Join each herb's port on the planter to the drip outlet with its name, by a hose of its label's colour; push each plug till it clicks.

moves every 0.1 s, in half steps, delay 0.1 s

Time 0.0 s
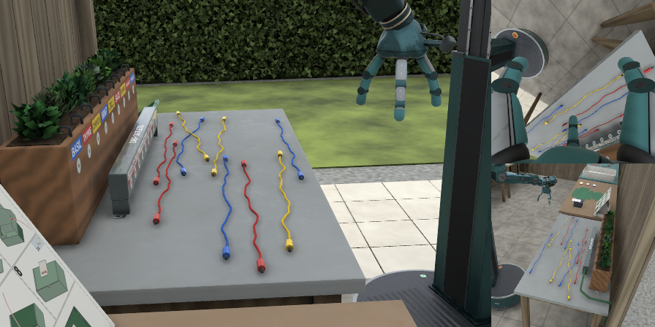C518 R574557526500600500404500470148t500416653i573542653m427542653e588487578

hold
R484502498496498505500t500506500i495497500m505497500
R456504495489496512500t500512500i490494500m510494500
R428506494483492520500t500511500i490494500m510494500
R408506494480488525500t500509500i491495500m509495500
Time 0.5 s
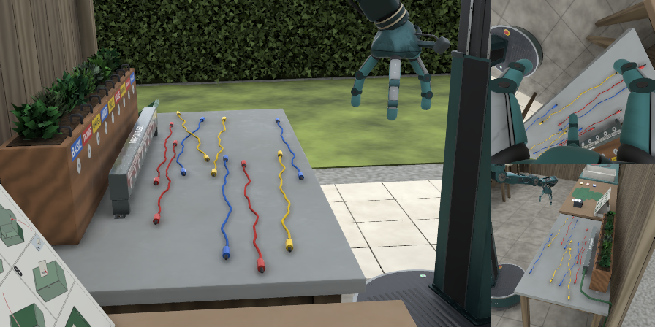C518 R568557525495600495405493469134t500425653i565538653m435538653e587489579

R397502499479488529500t500506500i491495500m509495500
R395498505479488532500t500505500i491495500m509495500
R397494512482488534500t500505500i491495500m509495500
R399492520485486534500t500507500i491495500m509495500
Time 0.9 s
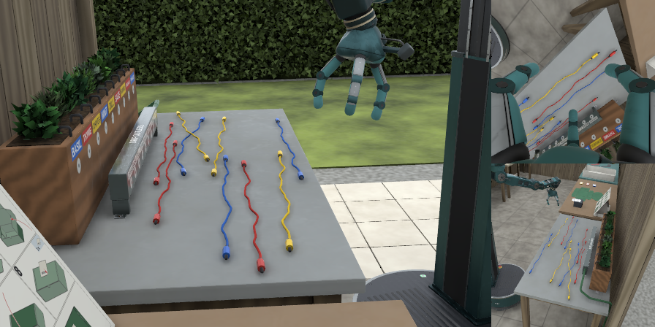C518 R546558525475595480412469463112t500433653i555531653m446531653e583497584

R399490530488486536500t500508500i491495500m509495500
R400488539491488536500t500508500i490494500m510494500
R406488548495488538500t500508500i490494500m510494500
R412488560497488538500t500508500i490494500m510494500
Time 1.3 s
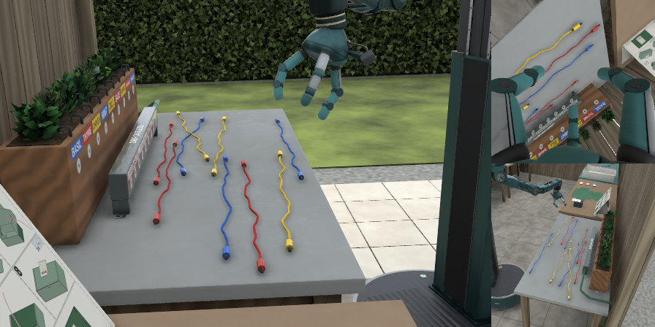C518 R525555532455584469427446459089t500442653i544525653m456525653e580506592

R418488572500488537500t500508500i490494500m510494500
R425488579506490536500t500509500i489494500m511494500
R435492589510490534500t500512500i489494500m511494500
R448494596512492534500t500512500i489493500m511493500
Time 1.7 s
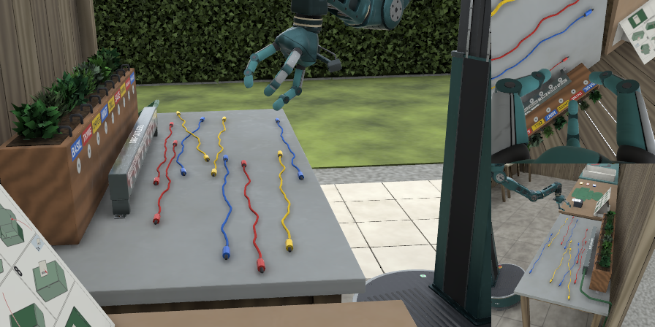C518 R508552547438570466447430452063t500453653i531518653m469518653e579517602

R457496603515492531500t500513500i493496500m505497500
R468496605517494527500t500513499i494497499m506497499
R478498608521496525500t500513499
R490500609522498524500t500505498i491495497m510494497
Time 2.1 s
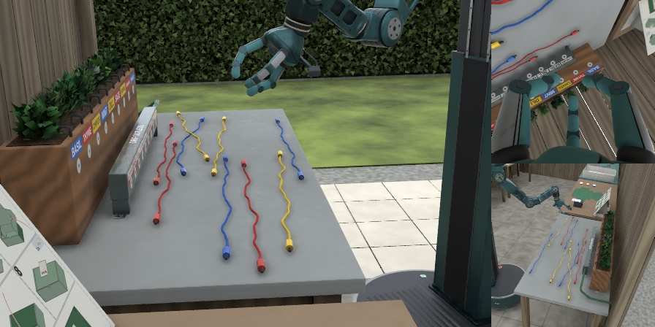C518 R500551569426560469465427441039t500470653i522513653m477513653e582529613

R499500610522498521500t500516493i476486487m525486487
R506500611524500518500t500502501i500500501m500500501
R514500609525500516500t500510498i492495496m508495496
R520500609525502513500t500495504i513507506m487507506
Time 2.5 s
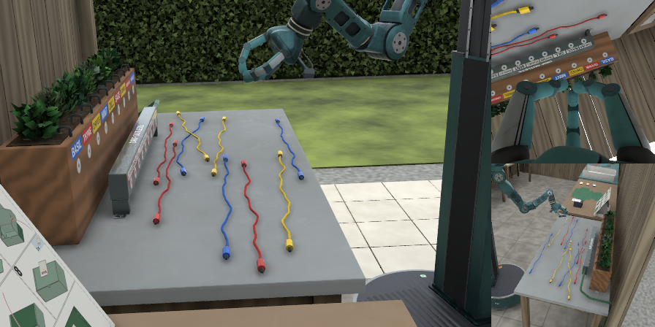C518 R500551592419554478476434429013t500480650i511506648m489506648e589538624

R528500607525502510500
R534498606526504509500
R536496600525504506500
R537494592524506505500
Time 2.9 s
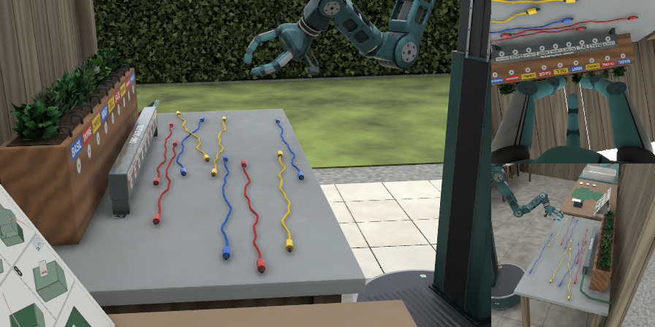C518 R507550617415551489480448417029t500477653i520511652m480511652e601547636

R533494571519506504500
R525496548513504502500
R512498524
R503500510
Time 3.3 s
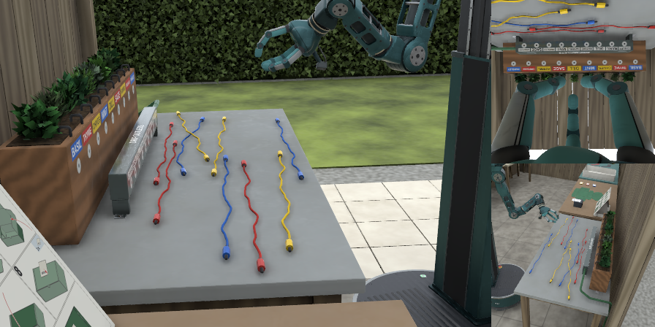C518 R512549628414550496478456413030t500477653i520512652m480512652e606549640

R499500502502500501500
hold
hold
B505500500
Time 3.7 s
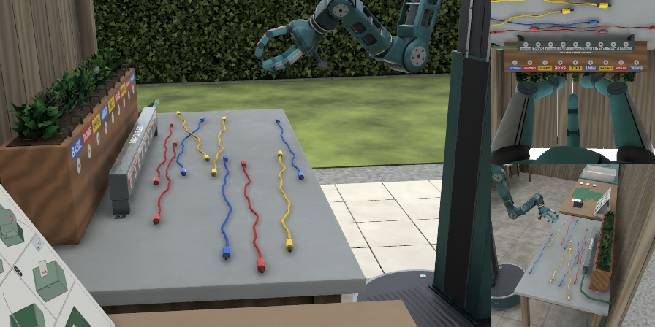C518 R512549629413550496479457412030t500477653i520512652m480512652e607549641

B518500500
B534500500
B547500501
B553500501
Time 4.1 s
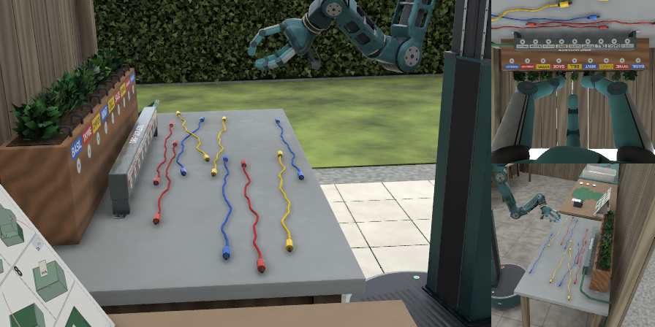C518 R505548627413549496479456413030t500477653i520512652m480512652e601549639

B551500501
B541500501
B526500501
hold
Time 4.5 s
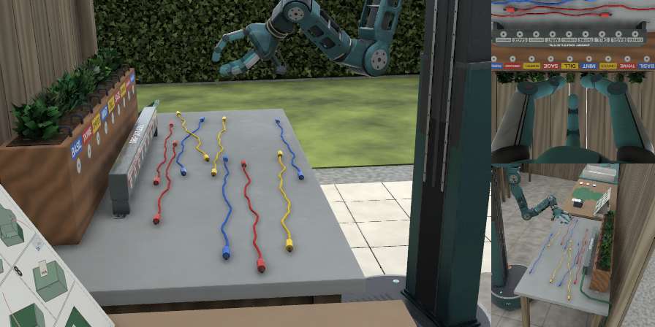C518 R484550620414551496479457412030t500477653i520512652m480512652e581549633

hold
hold
hold
hold
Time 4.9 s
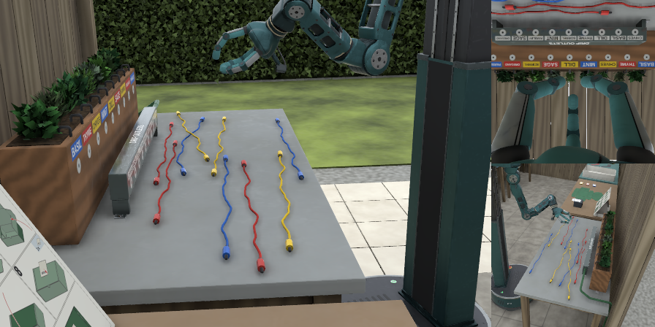C518 R485549620413550496479457412030t500477653i520512652m480512652e579549632

hold
hold
hold
hold
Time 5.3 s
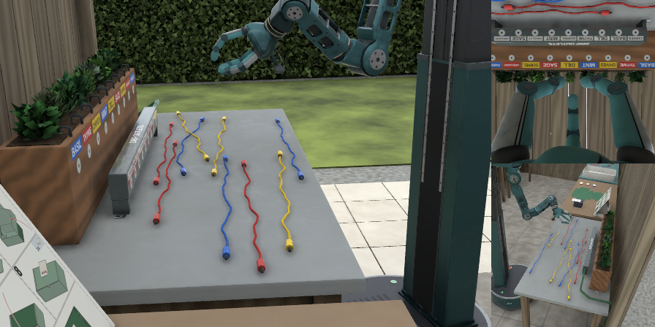C518 R484549620414550496479457412030t500477653i520512652m480512652e579549632

hold
R509510521496504495500
R523522546491506491500
R537532572489510487500
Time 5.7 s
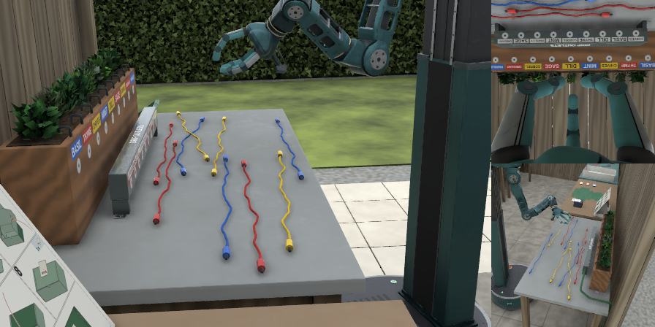C518 R486550622415552497476456414030t500477653i520512652m480512652e580549632

R545536587486512485500
R549540593486516482500
R549542593486516482500
R547542591486516482500
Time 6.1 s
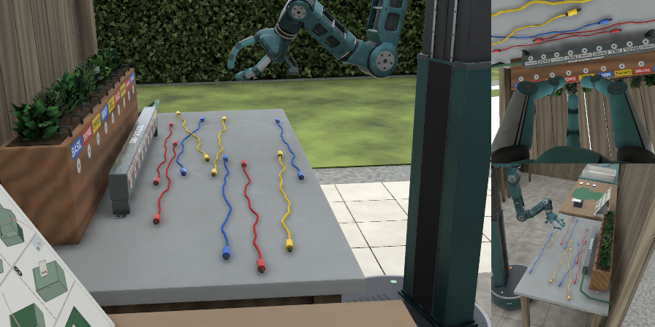C518 R495558640420560499464451421030t500477653i520512652m480512652e587551639

R547542591487516483500
R547540591489516482500
R544538589489516485500
R537532574491516486500
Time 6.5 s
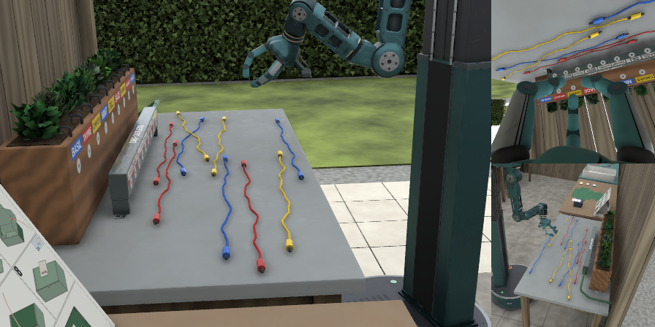C518 R506567659428570500450449431030t500477653i520512652m480512652e594552643

R529526556494512491500
R515514531498506493500
hold
hold
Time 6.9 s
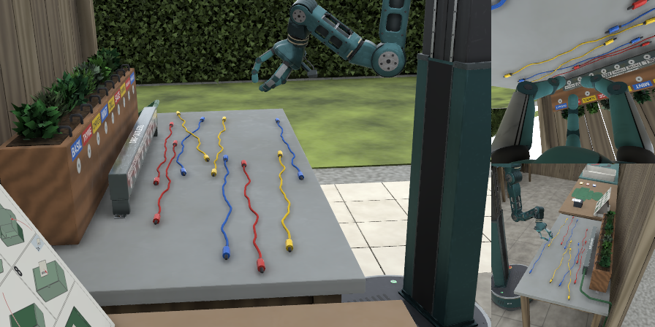C518 R511572669433574502442449436030t500477653i520512652m480512652e596552643

hold
hold
hold
B500500495
B500500485
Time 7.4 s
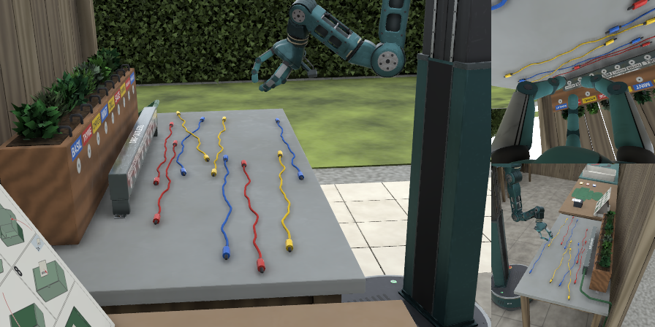C518 R511572669433574502442449436030t500477653i520512652m480512652e595552643

B500500472
R500500503500502500500 B500500461
B500500451
B500500443
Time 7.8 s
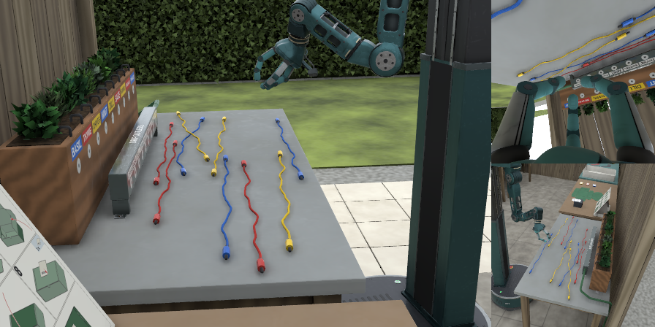C518 R513572678433574508436449442030t500477653i520512652m480512652e595552645

B500500435
B500500429
B500500423
B500500419
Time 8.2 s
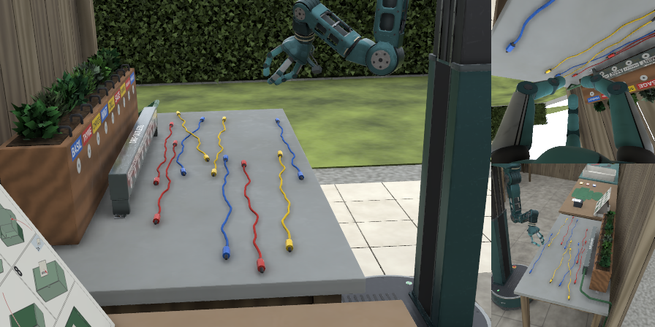C518 R521572698436574521426449455030t500477653i520512652m480512652e595552649

B500500417
R502500501 B500500416
B500500418
B500500420
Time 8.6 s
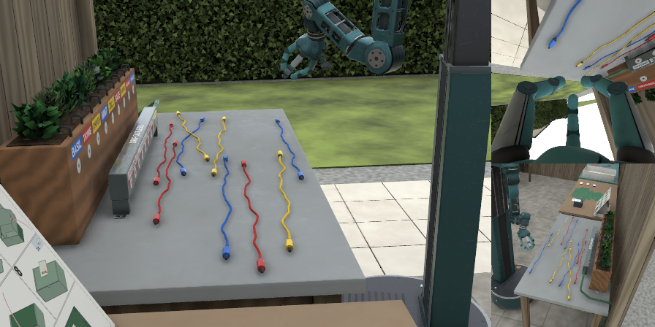C518 R535572720443574536418449474030t500477653i520512652m480512652e596552655

B500500424
B500500430
R498500499 B500500438
B500500446
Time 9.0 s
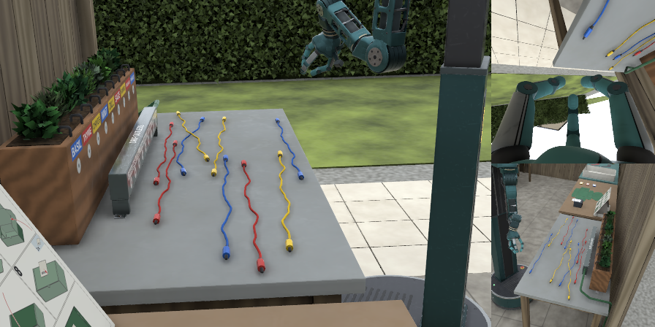C518 R553572736452574547414449492030t500477653i520512652m480512652e598552660

B500500455
B500500465
B500500477
R498500499 B500500488
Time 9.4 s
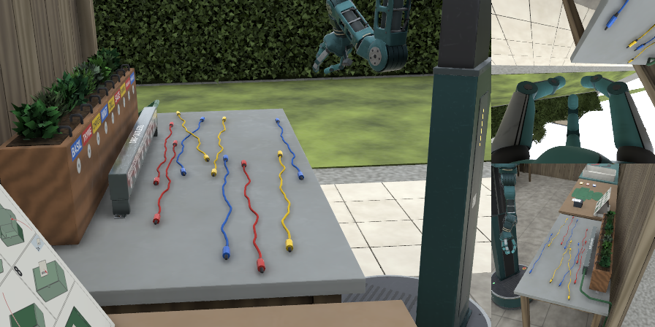C518 R564572743458574552414449503030t500477653i520512652m480512652e599552663

B502500500
R498500499 B508500511
B516500523
R494502501 B524501534
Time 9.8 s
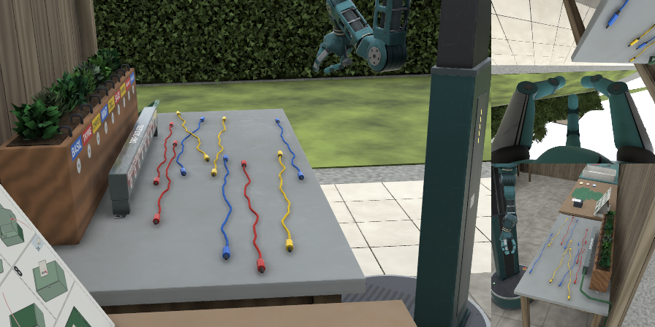C518 R562572744458574552414449502030t500477653i520512652m480512652e599552663

B531501545
R494502501500498500500 B538502554
B545503562
B550503569
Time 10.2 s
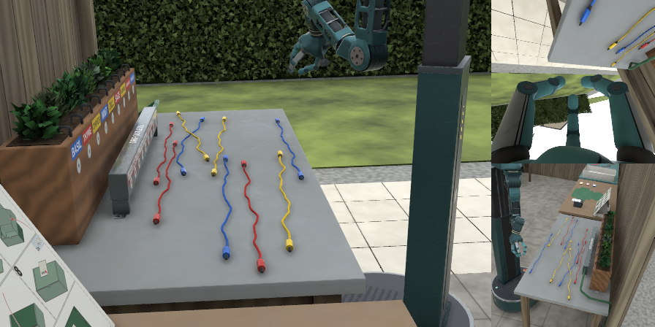C518 R537572742450574545415449490030t500477653i520512652m480512652e586552667

R496500499 B553504573
B556504578
R497500498 B558505581
B560505581
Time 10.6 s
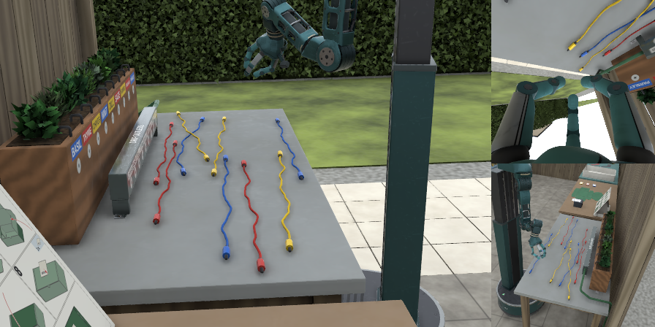C518 R498572732442574534419449472030t500477653i520512652m480512652e564552669

B559505581
B557504578
B554504575
B551504571
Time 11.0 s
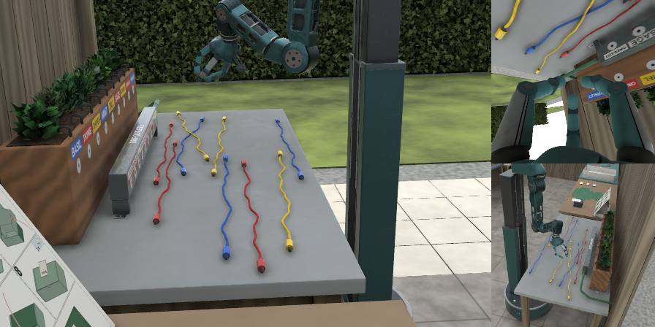C518 R460572711436574519428449453030t500477653i520512652m480512652e538552666

B547503564
B541503555
B534502546
R503498502 B526502537
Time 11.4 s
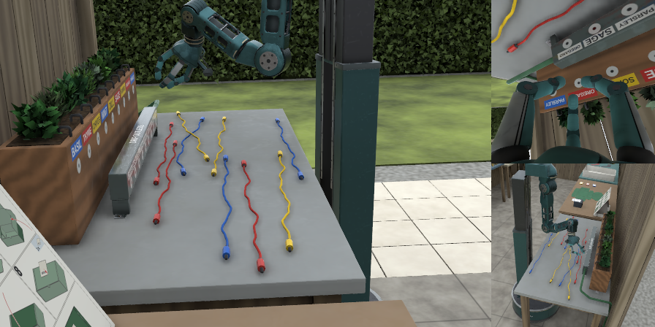C518 R434572690433574507437449441030t500477653i520512652m480512652e519552659

B519501525
B511501515
R505498504
hold
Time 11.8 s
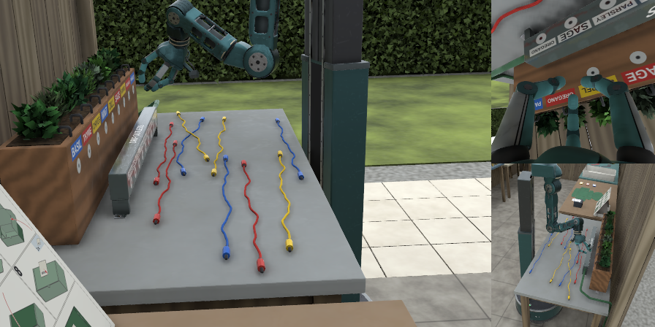C518 R426572681433574503441449437030t500477653i520512652m480512652e510552655

hold
R500500500
hold
hold
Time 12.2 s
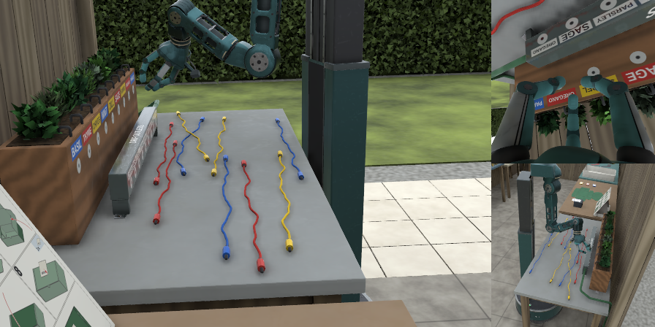C518 R426572682433574503441449437030t500477653i520512652m480512652e511552655

hold
hold
hold
R505510524496506495500 B500500500
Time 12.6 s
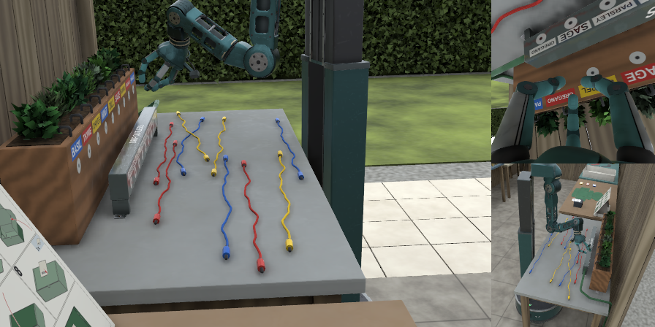C518 R426572681433574503442449437030t500477653i520512652m480512652e511552655

R507524548494512488500
R511536573493516482500
R515544588491520481500
R518546595493524480500
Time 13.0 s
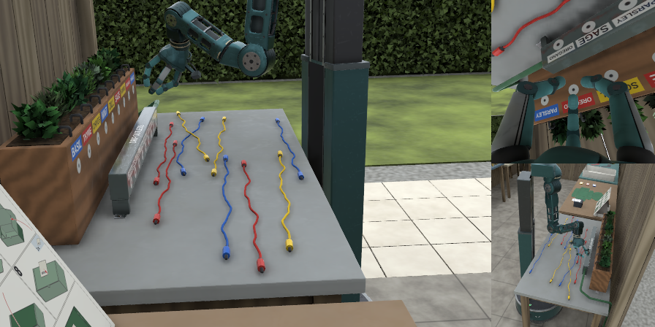C518 R428577692440580505432452444030t500477653i520512652m480512652e507552657

R518548595494524478500
R518548595495526476500
R515546595495528476500
R514544589493528475500
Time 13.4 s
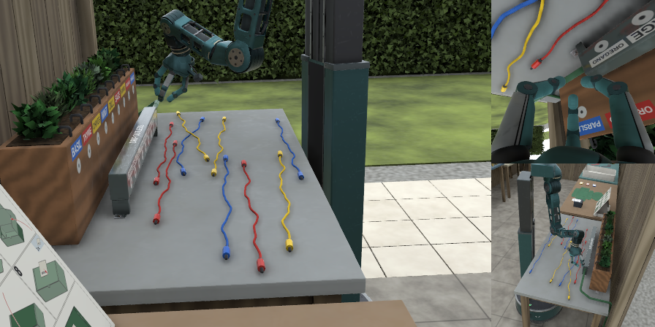C518 R433588712454588509417461461030t500477653i520512652m480512652e498550664

R513546584492528474500
R511546567490526473500
R506546549488522476500
R506540526488518479500
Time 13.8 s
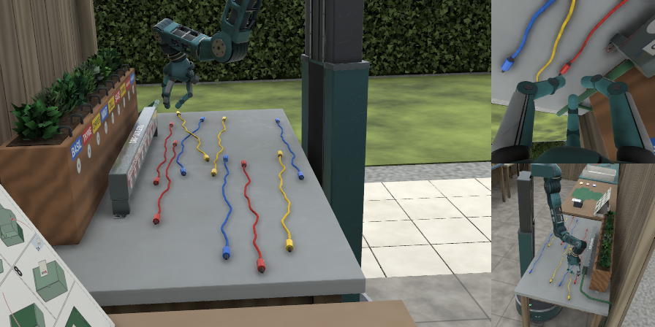C518 R435598728473596510405475480030t500477653i520512652m480512652e487545676

R503530510487512483500
R500516500
R500506500497502498500
hold
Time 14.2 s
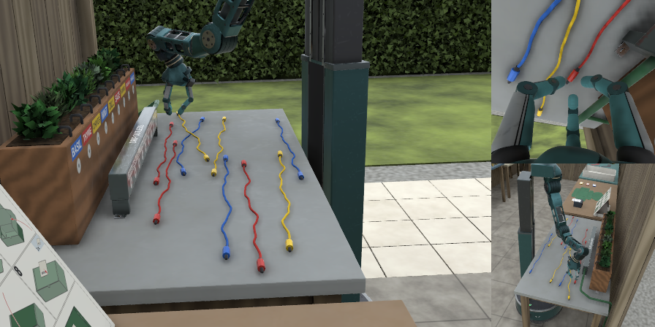C518 R436603730482598504402483488030t500477653i520512652m480512652e480539683

hold
R492522494
R484544491501500498500
R484548491
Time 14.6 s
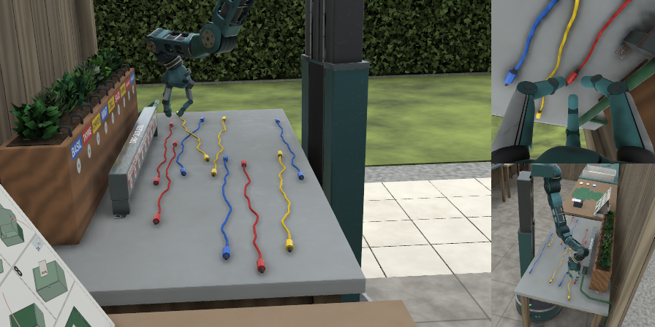C518 R435606730482598504402483489030t500477653i520512652m480512652e479539684

R492540494
R501530498501502496500
R510520500503504490500
R516512502503506482500
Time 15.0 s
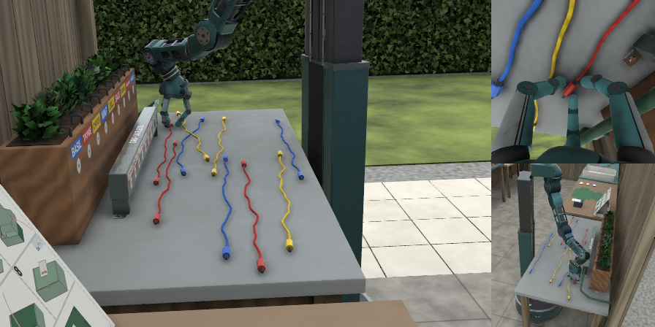C518 R434613729485599505402486489029t500478652i520512652m480512652e476537685

R523510502504508478500t500496501
R529508501508508479500t500494502
R534510498514506481500t500495502
R535510496518504486500t500496501
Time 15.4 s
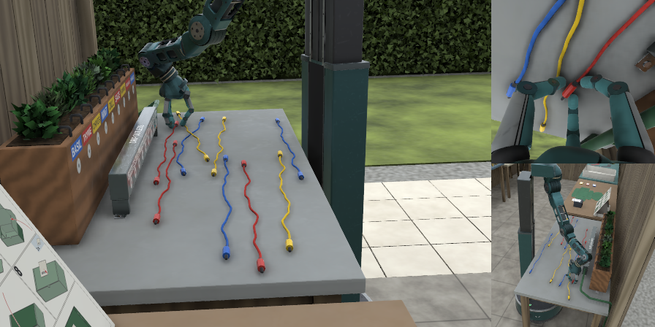C518 R438614730499600510400499494029t500477652i519511651m480512652e471533687

R532508496518502489500t500497501i502501502
R522508496i504502503
Rt500501500i505503504
Rt500502499i506504504
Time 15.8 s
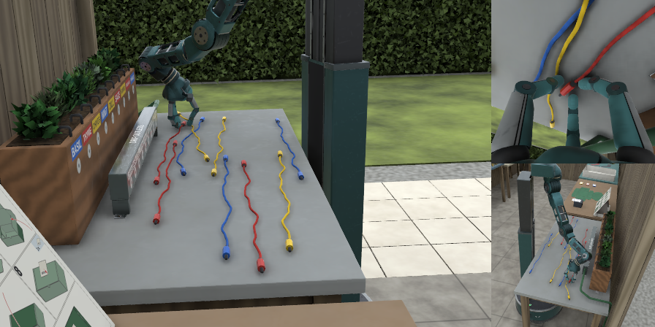C518 R443614729504598519400505496029t500474653i516509650m480512652e473536682

Ri507504505
R507508500501500498500i508505505
Rt500501500i509505505
R506510499i510506505
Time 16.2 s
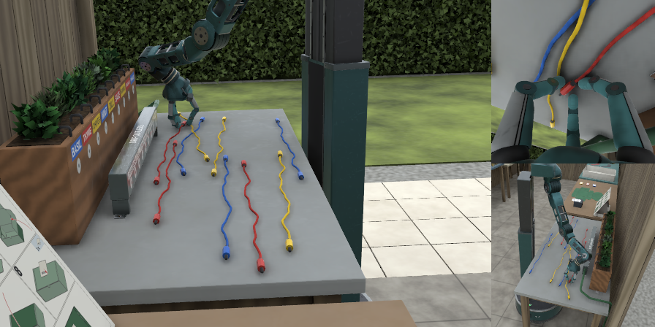C518 R443614730504598520400505496028t500476652i517510651m480512652e474537682

R506512499i510506505
R506516505i511506505
R507518508501500496500t500503500i503502504m503498500
R507518508t500505500i500500502m504498500
Rm504497500
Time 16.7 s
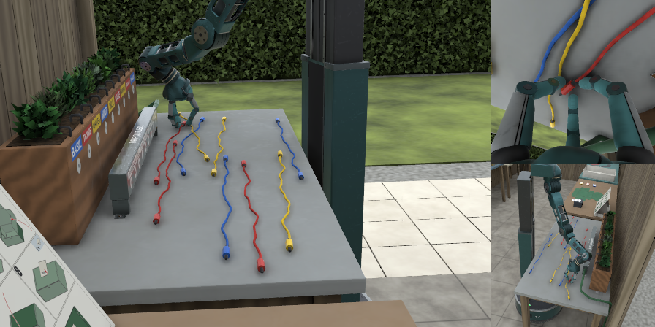C518 R443614730505598519400506496027t500477652i517510651m480511653e473536683

Rt500505500i500500502m504497500
Rt500499500i501501503m504497500
R505514504t500499500i505503503m505497500
Rt500503499i502501502m504498498
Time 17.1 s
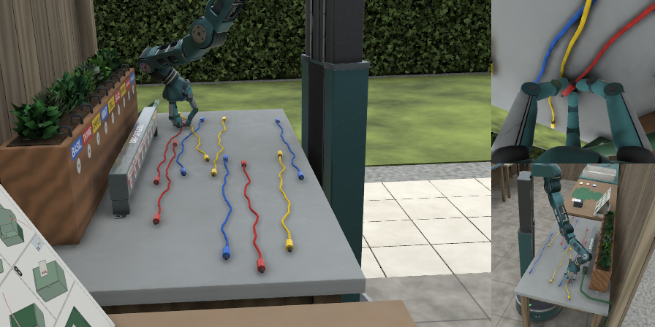C518 R443614730506598519400507496017t500482652i513507649m485509653e472535684

R505514504500500500500t500519491i484491490m522487485
Rt500532481i469482475m536479468
Rt500537474i464479465m539477459
Rt500536474i467481467m536479461
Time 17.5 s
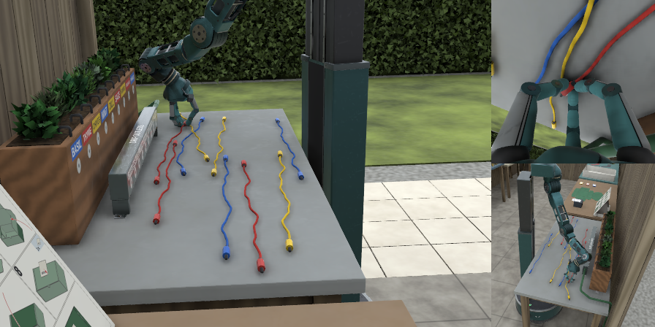C518 R444615731507598520400507496008t500483651i508505648m491505650e472535684

Rm535480462
hold
Rm534480463
hold
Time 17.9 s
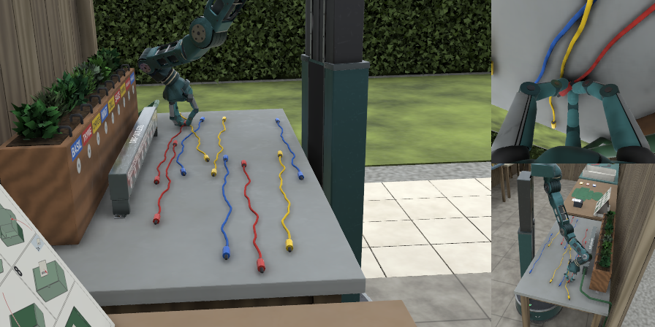C518 R443615731507598520400508496005t500482651i506504647m494504649e472535684

hold
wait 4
R506494499502498501500
R510476497503496502500
R524464500504488505500t500536476i471483471m532481466
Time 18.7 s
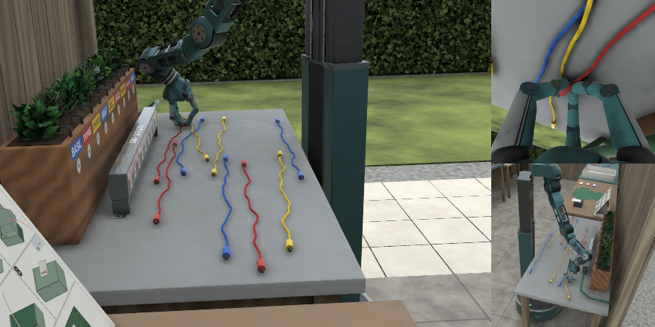C518 R444614730507598520400508496005t500482651i506504647m494504649e473536683

R545460503502482507500t500531481i476486479m528484474
R570462509500480503500i475486478m528484473
R587466516498480496500t500535477i472484473m531482468
R598480522495478494500t500538474i469482469m534480463
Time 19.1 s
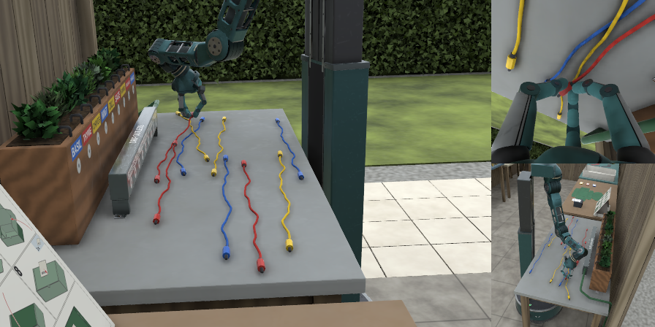C518 R452607731501598522401505485005t500482651i506504647m494504649e486545676

R600492523495476494500
R600498523495476494500
R601498521495474496500i469482468
R602500523497474498500t500536476i471483471m532481466
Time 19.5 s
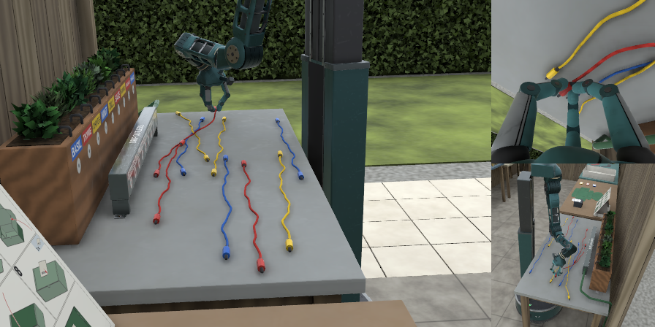C518 R472604736502598518405507469005t500482651i506504647m494504649e499549671

R603500521497472498500t500531481i476486479m528484474
R602500520496470495500t500533479i474485476m530483471
R596500518496468495500t500537475i471483470m533481465
R583500511495464496500t500538473i469482468m534480462
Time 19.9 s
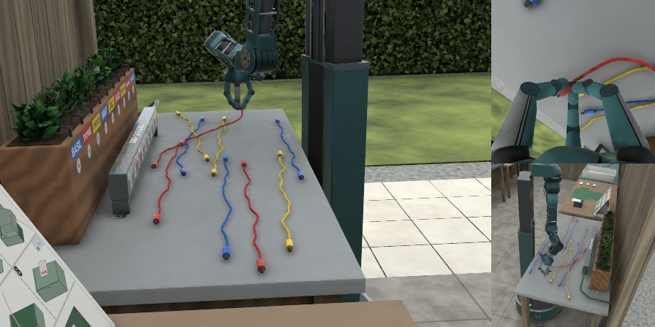C518 R494604740500599515414507450005t500482651i506504647m494504649e509552664

R566498504497462498500
R544498495497462498500m534480463
R521498485497460498500t500534478i474485475m530483470
R495498476497460498500t500529483i479488482m525486478
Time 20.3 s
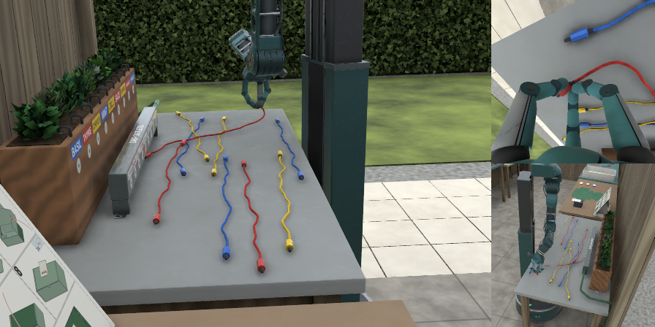C518 R508603741497599511430506429005t500482651i506503647m494504649e514552658

R471498469498462499500
R443496459497462500500
R425496453497462500500
R415498450497466500500
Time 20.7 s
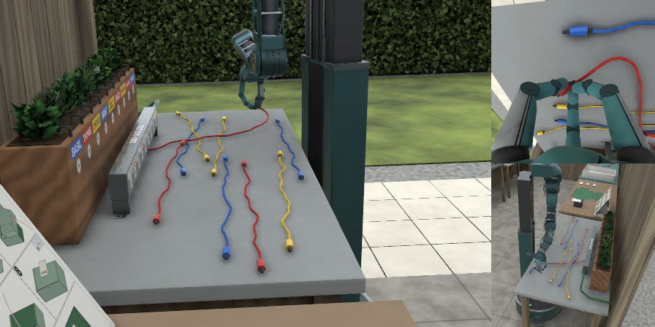C518 R503603734496600508453505412005t500481652i506503647m494504649e515552651

R412498451499470502500t500533480i475486478m528484473
R411498450498470503500t500536476i472484473m531482468
R412498448498468503500t500539473i469482468m534480463
R412498444498468503500
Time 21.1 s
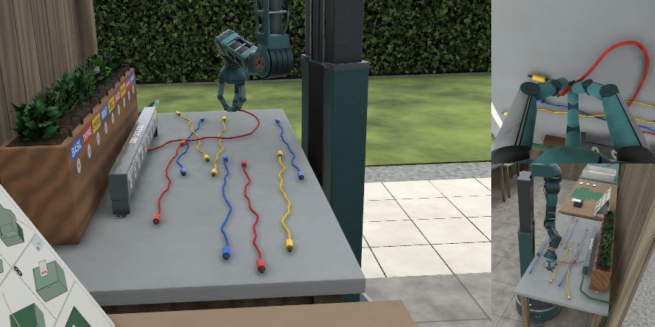C518 R485602724494600506474504403005t500482652i506503647m494504649e518552648

R416498439498468503500
R425498430498466503500
R435498423499466504500
R456498414499464504500
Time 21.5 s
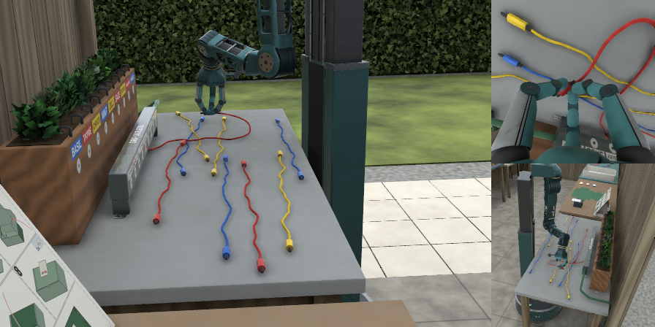C518 R467602712492600503498503400005t500482652i506503647m494504649e521552649

R473498411499466504500
R471502424498474503500
R457508447498482503500
R450510471
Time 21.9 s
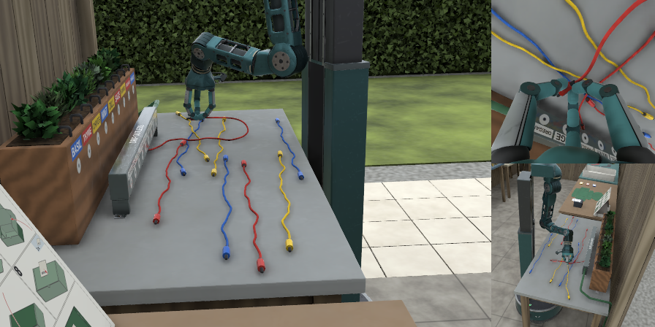C518 R459602694489599501521504402005t500482652i506503647m494504649e528551648

R452510487499496502500t500535478i473485475m530483470
R470506498t500530483i479488482m525486478
Rt500529483
hold
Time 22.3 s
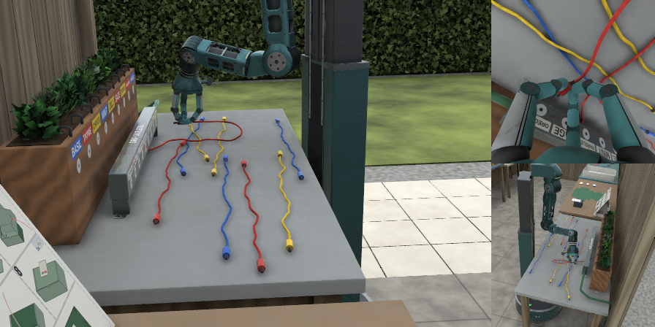C518 R450603691488599500525504403005t500481652i506503647m494504649e524552651

hold
hold
hold
hold
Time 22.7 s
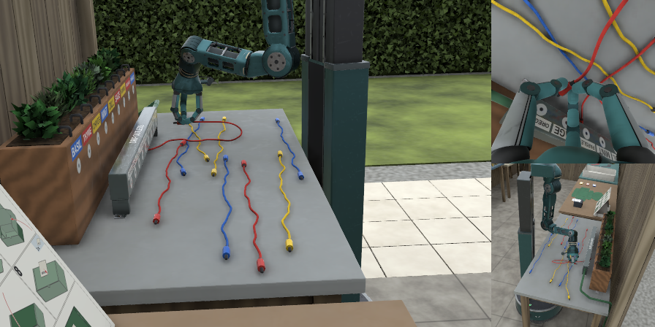C518 R450603691488599500525503403005t500481652i506503647m494504649e524552651

hold
hold
R483498503
R465496504499500502500
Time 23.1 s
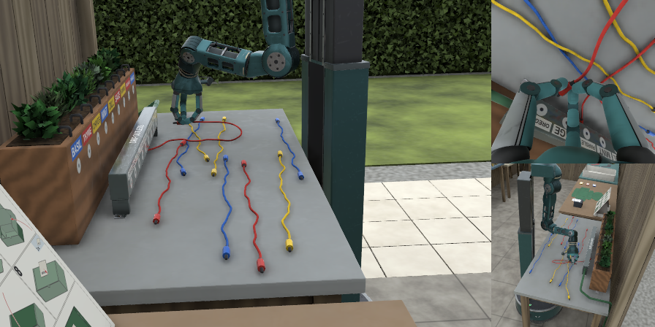C518 R450603691488599500525503403005t500481652i506503647m494504649e524552651

R454492506
R459494505497500500500
R473496503499500502500
hold
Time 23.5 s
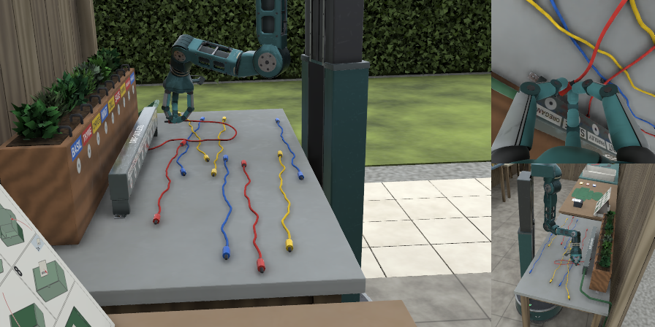C518 R442602692487599499525503403005t500481652i506503647m494504649e516552654

hold
hold
hold
R491500499
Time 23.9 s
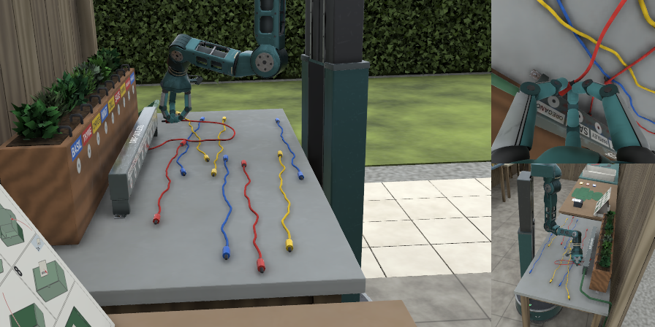C518 R441602692486599499525503403005t500481652i506503647m494504649e515552654

R485500497500498500500
R484500495
R485500497
R485500497
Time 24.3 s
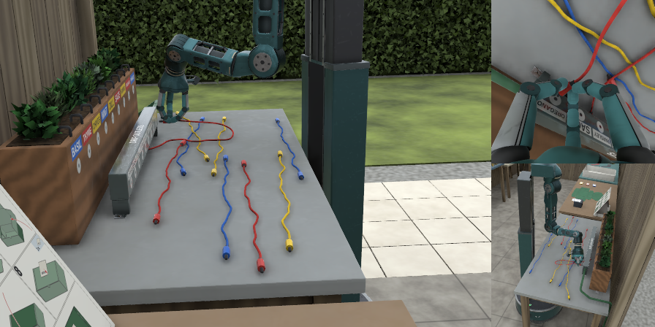C518 R439602691486599499526503404005t500481652i506503647m494504649e514552655

R484498498500500503500
R486498499500500510500
R486496499498500516500
R482492501499500519500t500533480i475486478m528484473
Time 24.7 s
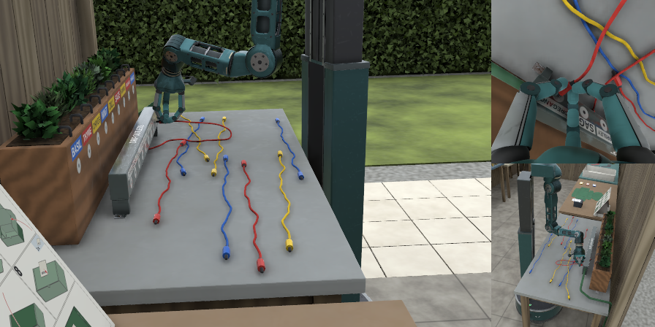C518 R436602691484599499526503404005t500481652i506503647m494504649e512552655

R477492501500500520500t500536476i472484473m531482468
R476492502500500520500t500539472i469482468m534480462
R472488502499500519500
R467486501499500519500
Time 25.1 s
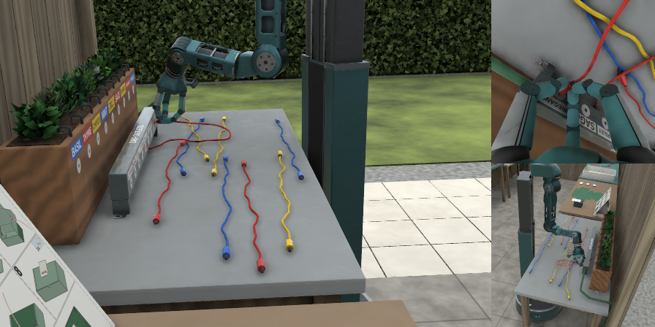C518 R435602691473596498525505403005t500482652i506504647m494503649e517552654

R462486502501498518500
R463488503502498514500
R460486503501500513500
R459486502
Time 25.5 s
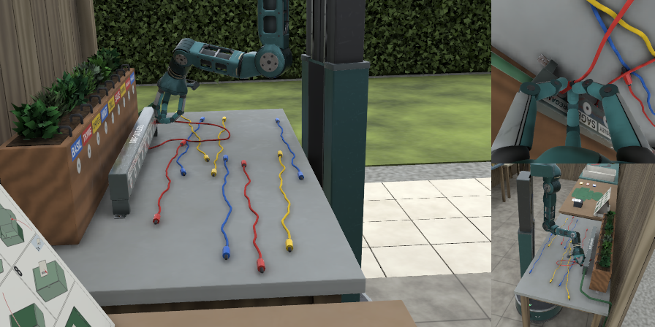C518 R434602690469595498526506404005t500481652i506504647m494503649e518552653

hold
hold
R469490502501500506500
R479492502500500503500t500539473i469482469m534481463
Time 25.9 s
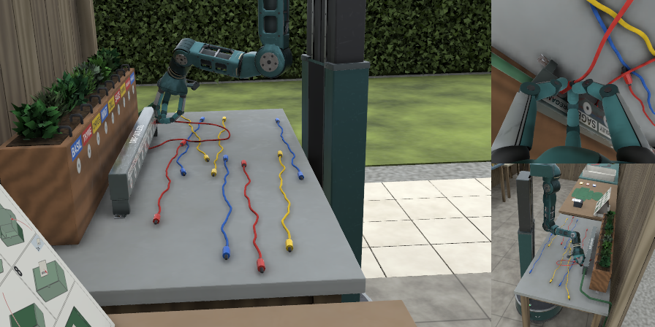C518 R434602690469595498525506403005t500481652i506504647m494503649e517552653

R492496501500500503500t500530481i477487480m525485475
R500498500t500512494i497498497m505497494
R503500500t500497500i512507505m488507503
R504498501t500495501i515509506m485509504
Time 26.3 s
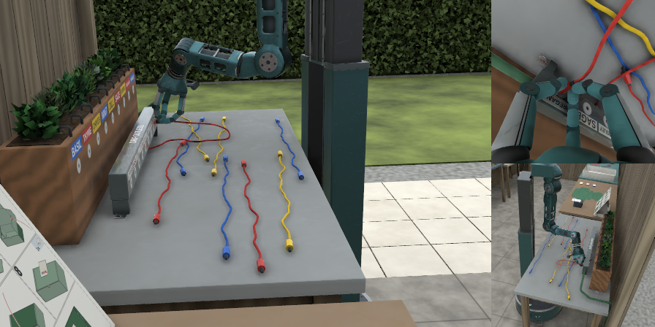C518 R434602690469595498525506403006t500480652i506504647m493504649e518552653

R508496499i518510507m483510505
R510492500t500497500i514508504m484509504
R516478499t500499500i504502501m487507502
R522464501i498499500
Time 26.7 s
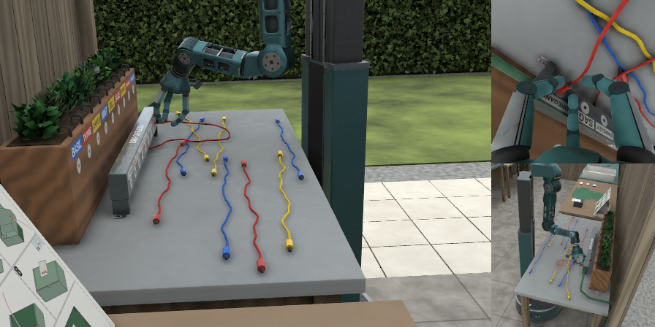C518 R436601691468595498525506403034t500476653i524514653m479512653e520552652

R526460502t500501500i496498499m497502501
R526464502m504497500
R517476500m507496499
hold
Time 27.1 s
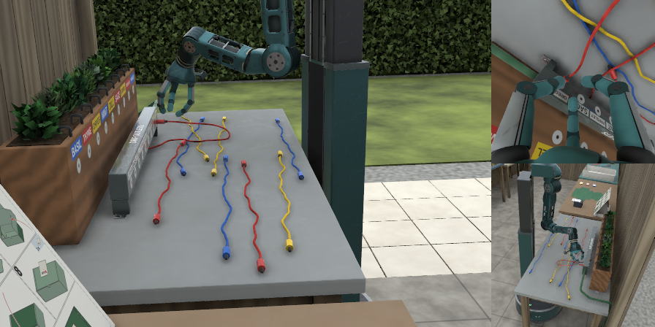C518 R441593691468595498525506403035t500476653i521512653m475514653e524552651

hold
hold
hold
R500498500
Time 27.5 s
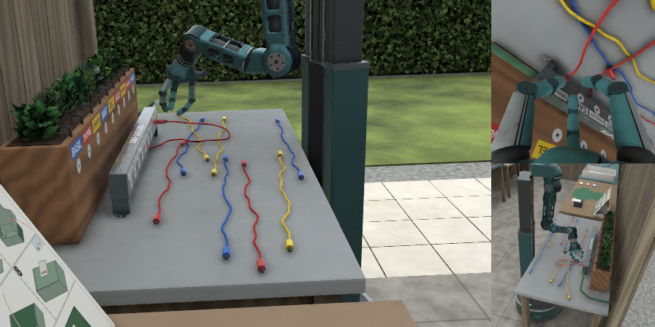C518 R441593691468595498525506403031t500477653i521512653m479512652e524552650

R500490500e497490500
R500474500e497474500
R500458500e497460500
R500448500e497456500
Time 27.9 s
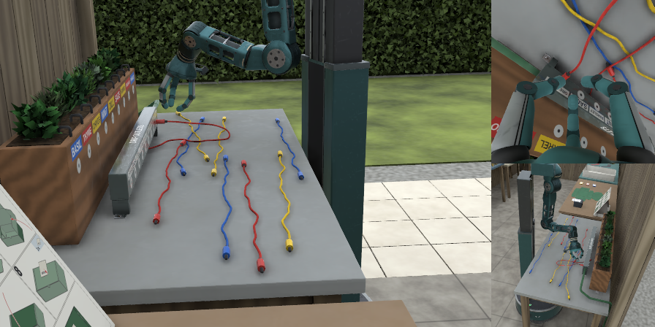C518 R441589691468595498525506403031t500477653i521512653m479512652e524550650

R500446500e496456502
R500454500e497458500
R500462500e500458500
R500474500e501458498
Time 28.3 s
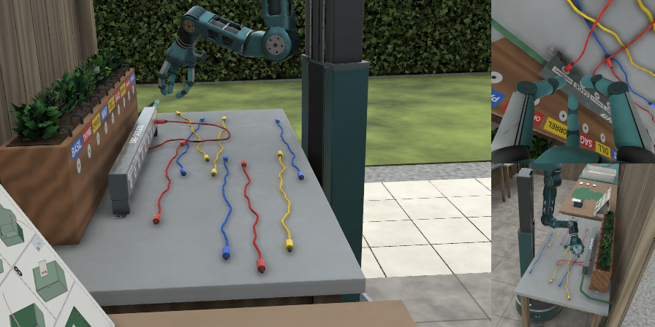C518 R441579691468595498525506403031t500477653i521512653m479512652e524541651

R500488500
hold
hold
hold
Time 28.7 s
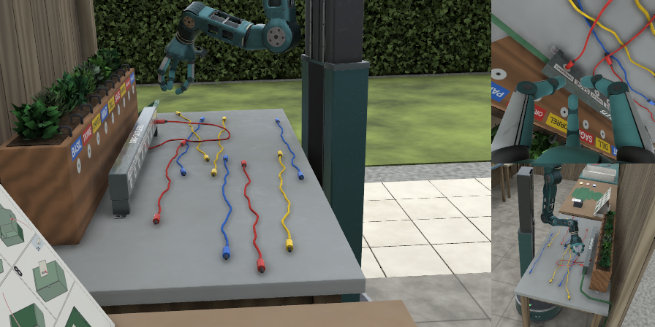C518 R441576691468595498525506403031t500477653i521512653m479512652e524535650

hold
R502500497497510500500
R505502494494520501500
R505504489493528502500
R507506488490532503500
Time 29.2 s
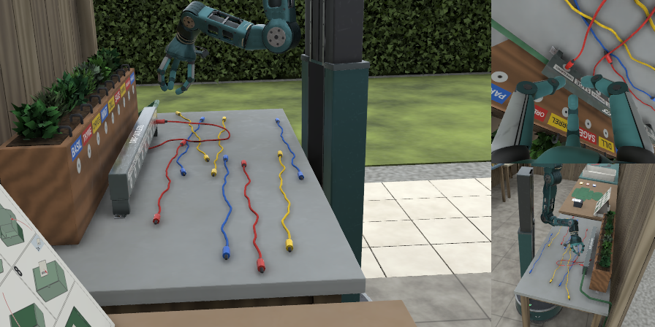C518 R442577690467595498516504401031t500477653i521512653m479512652e524535651

R508508486490536503500
R508508486489536505500
R508506486489536505500
R508506486488536503500
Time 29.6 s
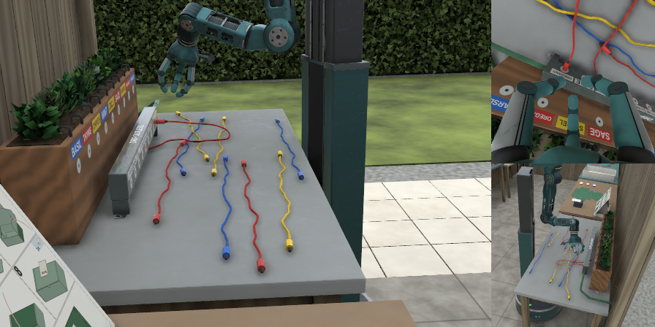C518 R443578687465594500494498400031t500477653i521512653m479512652e525535651

R507506488488536503500
R507508488488536503500
R508508486488534503500
R508508486488534503500
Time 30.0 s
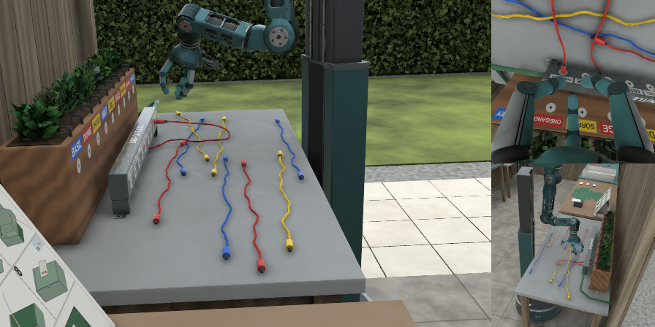C518 R445579685462593502468489406031t500477653i521512653m479512652e524535652

R508506486486536505500
R508506486486536505500
R508506486486534505500
R508508486486534505500
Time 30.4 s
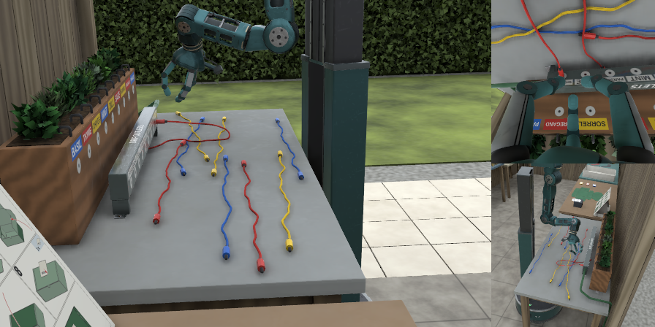C518 R446581682459591504446480418031t500477653i521512653m479512652e524536652

R508508486486534505500
R508508486486534505500
R508506486485534507500
R508506486485534507500
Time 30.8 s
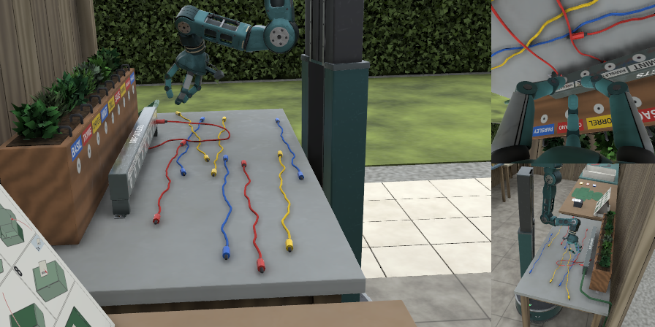C518 R448582679457590506429470436031t500477653i521512653m479512652e524536652

R508506486484534505500
R508508486484534505500
R507508488485534507500
R504512488485534507500
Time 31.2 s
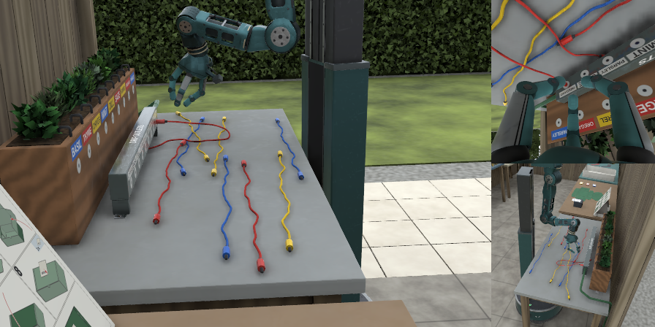C518 R449584676454589507418461459031t500477653i521512653m479512652e525535652

R488532489484530501500
R470554490484524491500
R453568493485516479500
R446572496487510473500
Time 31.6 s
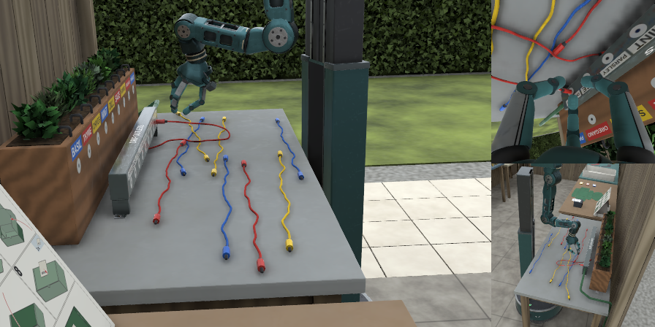C518 R446592673457590507410459485031t500477653i521512652m479512652e516536654

R454560499489508475500
R468542499493506480500
R487520501497502488500
R498506499
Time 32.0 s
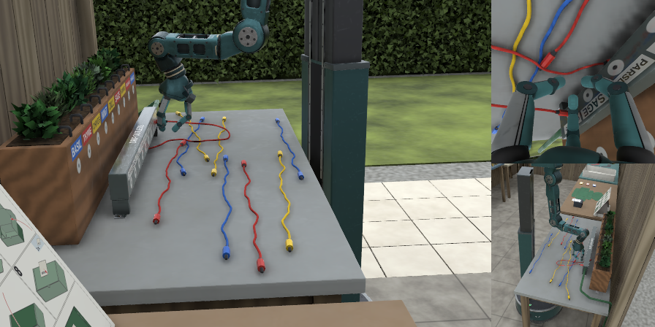C518 R438603673472596503404472492031t500477653i521512653m479512652e502535657

hold
hold
R499512502499496492500
R498528503497494483500
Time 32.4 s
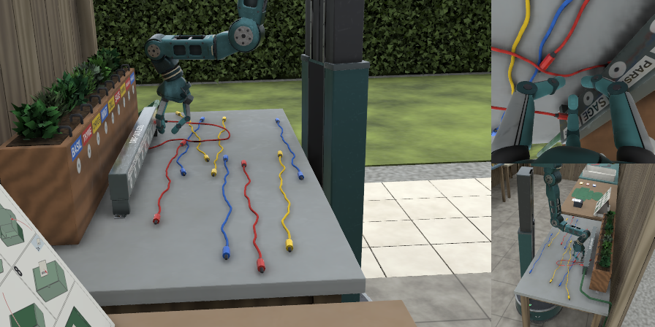C518 R438604673474596502404474491031t500477653i521512653m479512652e500535657

R495538504496492478500
R496540502498492476500
R497536500497494483500
R500530500499496492500
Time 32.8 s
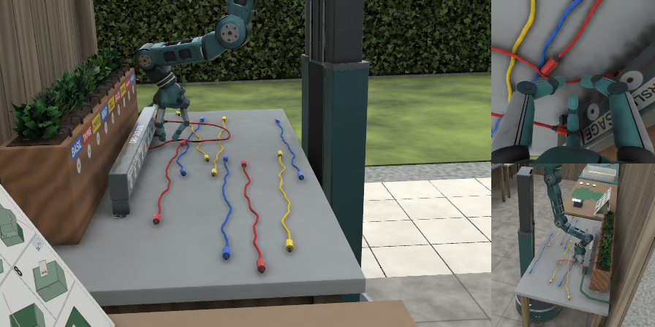C518 R438611673488599499402488487031t500477653i521512652m479512652e490532659

R503518500
Rt500498501i498499500m502499500
R498512499i496497500m504498500
Rt500496502m504498500
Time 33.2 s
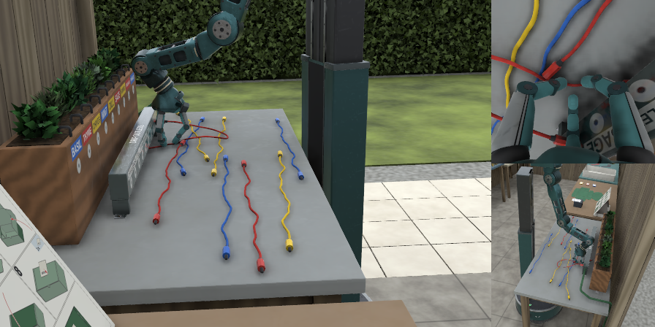C518 R438614674492600499401492485028t500480651i520512652m480512652e485531660

Ri496497500m504497500
Ri495497500m504497500
Rt500496502m504497500
Ri495497500m505497500
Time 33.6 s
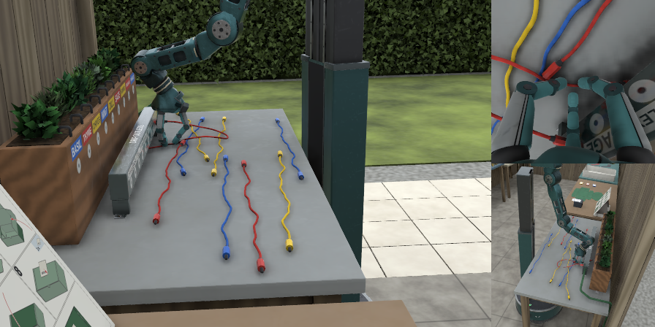C518 R438614674493600499401493485021t500480650i515509653m484509653e485531660

Ri495497500m505497500
Rm505497500
Rt500511496i482490488m518490488
Rt500525487i467481471m532481471
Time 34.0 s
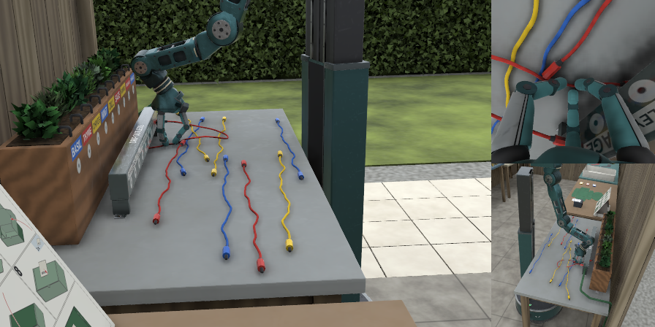C518 R438614674493600499401493485011t500479650i509505653m491505653e485531660

Rt500535477i461478455m538478456
Rt500525483i463478458m536479459
Rm537479459
Rt500487508i505503503m495503503
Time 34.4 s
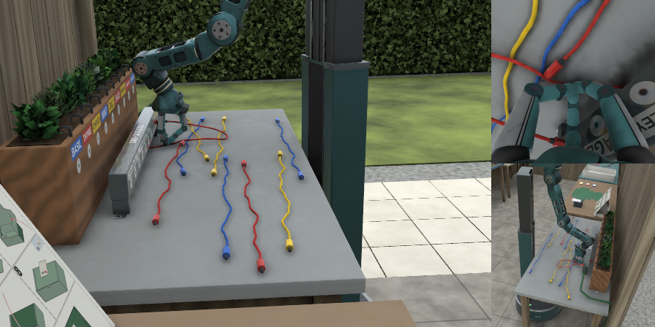C518 R438615673492600499401492485000t500494644i506503649m495503649e485531660

Rt500490508
Rm495503503
R497502500500500500500t500495505
R500502500t500497504
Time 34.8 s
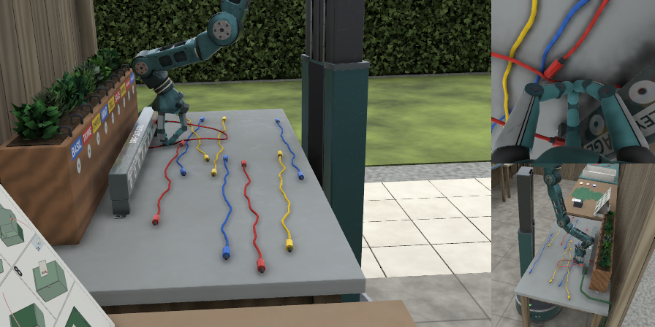C518 R438614673492600498401491485003t500491648i509505651m491505652e485531660

Rt500498503
Rt500499503
R500506500t500509495i481489488m519489488
R498500499500500500500t500522484i466480470m534480470
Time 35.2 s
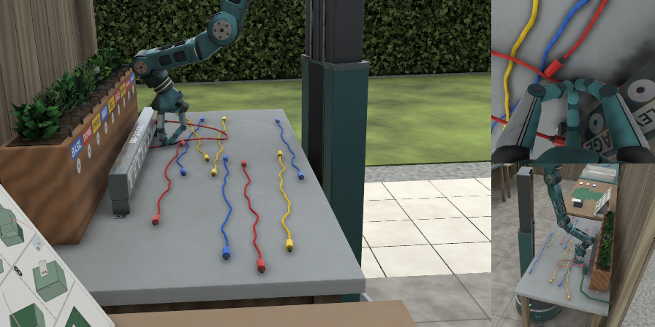C518 R438614673492600498401492485004t500492650i510506652m490506652e486531660

R497500500t500529476i461477458m539478458
Rt500528478i463479460m537479460
hold
hold
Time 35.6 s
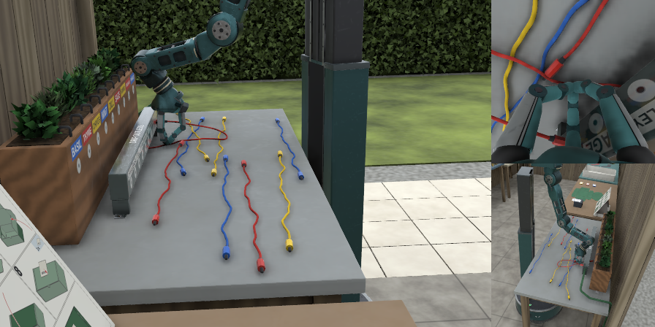C518 R438614673492600498401492485000t500494648i505503650m495503650e486531660

hold
R500502500t500525480i465480463m535480463
R500504500t500513491i479488481m521488481
R500504500t500493501i502501498m498501498
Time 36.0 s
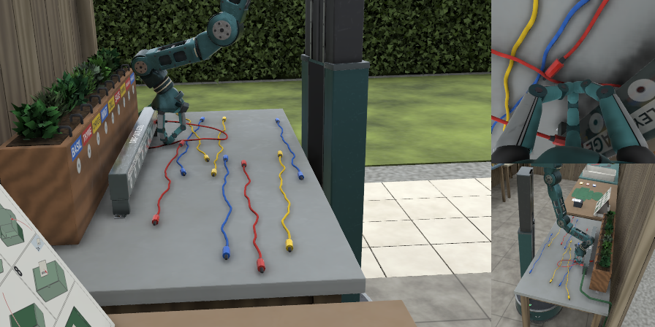C518 R438614673492600498401492485000t500494648i505503650m495503650e486531660

Rt500483504i515508502m485508502
Rt500481505i514508503m486508503
Rt500481505
Rt500482505
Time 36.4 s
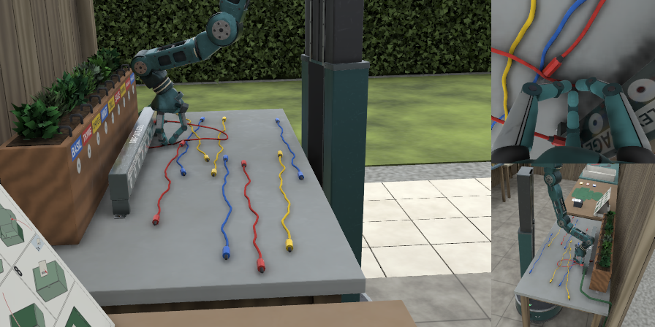C518 R438614674492600499401492485016t500486649i515509651m485509651e485531660

Rt500484505
R506506499t500484505
R506506499t500485505m499501500
R506506499500502500500t500484505
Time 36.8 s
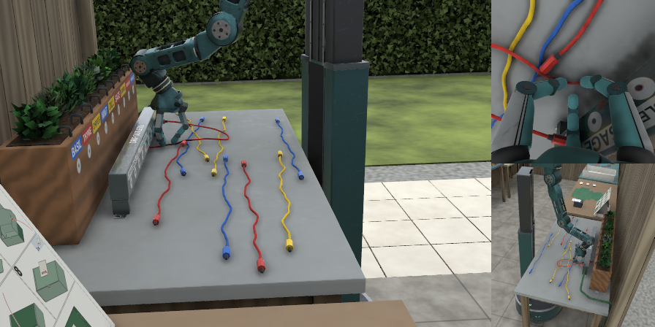C518 R437614674492600499401492485027t500479650i520511652m481511652e485531660

R506506499500506500500t500484505
R507506498500510500500t500485505
R507508498500512500500t500485505
R508512496498512499500t500486505
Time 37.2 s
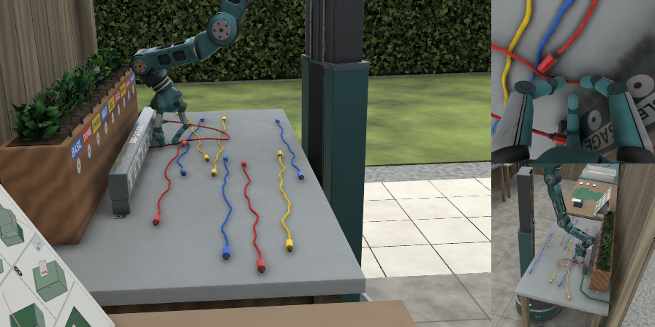C518 R437613674491600499401491489030t500476651i520511652m480512652e485531660

R508516496
R509520494t500486505
Rt500488505
R506520495t500500501i494497498m506497498
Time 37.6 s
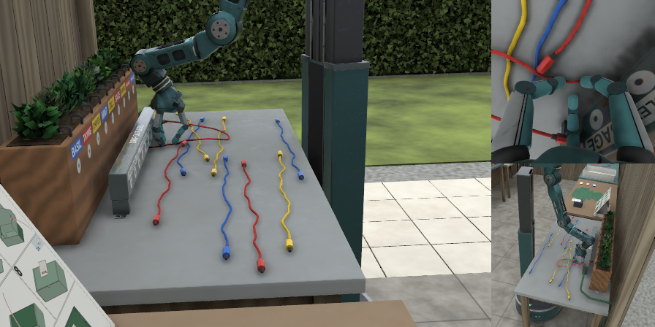C518 R437613674491600500401491494030t500477651i520511652m480512652e485530660

Rt500505498i489493495m511493495
Rt500505499i488493495m512493495
R498516493t500501501i495497498m505497498
Rt500498503i501500501m499501501
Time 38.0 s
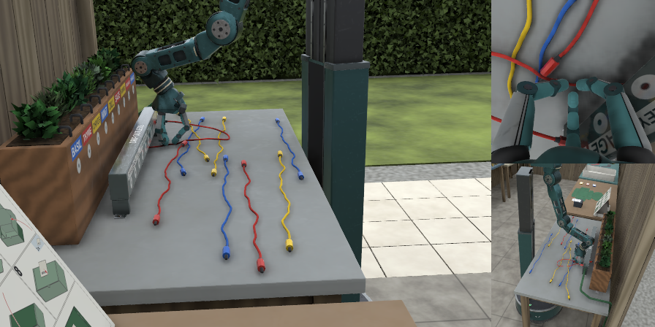C518 R439614674493600500400493494012t500483648i511506649m489507649e485530660

Ri503502502m496502502
Rt500496503i504502502m496502502
Rt500496503i504502502m496502502
R493508492t500495503i504502502
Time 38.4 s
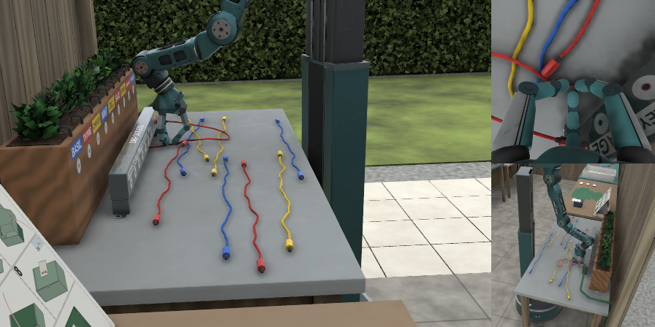C518 R439614674493600500400493494013t500484648i511507649m487507650e485530660

R495500494
R496496495t500496503i502501501m498501501
R499492494t500493503i506503501m495503501
R501490496t500493503m495503501
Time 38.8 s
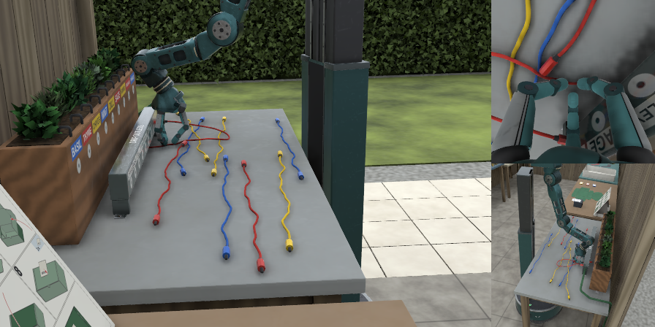C518 R438613674492600500401492494020t500481650i515509651m485509651e486531660

hold
Rt500498501
Rt500501500
hold
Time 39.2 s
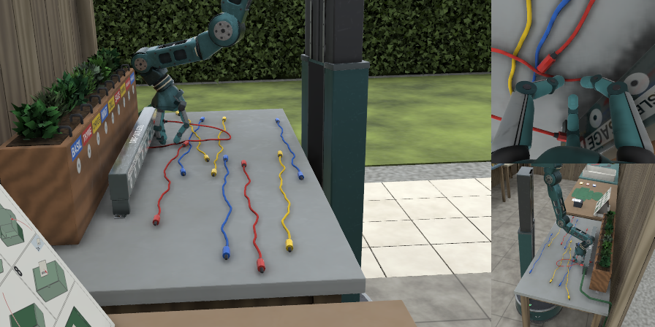C518 R438612673491600499401491494031t500475653i520512652m480512652e487531660

hold
hold
hold
R502496494
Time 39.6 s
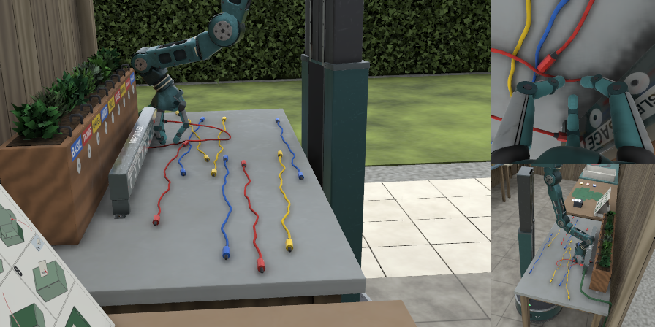C518 R438612673491600499401491494031t500476653i520512652m480512652e487531660

R504496488
R505500484501500496500
R503504485500500493500
R500510490
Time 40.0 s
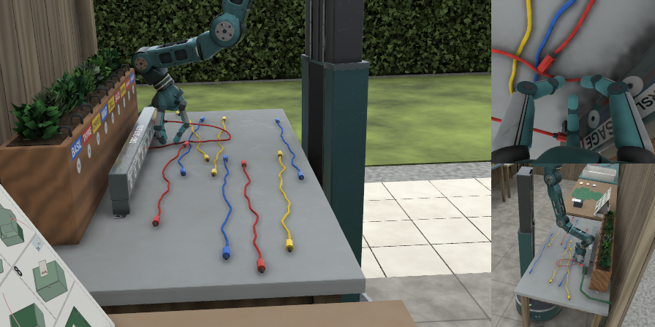C518 R439612671492600499400492494031t500476653i520512652m480512652e487531659

R500516497
R500516500
R500516500500500500500
Rt500505500i496498500m504498500
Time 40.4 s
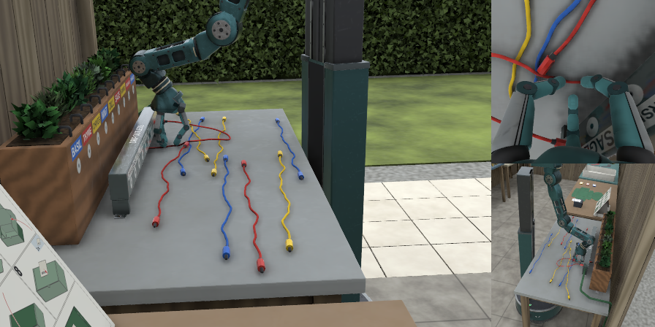C518 R439613670495600499400495494030t500477652i520512652m480512652e485531659

Rt500509501i491495500m509495500
Rt500502500i495497498m505497498
Rt500516493i479488488m521488488
Rt500498500i498499500m502499500
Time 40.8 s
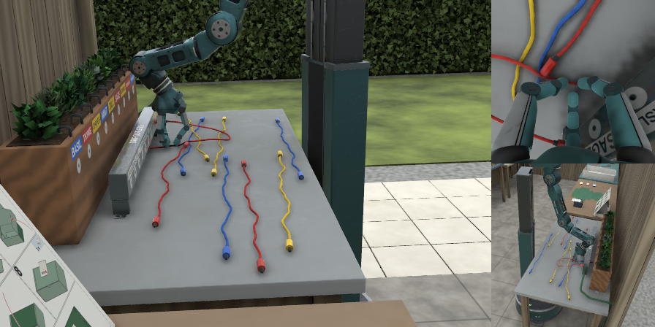C518 R440613670497600500400497494018t500482652i514508652m485508652e484530659

hold
Rt500495503i505503503m495503503
Rt500512495i485491490m517490489
Rt500526484i471483473m533481470
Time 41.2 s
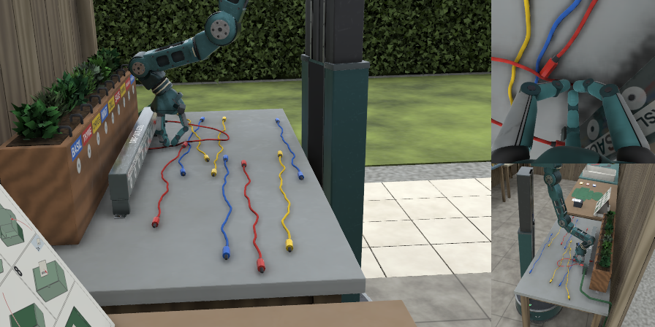C518 R439614670496600500400496494008t500486649i508505649m489506651e484530659

Rt500531478i466480463m536479462
Rt500525481i467481465m534480464
Ri467481466m533481465
hold
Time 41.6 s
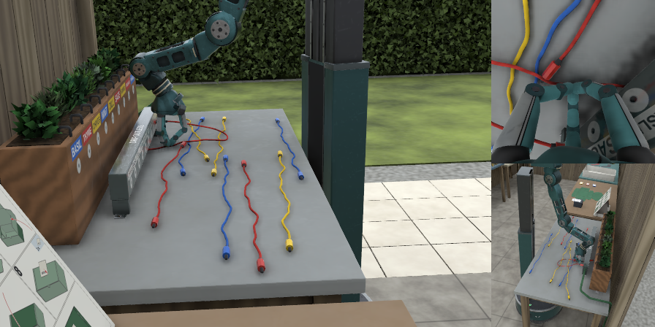C518 R439615670495600499400495494000t500493646i505503647m495503647e484530659

hold
hold
hold
hold
hold
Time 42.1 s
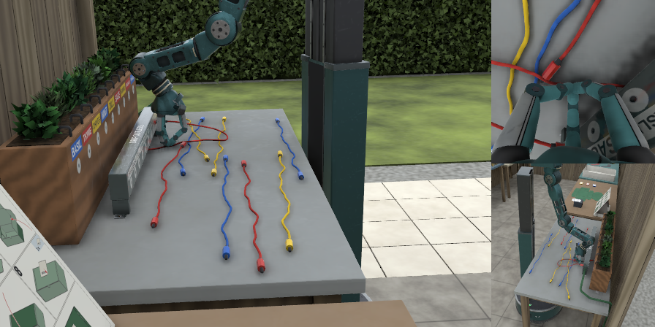C518 R439615670495600499400495494000t500493646i505503647m495503647e484530659

R499496502
R502490504
R508484506
R510482507
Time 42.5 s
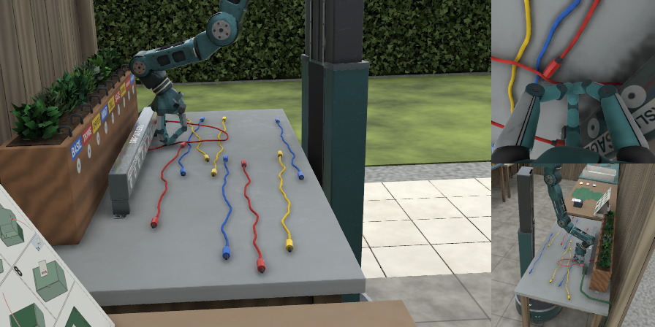C518 R439613670495600499400495494000t500494646i505503647m495503647e485531659

R508488506t500493506i506504506m494503505
hold
hold
Rt500509495i485491490m515491490
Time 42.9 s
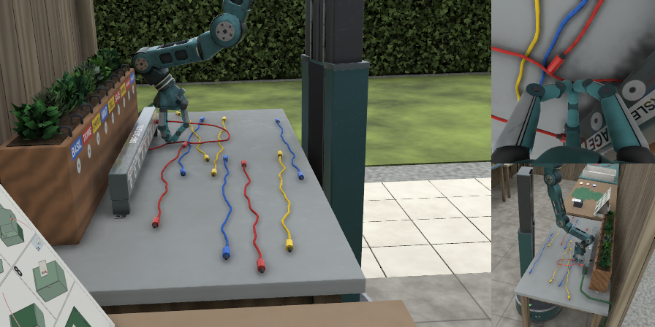C518 R441611671495600499400495494005t500488651i509505652m491505651e488532659

Rt500500501i501501501m499501501
Ri504502502
hold
hold
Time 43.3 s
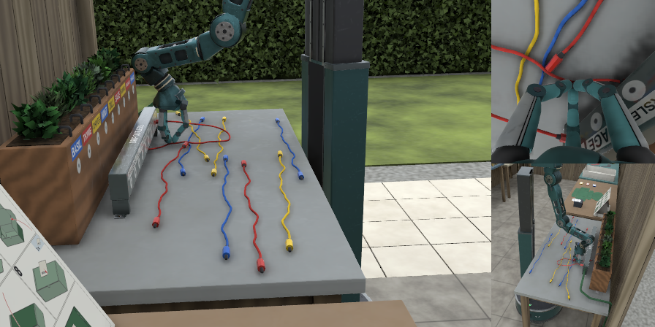C518 R441611671495600499400495494006t500488652i509505652m491505652e488532659

Rt500499500
hold
hold
R504496501501498506500t500494500i506503500m494503500
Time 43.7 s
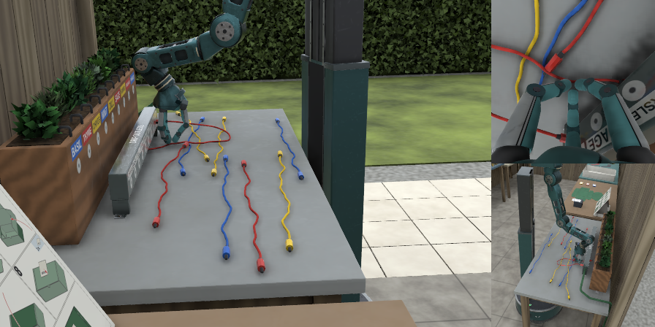C518 R441611671495600499400495494008t500487652i511506653m489506653e488532659

R510488500502498514500t500489500i510506500m490506500
R520478500504496525500
R529468501506494532500
R537460507508496530500i502501500m498501500
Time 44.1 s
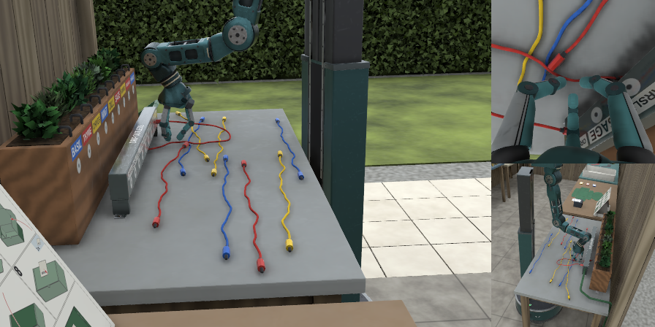C518 R443608671483598501402483492028t500477652i519511653m481511652e496534658

R543458516507502528500
R544468532506512519500
R546480549505524511500
R544488559504530505500
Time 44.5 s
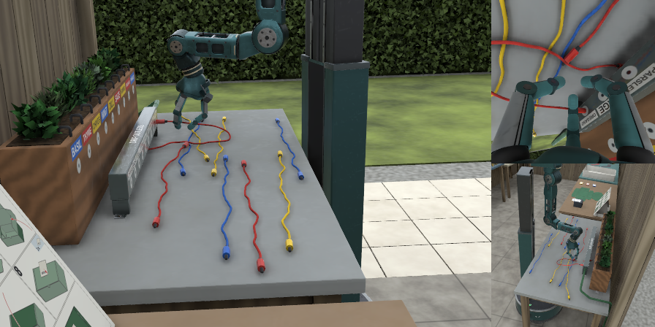C518 R451601676467594507406467495030t500476652i520512653m480512652e516536654

R545494560503532502500
R545494560503532500500
R545494560501534498500
R540494554501530498500
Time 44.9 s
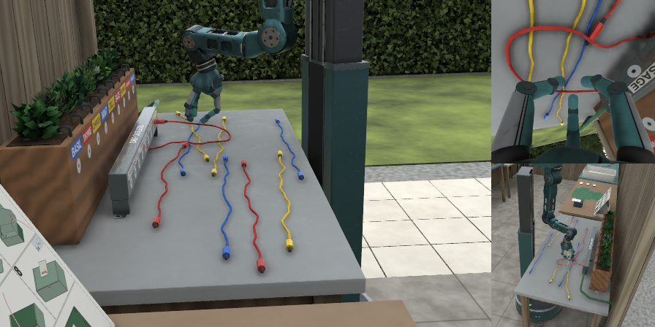C518 R461599689468593516407465516030t500476652i520512653m480512652e521536651

R533496544501524498500
R520496527501514498500
hold
hold
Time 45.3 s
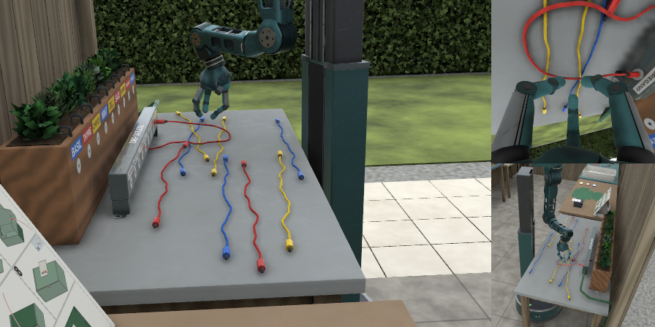C518 R467598696471593521411466529030t500476652i520512653m480512652e521536650

hold
hold
R498516506497502498500t500499500i501501500m499501500
R496532509493504492500t500497500i503502500m497502500
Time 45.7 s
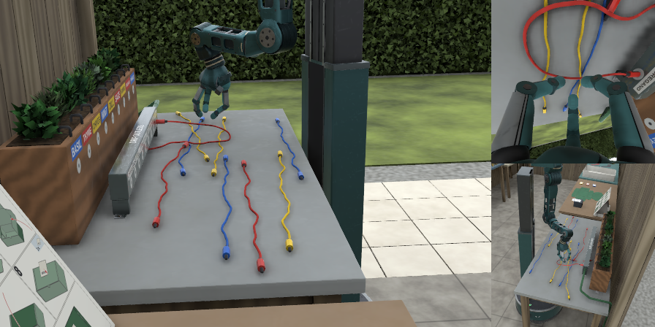C518 R467598696471594521410466529030t500476652i520512653m480512652e521536650

R495540511491504489500
R496538509489504487500i502501500m498501500
R497536508489504487500
R498532503489504487500
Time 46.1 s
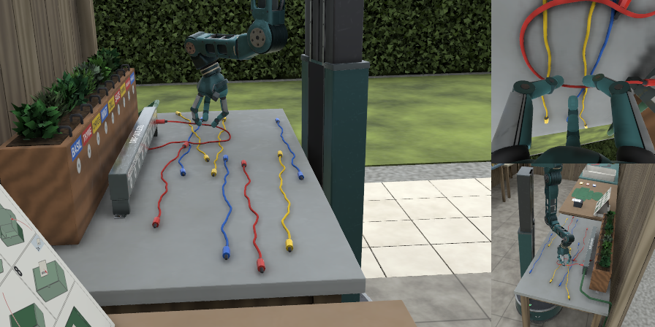C518 R466606698479597515409475534036t500474652i523513653m477513652e515536654

R497528500489504487500
R500524500491502489500
R500514500
hold
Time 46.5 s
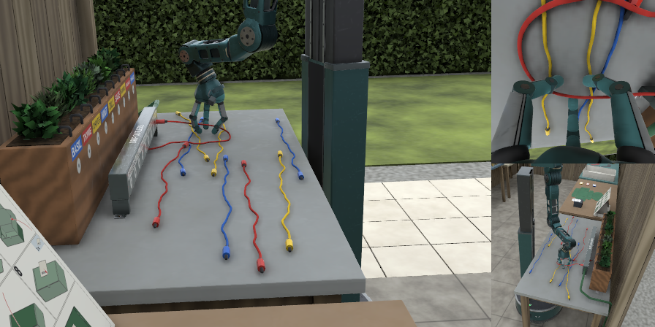C518 R466612698488599509408485537037t500473652i523513653m477513652e507536660

hold
Rt500503500i497498500m502499500
Rt500508500i492496500m507496500
Rt500512500i489494500m510494500
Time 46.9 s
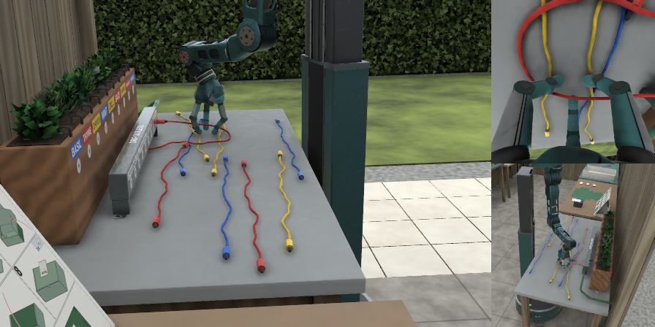C518 R466612698488599509408485537034t500475652i522513653m478513653e507536660

R500502500498502499500t500504500i497498500m503498500
Rt500511496i486492493m514492493
R500500500500500500500t500502500i497498500m502499500
Rt500506497i492495496m508495496
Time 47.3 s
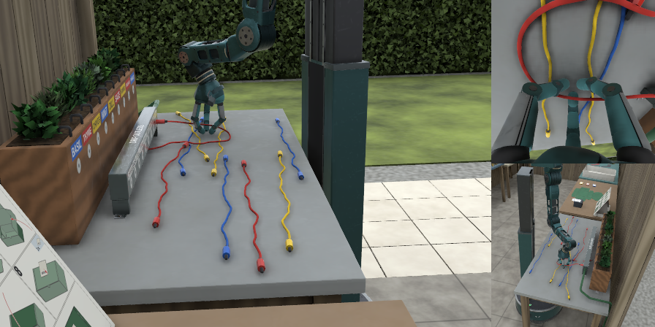C518 R466612698488599508408486537006t500488651i509505650m490506650e507535660

Rt500517490i479488485m521488485
Rt500499501i501501501m499501501
Rt500507497i489494493m510494494
Rt500518488i476486480m523487481
Rt500498501i501501501m499501501
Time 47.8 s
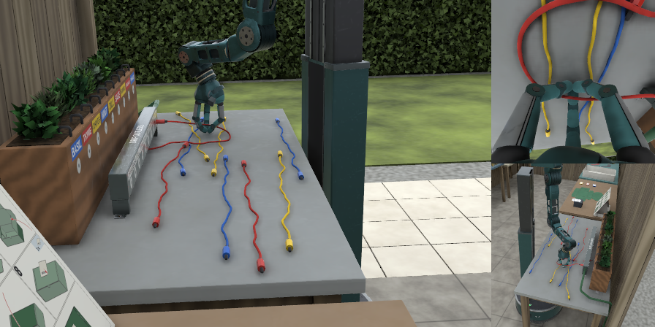C518 R466612698488599508408486537000t500492649i506503649m494504649e507536660

Rt500506497i490494494m510494494
Rt500494504i506503504m495503504
Rt500502499i495497497m504498498
Rt500496503i505503503m495503503
Rm496502502
Rt500497502
hold
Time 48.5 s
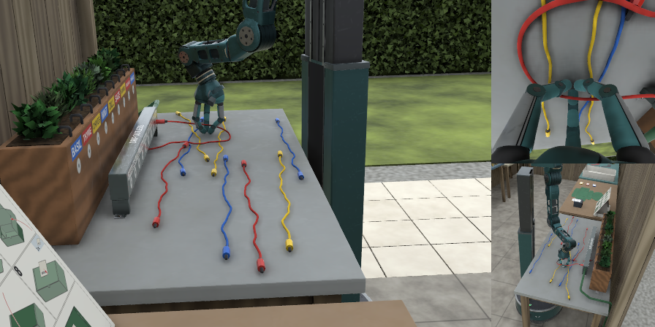C518 R466612698488599508408486537008t500487653i510506652m490506652e507536660

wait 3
Rt500505500i496497500m503498501
hold
Rt500505500i495497500m504498500
Rt500505500i495497500m505497500
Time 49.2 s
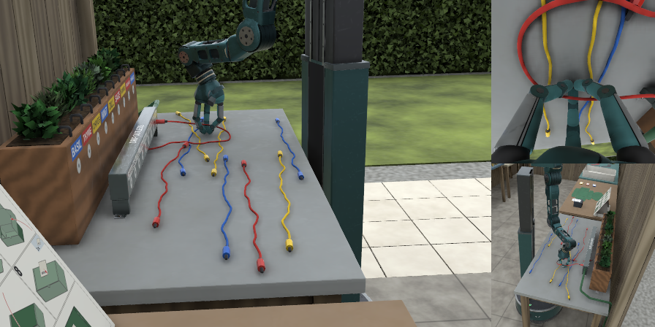C518 R466612698488599508408486537003t500491653i508505653m491505653e507536660

R507496500502502501500t500504498i494497497m506497497
R523488499506506505500t500510495i488493493m512493493
R537482497509508509500t500506497i493496496m507496496
R542480496509510509500t500512495i486492492m514492492
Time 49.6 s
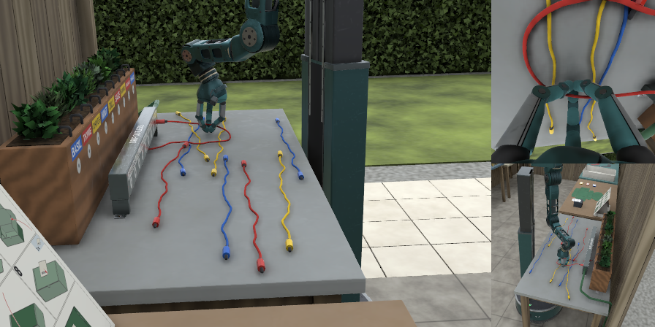C518 R469611698486598511410483539000t500493653i506504653m493504653e509536658

R546480499507510508500t500525483i470483474m530483475
R544482500506512505500t500536470i458476453m541476454
R546484501506512505500t500538467i457475449m542476450
R549486504505514504500t500537469i458476450
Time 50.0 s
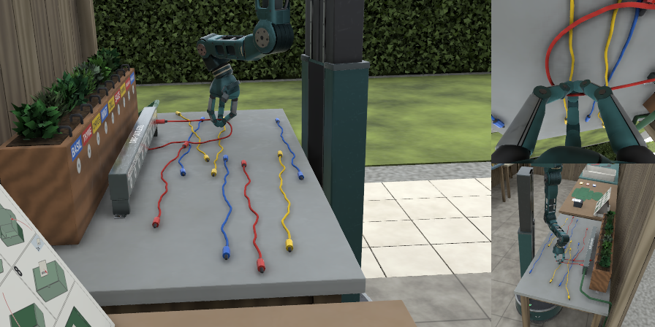C518 R478607698482597517414476545000t500495652i505503652m495503652e518536651

R555488506504516501500m541476451
R561488508504518498500
R560490509504518498500
R560490509502518497500
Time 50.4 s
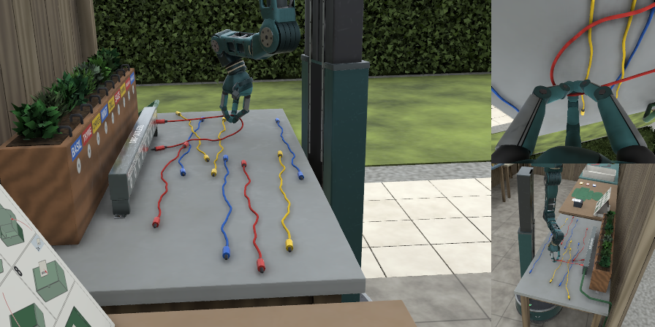C518 R489604699484596522420474554000t500495652i505503652m495503652e522535644

R557492510502518497500
R558492512500518497500
R558494515500518497500
R557494520498518496500
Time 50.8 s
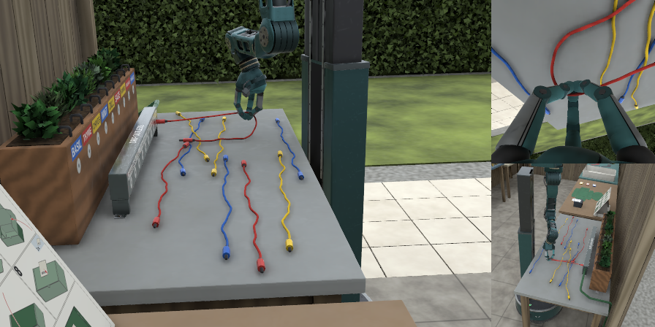C518 R501602701488596524427475563000t500495652i505503652m495503652e522534639

R555496523498518496500
R554498527500518497500
R552500530500518497500
R550500534498518496500
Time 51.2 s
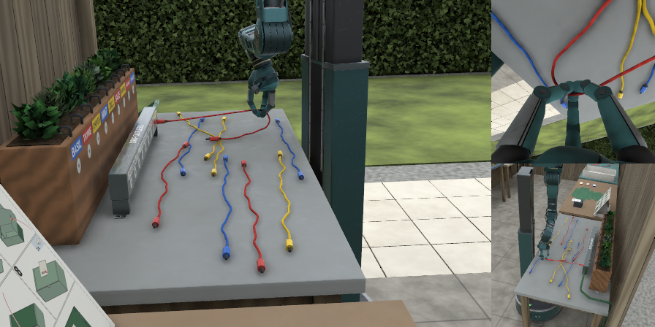C518 R512602706492597524435477572000t500495652i505503652m495503652e518535640

R549502538498516496500
R548504540498516496500
R543504543498516499500
R539506548500518497500
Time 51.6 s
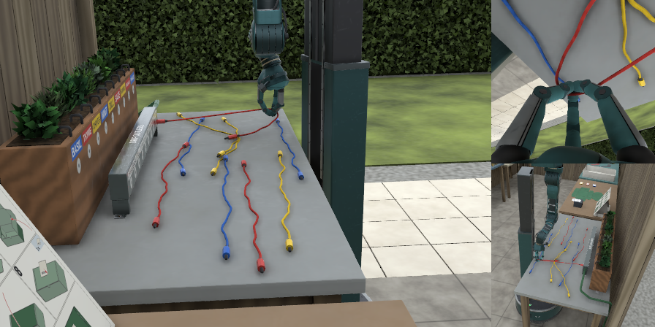C518 R520603712496597523443479579000t500495652i506503652m495503652e515536646

R531508552500518497500
R523510556498516499500
R510510557497514500500
R500510554496512502500
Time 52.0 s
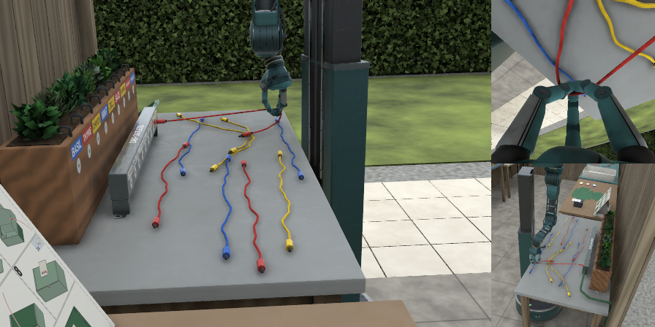C518 R523605721498598521451481585000t500495652i506503652m495503652e515536657

R492510551494512501500
R487512548494512501500
R484510545493512502500
R484510543492510501500
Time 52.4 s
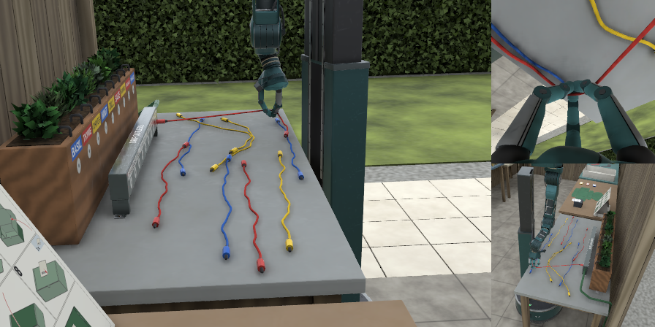C518 R520608729499599516457485589000t500495652i505503652m495503652e514535669

R490506535492508501500
R496502522
R503500512500504500500
hold
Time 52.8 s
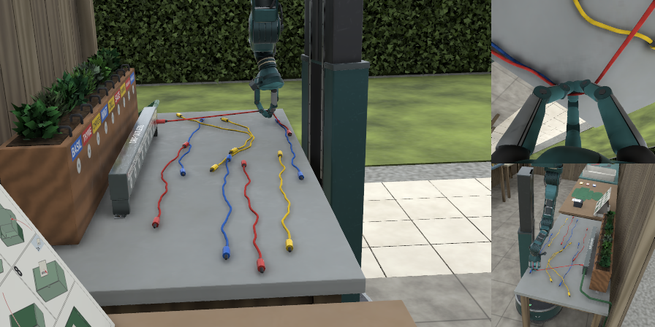C518 R517609733498599511460489591000t500495652i505503652m495503652e514532679

hold
hold
R499490504510500500500
R492482497519498501500
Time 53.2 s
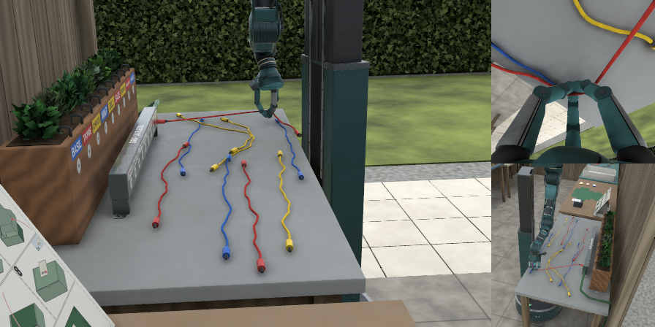C518 R517608733498599514460487591000t500495652i505503652m495503652e514533677

R488474489523496502500
R483466483525496503500
R481458481525496503500
R483452480525498503500
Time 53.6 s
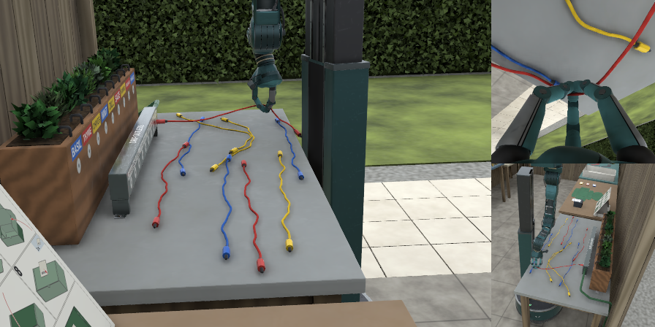C518 R515603731497596528458473587000t500495652i505503652m495503652e514535666

R486448482525500503500
R490448480524502505500
R488460469519512509500
R485478457512522514500
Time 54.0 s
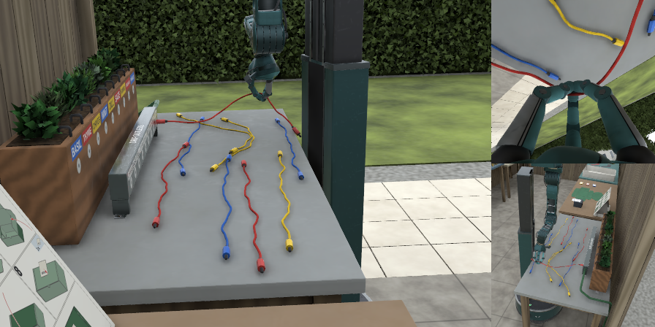C518 R512592727495590544460458581000t500495652i505503652m495503652e515536652

R481494449505528516500
R481504449500530517500
R481512451493530517500
R482518457489528515500
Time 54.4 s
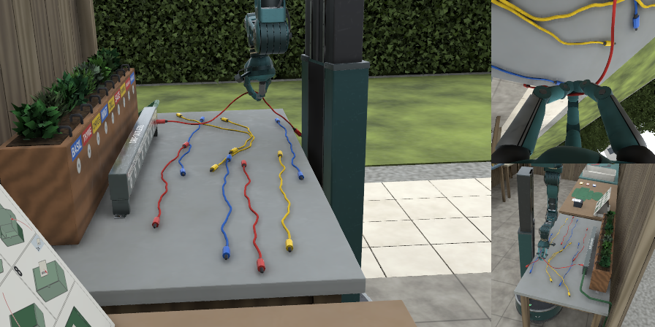C518 R508591717494588548482452586000t500495652i505503652m495503652e516535640

R486528465486520509500
R492538477484512505500
R497542488482504501500
R499542494481502499500
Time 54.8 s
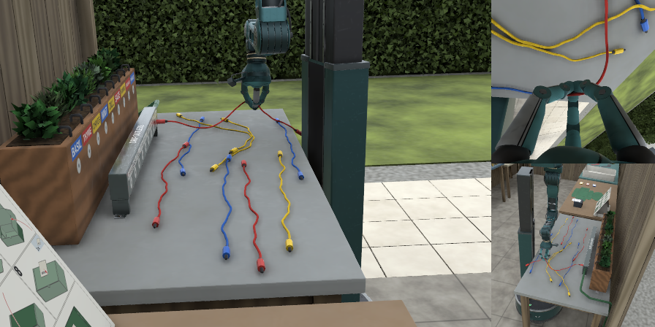C518 R505597710495592540496460592000t500495652i505503652m495503652e517534638

R500542497482500497500
R500542497482500497500
R500542497481500499500
R500536497484500498500
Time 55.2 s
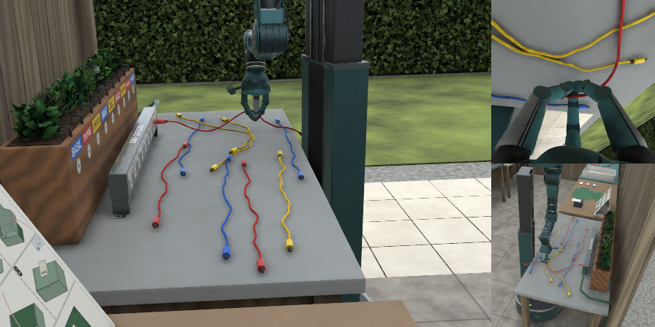C518 R505607709497596527496473596000t500495652i505503652m495503652e516535645

R500522497490500497500
R500508497496500499500
hold
hold
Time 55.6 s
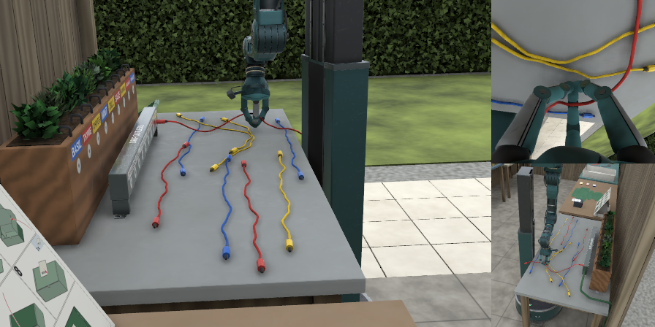C518 R505611708497598521496479598000t500495652i505503652m495503652e515536650

R500498500
hold
hold
R497500500 B499500500
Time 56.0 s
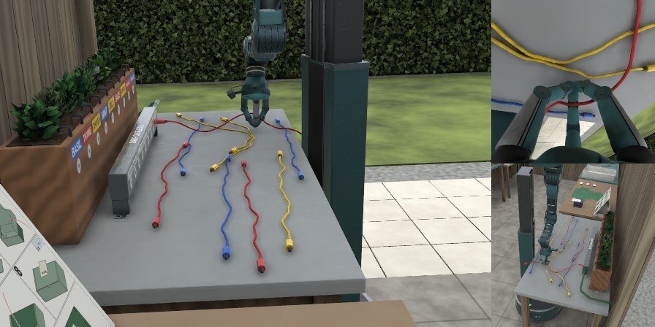C518 R505610708497598521496479598000t500495652i505503652m495503652e515536650

R494500498 B497500500
R488500496 B494500500
R486500495 B492500500
R482500494 B490500500
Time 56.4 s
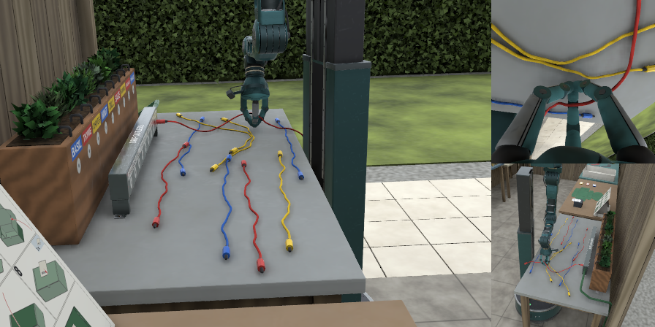C518 R505610708497598521496479598000t500495652i505503652m495503652e516536650

R479500492 B488500500
R474500491 B486500500
R473500493 B485500500
R471500492 B485500500
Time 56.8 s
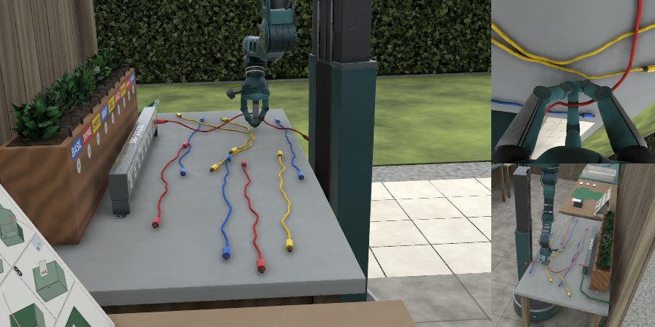C518 R505610708497598521496479598000t500495652i505503652m495503652e522536651

R470500490 B484500500
R470500490 B484500500
R470500490 B484500500
R470500490 B484500500
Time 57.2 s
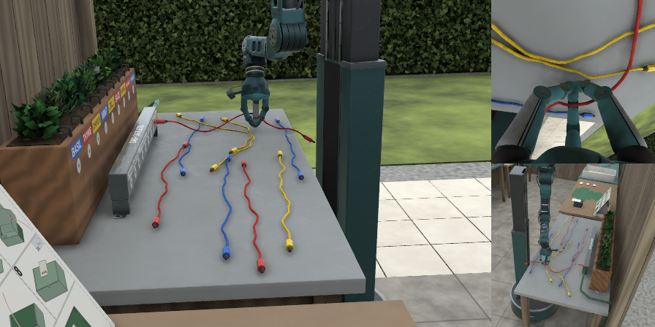C518 R505610708497598521496479598000t500495652i505503652m495503652e528536653

R471500492 B485500500
R474500491 B486500500
R479500492 B488500500
R480500493 B490500500
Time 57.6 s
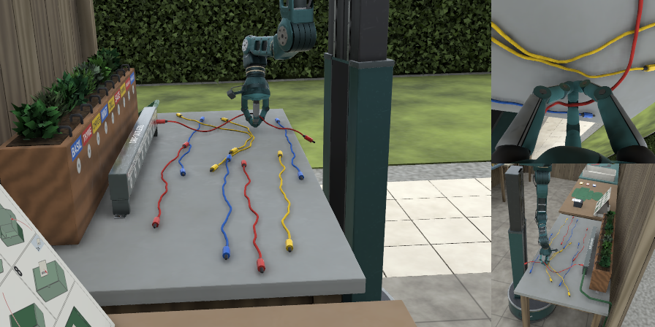C518 R505610708497598521496479598000t500495652i505503652m495503652e534536656

R484500495 B492500500
R488500496 B494500500
R494500498
R497500500
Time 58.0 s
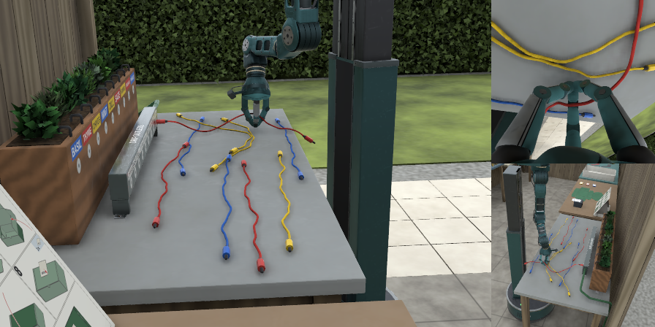C518 R506610708497598521496479598000t500495652i505503652m495503652e538536657

hold
hold
hold
hold
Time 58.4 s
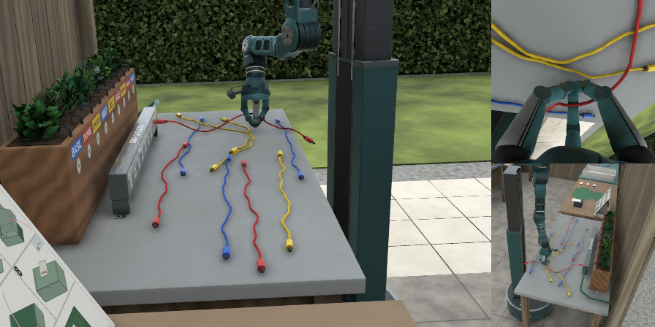C518 R505611709497598521496479598000t500495652i505503652m495503652e538536658

hold
hold
hold
R495488496498508503500
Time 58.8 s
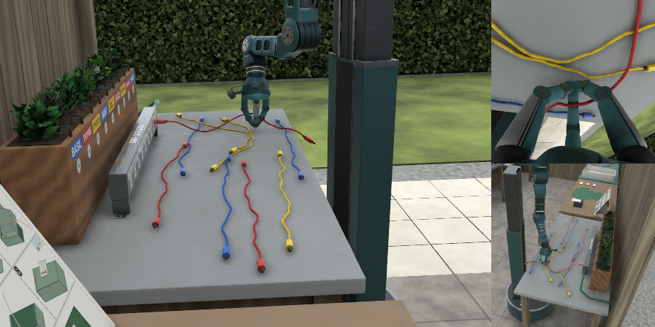C518 R505610709497598521496479598000t500495652i505503652m495503652e538536658

R493476492496518505500
R490466490494528508500
R488460489495532511500
R487456488495534511500
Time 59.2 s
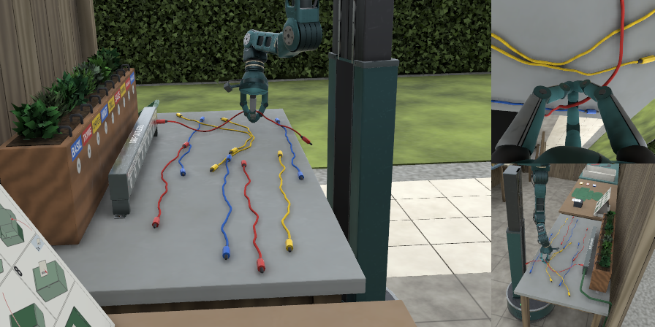C518 R504605707496598519511482598000t500495652i505503652m495503652e539536656

R487456488495536511500
R485458487495536511500
R485458484493534510500
R481462471489528505500
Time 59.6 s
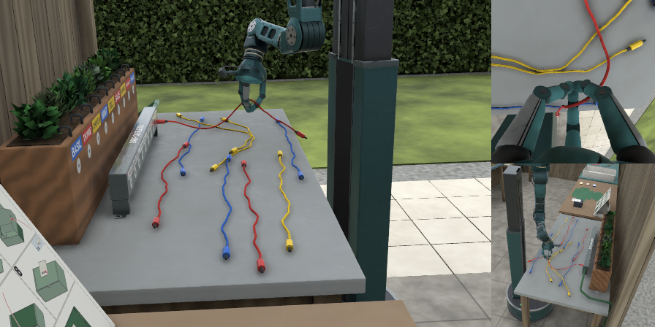C518 R500596704493598517537487592000t500495652i505503652m495503652e540536652

R479468457487522501500
R476476445488514499500
R473482438490510497500
R474486434489508495500
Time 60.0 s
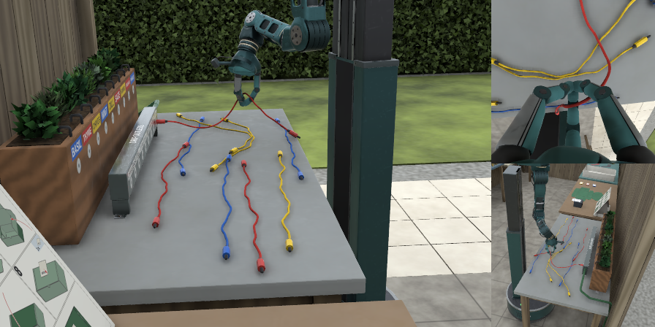C518 R496590695494599510550495587000t500495652i505503652m495503652e543535649

R471486434491506496500
R467486436491506496500
R462488440491504496500
R454490447492504497500
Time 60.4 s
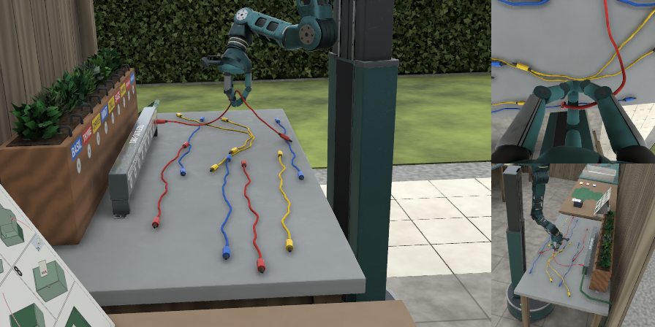C518 R489587681499600503554498584000t500495652i505503652m495503652e548534649

R448494452494502498500
R442500458
R439502461
R451504452499498502500
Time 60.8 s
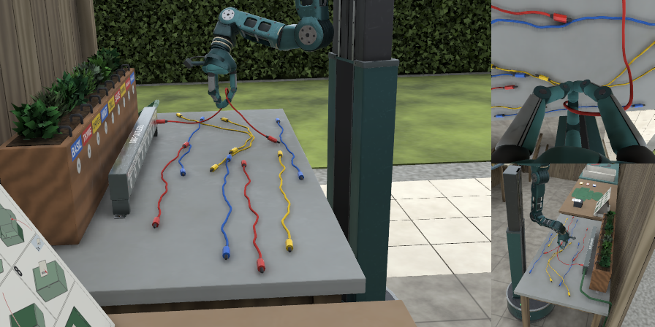C518 R478586671501600500554499584000t500495652i505503652m495503652e547535655

R464504441499496502500
R479506433
R490506429499496502500
R501506427
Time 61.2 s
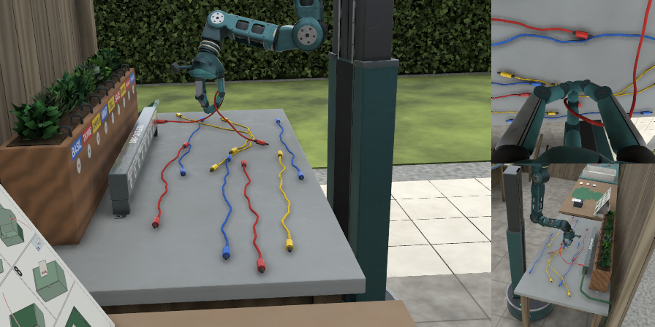C518 R471587659500600501553499585000t500495652i505503652m495503652e544536659

R506506428
R509506427498496499500
R510504428
R510504435499496502500
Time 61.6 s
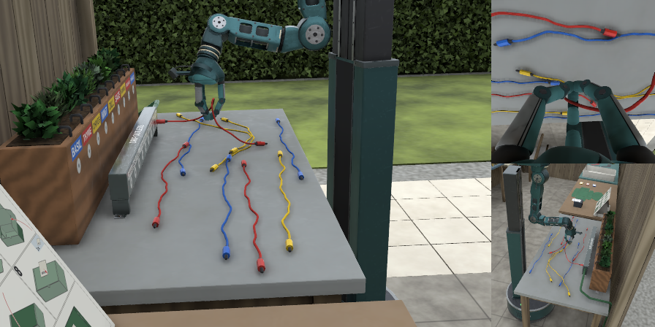C518 R472588644501600500550499586000t500495652i505503652m495503652e547535661

R510504445
R506502468
R502500487
hold
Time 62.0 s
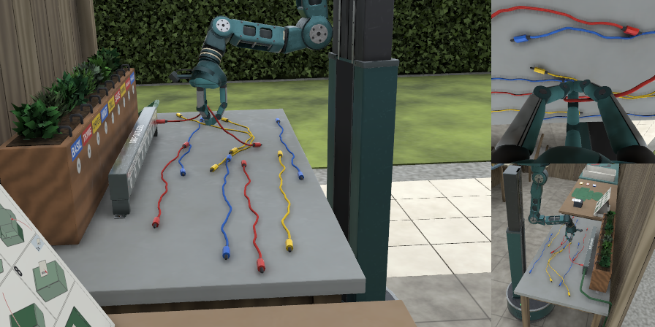C518 R474589634500600500550500587000t500495652i505503652m495503652e547535663

hold
hold
hold
R498482503500498500500
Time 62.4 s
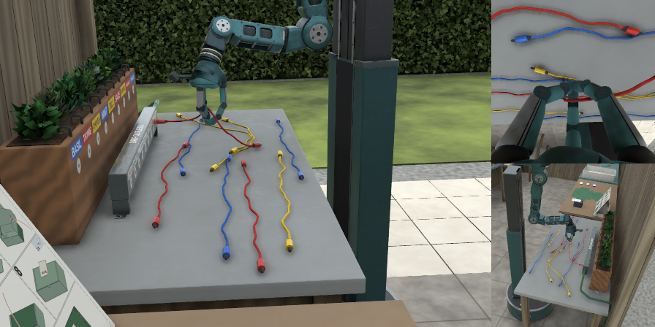C518 R474589634500600500550500587000t500495652i505503652m495503652e547535663

R494464505500496500500
R491454506500496500500
R492454507500496500500
R492454507501496498500
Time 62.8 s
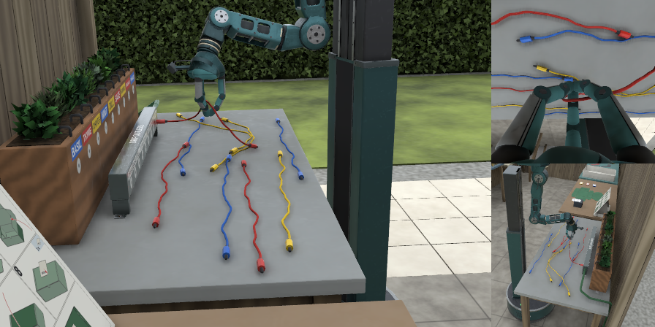C518 R472582635499600500547500588000t500495652i505503652m495503652e546536663

R492452507501496498500
R491452506500496500500
R491454509500496500500
R491456509500496500500
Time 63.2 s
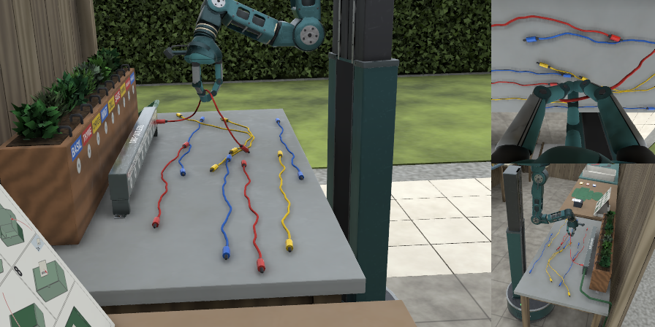C518 R471572637499600500545500589000t500495652i505503652m495503652e542536662

R494460505
R496476502
R499492502501498498500
hold
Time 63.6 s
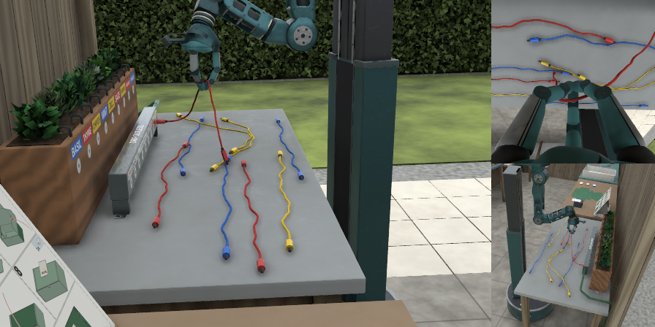C518 R470566638500600500543500590000t500495652i505503652m495503652e537536661

hold
hold
R490500480500498500500
R479502460498496499500
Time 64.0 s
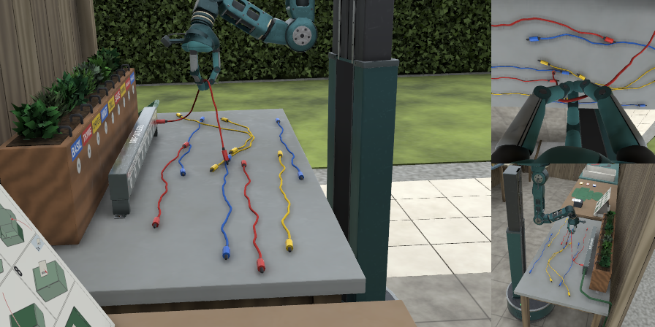C518 R469566637500600500542500591000t500495652i505503652m495503652e536536661

R473502448498492499500
R473504448500492500500
R475504450499492502500
R477506451499492502500
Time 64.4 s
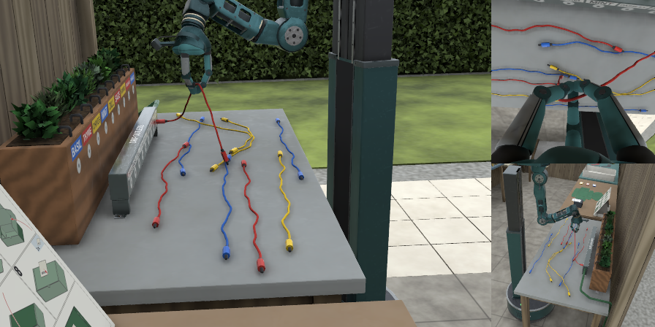C518 R464566628500600500538500592000t500495652i505503652m495503652e530536659

R479508450499492502500
R484512451500494500500
R490518453500494500500
R491520454500492500500
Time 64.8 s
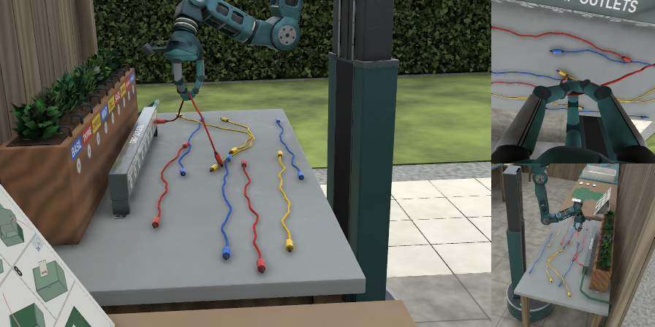C518 R460569618500600500533500594000t500495652i505503652m495503652e524535656

R495522456497492500500
R499524457497494500500
R501526458499494502500
R501526458500494500500
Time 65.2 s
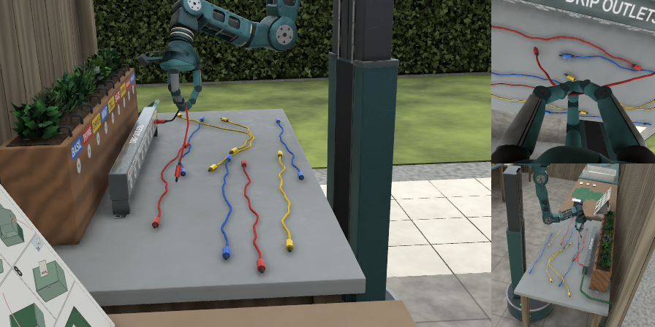C518 R459574609500600500529500596000t500495652i505503652m495503652e521534654

R501524458500492500500
R501522461
R500514476499496502500
R501504488
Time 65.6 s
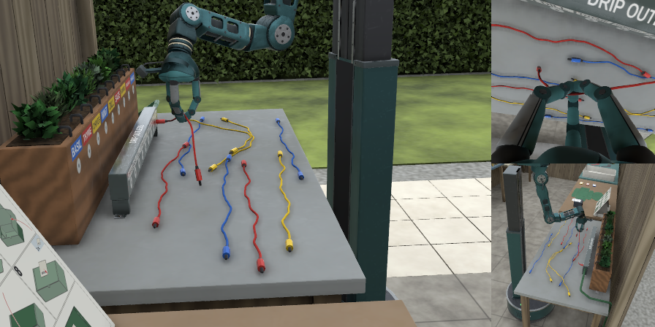C518 R459579602500600501524499597000t500495652i505503652m495503652e519534651

hold
hold
hold
R501498496
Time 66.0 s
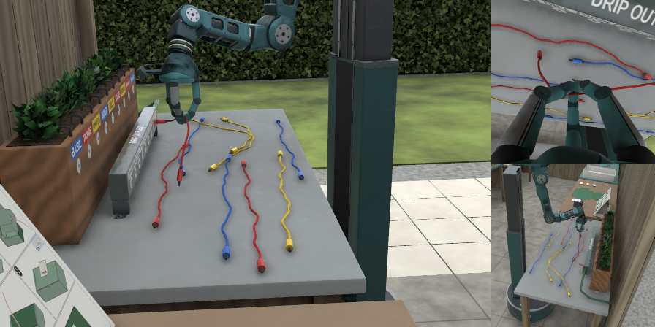C518 R459579601500600500524500597000t500495652i505503652m495503652e519534651

hold
hold
hold
hold
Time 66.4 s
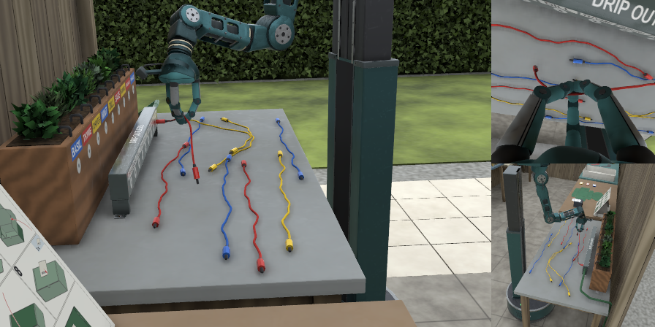C518 R459579601500600500524500597000t500495652i505503652m495503652e519534651

hold
hold
R516506505500504500500
R531516512498508499500
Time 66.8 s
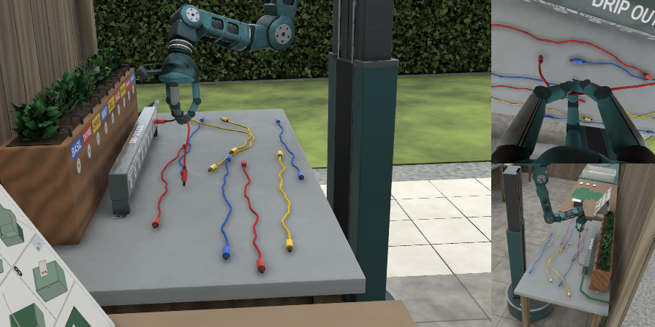C518 R459579601500600500524500597000t500495652i505503652m495503652e519534651

R536526519498510499500
R532530521500510500500
R524536522500508500500
R515542521500506500500
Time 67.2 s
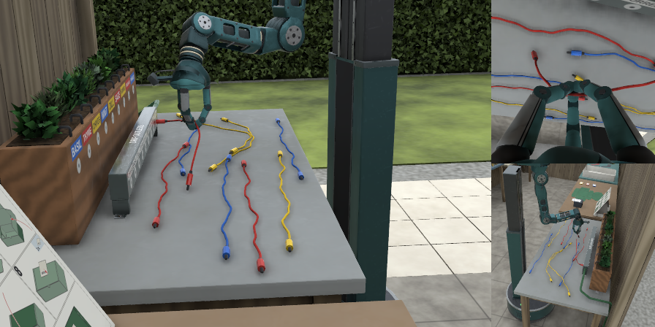C518 R466585605500600499530501595000t500495652i505503652m495503652e526535655

R508546523500504500500
R505548524500504500500
R504548522500504500500
R505548521502504501500
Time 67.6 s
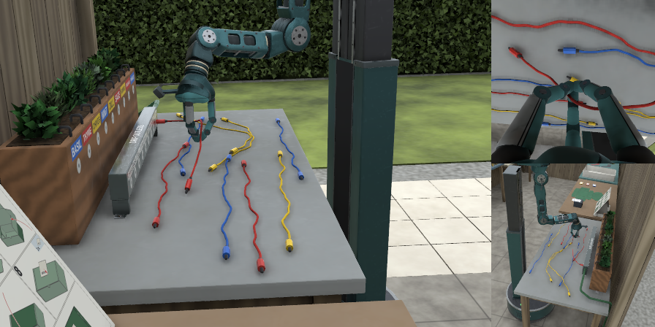C518 R467595609501600499533501594000t500495652i505503652m495503652e531536658

R505548521502504501500
R505546521500504500500t500536469i459476451m541476452
R502544521t500525480i469482468m531482469
R501542518499504502500t500500494i494497491m506497491
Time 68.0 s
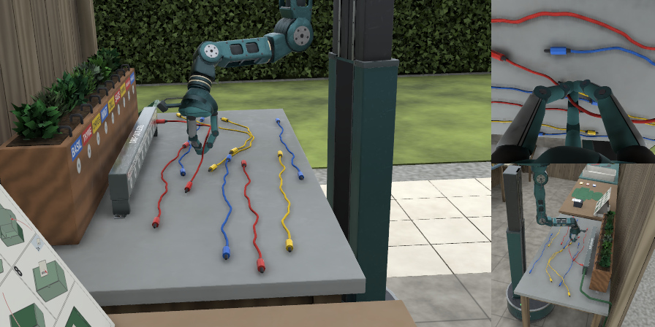C518 R468604614500600500536500593000t500495652i505503652m495503652e533536659

R502526511t500481500i515509500m485509500
Rt500480501i517510501m483510501
hold
R500500500t500493501
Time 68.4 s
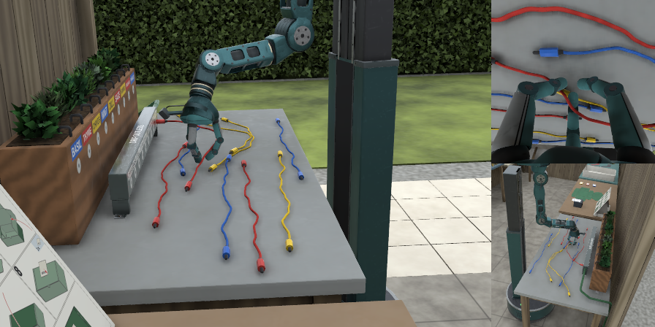C518 R469609616500600499537501593026t500477652i518510651m482510651e533536660

Rm497502501
hold
hold
R500496500
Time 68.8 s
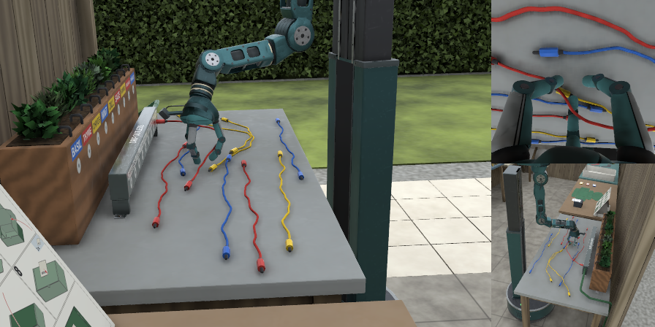C518 R469609616500600499537501593036t500473652i523513652m477513652e533536660

R500482500
R500468500
R500460500
R502460501
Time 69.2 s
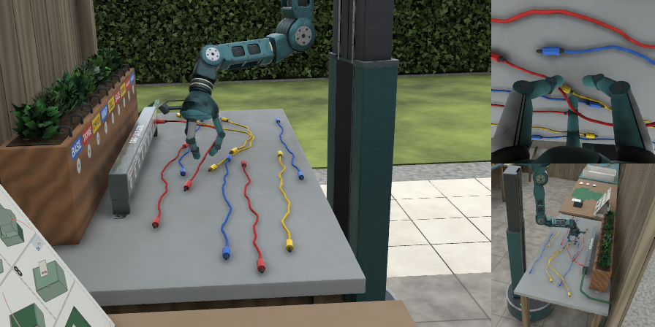C518 R469605616500600499537501593036t500473652i523513652m477513652e534536660

R500460500
R500464500
R499478502
hold
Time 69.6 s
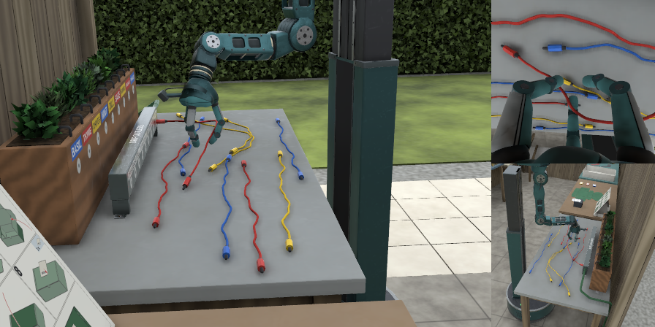C518 R469597616500600499537501593036t500473652i523513652m477513652e535536660

R500500500
hold
hold
hold
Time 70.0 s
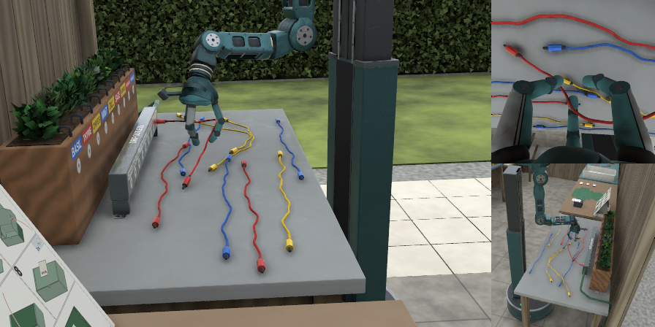C518 R469596616500600499537501593036t500473652i523513652m477513652e535536660

hold
R512486501t500496500i504502500m497502500
R523472502t500491500i509505500m492505500
R529466501t500491500m491505500
R526464502
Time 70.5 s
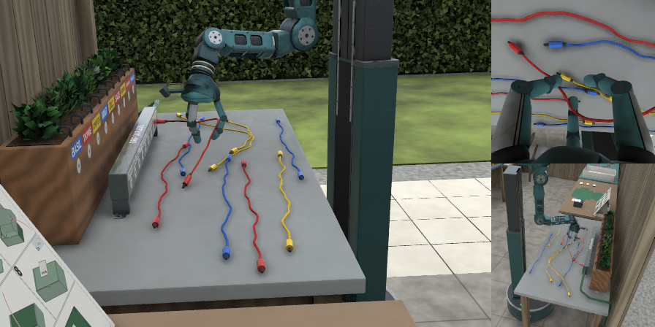C518 R471594616500600499537501593044t500469652i526515652m474515653e537536661

R522464501
R514464501
R510468500
R504468501
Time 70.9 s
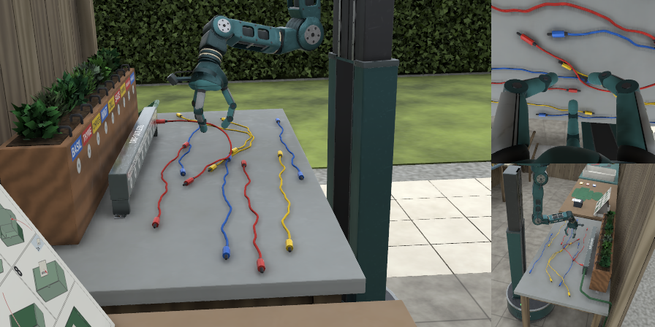C518 R475586616499600499537501593057t500464652i531518652m468518653e540536663

R502468501
R500470500
R500482500
hold
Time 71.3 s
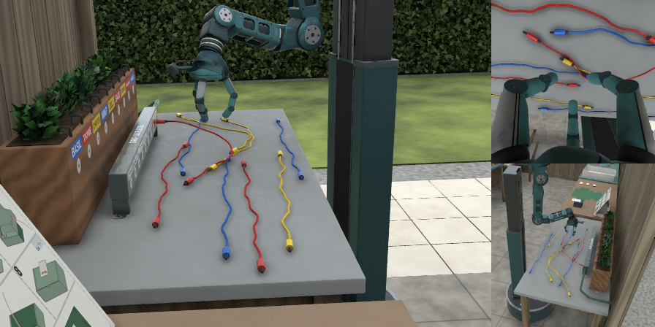C518 R476579616500600499537501593057t500463652i531518652m468519653e540536663

hold
hold
R500500497500490500500t500505500i496497500m505497500
R499502494500480500500t500511500i491495500m510494500
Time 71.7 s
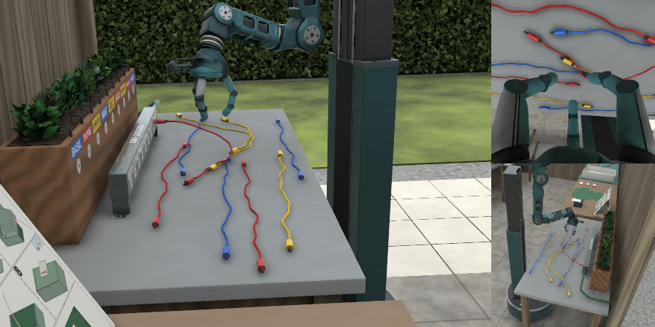C518 R476579616500600499537501593057t500463652i531518652m468519653e540536663

R496504492500470500500t500511500i490494500m511494500
R496506492499464502500t500504499i494497498m506496498
R496506492499462502500t500517493i478488489m522487489
R496506492499462502500t500502500i498499500m502499500
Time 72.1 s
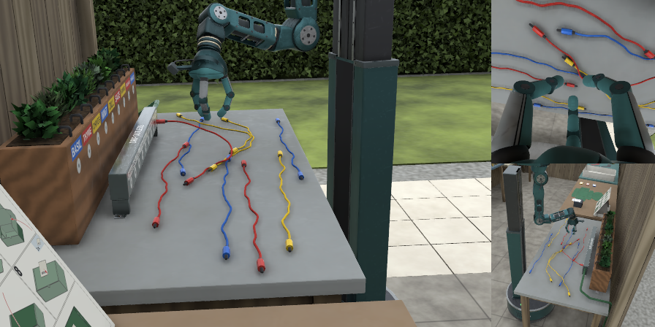C518 R475580615499600499518501598035t500474652i522513652m478513652e537536661

R496504492499460502500t500511496i487493495m513492494
R496506492499460502500t500494504i508505506m491505505
R496506492500462503500
R496506492500462503500
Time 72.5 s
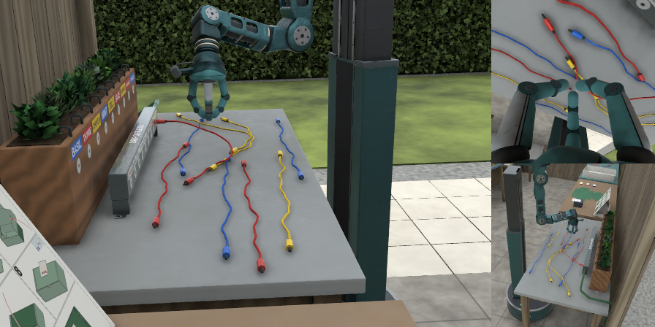C518 R475581613498600498490502599013t500483649i512507648m489507648e533536659

R496504492499460502500i504502501
R497504490499460502500
R496506492500462503500
R497506490500462503500
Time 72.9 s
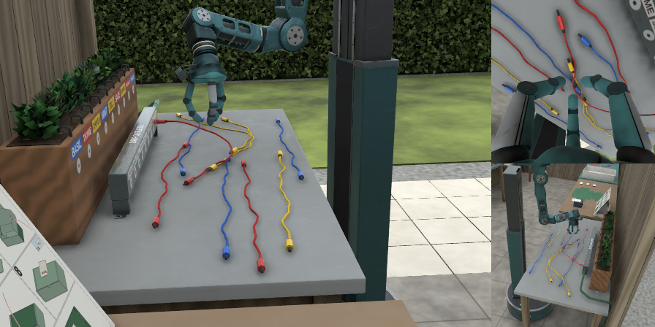C518 R474582611497600497463502593030t500477653i520512653m480512652e528536657

R497504490500462503500
R496506492502462501500
R496506492502460501500
R496506492500460503500
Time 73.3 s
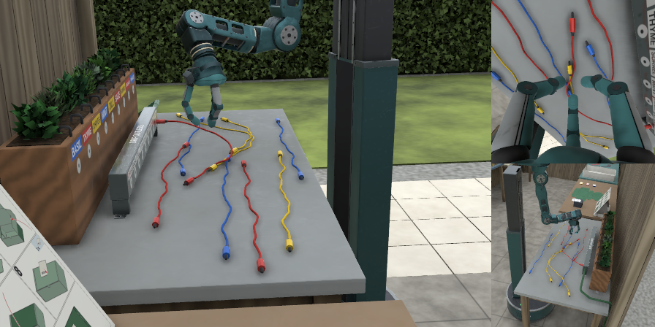C518 R473583610496600497439500579030t500477653i520512652m480512652e523535654

R497506490496464509500
R499506492494466515500
R499506492491468519500
R499506492493468520500
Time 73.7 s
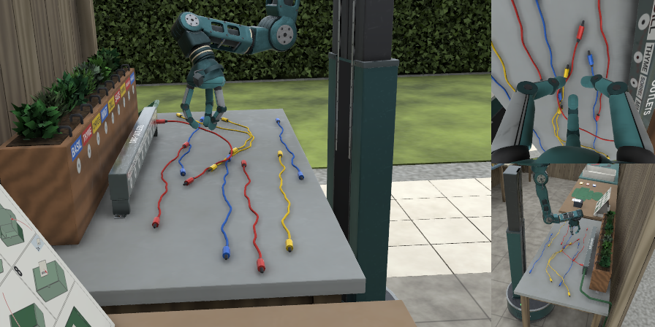C518 R472585608491599493420497560030t500477653i520512652m480512652e521534653

R498506493495468521500
R498506493497468520500
R498506493499466519500
R499506492499466519500
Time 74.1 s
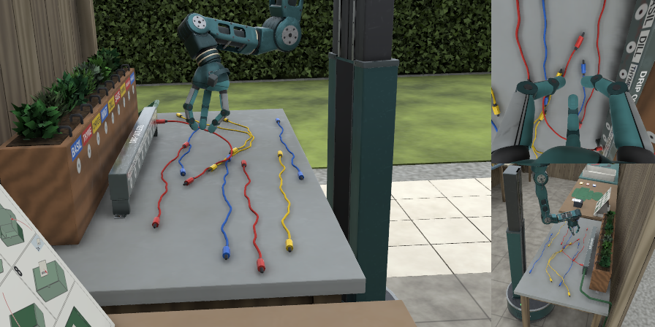C518 R471586606479597486409486540030t500477653i520512652m480512652e524535654

R499506492500466520500
R498506493503466520500
R498506493504466518500
R498506493504466518500
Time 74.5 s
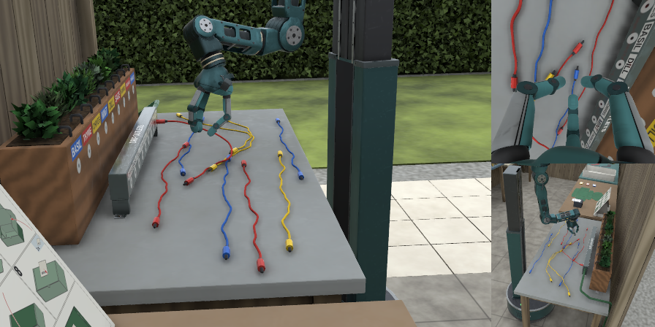C518 R471587604470593480405473516030t500477653i520512652m480512652e526535654

R498506493505466516500
R498504493505466516500
R498504493507466515500
R498504493507464515500
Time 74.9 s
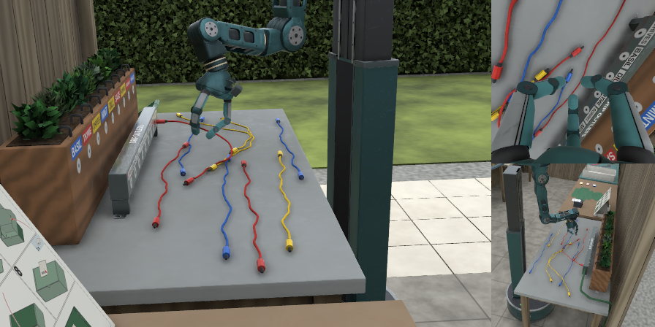C518 R470588602464590474409460489030t500477653i520512652m480512652e527535654

R498506493508464513500
R496506495509464514500
R498504493511464513500
R498504493511464513500
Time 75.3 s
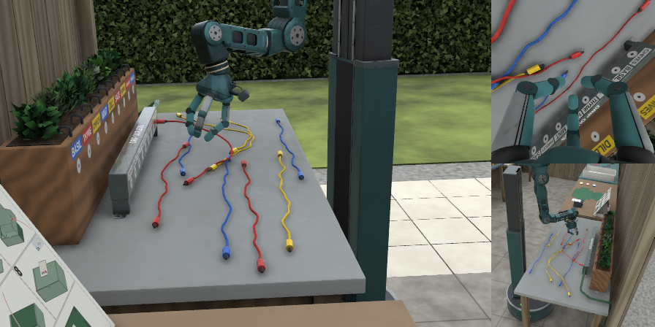C518 R469589601463588470418454466030t500477653i520512652m480512652e527535654

R498504493512466511500
R496504495513466509500
R496504492511464508500
R496504492512464507500
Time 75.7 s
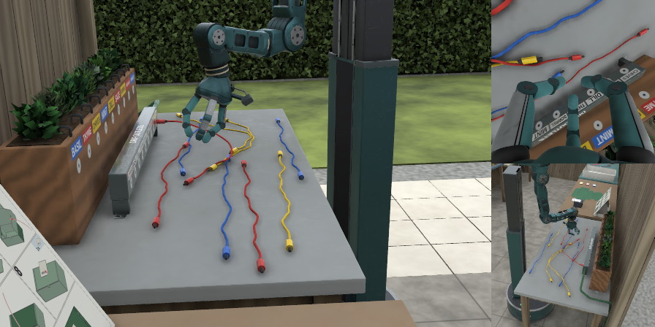C518 R469590599464588468436452440030t500477653i520512652m480512652e526535652

R495504494514464508500
R496504492515466506500
R498504493516466505500
R496504492516466505500
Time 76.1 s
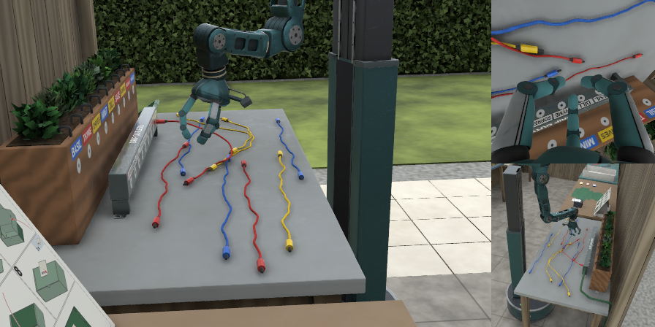C518 R468591598468589468453456424030t500477653i520512652m480512652e525535650

R496504492518466503500
R496504492519466501500
R496504492520466500500
R496506492520466500500
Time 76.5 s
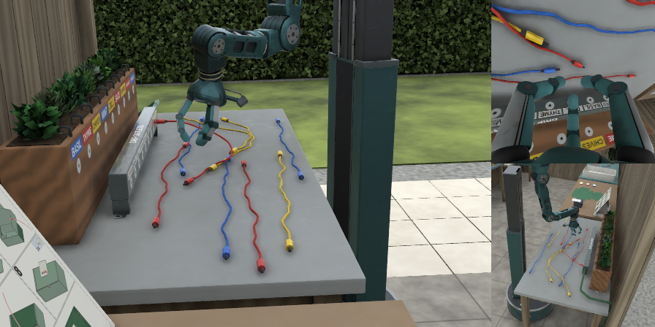C518 R467592597474592472475465410030t500477653i520512652m480512652e522534646

R495504489521468498500
R495504489522468496500
R495504489523470492500
R495506489523470492500
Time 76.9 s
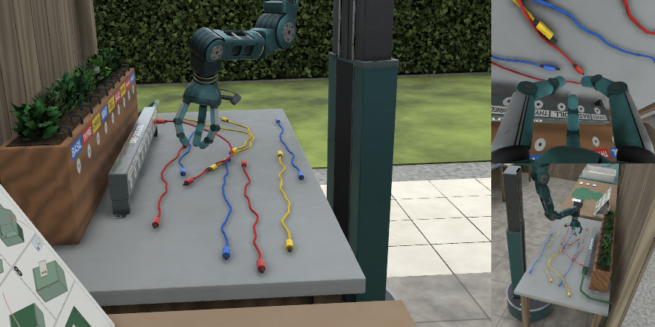C518 R467593595481596481497480402030t500477653i520512652m480512652e519532640

R495506489517468497500
R495506489510464503500
R496504492505464506500
R498504493502462507500
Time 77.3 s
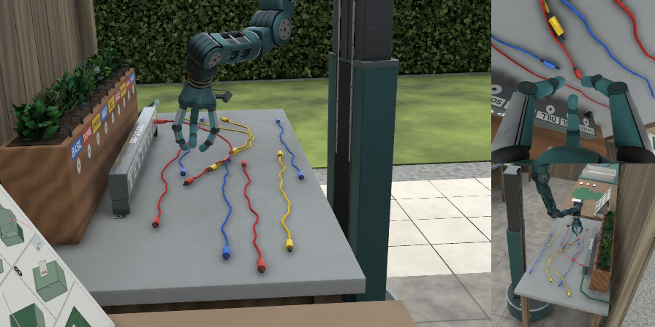C518 R466594593487599490520493402030t500477653i520512652m480512652e516529634

R498506493504462505500
R498506493505462506500
R497506490505462506500
R497506490502462507500
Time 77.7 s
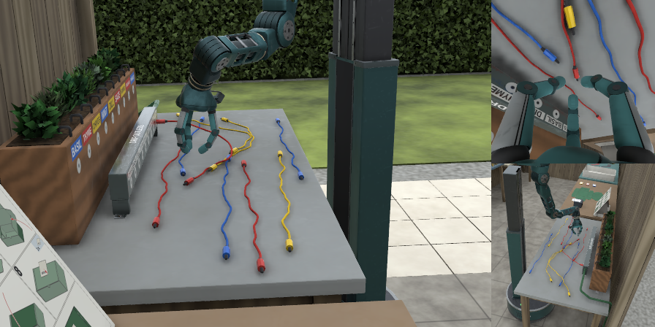C518 R465595591486598489546497411030t500477653i520512652m480512652e519530636

R496506492502462507500
R498506493505462506500
R497504490505462506500
R496506492505462506500
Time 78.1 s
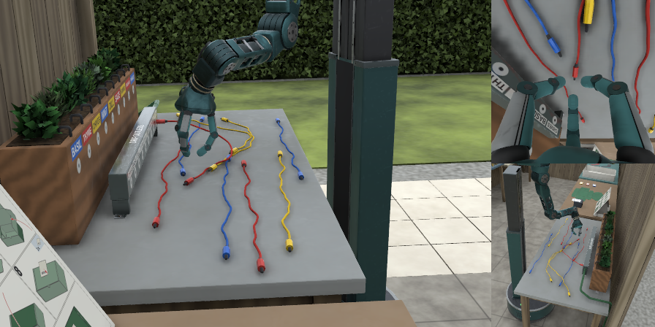C518 R464597590485598488569502427030t500477653i520512652m480512652e521532638

R496510492504462508500
R498514493502464507500
R499528494502474504500
R500540497502486501500
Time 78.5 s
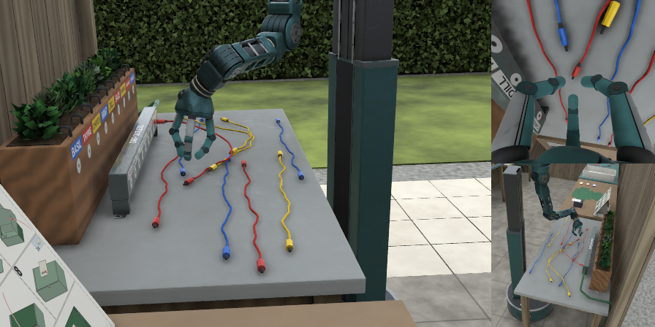C518 R464599588483598488586508449030t500477653i520512652m480512652e523533641

R498530499502494501500
R500512500
hold
hold
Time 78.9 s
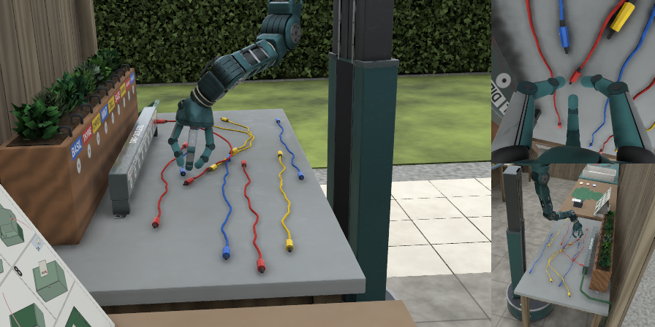C518 R463604587483598488589509455030t500477653i520512652m480512652e523533640

R502516501499500502500
R503534502
R503542502
R503540502497500500500
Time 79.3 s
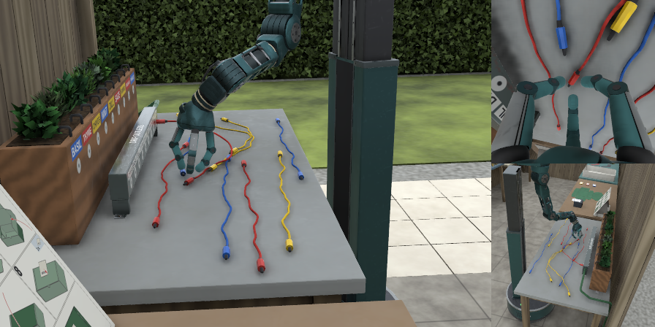C518 R464608588483598487589510455030t500477653i520512652m480512652e523532640

R502534501
R502526501
hold
R500512500t500506500i500500502m504498500
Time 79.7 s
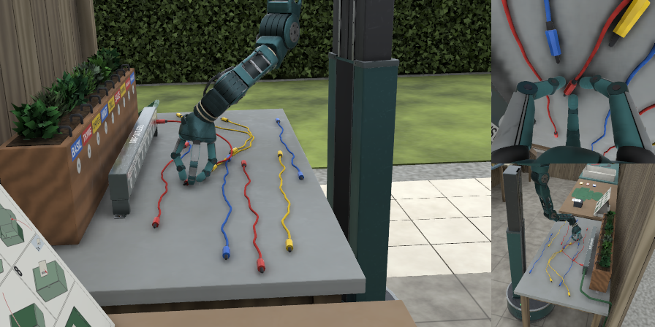C518 R464614588483598486589509455028t500477653i518510650m480512652e522532638

R497510498
Rt500506500m504498500
Rt500506500i502501504m504498500
Rt500501500m501500500
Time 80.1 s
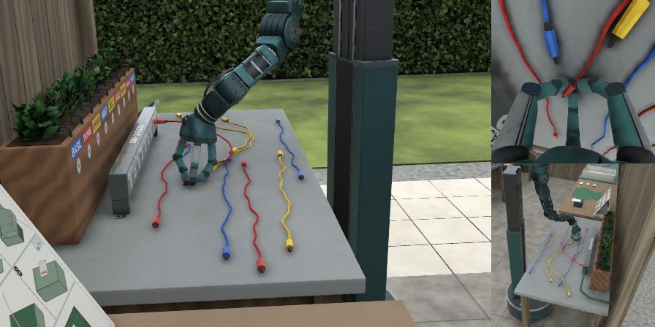C518 R464614588483598486589510455020t500482653i514508649m483510653e522532638

Ri501501503
R498510499500500500500t500510496i496498499m511494495
Rt500525486i479488486m529483481
Rt500537474i466481469m540477463
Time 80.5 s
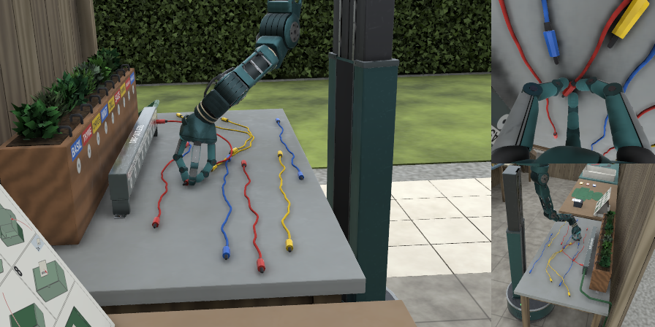C518 R464614588482597486589510455016t500483653i512507650m484509652e522532638

Rt500539471i464479464m540477459
Ri468481467
Ri469482468m536479461
Rt500541470m535480462
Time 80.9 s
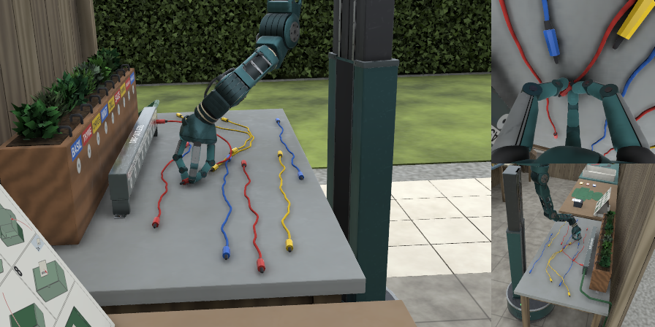C518 R464614588482597486589510455005t500482653i506503647m493504649e522532638

hold
hold
hold
R500482507500500500500
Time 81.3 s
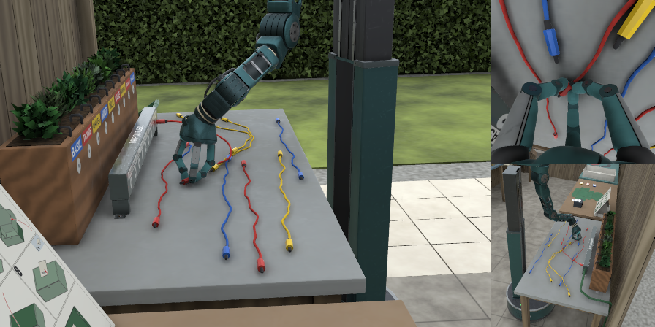C518 R464615588482597486589510455005t500482653i506503647m493504649e522532638

R500458517500504500500
R490446545498510499500t500540473i472484472m532481466
R481454573497516498500t500540472i471483471m533481465
R474464593498522496500t500542470i470483468m534480462
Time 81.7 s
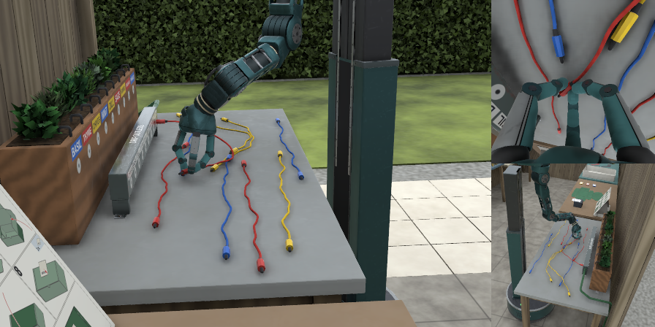C518 R464608592481597487587510452005t500482653i506503647m493504649e525534644

R470472599500524497500
R467476600500524497500
R467478600500524497500
R469476601501524498500t500540473i472484472m532481466
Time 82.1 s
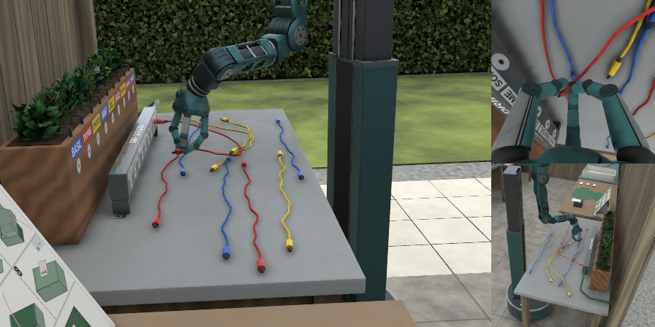C518 R458601612482598488579507438005t500482653i506503647m493504649e529535654

R470474602501524498500t500535478i477486479m528484474
R469474601501524498500t500537476i474485476m530483471
R469474601501524498500t500540472i471483471m533481465
R469474601501524498500t500542470i470483469m534480463
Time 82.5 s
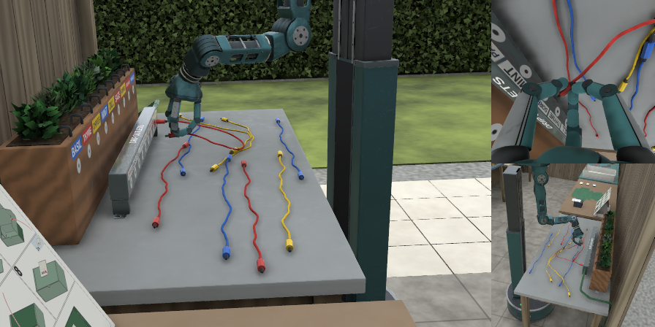C518 R452596633482598491567505426005t500482653i506503647m493504649e531536658

R467474600500524500500i470483468
R467474600500526500500
R467474602501526498500
R469474601500524497500
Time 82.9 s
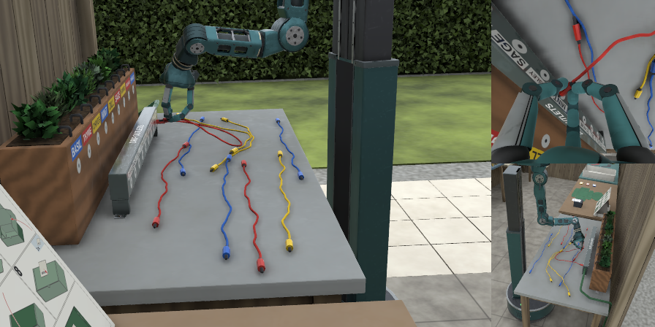C518 R445591654481598493553504415005t500482653i506503647m493504649e529536659

R467474600500524500500
R467476600500524500500t500538475i474485475m530483470
R469476601501524498500t500534479i478487480m526485475
R465474598501524498500t500533481i480488483m525486478
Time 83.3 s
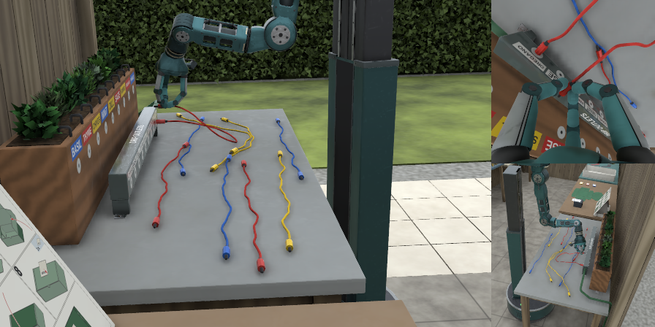C518 R439585675481598495537503407005t500482653i506503647m493504649e522535661

R461478591500522500500t500534479i478487480m527485475
R451486568500518500500t500538475i474485475m530483470
R443496540501510498500t500534480i479488482m525485477
R443504518503506500500t500535479i478487481m526485476
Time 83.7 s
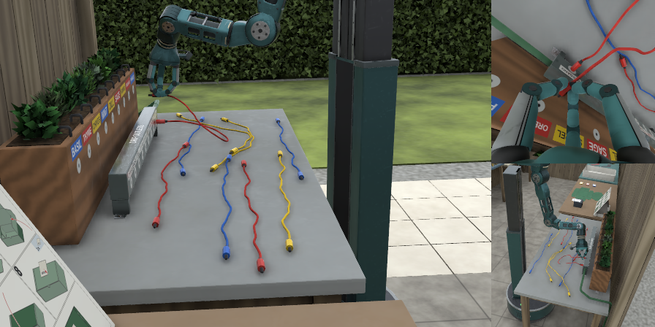C518 R431581694482598497523502403005t500482653i506503647m493504649e510532666

R452508505502502501500t500534479
R472504497t500533480i480488483m525486478
hold
hold
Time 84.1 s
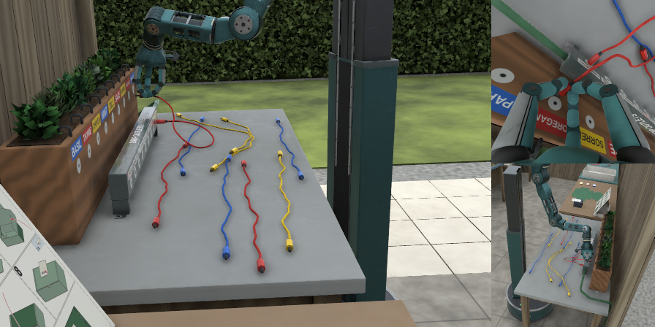C518 R421582696482598498520502402005t500482653i506503647m493504649e500528668

hold
hold
R492500497501498498500
R485500494503496500500
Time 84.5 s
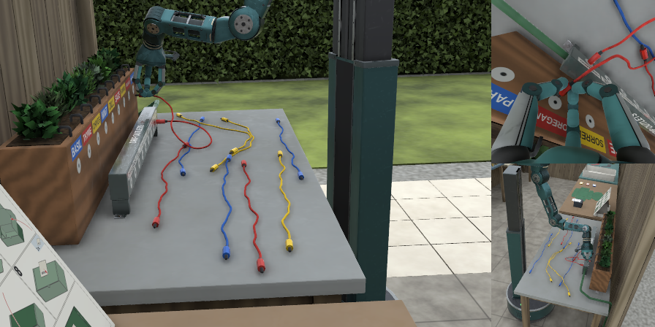C518 R421582696481598499520502402005t500482653i506503647m493504649e500528667

R480498493
R484500495500498500500
R484498498
R486498499499500504500
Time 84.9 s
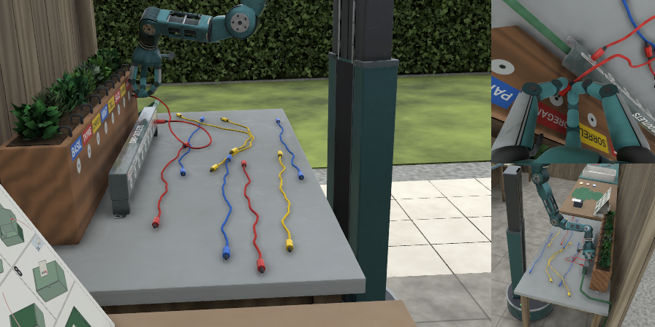C518 R417582695482598499523503403005t500482653i506503647m493504649e497526667

R486496499500500510500
R486494499499500514500
R481490499499500519500t500537476i476486478m528484473
R478488499497500520500t500540473i473484473m531482468
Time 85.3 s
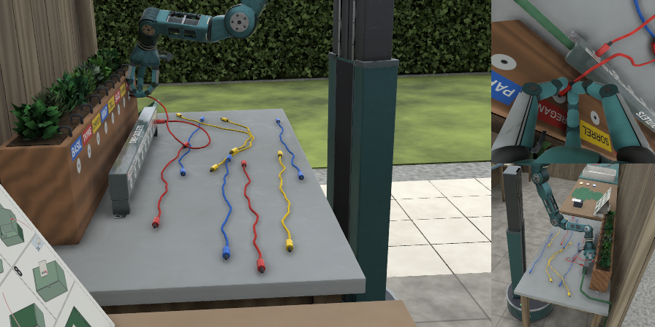C518 R416582695477597499522504403005t500482653i506503647m493504649e498527667

R476490500499500519500t500543469i470482469m534480463
R470486500499500519500
R466484500501498518500t500542469m534480462
R460482501501500518500
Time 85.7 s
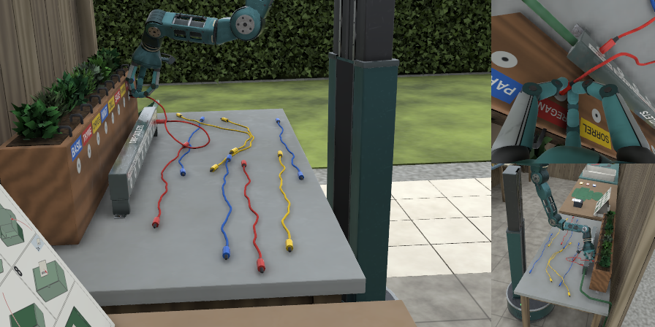C518 R415582695469595498521505402005t500482653i506503647m493504649e501528667

R456482500500500517500
R452480502
R450480501
hold
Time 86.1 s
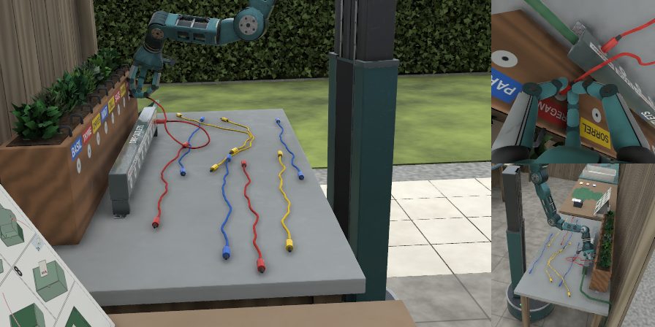C518 R415582695465594498521506402005t500482653i506504647m494504649e502529667

hold
R450478501
R449476502501498516500
R447476501
R447474501500498517500
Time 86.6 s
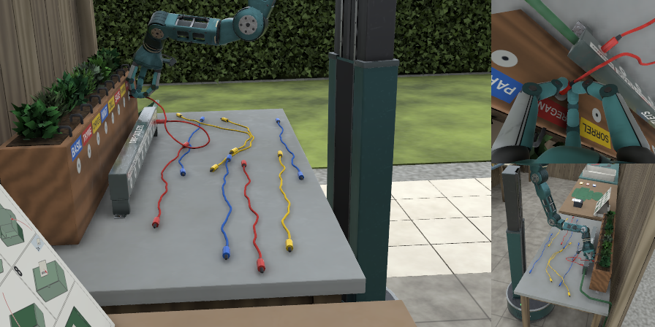C518 R415582695465594498521506402005t500482653i506504647m494504649e502529667

R447472501
R452478502501500516500
R452476502501500516500
hold
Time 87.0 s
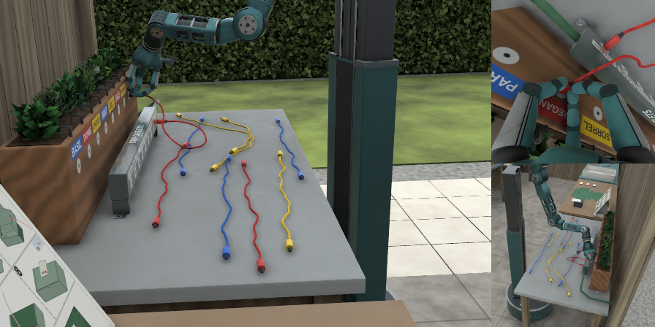C518 R414581694464593498521506402005t500481653i506503647m494504649e502529667

hold
R464482501501500508500
R474488501500500503500t500541471
R487494501500500503500t500533479i478487481m525485475
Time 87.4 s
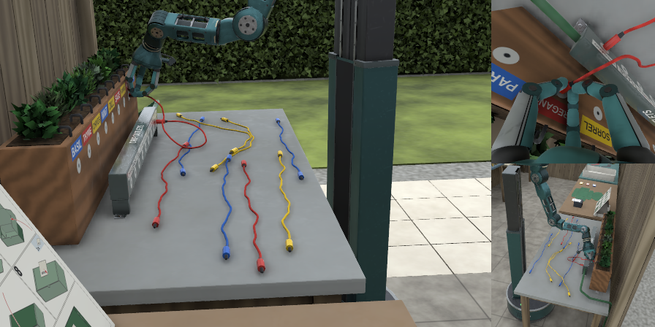C518 R414581695465594498521506402005t500481653i506503647m494504650e502529667

R500500500t500513493i497498498m505497494
R503502500500502503500t500497498i513507505m488507502
R504500501t500495499i516509506m485509503
R508496499i518511507m483510504
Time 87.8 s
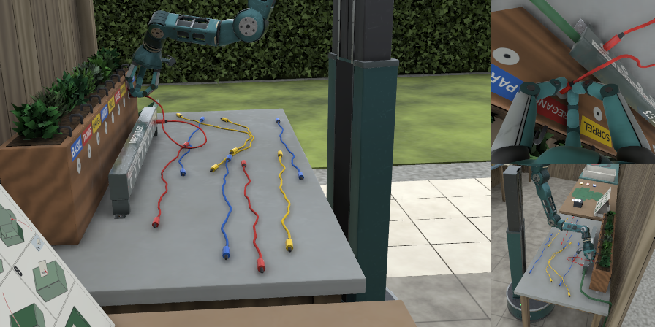C518 R414582695464593498521506402011t500479652i509505648m491505649e504529667

R511490498t500497500i514508504m485509503
R518476499t500499500i504502501m489506502
R531462498501498496500i498499500m493504502
R551462491503494490500m501499500
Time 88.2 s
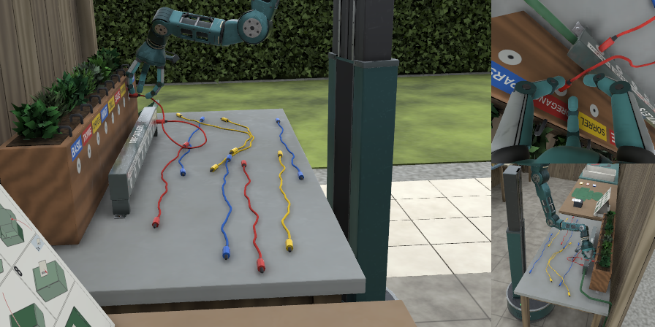C518 R417578695464593498521506402038t500476652i524514653m474515653e506530666

R571474480505490484500t500501500m505497499
R581490470506486478500m506497499
R586504464506482472500
R584512462504482471500
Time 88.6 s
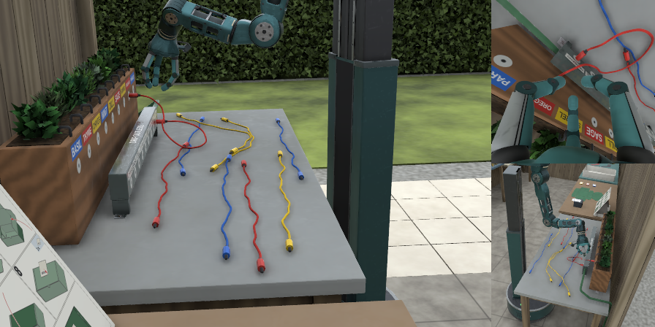C518 R432574690476597499529506405032t500477652i521512653m478513652e514533664

R581518460504480471500
R575524458503480475500
R571532457503478480500
R562540456502478487500
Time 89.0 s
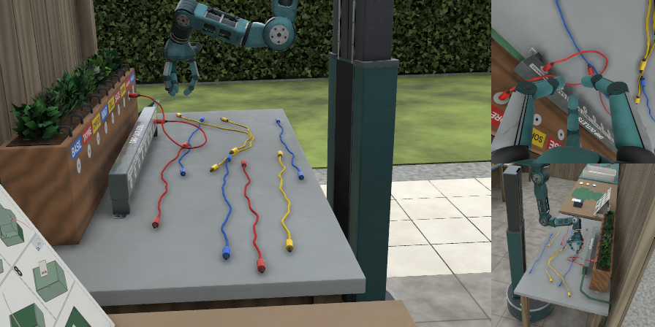C518 R449578681495600500544502410031t500477652i521512653m479512652e523535662

R550546455501476491500
R543550455501476496500
R537552455498476499500
R531548461497480500500
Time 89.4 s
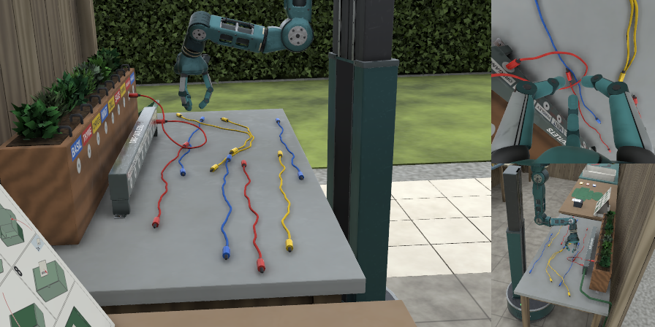C518 R460588672500600501558501419031t500477652i521512653m479512652e534536661

R525540469497484500500
R516522482500490500500
R505508494
hold
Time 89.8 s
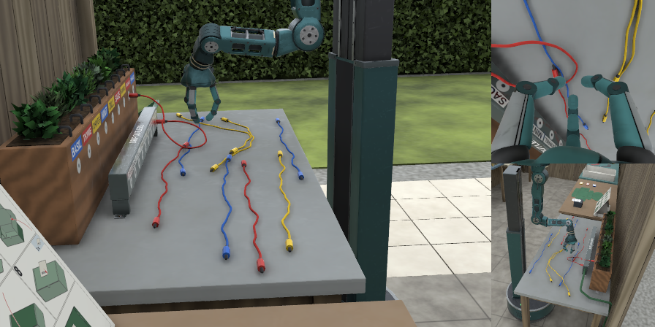C518 R464594666500600501566500425031t500477652i521512653m479512652e541536662

hold
hold
hold
R502502504500510500500t500498500i501500499m499501500
R502506507500520500500
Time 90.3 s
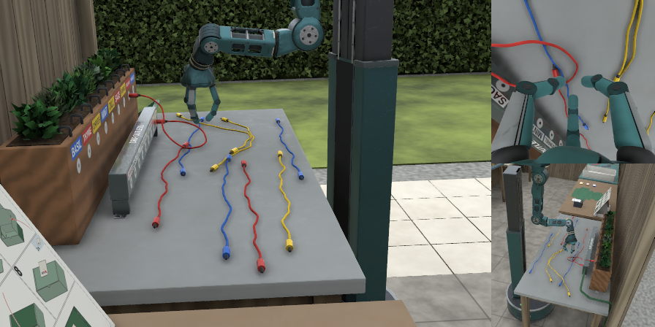C518 R464594666500600500566500425031t500477652i521512653m479512652e541536661

R503510512500530500500
R502512514500534500500
R503514517500538500500
R503514517500540500500
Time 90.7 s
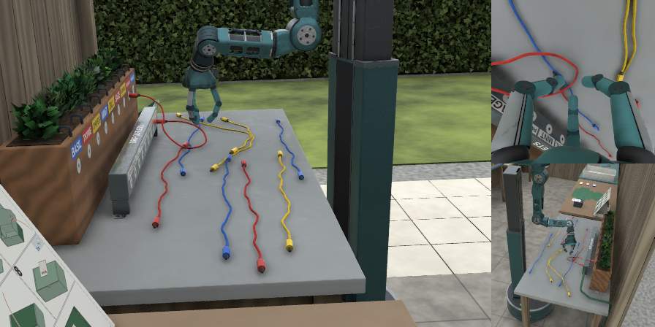C518 R465596668500600500551500414034t500475652i521512652m478513652e539536661

R504514515500540500500
R504512515500538500500
R504512515500538500500
R504514515500538500500
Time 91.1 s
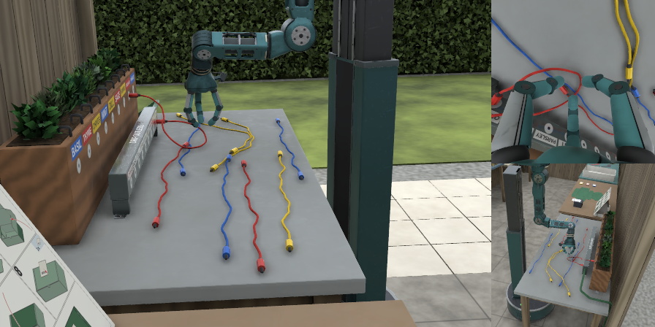C518 R466599672500600500525500403034t500475652i522512652m478513652e536536661

R504514515500538500500
R504514515501536498500
R503518512500526497500
R502526507500516500500
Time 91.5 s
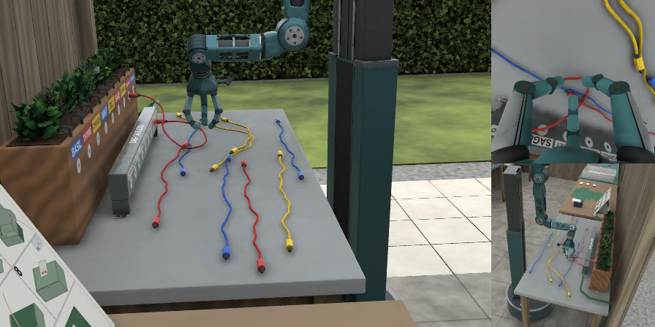C518 R466602675500600500498500400034t500475652i522512652m478513652e532536661

R500534503500508500500
R500538500
R498540499
R501538498
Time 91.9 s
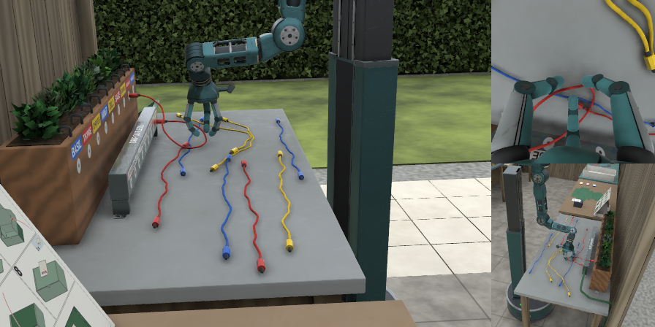C518 R467609676500600500490500401034t500475652i522512652m478513652e529536661

R500524500
R500508500
hold
Rt500502500i499499500m502499500
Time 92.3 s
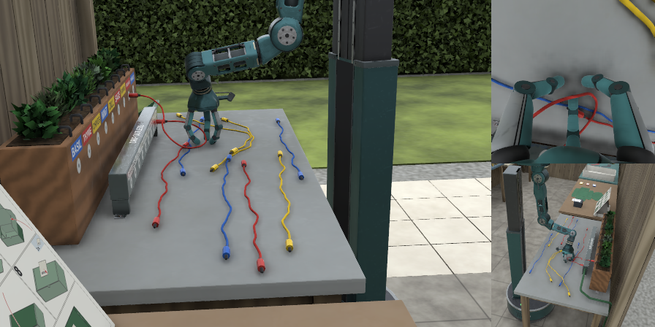C518 R467614676500600500490500401034t500475652i522512652m478513652e527536661

Rt500507500i494496500m507496500
Rt500511500i491495500m510494500
Rt500511500i490494500m510494500
Rt500504499i495497498m506497498
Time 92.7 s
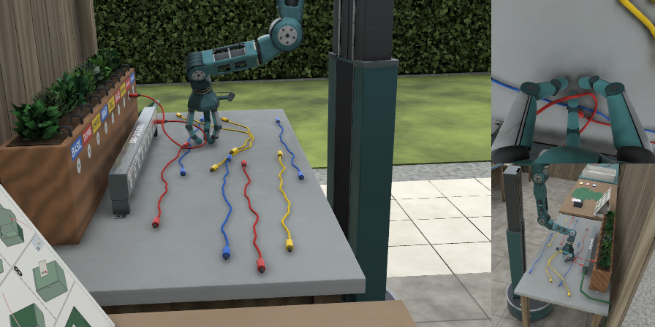C518 R467614676500600500490500400018t500483652i516509652m485509653e528536661

Rt500516492i480488488m521488487
Rt500502500i497499500m502499500
Rt500509496i489494494m512493493
Rt500503499i495497498m506497497
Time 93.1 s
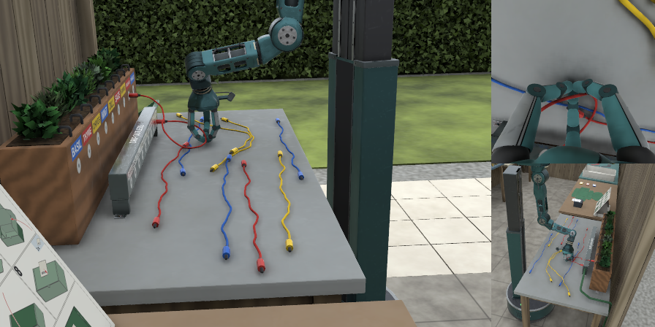C518 R467614676500600500490500400001t500491650i507504650m493504650e528536661

Rt500496502i504502502m497502502
Rt500498501i501500501m500500501
Rt500498502i502501502m497502502
Rt500508496i491495494m509495494
Rt500517490i479488485m521488484
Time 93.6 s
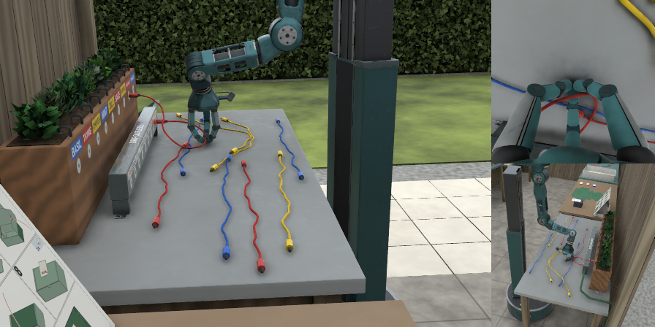C518 R467614676500600500490500400003t500489652i509505651m492505651e528536661

Rt500502499i498499499m503499499
Rt500499501i500500501m500500501
Ri501500501
hold
Rt500498501i502501501m498501501
hold
Rt500499501m498501501
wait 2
R503482502i500500501
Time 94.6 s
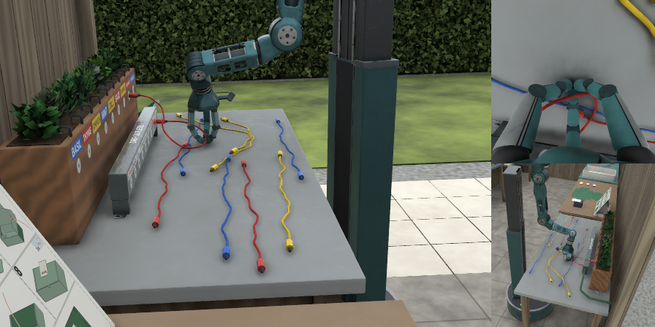C518 R467614676500600500490500400005t500489653i509505652m491505652e528536661

R506464505500498500500
R510454507500496500500
R512454511500494500500
R515460521500492500500
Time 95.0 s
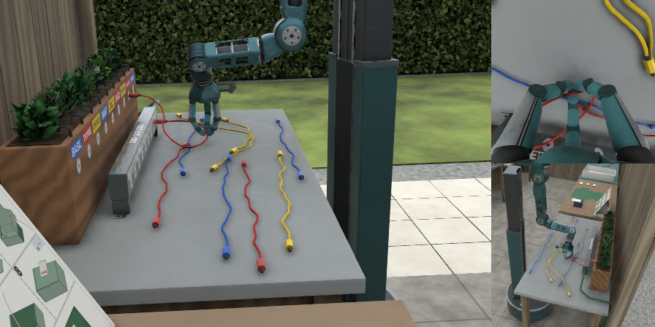C518 R468607677500600500492500400005t500489653i509505653m491505652e531536661

R515466531500488500500
R518478540500486500500
R517486547500484500500
R518494553500484500500
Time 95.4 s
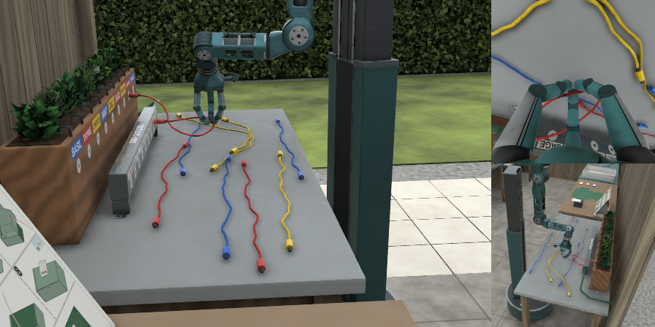C518 R472600684500600499501499400005t500489653i509505653m491505652e536536661

R517496555502482501500
R517500555502482501500
R513502554501482498500
R508504553501482498500i501500500
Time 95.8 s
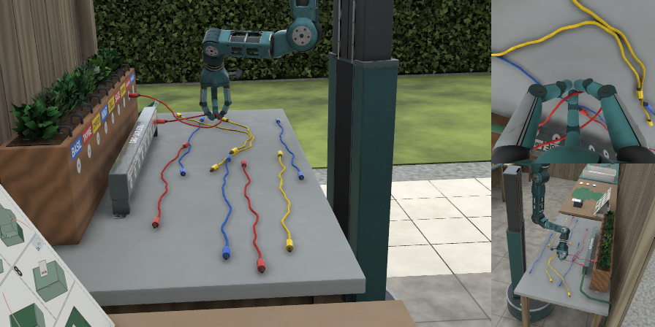C518 R475600695500600499513499401006t500489653i509505653m489507653e540536660

R501506553502482501500m503498499
R498508550502484501500
R492510549500484500500m503498499
R486512547500484500500
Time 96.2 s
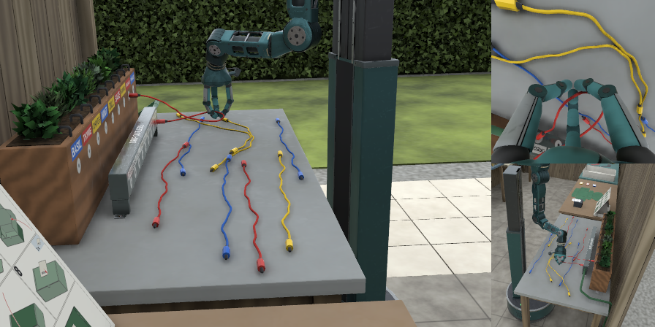C518 R475601706500600500526499403006t500489653i510505653m490506653e539536659

R484514545502486501500m502499499
R482514541502486501500
R482514539500486500500
R481514540500486500500m500500499
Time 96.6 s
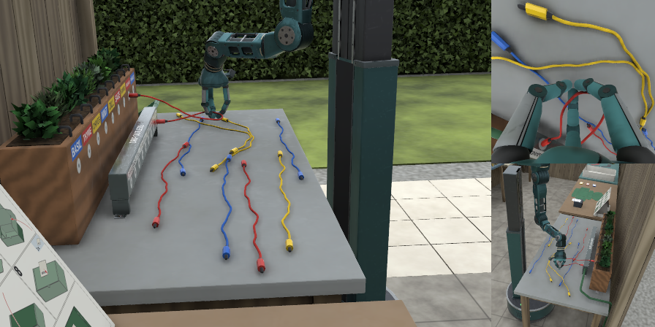C518 R472604715500600499536499407005t500489653i510506653m492505652e533536662

R481514540502486501500m499500500
R481514540502486501500
R481514536500488500500
R488508523500492500500m499500500
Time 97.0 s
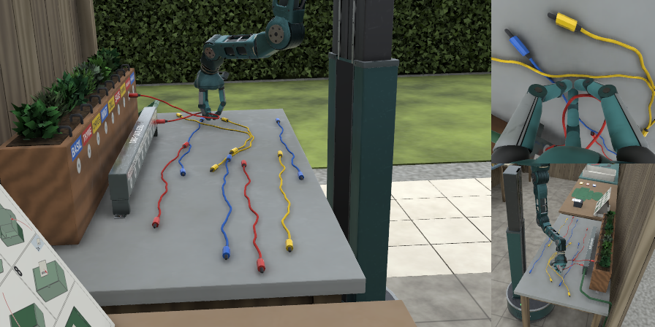C518 R468607723500600500545500411005t500489653i510506653m491505652e527535667

hold
hold
hold
hold
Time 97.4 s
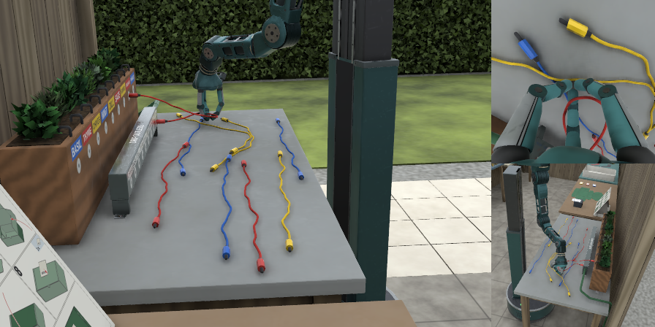C518 R467608725500600500547500412006t500489653i510506653m490506652e525535670

R499504492500504500500t500497500i502501500m498501500
R496506485500510500500t500491500i507504500m493504500
R495508479500512500500t500486500i512507500m489507500
R495506479500512500500t500484500i515509500m485508500
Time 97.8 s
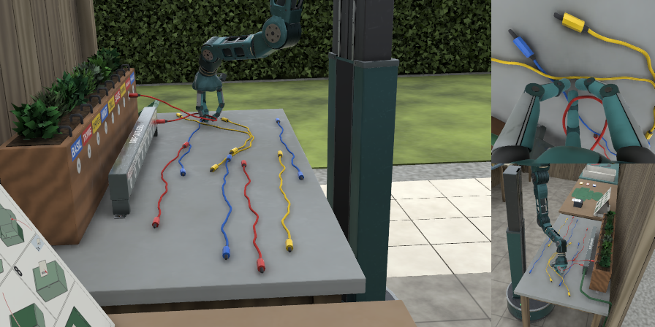C518 R466609723500600500544500410015t500483653i513508652m487508652e525535669

R495504479500510500500t500483500i516509500m484509500
R495500479500510500500t500488500i512507500m488507500
R497492480t500493500
R497484483
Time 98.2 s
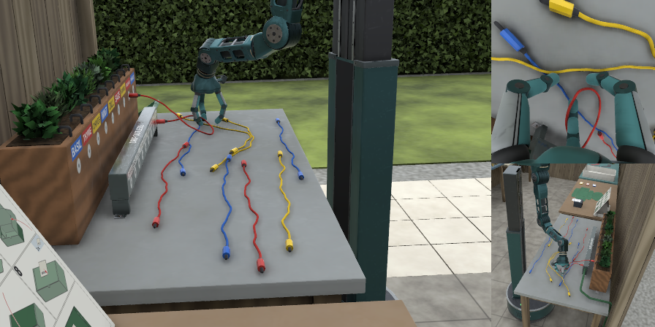C518 R465609719500600500537500407053t500465653i530517653m470517652e525535668

R498476486
R498472486
R499466487
R500460490500502500500
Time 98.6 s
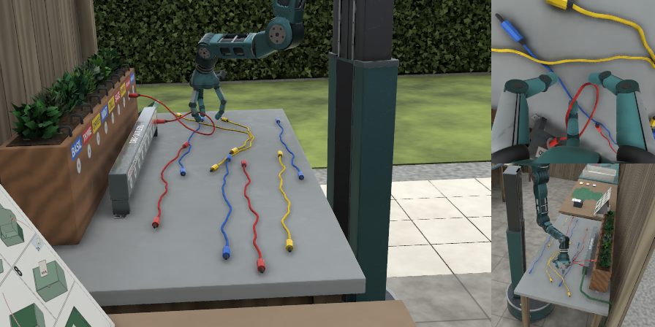C518 R465604716500600500537500407056t500464653i532518653m469518652e527535666

R499454494
R498450496
R500448497
R501448496
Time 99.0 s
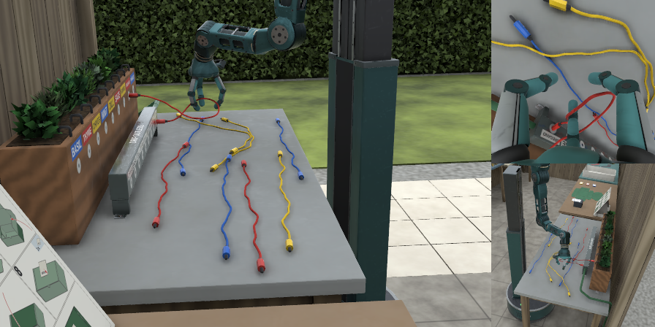C518 R465594715500600500536500407057t500464653i532518653m468518652e528536665

R501450496
R500456497
R500474500
R500490500
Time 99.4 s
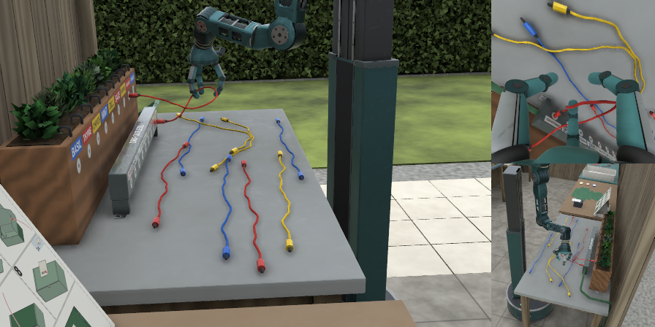C518 R465585714500600500536500407057t500464653i532518653m468518652e528536665

hold
hold
hold
hold
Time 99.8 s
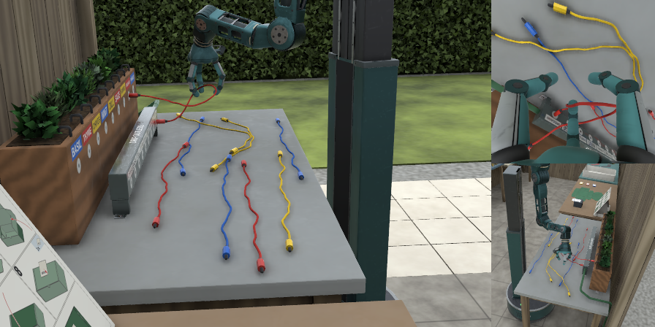C518 R465584714500600500536500407057t500464653i532518653m468518652e528536665

hold
R502506501t500498500i502501500m498501500
R506514502t500492500i507504500m493504500
R509518501t500487500i511506500m489506500
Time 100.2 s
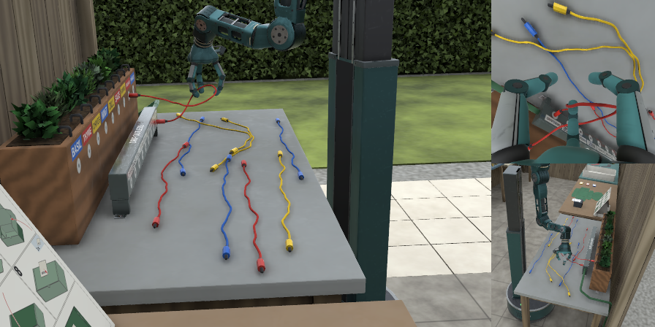C518 R465585714500600500536500407059t500462653i533519653m467519652e528536665

R509516501t500484500i514508500m486508500
R506516502t500484500i514508500m486508500
R506516502500498500500i510506500m490506500
R506516502
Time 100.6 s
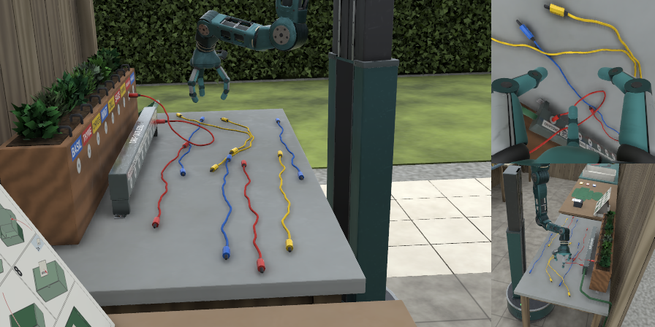C518 R467589714500600500536500407098t500442653i549528653m451528652e530536664

R508516503
R508518503
R508518503
R507516500
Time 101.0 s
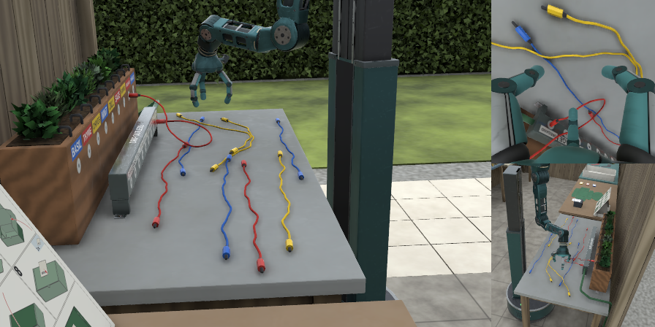C518 R468592715500600500537500407102t500440653i551530653m449530652e531536664

R507516500
R507516500
R508516503
R508516503
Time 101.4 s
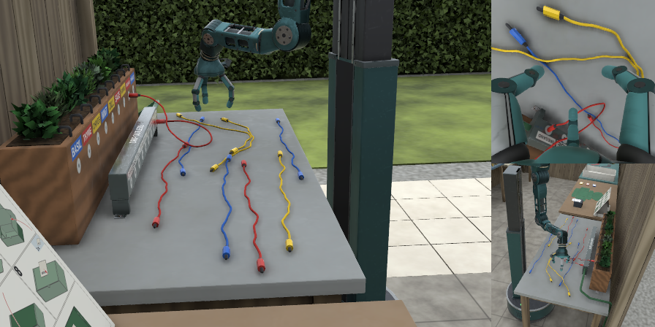C518 R470596715500600500537500407102t500440653i551530653m449530652e532536663

R506516502
hold
hold
R500500500
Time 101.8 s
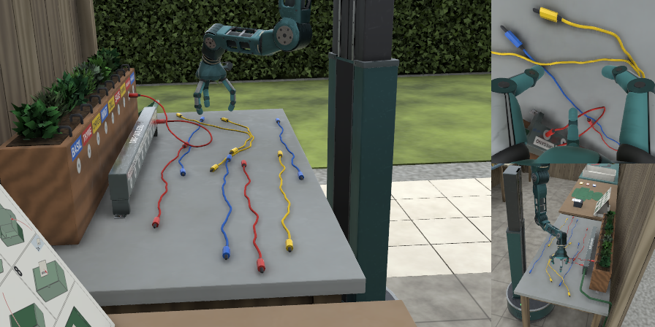C518 R471598716500600500537500407102t500440653i551530653m449530652e532536663

hold
R501496498t500504500i498499500m503498500
R499474487500496500500t500509500i493496500m508496500
R497448473497490500500t500512500i490494500m511494500
R494436454497482500500i490494500m511494500
R494438434496478502500t500509500i490494500m510494500
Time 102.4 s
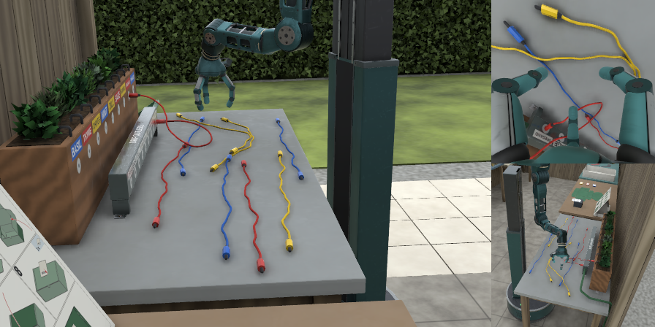C518 R470593713500600499540500408087t500449653i546526653m455526652e534536662

R491458414496472502500t500511500i490494500m510494500
R490478399493466502500t500512500i489494500m510494500
R489490393493462502500t500513500i489494500m510494500
R489492393492462504500t500513500i489494500m510494500
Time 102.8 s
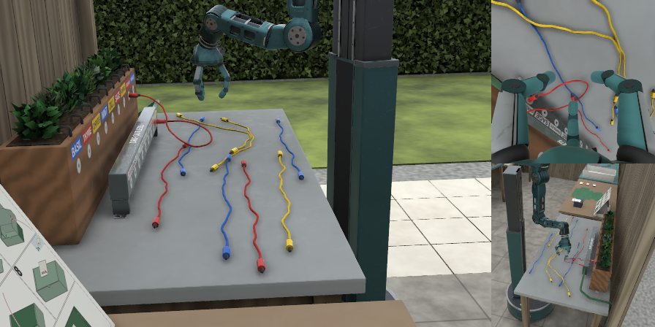C518 R468584696499600497557498418060t500461653i534519653m467519652e540536659

R487492392494462505500t500506500i495497500m504497500
R487492392494464505500t500511496i486492494m514492495
R487492392494464505500t500503500i498499500m502499500
R489494390494464505500t500502499i497498499m502499499
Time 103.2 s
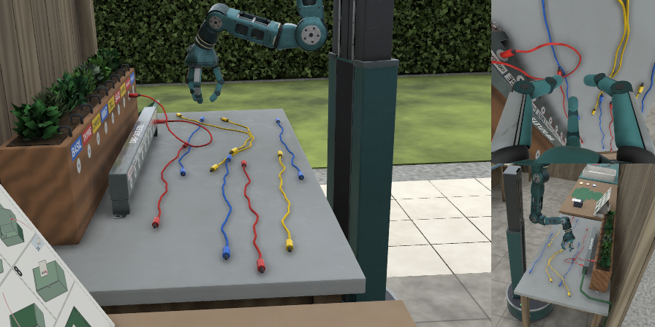C518 R466582674497600493577498436036t500474652i523513652m477513652e546536660

R489496390494462505500t500515494i482490491m517490491
R489504393494462505500t500500501i500500501m500500501
R488522397492464507500t500506498i492495497m508495497
R487538399492466507500t500492504i510506506m491505506
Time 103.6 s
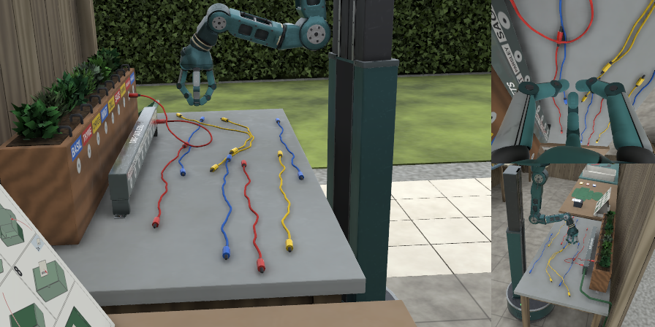C518 R463581651496599489591499459011t500485649i511506647m489506647e546536663

R487548402494468508500i507504503m494504503
R487552402495468506500i507504503
R489552403495468506500
R487550402494468508500
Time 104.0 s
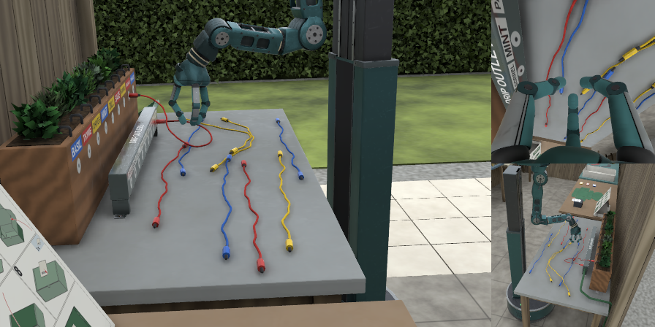C518 R461590631495599485598503482028t500477652i519511652m481511652e542536663

R487542402496468509500
R488534407496468509500
R491536431495476506500
R495540462496486502500
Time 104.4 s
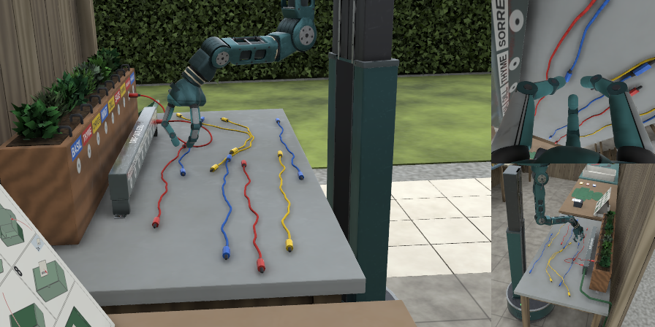C518 R459599611493598482600508505030t500477653i520511652m480512652e534536659

R499528484
R499510494499500502500
R500502500
hold
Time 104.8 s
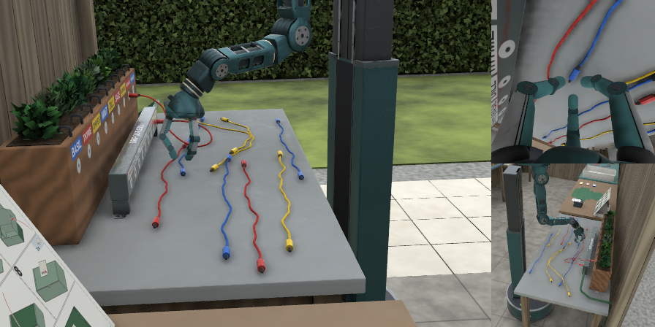C518 R458604605493598480599509511030t500477653i520511652m480512652e531536657

R500504503
R498518503
R497534508500498500500
R497540508
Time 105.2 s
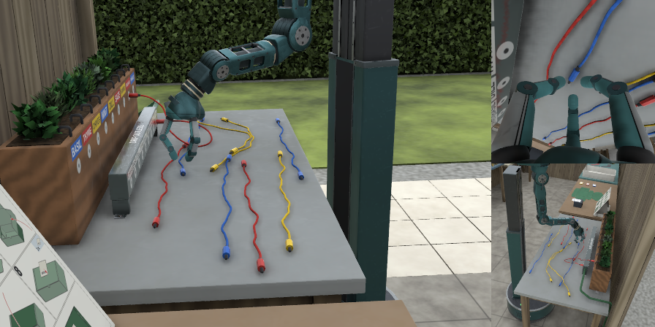C518 R458606606493598480599510510030t500477653i520511652m480512652e531536657

R498540506
R499534502
R500526500
R502516501
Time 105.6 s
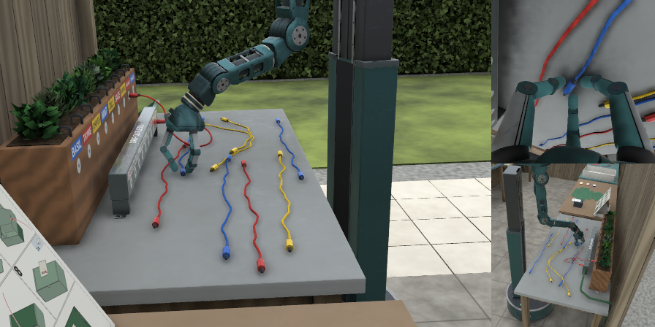C518 R457614607493598480599510511029t500477653i519511651m480512652e529536656

Rt500505500i500500503m504498501
R500512497498500499500m504498500
Rt500506500i501501503m504497500
Rt500505500i501501504m505497500
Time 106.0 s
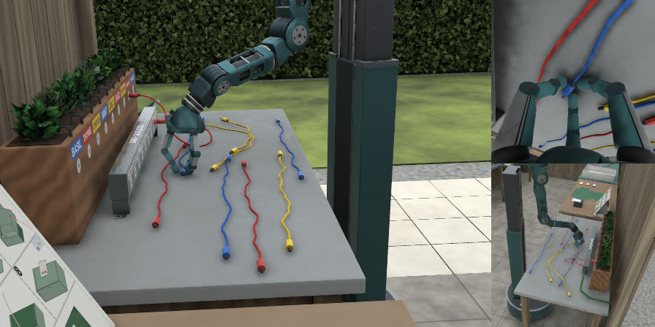C518 R457614607492598480599510511021t500480653i514508649m482510653e529536656

Rt500505500
Rt500500499i501501503m500500499
Rt500510496i495497498m512493494
Rt500525486i478487485m530483479
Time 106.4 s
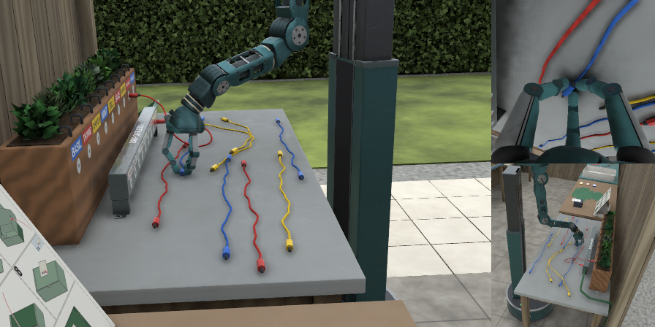C518 R457614607492598479599510511017t500483653i512507650m484509653e529536656

Rt500537475i465480468m541476462
Rt500539471i464479463m541477458
Ri467481466
Rt500541470i469482467m536479461
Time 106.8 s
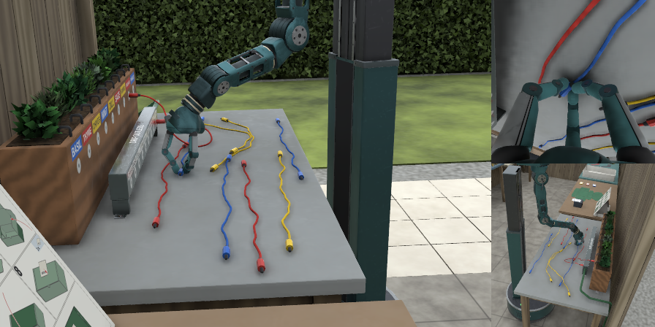C518 R457615607492597479599511511005t500483653i505503647m493504649e529536656

hold
hold
hold
hold
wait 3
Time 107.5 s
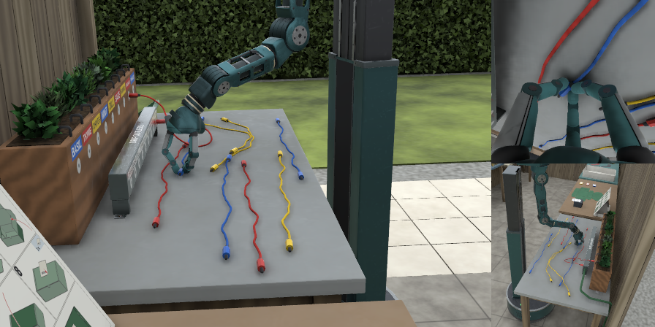C518 R457615607492597479599511511004t500482653i505503647m493504649e529536656

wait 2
R501480506501504498500
R499454514500508497500
R496454522500520497500t500539473i471483470m534481465
R499474529501530496500t500535478i476486478m529483473
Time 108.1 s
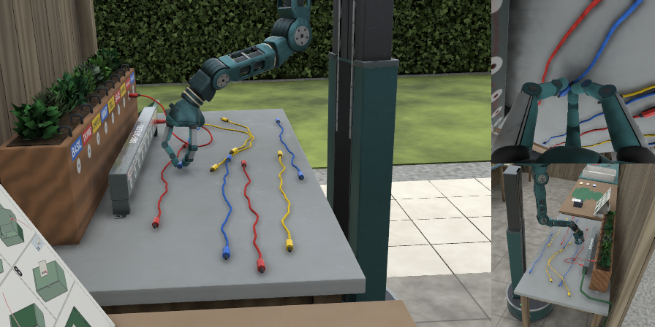C518 R457609609492597479599510507004t500482653i505503647m493504649e531536658

R499486529501538496500t500532481i479488482m526485477
R499490529502540494500
R497490528504540495500i479488481
R497488528504538495500
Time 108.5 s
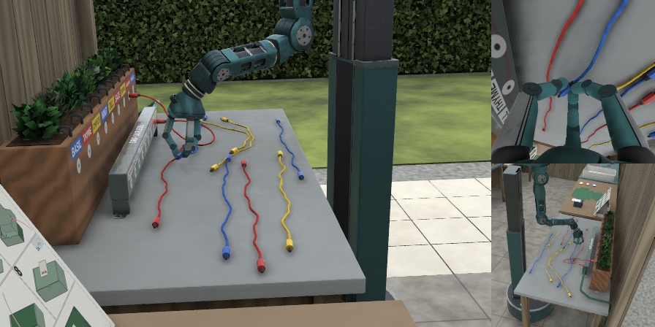C518 R457606615490598482598506480005t500482653i505503647m493504649e533536659

R497482528502538497500
R496478529501540496500
R498476530501540496500
R498476530502540497500
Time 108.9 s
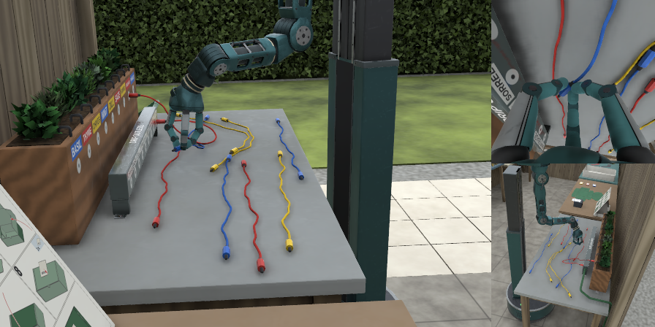C518 R456601622488598487587504450005t500482653i505503647m493504649e532536658

R497476528502538497500
R497476528501538498500
R497476528501540498500
R498476530501540498500
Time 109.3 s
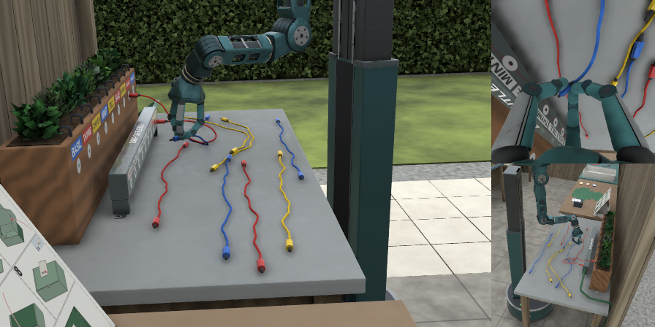C518 R456597627486599490572503431005t500482653i505503647m493504649e531536658

R496476529500538497500
R498476530501538498500
R497476528501540498500
R497478528500540500500
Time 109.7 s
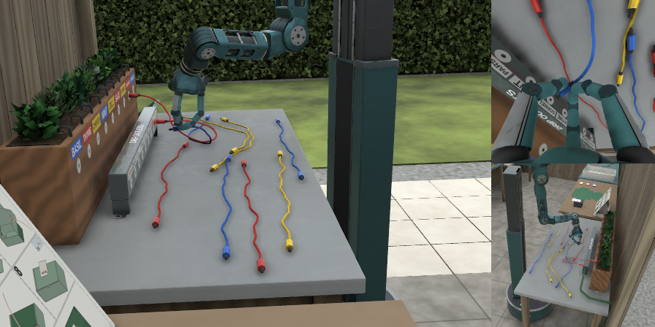C518 R455592634485599495550503413005t500482653i505503647m493504649e529536656

R492484529500538500500
R484490525500536500500
R470508518500526500500
R461530509500516500500
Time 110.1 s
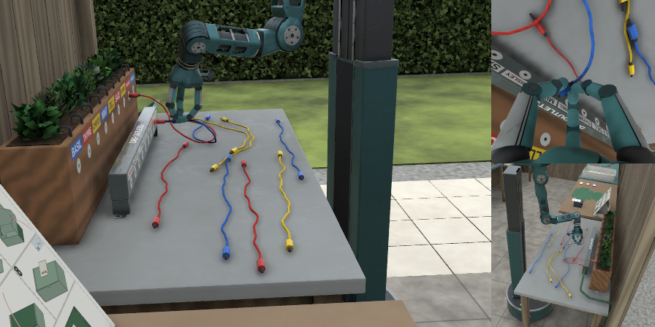C518 R453589639484599498525502403005t500482653i505503647m493504649e525535655

R463544503
R471548499t500536477i475486477m529483472
R477548498t500539474i472484472m533481467
R480542497t500542470i469482467m535480461
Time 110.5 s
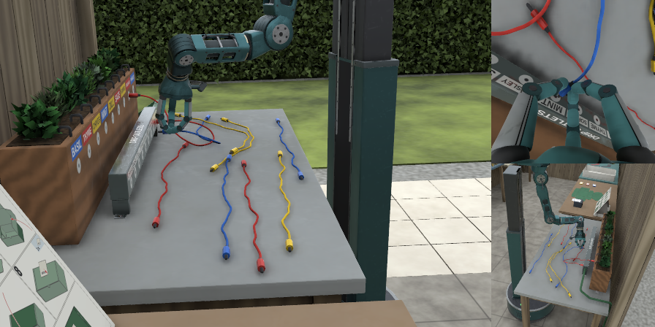C518 R446598640484599499521502402004t500482653i505503647m493504649e518534652

R487526498
hold
Rt500537475i473485474m531482469
Rt500532480i478488481m526485476
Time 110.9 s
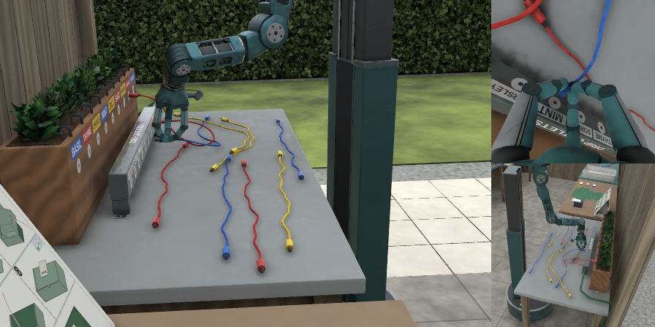C518 R444603639484599499521502402004t500482653i505503647m493504649e515533651

Rt500532481m526485477
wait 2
R492500497500502500500
R486498495500504500500
R484496495
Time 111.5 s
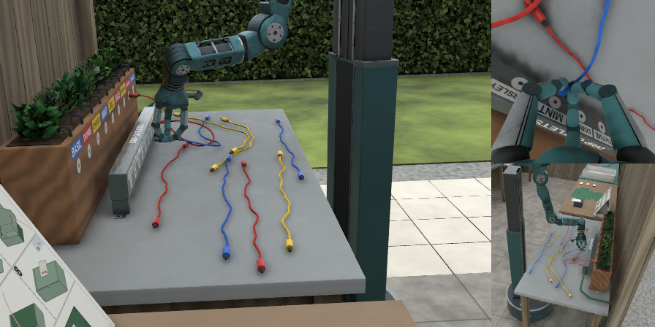C518 R443603639484599499520502402005t500482653i505503647m493504649e514533651

R485498497
R484500498500500503500
R484500498
R486498499500500507500
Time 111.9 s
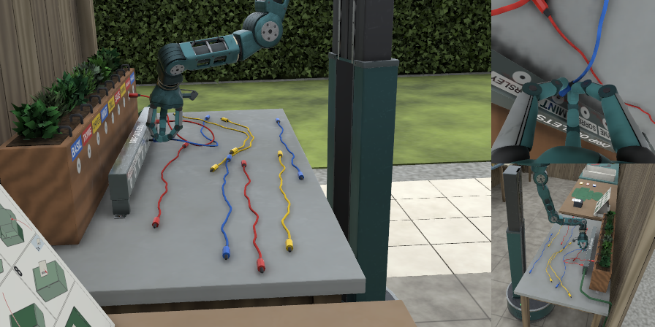C518 R440602639483599499519503402005t500482653i505503647m493504649e511532649

R483494500499500514500
R480494500500500517500t500536477i475486476m530483472
R476494500497500518500t500539473i472484471m533481466
R476494500498500516500t500542469i469482466m536479460
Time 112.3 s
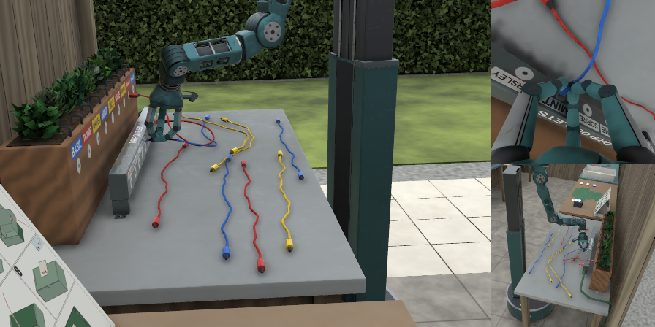C518 R438602638476597499519504402005t500482653i505503647m493504650e512532649

R470490500498500516500t500542470
R466488500498500516500
R461486499498500516500
R463490500499502514500
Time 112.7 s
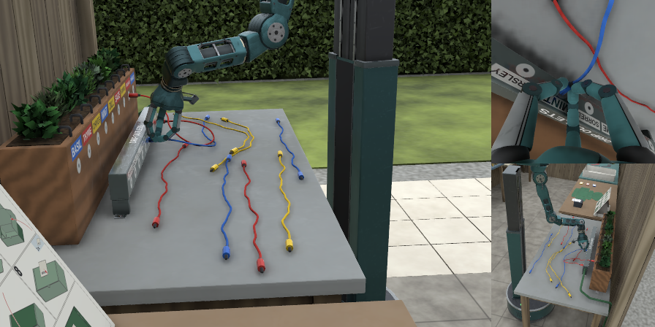C518 R437602638470595498519504402004t500482653i505503647m494504650e514533650

R458488499
R457488501
hold
hold
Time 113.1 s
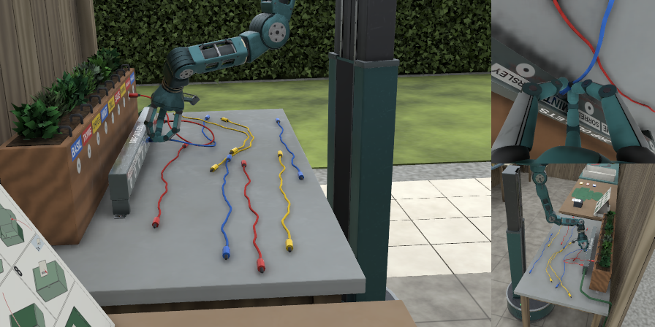C518 R437602638469595499519505402005t500482653i505503647m494504650e514533650

R467492501499500504500
R478494499499500502500t500541471i469482468m535480461
R490496500500500503500t500532479i477487479m527485474
R500500500t500512493i497498497m506497494
R502500501t500497499i513508505m488507502
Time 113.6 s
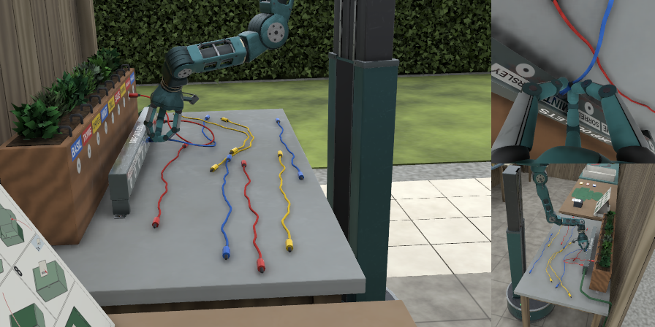C518 R437602638470595499519505402005t500482653i505503647m494504650e515533650

R504498501t500495500i517510506m485509503
R507496500t500495500i519511507m483510504
R508490499i514508504m484509504
R513468499t500499500i503502501m488507503
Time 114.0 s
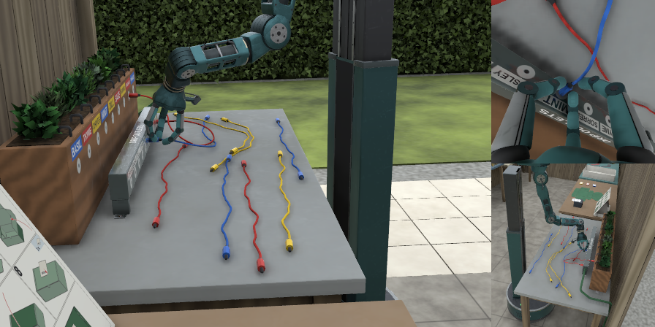C518 R438602639468595499519505402025t500477653i519511652m485509651e517533651

R518444499498502499500i498499500m491505502
R525430503497510498500t500501500i496498499
R529432508497518498500m503498499
R520454510494526498500m506496499
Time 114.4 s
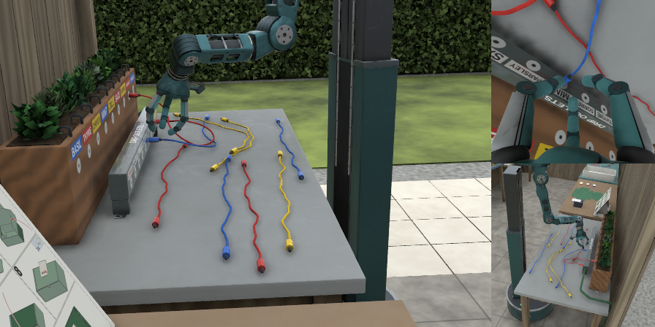C518 R442592638468595499516504401037t500476653i522513653m473516654e521534653

R511478508491534496500
R503490510489538495500m504498499
R502492511491538496500
R502490511490538500500
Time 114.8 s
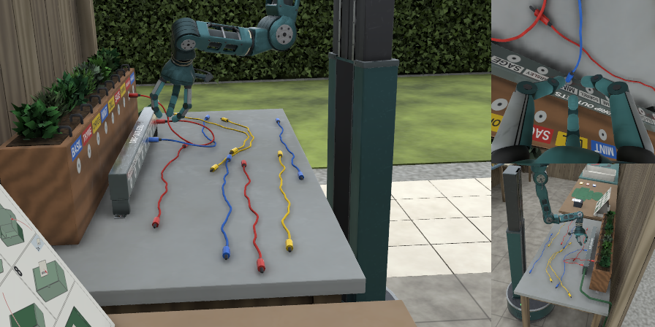C518 R445585640470595500494498400032t500476653i521512653m478512653e520534653

R505490511488536503500
R506490512485532511500
R508490513483530517500
R508490513481530519500
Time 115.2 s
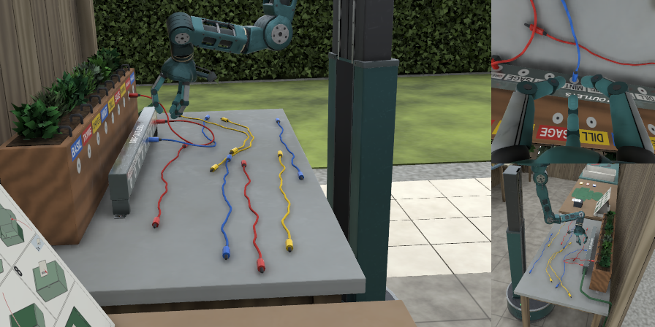C518 R445583643467594499469488406031t500476653i521512652m479512652e519534653

R506488512480530517500
R506490512481530516500
R506492512481530516500
R505492511479530515500
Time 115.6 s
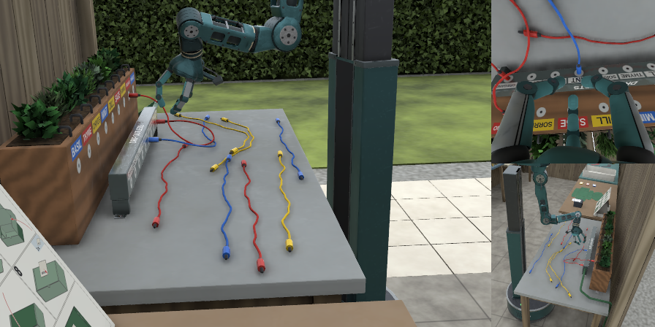C518 R447581645455589495452471417031t500476653i521512652m479512652e525535657

R506492509481530513500
R506494509480532510500
R503494510480532510500
R503494510479532509500
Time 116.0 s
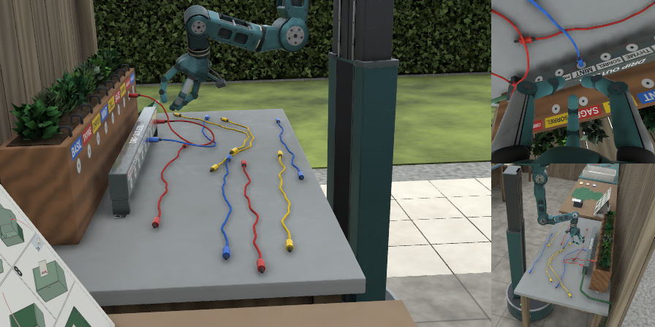C518 R448579647445583494439455435031t500476653i521512652m479512652e530536659

R504494508480534507500
R504494508478534506500
R504494508478532506500
R504494508479532505500
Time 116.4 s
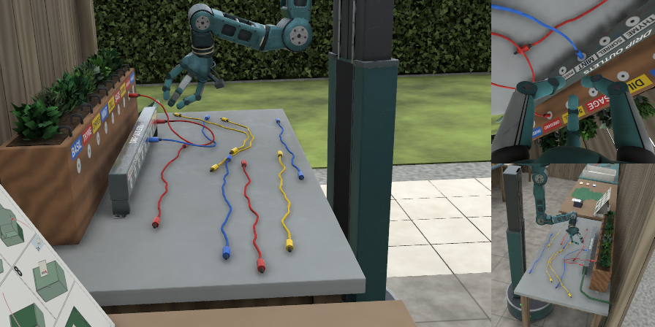C518 R448578649439579496429443459031t500476653i521512652m479512652e533536660

R502494507480534503500
R502494507479534502500
R502494507479534502500
R504496508479532502500
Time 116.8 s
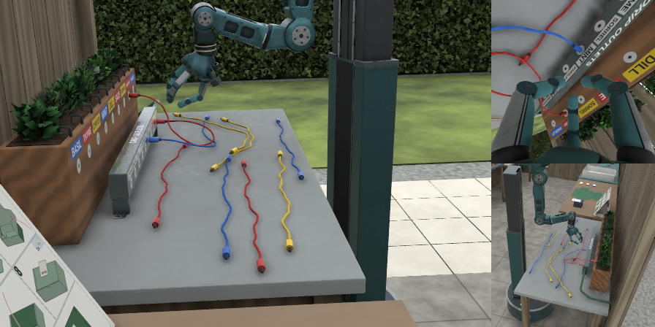C518 R449577651436577500424437486031t500476653i521512652m479512652e535536661

R504496508478532499500
R502494507478534499500
R501494506480534497500
R502496507481534496500
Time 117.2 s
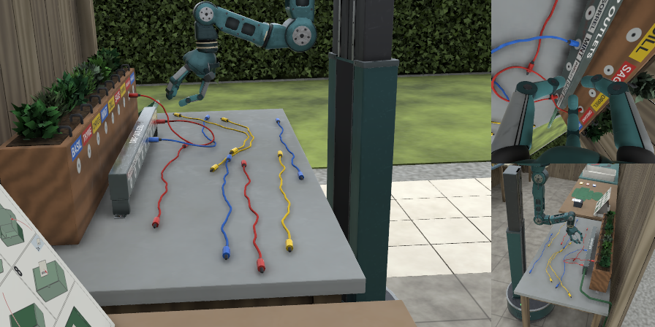C518 R449576652436577504424436514031t500476653i521512652m479512652e536536661

R501498508479534495500
R501500508480534493500
R501504508481534491500
R502508507483534490500
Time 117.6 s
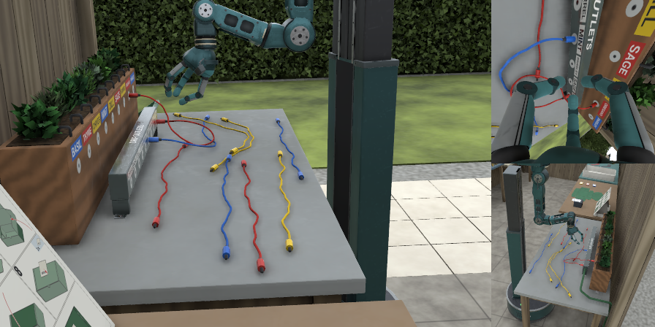C518 R450575654440580508429443541031t500476653i521512652m479512652e535536661

R501512508482532487500
R501514508485532484500
R503518510487532481500
R503520510490532480500
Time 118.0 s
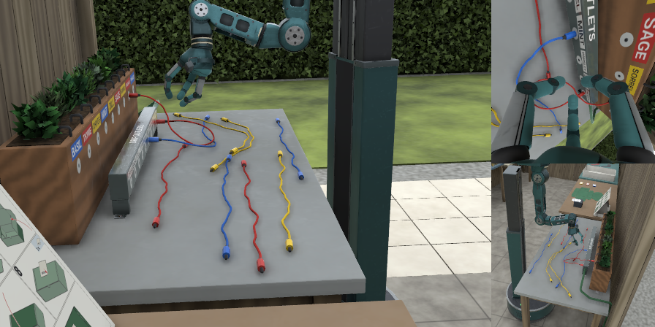C518 R451578656450586511437456564031t500476653i521512652m479512652e532536661

R500520510490532480500
R500520510491532479500
R500522510492532477500
R502524511493530475500
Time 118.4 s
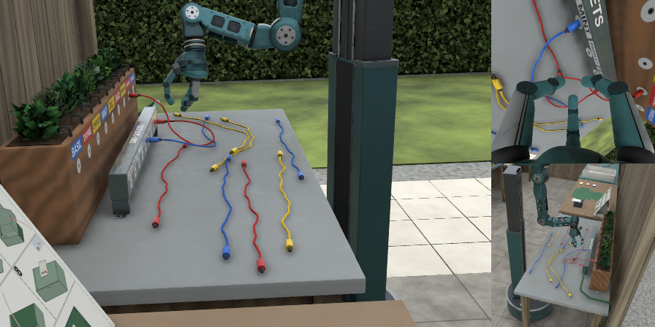C518 R452582658467593514449470580031t500476653i521512652m479512652e526536661

R500530510496526475500
R501550508499516477500
R499570504500508480500
R500576503
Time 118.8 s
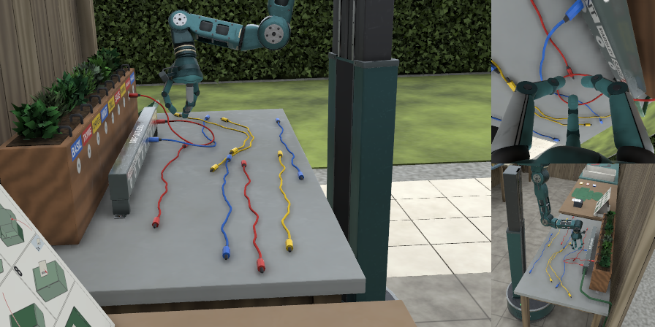C518 R452589660486598515460480589031t500476653i521512652m479512652e519534662

R500568500
R503542500500500500500
R500514500
hold
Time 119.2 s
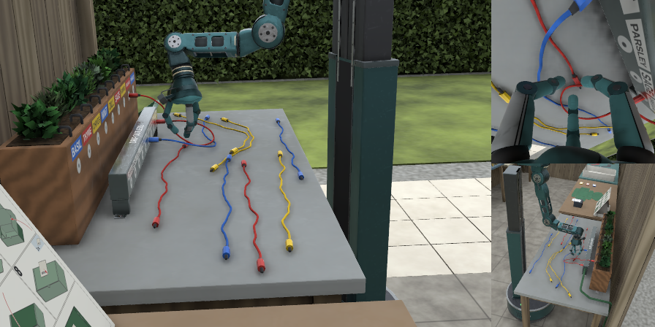C518 R453603660492598515460483590031t500476653i521512652m479512652e516534662

hold
hold
R498506493494504495500
R494514488490508490500
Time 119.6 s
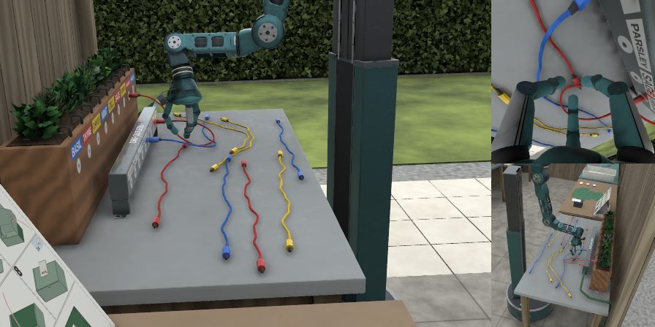C518 R453603660492599515460483590031t500476653i521512652m479512652e515534662

R491524486487512488500
R491532486487512488500
R493536490490508493500
R498538496
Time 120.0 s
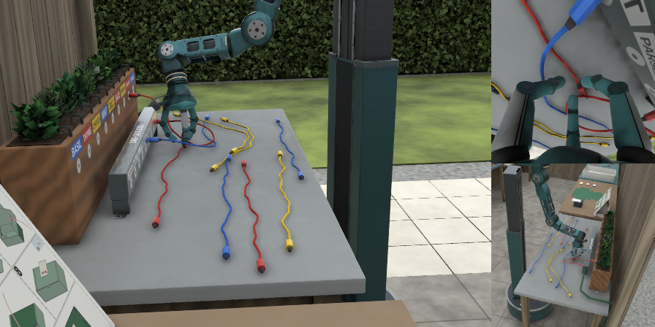C518 R451609657501600506467495594031t500476653i521512652m479512652e509531664

R502534504
R506526512500500500500
R504514522
R508510533
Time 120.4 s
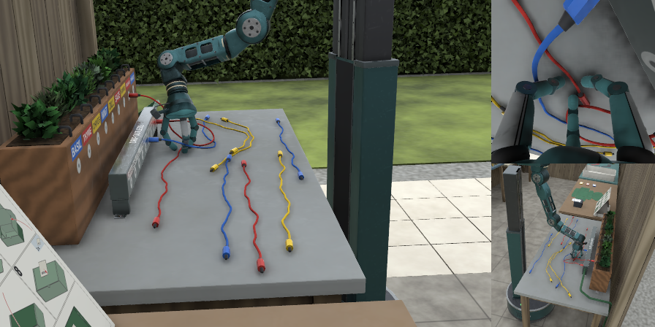C518 R451614658501600504467496594031t500476652i521512652m479512652e505530665

R509510539
R510510537
R508510526
hold
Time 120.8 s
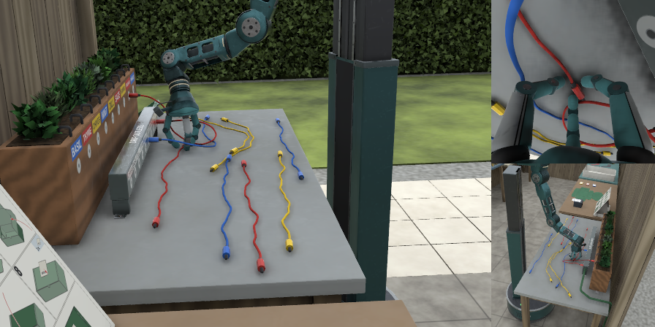C518 R452614664501600503467497594031t500476652i521512652m479512652e505530667

hold
hold
R506512505510500503500
R508514506519500509500
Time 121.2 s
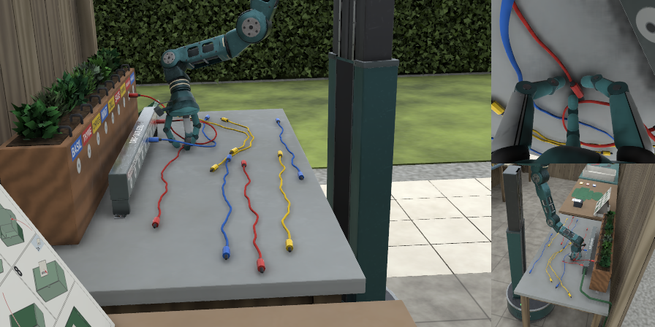C518 R452614665501600504467497594031t500476652i521512652m479512652e505530667

R509518504522502511500t500501501
R510522507521502508500t500502501i498499500m502499500
R507524510516500505500t500503501i496498500m504498500
Ri496498500
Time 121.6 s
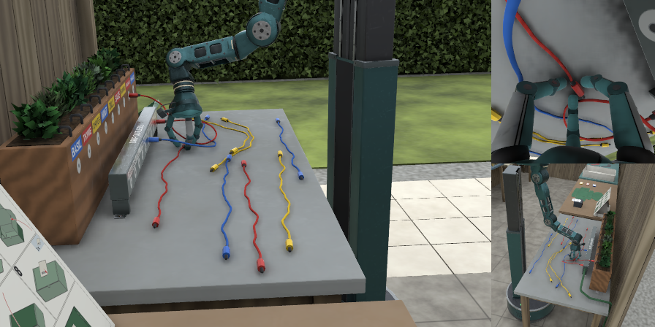C518 R453614664494599514469484594027t500480650i520511652m480512652e511532664

Rt500500502i496497500m504498500
R503518510t500498503i496497500m504498500
Ri496497500m504498500
Rt500498503i499500500m499500500
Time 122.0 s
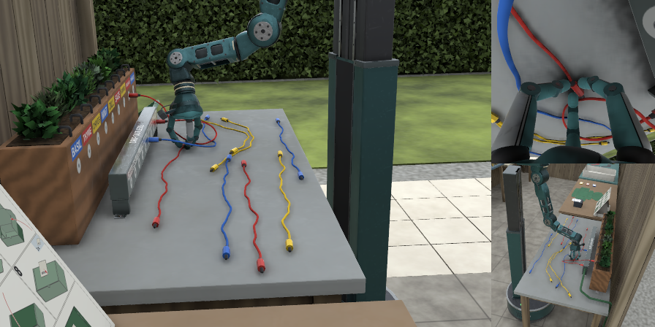C518 R453614665493598516469483593018t500486649i516509653m484509652e513533664

hold
Rt500496503
Rt500507497i481489489m518489490
Rt500520488i465480473m534480474
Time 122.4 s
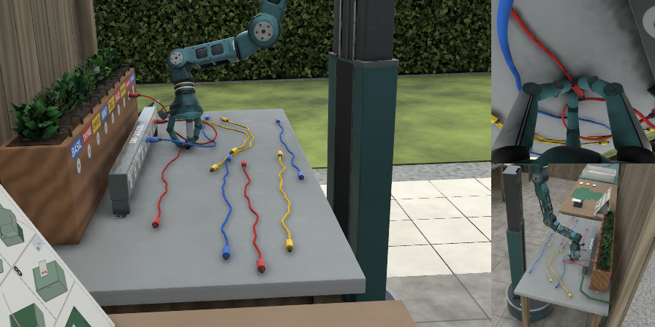C518 R453614665493598517469482593017t500487649i516509653m484509652e513533664

Rt500529479i457475456m542476459
Ri457475458m537479462
Rm535480463
Rt500523482
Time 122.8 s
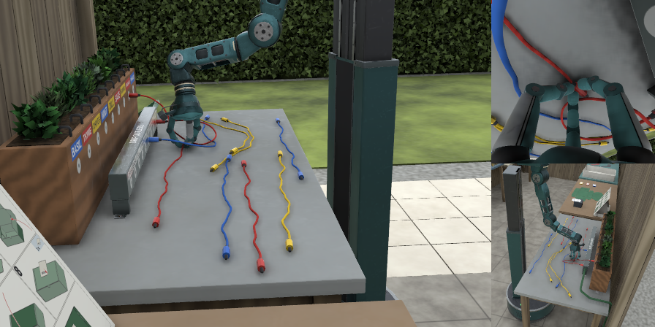C518 R453615665492598517469481593005t500493646i515509650m493504648e513533664

hold
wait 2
R505504486502500497500
R504492471503496500500
R502478467502486501500
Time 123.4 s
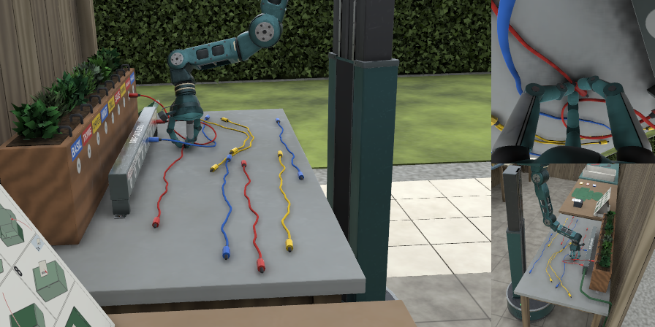C518 R453615664492598518468480593005t500493646i515509651m493504648e514533663

R501464478502474504500
R501456488501466506500
R502454494501462506500
R501454498502462504500
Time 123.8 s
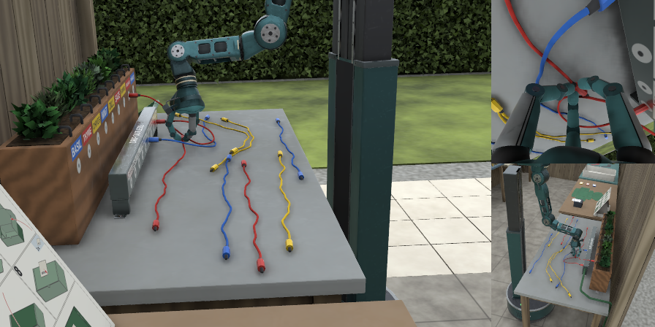C518 R453607659486598517452478585005t500494646i515509651m493504648e517534662

R500456500504462505500
R500460500504462508500
R500466503505464511500
R496476509508464513500
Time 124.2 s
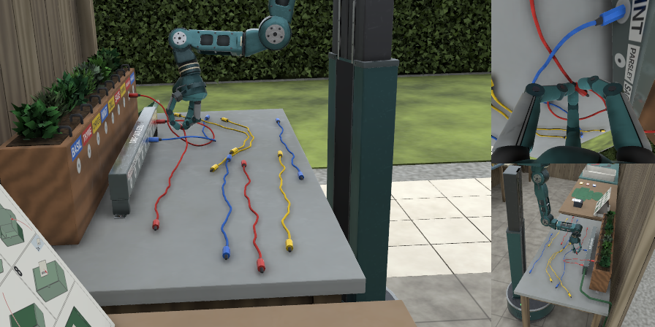C518 R453598659476596514432473568005t500494646i515509651m493504648e520535661

R492486514509464514500
R491494519509464511500
R490496520510464510500
R490498520511464508500
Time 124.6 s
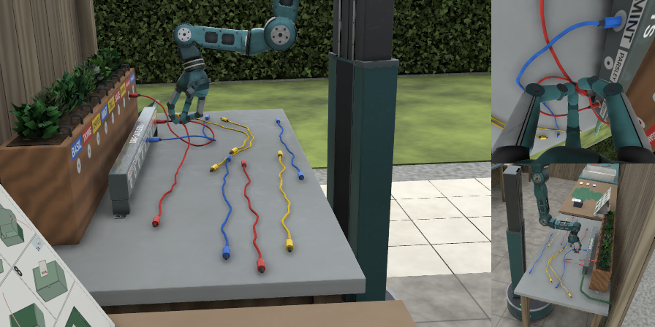C518 R451595662464593512420463546005t500494646i515509651m493504648e523535661

R491498519512464507500
R491496519514464505500
R490496517513462502500
R490496517513462502500
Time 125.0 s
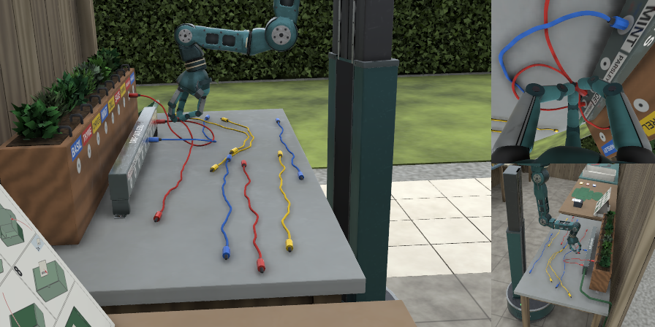C518 R449595666457590510412456520005t500494646i515509651m493504648e524535661

R490496517513464499500
R490496517514464498500
R489496519514464495500
R489496519513464492500
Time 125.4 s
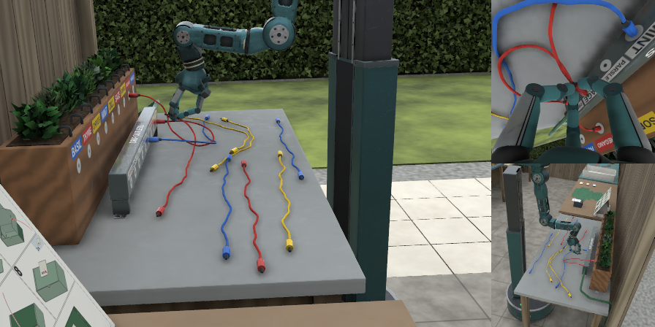C518 R447594670456590506410456492005t500494646i515509651m493504648e523535661

R489496519513464492500
R489496519513464489500
R489498519511464488500
R488506516507472483500
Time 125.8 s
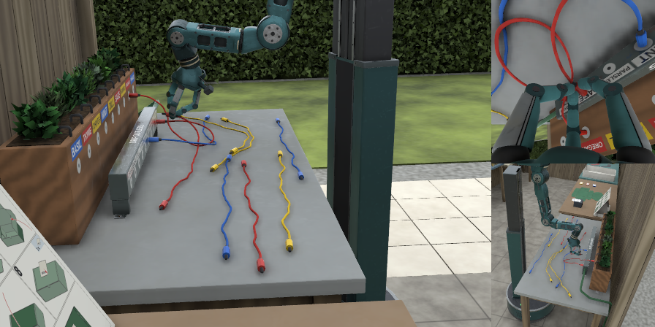C518 R445593674461592503413465465005t500494646i515509651m493504648e519534662

R487520515505482479500
R487532508502494474500
R490538503499504474500
R493536500498508479500
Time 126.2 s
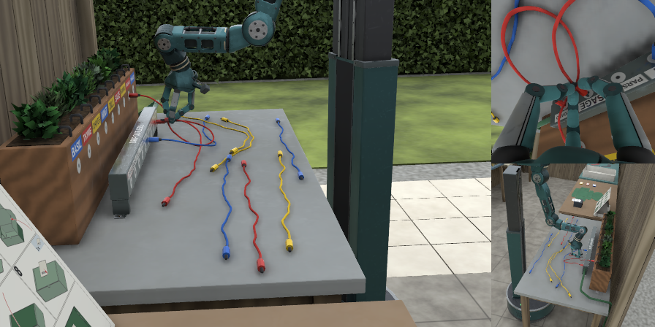C518 R443598676476597501413479455005t500494646i515509651m493504648e509532663

R494530501497508483500
R497518500
R500506500500500497500
hold
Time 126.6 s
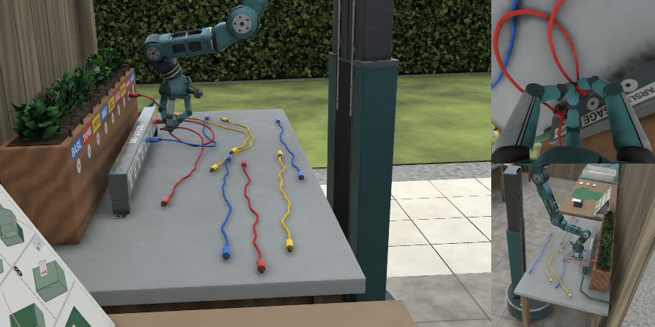C518 R442603676485599501410487459005t500494646i515509651m493504648e498527664

R501498498500500500500
R498498499
R492496501498504503500
R483494503495506506500
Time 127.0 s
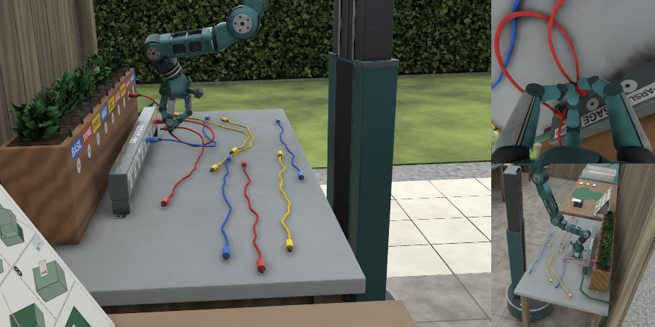C518 R442603676485599501410487459005t500494646i515509651m493504648e498527664

R480494503496506505500
R482496501
R484498501
R486498499500500503500
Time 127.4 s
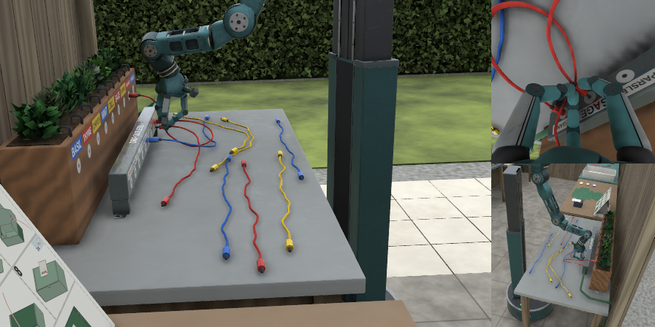C518 R438602677483599499409484463005t500494646i515509651m493504648e496526664

R484498498499500509500
R484498498498500513500
R481496499498500516500
R477494498500500517500
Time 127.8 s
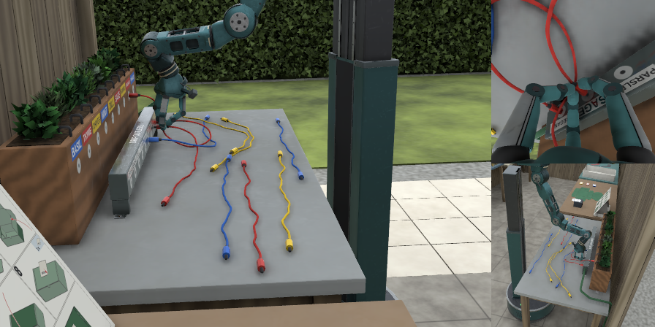C518 R437602677478598499410479463004t500495645i515509652m493504648e496526665

R474494496501500516500
R471492496499500514500
R466490495498498516500
R461488496498498516500
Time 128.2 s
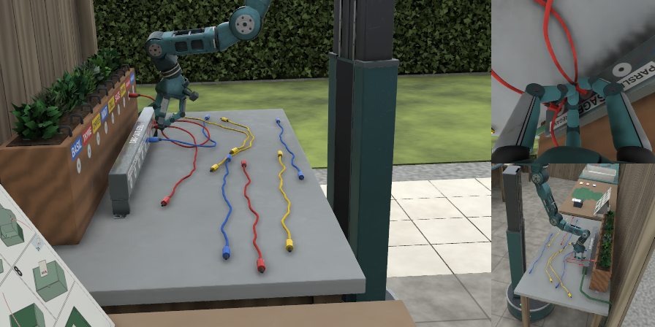C518 R436602677471596499411473463004t500495645i516509652m493504648e500528664

R458490494
R459490495500500510500t500520485i455474456m534480463
R459490495
hold
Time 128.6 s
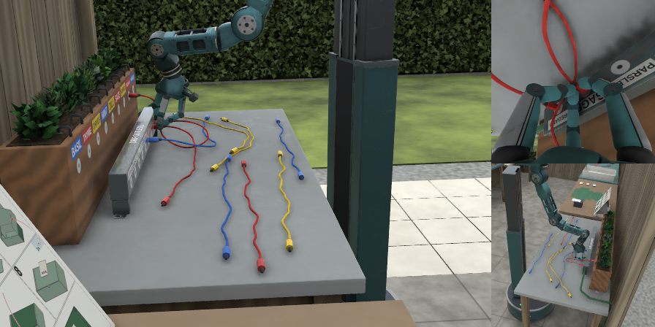C518 R434602677468595499412470464004t500496645i516509652m493504649e501528664

hold
R468492496499500504500
R480494497500500500500m534481463
R491496499t500512492i463479470m525485476
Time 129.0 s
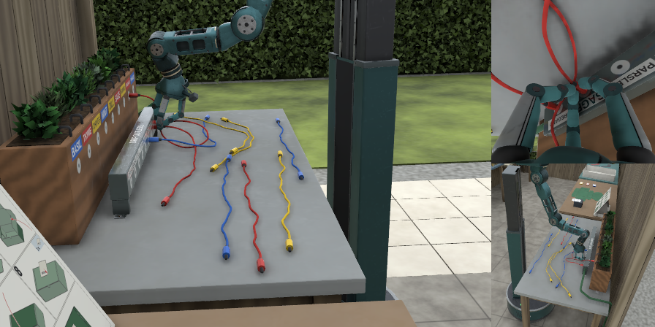C518 R434602677468595499412470464004t500496645i516509652m493504649e500528664

R500500500t500495503i484491491m505497495
R503500500t500483507i502501499m488507503
R503498500t500481508i505503500m486508504
R506496502t500480507m484509504
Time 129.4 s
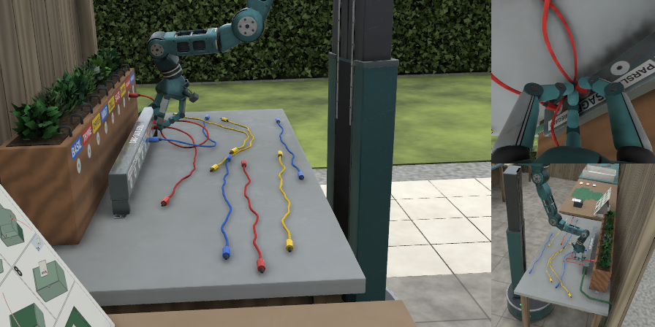C518 R435602676468595499412470464012t500487649i517510652m491505649e502529664

R508488503t500491503m485509504
R508466503500500503500t500499500m487507502
R509442501501498506500i500500501m491505502
R510426500502494514500i499500500
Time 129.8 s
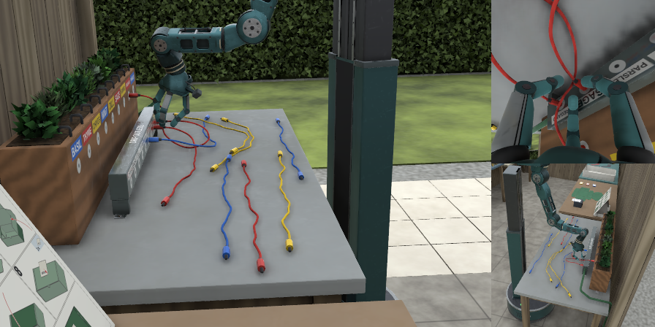C518 R437597677466594499412468464035t500475653i521512652m476514653e505530664

R516422499505492524500t500501500m502499500
R526420499508488530500m506497499
R534420498510484530500m506496499
R540436489512476521500
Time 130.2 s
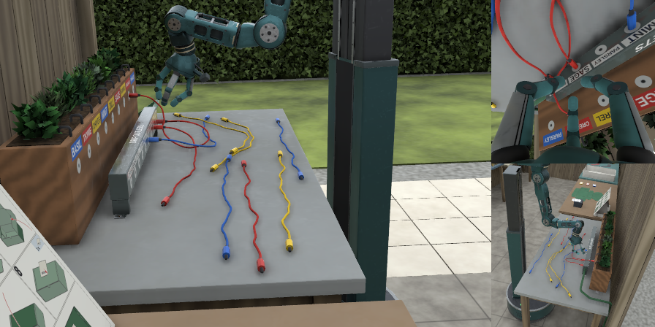C518 R440581677451587500422456456033t500476653i520512652m476514653e517534663

R544460480515470511500
R546486474516466499500
R547504473515464489500
R546514471513464485500
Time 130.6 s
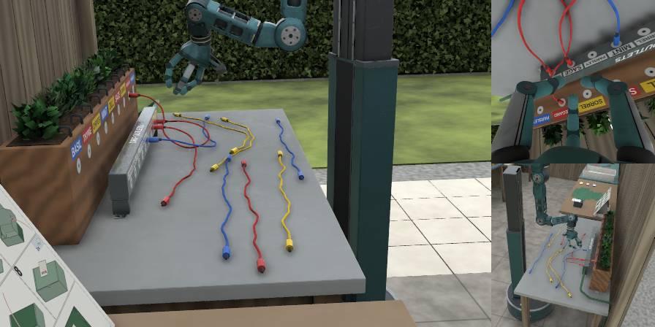C518 R449574672447585498435458436031t500476653i520512652m479512653e531536661

R546520471510466483500
R547522470509466481500
R548524471508466479500
R548524471507466480500
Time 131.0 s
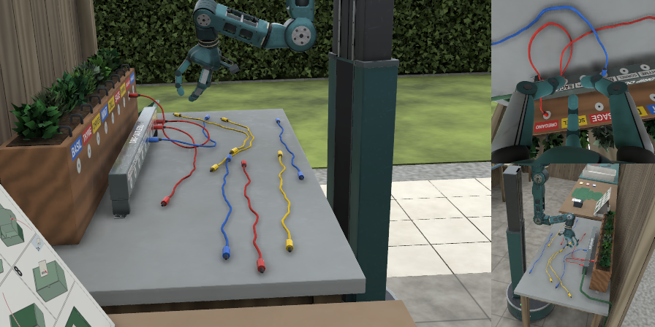C518 R459578666460591492449471419031t500476653i520512652m479512653e537536661

R550524469505468479500
R550524469505466479500
R550524469503466480500
R550524469503466480500
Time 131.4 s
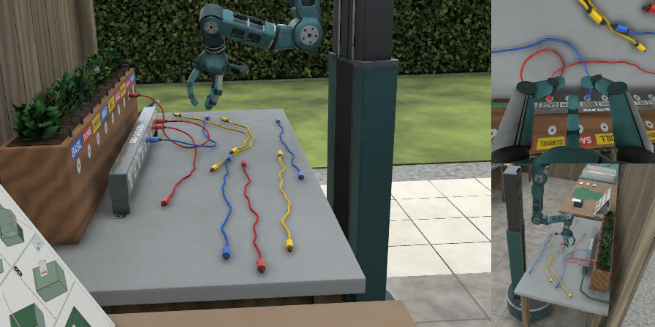C518 R470583660476596489467481408031t500476653i520512652m479512653e541536662

R551524468500466480500
R551526468498466479500
R551530468498466479500
R544544473498468486500
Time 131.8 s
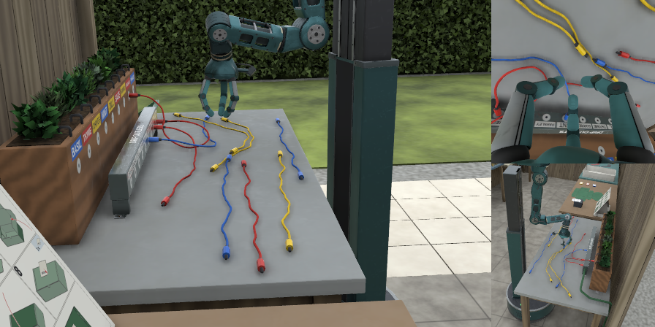C518 R482590652496599485491484402031t500476653i520512652m479512653e545536664

R536558477496472492500
R525566486498482496500
R510562493498492499500
R504540498
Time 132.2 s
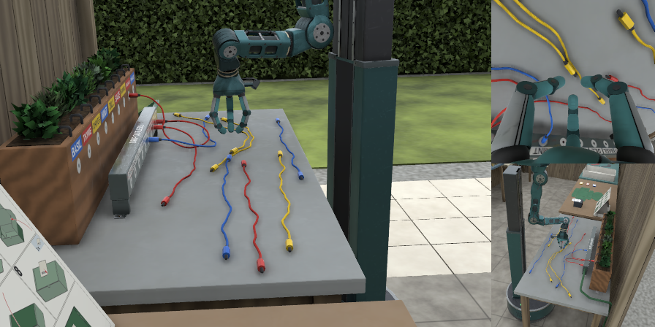C518 R488601649503599483504483401031t500476653i520512652m479512653e548535666

hold
hold
hold
hold
R505512504508498503500
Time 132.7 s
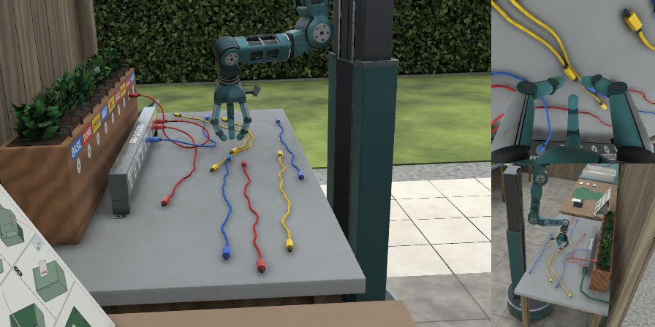C518 R488604648502598483504483402031t500476653i520512652m479512653e548535666

R508526506517494507500
R510534507519494509500
R507536508515494506500
R497530508
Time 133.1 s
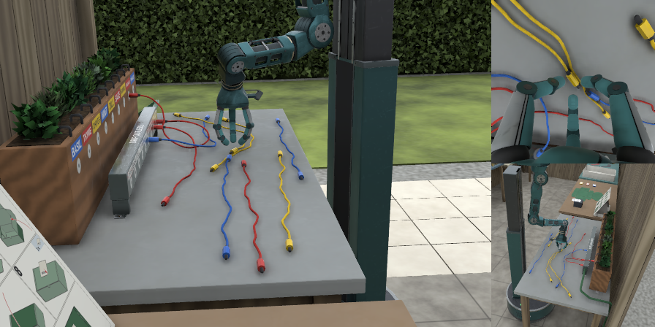C518 R489609650499600492507492401031t500476653i520512652m479512653e548535667

R487522508503500502500
R477512511
R473504513
R471498513
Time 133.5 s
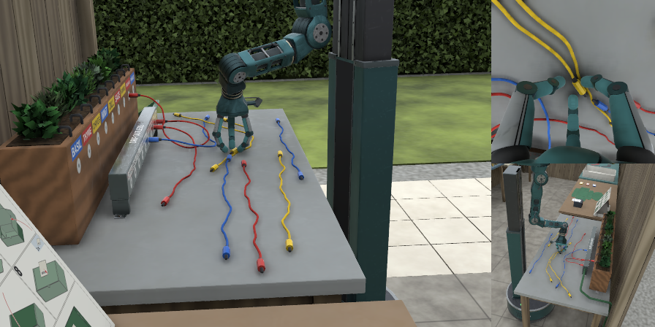C518 R487614652497600496508496400031t500476653i520512652m479512653e546535666

R472498514
R476492510497504500500
R481484506494510498500
R490472500488520496500
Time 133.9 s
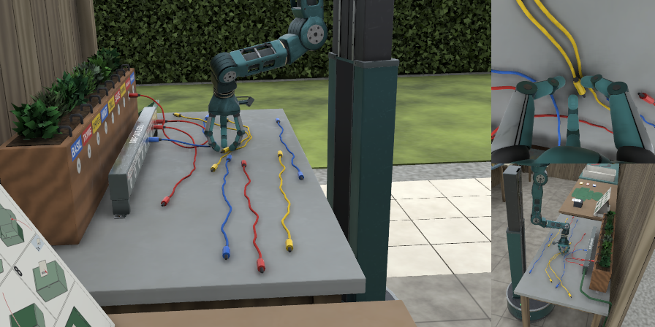C518 R482613654498600495508495400031t500476653i520512652m479512653e543536664

R496462495486526495500
R499462492486524495500
R499470494488518496500
R500484497492512497500
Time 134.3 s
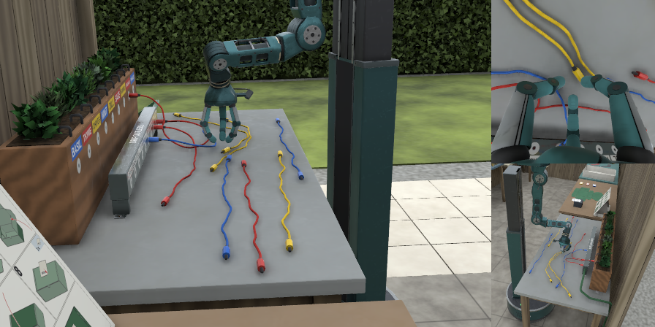C518 R480606653499599486492486401031t500476653i520512652m479512653e542536663

hold
R500500500500500500500
hold
R501502496
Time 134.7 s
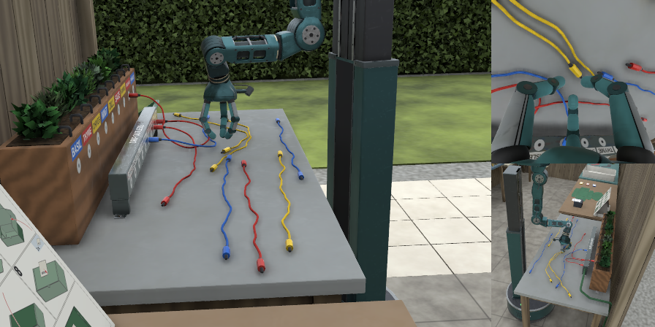C518 R480604653499598483487483402031t500476653i520512652m479512653e542536662

R494504478506494502500
R488508459512486504500
R483510445514482505500
R484514444515482503500
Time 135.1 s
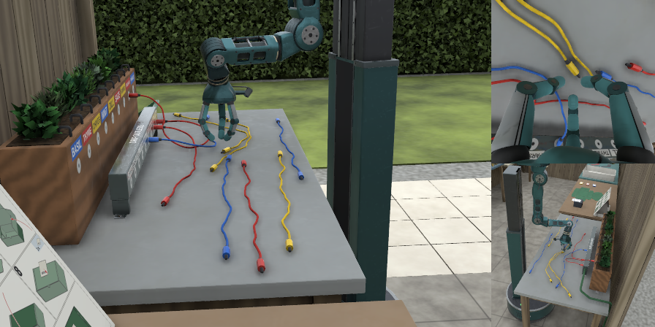C518 R479605649498599487491487401031t500476653i520512652m479512653e539536662

R487522456512486504500
R491534471508490503500
R497540488
R500538500
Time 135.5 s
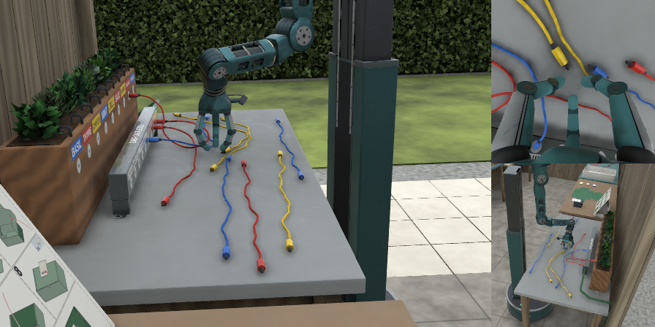C518 R476610640497600496502496400031t500476653i520512652m479512653e533536659

R507526515
R512512524
R521512535
R523512539
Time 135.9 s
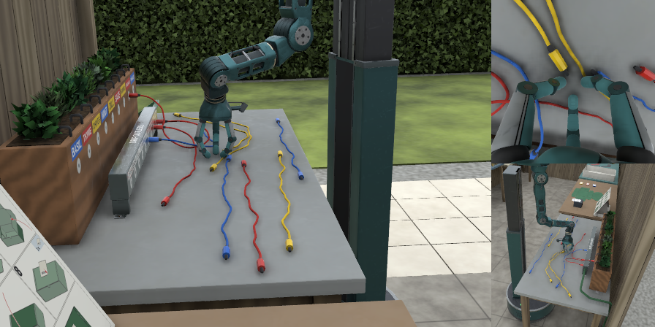C518 R477614641496600495502495400029t500478652i520511651m479512653e533536659

R527510542t500497501i502501502
R527510542t500495502i503502503
R527510542
R525510538t500494502i505503504
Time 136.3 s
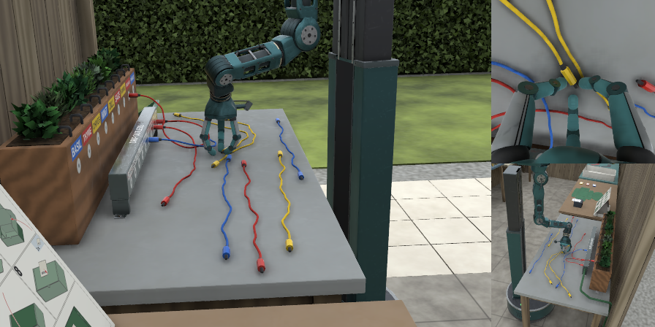C518 R480614648496600495502495400026t500480651i517510651m479512653e540536663

R520510527t500494502i506503504
Rt500494502i507504504
Rt500494502i508505504
Ri509505504
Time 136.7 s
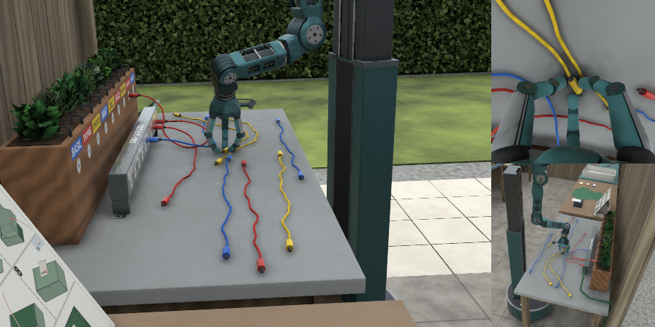C518 R482614651496600495502495400027t500478652i517510651m479512653e542536664

Rt500494502
R509512509i510506504
R511514513495500494500i511506504
R511518515487500491500t500494503i511507504
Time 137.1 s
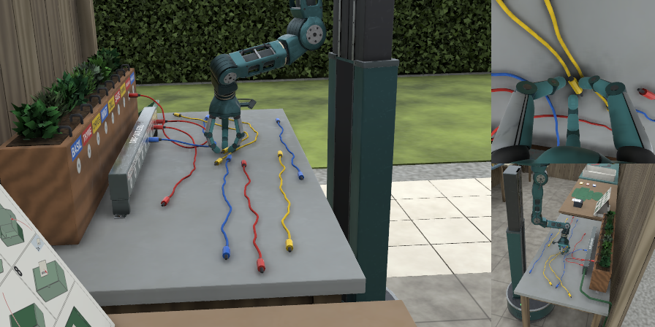C518 R482614651496600495502495400028t500477652i517510651m479512653e542536664

R514520515484500491500t500493503i511507504
R515522513486500492500t500496503i503502503m503498500
R516522509490500493500t500500503i497498501m505497500
Rt500499503i495497500
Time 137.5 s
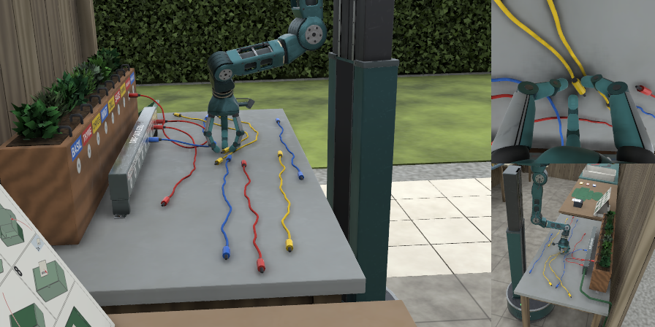C518 R482614653501599484501484401026t500483650i521512653m480511653e543536663

Rt500499503i494497500m505497500
Rt500500503i499499500m505497500
Rm505497500
Rt500500502i500500499m505497499
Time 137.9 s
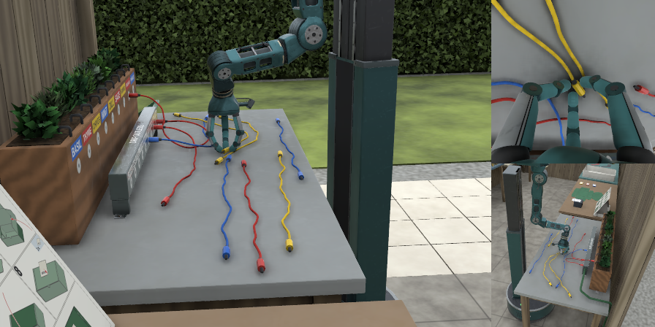C518 R483614653501599483501483401018t500487650i519511653m485508653e543536663

Rt500501502m505497500
Rm505497500
Rt500501502
Rt500496502i500500501m505497500
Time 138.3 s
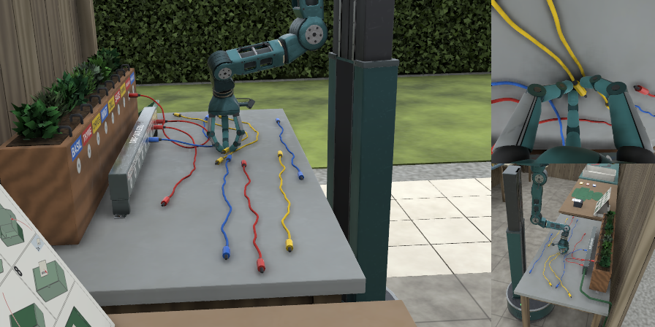C518 R483614654501599483501483401013t500491651i519511652m488507653e543536663

Rm506497499
hold
R513522502
hold
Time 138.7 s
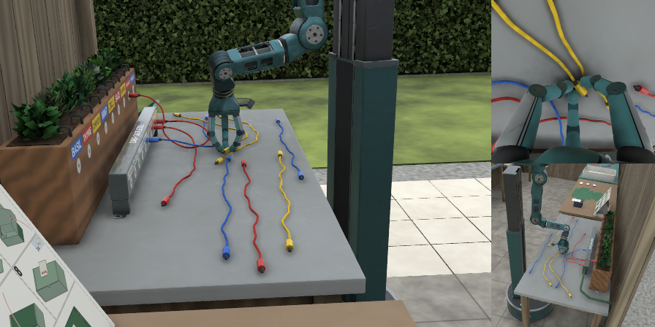C518 R483614654500599483502483401013t500491651i519511652m489506653e543536663

hold
hold
Rt500503498i491495496m510494494
Rt500518489i473484483m528484479
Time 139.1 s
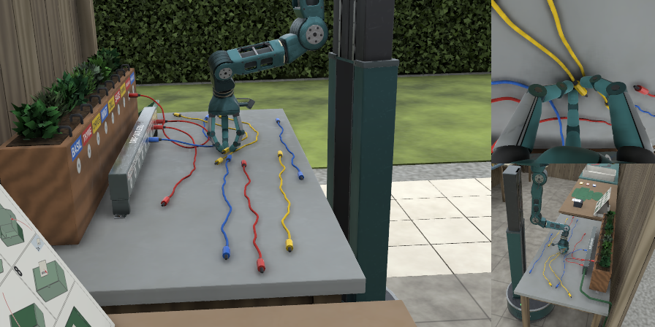C518 R483614654500598483502483402012t500491651i519511652m489506653e544536663

Rt500529479i460477466m538478462
Rt500530476i458476461m539478457
hold
Ri459476463m538478458
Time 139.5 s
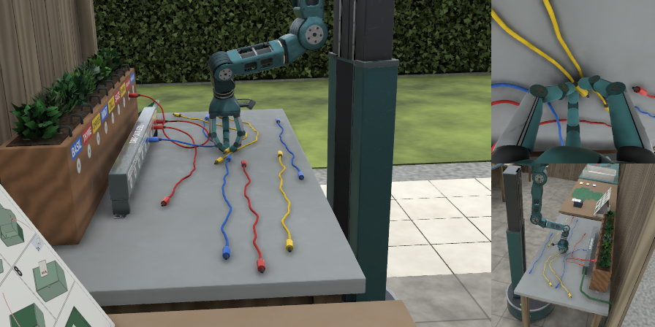C518 R483615653502598483501483402004t500495649i516509650m494503650e543536663

hold
hold
hold
R507490508
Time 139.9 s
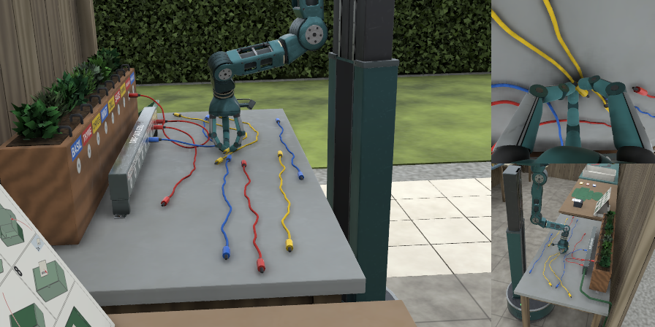C518 R483615653502598482501482402004t500495648i516509650m494503650e543536663

R509460509
R502438507t500527478i462478465m538478458
R500428503500502500500i461478464m538478457
R496428495502510501500
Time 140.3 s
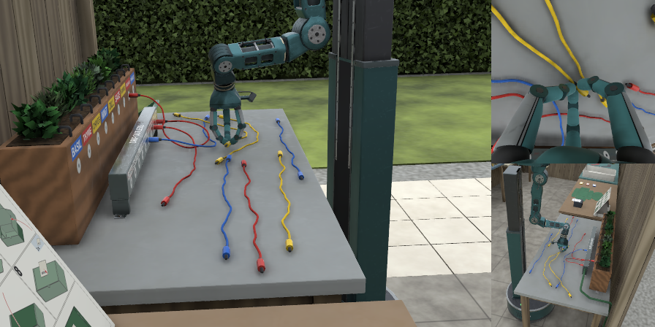C518 R484606655502599483501483401002t500496648i515508650m494504650e547535664

R488430486500516503500
R478444476499522509500
R472458470498526516500
R470468466495528521500
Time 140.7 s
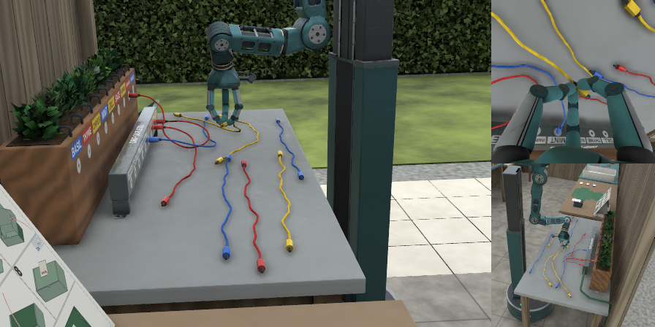C518 R481593651496598483489483402002t500496648i515508650m494504650e545536664

R470474466491528526500
R473488466488530523500
R473502466487532518500
R472512467487534511500
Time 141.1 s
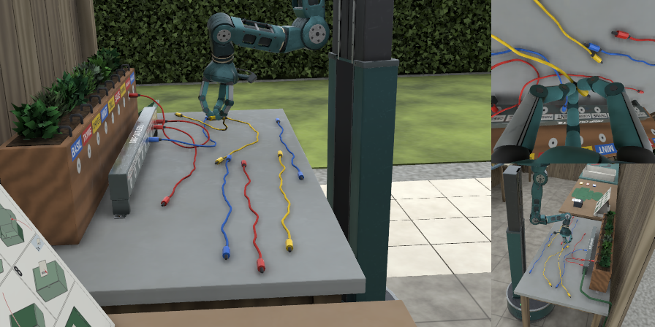C518 R475588645478596481475476406002t500496648i515508650m494504650e545536664

R471518469486536505500
R471522469486536502500
R471522469487536501500
R474520468488538499500
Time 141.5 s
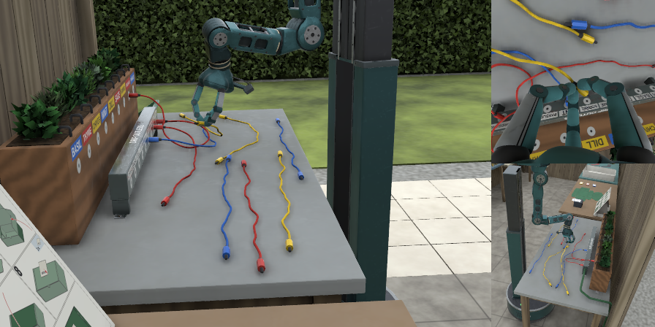C518 R469592638467592480454466418002t500496648i515508650m494504650e540536663

R474518468488538499500
R472516470490538497500
R471514469490538497500
R466514468492538494500
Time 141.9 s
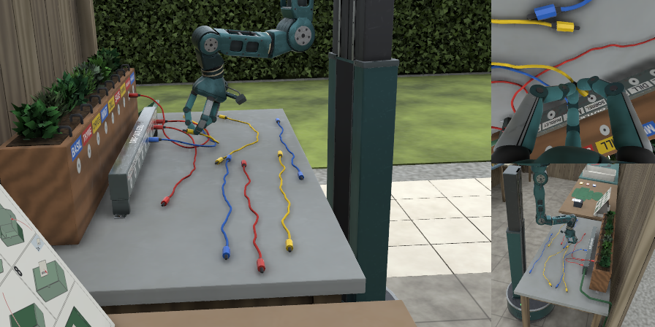C518 R463596632463591482434460437002t500496648i515508650m494504650e533536659

R462516467493536492500
R454520474499526487500
R449524482506516482500
R448524490510508475500
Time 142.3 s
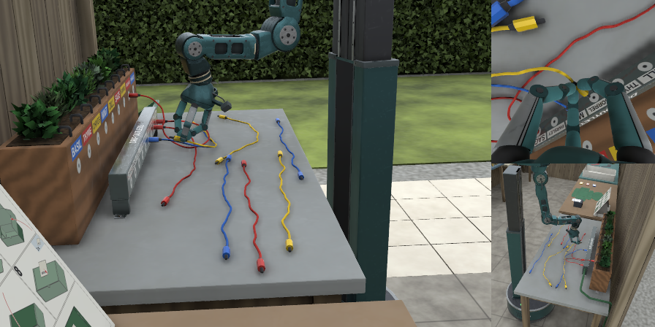C518 R454600625465593489417464457002t500496648i515508650m494504650e516533651

R455522494513502472500
R468514499513500472500
R481508499513502475500
R493502500507502483500
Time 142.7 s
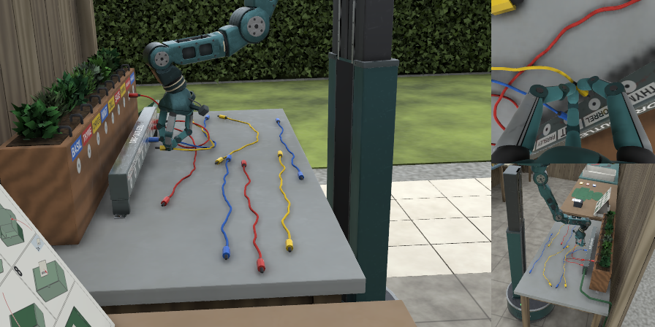C518 R446604625481598497412481457002t500496648i515508650m494504650e500527645

hold
hold
hold
hold
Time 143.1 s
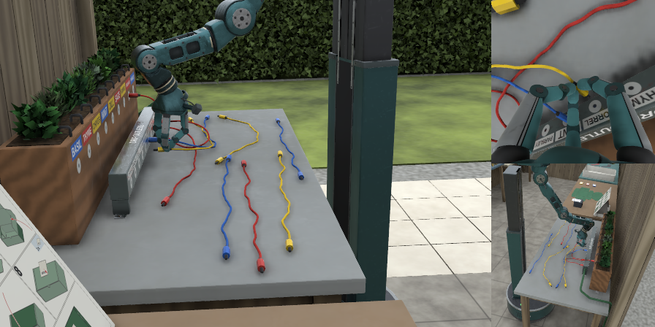C518 R446604625489599500410490458002t500496648i515508650m494504650e493522642

hold
R488496499500506500500
R478490499499512502500
R477488498
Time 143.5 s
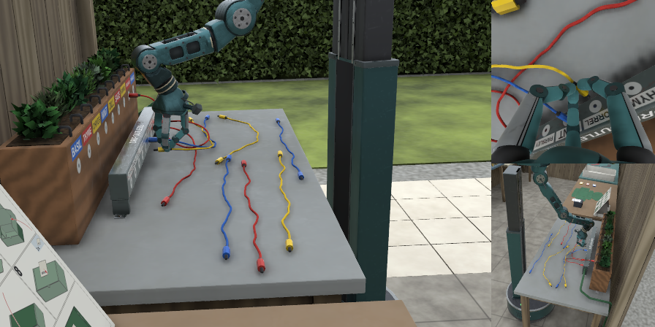C518 R445604625488599500410489459002t500496648i515508650m494504650e493522642

R483492500
R486498499499500502500
R484500498499500504500
R486500499500500510500
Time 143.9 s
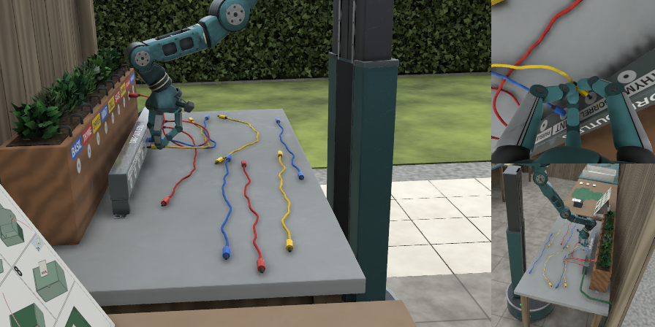C518 R441602624487599500408488462002t500496648i515508650m494504650e489519641

R486498499498500516500
R481496499497500520500
R477494498497500520500
R474494496499502519500
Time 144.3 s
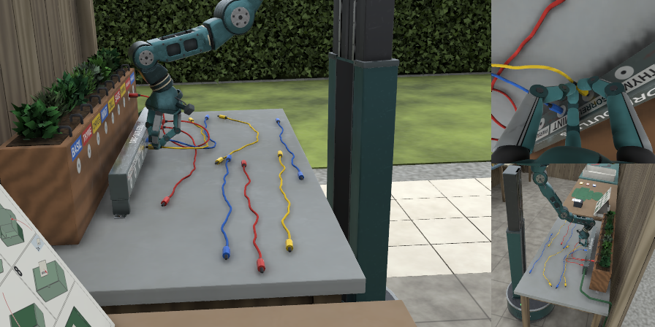C518 R439602624479598499409480462002t500496648i515508650m494504650e493522643

R469492495499502519500i461477463
R466490495499500519500
R462490495499500519500
R458490494
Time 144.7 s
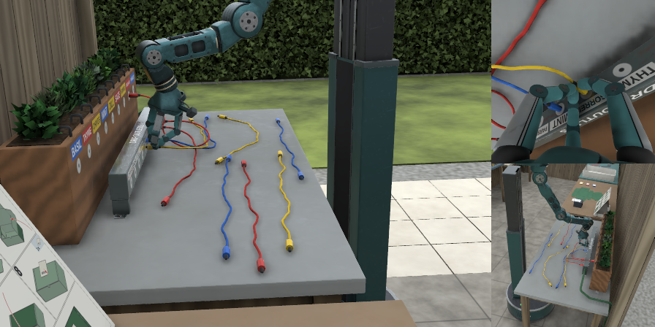C518 R438602624471596499412473462002t500496648i515509650m494504650e497525644

R461494496497502510500
R459494495
hold
hold
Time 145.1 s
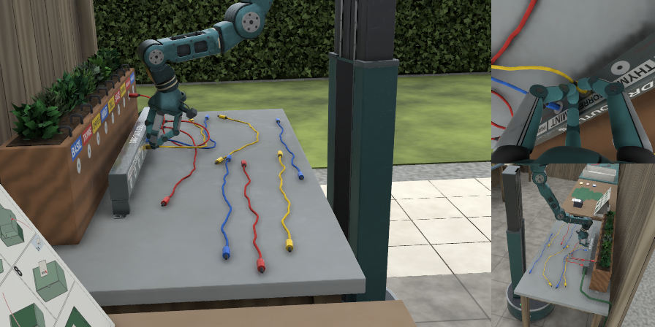C518 R438602624468595499413470462002t500496647i515509650m494504650e498525644

R469494495499500504500
R480496497502500501500i461477463m538478458
R491498499t500517487i468482475m529483472
R500500500t500497499i487493493m507496493
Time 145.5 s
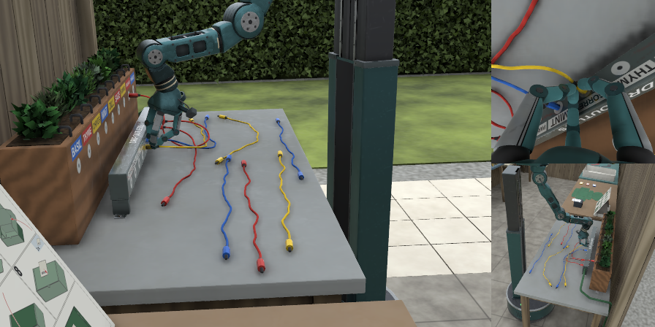C518 R438602624469595499412471462002t500496647i515509650m494504650e497525644

R502502501t500482504i503502501m488507501
R504500501t500481505i506503502m486508502
R508498503t500483505i506504502m484509503
R510494503t500493502i505503502m488507503
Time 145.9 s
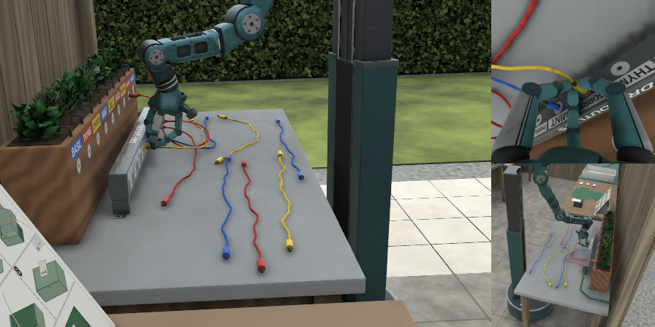C518 R438602624468595499412470462018t500482651i517510651m488507650e500526644

R513482502496498505500t500499501i502501501m491505502
R520472503496496509500i499500500m494504501
R532464504495490514500t500501500m500500501
R539460504497484518500m503498500
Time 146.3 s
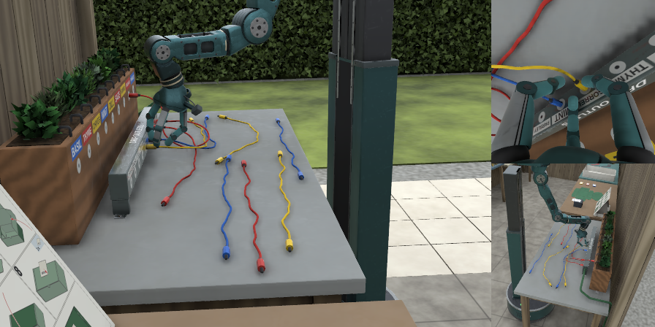C518 R441598625465593497414466462034t500476653i521512653m476514653e506529647

R536474502502476514500
R526492502510468507500m503498499
R519502501513464502500
R517504500516464499500
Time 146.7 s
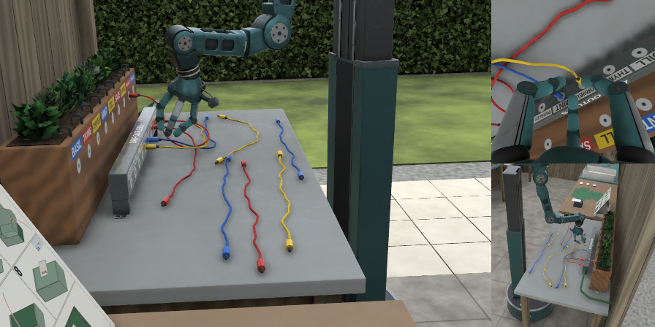C518 R448593625457590492425460448031t500477653i520512652m479512653e517533651

R519504501514466498500
R520504503515466496500
R520502503515466496500
R520502500515464496500
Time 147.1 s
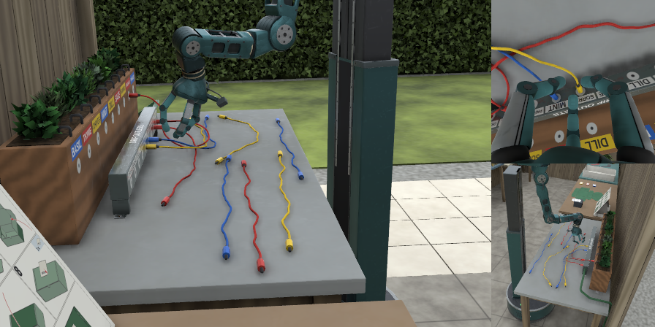C518 R452594625461592491441467427031t500477653i520512652m479512652e521534651

R519504501515464496500
R519504501515466496500
R520504503514466498500
R522504501513464499500
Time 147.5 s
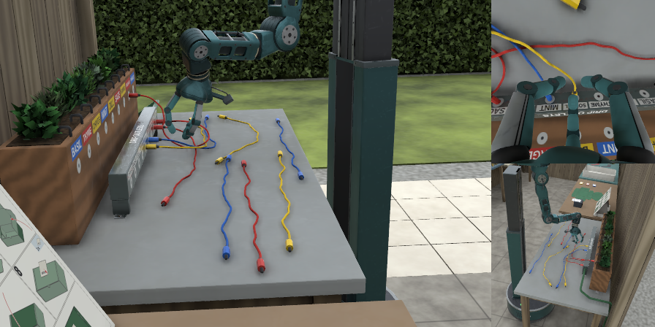C518 R456594625466594492461478411031t500477653i520512652m479512652e523535652

R522502501511464498500
R520502503510464500500
R519504501510464500500
R519504501510462500500
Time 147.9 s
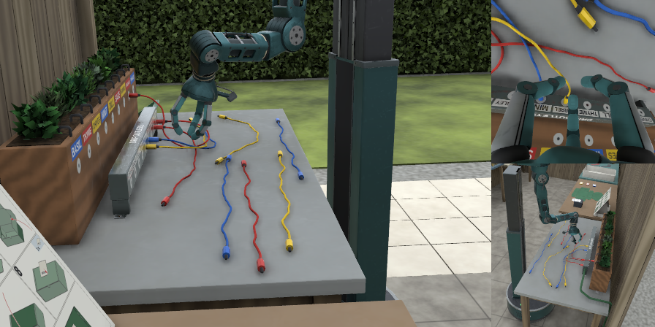C518 R460595626469595491485486402031t500477653i520512652m479512652e528535654

R519502501510462500500
R520504503510464500500
R522504501510464500500
R520502503510464500500
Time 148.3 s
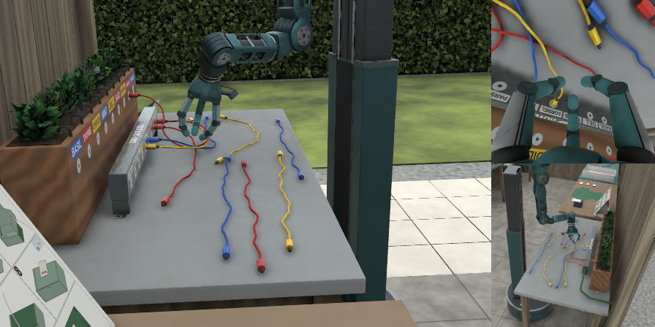C518 R465596626472595490512493401031t500477653i520512652m479512652e532536658

R519502501509462501500
R519504501507462500500
R522504501507464500500
R520502503507464500500
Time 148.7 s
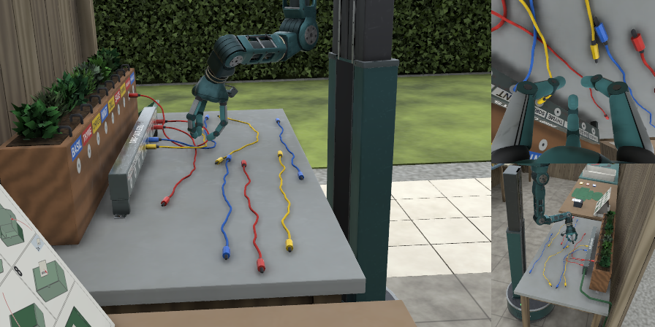C518 R469596626475596489538500408031t500477653i520512652m479512652e537536662

R520502503507462500500
R520504503507462500500
R519504501507464500500
R519504501507464500500
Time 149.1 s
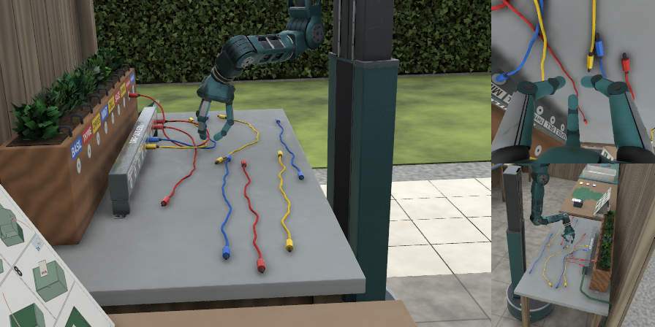C518 R473597626478597488561504421031t500477653i520512652m479512652e542536667

R520504500506462502500
R522504501506462502500
R520508503507462500500
R519512501504466501500
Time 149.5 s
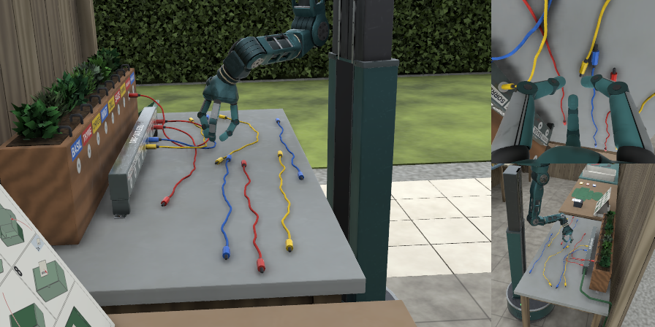C518 R477598627480597488580509441031t500477653i520512652m479512652e546535672

R514528501503474500500
R509538501502484501500
R502530501500494500500
hold
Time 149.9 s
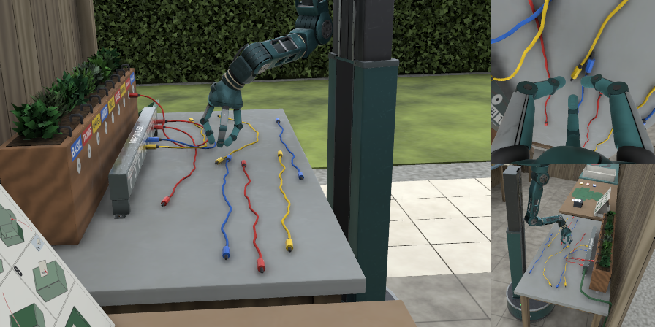C518 R480603627483598487590510458031t500477653i520512652m479512652e549534675

hold
hold
R495502484505500494500
R485508467508502486500
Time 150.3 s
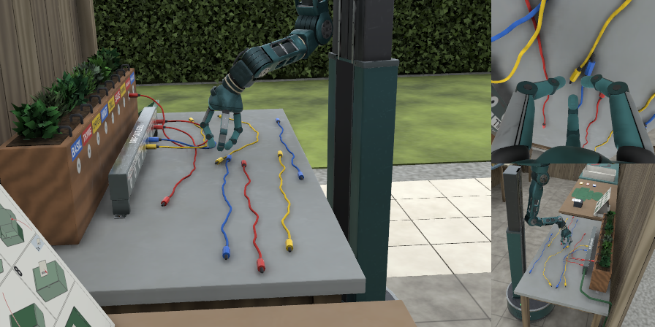C518 R480604627483598487590510458031t500477653i520512652m479512652e549534675

R479514455511502481500
R480518456513502479500
R486526468508502486500
R493534485503502492500
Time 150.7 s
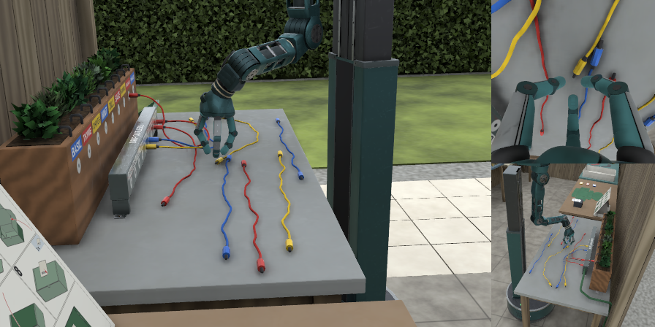C518 R477607619495600494590502457030t500477653i520512652m479512652e539536664

R502536501
R504532505
R507520518
R511508525
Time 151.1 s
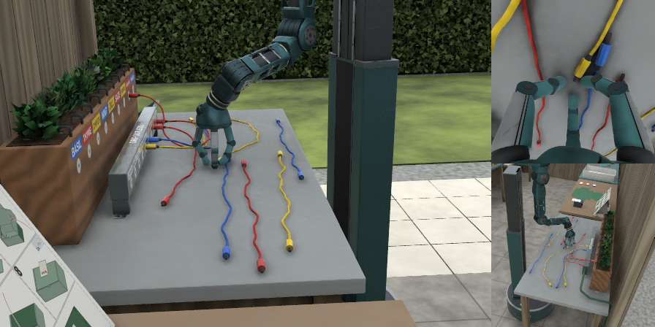C518 R477614618498600495590500457030t500477652i520512652m479512652e535536660

R514508535
R516508536t500498501i503502502
R516508539
R517506537t500497501i505503503
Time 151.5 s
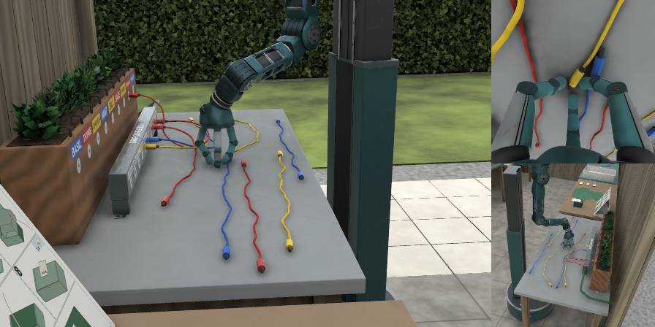C518 R479614623497600495590500457027t500479652i517510651m479512652e540536665

R513506527t500496501
Ri506504503
Rt500497501i507504503
Ri508505503
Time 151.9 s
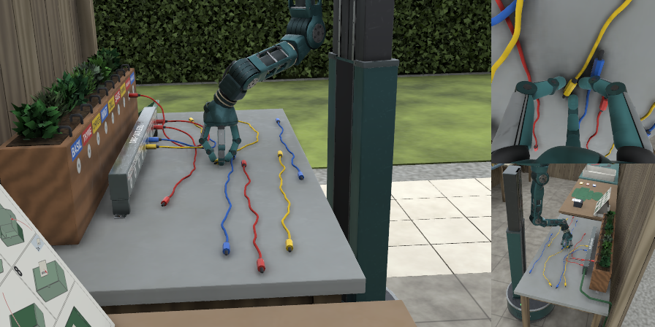C518 R481614627497600495590500457028t500477652i517510651m479512652e542536667

R504508505t500497502i509505504
R504508508498498503500
R504510508496498509500i510506504
R506512509492498514500t500496502
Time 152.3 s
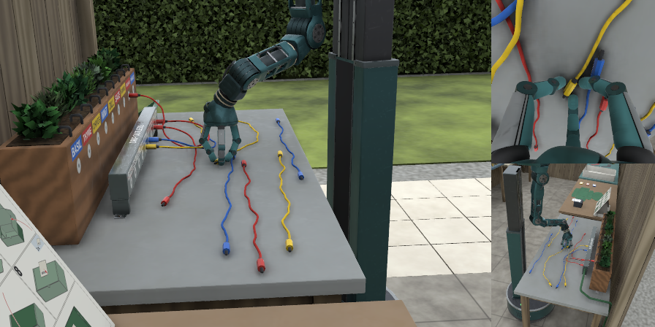C518 R481614627496600494590501457028t500477652i517510651m479512652e543536667

R507516510491498516500t500497501i511506504
R506518509492500514500t500500499i512507504
R503518510492500511500t500506499i506504504m502499500
Rt500508499i502501504m504498500
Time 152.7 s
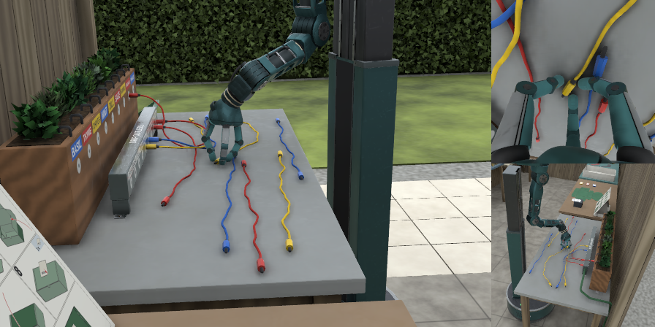C518 R481614628486598489590508458029t500474654i516509649m479512652e546535672

Ri502501504
Rt500506499i502501503m504498500
R500516503500500500500t500506499i501501503m504498500
Rm504498500
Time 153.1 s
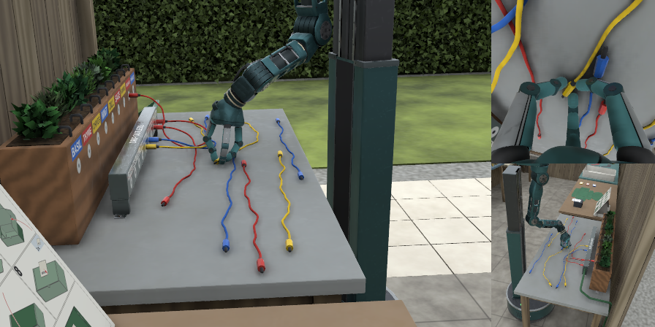C518 R481615628483598487590510457018t500481653i512507649m483510652e547534673

Rt500503500i501501503m504497500
Rt500500499i505503503m505497500
Rt500516492i488493493m519489489
Rt500529482i472484478m534480472
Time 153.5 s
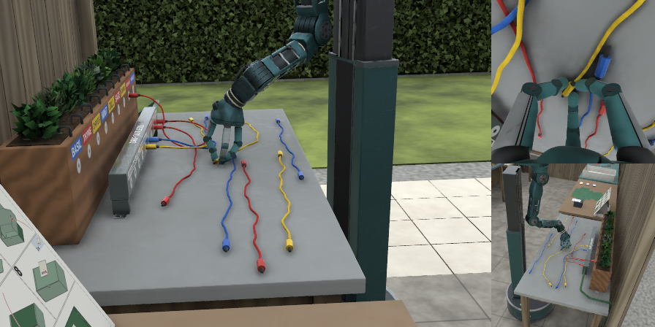C518 R481614628482597486590510457016t500482653i511506650m484509653e547534673

Rt500538472i463479462m542476456
Rt500537473i465480464m538478460
Ri468481466m535480462
Ri468482467
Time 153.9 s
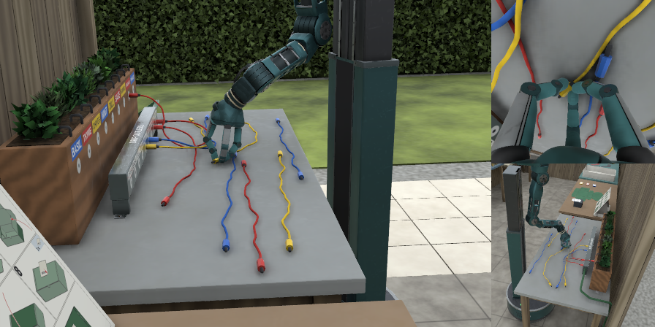C518 R481615628482597486590511458005t500483651i506503647m493504649e547534673

hold
hold
R502484504500502497500
R500460500500506497500
R486454478492516497500t500537475i470483470m533481466
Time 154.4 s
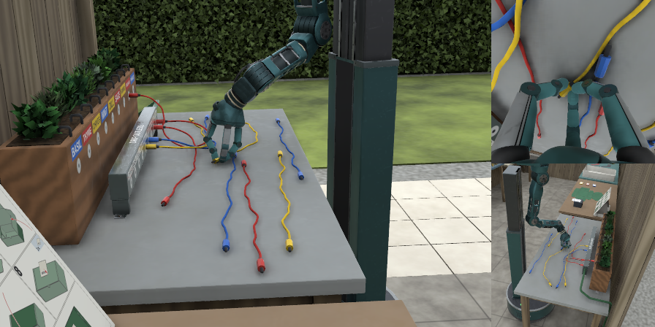C518 R482614628483598487590510457005t500482651i506503647m493504649e548534674

R477466461488526493500t500532481i475486478m528484474
R471472449486532492500t500529483i478487481m525486478
R468472445487534491500
R468472445487534488500
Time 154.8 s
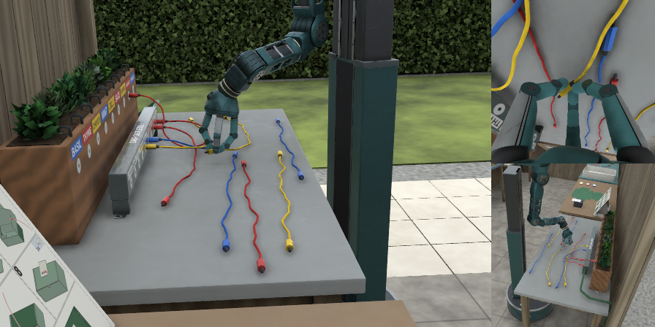C518 R477606622483597482582504443005t500482652i506503647m493504649e544535670

R467472446487534488500
R469474448488534489500
R469480448488534489500
R469482448487534488500
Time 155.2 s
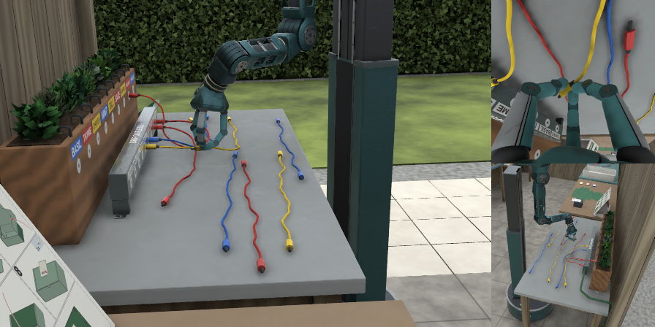C518 R471600610486596477565491425005t500482652i506503647m493504649e534536659

R467484446487534488500
R467486446488532486500
R467490446488532486500
R463500448488532486500
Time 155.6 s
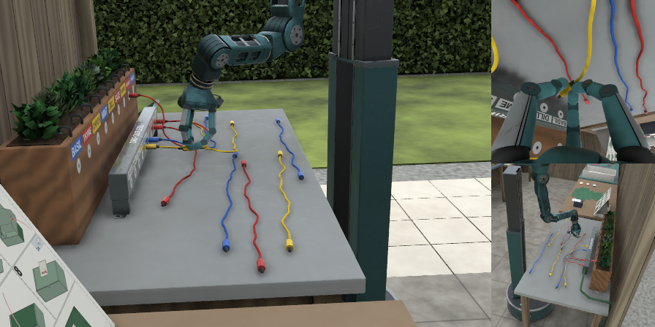C518 R464597599488595471544479413005t500482652i506503647m493504649e524534648

R458512452489530487500
R452522465493522490500t500531481i476486479m527485476
R447526478496512495500t500535478i473484475m530483471
R450526491t500537474i470483469m533481465
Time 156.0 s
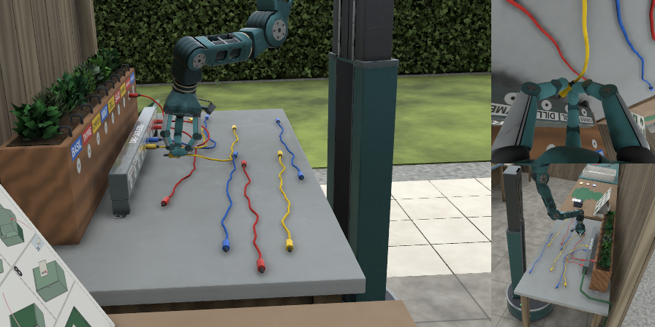C518 R454600589490594466522469407005t500482652i506503647m493504649e509528636

R458520497t500539473i468482467m534480463
R476512500t500539472
Rt500537474i471483470m532481466
Rt500533480i475486478m527484475
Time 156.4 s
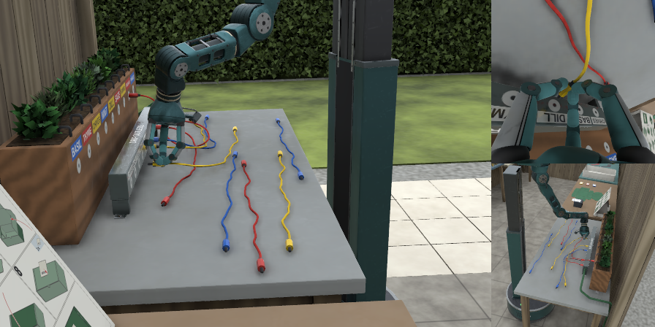C518 R447603588490594466521469407004t500482652i505503647m494504649e504525633

Rt500530483i478488482m524486479
hold
hold
hold
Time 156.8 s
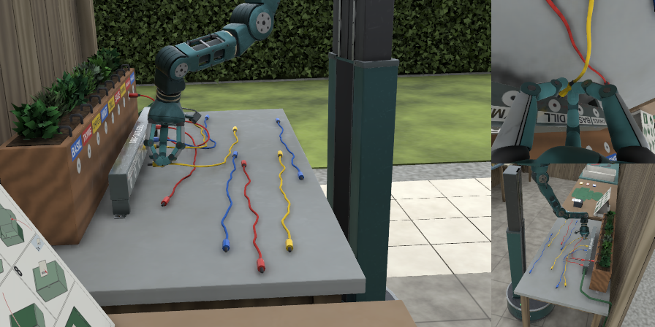C518 R447603588490594466521469407005t500481652i505503647m493504649e504525633

hold
hold
R490496497498502499500
R480492493497504500500
R479490492
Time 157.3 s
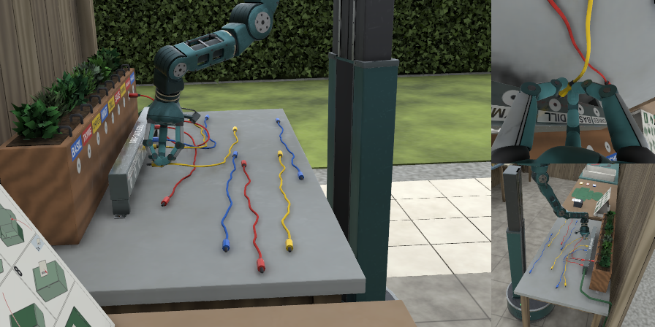C518 R446603588490593466520468407005t500481652i505503647m493504649e503524632

R484496495
R484498498
R484498498500500503500
R486498499500502510500
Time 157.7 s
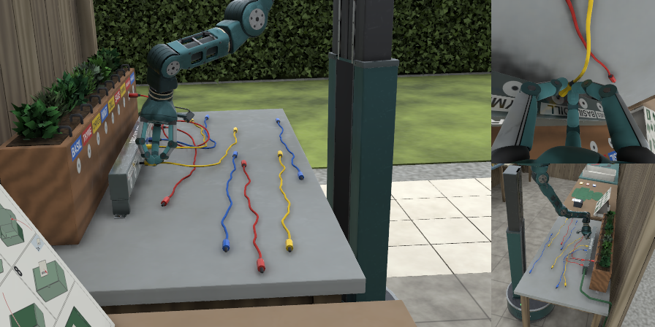C518 R442602587489593465520468407005t500481652i505503647m493504649e500522631

R486496499498506516500t500532480i477486479m526485476
R482494501499508519500t500535477i473484475m529483471
R479492502499508519500t500538473i470483469m532481465
R474492501499506519500t500540471i469482467m534480463
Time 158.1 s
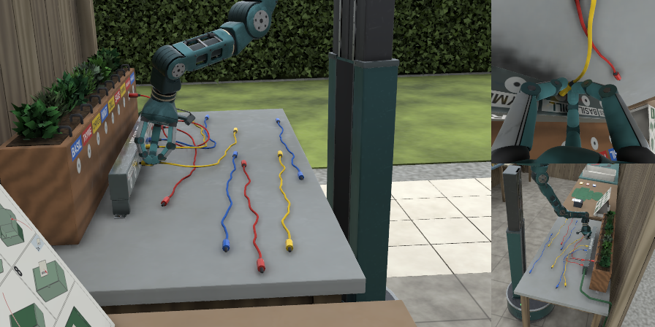C518 R440602586480592466520470407005t500481652i505503647m493504649e502523631

R472490502497506518500
R466488502497508518500
R460486503498508516500
R462490505499506512500
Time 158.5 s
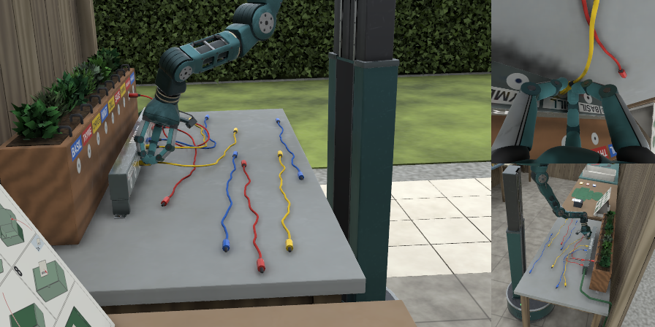C518 R439602586471589466520471406005t500481652i505503647m494504649e505525632

R458490504499506512500
hold
hold
R466492502499502504500
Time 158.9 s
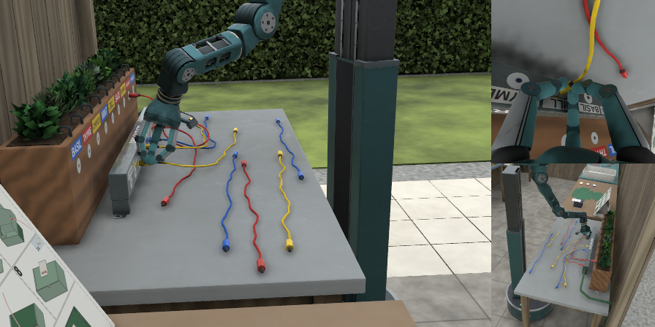C518 R439602586469589466520472406005t500481652i505503647m494504649e505525632

R479494502499502502500t500540472i469482468
R489496502499502502500t500531481i477487480m525485475
R499498502t500512493i497498497m505497494
R502500501t500497499i513508505m488507502
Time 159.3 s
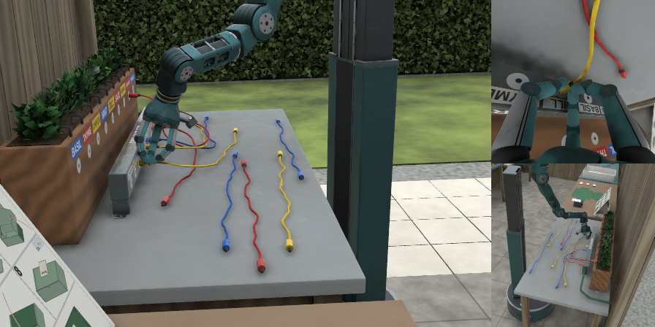C518 R439602586471589466520471406005t500481652i505503647m494504649e505525632

R503498502t500495500i516509506m485509503
R507496500i518511507m483510505
R511490498i515508505m484509505
R517474497i504502501m487508503
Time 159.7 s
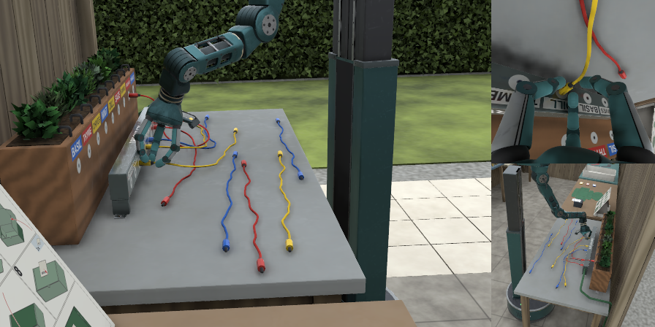C518 R441601587469589466520471406028t500476652i521512653m483510651e507526633

R526460502500504497500i498499499m490506502
R535460510498514493500m500500501
R539468521498524489500m505497499
R534482525496532485500m507496499
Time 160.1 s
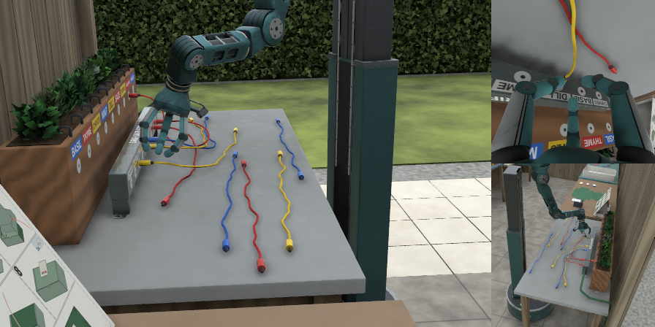C518 R446594588469589467513470405036t500476652i522512652m474515654e512529636

R524494525496534485500
R518504526496536485500
R518504526496536485500
R520504527495536486500
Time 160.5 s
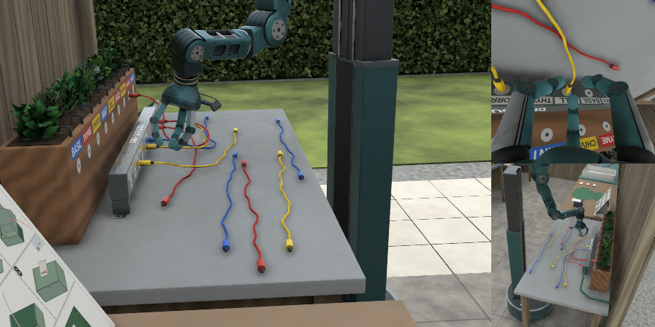C518 R452593593471592472486467407032t500476652i521512652m479512653e513530638

R521502525495536486500
R523502526495536486500
R521502525494536491500
R523504526491536496500
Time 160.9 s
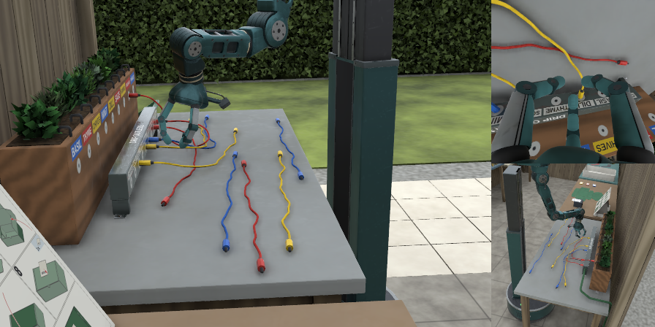C518 R457593599473593476459466415032t500476652i521512652m480512653e514531641

R521504525486536499500
R522504528486536499500
R522502528486536499500
R521502525487536498500
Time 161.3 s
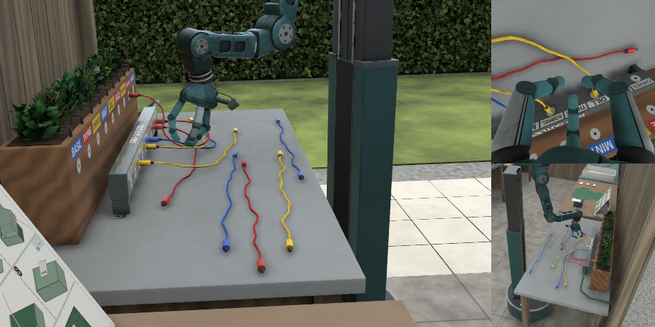C518 R461594604468591475439460432031t500476652i521512652m480512653e519533647

R520504524488536496500
R521504523489536495500
R520504524490536493500
R520502524491536491500
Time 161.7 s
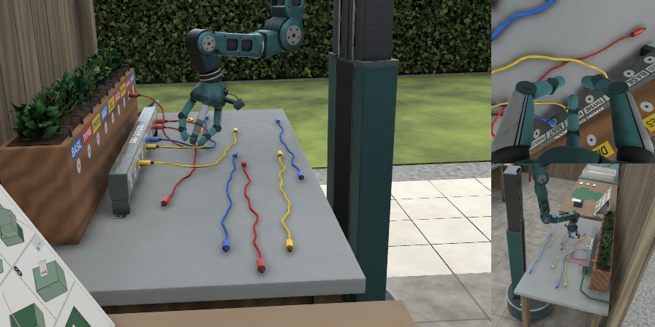C518 R465595609464590477422457454031t500476652i521512652m480512653e525535653

R518502523491536491500
R520502524491538491500
R518502523494538491500
R519504521495536489500
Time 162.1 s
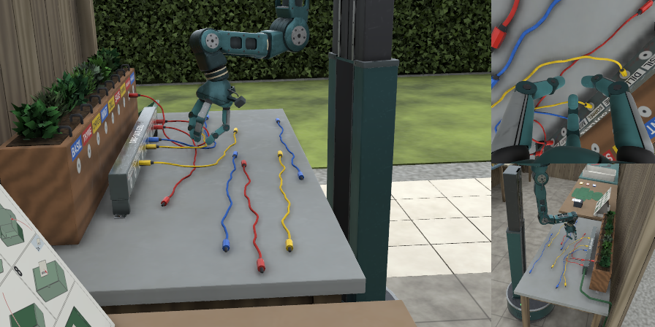C518 R469595614464591481411460480031t500476652i521512652m480512653e530536657

R519502521495536489500
R520502524497536488500
R520502524497536488500
R520502524498536489500
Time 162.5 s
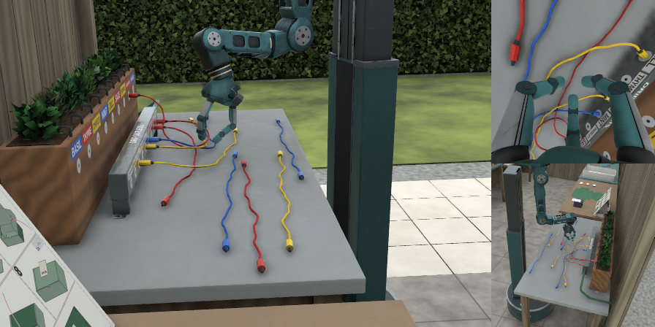C518 R473596619467594488406468505031t500476652i521512652m480512653e533536659

R520504524499536487500
R520502524501536486500
R520502524501536486500
R521502525502536487500
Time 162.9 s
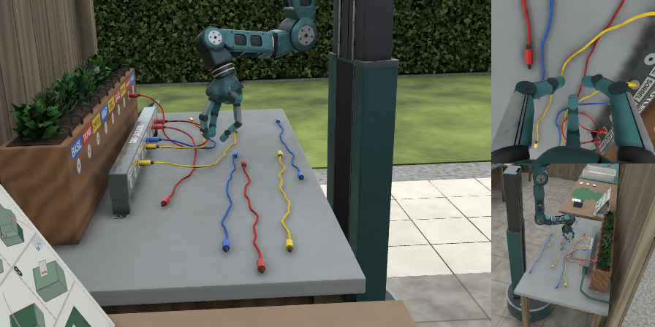C518 R478596624474596495407477530031t500476652i521512652m480512653e536536661

R521504525505536486500
R520502527505536486500
R522498528505536486500
R522494528504538491500
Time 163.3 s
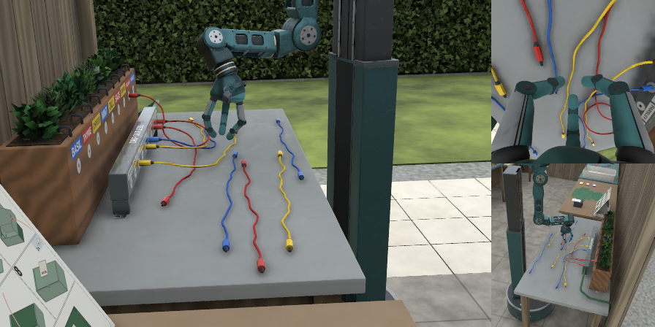C518 R482597630483599504417484553031t500476652i521512652m480512653e538536662

R521492525504538495500
R521498525503538500500
R521506525503538502500
R521514525503538502500
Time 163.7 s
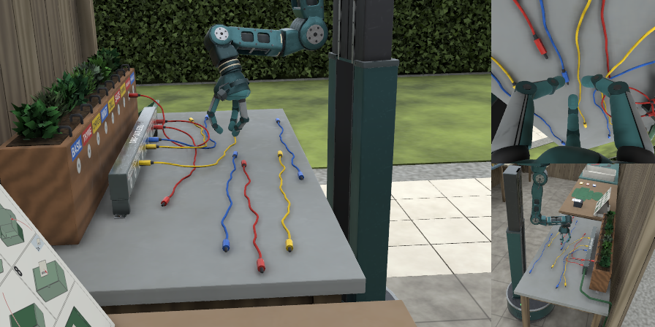C518 R487596636489599510434485573031t500476652i521512652m480512653e544536663

R518522523502536501500
R513534517502526501500
R510544510502516501500
R504532505
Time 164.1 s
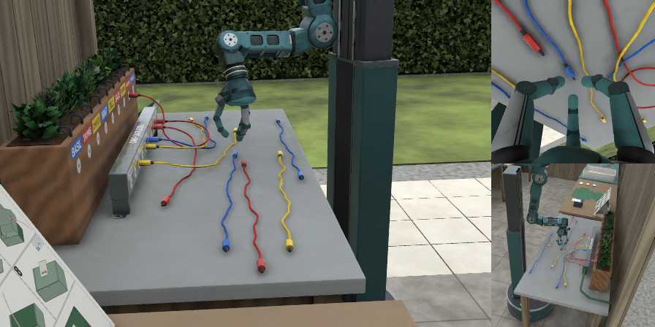C518 R491602640490599514452483586031t500476652i521512652m480512653e550535665

hold
R500500500
hold
R501502498
R500516493
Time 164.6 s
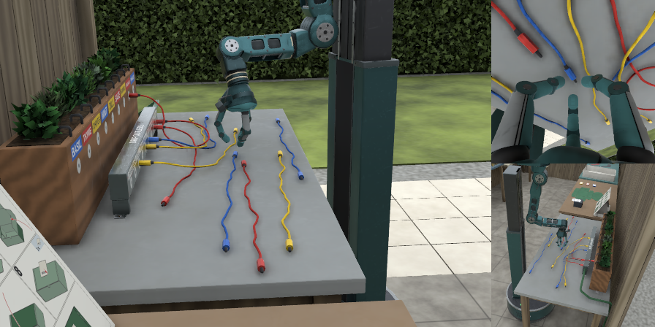C518 R491604640490599514453483587031t500476652i521512652m480512653e551535665

R499532487500502500500
R499540487
R500540490
R499532494500500500500
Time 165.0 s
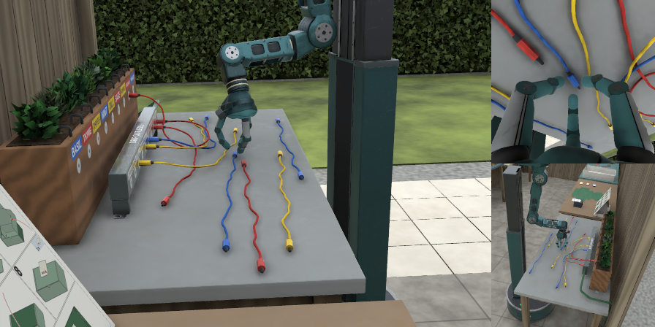C518 R491610638491599514454483587031t500476652i521512652m480512653e550535665

R500526497
R499516502t500500501
Rt500501502i496498500m505497500
hold
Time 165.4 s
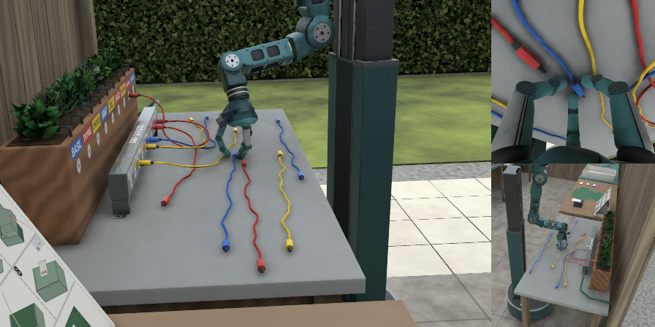C518 R491614637491599513454484587029t500479650i521512652m480512653e548535665

Rt500501502i496498500m505497500
R498512506t500501502i496498500m505497500
Ri496498500m505497500
Rt500500502i496498500m505497499
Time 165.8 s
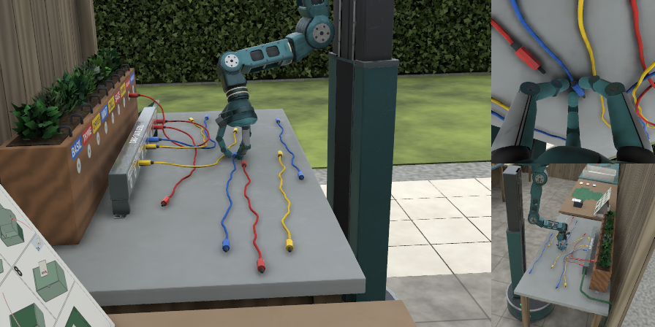C518 R491614637491599513454484587019t500484650i517510652m485509653e548535665

Rt500501502i500500499m501499499
Rt500501502i500500499
Rt500501502
Rt500497502
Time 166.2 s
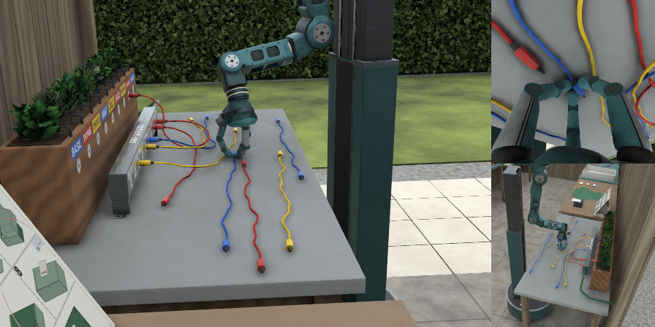C518 R491614637491599514454484587015t500488651i517510653m486508653e548535665

Rt500509495i481489489m519489488
Rt500522485i465480473m534480472
Rt500531475i457475457m541477457
Rt500528477i457475458m537479460
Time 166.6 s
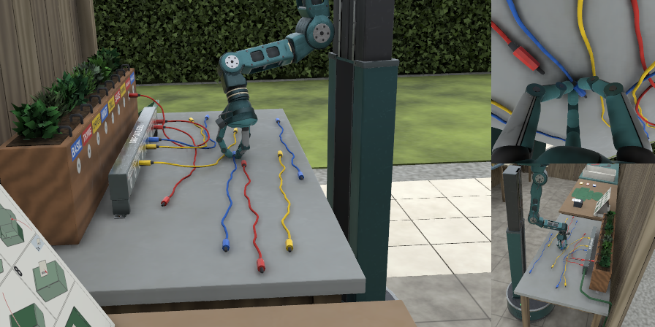C518 R491615637491599514454483587006t500492649i515509651m492504649e548535665

Rt500526479i457475459m536479461
hold
hold
hold
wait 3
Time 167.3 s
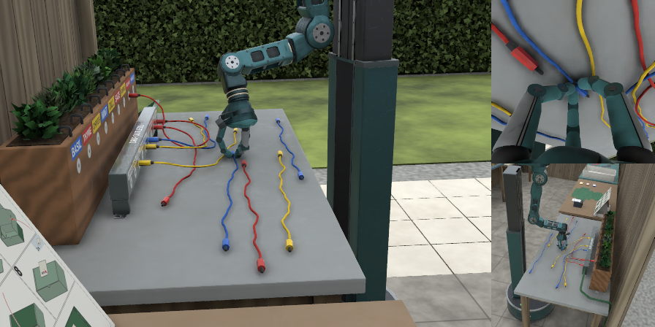C518 R491615637490598514454483587004t500495647i516509651m494504649e548535665

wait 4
R501478498
R501448496500500500500
R498428496499498502500
R497426500500496500500
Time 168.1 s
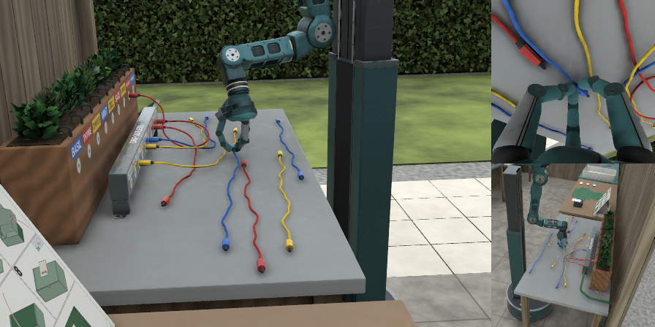C518 R491608637490598514454483587004t500495647i516509651m494504649e549535666

R488434506498486499500
R479444512498474499500
R471456516496466502500
R469464519495464506500
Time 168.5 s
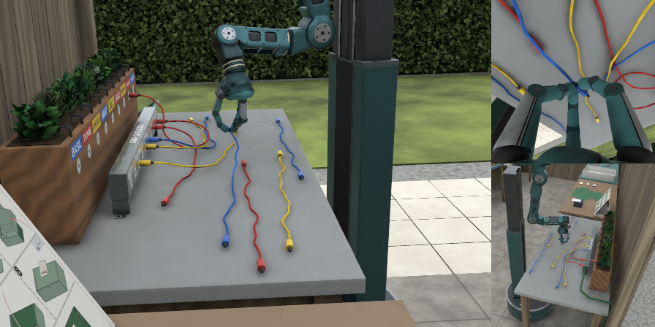C518 R488595638488599511443484580004t500495647i516509651m494504649e549535665

R467470521494470515500
R469474522495474524500
R472480522496474529500
R472482522499474529500
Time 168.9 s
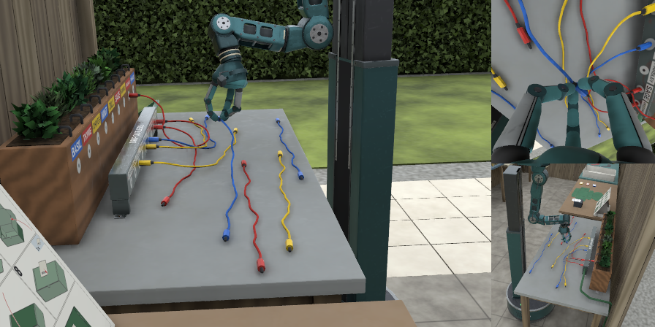C518 R481589643474596503429479567004t500495647i516509651m494504649e548535663

R471484519503472527500
R471486519506470526500
R471488519508470526500
R474488518511470523500
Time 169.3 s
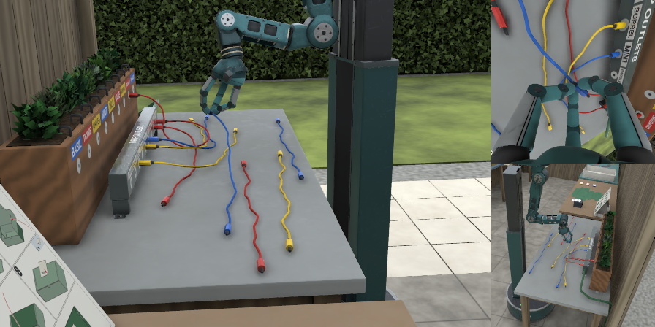C518 R475585647455590497422463551004t500495647i516509651m494504649e552535662

R475488517512468521500
R475488517513468519500t500524481
R474488516516468519500
R474488516518468516500
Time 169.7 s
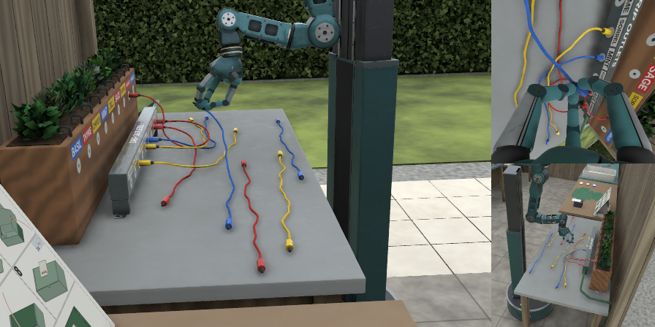C518 R469583650444582493420448529003t500495646i515509651m494504649e553534661

R475488514518468513500
R477490515519468511500
R475490517520468510500
R475490517520466507500
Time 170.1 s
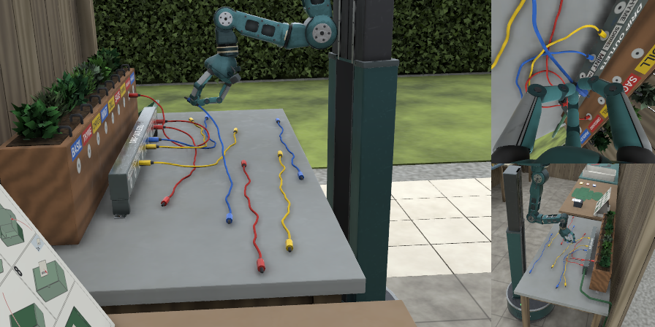C518 R464580653438578490421438502003t500496646i515509651m494504649e551535661

R474492516519466504500
R474496516520466503500
R471502516520466497500
R468510516519468491500
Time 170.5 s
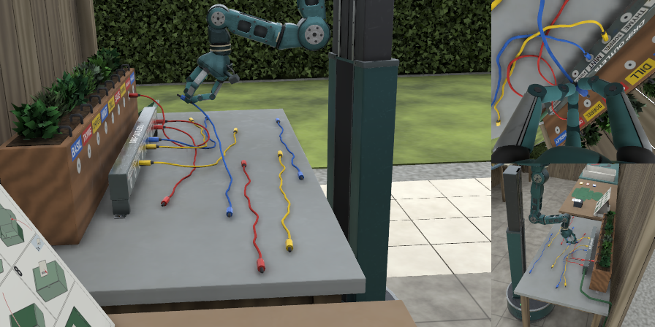C518 R459579656439578485426438474003t500496646i515509651m494504649e546535661

R456520513513476485500
R449528509507484480500
R455538504503492480500
R467546501501498478500
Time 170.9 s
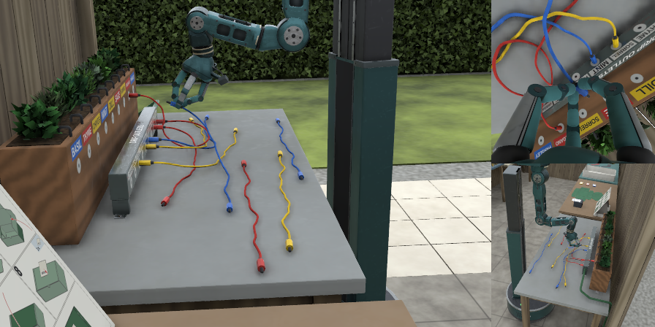C518 R450584659451586483425449458003t500496646i515509651m494504649e532536661

R480548497499502477500
R484548498498504476500
R483548500498506472500
R480546500499506467500
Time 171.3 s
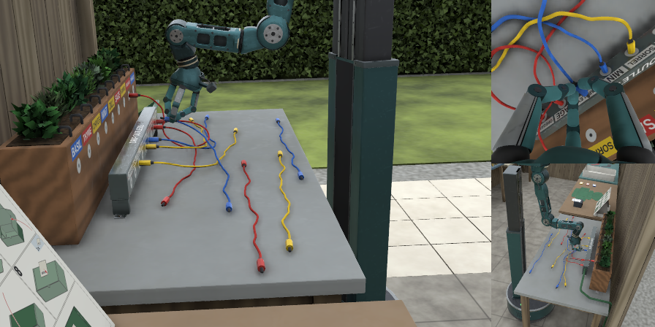C518 R446594659466592482417462459003t500496646i515509651m494504649e518534661

R481540499500506466500
R486532499499504467500
R493518500500502480500
hold
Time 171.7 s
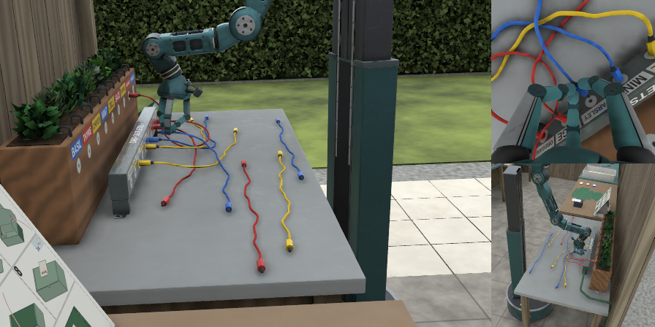C518 R442602659487598482409482463003t500496646i515509651m494504649e500528661

hold
hold
hold
hold
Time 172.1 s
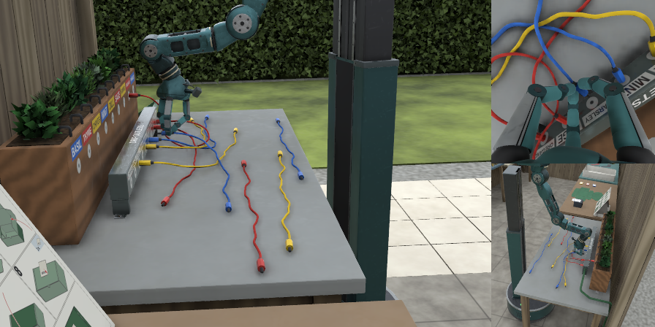C518 R443602659488598482409482463003t500496646i515509651m494504649e497527661

R492500501498506499500
R485500504498510496500
R484500505498508496500
R486500502
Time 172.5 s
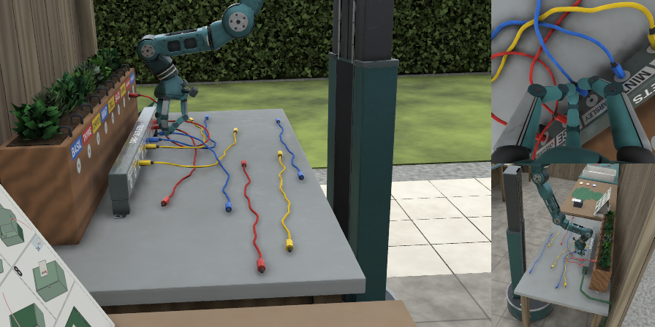C518 R441603659489598482407484467003t500496646i515509651m494504649e495526662

R486502499499502502500
R484500498501502506500
R486498499500502510500
R486498499500502517500
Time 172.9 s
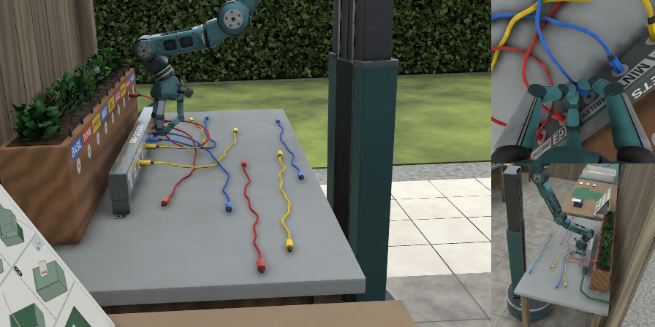C518 R438603659487598482407482468003t500496646i516509651m494504649e492524662

R480496500499502519500
R477494501499504519500
R476494500499504519500
R471492499499504519500
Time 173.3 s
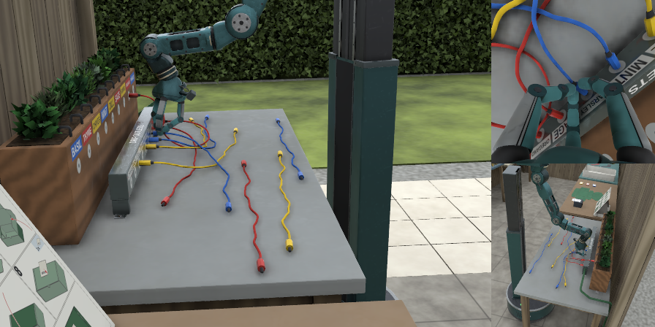C518 R437603659477596482409472470003t500496646i516509651m494504649e497527662

R467490498500502517500
R462490497500502517500
R460490498499502514500
R462492497499502512500i457475458
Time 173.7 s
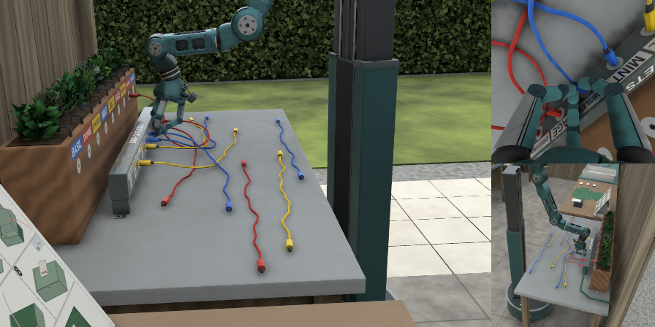C518 R436602659470594482411465471003t500496646i516509652m494504650e501528662

R461490496
R461490496
hold
hold
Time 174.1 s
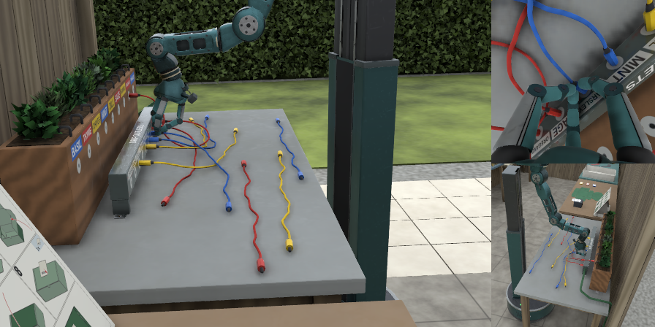C518 R435602659469593482411465471003t500496646i516509651m494504650e501529662

R470492498499500504500
R480494497500500500500t500518487i464479471m529483472
R490498497t500507496i486492493m511493492
R498500499t500499500i500500501m499500500
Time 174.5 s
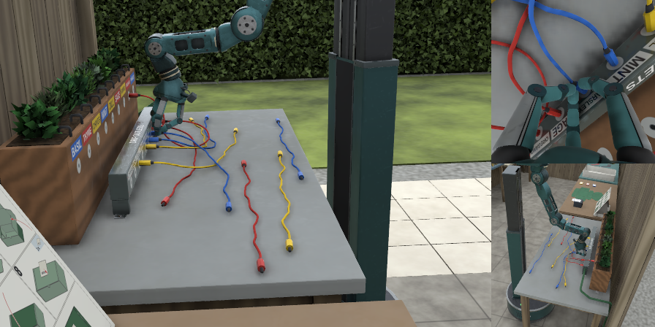C518 R436602659471594482410467471003t500496646i516509652m494504650e500528662

R501500498t500499500i501500500
R503502500t500499500i501501500m499501500
R506500499t500498500i501501499m499501500
R511492498t500492501i504502499m494503500
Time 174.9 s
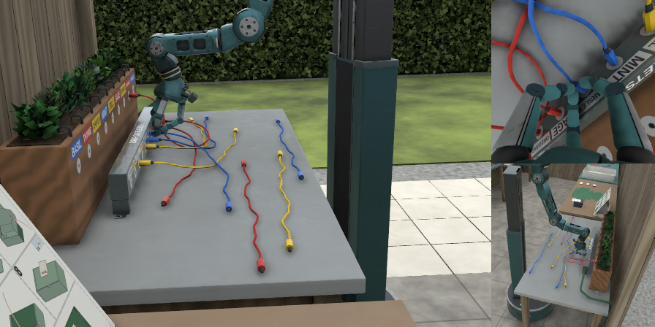C518 R436602659469593482411465471008t500494646i518511653m491505650e502529662

R514468501499500504500t500486504i505503499m491505501
R514444501499500512500t500486505i503502500m491505501
R516430502501498523500t500491504i500500501m493504502
R517426500502496531500i498499501
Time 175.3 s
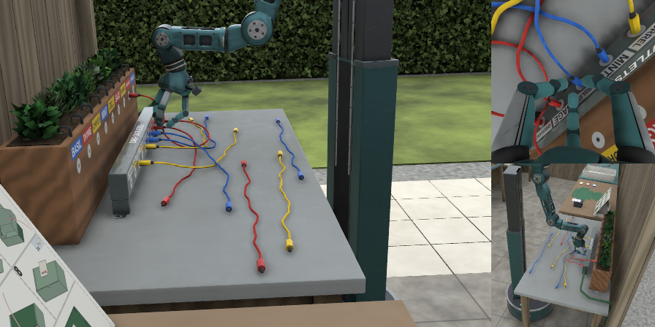C518 R438594659464591481413460471027t500480651i522513652m483510651e508531662

R524422495504494535500t500498501
R530424490507488535500
R534442478510480527500
R534466463514472518500
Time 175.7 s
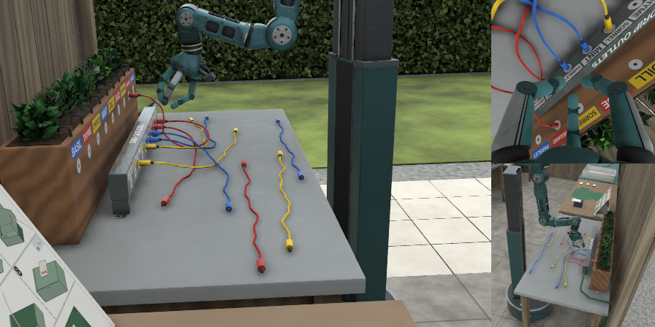C518 R443578658445581482427442464029t500477652i520512653m481511652e525535661

R531496454515468506500
R530516452517466497500
R529528450517466490500
R532534449517466487500
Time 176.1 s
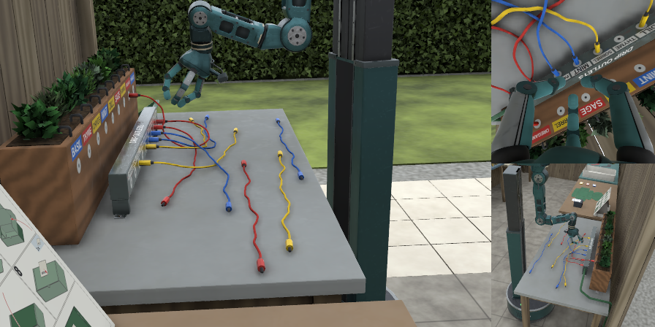C518 R451579647449583478441447439030t500477652i520512653m480511652e533536660

R532536449518468486500
R533538448518468486500
R532538446517468487500
R532538446517468487500
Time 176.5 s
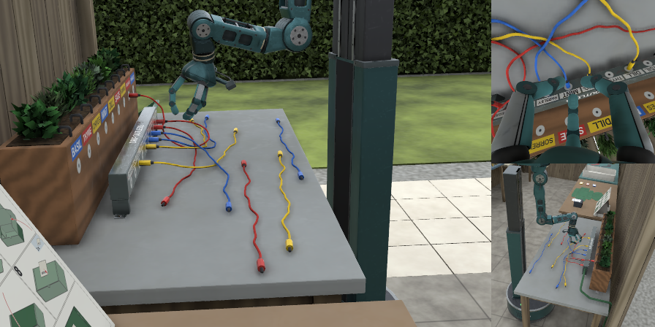C518 R457586637461589479451460423030t500477652i520512653m481511652e532536659

R532534446517466490500
R534528446515466493500
R536520447514464498500
R533512448512464501500
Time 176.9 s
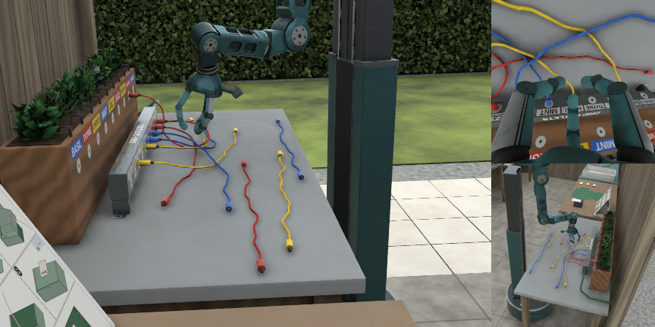C518 R464593626471594481469472409030t500477652i520512653m481511652e530536657

R532504449510462503500
R532502449509462504500
R533500448508462503500
R535502449508462503500
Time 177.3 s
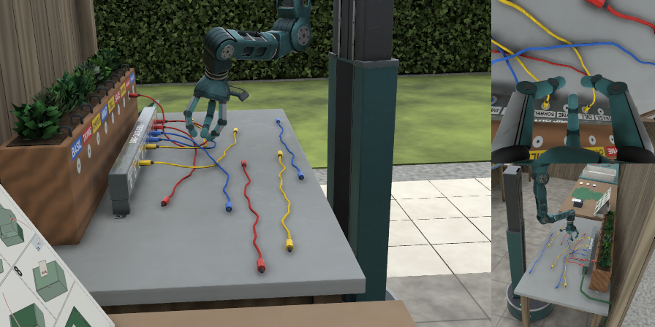C518 R471594615474595482495480402030t500477652i520512653m480511652e531536656

R532500449509462504500
R532502449509462504500
R533500448508462503500
R535500449509462501500
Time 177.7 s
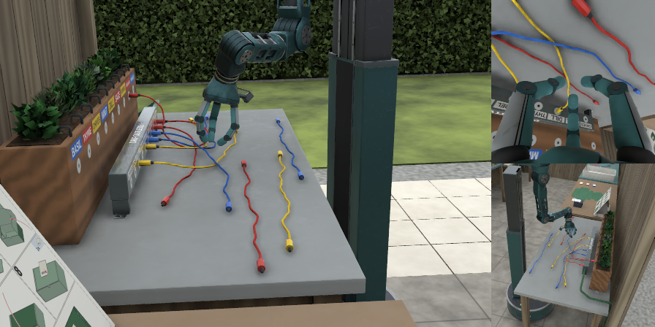C518 R478594605476595481523487404030t500477652i520512653m480511652e531536654

R534500450508462503500
R532502449508462503500
R532502449508462503500
R533500448508462503500
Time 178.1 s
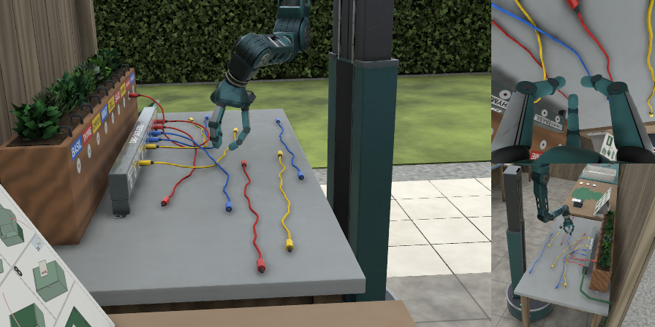C518 R485594594480596481549493413030t500477652i520512653m480511652e531535650

R533500448506462502500
R533500448505462504500
R534502450505462504500
R534502450505462504500
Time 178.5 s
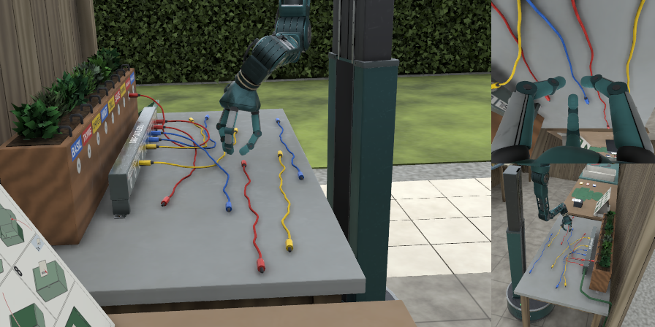C518 R492594583482597481570499429030t500477652i520512653m480511652e532535645

R532500449506462502500
R533500448506462505500
R533500448505462504500
R535502449505462504500
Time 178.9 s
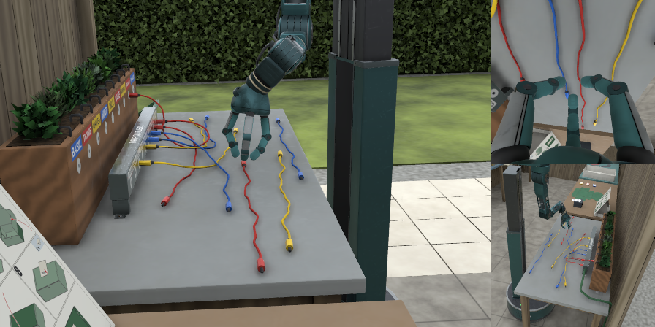C518 R499595572485597481587504451030t500477652i520512653m480511652e533533640

R534500450505462504500
R532500449505462504500
R532500449503462502500
R531500451503462502500
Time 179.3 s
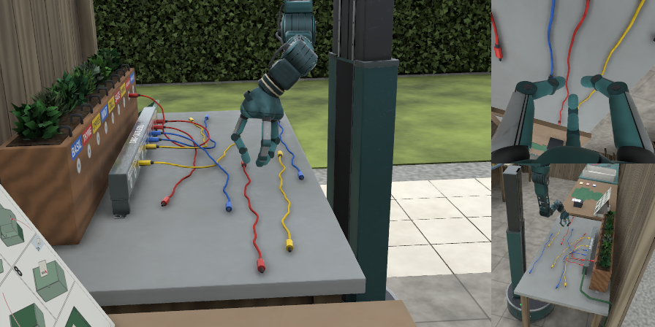C518 R506595560488597481598508480030t500477652i520512653m480511652e534531633

R527502460503468502500
R520500470502478501500
R512500484500488500500
hold
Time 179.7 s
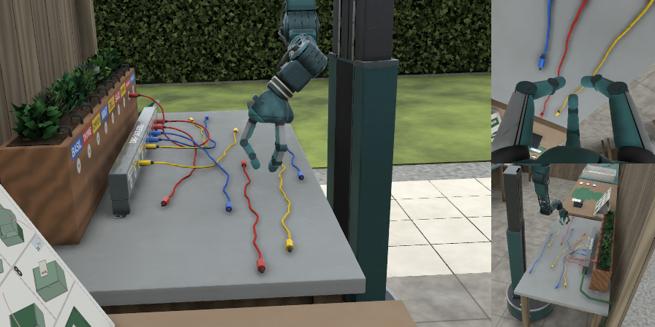C518 R510595553490598481600509497030t500477652i520512653m480511652e535530629

hold
hold
hold
B501500500
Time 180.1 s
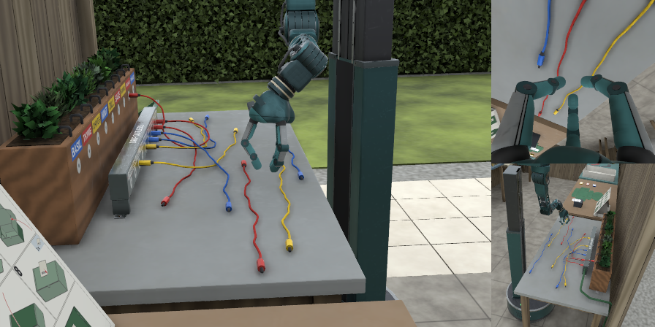C518 R511595553491598481600509498030t500477652i520512653m480511652e535530629

B510500500
B525500500
R496502499500500500500 B540500500
B547500500
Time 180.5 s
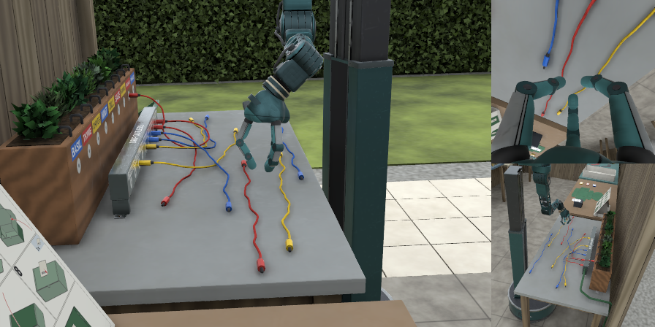C518 R506595552490598480599510498030t500477652i520512653m480511652e531530628

R488504496 B545500500
B534500500
B517500500
hold
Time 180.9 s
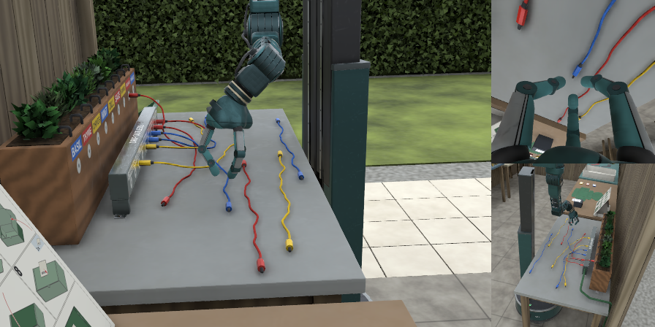C518 R487596546491598481600508498030t500477652i520512653m480511652e514530623

hold
hold
hold
hold
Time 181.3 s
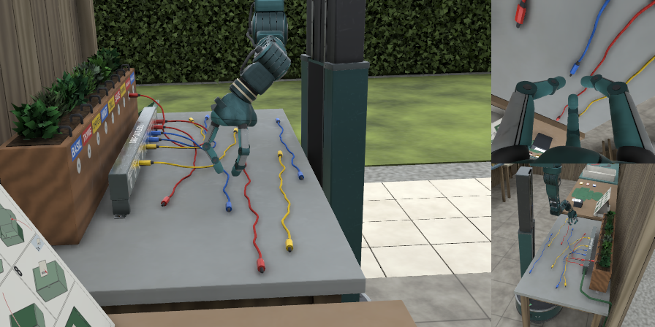C518 R490595547490598480599510498030t500477652i520512653m480511652e514530623

hold
hold
hold
hold
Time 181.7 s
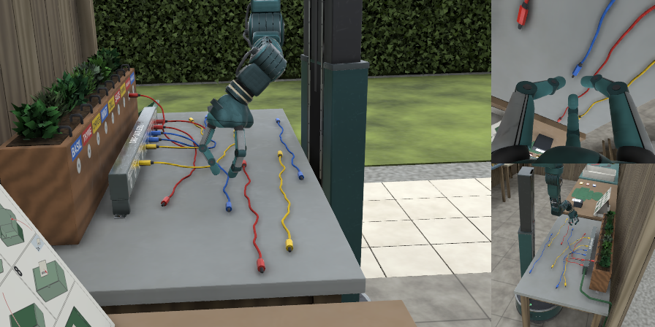C518 R488595546491598481600509498030t500477652i520512653m480511652e513530622

hold
R498520496
R499540492
R501546491
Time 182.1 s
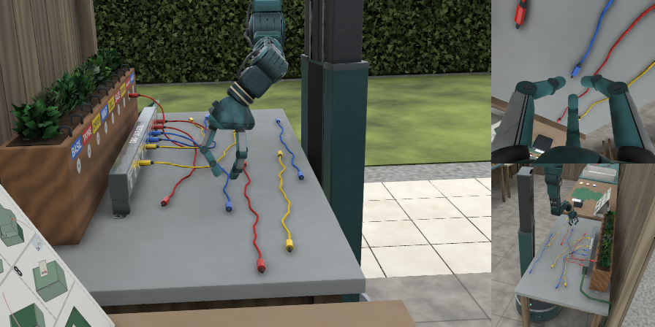C518 R489598546490598481600509498030t500477652i520512653m480511652e513530622

R503538492
R502522497
hold
hold
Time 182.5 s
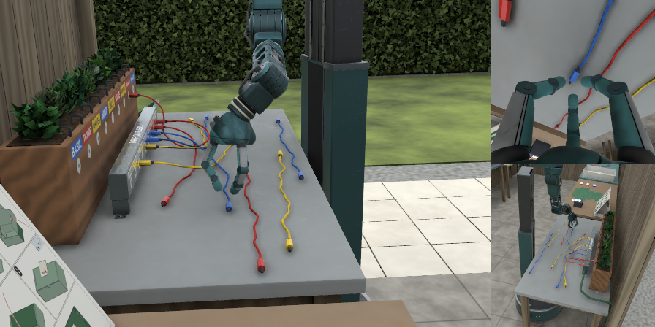C518 R489604545490598481600509498030t500477652i520512653m480511652e513528618

hold
R500518503
R500536503502498501500
R500542503502496501500
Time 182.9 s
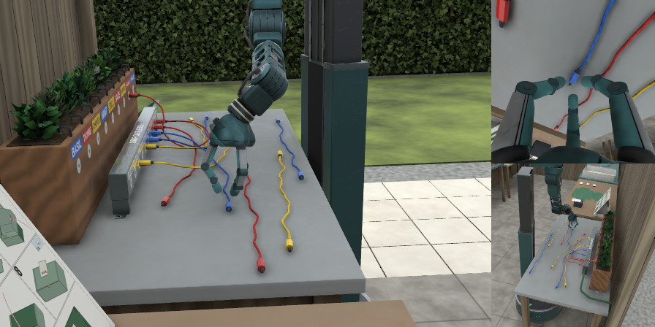C518 R489607545490598481600509498030t500477652i520512653m480511652e513528618

R500538503
R500532503
R500526503
R500516500
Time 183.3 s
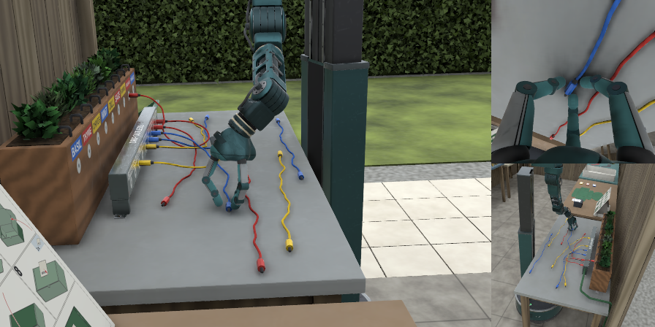C518 R489614546490598481600510500027t500477652i517510650m480511652e513525613

Rt500504500i500500502m504498500
hold
Rt500504500m504498500
Rt500504500i502501503m504498500
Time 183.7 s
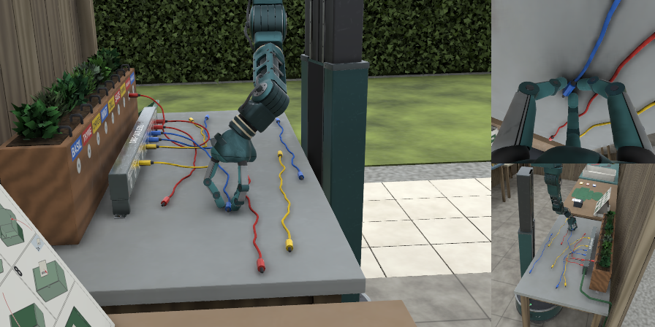C518 R489615546490598481600510500020t500480652i514508649m483510652e513525612

Rt500504500i502501503m504498500
Rt500499500m499500500
Ri501501503
Rt500508497i497498499m510494495
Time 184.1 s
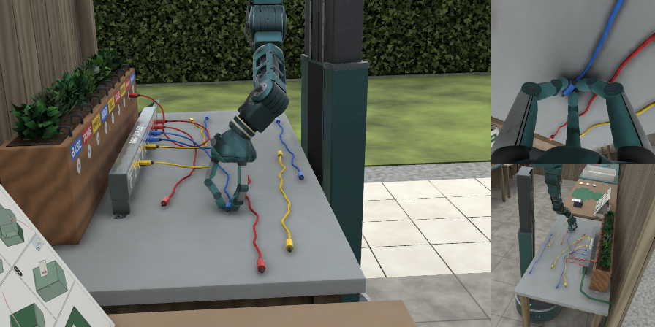C518 R489614545490598481600510500018t500481653i513507649m484509653e513525612

Rt500524488i480488487m528484481
Rt500535476i467481470m540477463
Rt500537473i465480465m539478460
Ri468481467
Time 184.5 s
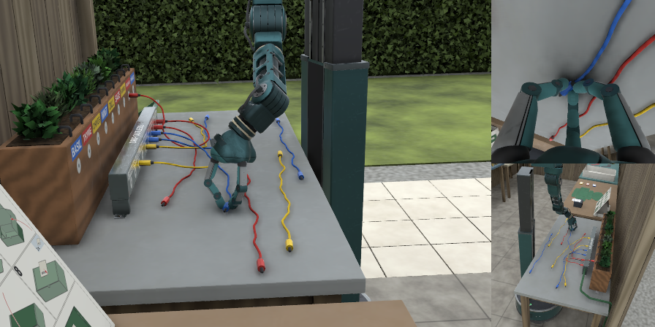C518 R489615545490598481599510500006t500482652i507504647m493504649e513525612

R499506502500500500500i469482468m535480462
Rt500539472
hold
hold
hold
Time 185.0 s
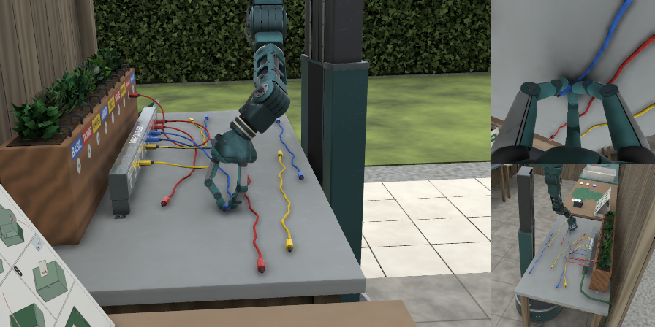C518 R489615545489598481599511500005t500482652i506504647m494504649e514525612

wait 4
R498486503
R495466511500502500500
R482452534500508500500t500537474i471483471m533481466
R467452562501514498500t500533480i476486479m528484474
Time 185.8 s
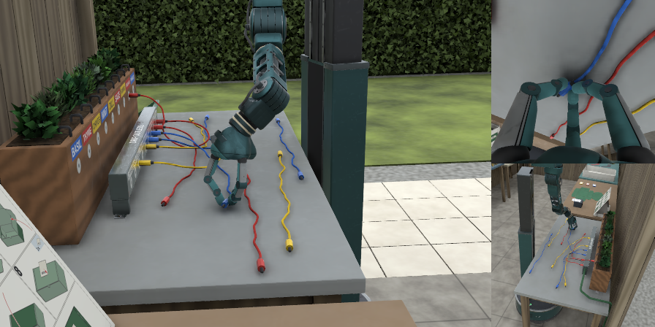C518 R489612546489598481599511499005t500482652i506504647m494503649e514527616

R452458583501518498500t500535478i474485476m530483471
R446466592500520497500t500538474i471483471m533481465
R440472595500522497500t500540471i469482468m534480462
R440474595501522498500
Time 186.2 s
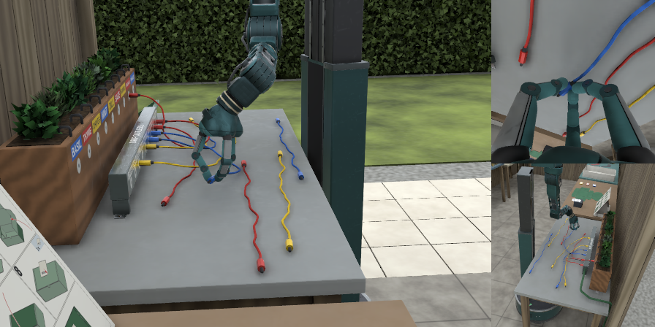C518 R480603561488598482599509487005t500482652i506504647m494503649e512533633

R442474594501522498500
R440474595501522498500t500540472
R440478595501522498500
R440482595503522500500
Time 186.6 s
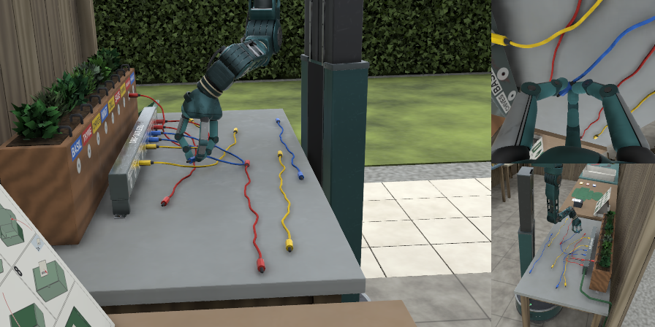C518 R468597581488598484596507472005t500482652i506503647m494503649e512536648

R440488595503522500500
R439494597501524498500
R441498598500524500500
R443500599502524501500
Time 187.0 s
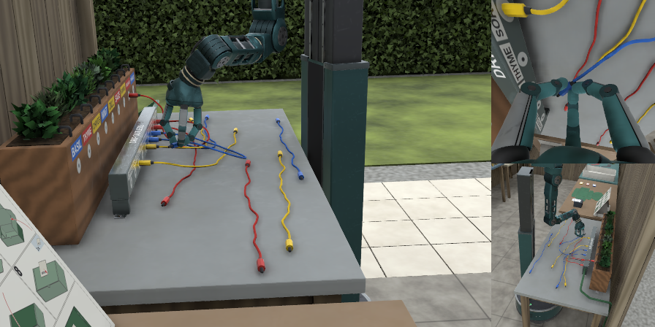C518 R456594602487598487590506457005t500482652i506503647m494503649e516536657

R446498602502522501500
R449492601500522500500
R456480601501522498500
R461464598503522500500
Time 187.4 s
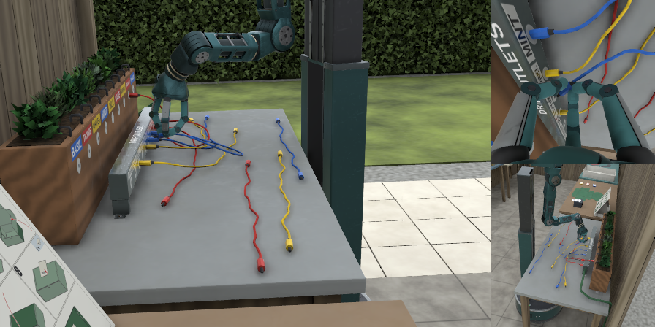C518 R445594623486598488582505443005t500482652i506503647m494503649e520536659

R468450595502522501500
R472440593502522501500
R476436594502520501500
R479436593502520501500
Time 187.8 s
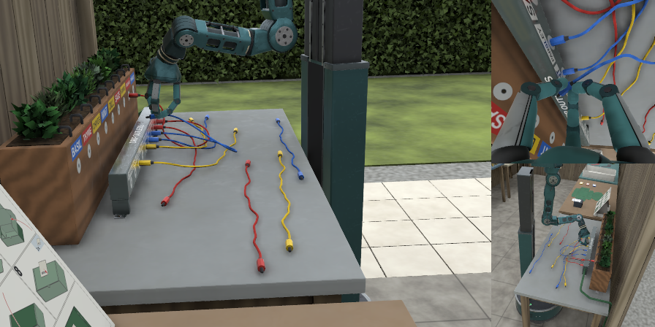C518 R438584643485598491572505431005t500482652i506503647m494503649e522536657

R484446597501520498500
R486456601501520498500
R488474608500522500500
R492488613502524501500t500538474i471483471m532481466
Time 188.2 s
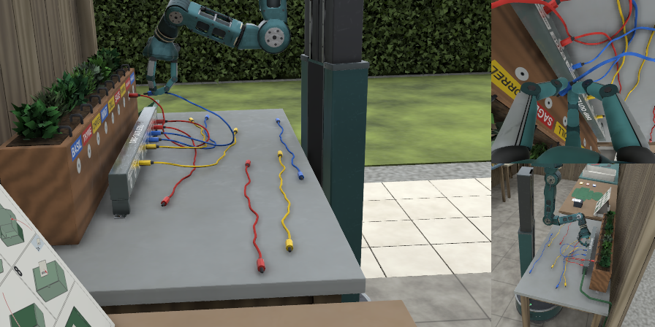C518 R434572666484598493560504420005t500482652i506503647m494503649e516536654

R495498615502524501500
R494500614502522501500t500540472i470482469m534480463
R494500614500522500500
R494500614500524500500
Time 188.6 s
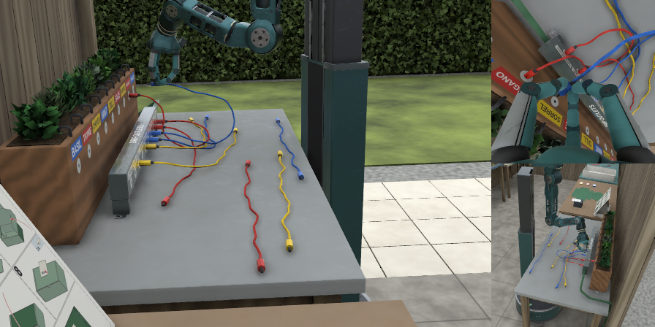C518 R433571687482598495547504412005t500481652i506503647m494503649e511536655

R494500614502524501500
R490500609502522501500
R476502594502518501500
R461508571500514500500
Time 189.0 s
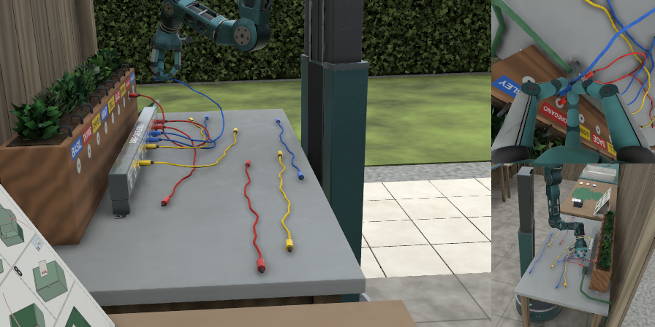C518 R432571711482598497532504405005t500481652i506503647m494503649e502535662

R457524538501510498500
R462538515
R468544499
R472540497
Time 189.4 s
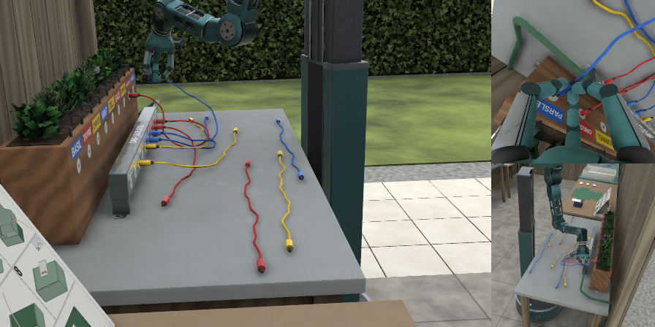C518 R424576721482598499525503403005t500481652i506503647m494503649e493532668

R482524497
Rt500536477i474485475m530482470
R500500500t500531482i479488483m525485478
hold
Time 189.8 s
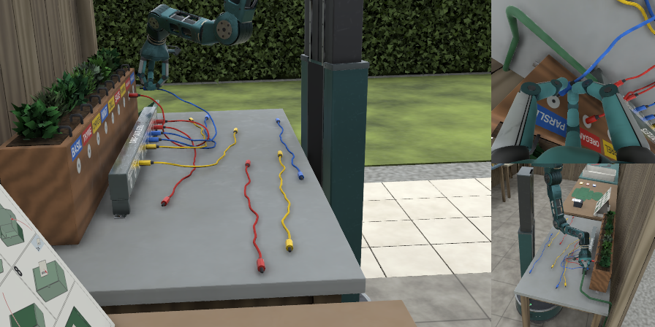C518 R420581721482598499525504403005t500481652i506503647m494503649e491531669

hold
hold
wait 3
R488502496500498500500
R478502494
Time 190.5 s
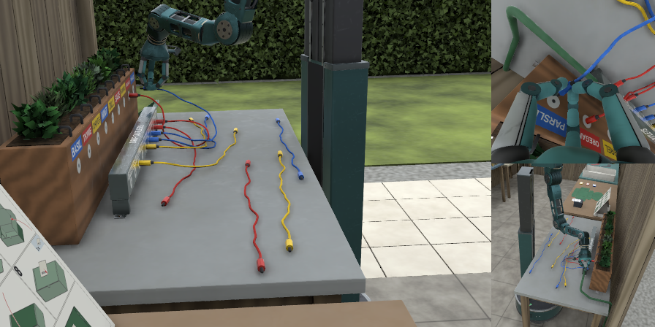C518 R421581721482598499525504403005t500481653i506503647m494503649e491532669

R476502492
R481500496
R485500497500500503500
R486498499501498506500
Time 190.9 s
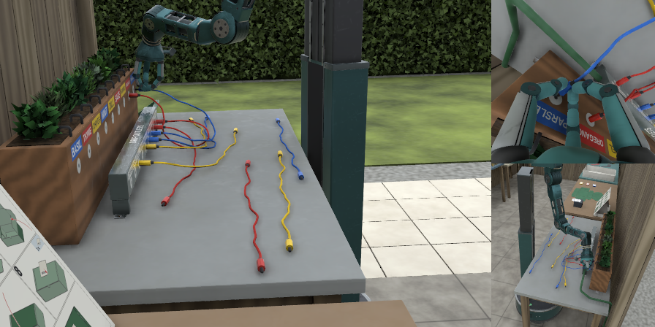C518 R416582720482598499526504404005t500481653i506503647m494503649e488531670

R486496499500498510500
R486492499499500514500
R480490500499500519500t500534478i476485477m528483472
R477490501499500519500t500537475i472484473m532481467
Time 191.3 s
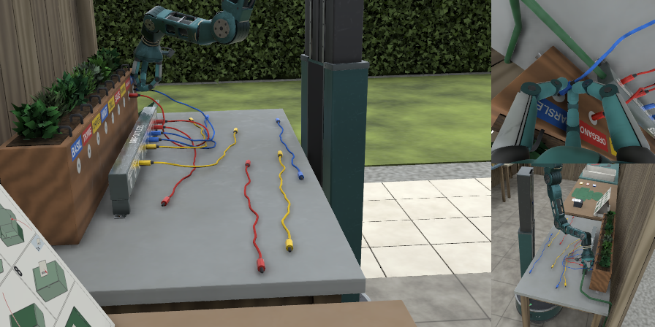C518 R414582720477597499527505404005t500481653i506504647m494503649e489531669

R474490501499500519500t500541471i469482467m535480461
R470486500500500520500
R466484502501500518500
R462482502501500518500
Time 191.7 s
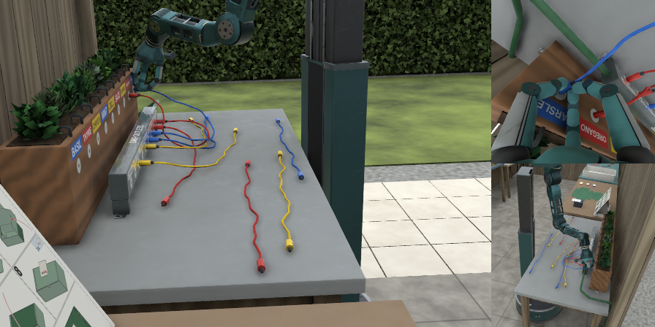C518 R413582719468595498526506404005t500481653i506504647m494503649e491532668

R462484502
R459484502501500513500
R456484503
hold
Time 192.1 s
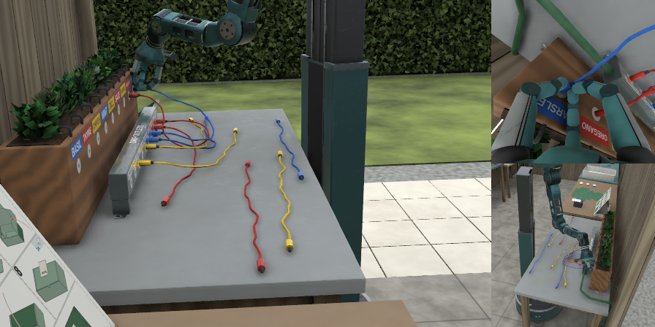C518 R412581719465593498525507403005t500481653i506504647m495503649e492532668

hold
R469488502501500506500
R479492502500500503500t500540471i469482468
R490496500500500503500t500532480i477487480m526485475
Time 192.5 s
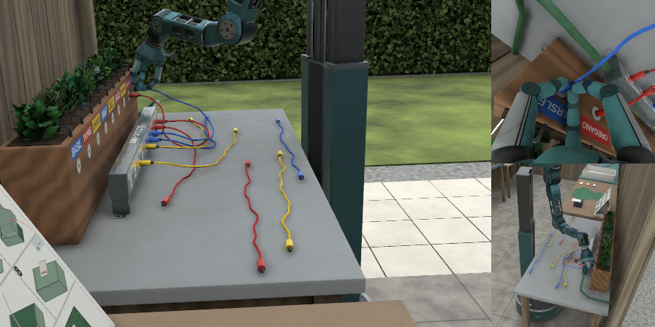C518 R412581719465594497525507403005t500481653i507504647m494503649e492532669

R500500500t500512493i496498497m505497494
R503500500t500497500i512507505m487507503
R504500498t500496500i515509506m484509503
R508498499t500496500i517510506m483510504
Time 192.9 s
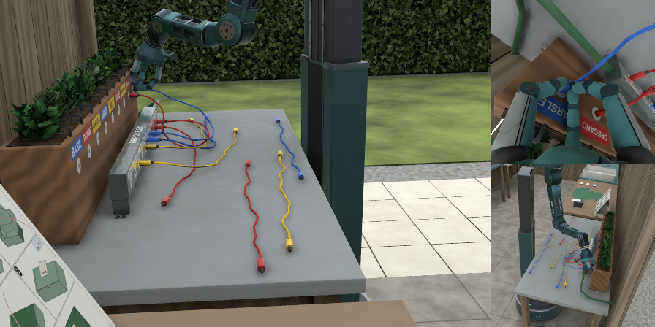C518 R412581719464593497525507404008t500480652i507504647m493504649e493532668

R511490498t500497500i513507504m485509503
R516470499t500499500i503502501m488507502
R521450498i498499500
R534440488497508498500t500501500m500500501
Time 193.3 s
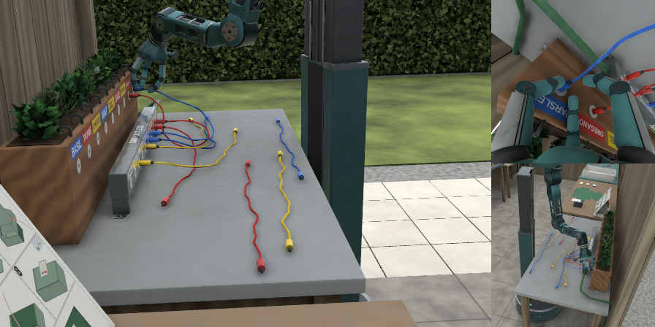C518 R415577719463593498525507404038t500476653i523514653m474515653e496533667

R546446471494516495500m505497500
R549474449490526493500m506496499
R547504433489532492500m505497499
R544518426489536492500
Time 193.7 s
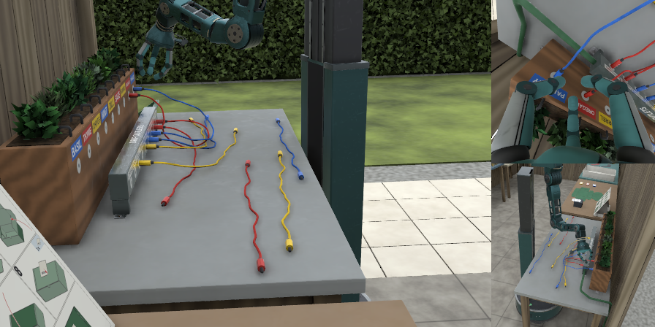C518 R423569714465594498515503401033t500476652i521512653m477513653e499534664

R544516426489538492500
R544510426489538492500
R544506426489536492500
R544502426489536492500
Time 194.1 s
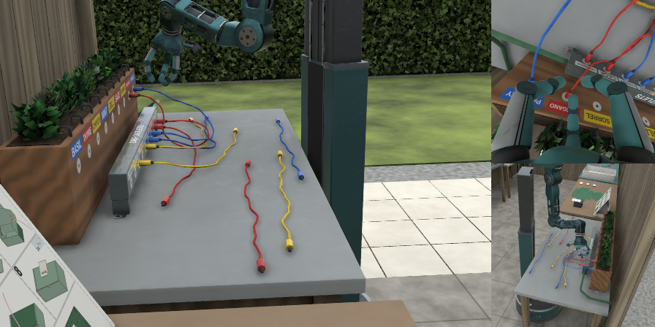C518 R433572698470595499488495401031t500476652i521512653m480512652e506536657

R544500426489536492500
R547502423492534497500
R549506419494530505500
R551512416495524516500
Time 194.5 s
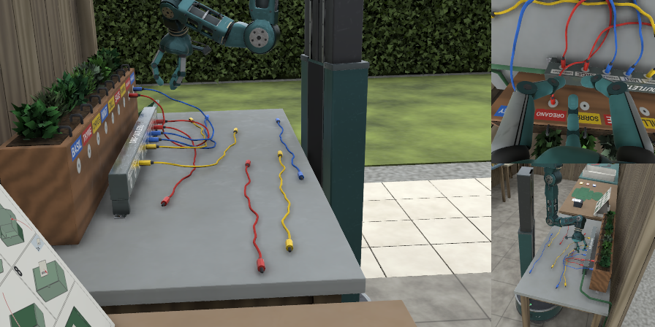C518 R442572683473596501463490408031t500476652i521512653m480512652e512536655

R550518418494520525500
R541520421488518526500
R525520424481518526500
R504520426476520522500
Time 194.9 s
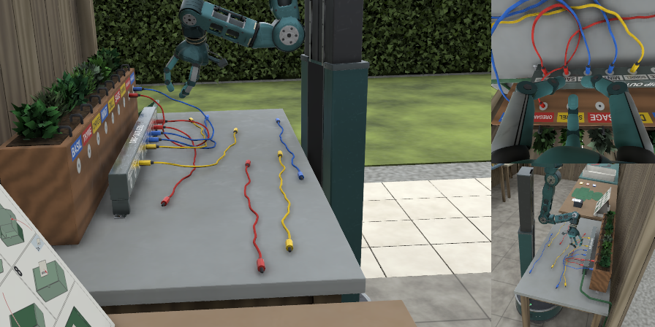C518 R451575666459591503451480415031t500477652i521512653m480512652e530535656

R487520426473522520500
R485520429471522513500
R493522435469524509500
R504524444469526502500
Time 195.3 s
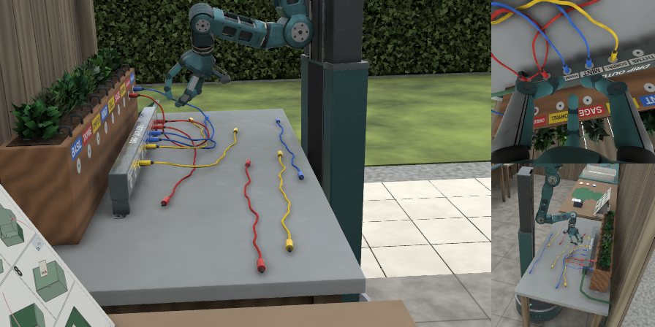C518 R450579651446584495443459429031t500477652i521512653m480512652e533534660

R514526451470526498500
R519528457473526493500
R524530460474528488500
R527528463476528485500
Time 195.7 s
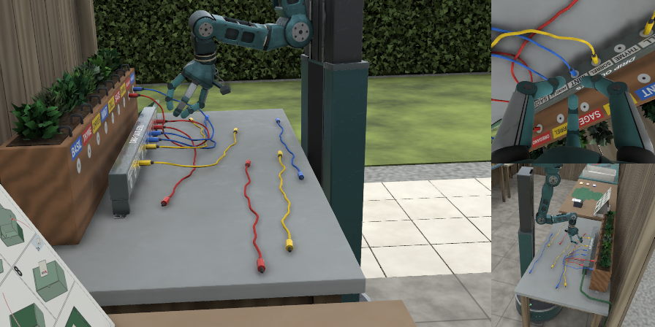C518 R452584640445583489431447451031t500477652i521512653m480512652e533534661

R533526462479530485500
R537520463480530483500
R539518464481530481500
R542514466484528478500
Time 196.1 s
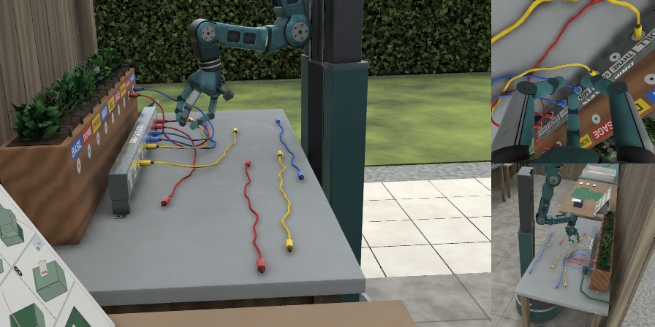C518 R459590632451586487417449476031t500477652i521512653m480512652e532534663

R546514464486528478500
R551512468488528476500
R556512471492528474500
R563512474496528472500
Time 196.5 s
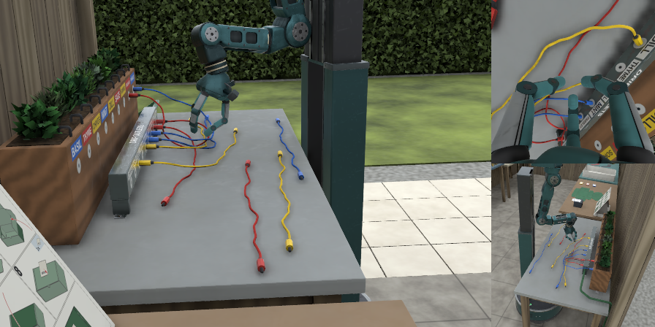C518 R469593624462592487408461499031t500477652i521512653m480512652e532534664

R569514476500526470500
R577516482504524468500
R581518490509520467500
R580522499516512467500
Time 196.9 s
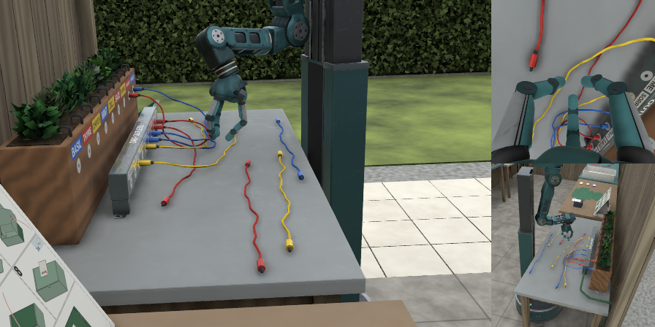C518 R483596619479598492403481517031t500477652i521512653m480512652e531534667

R572530506520506470500
R548536503518500476500
R521536498515494483500
R502524497509494491500
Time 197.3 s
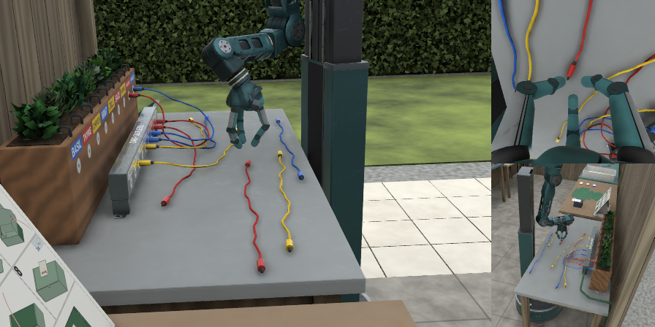C518 R498602620500600505402499522031t500477652i521512653m480512652e527534667

hold
hold
hold
R499512494502496497500
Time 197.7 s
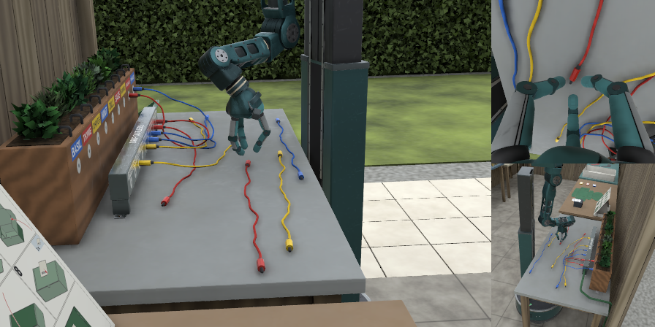C518 R499605620503599509402502519031t500477652i521512653m480512652e524535665

R495528486507492490500
R491538481511488488500
R492538484511488488500
R496534492506492492500
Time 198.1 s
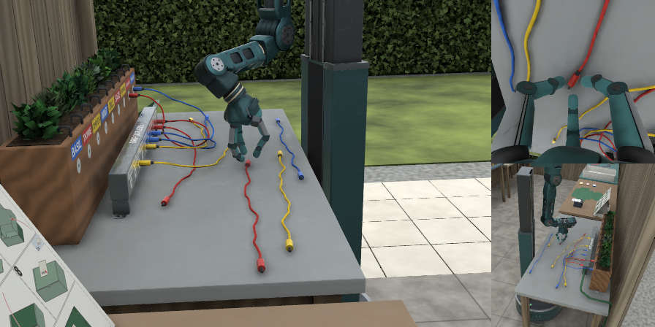C518 R498610618508599514401506514031t500477652i521512653m480512652e519536659

R500528497504498495500
R502516501
R505512506t500505500i499500502m504498500
hold
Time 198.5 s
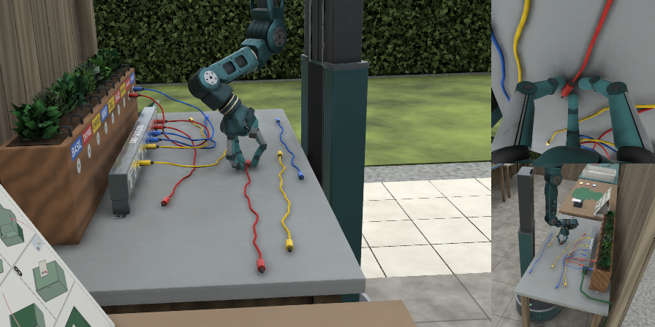C518 R497614616511598517401509511028t500477652i517510650m480512652e514536654

Rt500505500m504498500
Rt500505500i501501503m504497500
Rt500501500m504497500
Ri501501503m501500500
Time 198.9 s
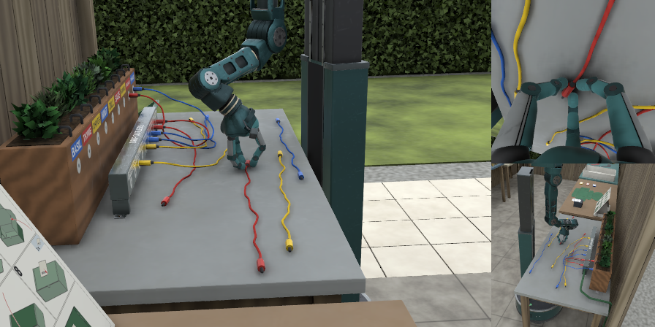C518 R497614616511598517401510511019t500481653i513507649m483510653e514536654

Ri501500503
Ri500500503
hold
Rt500515493i488493493m519489490
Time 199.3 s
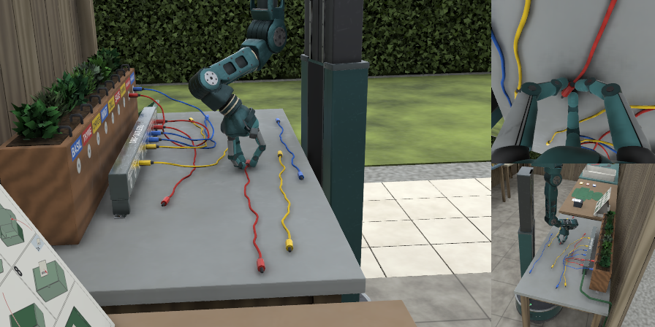C518 R497614616511598517401509511016t500481653i510506650m484509653e514536654

Rt500529482i473484477m535480473
Rt500539472i464479461m542476457
Ri467481465m537479461
hold
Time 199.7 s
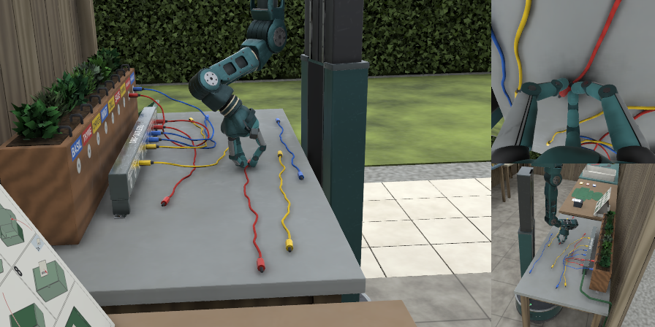C518 R498615616512598517401510511005t500482652i505503647m493504649e514536654

hold
hold
hold
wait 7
R500480500495502506500
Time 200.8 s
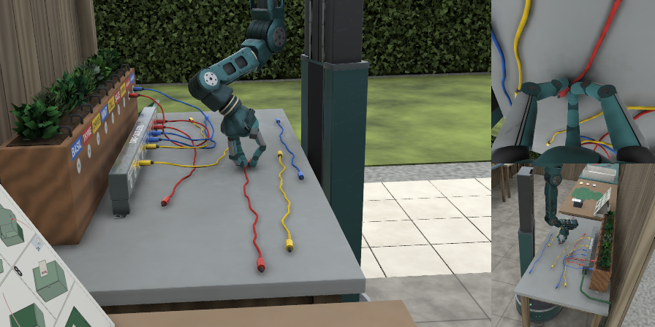C518 R497615616512598517401510511004t500482652i504502647m493504649e514536654

R496458495487504511500
R489454492481496516500t500537474i470483469m533481465
R480470493480484517500t500532480i475486477m528484474
R475484494481474519500t500531481i477487479m527484476
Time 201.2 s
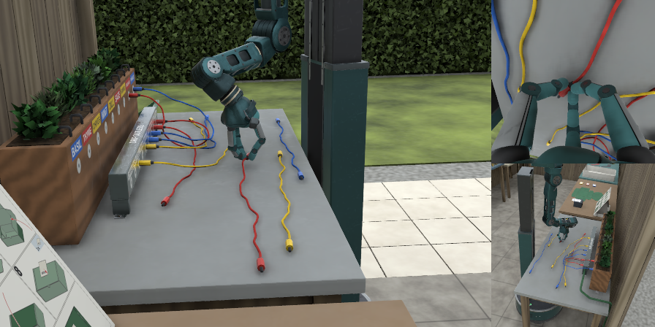C518 R496608615506599510401505511004t500482652i504502647m493504649e518536659

R473492493483470520500t500530483i478487481m526485478
R473492493484468518500
R475492494487468518500m526485477
R476488495489468519500
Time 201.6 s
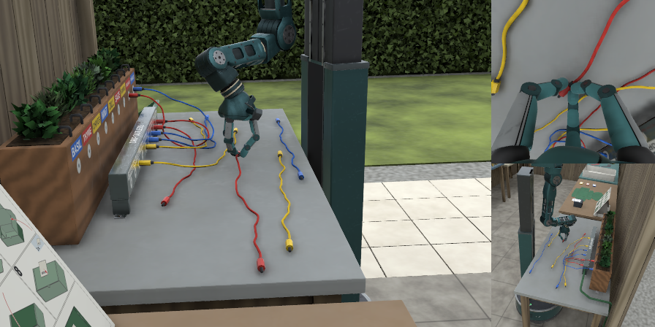C518 R491606613492600497401491491004t500482652i504503647m493504649e521535662

R476486495490466520500
R476490495493466517500
R476496495497466515500
R478498494499464514500
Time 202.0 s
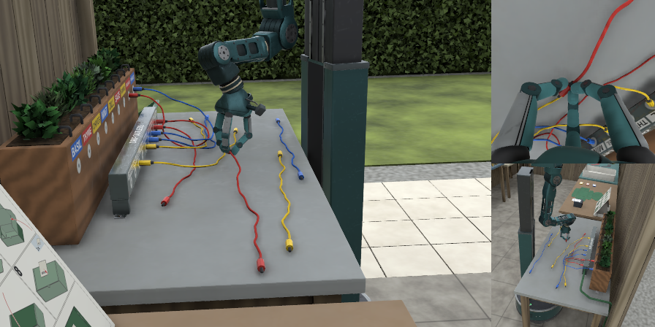C518 R485603612481597486408477469004t500482652i504503648m493504649e523535664

R478498494499462514500
R478498494502464514500
R476498495502464514500
R478496496503464512500
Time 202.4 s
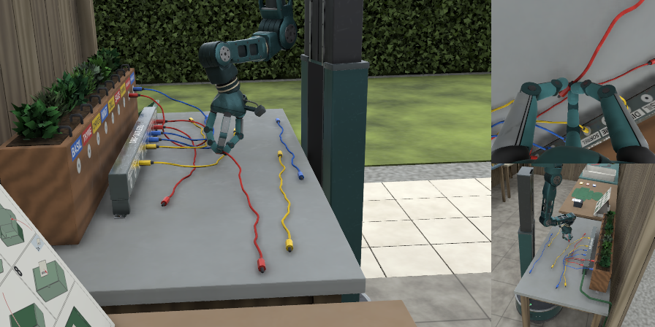C518 R480603611476595480422469446004t500482652i504503648m493504649e522535664

R479492495503464512500
R478490494505462514500
R478490494508462513500
R478490494509464511500
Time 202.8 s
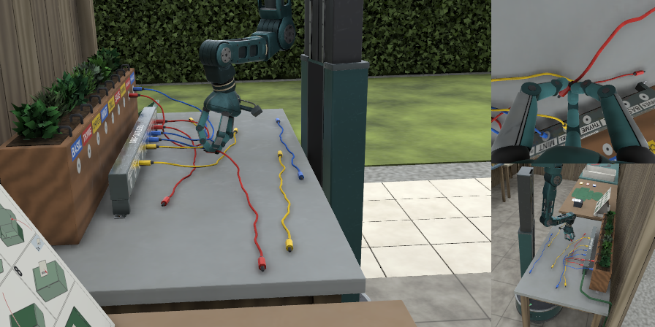C518 R476602610473593476442464427004t500482652i504503648m493504649e521535663

R478490494509464511500
R478490494510464510500
R478488494511464508500
R478488494513464509500
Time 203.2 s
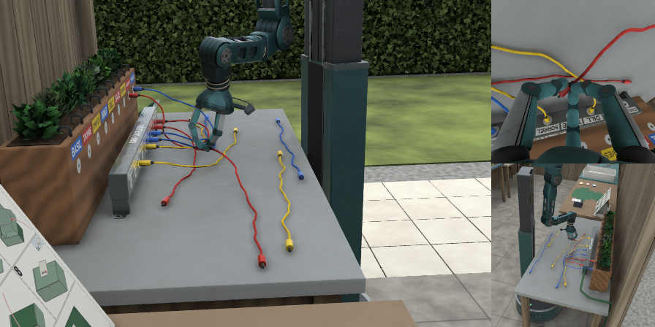C518 R471599608473593475467466412004t500482652i504503648m493504649e519536661

R476488495514466508500
R475488494517466507500
R473486493518466506500
R473490490520466503500
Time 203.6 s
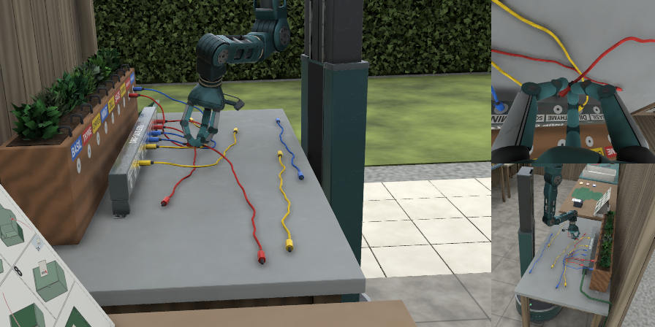C518 R466597607474594477492474404004t500482652i504503648m493504649e517536658

R470494490522468501500
R464502488525472496500
R458510489528478493500
R451518489523488492500
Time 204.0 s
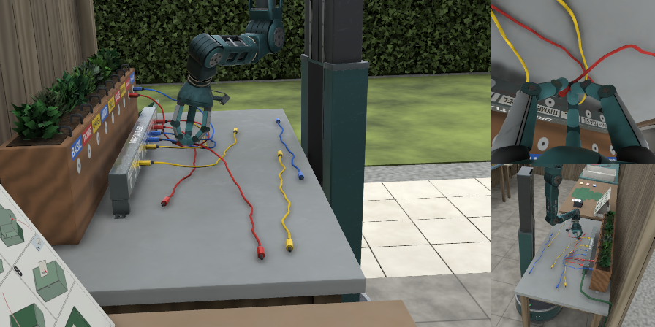C518 R460596606478597487515490402004t500482652i504503648m493504649e512536650

R446526493518498493500
R446526496t500532481i476486478m528484475
R455522497t500535477i473484473m531482470
R476512500500500500500t500538473i470482468m534480464
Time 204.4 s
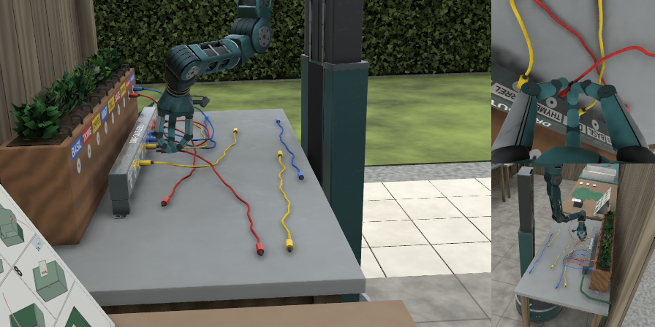C518 R449601604484599498519502402004t500482652i504503647m493504649e502534639

R492504501t500538474m533481465
Rt500533479i475486476m529483473
Rt500530482i478487480m526485477
hold
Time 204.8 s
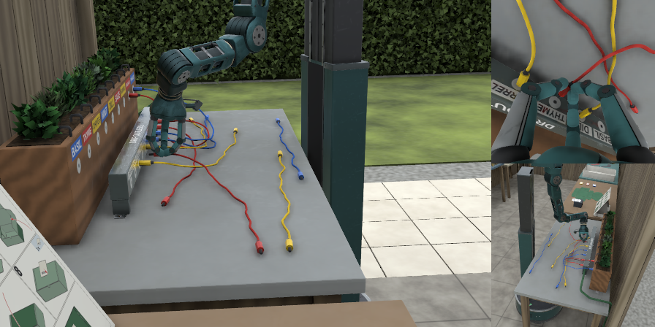C518 R446602604484599499519502402004t500482652i504502647m493504649e500533637

hold
hold
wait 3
R494500495500498503500
R486500492502498504500
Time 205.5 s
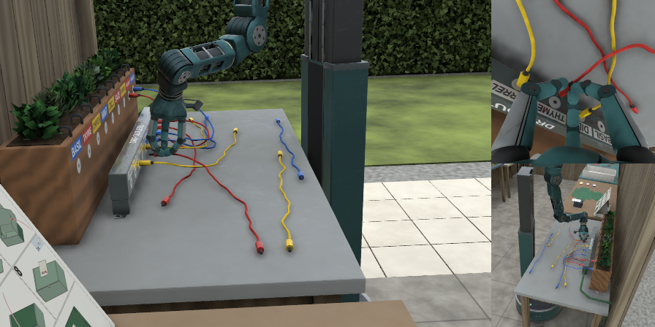C518 R446602604484599498519502402004t500482652i504502647m493504649e500533637

R483500493
R482500497
R484500498500500503500
R486500499
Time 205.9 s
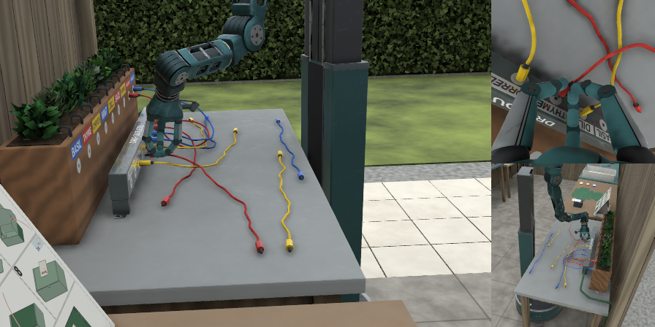C518 R443602603482598499520503402004t500482652i504502647m493504649e498532635

R486498499500500507500
R484494498498500513500t500532481i476486478m527484475
R480494497498500516500t500535477i473484473m531482470
R480494497498500516500t500538473i470483468m534480464
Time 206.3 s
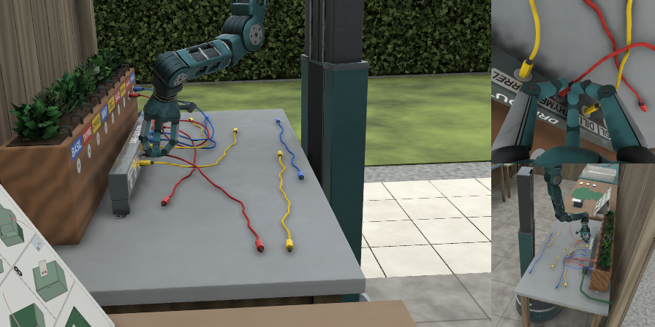C518 R440602603478598499520504402004t500482652i504502647m493504649e498532635

R475494497498500516500t500540471i468482465m535480461
R470492498498500516500
R467492498499500514500
R467490498498500513500
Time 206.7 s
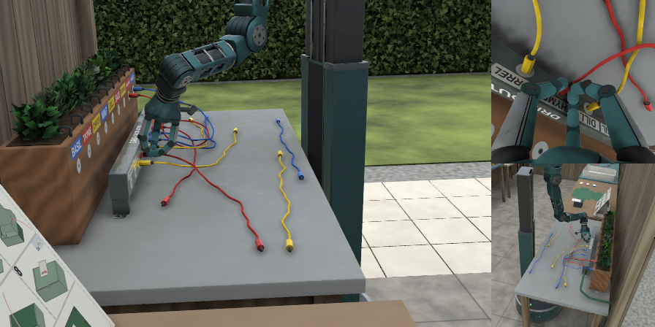C518 R439602603471596499520505402004t500482652i504502647m493504649e499533636

R461490499498500513500
R457490498
R457490498497502510500
hold
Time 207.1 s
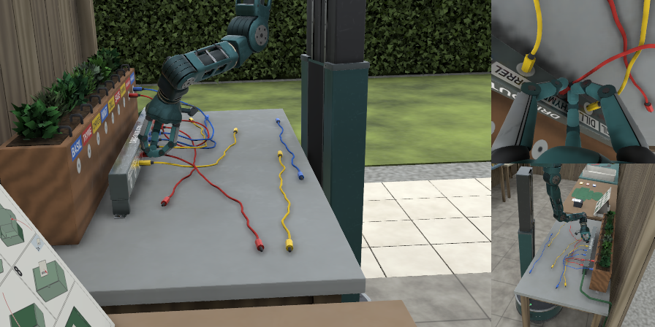C518 R439602603468595499520506402004t500482652i504503647m493504649e500533636

hold
R467492498500500507500
R478494499500500503500t500539472i469482466m534480462
R488496499t500531481i477487479m526485475
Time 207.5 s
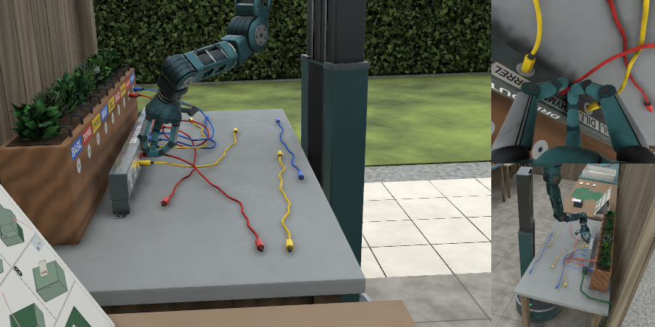C518 R439602603469595499520506402004t500482652i504503647m493504649e500533636

R500500500499500504500t500512494i497498497m506497494
R503500500t500497500i514508505m488507503
R504500501t500495500i517510505m485508503
R508498499t500495500i519511506
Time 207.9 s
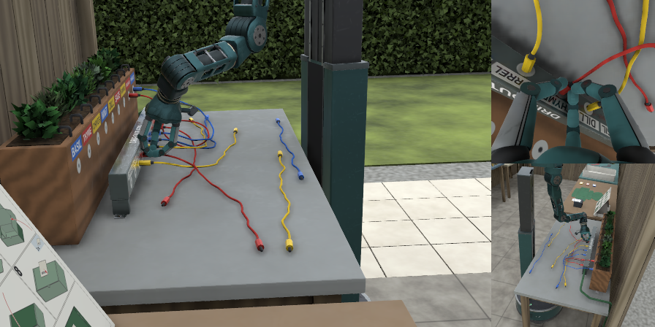C518 R439602603469595499520506402007t500481652i506503647m492505649e500533637

R511492498i516509504m487507503
R520472497500498500500t500499500i508505502m490506502
R529458494501496498500i499500500
R533460479502484497500i496498499m501500500
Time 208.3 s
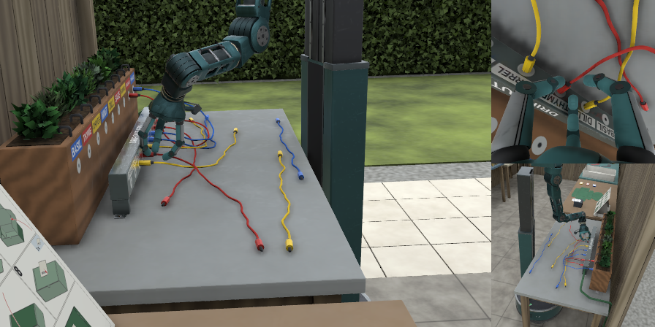C518 R442600603468595499521506402036t500476652i525514653m478513652e502534638

R527474463505472496500i496497499m504498500
R519488450506466495500
R512500442506464495500
R508506441506462495500
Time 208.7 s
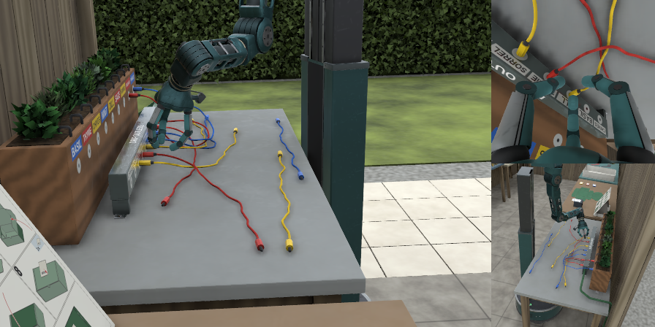C518 R447594596470595497537508407033t500476652i521512652m479512653e504534638

R507506443505462496500
R508504444504462495500
R508502444502462497500
R508500444502462497500
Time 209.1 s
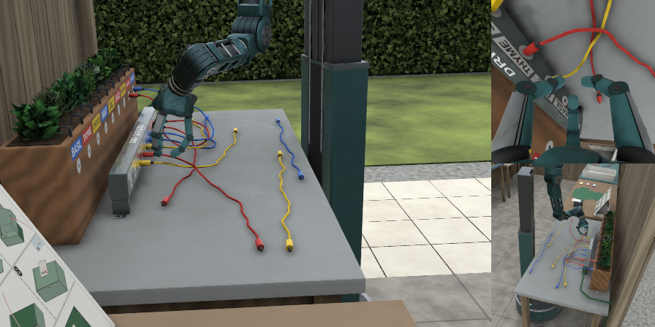C518 R449595584475597494561510421032t500476652i521512652m479512653e503533632

R508500444502462497500
R508500441501462498500
R508500444501462498500
R508500444501462498500
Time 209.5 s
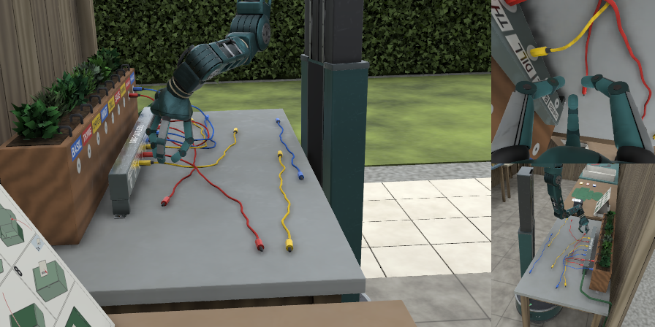C518 R451595572479597489580510441031t500476652i521512652m479512653e503531628

R508504444501462498500
R508516444500462500500
R508530449500464500500
R505542462500474500500
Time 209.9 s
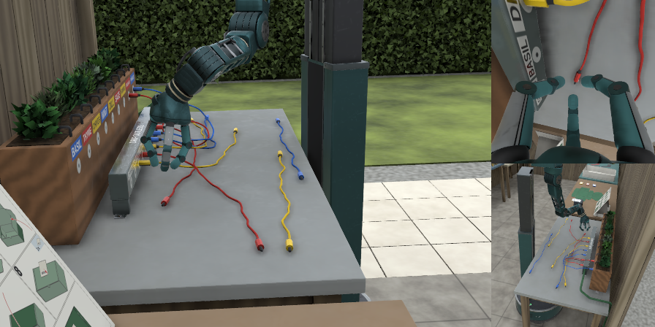C518 R452596560484598485593510465031t500476652i521512652m479512653e502529623

R504544478500486500500
R500530493
hold
hold
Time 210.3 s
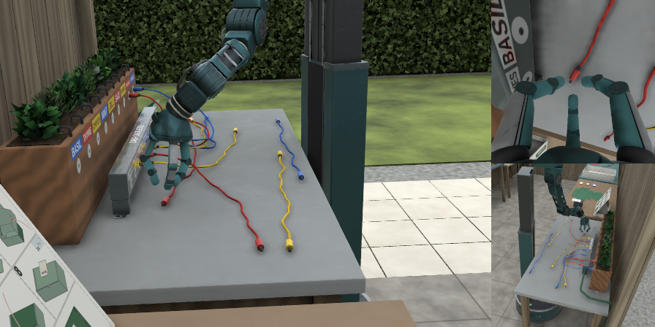C518 R453604554486598484597510477031t500476652i521512652m479512653e500527618

hold
R502518504498498499500
R502536507498496499500
R501544508498496499500
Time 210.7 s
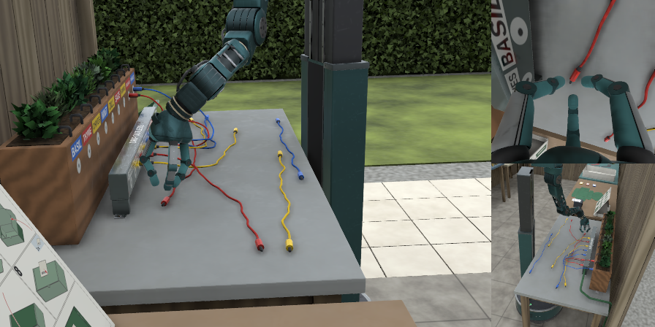C518 R453605555486598483597510478031t500476652i521512652m479512653e500527618

R501538506
R502532504
R500524500
R500516500
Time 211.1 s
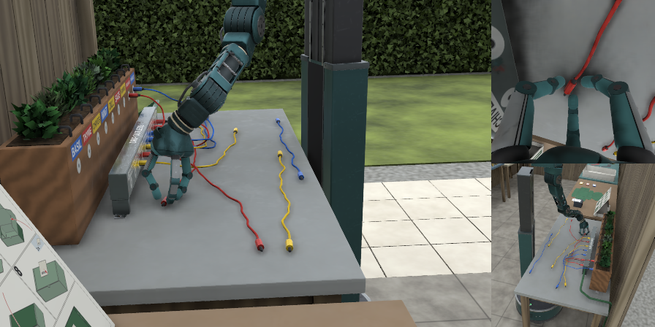C518 R454613556487598483597509479030t500476652i520511651m479512653e499525615

R500512500t500505500i501500503m505497500
hold
Rt500505500i502501504m505497500
Rt500505500i502501504m505497500
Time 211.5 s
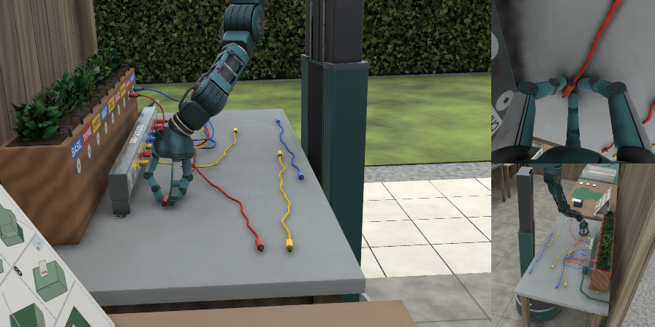C518 R454614556487598483597510479022t500480652i515508649m482510653e499524614

Rt500505500i502501504m505497500
Rt500499500i501501503m501499499
Ri503502503
Rt500516492i488493493m520488488
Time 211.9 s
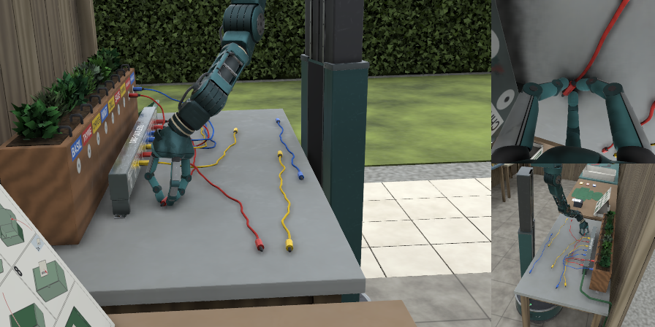C518 R454614556487598482597509479017t500482653i513507650m485509654e499524614

Rt500531481i473484479m535480472
Rt500539472i464479464m542476457
Rm538478459
Ri469482467m537479460
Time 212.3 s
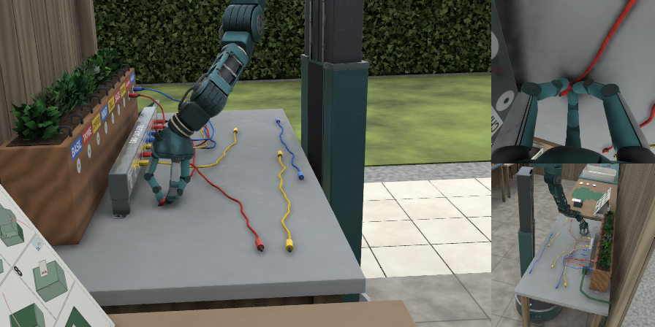C518 R454615556486597482597510479006t500483652i507504647m493504650e499524614

Ri469482468
hold
hold
hold
R500488503
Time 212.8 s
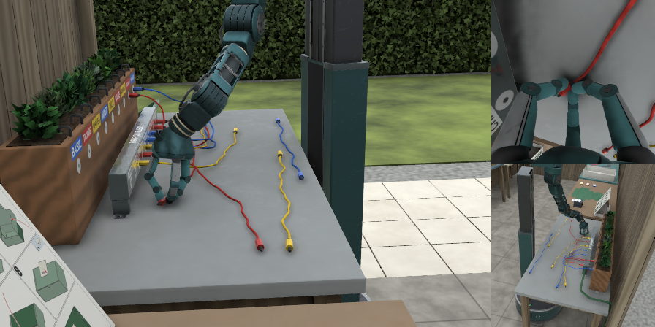C518 R454615556486597482597510479005t500482652i506503647m494504649e499524614

R500470510500502500500
R496454529498508499500t500538474i471483471m534480464
R493448554500516497500t500533480i476486479m529483473
R487444575500524497500t500533479i476486478m530483472
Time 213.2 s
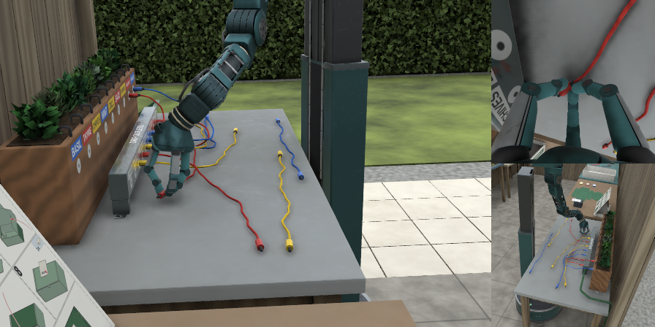C518 R453610558486597482597510477005t500482652i506503647m494504649e501528621

R482444583500530497500t500537475i472484473m533481466
R478450588501532496500t500540472i469482468m536479461
R478458588501532496500
R477476592501534496500
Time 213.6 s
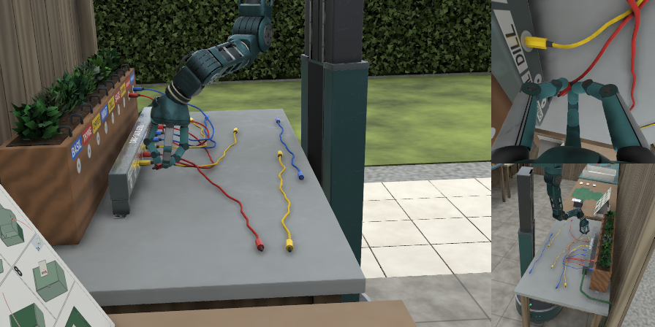C518 R450598575485598485591507458005t500482652i506503647m494504649e504533635

R477490600502536497500
R476494601501538498500
R476488601501536498500
R477480600500536497500t500537475i472484472m533481466
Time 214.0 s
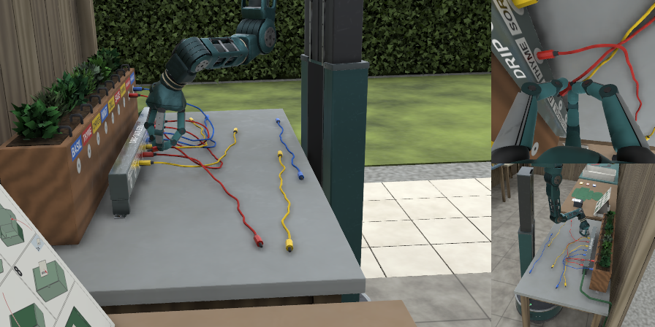C518 R446594595484598489577505437005t500482652i506503647m494504649e507535644

R478474598501536498500i473484473
R477472597501536498500
R477470597501536498500t500540471i469482467m536479460
R478470598500536500500
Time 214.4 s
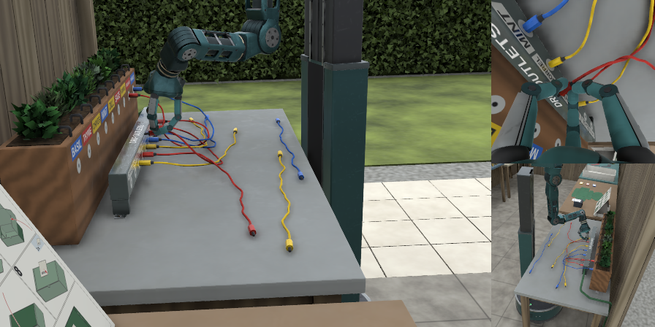C518 R441589616484598492559503419005t500482652i506503647m494504649e510536650

R475470598502536501500
R473472594502534501500
R469476586500532500500
R457486563500524500500
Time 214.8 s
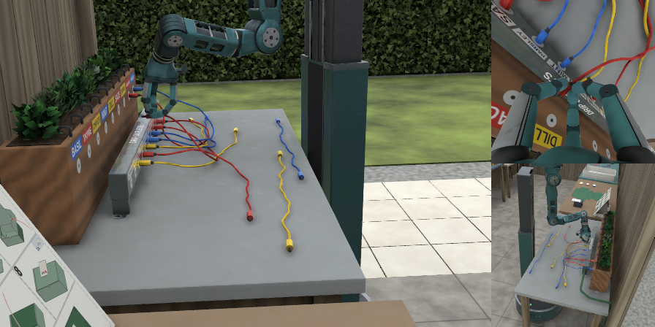C518 R436583639482598496534503406005t500482652i506503647m494504649e510536652

R446496540503516500500
R444502516t500538474i471483471m534480464
R453506503502502501500t500533479i476486478m529483472
R472504497t500530482i479488482m526485476
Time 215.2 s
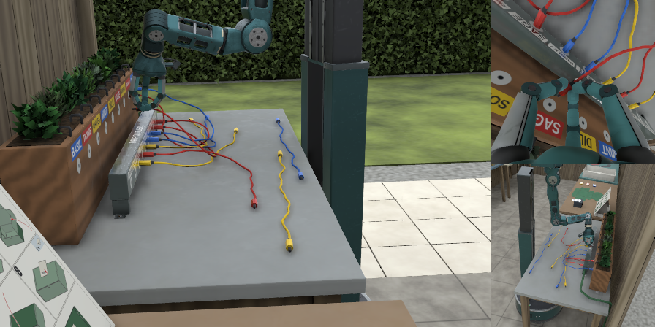C518 R427582646482598498524503403005t500482652i506503647m494504649e503535650

hold
hold
R502500501
R500500500
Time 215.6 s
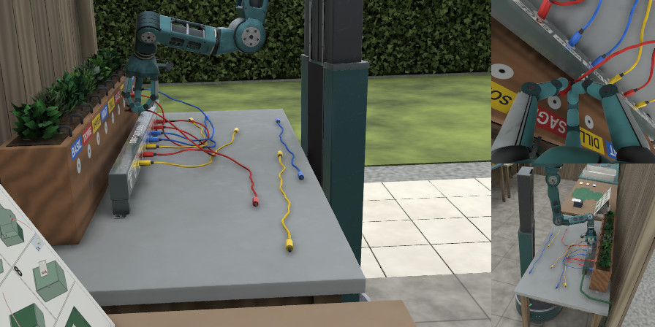C518 R423582646482598499524503403005t500482652i506503647m494504649e500535650

R492498497
R488496493
R485496494
R485496497
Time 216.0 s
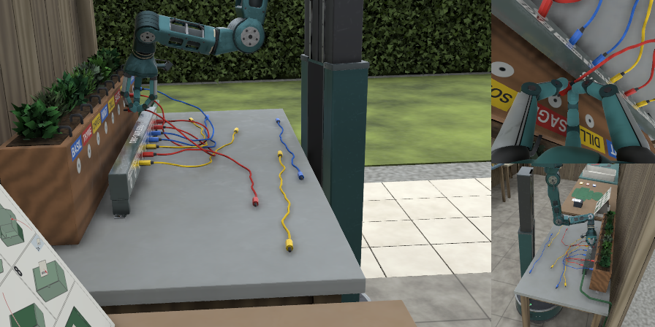C518 R422582646482598499524503403005t500482652i506503647m494504649e499535649

R484498498502502501500
R484498498500502503500
R484498498499500509500
R484494501498500516500
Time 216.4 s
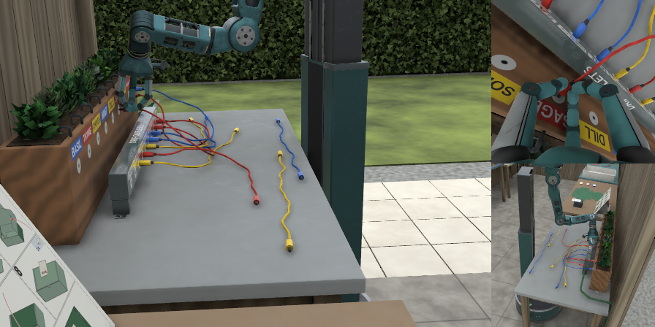C518 R419581645481598499523504403005t500482652i506503647m494504649e496534648

R483492500499500519500t500534478i475486477m530483471
R477490501499500519500t500537475i472484472m533481466
R474492501499500519500t500540471i469482467m536479460
R470488500499500519500
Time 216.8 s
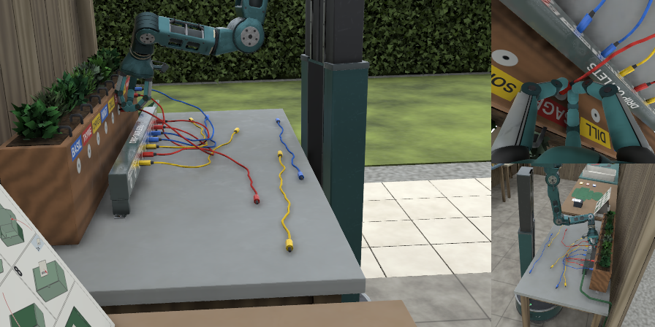C518 R417581645472596498523505403005t500482652i506503647m494504650e499535649

R467486501499500519500
R463486500500500517500
R463488500499500514500
R459488502
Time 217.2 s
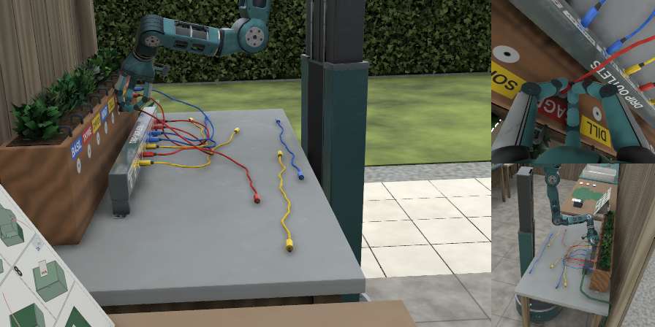C518 R416581645466594498523506403005t500482652i506504647m494503650e502535650

R457488501499502512500
hold
hold
R467490501500500507500
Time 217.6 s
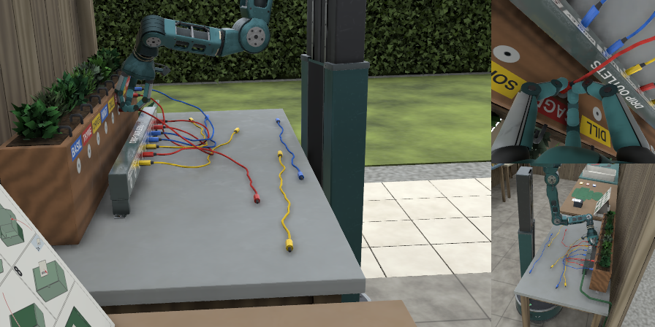C518 R416581645465594498523507403005t500482652i506504647m494503650e501535650

R477494501499500502500t500540472i469482469
R490496500t500531480i477487480m527485473
R500500500t500512493i497498497m506497493
R502500501t500497500i512507505m488507502
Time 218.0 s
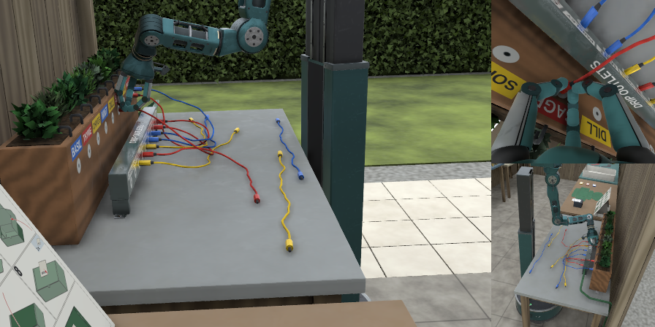C518 R416581645467594498523506403005t500482652i506503647m494503650e501535650

R504500501500500503500t500495500i516509506m485509503
R507496500t500495501i518510507m483510504
R510490500i515508505m485509503
R516472499t500499500i505503501m489507501
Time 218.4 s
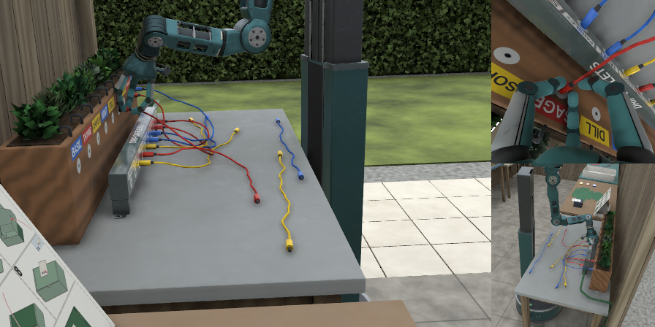C518 R417581645464593498523506403026t500477652i519511652m484510652e504535651

R524454498501500498500i498499500
R542454486502494497500i496498499m499500500
R561466470504486498500m505497500
R574484450505478496500i498499499
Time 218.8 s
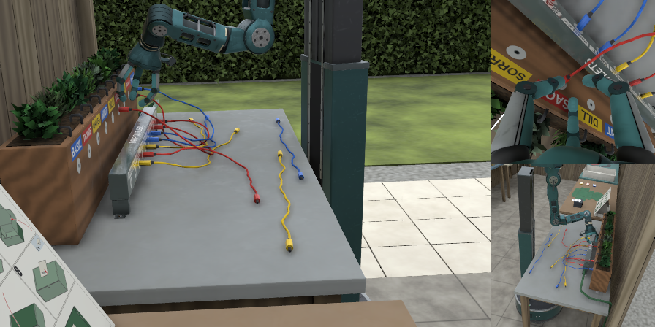C518 R422574644465594498525507403037t500476652i522513653m473515653e507536651

R580498435506472495500m505497500
R579504429505470494500
R577504428505470494500
R576508427504470495500
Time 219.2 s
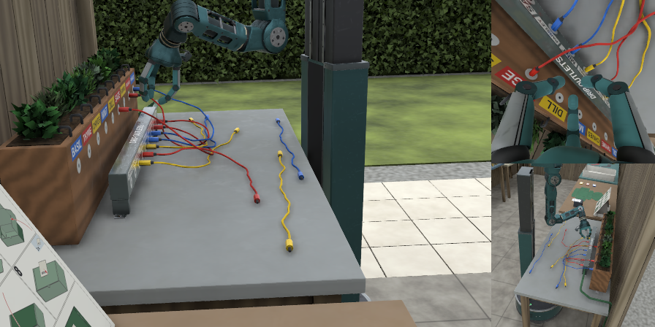C518 R438572631468595496542510410031t500476652i521512652m479512653e516536655

R576516429504468495500
R579526432504468495500
R579534436504470495500
R579540439504470495500
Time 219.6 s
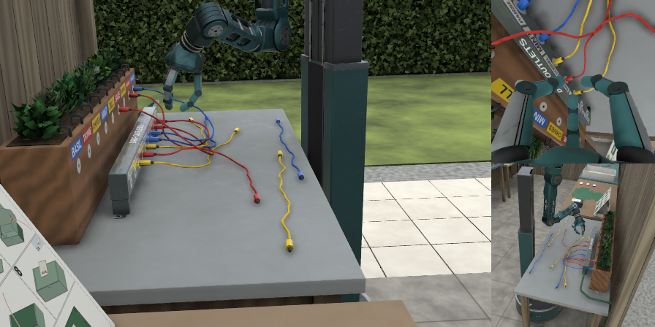C518 R454575616472596493561512422031t500476652i520512652m480512653e518536660

R581542443502468494500
R587544449502468494500
R590542454502468494500
R594536460502468497500
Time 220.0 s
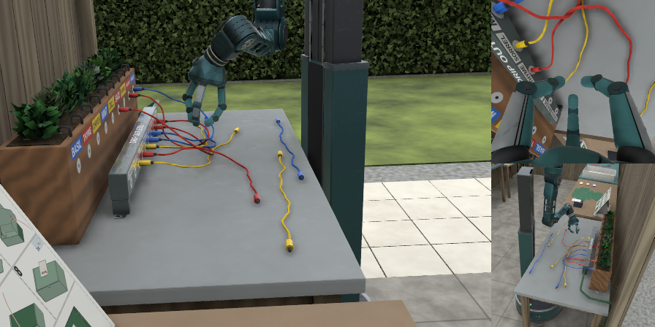C518 R471583604476597490577512437031t500476652i520512652m480512653e517536662

R596530463501468496500
R600528469501468496500
R602526475501468496500
R605524482501466496500
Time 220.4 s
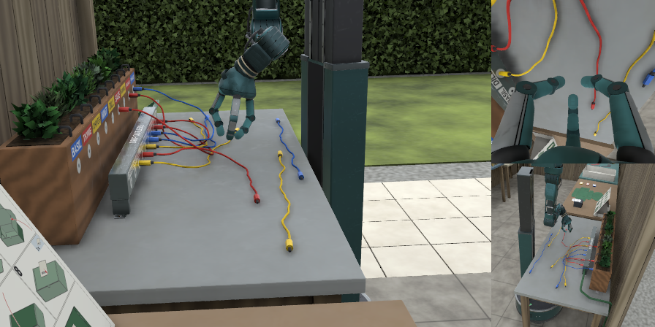C518 R491589597481597487589512456031t500476652i520512652m480512653e514536663

R605522488501468496500
R606522491500468497500
R605524492500468497500
R602528493500470497500
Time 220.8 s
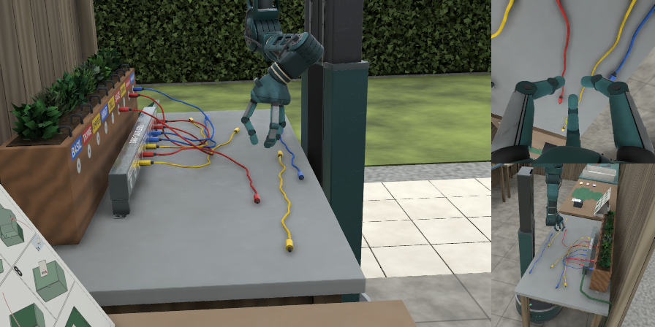C518 R513594594485597483597511478031t500476652i520512652m480512653e512536660

R594534494501472498500
R565542496501480498500
R534544498500490497500
R513528499500496497500
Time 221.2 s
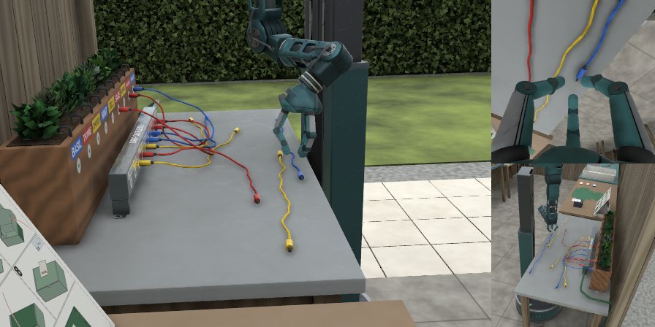C518 R531601592488597481599511497031t500476652i520512652m480512653e514536654

R503510500
hold
hold
R502516504501498498500
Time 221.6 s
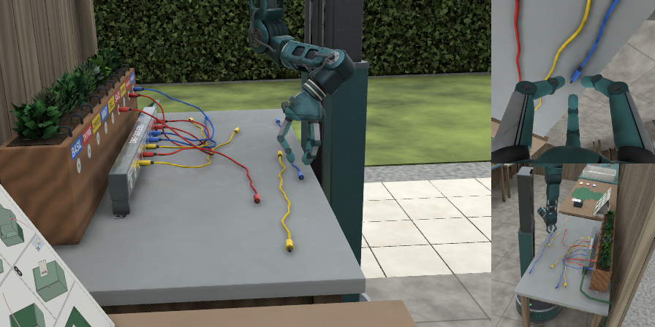C518 R532604592490598480599510498031t500476652i520512652m480512653e515536653

R502534507
R501542508
R501538506500498500500
R500532503
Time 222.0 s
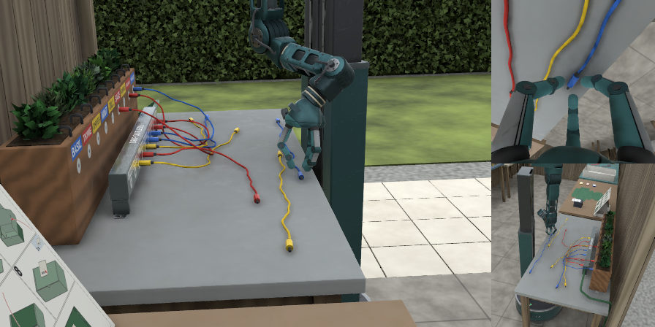C518 R533610593490598481600510499031t500476652i520512652m480512653e515536653

R502526501
R502516501
R498512499t500505500i500500503m505497500
hold
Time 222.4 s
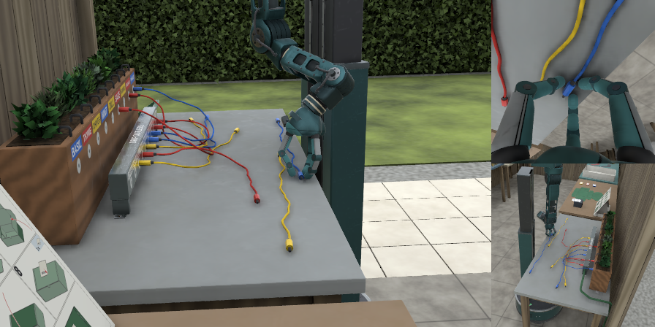C518 R533614594491598481600510500028t500476652i516509649m480512653e516536652

Rt500505500m505497500
Rt500505500i501501503m505497499
Rt500505500i501501503m505497499
R496508499500500500500t500500499m501499500
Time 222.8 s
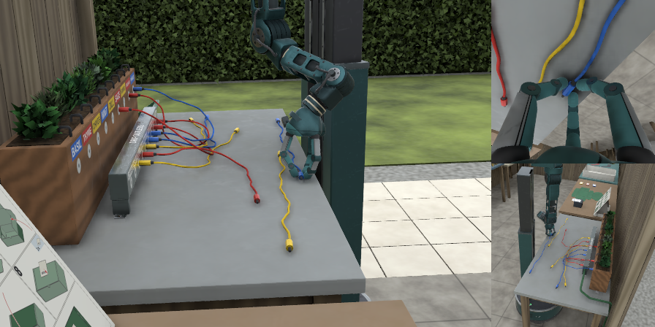C518 R533614594491598481600509500018t500482653i513507649m484509653e516536652

Rt500502499i504502502m502499499
Rt500516492i487493493m519489488
Rt500530482i472484478m535480471
Rt500538472i463479463m541476457
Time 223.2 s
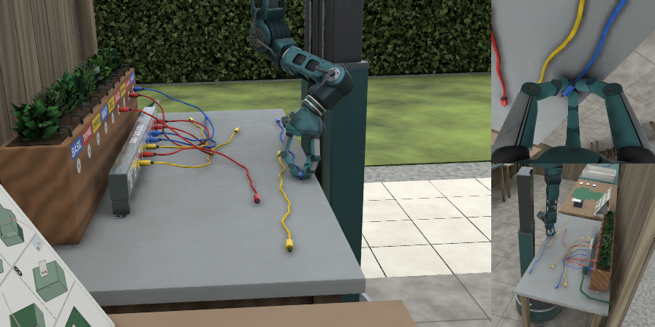C518 R533615594491598481600509500013t500483652i511506649m487507652e516536652

Ri466480465m538478460
Ri469482467m535480461
Ri469482468m535480462
hold
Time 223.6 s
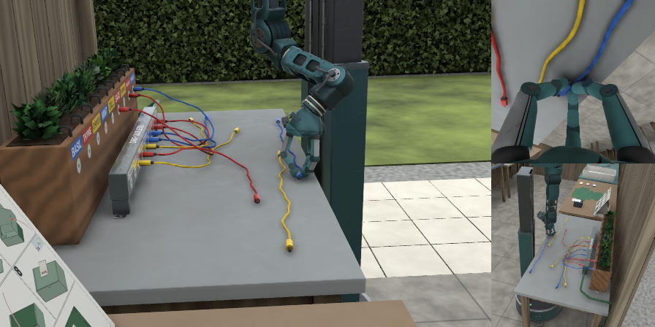C518 R533615594491598481600510500005t500482652i506503647m494504649e516536651

hold
hold
hold
hold
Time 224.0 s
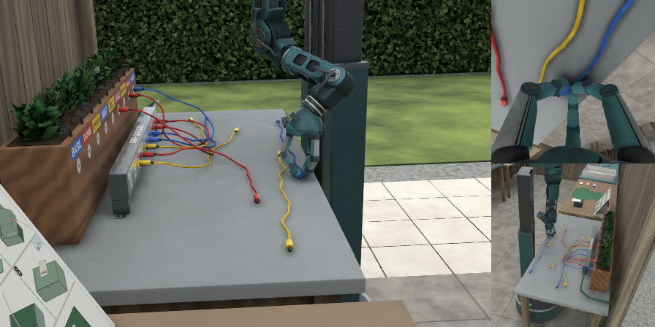C518 R533615594491598481600510500005t500482652i506503647m494504649e516536651

hold
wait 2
R493478502501504498500
R484450501500508497500
R463448490498520496500t500537475i471483471m533481466
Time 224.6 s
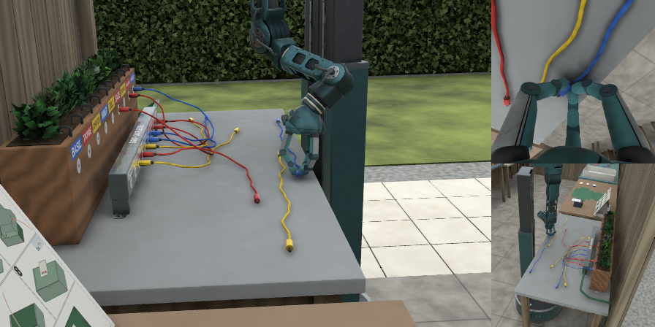C518 R533612594491598481600509498005t500482652i506503647m494504649e516536652

R437464481496532495500t500538474i471483470m533481465
R423474476498538493500i471483471m533481466
R423478473496540495500t500533480i476486478m528484474
R423478473496540495500t500535477i474485475m530483470
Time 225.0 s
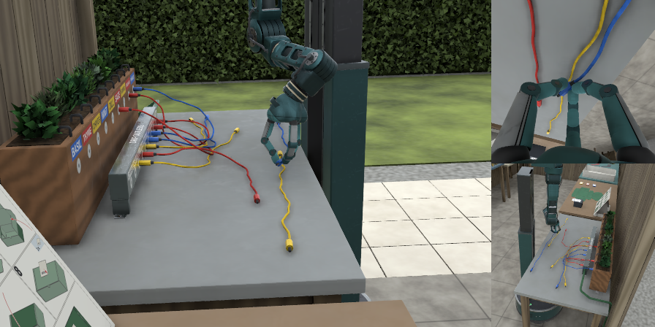C518 R520604590491598481597504476005t500482652i506503647m494504649e514536655

R423478473496540495500t500538474i471483470m533481465
R421474472496538495500t500540472i469482468m534480462
R421474472496538495500
R423484473496540495500
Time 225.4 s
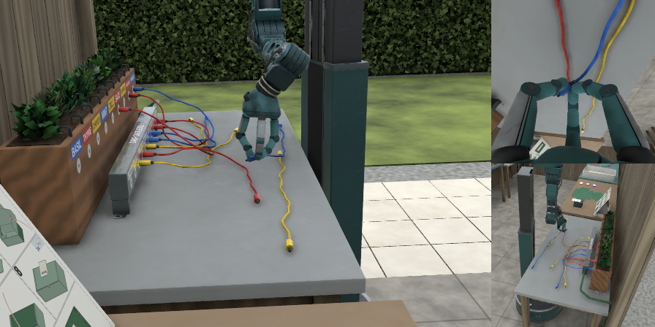C518 R503599585490598482587499450005t500482652i506503647m494504649e515536652

R423498473496540495500t500538474i471483470m533481465
R423506473496540495500t500533480i476486478m528484474
R423508473496538495500t500534479i475486477m529483472
R423508473496538495500t500537475i472484472m532482467
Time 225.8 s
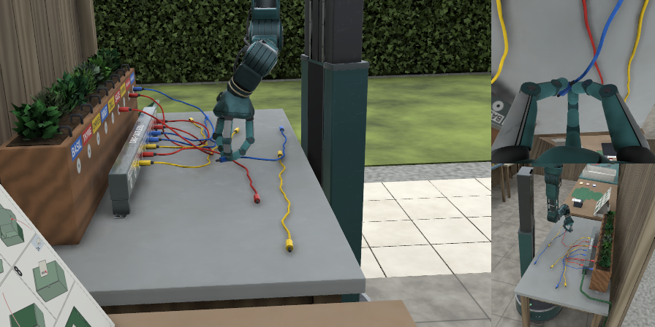C518 R487599579490598482569494428005t500482652i506503647m494504649e513535644

R422504475496540495500t500540472i469482467m535480462
R423492473496540495500
R423482473496538495500t500538474i471483470m533481465
R420482474496536495500t500533479i476486478m528484473
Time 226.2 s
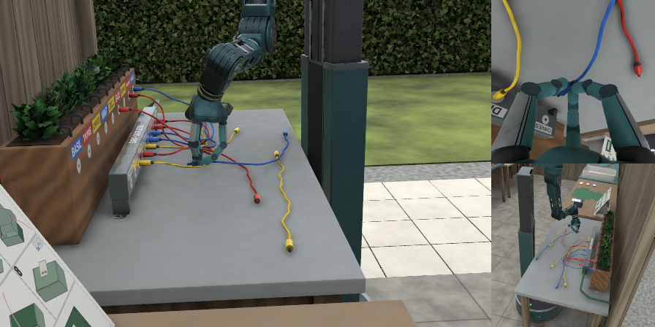C518 R471598574489598482546489412005t500482652i506503647m494504649e507533632

R419492478496534495500t500530482i479488482m525485477
R426510483497524498500
R435524490498514499500
R445526494t500532481i477487480m527484475
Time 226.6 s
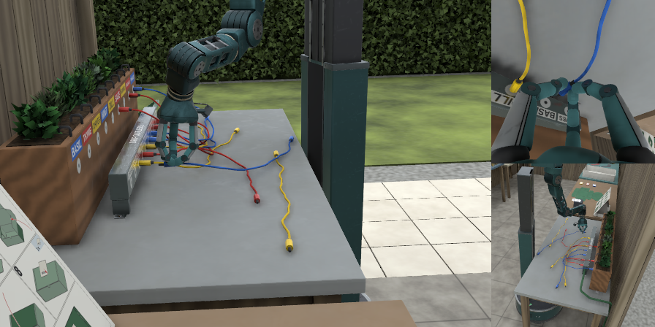C518 R455599570489598482526486405005t500482652i506503647m494504649e498528622

R454522496t500536477i473485475m530482470
R474512498t500539474i470483470m533481465
Rt500540472i469482467m535480462
Rt500536477i473484474m531482469
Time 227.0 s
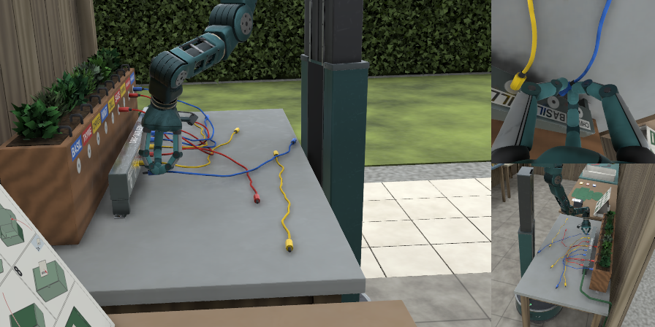C518 R447602570489598482525486404005t500482652i506503647m494504649e491524617

R502500501t500531482i478488481m526485477
Rm525485477
R498500499i479488482
R492500497499502502500
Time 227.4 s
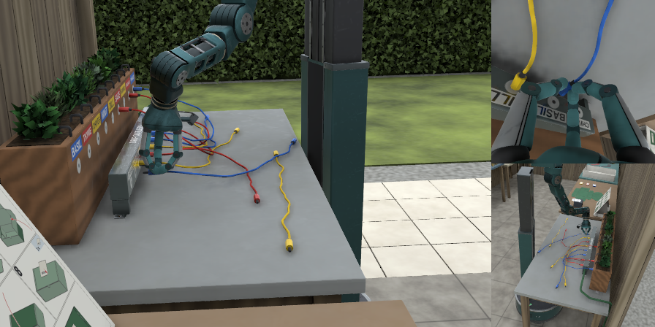C518 R447602570488598482525486404005t500482652i506503647m494504649e491524617

R485498497499504504500
R482498497500504503500
R485498497
R485498497
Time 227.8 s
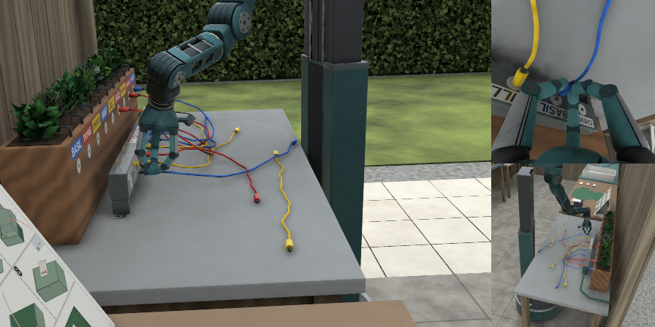C518 R444602569486597482523486404005t500481652i506503647m494504649e489522615

R486498499500500503500
R484498501499502509500
R484496501498502516500t500533480i477487479m527484475
R482494501499504519500t500536477i473485475m530482470
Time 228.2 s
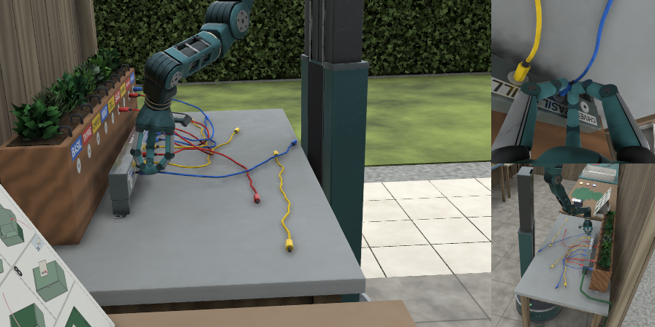C518 R442602569483597482523486404005t500481652i506503647m494504649e489522615

R480494500499504519500t500539473i470483469m534481464
R476492500498504516500t500540471i469482467m535480461
R472490502498504516500
R466488502498504516500
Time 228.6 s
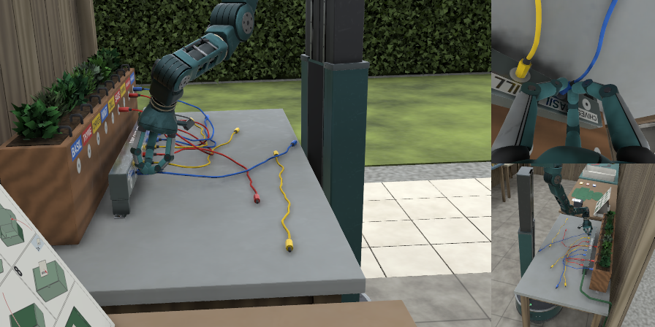C518 R441602568474595482523488403005t500482652i506503647m494504649e491523615

R462488502498504516500
R463490503498504513500
R459488502
R457488501
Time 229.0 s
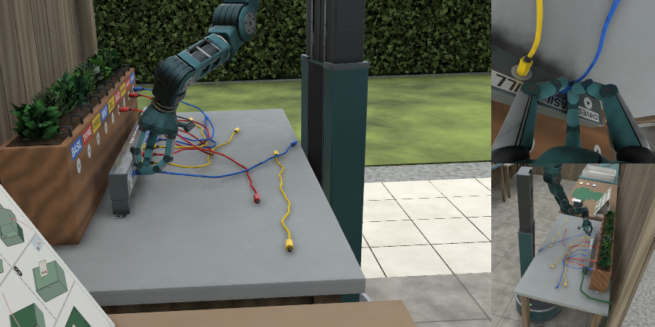C518 R440602568469593482523489403005t500482652i506503647m494503650e492524616

hold
hold
R467492501498502506500
R479494502500500503500t500540472i469482468m534480461
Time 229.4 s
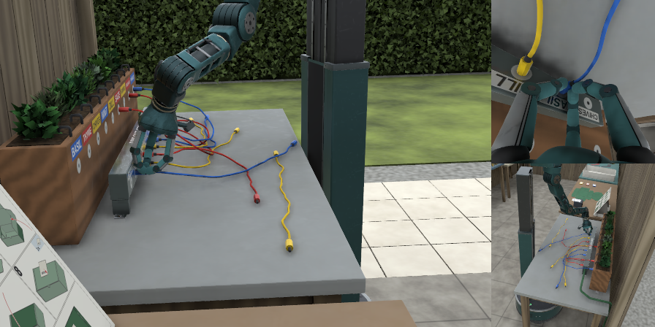C518 R440602568470594482524489403005t500481652i506503647m494503650e492523616

R489498502t500531481i477487480m526485475
R500500500500502503500t500512494i497498497m505497494
R502500501t500497500i512507505m488507502
R504500501t500495500i516509506m485509503
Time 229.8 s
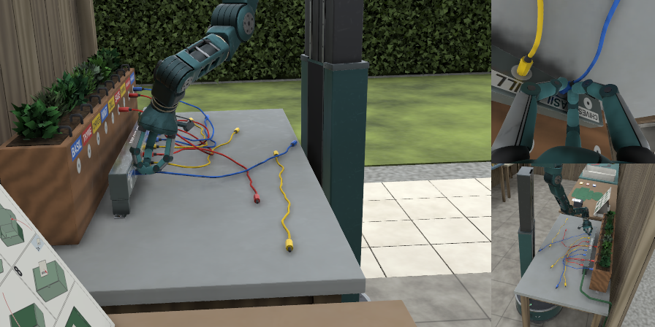C518 R440602569470594482524489403007t500480652i507504647m493504649e492524616

R507498500t500495500i518510507m483510504
R511490498i515508504m483510504
R517474500t500499500i505503501m486508503
R524458508500502500500t500501500i498499499
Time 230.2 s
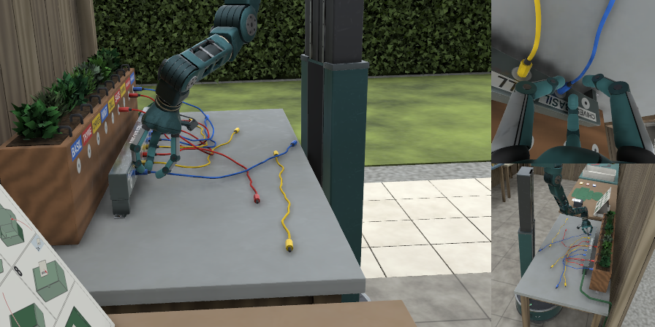C518 R442600569469594483523490403035t500476652i524514653m478513652e494525617

R531448532498510496500m499500501
R533442556496518492500m505497499
R527448574488518496500i498499500m507496499
R521456580479514502500
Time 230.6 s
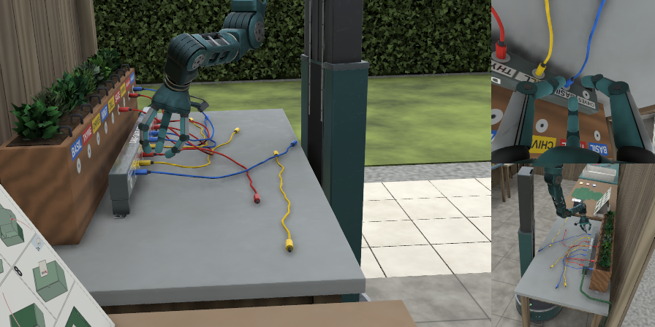C518 R448589576471594483515487402034t500477652i521512652m476514653e499529625

R518458587474512508500
R519454596473514510500
R520454601477516511500
R522460603480520510500
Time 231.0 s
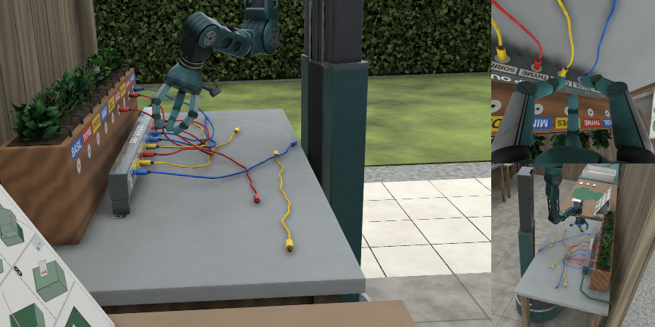C518 R453580594463588469507470405031t500477652i520512653m479512652e509536646

R522478605485526507500
R522496605487532501500
R515508598492536497500
R507512589496538495500
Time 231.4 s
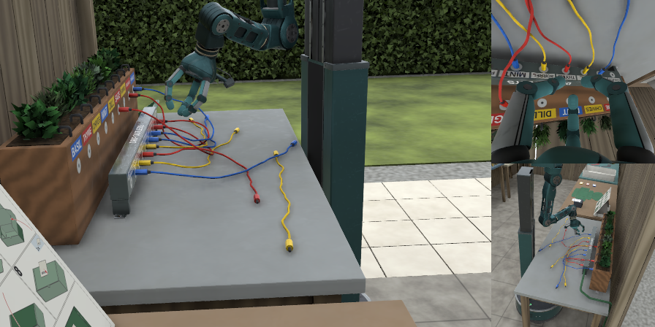C518 R457576616454583468490460409030t500477652i520512653m479512652e523535665

R493514581499538494500
R482514576502538494500
R480514582506538492500
R483512591507538490500
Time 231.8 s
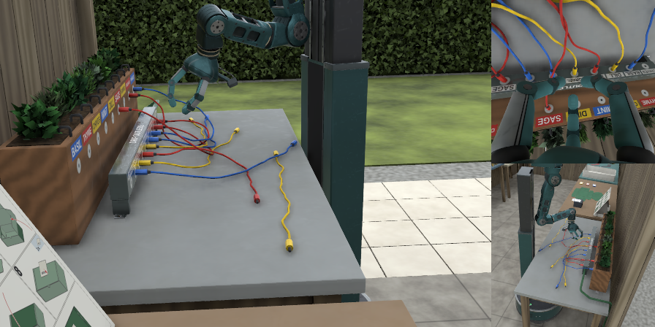C518 R455579633451585481465460415030t500477652i520512653m479512652e531533667

R490514602507536490500
R499514606510536490500
R517516606508536489500
R529516603507534488500
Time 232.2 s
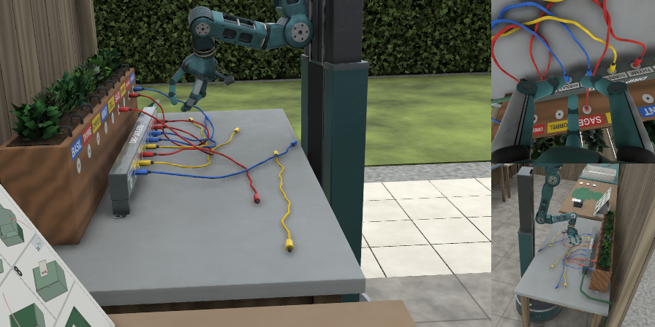C518 R455582655455589497441468426030t500477652i520512653m479512652e533534660

R541518599508534486500
R550518594508534486500
R562520585506536485500
R572522575505536484500
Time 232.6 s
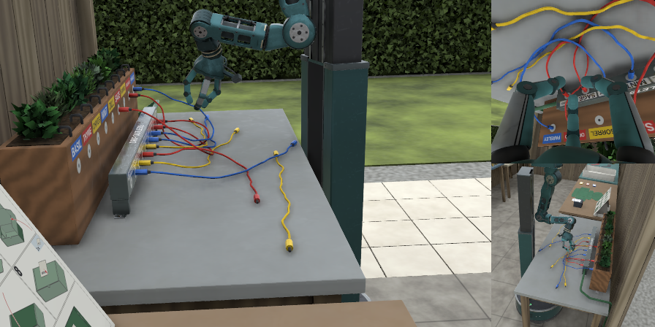C518 R464586675464593511422477442030t500477652i520512653m479512652e536533653

R578524559503536482500
R581524549502536484500
R577524541502536484500
R571524539502536484500
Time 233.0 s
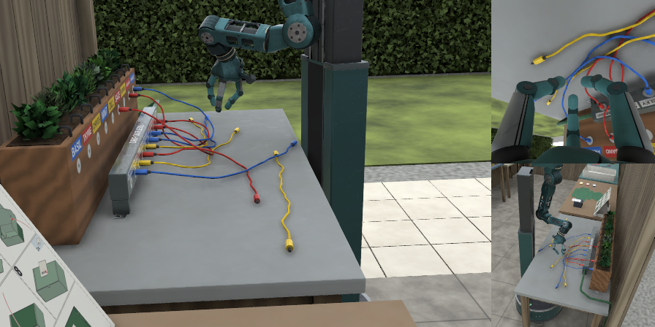C518 R481591687479596519408487464030t500477652i520512653m479512652e537532645

R561520545501536486500
R556516553499536487500
R555510560501538488500
R558504560501538488500
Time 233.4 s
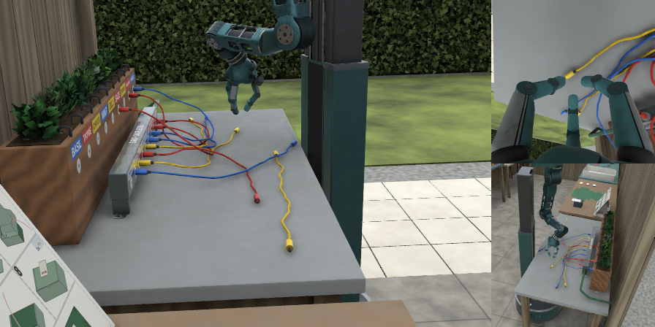C518 R494595697494597522401496489030t500477652i520512653m480512652e532533640

R560500561501538488500
R560500561500538490500
R559502558501538491500
R558502557500536493500
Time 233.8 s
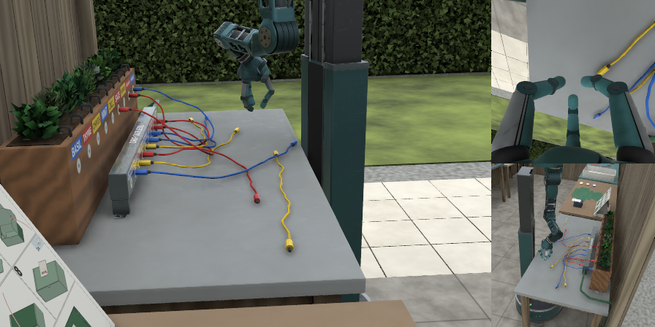C518 R507595709506598521401503517030t500477652i520512653m480512652e522535643

R547502547499532494500
R537500537501524496500
R519500521502514497500
R507500508501504498500
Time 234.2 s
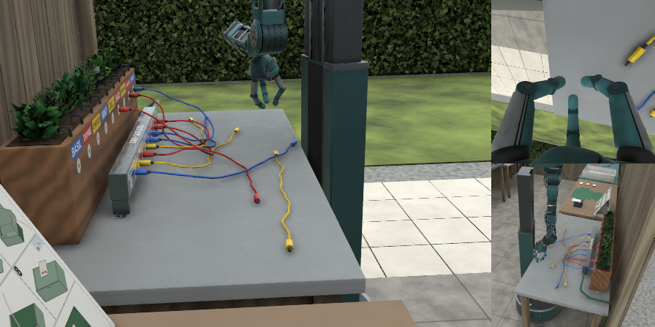C518 R517596718514597519407506537030t500477652i520512653m480512652e515536651

hold
hold
hold
hold
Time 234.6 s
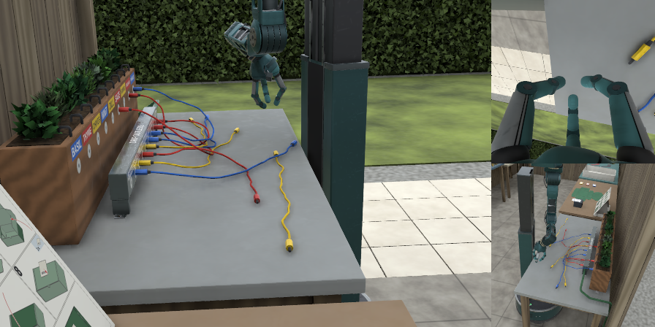C518 R517596719514597519407506537030t500477652i520512653m480512652e515536652

B497500500
B488500500
B475500500
B461500500
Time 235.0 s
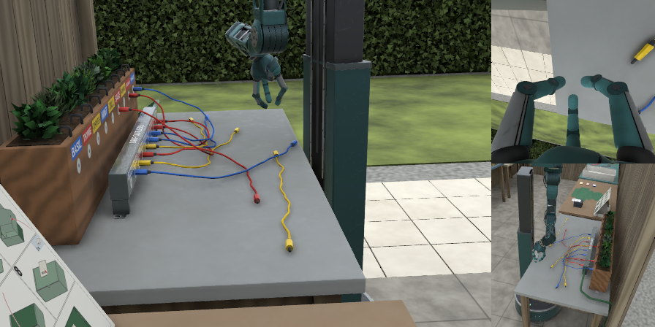C518 R519596719515597520407507537030t500477652i520512653m480512652e517536653

B450500500
B441500499
B436500499
B434500499
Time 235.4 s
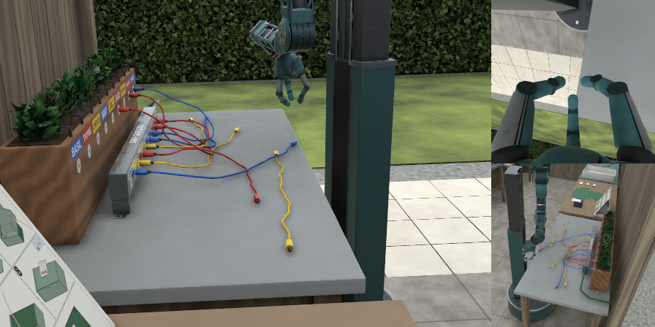C518 R541596726514597519407506537030t500477652i520512653m480512652e535536658

B435500500
B439500500
B446500500
B456500500
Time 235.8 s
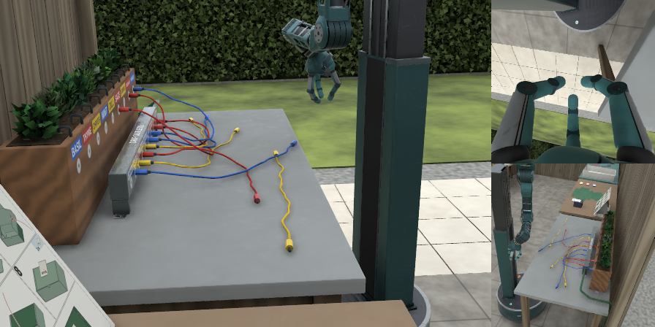C518 R566596733514597519407506537030t500477652i520512653m480512652e561536666

B467500500
B481500500
B493500501
B500500506
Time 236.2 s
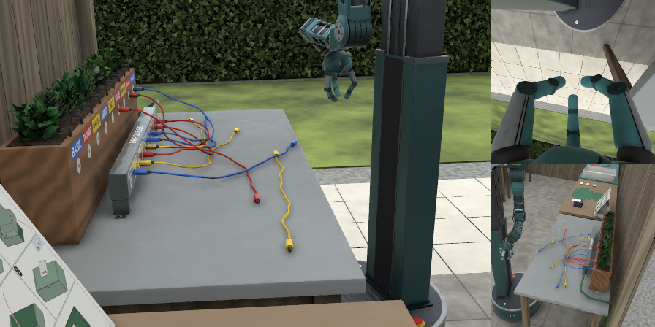C518 R578596737514597519407506537030t500477652i520512653m480512652e575536670

B501500514
B500500523
B500500531
B500500539
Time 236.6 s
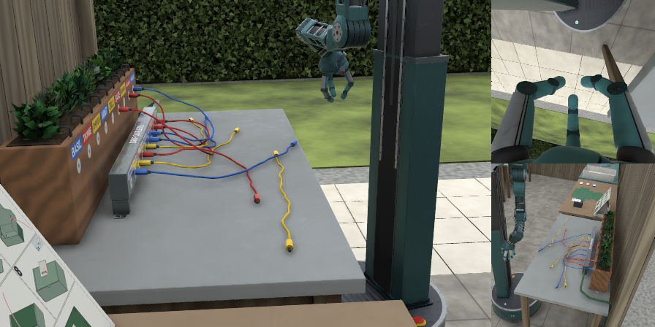C518 R574596736513597520405506532030t500477652i520512653m480512652e575536669

B500500547
B500500554
B500500560
R498498499 B500500565
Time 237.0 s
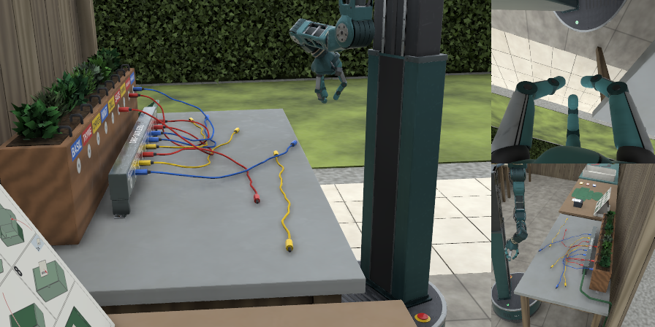C518 R567596733510597522402506519030t500477652i520512653m480512652e576536667

B500500570
B500500575
B500500579
B500500583
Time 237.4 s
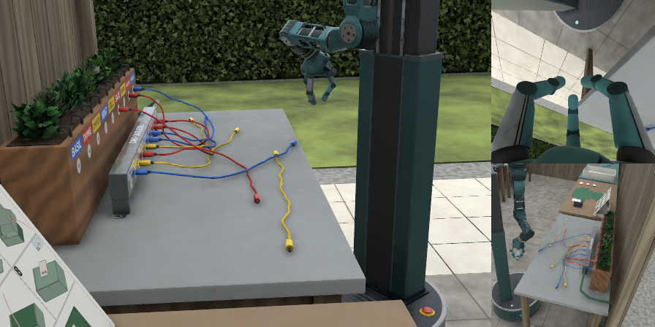C518 R555595725505597523400506496030t500477652i520512653m480512652e580536663

B500500585
R498500499 B500500586
B500500588
B500500588
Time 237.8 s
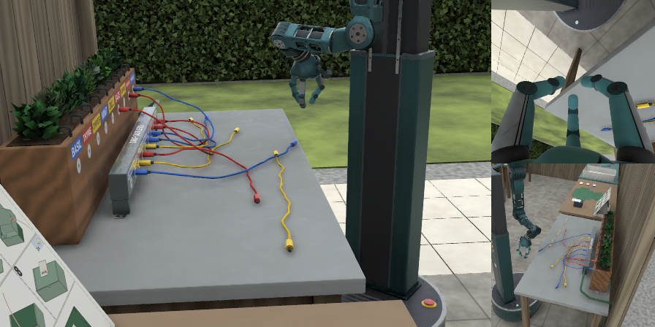C518 R545595715500597524403506475030t500477652i520512653m480512652e583536661

B500500587
B500500584
B500500582
B500500579
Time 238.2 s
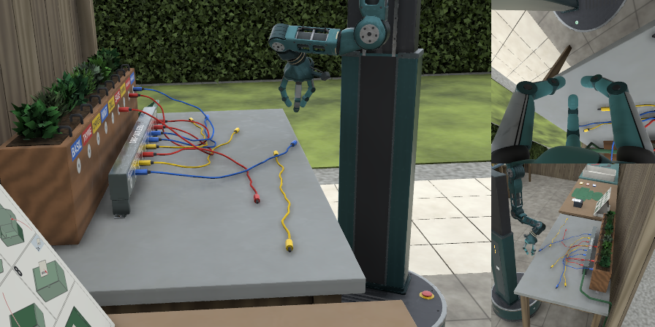C518 R537595702494597523413506452030t500477652i520512653m480512652e587536659

B500500575
B500500570
B500500564
B500500558
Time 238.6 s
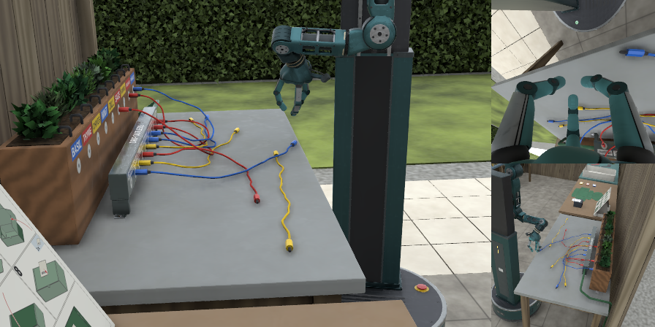C518 R534595690489597521425506434030t500477652i520512653m480512652e591536658

B500500551
B500500544
B500500537
R500500503 B500500529
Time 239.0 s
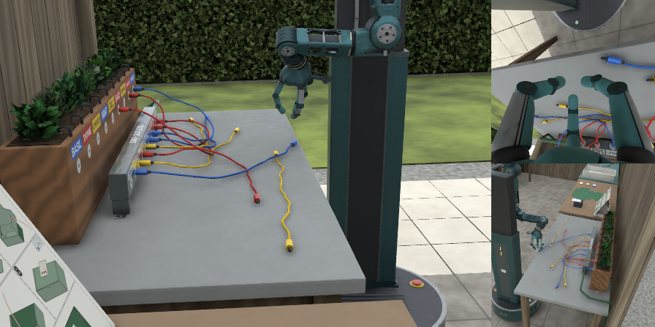C518 R532595681486597520435506424030t500477652i520512653m480512652e595536658

B500500521
B500500512
hold
B503500495
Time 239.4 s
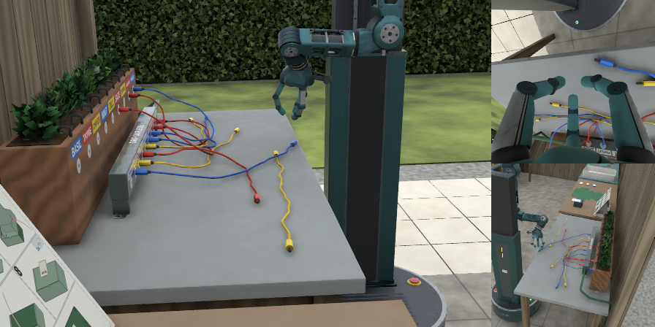C518 R532595678485597519439506421030t500477652i520512653m480512652e596536658

B506500486
B510500477
B514500470
B518500462
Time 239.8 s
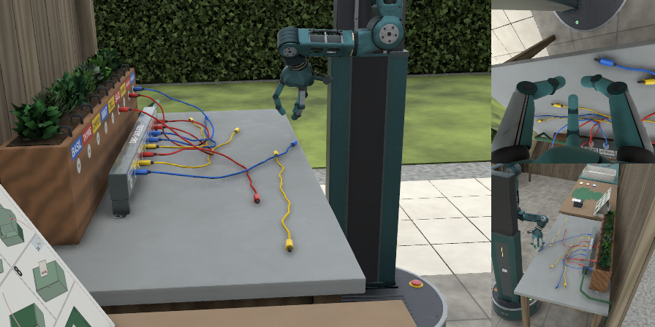C518 R533595678486597519436506423030t500477652i520512653m480512652e595536656

B521499454
B524499446
B528499440
R499500502 B531498435
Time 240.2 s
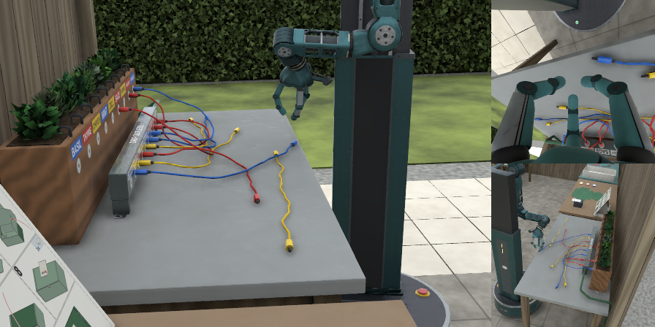C518 R533595678489597521426506433030t500477652i520512653m480512652e592536648

B533498429
B535498425
R498500499500502500500 B537497422
B538497417
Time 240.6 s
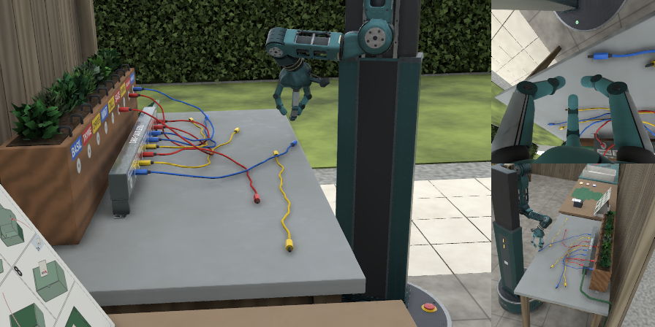C518 R533595676493597523414506449030t500477652i520512653m480512652e585536635

R500502500 B539497415
B540497415
B541496413
B541496413
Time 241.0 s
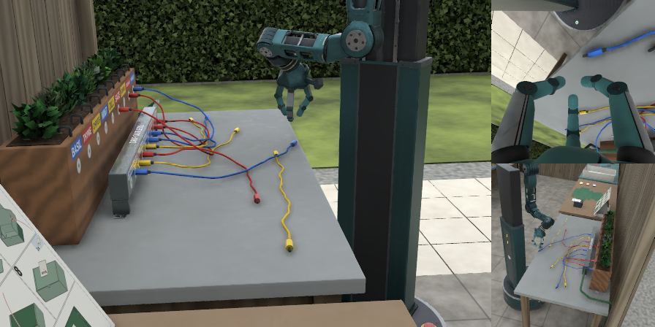C518 R533596675499597524404506473030t500477652i520512653m480512652e573536622

B540496415
B539497418
B538497421
B537497423
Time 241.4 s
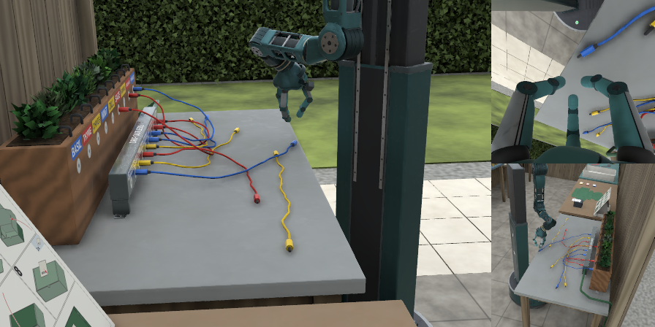C518 R532596673505597523400506497030t500477652i520512653m480512652e558536612

B535497426
B532497431
B529498438
B527498445
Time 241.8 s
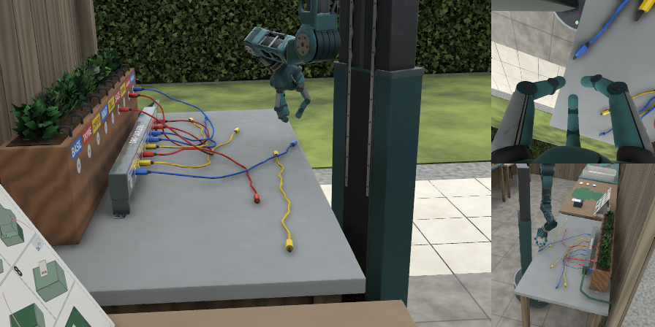C518 R531596672510597522402506519030t500477652i520512653m480512652e543536607

B524498451
B520498457
B516499465
R500500500 B513499472
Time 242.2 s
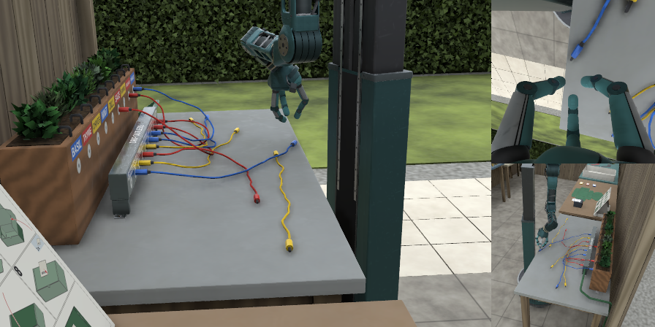C518 R530596671513597520405506532030t500477652i520512653m480512652e533536605

B509499479
B505499487
R500498500500498500500
hold
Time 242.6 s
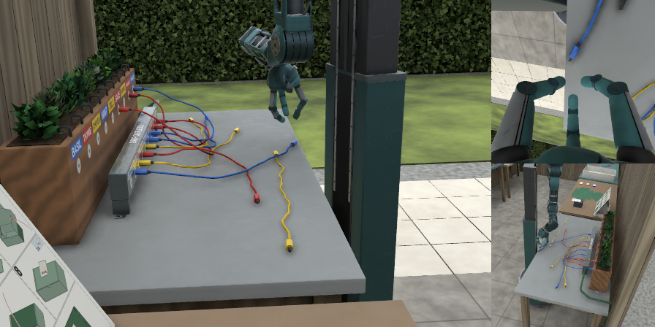C518 R529596671514597519407506537030t500477652i520512653m480512652e528536604

R502500501
hold
hold
hold
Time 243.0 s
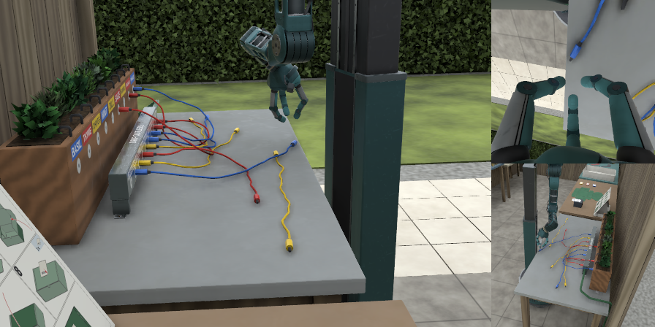C518 R530596671514597520407506536030t500477652i520512653m480512652e528536604

R484510501 B500500500
R469520505498502499500
R457530508497504500500
R451532509497504500500
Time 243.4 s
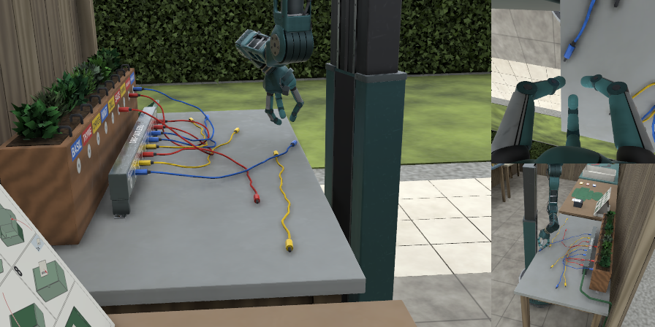C518 R526598672515597519407507537030t500477652i520512653m480512652e528536606

R455530507
R465524504497502500500
R480514503
hold
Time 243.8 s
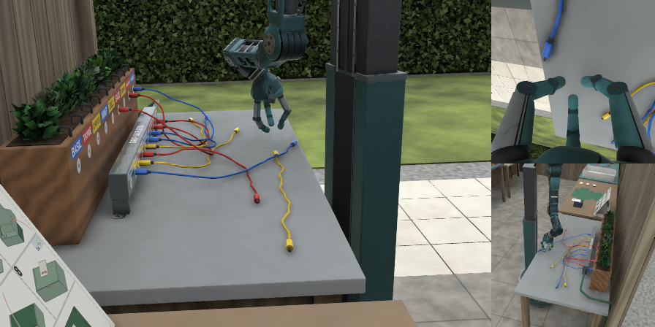C518 R517604673515597517408508539030t500477652i520512653m480512652e524536613

hold
hold
R518496489
R538494475498500499500
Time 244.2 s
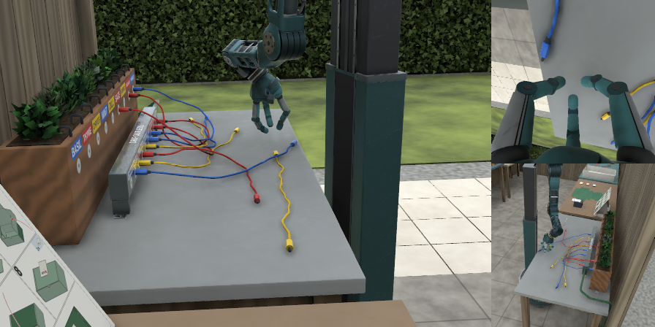C518 R517604673515598517408507538030t500477652i520512653m480512652e523536614

R552494466
R556498464497502498500
R554502467
R543506475
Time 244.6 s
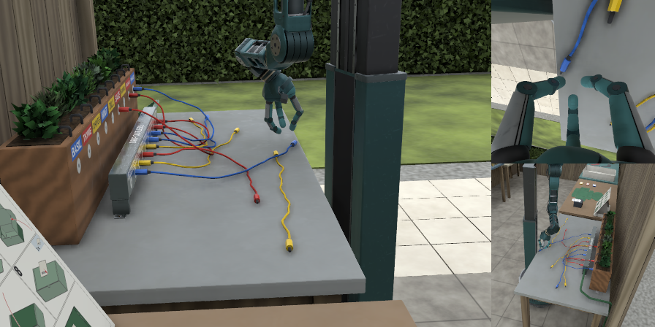C518 R528603666516598515408509539030t500477652i520512653m480512652e528536606

R525504483498500499500
R509502494
hold
hold
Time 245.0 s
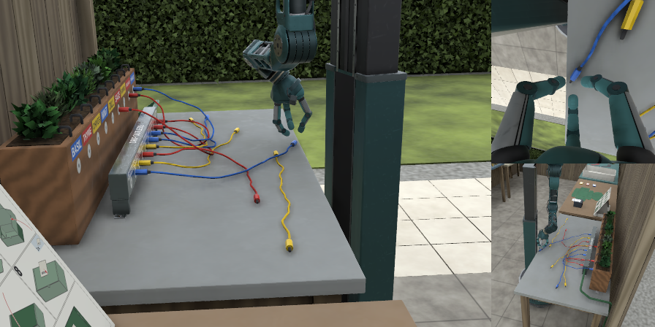C518 R532604663516598514408509539030t500477652i520512653m480512652e529536601

R497518498501502498500
R495536494
R495542494501502498500
R496538495
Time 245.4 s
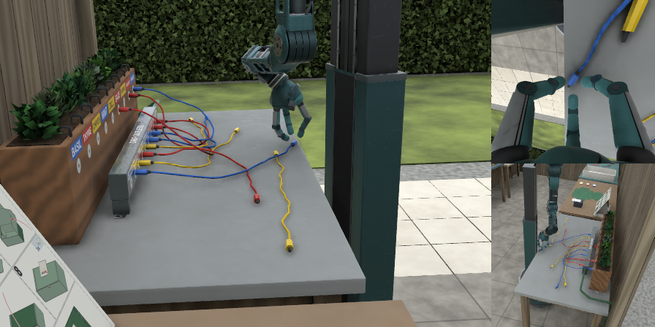C518 R532609663517598514409510540030t500477652i520512653m480512652e529536602

R497534498500502500500
R498526499
R500516500
Rt500505500i500500503m504498500
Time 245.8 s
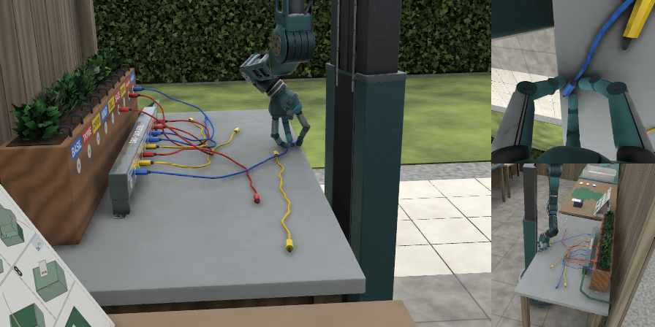C518 R531614662517598514409510541027t500477652i516509649m480512652e528536604

R505510504
Rt500505500m504498500
R503508502t500505500i502501504m504497500
Rt500505500i502501503m504497500
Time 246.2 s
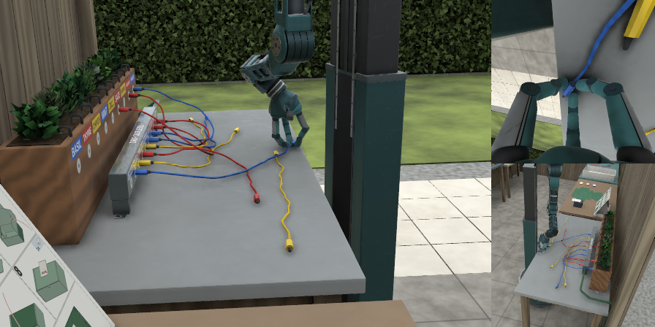C518 R531615662517598514409510541019t500481653i512507649m483510653e528536604

Rt500500499i501501503m500500499
Rt500508496i496498499m509495495
Rt500523487i479488486m527484481
Rt500536476i467481470m539478465
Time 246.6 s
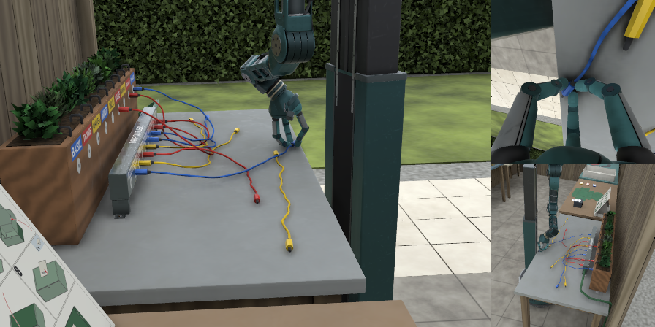C518 R531615662517597514409510541013t500482652i510506649m487507651e528536604

Rt500538473i465480464m537478462
Ri468481466
Rt500539472m534480464
Ri469482468
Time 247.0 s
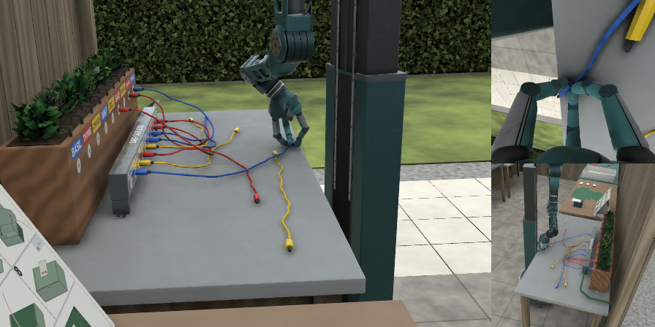C518 R531615662518597514410511541005t500482652i505503647m493504648e528536605

hold
hold
hold
hold
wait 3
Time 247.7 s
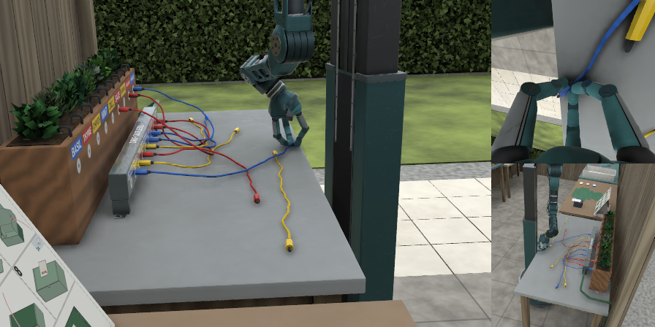C518 R531615662518597514410511541004t500482652i505503647m494504648e528536605

hold
hold
R496480495500498500500
R485454487500494500500
R467448474499482502500t500538474i471483470m532482467
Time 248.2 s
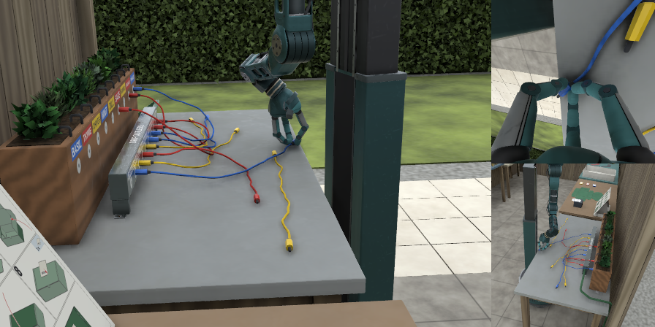C518 R531612661518597514409511540004t500482652i505503647m494504648e529536604

R451460459496472505500m532481466
R444474454497466508500t500540472i469482468m534481464
R446482456500464510500
R444490454499462512500
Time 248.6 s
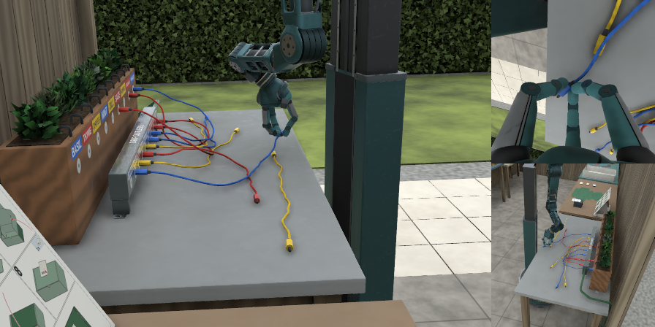C518 R520604654512598516403508521004t500482652i505503647m494504648e534535597

R443494453497462510500
R441494455496464512500
R443490453495464514500
R447484451497464515500
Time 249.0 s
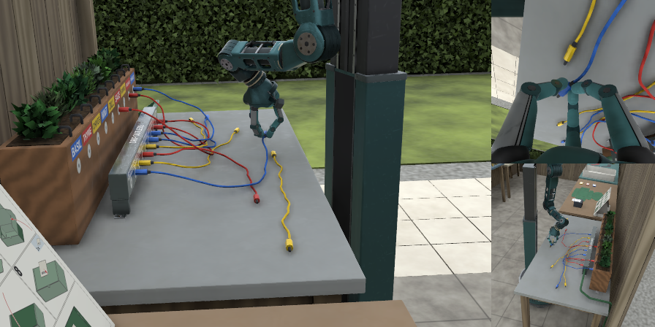C518 R508603644500599516400501495004t500482652i505503647m494504649e542534595

R448480452497464515500
R443478456495464516500
R435476460495464516500
R431476459494464515500t500536477i473485474m530483471
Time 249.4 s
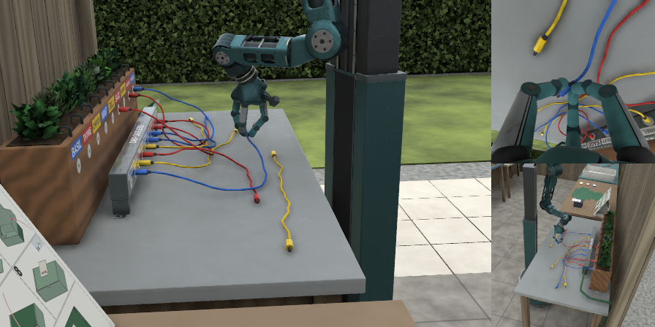C518 R496598635486598512405490469004t500482652i505503647m494504649e548533598

R427476454494464515500t500531482i479488481m524486478
R428478443493464517500
R435478430491466516500
R443480419489466515500t500533480i477487479m526485476
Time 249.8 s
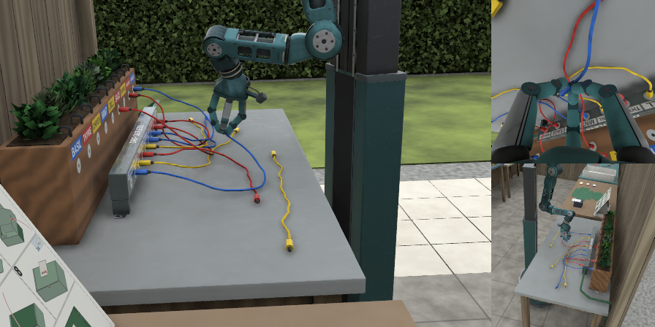C518 R481593624473596503418479447005t500481652i505503647m494504649e547534603

R453480411489466515500t500536476i473485474m530483471
R465480405489464515500t500539473i470483470m532481466
R477482402487464511500t500540471i469482467m534480463
R495492402486464505500
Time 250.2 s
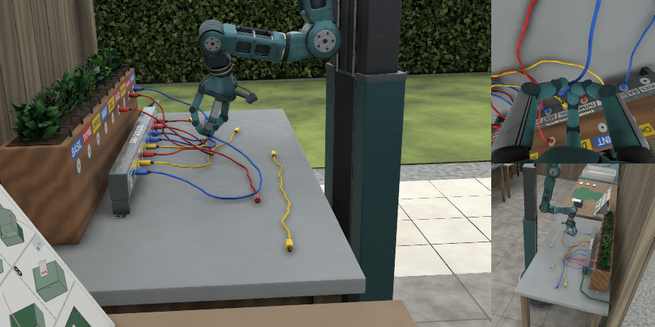C518 R471589602465593486439466429004t500482652i505503647m494504649e545534610

R505504405487464501500
R498510404491464499500
R479508403495464496500
R466500401496464499500
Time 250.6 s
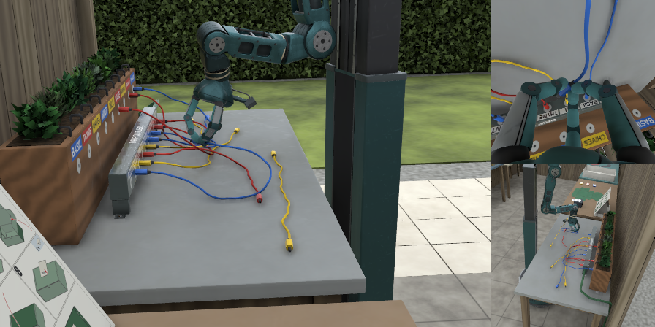C518 R470590584469591474456462419004t500482652i505503647m494504649e542535613

R460490399498462503500
R458484398499462504500t500536477i473484474m530483471
R460480399502462504500t500531482i478488481m525486478
R460480399504464505500
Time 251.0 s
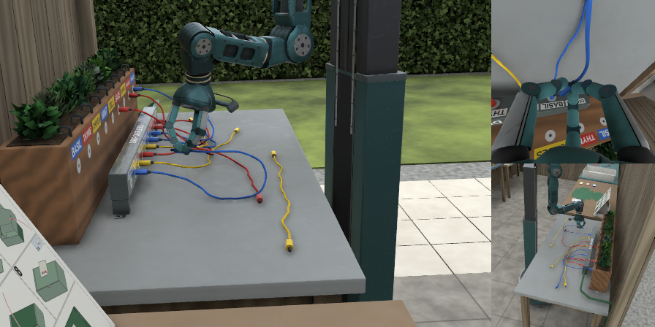C518 R462588563476591466480461410005t500482652i505503647m494504649e527536606

R461482397506466505500
R459482396509468501500
R458482398510470500500
R457482402508472503500
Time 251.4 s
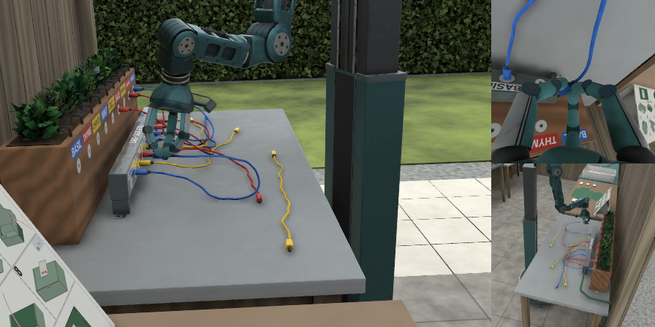C518 R454584541483592466503466406005t500481653i505503647m494504649e513534593

R456486411505472506500
R449492433501478508500t500533480i477487479m526485476
R442500458500486507500t500536476i473485474m530483471
R444506479499492504500t500539473i470483470m533481466
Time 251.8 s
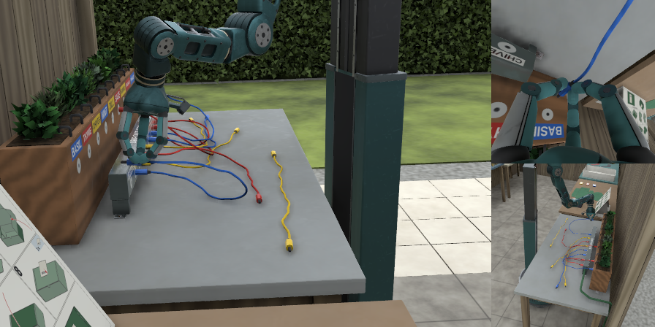C518 R444582525485593467521470407005t500481652i505503647m494504649e501527578

R451508492t500540471i469482467m534480463
R471506499499500502500
R490500500t500536476i473484474m530483470
Rt500531482i478487481m525486478
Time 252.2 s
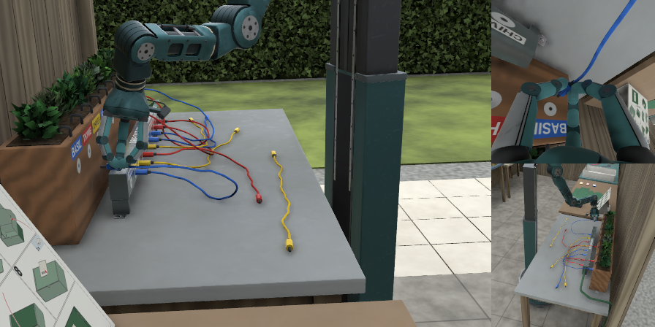C518 R435583523485593466524470408004t500482652i505503647m494504649e495522573

R502500501i479488482
hold
hold
R488496496
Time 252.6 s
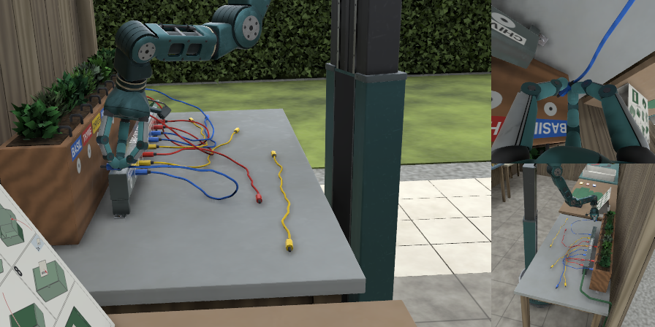C518 R435583523484593466524470408005t500481653i505503647m494504649e495522574

R478494494
R470492493499500502500
R473494493
R484496495
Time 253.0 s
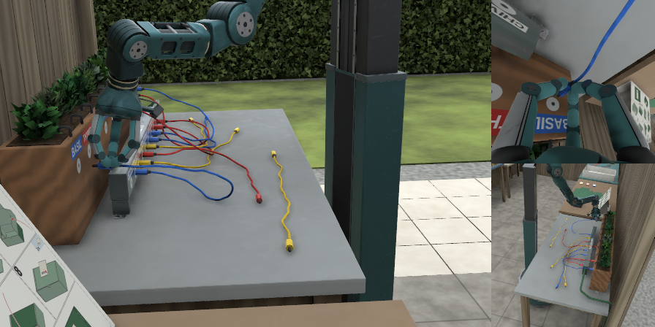C518 R430582522484592466524470408005t500481653i505503647m494504649e491520571

hold
hold
hold
hold
R492500497
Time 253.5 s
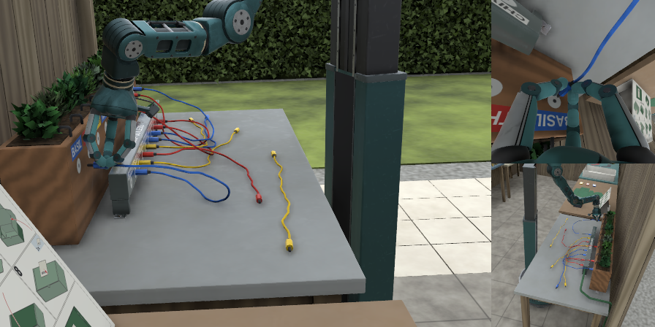C518 R430582522484592465524470408005t500481653i505503647m494504649e491519571

R485500494
R482498494
R485500497
R486500499499500502500
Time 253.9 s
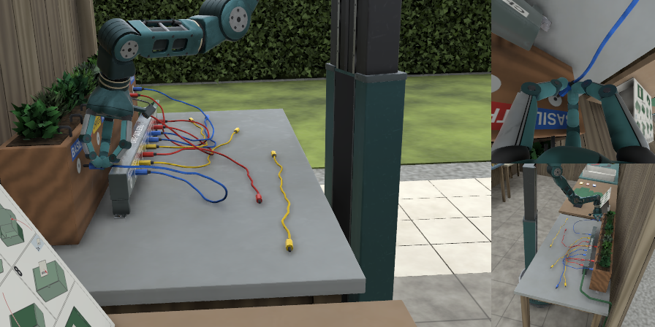C518 R427581521484592465524470408005t500481653i505503647m494504649e489517570

R484498498499500504500
R484496501499502509500
R484492501499504514500
R480492500499506519500t500535478i475485476m528484473
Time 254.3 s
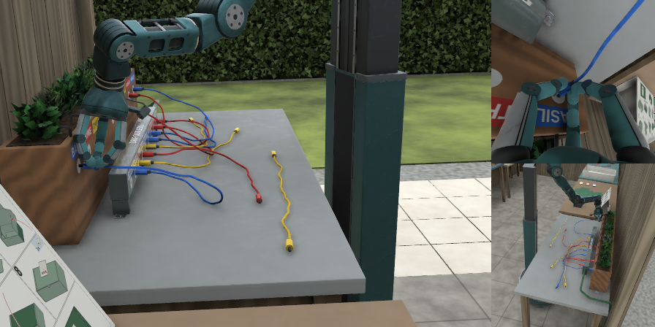C518 R425581521481592465524470408005t500481653i505503647m494504649e488516569

R478492499497508518500t500538475i472484472m531482468
R476490500497508518500t500541471i469482467m534480463
R470486500498506516500
R464484501498506516500m534480462
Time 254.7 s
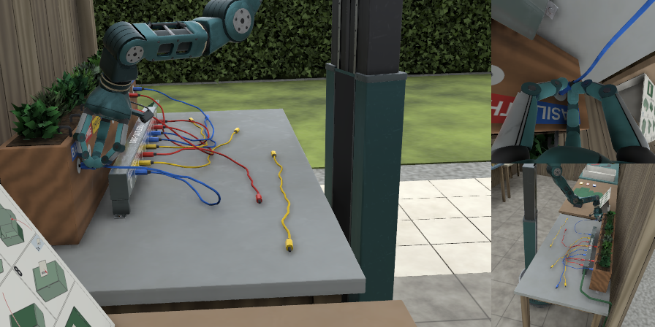C518 R424581520472590466524472407005t500481653i505503647m494504649e490519570

R462486502497506515500
R462488502498504513500
R456488503498504513500
hold
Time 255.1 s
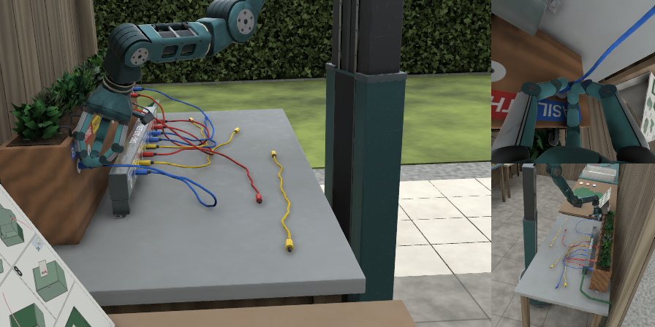C518 R423581520467588466524473407005t500481653i505503647m494503649e491519570

hold
R466490502499502504500
R477492501499500502500t500540472i469482468m533481463
R490496500499500502500t500532480i477487479m525485475
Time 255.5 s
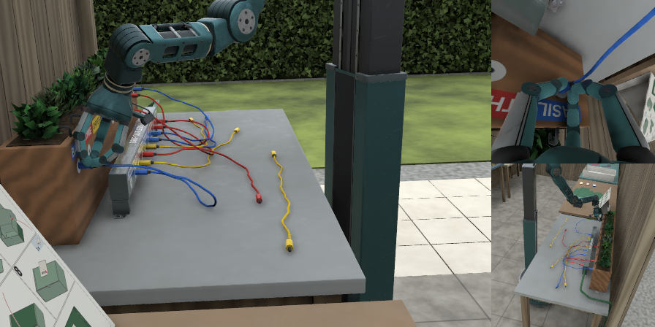C518 R423581520467588466524473407005t500481653i505503647m494503649e491519570

R500498500t500512493i497498497m505497494
R502498501t500497499i513508505m488507503
R504498501t500495500i516509506m485509504
R511496498i518510507m485509505
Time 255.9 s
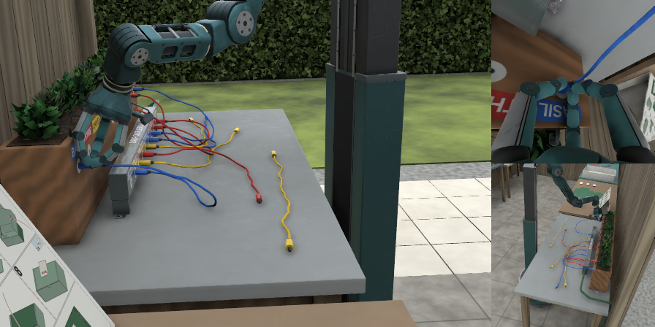C518 R422581521467588466524473407008t500480652i507504647m492504648e492520571

R514490498i515508504m486508503
R518472499i504502501m490506502
R527456500500498500500i498499499m498501500
R547458497504492501500t500501500m503498500
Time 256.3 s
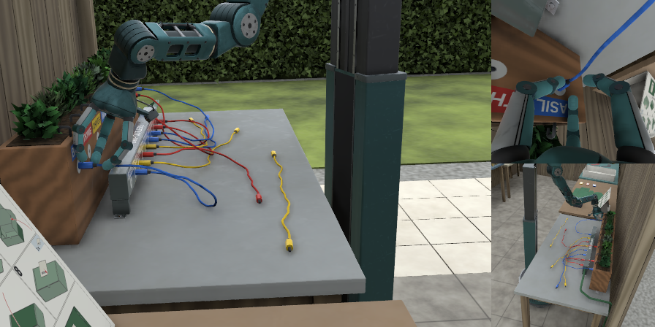C518 R425578520466587466524473407037t500476653i524514653m476514653e495521572

R570470492510484503500
R585486485514474505500
R586498481514470505500m502499499
R585506478515468503500
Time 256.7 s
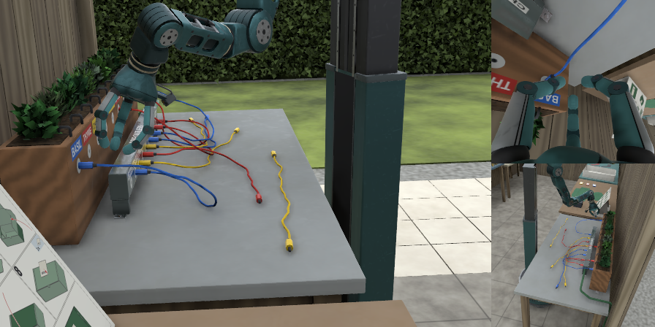C518 R438571518468589467535479409032t500477653i521512652m479512653e503525573

R585510478516466505500
R585520478516466505500
R586532476515466503500
R586540476513466502500
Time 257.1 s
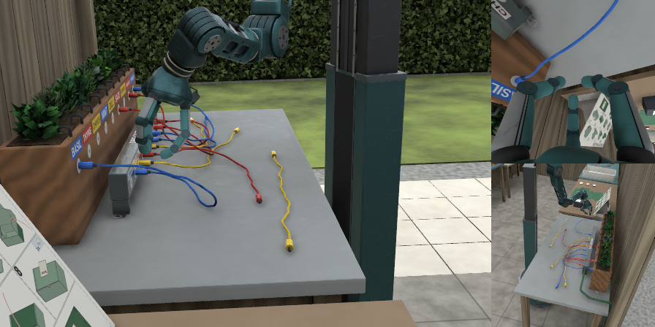C518 R456574514472591471556491418031t500477653i521512652m480512652e512528575

R588544478513464502500
R588544478513464502500
R588542478512466504500
R586540476512466504500
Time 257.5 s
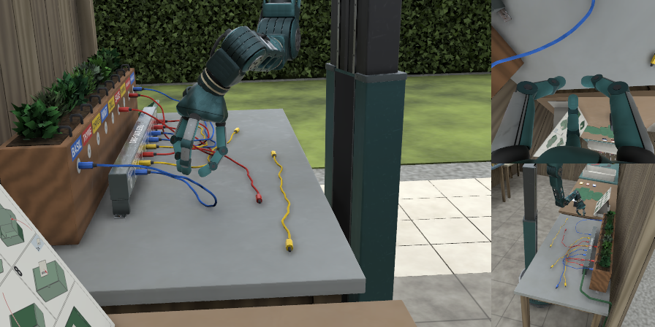C518 R475582509477594474575500434031t500477653i521512652m480512652e519530576

R586538476512464501500
R586532476512464501500
R586528476512464501500
R586526476510464500500
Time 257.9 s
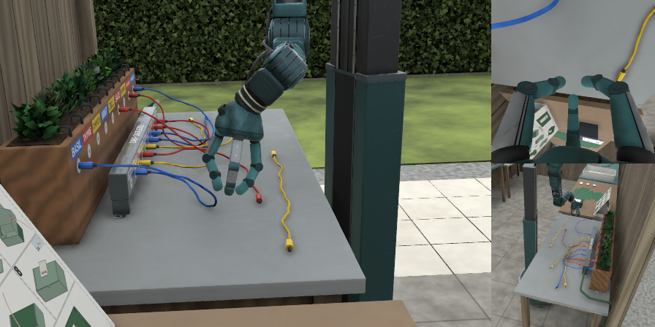C518 R493590504481595477589507455030t500477653i521512652m480512652e525530575

R587526479510464500500
R585530478510464500500
R580536479508468499500
R555544486506478499500
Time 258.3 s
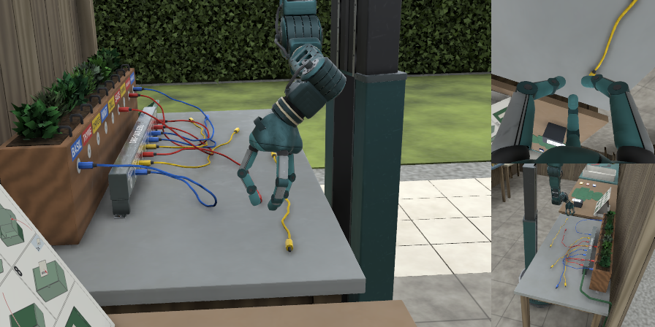C518 R511596499486597480598510480030t500477653i521512652m480512652e531528571

R528544493503488500500
R508528499
R503510500
R500500500498500499500
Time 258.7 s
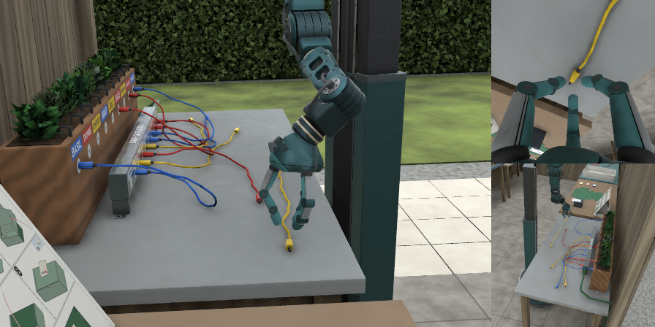C518 R519604497488598482599510491030t500477653i521512652m480512652e534526567

hold
R499500502
R500498500
R498480496
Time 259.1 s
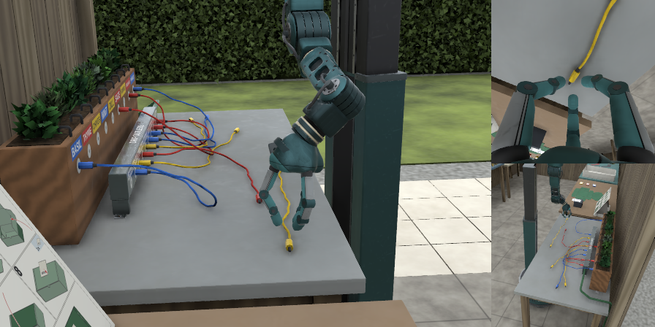C518 R519604497489598481599510491030t500477653i521512652m480512652e534526567

R498462493
R499454492
R500456493
R501472496
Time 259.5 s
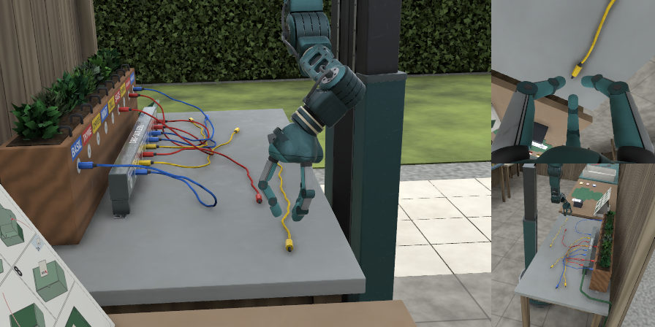C518 R519598496489598481599510491030t500477653i521512652m480512652e533527568

hold
hold
hold
R500504500
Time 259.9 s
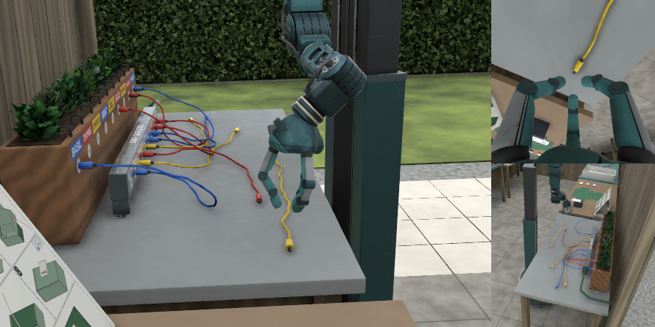C518 R519595495489598481599510491030t500477653i521512652m480512652e533527569

R500518500e500516497
R500534500e500532497
R500544500e500542497
R501540498e500542497
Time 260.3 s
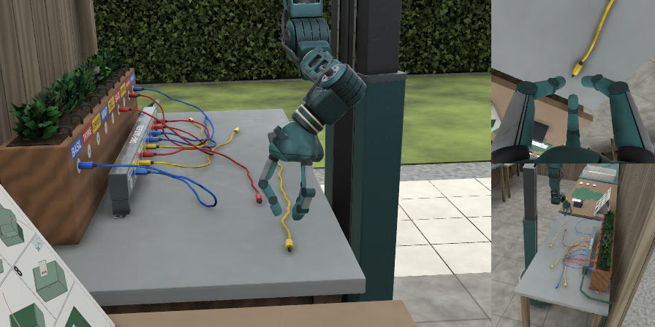C518 R519600495489598481599510491030t500477653i521512652m480512652e533530568

R500528500e500538500
R500512500e500520500
hold
hold
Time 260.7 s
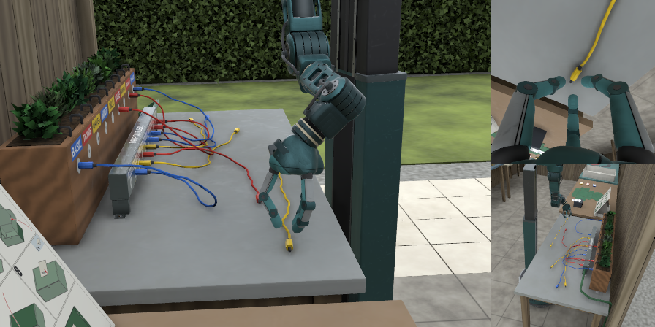C518 R519604495489598481599510491030t500477653i521512652m480512652e533537569

hold
hold
R499518504
R501534508501500498500
R502542511503498500500
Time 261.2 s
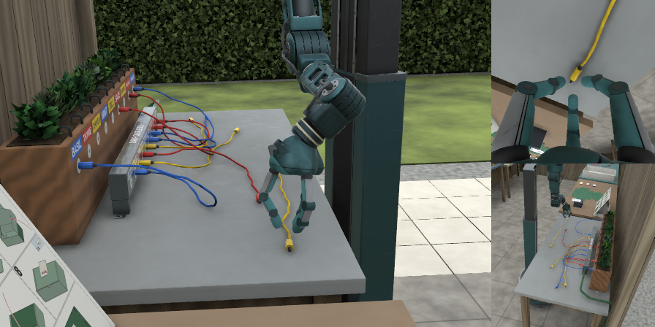C518 R519606495489598481599510491030t500477653i521512652m480512652e533537568

R502538507
R501534506
R500526503
R499516502
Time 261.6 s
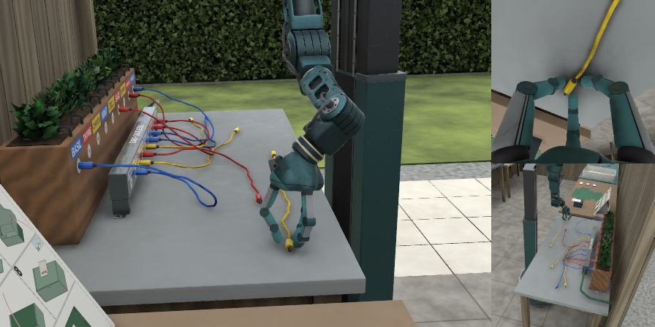C518 R519613497489598482599510492030t500477653i520511651m480512652e534536567

Rt500505500i500500502m504498500
R497512498
Rt500505500
Rt500505500i502501504m504498500
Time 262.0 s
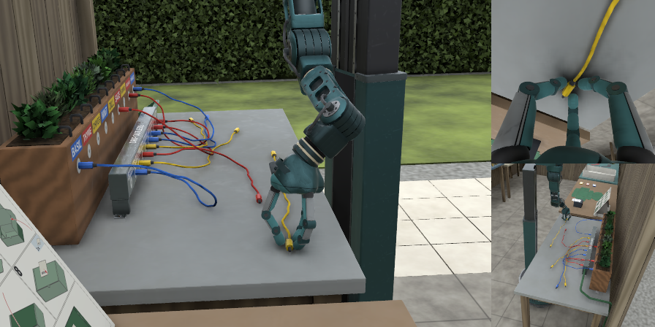C518 R520614497489598482599510492022t500480653i515509649m482510652e534536566

Rt500501500m501499500
Ri502501503m499500500
Ri501500503
R497510498
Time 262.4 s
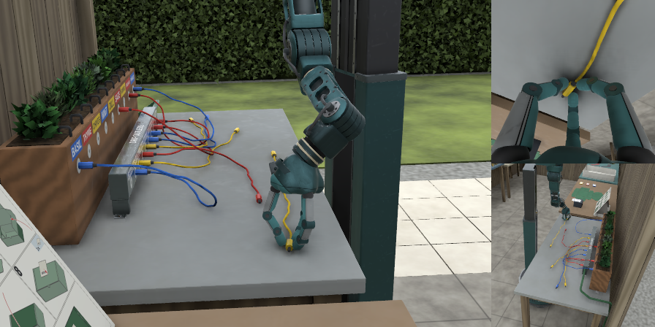C518 R520614497489598482599510492018t500482653i513508649m483510653e534536566

Ri504502503
Rt500515493i489493494m519489490
Rt500529482i473484479m534480474
Rt500538472i463479464m541476459
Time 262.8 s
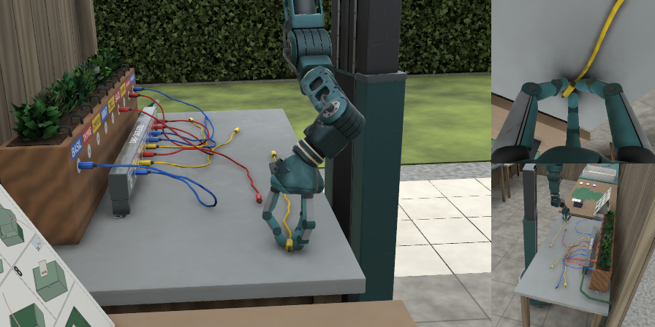C518 R520615497489598482599510492015t500483652i511506649m485509651e534536566

Rm537479462
Ri469482468m535480464
hold
hold
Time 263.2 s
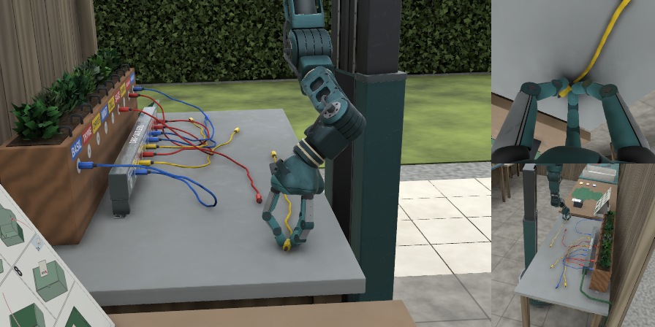C518 R520615497488598482599510492005t500482652i505503647m493504648e534536566

hold
hold
hold
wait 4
R496482505501502498500
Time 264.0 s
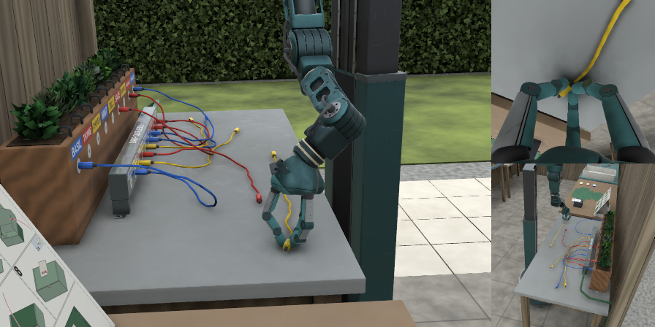C518 R520615497488598482599510492005t500482652i505503647m493504649e534536566

R493458512501504498500
R477446528500516497500t500538474i471483471m532482467
R460450548500528497500i471483470m532481466
R448452558500534497500t500539472i469482468m534481464
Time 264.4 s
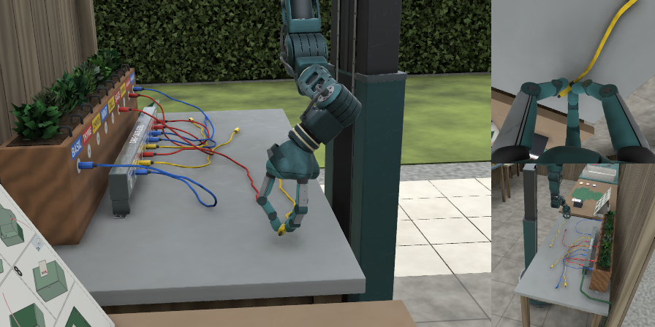C518 R516607501488598483598509484005t500482652i505503647m493504649e533538571

R444452560500536497500
R442460559500538497500
R442468559498538499500
R442472559498538499500
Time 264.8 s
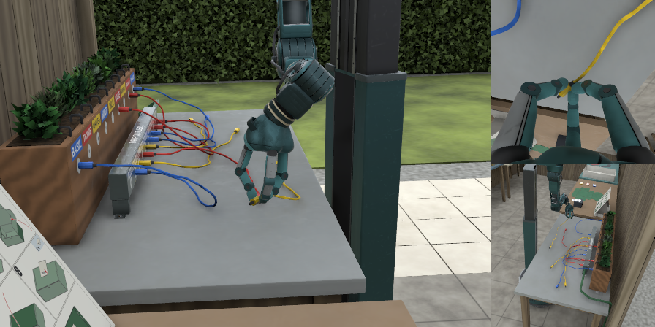C518 R503597515486598485590506456004t500482652i505503647m493504649e527542582

R442472559497538498500
R438472564491536499500
R434470571487532501500
R431468574485532504500
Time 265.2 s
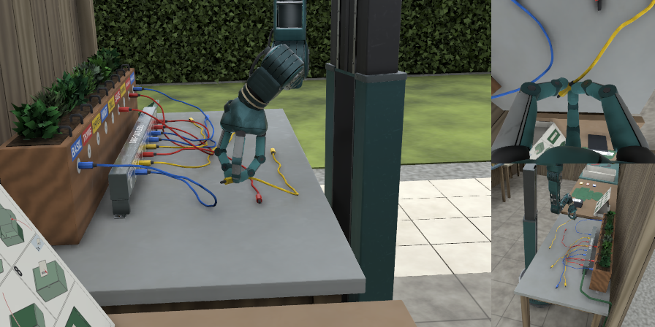C518 R492592527484597484577502437004t500482652i505503647m493504648e525544588

R430468575484532508500
R431470574484534508500
R433472572487534508500
R431482564492536504500
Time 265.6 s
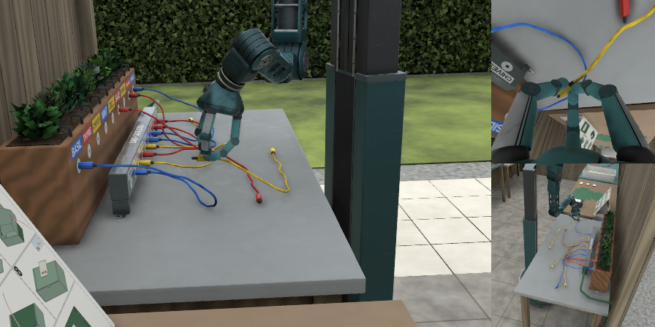C518 R478585542476594477560497420004t500482652i505503647m493504648e525546600

R433496555496534502500
R435514534502530497500
R444530516507524490500
R459542505509520487500
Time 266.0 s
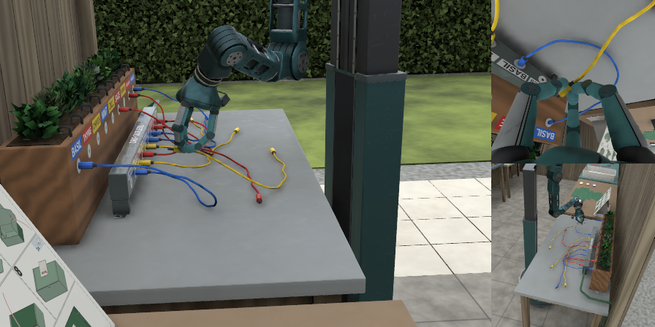C518 R464585552472594482541495409004t500482652i505503647m493504648e524546601

R474548501511518488500
R481550499511516488500
R482548497511514488500
R482546497511514488500
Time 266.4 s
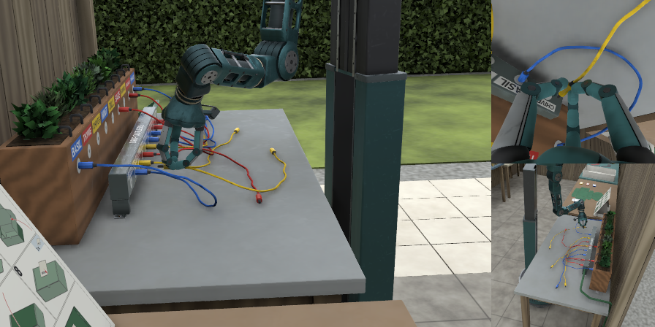C518 R459595553479597492529498404004t500482652i505503647m493504648e517544593

R482540497511514488500
R488524499508508493500
R496508499
Rt500536477i474485475m529483471
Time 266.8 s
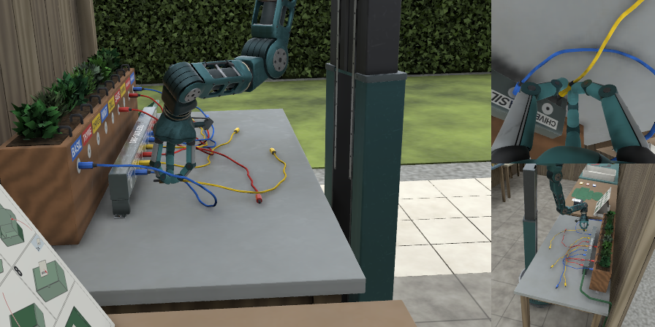C518 R456602553485599500522503402004t500482652i505503647m493504648e511542586

Rt500531482i479488482m524486479
hold
hold
hold
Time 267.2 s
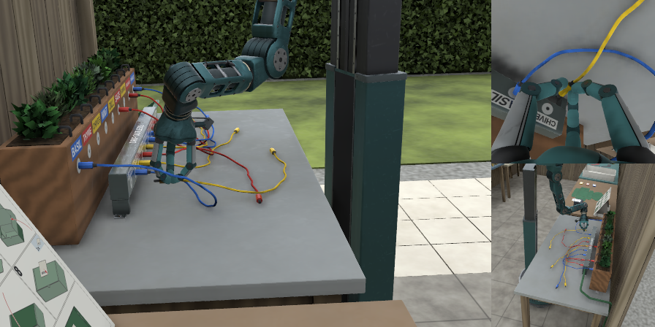C518 R456602553485599500522503402005t500482652i505503647m493504649e511542586

hold
hold
hold
R484500498
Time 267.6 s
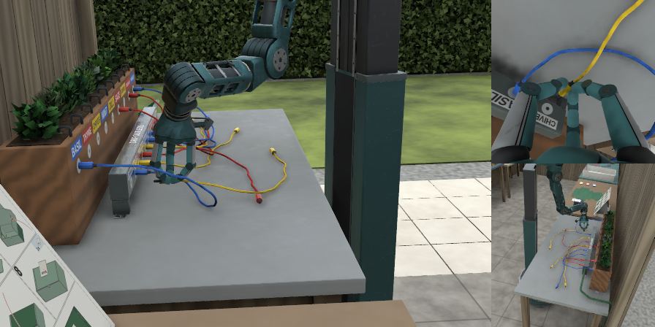C518 R456602553485599500522503402005t500481652i505503647m493504649e511542586

R468500496500500497500
R458500497
R461502496
R477502498
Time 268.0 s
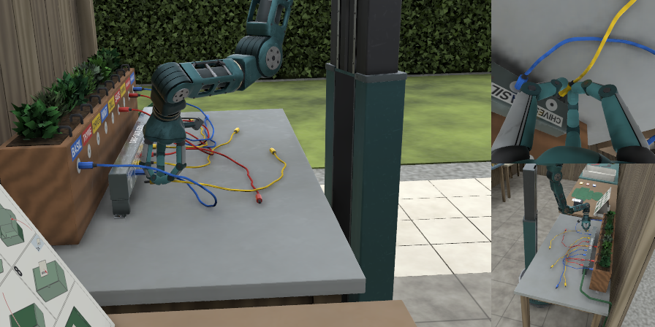C518 R449602552487599499522502402005t500481653i505503647m493504649e506540583

R493498500500500500500
R500498500
hold
hold
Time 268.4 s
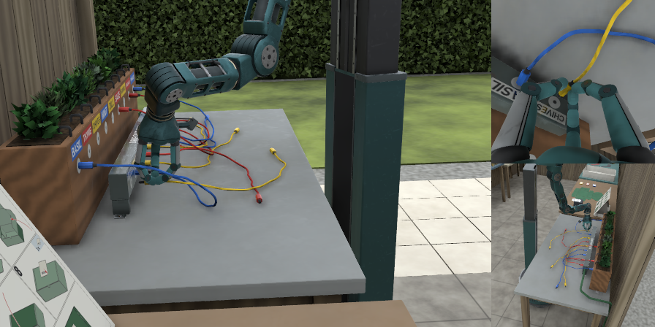C518 R448602552487599499522502402005t500481653i505503647m493504649e505539583

hold
hold
hold
hold
R494500498
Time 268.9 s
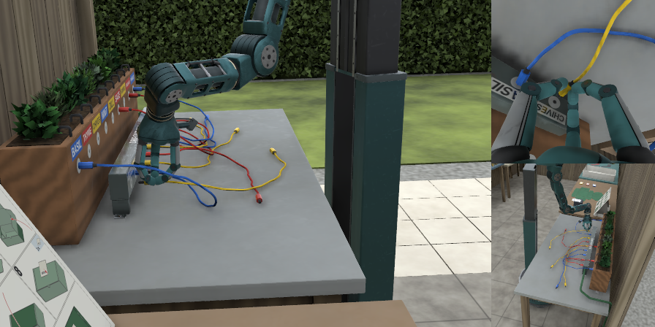C518 R448602552487599499522502402005t500481653i505503647m493504649e505539583

R486500495499500502500
R484500495
R485500497
R484500498500500503500
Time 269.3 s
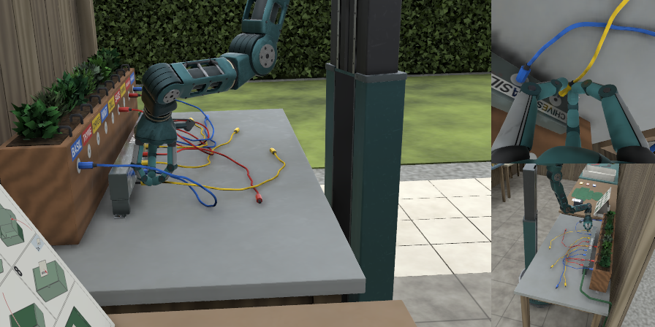C518 R446602551486599499522502402005t500481653i505503647m493504649e503539582

R484500498
R486498499499500509500
R484496498498500516500t500533480i477487479m526485477
R481494499499500519500t500536477i474485475m529483472
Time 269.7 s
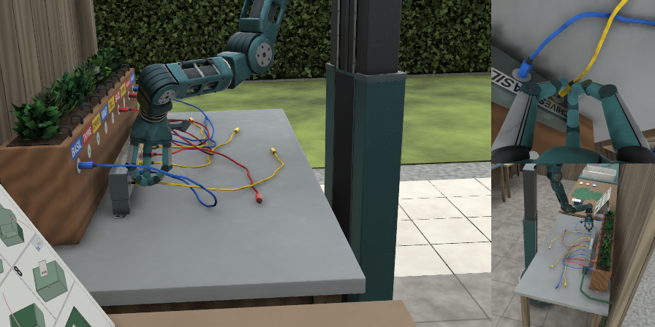C518 R443602551484599499522503402005t500481653i505503647m493504649e502538581

R477492498499500519500t500539473i471483470m532481466
R476492500498500516500t500541471i469482467m534481463
R471490499497502518500
R466490500497502518500
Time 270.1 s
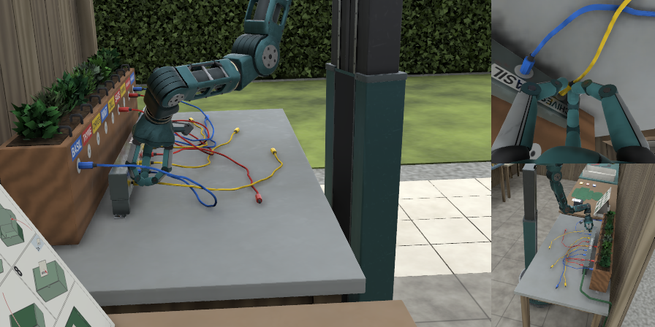C518 R442602551474597499522505403005t500482652i505503647m493504649e505539582

R461488499498502516500
R463490500499502514500
R458490499
hold
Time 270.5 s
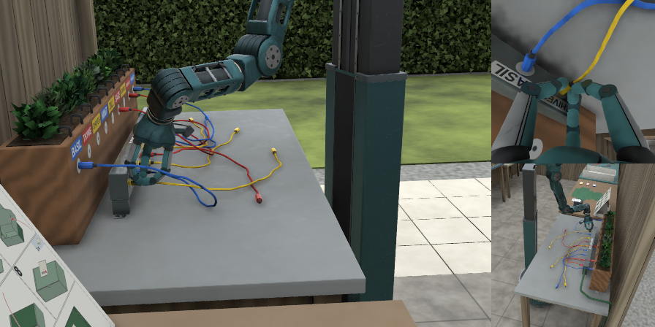C518 R441602551469595499522506403005t500481653i505503647m494504649e506540583

R456490500
hold
hold
R468492499498500506500
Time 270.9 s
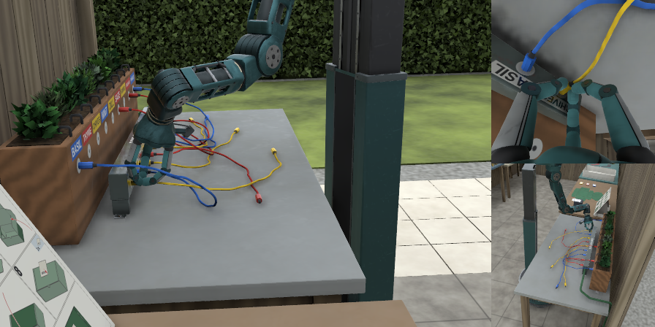C518 R441602551469595499522506403005t500481653i505503647m494504649e505539583

R478494499499500502500t500540472i469482469m533481464
R488498499500500500500t500532480i478487480m525486476
R500500500t500512493i497498497m505497494
R502502501t500497500i513508505m488507503
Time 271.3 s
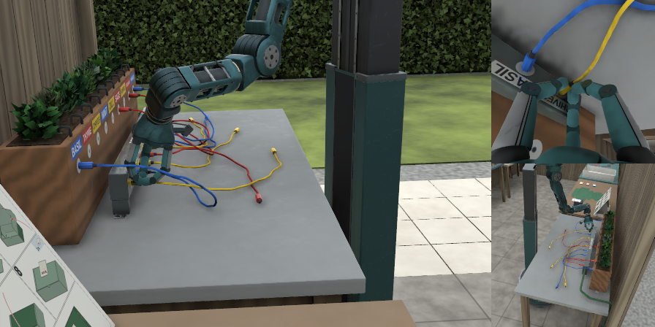C518 R441602551471596498523505403005t500481653i505503647m494504649e505540583

R504500498t500495500i517510506m485509504
R507498498t500495500i519511507m483510505
R510490497i514508504m484509504
R508466499t500499500i503502501m487507503
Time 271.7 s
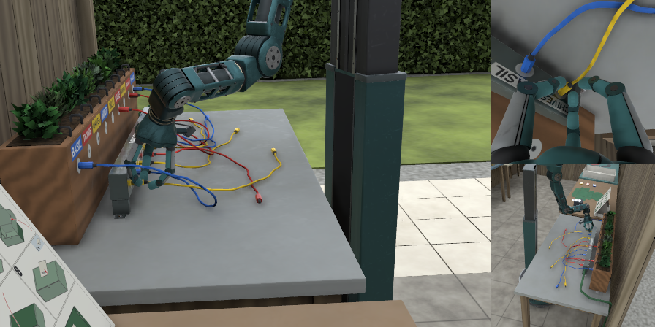C518 R442602551470595498522506403026t500477652i519511652m485509651e507540583

R507442500500500500500t500501500i498499499
R509426501499498502500i496498499
R514420505498496503500m502499499
R520418510495490511500m506497499
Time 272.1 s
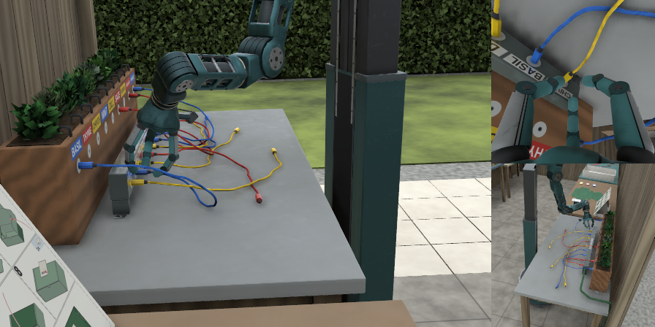C518 R444592550469595498523505403037t500476652i522513653m473516654e509541585

R525422520491486519500m506496499
R532436548490490520500
R534454572491500519500
R533490591492514511500
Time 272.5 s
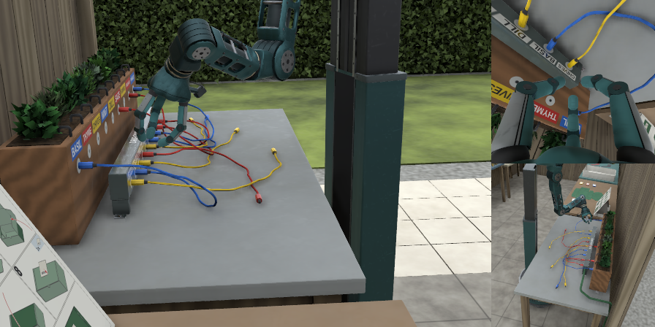C518 R449576555459591490530503405032t500476652i521512652m478512653e517544593

R529524596492526501500
R528546594492532494500
R527552592491534491500
R529538593495534494500
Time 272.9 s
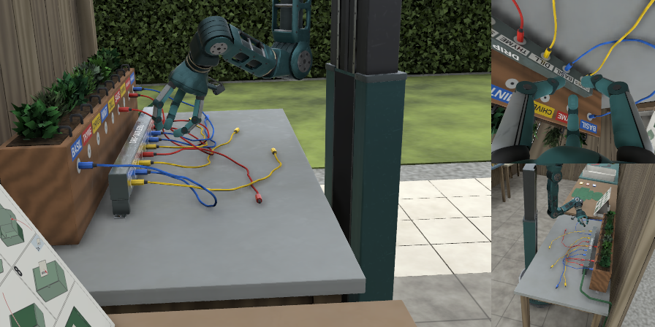C518 R455578574455589491515498401031t500476652i521512652m479512653e528546607

R531516597497534498500
R533492598500530503500
R531478597502528504500
R526486593503532502500
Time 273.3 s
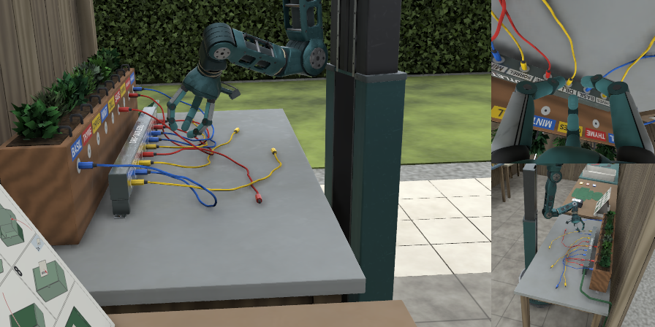C518 R462582594456590498491494401031t500476652i521512652m479512653e538545614

R520502589502536497500
R518514587500538493500
R519516583500538493500
R525516580501538491500
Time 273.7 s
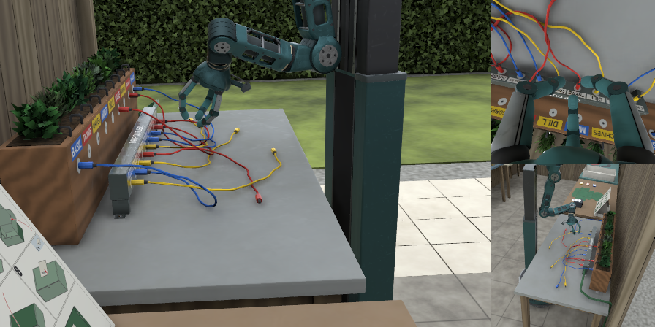C518 R467582613458590509468495406031t500476652i521512652m479512653e546544613

R533516576500538490500
R539518573499538492500
R541520567499538492500
R542522561499538492500
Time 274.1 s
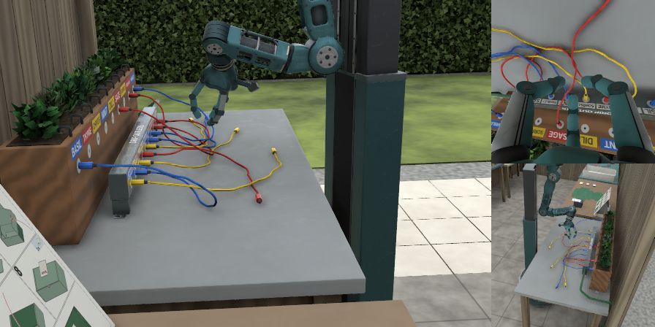C518 R474585630467593518443496418031t500476652i521512652m479512653e547544608

R544524555498538493500
R549526548499538494500
R555528543499538494500
R566530531498538493500
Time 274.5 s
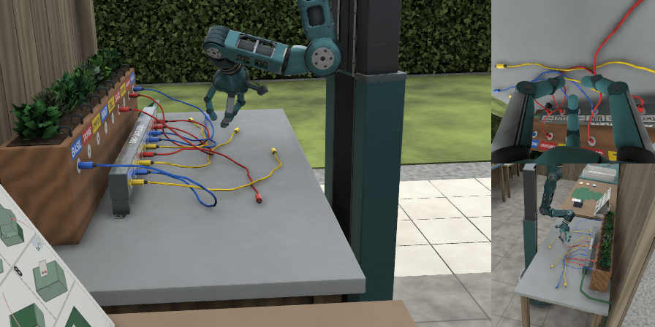C518 R484591641478594524423498436031t500476652i521512652m479512653e547543602

R576530521498538496500
R584524517500538497500
R588516512500538497500
R586516501498536493500
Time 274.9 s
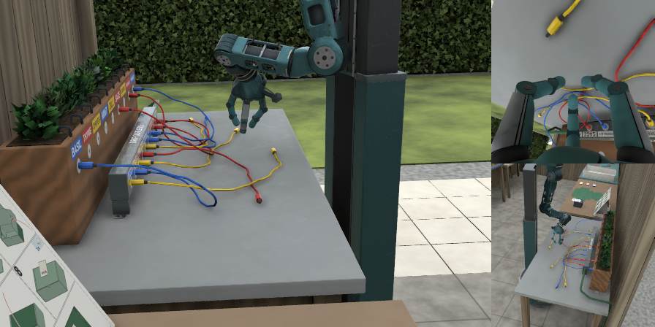C518 R499597647487595527409500460031t500476652i521512652m479512653e550542596

R576520491494534491500
R552530486494528491500
R528536488494520491500
R512526494495510494500
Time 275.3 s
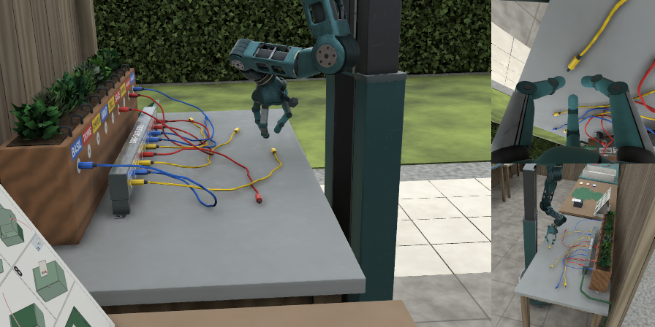C518 R516602645500597525401504484031t500476652i521512652m479512653e551541589

hold
hold
hold
R499518494500504497500
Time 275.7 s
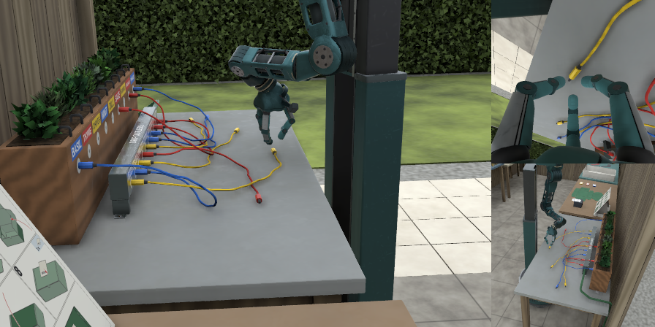C518 R517604645502597524401505487031t500476652i521512652m479512653e550541589

R499534492498506493500
R499542494496508492500
R498538496495506494500
R500534497
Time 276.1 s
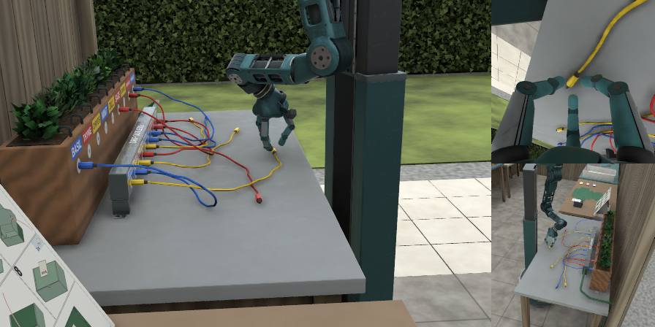C518 R517610643507597522401509490031t500476652i521512652m479512653e548542592

R500526497498502499500
R501516498
Rt500505500i501500503m505497500
hold
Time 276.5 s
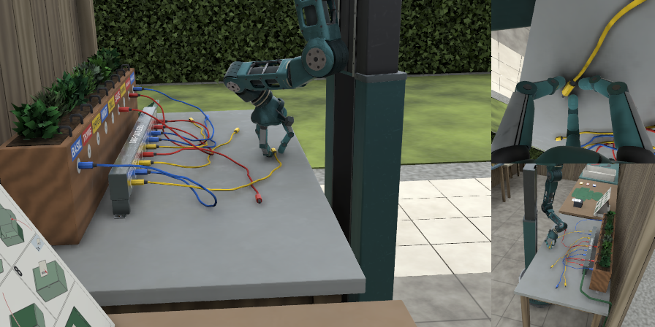C518 R516614642508598520401510492028t500476652i516509649m479512653e546543593

Rt500505500i502501504m505497500
Rt500505500i502501504m505497500
R503508502t500505500i502501503m505497499
Rt500499500i501501503m501499499
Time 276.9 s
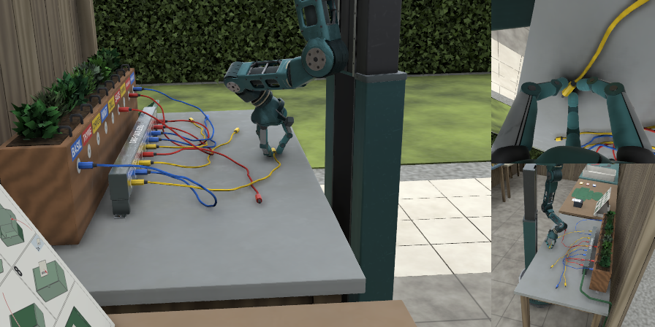C518 R516614643508598520401510492018t500482653i513508649m483510653e546543593

Rt500508496i496498499m511494495
Rt500523487i479488486m528484480
Rt500535476i467481470m540477463
Rt500538472i465480464m540477458
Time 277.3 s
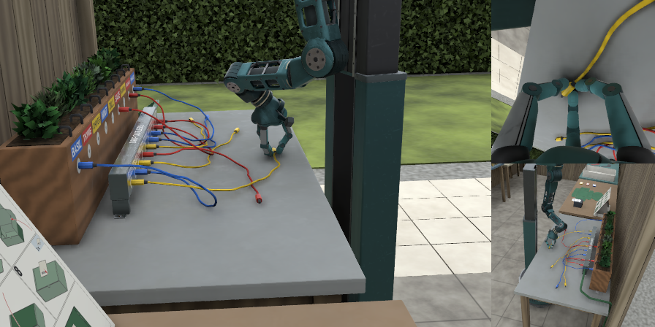C518 R517615643509598520401510492011t500484652i510506649m489507651e546543593

Ri468482468m537479461
hold
Rm535480462
hold
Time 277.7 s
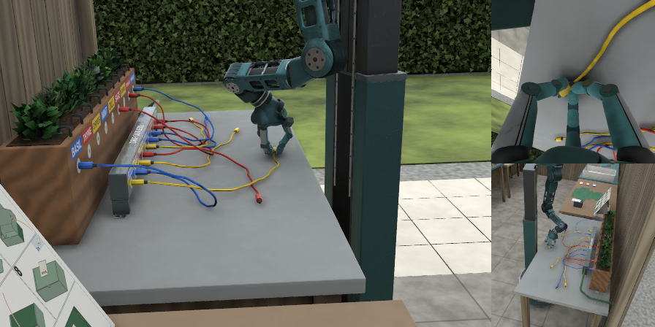C518 R516615643509598520401511493005t500482652i506503647m493504649e546543594

hold
hold
hold
R499482494504494505500
R492458494506486509500
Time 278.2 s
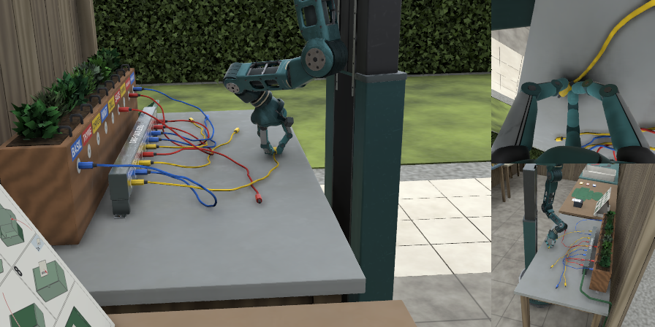C518 R516615643509597520401511492005t500482652i506503647m493504649e546543594

R469452502506476512500t500538474i471484472m533481466
R445462512503468512500t500533479i476486479m528484474
R425470512503464512500t500530482i480488483m525485478
R415474505503464512500
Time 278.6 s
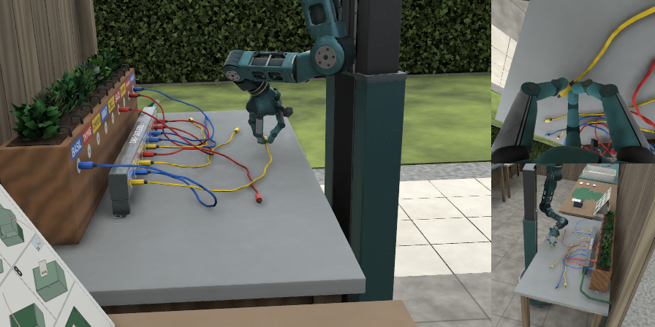C518 R508606644497597524403503474005t500482652i506503647m493504649e551542594

R410476491502466514500t500531482
R409474478503466517500
R412476461501466516500
R417478444499464514500t500533480i478487480m527484475
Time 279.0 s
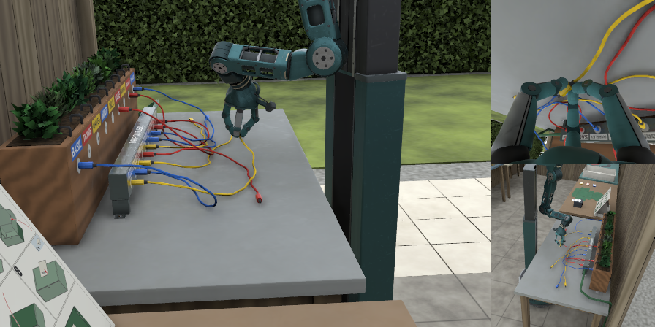C518 R489600641481595524413495451005t500482652i506503647m493504649e549543600

R426480429498466513500
R435480420498466513500t500536476i474485475m530482470
R442482416498466513500t500539473i471483471m533481465
R452482413498466516500t500540471i470482468m534480462
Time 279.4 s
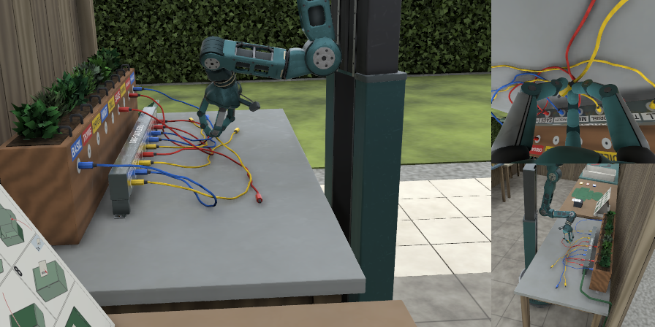C518 R473596626467593517428487431005t500482652i506503647m494504649e546544607

R463482411498466516500
R473482411499464514500i470482469m534480463
R483480418502464511500
R490478429501464508500
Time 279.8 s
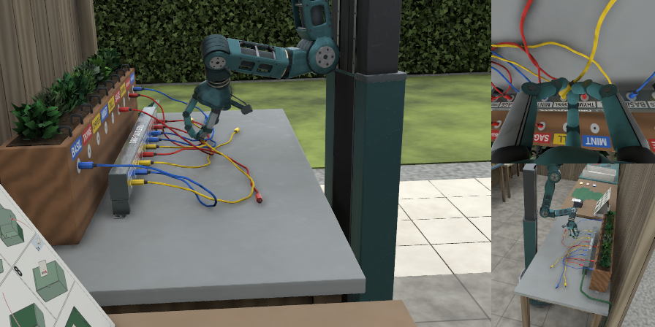C518 R466592608455589508449481416005t500482652i505503647m494504649e544544613

R498476444504462505500t500538474i472483472m532481467
R502474460509462501500t500534479i477486479m527484474
R502470477513464499500t500531482i480488483m524485479
R501470488515466496500i480488483
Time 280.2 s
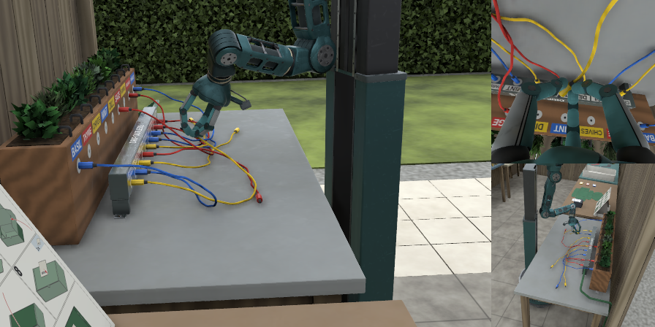C518 R465587597451587499474485405005t500482652i505503647m494504649e543544617

R494480491514468491500i480488483m524485478
R482492484512470484500
R455508463510474480500
R432514441508476479500
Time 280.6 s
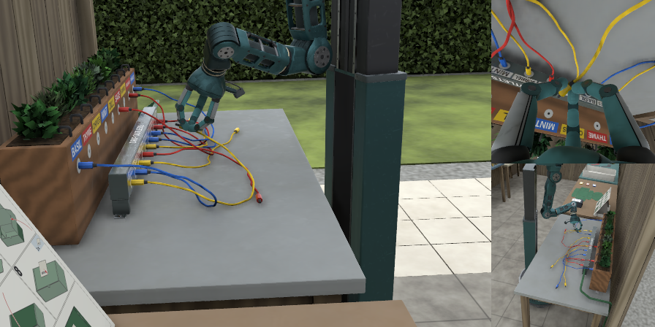C518 R463584594459591497495495400005t500481653i506503647m494504649e540545615

R419504428510474480500
R417488427510472483500t500535477i477485478m528483473
R419480431509474484500t500538474i473484474m531481468
R422478438508480486500t500534479i478486480m526484475
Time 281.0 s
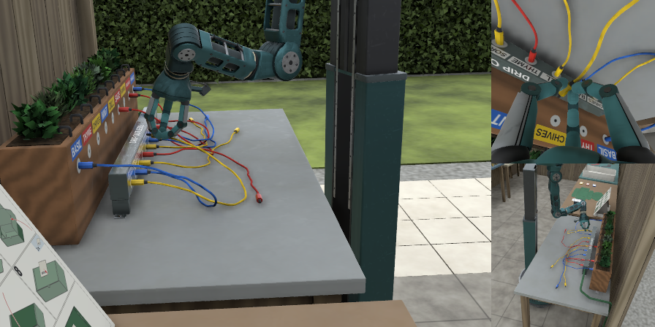C518 R447584579473596498514501401005t500482652i506503647m494504649e520545601

R427486454507488488500t500532481i481487483m524485478
R431498472503494490500i481487483m524485478
R441506486i481487483m524485478
R452508495t500535477i477485478m528483473
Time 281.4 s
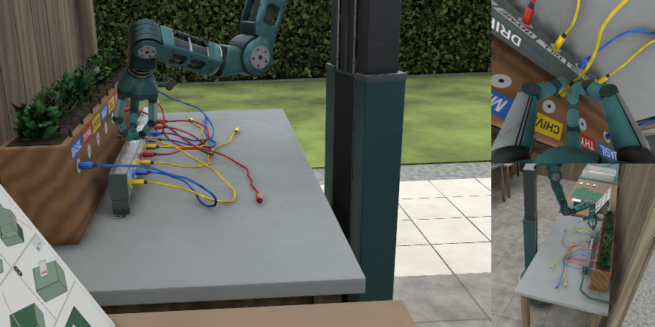C518 R432582571482598499522503403005t500481653i506503647m494504649e502540590

R473504500500502500500t500538474i474483474m531481468
Rt500534479i478486481m526483476
Rt500532481i481487483m524485479
Ri481487483m524485479
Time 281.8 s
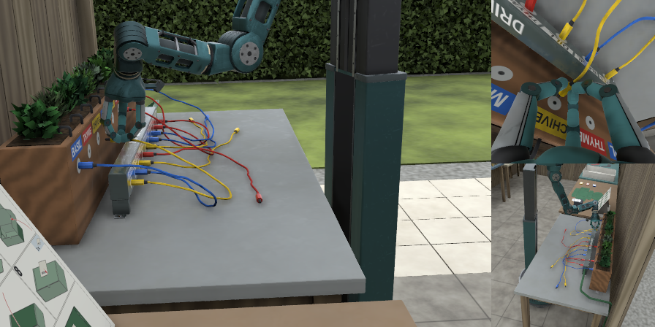C518 R427583571483598500521503402005t500482652i505503647m494504649e496538588

Ri481487483m524484479
Ri481487483m524484479
Ri481487483m524484478
Ri481487483m524484478
R497500498i481487483m524484478
R491498496499500502500i481487483m524484478
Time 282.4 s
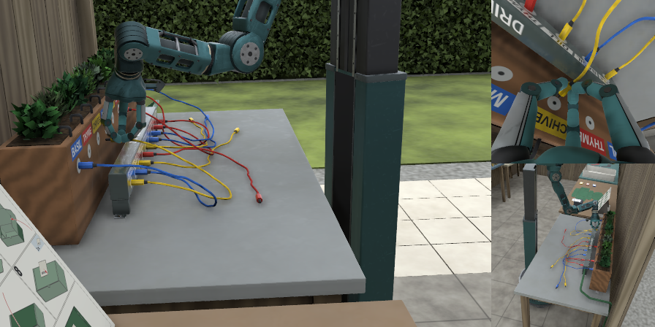C518 R427583571482598499521503402005t500481653i506503647m494504649e496538588

R485496494i481487483m524484478
R485496497i481487483m524484478
R484498498i481487483m524484478
R484498498500502503500i481487483m524484478
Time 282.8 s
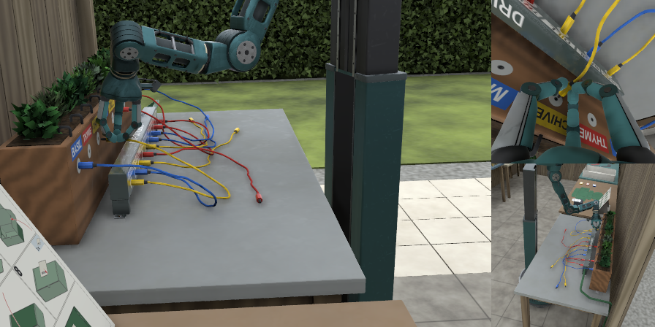C518 R424582570482598499521503402005t500481653i506503647m494504649e494537587

R486498499500502507500i481487483m524484478
R486494499499500512500i481487483m523484478
R483492500498498516500t500535477i477484479m527482474
R480490500499500519500t500538474i474483474m530480469
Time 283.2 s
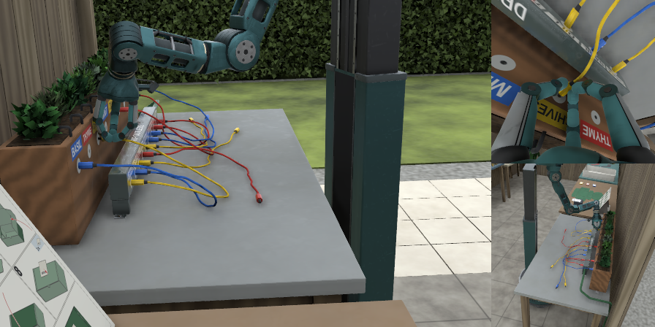C518 R422582570477597499521504402005t500481653i506503647m494504649e494537587

R477490498499500519500t500541470i471481469m533479463
R473488500499500519500i471481469m533479463
R468486499499500519500t500541471i469482468m535480461
R463484500497500520500
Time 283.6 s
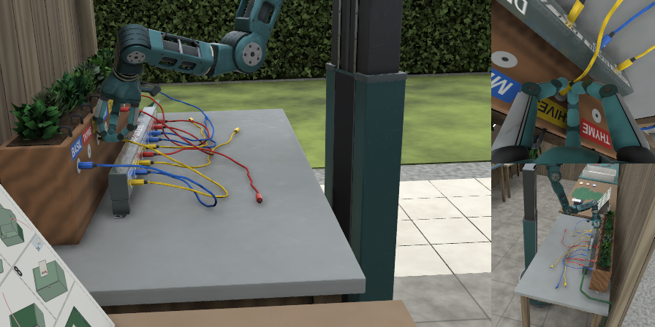C518 R421582570469595499521505402005t500482652i506503647m494504649e497538588

R458484499497502518500
R460488501498502513500
R457486501499502512500
R456486500
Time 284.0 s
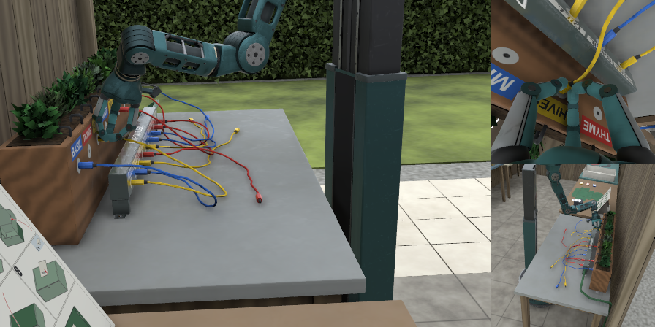C518 R420581569465594498521506402005t500481653i506503647m494503650e498539588

hold
hold
R467490501500500507500
R478494499500500503500t500540472i470482469m534480461
R488498499t500532480i478487480m526485474
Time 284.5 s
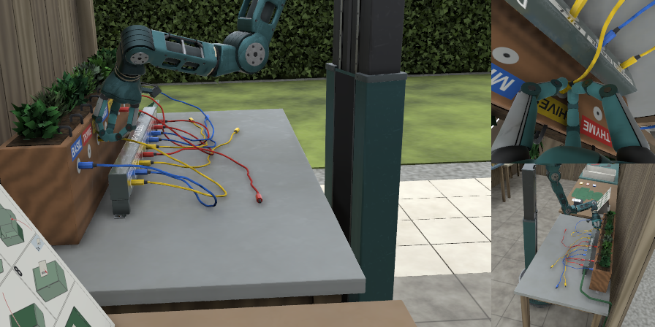C518 R420581569465594498521506402005t500481653i506503647m494503650e498538588

R498500499499500504500t500512494i497498498m505497494
R503500500t500497499i513507505m488507502
R504500498t500495500i516509506m485509503
R507496498i518511507m483510504
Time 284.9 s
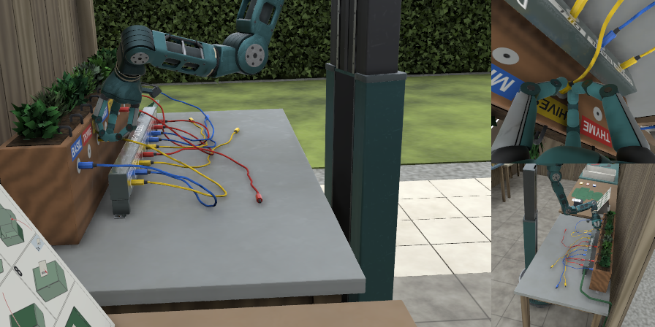C518 R420582570465594498521506402007t500480652i506504647m493504649e499539589

R510490497t500497500i512507504m485509503
R516468499t500499500i503502501m489507502
R526450499501498498500i498499499
R548454498502490497500t500501500m500500501
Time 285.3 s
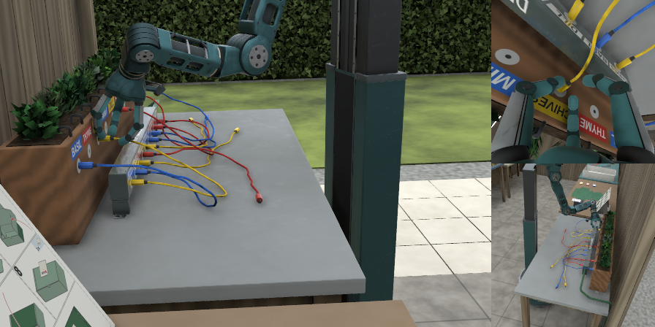C518 R423579569464593498521506402036t500476652i523513653m476514653e501540589

R570470496505478496500m505497499
R579488493506468495500
R578498492508464493500m504498499
R574502490508462493500m502499500
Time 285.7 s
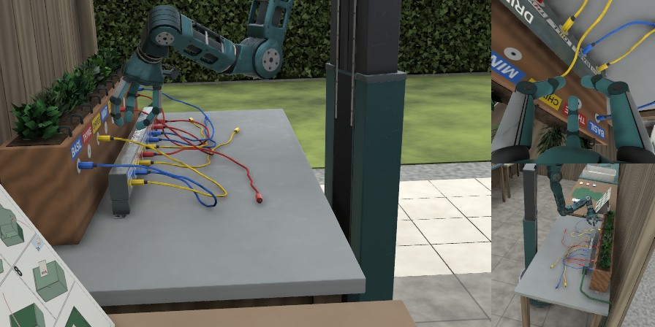C518 R435572568467594496535508407033t500477652i521512652m477513653e509543592

R574506487508462493500
R574514487506462495500
R575522488505462496500
R575530488505460496500
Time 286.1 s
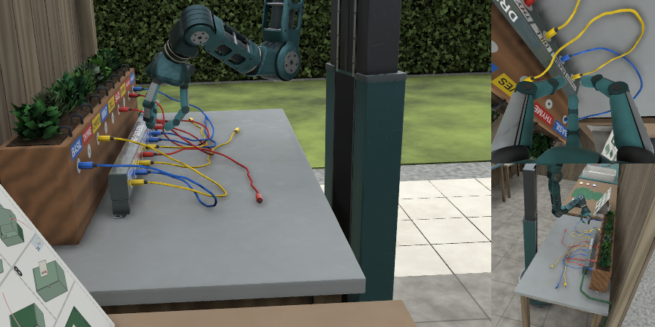C518 R451573565472596493559511420031t500477652i521512652m479512653e520545599

R575534488504460495500
R575538488504460495500
R574538487504462495500
R573538489502462497500
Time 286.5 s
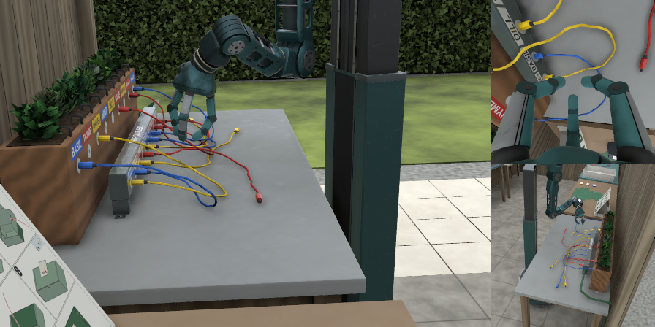C518 R467580563477597489579512440031t500477652i521512652m479512653e530546610

R574538487502460497500
R575538488501460498500
R575538488500460497500
R574538490500460497500
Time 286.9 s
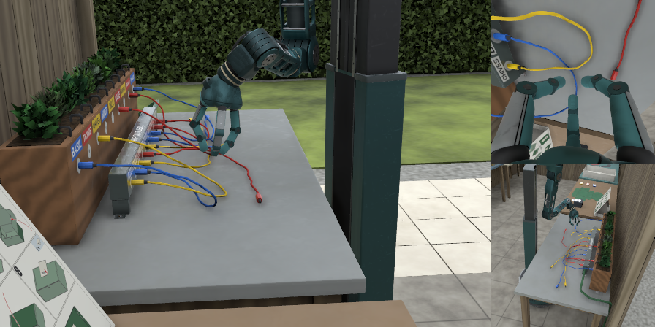C518 R483588560482597486593512465031t500477652i521512652m479512653e534544622

R575538488500460497500
R574538487500462497500
R570542489500464497500
R550548492498474499500
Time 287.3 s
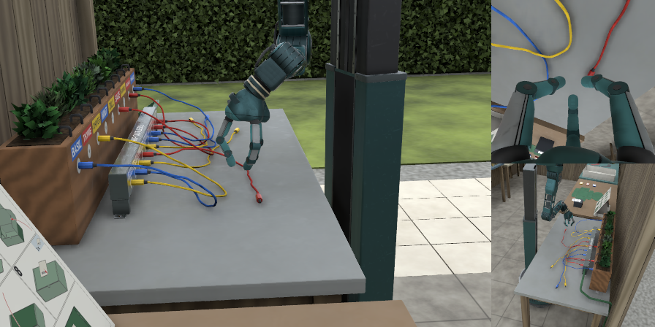C518 R498596557488598482599511493031t500477652i521512652m479512653e530542632

R528548496498484499500
R511532498
hold
hold
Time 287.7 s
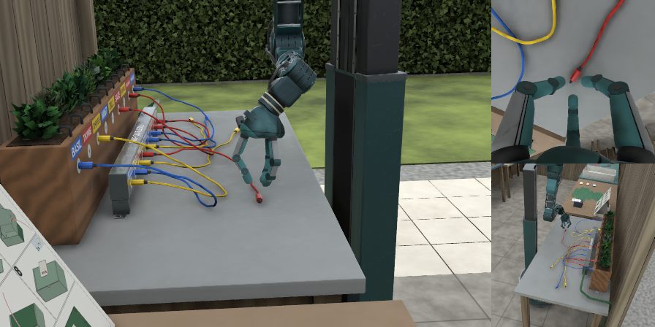C518 R506605556491598480599510506031t500477652i521512652m479512653e527541634

R500498500500500500500
hold
R500502500
R499516502
R499532504500502500500
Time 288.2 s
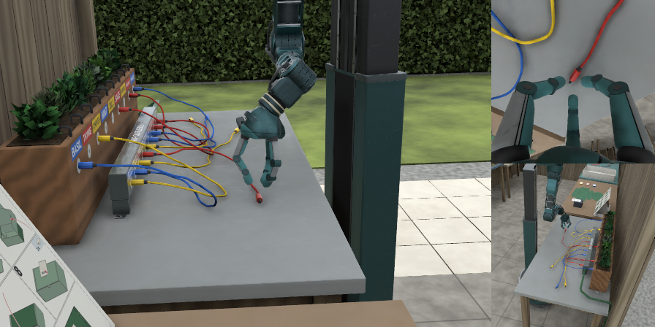C518 R506605556491598480599510506031t500477652i521512652m479512653e527541634

R501538506
R501538506500502500500
R500532503
R500524503
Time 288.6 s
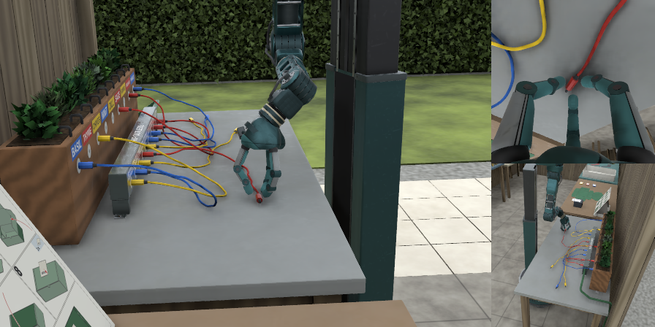C518 R506612557491598480599510505031t500477652i521512652m479512653e526542633

R500516500
Rt500505500i500500503m505497500
hold
Rt500505500
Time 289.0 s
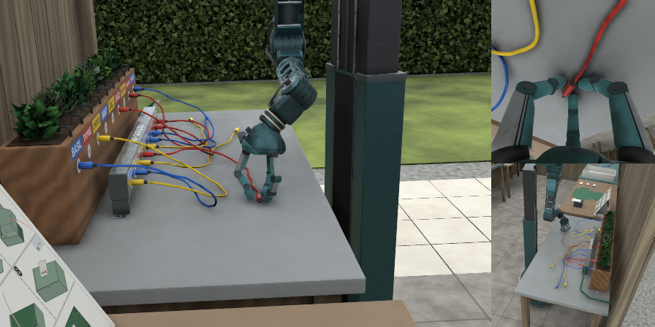C518 R506614558491598480599510505026t500478652i516509649m480512653e526542633

Rt500505500i502501504m505497500
Rt500505500i502501503m505497500
Rt500499500i501501503m501500500
Rt500508496i496498498m510494494
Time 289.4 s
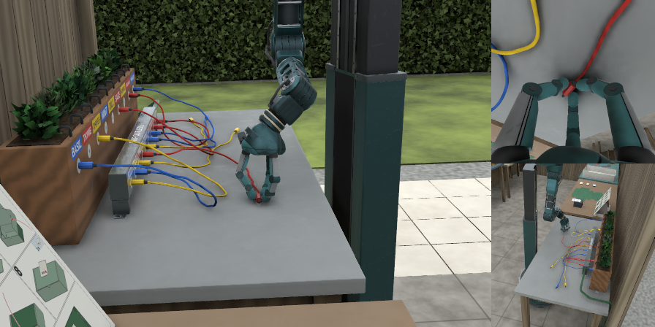C518 R506614557491598480599510505017t500483653i513507650m484509653e527542633

Rt500523487i479488486m528484480
Rt500535475i467481470m539477463
Rt500538472i465480465m539478460
Ri468482467
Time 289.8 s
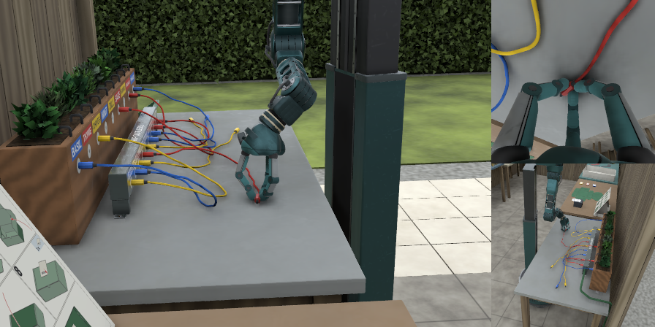C518 R506615557491598480599511505007t500483652i507504647m491505649e526542633

Ri469482468m535480462
Rm534480463
hold
hold
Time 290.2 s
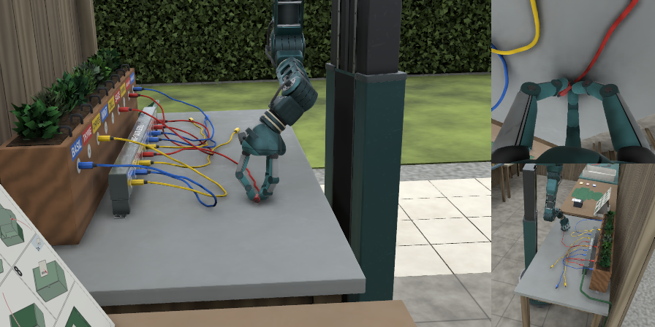C518 R506615557490597480599511505005t500482652i506504647m494504649e526542633

hold
hold
hold
hold
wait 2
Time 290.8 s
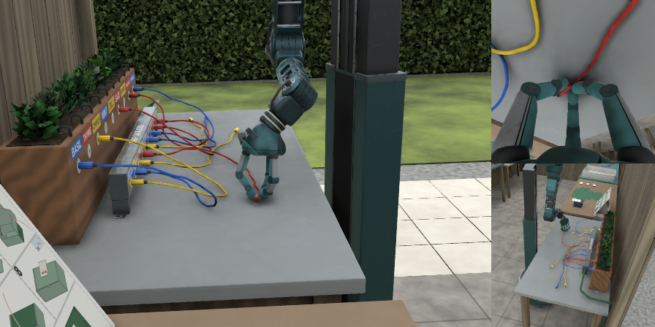C518 R506615557490597480599511505005t500482652i506503647m494504649e526542633

R496478502501502498500
R490452503500506500500
R470446498500516500500t500538474i471483471m532481466
R450456493500528497500t500533480i476486479m527484475
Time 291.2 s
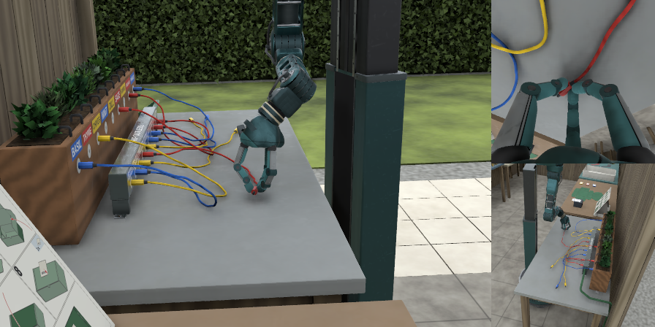C518 R505609557490597480599511502005t500482652i506503647m494504649e527542634

R438462490500536497500t500532481i478487481m526485477
R435464487501538498500t500530482i479488482m524486478
R435458484500538500500t500532480i477487480m526485476
R433452486498538499500t500536477i474485476m530483471
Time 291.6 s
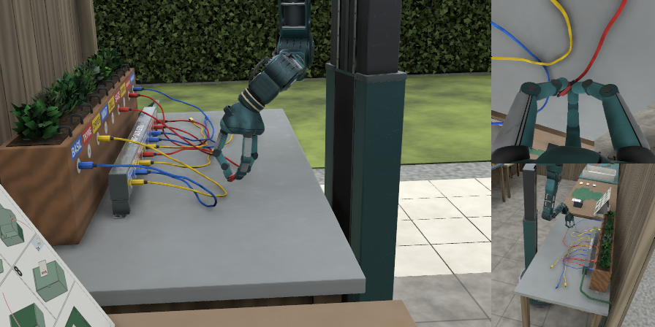C518 R492601555487598483597509477005t500481652i506503647m494504649e532543627

R432444488498538499500t500532480i477487480m526485476
R435440487498538499500
R435440487500536500500
R435442487500536500500t500531482i479488482m524486478
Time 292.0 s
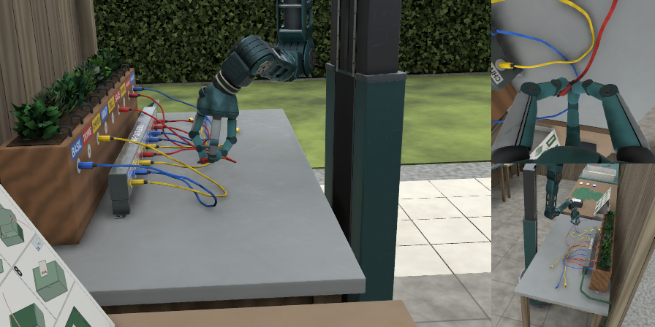C518 R478589553484598485587507451005t500481652i506503647m494504649e531546614

R433446486498538499500
R433452486497538500500
R433458486497538500500
R435464487499536502500
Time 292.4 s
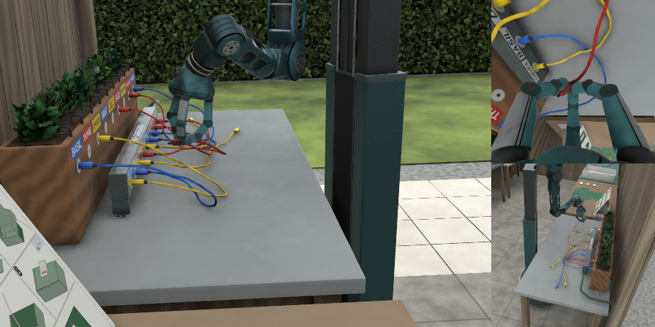C518 R464578550481598488571505430005t500481652i506503647m494504649e522545599

R431468487495536506500
R423474486492534511500
R419484485489534512500
R421492487491532509500
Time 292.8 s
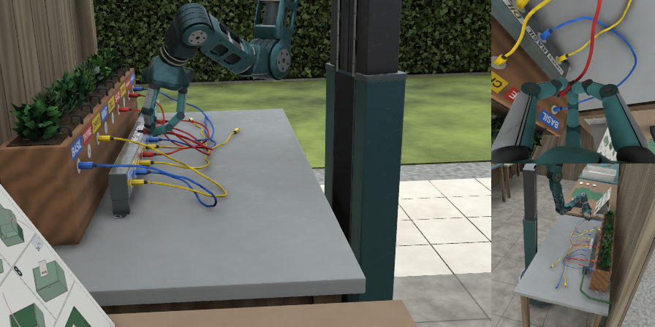C518 R449572548474596490551505414005t500481652i506503647m494504649e512542587

R427504489496528499500
R433514491500524493500t500533480i478487480m526485476
R448528494504522488500
R464538496506518485500t500536477i474485476m529483471
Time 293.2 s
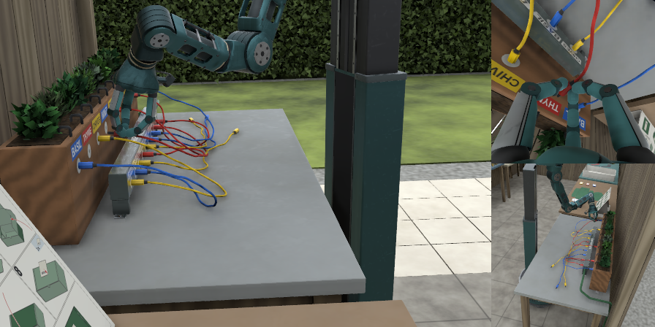C518 R434574546474596493533502406005t500481652i506503647m494504649e501537579

R474540498507514488500t500539473i471483470m532481465
R477536498506510492500t500540471i470482468m534480463
R486522499
hold
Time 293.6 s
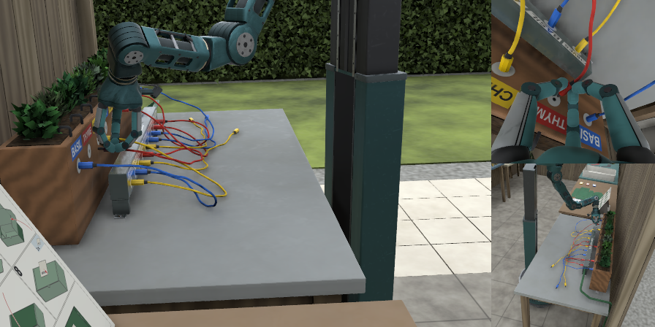C518 R428582546481598500524504403005t500482652i506503647m494504649e492531574

Rt500538474i471483471m532481466
Rt500533479i476486478m527484474
R500500500498500499500t500531482i479488482m524486478
R492500497
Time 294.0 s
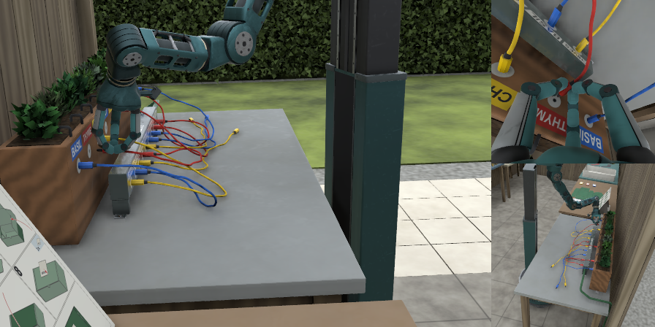C518 R428582546481598499524504403005t500482652i506503647m494504649e492531573

R485500497
R484500495
R485500497
R484500498
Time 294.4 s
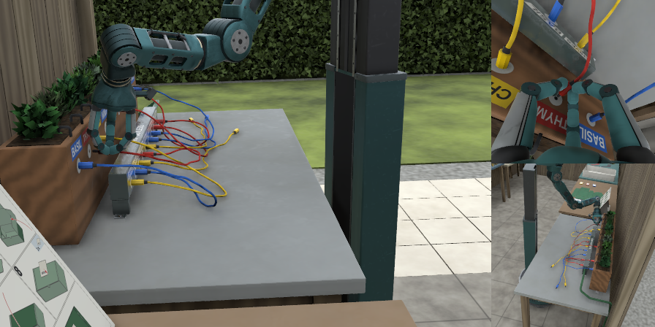C518 R425582545482598499524503403005t500481652i506503647m494504649e490529573

R484500501500500503500
R484496501499500509500
R486492499498500516500
R481490499499500519500t500534478i476486477m528484473
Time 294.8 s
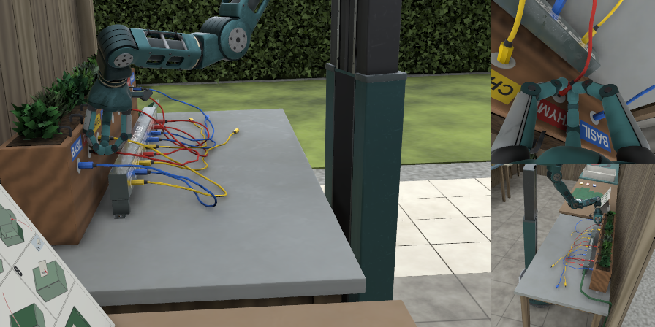C518 R423582545479598499524504403005t500481653i506504647m494504649e488528572

R478492499499500519500t500537475i472484473m531482468
R476490500499502519500t500540471i470482468m534480462
R470486500497502518500i469482468
R466486500497500518500t500541471
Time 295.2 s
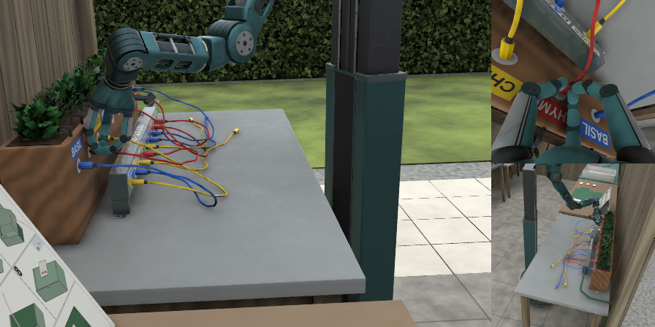C518 R422581545469595499523506403005t500481653i506503647m494504649e491530573

R464488501498500516500
R462486502498502513500
R457486501
R457486501497502510500
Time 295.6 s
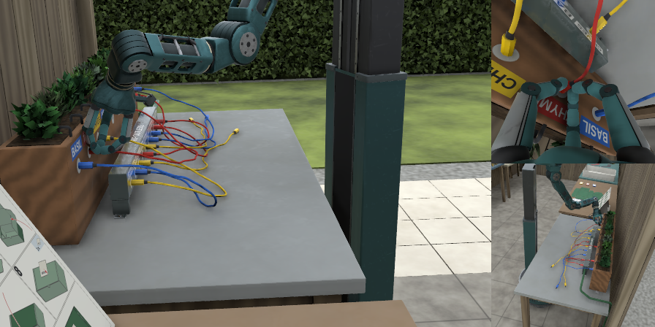C518 R421581544465594498524507403005t500481653i506504647m494503649e492531574

R456486503
hold
R457488501
R460488501
R467492501498502506500
R477494501500500500500t500540471
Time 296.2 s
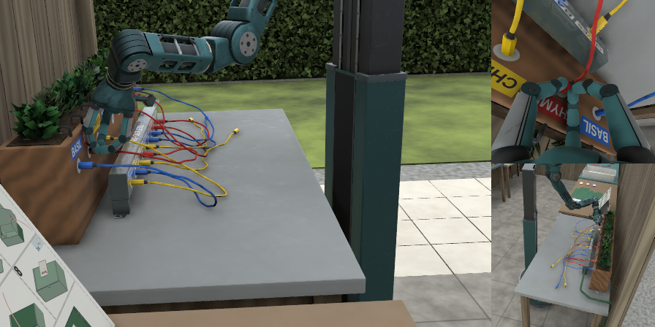C518 R421581545465594498524507403005t500481653i506504647m494503649e492531574

R490496500t500532480i477487480m525485475
R499500502t500512493i496498497m505497494
R502500501499502502500t500497499i512507504m488507502
R503500500t500495500i515509506m485509503
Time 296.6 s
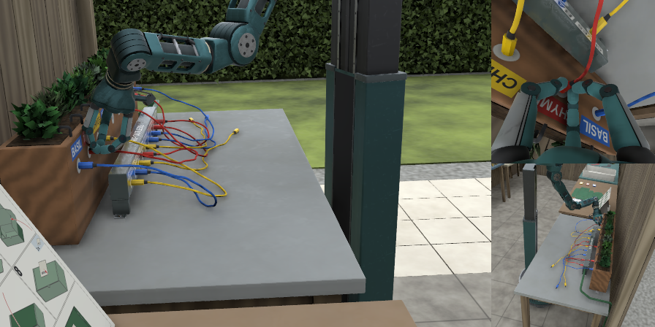C518 R421581545466594498525507403006t500481653i506504647m494504649e493532574

R507496498i518510507m483510504
R510488497500500500500t500497501i513507505m484509504
R513470499t500499500i503502501m488507502
R519450501499498502500i498499499
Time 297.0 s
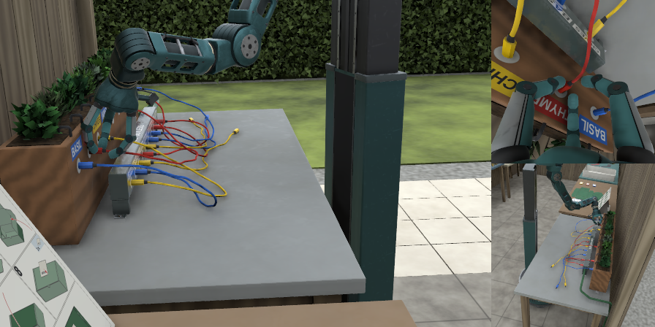C518 R423580545465594497525506403032t500476653i523513653m480512652e494533575

R526434512499498504500t500501500
R534436528497500508500m504498500
R539462558493506510500m507496499
R542494588489512512500
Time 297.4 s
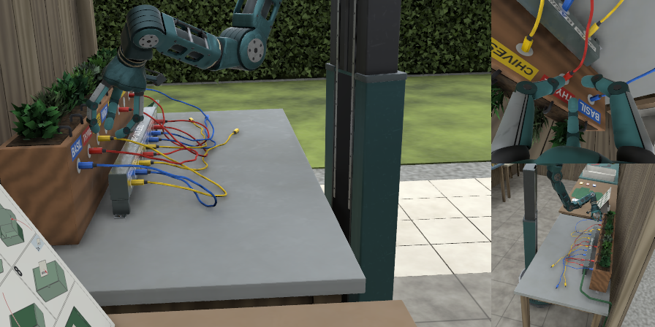C518 R428568547462593496525506403036t500477653i521512653m473516653e498535577

R541514604487518511500
R541522607487522508500
R539522605488526506500
R539520605491528506500
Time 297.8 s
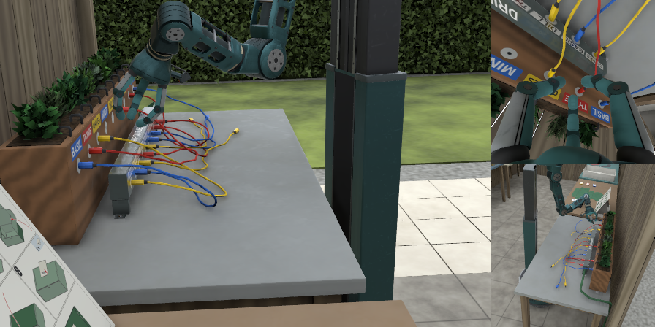C518 R437569566455589492514499401031t500477653i521512652m479512652e511543593

R539512605492530507500
R542508605495530506500
R542506605496532505500
R539508605498536503500
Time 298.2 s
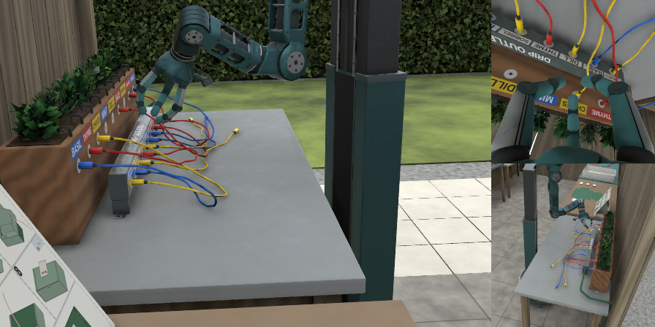C518 R445572588449586497494492400031t500477653i521512652m479512652e525546605

R538512604497538500500
R536518600497538498500
R535520595496538495500
R534520592498540493500
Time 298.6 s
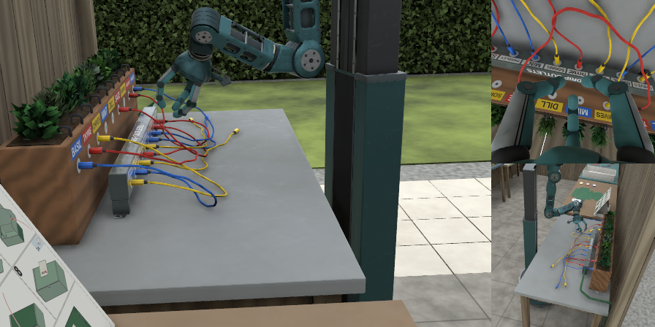C518 R453574610449586507469489406031t500477653i521512652m479512652e536545609

R534520589498540493500
R532520588498540493500
R532520588498540493500
R531518587498540493500
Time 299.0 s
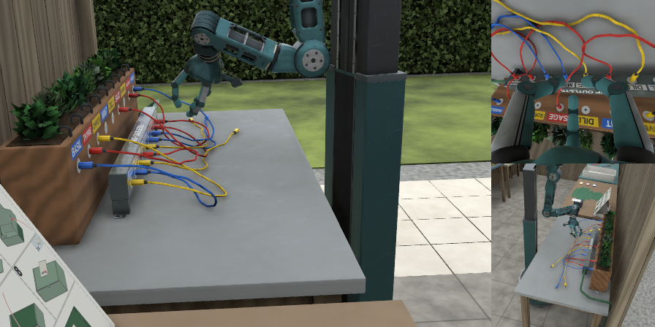C518 R461579629457588518443489419031t500477653i521512652m479512652e539545607

R529518586496540495500
R529518586496540495500
R531518587496538495500
R531518587496538495500
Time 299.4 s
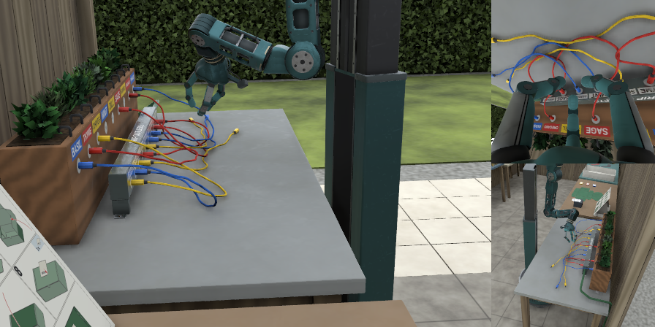C518 R468583647467591526422489438031t500477653i521512652m479512652e535546604

R530518584496540495500
R530518584496540495500
R531518587497540498500
R531518587497540498500
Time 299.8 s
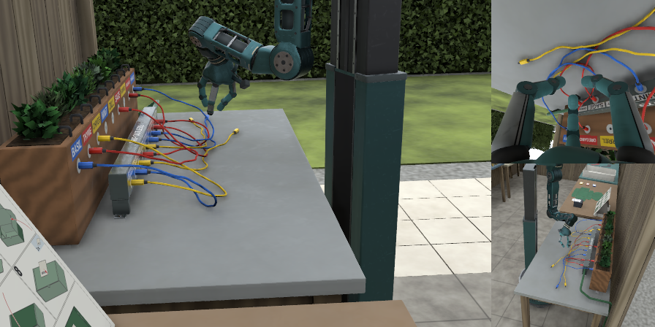C518 R475587665477593530408489463031t500477653i521512652m479512652e526546607

R530518584498540499500
R530518584498540499500
R530518584496540499500
R530520581496540499500
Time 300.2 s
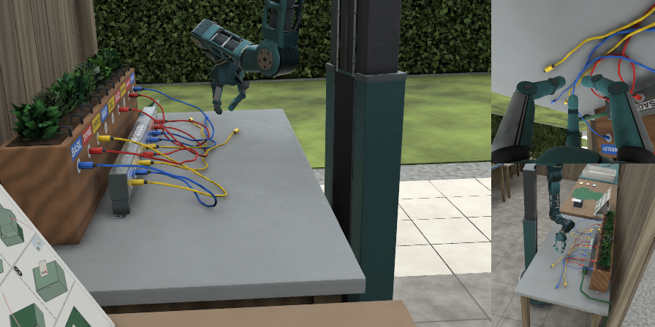C518 R482591683487594533401489491031t500477653i521512652m479512652e518545616

R524528572492538497500
R520536561489536495500
R513540547484534491500
R511540533482530487500
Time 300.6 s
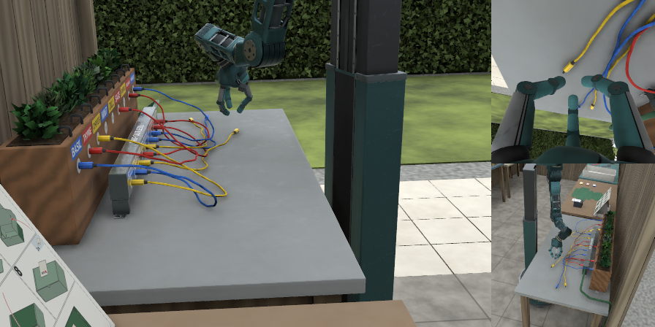C518 R488597698497596529402491519031t500477653i521512652m479512652e510541631

R504534518484522488500
R502526507487514491500
R501516498492506494500
hold
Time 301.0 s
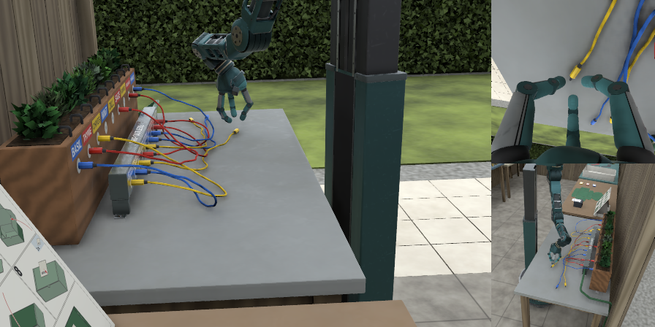C518 R489604703509598518407502535031t500477653i521512652m479512652e503533645

hold
hold
R496518495
R493534492502500501500
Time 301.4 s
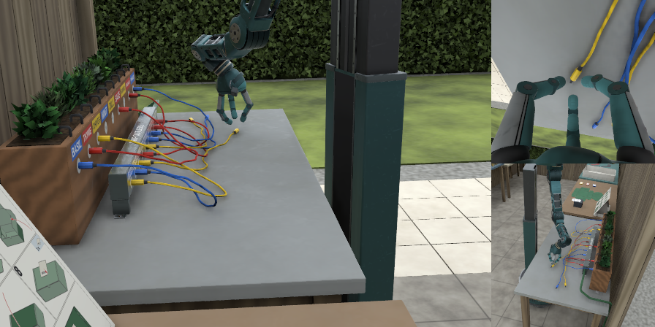C518 R490604703510598517407504536031t500477653i521512652m479512652e502532646

R491542491
R494538495
R497532498
R498524499
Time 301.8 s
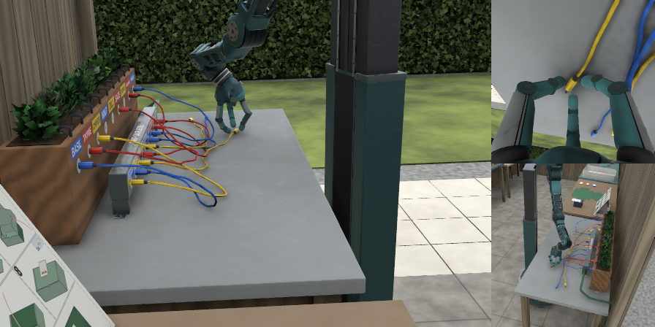C518 R488612701510598517407503536031t500477653i521512652m479512652e500531647

R500516500
Rt500505500i500500502m504498500
hold
Rt500505500m504498500
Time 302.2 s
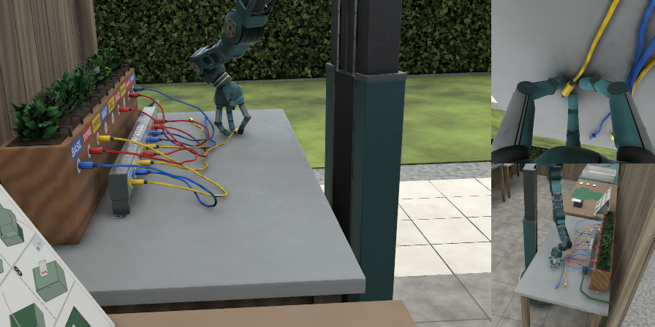C518 R487614701509598517407503536027t500477653i517510650m480512652e499529649

Rt500506500i500500503m504498500
Rm504498500
Rt500506499i500500502m504498500
Rt500500499i499500502m500500499
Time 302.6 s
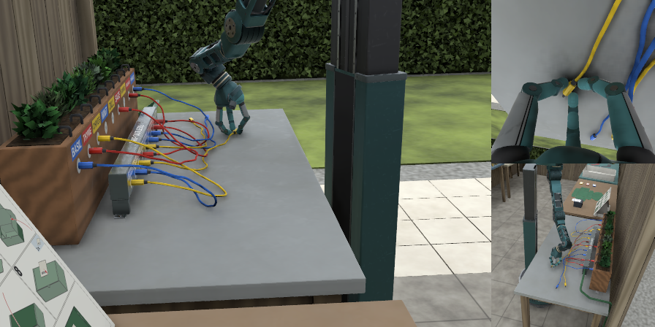C518 R488614701510598517407503536019t500483653i515509650m484509653e499529649

Rm499500500
Rt500502499i503502501m502499499
Rt500517493i487492492m520488489
Rt500530482i471483477m535480472
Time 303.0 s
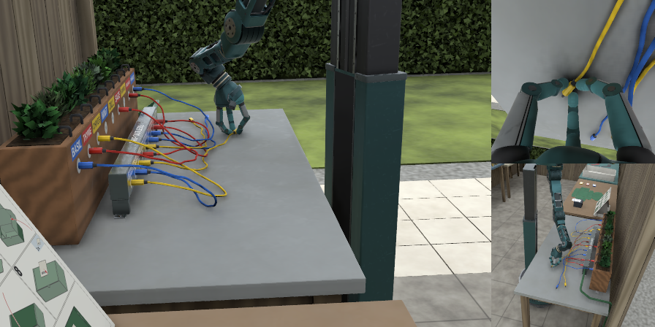C518 R488614701510598517407503536017t500483652i513507650m484509652e499529649

Rt500538472i462478463m542476457
Ri467481466m538478459
Ri468482467m536479461
hold
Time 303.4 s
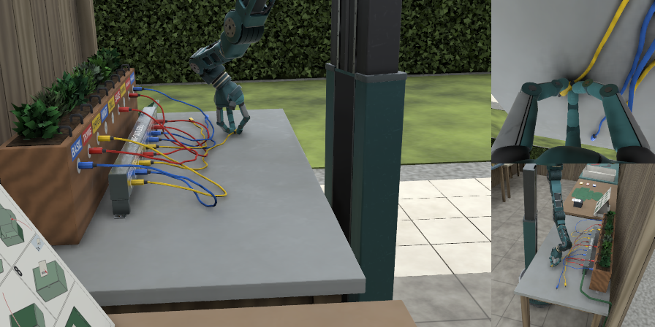C518 R488614701510598517407503536005t500483652i506504647m493504649e498529649

Ri469482468
hold
hold
hold
hold
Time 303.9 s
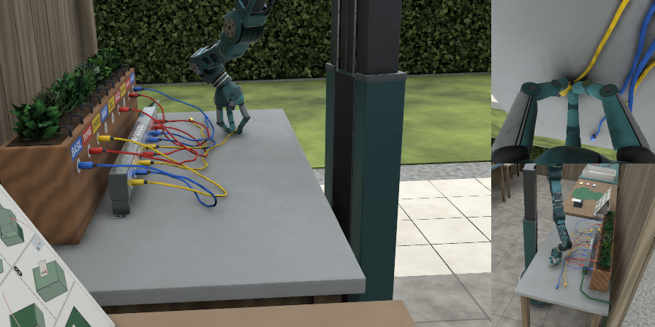C518 R488614701510598517407503536005t500483652i506504647m493504649e498529649

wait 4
R500486497
R494464491500496500500
R485454477498484499500t500538474i471483471m533481465
R478458459496472499500i471483470
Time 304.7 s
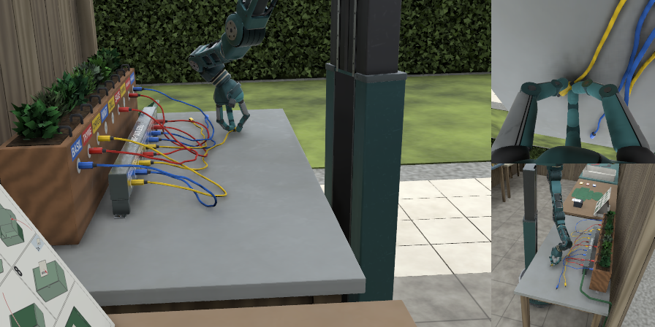C518 R487611701510598517406503535005t500482652i506503647m494504649e500531646

R474466454499466502500t500540472i469482468m534480462
R475474457502464504500
R478474462504462505500
R478470462504460505500
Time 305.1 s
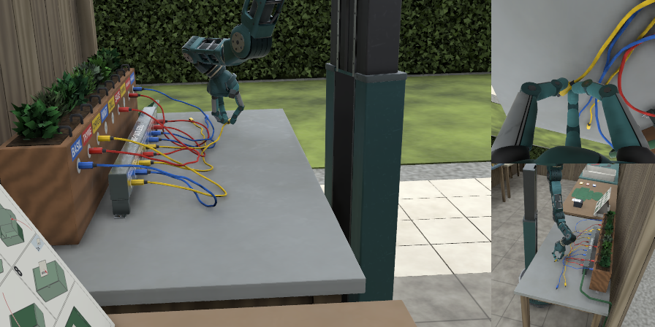C518 R482604692505598518401503514005t500482652i506503647m494504649e504538635

R478464462505460504500
R477462461505462504500
R475458460506462502500
R475458460504462501500
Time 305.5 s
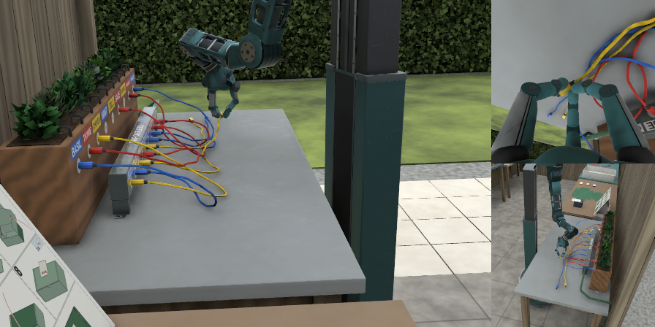C518 R477596685496598522401500485005t500482652i506503647m494504649e509542624

R473458458504462498500
R473458458504462498500
R471460454502460497500
R471464452500460497500
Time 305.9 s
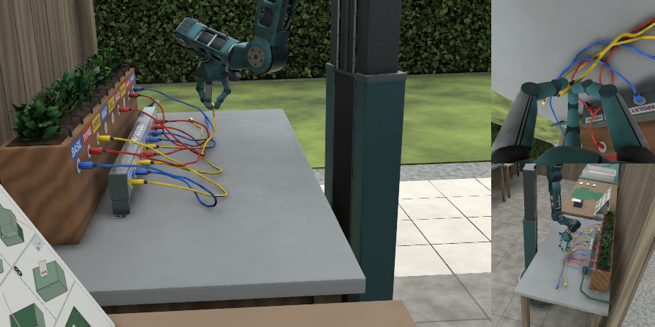C518 R471587676491597523409501459005t500482652i506503647m494504649e513544617

R468472449498462496500
R466478448498462496500
R464480447496462495500
R464480444496462495500
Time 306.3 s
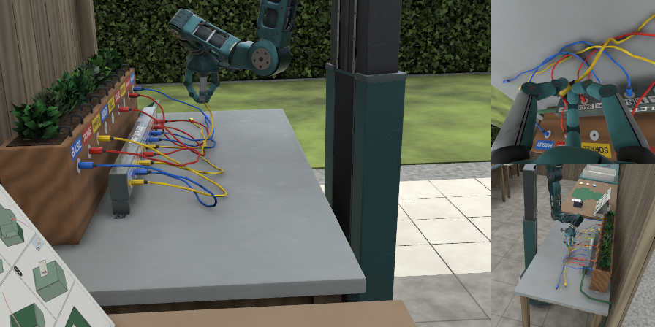C518 R464580664487597519426504432005t500482652i506503647m494504649e514545613

R464480444495462496500t500538474i471483471m533481466
R462480443494462495500t500534479i476486478m528484473
R462480443494462495500t500531482i479488482m525486478
R462480443495460496500
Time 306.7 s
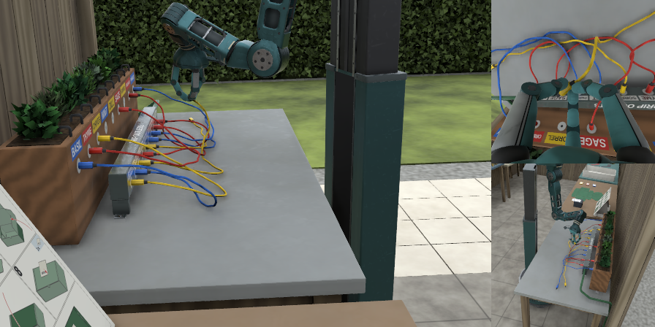C518 R457577654487598513445504417005t500482652i506503647m494504649e513545611

R462482443495460496500
R462482443494462495500
R464488444494462498500
R466492445497462500500
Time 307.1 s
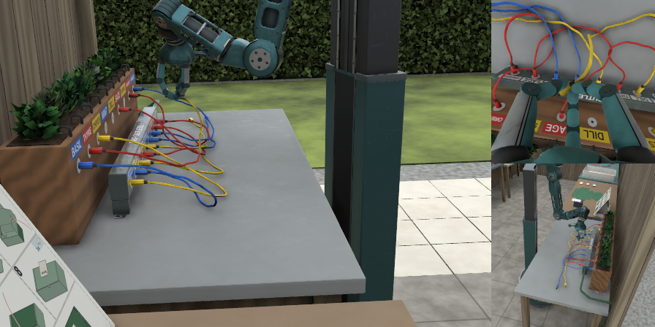C518 R449573642487599506470502405005t500482653i506503647m494504649e510544610

R469498448500462503500
R469498450502462504500
R471500452501462506500
R465498452501462506500
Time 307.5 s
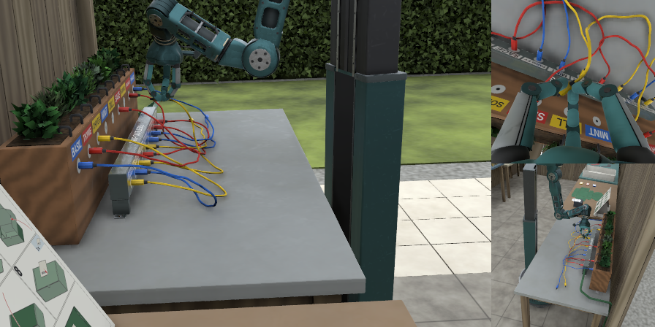C518 R442572631485599502498502400005t500482653i506503647m494504649e509544608

R453502459502468504500
R445508467502476504500
R450526481500486503500
R460540491
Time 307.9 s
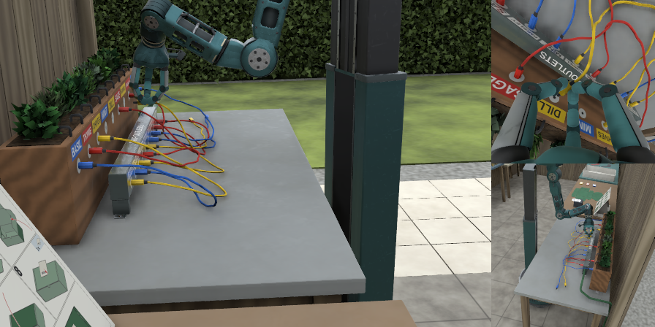C518 R433572622482598500520504402005t500482653i506503647m494504649e507543606

R470544498t500533480i477487479m527484475
R474538498t500537476i474485474m530482469
R483524500t500540473i471483470m533481465
Rt500535478i475486477m529483472
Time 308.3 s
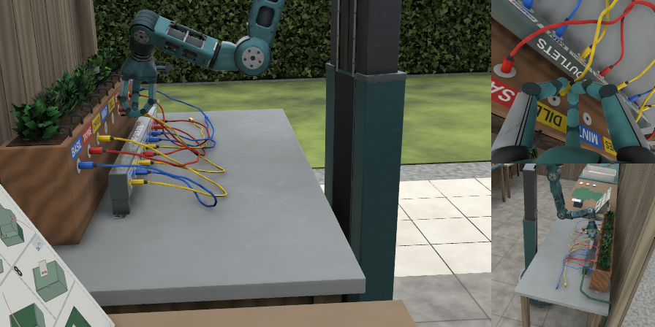C518 R425581621482598499523504403005t500482653i506503647m494504649e503542606

Rt500532482i479488482m525485478
hold
hold
hold
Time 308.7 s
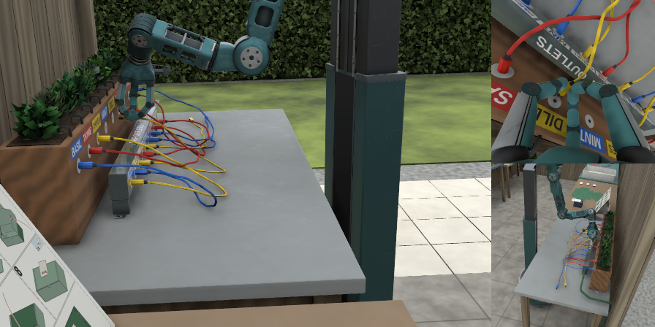C518 R424582621482598499523504403005t500481653i506503647m494504649e503542606

R494498498
R488496496500498500500
R484496495
R484498495
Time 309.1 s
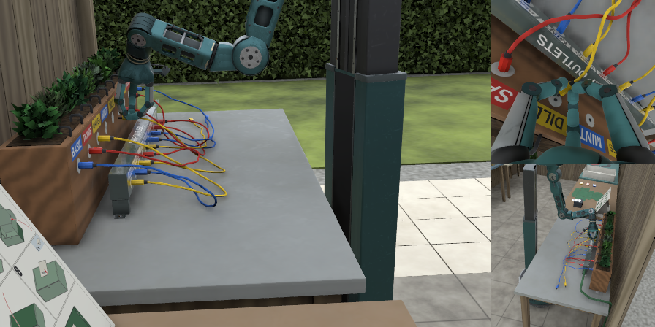C518 R423582620482598499523504403005t500481653i506503647m494504649e502542606

R485500497
R486500499500500503500
R486496499499500509500
R484494501498500516500
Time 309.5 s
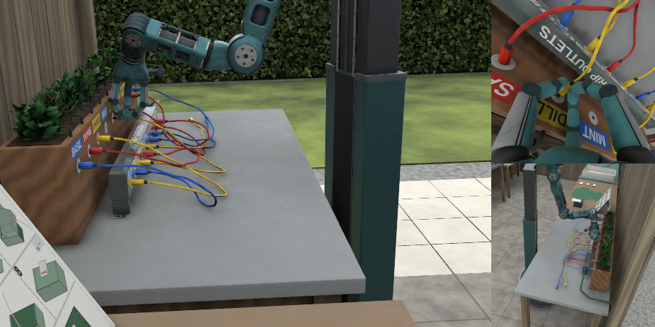C518 R420581620481598499524504403005t500481653i506503647m494504649e499541605

R482492501499500519500t500535478i475486477m529483473
R477490501499500519500t500538474i472484472m532482467
R476490500499500519500t500542470i469482467m535480461
R470488500500500520500m535480460
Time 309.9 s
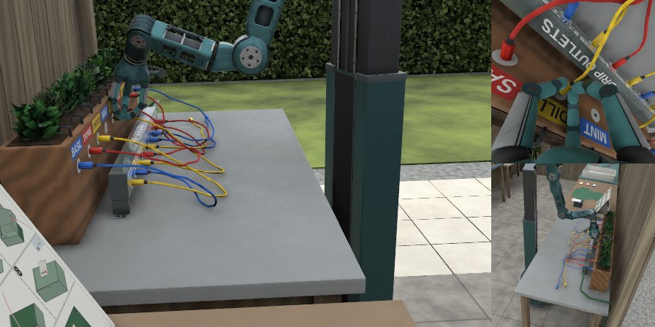C518 R419581620473596498523505403005t500481653i506503647m494504650e502542606

R467488501499500519500
R466488502500500517500
R462488502499502514500
R459486502501502513500
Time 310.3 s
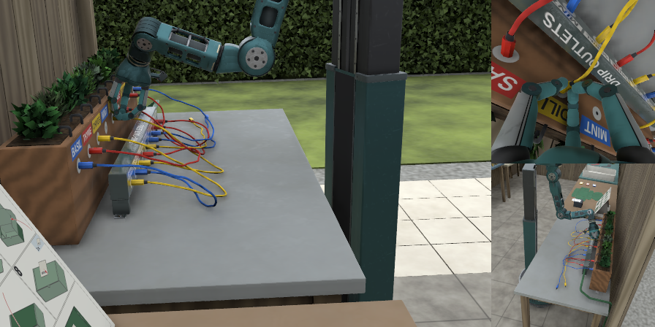C518 R418581619465594498523506403005t500481653i506503647m494504650e505543606

R457486501
hold
hold
R469490502500500507500
R479492502500500503500t500541471i469482468m534480461
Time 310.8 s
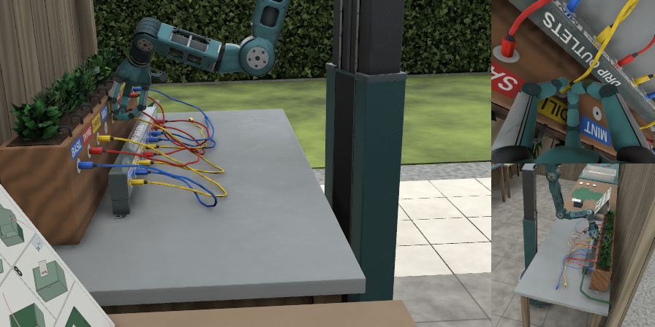C518 R418581619465594498523506403005t500481653i506503647m494504650e505543606

R490496500500500503500t500533479i477487479m526485474
R502498501t500513493i497498497m505497494
R504498501t500497499i513507505m488507502
R506498499t500495499i516509505m485509503
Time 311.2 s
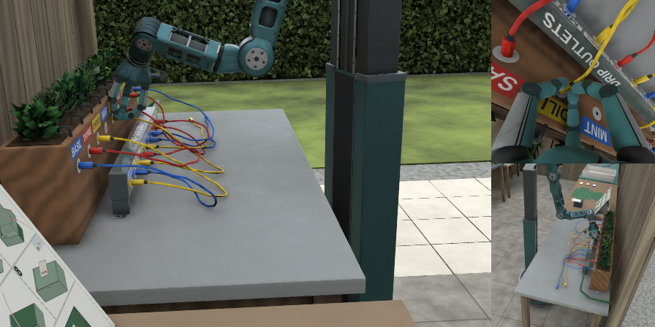C518 R418581620465594498523506403006t500481653i506503647m494504649e506543606

R508496499500500500500t500495500i518510507m483510504
R510490500i513508504m486508503
R514474501t500499500i503502501m489506502
R519458501t500501500i498499499
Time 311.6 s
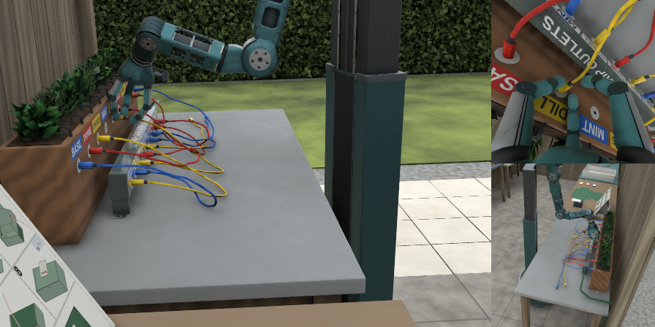C518 R419580620465593498523506403033t500476652i523513653m479512652e508544606

R530446502500504500500t500501500m501500500
R544444507500508497500m505497499
R563464512498518496500m506497499
R579488518496526495500
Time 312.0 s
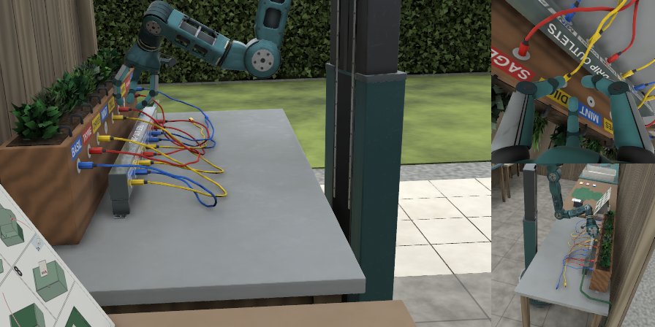C518 R425570620465594499521506402034t500476652i521512652m475514653e510544606

R586506521498532493500
R586510521499534494500
R586514521499534494500
R586514521499534494500
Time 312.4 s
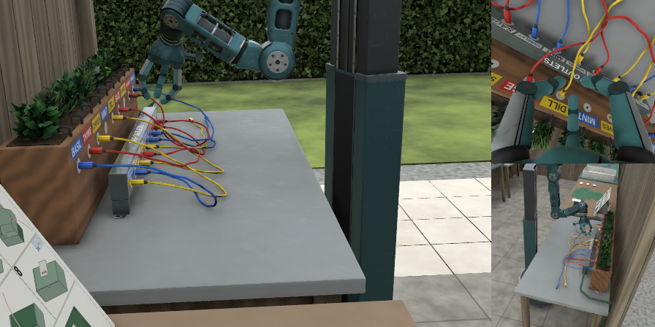C518 R443569624468595504500504400032t500476652i521512652m479512652e520546606

R583514521499534494500
R577514519500532497500
R564512517500526497500
R549508511500520497500
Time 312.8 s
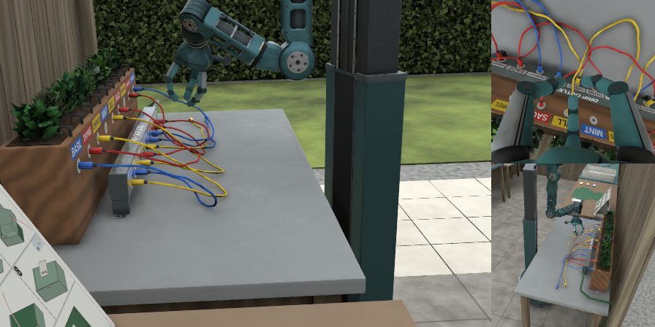C518 R460572628472595511476504403031t500476652i521512652m479512652e532546607

R527504507
hold
R500500500500500500500
R498500499
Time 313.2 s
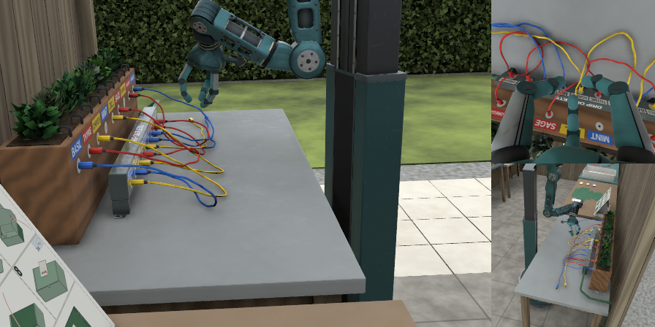C518 R467573630474596513467504406031t500476652i521512652m479512652e537545607

hold
hold
B493500500
B482500500
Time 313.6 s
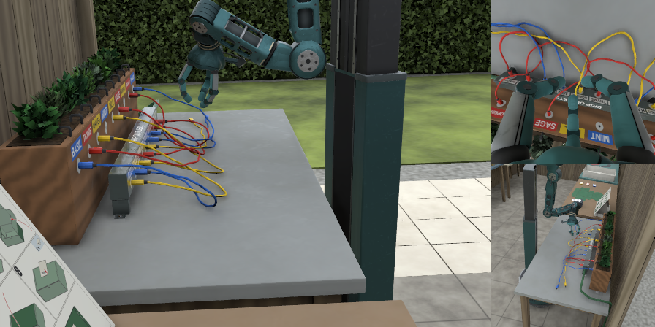C518 R467573630474596513467504406031t500476652i521512652m479512652e537545607

B468500500
B456500500
B446500500
B439500500
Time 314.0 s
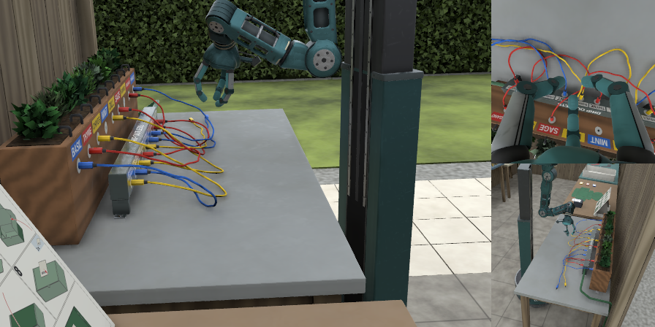C518 R480574634474596513467504406031t500476652i521512652m479512652e547545610

B435500500
B434500501
B436500501
B441500500
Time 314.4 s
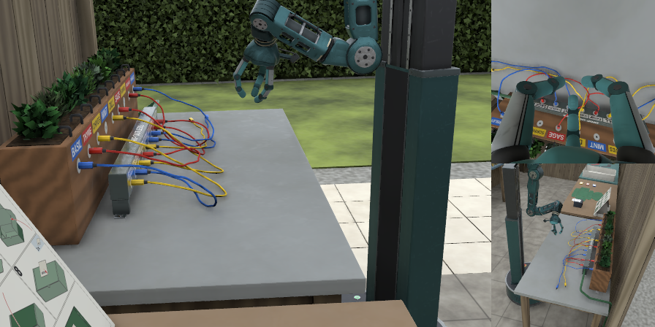C518 R506573642474596513467504406031t500476652i521512652m479512652e573545618

B449500500
B460500500
B472500500
B485500500
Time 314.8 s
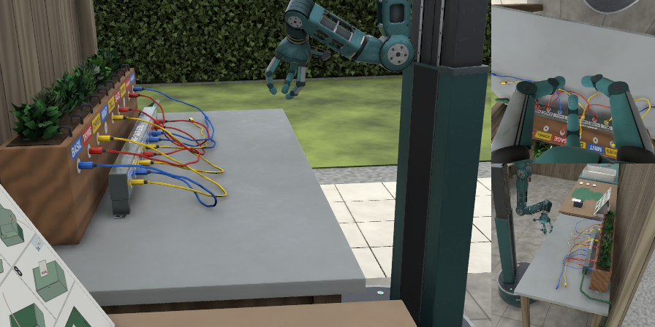C518 R526573649474596513467503406031t500476652i521512652m479512652e593545625

B496500498
B501500492
B501500484
B500500475
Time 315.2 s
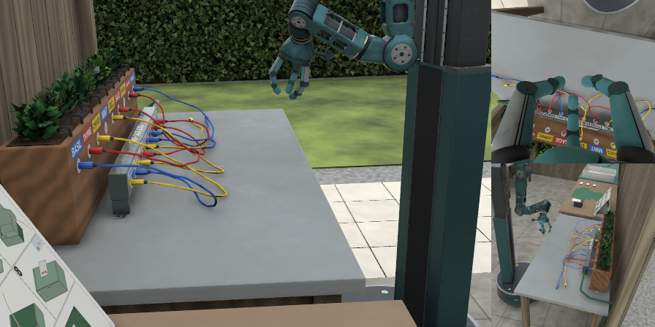C518 R527573650474596513466504406031t500476652i521512652m479512652e597545626

B500500467
B500500459
R500500503 B500500451
B500500445
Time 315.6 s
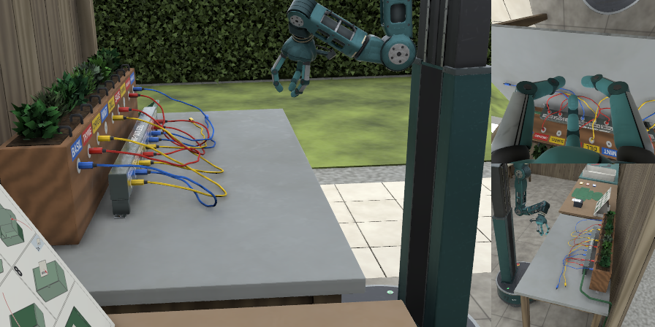C518 R530573658476596516457504410031t500476652i521512652m479512652e596545627

B500500439
R500500500500502500500 B500500433
B500500427
B500500423
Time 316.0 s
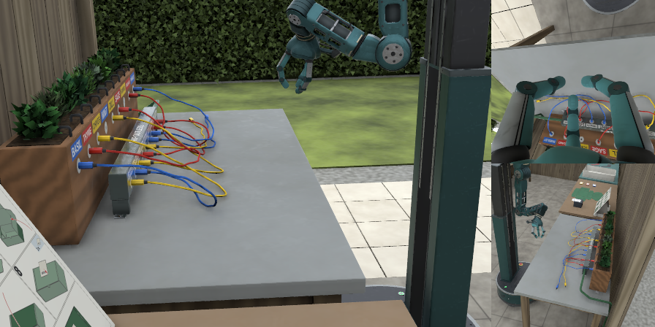C518 R536573672479596520441504420031t500476652i521512652m479512652e595545629

B500500420
R500500500 B500500417
B500500415
B500500413
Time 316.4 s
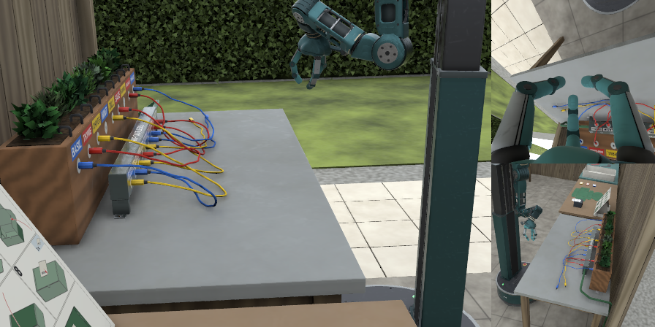C518 R549573689485596525422504438031t500476652i521512652m479512652e595545632

B500500412
B500500412
B500500414
B500500416
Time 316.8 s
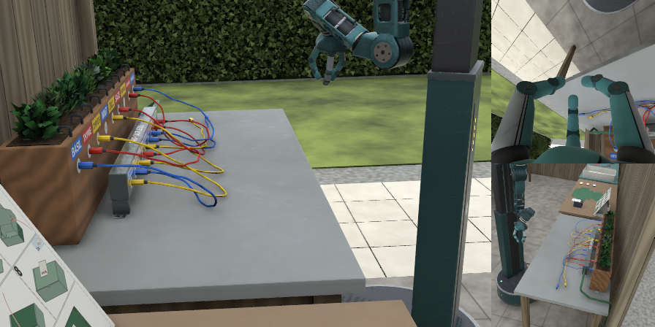C518 R563573700491596527410504457031t500476652i521512652m479512652e595545634

B500500419
B500500423
B500500427
B500500432
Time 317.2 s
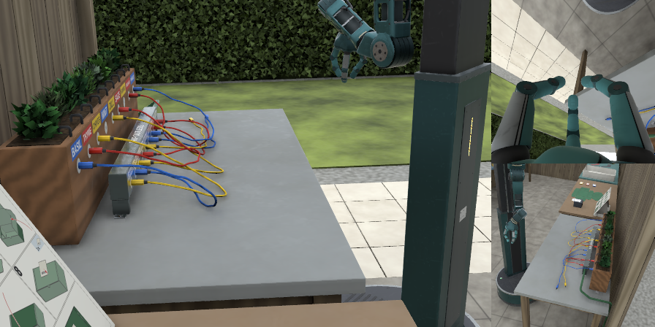C518 R580573709497596529402504479031t500476652i521512652m479512652e596545637

B500500437
B500500444
B500500451
B500500458
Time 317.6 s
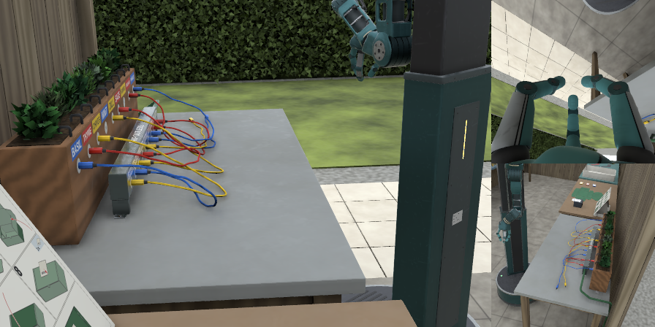C518 R594573712502596529400504496031t500476652i521512652m479512652e597545639

B500500465
B500500473
R497500500 B500500482
B500500491
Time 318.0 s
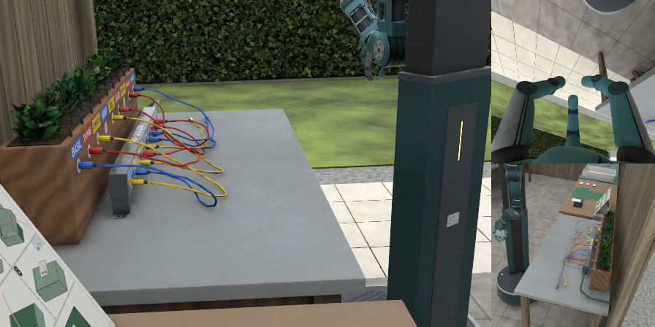C518 R602573713505596528400504506031t500476652i521512652m479512652e598545640

R498500499500498500500 B502500500
B508500510
B517500523
R496500505 B526500536
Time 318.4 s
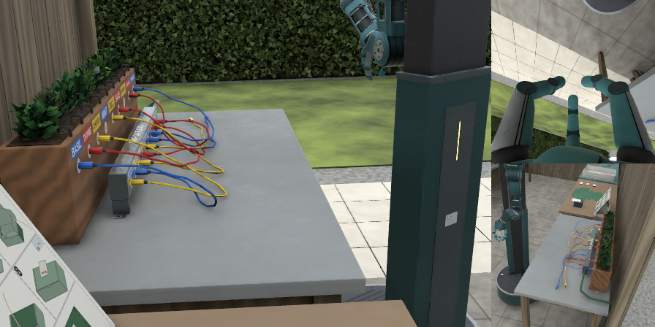C518 R599573715504596529400503503031t500476652i521512652m479512652e596545642

B535501547
R494502505 B543502558
B549503566
B554503571
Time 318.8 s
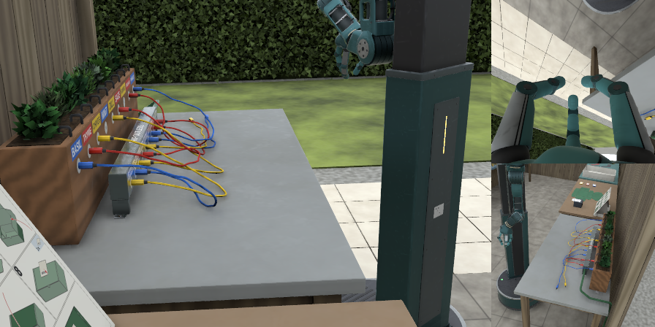C518 R579573725500596529401503490031t500476652i521512652m479512652e589545650

B558504576
B561504580
B562505582
B562505581
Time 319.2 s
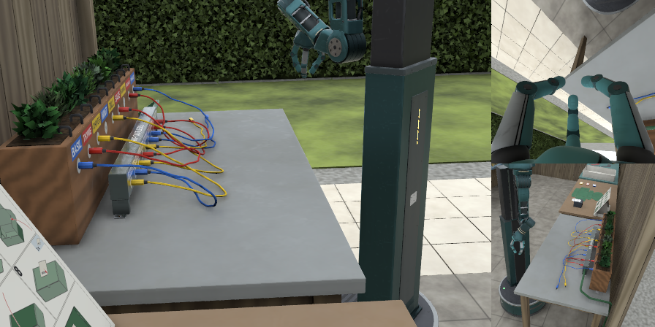C518 R544573735494596528405503469031t500476652i521512652m479512652e570545664

B560505579
B557504574
B553504568
B548503561
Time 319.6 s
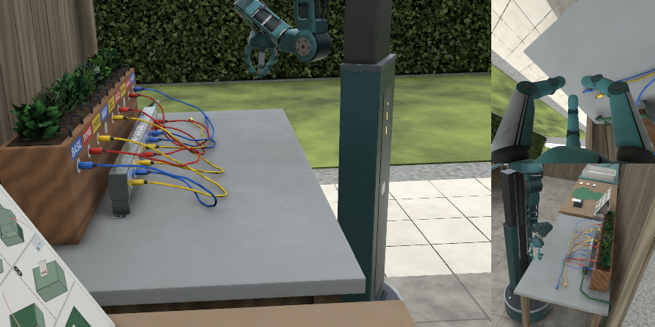C518 R506574738488596526415504448031t500476652i521512652m479512652e548545674

B540502552
B532502541
B524501531
B515501518
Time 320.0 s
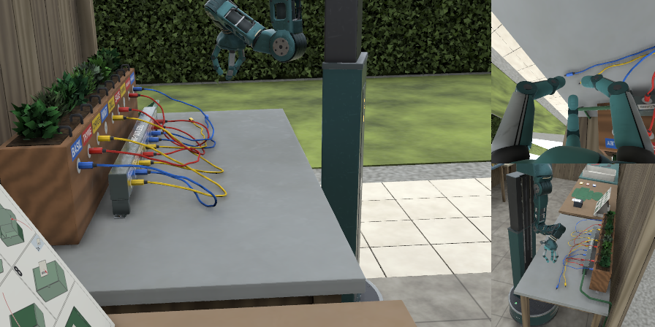C518 R481574734485596524423504436031t500477652i521512652m479512652e531545678

hold
R506498502
hold
hold
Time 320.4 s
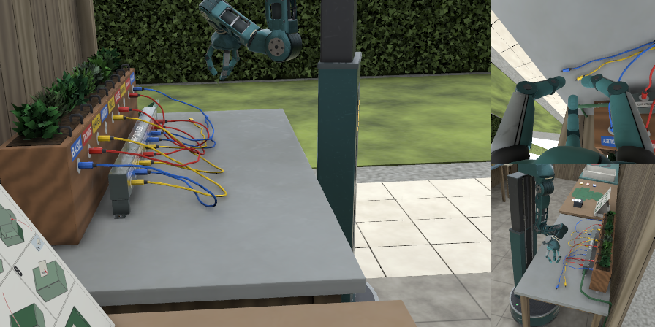C518 R479573734484596524424504435031t500477652i521512652m479512652e527545679

hold
hold
hold
hold
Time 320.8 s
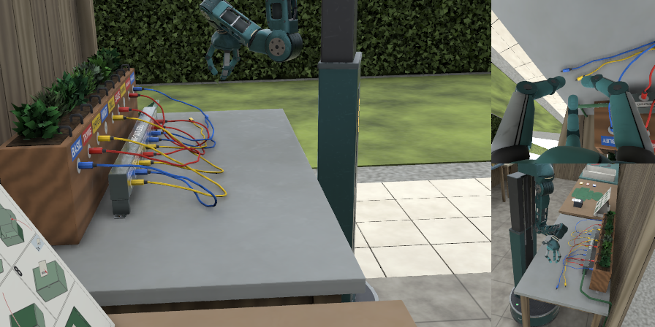C518 R479573734484596524424504435031t500477652i521512652m479512652e527545679

hold
R490514510500508503500
R476530522502518504500
R461542533504528508500
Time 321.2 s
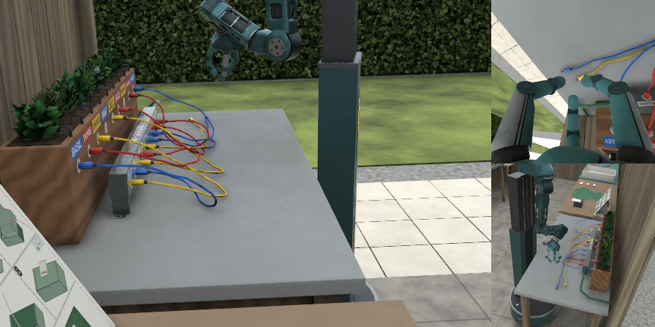C518 R478575735484595525422503437031t500477652i521512652m479512652e527545679

R453542540506532512500
R450534545507534515500
R453526545505534516500
R457534538502534514500
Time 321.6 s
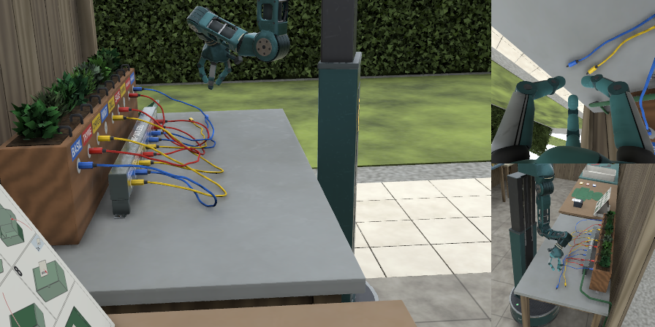C518 R468583744482593533410498457031t500477652i521512652m479512652e518546684

R464552533496534509500
R472570524490534500500
R480578517486530492500
R489568509485524487500
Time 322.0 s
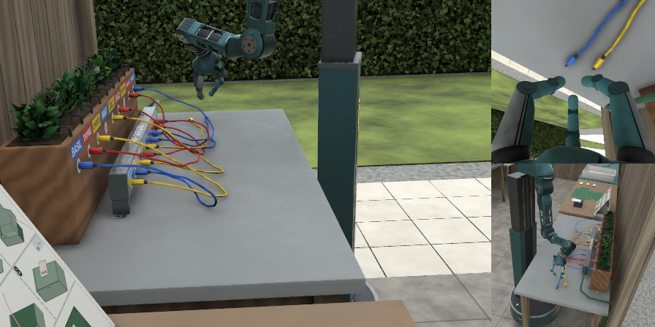C518 R461595750487593533402493480031t500477652i521512652m479512652e508545691

R496552505487518488500
R500530500493510492500
hold
hold
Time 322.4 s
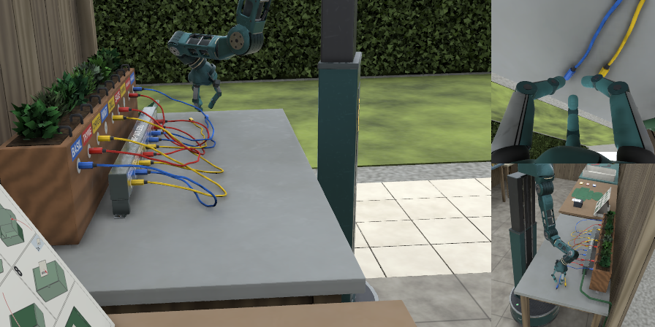C518 R461604751497596527400499492031t500477652i521512652m479512652e499542697

R501498498
R500502500498500499500
R500514503495506496500
R501528508491510491500
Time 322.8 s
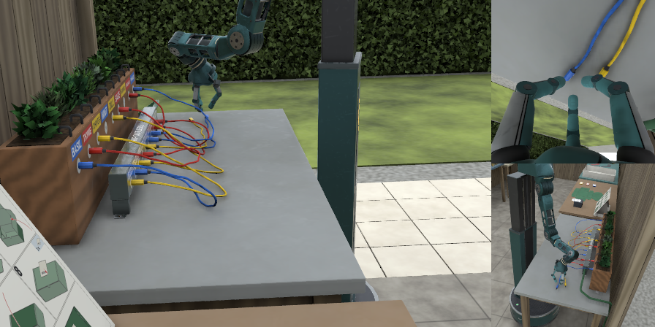C518 R461605751498596526400500492031t500477652i521512652m479512652e499542697

R501536508491514486500
R501538508489514485500
R499536504493510490500
R500530503
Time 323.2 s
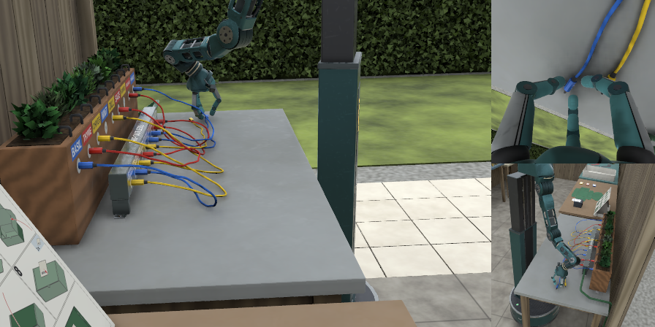C518 R461612753509598519400509501031t500476652i521512652m479512652e491538703

R501518498
R503512500500500500500t500503500i501501502m502499500
Rt500505500i501501503m504498500
Rt500505500
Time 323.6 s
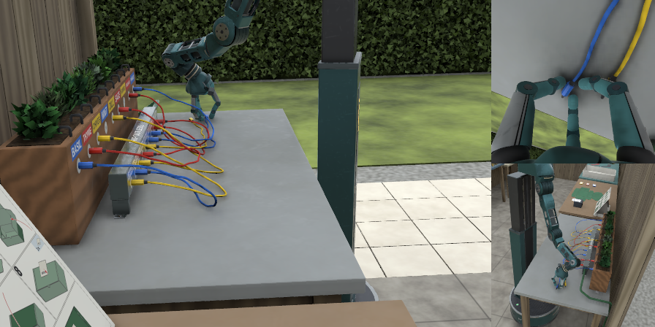C518 R461614752509598518400509502026t500478652i517510649m480512652e488537706

Rt500505500i501501503m504498500
Rt500505500m504498500
Rt500499500i502501503m504498500
Rt500499500i501501503m500500499
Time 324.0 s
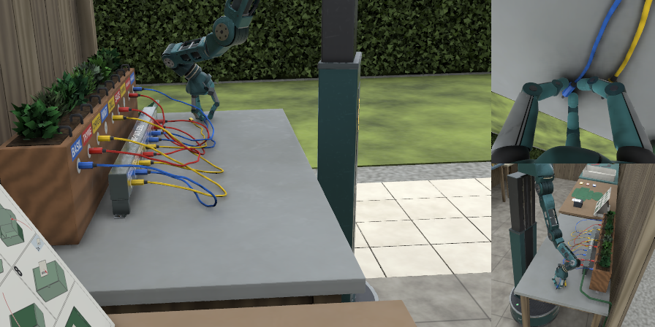C518 R461614752509598518400509502019t500483653i514508649m483510653e488537706

Rm499500500
Ri501501503
Ri501500503
hold
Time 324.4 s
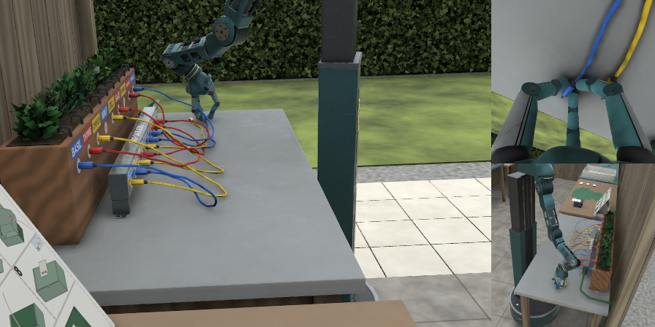C518 R461614752509598518400509502018t500482653i512507650m483510653e488537706

Rt500502499i504502502m502499499
Rt500516492i487492492m520488488
Rt500530482i472484477m536479472
Rt500537473i463479463m541476459
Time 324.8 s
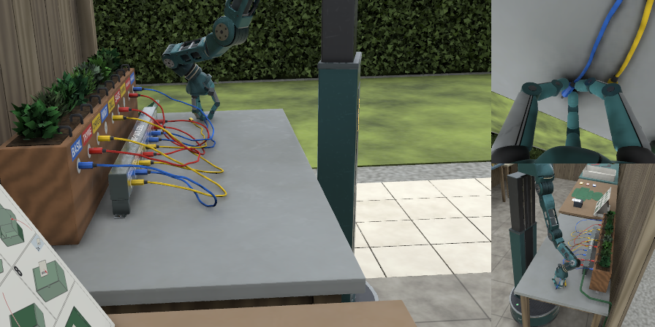C518 R461615752510598518400509502010t500484652i509505649m489507650e488537706

R502506501i467481467m536479463
hold
hold
hold
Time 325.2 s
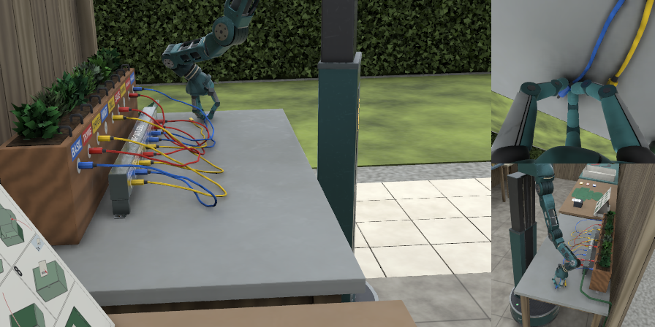C518 R461615752510598519400510502004t500482652i504503647m493504648e488536706

hold
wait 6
R501490498502496504500
R502470497506492509500
R501452496509486514500t500537475i472484471m531482468
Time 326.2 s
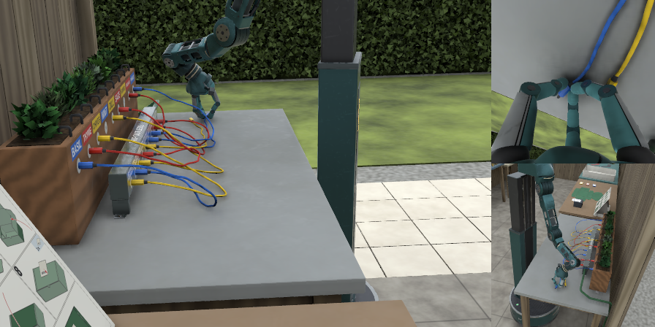C518 R461613752508598520400508501004t500482652i504503647m493504648e489537705

R502444494514482518500t500533480i476486478m527485476
R504440495516480519500t500535477i474485475m529483472
R504438495515480516500t500538474i471483470m532482467
R502438497514482515500t500539472i470482467m533481464
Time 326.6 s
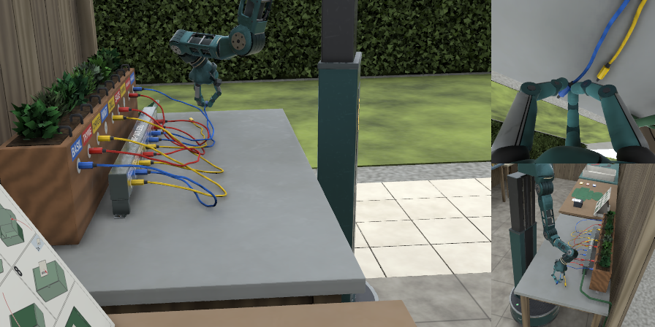C518 R461601752493595529401496488004t500482652i504503647m493504648e500543696

R499440494513484512500
R501442478512480511500
R501442458511476513500
R502450437509470511500t500536476i473484473m530482470
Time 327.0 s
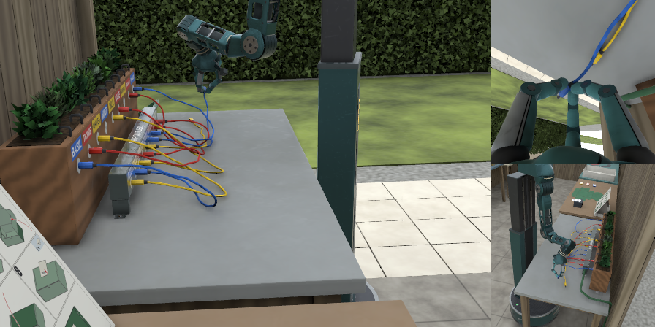C518 R461589749480591535404489474004t500482652i504503647m493504648e509545690

R499460423506468512500t500539472i470483467m533481464
R499476413502468511500
R499488410497470510500
R499494410496470509500
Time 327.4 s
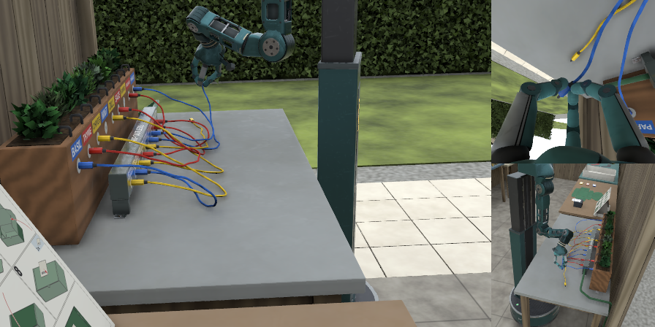C518 R460581732465588533413483453004t500482652i504503647m493504648e522546682

R497496409495470511500
R493496411493472512500
R488496412492472514500
R479496413491474513500
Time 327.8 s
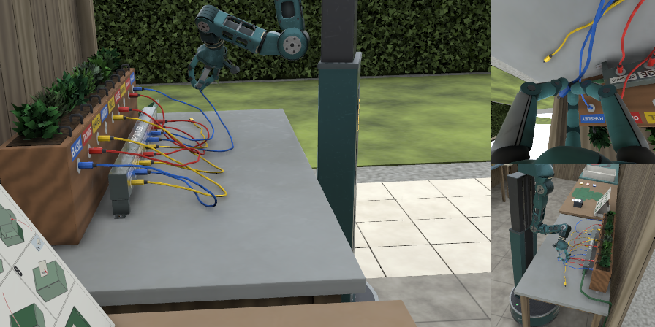C518 R458580713453585521426475437004t500482652i504503647m493504648e535544680

R472496413491476513500
R472496413489478512500
R478498412488478513500
R489498410486478512500
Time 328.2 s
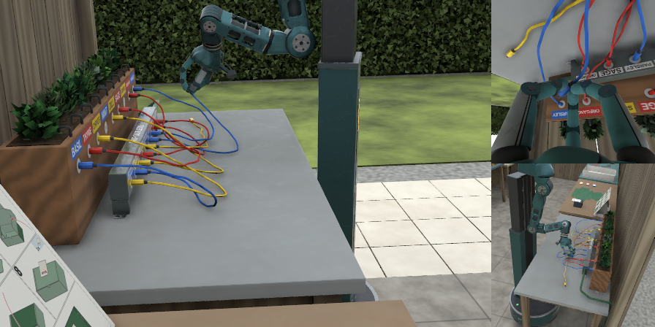C518 R453579695443582507440465428004t500482652i504503647m493504648e538544685

R499496410485480511500
R506496410484480508500
R512496412484478508500
R519498413482476507500
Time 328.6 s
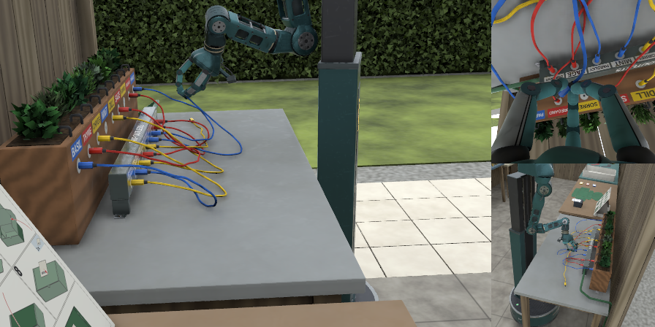C518 R452578675437577491454453424004t500482652i504503647m493504648e540543691

R525500414481476506500
R533504418482474501500
R541508423485470494500
R554516443494472488500
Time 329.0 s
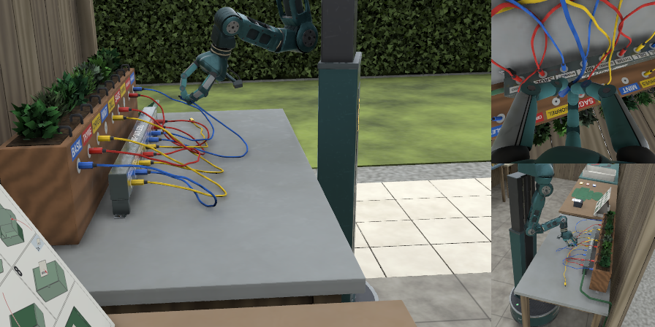C518 R458578657438573470469443424004t500482652i504503647m493504648e540542698

R564520463503476485500
R571516485512476487500t500535477i474485474m529483471
R564508494516474492500t500530482i479488481m524486479
R535500476513472502500i479488482
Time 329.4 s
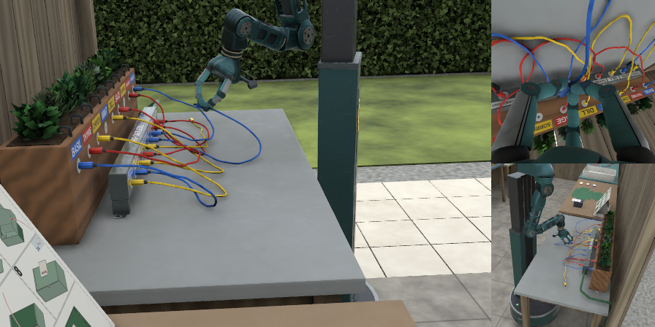C518 R472582650451579463479448417004t500482652i504503647m493504648e539541704

R500496446507468510500
R473494426506468512500
R459494421506470509500
R453492419506474509500
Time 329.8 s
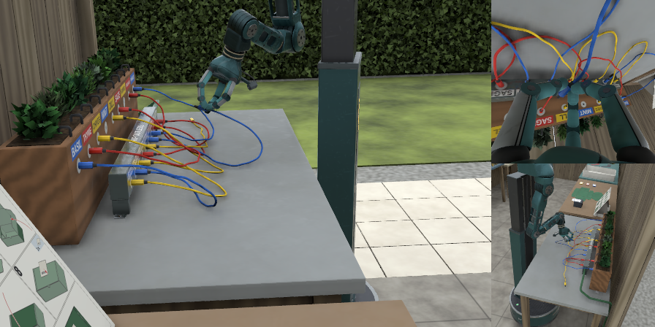C518 R471581639455579458501453411004t500482652i504503647m493504648e532543703

R453488419509476509500
R455480420510476507500
R456476421511476505500
R455474423512478504500
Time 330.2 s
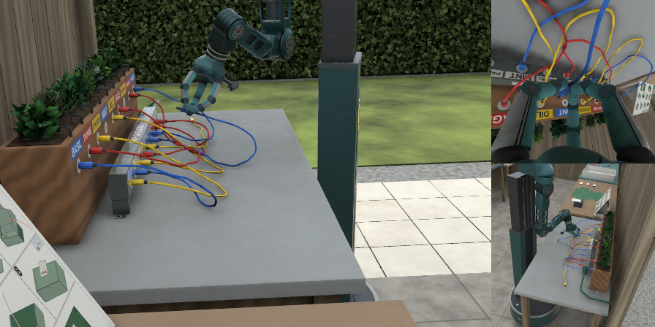C518 R460578620459580455521461411004t500482652i504503647m493504648e519546683

R456474421513480502500
R455474420514482501500
R455476423516482499500
R452480430515484496500
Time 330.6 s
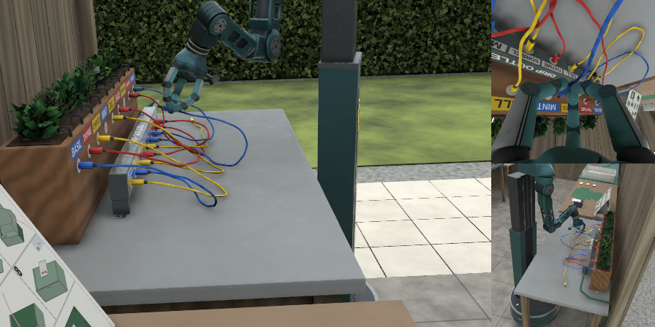C518 R451573603465584459534470411004t500482652i504503647m493504648e508543664

R448488440515490493500
R446502456515498489500
R450516473515506486500t500532481i477487480m526485477
R461530486515510483500t500535477i474485475m529483472
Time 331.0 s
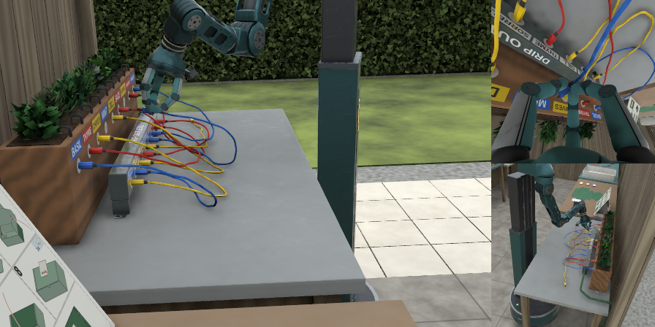C518 R441572594472590466536477409004t500482652i504503647m493504648e499538652

R469538492515514483500t500538474i471483470m532482467
R474536496516516485500t500540472i470482467m533481464
R478530499515514486500
R487518501509508491500
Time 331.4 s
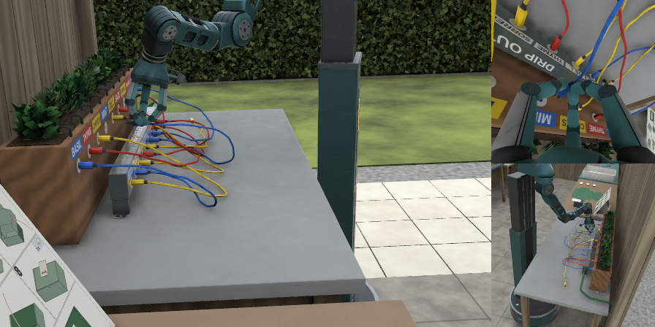C518 R435580593480596479524484404004t500482652i504503647m493504648e490530643

Rt500538474i471483470m532482467
Rt500533480i476486478m527484476
Rt500530483i479488482m524486480
hold
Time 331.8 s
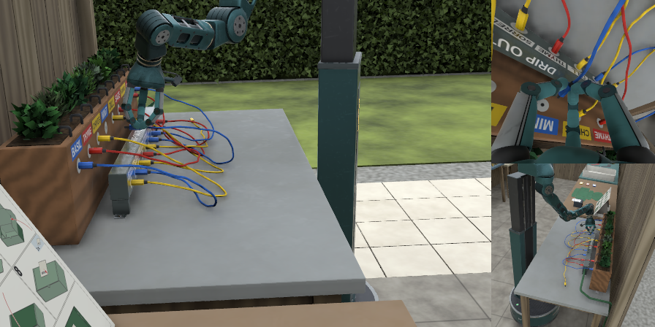C518 R434581593482597481521485403004t500482652i504503647m493504648e487527640

Rm524486479
R492500501
R475502507
R465502511501502498500
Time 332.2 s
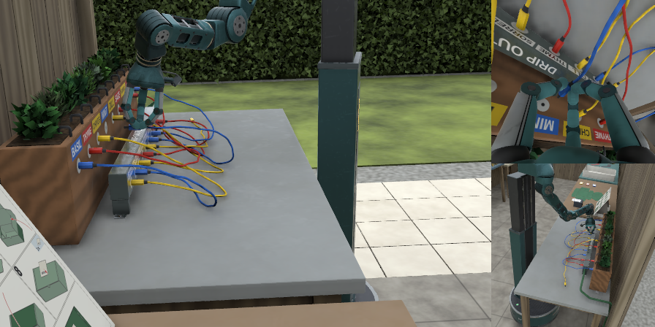C518 R432581594482597481522485403005t500481652i504503647m493504649e486526640

R461502513
R470502510
R484502505
hold
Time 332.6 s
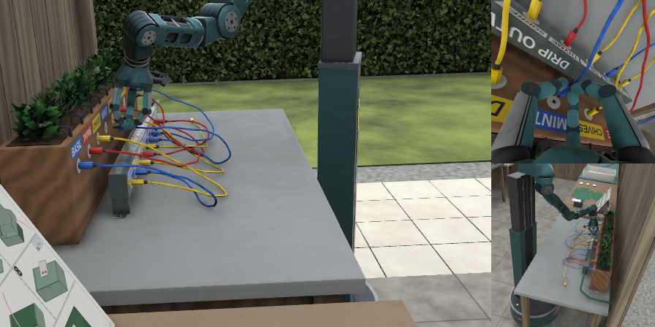C518 R426582596483597482521486403005t500481652i505503647m493504649e482524639

hold
hold
hold
hold
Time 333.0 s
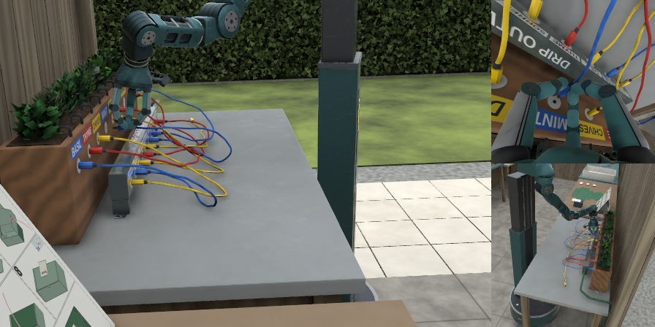C518 R426582596483597482521486403005t500481652i505503647m493504649e482524639

hold
hold
R492500497
R485500497
R481498496
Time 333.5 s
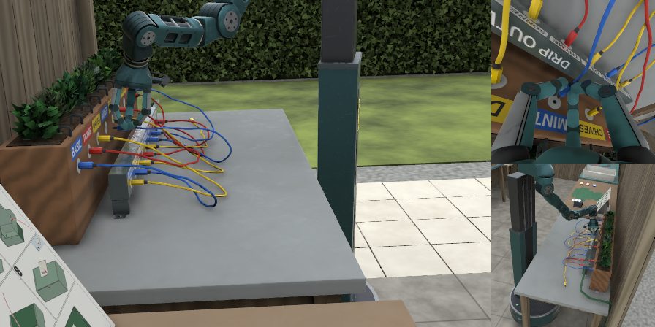C518 R425582596483597482521486403005t500481652i505503647m493504649e482524639

R482498497
R485500497
R486500499498502503500
R486496499497502510500
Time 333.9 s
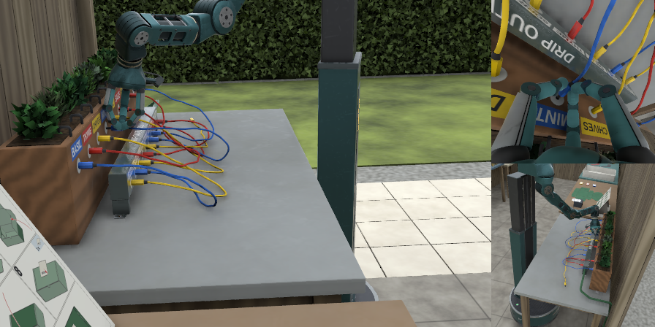C518 R422582595483597482521486403005t500481652i505503647m493504649e479521638

R483494500498502516500t500534479i475486477m528484474
R478492499499502519500t500537475i472484472m531482469
R477492498499504519500t500540472i469482467m534481464
R474490498497504518500m534481463
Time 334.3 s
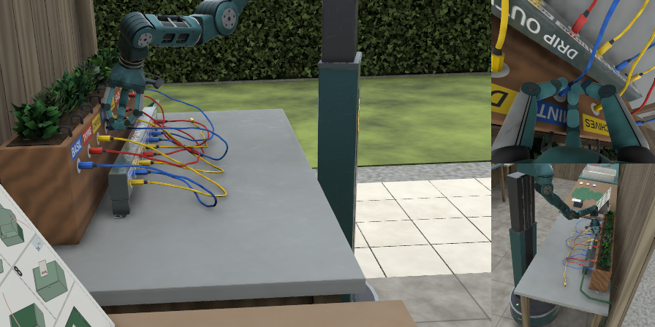C518 R420582595474595482521487403004t500481652i505503647m493504649e482523639

R467488501497504518500
R462486502497504518500
R457484501497504518500
R453484500
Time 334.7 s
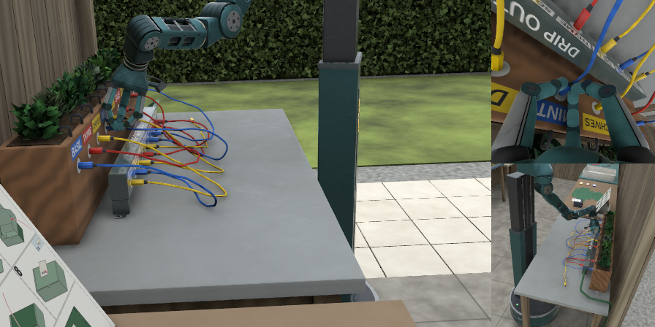C518 R420582595468593482520488403004t500481652i505503647m494504649e483524639

R454488501498502513500
hold
hold
R464490501499502504500
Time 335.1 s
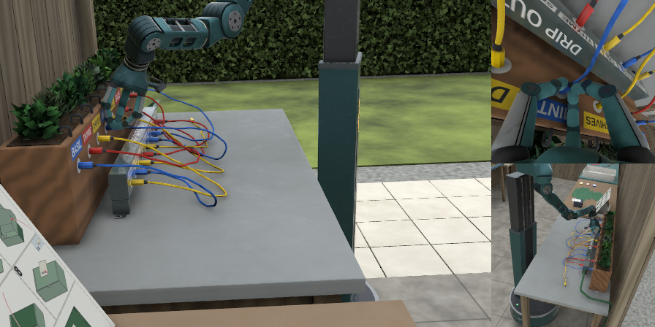C518 R419581595465592482521489403004t500481652i505503647m494504649e483524639

R477492501500500500500i469482468m533481463
R490496500t500531481i478487480m525486476
R500500500t500512494i498499498m505497495
R503500500t500497500i514508505m488507503
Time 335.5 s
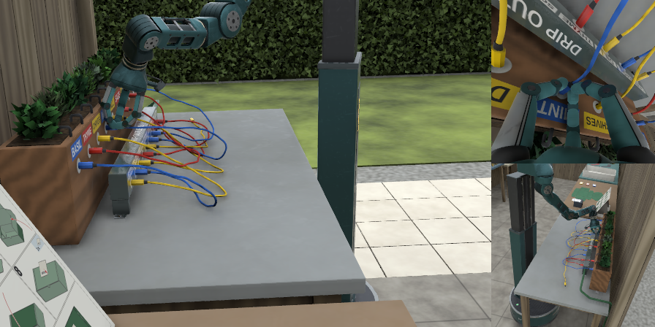C518 R419581595467593482521489403004t500481652i505503647m494504649e483524639

R504498501t500495500i517510506m485509504
R507496500t500495500i519511507m484509504
R511490498500498500500i514508504m486508503
R514472498499496502500t500499500i503502501m489506502
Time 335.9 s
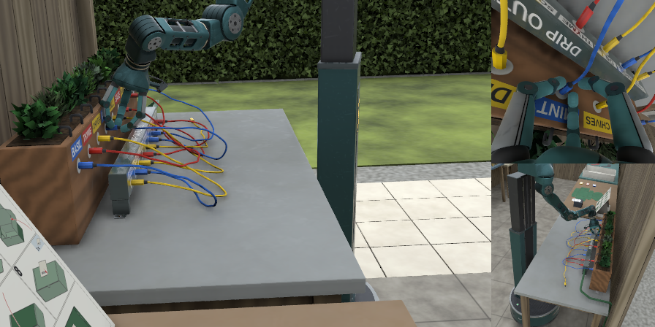C518 R420581595465592482520489403030t500476652i521512653m482511652e485526640

R519452501498496503500t500501500i498499499
R526438512496496505500i496498499m501500500
R528436526492496507500m505497499
R527460554489500509500
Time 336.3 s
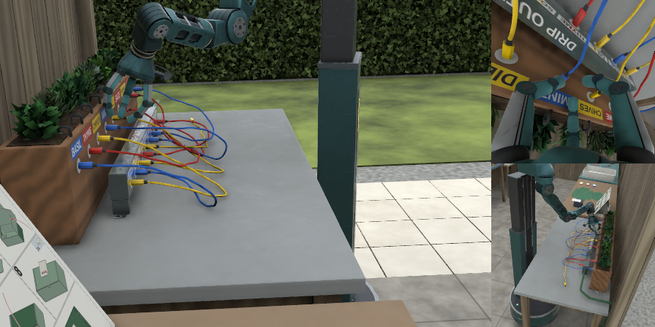C518 R424572595464591480523488404036t500476652i522513653m474515653e488529642

R520492584489506509500
R517514606490512507500m502499500
R514522609492516504500
R516522611495518504500
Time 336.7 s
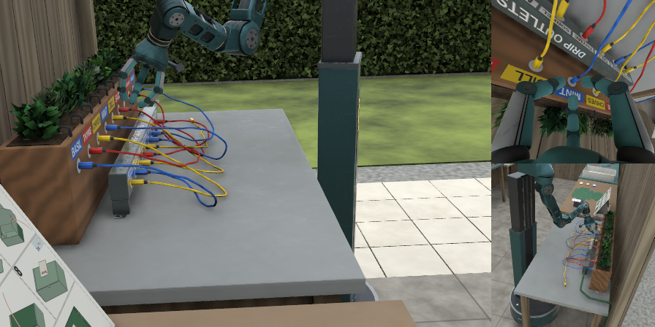C518 R429568610458587474521482404031t500477652i521512652m479512652e496538656

R515518608496520505500
R517512609498520503500
R516506611499522504500
R516502611502522504500
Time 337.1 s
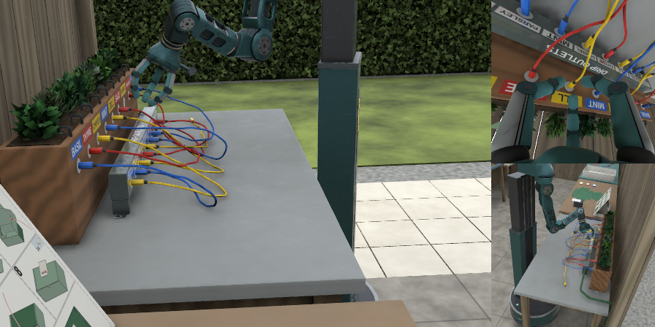C518 R432572633452585477509478403031t500477652i521512652m479512653e506544671

R516500611504524505500
R517500609505526504500
R517500609506526502500
R515500608509528501500
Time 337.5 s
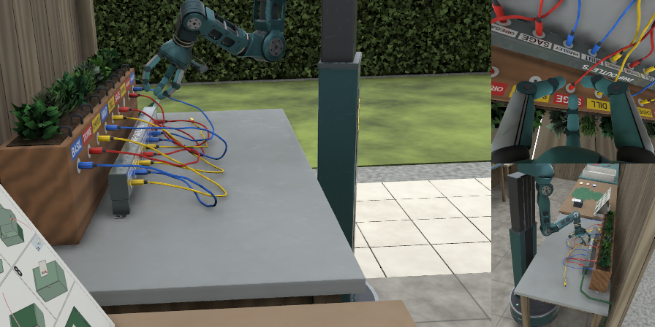C518 R436572656446583486493480402031t500477652i521512652m479512653e516546681

R514500609510530500500
R514500609510530497500
R514502609511532495500
R514500607511532495500
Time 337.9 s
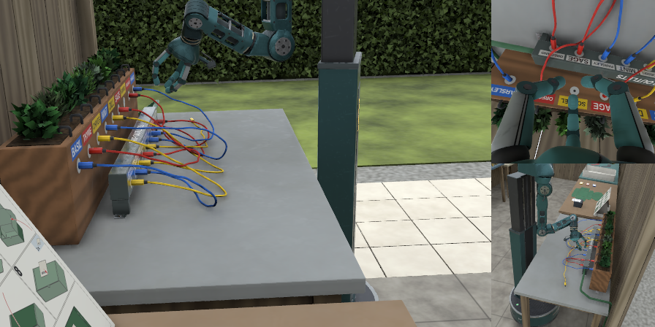C518 R439572680446584502473485405031t500477652i521512652m479512653e522546684

R514500607509534494500
R513502608508536493500
R513506608506538492500
R513508608503538492500
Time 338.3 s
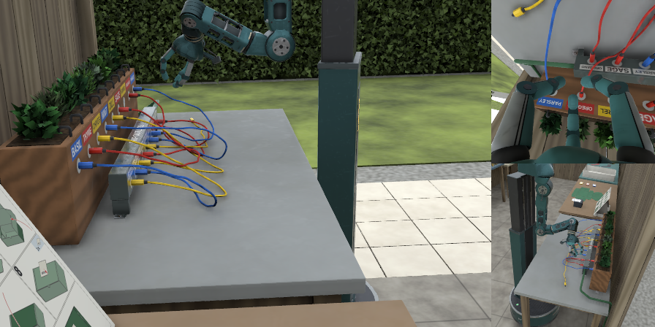C518 R443572703452586519451492413031t500477652i521512652m479512653e523546684

R512510605502538494500
R512512605499540494500
R512516603499540494500
R510526591495538494500
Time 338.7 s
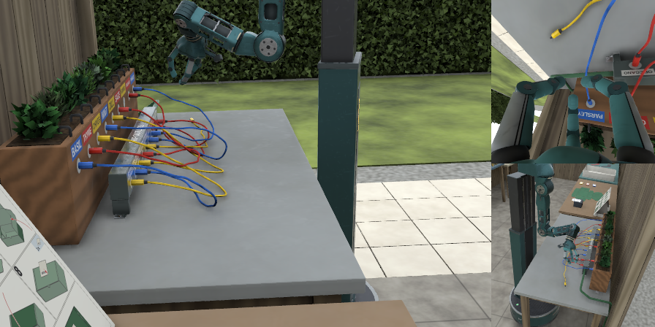C518 R446574725463587531429495430031t500477652i521512652m479512653e516546684

R506542576491536491500
R502562551487534488500
R499580529485530487500
R498586513485526484500
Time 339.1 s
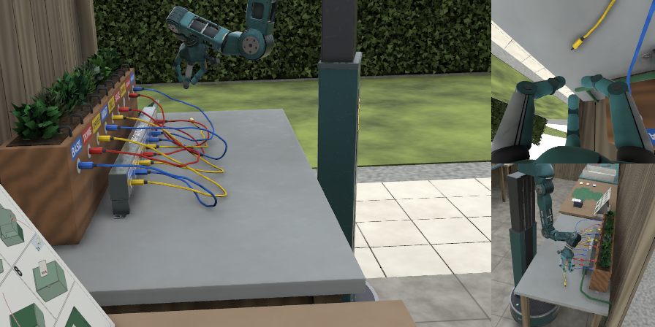C518 R449583741477591533413496451031t500477652i521512652m479512653e506545689

R498584506484526481500
R498572503485524479500
R499558502489520482500
R500532500493512490500
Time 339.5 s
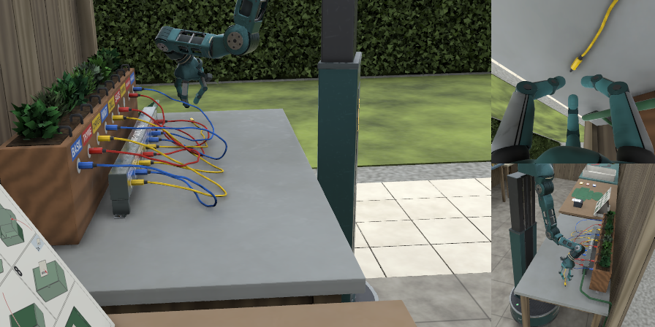C518 R449600743495597526405503468031t500477652i521512652m479512653e494541695

R501512498
hold
hold
hold
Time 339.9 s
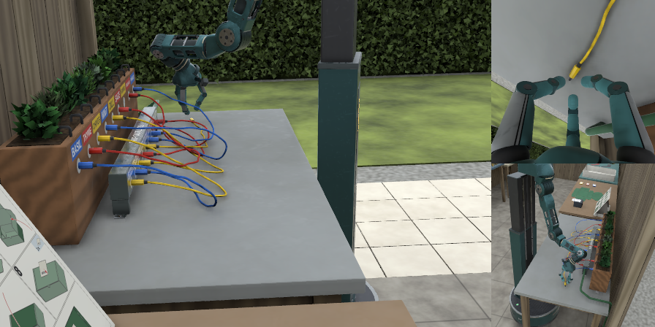C518 R449605743501597522404507473031t500477652i521512652m479512653e490540697

hold
R501516496500500497500
R505534489499500494500
R505542489498500493500
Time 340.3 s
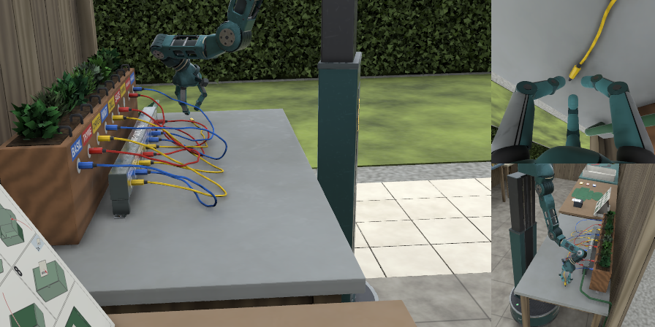C518 R449606743501597522404507473031t500477652i521512652m479512653e490540697

R503538492498502496500
R501532496
R502526497
R503516500
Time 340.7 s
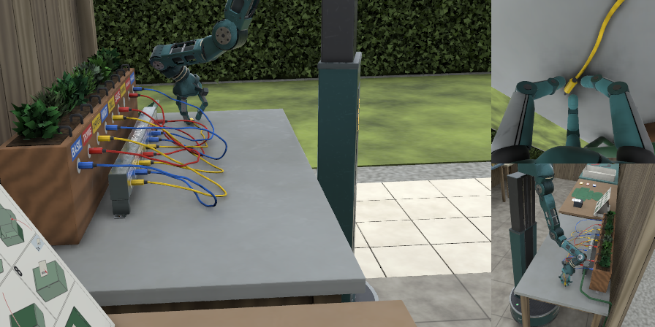C518 R450613741504598521404510474030t500477652i519511651m479512653e487538698

Rt500505500i500500503m505497500
Ri501501503
R502510507t500505500i501501503m505497500
Rt500505500i501501503m505497500
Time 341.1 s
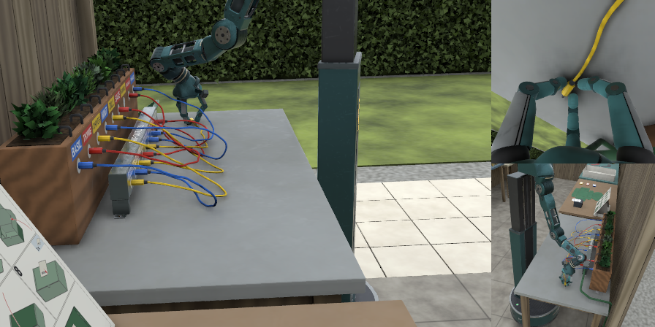C518 R450614740504598521404509474021t500480652i514508649m482510653e487538698

Rt500500499m505497500
Rt500499500m500500499
R503510502i501500503m500500499
hold
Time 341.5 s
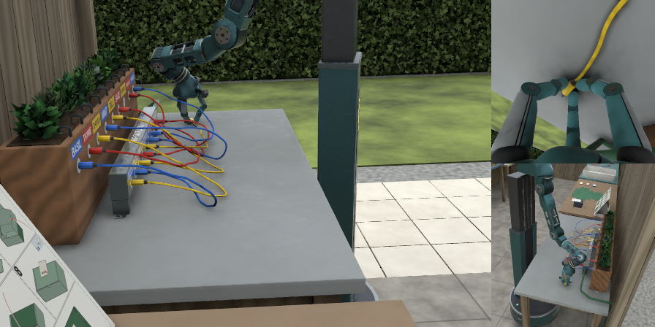C518 R449614741504598521404509474017t500481652i513507650m485509653e487538698

Ri501501503
Rt500515493i489494494m518490490
Rt500529483i474485479m533481474
Rt500538472i465479463m540477460
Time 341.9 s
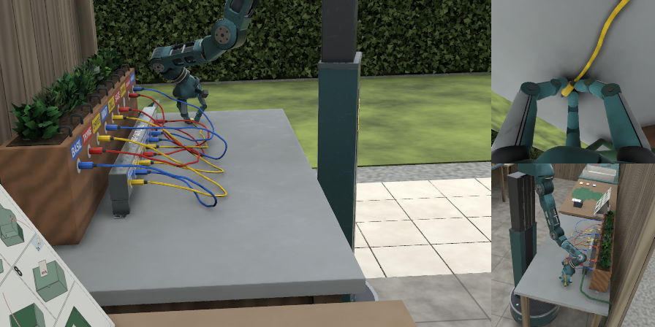C518 R450615741504598521404510474013t500482652i510506649m488507651e487538698

Rt500537473
Ri468482467m535480463
hold
hold
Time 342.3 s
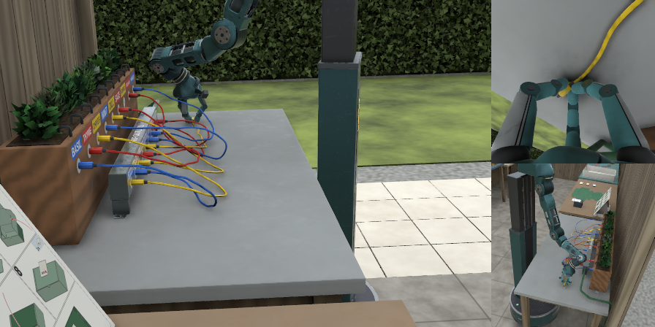C518 R450615741505598521404510474005t500482651i505503647m494504648e487538698

hold
hold
hold
hold
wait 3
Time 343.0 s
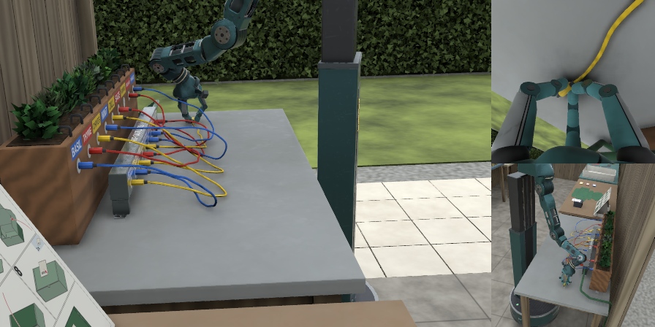C518 R450615741505598521404510474004t500482651i505503647m494504648e486538698

R500486500502494504500
R500466500505490506500
R501448498506488509500t500536476i471483471m532482467
R502442497507486510500t500531481i476486478m527484475
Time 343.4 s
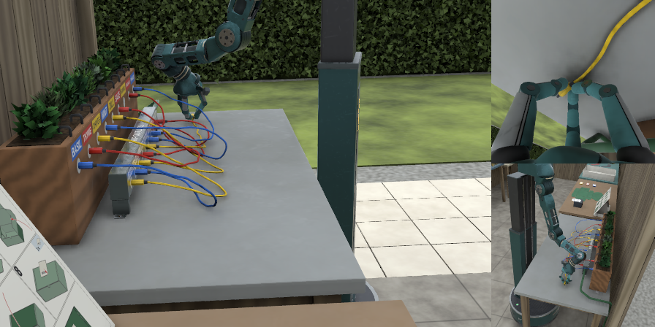C518 R450609741500597524405508469004t500482652i505503647m494504648e492541695

R504440495508484513500t500530482i477487480m526485476
R502440497511484513500t500534478i473485475m529483471
R501442498511484513500t500537475i470483470m533481466
R502442497511484513500t500538473i469482467m534480463
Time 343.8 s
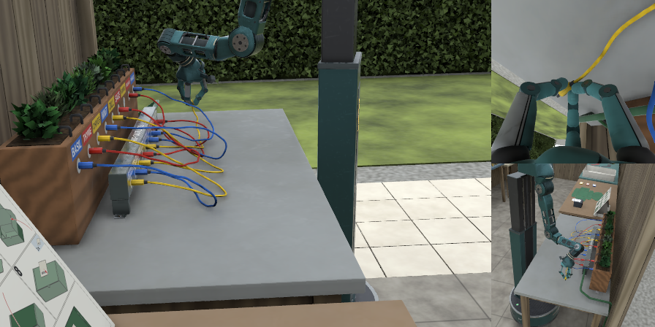C518 R450598740489595529408502460005t500482652i505503647m494504648e500543691

R515442493510484510500t500536475i471483470m532481466
R528444488508482506500t500532480i476486478m527484474
R550454482506480499500i475486477m528484474
R569466476500478493500t500535477i472484473m531482469
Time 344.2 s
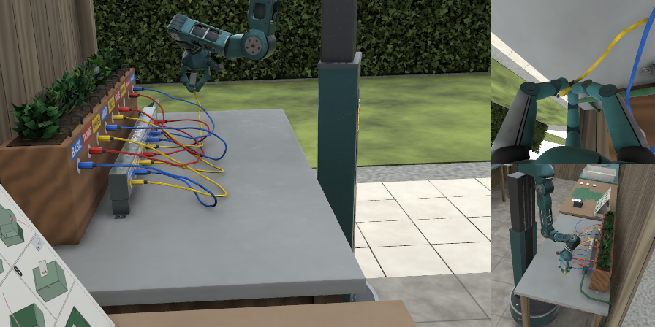C518 R453586738480592533414500449005t500482652i505503647m494504648e509545687

R579492473495482486500t500538473i469482467m534480463
R577514472491486481500
R572518463488484479500t500536475i471483470m532481466
R561510453489476482500t500532480i476486478m527484474
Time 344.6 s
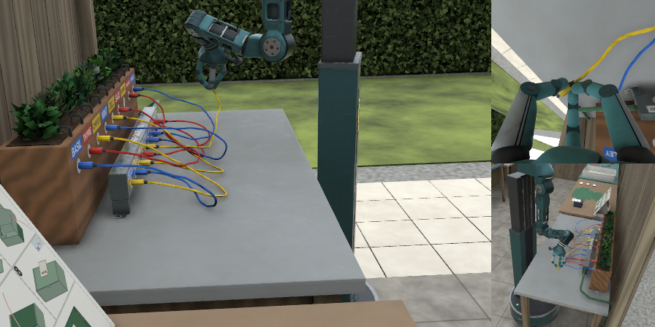C518 R470585732486595527422506438004t500482652i505503647m494504648e522546682

R537502445491470486500t500529483i479488482m524486479
R514496441494464491500
R488494439496462495500
R469494440498462499500
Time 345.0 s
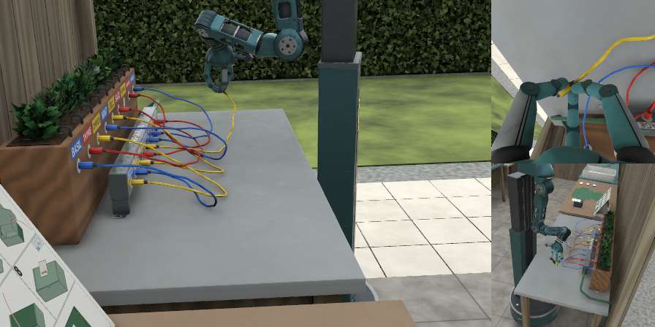C518 R476585720489598519439508421005t500481652i505503647m494504649e533545679

R458494439497462500500
R455492440496462502500t500533480i475485477m528484474
R453486439498462503500t500532480i475486478
R453480439499462504500t500529483i478488482m525486478
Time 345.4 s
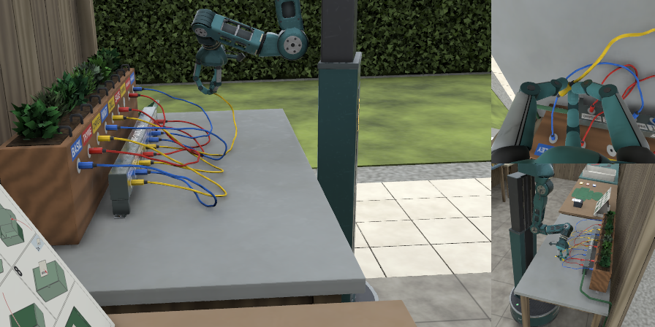C518 R467583708485598514462507408005t500481652i505503647m494504649e534545683

R453476439499462504500
R452474437498462503500
R448474435499464502500
R448474432499464502500
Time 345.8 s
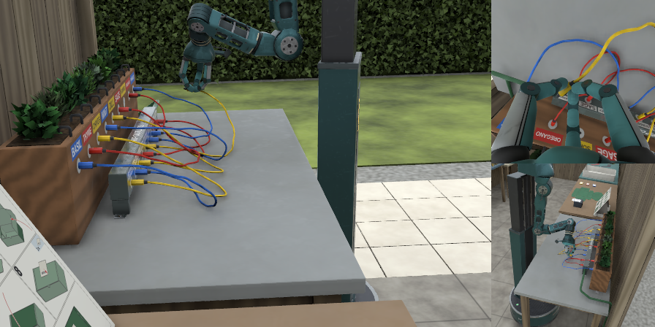C518 R457578695479597509488506401005t500481652i505503647m494504649e529545685

R448472432497464500500
R448472432497466498500
R444480434498468496500
R443488439498474493500
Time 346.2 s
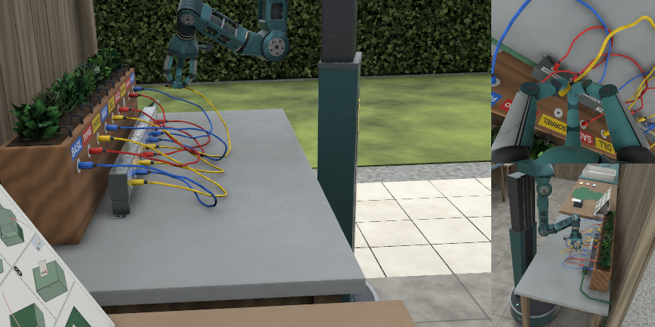C518 R446573680478598503513506401005t500481652i505503647m494504649e518546683

R441500455498482493500
R442510470498490496500
R453526486498494499500
R468538494
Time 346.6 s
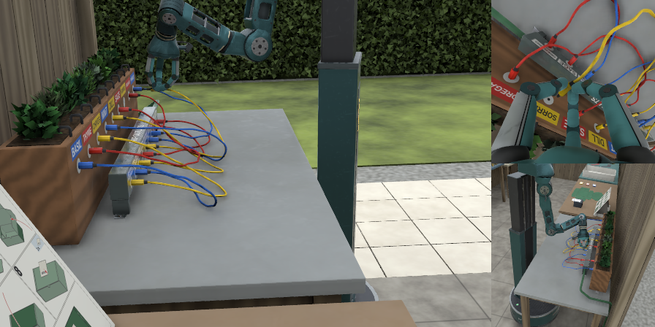C518 R434574672482598499525504403005t500481652i505503647m494504649e505545678

R475542497t500531481i476486479m526485476
R477538498t500534478i473484475m530483471
R484524498t500537475i470483470m533481466
Rt500533479i474485476m528484473
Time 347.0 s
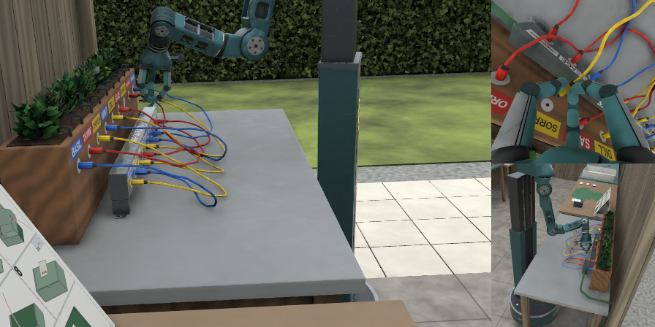C518 R428582671483598499526503404005t500482652i505503647m494504649e503544677

Rt500529483i478488481m525486478
hold
hold
hold
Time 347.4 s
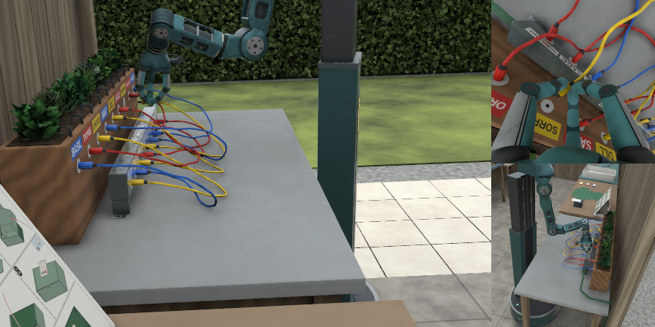C518 R428582671482598499526503403005t500481652i505503647m494504649e502544677

hold
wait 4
R497500500
R487500501500502500500
R476500500500504500500
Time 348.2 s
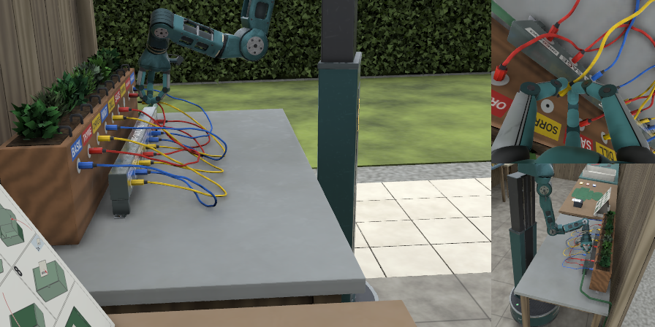C518 R428582671482598499526503403005t500481652i505503647m494504649e502544677

R471498499500504500500
R472498497500504500500
R484500498
R493500500
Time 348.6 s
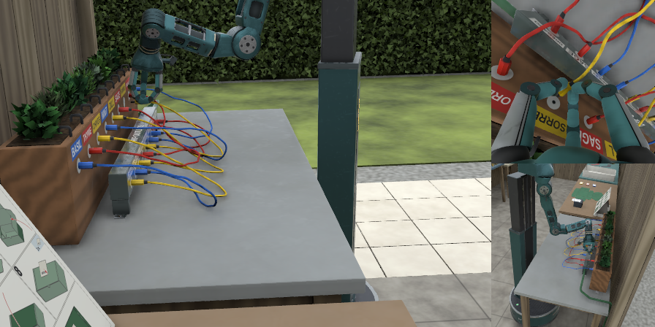C518 R422582671482598499523503403005t500481652i505503647m494504649e497543675

hold
hold
hold
hold
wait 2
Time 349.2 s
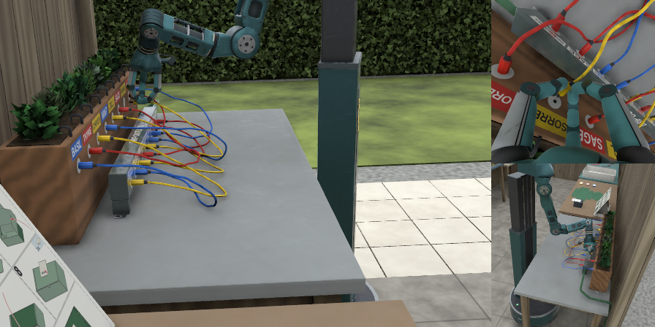C518 R422582671482598499523503403005t500481652i505503647m494504649e496542675

hold
R495500496
R488500493499500502500
R485498494
R485500497
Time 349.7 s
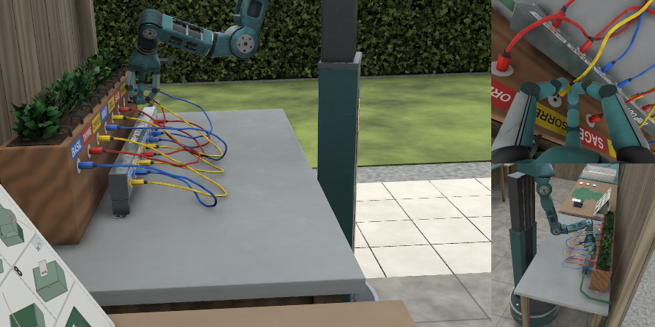C518 R420582670481598499523503403005t500481652i505503647m494504649e496542675

R484500498
R484498498500500503500
R486496499500500510500
R484494501500500517500
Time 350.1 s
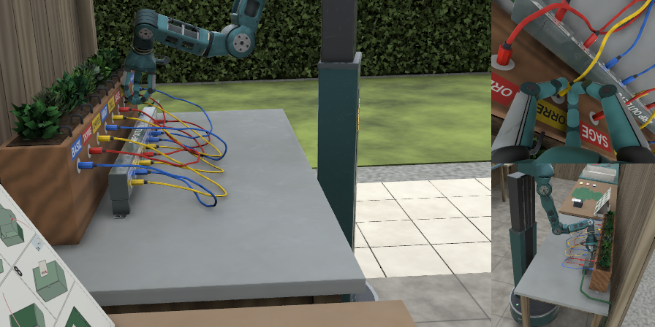C518 R417582670480598499523504403005t500481652i505503647m494504649e493541674

R482490501499500519500t500533480i475485477m528484474
R480490500499500519500t500536476i472484472m532482468
R476490500499500519500t500539473i469482467m534480462
R470488500499500519500
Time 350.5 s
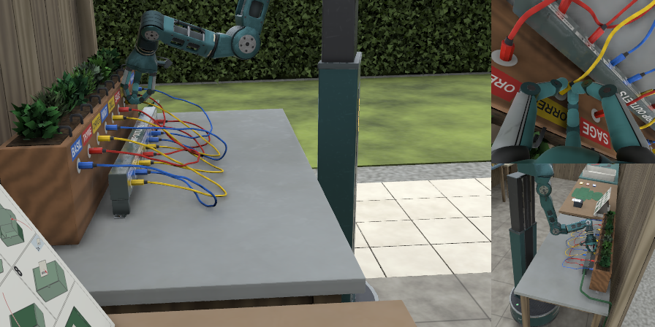C518 R416582670471596499523505403005t500481652i505503647m494504649e496542675

R466486500499500519500i468482467
R467486501500502517500t500539472m534480461
R462486502499502514500
R457486501
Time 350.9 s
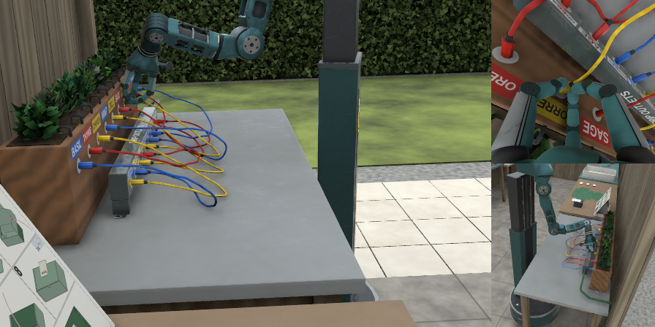C518 R415582669465594499522507403005t500481652i505503647m494503649e499543675

hold
hold
R467488501500500507500
R479492502500500503500t500539473i469482468m534481462
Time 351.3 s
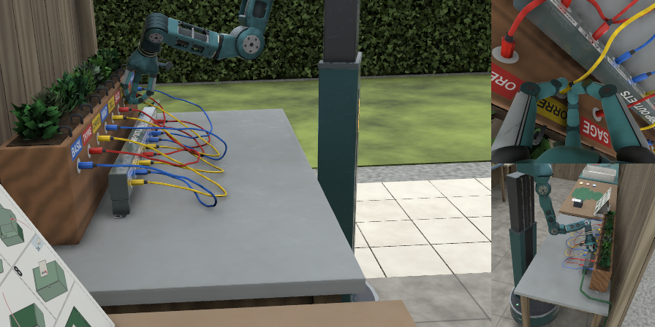C518 R415582669465594499522507403005t500481652i505503647m494503649e498543675

R490496500500502503500t500530481i477487479m525485475
R500498500t500512494i497498497m505497494
R503500500t500497500i513508505m488507503
R504498501t500495500i516509506m485509503
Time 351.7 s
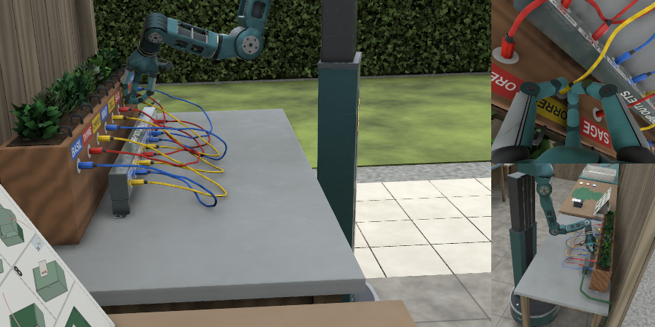C518 R415582670465594499522507403006t500481652i506503646m493504649e499543676

R507496500i518511507m483510504
R511490498500500500500i515509505m485509503
R514472498i505503501m489506502
R518454499i498499499
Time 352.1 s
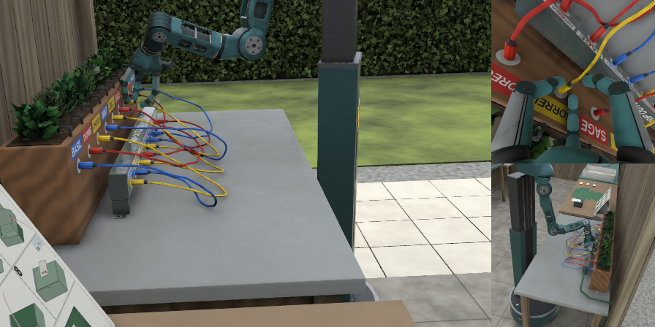C518 R417580670464593499522507403036t500476652i524514654m477513652e501544676

R524438500500500500500m501499500
R534432500500498503500t500495500i501501499m501500499
R550436497501496506500t500490500i508504500m496502499
R563446489501494508500t500486500i512507500m492505499
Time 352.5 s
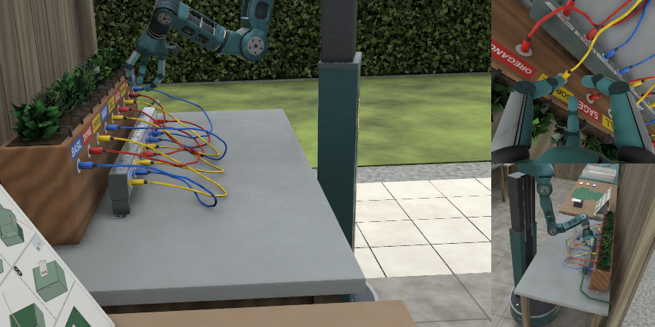C518 R423567669463593499523508403038t500473652i523513652m475514653e502544676

R570454482505492511500
R575460478505490514500m495503500
R578464478505488514500i502501500
R577466479505490514500
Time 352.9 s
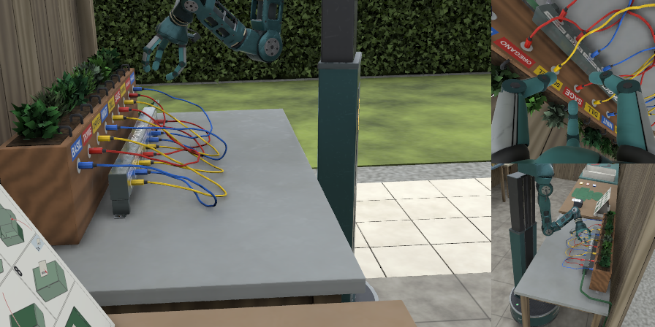C518 R438558665455589499528513405060t500461652i533519652m467519652e512545679

R567470482503492512500
R552476486503492510500
R529488491
hold
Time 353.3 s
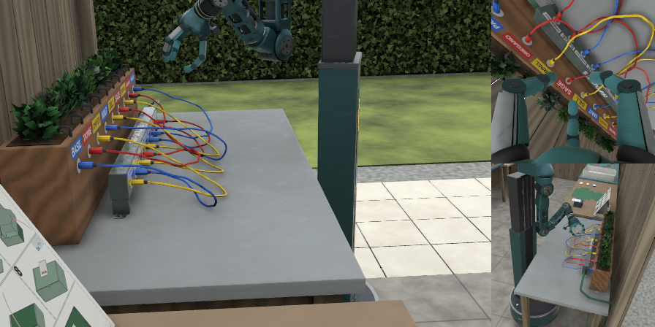C518 R451552662448585498533518407061t500461652i533519652m466519652e521546685

hold
hold
R491514516498502499500t500502500i498499500m502499500
R482528534497506498500t500508500i493496500m507496500
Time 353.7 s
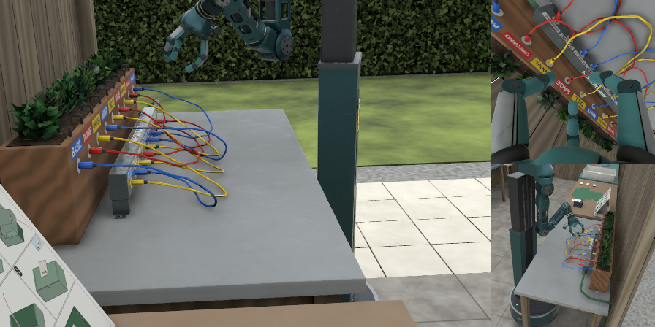C518 R451552662448586498533518407061t500461652i533519652m466519652e521546685

R476538550495508496500t500511500i490494500m510494500
R474540556494508498500t500511500i490494500m510494500
R473544557494510498500t500502500i499499500m501499500
R473544557495510496500t500510497i486492495m513492495
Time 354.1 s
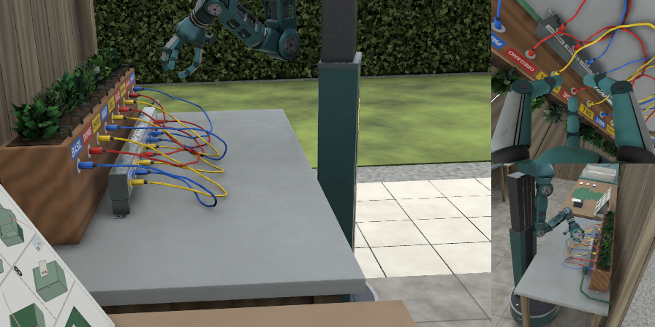C518 R445561673450587498527513405038t500473652i524514653m476514652e528545688

R472544556495510496500t500501500i498499500m502499500
R473542554495510496500t500503501i497498501m502499501
R474542553497508498500t500504499i495497498m505497498
R474542546497508498500t500520491i475486485m524486486
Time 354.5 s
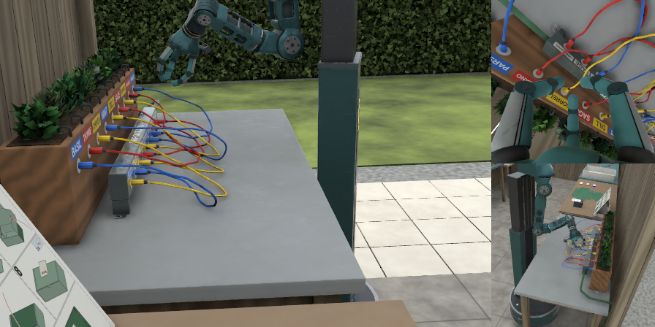C518 R440569683452588498521509403030t500476652i520511652m480512652e529545687

R480546530t500503499i496498499m503498499
R485550517t500509497i490494495m510494495
R490550507500502500500t500489506i514508507m488507507
R493544502
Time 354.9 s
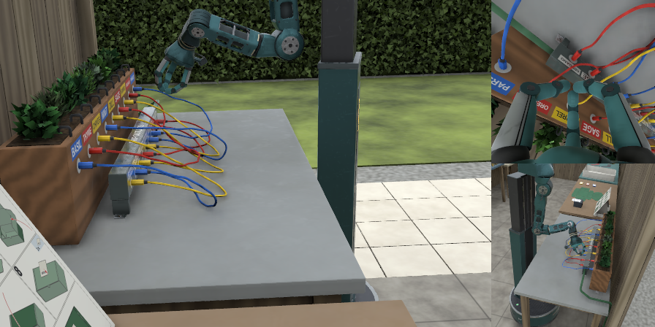C518 R436580689453588498519507402005t500487649i508505647m491505647e530545685

R496526499
Ri505503502m495503502
R500500500t500499500
R500500500
R500502500t500499500i501501500m499501500
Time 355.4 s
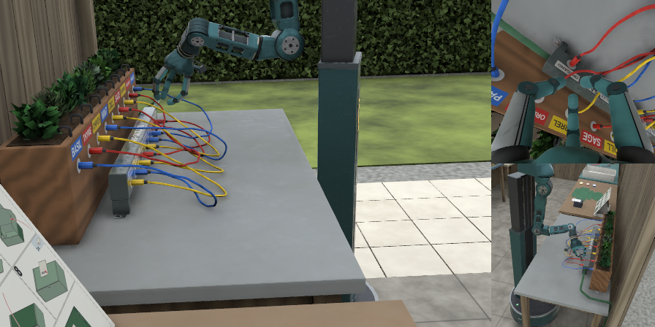C518 R436584689453588498518507402028t500477653i520511652m481511652e530545685

R499516504
R499530509
R500538510
R500536507
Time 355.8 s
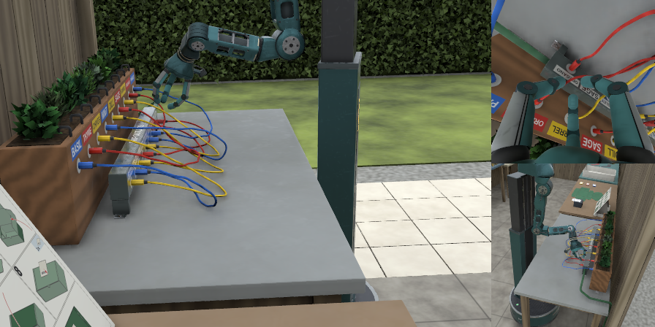C518 R435588691453588498518507402030t500477653i520512652m480512652e530545685

R499534504
R499532502
R500532500
R500530500
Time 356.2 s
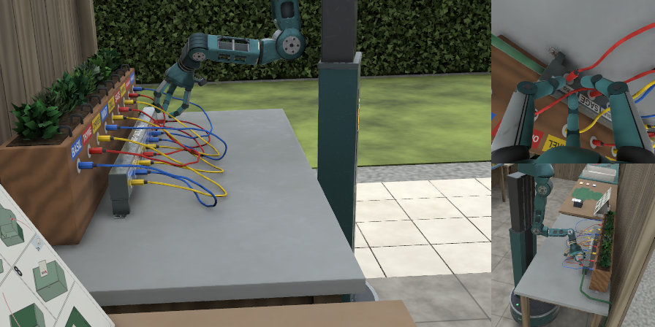C518 R435595691453588498518507402030t500477653i521512652m480512652e531545685

R498530499
R500528500
R500518500
hold
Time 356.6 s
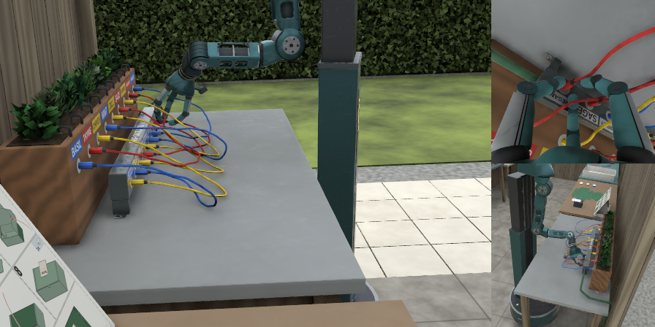C518 R435601691453588498518507402030t500477653i520512652m480511652e531545685

R497502500
hold
hold
R496502499t500503500i498499501m502499501
R492504497t500506499i496498500m504498500
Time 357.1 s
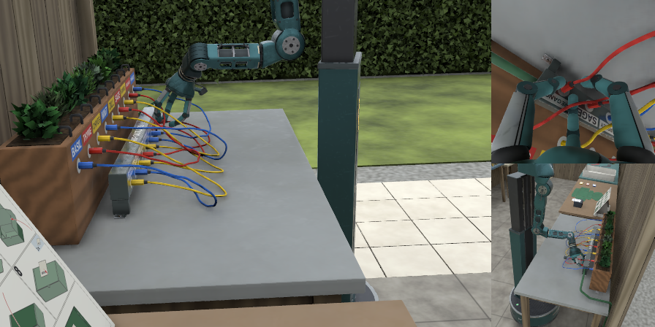C518 R435602691453588498518507402030t500477653i520512652m481511652e530545685

R492504497t500506500m504498500
R494504498t500505500i495497500m504498500
Rt500499500i496497500m503498501
R497502498i495497500m503498501
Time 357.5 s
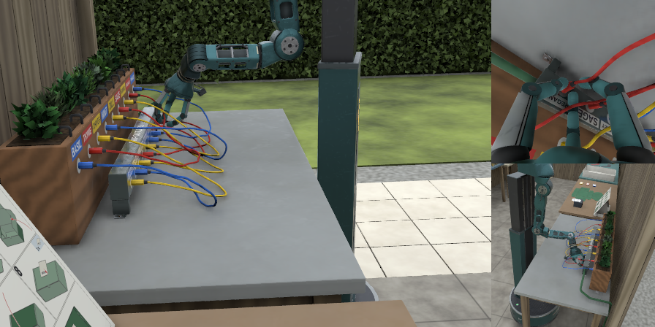C518 R434602691453588498518507402019t500482653i516509653m486508652e529545685

R497502498i495497499m504498500
Ri495497500m505497500
Ri495497500m505497500
Ri495497500m505497500
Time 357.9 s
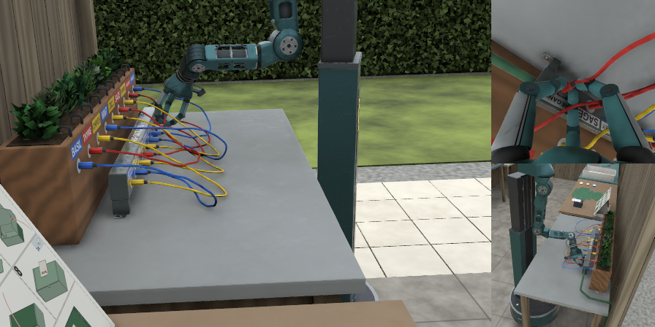C518 R434602691453588498518507402014t500480653i511507653m490506653e529545685

Rt500502500i498499499m503498499
Rt500517492i480488486m521488485
Rt500531481i464479467m536479466
R494500501t500539472i457475452m542476450
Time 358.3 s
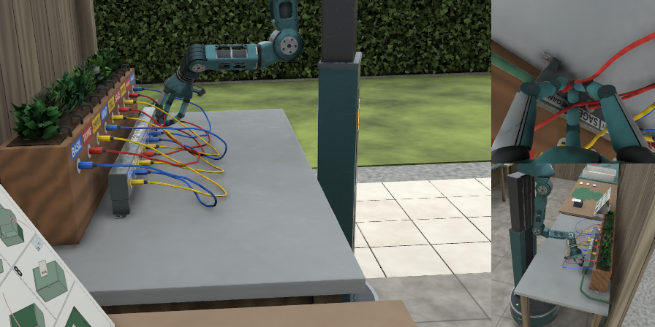C518 R434602691453588498518507402008t500481652i508505652m493504652e529545685

R490498500i459476453m541477452
R486496499i460477454m540477454
R480496500
R476494500
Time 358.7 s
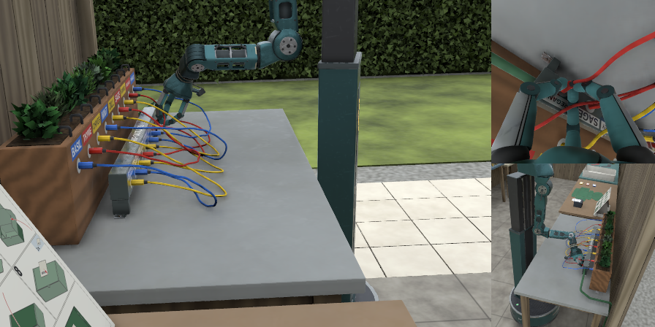C518 R434602691454589498518507402005t500481652i507504651m495503651e528545684

R471494499
R468494499
R466494500
R463492500499498504500
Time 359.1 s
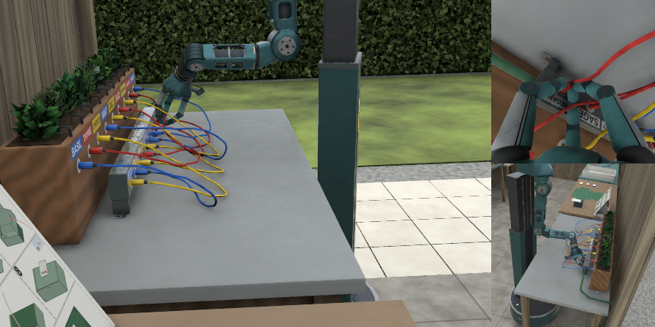C518 R433602690455589498518507402005t500481652i507504651m496503651e526546684

R461492499
hold
hold
R471494499500498503500
R480496500500498500500t500531481i467481468m532482468
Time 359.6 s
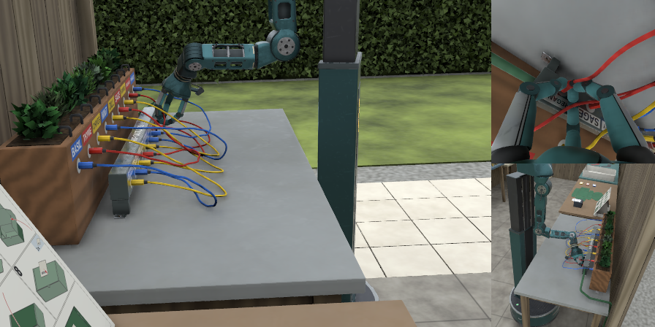C518 R433602690456590498518507402005t500481652i507504651m496502651e526546684

R490498500t500511495i487492492m513493491
R497500500t500499500i500500501m500500499
R502500501t500499500i501500500m499500500
R503500502t500499500i501501500m499500500
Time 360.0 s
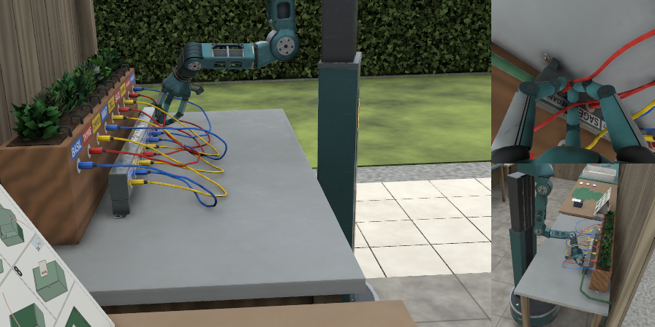C518 R433602690457590498518507402008t500479652i508505652m495503651e527546684

R505498506500500503500t500498500i501501499m499501500
R508492506501500506500t500495499i506503499m494503499
R506474505501500506500t500493500i512507499m487508499
R503456502t500496500i513508499m486508499
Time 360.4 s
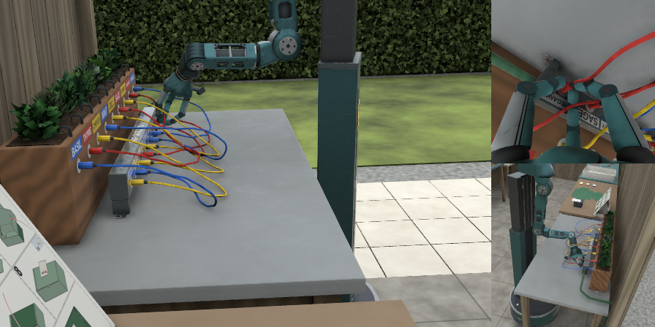C518 R434601691454589498518507402015t500476652i511506652m491505652e529545685

R502446501t500500501i510506500m491505501
R500444500t500503500i503502501
R498444499t500504500i499499501m500500501
R500442500t500497500i503502501m495503501
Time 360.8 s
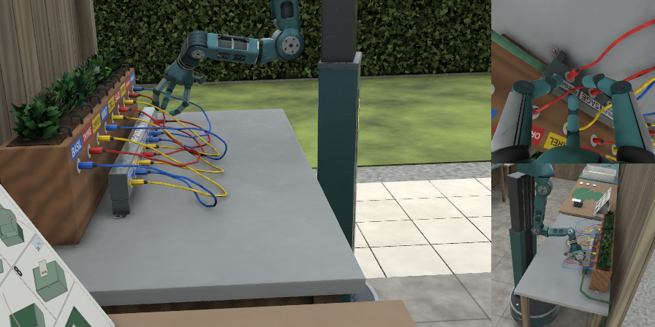C518 R435591691453588498518508402035t500473653i523513651m479512652e530545685

R507438498t500490500i508505500m490506500
R519438494499498502500t500487500i511506500m488507500
R538440485499496504500
R555446478501496506500
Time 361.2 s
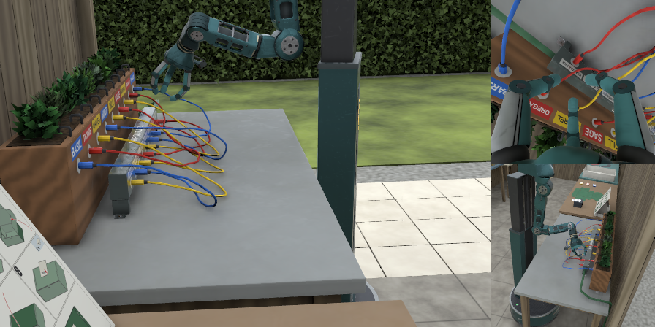C518 R436579691453588498519508402051t500466653i529517652m471517652e530545685

R564448473501496506500
R564450470501496506500
R562450466499494504500
R557456462499494504500
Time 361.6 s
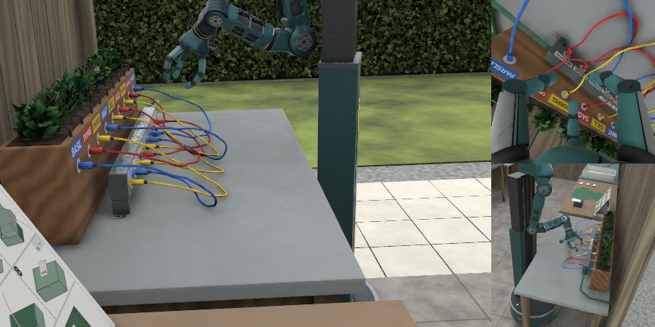C518 R449567685449586497521509403060t500462652i533519652m467519652e540543690

R537472473
R514490488
R502498497
hold
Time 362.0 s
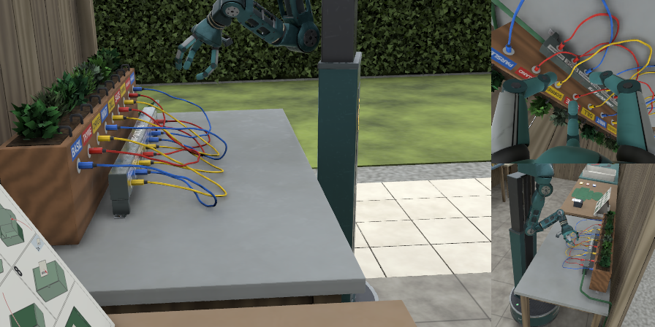C518 R457561680447585496523510403060t500462652i533519652m467519652e542542697

hold
hold
hold
hold
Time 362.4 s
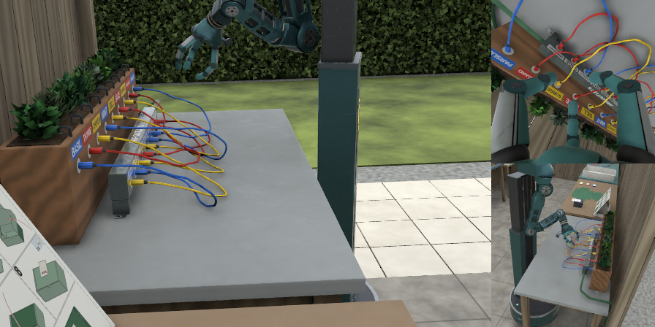C518 R457561680448585496524509403060t500462652i533519652m467519652e541542697

hold
hold
hold
hold
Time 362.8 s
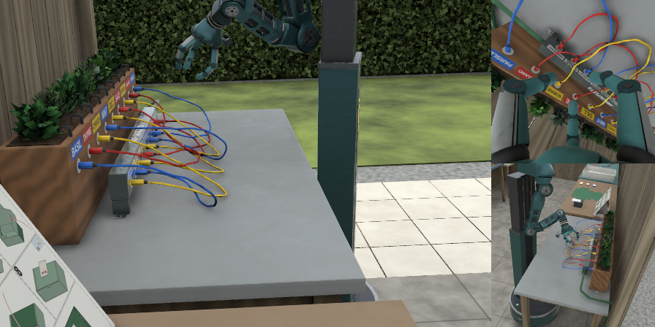C518 R457561680448585496524509403060t500462652i533519652m467519652e541542697

done
